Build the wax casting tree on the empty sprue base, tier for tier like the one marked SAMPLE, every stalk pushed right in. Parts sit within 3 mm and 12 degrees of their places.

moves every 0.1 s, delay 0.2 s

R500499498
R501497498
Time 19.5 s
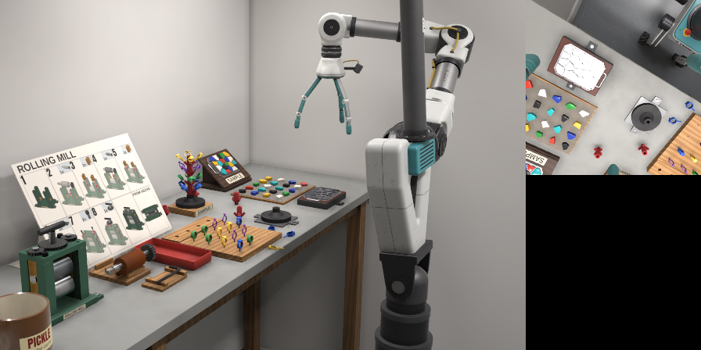C516 R551611785500600500452500412175t500404700i583548700m417548700e639550781

R501493498e503493497
R501487498e504483493
R501481498e504474491
R501476497e504468490
R501471498e503465490
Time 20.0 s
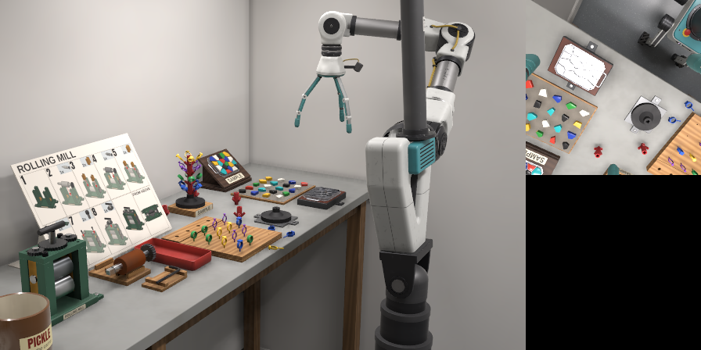C516 R551609785500600500452500412175t500404700i583548700m417548700e640548779

R501467498e503463490
R500466498e502464491
R500469499e502466493
R500471499e502468494
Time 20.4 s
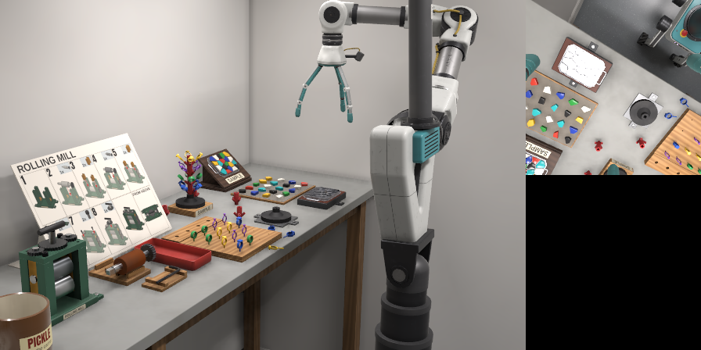C516 R552601784500600500452500412175t500404700i583548700m417548700e640535775

R500473499e502470496
R500472499e502470496
R500472498e502470496
R500472498e502471497
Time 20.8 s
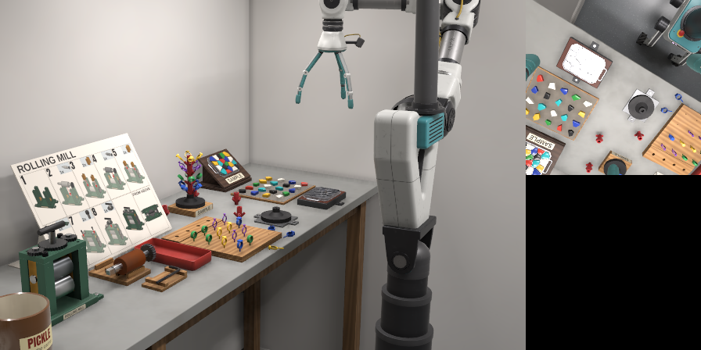C516 R551591784500600500452500412175t500404700i583548700m417548700e640524772

R500473498e502471498
R500472499e502470498
R500471499e501469497
R500472498e501470498
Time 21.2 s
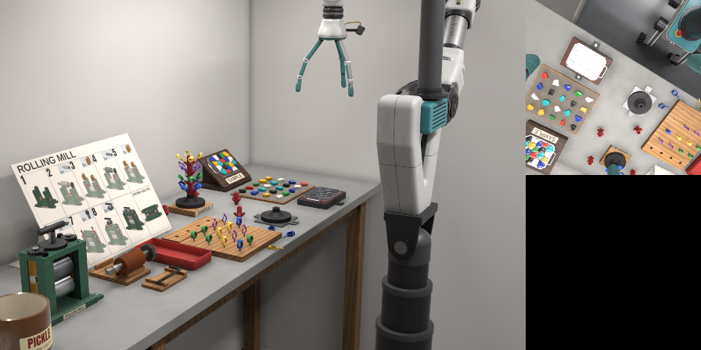C516 R551582784500600500452500412175t500404700i583548700m417548700e640513771

R500472498e501471498
R500472498e501471498
R500472499e501471498
R500472498e501471498
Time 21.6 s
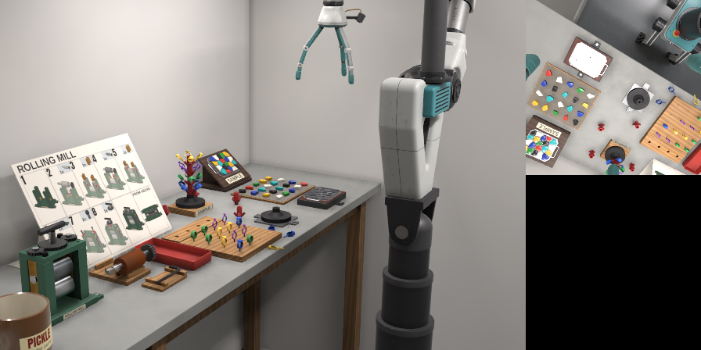C516 R551574785500600500452500412175t500404700i583548700m417548700e639502769

R500471498e501471498
R500471498e501471498
R500471498e501471498
R500472498e501471498
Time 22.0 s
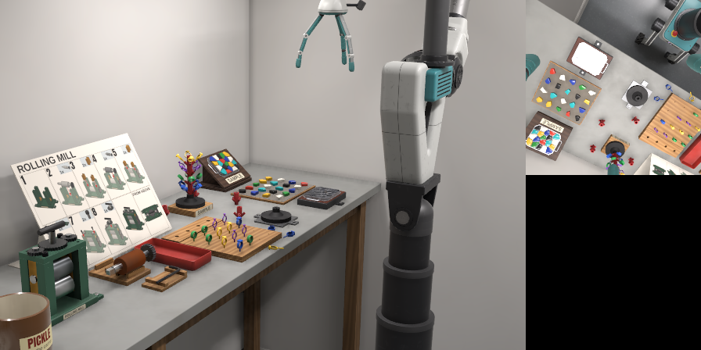C516 R551564785500600500452500412175t500404700i583548700m417548700e639491768

R500472498e501471498
R500475498e501471498
R500479498e501474499
R500486498e501480498
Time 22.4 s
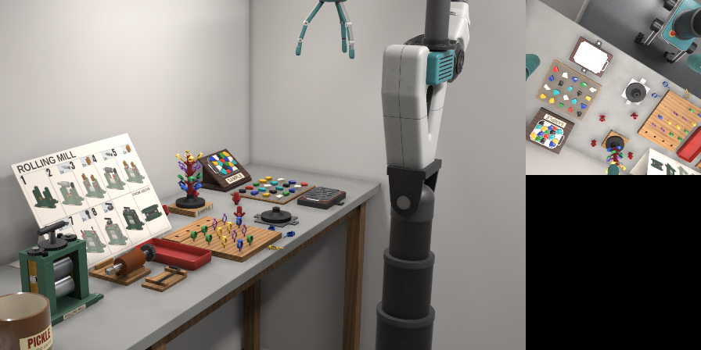C516 R551555785500600500452500412175t500404700i583548700m417548700e639481766

R501492498e501489498
hold
hold
hold
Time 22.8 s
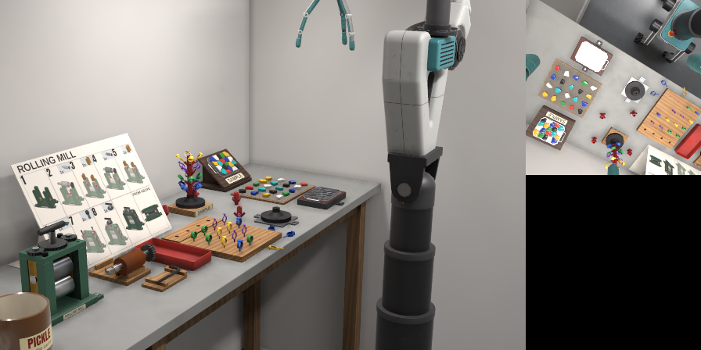C516 R551551785500600500452500412175t500404700i583548700m417548700e638473765

hold
R499498498500500501500
R497499496498502503500
R494500493496503505500
R491502489493505508500e510510507
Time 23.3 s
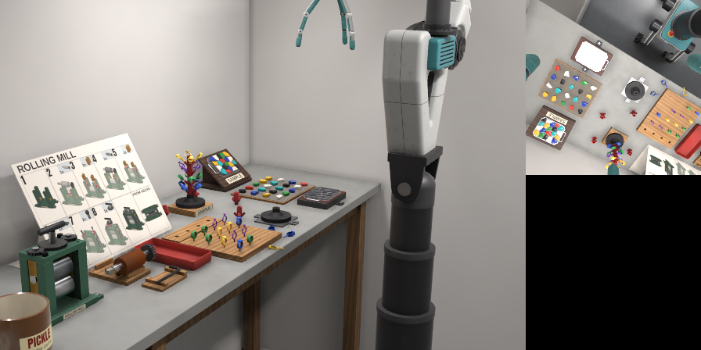C516 R551550785500600500452500412175t500404700i583548700m417548700e638473765

R486502486489507511500e513512508
R481501483486510515500e517516510
R477499481483512518500e520521512
R473496480480515520500e523526514
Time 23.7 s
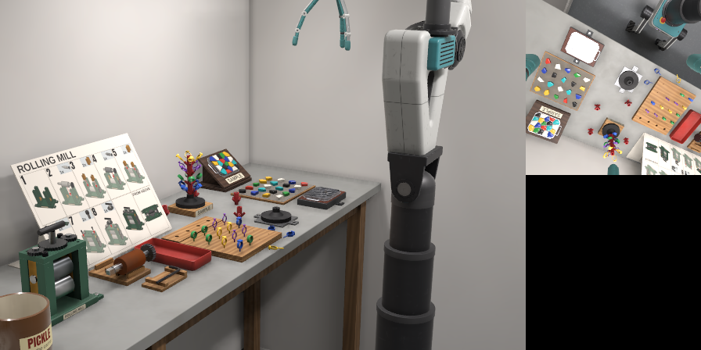C516 R548551782492599493448490415175t500404700i583548700m417548700e640475766

R468491480476518522500e524530516
R464485482472521523500e525534518
R461479486468524524500e526539519
R460473492464527524500e526543520
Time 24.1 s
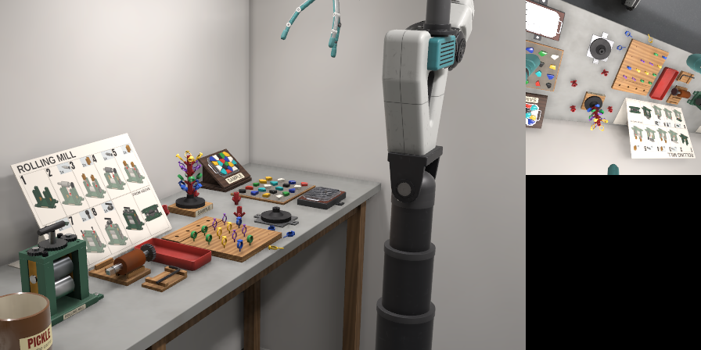C516 R538550775469592475441461429175t500404700i583548700m417548700e647481770

R459469500459530524500e525548521
R460466510454532522500e523552522
R461468521450534520500e520557523
R463474533445536516500e516561523
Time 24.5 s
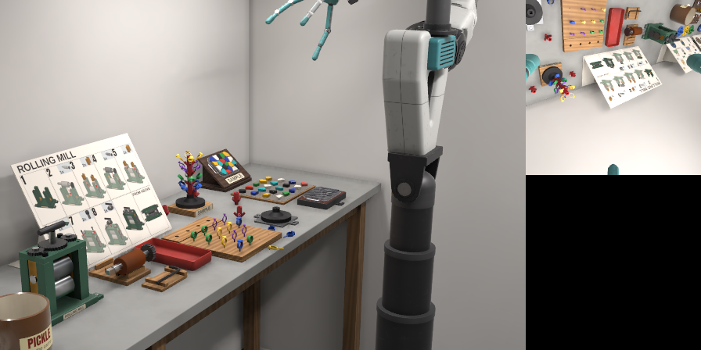C516 R522541770438566457441425470175t500404700i583548700m417548700e654492775

R464485540441536511500
R466499542439535506500
R466512536439532501500
R466524524441529497500
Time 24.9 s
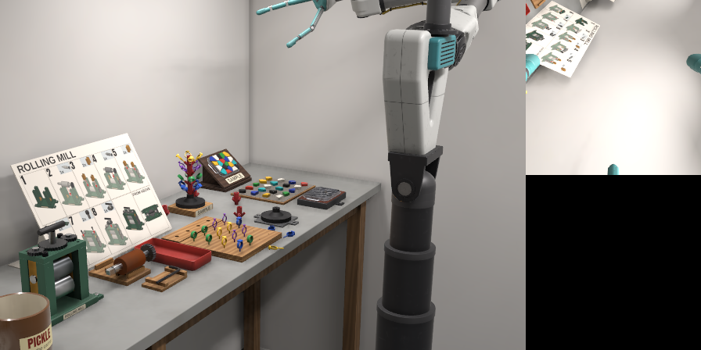C516 R508529780412526460458419541175t500404700i583548700m417548700e659510783

R466532509443525492500
R467539493446521488500
R468545478448517484500
R472551464450514481500
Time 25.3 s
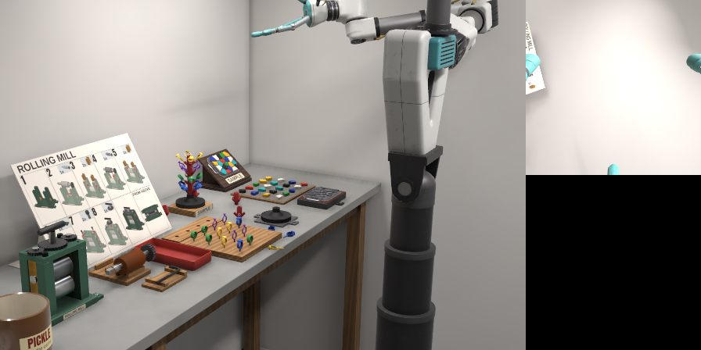C516 R496534792402507481480468592175t500404700i583548700m417548700e657530790

R476556450452512477500e467546515
R482561441456510473500e463540513
R486568439464508470500e459534512
R487572450475505468500e453529511
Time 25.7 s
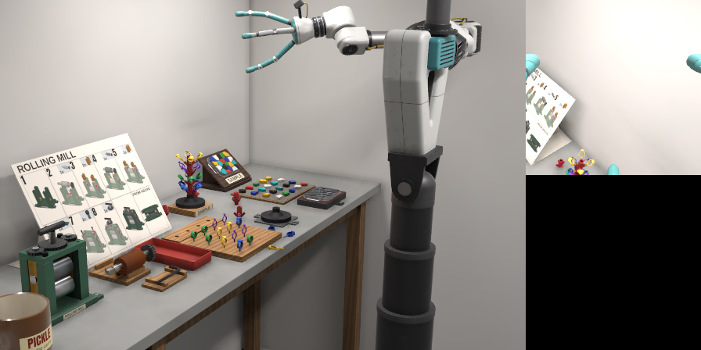C516 R487551783402520491496527596175t500404700i583548700m417548700e647548795

R484570469487501469500e450521510
R481564486497497472500e450510509
R480558494504493474500e450503508
R483552496507491475500e451496507
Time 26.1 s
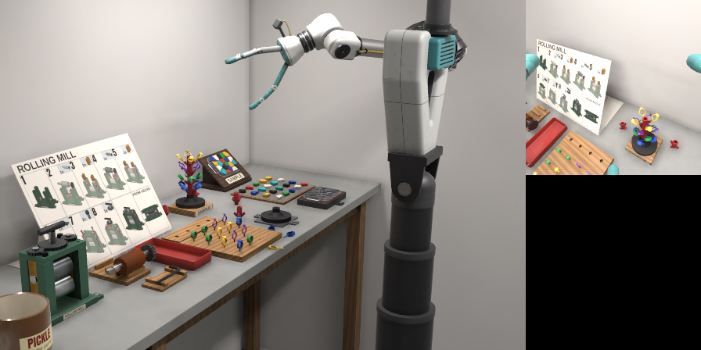C516 R482576767413548486518555581175t500404700i583548700m417548700e631560799

R486547494509489476500e450491505
R490541494509488477500e451486503
R494535493510487477500e454481502
R498529495510486478500e454476500
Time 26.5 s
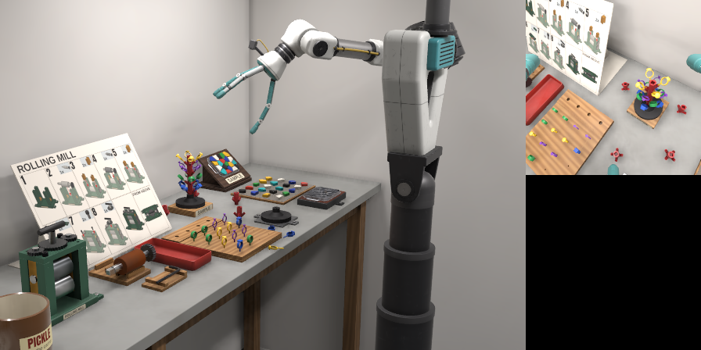C516 R477596765431571483524545586175t500404700i583548700m417548700e614560801

R502523497511486478500e459475499
R504517500511487479500e460472497
R507511502511488480500e465472496
R508506504510488482500e468471495
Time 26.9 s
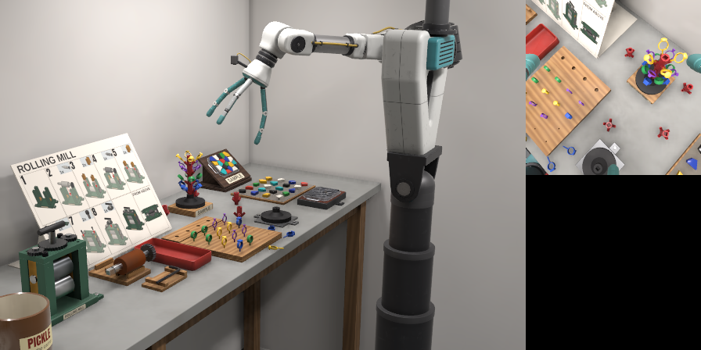C516 R477607764451585482521531593175t500404700i583548700m417548700e598554801

R509502506509489483500
R510498508509490484500
R510495509508492485500
R510494509507493487500e482468493
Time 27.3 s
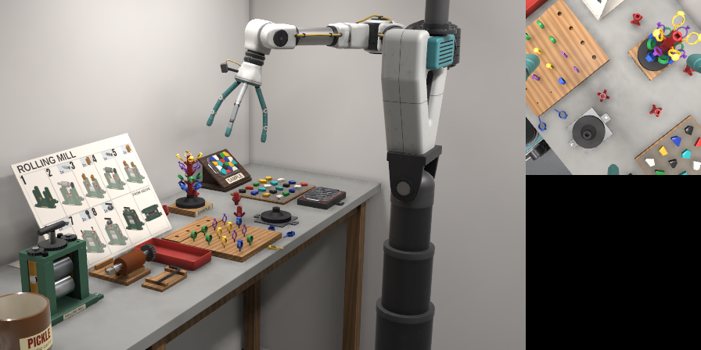C516 R481612766475596488511515598175t500404700i583548700m417548700e587545800

R509492508506494489500e485466493
R508491508506495491500e487469493
R507491507505496492500e489480494
R506493505504497494500e493488496
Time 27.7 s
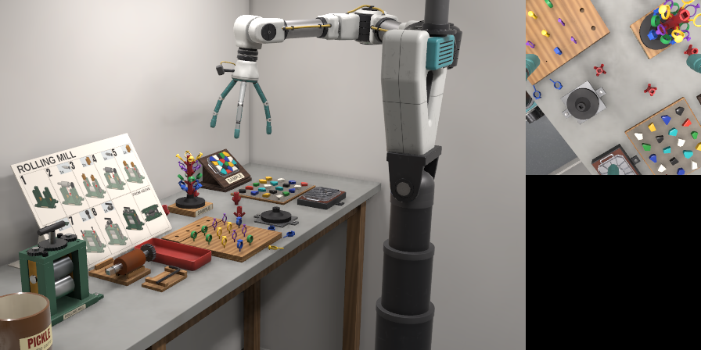C516 R485611770491599495504505600175t500404700i583548700m417548700e580536797

R504494504502498495500e495492497
Re496496498
hold
R501498499
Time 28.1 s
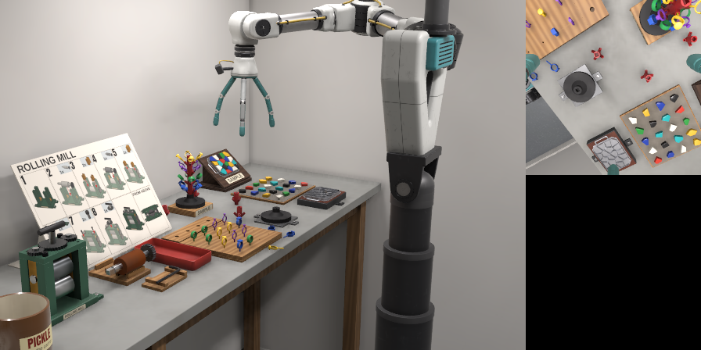C516 R487610773499600499500501600175t500404700i583548700m417548700e577531796

R501499498501500500500
hold
R501499498
hold
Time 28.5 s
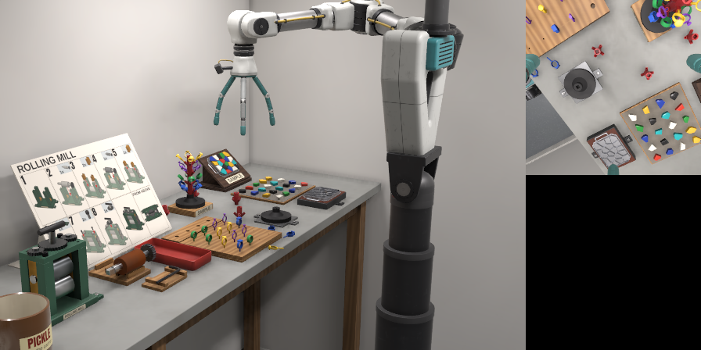C516 R488609773500600499499501600175t500404700i583548700m417548700e577530795

B504503507
B512510520
B519516529
B517515527
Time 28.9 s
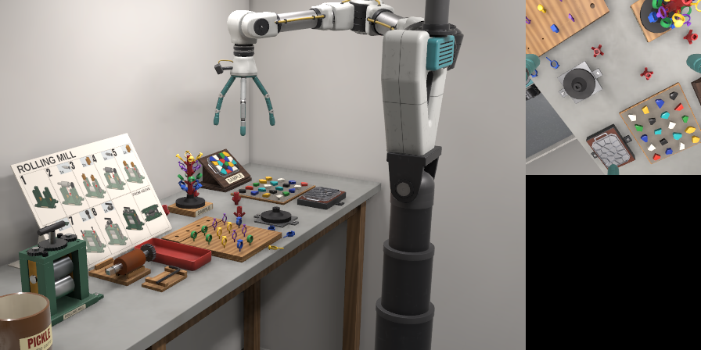C516 R487609772500600500499500600175t500404700i583548700m417548700e575530795

B509508515
R505496497
hold
hold
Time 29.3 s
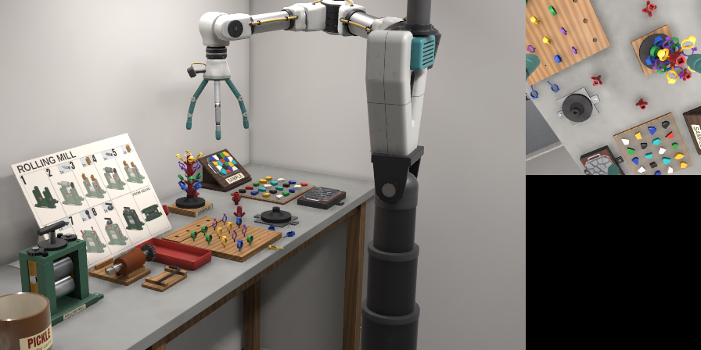C516 R468610761501600500492500600175t500404700i583548700m417548700e556530791

hold
hold
hold
hold
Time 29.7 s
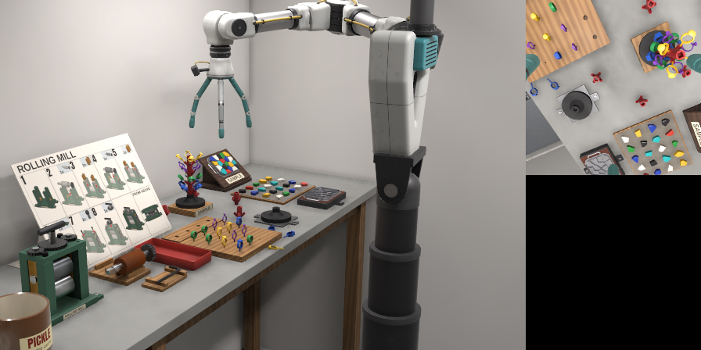C516 R471609764500600500492500600175t500404700i583548700m417548700e558530793

hold
hold
hold
hold
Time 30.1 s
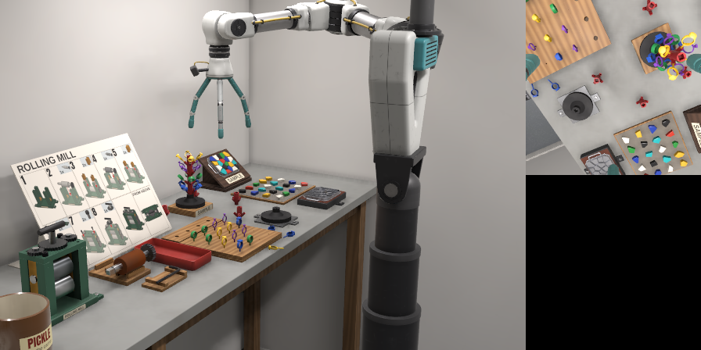C516 R471609763500600500492500600175t500404700i583548700m417548700e557530792

R499503502t500505500i495497500m505497500
R496508507t500511500i491495500m510495500
R491515518t500512500i490494500m510494500
R485516529t500511500i491495500m509494500
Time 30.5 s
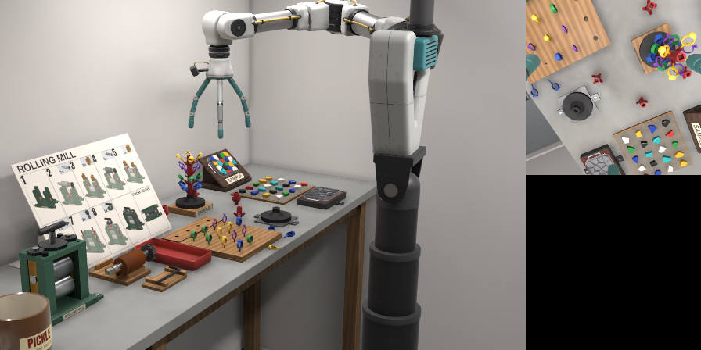C516 R471609763500600500492500600175t500406700i581547700m418547700e558530792

R481501540500503501500t500511500i490495500m509494500
R478479546500507501500t500511500i491495500m510495500
R479454544500513502500t500511500i491494500m510495500e492483493
R482443540500518502500t500511500i491494500m510495500
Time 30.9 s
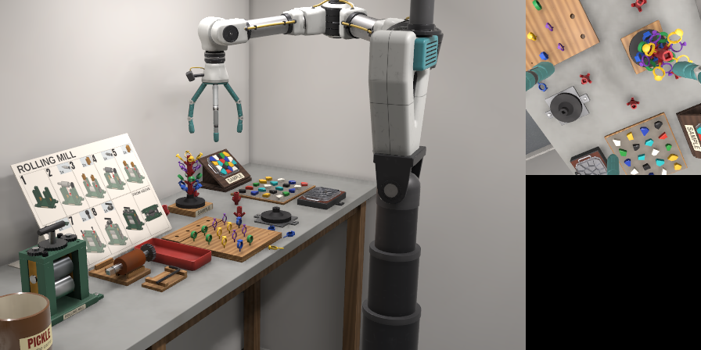C516 R466614771500600500492500600143t500422700i567539700m433538700e556533791

R482454543500522503500t500511500i490494500m510494500
R480477547499525503500t500511500i490495500m510494500
R481514544499526503500t500511500i490495500m510494500
R484544537499526503500t500511500i490494500m510494500
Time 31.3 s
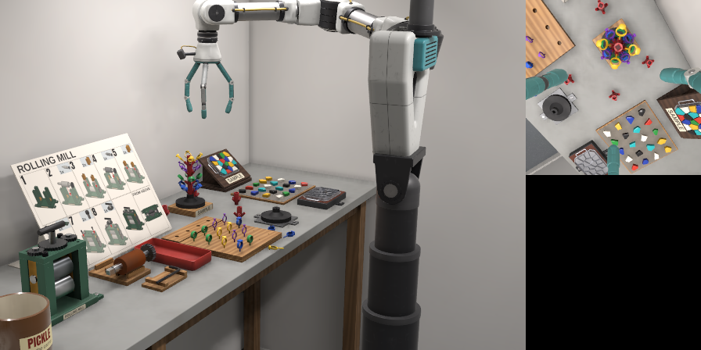C516 R460601784499600499507501600116t500436700i557532700m444532700e553527789

R489565527499526503500t500512500i490494500m510494500e492533500
R493573521499526503500t500512500i490494500m510494500e493535500
R495577515498526503500t500512500i490494500m510494500e492537499
R495579512498526503500t500512500i489494500m511494500e491538496
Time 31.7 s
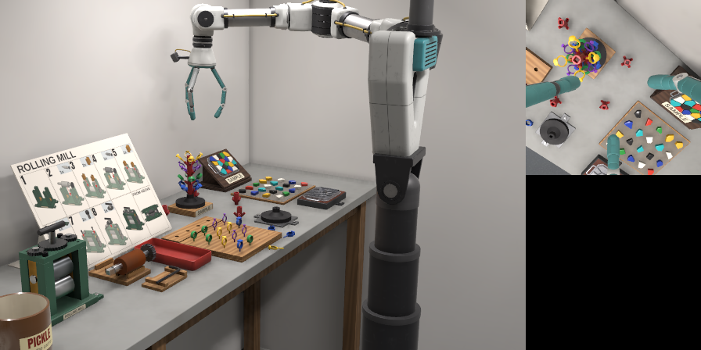C516 R453609799495600498539504592082t500453700i542524700m459524700e548533787

R495579510498526504500t500513500i489494500m511494500e491539495
R495577508498526504500t500512500i489494500m511494500
R496570505497525503500t500506500i495497500m505497500
R497560503497523503500t500503500i495497500m504497500
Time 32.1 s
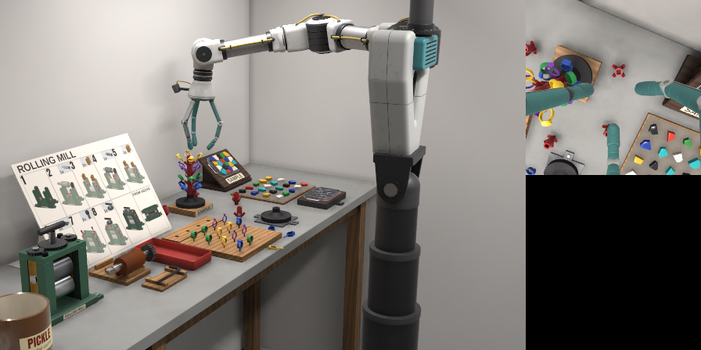C516 R451631804492600497561507579054t500468700i530517700m471517700e546545786

R497545500498519502500t500506498i494496498m506496498
R499530499499514502500t500501500i498499500m502499500
R500515498
R500506498500504501500i501501501
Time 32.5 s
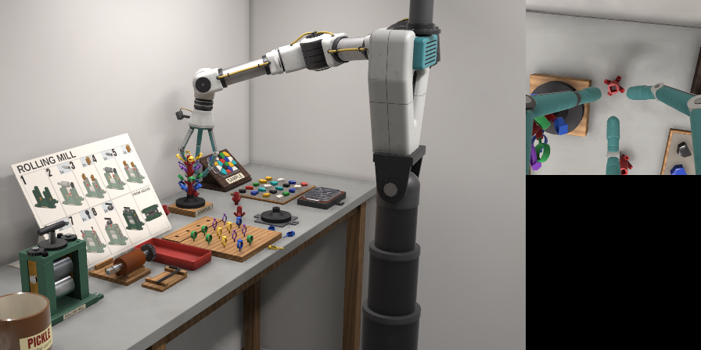C516 R449656806488599496581512557030t500479699i519511699m481511699e543556783

R501501498t500499500
hold
hold
hold
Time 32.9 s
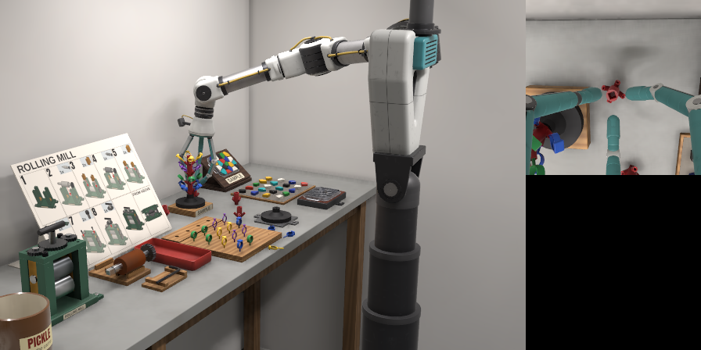C516 R448660806487599496585513551031t500478700i519512700m481511700e542559783

hold
hold
R501497497
R502496496
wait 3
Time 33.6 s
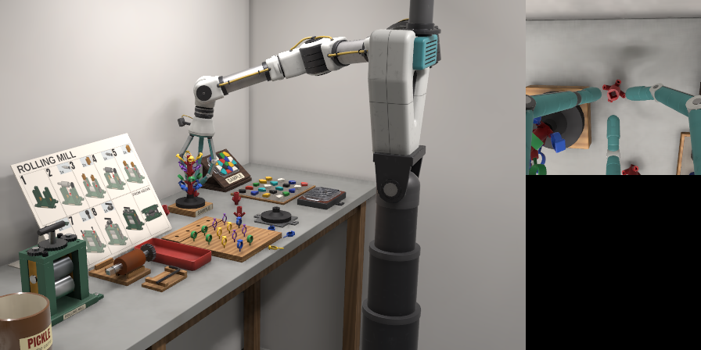C516 R448660806487599496585513551032t500478700i519512700m481511700e543559783

hold
R500502499
R500506499
R499514498
R498519498
R498519498
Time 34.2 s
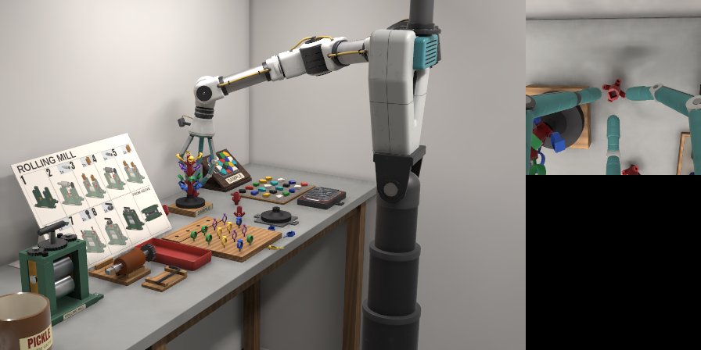C516 R448661806487599496585513551032t500478700i519512700m481511700e542559783

R498515498
hold
hold
hold
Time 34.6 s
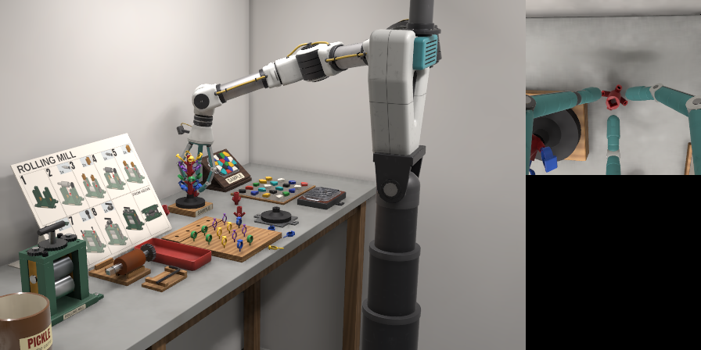C516 R447667806487599496585513551032t500478700i519512700m481511700e540563780

R502499498
hold
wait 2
Rt500503500i497498500m503498500
Rt500505500i495497500m505497500
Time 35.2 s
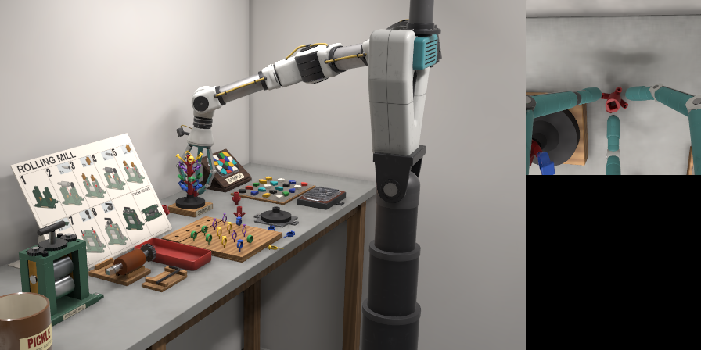C516 R447668806487599496585513551032t500478700i519512700m481511700e539564779

Rt500505500i495497500m505497500
Rt500505500i495497500m505497500
Rt500505500i495497500m505497500
Rt500505500i495497500m505497500
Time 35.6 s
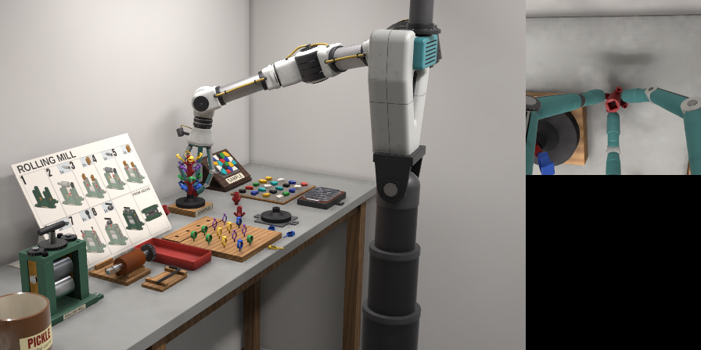C516 R447668806487599496585513551020t500483700i514508700m486508700e539564779

Rt500505500i495497500m501499500
Rt500504498i495497497m506497497
Rt500507497i490494495m511494495
Rt500508497i489493495m512493495
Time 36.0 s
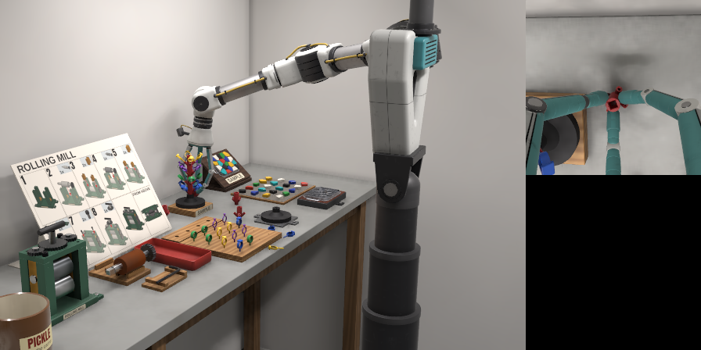C516 R447668806487599496585513551013t500487700i511507701m489507700e539564779

hold
R501498498
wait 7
R501496498e497498498
R501493498e498496499
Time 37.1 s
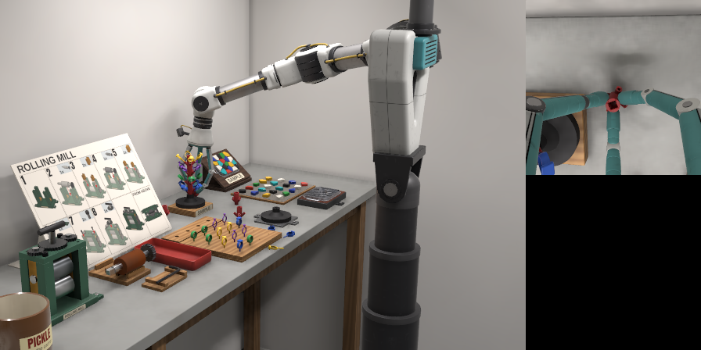C516 R447668806487599496585513551011t500488699i511506699m490506699e539564779

R501487498e499493501
R501482498
R502477499
R502476499
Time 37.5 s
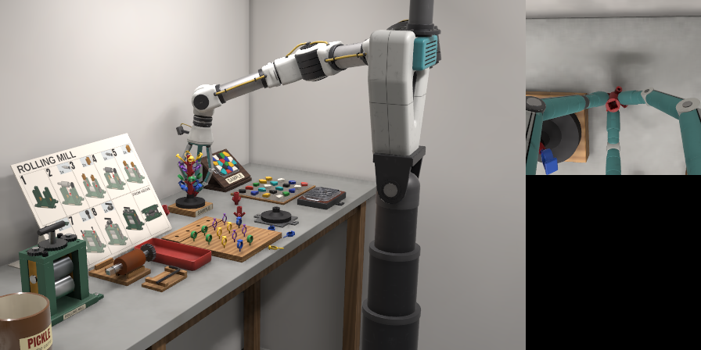C516 R447666806487599497585513551011t500488699i511506699m490506699e539562780

R501481499
hold
R501495498
hold
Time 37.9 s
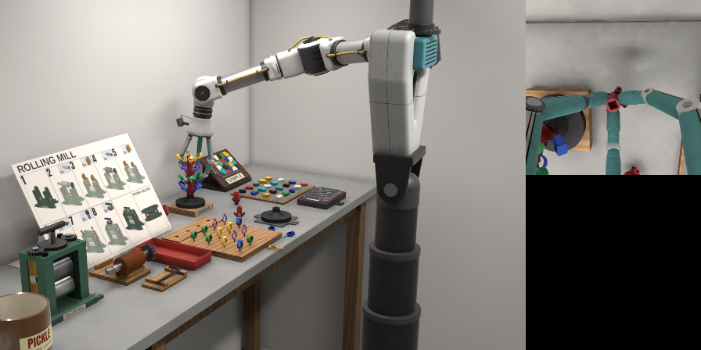C516 R447660806487599497585513551011t500488699i511506699m490506699e541559782

hold
hold
R503493497500499500500
R505486495500498500500
R509472493500494500500
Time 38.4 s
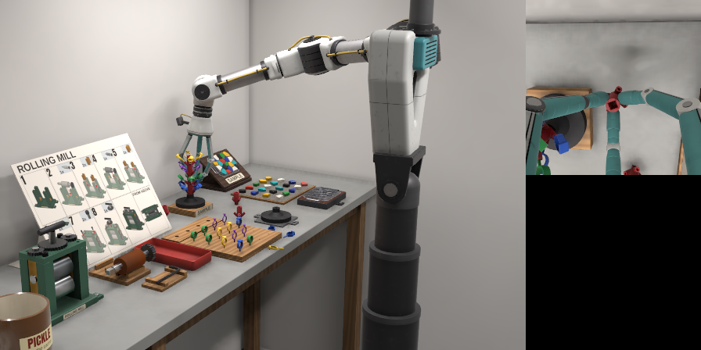C516 R447659806487599496585513551011t500488699i511506699m490506699e541558782

R512457490501489500500
R516442487502482499500e522470517
R519431485502476498500e524462516
R522425483502473498500
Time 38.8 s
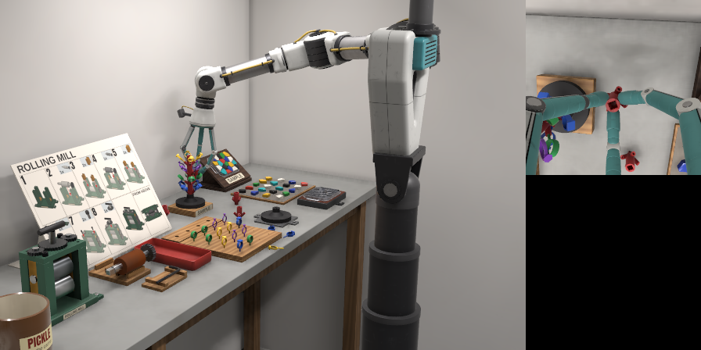C516 R450650804487599496581513557011t500488699i511506699m490506699e546554786

R523422481502471498500
R526422479502471498500
R528423478502471498500e524468509
R532426475501471497500e526468507
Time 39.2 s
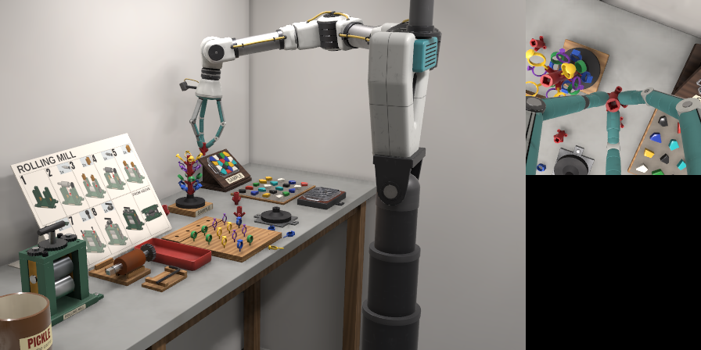C516 R457627799490599496560510579011t500488699i511506699m490506699e554542791

R537430471501471497500
R545441465501471497500
R552454461501471498500
R558478457500471498500
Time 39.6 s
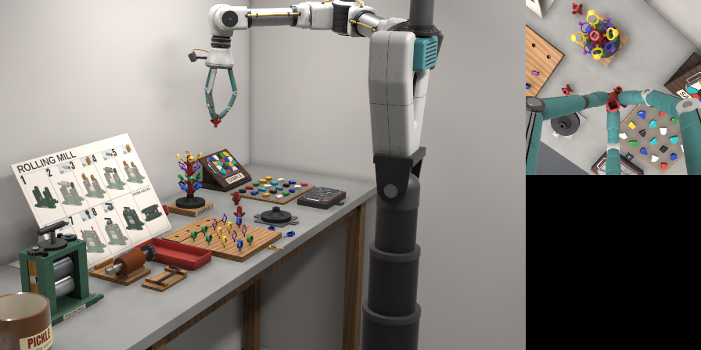C516 R466606793493600495536507593011t500488699i511506699m490506699e564531795

R560502455500471498500e542504511
R556528457500471497500
R549546461499471497500i489495496m511494496
R542560466499471498500
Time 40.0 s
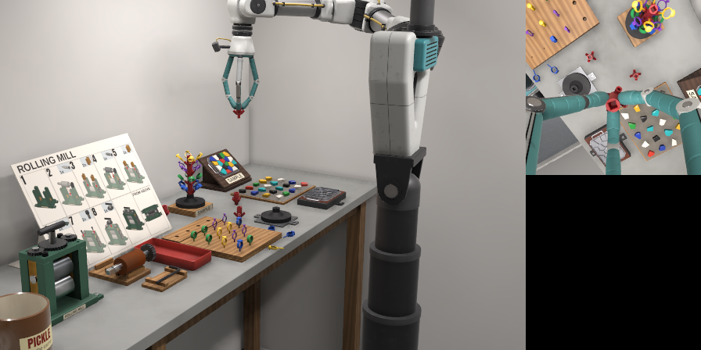C516 R486597778496600495499505600011t500488699i511506699m490506699e577528799

R536567471498471498500
R531571475498471499500e515526504
R528573477498471499500e508524502
R525575479499471499500
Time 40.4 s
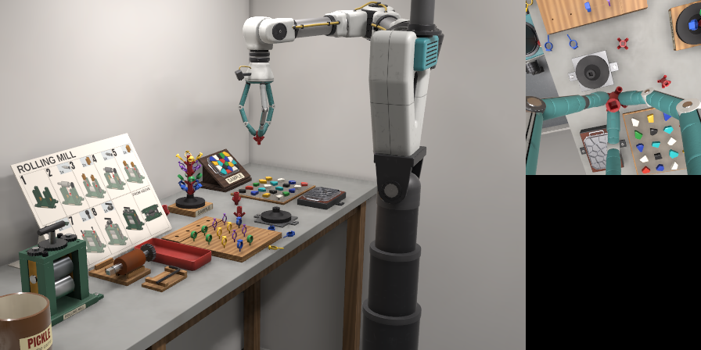C516 R500616768500600494467506594011t500488699i510507699m490506699e586536801

R522575481499471499500
R519568484498472500500
R516559486498473500500
R511544490498478500500
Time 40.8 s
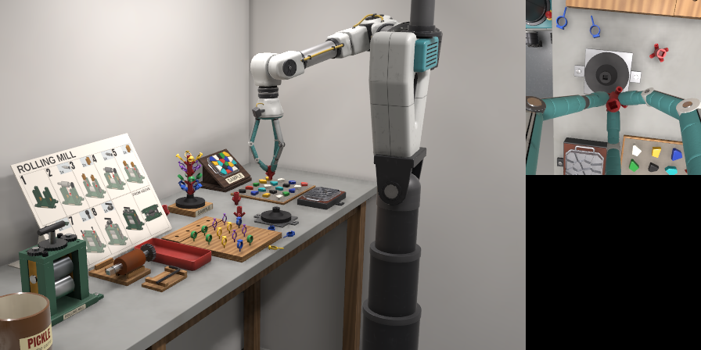C516 R508641762504600493438508578011t500488699i510507699m490506699e587544802

R507530493499484500500
R504516496
hold
hold
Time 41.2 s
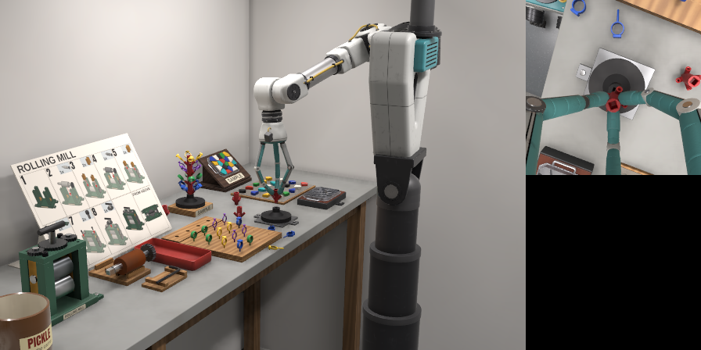C516 R512656759507599492422510561011t500488699i510507699m490506699e585551801

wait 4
R500499499
hold
hold
hold
R500500498500499500500
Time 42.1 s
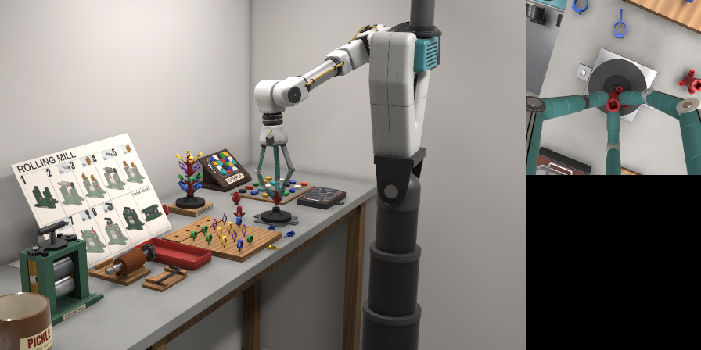C516 R512657759507599492421510560011t500488699i510507699m490506699e585551801

R500501498500499501500
R500503498
R501505499500499501500
R501506499i490493496m511495496
R500506499
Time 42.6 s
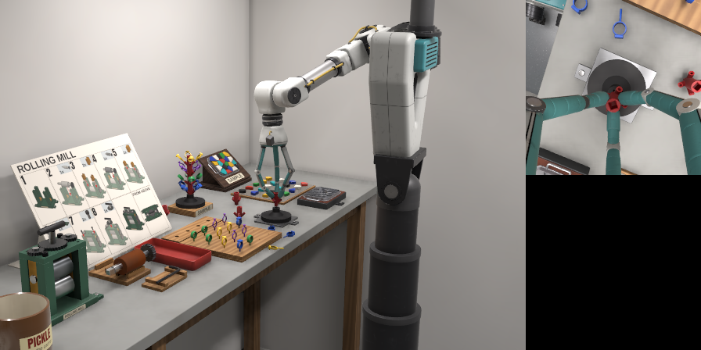C516 R512657759506599492420510559011t500488699i510507699m490506699e585552801

R500506499e500499500
R500506498
R501505498
R501504498
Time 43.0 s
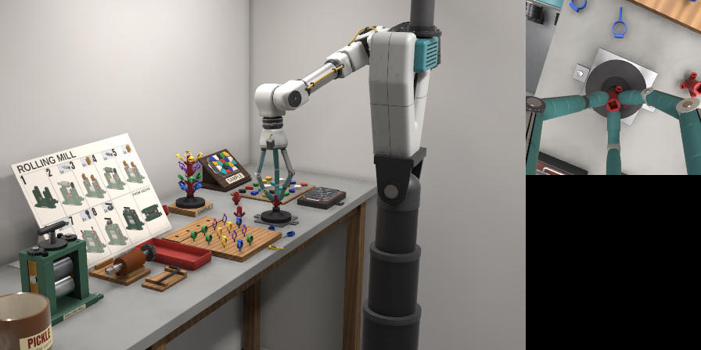C516 R512660759506600492420509559011t500488699i511506699m490506699e584553801

hold
hold
Rt500506498i491495497m509495497
Rt500503499i496498499m504498499
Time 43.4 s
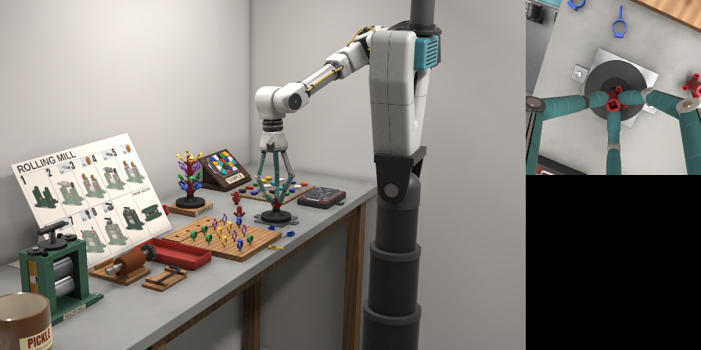C516 R512661759506600492420509559011t500488699i511506699m490506699e584552801

Rt500499500i501500500m499500500
Rt500499500i501501500m499501500
Rt500498500i501501500m499501500
Rt500498500i502501500m498501500
Rt500496500i504502500m495503500
Rt500495500i505503500m492504500
Rm492503500
Rt500498500m497501500
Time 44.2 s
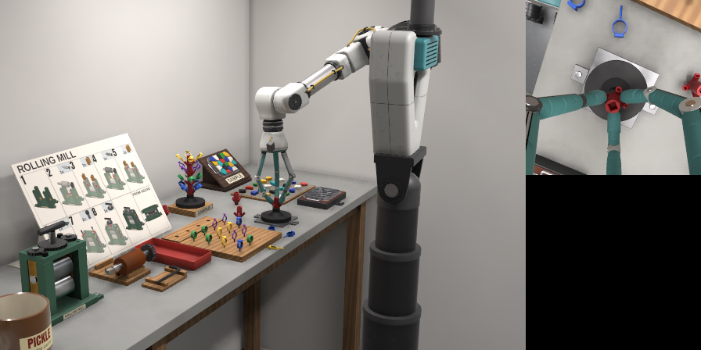C516 R512662759506600492420509559019t500484699i514508700m488508699e584553801

Rm501500500
hold
Rm501499500
hold
hold
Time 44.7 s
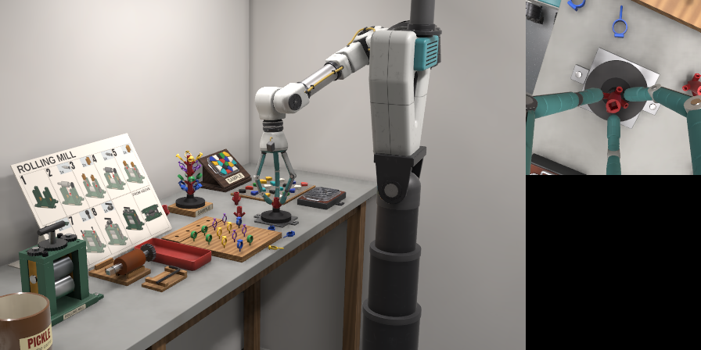C516 R512662759506600492420509559028t500480699i518510700m482510699e584553801

R500495499
R500490499
R499482500
R499477500
R499477500
R500482500
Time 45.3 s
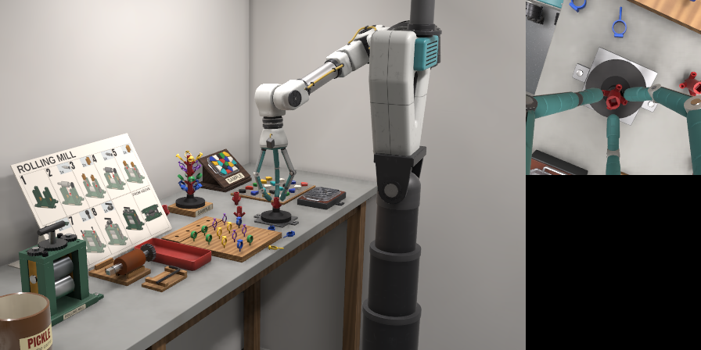C516 R512658759506600492420509559028t500480699i518510700m482510699e584552801

R500489499
hold
hold
hold
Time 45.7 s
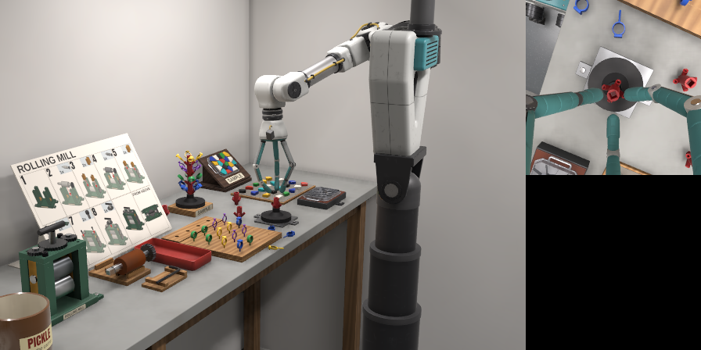C516 R511653760506600492420509559028t500480699i518510700m482510699e586550801

R501498499
hold
B497503500
B487510500
B475519500
B465527500
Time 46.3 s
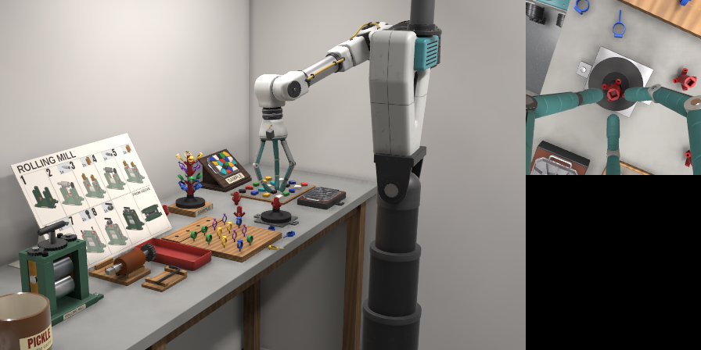C516 R512653760506599492420509559028t500480699i518510700m482510699e586549801

B461531500
B462530500
B468524500
B479514500
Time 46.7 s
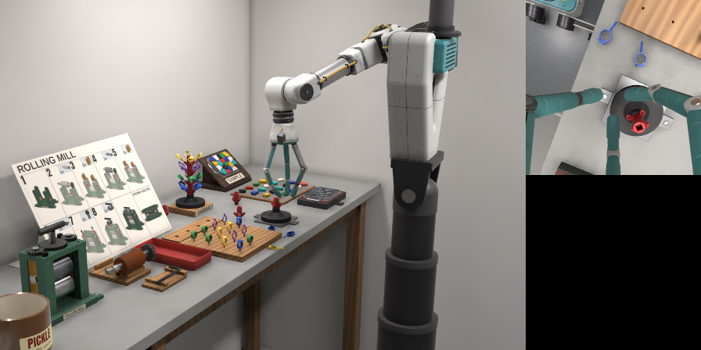C516 R520653744506600492420509559028t500480699i518511700m482510699e593549786

hold
hold
R501502506
hold
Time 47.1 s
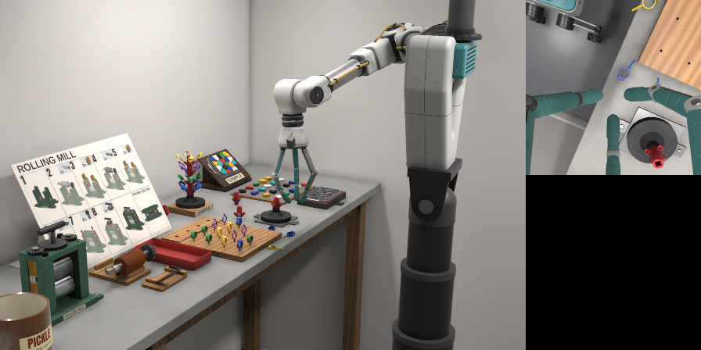C516 R525652732506600493420509559028t500480699i518511700m482510699e600549775

hold
hold
hold
hold
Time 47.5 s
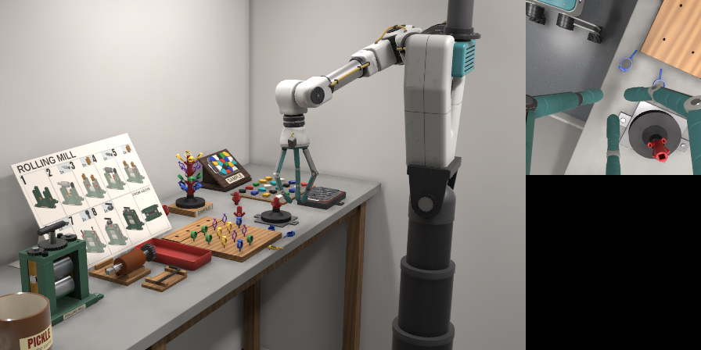C516 R526653735505599491420509559028t500480699i518511700m482510699e601549776

hold
hold
hold
hold
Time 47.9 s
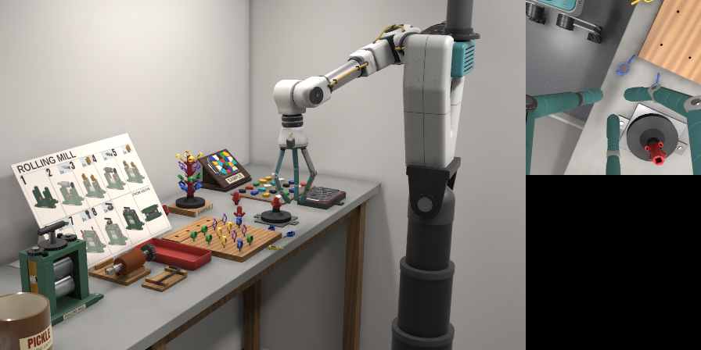C516 R525653734506600492420509559028t500480699i518511700m482510699e599549775

hold
Rt500499500
R501500498
R501502498
R501504497
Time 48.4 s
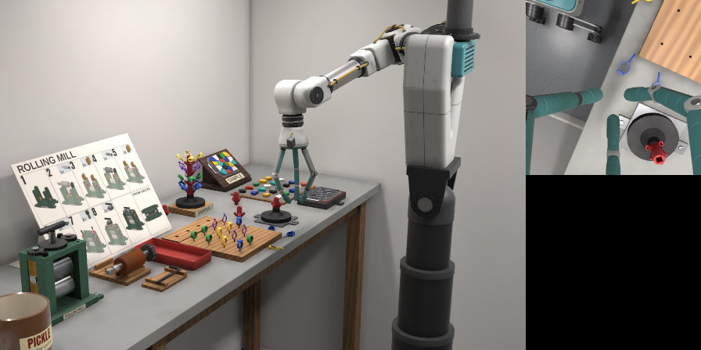C516 R525653734506600492420509559028t500479699i518511700m482510699e600549776

R500505497
R500506497
R501507497500499500500
R501508497500496501500
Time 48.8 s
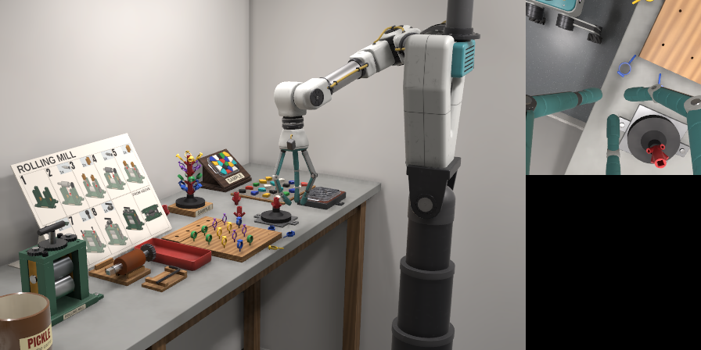C516 R525654734506600492420509559029t500479699i518511700m482510699e599550776

R502508497498486504500
R502508497496473507500
R503507497495459511500
R503508497495449515500e525502502
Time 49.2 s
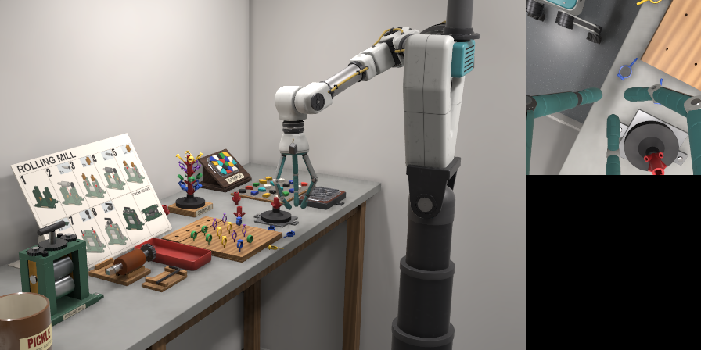C516 R525657733504599491415508551029t500479699i518511700m482510699e599551775

R504508497496443518500e528499502
R504508498497440520500
R503508498499439521500
R503508498501439522500
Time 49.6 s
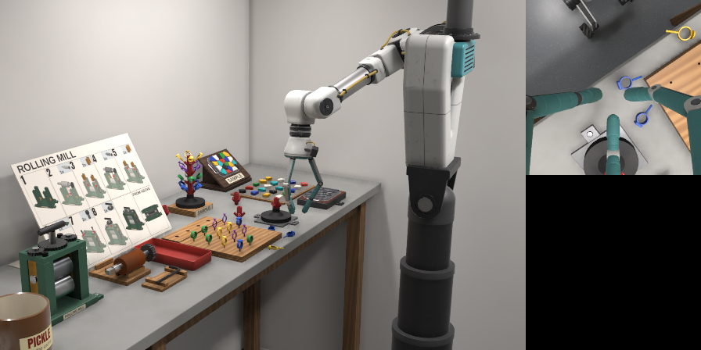C516 R526660732495599485400494497029t500479699i518511700m482510699e606552776

R503508498502439523500
R503508498504440524500
R503508497506441525500e521498499
R502508497508442526500
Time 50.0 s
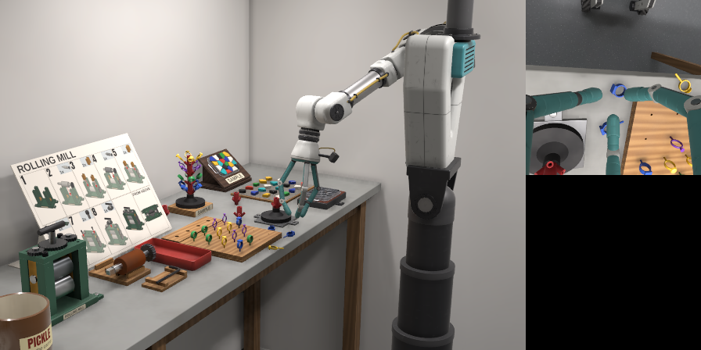C516 R526663732485596478423475442029t500479699i518511700m482510699e614553776

R501507497510444527500
R501506498510447527500
R501505498509458522500
R501502499507469517500
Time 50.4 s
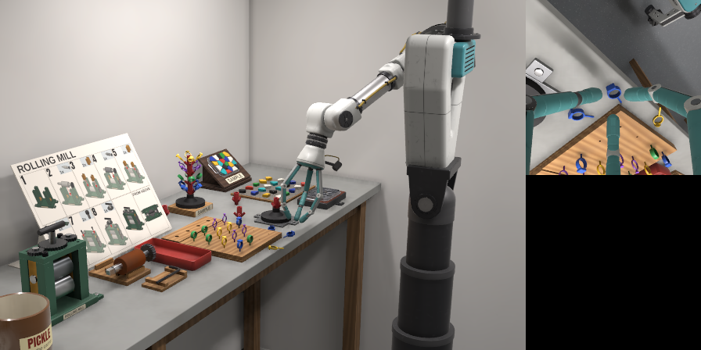C516 R525666731473592471492467406029t500479699i518511700m482510699e620553776

R500501498505482510500
hold
hold
R501499498
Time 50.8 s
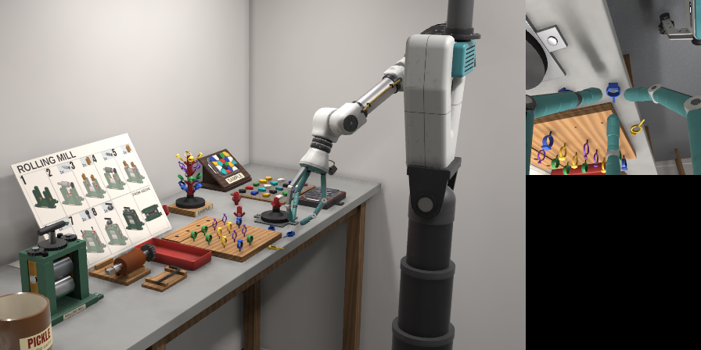C516 R525667730467588467529476407029t500479699i518511700m482510699e623553776

hold
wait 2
R499502497
R498506496
R496513493
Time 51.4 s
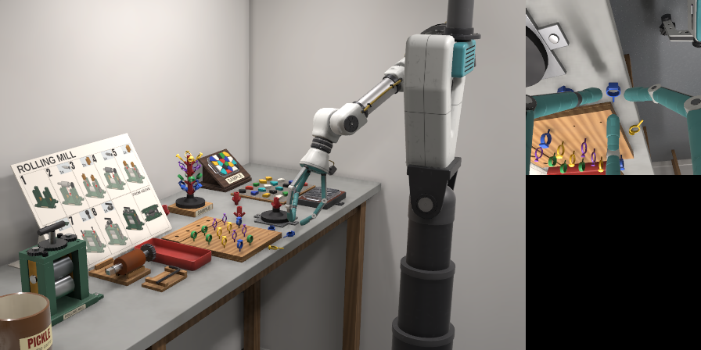C516 R525667730467588467531477408029t500479699i518511700m482510699e624553776

R494517492499500500500
R494517492
R495513493
R497507495
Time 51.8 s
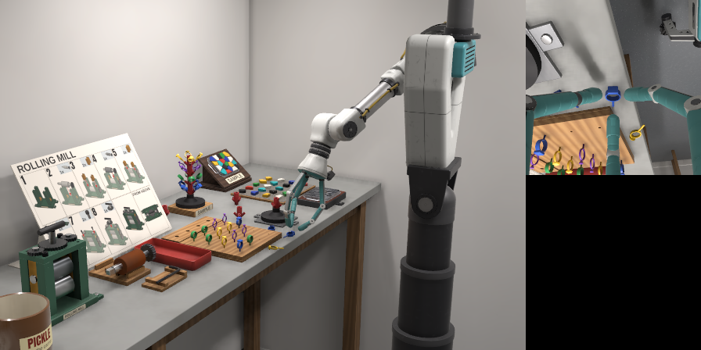C516 R524671729467588466531476408029t500479699i518511700m482510699e621555776

hold
hold
hold
hold
hold
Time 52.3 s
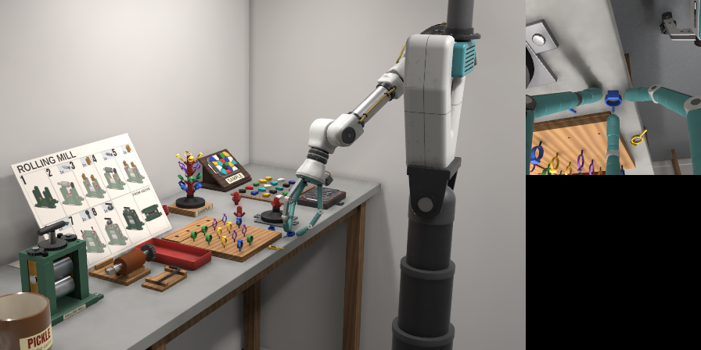C516 R522674728467588466531476408028t500479699i518511700m482510699e618557776

R501500498
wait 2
Rt500505501i496497500m504498501
Rt500510500m509495500
Rt500505500i495497500m504498500
Rt500505500i495497500m505498500
R500499498t500501500i499499500m501500500
Rt500505498i495497498m506497498
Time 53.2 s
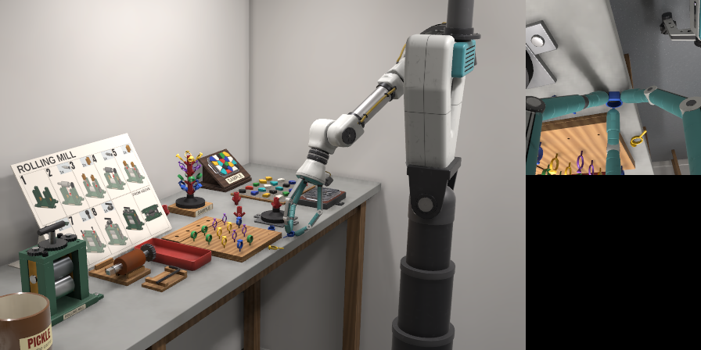C516 R523674728467588466531476408015t500487699i513508700m489506699e618557776

Rt500508496i490493495m510494495
Rt500507497m508495496
Rt500507498i491491496m505497498
hold
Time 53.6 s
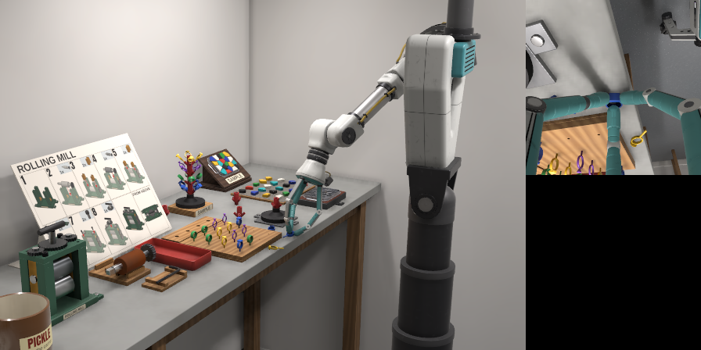C516 R522674728467588466531476408007t500489698i511508699m495503697e617557776

hold
Ri492491497m502499500
hold
Ri493490496m503499499
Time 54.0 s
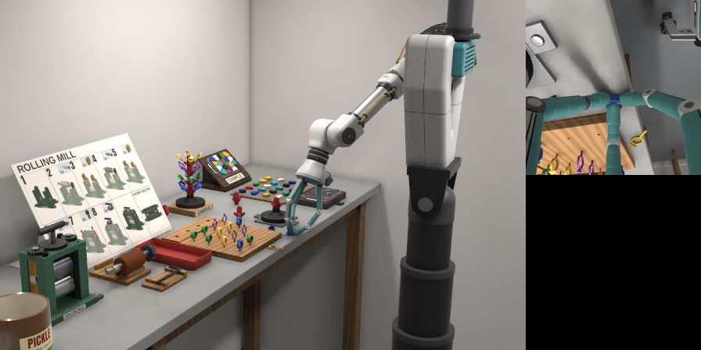C516 R522674728467588466531476408005t500489699i510508699m497502696e617557776

R501498498
R501496498
R501491498
R500486498
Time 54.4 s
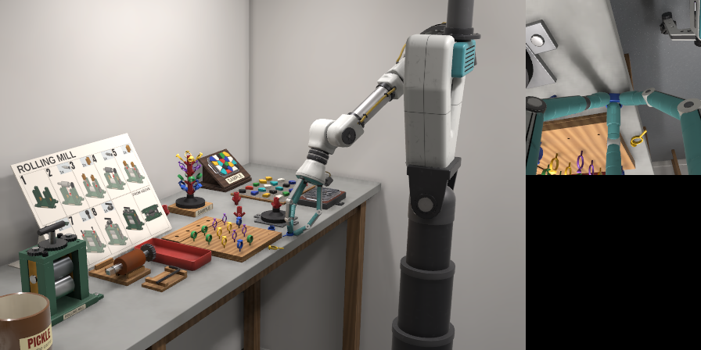C516 R522674728467588466531476408005t500489699i511508699m498502696e618557776

R500481498
R500478498
R501480498i493490496m503500499
R500486499
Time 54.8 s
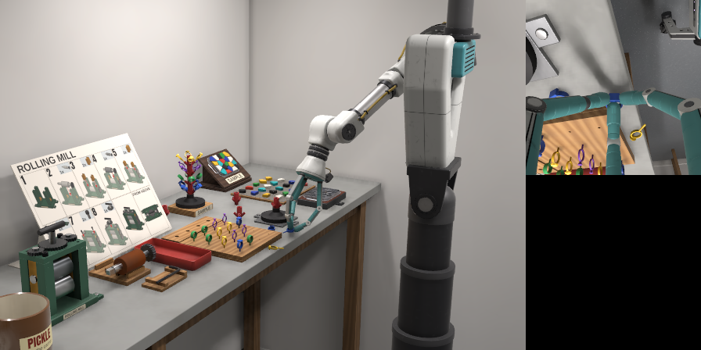C516 R523671728467588466531476408005t500489699i511507699m498502696e619555776

R501493498
hold
hold
hold
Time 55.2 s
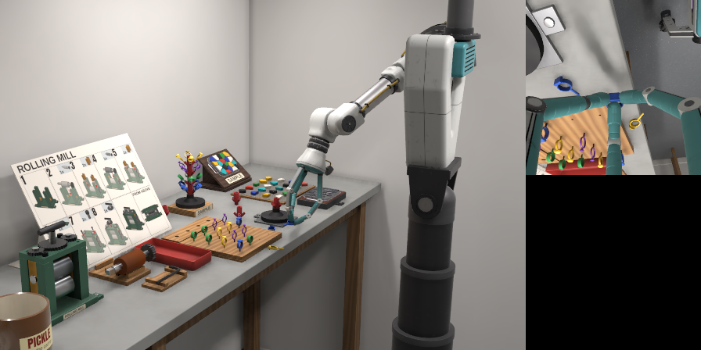C516 R523666728467588466531476408005t500489699i512507699m498502696e621554776

Rt500506498m498501499
Rm494503502
hold
Rm494503502
Rt500506499m494504502
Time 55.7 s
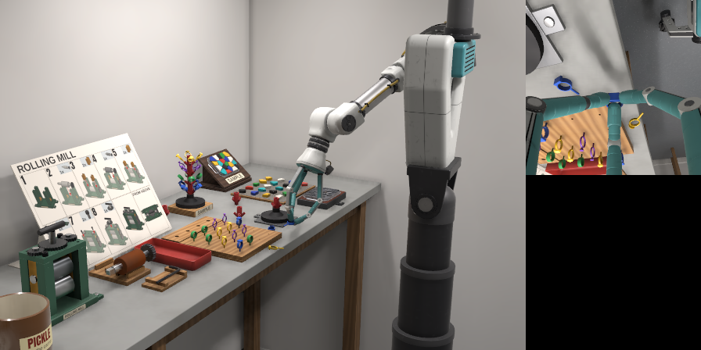C516 R523666728467588466531476408007t500489699i512507699m496504696e621554776

Rm494504502
Rt500507498m494504502
Ri493491497m494503502
hold
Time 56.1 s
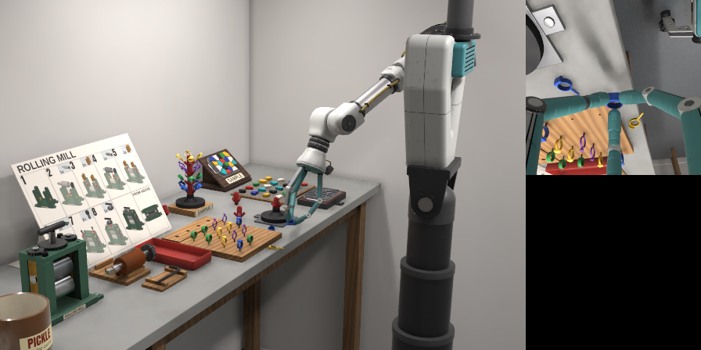C516 R523666728467588466531476408013t500489699i512507699m488508700e621554776

hold
R500495498m481511503
R500490498
R500485498m481511502
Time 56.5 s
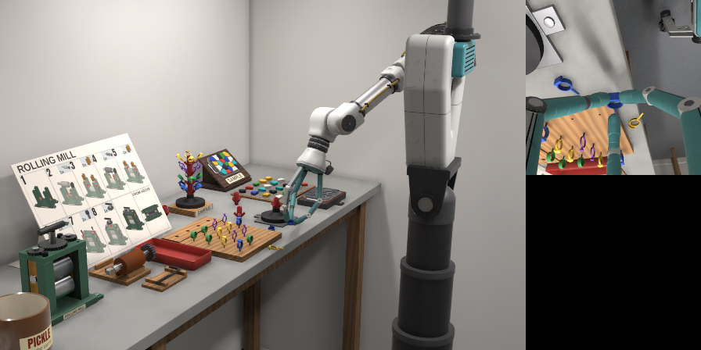C516 R523666728467588466531476408017t500489699i512507699m482511701e621554776

R501483499m484509499
R501486498m486509498
Rm487508498
R500496498
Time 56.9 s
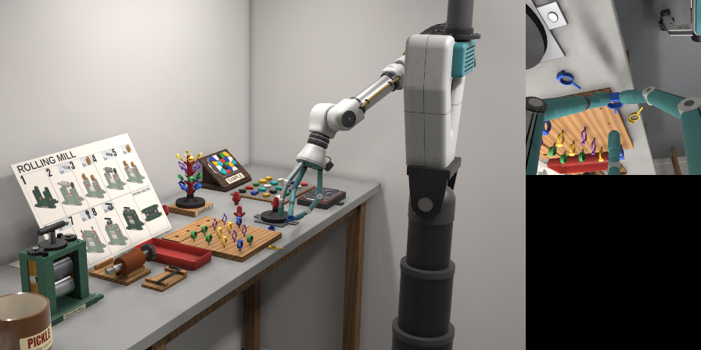C516 R522663728467588466531476408034t500489699i512507699m461524705e623553776

hold
hold
Rm487506497
hold
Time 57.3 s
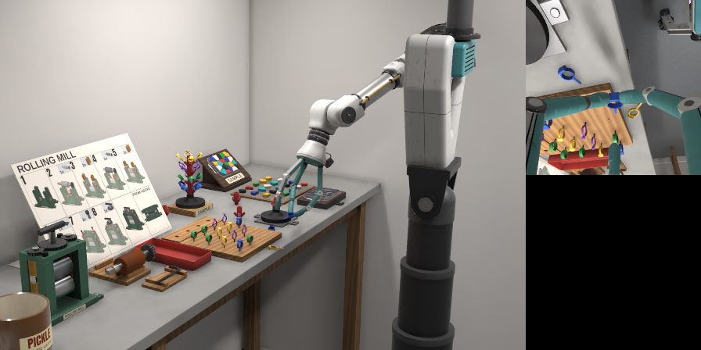C516 R523660728467588466531476408046t500489699i512507699m445533702e624552776

hold
hold
hold
hold
hold
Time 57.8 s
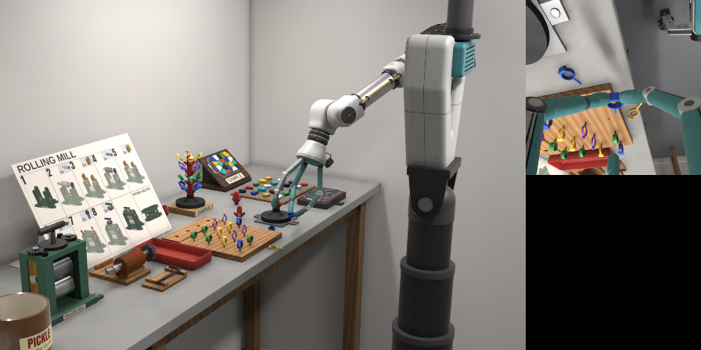C516 R523660728467588466531476408055t500489699i512507699m433539699e624552776

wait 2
R500496500
R500493502500501499500
R499488508500506495500e500491501
R498485515499513489500
R496482523498524481500
R495482529498534475500
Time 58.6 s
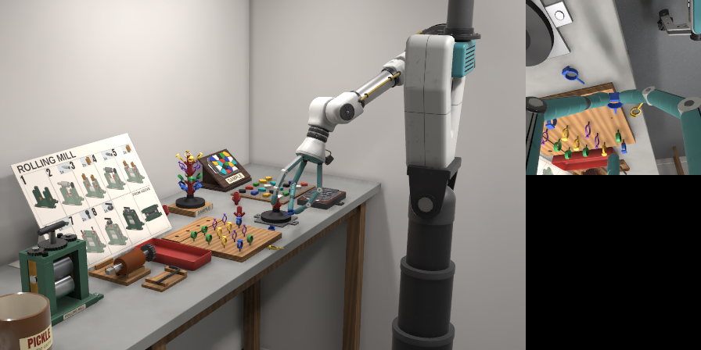C516 R522658729468589467527475407055t500489699i512507699m433539699e624551776

R494481533499541471500
R493482536501545469500
R493483536504548469500
R493486535507549470500e455487500
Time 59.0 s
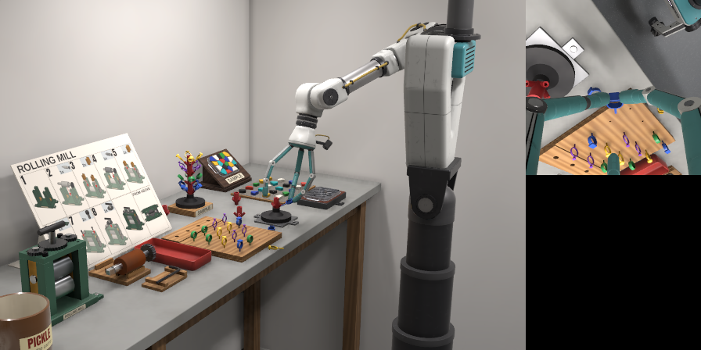C516 R522653740482595474483472406055t500489699i512507699m433539699e618548776

R496496527510548473500e453490497
R498507517512545476500e454495495
R500513508511537481500e460499495
R500512502509527486500
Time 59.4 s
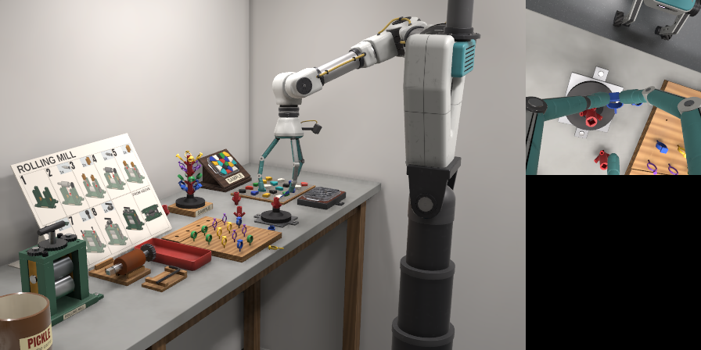C516 R521651752504599485430492429055t500489699i512507699m433539699e604544776

R500506499506516492500
hold
R501500499
hold
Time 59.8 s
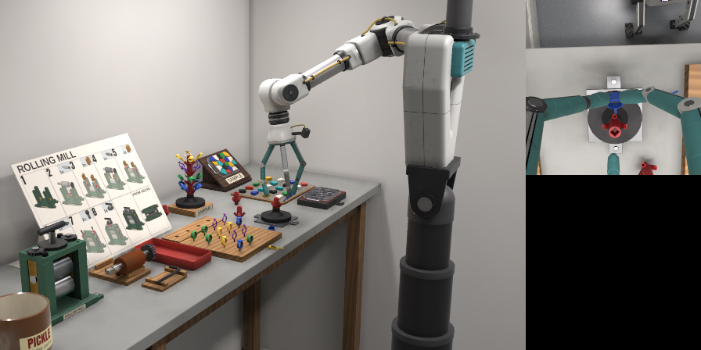C516 R521654754516598492413510453055t500489699i512507699m433539699e592544774

hold
hold
R500500499
R499501500499501500500
R498503501499502500500
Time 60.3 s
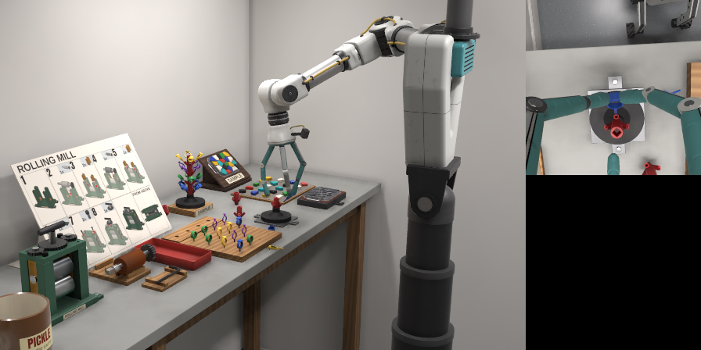C516 R521655754516598492412511454055t500489699i512507699m433539699e592544774

R496504501
R496504501
R496503501
R497503501
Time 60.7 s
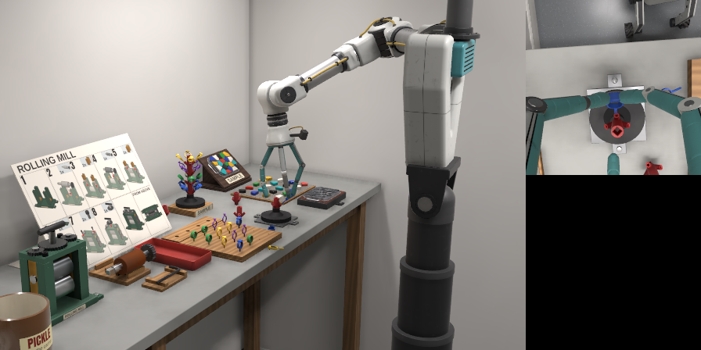C516 R520656755516598491411511455055t500489699i512507699m433539699e591544774

R497503501
R496504501500500500500
R496504501
R496503501
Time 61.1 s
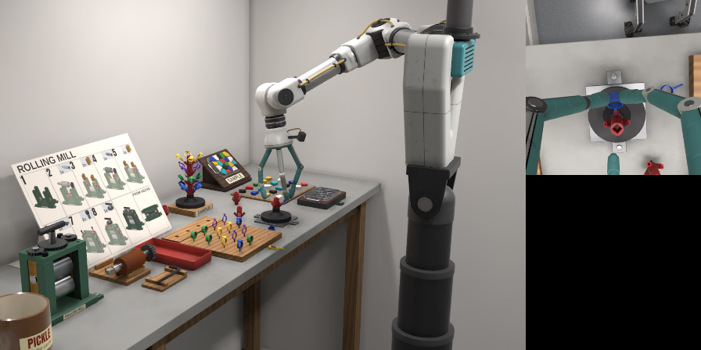C516 R519657755516598491411511455055t500489699i512507699m433539699e590545774

hold
hold
hold
Rt500491500i506504500
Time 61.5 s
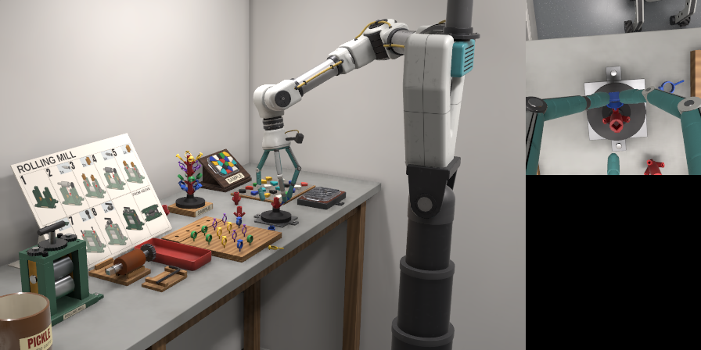C516 R518659756516598491411511455056t500489699i512506699m433539699e588546773

Rt500492499i510506500
Rt500493498i510506499
R501499498t500493500i505503500
Rt500496501i499500500
Ri497499501
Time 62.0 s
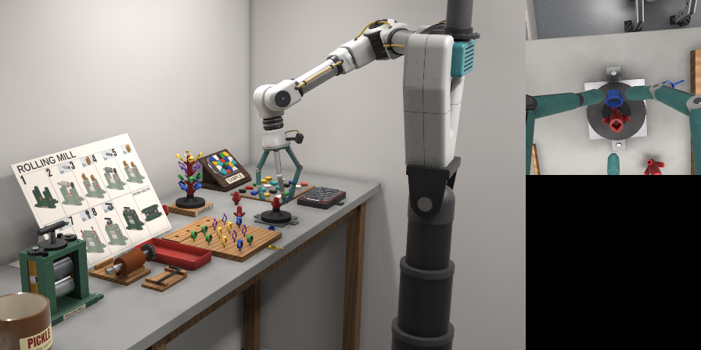C516 R518659756516598491411511455066t500482698i520511699m433539699e588546773

Rt500501501
hold
hold
hold
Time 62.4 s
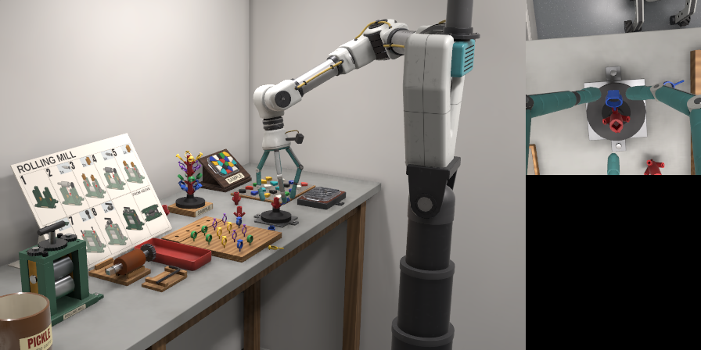C516 R518659756516598491411511455070t500477699i520511699m433539699e588546773

hold
hold
R501498499
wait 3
R500494499
R499490499
R498482500
R496476500
R495472501
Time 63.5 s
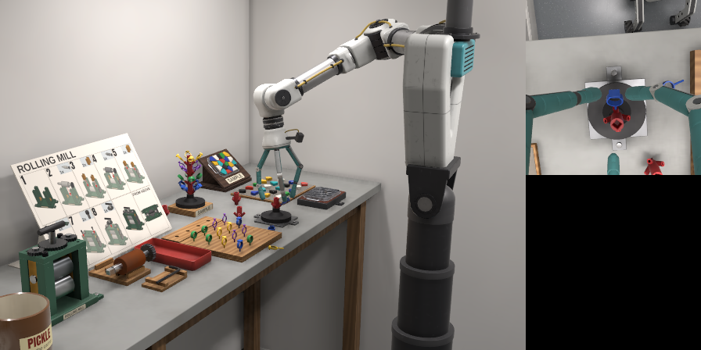C516 R518658756516598491411511455069t500478699i520511700m433539699e588545773

R496473501
R498481500
hold
R500495499
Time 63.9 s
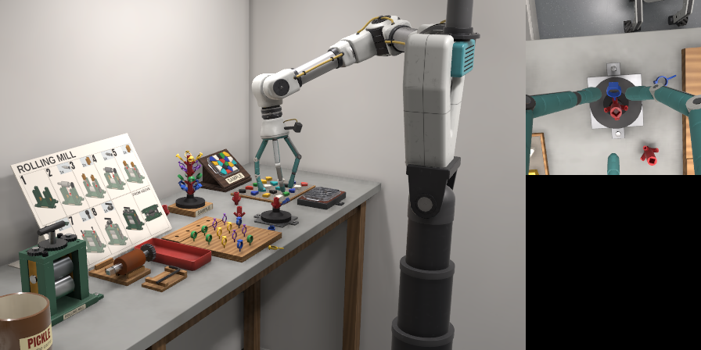C516 R516650757516598491411510455069t500478699i519511700m433539699e589543774

hold
hold
hold
R500500498t500501500i499499500m505497500
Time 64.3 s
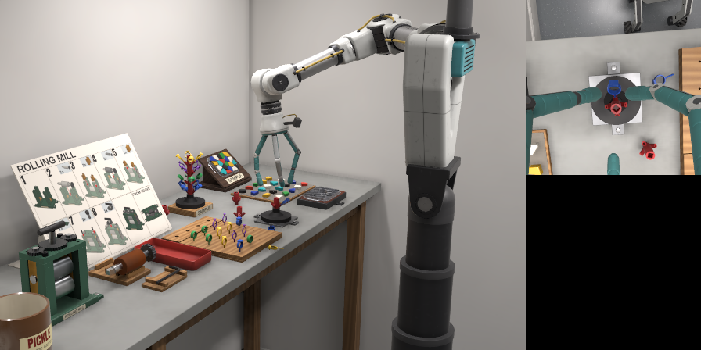C516 R516648757516598491411511455069t500478699i519511700m433539699e590542774

R499501496m510494500
R498504494t500501500m511494500
R497506492m511494500e493501498
R496509489499497501500m511494500e491501498
R496510487497492502500m511494500e493504499
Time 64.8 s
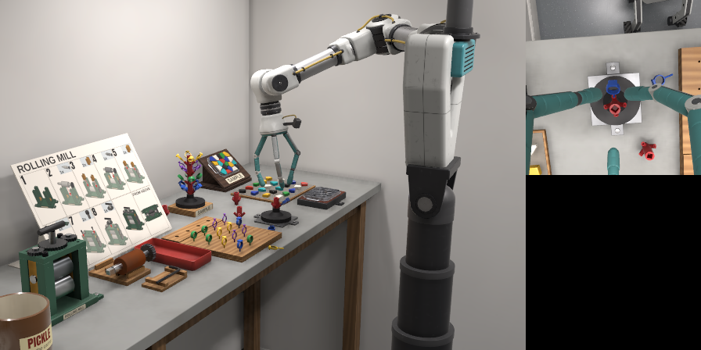C516 R516648756516598491411511455060t500479699i519510699m442534699e589542774

R496511485494480504500m510494500e497507499
R495511485491468508500m510494500e500509500
R494510485489458511500m510494500
R495510484488452513500m510494500
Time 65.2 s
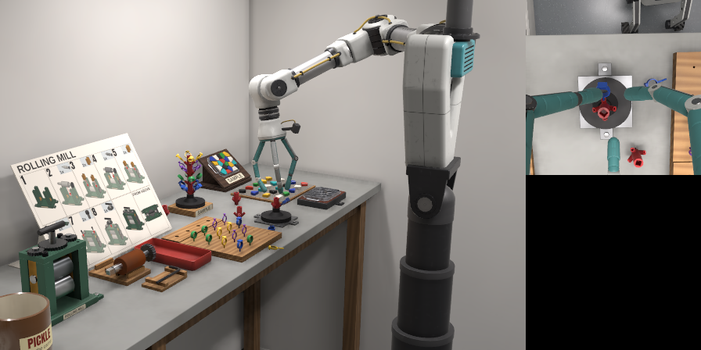C516 R514652753516598489415508447049t500479699i519510699m456526699e587543773

R496510485488449515500m510494500
R495511486488447517500m510494500
R496513487489447518500m510494500e511513502
R496515488490447519500i499500500m505497500e508513501
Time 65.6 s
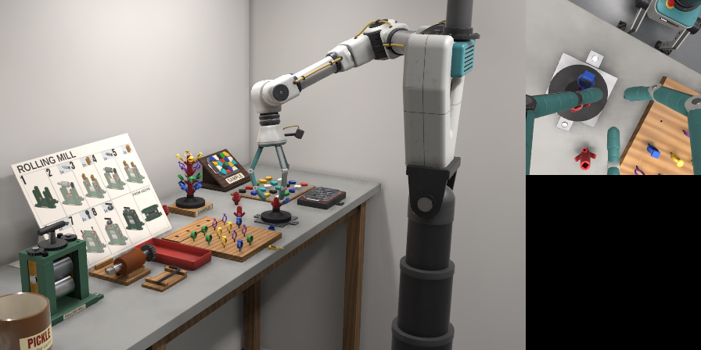C516 R512655748510598483452489413039t500479699i519510699m469518699e588546773

R497516490491447521500t500507498i491495497m506497498e508513501
R499517491492448522500t500500501i499500500m502499500e509514501
R500515493493449523500t500498501i502502501m503498501e511514501
R500513494495452522500t500499500i502501501m500500501e510513501
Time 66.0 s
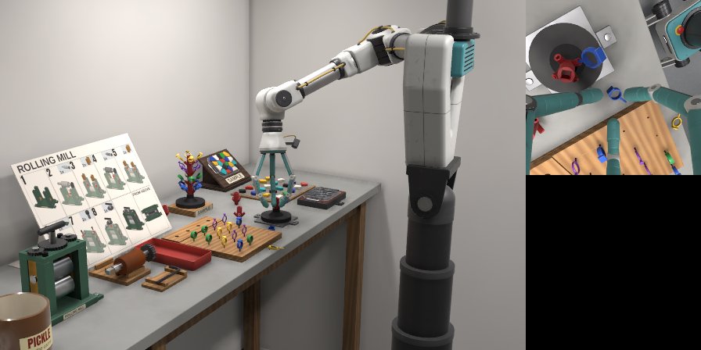C516 R510660744503597474513474404028t500481699i516509699m479513699e591550774

R501510495496461519500t500499499i502501500m502499500e509510501
R500506496498472514500t500499500
R501503498499484509500
hold
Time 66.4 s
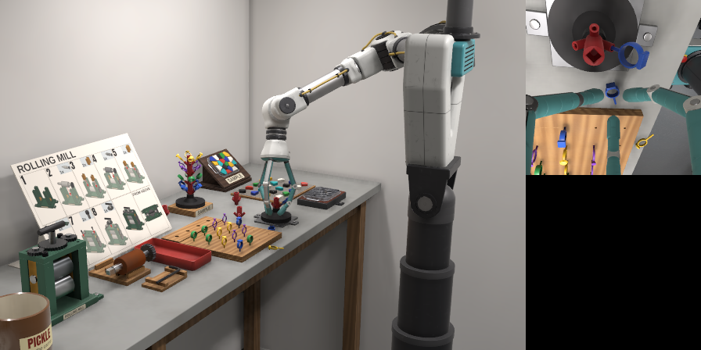C516 R509665741496594467566477428028t500481699i517510699m481511700e594554774

hold
R500499498
hold
hold
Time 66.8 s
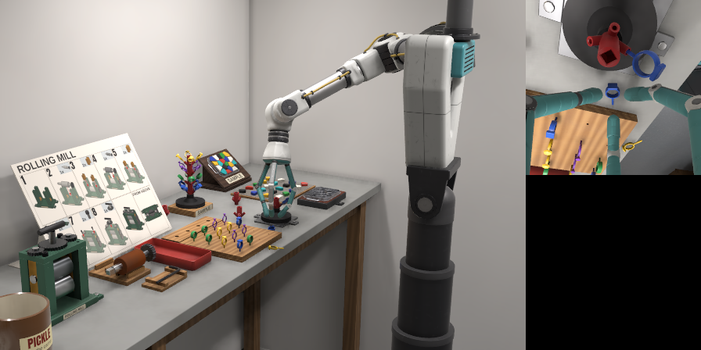C516 R509666741494593465576482438029t500479699i518510699m482511699e595555774

R500502497
R500506496
R499512493
R499517492
R499517492
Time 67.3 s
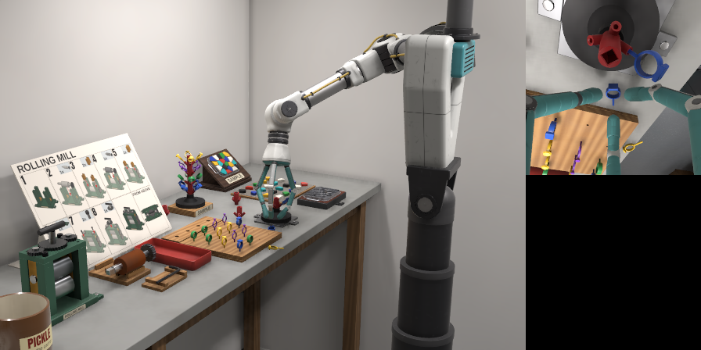C516 R509667741493593465577482438029t500479699i518510699m482511699e595556774

R500514493500500500500
R500508495
hold
hold
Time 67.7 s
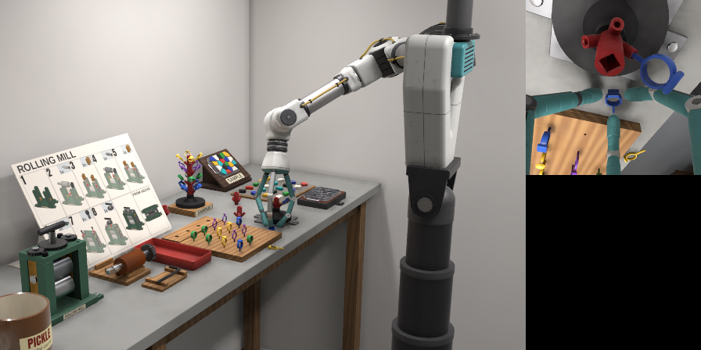C516 R509673738494593465577482438029t500479699i518510699m482511699e592558773

hold
Rt500503500i498499500m502499500
Rt500508500i493496500m507496500
Rt500502500i498499500m502499500
Rt500506498i493496498m508495498
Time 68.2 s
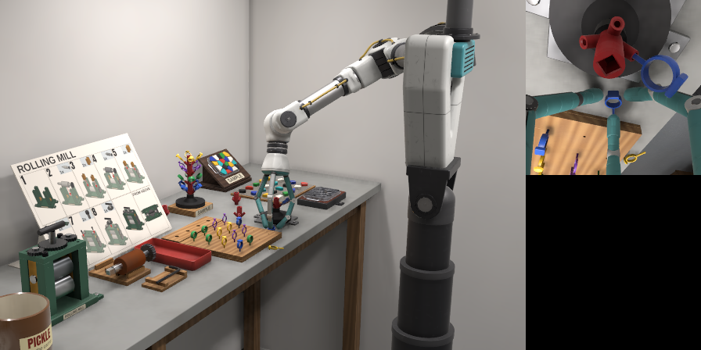C516 R509674738494593465577482438028t500480699i518510699m482510699e592559773

Rt500504500i497498500m503498500
Rm503498501
Rt500499500i500499500m500500501
Rt500503498i494496497m505497497
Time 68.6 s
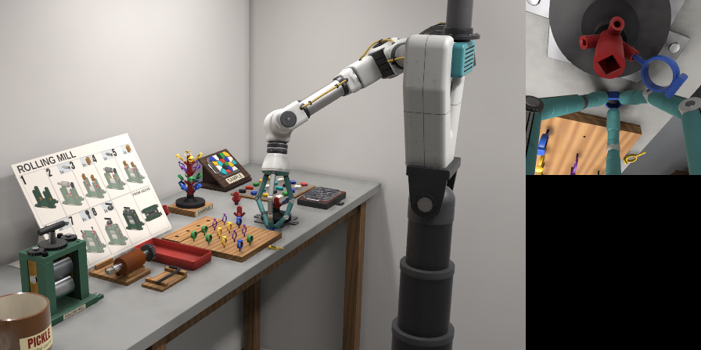C516 R509674738494593465577482438013t500487699i512507699m490506699e592559773

Rt500506497i491494496m508495496
hold
Rt500507498i494493498m504497499
Ri495492498
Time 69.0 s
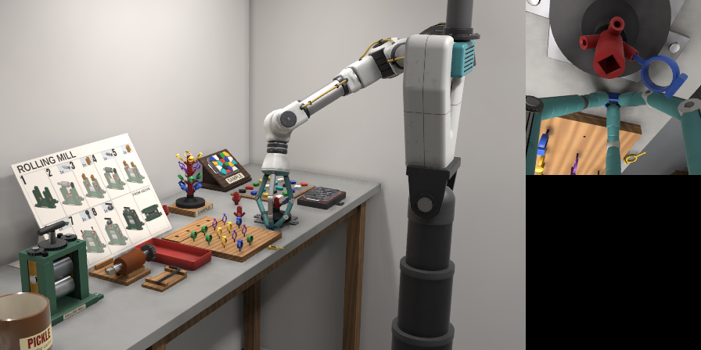C516 R509674738494593465577482438006t500488698i509508698m496502696e592559773

hold
Ri494491497
hold
R501496498
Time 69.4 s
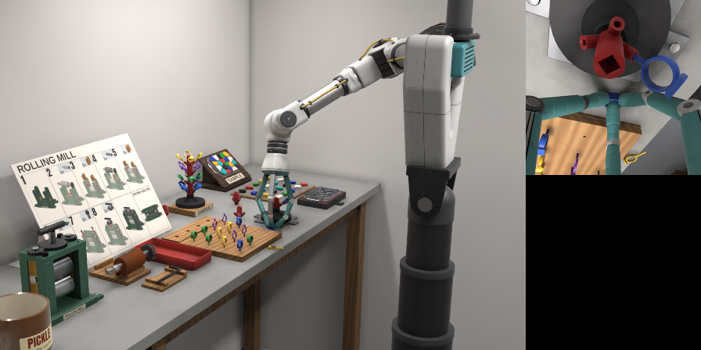C516 R509674738494593465577482438005t500488698i509508699m498501696e592559773

R501494498
R500488499i495490497m501500499
R500483499
R500479498
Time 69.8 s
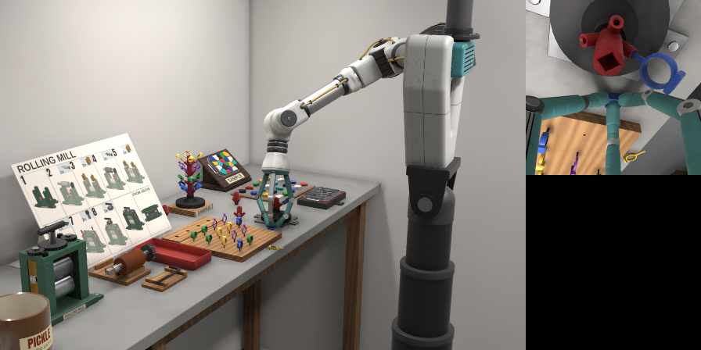C516 R509673738494593465577482438005t500488698i509508699m498501696e592559773

R501478498e504490502
R501483498
hold
hold
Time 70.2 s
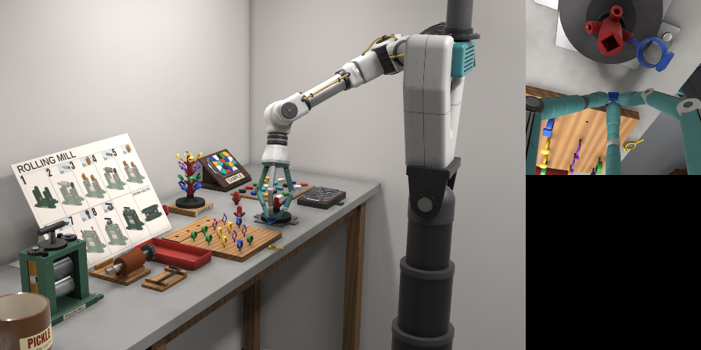C516 R508667738493593465577482438004t500488698i509507699m498501695e594556774

hold
hold
Rt500506499i495490497m494503503
hold
Rm494503502
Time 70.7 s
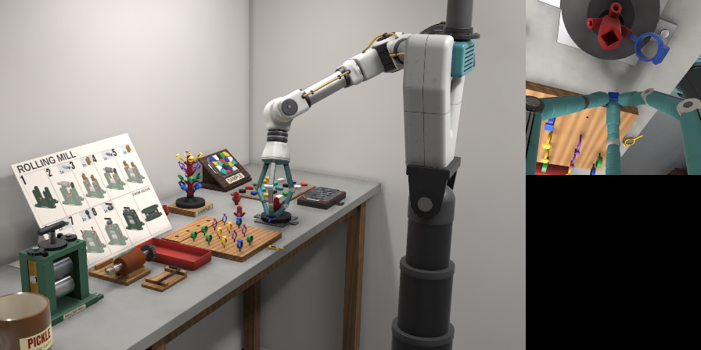C516 R509665738494593465577482438004t500488698i509507699m498501695e594555774

Ri494492497m494504502
Rm494504502
Rm494504502
Rm494503502
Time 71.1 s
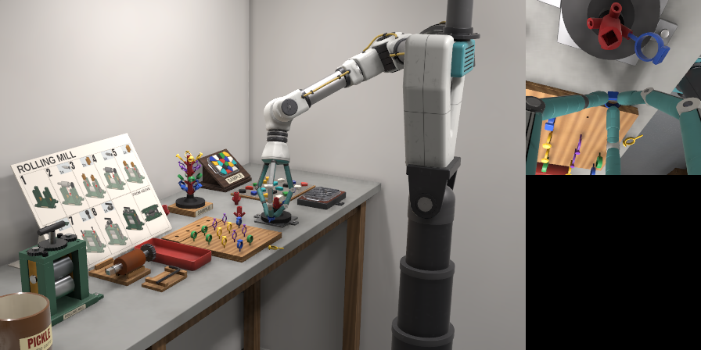C516 R509665738494593465577482438010t500487699i510506699m492504698e594555774

Rm494503502
hold
hold
R501494499m481511503
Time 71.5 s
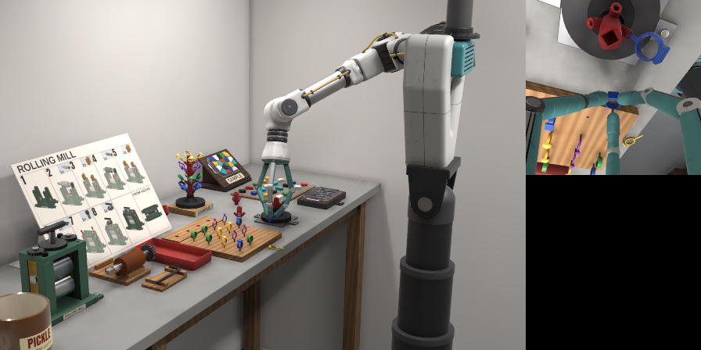C516 R509665738494593465577482438017t500487699i510506699m483510701e594555774

R501489499
R500484499m481511502
R500482498m483510500
R500486498m485509499
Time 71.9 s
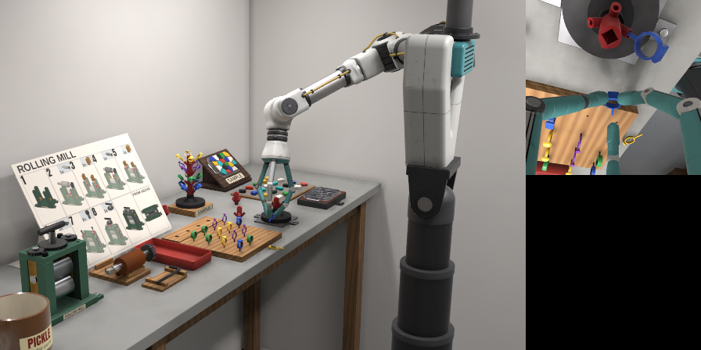C516 R509664738494593465577482438030t500487699i510506699m466519705e595554774

Rm487508497
hold
hold
hold
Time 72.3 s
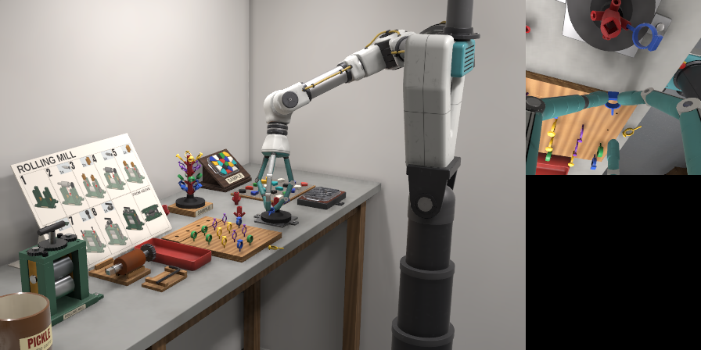C516 R508660738494593465577482438044t500487699i510506699m447531704e596553775

R501495501
R503491504501500499500
R505486512505502498500
R507482521510504496500
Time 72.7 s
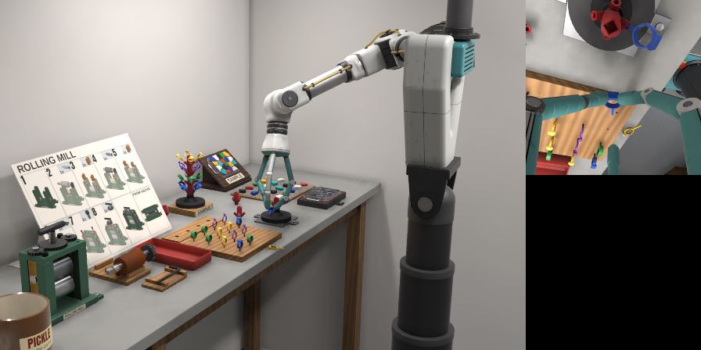C516 R508659739494593465577482438047t500487699i510506699m443533702e596553775

R510480531516507493500
R512480539522509491500e501484501
R513480544526511490500e496485500
R513482544528512491500e495485500
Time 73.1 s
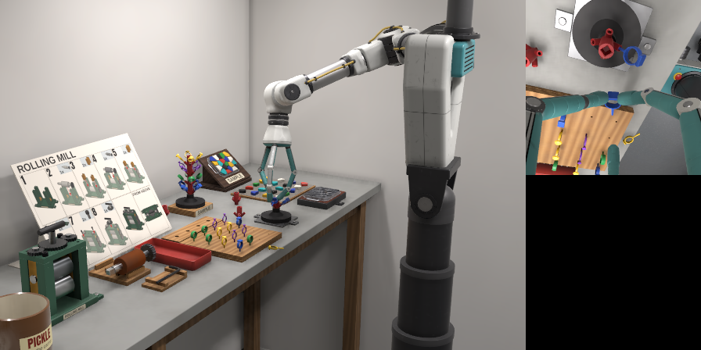C516 R511654747497597476573486433047t500487699i510506699m443533702e598550775

R512493537529512492500e488494498
R510504529528511493500
R506512517523509495500
R503513508517507497500
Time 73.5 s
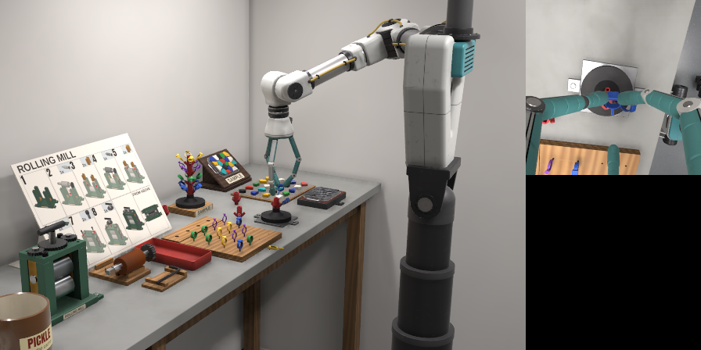C516 R516651763505600506562502422047t500487699i510506699m443533702e597545775

R502509502510504498500
hold
hold
R501499499
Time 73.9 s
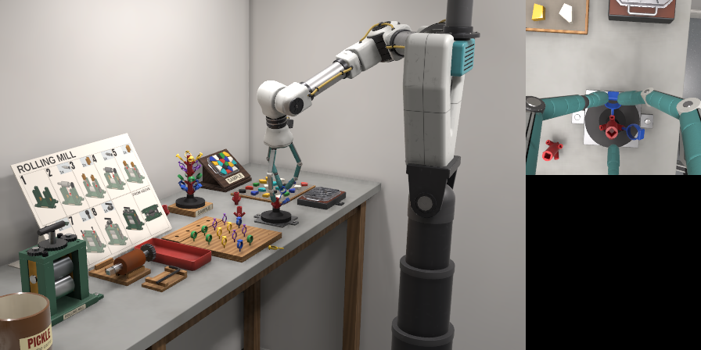C516 R517654768510597523557513419047t500487699i510506699m443533702e591547774

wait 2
R500500498501500500500
R499502496502500500500
R499503495503500500500
R498504494
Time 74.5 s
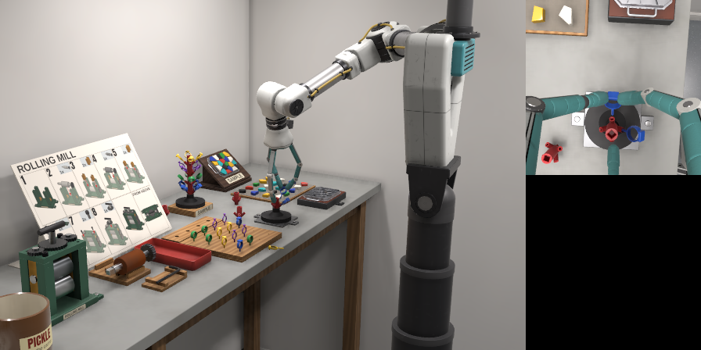C516 R517655768511596525556515419047t500487699i510506699m443533702e590548774

R498503494
R498504494
R498504495
R498504494
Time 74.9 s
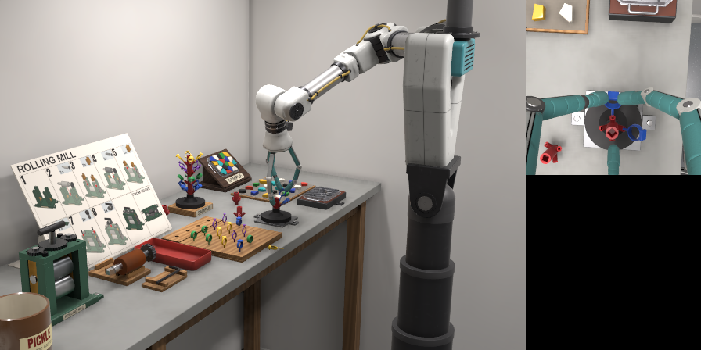C516 R516656767511596527556516419047t500487699i510506699m443533702e588549773

R499503494
R499503494
R499503495
R499502496
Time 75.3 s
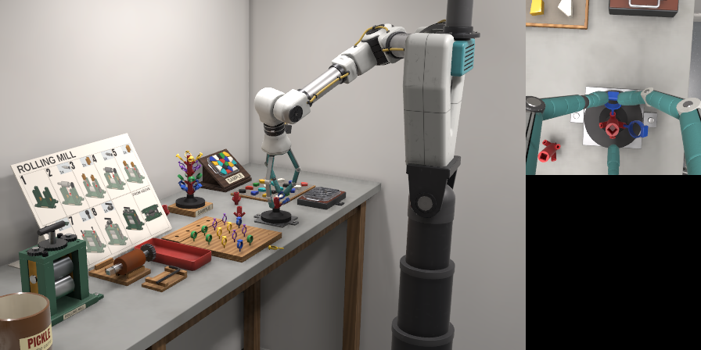C516 R516658766511596527556517419047t500487699i510506699m443533702e586549773

hold
hold
hold
R500499498t500490499i510506499m489506497
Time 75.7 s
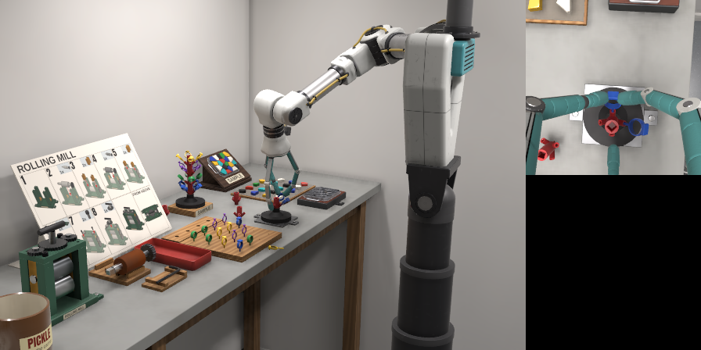C516 R515659765511596527556517419048t500487699i510506699m443533702e586550773

Rt500492498i509505498
Rt500491499i509506499
Rt500495501i504503502
Rt500499502i501501502
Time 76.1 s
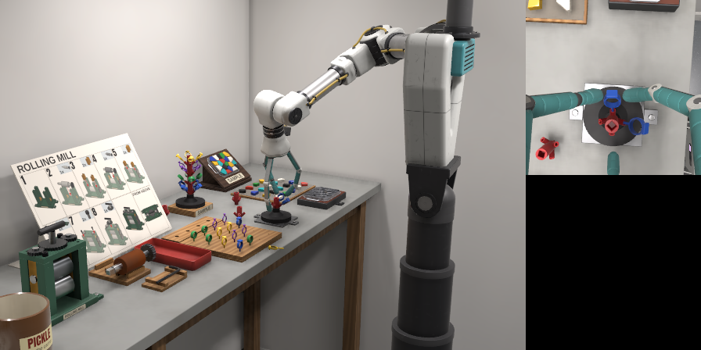C516 R515659764511596527556517419064t500480698i517509697m434538700e585550773

Ri499499502
hold
Rt500501500
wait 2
R500495498
R500490496
R499482494
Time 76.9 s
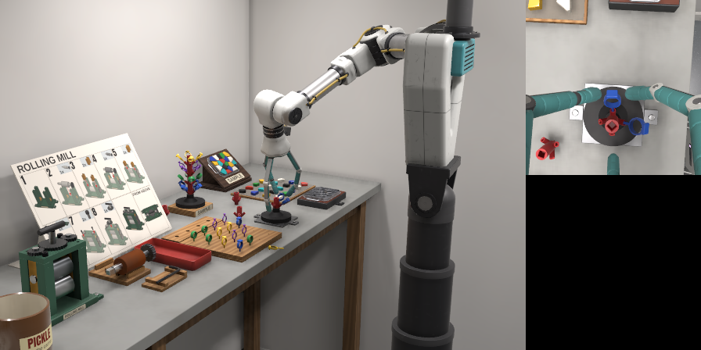C516 R515659764511596527556517419069t500478700i520511700m432539699e585550773

R498476492
R497474491
R497474492
R498481494
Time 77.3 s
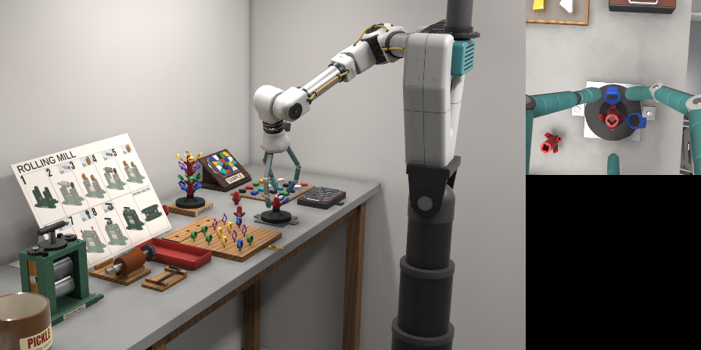C516 R515655763511596527556517419069t500478700i520511700m432539699e586548773

Re499493500
hold
hold
hold
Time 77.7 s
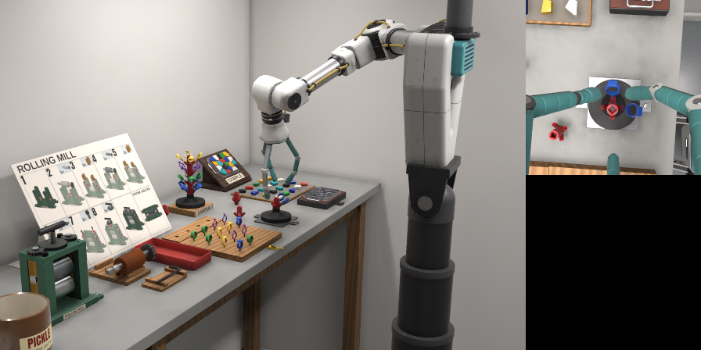C516 R514649762511596527556517419069t500478700i520511700m432539699e586546773

hold
R499500496m505497500
R496501492500501500500m510494500
R490502486500502501500m511494500
R485504480500505503500m511494500
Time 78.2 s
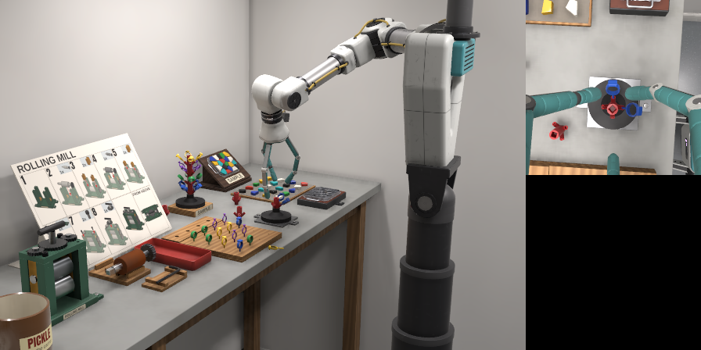C516 R514648761511596527556517419068t500478700i520511700m434538699e585545773

R480505473501515508500m511494500
R476505467501527514500m511494500
R474505464500539520500m511494500
R473505462499547525500m511494500e491515496
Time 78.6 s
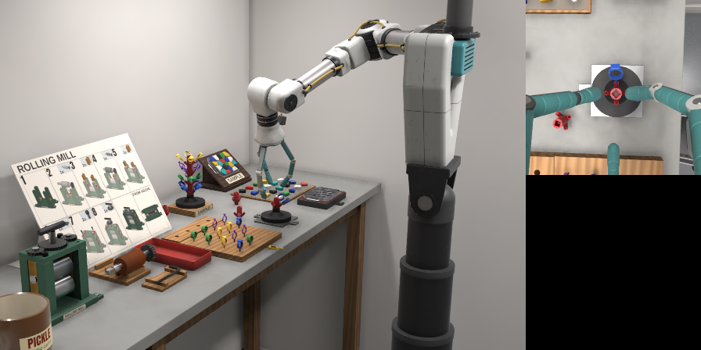C516 R509650756509596526551518416056t500478700i520511700m449530699e581546771

R473505462497552527500m510494500
R474504461495554528500m510494500
R474505462492555528500m510494500
R474507464490555527500m510494500
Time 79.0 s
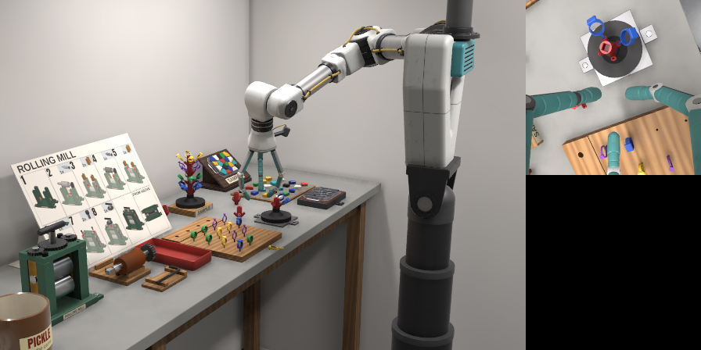C516 R500652744498597524500524403046t500478700i520511700m463522699e577551769

R477513472488554526500m510494500
R482517480487551524500t500502499i497498499m502499499e508531497
R489517490488541520500t500508498i489494497m507496498
R494513496490529515500t500499500i501501500m503498500
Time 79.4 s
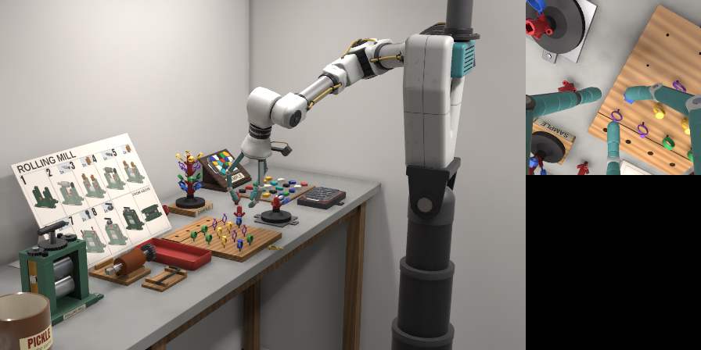C516 R490654733482596521439506421036t500478700i520511700m476514699e575560768

R497508499494517509500m503498501
hold
hold
hold
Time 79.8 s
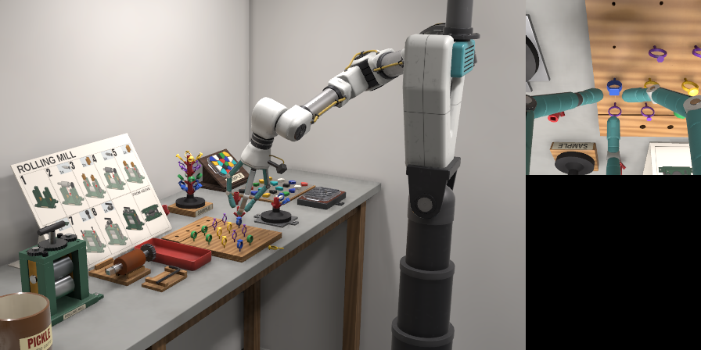C516 R486659730472594519414485451030t500479699i518510699m480511699e579568767

hold
R500502499500499500500
R499506500500498500500
R497513501500496500500
R496518502500495500500
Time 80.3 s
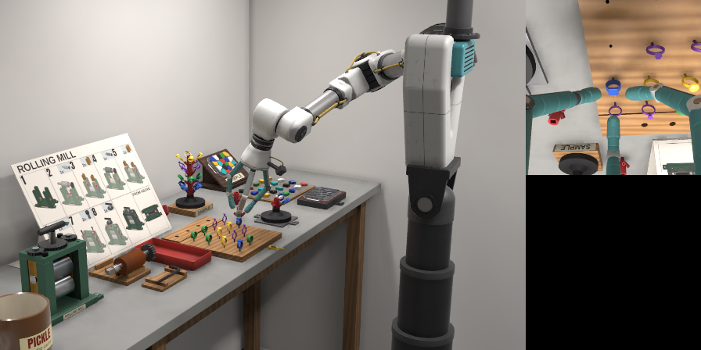C516 R486660730471594518413483453032t500478699i520511699m481511699e579568767

R495518502
R496514501501497500500
hold
R499503499
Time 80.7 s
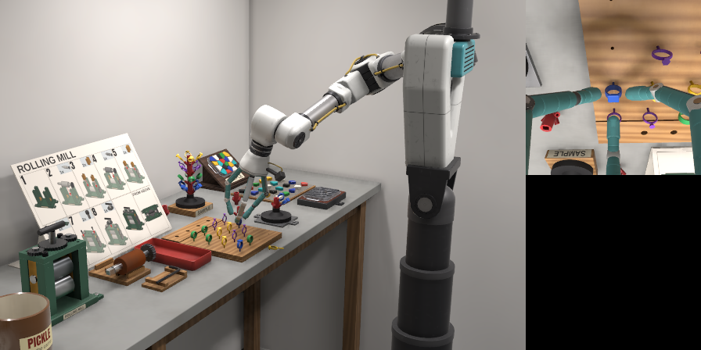C516 R485665731471594517415483449032t500477699i520511699m481511699e579570767

R500500499
hold
hold
Rt500502500i498499500m502499500
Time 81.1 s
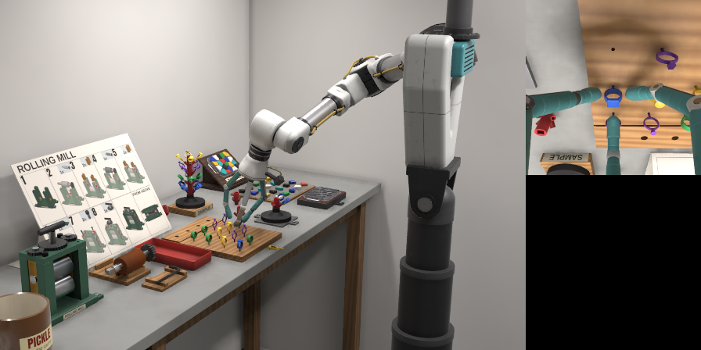C516 R484668732471594517416483448032t500477699i520511699m481511699e578571766

Rt500504500i496498500m504498500
Rt500504500i496498500m504498500
Rt500504500i496498500m504498500
Rt500501500i499499500m501499500
Rt500505499i494496498m506496498
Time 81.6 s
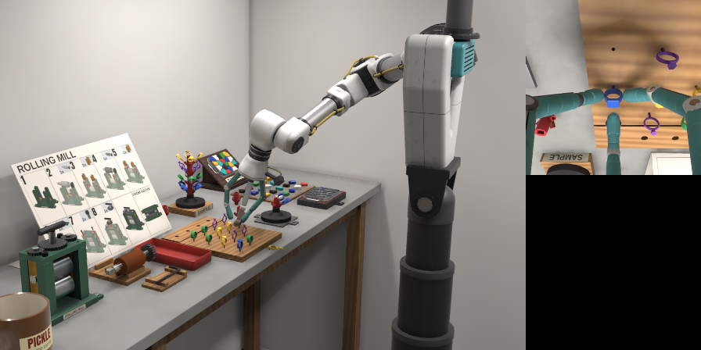C516 R484668732471594517416483448024t500482699i516509699m485509699e578571766

Rt500508497i490493496m509494496
hold
Rt500507498i491492497m505497499
Ri492491497
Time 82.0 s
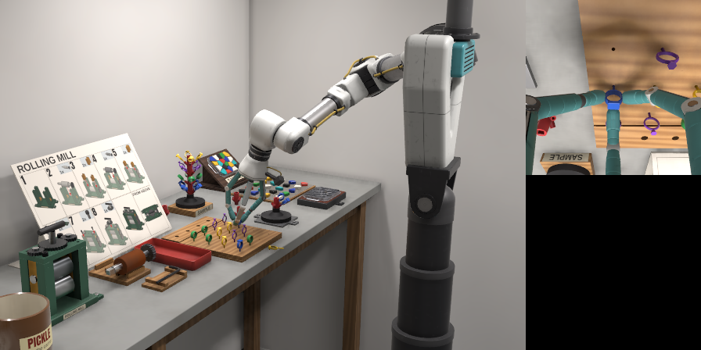C516 R484668732471594517416483448014t500484698i513510699m493504696e578571766

hold
Rt500507498i493491497
hold
R500496499
R500493499i494490497
R500488499
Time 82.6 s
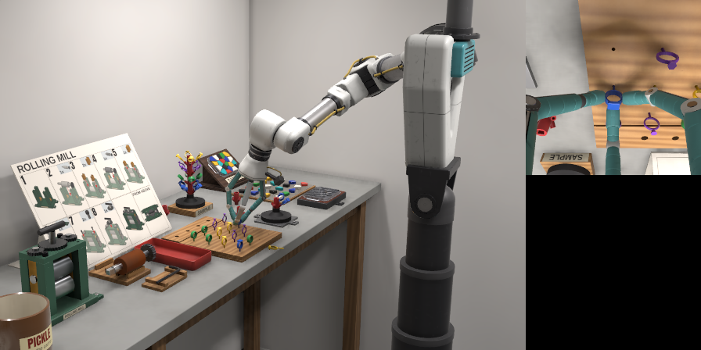C516 R484668732471594517416483448012t500484699i512510699m495503696e578571766

R501483498
R501477498
R501475498e503486505
R501480499
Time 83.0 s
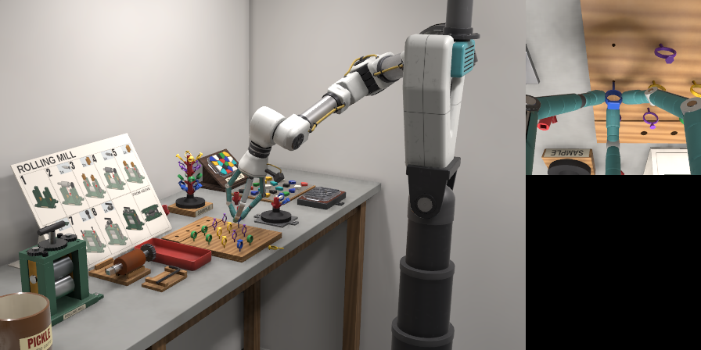C516 R484665732470594517416483448012t500484699i513509699m495502696e579570767

hold
hold
hold
hold
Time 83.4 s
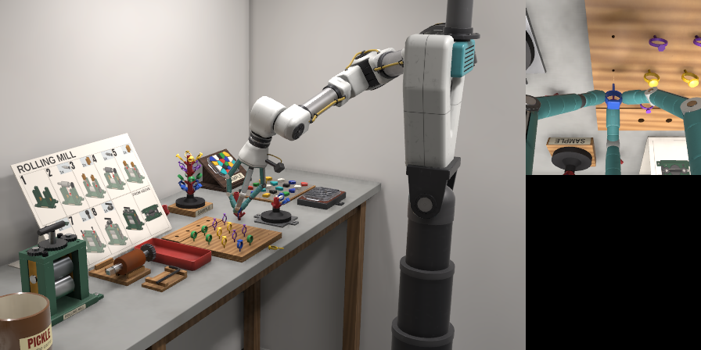C516 R484658732470594517416483448012t500484699i513509699m495502696e579567768

R501495501
R503492504499500499500
R505489513497500496500i494489497
R508489522495500491500
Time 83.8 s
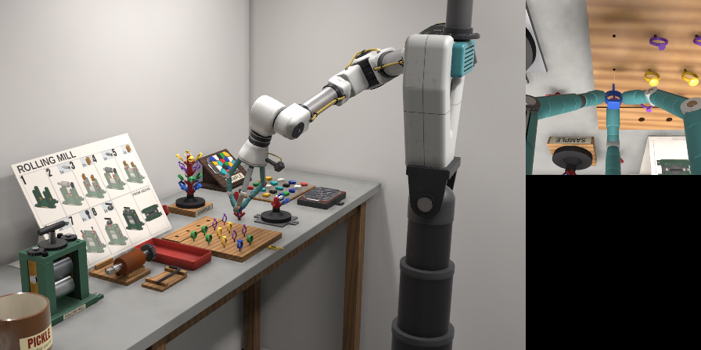C516 R484658732471594517416483448012t500484699i513509699m495502696e579566768

R511490534491499484500
R512492543488499479500
R514493548485498475500
R514494549483498474500
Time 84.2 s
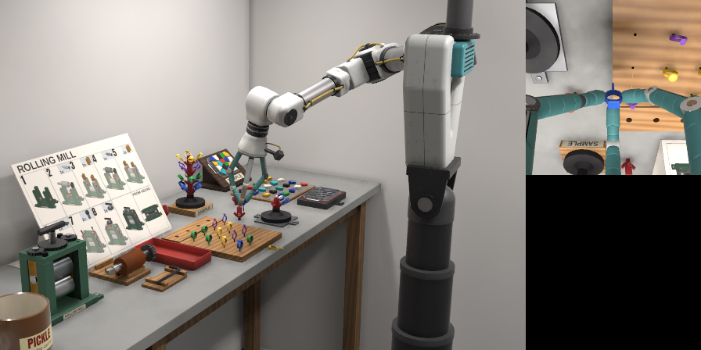C516 R487655740482598511415490448012t500484699i514508699m496502696e581562770

R514495549483498473500
R514497547483498473500e459498482
R514502538483498474500e449506474
R513507529484498476500e444514466
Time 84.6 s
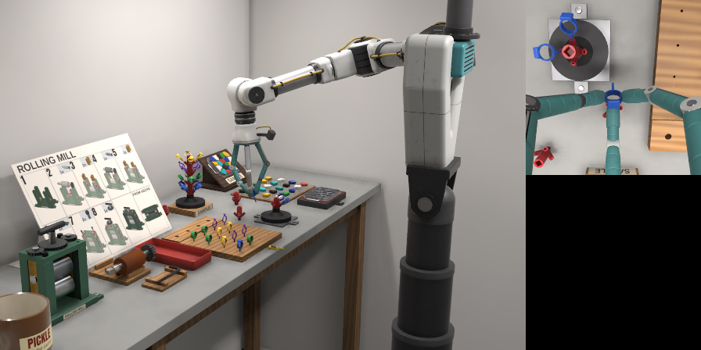C516 R493654754507600496415504448012t500484699i514508699m496502696e576558768

R512510517487499480500e447519463
R509510508491499485500
R507506502
hold
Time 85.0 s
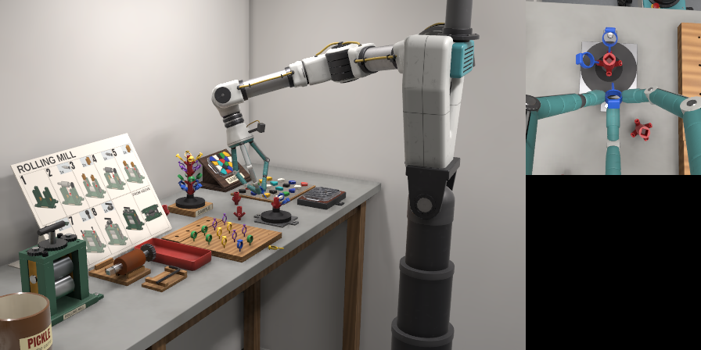C516 R499656765534591478419517444012t500484699i514508699m496502696e559561759

R503500499i492490496
hold
hold
hold
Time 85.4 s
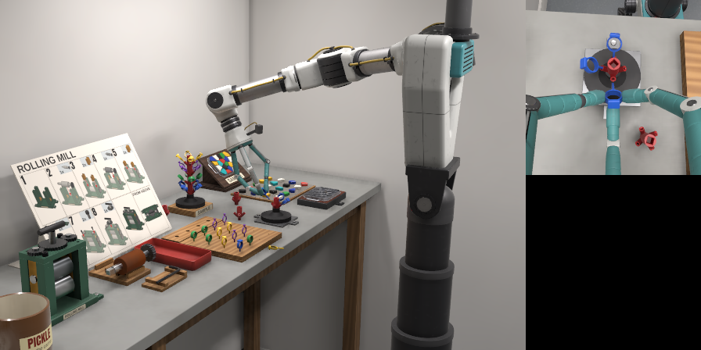C516 R500658765541588475421521443012t500484699i514508699m496502696e554563754

R502499498501501500500
R504501498503504502500
R505502497503505503500
R506503497
R506503496
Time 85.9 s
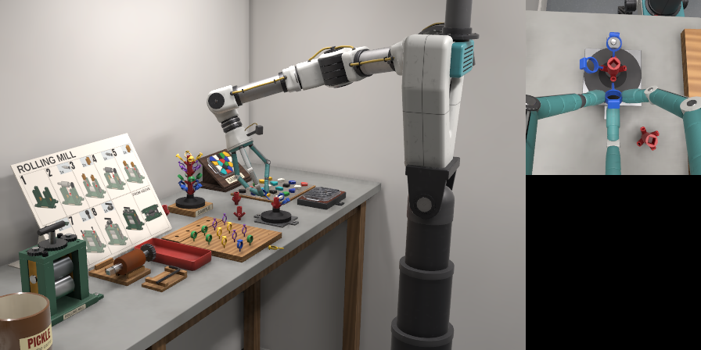C516 R501658765541588475420521444012t500484699i514508699m496502696e555563755

R505503495
R504503495
R505503496
R506503496
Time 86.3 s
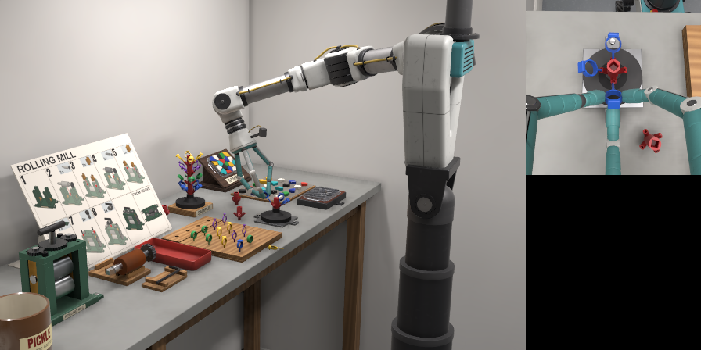C516 R502660765538589475418520447012t500484699i514508699m496502696e559563758

R506503496
R505503496
hold
hold
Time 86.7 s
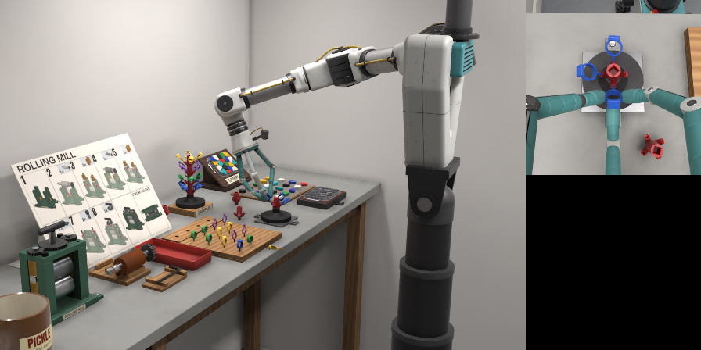C516 R503661764538589475418520447012t500484699i514508699m496502696e560564759

Rt500506499i492490496
hold
hold
Rt500506499i494492497
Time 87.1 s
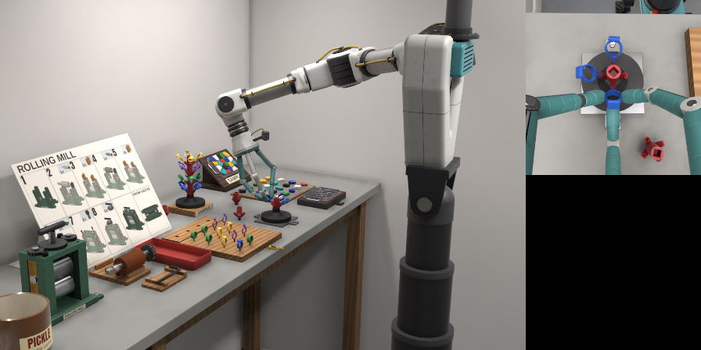C516 R504662764538589475418520447012t500484699i514508699m496502696e561564759

Rt500503499i497497499
Rt500500499i501500500
Rt500499500i501500500m499501500
Rt500498500i502500500m498501500
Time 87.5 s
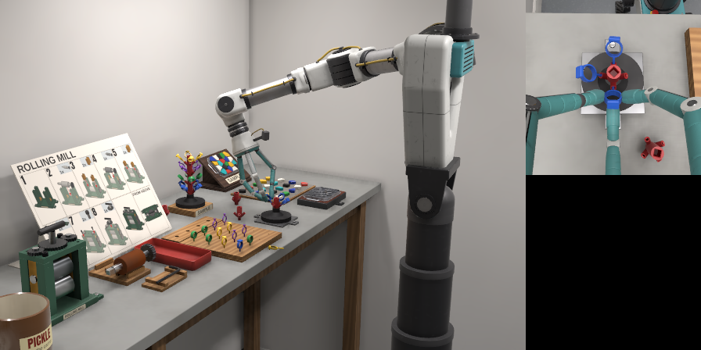C516 R504662764538589475418520447012t500483699i514509699m496502696e561564759

Rt500497500i502500500m497502500
Rt500495500i504502500m495503501
Rm490506502
Rt500499500m490506502
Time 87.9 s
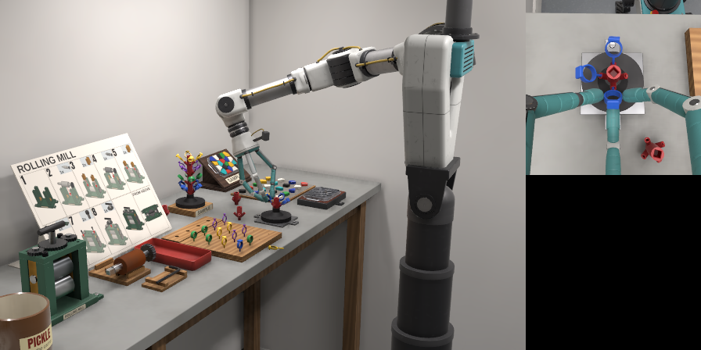C516 R504662764538589475418520447018t500480699i516509699m493504696e561564759

Rm493504502
Rm496502501
hold
hold
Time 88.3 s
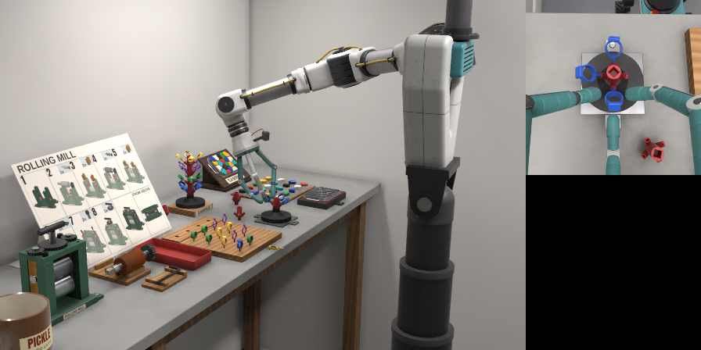C516 R504662764538589475418520447030t500477699i519511699m483510699e561564759

R499495499
R497490498501501500500m499501500
R492484491502503499500
R488480481504507498500
R485482466509517495500e489490495
R484486453514528492500e488490494
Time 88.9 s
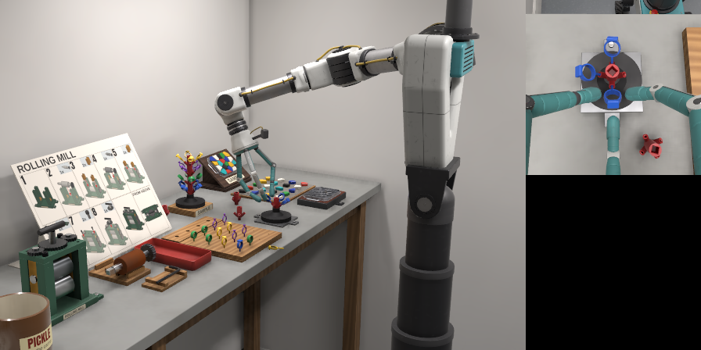C516 R503660763538589476417521448032t500478699i519511699m480511699e560563759

R485492445520539489500e485491492
R486496441524546487500
R486497439526550487500
R487497438527552487500
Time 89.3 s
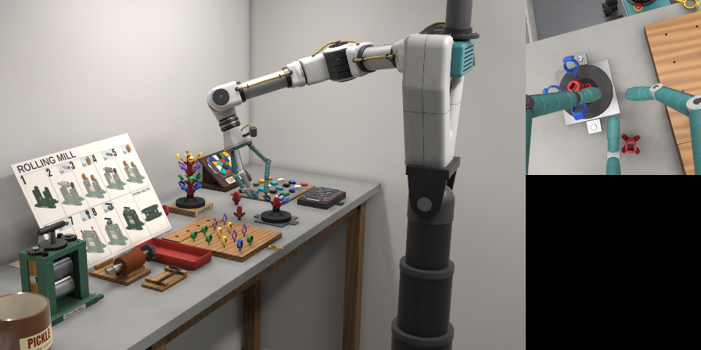C516 R498656753538590477410530468032t500478699i519511699m480511699e557559758

R487498438527553488500e477494482
R487498439527553489500e475493480
R486498439528552490500e473493476
R487499439528552490500e473495474
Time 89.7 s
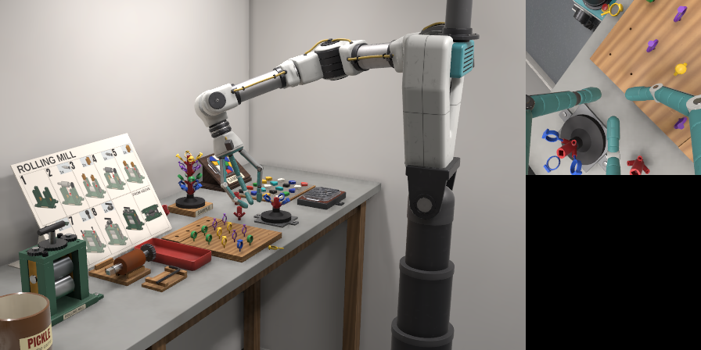C516 R494655731540590483418544538032t500478699i519511699m480511699e551558753

R486498438528553491500e470494470
R487499439528553492500
R487499439529553493500
R489502441529552493500
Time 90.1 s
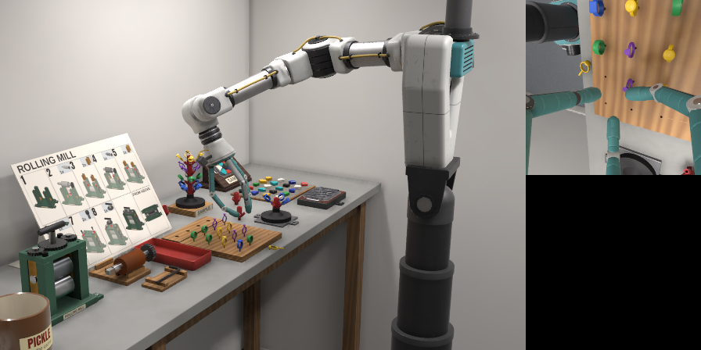C516 R489655712542590488461530587032t500478699i519511699m480511699e541555744

R492506447529551494500e474497463
R497511456527548495500e478499467
R501513470522539496500
R504512483516529498500
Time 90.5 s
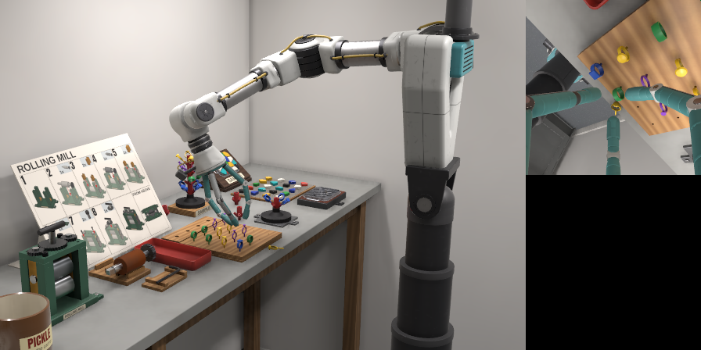C516 R485656694543590493519499598032t500478699i519511699m480511699e532554733

R504508493509517499500
hold
hold
hold
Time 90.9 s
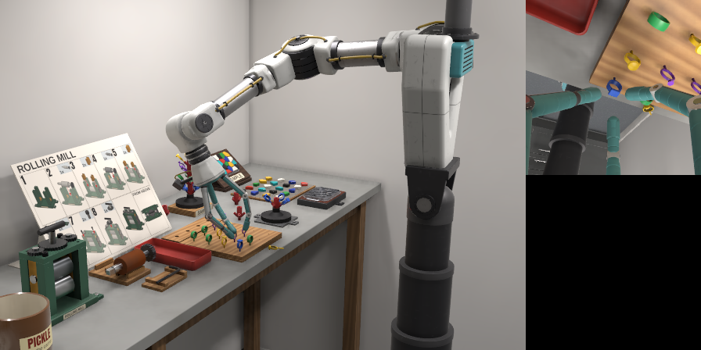C516 R486660686544590495551480584032t500478699i519511699m480511699e528554727

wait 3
R501499498
hold
R502499498
hold
R503498498
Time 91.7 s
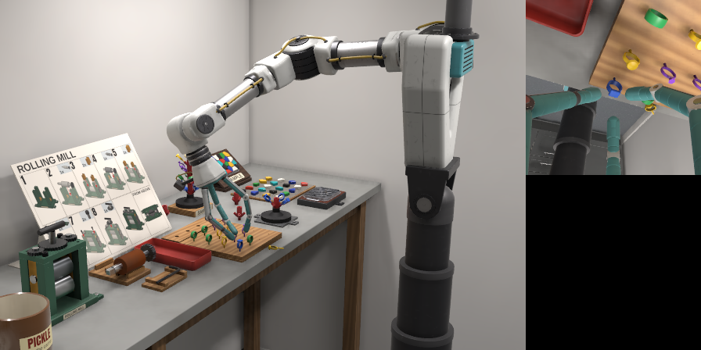C516 R486660686544590495554478581032t500478699i519511699m480511699e528554727

hold
R503498498499495502500
R503498498496489504500
R504498498492477508500
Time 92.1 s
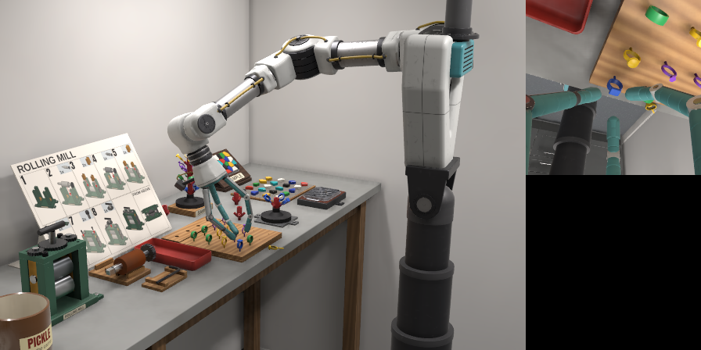C516 R487660686543590495554478581032t500478699i519511699m480511699e529554727

R504498498489465511500e510493517
R505497498488455514500
R505497498488449515500
R506497497489446515500
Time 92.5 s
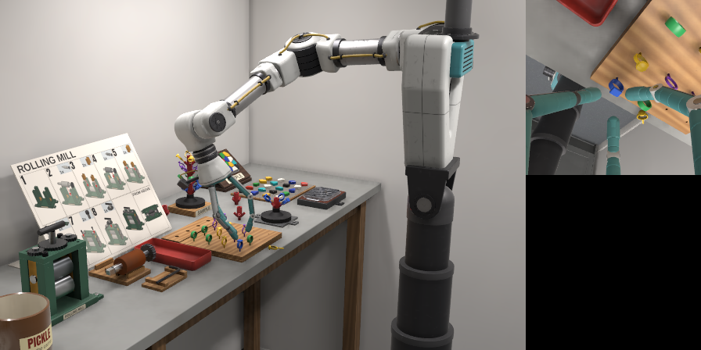C516 R487660686536593498531490595032t500478699i519511699m480511699e531552731

R506498497491444514500e514492519
R506498497494443513500e512491516
R506498496496443513500e512490515
R506499496499443512500e512492515
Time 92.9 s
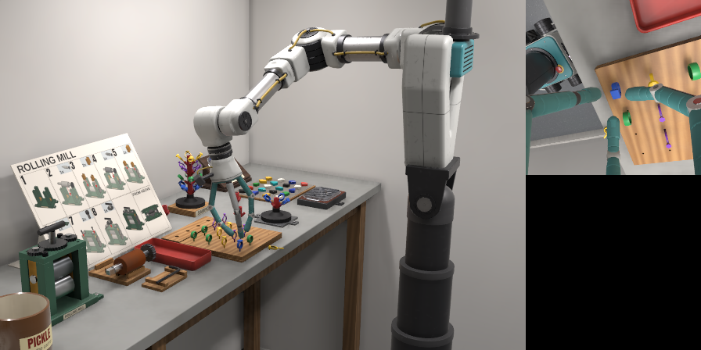C516 R488660686522598503479502598032t500478699i519511699m480511699e535550738

R506498497501443511500e510491512
R506499497504443510500e507492509
R505498497506442509500e506490507
R506500497509443508500
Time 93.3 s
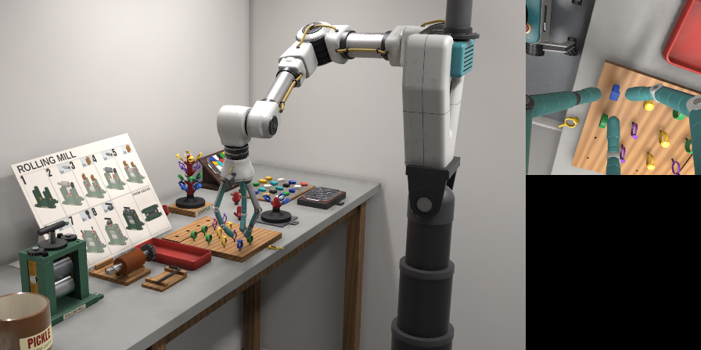C516 R488660686501600509419496559032t500478699i519511699m480511699e539546742

R506499497511443508500
R505500497513445507500
R505501497514449506500
R503500498513459505500
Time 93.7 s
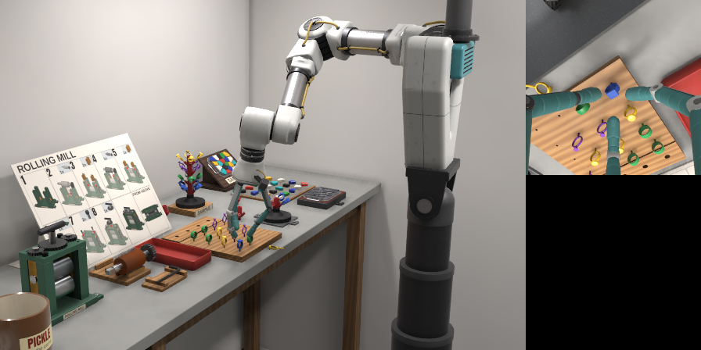C516 R488660686484598514401484497032t500478699i519511699m480511699e540543744

R502500498510470503500
R501500498506483502500
Re516532516
hold
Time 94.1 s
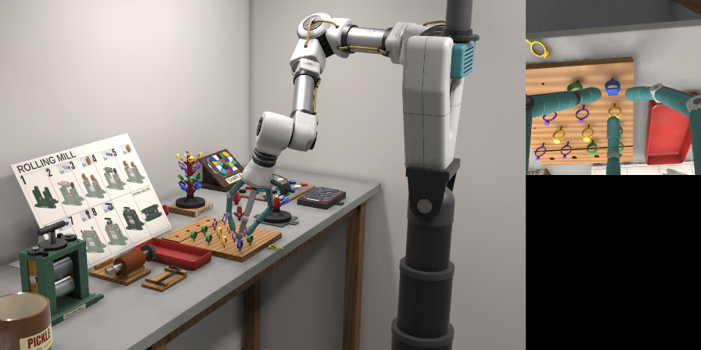C516 R488660686471594517414483452032t500478699i519511699m480511699e540541743

R501499499
hold
hold
R500502499e515536515
R499506500
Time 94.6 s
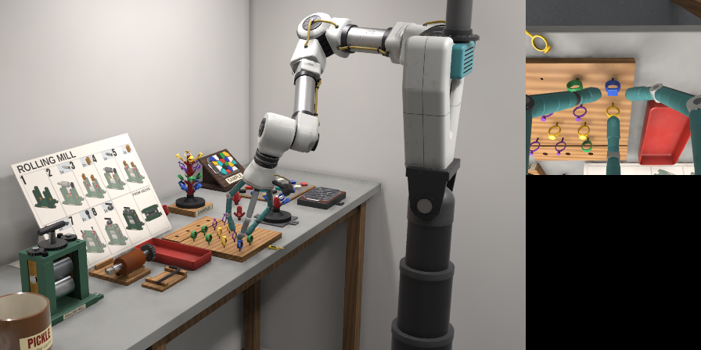C516 R488660686470594517416483448032t500478699i519511699m480511699e540541743

R498514503
R495517504
R495517502
R496514500e503516501
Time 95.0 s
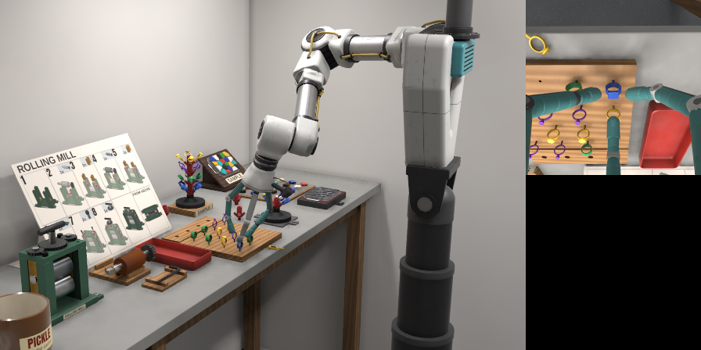C516 R488663687471594517416483448032t500478699i519511699m480511699e543550747

R498508500e504513502
hold
hold
hold
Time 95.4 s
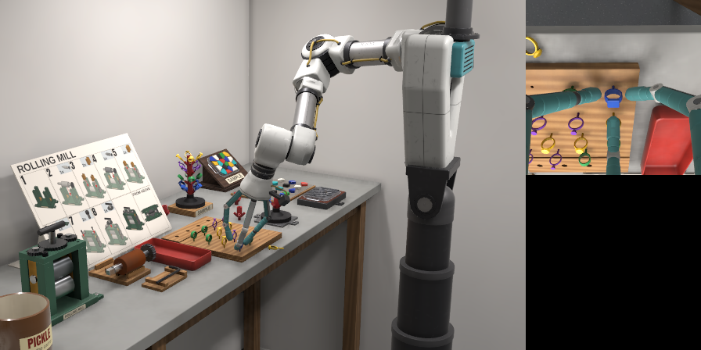C516 R487668687471594517416483448032t500478699i519511699m480511699e543556746

hold
R500499499t500504500i496498500m503498500
hold
Rt500504500i496498500m503498500
Rt500504500i497498500m503498500
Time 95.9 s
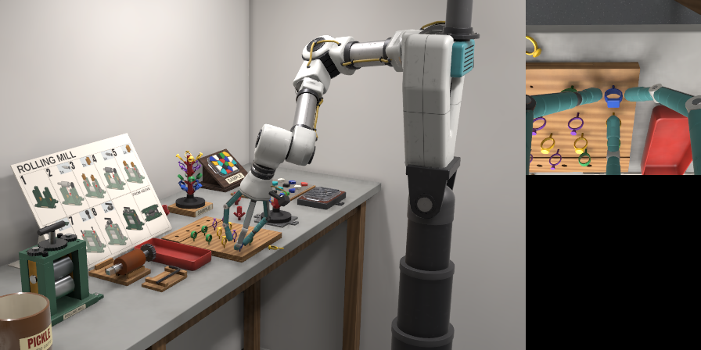C516 R486668687470594517416483448028t500480699i517510699m482510699e544556747

Rm503498500
Rt500501500m501500500
Rt500504498i493495497m505497498
Rt500507498i489493496m508495497
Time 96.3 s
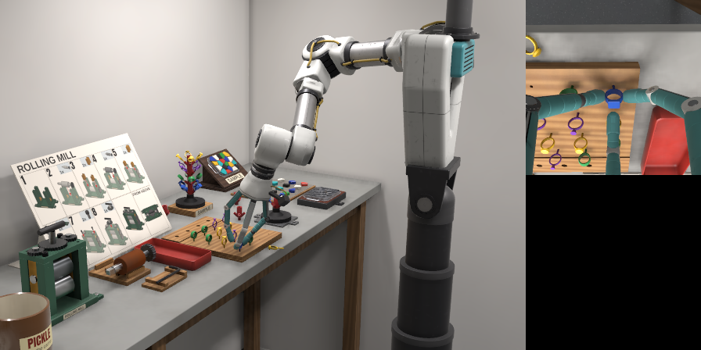C516 R486668687470594517416483448021t500483699i515510700m486508699e544556747

Ri491493496
Rt500508498i492492497m505497499
Ri493491497
Rm501500500
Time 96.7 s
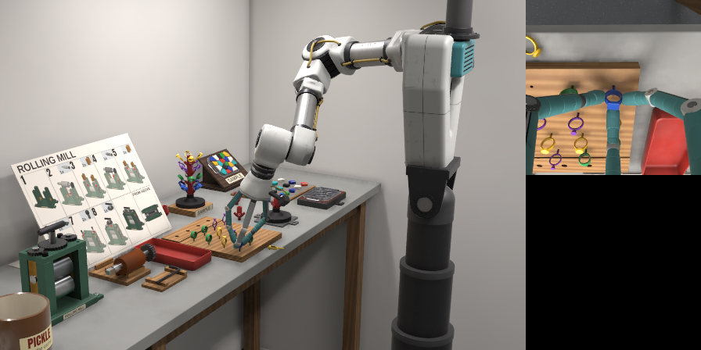C516 R486668687470594517416483448014t500484699i512510699m493504696e544556747

hold
hold
R500498498
R500496498i493490497
R500491498
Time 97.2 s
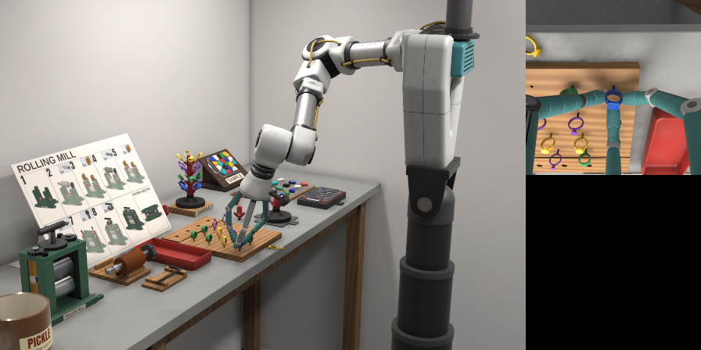C516 R486668687470594517416483448013t500484699i512510699m494504696e544556747

R501486499
R501480499
R501475499
R501476499
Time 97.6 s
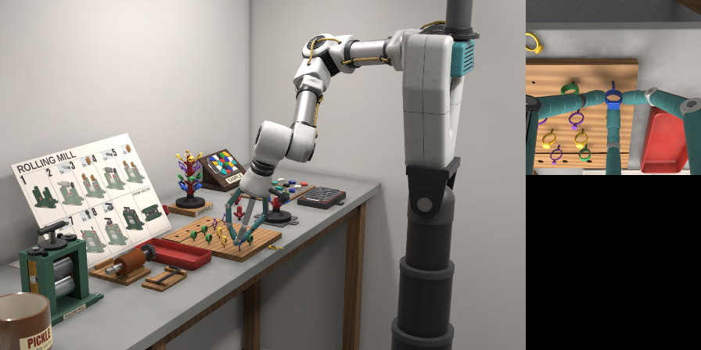C516 R486665687470594517416483448013t500484699i512509699m494504696e544555747

Ri493489497
R501492498
hold
hold
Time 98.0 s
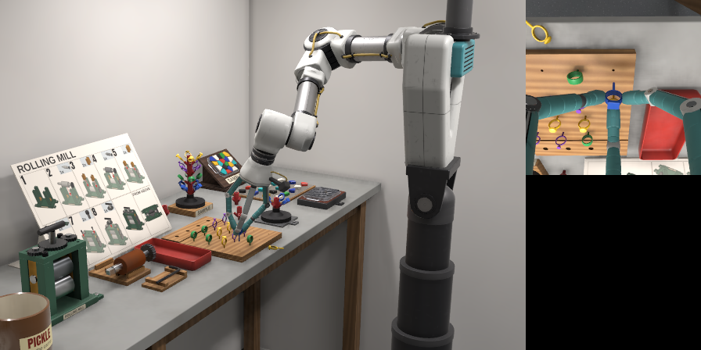C516 R486659687470594517416483448013t500484699i512509699m494504696e545551748

hold
R501495502
R503490506501499499500
R505484517503494497500e509480510
R509481528505487493500
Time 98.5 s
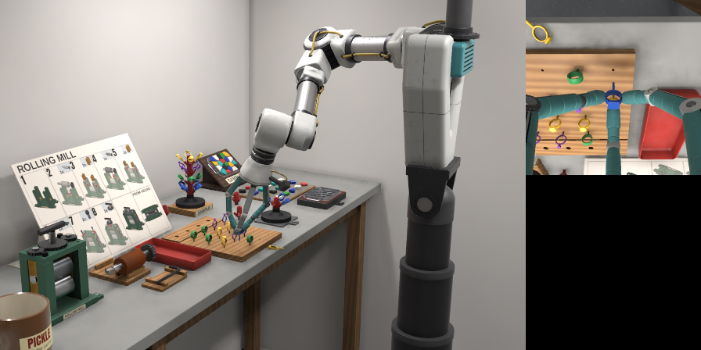C516 R486658687470594517416483448013t500484699i513509700m494504696e545550748

R512483542509477487500e518468518
R515487554513467481500e522473517
R516491561514459476500e526484520
R517495564513455473500e523489516
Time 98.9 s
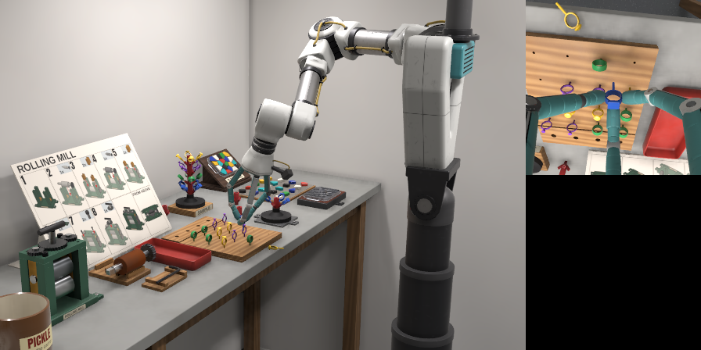C516 R489653696474595519422491437013t500484699i513509700m494504696e549543752

R517495566511454471500e523494516
R518495565510453470500e518494512
R518498565507453469500i494489496e517499511
R518502563505453468500e512505508
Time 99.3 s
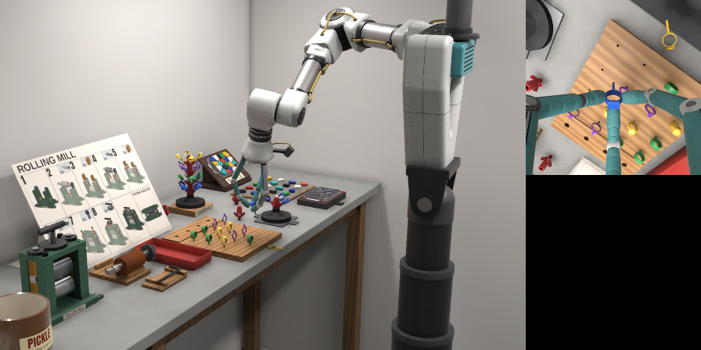C516 R494651714488596524455516412013t500484699i513509700m494504696e556538758

R516510555502455468500
R514516544500458469500e495515498
R510518529499466475500e493521497
R507515517499475481500e493520496
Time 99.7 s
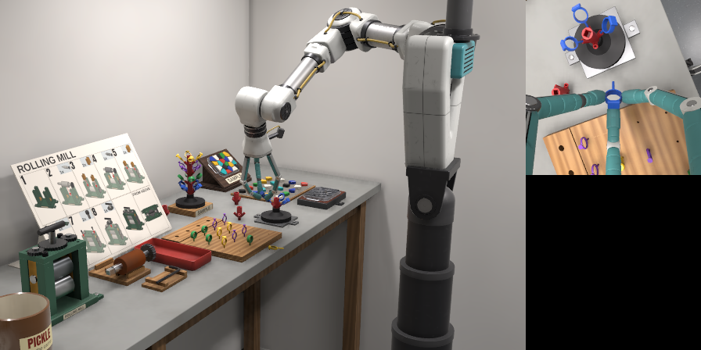C516 R502652739510595531520529406013t500484699i514509699m494503696e561538761

R504509508499485489500
hold
hold
hold
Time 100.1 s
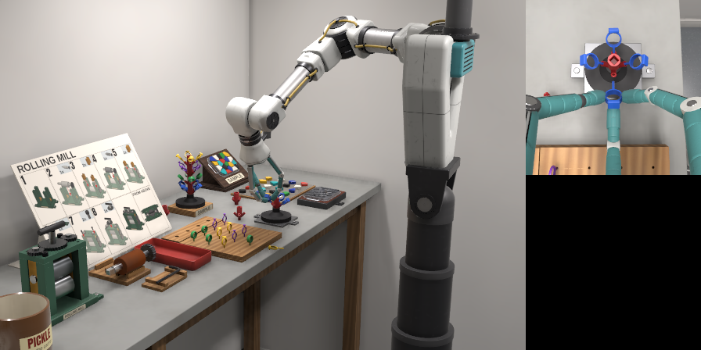C516 R505657747522591535555518418013t500484699i514509699m494503696e558544760

hold
R501499499500500501500
R502500500499502503500
R503502502498504505500
R504503503
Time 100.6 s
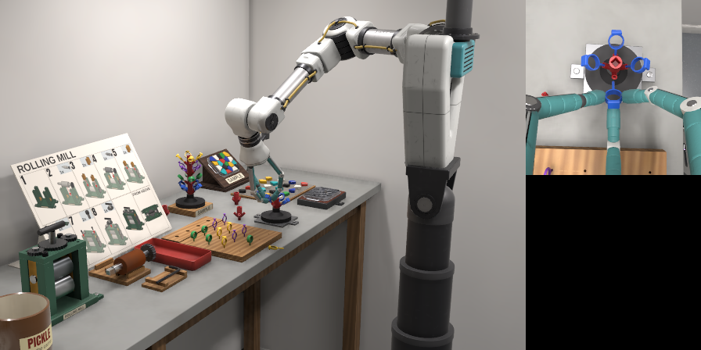C516 R505657748523591535557517420013t500484699i514509699m494503696e558544760

R504504503
R503503503499501501500
R502503503
R503503503
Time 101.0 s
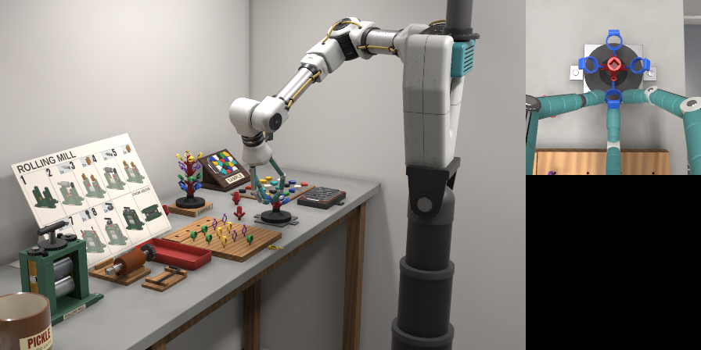C516 R506659749520592533553518417013t500484699i514509699m494503696e561545762

R503504503
R503504503
R503504503
hold
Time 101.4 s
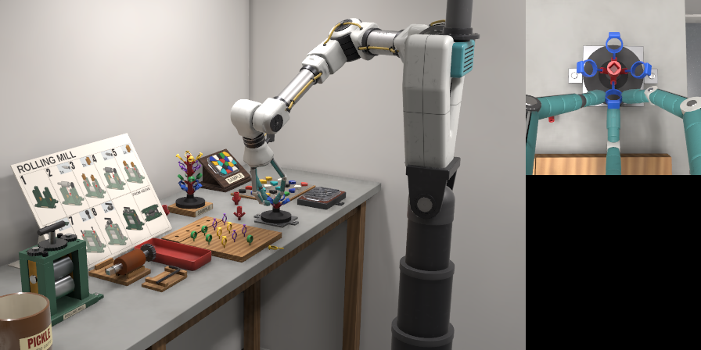C516 R507660750520593532553517417013t500484699i514509699m494503696e563546763

hold
hold
Rt500505498i494492497
Rt500502499i498497499
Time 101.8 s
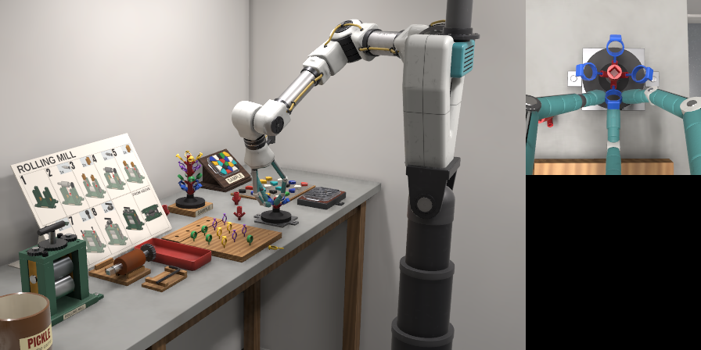C516 R507662751520593532553518417013t500484699i514509699m494503696e563546763

Rt500499500i501500500m499500500
Rt500499500i501500500m499501500
Rt500498500i502500500m498501500
Rt500498500i502501500m497502500
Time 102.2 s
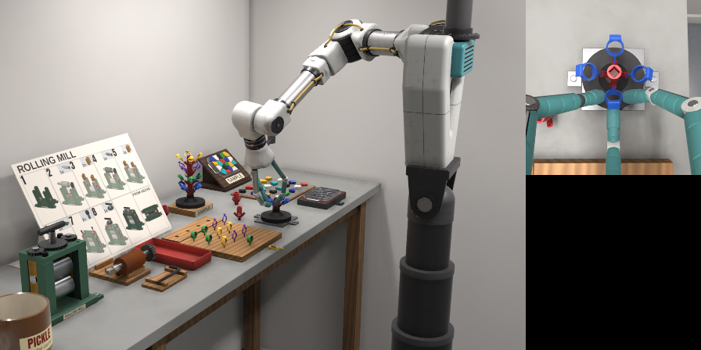C516 R507662751520593532553517417015t500483699i514510699m494504696e563546763

Rt500496500i504502500m493504501
Rm491505502
Rm492504502
Ri501500500m495503502
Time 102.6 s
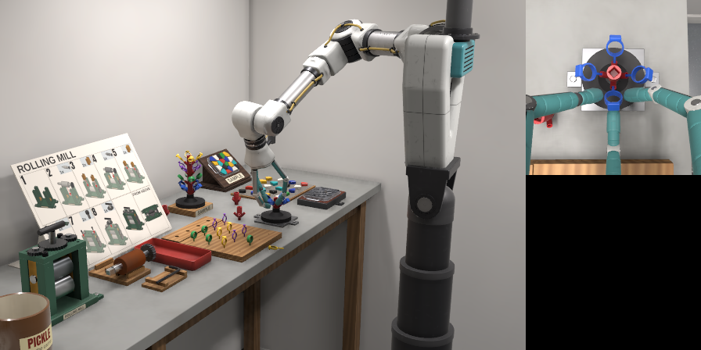C516 R507662751520593532553517417024t500479699i518511699m488507697e563546763

Rt500500501m497502501
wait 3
R500495497
R499491496
R497484493
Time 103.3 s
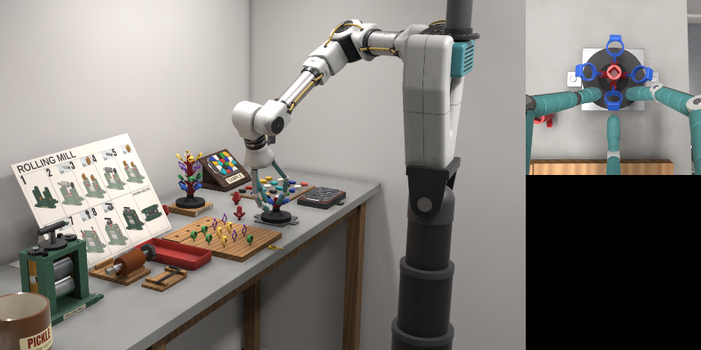C516 R507662751520593532553517417032t500478700i519511699m481511699e563546763

R496479492
R497478493
R498482495
R500488496
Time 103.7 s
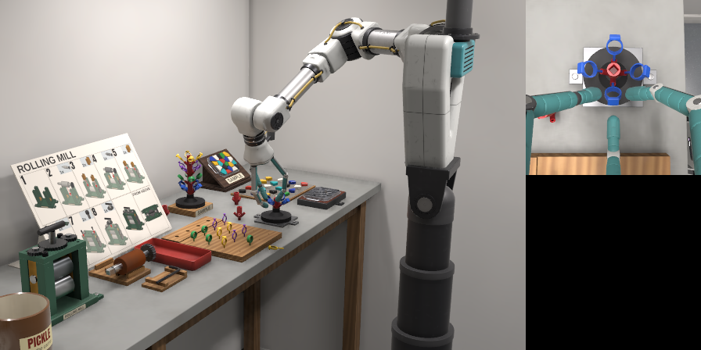C516 R506658750519593532553517417032t500478700i519511699m481511699e563544763

hold
hold
R500498499
hold
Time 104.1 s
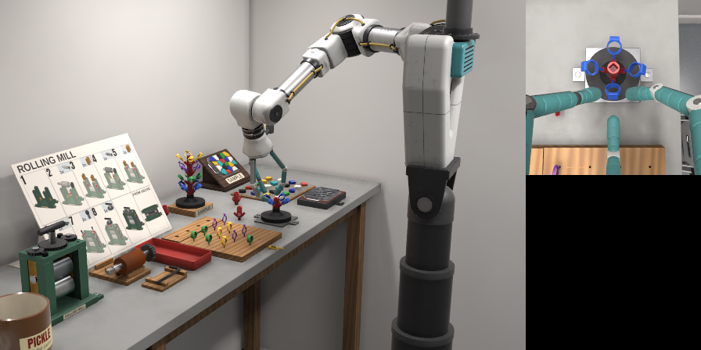C516 R506654749519593532553517417032t500478700i519511699m481511699e563542763

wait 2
B501500500
B510499500
B525497500
B539495500
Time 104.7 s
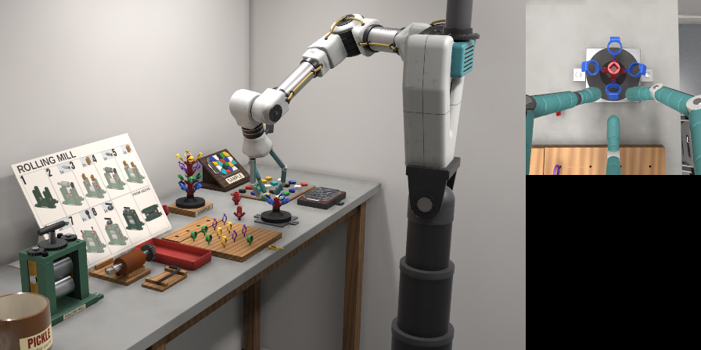C516 R506653749520593532553517417032t500478700i519511699m481511699e563542763

B546494500
B545494499
B535496499
B520498500
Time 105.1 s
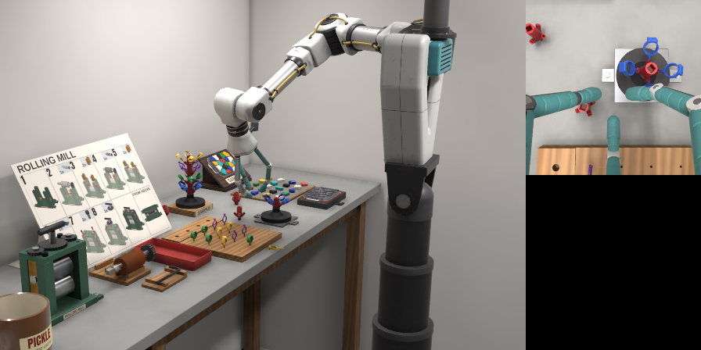C516 R495653755519593532553518417032t500478700i519511699m481511699e550542771

hold
hold
hold
hold
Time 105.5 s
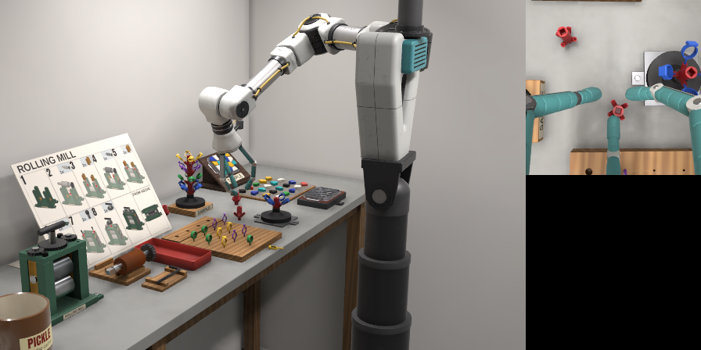C516 R484654762520593532553517417032t500478700i519511699m481511699e542542776

hold
hold
hold
R501499499
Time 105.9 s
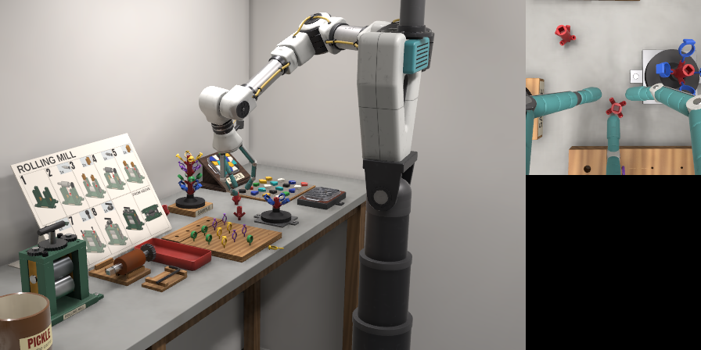C516 R484653761520593532553517417032t500478700i519511699m481511699e542542776

hold
hold
R500498499
R496497499
R490493498
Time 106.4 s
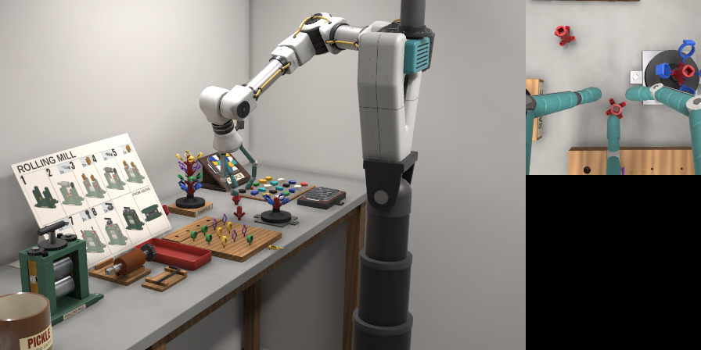C516 R485653762520593532553517417032t500478700i519511699m481511699e542542776

R482482498500503502500
R477468498501508504500
R474450499501519507500
R473438500501529511500e500475498
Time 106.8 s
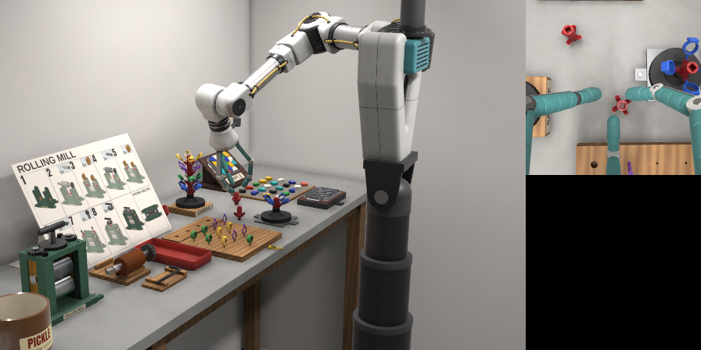C516 R481651762519593532551518416032t500478700i519511699m481511699e541542775

R473429500501537514500e502469498
R474426500501542515500
R472425500501545514500
R468427500500546514500
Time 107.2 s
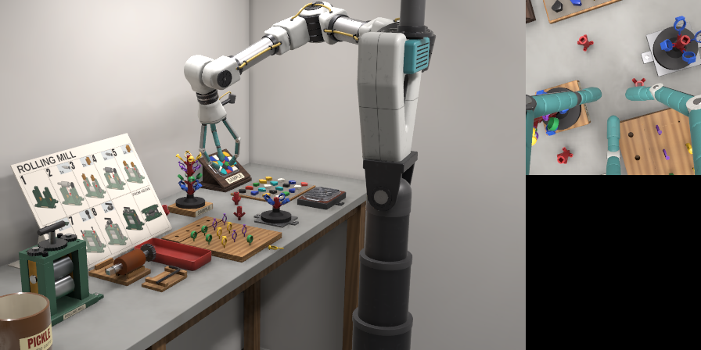C516 R472631762517595527519523405032t500478700i519511699m481511699e540534774

R458437500500546513500e483478484
R449452500499546512500e472484477
R444484500499547511500
R443515500499547510500
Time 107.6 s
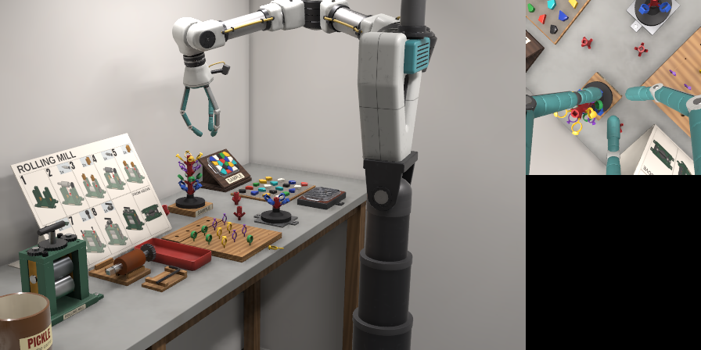C516 R462611762514597520472523407032t500478700i519511699m481511699e539525772

R451544501498547509500
R460560502498547509500e470539480
R470569502498547508500e477542483
R476573501498547508500e479543484
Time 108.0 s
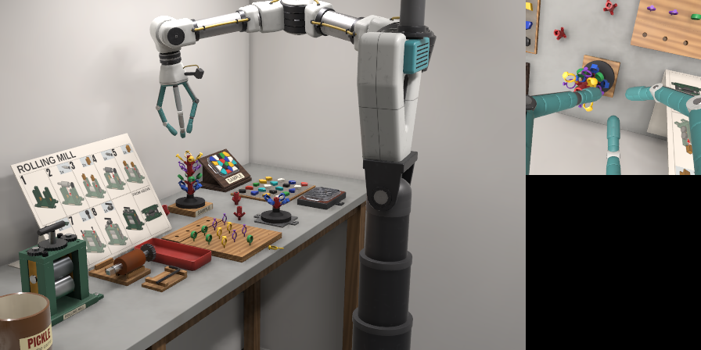C516 R442614761511599510422515439032t500478700i519511699m481511699e527528762

R480574501497548507500
R483574500497548506500
R487568500496546504500
R491558499496543503500
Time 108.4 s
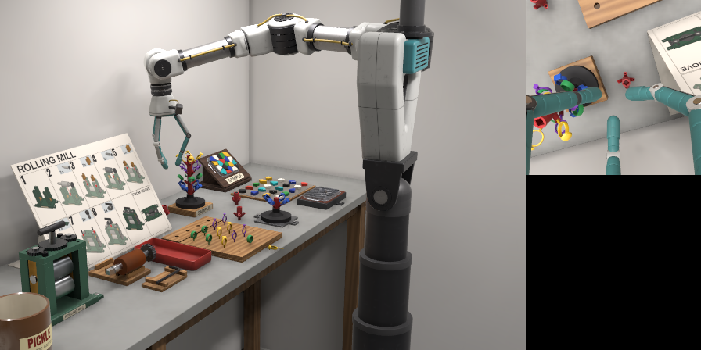C516 R433638762507600502401507488032t500478700i519511699m481511699e519541757

R495543499497535503500
R498529499498526502500
R500515499499515501500e497511492
R501506498499507501500e497504495
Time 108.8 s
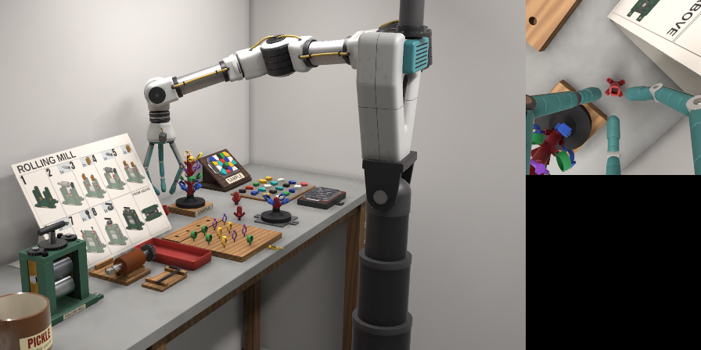C516 R429656761504600495405505530032t500478700i519511699m481511699e515555751

hold
hold
hold
hold
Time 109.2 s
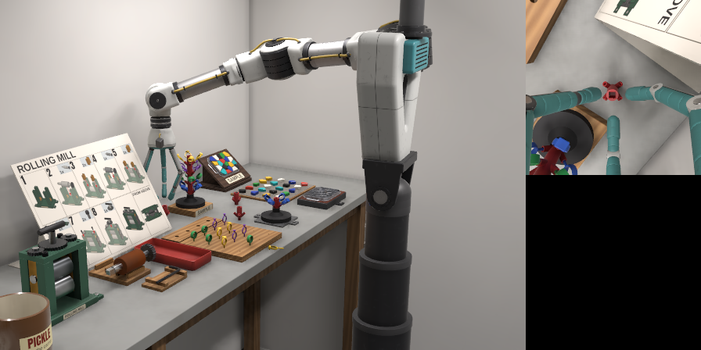C516 R429660761502600493410505542032t500478700i519511699m481511699e514557750

hold
hold
R502498498
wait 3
R502501498
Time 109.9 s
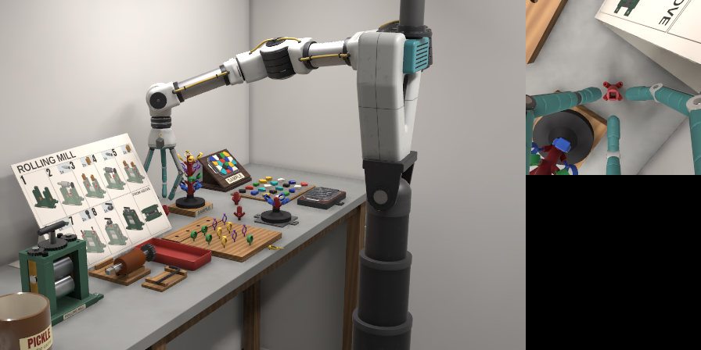C516 R429660761502600493409504542032t500478700i519511699m481511699e514557750

R502505498
R502513498
R502518497
R502519497
R502514497
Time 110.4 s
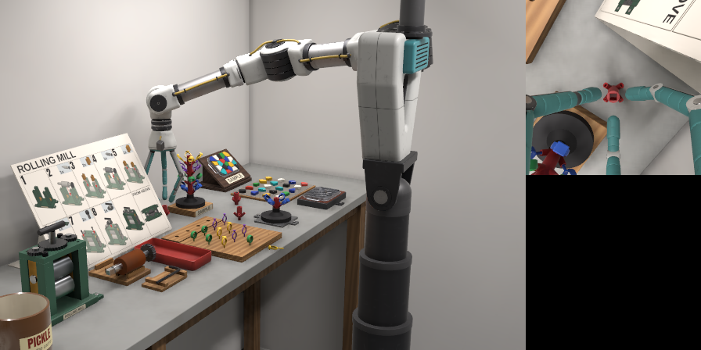C516 R429662761502600493409504542032t500478700i519511699m481511699e514558750

R502508498501501500500
hold
hold
R502498498500500500500
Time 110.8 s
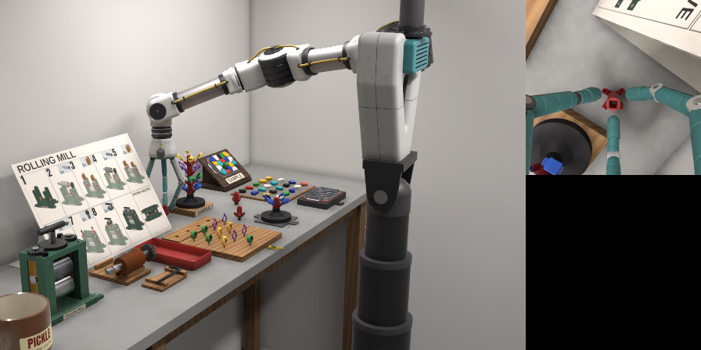C516 R429668761502600493410504543032t500478700i519511699m481511699e513562747

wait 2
Rt500506500i496497500m504498500
hold
Rt500506500i496497500m504498500
Rt500506500i496498500m504498500
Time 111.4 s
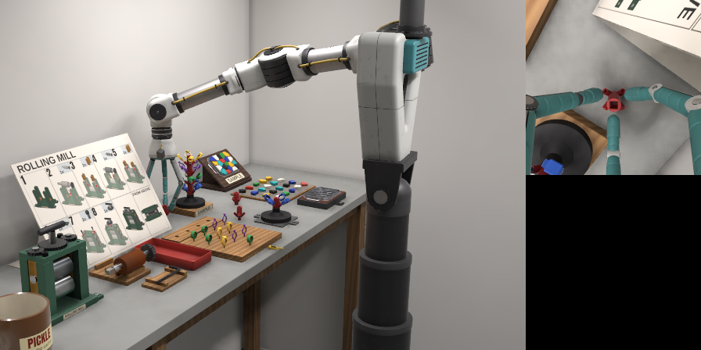C516 R430668761502600493410505543026t500482700i517510699m483510699e513563747

Rt500506500i496498500m504498500
Rt500506499i496498500m504498500
Rt500506500i496498500m504497500
Rt500504498i496497498m504497498
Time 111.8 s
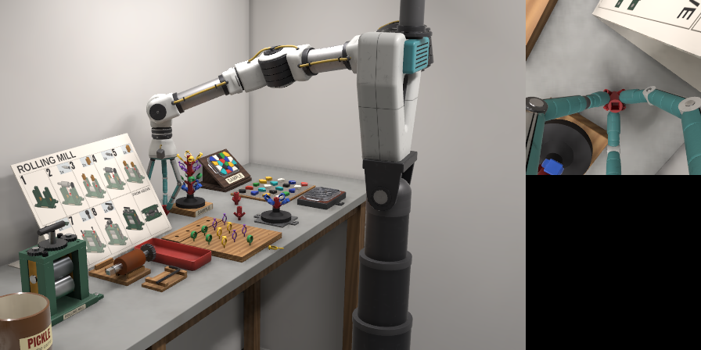C516 R430668761502600493410505543015t500489700i513507700m487508699e513562747

Rt500507497i490494496m509494496
R501499498t500508496i489493495m511493495
Rm510494496
Ri490494496
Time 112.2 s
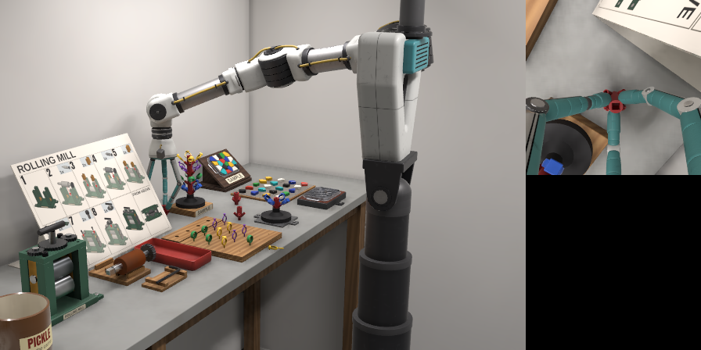C516 R430668761502600493410505543012t500491699i512507699m488507699e513562747

Rt500507498
hold
hold
hold
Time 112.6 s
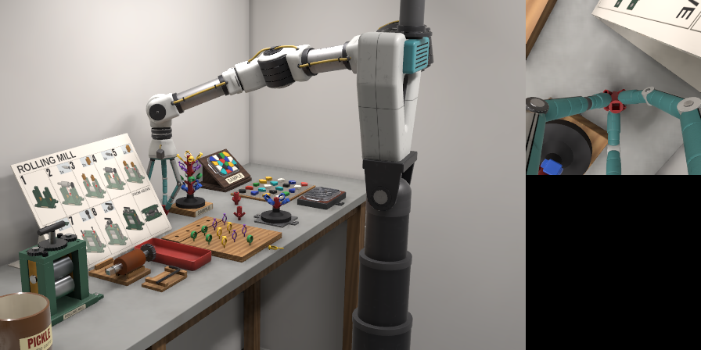C516 R429668761502600493410505543011t500491699i512506699m488507699e513563747

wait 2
R502497498i489495496
R502495498
R502490499
R502485499
R502480499
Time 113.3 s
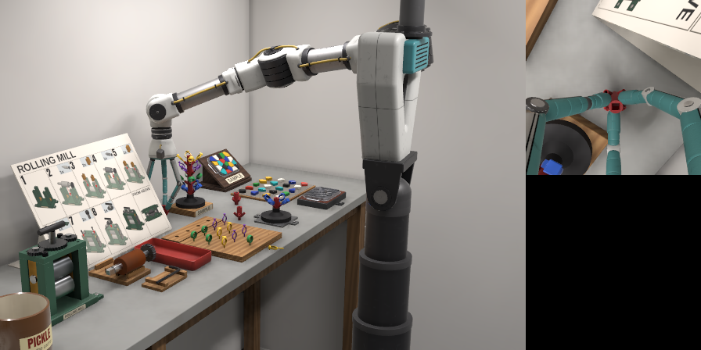C516 R429668761502600493410505543011t500491699i511507699m488507699e513562747

R502476498
R501478498
hold
hold
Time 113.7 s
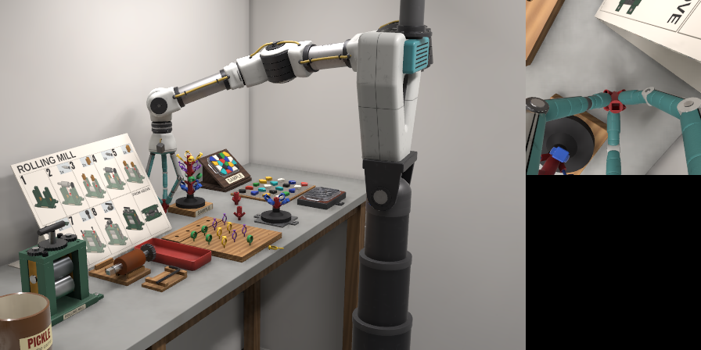C516 R430663761502600493410505543011t500491699i511507699m488507699e515559750

R501496498
hold
hold
R504493498
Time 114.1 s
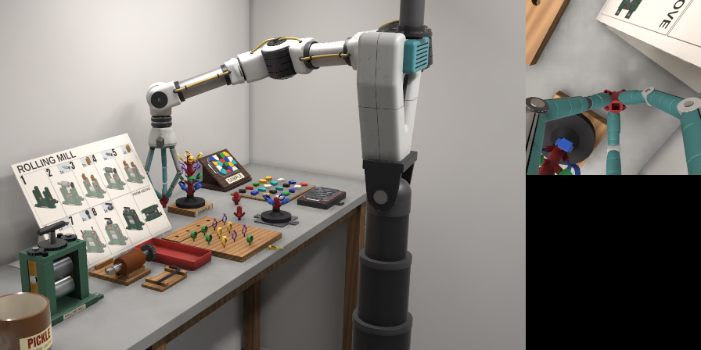C516 R429659761502600493410505543011t500491699i511507699m488507699e515557751

R506486499500498500500e503490506
R510473499500492500500
R515459498500485501500
R520444497500477501500
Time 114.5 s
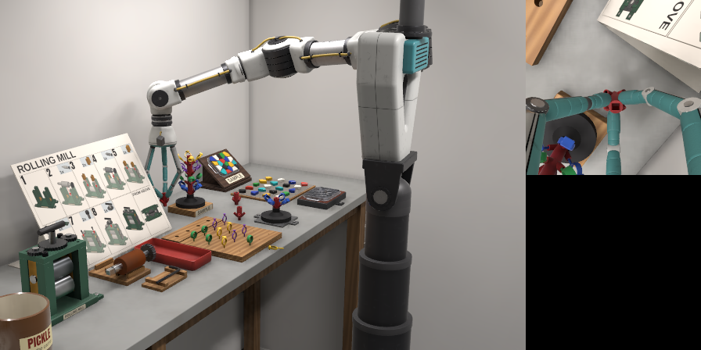C516 R430658761502600493410505543011t500491699i511507699m488507699e516556752

R524433497500470502500
R527427497500465502500i489495496m511495496e530459528
R529424498500463501500e532459524
R532424497500462501500e531459521
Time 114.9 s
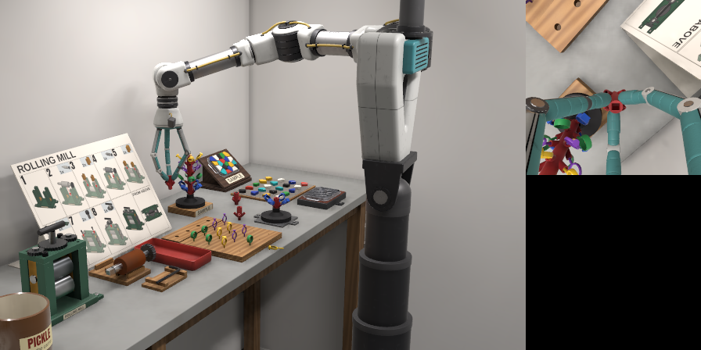C516 R435642761502600494402503521011t500491699i511507699m488507699e524545762

R534426497500462501500
R539428496499462501500
R544432497499463500500
R553439497500463500500e547478521
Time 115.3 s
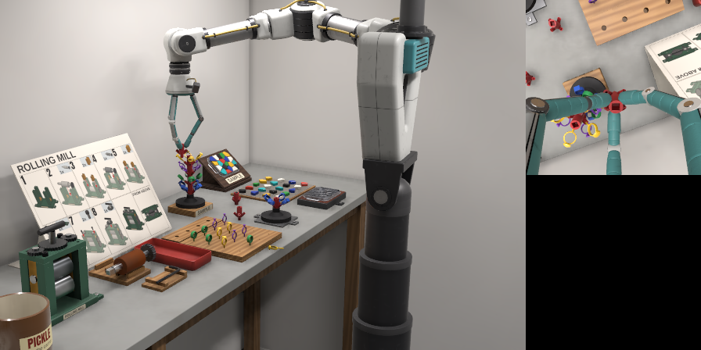C516 R445618760501600495402500479011t500491699i511507699m489508699e535531770

R560449497500463500500e552481521
R569468496500462500500e560491523
R574488496500462500500e565504524
R573513496499462500500e563515522
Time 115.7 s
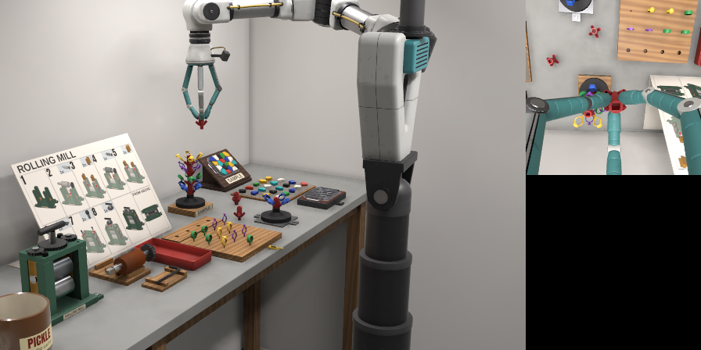C516 R461598760502600496420499441011t500491699i511507699m489508699e551523778

R567532497499463500500
R559548496499463500500
R552558496500463500500
R545564496499462500500
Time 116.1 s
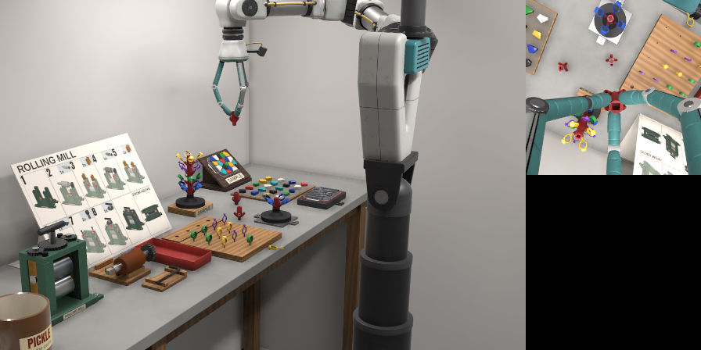C516 R484598760502600497452498412011t500491699i511507699m489508699e571525785

R540568496499462500500e534530506
R535570496499462500500e528527504
R532571496500463500500e523526503
R527565496500463501500e517522501
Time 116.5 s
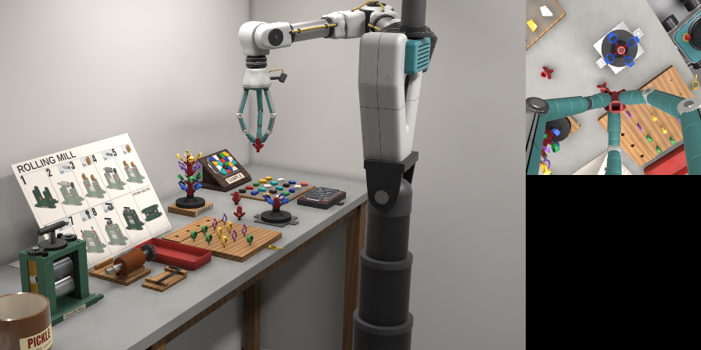C516 R500619760503600497492498400011t500491699i511507699m489508699e584536789

R522556497500465501500
R516542498500472501500
R511528498500480500500t500506498
R506515499500489500500
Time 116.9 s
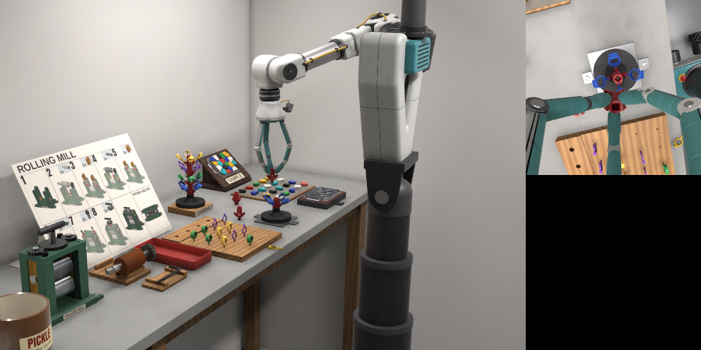C516 R509641759504600498534497406011t500491699i511507699m489508699e589543789

hold
R501502499500498501500
hold
hold
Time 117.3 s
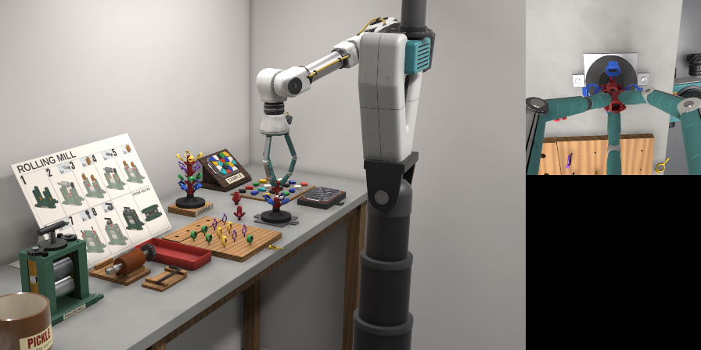C516 R512648759504600499550497413011t500491699i511507699m489508699e590545789

R500498498
R500498498
hold
R499499498
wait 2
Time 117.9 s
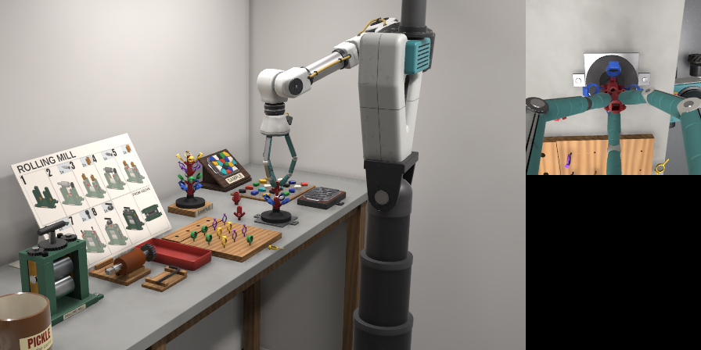C516 R512649759503600499550497414011t500491699i511507699m489508699e591545789

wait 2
R501499499
R500501500499500499500
R500504500
R499505500499500499500
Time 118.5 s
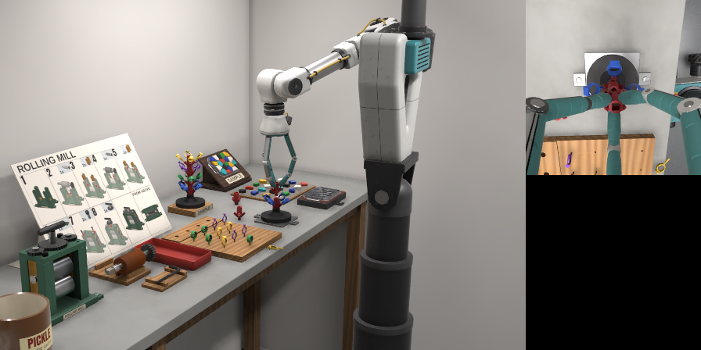C516 R511649759503600499550497414011t500491699i511507699m489508699e590546789

R500506499
R500506498i488496495m511494495
R501506498
R500506498
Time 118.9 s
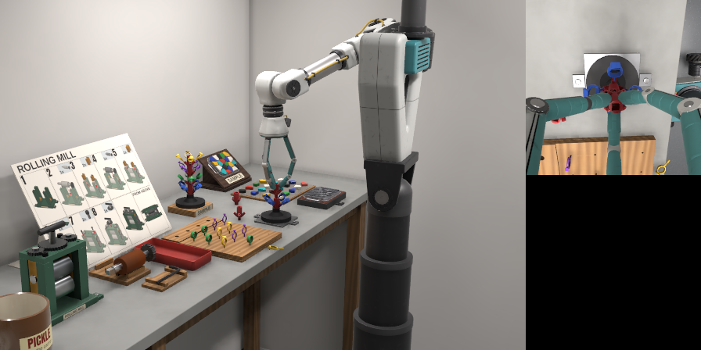C516 R511651760505600497550495414011t500491699i511507699m489508699e589546789

R500505499
R501503499
R501501498i489495496
R501500498
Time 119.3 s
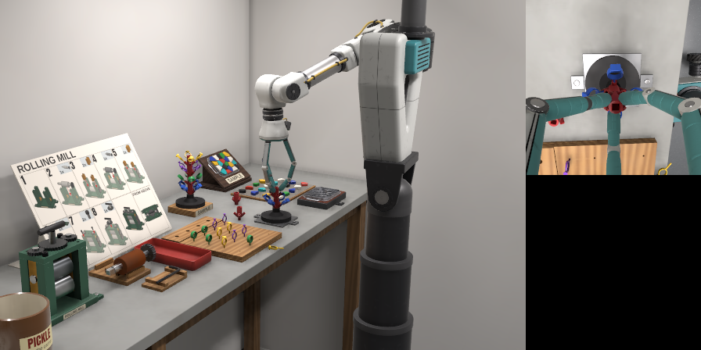C516 R511653760505600497550495414011t500491699i511507699m488507699e588547789

hold
hold
Rt500503499i493497498m507497498
Rt500501500i499499500m501499500
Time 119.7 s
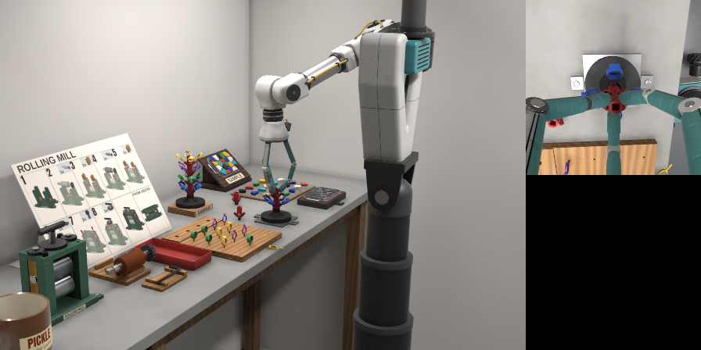C516 R511653760505600497550495414011t500491699i511507699m488507699e588547789

Rt500499500i501500500m499500500
Rt500498500i501501500m499501500
Rt500498500i501501500m498501500
Rt500498500i502501500m498501500
Rt500492500i505503500m495503500
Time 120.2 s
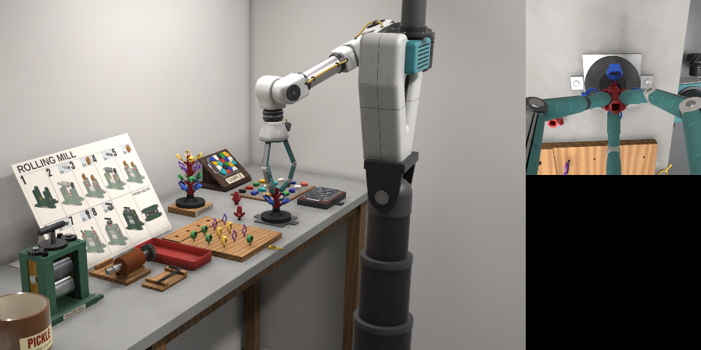C516 R511654760505600497550495414015t500489699i513508699m487508699e588547789

Rt500492500i504502500m496502500
Rm498500500
hold
hold
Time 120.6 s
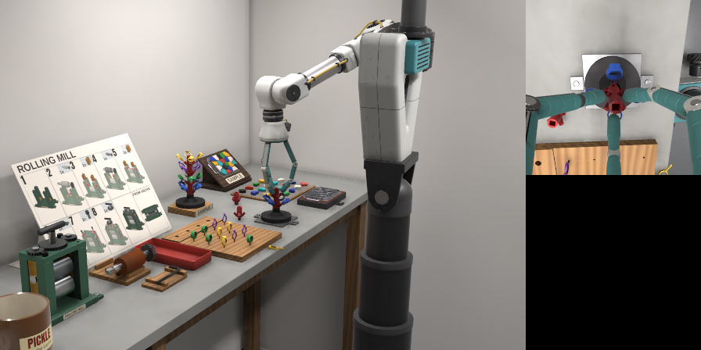C516 R511654760505600497550495414027t500481699i517510699m482511699e588547789

hold
hold
hold
R501499499
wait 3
R500495499
R500491499
R500483499
R500477499
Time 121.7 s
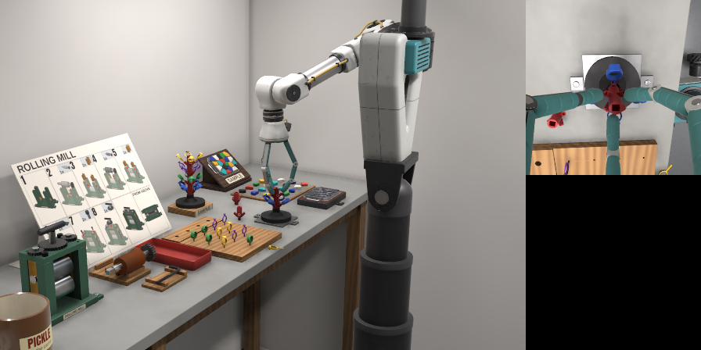C516 R511654760505600497550495414028t500480699i517511699m482510699e589547789

R500477499
R500481499
hold
R500494498
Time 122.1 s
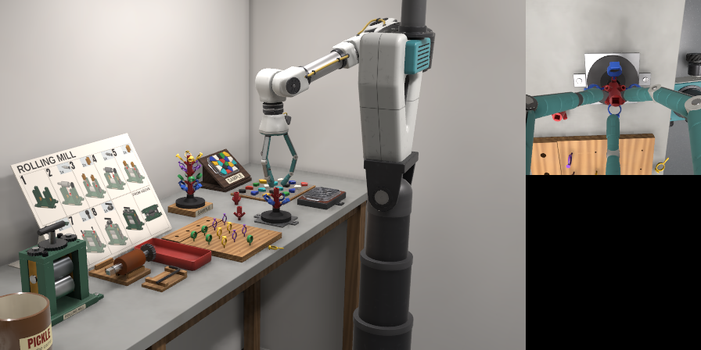C516 R511648760504600497550496414028t500480699i517511699m482510699e590545789

hold
hold
hold
B496500500
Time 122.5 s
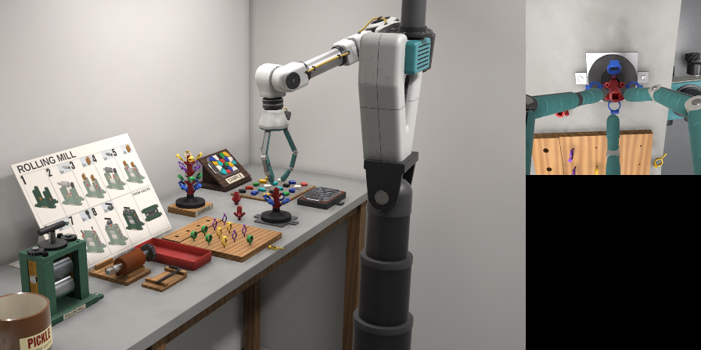C516 R511645760505600497550495414028t500480699i517511699m482510699e591545789

B484502500
B468504500
B457505500
B454505500
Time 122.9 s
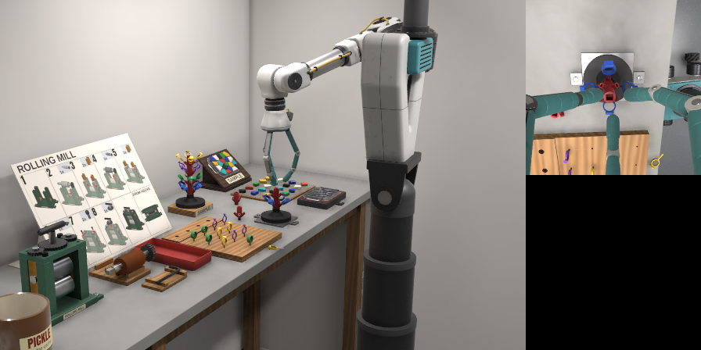C516 R514646758505600497550495414028t500480699i517511699m482510699e593545788

B458504500
B470503500
B486501500
hold
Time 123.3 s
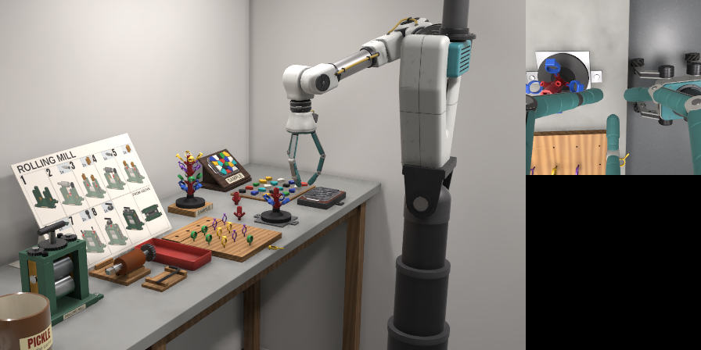C516 R532645747504600498550496414028t500480699i517511699m482510699e609545778

hold
hold
hold
hold
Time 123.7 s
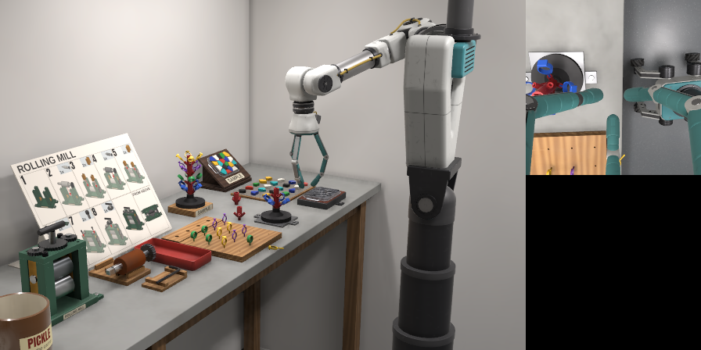C516 R532645748505600497550495414028t500480699i517511699m482510699e612545777

hold
hold
hold
hold
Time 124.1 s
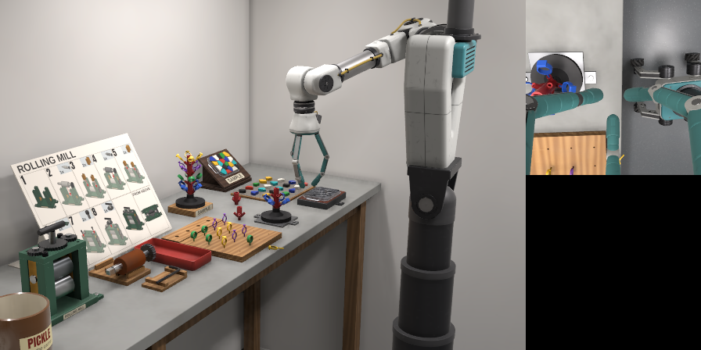C516 R533645747505600497550495414028t500480699i517511699m482510699e612545777

R498500494t500498500i502501500m498501500
R494501489
R486504479501504501500t500498500
R479506469502509502500
R472507457503521504500
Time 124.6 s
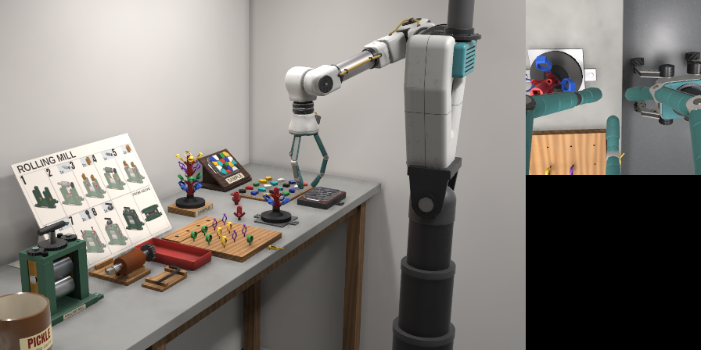C516 R532645746505600497550495414031t500478699i519511699m481511699e611545777

R467508448505533507500
R464508442505544510500e452513492
R463508439505550512500e449517489
R462508438503553514500e447522485
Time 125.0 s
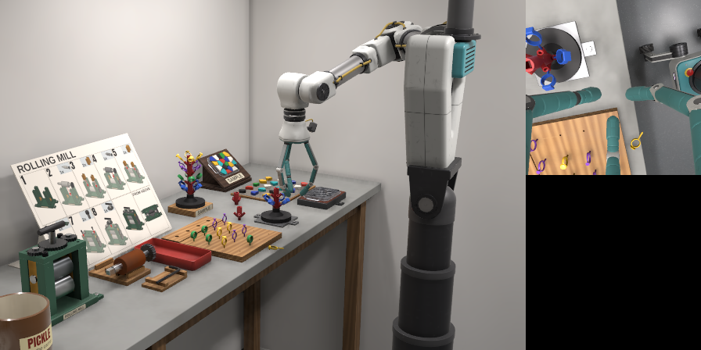C516 R522648732500600501527501404032t500477699i519512699m480511699e599547776

R462509438502554515500e446528481
R462509438500555517500e447533477
R463510441498555518500
R467514449497553519500
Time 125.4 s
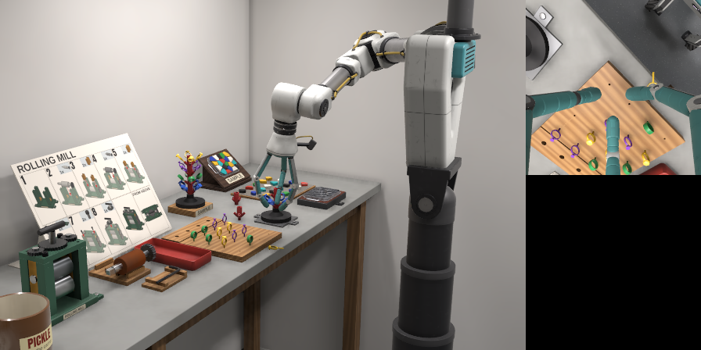C516 R511651716489599508476506403032t500477699i519512699m480511699e580553771

R472519460496549518500
R480519475496540516500
R488516487496529512500
R495510495497517508500
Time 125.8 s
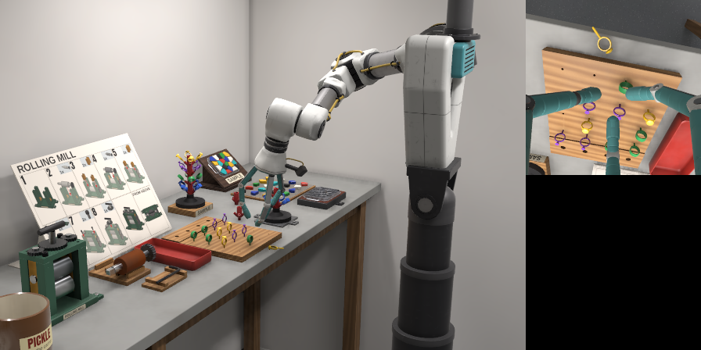C516 R498655699478596516425494434032t500477699i519512699m480511699e565567761

hold
hold
hold
hold
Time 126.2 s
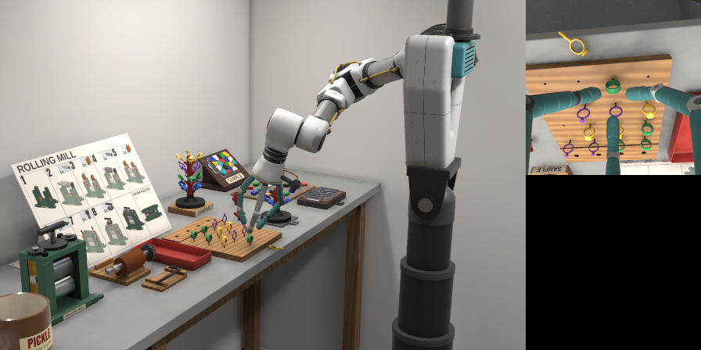C516 R495660696472594519412483455032t500477699i519512699m480511699e563575757

R500503499501499500500
R498507500501497500500
R496513502501494500500e503500502
R495517503500491500500e505500503
R495517504
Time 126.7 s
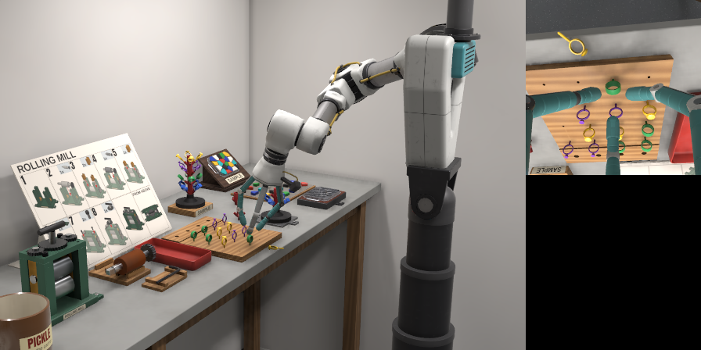C516 R495661697472594520412483455032t500477699i519512699m480511699e563575757

R496514503
R498508500
hold
hold
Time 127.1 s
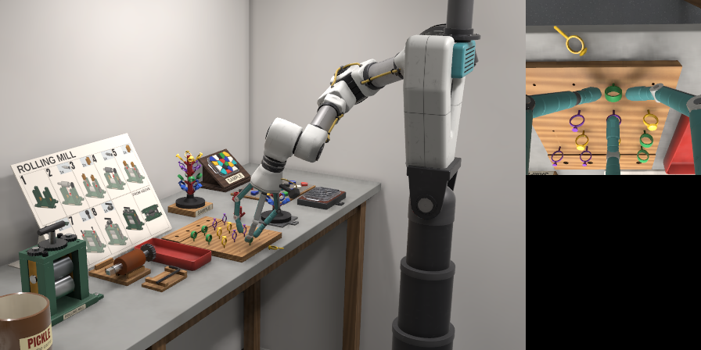C516 R493667698470594517416483448032t500477699i519512699m480511699e564576758

hold
Rt500502500i498499500m502500500
Rt500505500i496497500m504498500
hold
Rt500505500i496498500m503498500
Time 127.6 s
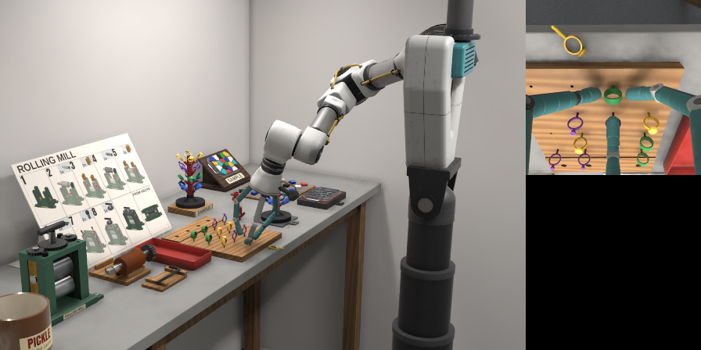C516 R493668698470594517416483448031t500478699i519511699m481511699e564576757

Ri497498500m503498500
Rt500503499i496497499m503498499
Rt500506497i491493496m508496497
Rt500507497i490493496m507496497
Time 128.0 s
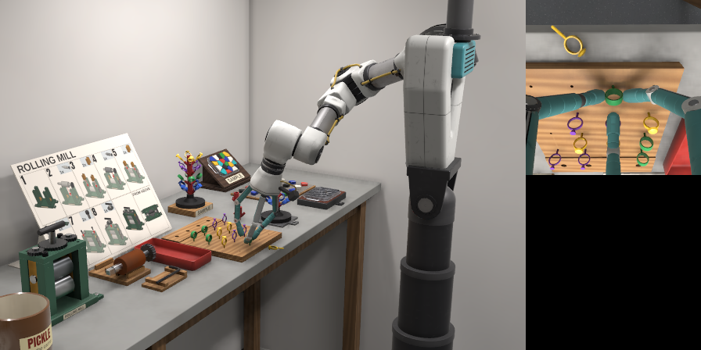C516 R493668698470594517416483448022t500483700i515510700m485509699e564576757

Rt500508498i491492496m506496498
Ri492491497
R500499499
hold
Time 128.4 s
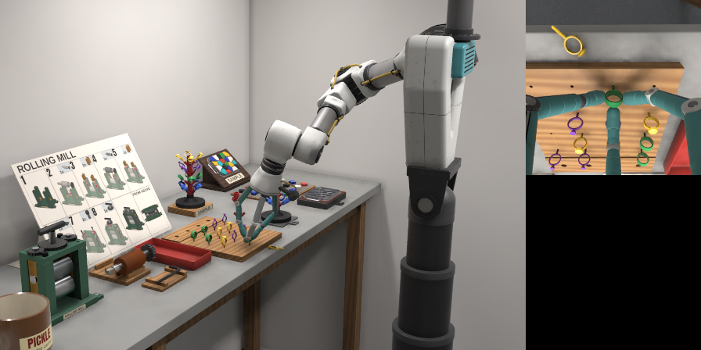C516 R493668698470594517416483448013t500484698i513510699m493504696e564576757

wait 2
Ri493490497
R500497499
R500494499
R501488499
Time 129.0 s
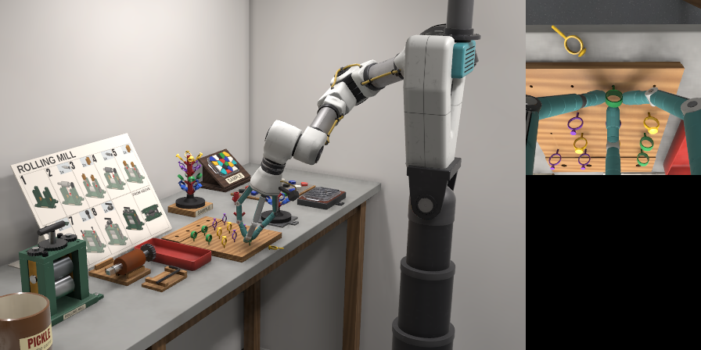C516 R493668698470594517416483448012t500485699i513510699m494503696e564576758

R501483498
R501477498
R501475498i493489496
R501480499
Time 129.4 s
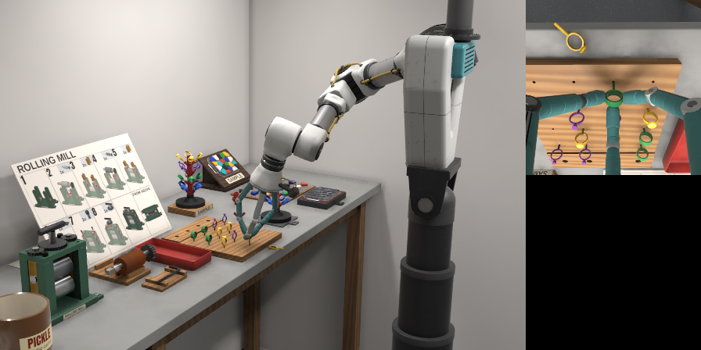C516 R492665698470594517416483448012t500485699i513510699m495503696e565575758

hold
hold
hold
hold
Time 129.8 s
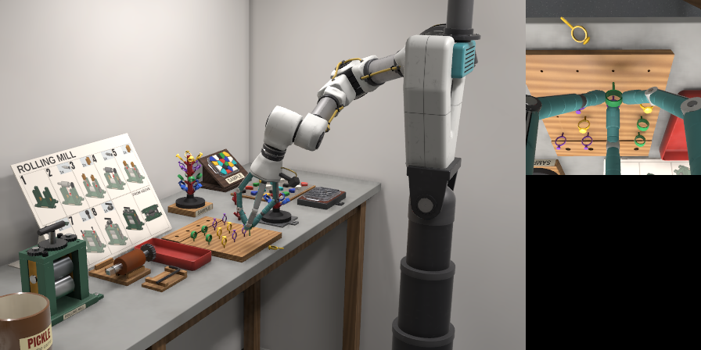C516 R493659698470594517416483448012t500484699i513509699m495503696e564572759

R501495502
R501491508501498498500
R501486521501494494500e508478511
R501484535502489488500
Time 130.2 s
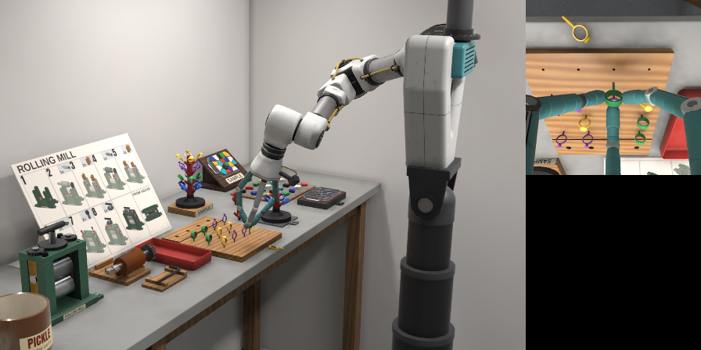C516 R493658698470594517416483448012t500484699i513509699m495503696e565572759

R501483552502484481500
R501483564502479475500
R500483572500475472500
R500483574498473470500i494489497
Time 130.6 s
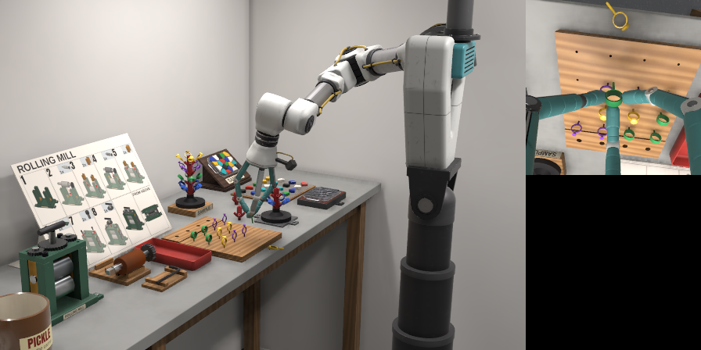C516 R494653711482597517422496437012t500484699i513509699m495503696e567564763

R500484575495472470500
R501485573493472470500
R503491566491473471500e478490488
R505498555490475473500e471498483
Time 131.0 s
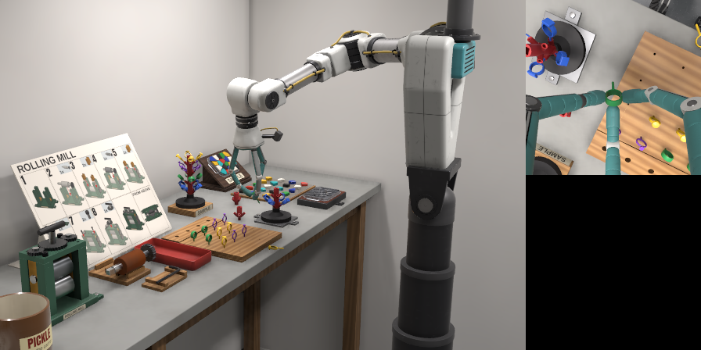C516 R495649733507599514443515419012t500484699i514509699m495503696e568553765

R507504538491480479500
R506507523494485485500
R505506510497491491500
hold
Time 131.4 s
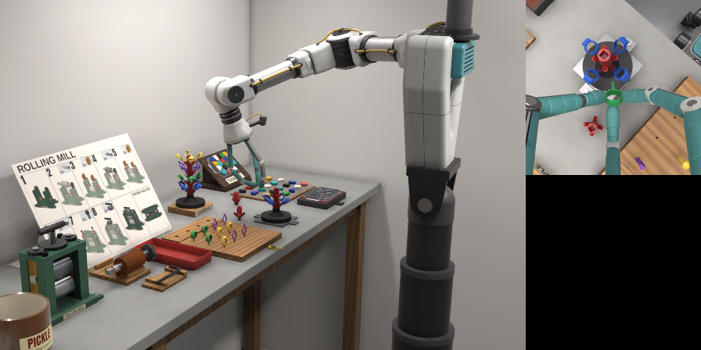C516 R498648753535593509475518405013t500484699i514508699m495503696e560551761

hold
hold
hold
hold
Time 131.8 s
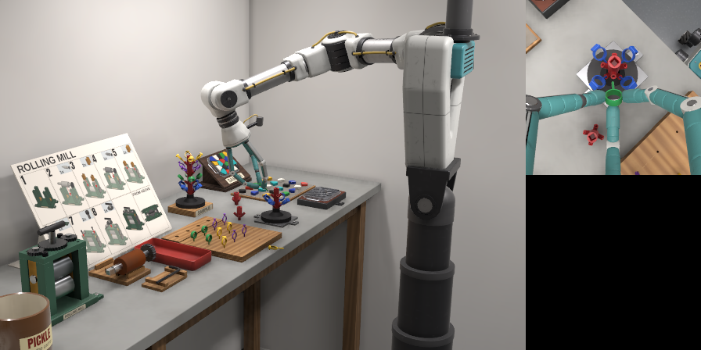C516 R499650756540591509482518403013t500484699i514508699m495503696e557553758

R502500499499502501500
R503502501497503501500
R505504501497503501500
R505504501
R505504500
R505503500
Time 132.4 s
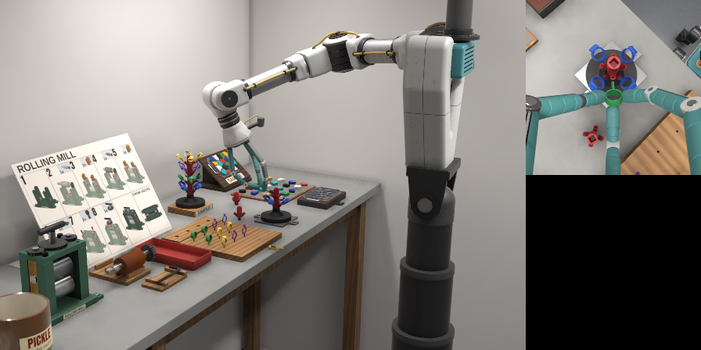C516 R500651756540592506480516403013t500484699i514508699m495503696e558553759

R505503500
R506503500
R506504499
R506504499
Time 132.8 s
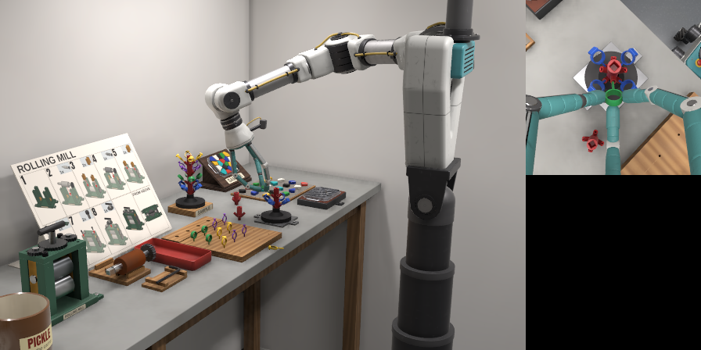C516 R501652756539592506479515403013t500484699i514508699m495503696e559554760

R505503499
hold
hold
Rt500507498i492489496
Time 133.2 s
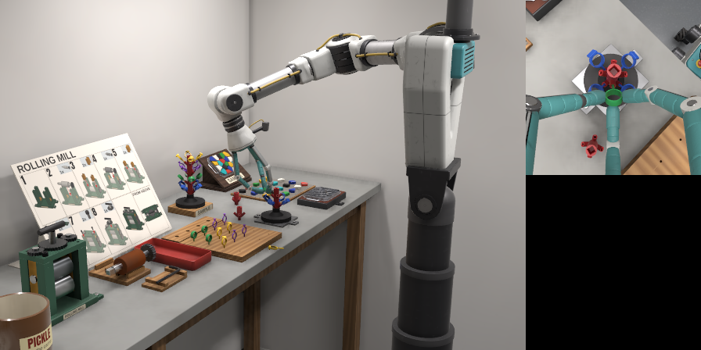C516 R502654757539592506479515403013t500484699i514508699m495503696e560555761

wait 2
Rt500504499i495493498
Rt500501500i499499500
Rt500499500i501500500m499500500
Rt500499500i502500500m498501500
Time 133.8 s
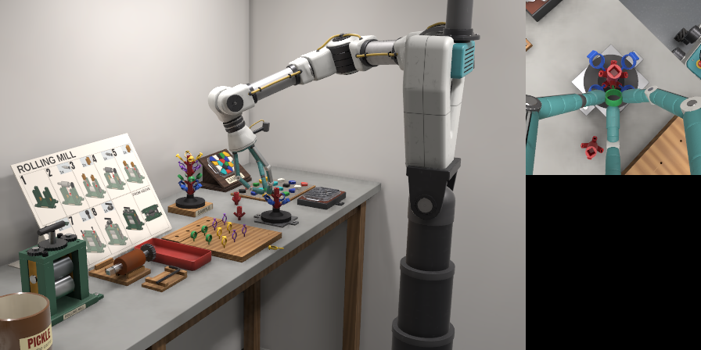C516 R503654757539592506479515403013t500484699i514509699m495503696e561555761

Rt500498500i502500500m497502500
Rt500497500i502501500m497502500
Rt500495500i503502500m493504502
Rt500497500m492505503
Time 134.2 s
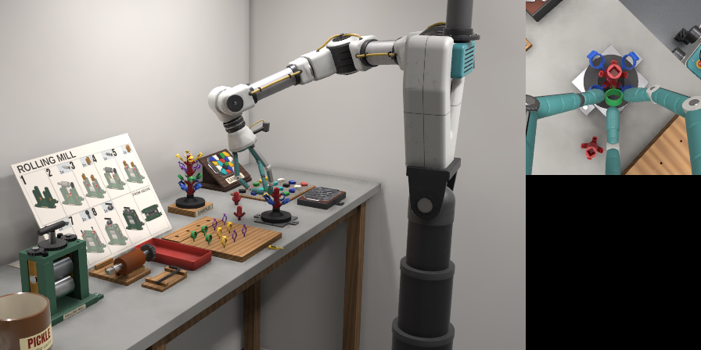C516 R503654757539592506479515403018t500482699i517510700m492504696e561555761

Rm492505503
hold
Rm497502501
hold
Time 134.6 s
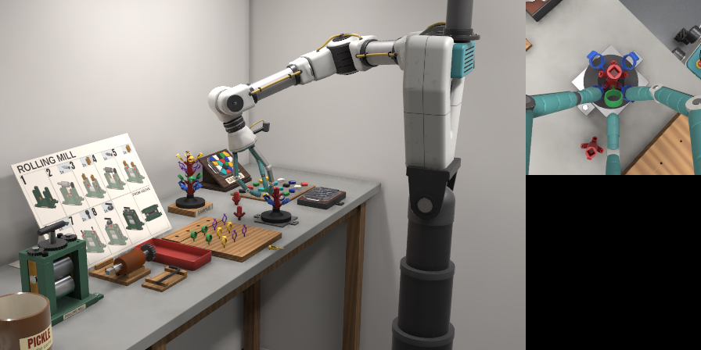C516 R503654757539592506479515403030t500478699i519512700m483509699e561555761

hold
R498494498
R494488495
R485483486501502502500
R475482474503505505500
R466487459506510510500e483493489
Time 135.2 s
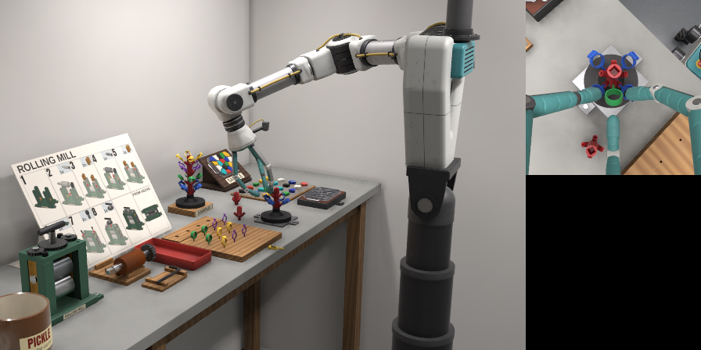C516 R502653756539592506479515403031t500478699i519512700m481511700e560555761

R460494447509515515500e485495489
R458500440510520520500e486499490
R457504435510523524500e489504491
R457505434509525526500e488506490
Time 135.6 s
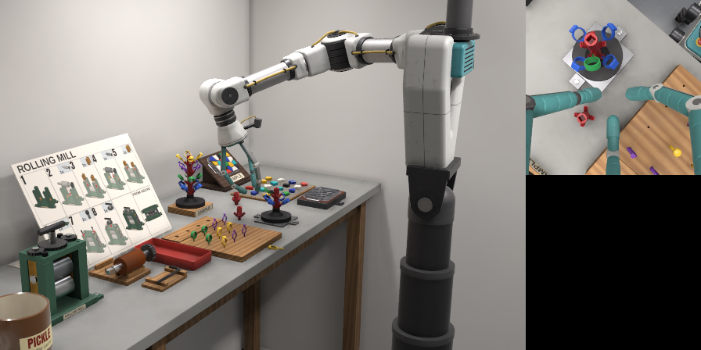C516 R494649748534594507471517406031t500478699i519512700m481511700e556552758

R457506433507526526500
R457507434505526527500
R458508436503525527500
R462513444501524527500
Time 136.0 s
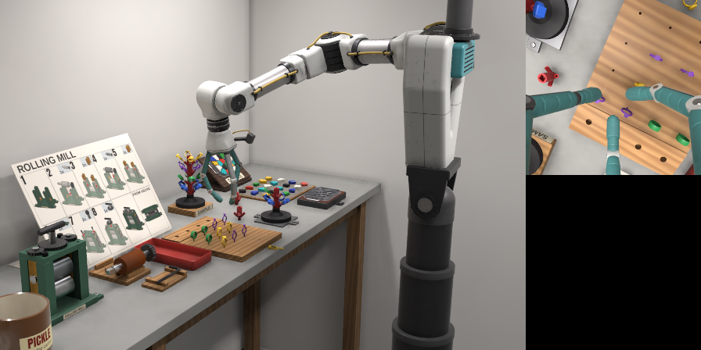C516 R476651725508599513441515421031t500478699i519512700m481511700e551554753

R467517455499523526500
R477519471498519521500
R486517484498513516500e503520497
R494511494499507510500
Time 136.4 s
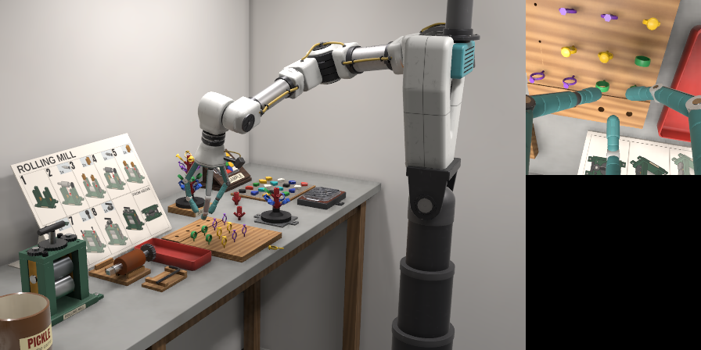C516 R462655707483597517419496441031t500478699i519512700m481511700e545561747

hold
hold
hold
hold
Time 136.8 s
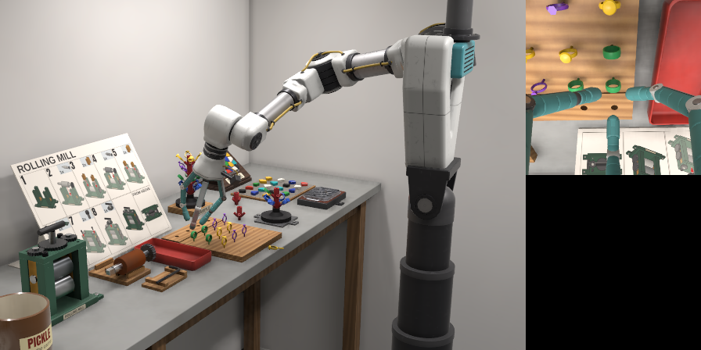C516 R457660703472594518415484451031t500478699i519512700m481511700e546566746

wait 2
R500502500
R499506501500499500500
R497513502500498500500
R495518502500497500500
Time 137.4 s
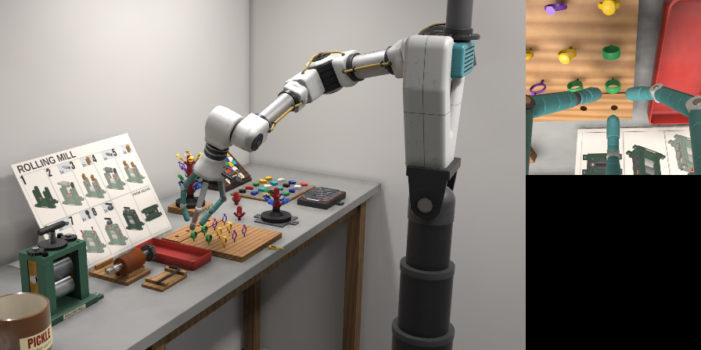C516 R457660704471594518415483451031t500478699i519512700m481511700e546567747

R495517502500497500500
R496513502
R498508500
hold
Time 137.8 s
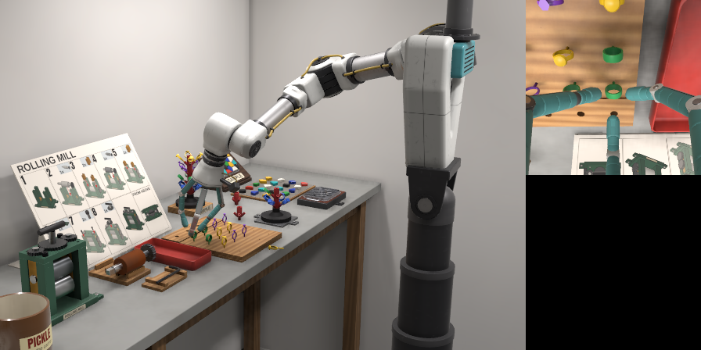C516 R456665705471594517416483449031t500478699i519512700m481511700e546569745

hold
hold
hold
Rt500505500i495497500m505498500
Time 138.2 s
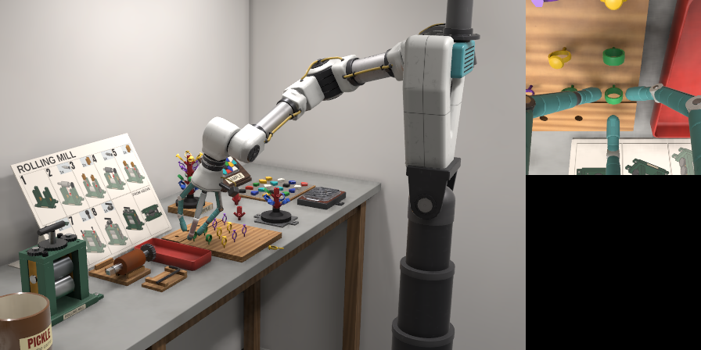C516 R455668705471594517416483448031t500478699i519512700m481511700e546570745

hold
Rt500505500i495497500m505497500
Ri496497499m503498499
Rt500506498i492494496m507496497
Rt500508497i490493495m509495496
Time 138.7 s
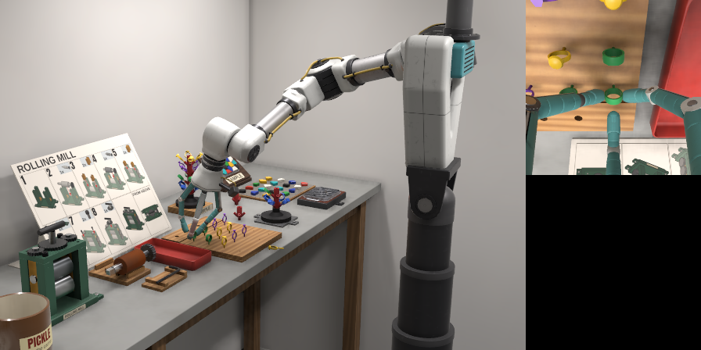C516 R455668705471594517416483448021t500483700i515509700m487508700e546570745

Ri492493496
Rt500508498i493492497m504497499
Ri494491498
hold
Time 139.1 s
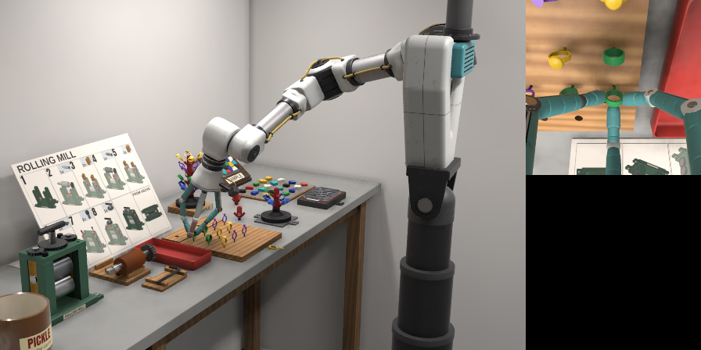C516 R455668705471594517416483448011t500485698i511509698m495503696e546570745

hold
Rt500505498m499501500
R501497498t500504499i495493498m498501501
R501495498t500503499i496493498m497502501
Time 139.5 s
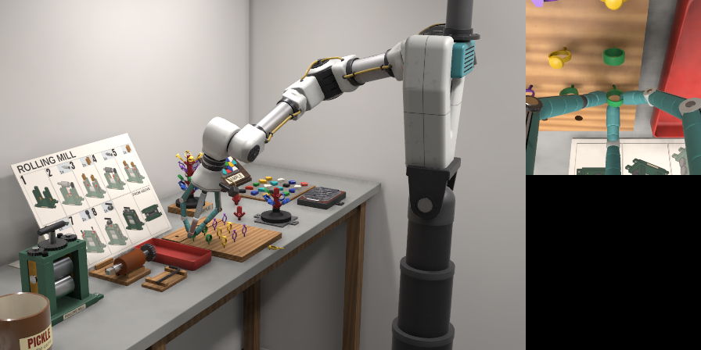C516 R455668705471594517416483448009t500486698i512508699m496502696e546570745

R500491499t500505498i494492497m500501500
R500486499t500505499
R500480499t500507498m502499499
R501475499i493491497
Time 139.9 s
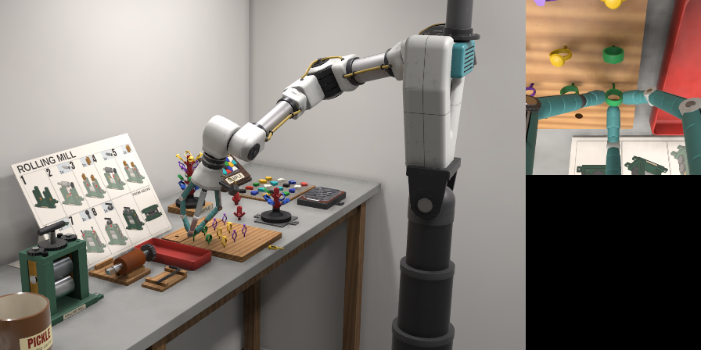C516 R455667705470594517416483448012t500484699i512508699m494504697e546570745

R501477499t500508498
R501484499m501499500
Ri493490496
hold
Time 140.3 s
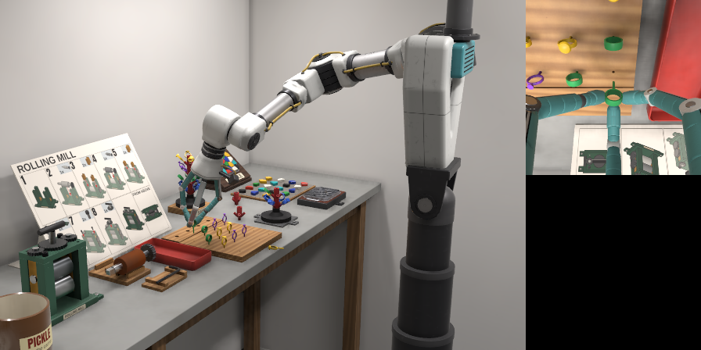C516 R455659705470594517416483448011t500484699i512509700m496503696e546567747

Rt500507498i494490497m499500501
Rt500506498i495490497m498501501
R501498499i496491497
R503494501m498501500e504494505
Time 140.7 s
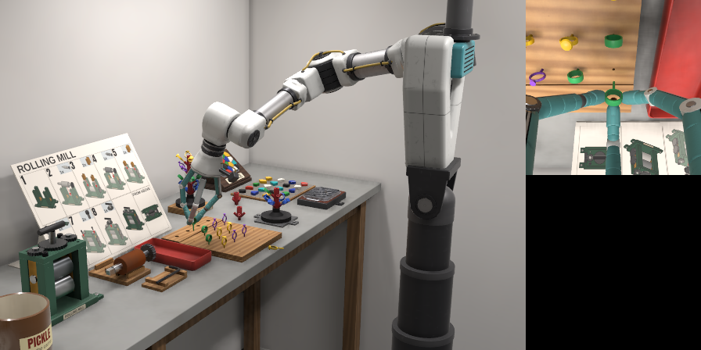C516 R455658705470594517416483448012t500484699i513509700m496502696e546566747

R506489506i494491497m500501500e507491509
R514483517497502499500t500507498i492490496m502499499e517487519
R522479530494505498500i491490496e529487528
R532478546489509496500t500508498e543486537
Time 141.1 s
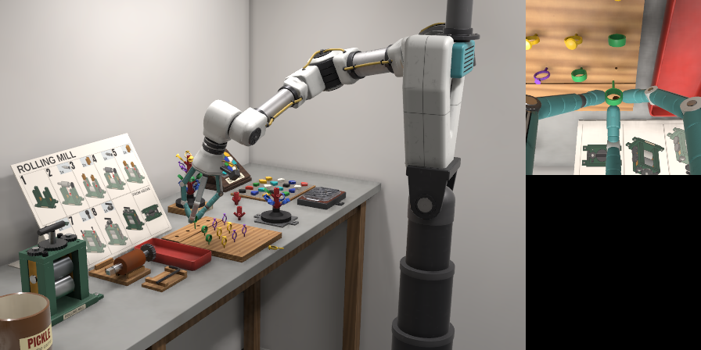C516 R456656706470594517416483448013t500484699i514509699m494504697e547565748

R541481557485513494500e554485541
R545483564482516492500e560485540
R547485567481517490500e558486534
R547486568481517489500e555487528
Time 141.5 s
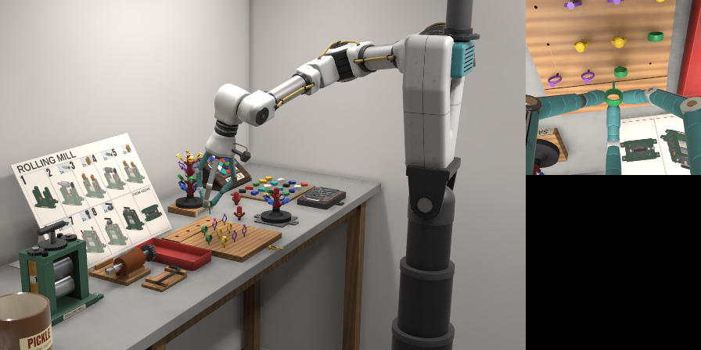C516 R465651719475596510412481457011t500484699i514509699m496502696e559560759

R547486568481517488500e549488522
R548487568482517488500e542491517
R548487568483518487500e536491513
R548489567484518486500
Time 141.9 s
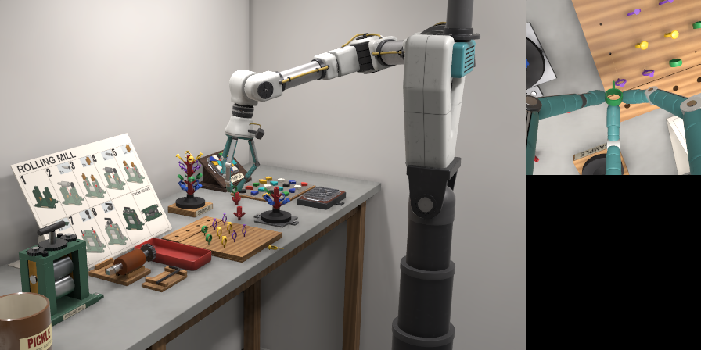C516 R482647743488599490403486482011t500484699i513509699m496502696e577556769

R548492564484517485500
R544502553485516484500
R539513539486515484500
R527518522490512487500
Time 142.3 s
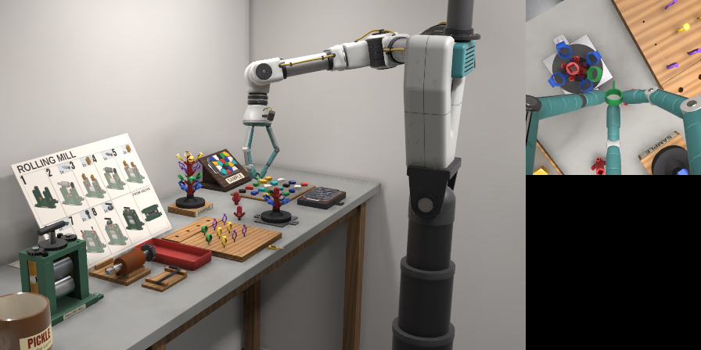C516 R497644762498597475400498500011t500484699i513509699m496502696e588553773

R517518509493509490500
R509512501
hold
hold
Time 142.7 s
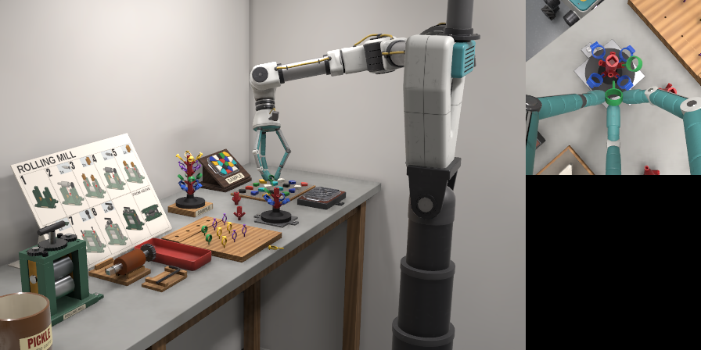C516 R507648772508592462402514514011t500484699i513509699m496502696e587556773

hold
hold
R501499498501501499500
R502501496503503498500
R502502494504504498500
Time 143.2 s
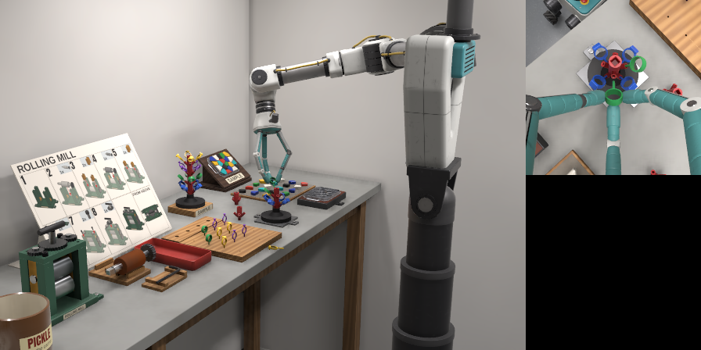C516 R508650772509591460403517516011t500484699i513509699m496502696e586557772

R502503493i493489497
R502503494502502499500
R502504494
R502504494e497500500
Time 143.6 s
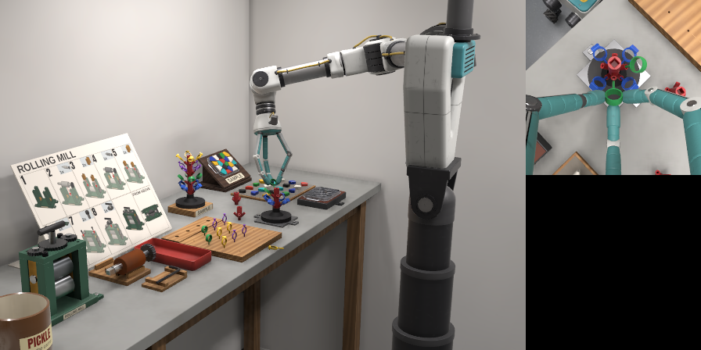C516 R509651771510592463404518520012t500484699i514509700m496502696e587557772

R502503494
R502503493t500506498i492491496m499501500
R502503493
R502503494
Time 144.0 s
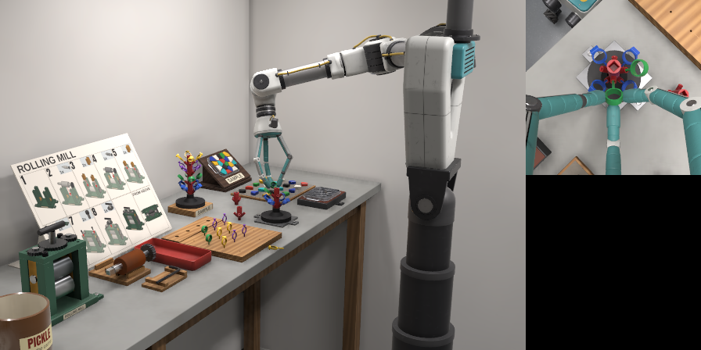C516 R509653769510593464404519521012t500485699i514509700m496502696e587557773

Rt500508497i492490496m501499500
R501500497t500508498
hold
Ri492489496
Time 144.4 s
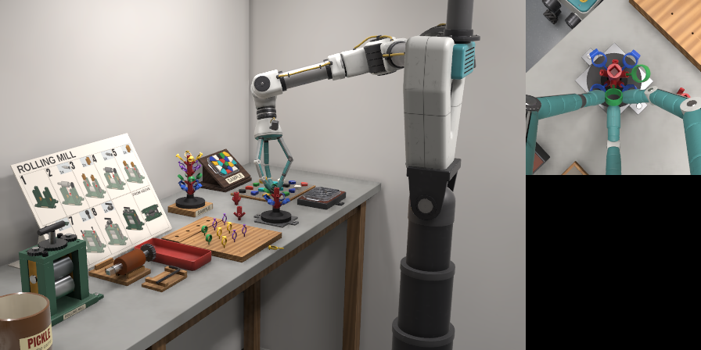C516 R510654768510593463404519521012t500484699i514509699m496503696e587557773

hold
Rt500506498i494491497
Rt500502499i498497499
Rt500499500i501500500
Rt500499500i501501500m499501500
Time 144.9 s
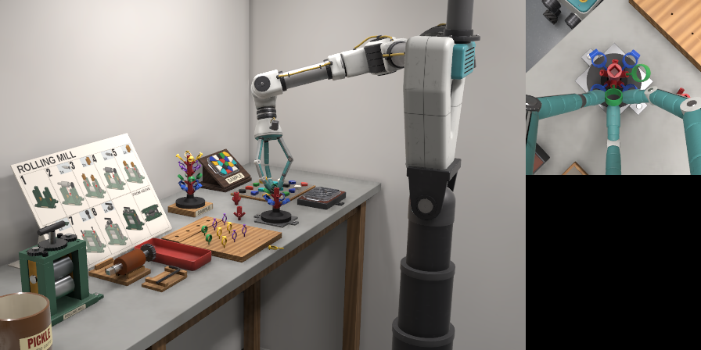C516 R510654768510593463404519521011t500484699i514509699m496502696e588557773

Rt500498500i501501500m498501500
Rt500498500i502501500m497502500
Rt500495500i504502500m493504501
Rt500496500i504501500m490506502
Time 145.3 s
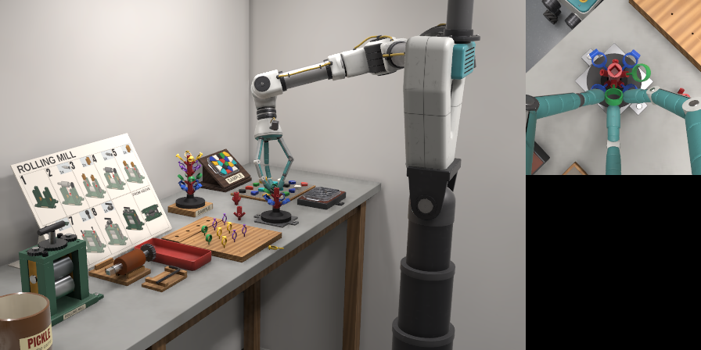C516 R510654768510592463404519521016t500482699i515510699m495503696e588557773

Rt500498500m490506503
Rm493504502
Rm496502501
hold
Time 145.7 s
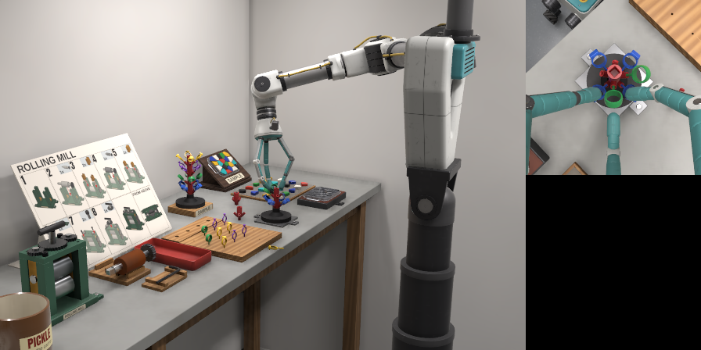C516 R510654768510593463404519521030t500477699i519512700m484510698e588557773

hold
R500493500
R498487502
R493475501
R486467495501499502500
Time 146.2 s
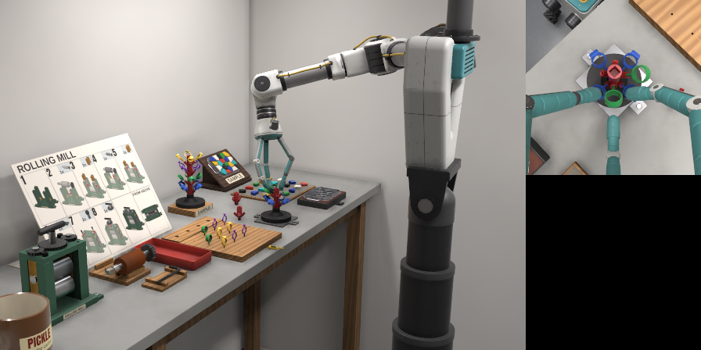C516 R510654768510593463404519521031t500478699i519512700m481511699e588557773

R474470477504495505500
R465480457507491508500e489491497
R459492441511487512500
R458499434513484515500
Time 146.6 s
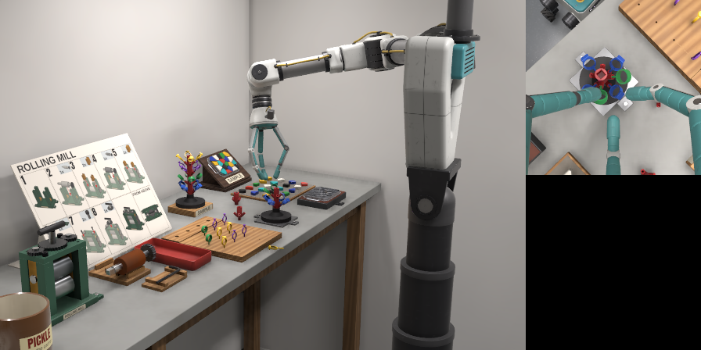C516 R504645765508594466403515518031t500478699i519512700m481511699e587554773

R458503431515482516500
R458505430516481516500m499500501
R458506429517481515500e468504487
R458507429518480515500
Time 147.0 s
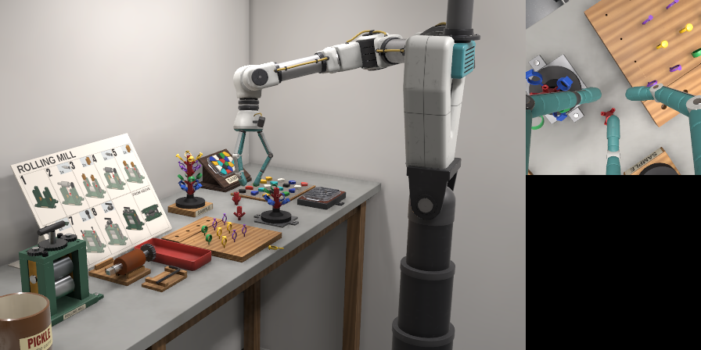C516 R491645748500598479400501504032t500478699i519512700m481511699e581554771

R458509431519480514500
R459514435520480512500
R463523448520481511500
R469530463519482510500
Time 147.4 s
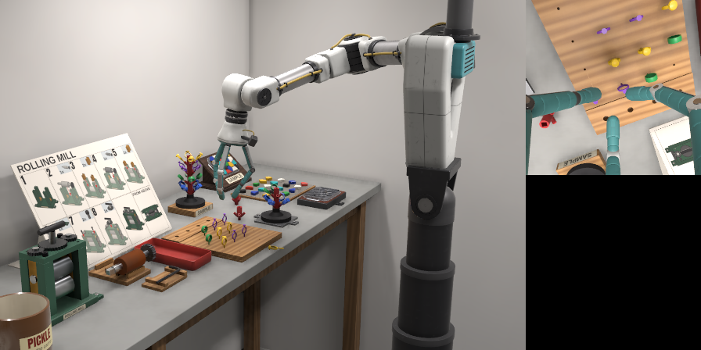C516 R475648725485599499404485477032t500478699i519512700m480511700e568555765

R479528480516486508500e478516481
R488522491512490506500
R495512497
R499506499503497502500
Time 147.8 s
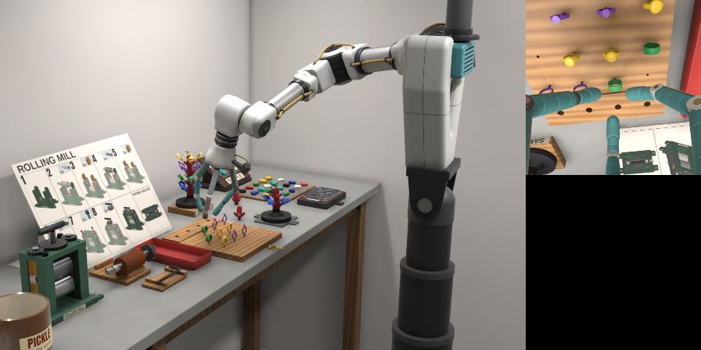C516 R465657715475596514411483458032t500478699i519512700m480511700e555562756

hold
hold
hold
R500503499500499500500
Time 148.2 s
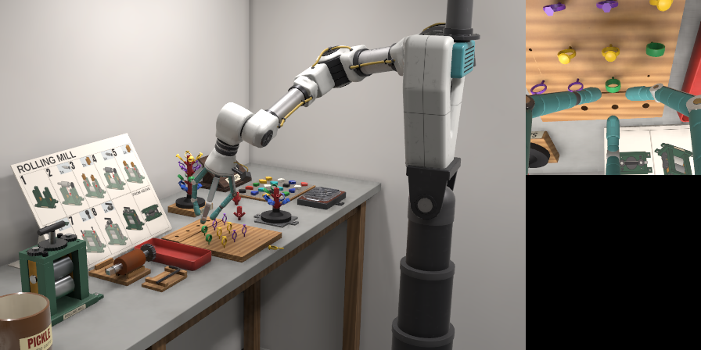C516 R463660715471594518414482452032t500478699i519512700m480511700e554563754

R499507500500498500500
R497513501500496499500
R495517502501495499500
R495517502
R496514502500497500500
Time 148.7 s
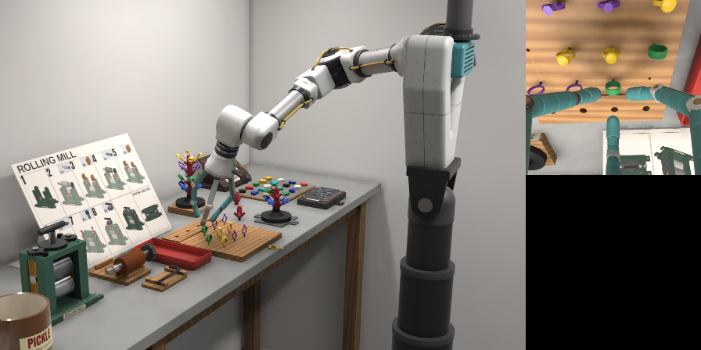C516 R463662715471594518415483451032t500478699i519512700m480511700e554564754

hold
hold
hold
hold
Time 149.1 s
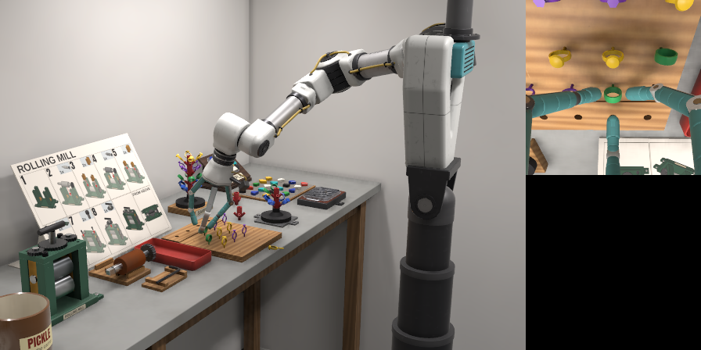C516 R461667716471594517416484448032t500478699i519512700m480511700e553567753

Rt500502501i498498500m503499500
Rt500504501i496497500m505497500
Rt500505500i496497500m505497500
Rt500505500i496498500m504498500
Rt500505498i495497498m505497498
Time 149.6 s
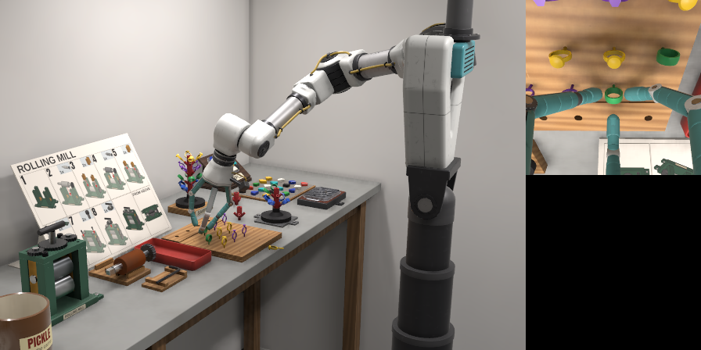C516 R461667716471594516417483447027t500480700i517510700m483510700e553567753

Rt500508497i490494496m509495496
Rt500508497i490493496m509495496
Ri491491497
R500499498i492490497
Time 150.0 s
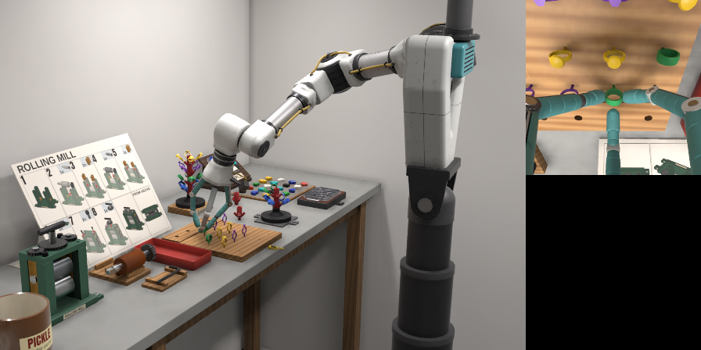C516 R461667716471594516417483447018t500484699i514510699m489506698e553567753

Ri493490497
hold
hold
hold
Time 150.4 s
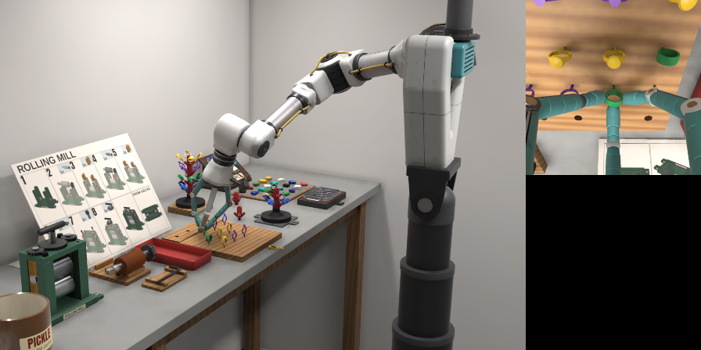C516 R461667716471594516417483447011t500485699i513510699m495502696e553567753

R501497499
R501494499
R500488499
R500483499i493489496
R500477498e500486504
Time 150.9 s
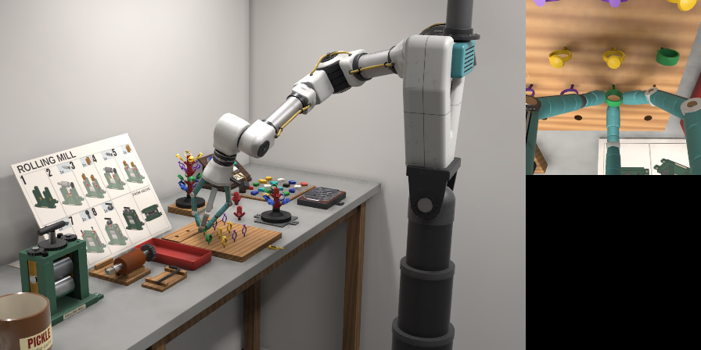C516 R461667716471594516417483447011t500485699i513510699m496502696e553567753

R501474498
R501479498
hold
hold
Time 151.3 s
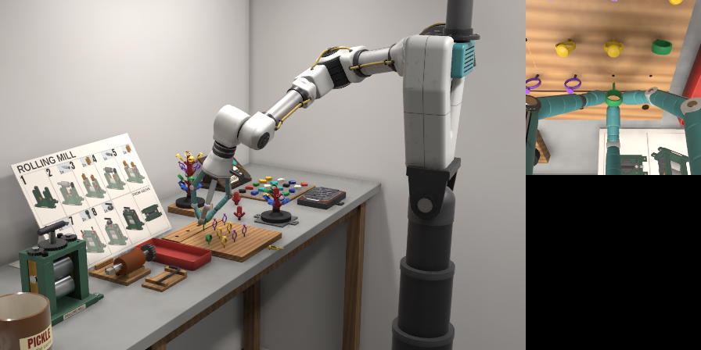C516 R461661716470594516417483447011t500485699i513509699m496502695e553563754

hold
R500498499
Ri494489496
hold
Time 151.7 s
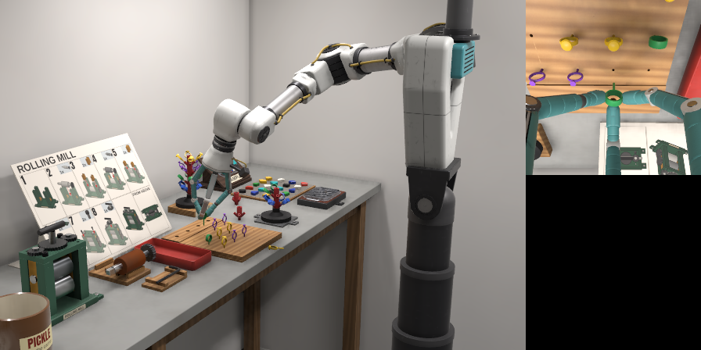C516 R461658716471594516417483447011t500485699i513509699m496502695e553561755

hold
R503496500501500500500
R507493502502498500500
R515489506505490498500
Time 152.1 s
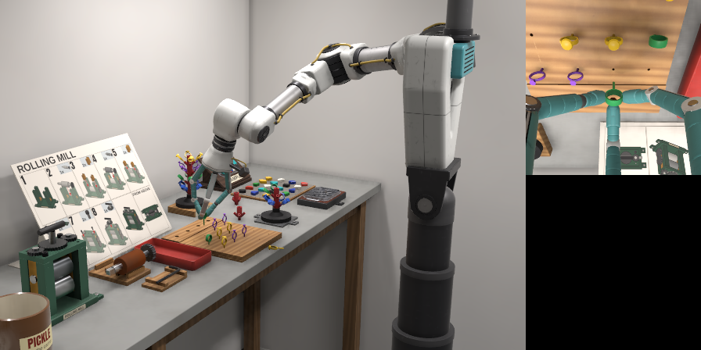C516 R461658716471594516417483447011t500485699i514509699m496502695e553561755

R524487510509480494500
R535486515514467490500
R543487519519456486500e518470516
R549488521521448482500e520466516
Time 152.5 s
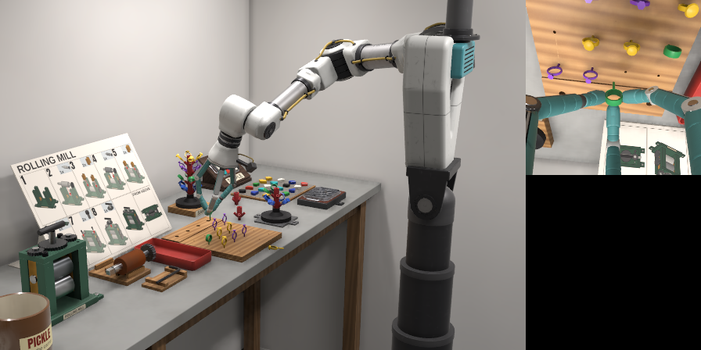C516 R465655718471594518422488439011t500485699i514509699m496502695e556559757

R551489522522445480500e519466514
R552490522522443478500e520467514
R552491523521443477500e525476514
R552490523520443475500e529487515
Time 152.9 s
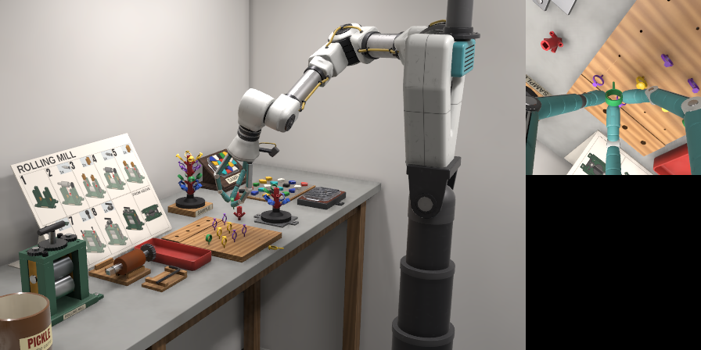C516 R480652726475594525465515408011t500485699i514509699m496502695e562549762

R552490523519444474500e534497517
R551491523519444473500e535503516
R549493523518444472500e536509515
R543498522516445471500e532512512
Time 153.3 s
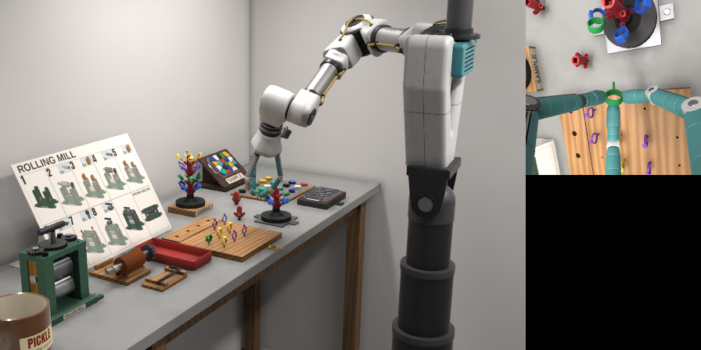C516 R499648735482592534541538417011t500485699i514509699m496502695e571543767

R534503520515449472500
R522507516512459477500e516513505
R513508511508470482500e510512503
R506506505505483489500e507513502
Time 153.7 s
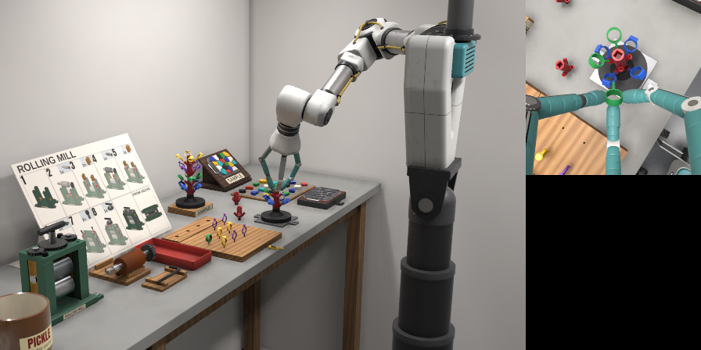C516 R512648743487591540585531458011t500485699i514509699m496502695e581545771

Re503505501
hold
hold
hold
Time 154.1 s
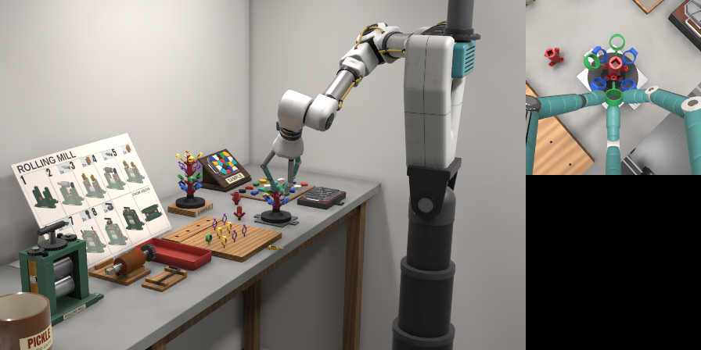C516 R515650746490589544597519484011t500485699i514509699m496502695e583549772

hold
R500499500498501500500
R500501502495503501500
R499502504494504501500
R499503504
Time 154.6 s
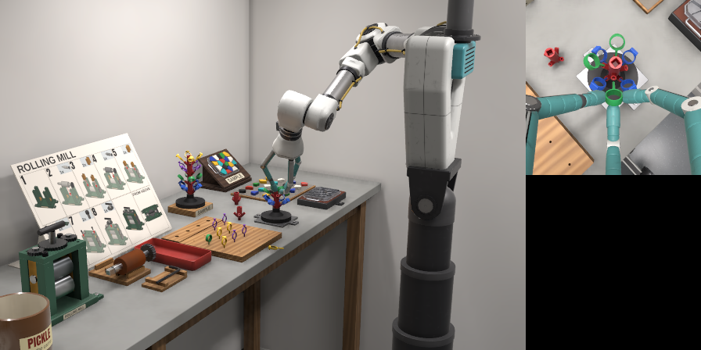C516 R515650746490590543597518484011t500485699i514509699m496502695e583549772

R499503503
R499504502
R499504503
R500504504
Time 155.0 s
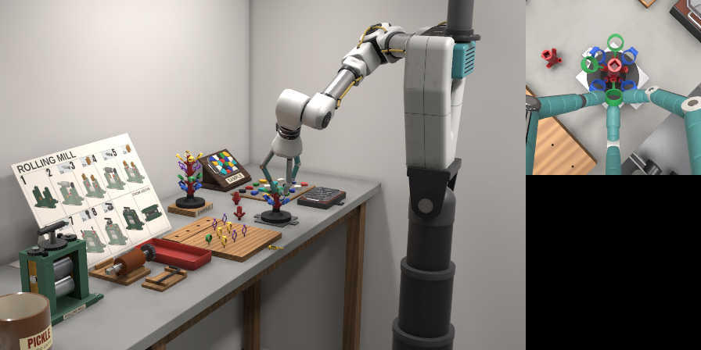C516 R515652748491591539596518480011t500485699i514509699m496502695e585549773

R500504504
R500504504
R500503502
R500501501
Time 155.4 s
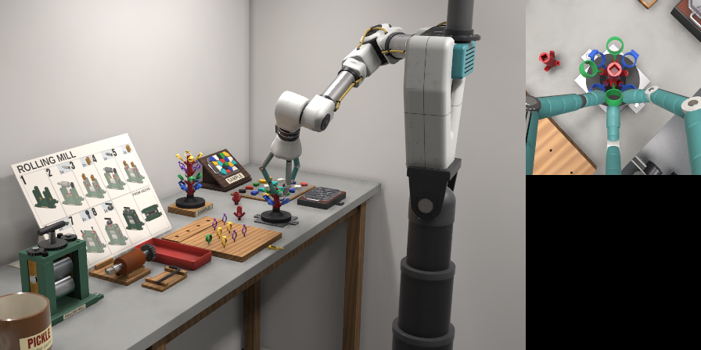C516 R514654749491592539596518480011t500485699i514509699m496502695e586550773

hold
hold
hold
hold
hold
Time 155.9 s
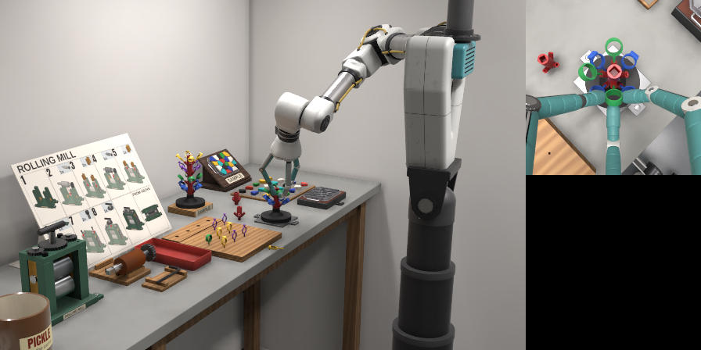C516 R514654750491592539596518480011t500485699i514509699m496502695e586550773

hold
Rt500506499
Rt500503499i497495498
Rt500500499i500501500
Rt500500499i501501500m499501500
Rt500499500i501500500m498501500
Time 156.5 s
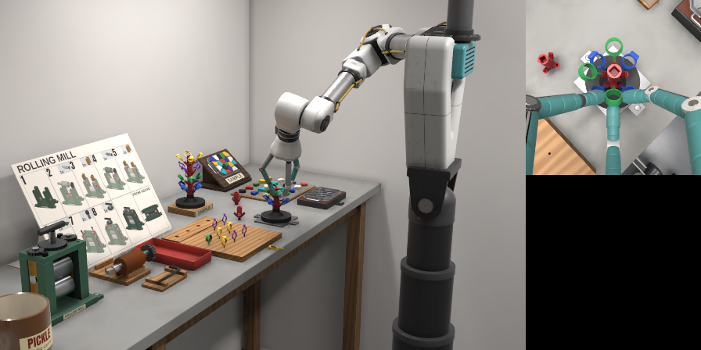C516 R514654750491592539596518480012t500484699i514509699m496502695e586550773

Rt500498500i502500500m497502500
Rt500496500i503501500m497502500
Rt500496500i503501500m497502500
Rt500498501m492504502
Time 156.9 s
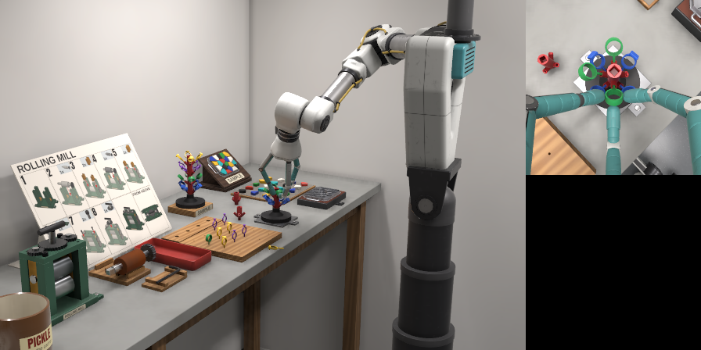C516 R514654750491592539596518480017t500482698i516510699m494504695e586550773

Rt500499501m491505503
Rm492505503
Ri501500501m495503502
hold
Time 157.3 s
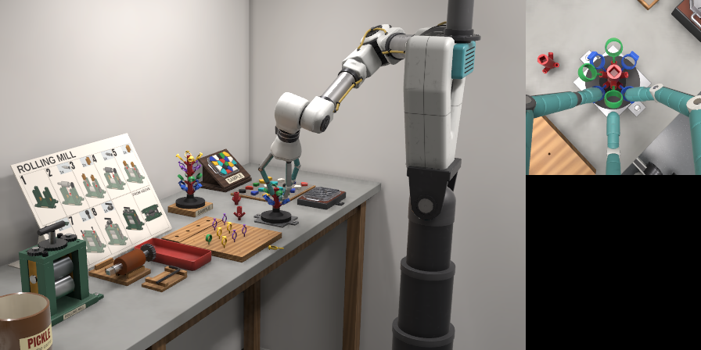C516 R514654750491592539596518480028t500478699i519511699m485509698e586550773

Rt500499500
hold
R501498498
R501495496
R499490493500500501500
R495485485499503502500
R489483476498508504500
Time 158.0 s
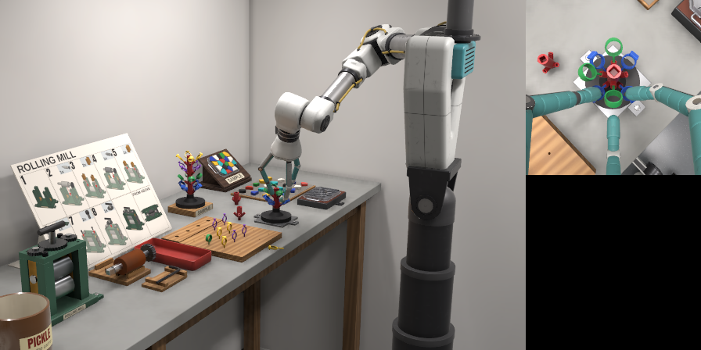C516 R514654750491592539596518480032t500477699i520511700m481511699e586550773

R480486467496520510500
R471491460494531516500
R465498456491542521500
R462501455489549523500
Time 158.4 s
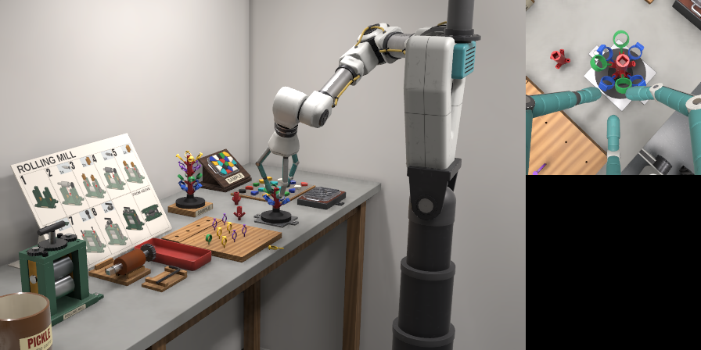C516 R512650745490592538595521475032t500477699i520511700m481511699e582549772

R462503455487553524500e469524483
R462504455487555525500e471526482
R462504455486556524500e472528480
R462505455485556524500e475533479
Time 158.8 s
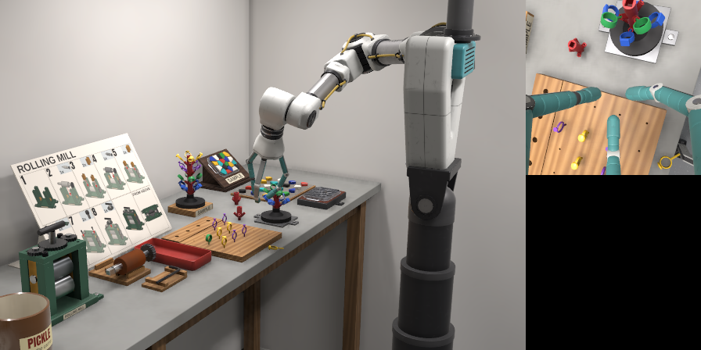C516 R501650731486593535566535434032t500477699i520511700m481511699e571556767

R461504455484556523500e476534477
R461505455483556522500e477534475
R461505456482556521500e478534473
R462508458482556521500e481536472
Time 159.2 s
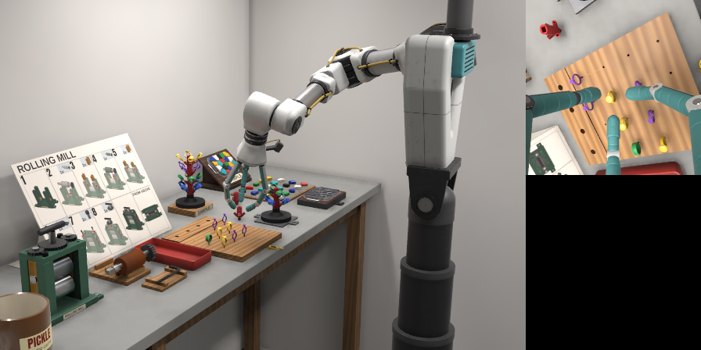C516 R488651717481594530504531405032t500477699i520511700m481511699e561566759

R467512465481555519500
R472516474482551518500
R481516486485540514500
R489513494489529510500
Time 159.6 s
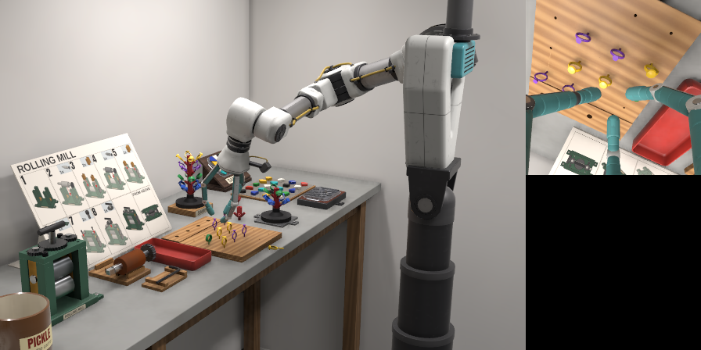C516 R474654702477594524441506419032t500477699i520511700m481511699e554577749

R496508498494516506500
hold
hold
R500499499
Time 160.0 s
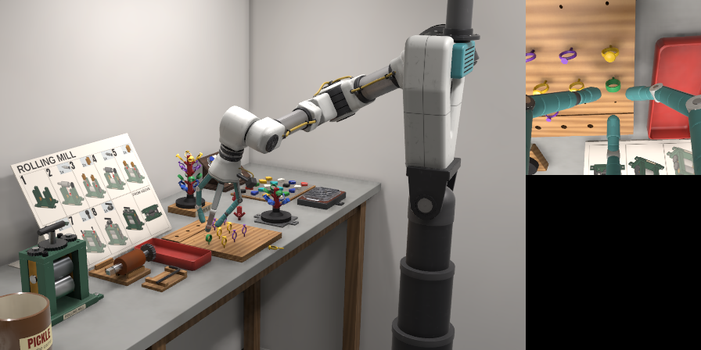C516 R468659697472594520412484455032t500477699i520511700m481511699e554586745

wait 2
R500501500
R499504500500498500500
R498511502500495500500
R496517503501491500500
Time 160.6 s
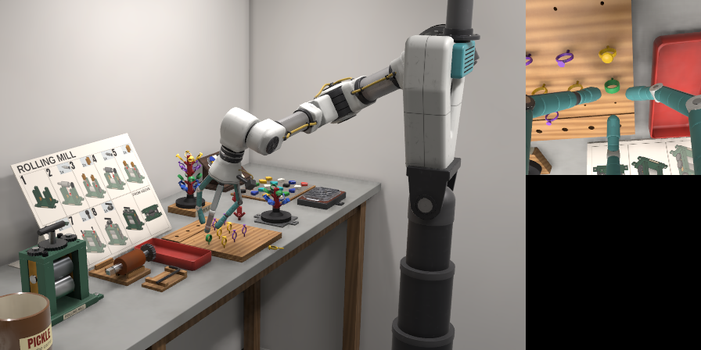C516 R468660697472594520412482457032t500477699i520511700m481511699e555587745

R495519504501491500500
R496516503
R497510501
R499505500
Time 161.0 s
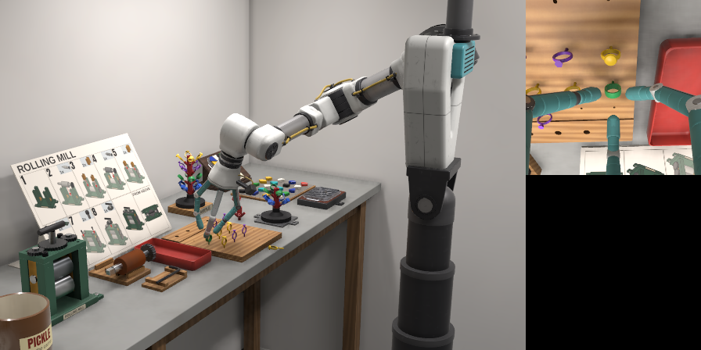C516 R466665698471594518415483450032t500477699i520511700m481511699e556588745

hold
hold
hold
Rt500503500i496498500m502499500
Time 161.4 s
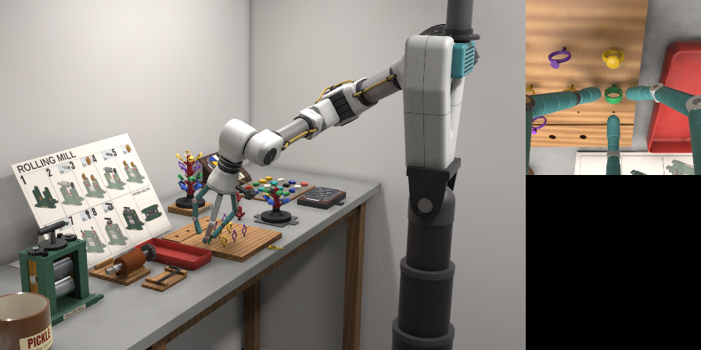C516 R465667699470594517416483448032t500477699i520511700m481511699e556589745

Rt500505500i495497500m504498500
Rt500505500i495497500m504498500
Rt500505500i497498500m504498500
Rt500503499i495497498m504498499
Rt500506498i490493496m508495497
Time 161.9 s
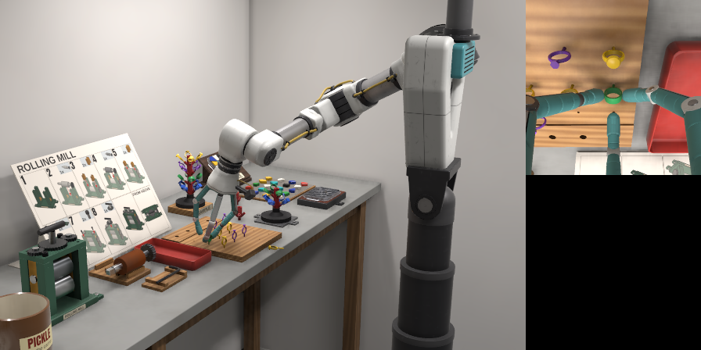C516 R465667699470594517416483448024t500481699i516509700m484509699e556589745

Rt500507497i489492495
Rt500508498m506496498
Rt500508498i492491497
Ri493490497
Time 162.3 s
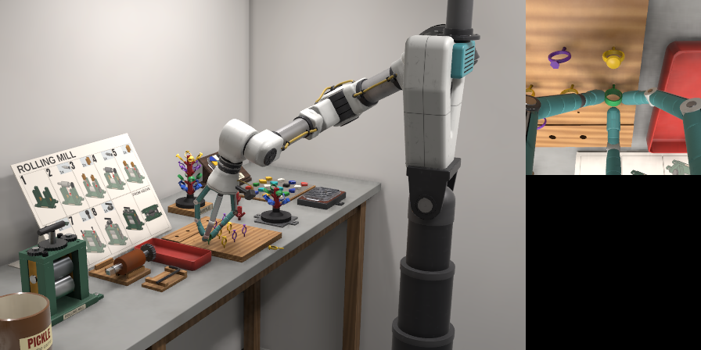C516 R465667699470594517416483448015t500483699i512509699m491505697e556589745

hold
hold
R500498498
R500496498
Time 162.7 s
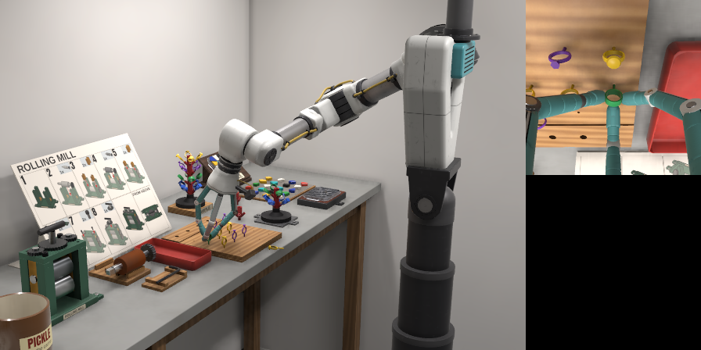C516 R465667699470594517416483448011t500484699i512510699m495503696e556589745

R500493498i493489497
R501488498
R501483499e499490505
R501477499
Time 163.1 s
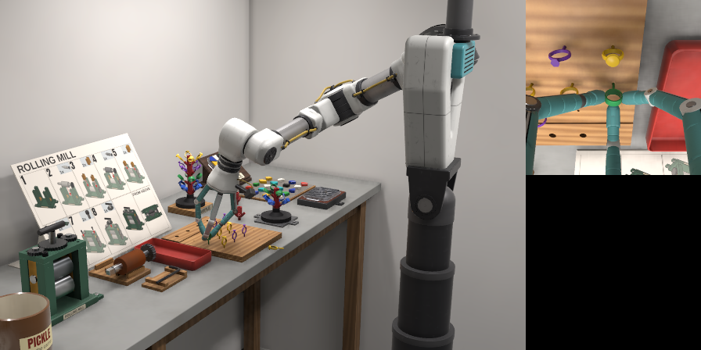C516 R465666699470594517416483448012t500484699i512509700m495503696e556588745

R501474499
R500480498
hold
hold
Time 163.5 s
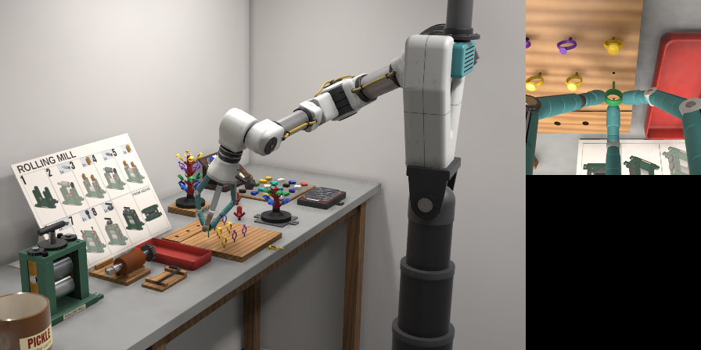C516 R465661699470594517416483448012t500484699i512509700m495503696e556585747

Rt500507498i494489496m499501500
hold
R501499499
R502496500t500508498i492489496m501499500
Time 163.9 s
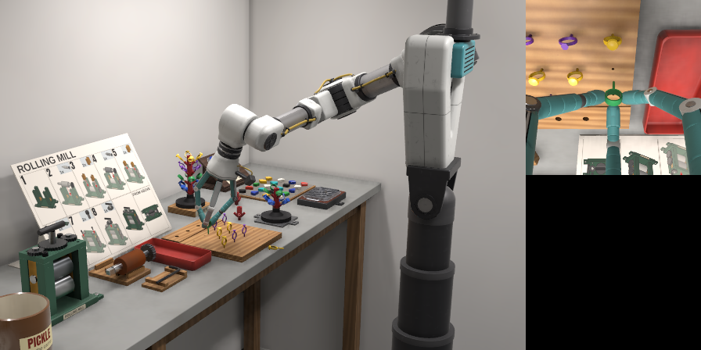C516 R465658699470594517416483448012t500484699i513509700m495503696e555584747

R504492503
R511486510498504501500
R520482519495510502500
R531480529490521504500
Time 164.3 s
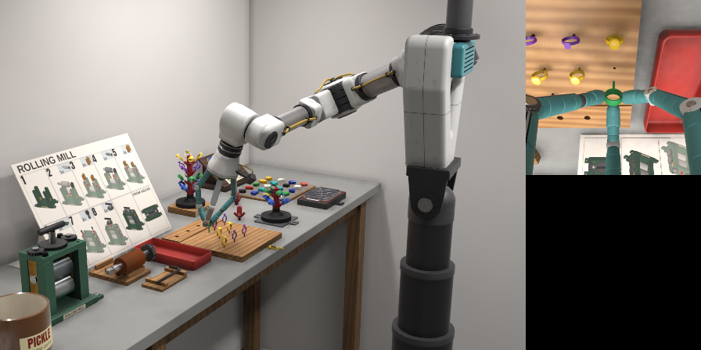C516 R466657700470594517416483448012t500484699i513509699m496502696e555584747

R541481539486532506500e555499535
R548484547482540507500t500507498i493489497m499501500e569499538
R552486551479545508500e578497536
R553488552478548508500e583495532
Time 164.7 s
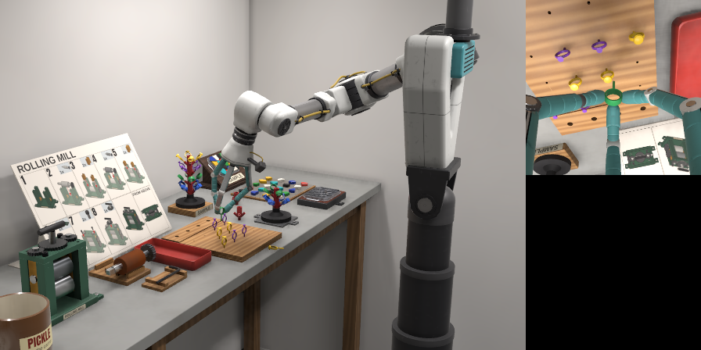C516 R476651710469594514407474473012t500484699i513509699m496502696e566583756

R554488552477549507500e584487528
R553488551477549506500
R553488552476548505500t500508498i492489496m501499500
R553489551476548504500
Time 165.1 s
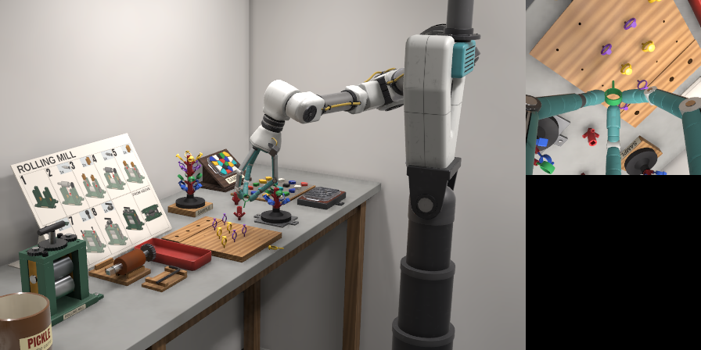C516 R493647727467594507411466532013t500484699i513508700m495503696e592582767

R554489552476548503500
R553490552475548502500
R552491552475548501500t500507498i494490497m499501501
R545499548475547500500t500506498i494491497m497502501
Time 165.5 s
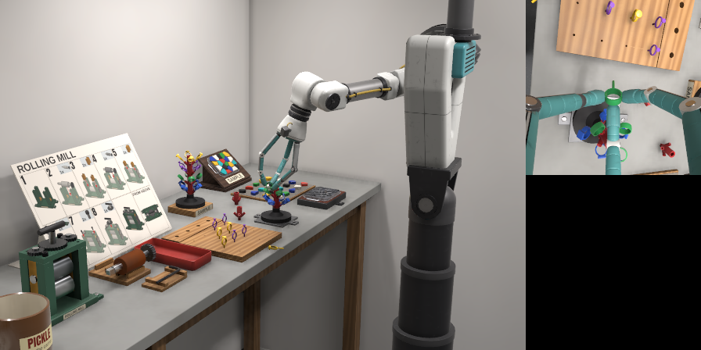C516 R510644744464593500444479580012t500484699i513508700m496502696e619572773

R534510541476546499500t500505498i495492497
R521518529479539498500
R509519517484530498500t500507498i493491497m501500500
R503514508490519499500t500508498i491490496m502499499
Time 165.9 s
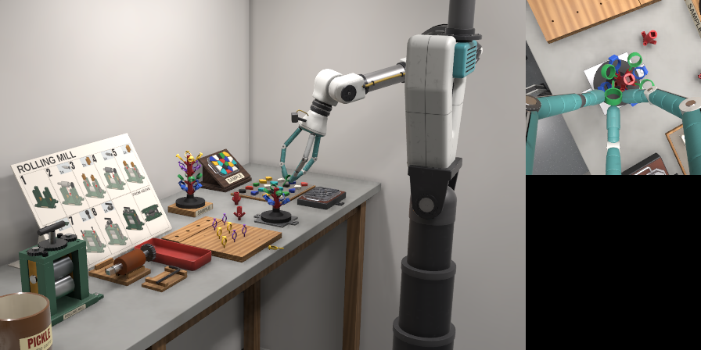C516 R524645759463592493494505600014t500483699i514508700m493504697e638557773

R500508502m503498499
R500503499498504500500i491489496
hold
hold
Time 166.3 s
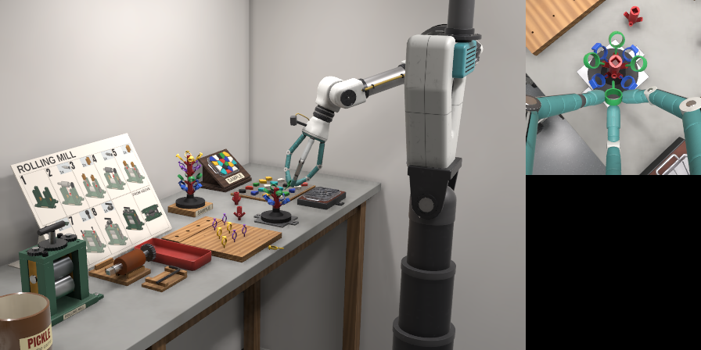C516 R525650763462592490515517597013t500484699i513509700m495503696e640556772

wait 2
R499500498500502500500
R498502498500504500500
R497504497
R496504497
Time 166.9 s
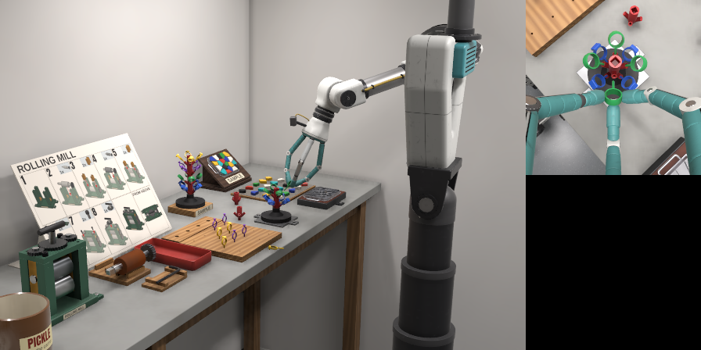C516 R524650763462592490516518597012t500484699i513508700m496502696e640556772

R496504497
R496503497
R496504497
R496503497
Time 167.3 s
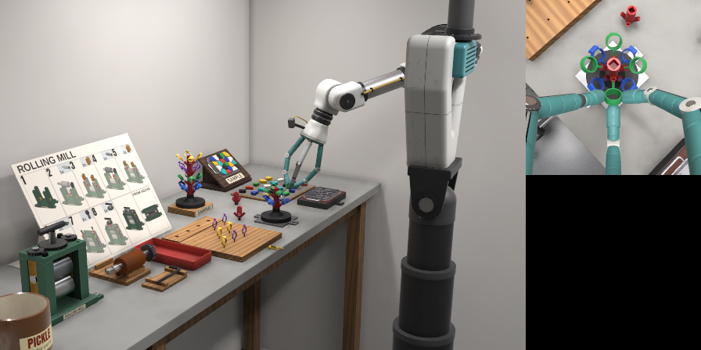C516 R523652762462592491519518597012t500484699i513508700m496502696e639558772

R496504497
R496503497
R497502497
hold
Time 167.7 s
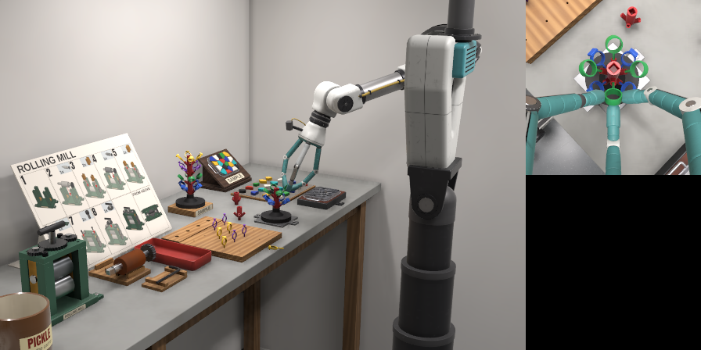C516 R522653762462592491519518597012t500484699i513508700m496502696e637560772

hold
hold
hold
hold
hold
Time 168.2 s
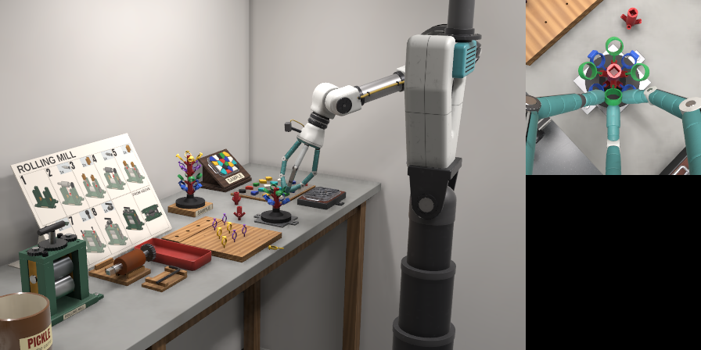C516 R521654762462592491519518597011t500484699i513508700m496502696e637561772

Ri493490496
Rt500504499i497495498
Rt500499500i500500501
Ri501500500m499501500
Rt500498500i501500500m498501500
Rt500498500i502500499m497502500
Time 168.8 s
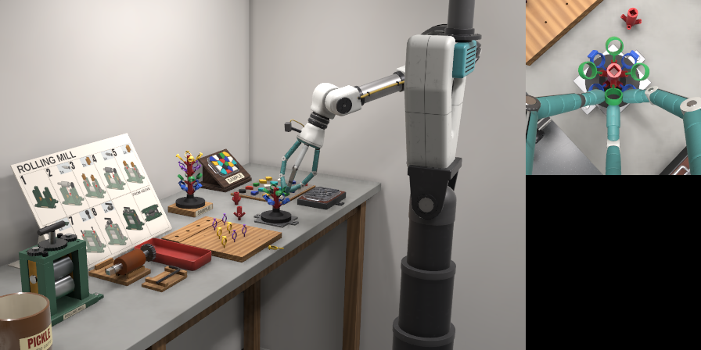C516 R521654762462592491519518597013t500483699i514510700m496502696e637561772

Rt500497500i503501500m497502500
Rt500495500i504502500m490505502
Rt500497500m490506503
Rm491505502
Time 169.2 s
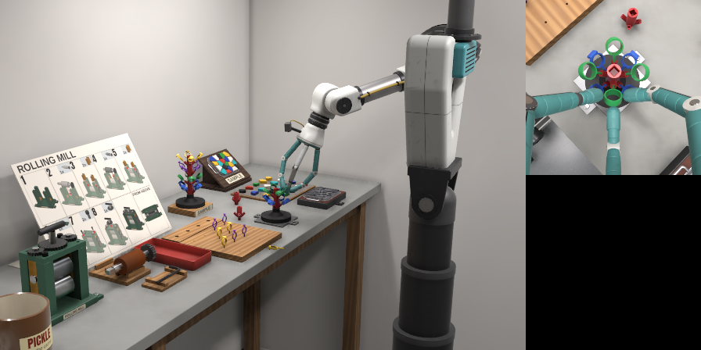C516 R521654762462592491519518597020t500479699i517510700m492505696e637561772

Rt500501500m496503501
Rm498501501
Rm499501501
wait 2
R502493499
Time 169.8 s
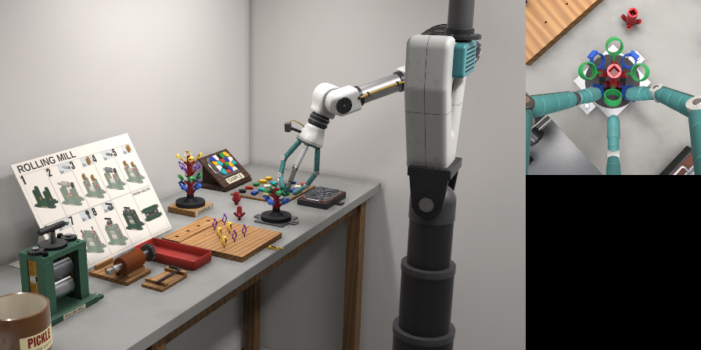C516 R521654761462592491519518597032t500478699i519512700m481511700e637561772

R502487499
R492477499502498498500
R477473498503495496500e477508504
R454477496506490492500e446528505
R434486495508484488500e416541502
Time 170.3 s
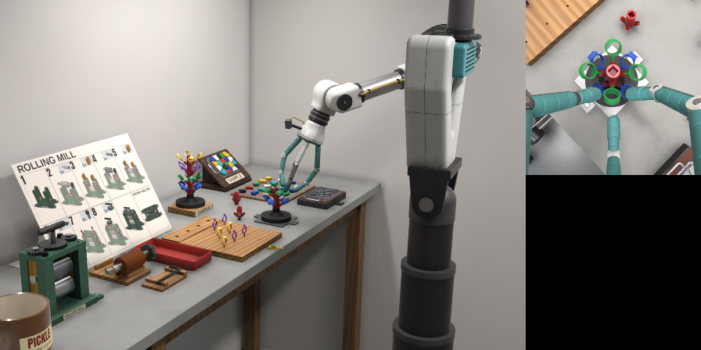C516 R521652762462592491519517597032t500478699i519512700m481511700e637560773

R423500492510480484500e392545494
R421512491510477482500e383538484
R433524491510476481500e391527477
R450531492509477482500
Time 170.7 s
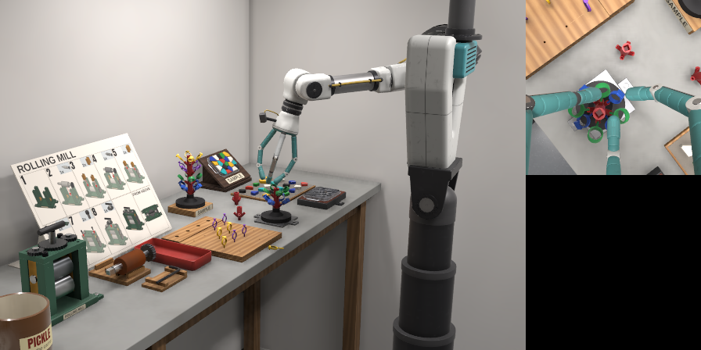C516 R504647761474596493505508599032t500478699i519512700m481511700e614571773

R470530494507481485500
R485523497505486489500
R494513499
R499506499
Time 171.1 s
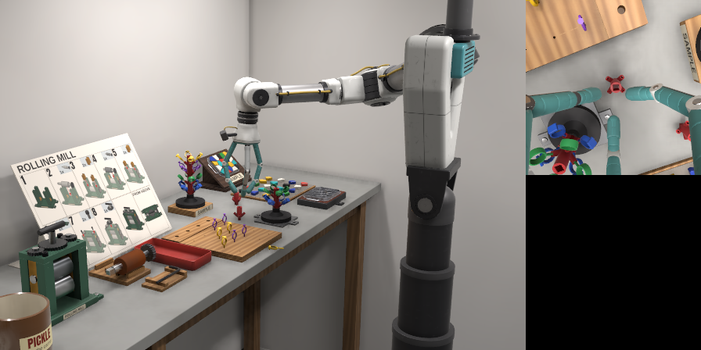C516 R486656759495600498481501598032t500478699i519512700m481511700e582579765

hold
hold
hold
hold
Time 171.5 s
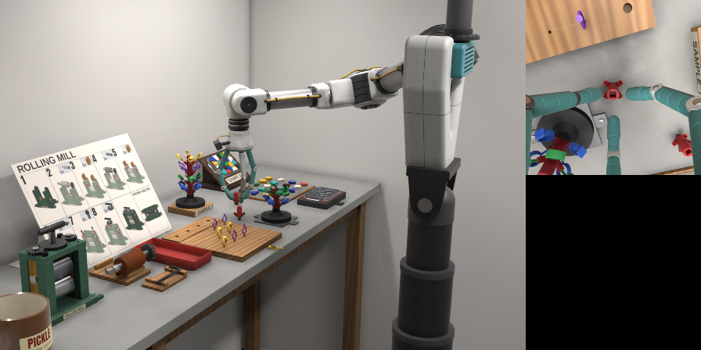C516 R485660759500600500474500597032t500478699i519512700m481511700e576580762

R501502498
R501506498
R501514498500499500500
R500519498
R500519498
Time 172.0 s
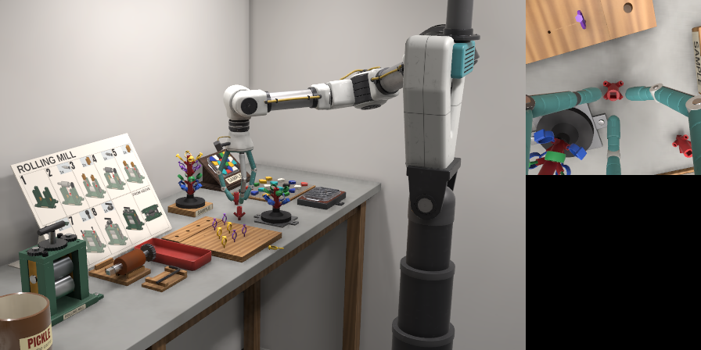C516 R485660759500600500474500597032t500478699i519512700m481511700e576581762

R500514499500500501500
R501507499
R501503498
hold
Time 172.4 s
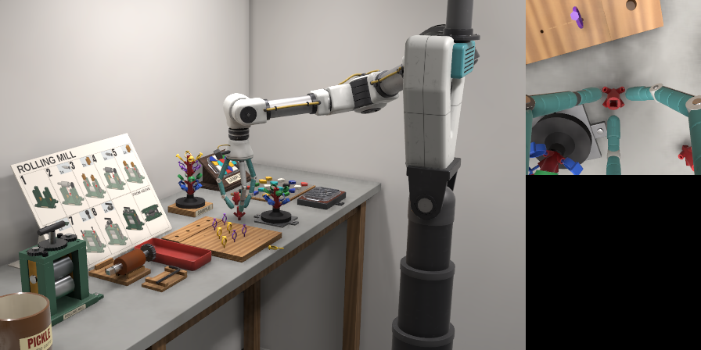C516 R485667759500600500473500596032t500478699i519512700m481511700e576583761

hold
hold
hold
Rt500504501i495497500m505497500
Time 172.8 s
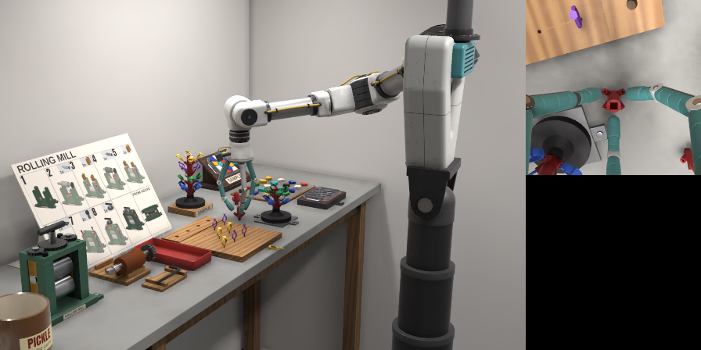C516 R485668759500600500473500596032t500478699i519512700m481511700e577584761

hold
Rt500505500i495497500m505497500
Rt500506500i495497500m505497500
Rt500506500i495497500m505497500
Rt500506500i495497500m505497500
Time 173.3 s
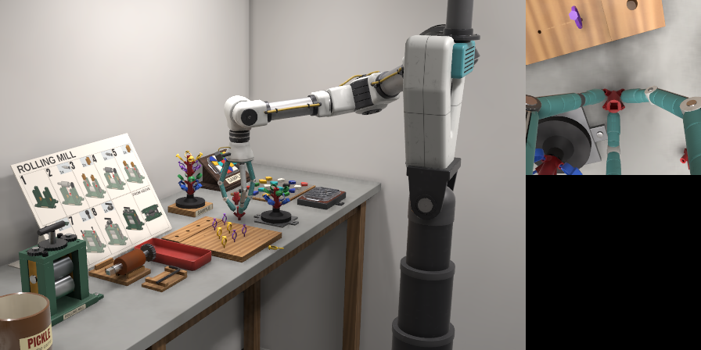C516 R485668759500600500473500596019t500483700i514508700m487508700e577584761

Rt500503499i498498499m502498499
Rt500506497i493495496m507495496
Rt500509496i488493494m512493494
Ri489493496m511494496
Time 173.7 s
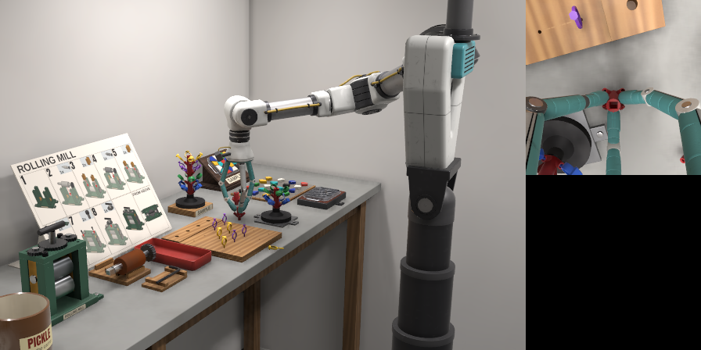C516 R485668759500600500473500596013t500487700i511507700m489507700e577584761

hold
hold
Rm510493496
hold
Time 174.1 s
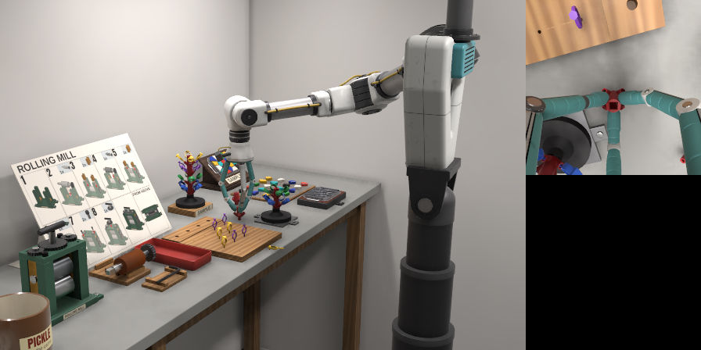C516 R485668759500600500473500596011t500488699i510507699m490506699e577584761

hold
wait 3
R500497499
R500495499
R500491499
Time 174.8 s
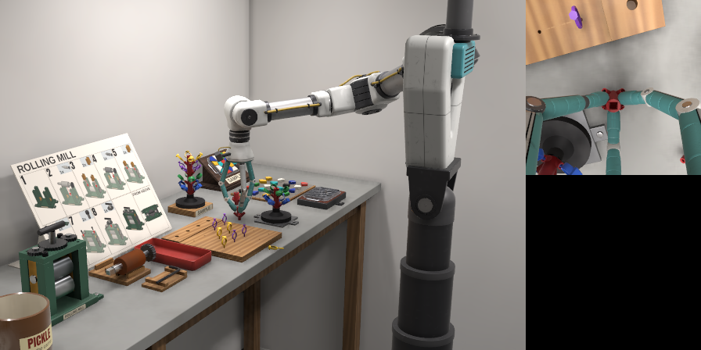C516 R485668759500600500473500596011t500488699i510507699m490506699e577584761

R501486499
R501480499
R501476499
R501478499
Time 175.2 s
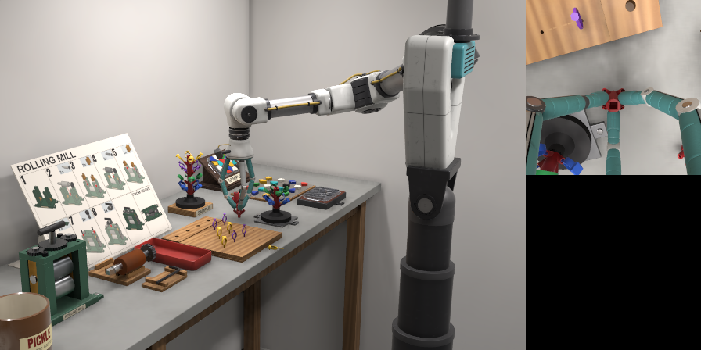C516 R485665759500600500473500596011t500488699i510507699m490506699e577583761

hold
hold
hold
hold
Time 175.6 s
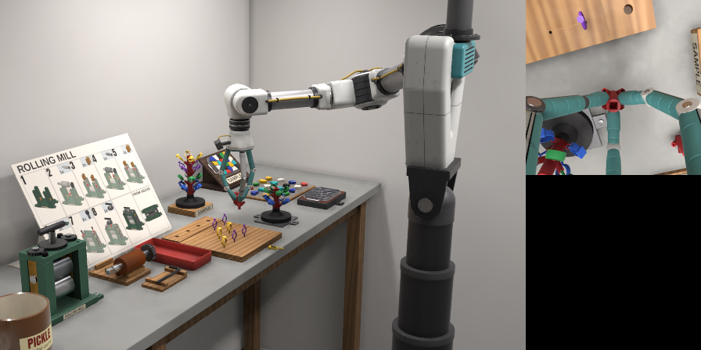C516 R485660759499600500473500596011t500488699i510507699m490506699e577581762

R502493498
R505488498
R512477498500503500500e510490508
R520469498500507500500e517486512
R531460499500513500500e529482517
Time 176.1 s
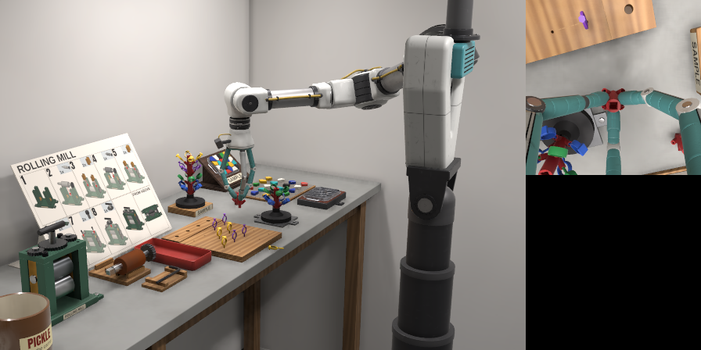C516 R485658759500600500473500596011t500488699i510507699m490506699e578580763

R541455499500517500500
R547452498499521500500t500508498m511494496
R549455498499523500500
R545474498499524499500
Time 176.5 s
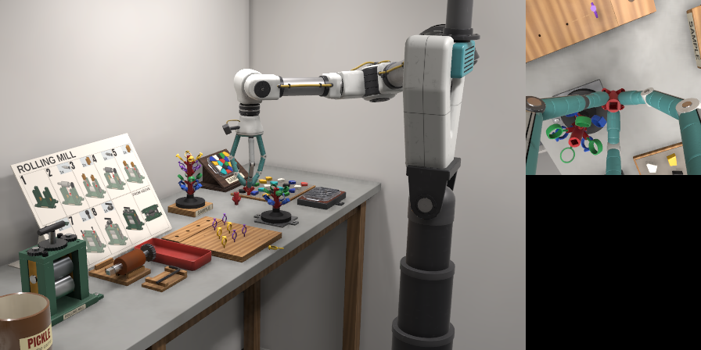C516 R493647759499600500485499599011t500488699i510507699m490506699e586575768

R537495498499522499500
R525510498499518499500
R514514498500513499500
R506510498500508499500
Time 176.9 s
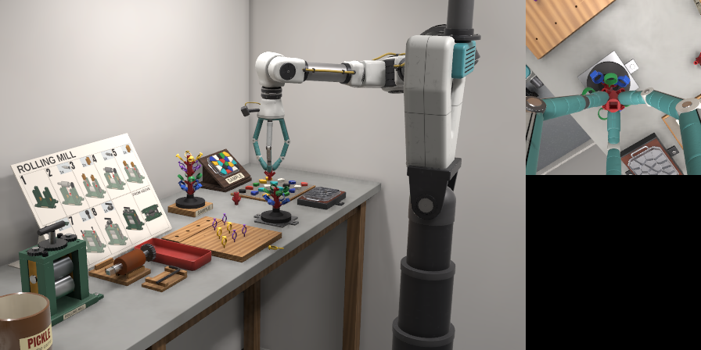C516 R508637759499600500511500599011t500488699i510506700m490506699e600570772

hold
hold
hold
hold
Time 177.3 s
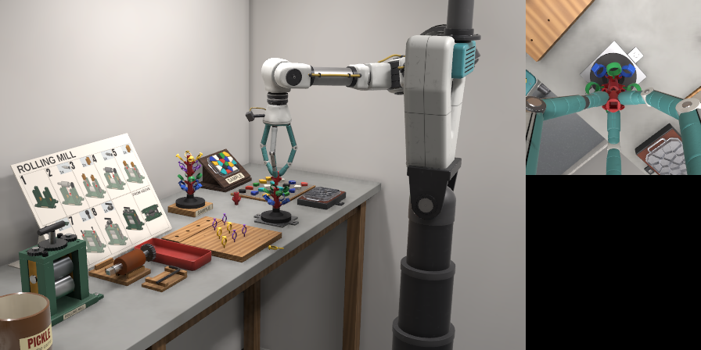C516 R512641759500600500522500598011t500488699i510506700m490506699e603571772

R501500499
R501501499
R501503499499500501500
R501505499
R501506499
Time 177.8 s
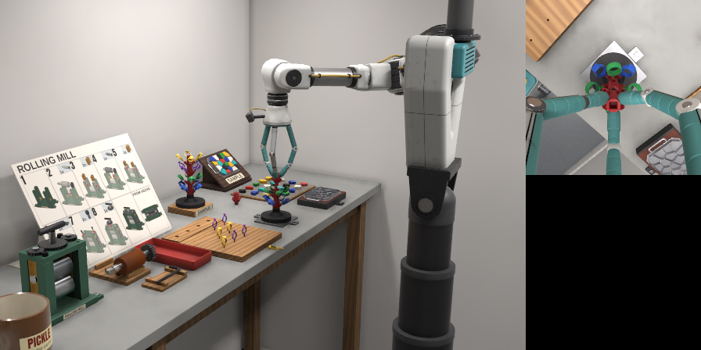C516 R512642759500600500523500597011t500488699i510506700m490506699e603572772

R501506499
R500506498
R500506498
R501506498
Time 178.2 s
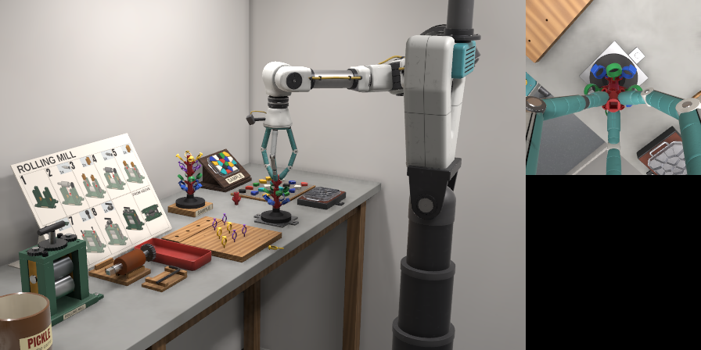C516 R512644759499600499523502597011t500488699i510506700m490506699e603572772

hold
hold
Ri489493495m510494496
hold
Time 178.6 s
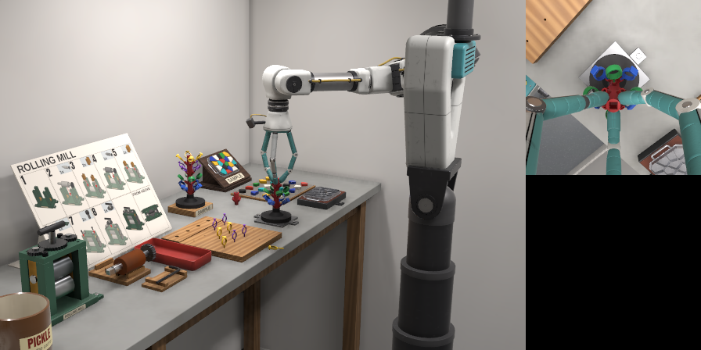C516 R512646759499600499523502597011t500488699i510506700m490506699e604573772

hold
Rt500505499i493496498m506496498
Rt500501500i499499500m501499500
Rt500499500i501500500m499501500
R500499499t500499500i501501500m499501500
Rt500498500i502501500m499501500
Rt500497500i502501500m498501500
Rt500494500i505503500m495503500
Rm495503500
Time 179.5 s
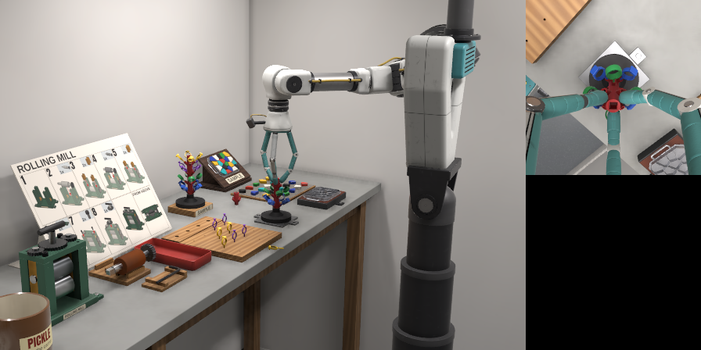C516 R512646759499600499523502597016t500485700i512508700m488507700e604573772

hold
hold
Rm499500500
hold
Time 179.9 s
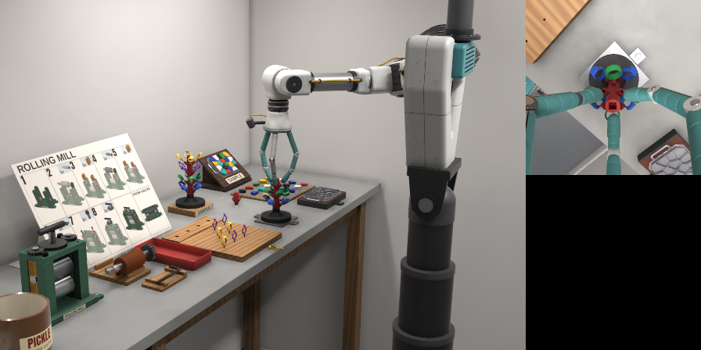C516 R512646759499600499523502597027t500480700i517510700m483510700e604573772

hold
R500496498t500498500i502501500m498501500
R500492498
R497486496501499500500
R493482493501496500500
R484487486502487501500
R477495481503476503500
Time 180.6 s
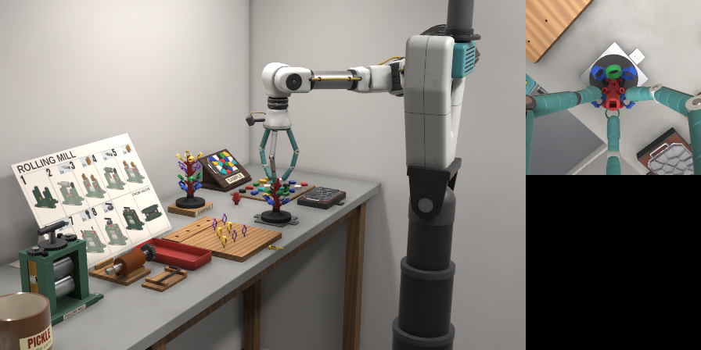C516 R511644759499600499522501597032t500478700i519511700m480511700e603573772

R472504477505462504500e479505495
R470509476507452505500e480505495
R470512475508446505500e480506494
R470513475509444504500e480506494
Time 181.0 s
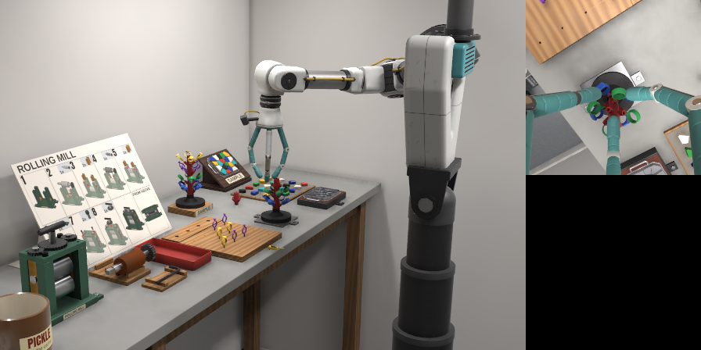C516 R504643753496600502493498600032t500478700i519511700m480512700e597574771

R470513475511443504500e480506493
R470513475512443503500e479505493
R470514475513443502500e479505492
R470514476515444501500e478504492
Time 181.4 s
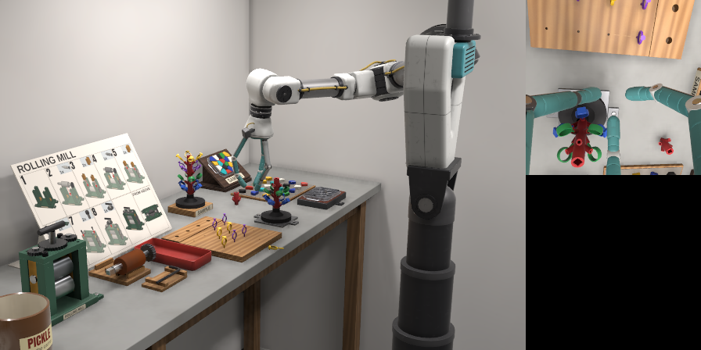C516 R493647746488599507436487576032t500478700i519511700m480511700e590575769

R470515477516444501500e478504491
R472518479517444500500e479504491
R477520484517446499500e484502493
R482520490517449498500e489500496
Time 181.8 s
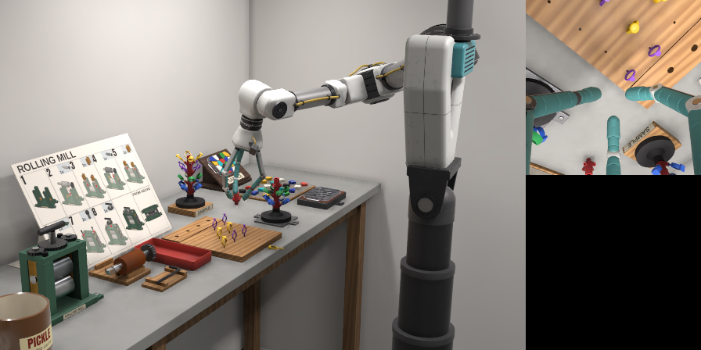C516 R483652739480597514404478520032t500478700i519511700m480511700e582577766

R489517494514459498500e495499498
R494512497511470499500
R497506499507483500500
hold
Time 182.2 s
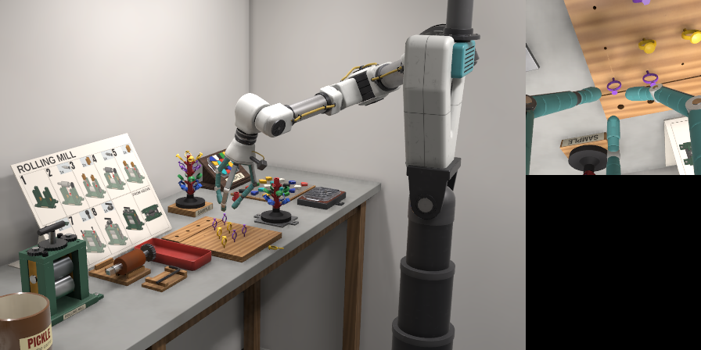C516 R476659736474595518409482464032t500478700i519511700m480511700e577577764

R500500499501497500500
hold
hold
hold
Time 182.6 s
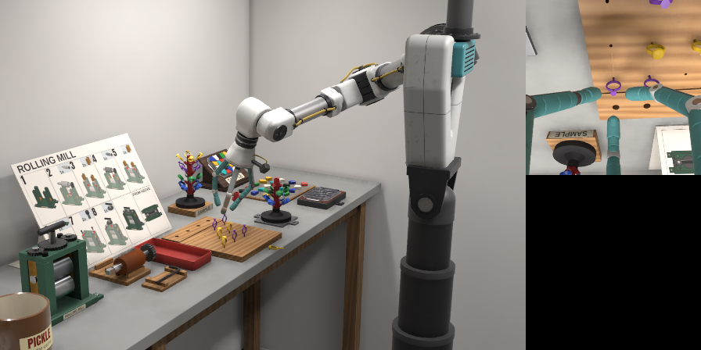C516 R476660736472594519413483453032t500478700i519511700m480511700e577577763

R500502499500499500500
R499506500500498500500
R497513501500496500500
R496518502500494500500
R496518502
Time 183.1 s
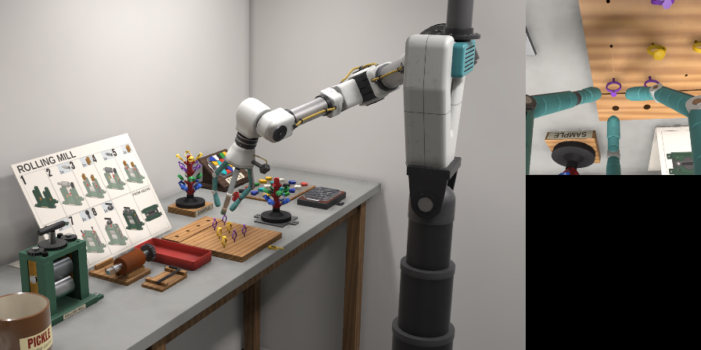C516 R476660736472594519413483453032t500478700i519511700m480511700e577578763

R497514501
R498507500500498501500
hold
R500500499
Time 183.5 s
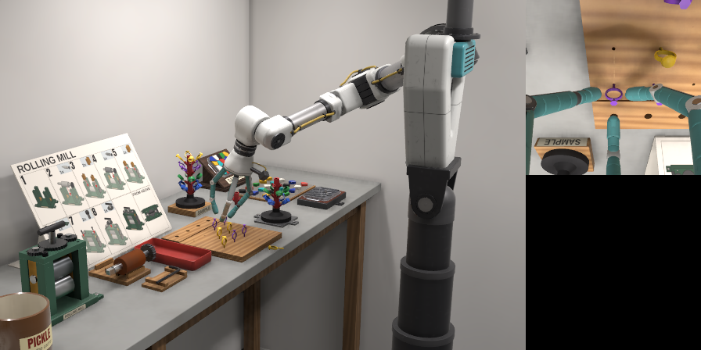C516 R474667737471594517416483448032t500478700i519511700m480511700e576580762

hold
hold
Rt500506500i495497500m505497500
hold
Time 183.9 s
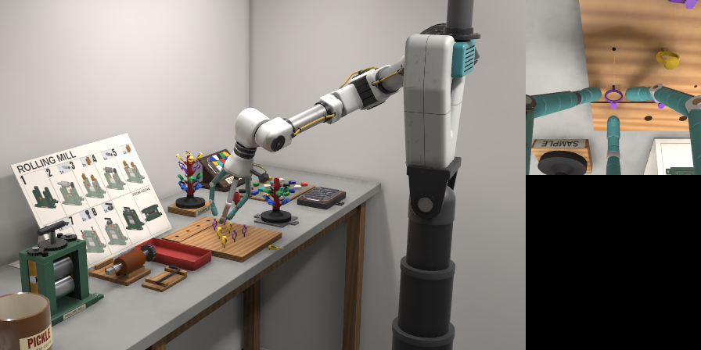C516 R474668738470594517417483447032t500478700i519511700m480511700e577580762

Rt500506500i495497500m505497500
Rt500504498i495497498m504497498
Rt500508497i491493496m509495496
Ri491493496
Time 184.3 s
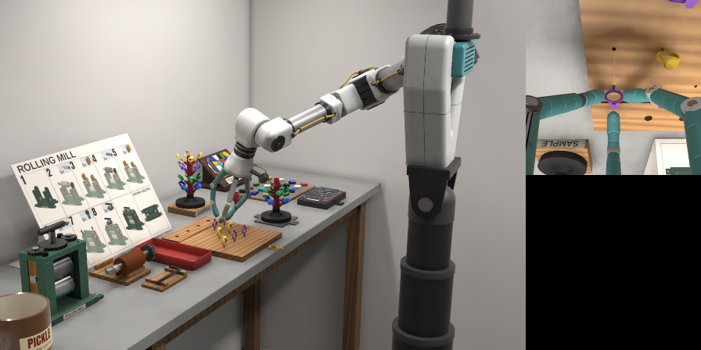C516 R474668738470594517417483447021t500483700i515510700m486508700e577580762

Rt500507498i492492497
Rt500507498i493491497m502499500
Rm501499500
hold
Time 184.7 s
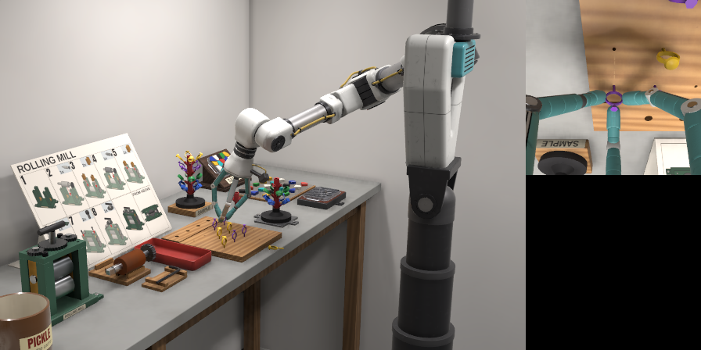C516 R474668738470594517417483447013t500485699i512510699m494504696e577580762

Ri494490497
hold
R501497498
R501495498
R501491499
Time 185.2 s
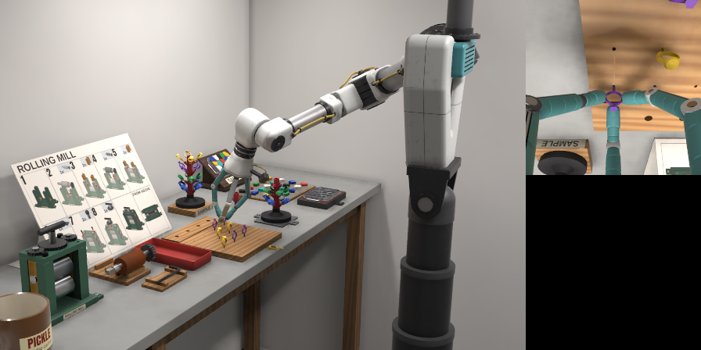C516 R474668738470594517417483447012t500484699i513510699m495503696e577580762

R500486499
R500480499
R500475498
R501476499
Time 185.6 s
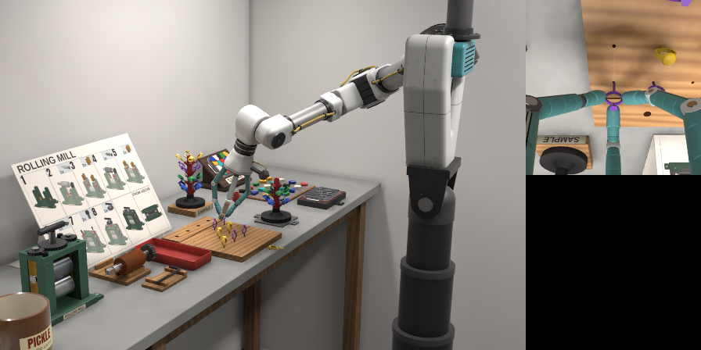C516 R474666738470594517417483447012t500484699i513510699m495503696e577579763

Ri494489497
R501491499
hold
hold
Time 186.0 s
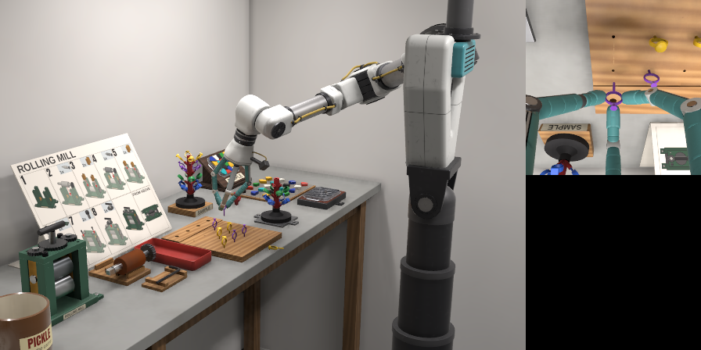C516 R474658738470594517417483447012t500484699i513509699m495503696e577577764

hold
R502495501
R505490504499500498500
R511482514497500494500
R518476523493500488500e506475511
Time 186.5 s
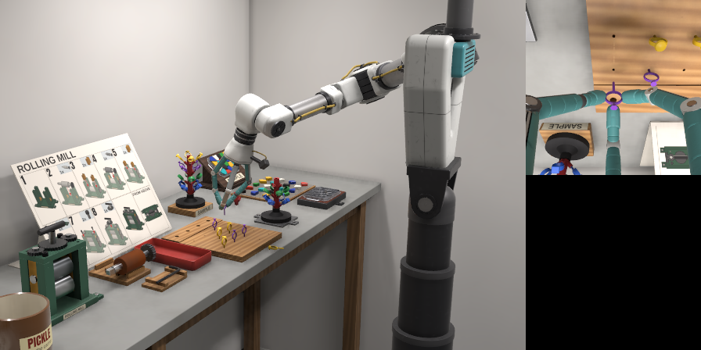C516 R474658738470594517417483447012t500484699i514509699m495503696e577576764

R525472536489500481500e503468511
R530468545485500475500
R534467549483499472500
R535468549481499470500
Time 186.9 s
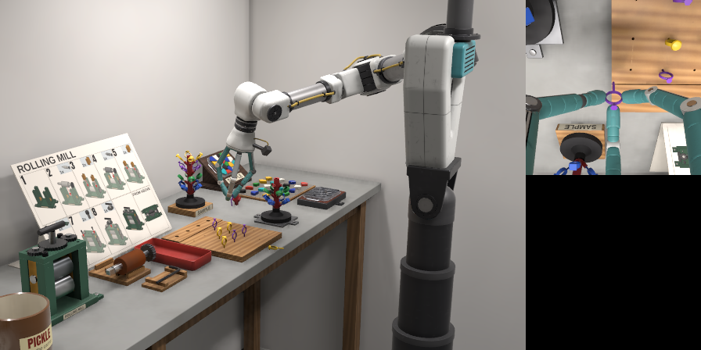C516 R478653743478597513416487448012t500484699i514509699m495503696e579570767

R534475543481499470500
R531484535482499472500
R524495521485499477500
R517502510489499483500
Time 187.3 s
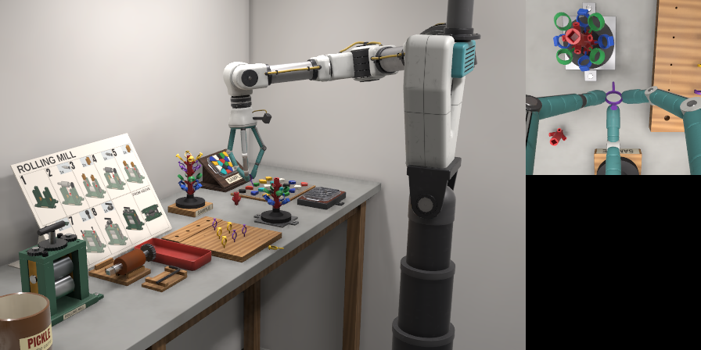C516 R492643760513599492415507448012t500484699i514509699m495503696e575561767

R510504502
hold
R503500499500500498500
hold
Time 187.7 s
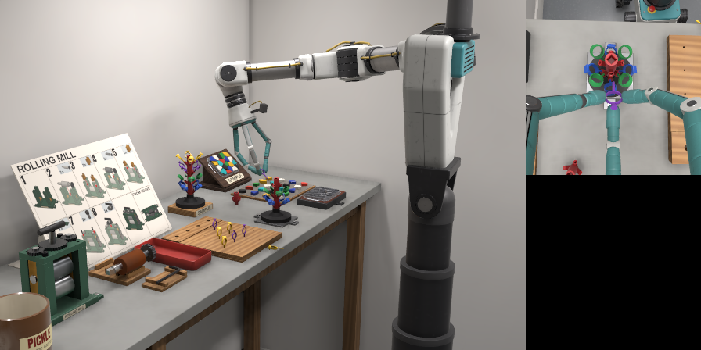C516 R499642765533592478418516446012t500484699i514509699m495503696e566562763

hold
hold
R502500498500499501500
R504501497499499502500
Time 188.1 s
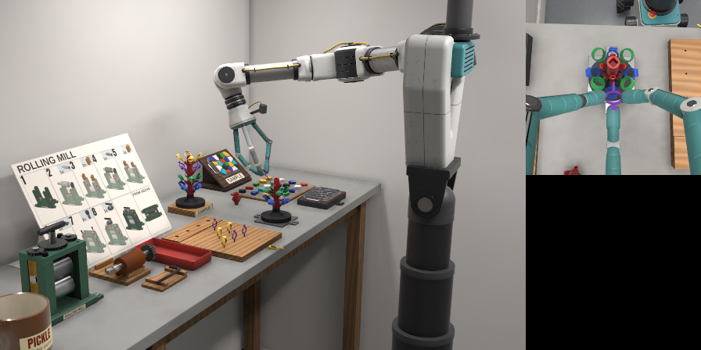C516 R500642765535591478418518445012t500484699i514509699m495503696e565562762

R505503497499499502500
R506503496
R505503496
R505503496
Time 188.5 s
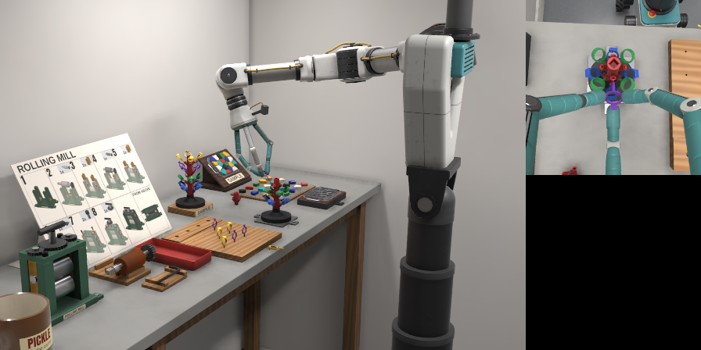C516 R501643765534591477419516444012t500484699i514509699m495503696e566562763

R505504496
R505504496
R505504496
R505503496
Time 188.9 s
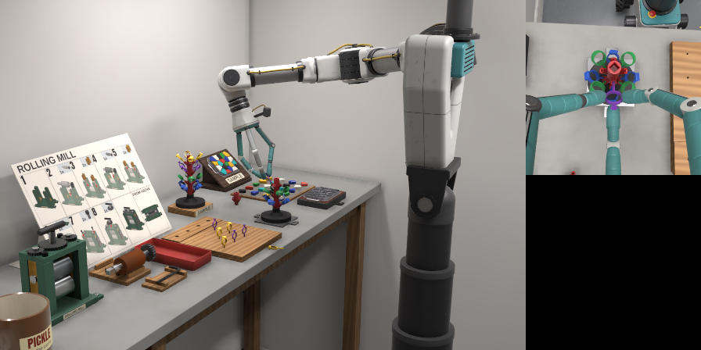C516 R502645764534591477419516444012t500484699i514509699m495503696e568563764

R505503496
hold
hold
hold
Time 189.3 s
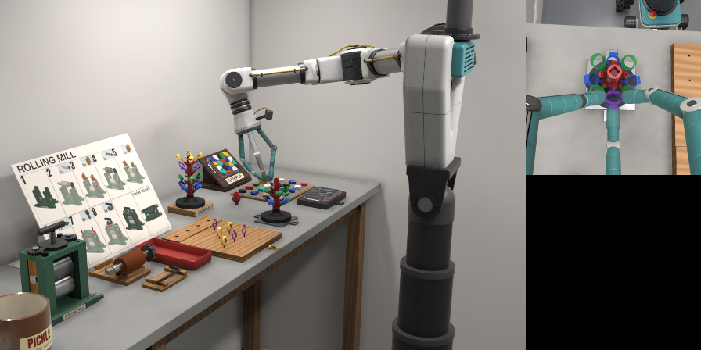C516 R504647763534591477419516444012t500484699i514509699m495503696e569564764

Rt500505499i494491497
Rt500502500i498497499
Rt500499500i501500500
Ri501501500m499501500
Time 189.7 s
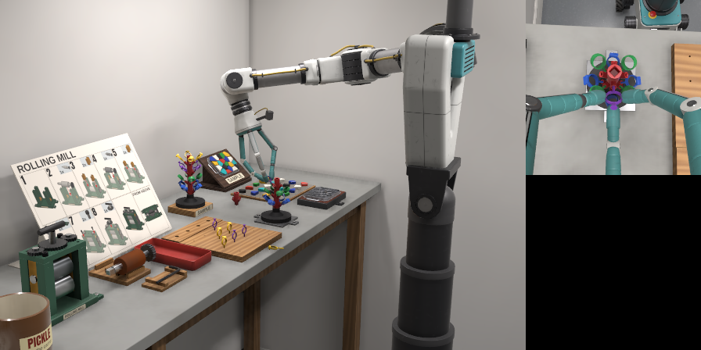C516 R504647763534591477419516444013t500484699i514509699m495503696e570564764

Rt500499499i502501500m498501500
Rt500498500i502501500m497502500
Rt500495500i504502500m494504501
Ri503501500m491505502
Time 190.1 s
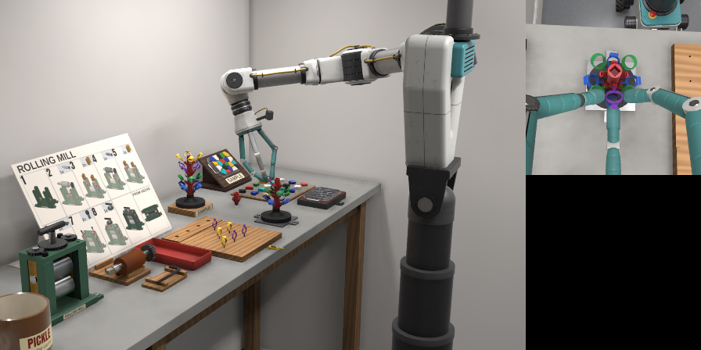C516 R504647763534591477419516444017t500482699i516511700m493504696e570564764

Rt500498500m491505502
Rm494503502
Rm497502501
Rm498501501
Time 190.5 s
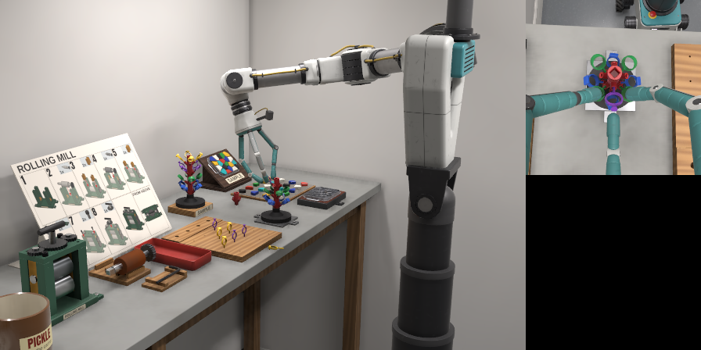C516 R504647763534591477419516444030t500478699i519512700m483510698e570564764

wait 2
R499494500
R496487500
R489477500500500501500e489488497
R482470495501500502500
R474476479504500506500
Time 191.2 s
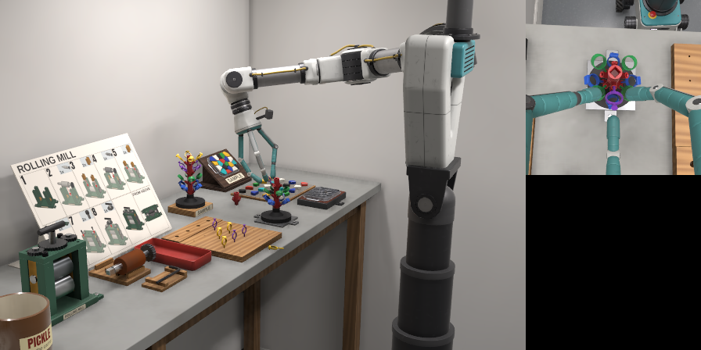C516 R504646764534591477419516444031t500478699i519512700m481511699e569563764

R468487461507500510500
R467502447510500515500
R468510440512501519500
R469516437513501522500e510511503
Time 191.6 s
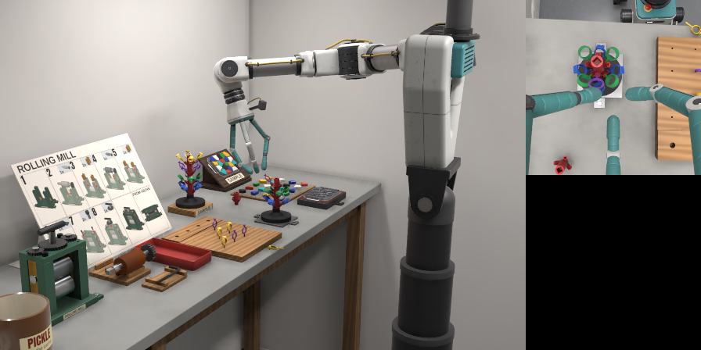C516 R496639759529594480418514445031t500478699i519512700m481511699e567560764

R469518435514501523500
R469521436514501524500
R470526440514501524500
R474532454513501524500
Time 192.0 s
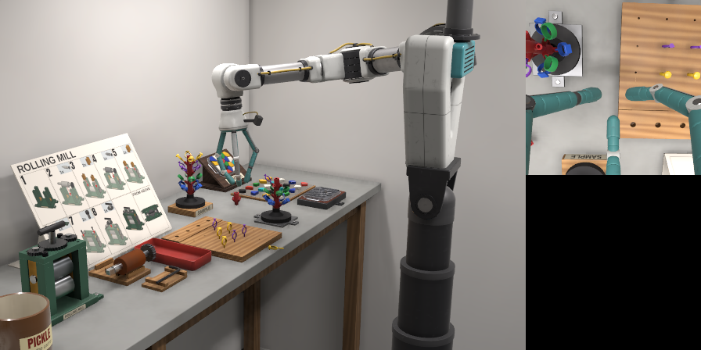C516 R484644741507600495415503447031t500478699i519512700m481511699e568563764

R480536470512501522500
R486531484510500518500
R492523493507500514500
R496513497
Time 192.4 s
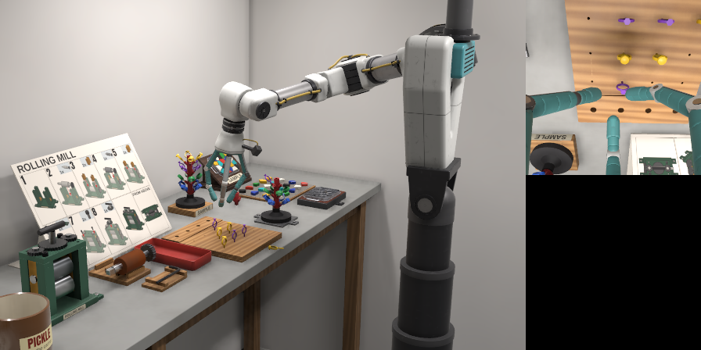C516 R474652727484598509415491447031t500478699i519512700m481511699e567572761

hold
hold
hold
hold
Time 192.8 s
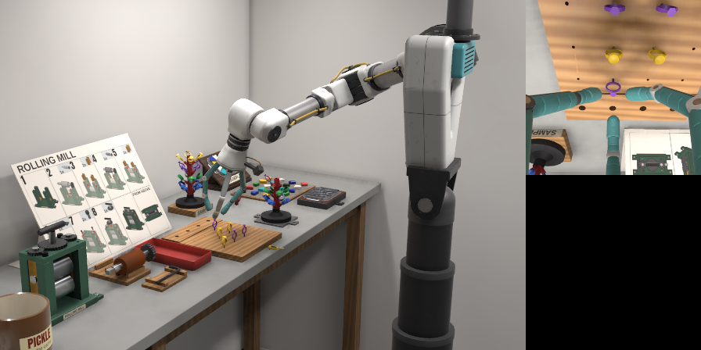C516 R470659725471594516417483447031t500478699i519512700m481511699e569577760

hold
R500502499
R498506500
R496513501501501500500
R494517502
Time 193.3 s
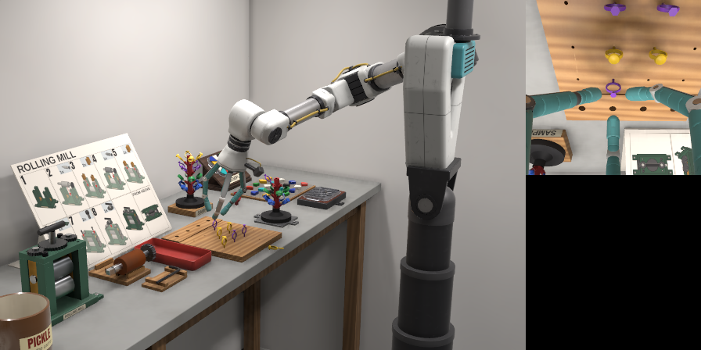C516 R470660725470594516417483447031t500478699i519512700m481511699e569577760

R494517502e496505495
R495513501
R498508500
hold
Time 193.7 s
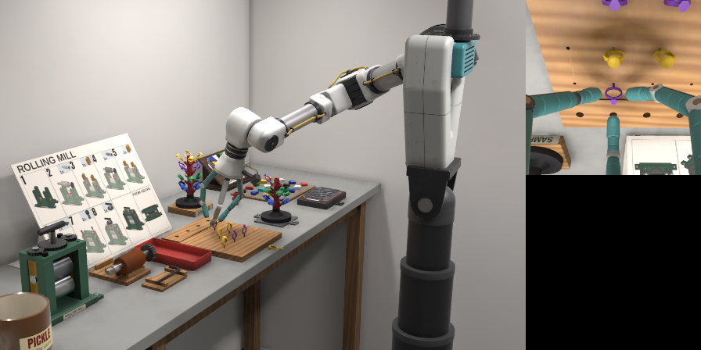C516 R468666726470594517417483447031t500478699i519512700m481511699e568579758

hold
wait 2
Rt500504500i496497500m504498500
hold
Rt500504500i496497500m504498500
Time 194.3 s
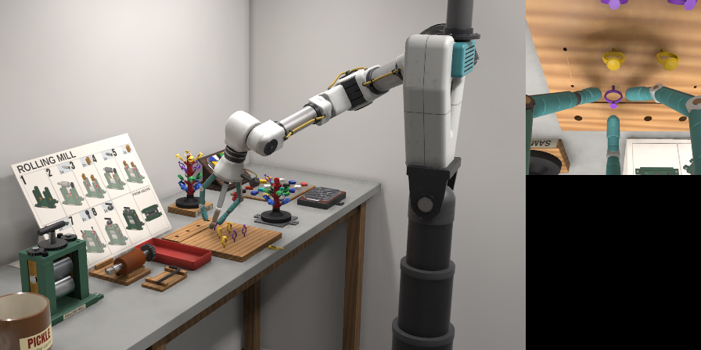C516 R468667727470594517417483447031t500478699i519512700m481511699e567580758

Rt500501500
Rt500505499i493496498m506496498
Rt500508497i489493495m510494496
Ri491493496
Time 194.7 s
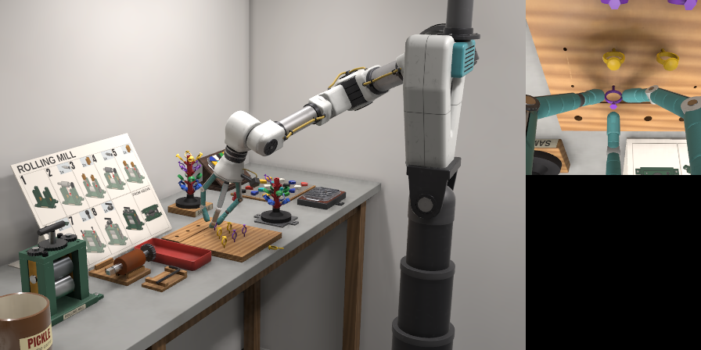C516 R468667727470594517417483447022t500482699i515509700m485509699e567580758

Rt500508498i492491497m505497499
Ri494490497m502499500
hold
hold
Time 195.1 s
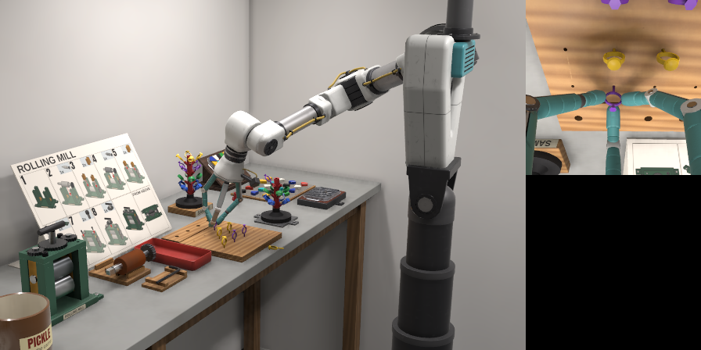C516 R468668727470594517417483447012t500484698i511510699m495503696e567580758

hold
R500497499
R500495499
R500491499i494489497
R501486498
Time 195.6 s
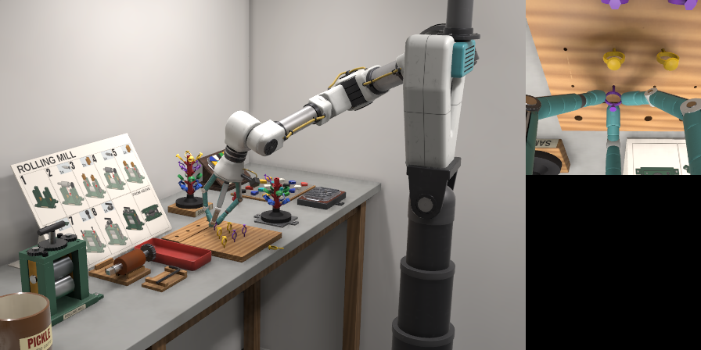C516 R468667727470594517417483447011t500484699i512510699m496502696e567580758

R501480498
R501474498
R500476499500501500500
R500483498
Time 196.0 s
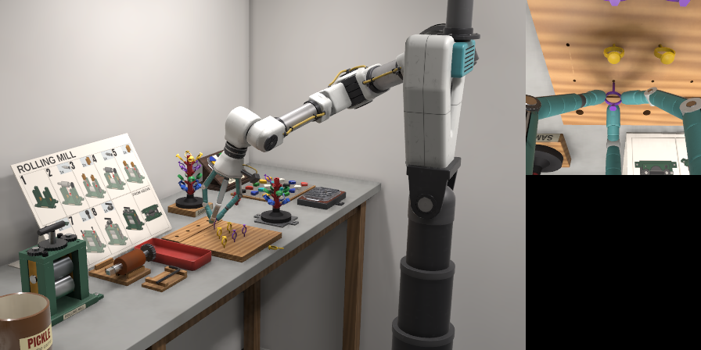C516 R468664727470594517417483447011t500484699i512509699m496502696e568578758

hold
hold
hold
hold
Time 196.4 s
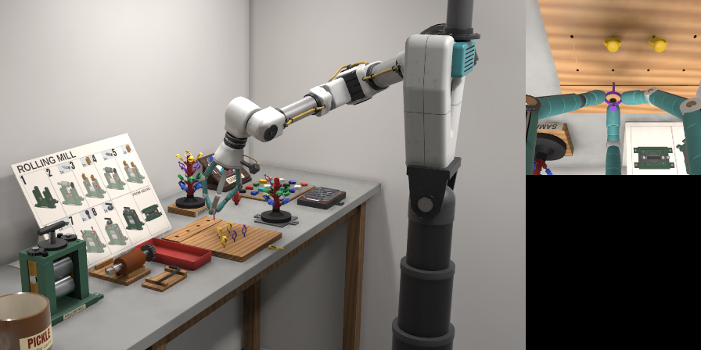C516 R468658726470594517417483448011t500484699i512509699m496502696e567576759

R502496500i494489497
R505492501501498499500
R511486504503493496500
R518482508507485492500
R526479512511474486500
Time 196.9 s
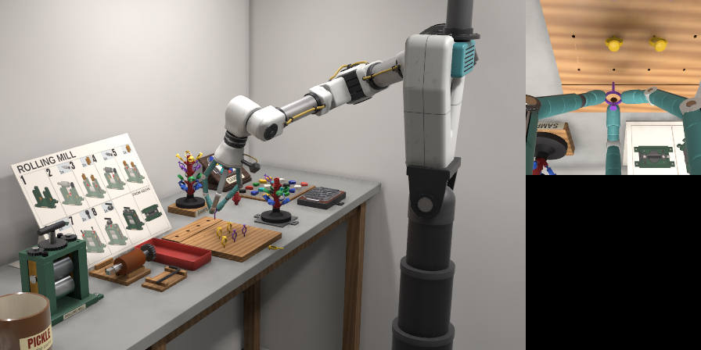C516 R468658727470594517416483448012t500484699i513509699m496502696e568576760

R532478515513465480500e502468511
R536477517514459476500e501465510
R539478518513456473500e501465509
R540478518511454471500
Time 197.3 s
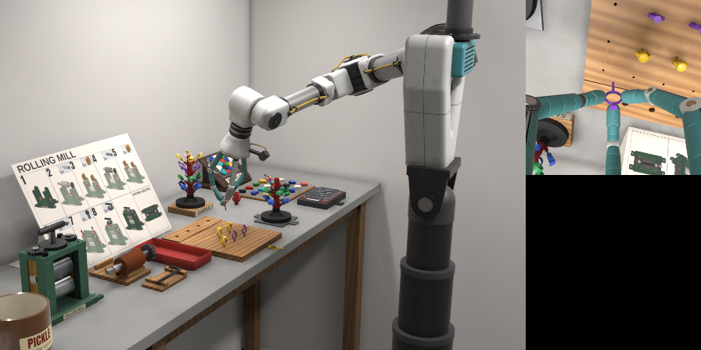C516 R476651731478595520431499428012t500484699i513508700m496502696e569569763

R540479519509454470500
R540479519507454469500
R539482519505454469500
R534488518502455469500
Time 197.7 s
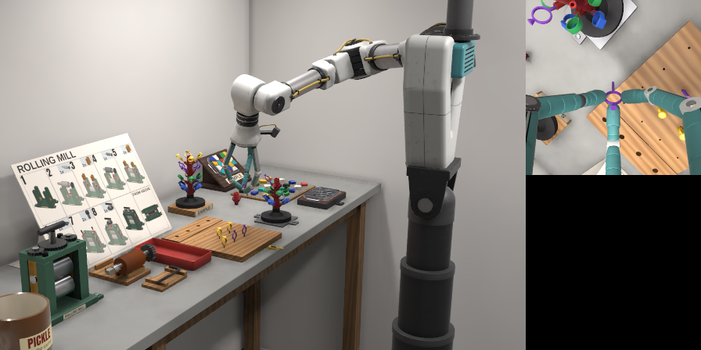C516 R489645738495596527479525406012t500484699i514508700m496502696e570558766

R529496517500458470500
R520503513499467475500
R512505508499476481500e491494496
R506504504499486489500e494498497
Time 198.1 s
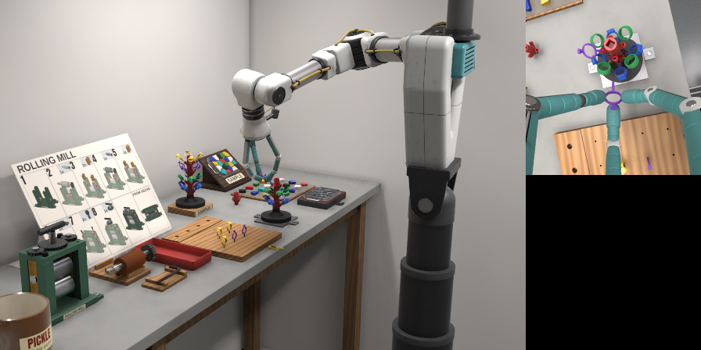C516 R501641744510594532530528409012t500484699i514508700m496502696e570552766

Re498499499
hold
hold
hold
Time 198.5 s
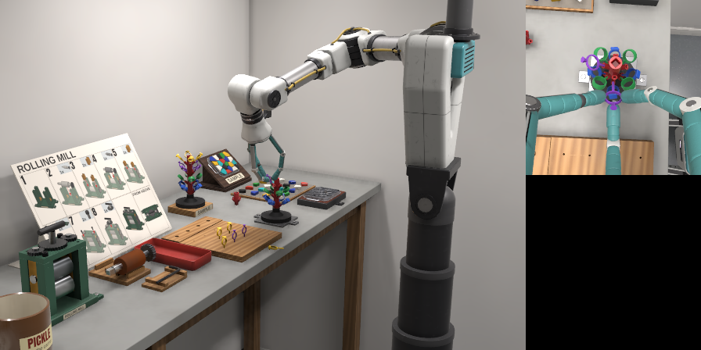C516 R505642748520591535558518421012t500484699i514508700m496502696e568551765

hold
R501500499500501500500
R501502500500503499500
R502504501499504499500
R502504502
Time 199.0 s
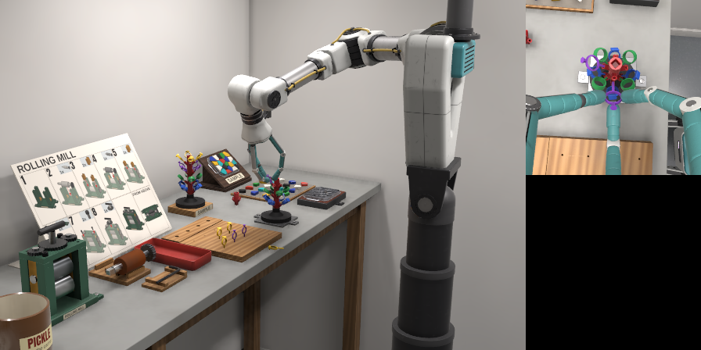C516 R506642748521591535559517421012t500484699i514508700m496502696e568551765

R503504502
R503503503
R503503503
R503503503
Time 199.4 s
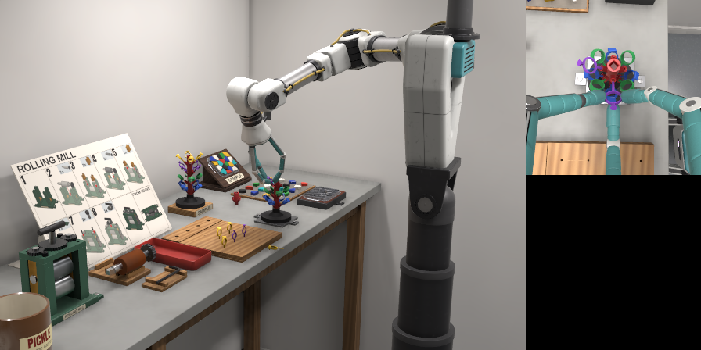C516 R506644749523591533556516419012t500484699i514508700m496502696e568552765

R503504503
R503504503
R503503502
hold
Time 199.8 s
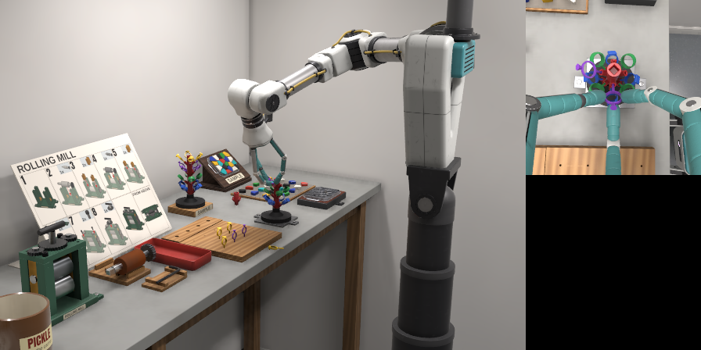C516 R507646750523591533556516419012t500484699i514508700m496502696e569553766

hold
hold
Rt500506498i495492497
Rt500502499i498497499
Rt500499500i501500500
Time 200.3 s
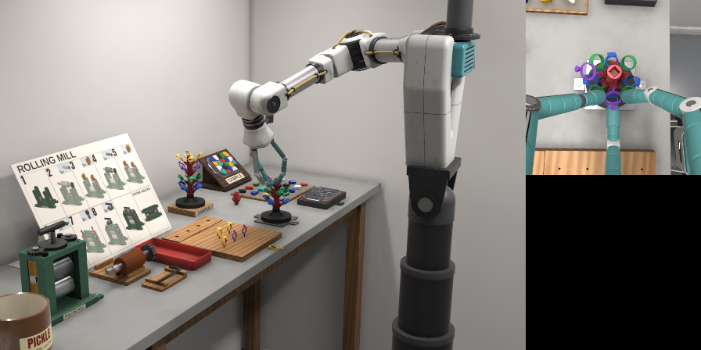C516 R508647751523591534556516419012t500484699i514508700m496502696e570553766

Ri501500500m499501500
Rt500498500i501501500m498501500
Rt500498500i502501500m497502500
Rt500495500i504502500m493504501
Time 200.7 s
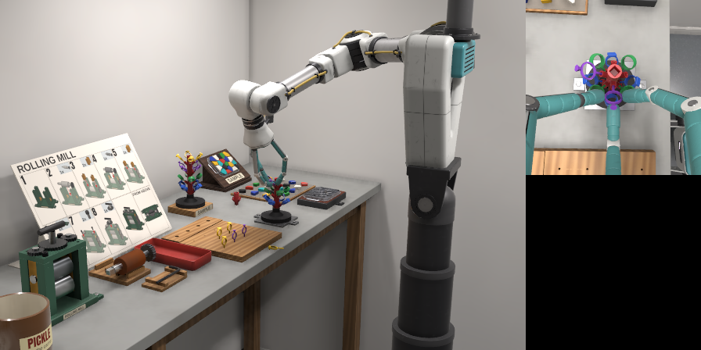C516 R508647751523591534556516419014t500482699i515509700m496503696e570553766

Rm490506502
Rt500498501m490505503
Ri501500500m493504502
hold
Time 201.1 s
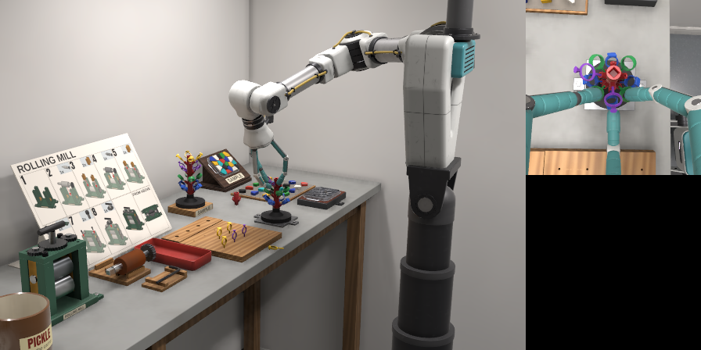C516 R508647751523591534556516419026t500477699i519511700m488507697e570553766

hold
R499496497
R498493495
R496487490501501501500
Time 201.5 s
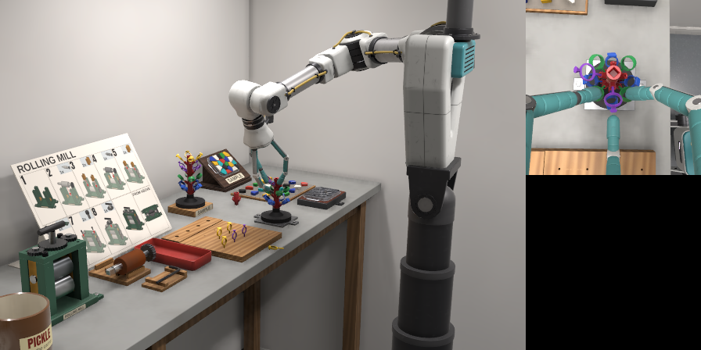C516 R508647751523591534556516419032t500477700i519511700m481511699e570553766

R494484484501504503500
R491488474502511509500
R490496466503519516500
R490505461503529523500e500510499
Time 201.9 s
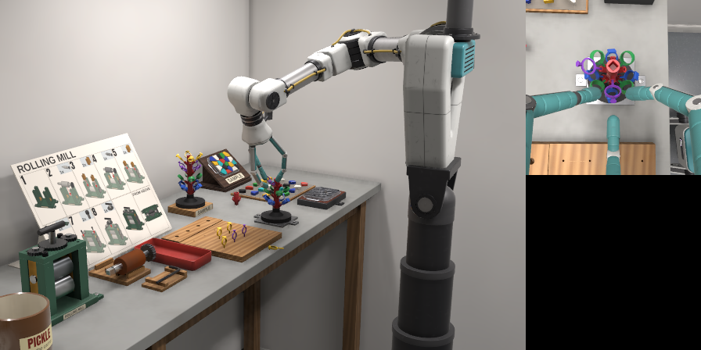C516 R506643748522592534553518417032t500477700i519511700m481511699e568552766

R490510459503536528500
R491513458501541531500
R491514458499543533500
R491515458496543533500
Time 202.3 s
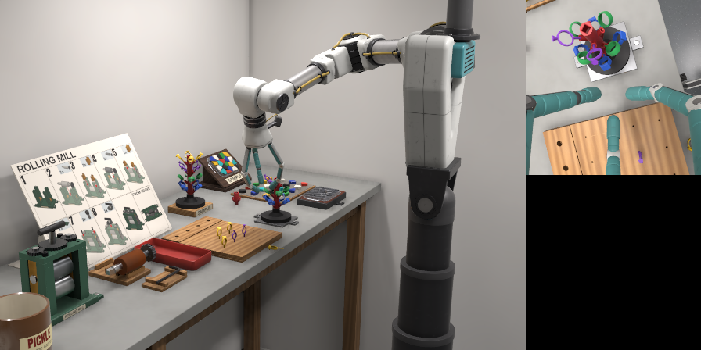C516 R502644737510594532525529408032t500477700i519511700m481511699e567555765

R491515459494543532500
R490517460491543532500
R490518462489543532500
R490521471486542531500e519539496
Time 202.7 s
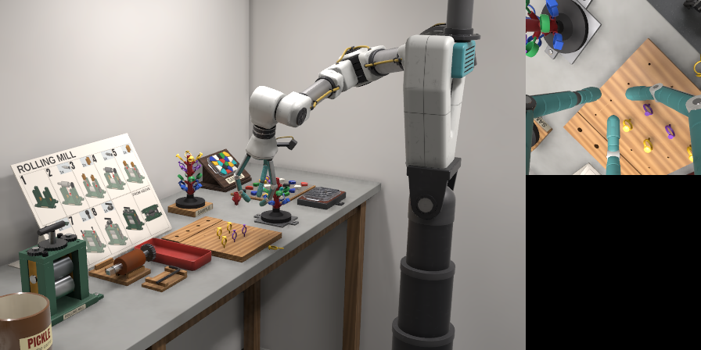C516 R497650722488595529462523410032t500477700i520511700m481511699e569564764

R491522480485539529500e523536497
R494519490487531523500
R496514496490522516500
R498508499493513510500
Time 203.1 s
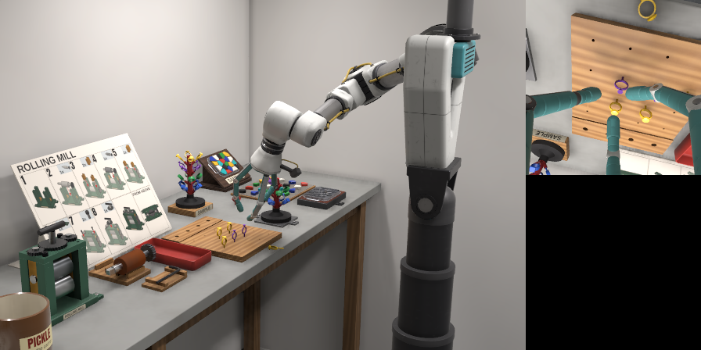C516 R493657713469592525423492437032t500477700i520511700m481511699e574577762

hold
hold
hold
hold
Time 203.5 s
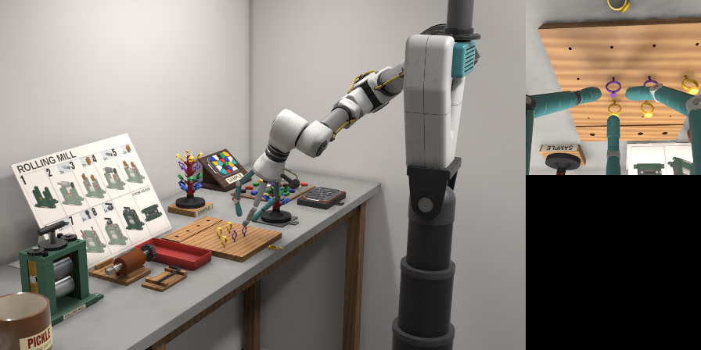C516 R491660713463590523416478450032t500477700i520511700m481511699e579582762

R499502499
R498505500501498500500
R496512502501496500500
R494516504501495500500
R494516504500496500500
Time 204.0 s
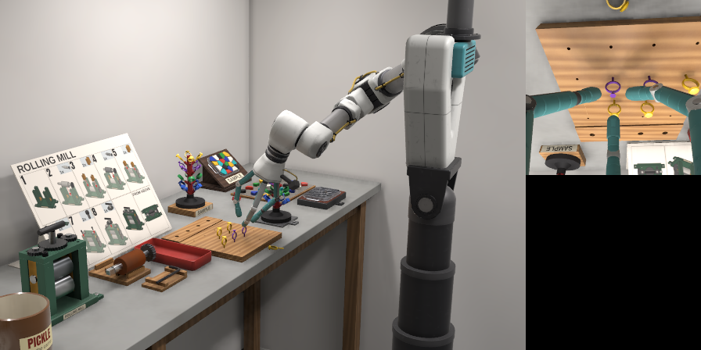C516 R491661713462590523416478450032t500477700i520511700m481511699e579583762

R495513503
R497508500
hold
hold
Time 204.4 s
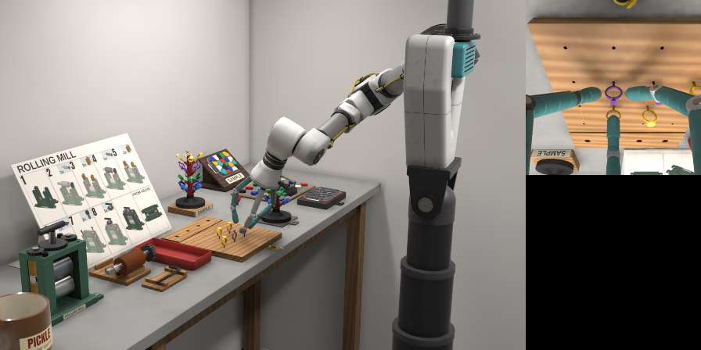C516 R489666715461590522418478446032t500477700i520511700m481511699e580584762

hold
hold
Rt500506500i495497500m503498501
hold
Rt500506500i495497500m504498500
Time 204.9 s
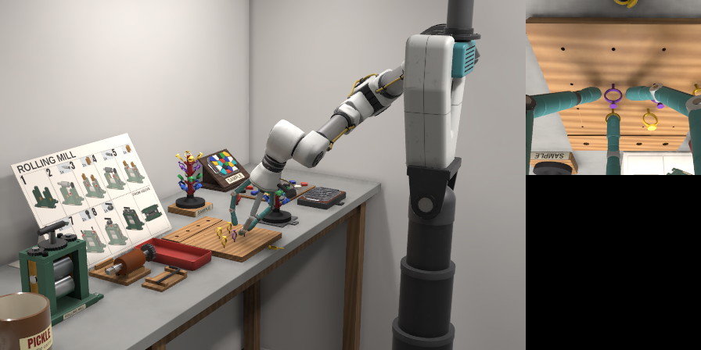C516 R488667715461590522419478446031t500478700i519511700m481511699e580584762

Rt500504499i496498499m504498499
Rt500507498i492495497m508495497
Rt500507497i490493496m509495497
Ri493494497m506497498
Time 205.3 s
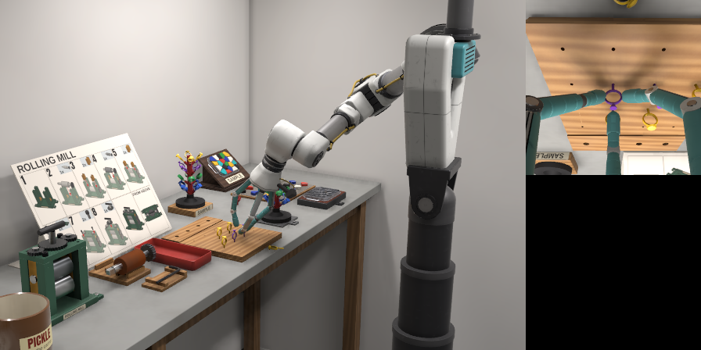C516 R488667715461590521419478446019t500485700i514509700m487508699e580584762

Rt500506498i494493497
Ri495492498
hold
Ri495492498
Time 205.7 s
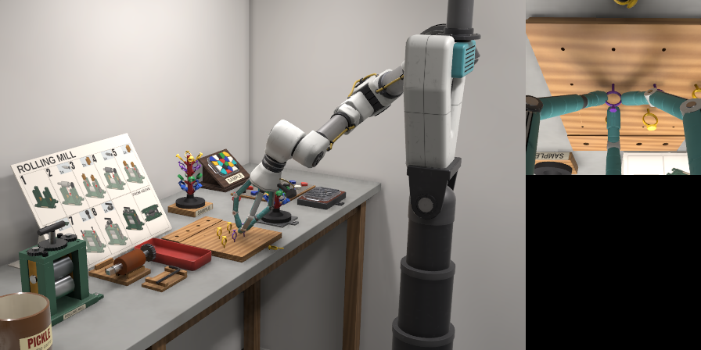C516 R488667715461590522419478446011t500486699i512510699m494504697e580584762

Rt500505499m499500500
R500497499i495492497
R500495499t500505499i496492498m498501501
R500491499t500505499
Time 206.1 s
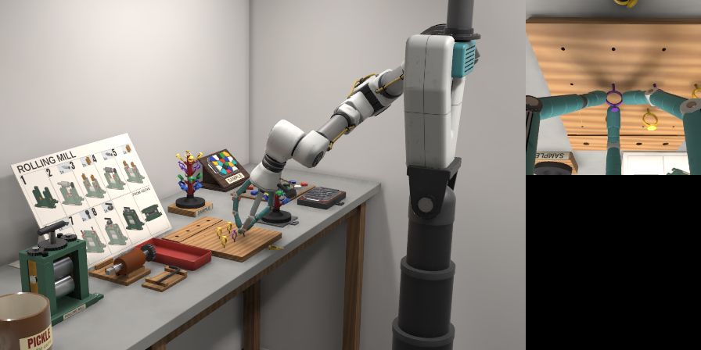C516 R488667715461590522419478446012t500486699i513510700m494504697e580584762

R501486498m498501501
R501480498t500504499i496493498
R501475499i497495498m498501501
R500476499t500503499m497502501
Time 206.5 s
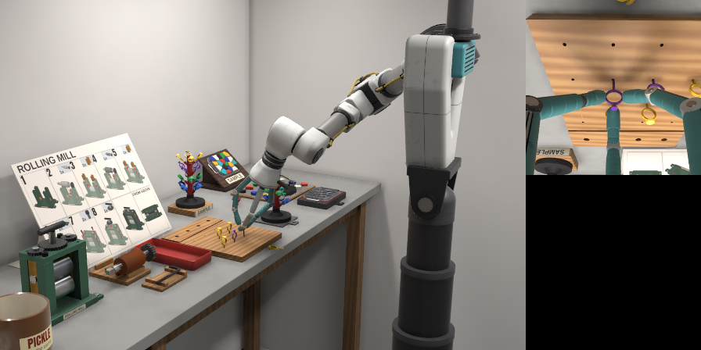C516 R488664715461590521419478446015t500484700i514509700m492505698e580584762

Ri497496499
Rt500504499i497495499m499500500
R501497498t500506499i493493498m503498499
Rt500507498i492492496m505497498
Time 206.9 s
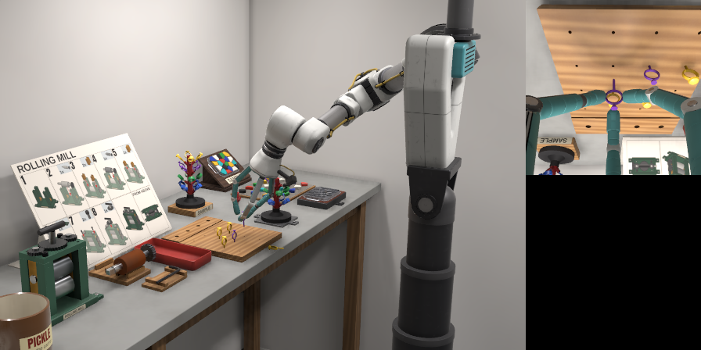C516 R488658715461590521419478446018t500484700i514510700m489506699e579581763

Rt500506498i493492497m503498499
R501498499t500504499i496493498m499501501
R502493501i498494499m497502501
R504487505499501500500t500503499i498495499m497502501
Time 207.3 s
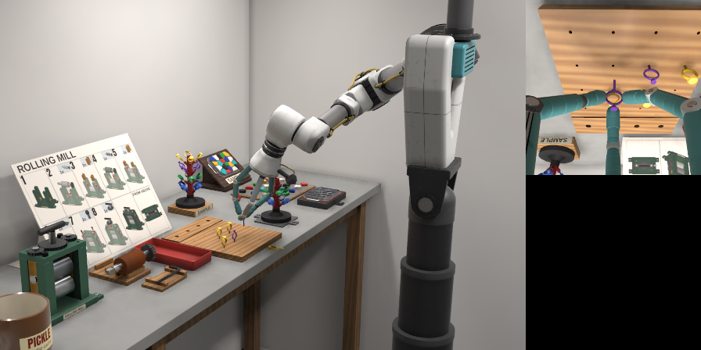C516 R488658715461590522419478446014t500485700i513510700m493504697e579581763

R507475513496506500500i498496499m497502501e515482513
R512463522491513501500t500503499e526475518
R519453535483524501500e542468523
R525449546476533500500t500504499i495495498m502499499e556464525
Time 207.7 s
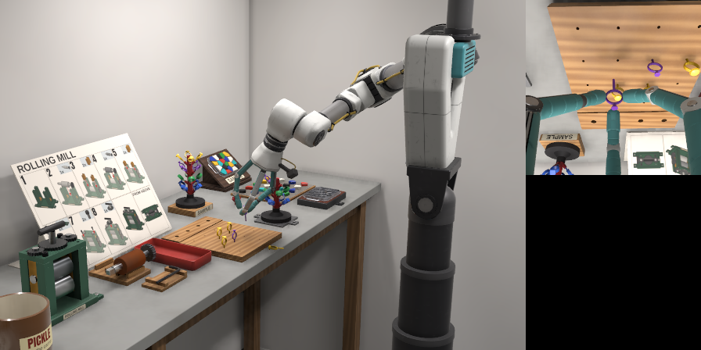C516 R490653717462590521417476450018t500484700i515510700m489507699e581579765

R531453557473539499500t500505499i494494498e566462523
R535461565471542498500e571462518
R537472570472544496500
R539481573472545494500t500504499i496494498
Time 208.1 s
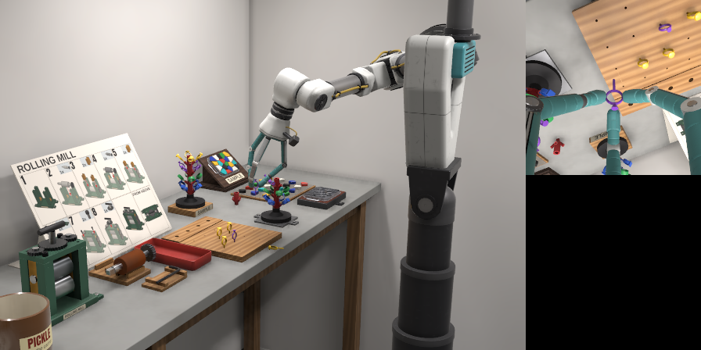C516 R498638733468594510406469490017t500485700i514510700m490506698e596568772

R539489574473545492500t500503499i497495499m499501501
R538496572474545490500m498501501
R532509560476544488500i498496499
R524520545478542488500t500502499
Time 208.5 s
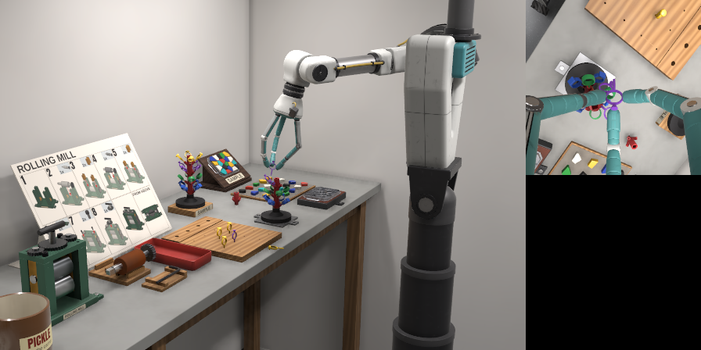C516 R511633756475597494413481546017t500484700i514510700m490506699e617558776

R514524526483534489500m499501500
R506521511489525491500
R502513502494514494500t500505499i494494498m502499499
Rt500507498i491492496m506496498
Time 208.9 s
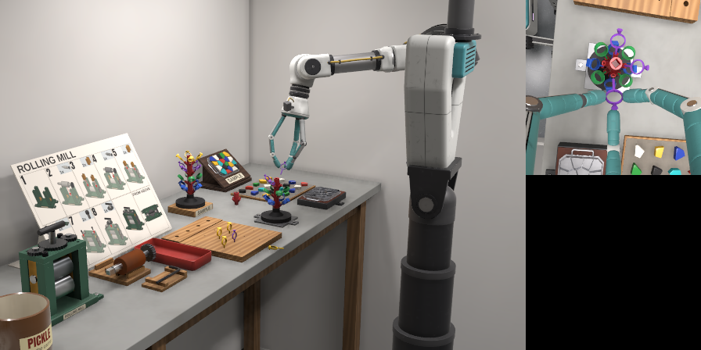C516 R518639770482596480441506581019t500484700i515510700m488507699e623556776

Rt500508498i490491496m507496498
Rt500507498i492492497m504498499
Rt500506498i495492497m499500500
R500499498t500504499i497493498m496502501
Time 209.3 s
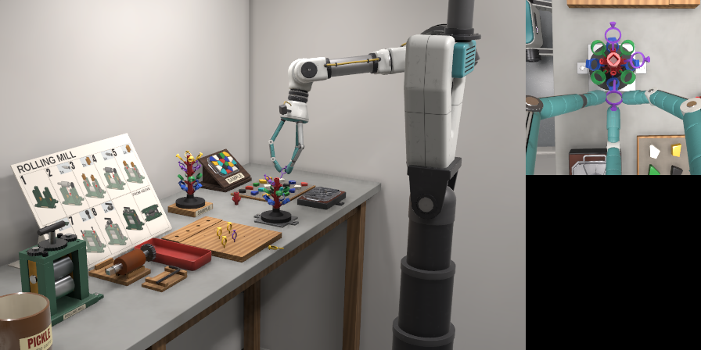C516 R519642770484596478449511585013t500485700i513510700m494504697e621558776

Ri498494499m496502501
R500499498t500503499i498495499m496502501
R499501497500497500500i497494499m498501501
R498502496499494500500t500504499i496494498
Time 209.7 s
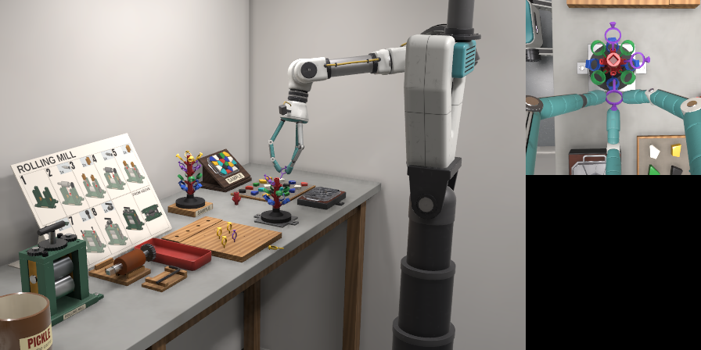C516 R519642770484596478449511585016t500485700i514510700m491505698e621558776

R497503495499492500500t500506498i493492497m503498499
R497503495
R498504495
R498504495
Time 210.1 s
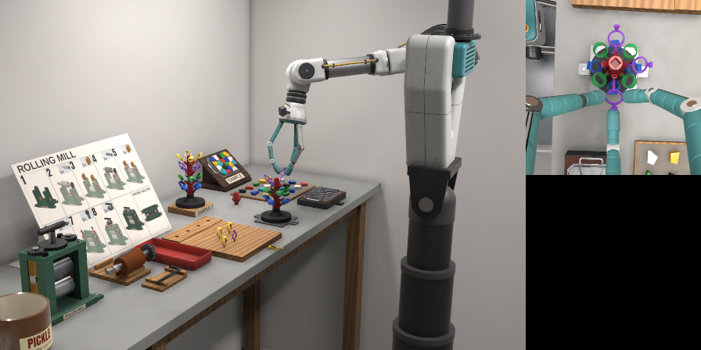C516 R518643769486596476444512582016t500485699i514509700m491505698e619558776

R498504494
R498503494
R498503494t500505499i494492497e499500500
R499504494e499500500
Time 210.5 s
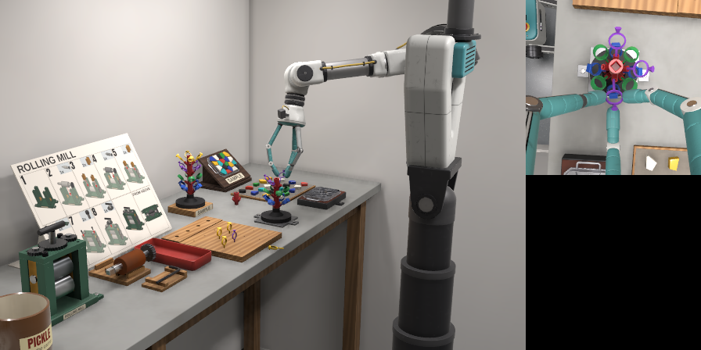C516 R517645768486596476442512581015t500485699i514509700m492504697e618559776

R499503495e499500500
R499502496i495493498m499501501e499500500
Ri496493498
Rt500505499
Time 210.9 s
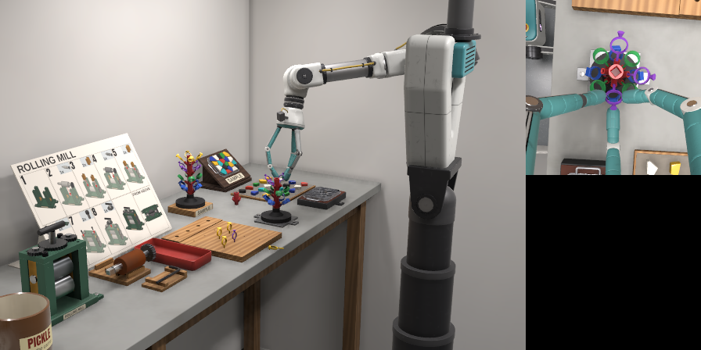C516 R517646767486596476442512581015t500484700i514509700m492504697e617559776

Rt500504499i497495499m499501500
Rm498501500
Rt500503499i498496499
Rt500501499i499498499m500500501
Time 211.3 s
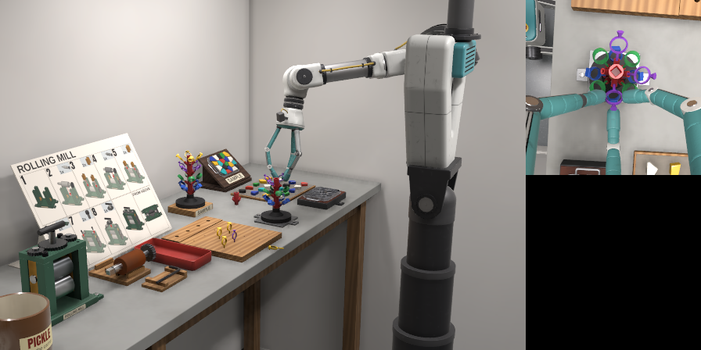C516 R516646767486596476442512581016t500484700i514509700m491505698e617559776

Rt500499500i500500499m501499500
Rt500499500i501500500m501500500
Rt500498500i501501500m499501499
Rt500498500i502501500m498501500
Rt500496500i504502500m495503500
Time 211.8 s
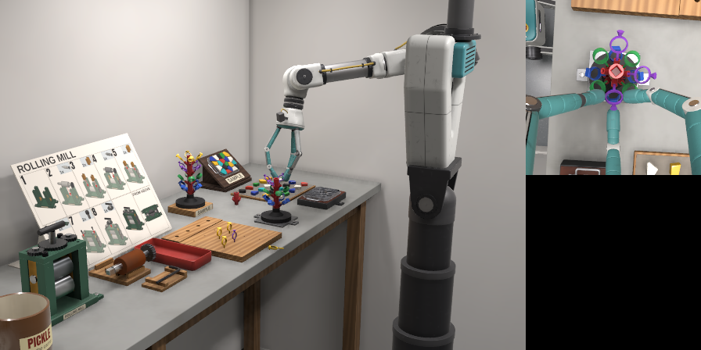C516 R516646767486596476442512581018t500483700i515510699m490506699e617559776

Rt500496500i504501500m493504501
Ri502500500m494504501
Rm496502501
hold
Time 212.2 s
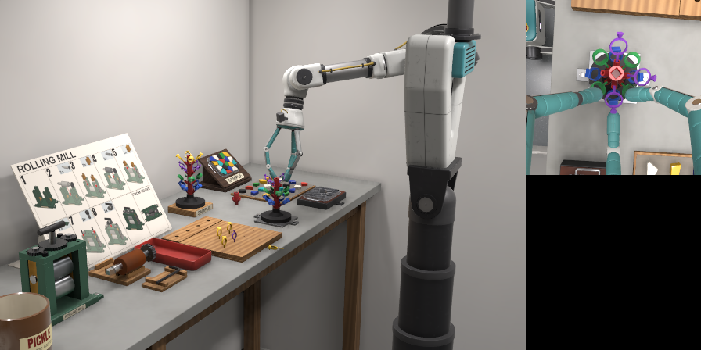C516 R516647766486596476442512581028t500478700i519512700m485509699e617559776

hold
R501493499
R500486497
R497477488501497502500
R491472475504493503500
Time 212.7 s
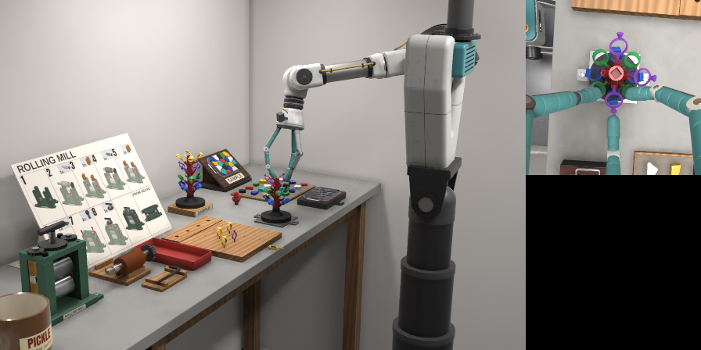C516 R516646766486596476442512581032t500477700i519512700m481511700e617559776

R483474456508484506500
R476479440513476509500
R472486429517470511500
R470492423519466512500e468511498
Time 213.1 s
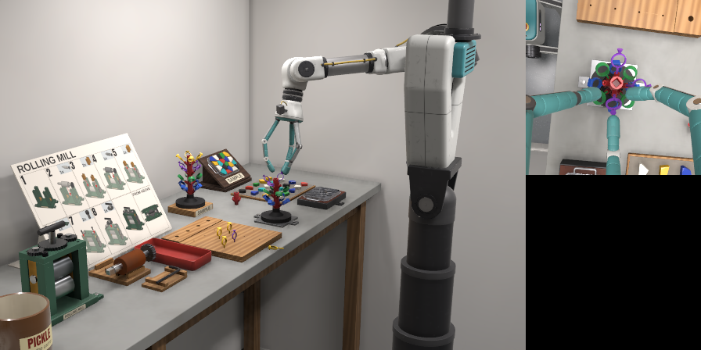C516 R514639761485596478436507577032t500477700i519512700m481511700e616558776

R469499421521464511500e456515495
R469504421522463510500
R469513423523463508500
R471521426523463507500
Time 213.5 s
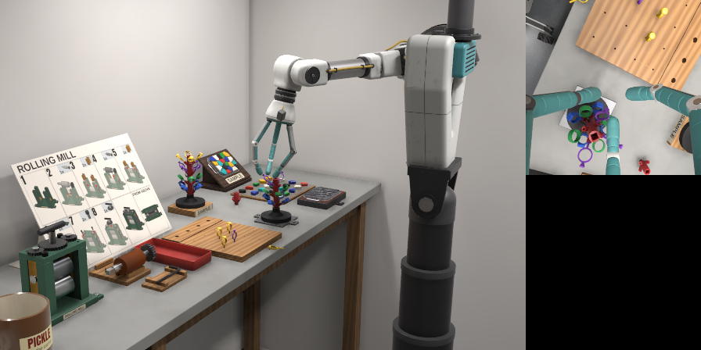C516 R504636738478597491414485548033t500477700i519512700m480511700e606562775

R472532431524463505500e437531475
R474539437525464504500e439530470
R477544449525465502500e446527469
R481543462524468501500e456523471
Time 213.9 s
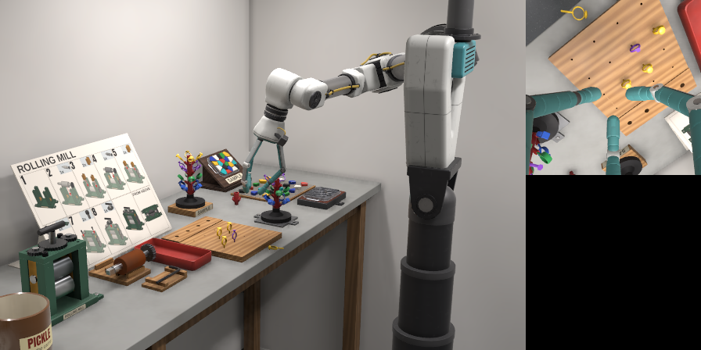C516 R494642715471596506404471503032t500477700i519512700m481511700e585571769

R487535477520474500500e470516478
R491525488515481500500e482509486
R495514495509489500500
hold
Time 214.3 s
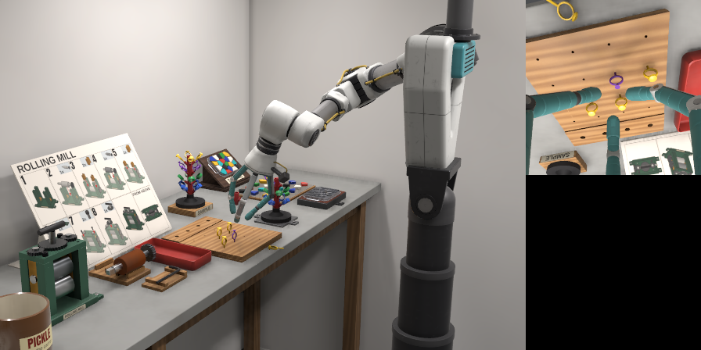C516 R487656702465592520411475461032t500477700i519512700m481511700e568579759

hold
hold
R501499499
hold
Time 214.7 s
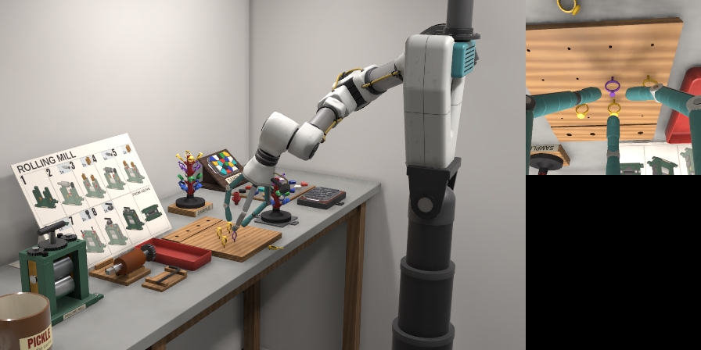C516 R485660702463590523416478451032t500477700i519512700m481511700e566580757

R500501499
R499504500500499500500
R497509502500498500500
R495515504500496500500
R494517504500496500500
R494515503
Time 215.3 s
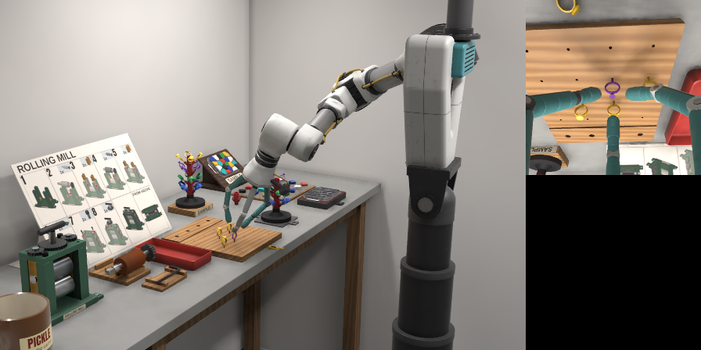C516 R485661702463590523416478450032t500477700i519512700m481511700e566580757

R496510501
R498505500
hold
hold
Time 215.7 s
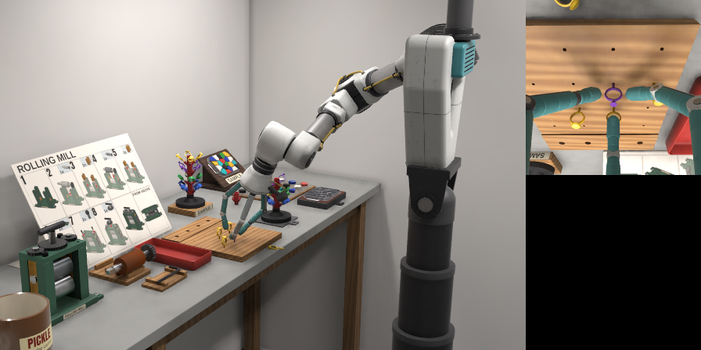C516 R483667704462590522418478447032t500477700i519512700m481511700e567582756

hold
Rt500503500i498498500m503498500
Rt500506500i496497500m505497500
Ri496497500m505497500
Rt500504500i496498500
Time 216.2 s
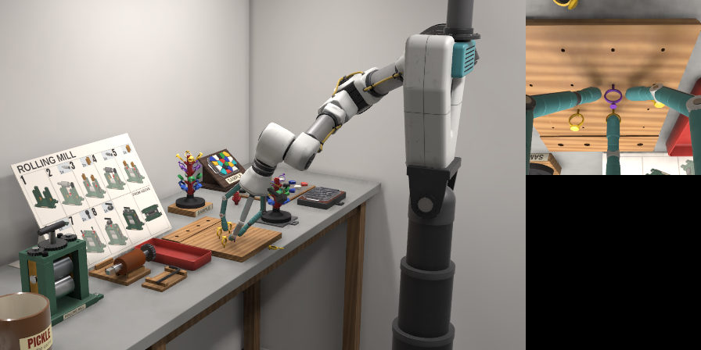C516 R482667704462590521418478447032t500478700i519512700m481511700e567582756

Rt500504498i495497498m505498498
Rt500508497i491494496m509495496
Rt500508497i491493496m509495496
Ri492492497
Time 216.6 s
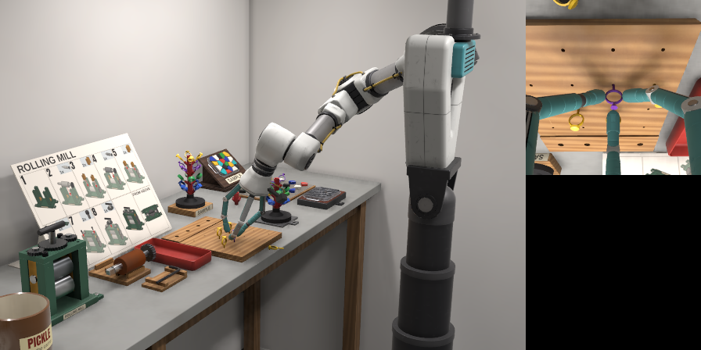C516 R482667704462590521418478447020t500484700i515510700m487507699e567582756

Ri493491497m502499500
hold
hold
hold
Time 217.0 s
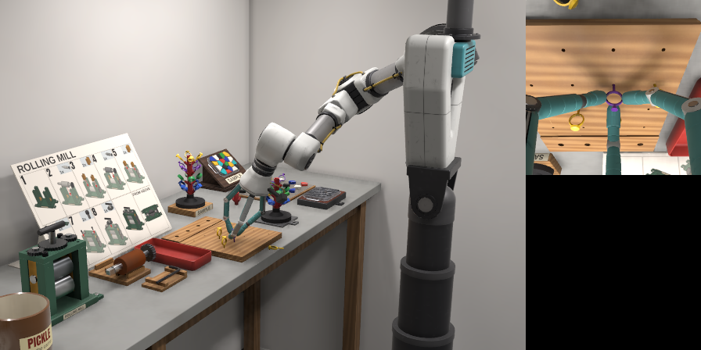C516 R482667704462590521418478447011t500485699i513510699m496503695e567582756

hold
R500497498i494490497
R500494498
R500488498
R500483499
R501477499
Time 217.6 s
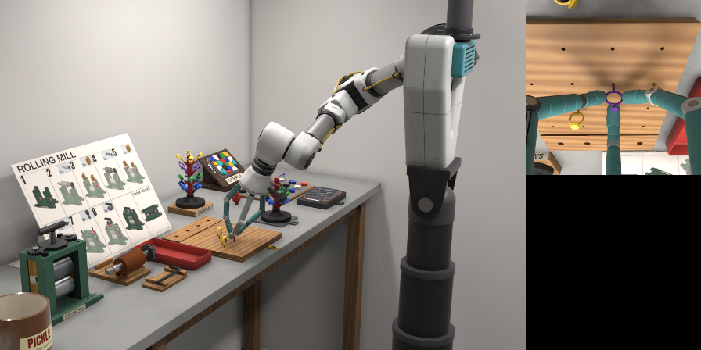C516 R482666704462590521418478447011t500485699i514509699m496502696e567582756

R501474499
R501480499e500488506
hold
hold
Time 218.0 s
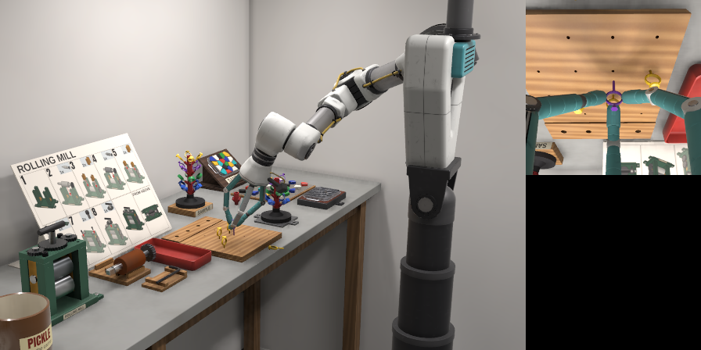C516 R482659704462590521418478447011t500485699i514509699m496502696e567580757

hold
hold
R502496500
R504493502501498500500i493489497
R509489508504491498500
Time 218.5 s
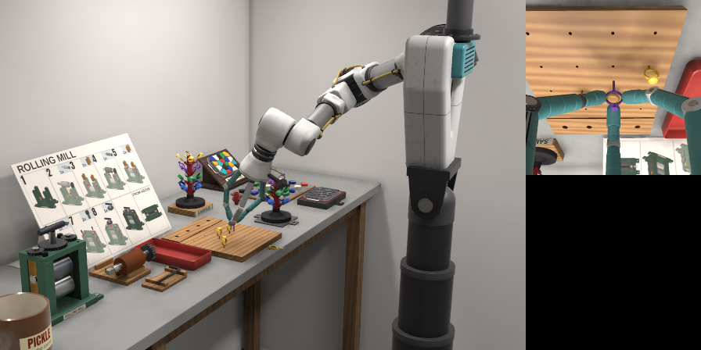C516 R482658704462590521418478447011t500485699i514509699m496502696e566578758

R514486514508482495500
R520484521513468491500
R525483526517457488500
R529484530520448485500e530457525
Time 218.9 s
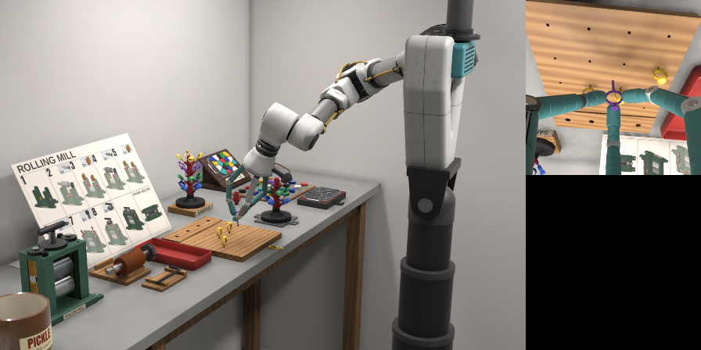C516 R485655706462590522422482440012t500485699i515509699m496502696e568575760

R531485531522444484500e532457523
R531485532522442484500e534458520
R532486532522442484500e538463518
R532485532521441484500e541464516
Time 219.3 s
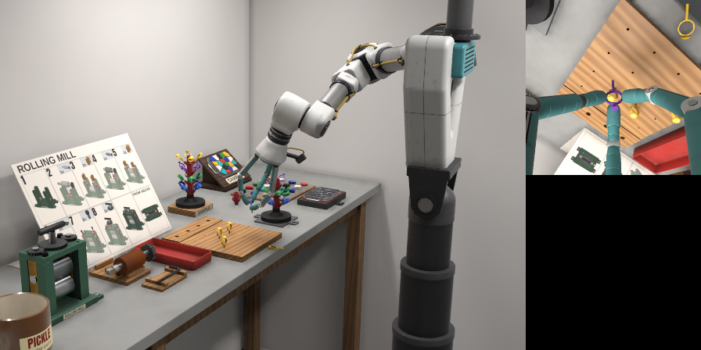C516 R494650717464591521472510405012t500485699i515509699m496502696e577562768

R532485532521441484500
R531485532521441484500
R531486532521441484500e548484509
R531486532520440484500e551489508
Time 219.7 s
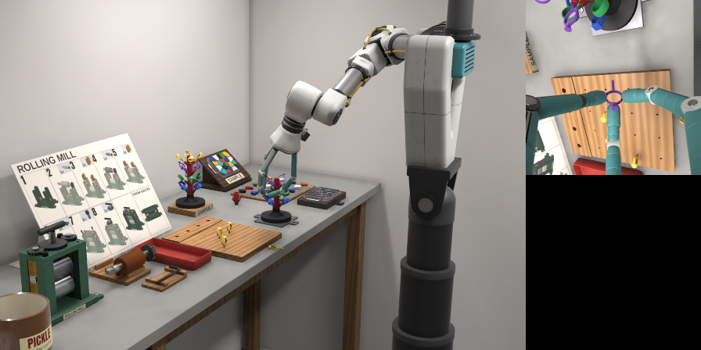C516 R505645729466592520539533414012t500485699i515509699m496503696e589550774

R531486532520440484500e554496505
R531487532519440484500e554496503
R529489532519440485500e553500500
R524494530518441485500e546502498
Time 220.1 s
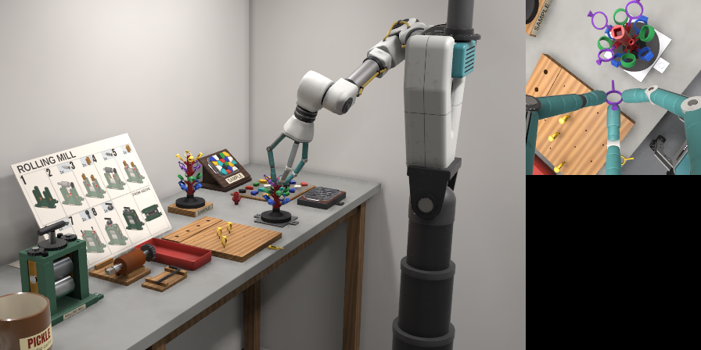C516 R513642738469593519583536458012t500485699i515509699m496503696e605546776

R518501527517444486500e535503498
R510505520513454488500e521502498
R504507512510467492500e509500500
R501504505506480495500
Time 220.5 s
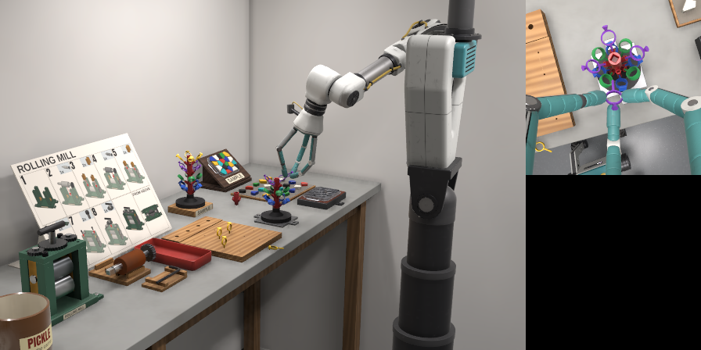C516 R522640750472594519592521533012t500485699i515509699m496503696e619546777

hold
hold
hold
hold
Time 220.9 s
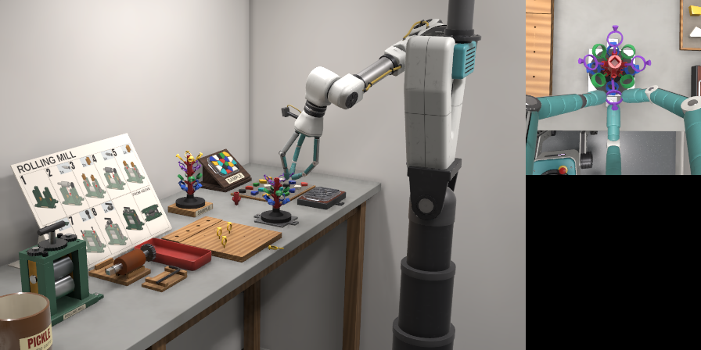C516 R523642752473594519583513554012t500485699i515509699m496502696e621546776

hold
R500501499499502500500
R499503499498505501500t500506499i491490496
R498504500498507501500
R497504500
R497504500
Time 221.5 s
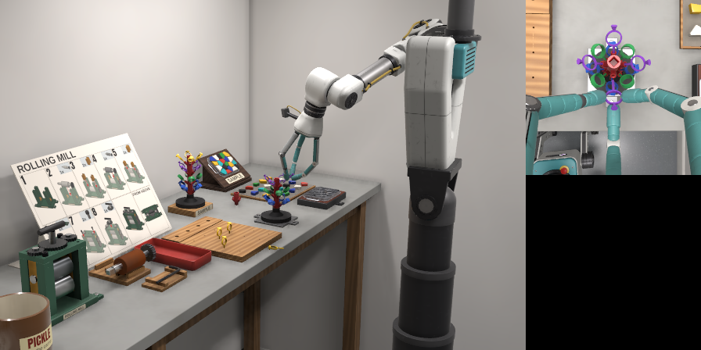C516 R523643753473595518584514552012t500484699i514508699m496502696e620546777

R496504501
R496504501i493490496
R496503501
R497503501
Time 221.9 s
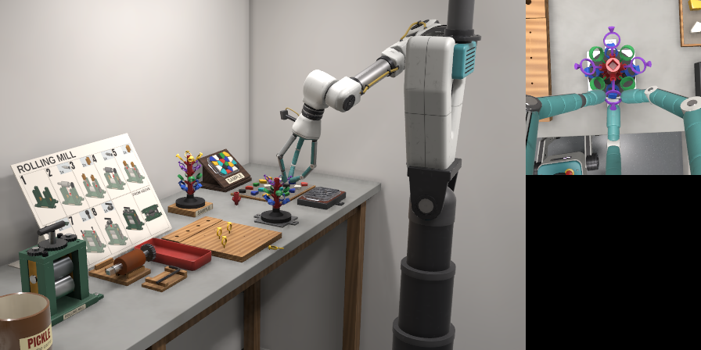C516 R522644753474595518586514549012t500484699i514508699m496502696e619546777

R497503501
R497503501
R498502500
hold
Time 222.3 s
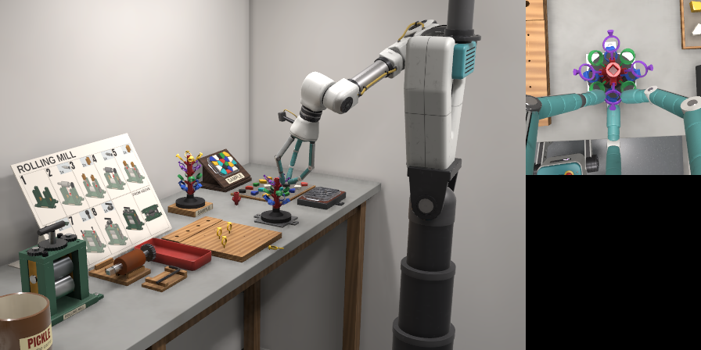C516 R520646754474595518586514549012t500483699i514508699m496502696e617546777

hold
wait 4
Ri494490497
Rt500504499i497495499
Rt500501500i500499500
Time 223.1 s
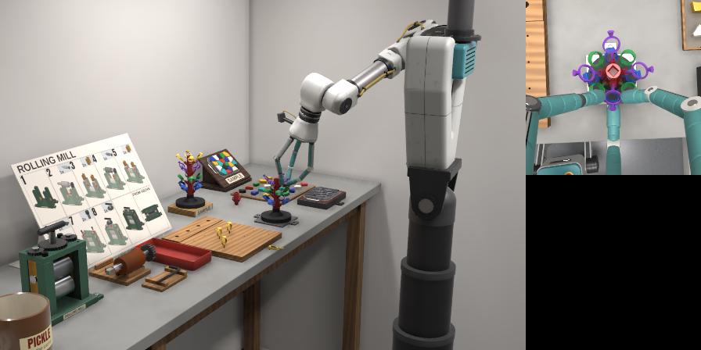C516 R520646754474595518586514549012t500483699i513508699m496502696e617547777

Rt500499500i501500500m499500500
Rt500498500i501500500m498501500
Rt500498500i501500500m497502500
Rt500497500i502501500m497502500
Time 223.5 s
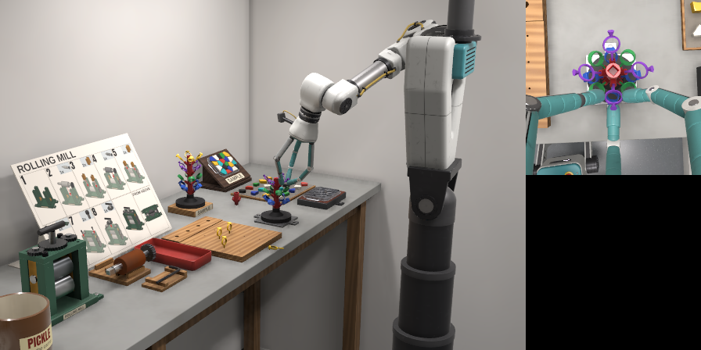C516 R520646754474595518586514549014t500483700i515509699m496502696e617547777

Rt500496500i504502500m491505502
Rm490506503
Rt500499500m491505502
Rm495503501
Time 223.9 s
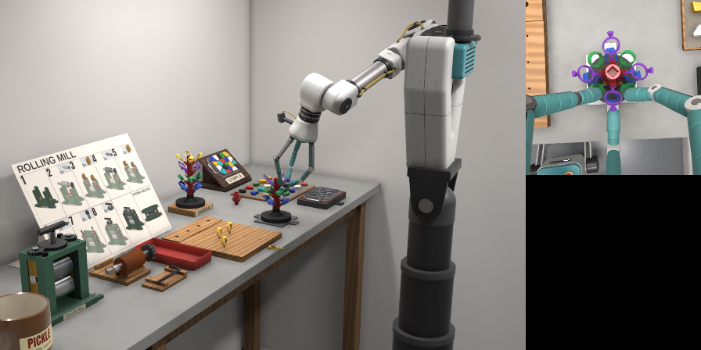C516 R520647754474595518586514549025t500478700i518511699m488507697e617547777

hold
hold
R502493497m499500501
R502486497500501500500
R500474501
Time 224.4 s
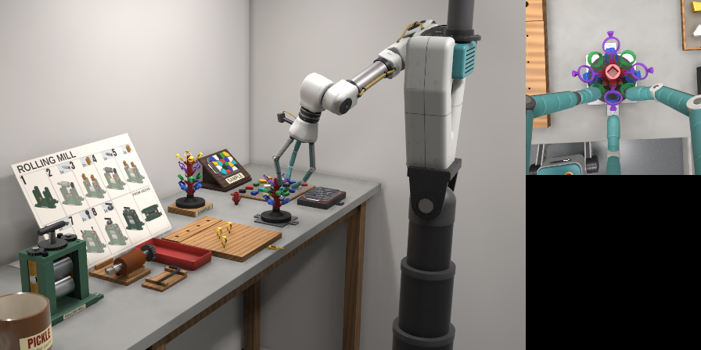C516 R520647754474595518586514549031t500477700i519511699m482511699e617547777

R495467509499503500500
R479473525496509500500
R463487541492517499500
R449499553489525497500e454489500
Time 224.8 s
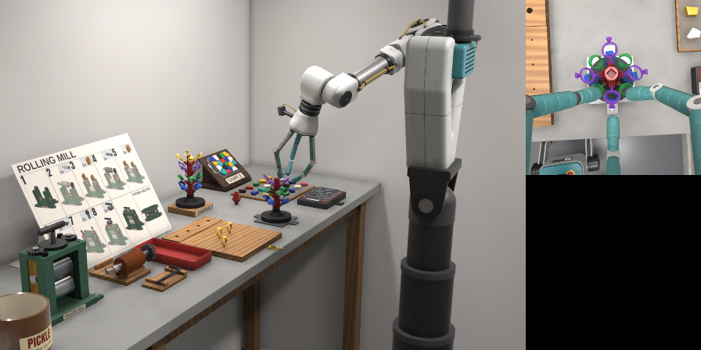C516 R520640755474595519587515548032t500477700i519511699m481511700e618545777

R443505557488531496500e442491498
R442508558488534496500e434494494
R443512557488536496500e428500489
R446519554489536496500
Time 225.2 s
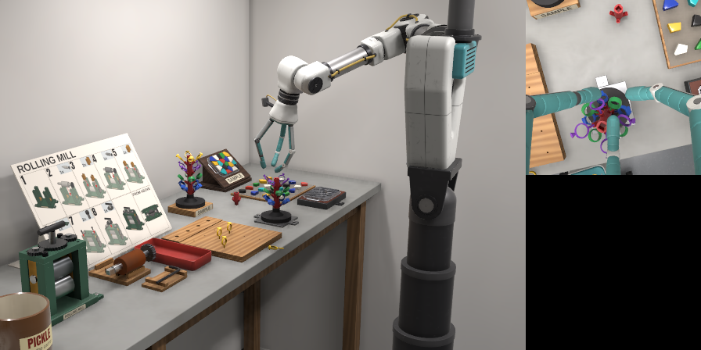C516 R506639770481597514596516524032t500477700i519511699m481511700e606541777

R450526550491535495500
R461535540492534494500
R472541528493534494500
R485538516495529495500
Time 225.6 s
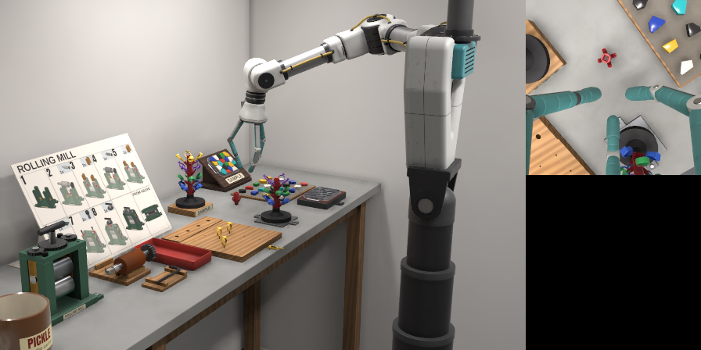C516 R488645788491599506598510483032t500477700i519511699m481511700e582543772

R493529507497522496500
R499517502499513498500
hold
hold
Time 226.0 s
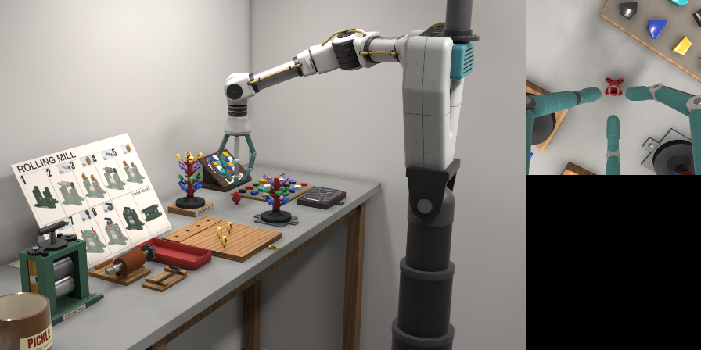C516 R481658795499600500587501451032t500477700i519511699m481511700e564553763

hold
R501499498
hold
R501500498
R501503498
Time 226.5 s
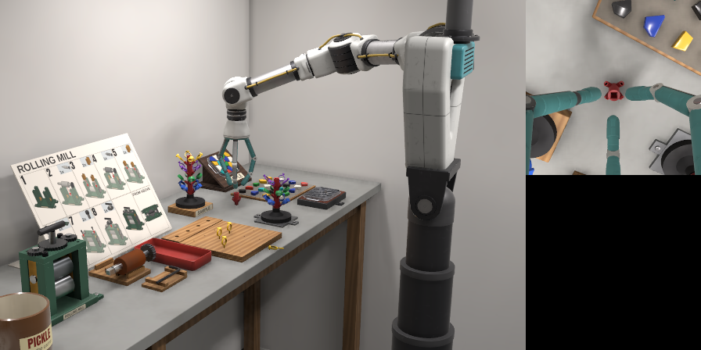C516 R481660796499600499584500446032t500477700i519511699m481511700e562555762

R501508498
R501515498501500499500e488510490
R501519498
R501517498
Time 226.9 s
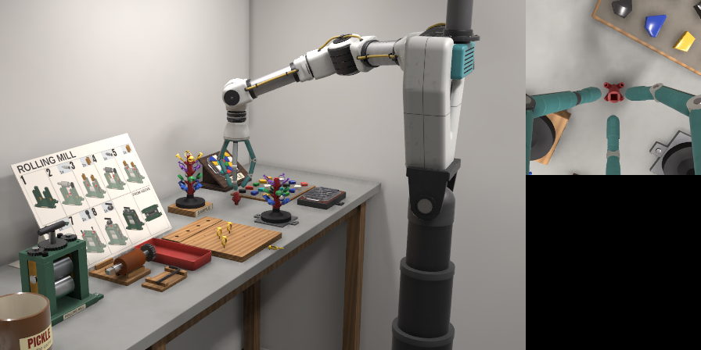C516 R481662796499600500584500446032t500477700i519511699m481511700e562555762

R501512498
hold
hold
hold
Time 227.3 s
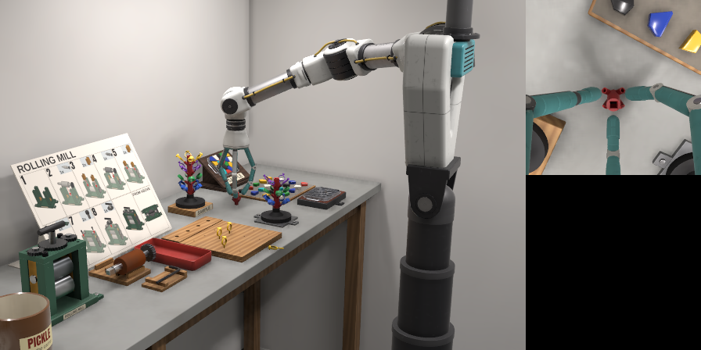C516 R481668795500600500584500446032t500477700i519511699m481511700e559558759

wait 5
Rt500505500i497498500m505498500
Rt500506500i496498500m505497500
Rt500506500m505497500
Rt500506500i496498501m505497500
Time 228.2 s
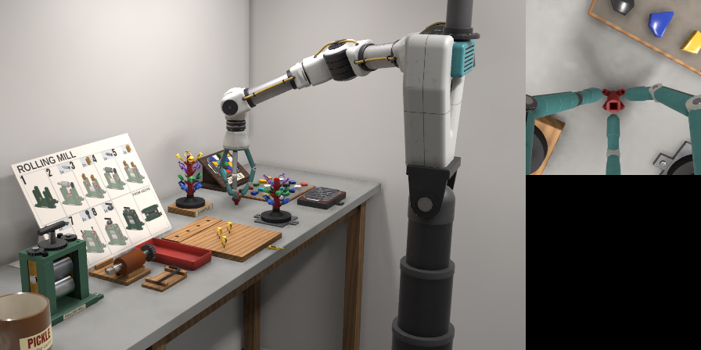C516 R481668796500600500584500446026t500481700i518510699m484510700e559559759

Rt500506500m505497500
Rt500506500i496497500m505497500
Rt500506500i494497500m505497500
R502498498t500503499i495497498m505497498
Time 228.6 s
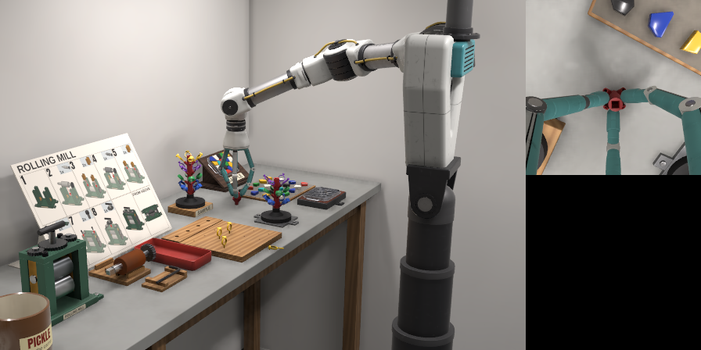C516 R481668796500600500584500446014t500488700i514508700m489506700e559559759

Rt500507496i490494495m510494495
Rt500509496i488492494m512493494
Ri489493496
Rt500508497
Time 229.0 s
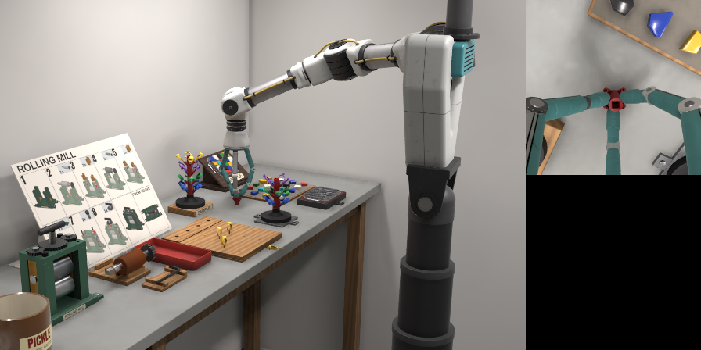C516 R481668796500600500584500446011t500490699i513507700m490505700e559559759

Rm511494496
Ri488494496
hold
hold
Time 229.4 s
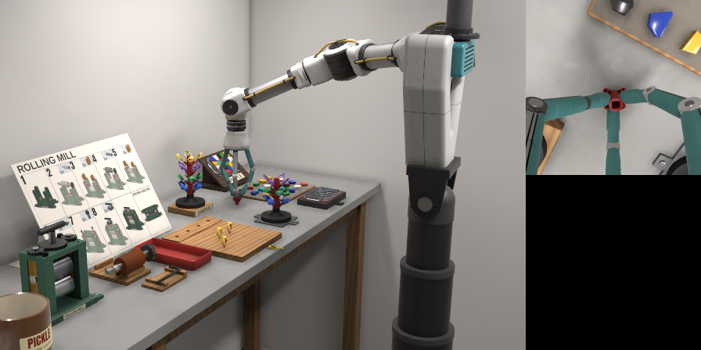C516 R481668796500600500584500446011t500490699i513507700m491505700e559559759

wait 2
R501497498
R501495498
R501491498
R501486498
R501481498
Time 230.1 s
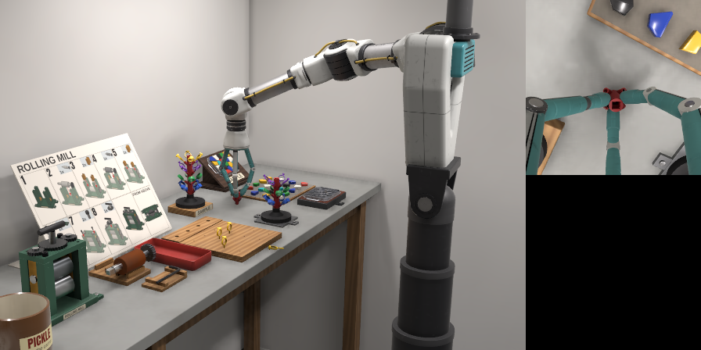C516 R481668796500600500584500446011t500490699i512508700m490505700e559559759

R501477497
R501477497
R501483498
hold
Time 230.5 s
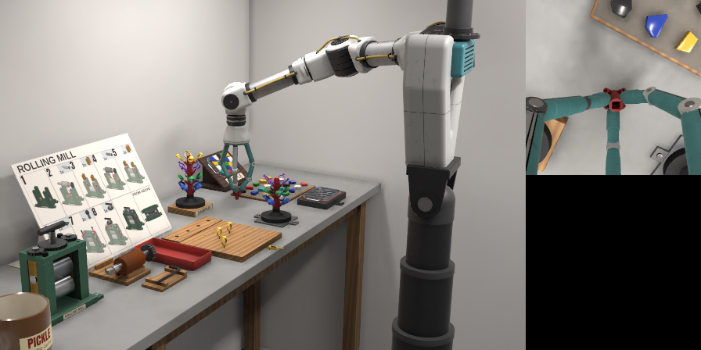C516 R481663796500600501584500446011t500490699i512508700m490505700e561556761

Rt500507498i489493496m512495495
hold
hold
R503493495
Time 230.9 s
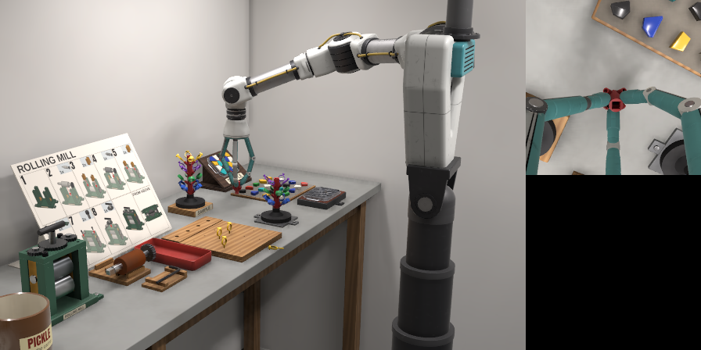C516 R481659796500600500584500446011t500490699i513508700m490506700e562554762

R505487492
R511476486500502500500e515483511
R518467479500505499500e525476515
R527460467499509498500e534470519
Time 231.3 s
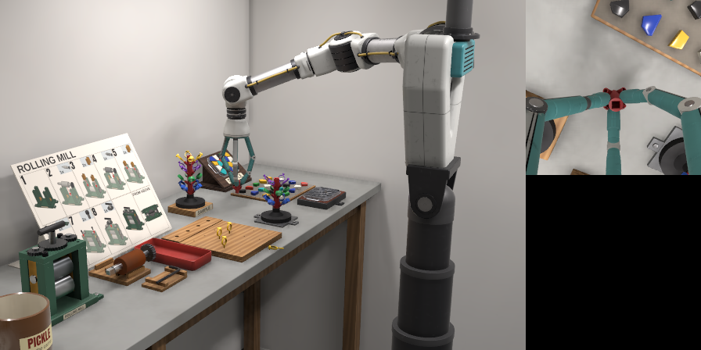C516 R482658795500600500584500446011t500490699i513507700m491506699e563553762

R535456458499512498500
R539454451498515497500
R542454448498516497500
R542455447498516496500e541478511
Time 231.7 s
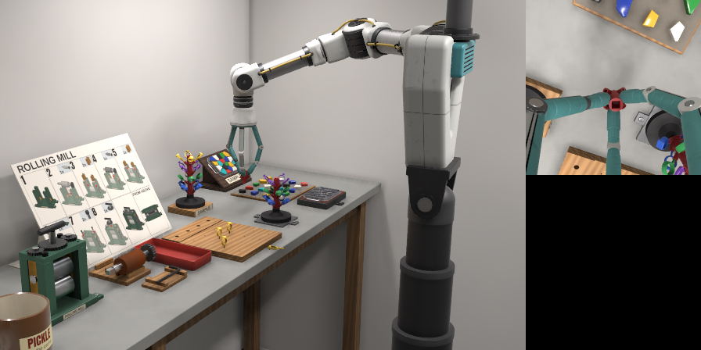C516 R489647786501600500579499439011t500490699i513507700m491506699e574543769

R541459448498516496500e537479508
R537475453498516496500
R532493460499516496500
R522508473499513496500
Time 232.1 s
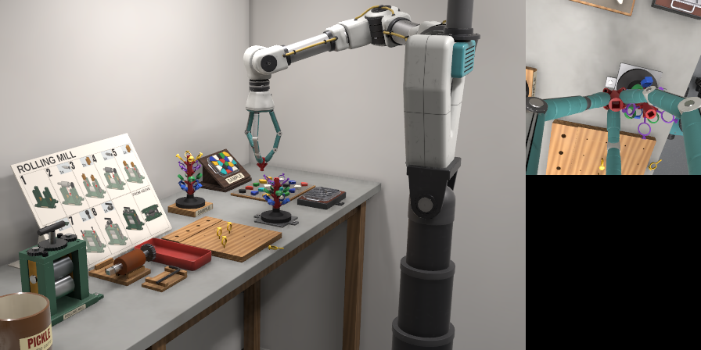C516 R502632770504600499567496426011t500490699i513507700m491506699e589535773

R513513484499509497500
R506511492499505498500i488494496m511494496
hold
R501501497
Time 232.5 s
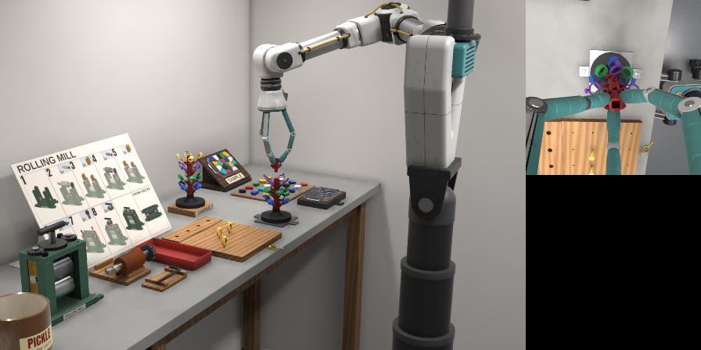C516 R511632760507600497555494417011t500490699i513507700m491506699e594534774

hold
hold
hold
hold
hold
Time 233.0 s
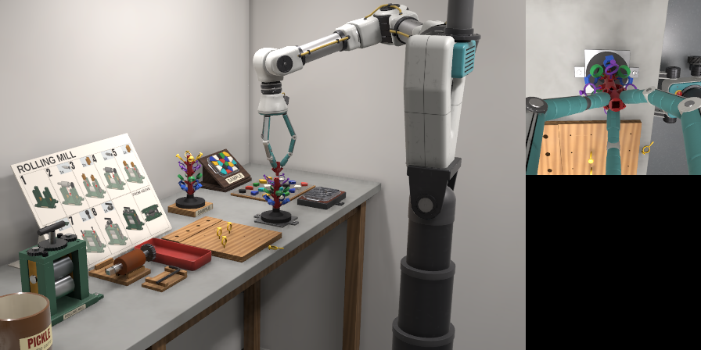C516 R512634759508600496553493416011t500490699i513507700m491505699e593535774

R500499499
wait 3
R500499498
R500500498501501501500
R500502498502502501500
R500504498
R500506498
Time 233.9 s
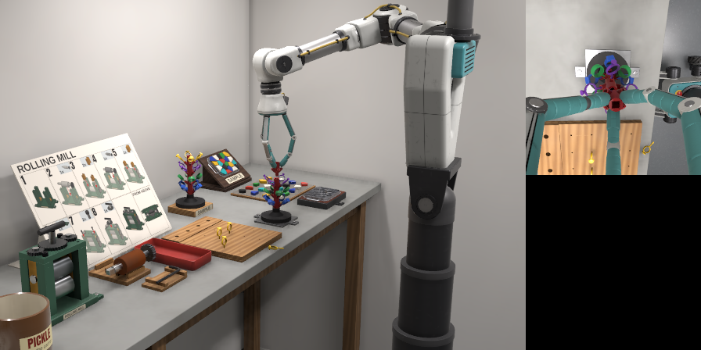C516 R511634759508600496553493416011t500490699i513507700m491505699e593535774

R500506498
R501506498
R501506498
R501506498
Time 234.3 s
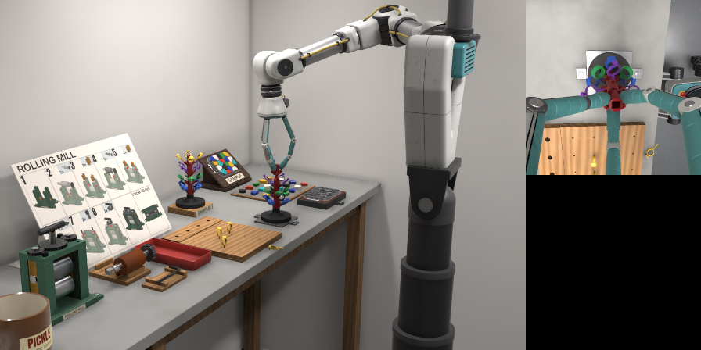C516 R511636759507600498552494415011t500490699i513507700m491505699e593536774

hold
R500502499
hold
hold
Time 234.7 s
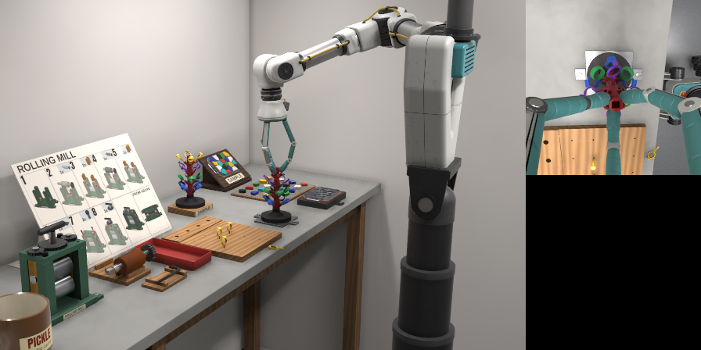C516 R511638759507600498552494415011t500490699i513507700m491505699e593537774

Rt500506498i489495496m510495496
Rt500502499i496498498m504498498
Rt500499500i501500500m499500500
Rt500499500i501500500m499500500
R501499498t500498500i501501500m499501500
Rt500498500i502501500m498501500
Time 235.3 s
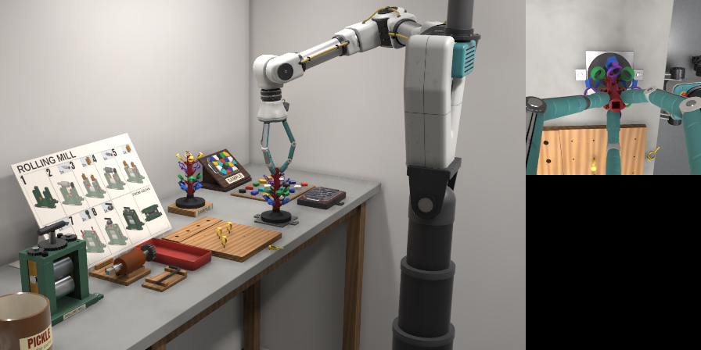C516 R511639759507600498552494415014t500488699i514508700m489506700e592537774

Rt500495500i504502500m496503500
Rt500493500i504502500m494504500
Ri502501500
hold
Rm499500500
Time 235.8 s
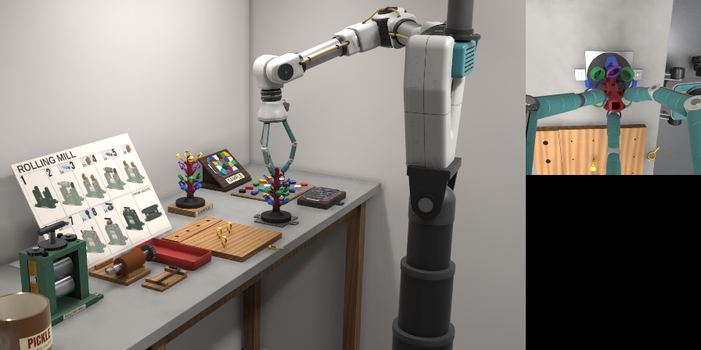C516 R511639759507600498552494415026t500481699i518511700m484510700e592537774

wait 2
R500493498t500495500i504502500m496502500
R499487497t500489500i508505500m491505500
R497475491500501500500t500485500i512507500m487507500e500489499
R495469482500503501500t500484500i514508500m486508500
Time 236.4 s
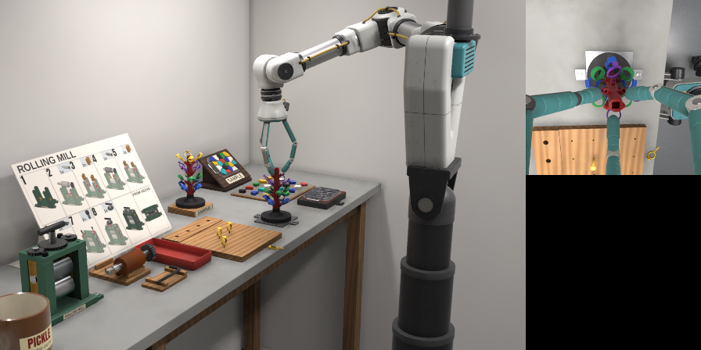C516 R511638759507600498552494415034t500477699i521512700m480512700e593537774

R491476463499511503500t500484500i515508500m486509500
R489492447498521505500t500484500i515509500m485509500
R488508435497531507500t500484500i515509500m485509500e493503499
R488518430495539509500t500484501i514509500m485508500
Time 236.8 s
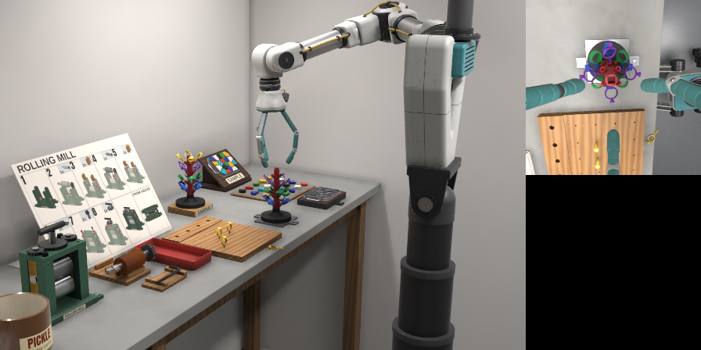C516 R509631754505600497548495413071t500457699i536521700m464521700e592533774

R488522428492544510500t500484500i514508499m486508499
R489524428490546509500t500484500i514508500m486508500
R489524428487547509500t500484500i515508500m485509500
R489525429486547508500t500484500i514508500m486508500e488528499
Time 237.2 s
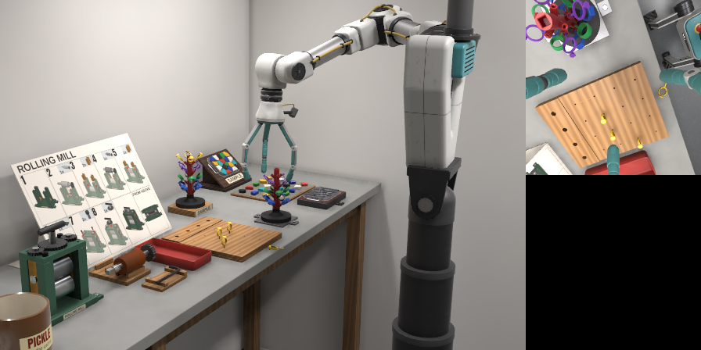C516 R505635733495600493512494401116t500435700i555532700m444532700e589536773

R490526429484546508500
R490529432483545507500
R493533444481544506500
R495535458480541506500
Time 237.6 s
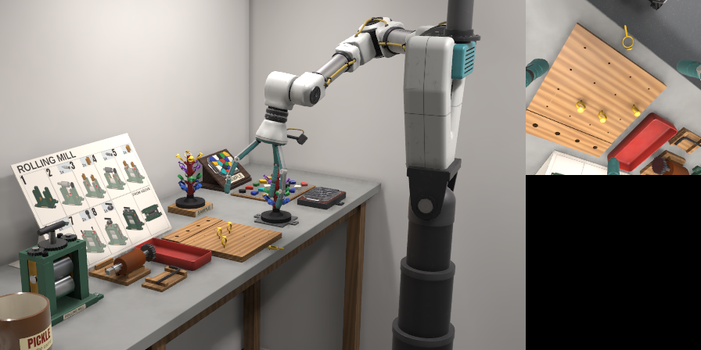C516 R500644710480597486462479410158t500414700i573542700m426542700e583544772

R498531474483533505500
R500524487487524503500
R501514495493514502500
R501507498496507501500
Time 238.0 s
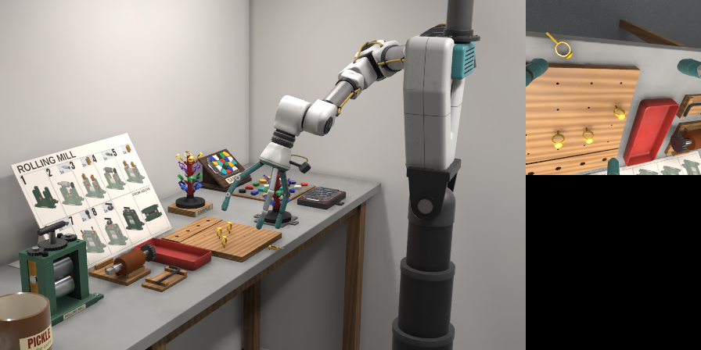C516 R497655693465591479427460445159t500413700i574543700m426543700e582561771

hold
hold
hold
R496504496
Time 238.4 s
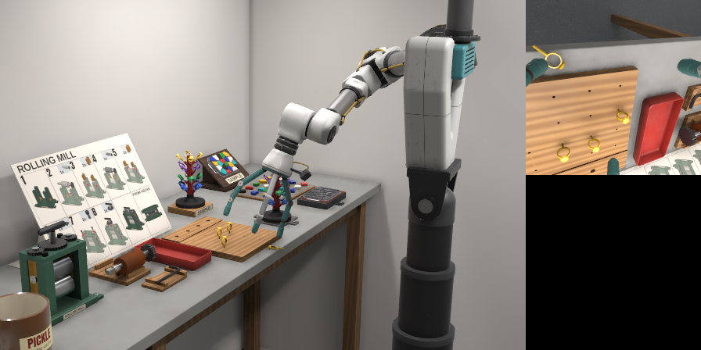C516 R497658693462590478423456454159t500413700i574543700m426543700e585566770

R491509494
R490513493e490505495
R492514494e492506495
R495514495e495506496
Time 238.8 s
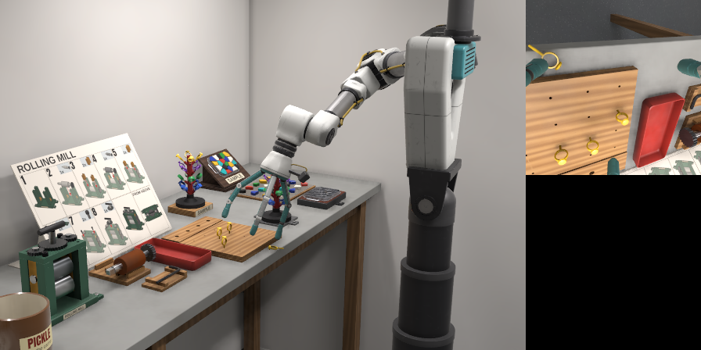C516 R495660692462590478423456454159t500413700i574543700m426543700e584567770

R498513497e498507497
R499510497
R500506498
R498502496
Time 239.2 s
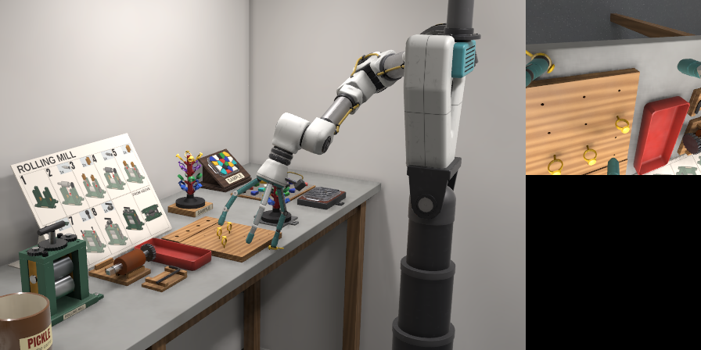C516 R493664691463590478423456454159t500413700i574543700m426543700e581569768

R497500493
R493499487
R489499482
R486499476
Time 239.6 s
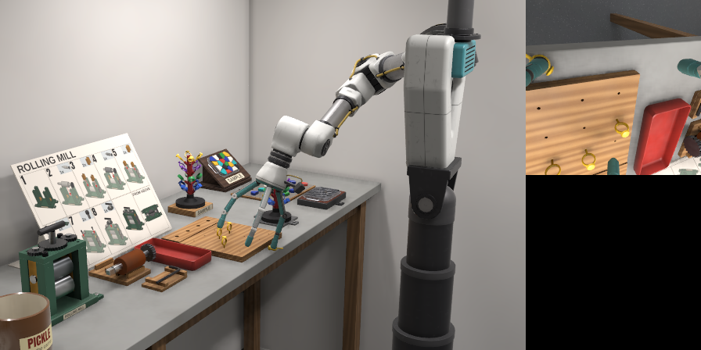C516 R492666690462590478423456454159t500413700i574543700m426543700e580570767

R484499473
R483499471
R482499471e474506485
R482499471e474505484
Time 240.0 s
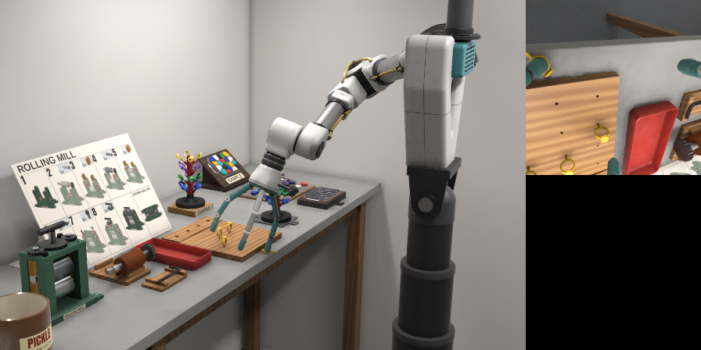C516 R488666682462590478423456454159t500413700i574543700m426543700e574572764

R482499471e475505484
R483499471e477505484
R484499472e478506483
R484499472e479505483
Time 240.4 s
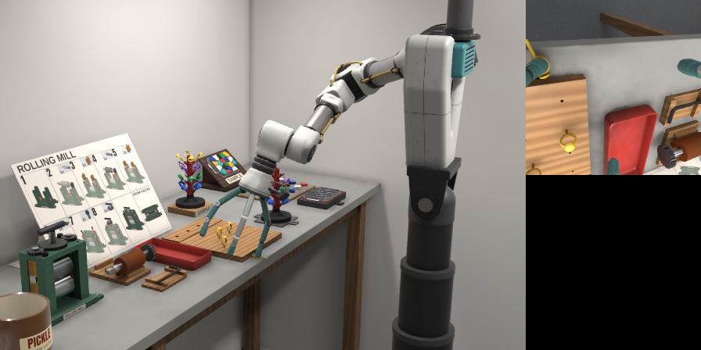C516 R482666673463590478423456454159t500413700i574543700m426543700e564575758

R483499472e479506482
R483499471e478504481
R482499471
R482499471
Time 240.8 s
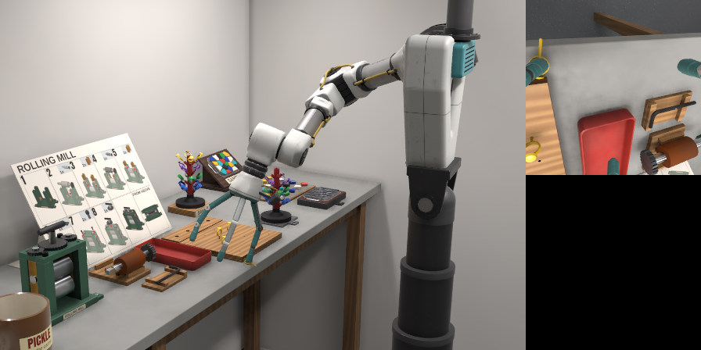C516 R476666664463590478423456454159t500413700i574543700m426543700e557576752

R482499472
R484499473
R485499475
R489499480
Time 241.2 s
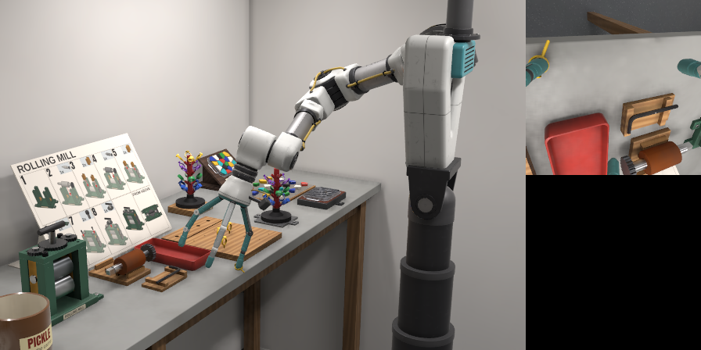C516 R471666656463590478423457454159t500413700i574543700m426543700e549578745

R492499485t500501500
R497498493
R501496497
R504491501
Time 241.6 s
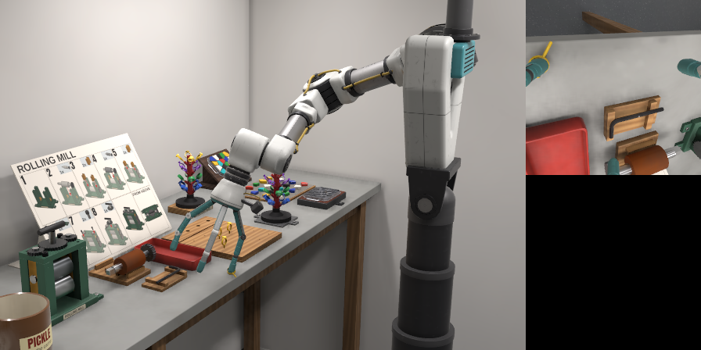C516 R467666650463590478422457454159t500413700i574543700m426543700e544579739

R505485502
R507480503e503487510
R508478503e503485511
R506483502
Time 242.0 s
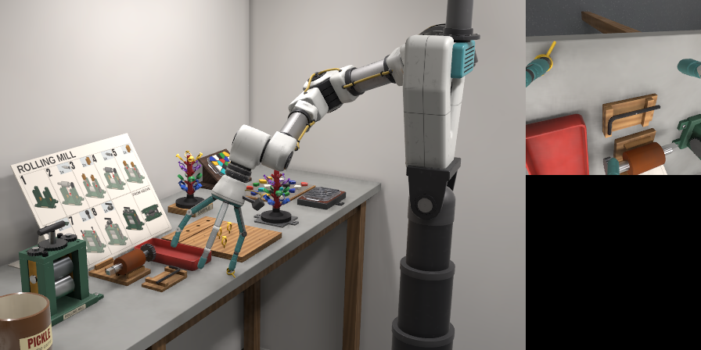C516 R468663650462590478423456454159t500414700i574543700m426543700e545578740

R504490501
hold
hold
hold
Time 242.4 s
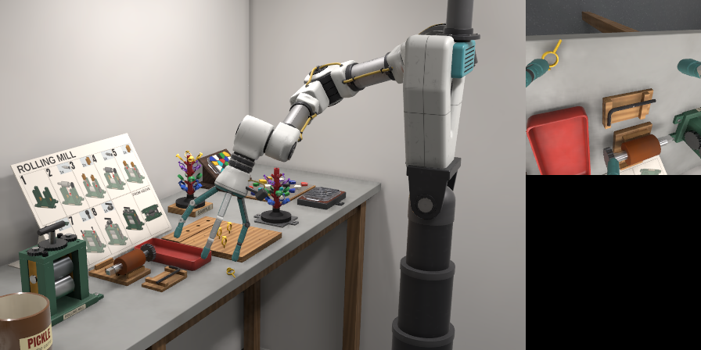C516 R469658651462590478423456454159t500414700i574543700m426543700e545575742

Rt500499500i501501500m499501500
Rt500496500i503502500m497502500
Rt500493500i506503500m494503500
Rt500492500i507504500m493504500
Ri505503500m495503500
hold
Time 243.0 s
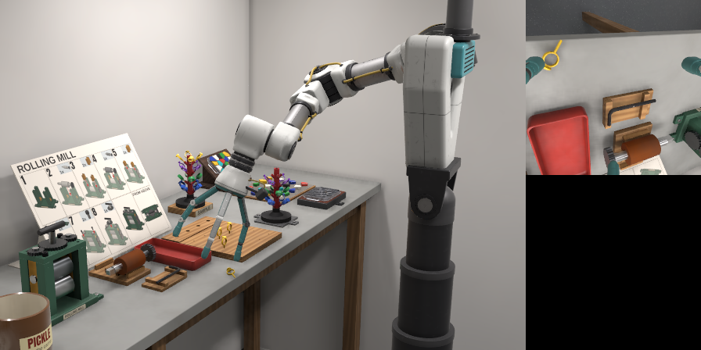C516 R469658651462590478423456454171t500408700i580546700m420546699e545574742

Rt500499500
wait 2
R501500499t500506500i495497500m505497500
R502502500t500512500i490494500m510494500
R505505502t500511500i490494500m510494500
R507507503t500511500i491494500m510494500
R510510505502497500500t500511500i491494500m510494500
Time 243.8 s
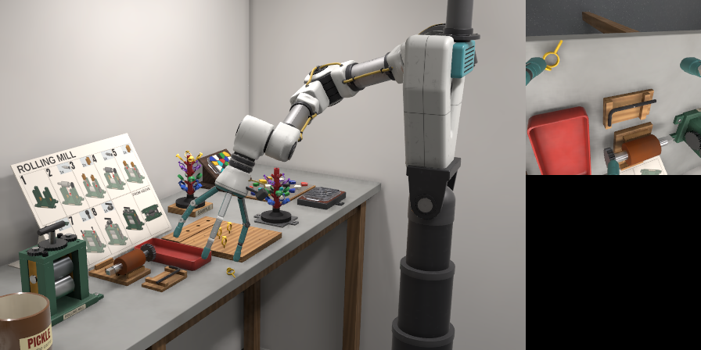C516 R469658651462590478423456454165t500411700i577545700m423544700e545575742

R511511507504492499500t500511500i491495500m510494500
R511512508509482497500t500511500i490495500m510494500
R510512508514472494500t500511500i490495500m510494500
R510512507517463492500t500511500i490495500m510494500
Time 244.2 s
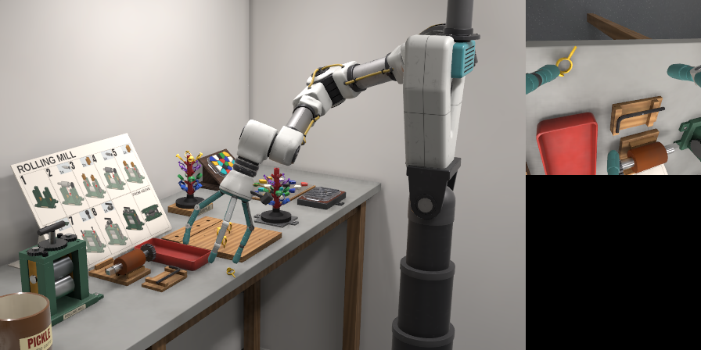C516 R473662653464591478425458449131t500428700i563536700m438535700e547576744

R509511507518457491500t500511500i490494500m510494500
R510511507516454489500t500511500i490494500m510494500e471463477
R510512507514452488500t500511500i490494500m510494500e472467474
R509512507512451487500t500512500i490494500m510494498
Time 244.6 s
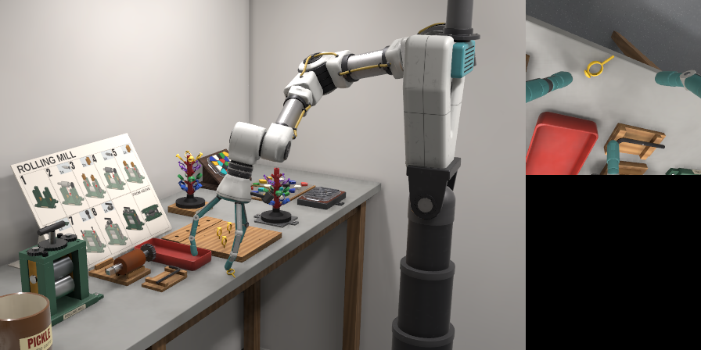C516 R477667656479596484451475417100t500444700i549529700m452528700e541566741

R508513506510451487500t500512491i490494492m511494488
R506513503507452486500t500512479i490494482m510494478
R504512501504455486500t500512471i490494471m510495473
R503510499502463488500t500511479i491495477m508495481
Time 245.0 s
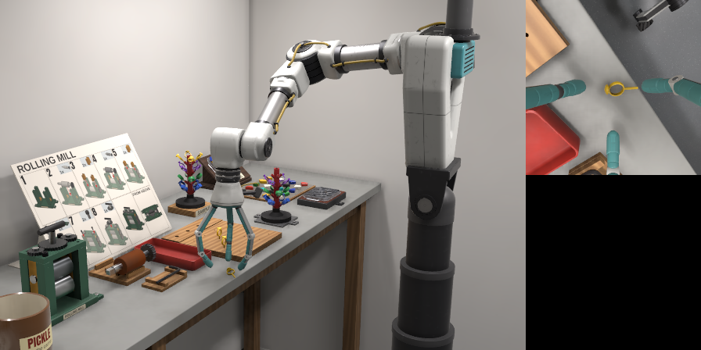C516 R481671660500600491500491400065t500461693i534520694m468518691e532558732

R501507498501473491500t500501500i499499500m501500499
R501503498501484495500t500506497i492495498m508496495
Rt500502497i498499496m501500498
R501500499500497499500t500500495i500501493
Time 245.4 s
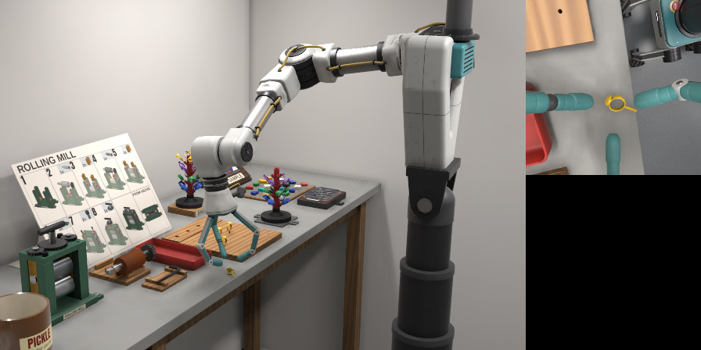C516 R483675660516599497538491408046t500471673i526515675m475514672e527559722

Rt500500499i501501498m498501500
Rt500501500
Ri499499500
R501501498
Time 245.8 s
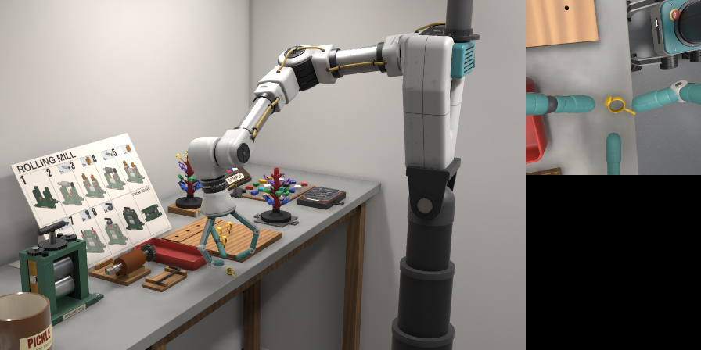C516 R483675660517598498542491409039t500474667i522513667m478513667e527560721

R501504498
R502509498
R503515499501500500500
R504518499e499509494
R503516499
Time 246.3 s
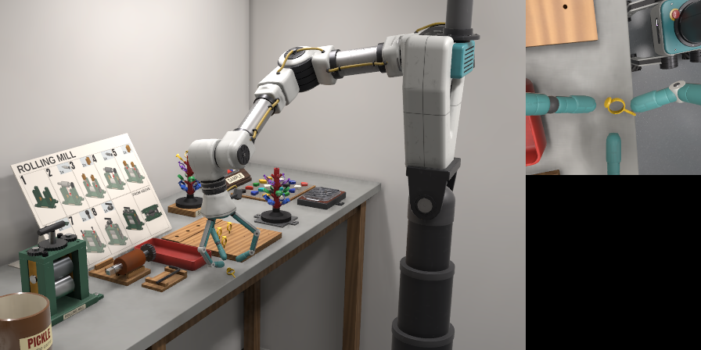C516 R483677660517598498541491409038t500475668i522513667m478513667e527561720

R503511499
hold
hold
hold
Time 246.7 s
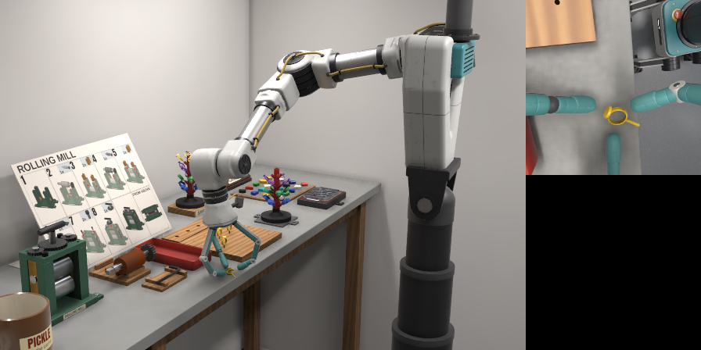C516 R484682660517598499541491409038t500475668i522513667m478513667e526564719

Rt500505500i496498500m504498500
hold
Rt500505500i496497500m504498500
Rt500505500i496497500m504497500
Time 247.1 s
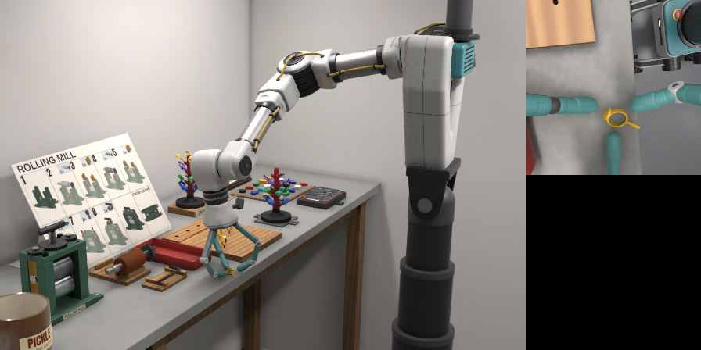C516 R484682660517599499541492409035t500476667i521512667m479512667e526564719

Ri496498500
Rt500504500i496498500m504498500
Rt500504500i496498500m504498500
Rt500505500i500501500m500500501
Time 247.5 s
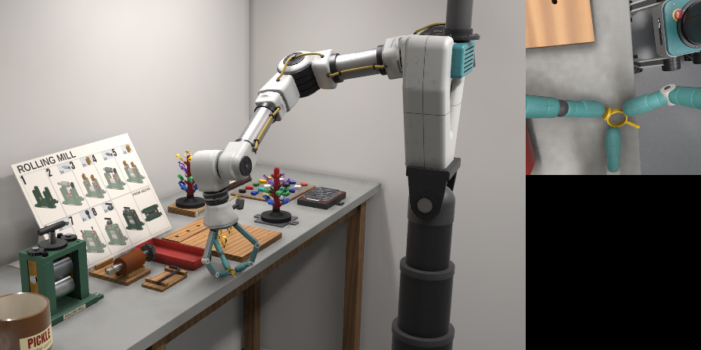C516 R484683660517598499541491409021t500484667i515508667m485509667e526564719

Rt500501499i497499498m502499499
Rt500502497i494497496m505497497
hold
Rt500502499i495497498
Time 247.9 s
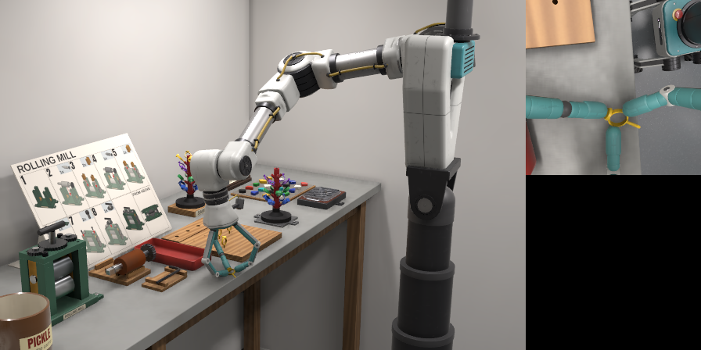C516 R484682660517598498541491409019t500486667i514508667m485508667e526564719

hold
hold
Rm505498498
hold
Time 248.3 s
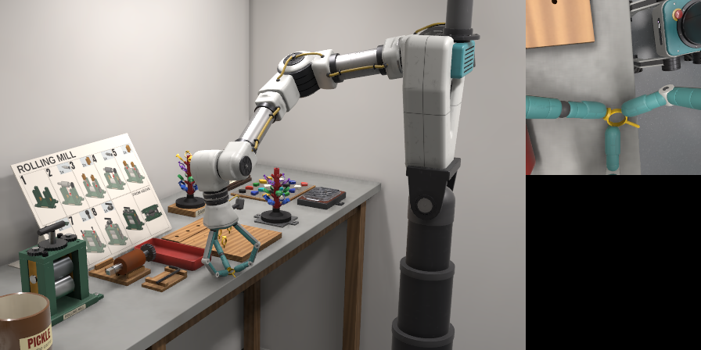C516 R484683660517598498541491409018t500486667i514508667m485508667e526564719

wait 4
R500498499i495498498m506499497
R500496499
R500492499
R501486498
R501480498
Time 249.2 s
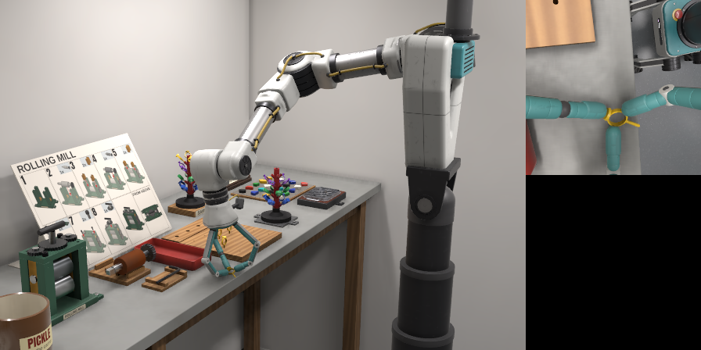C516 R484682660517598499541491409018t500486667i514508667m486508667e526564719

R501473499
R500475500
R500482499
hold
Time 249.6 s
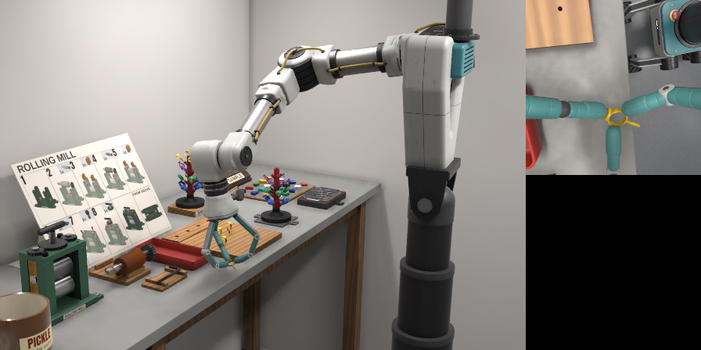C516 R484676660517599499541492409018t500486667i514508667m486508667e527561720

R501496498
hold
R501499499
hold
hold
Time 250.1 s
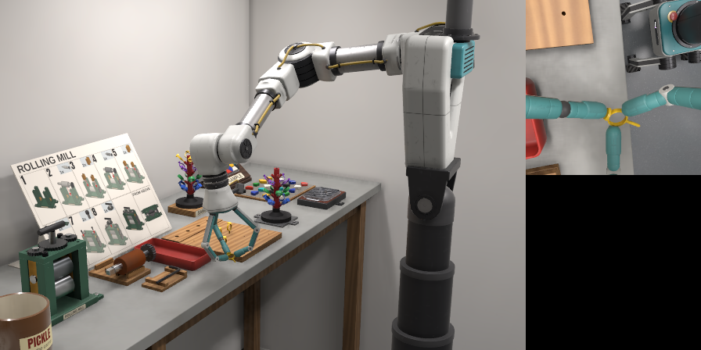C516 R484673660517599498541491409018t500486667i514508667m486508667e527558722

hold
R501500499
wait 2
R501496502
R503491506500503500500t500501500i494499497
R507485516500512499500e509487520
R512480527501524498500
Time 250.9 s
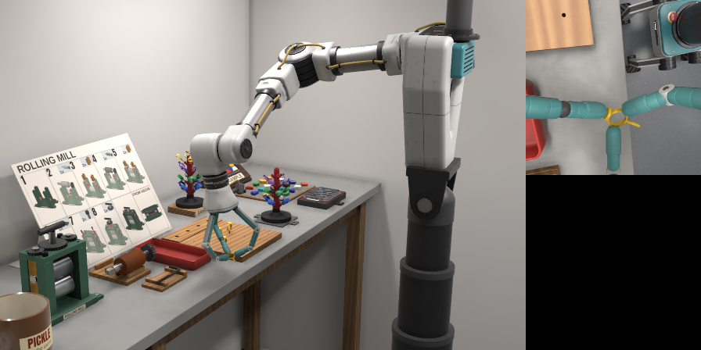C516 R484672661517598499541491409018t500486667i514508667m486508667e527558722

R517477540502539496500
R520475550502551495500e532480550
R523474556503558493500e538478553
R524473559503562491500e543479552
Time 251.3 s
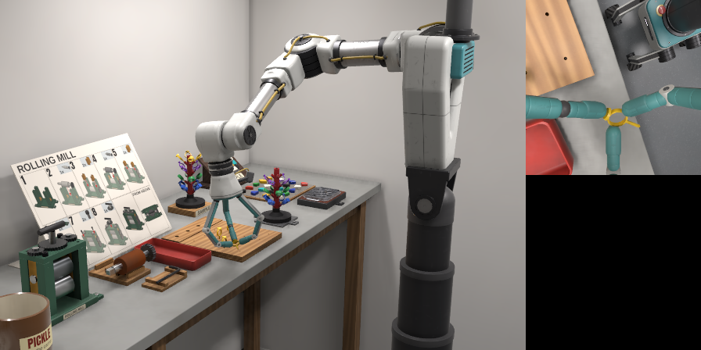C516 R487667668518598495520492402019t500486667i514508667m486508667e531553731

R525474559504563488500
R524473559504563487500e545482544
R525475559505563485500e545482538
R525475559505562483500
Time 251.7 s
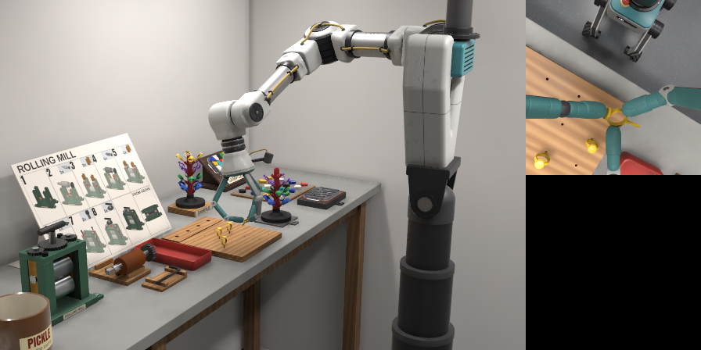C516 R495658689520597484446498416019t500486667i514508667m486508667e544546748

R525474559505562482500e545481530
R524474559506561480500
R524474559506561479500
R524475558507560477500e537487518
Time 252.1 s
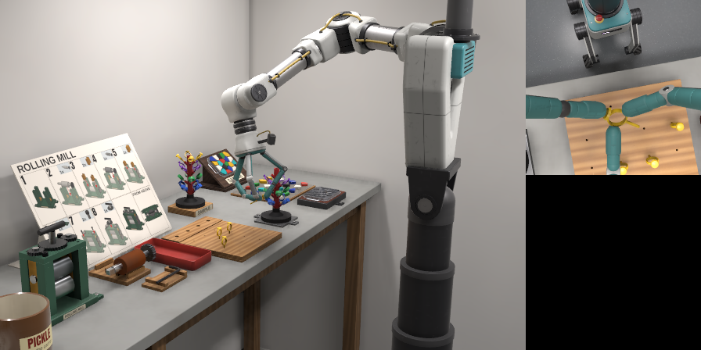C516 R502651706523594475408512463019t500486667i514508667m486508667e559540761

R524475559507559475500e535488515
R524478558507558474500e529488511
R521484554507556473500e520492507
R517491547507553474500e515505507
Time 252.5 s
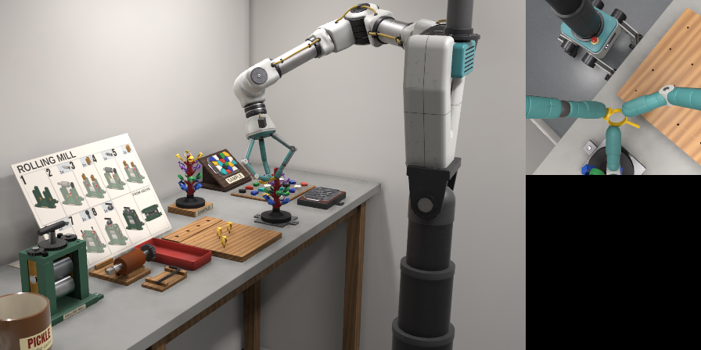C516 R511642728525590464416539538019t500486667i514508667m486508667e573535767

R511498535506542478500e506510504
R506503523505531483500m506498497e501512502
R503504511503517490500e496509500
R501501504502508495500e496504499
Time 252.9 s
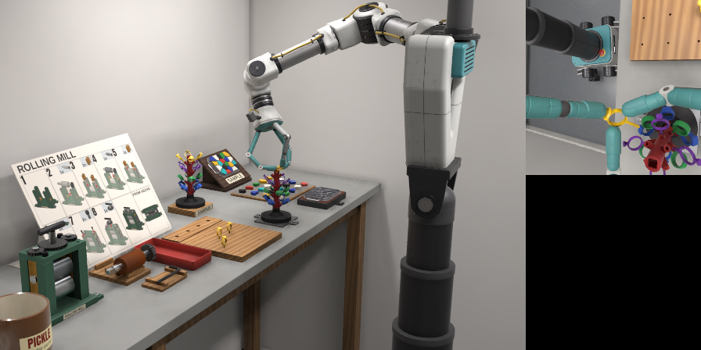C516 R516639743526586455463552577018t500486667i514508667m486508667e579534770

hold
hold
hold
hold
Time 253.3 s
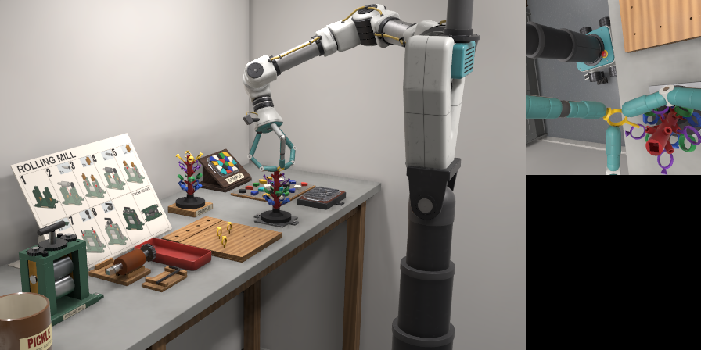C516 R516640745527585454475552582018t500486667i514508667m486508667e578535770

hold
hold
R501498498
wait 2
R501499498
hold
Rm506499497
hold
R500499499499499500500
R500500501498497500500
R499502502498496500500
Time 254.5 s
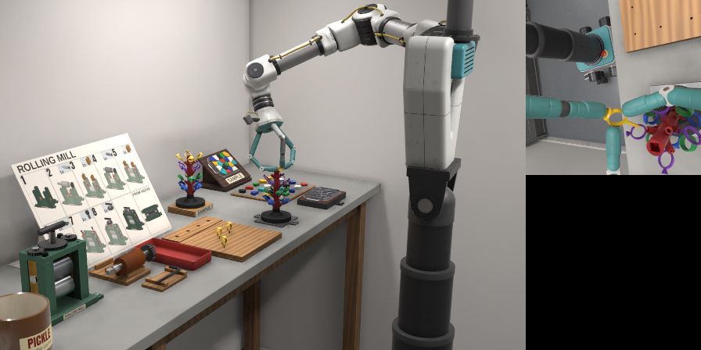C516 R516640745527585454474552582019t500486667i514508667m486509667e579535770

R499503503
R499504503
R499503504
R499503504
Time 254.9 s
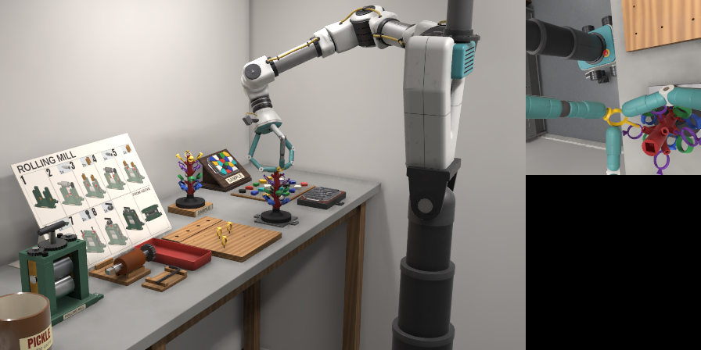C516 R516640746529584454472554580019t500486667i514508667m486509667e577537769

R499504503
R500504503
R500504503i495498498
R500503502
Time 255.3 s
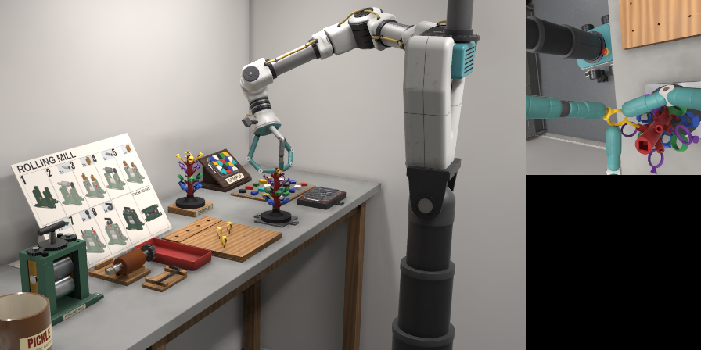C516 R516642747529584454472554579019t500486667i514508667m486509667e576538769

hold
Rm506498496
R500499499
Rm506498497
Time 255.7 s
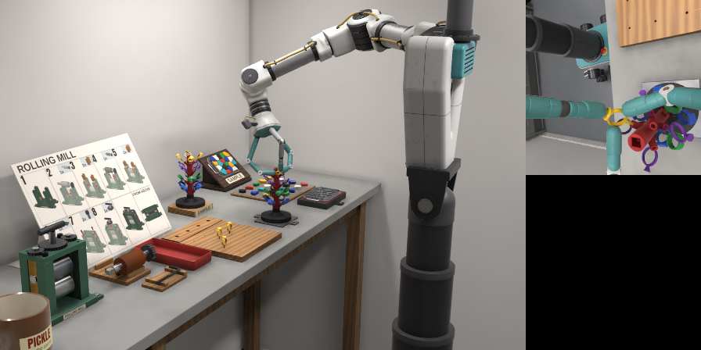C516 R515644749529584454472554579019t500486667i514508667m486509667e575539769

hold
hold
Rt500501500i497499499m503499499
Rt500500499i499500500m501500500
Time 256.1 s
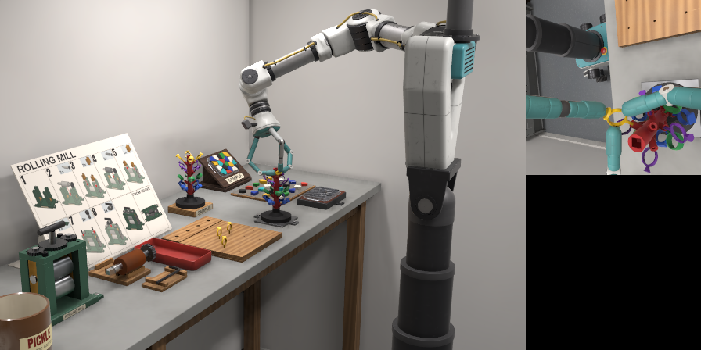C516 R515644749529584454472554579019t500486667i514508667m486509667e575539769

Rt500499500i501500500m499500500
Rt500498500i502501500m498501500
Rt500497500i503502500m498501500
Rt500497500i503502500m497502500
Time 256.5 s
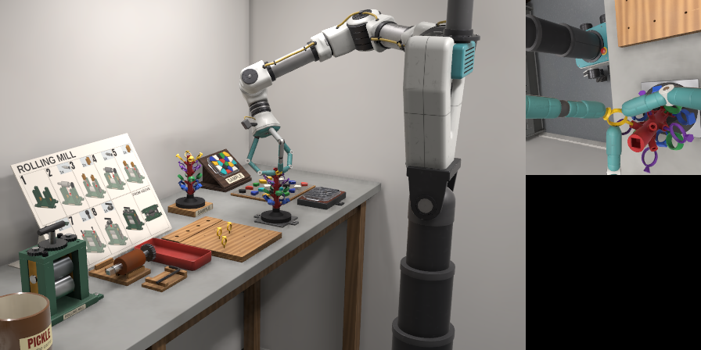C516 R515644749529584454472554579019t500485667i514508668m486509667e575539769

Rt500493500i505503500m494503500
Rm496502500
hold
hold
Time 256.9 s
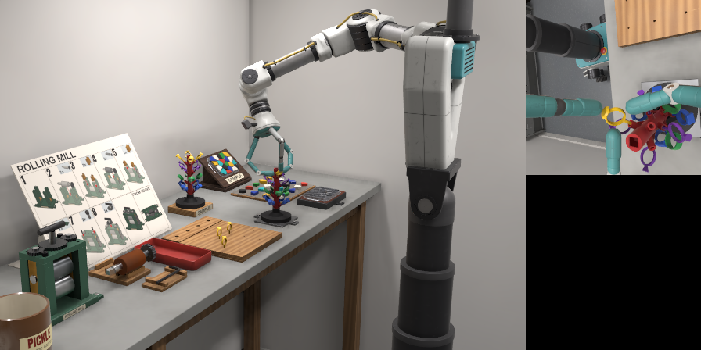C516 R515644749529584454472554579027t500481667i518510668m483511667e575539769

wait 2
R500495500
R498491502
R496484506
R494479509
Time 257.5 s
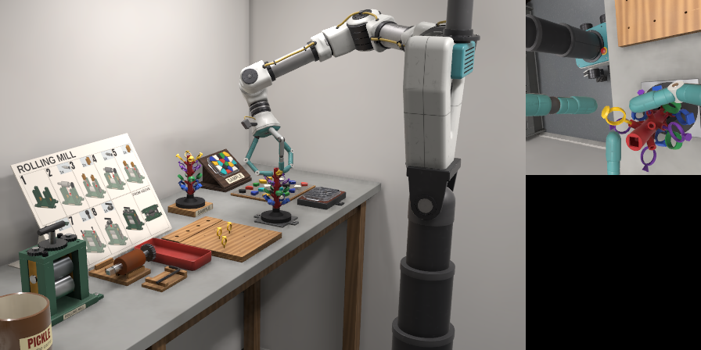C516 R515644749529584454472554579035t500476667i521512668m479512667e575539769

R493477511
R494478510
R496484507
R498490503
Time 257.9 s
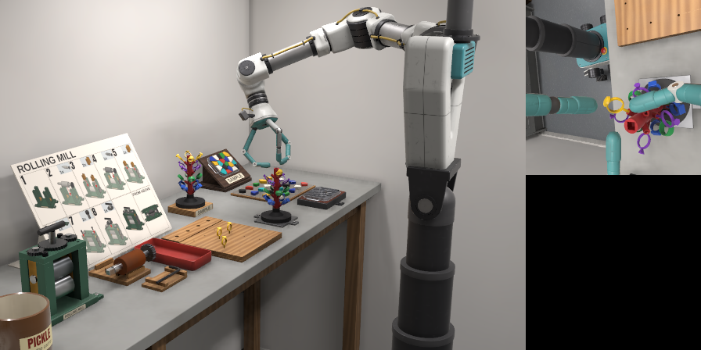C516 R513637752529584454472554579035t500476667i521512668m479512667e575537769

hold
hold
hold
R498500496
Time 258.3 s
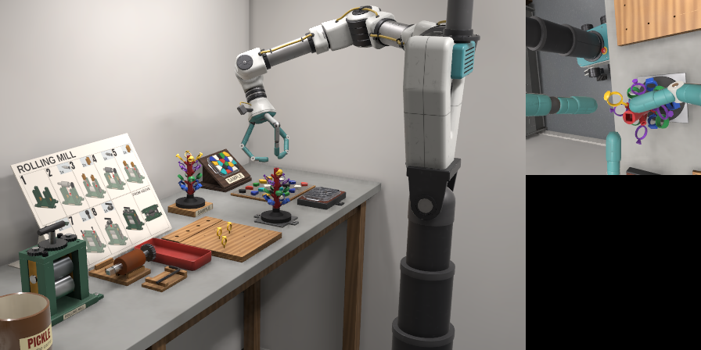C516 R512634754529584454472554579035t500476667i521512668m479512667e574536768

R495502492
R488502484500498502500e488499494
R481501475501495505500e486499494
R473500466503487513500e490494495
R469502460505478521500e496495498
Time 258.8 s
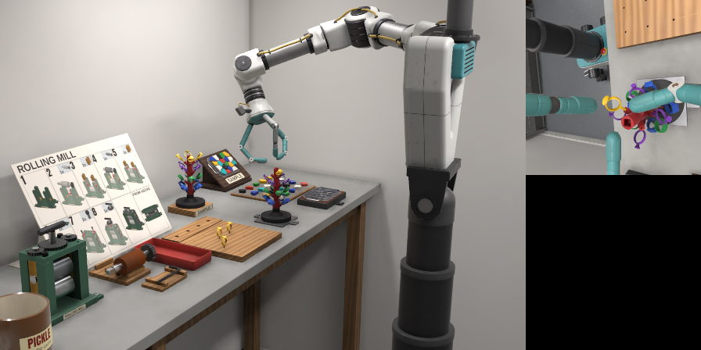C516 R510635752529584454471554579035t500476667i521512668m479512667e572537768

R471514460507468527500e501498500
R475527463509462530500e504504502
R480533468511459530500e505506503
R483530472512460528500e505505503
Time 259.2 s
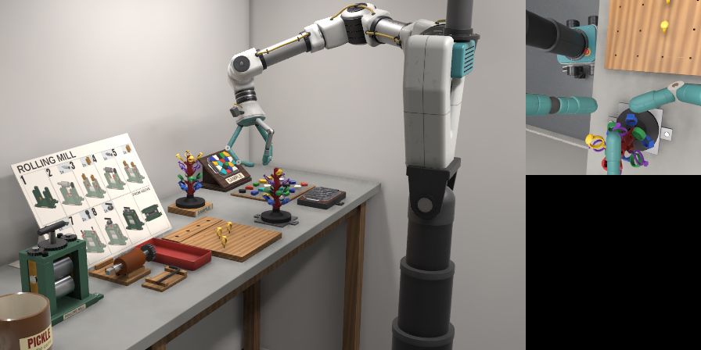C516 R501637742521590463446542572035t500476667i521512668m479512667e570534766

R487520477511467522500
R491511482509476516500
R495504488506486509500
hold
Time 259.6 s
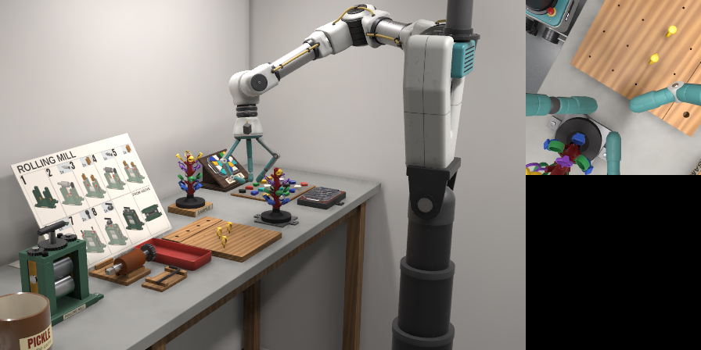C516 R494647735506598479413516547035t500476667i521512668m479512667e571535767

hold
hold
hold
hold
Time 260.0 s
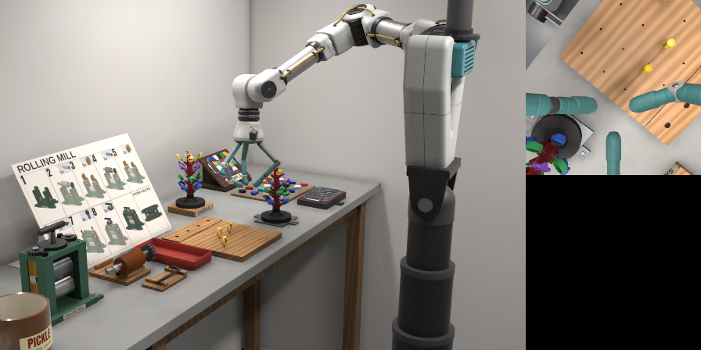C516 R491649732499599486405503532035t500476667i521512668m479512667e571535767

hold
Rt500497504i502502503m497501504
Rt500481519i515509518m485509519
Rt500456530i537522530m463521530
Rt500443524i545526525m455526525
Rt500456510i536520511m464521511
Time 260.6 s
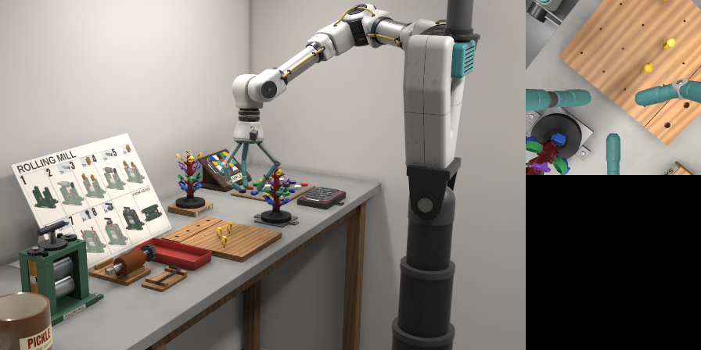C516 R492649732499599486405503532064t500460683i533519682m467519683e571535767

Rt500479501i522512501m478513501
Rt500492499i512506499m489506499
Ri505503499m495503499
hold
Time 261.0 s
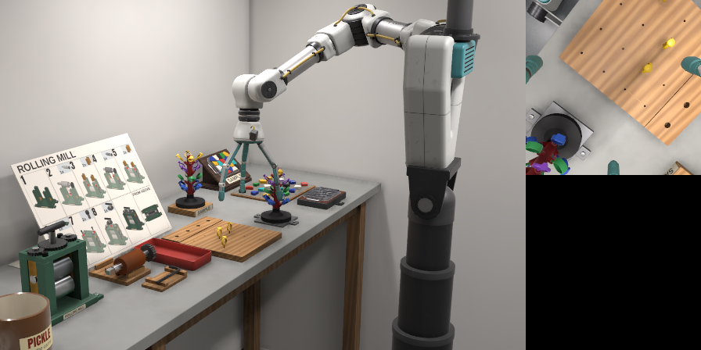C516 R492649732499599486405503532173t500406700i580546700m420547700e571535767

R500499498t500506500i494497500m505497500
R499500497t500512500i489494500m510494500
R496502495t500512500i490494500m510494500
R494505491t500511500i490494500m510494500
R491507487501497501500t500511500i490494500m510494500
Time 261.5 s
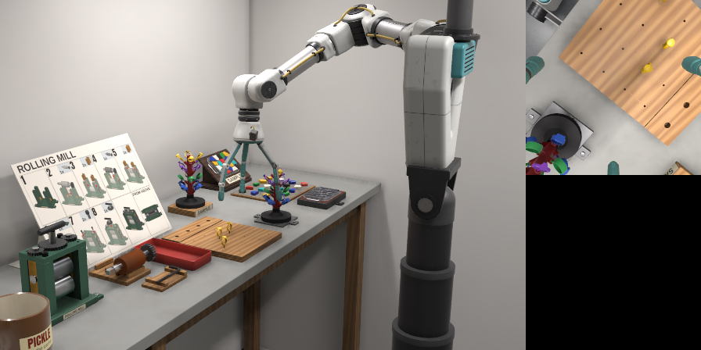C516 R491649731499599486405503532164t500412700i576544700m423544700e571535767

R489508483503493503500t500511500i490494500m510494500
R488509480507485507500t500511500i490494500m510494500
R488509478512477511500t500511500i490494500m510494500
R488510477516469513500t500511500i490494500m510494500e491512496
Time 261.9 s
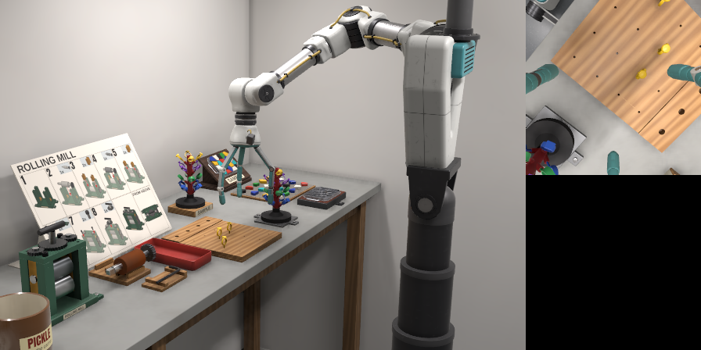C516 R489652728498599486404502530132t500427700i562536700m437536700e567537765

R488510476519465514500t500511500i490494500m510494500
R489511478521463513500t500511500i489494500m510494500e491521496
R491512483522464511500t500511500i489494500m510494500
R494511487520468509500t500512500i489494500m510494500e495525497
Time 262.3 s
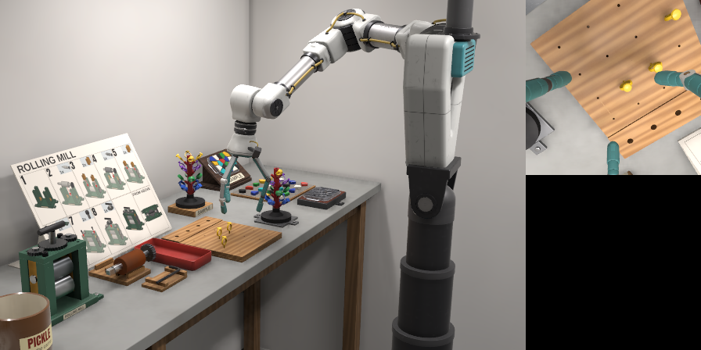C516 R485655723490599498401490504105t500441700i551529699m449529700e563539763

R496508493517476507500t500512500i490494500m511494500e499525499
R498506496511484504500t500512500i490494500m511494500e504522502
Rt500512500i490494500m511494500e504514502
Rt500513500i489494500m511494500
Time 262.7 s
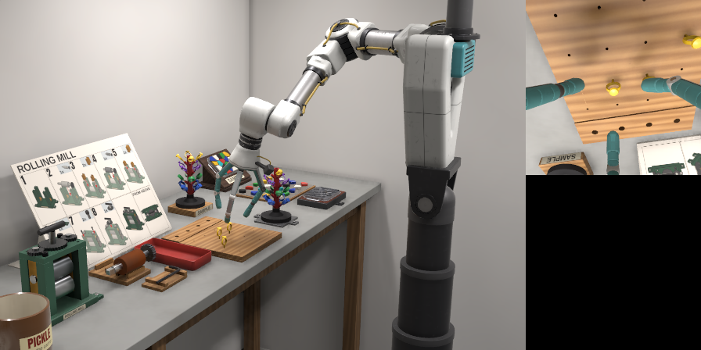C516 R481659720476596514409482463074t500456700i537521700m462522700e560546761

Rt500502500i499499500m502499500
Rt500510498i488493497m512493497
Rt500504500i498499500m503499500
Rt500504500i497499500m503498500
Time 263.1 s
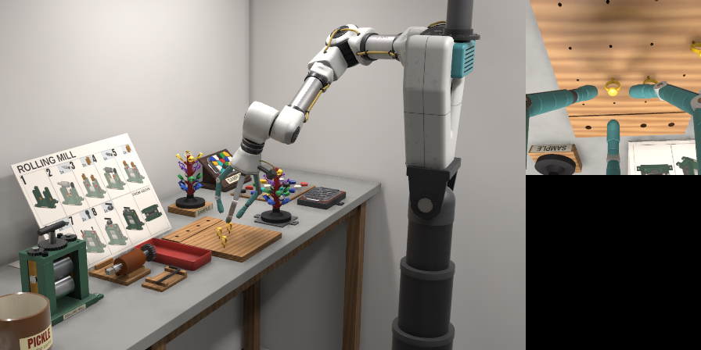C516 R480660719471594518414483452042t500473700i524514700m476514700e561550761

Rt500510497i488493496m513493496
R501499499t500501500i500500501m500500501
Rt500497501m496502502
hold
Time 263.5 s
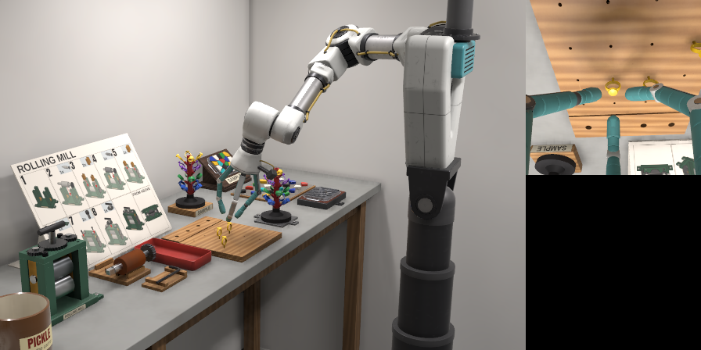C516 R480660719471594518414483452024t500481698i516509698m485509698e561550761

Ri502501500
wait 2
R500502500501499500500
R499506501
R497513502501497501500
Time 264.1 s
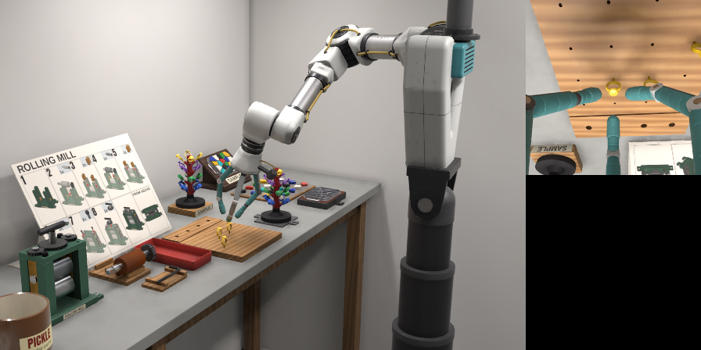C516 R480660719471594518414483452031t500478699i519511699m481511700e561550761

R495518502501495501500
R495517502
R496514501
hold
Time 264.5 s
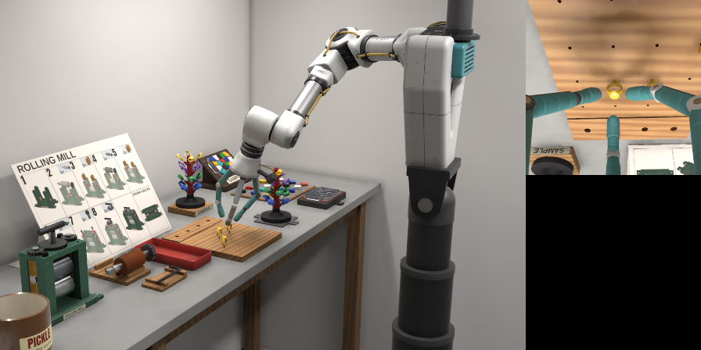C516 R479664720470594518415483450031t500478699i520511699m481511700e560552761

R499503499
hold
hold
hold
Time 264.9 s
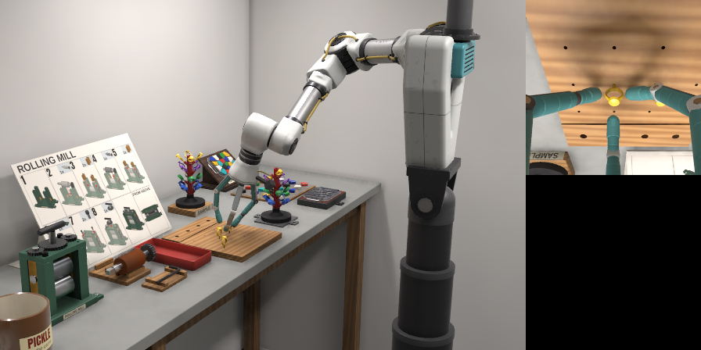C516 R478667721470594518416483448031t500478699i520511699m481511700e560554760

Rt500502500i498499500m503498500
Rt500504500i496498500m505497500
Rt500504500i496498500m505497500
Rt500504500i496498500m503498500
Rt500502500m503498499
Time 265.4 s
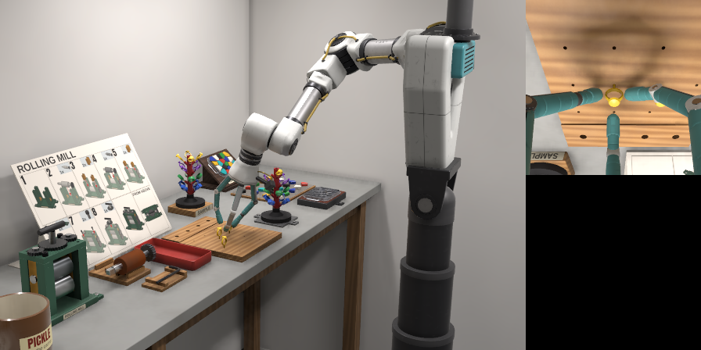C516 R478667721470594518416483448026t500480699i518510699m484509700e560554760

Rt500505498i493495497m508496497
Rt500508497i490493496m510494496
hold
Ri492492497m504498499
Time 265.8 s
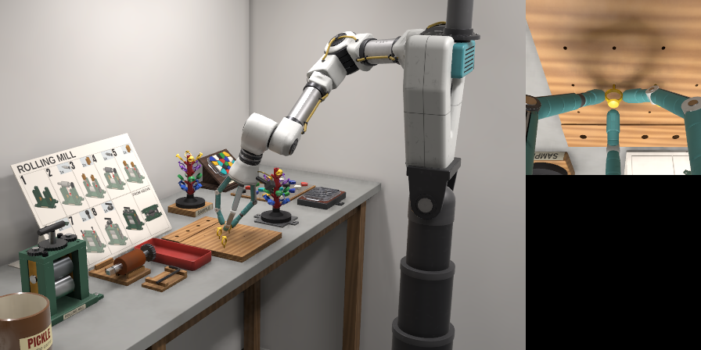C516 R478667721470594518416483448018t500483699i514509699m489506698e560554760

Ri493491497
hold
Ri494490497
hold
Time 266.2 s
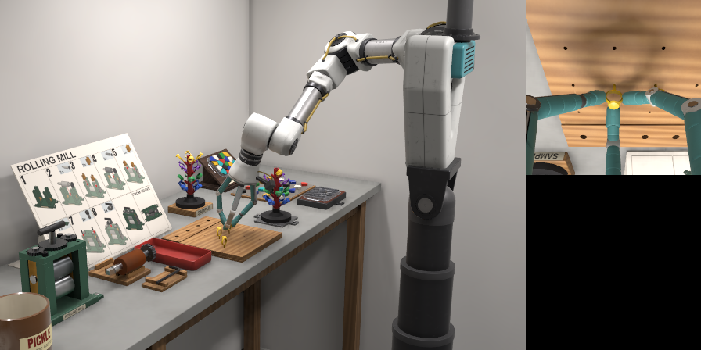C516 R478667721470594518416483448011t500484698i512510699m496502696e560554760

R500497499
R500494499
R500488499
R501483498
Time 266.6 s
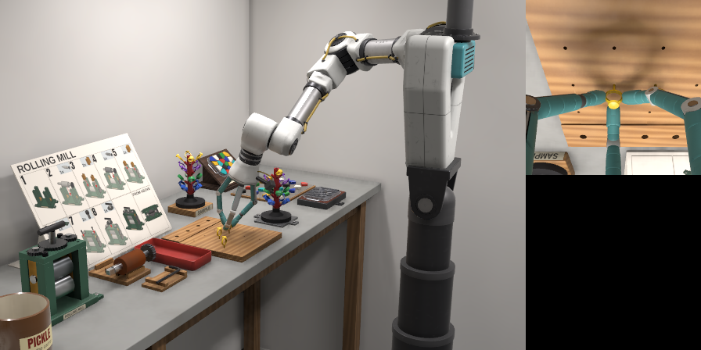C516 R478667721470594518416483448011t500484698i513509699m496502696e560554760

R501477498
R501474498
R501479499e503485503
Re501490501
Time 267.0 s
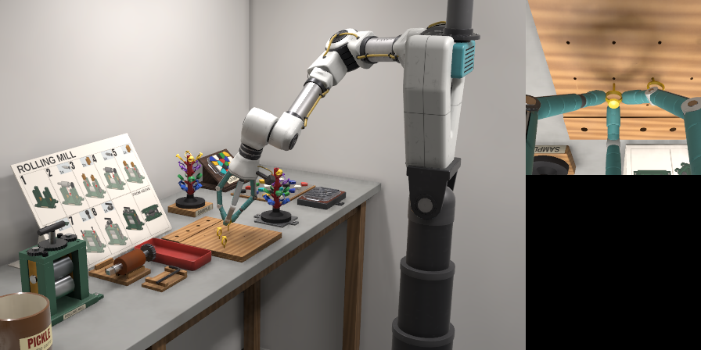C516 R478663721470594517416483448011t500484698i513509699m497502696e561552761

hold
hold
hold
Ri494489497
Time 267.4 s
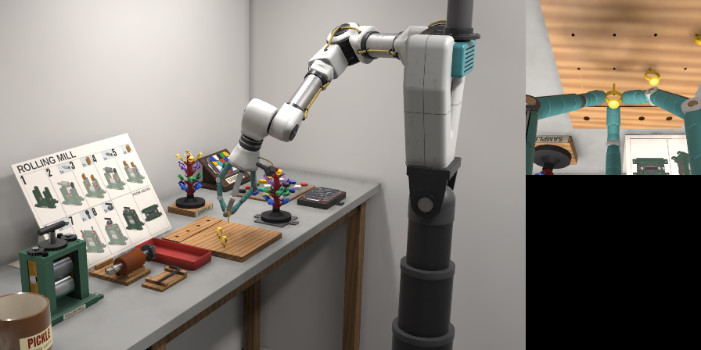C516 R478658721470594518416483448011t500484698i513509699m497502696e561548762

R501497500
R502493501
R504486507501497496500
R508479514502493491500
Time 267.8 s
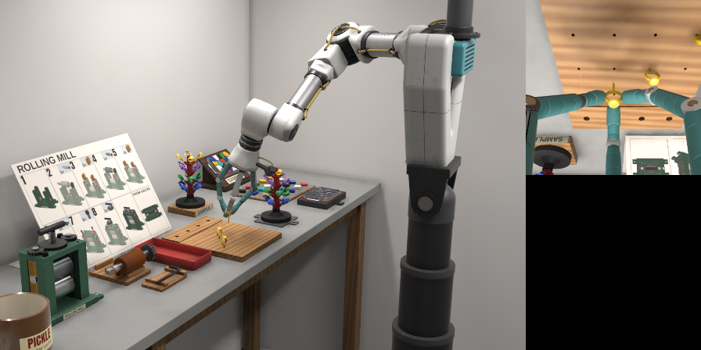C516 R478658721470594518416483448011t500484698i514509699m497502696e561548762

R511472524503487483500
R515469534503481475500
R517465540502476469500
R518464543500474466500
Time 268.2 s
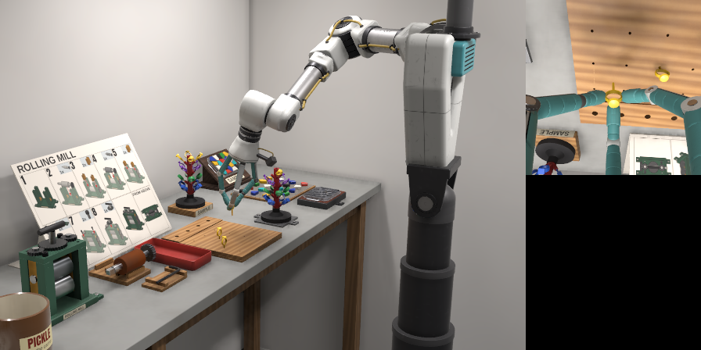C516 R480653726477596518419491442011t500484698i514508699m497502696e562542762

R519463543497473465500
R520464543494472465500
R520469540492473465500
R521479536490474466500
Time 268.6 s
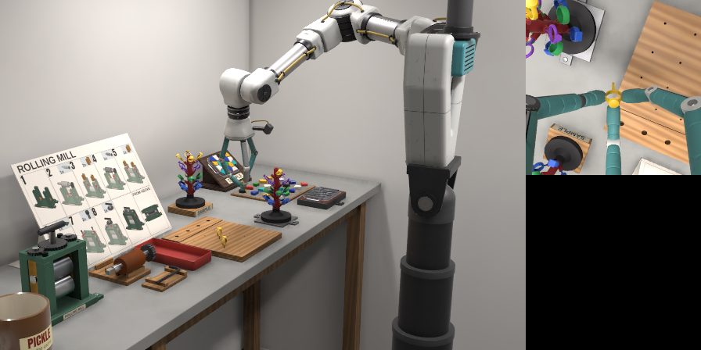C516 R487644738502598517436514425011t500484698i514508699m497502696e560531760

R518490527489478470500
R514500518491483477500t500506499i492491497
R510504510494489485500
R506503504497494492500
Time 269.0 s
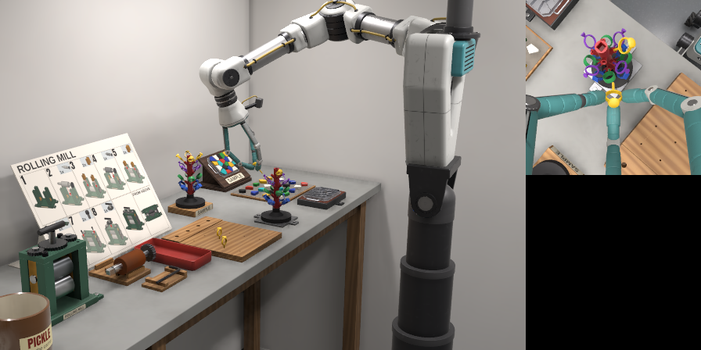C516 R496634753538592514473525407011t500484698i514508699m497502696e553532755

hold
hold
hold
Rt500506498i494492497m499500500
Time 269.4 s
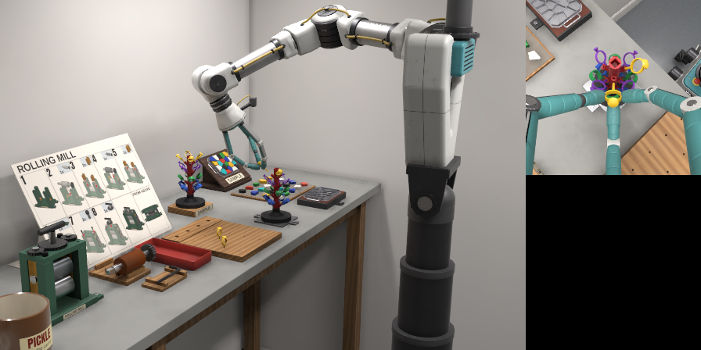C516 R499635756549587513486522404011t500484699i514508699m497502696e549536752

R501499498501500500500
R502500498502501501500
R503502498503502501500t500507498i493491497m501500500e500498499
R505503499503502501500i493491496
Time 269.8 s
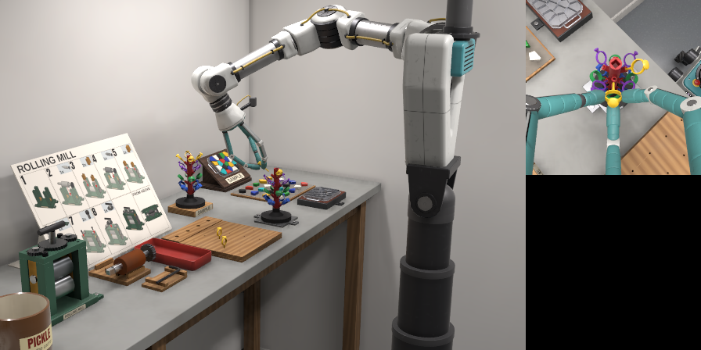C516 R499635756549586513486522404012t500484699i514508699m496502696e549536752

R506503499
R505503500
R505504500
R505504500
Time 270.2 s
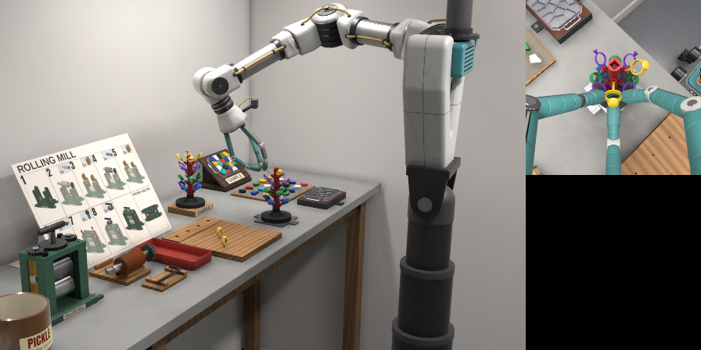C516 R500636756548586514484525404011t500484699i514508699m497502696e549535752

R506504499
R506504499
R506503499
R504502499
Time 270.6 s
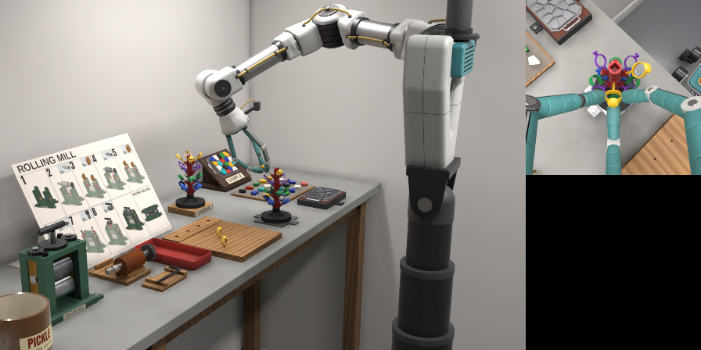C516 R501638756548586515484525405011t500484699i514508699m497502696e550535753

hold
hold
hold
Rt500505499i495493498
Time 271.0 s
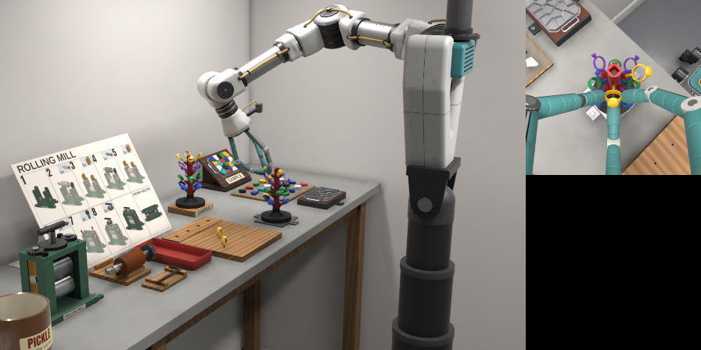C516 R503640756548586515484525405011t500484699i514508699m497502696e551536754

Rt500502500i498498500
Rt500499500i501500500
Ri501500500m499501500
Rt500498499i502500499m498501500
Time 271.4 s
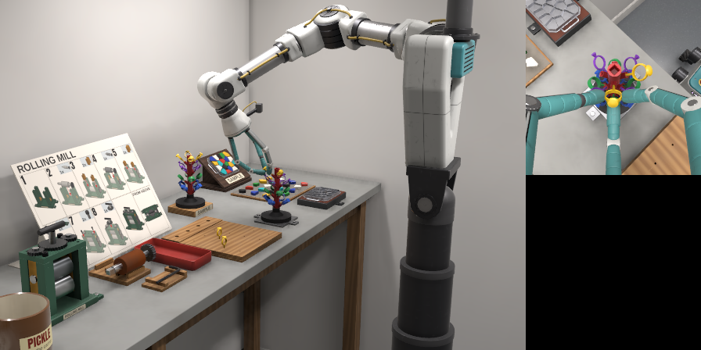C516 R503640756548586515484525405012t500483699i514509699m497502696e551536754

Rt500498500i502501500m497502500
Rt500495500i504502500m493504501
Rm488506502
Rt500499500i501501500m489506502
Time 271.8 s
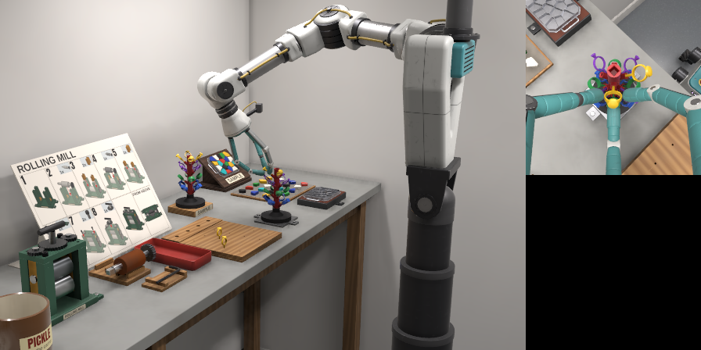C516 R503640756548586515484525405018t500480699i517510699m495504696e551536754

Rm492504502
hold
Rm498501501
Ri500500501
hold
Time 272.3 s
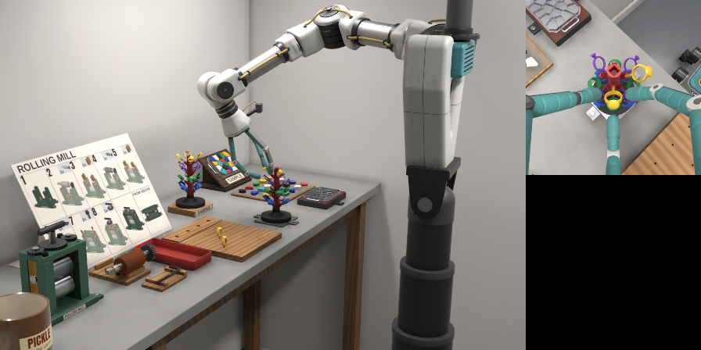C516 R503640756548586515484525405031t500478699i519511700m481511699e551536754

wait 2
R498494497
R494490494
R485488482502502503500
R478491469504506507500
R474502452508512516500e493492493
R473513440511519524500e497491496
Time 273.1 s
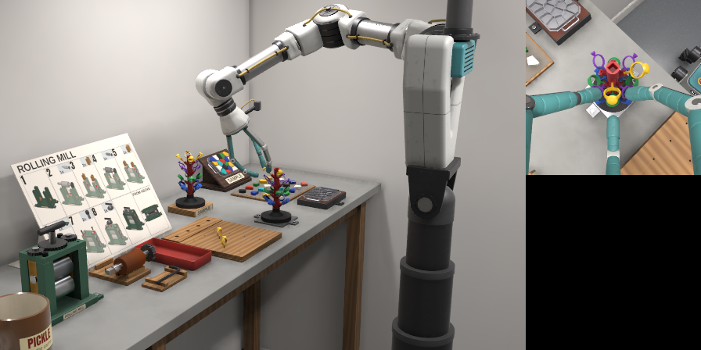C516 R501638756548587515484525405031t500478699i519511700m481511699e550535753

R473522432511525531500e500492499
R473525428510529535500e501496500
R473528428507531537500e499504500
R474529429504532538500e497511499
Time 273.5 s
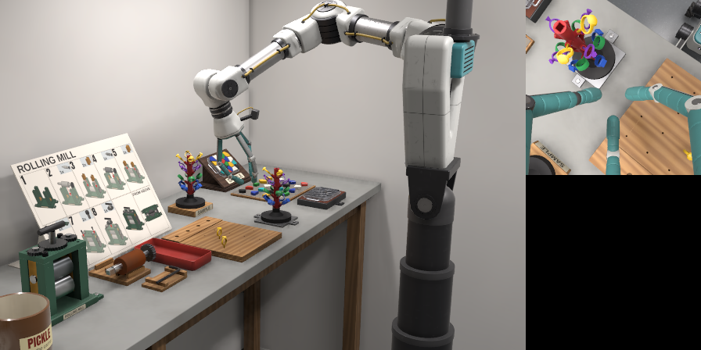C516 R492640741534593517465529411031t500478699i519511700m481511699e548532750

R477531438500531538500
R481533450497529536500
R487529467495523530500t500499500
R492523483495517522500
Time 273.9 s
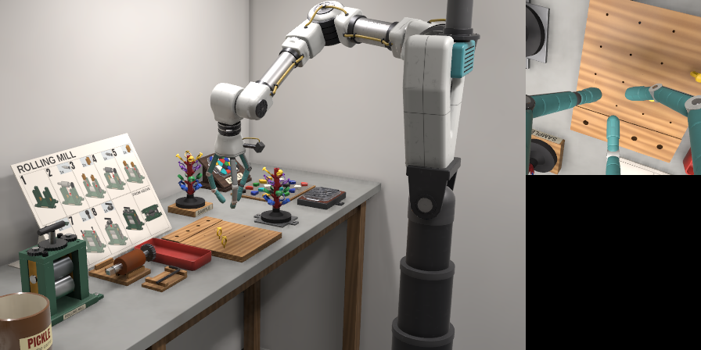C516 R480651716496598521425511435031t500478699i519511700m481511699e546534749

R496513494496510514500e517537515
R498506498498505507500
R500502499
hold
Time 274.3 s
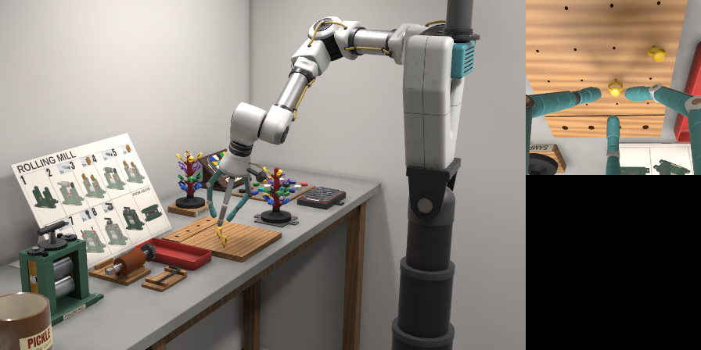C516 R474659708474595519413485453032t500477699i519511700m481511699e548545752

hold
hold
R500502500500499500500
R498506501500497500500
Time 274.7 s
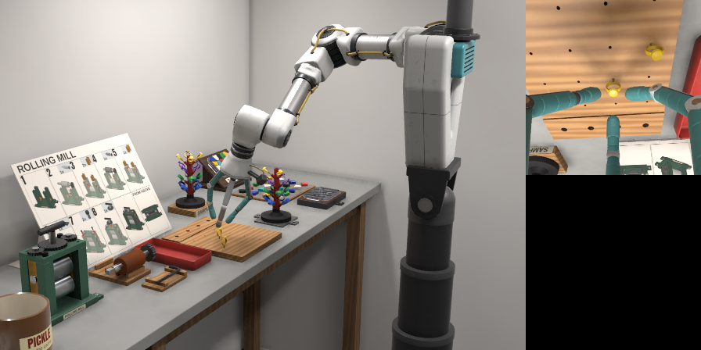C516 R474660708472594519412483455032t500477699i519511700m481511699e550549753

R496513502501494500500
R495518503501492500500
R495518503
R496514502500496500500
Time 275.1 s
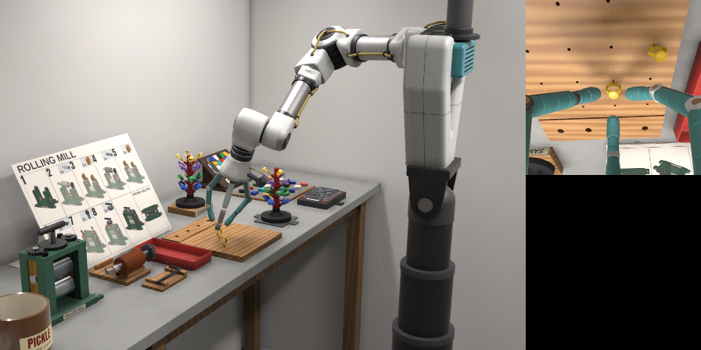C516 R473662709471594518414483452032t500477699i519511700m481511699e550550753

R498508500
hold
hold
hold
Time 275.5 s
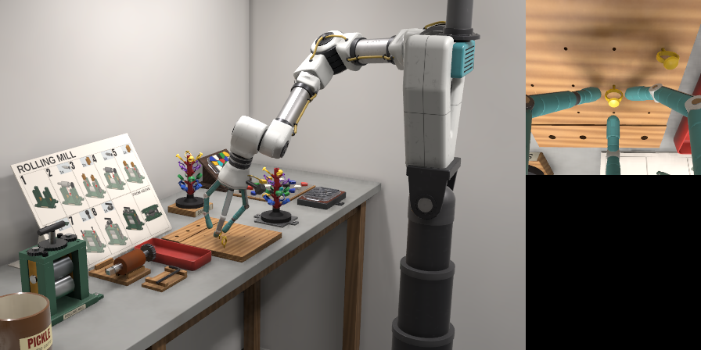C516 R472667710471594517417483447032t500477699i519511700m481511699e550553753

Rt500502500i497498499m502499500
Rt500504500i495497499m504498500
Ri495497500m504498500
Rt500504500m504498500
Rt500504500
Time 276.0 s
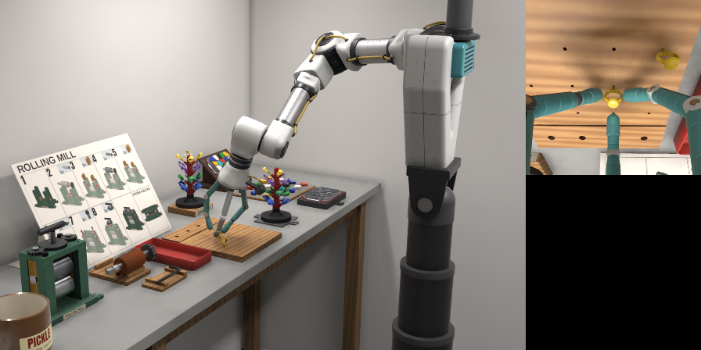C516 R472668710470594517417483447027t500479699i516509699m483510699e550554753

Rt500501500i497498499m502499499
Rt500504498i491494496m506496497
Rt500506497i488492495m509495496
Rt500507498i491493497
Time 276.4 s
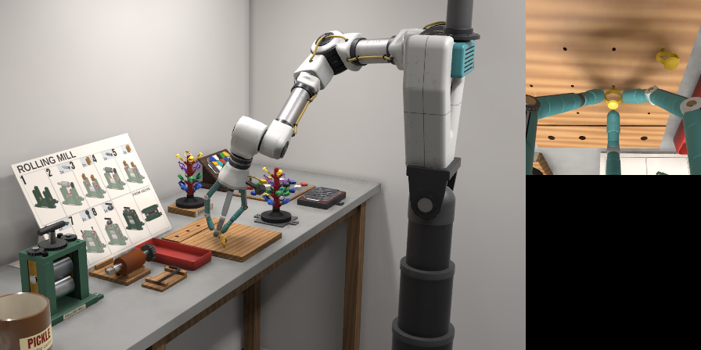C516 R472668710470594517417483447020t500482699i514509700m487507699e550554753

Rt500508498i493492497m504498499
Ri495491497m502499500
hold
Ri495490497
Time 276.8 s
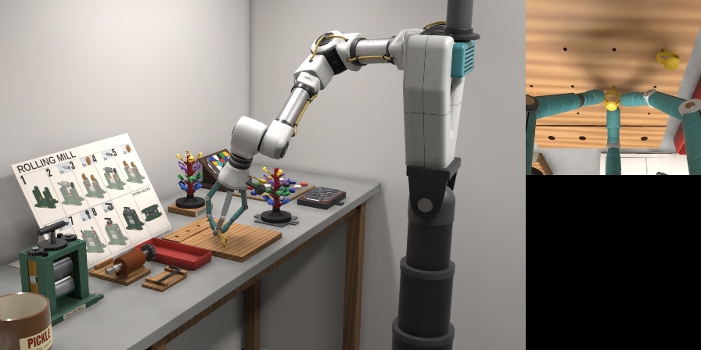C516 R472668710470594517417483447012t500483699i510509699m494503696e550554753

hold
hold
R500497499
R500494499t500507498i495489497
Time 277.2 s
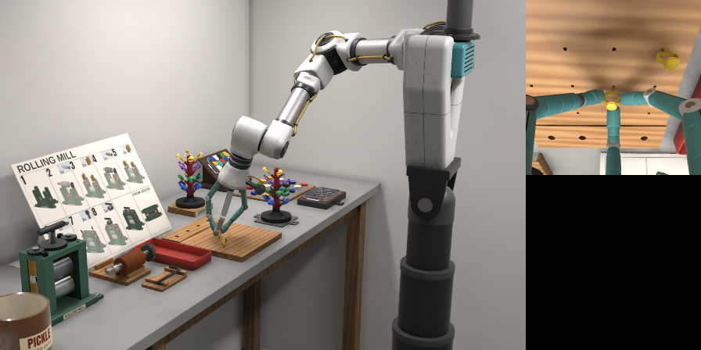C516 R472668710470594517417483447012t500483699i511509699m495503696e550554753

R501488499
R501483499
R501477498
R501474498e502483503
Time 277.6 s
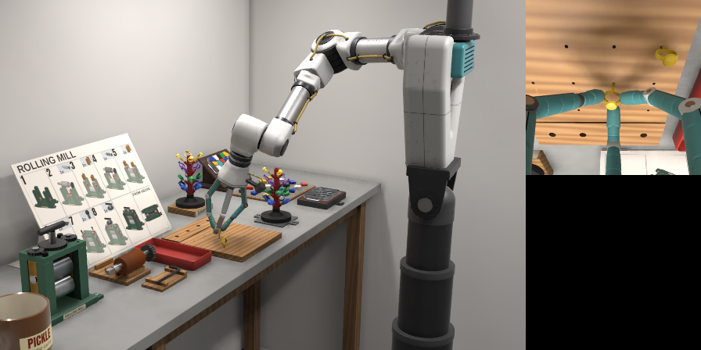C516 R472666710470594517417483447012t500482699i512508699m495503696e550553753

R501479499
hold
hold
R500498499
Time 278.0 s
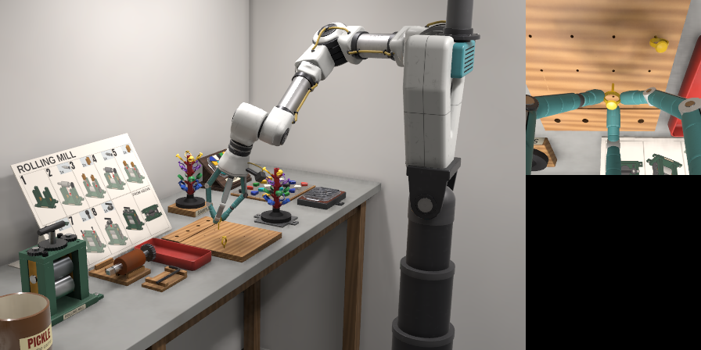C516 R472659710470594517417483447012t500482699i512508699m495503696e551548754

hold
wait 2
R502494501
R504487504
R507473511497502499500
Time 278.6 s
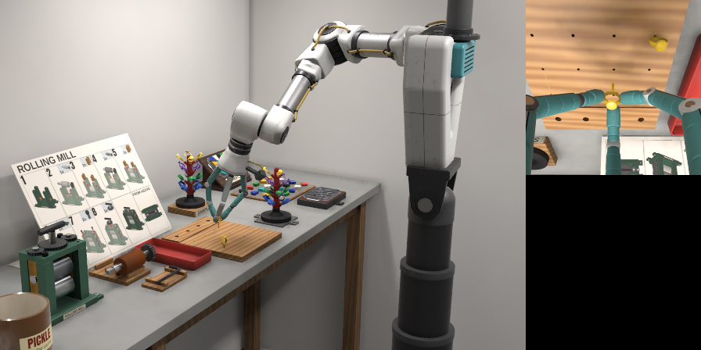C516 R472658710470594517417483447012t500482699i512508699m495503696e551547754

R511461518493505498500
R515447529488509496500e538466524
R519440538484512493500
R523438547481514491500
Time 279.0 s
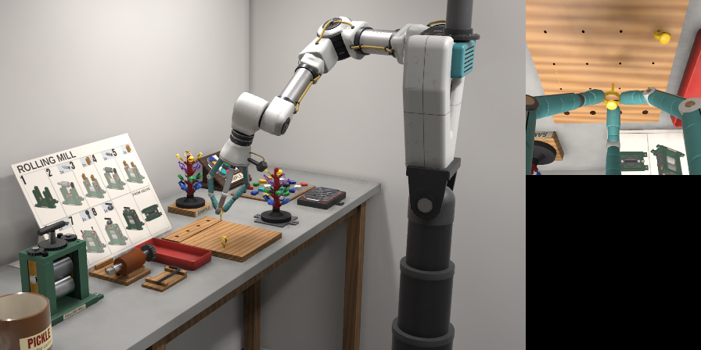C516 R473651713471595515415483449012t500482699i512508699m496503696e555543758

R527443554480515490500
R531453562480516489500
R534465567480516487500e548494517
R536478571481516486500e537499512
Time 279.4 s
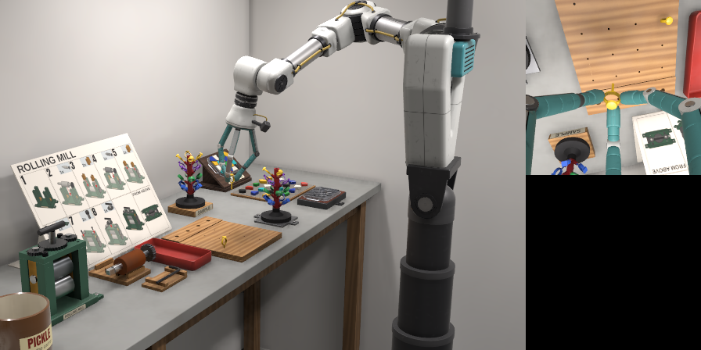C516 R481633727481598500408482466012t500482699i512508699m496503696e572532767

R536488573482516485500
R537498573483516484500
R537507571483515484500
R535518557484515483500e491518499
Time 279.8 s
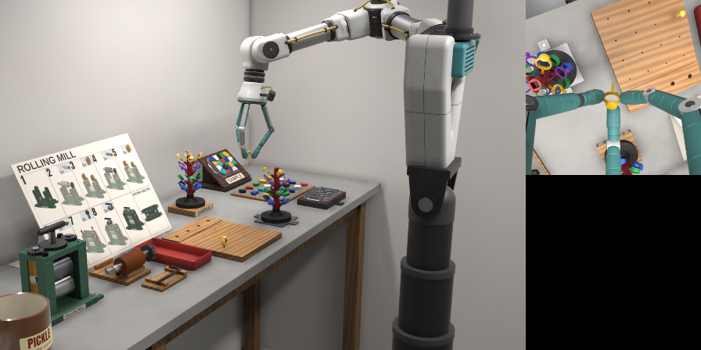C516 R492624750493598481401491487012t500482699i512508699m496503696e586531772

R530527541486514484500
R521528521489511486500
R513523507493508490500
R507514500
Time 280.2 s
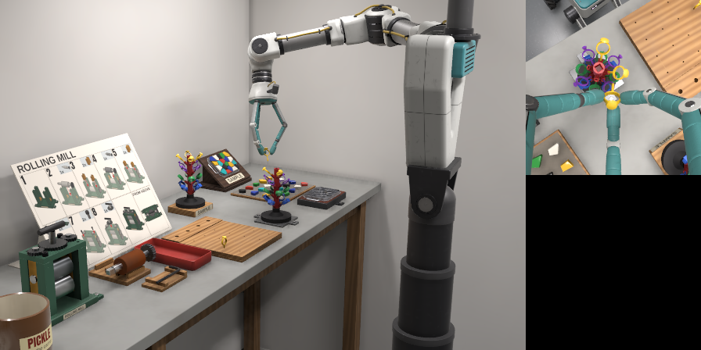C516 R503628768505593465400506503012t500482699i512508699m496503696e586536773

R504506498499502497500
hold
hold
hold
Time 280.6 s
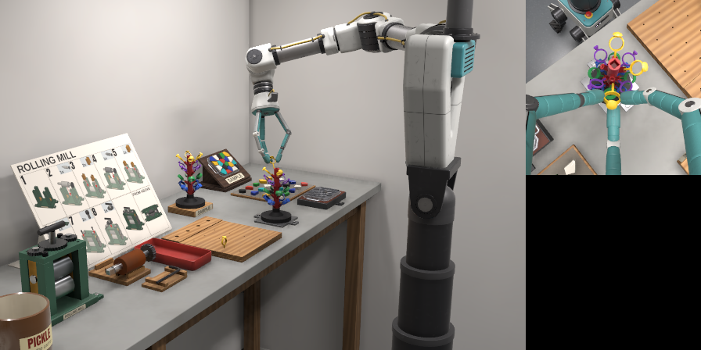C516 R508635771512589456402518510012t500482699i512508699m496503696e582540772

hold
R502500497501500499500
R502502496501501499500
R502503495
R502504494
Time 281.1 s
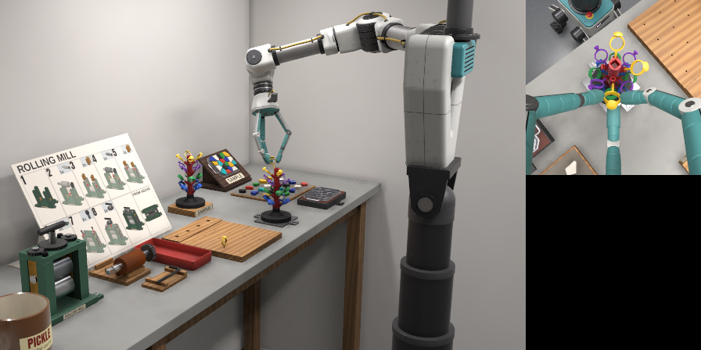C516 R508635771512589456402519511012t500482699i512508699m496503696e582541771

R502504494i495489497
R502504493
R502503494
R502503494
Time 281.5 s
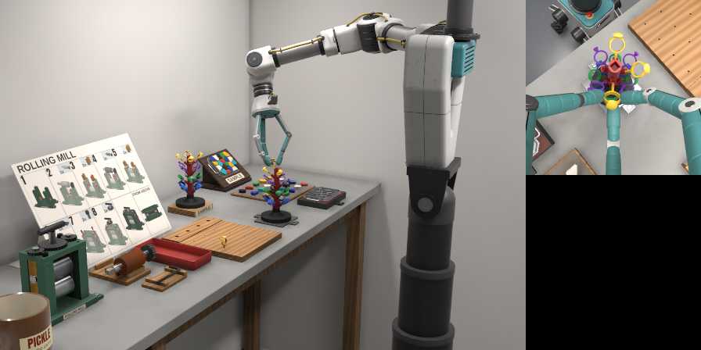C516 R508637770512589457403519511012t500482699i512508699m496503696e582541772

R502503494
R502504493
hold
hold
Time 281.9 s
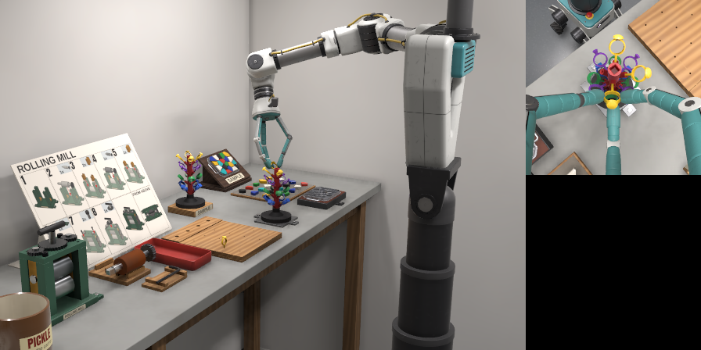C516 R509638769512589457403519511012t500482699i513507699m496503696e582542772

hold
hold
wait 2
R501498498
hold
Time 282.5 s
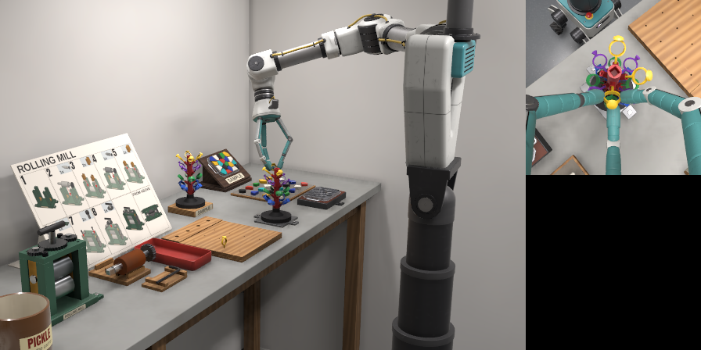C516 R509639768512589457403519511012t500482699i513507699m496503696e583542772

hold
Rt500504499i497495498
R501499498t500500499i500500501
Rt500499500i501500500m499501500
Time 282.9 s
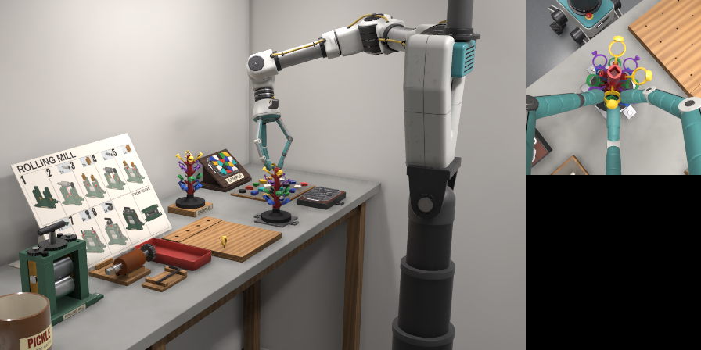C516 R509639767512589457403519511012t500482699i513507699m496503696e583542772

Rt500498500i501500500m498501500
Rt500498500i502500499m497502500
Rt500497500i502501499m497502500
Rt500497500i503502500m497502500
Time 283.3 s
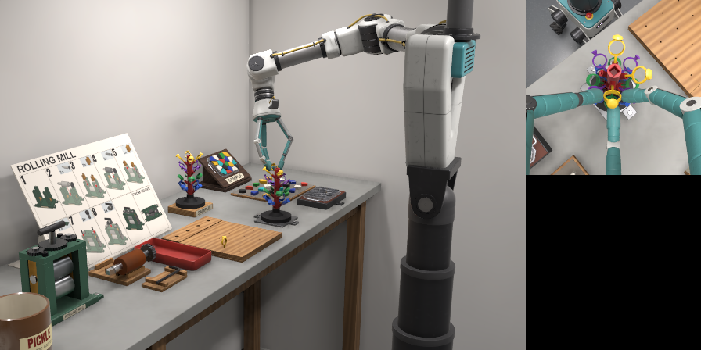C516 R509639767512589457403519511016t500480699i515509700m494504696e583542772

R501498498i504502500m492504501
Rt500500501m491505503
Rt500501501m492504503
hold
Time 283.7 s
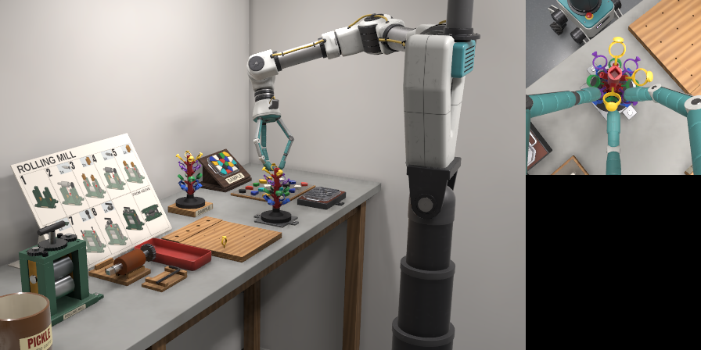C516 R509639767512589457403519511026t500477699i518510699m487507697e583542772

hold
R500493500m499501500
R498486502m499501500
R493475498e494489497
R487468488501499501500
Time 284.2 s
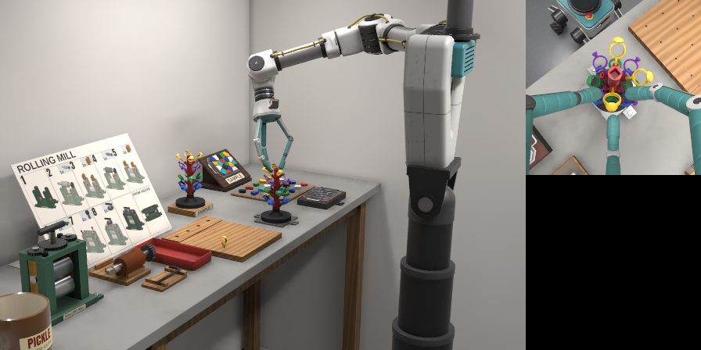C516 R509639767512589457403519511031t500478699i519511699m482511699e583542772

R482472465504496504500
R478482443507493508500
R478492426510490512500e507488501
R477497419512487515500e501487499
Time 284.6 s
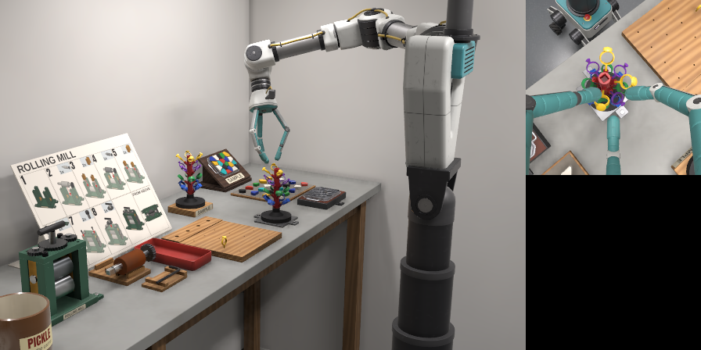C516 R505631765512590458402518510031t500478699i519511699m481511699e582537771

R478501416513486516500e494489497
R478504415514485516500e486490494
R478508415515484515500e475492490
R478511415516484515500e464495485
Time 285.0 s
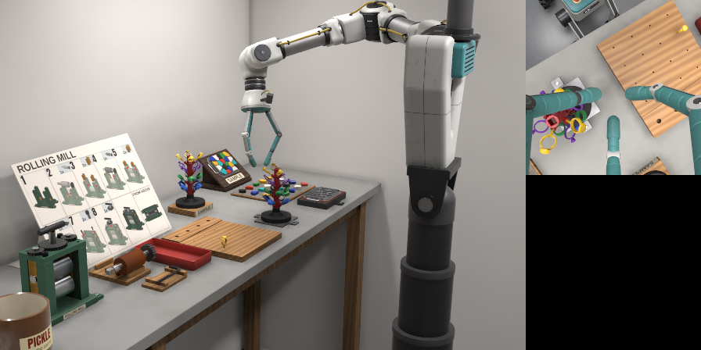C516 R497630741503596471400503499031t500478699i519511699m481511699e582532771

R479519417516484514500e455500480
R480527420516484513500e446507473
R480538427517484512500e440516467
R481547435518484512500e439526462
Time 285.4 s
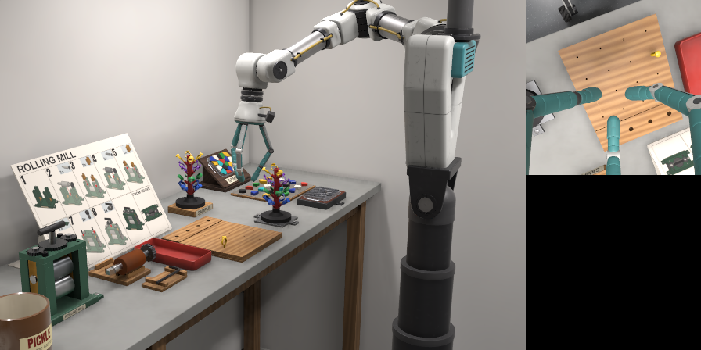C516 R489634716491599489403489480031t500478700i519511699m481511699e571530766

R482551450518484511500
R485550465517485510500
R489540481514488508500
R493529491510492505500e485528486
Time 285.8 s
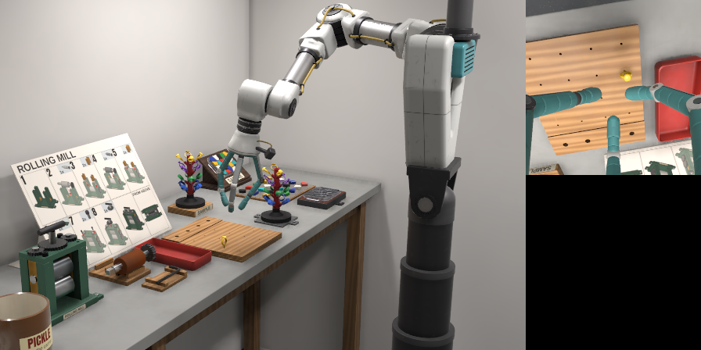C516 R482649695479598506410483460031t500478700i519511699m481511699e550536753

R497515497506495503500e495519495
R499507499e499510499
Re501505501
hold
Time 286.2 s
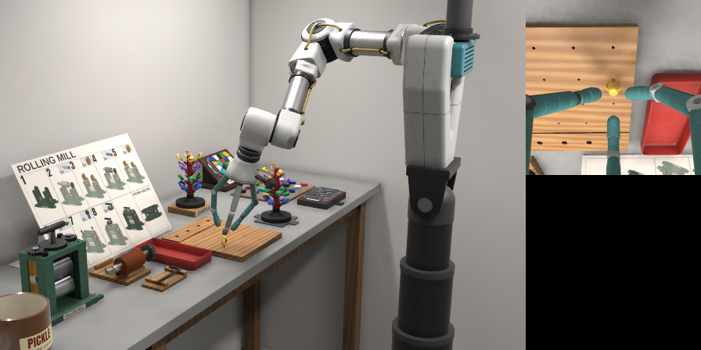C516 R479660692472595516416484448031t500478699i519511699m481511699e543546747

hold
hold
R499502499
R498506499
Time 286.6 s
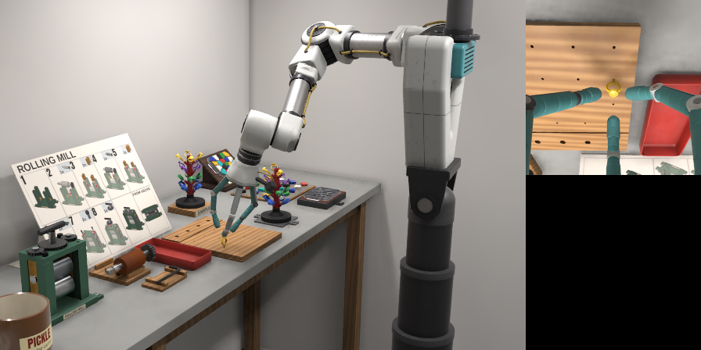C516 R478660692471594516417484447031t500478700i519511699m481511699e543547747

R496512500500500501500
R495517502e502521500
R495517502e505523503
R496514502e506524503
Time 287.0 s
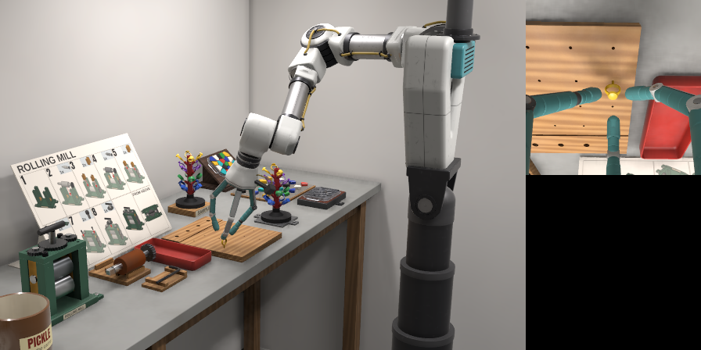C516 R477663692470594516417483447031t500478699i519511699m481511699e542548746

R498508501e505515503
hold
hold
hold
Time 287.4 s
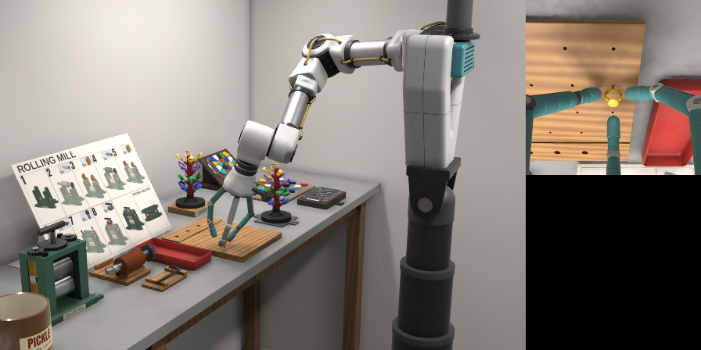C516 R476667693470594516417483447031t500478699i519511699m481511699e544555747

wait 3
R500499499
hold
hold
R500499499t500505500i496498500m504498500
hold
Rt500505500i496498500m504498500
Rt500501500i499500500m500499500
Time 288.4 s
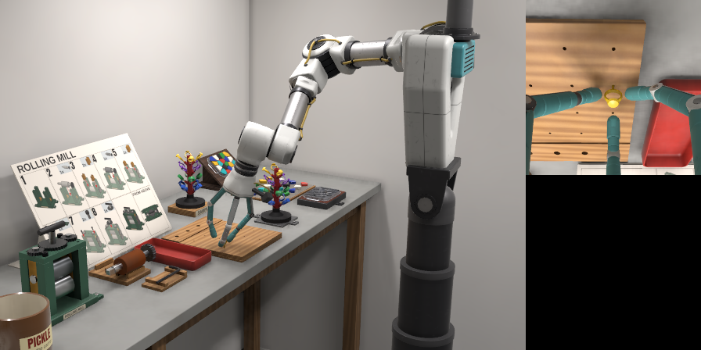C516 R476668693470594516417483447029t500480700i519510699m482511699e544556747

Rt500505498i494496498m505497498
Rt500508497i490493496m509494496
hold
Rt500507498i491492497m505497499
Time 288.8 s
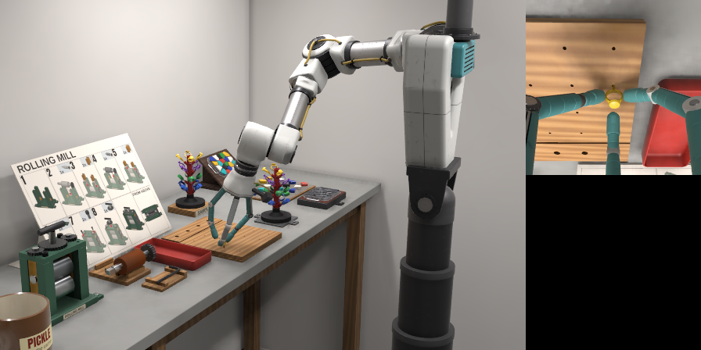C516 R476668693470594516417483447021t500484699i515510699m486508699e544556747

hold
hold
hold
hold
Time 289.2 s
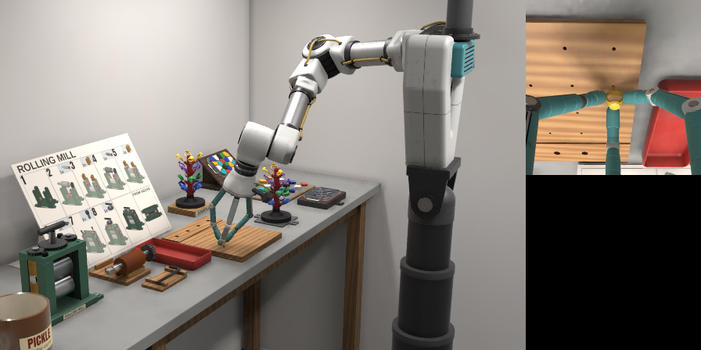C516 R476668693470594516417483447013t500485699i513510699m494503696e544556747

R500498499i493491497
R500496499
R500491499
R501485498
R501480498
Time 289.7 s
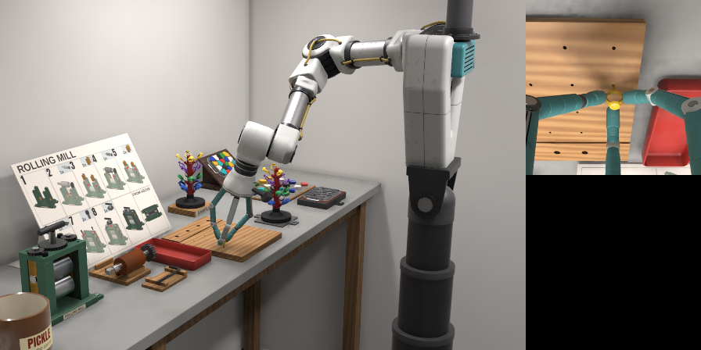C516 R476667693470594516417483447013t500485699i514510699m494503696e544556747

R501475498i493490496
R501477499
R501483499
hold
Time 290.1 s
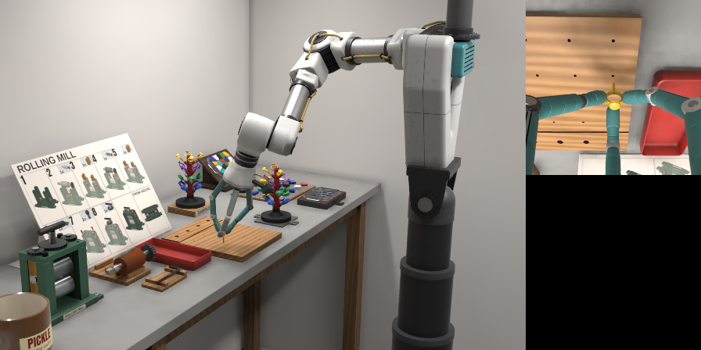C516 R476661693470594516417483447012t500485699i513510699m494503696e544552748

hold
hold
hold
R502494501
R504487504500502501500i494489497
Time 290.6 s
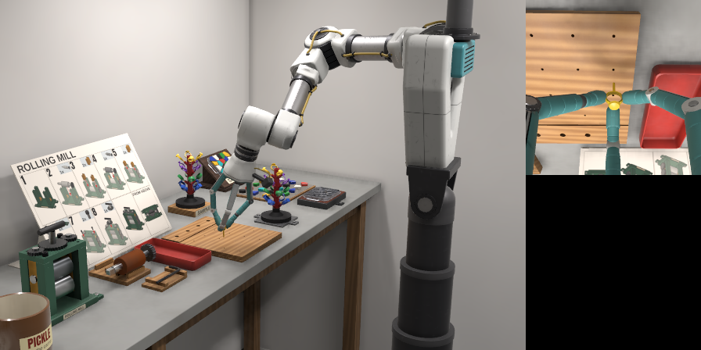C516 R476658693470594516417483447012t500485699i513510699m494503696e545550749

R509475510497507502500e515485515
R515463517494515503500
R522452527488527506500
R528444535483537508500
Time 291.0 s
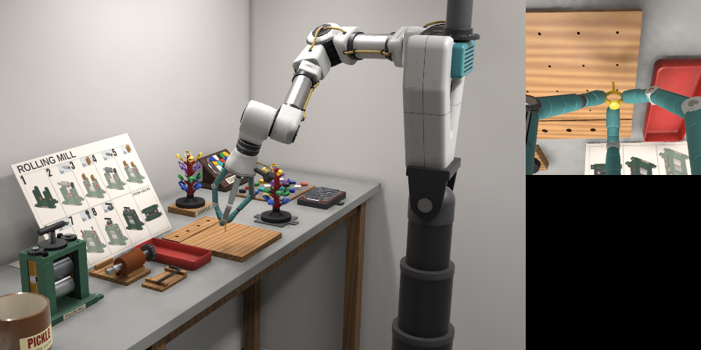C516 R477653695469594516415481451013t500485699i514509699m494503696e547548750

R535444542480544509500e575487546
R540447548478547508500e585490543
R543455553477548507500e593494538
R546464557477548507500e601499532
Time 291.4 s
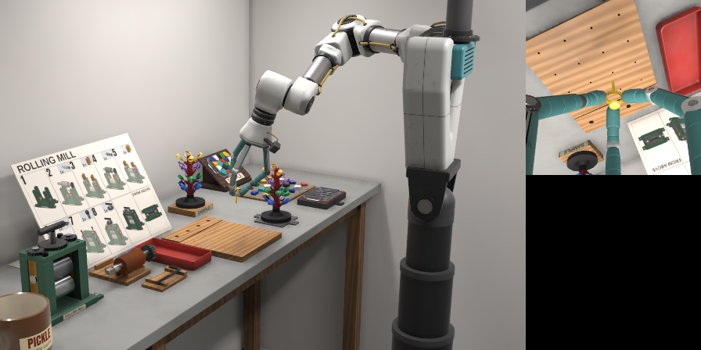C516 R486636707467594511406468493013t500485699i514509699m494503696e564543764

R549475560476548506500e606505523
R551482562476548505500e607507513
R552490563475549504500e606510504
R551496563475549503500e601509495
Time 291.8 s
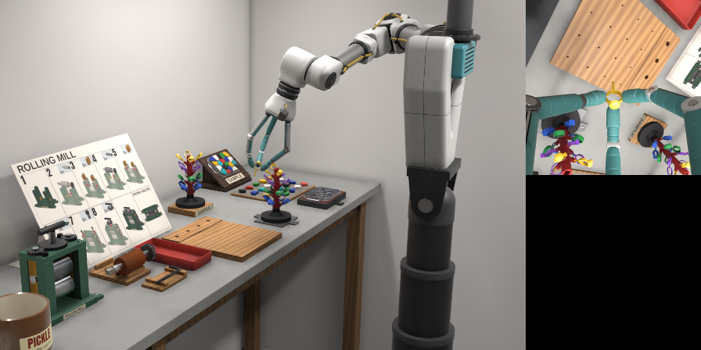C516 R501625726464593504421467551013t500485699i514509699m494503696e595542775

R551503563475548502500
R548509562475548502500
R538519554475546501500
R525527544476544500500
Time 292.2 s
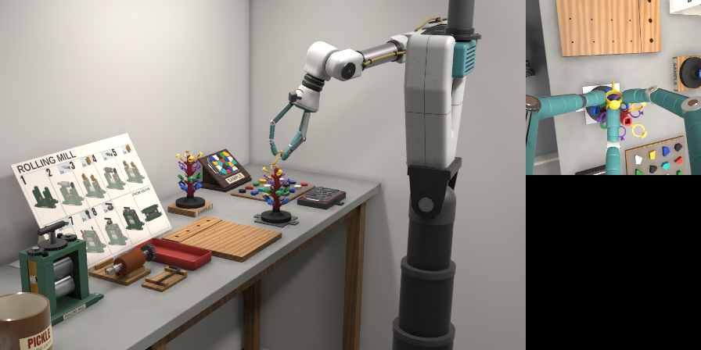C516 R515624745462592499457483588013t500485699i514509699m494503696e628545776

R512527528480535499500
R503522515486526499500
R500513505492515500500
hold
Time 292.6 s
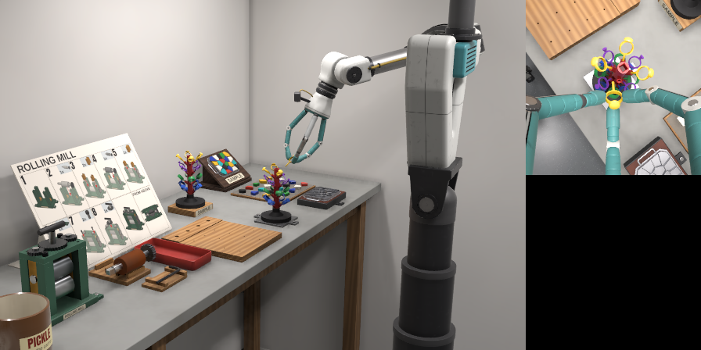C516 R525632761459591492508512599013t500485699i514509699m494503696e644547772

R500501499
hold
hold
hold
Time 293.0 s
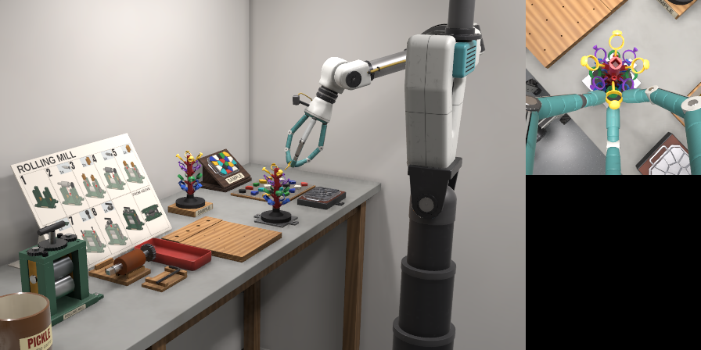C516 R525635762458591491517517597013t500485699i514509699m494503696e644547772

R500500498501501499500
R498502497502503497500
R496503496502503496500
R495504496
R496504497
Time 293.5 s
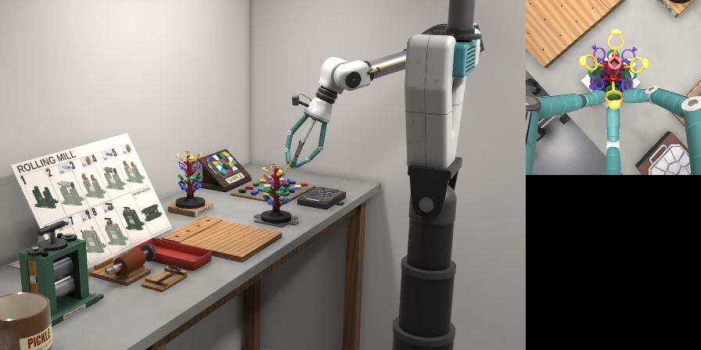C516 R524635762459591493519516597013t500485699i514509699m494503696e643547772

R496504498
R496503498
R495503497
R495503497
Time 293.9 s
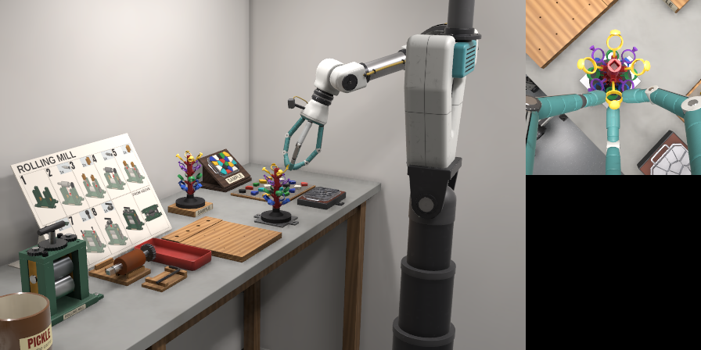C516 R523637762462592494521515597013t500485699i514509699m494503696e639547773

R496504497
R497503497
hold
hold
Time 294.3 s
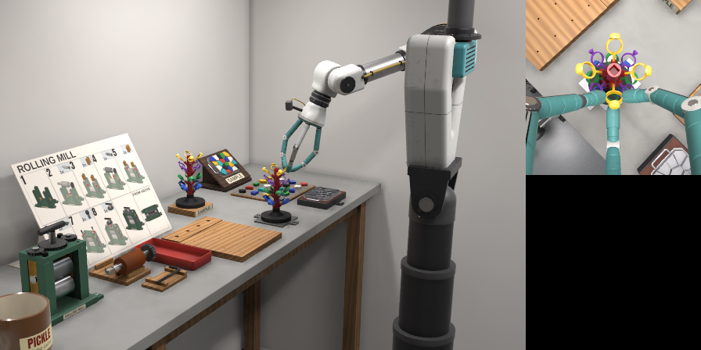C516 R521638761462592494521515597013t500485699i514509699m494503696e637548774

Rt500506499i492490496
hold
hold
R500499499t500505499i495492498
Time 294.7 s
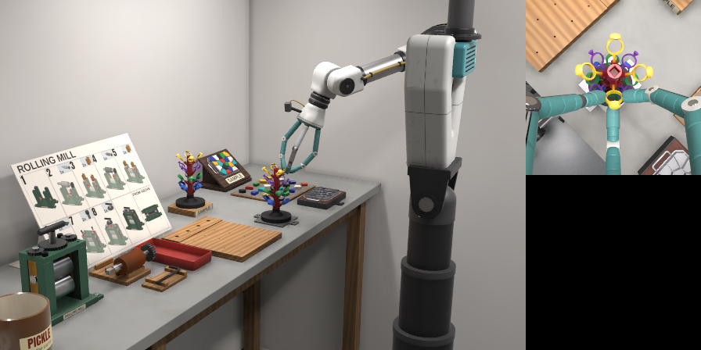C516 R521639761462592494521515597013t500485699i514509699m494503696e637548774

Rt500502499i498498499
Rt500500499i501500500m499500500
Rt500499500i501501500m499501500
Rt500498500i502501500m498501500
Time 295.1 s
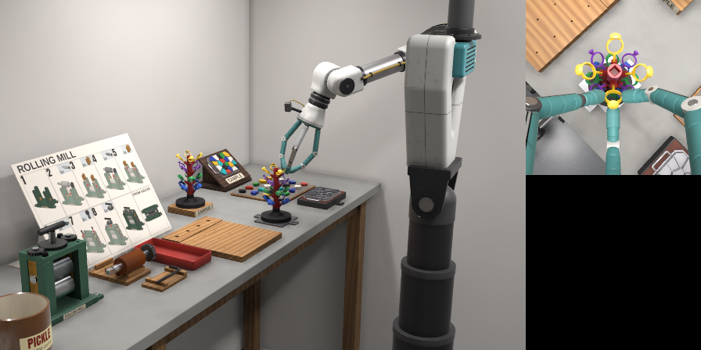C516 R521639761462592494521515597013t500483700i514508699m494503696e637548774

Rt500498500i502501500m497502500
Rt500496500i504502500m493504501
Ri503501500m491505502
Ri501500500m492505502
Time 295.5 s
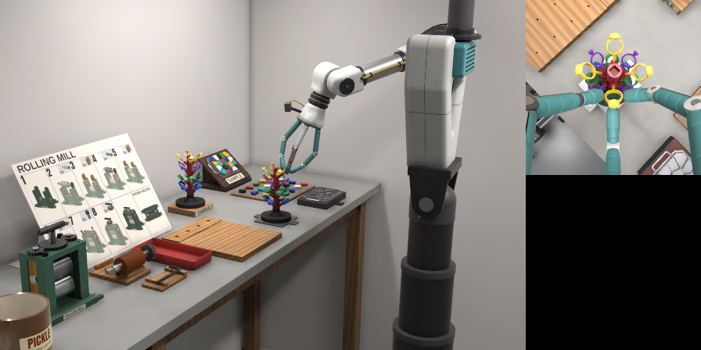C516 R521639761462592494521515597019t500481699i517510699m492504696e636548774

Rm495503502
Rm497502501
hold
hold
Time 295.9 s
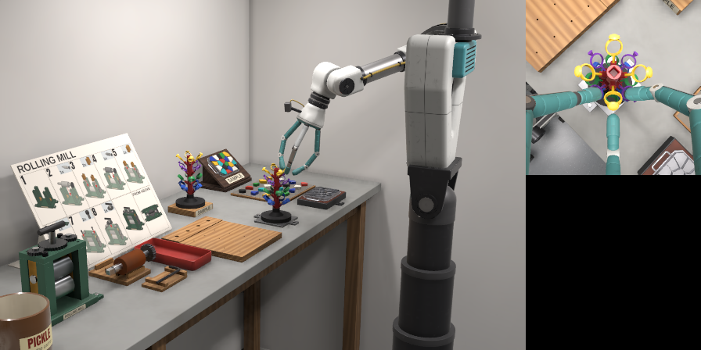C516 R521639761462592494521515597030t500478699i519511699m483509698e636548774

R502493498t500494500i505503500m494503500
R505487499t500488500i510506500m490506500
R509474499t500488500i511506500m489507500
R513462499
R515447500t500497500
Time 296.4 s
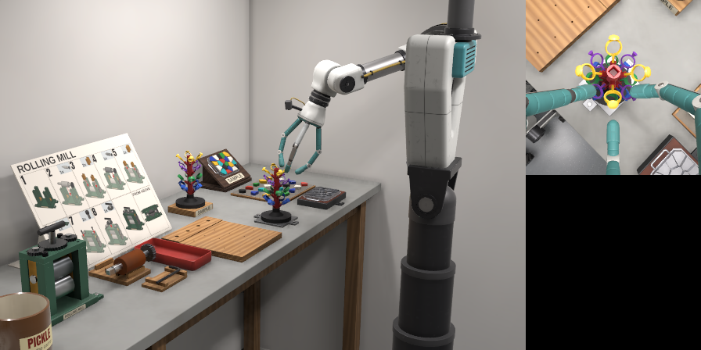C516 R521637761461592494521515597049t500468699i526515699m473515699e637547774

R515438500
R514437500
R513444499
R511457499
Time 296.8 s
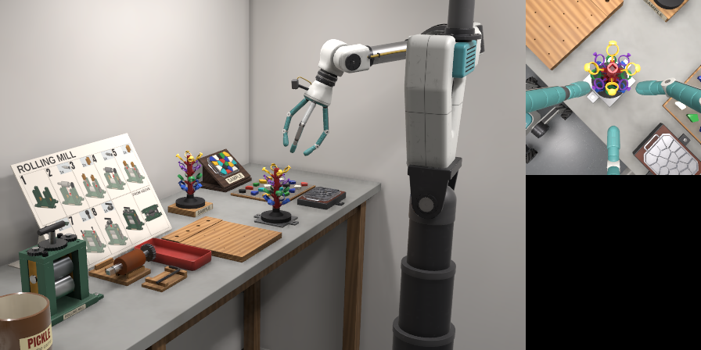C516 R526621762461592495521515597059t500464699i531518699m469518699e644546772

R508470499
R504483499
R502492498
hold
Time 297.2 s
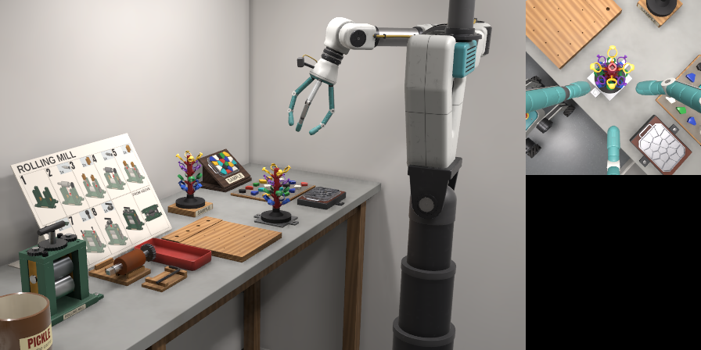C516 R529607762461592494521515597059t500464699i531518699m469518699e648545770

hold
hold
hold
hold
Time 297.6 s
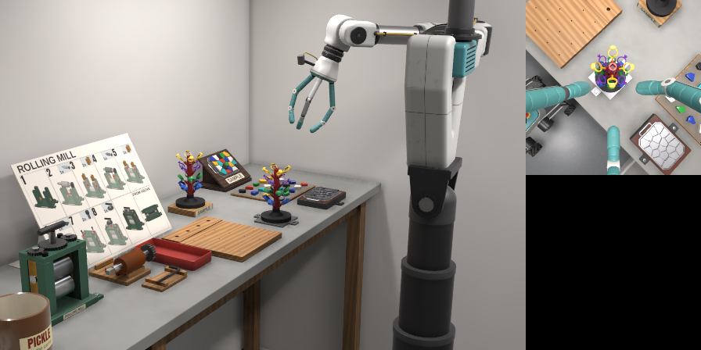C516 R529606762462592494521515597059t500464699i531518699m469518699e649545770

hold
hold
hold
hold
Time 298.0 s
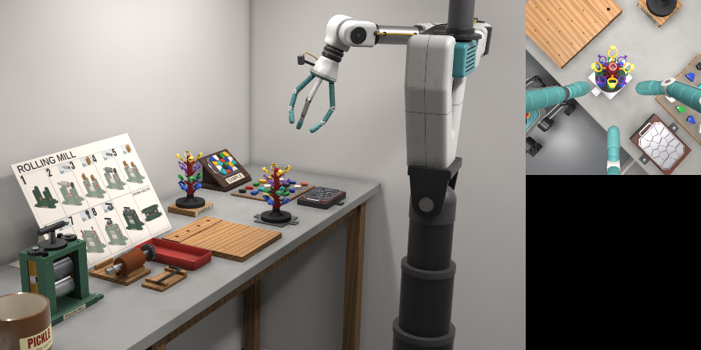C516 R529606762462592494521515597059t500464699i531518699m469518699e649545770

hold
hold
hold
hold
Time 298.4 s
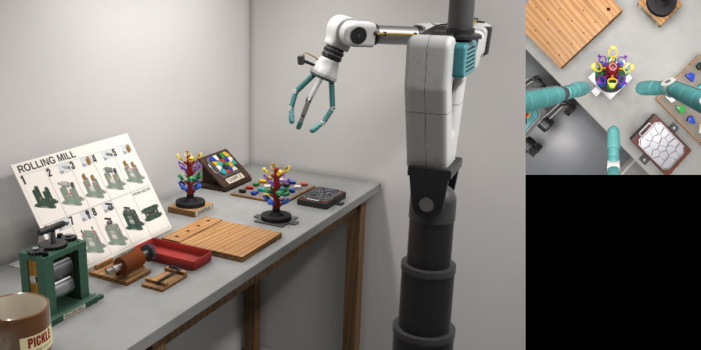C516 R529606762462592494521515597059t500464699i531518699m469518699e649545770

done
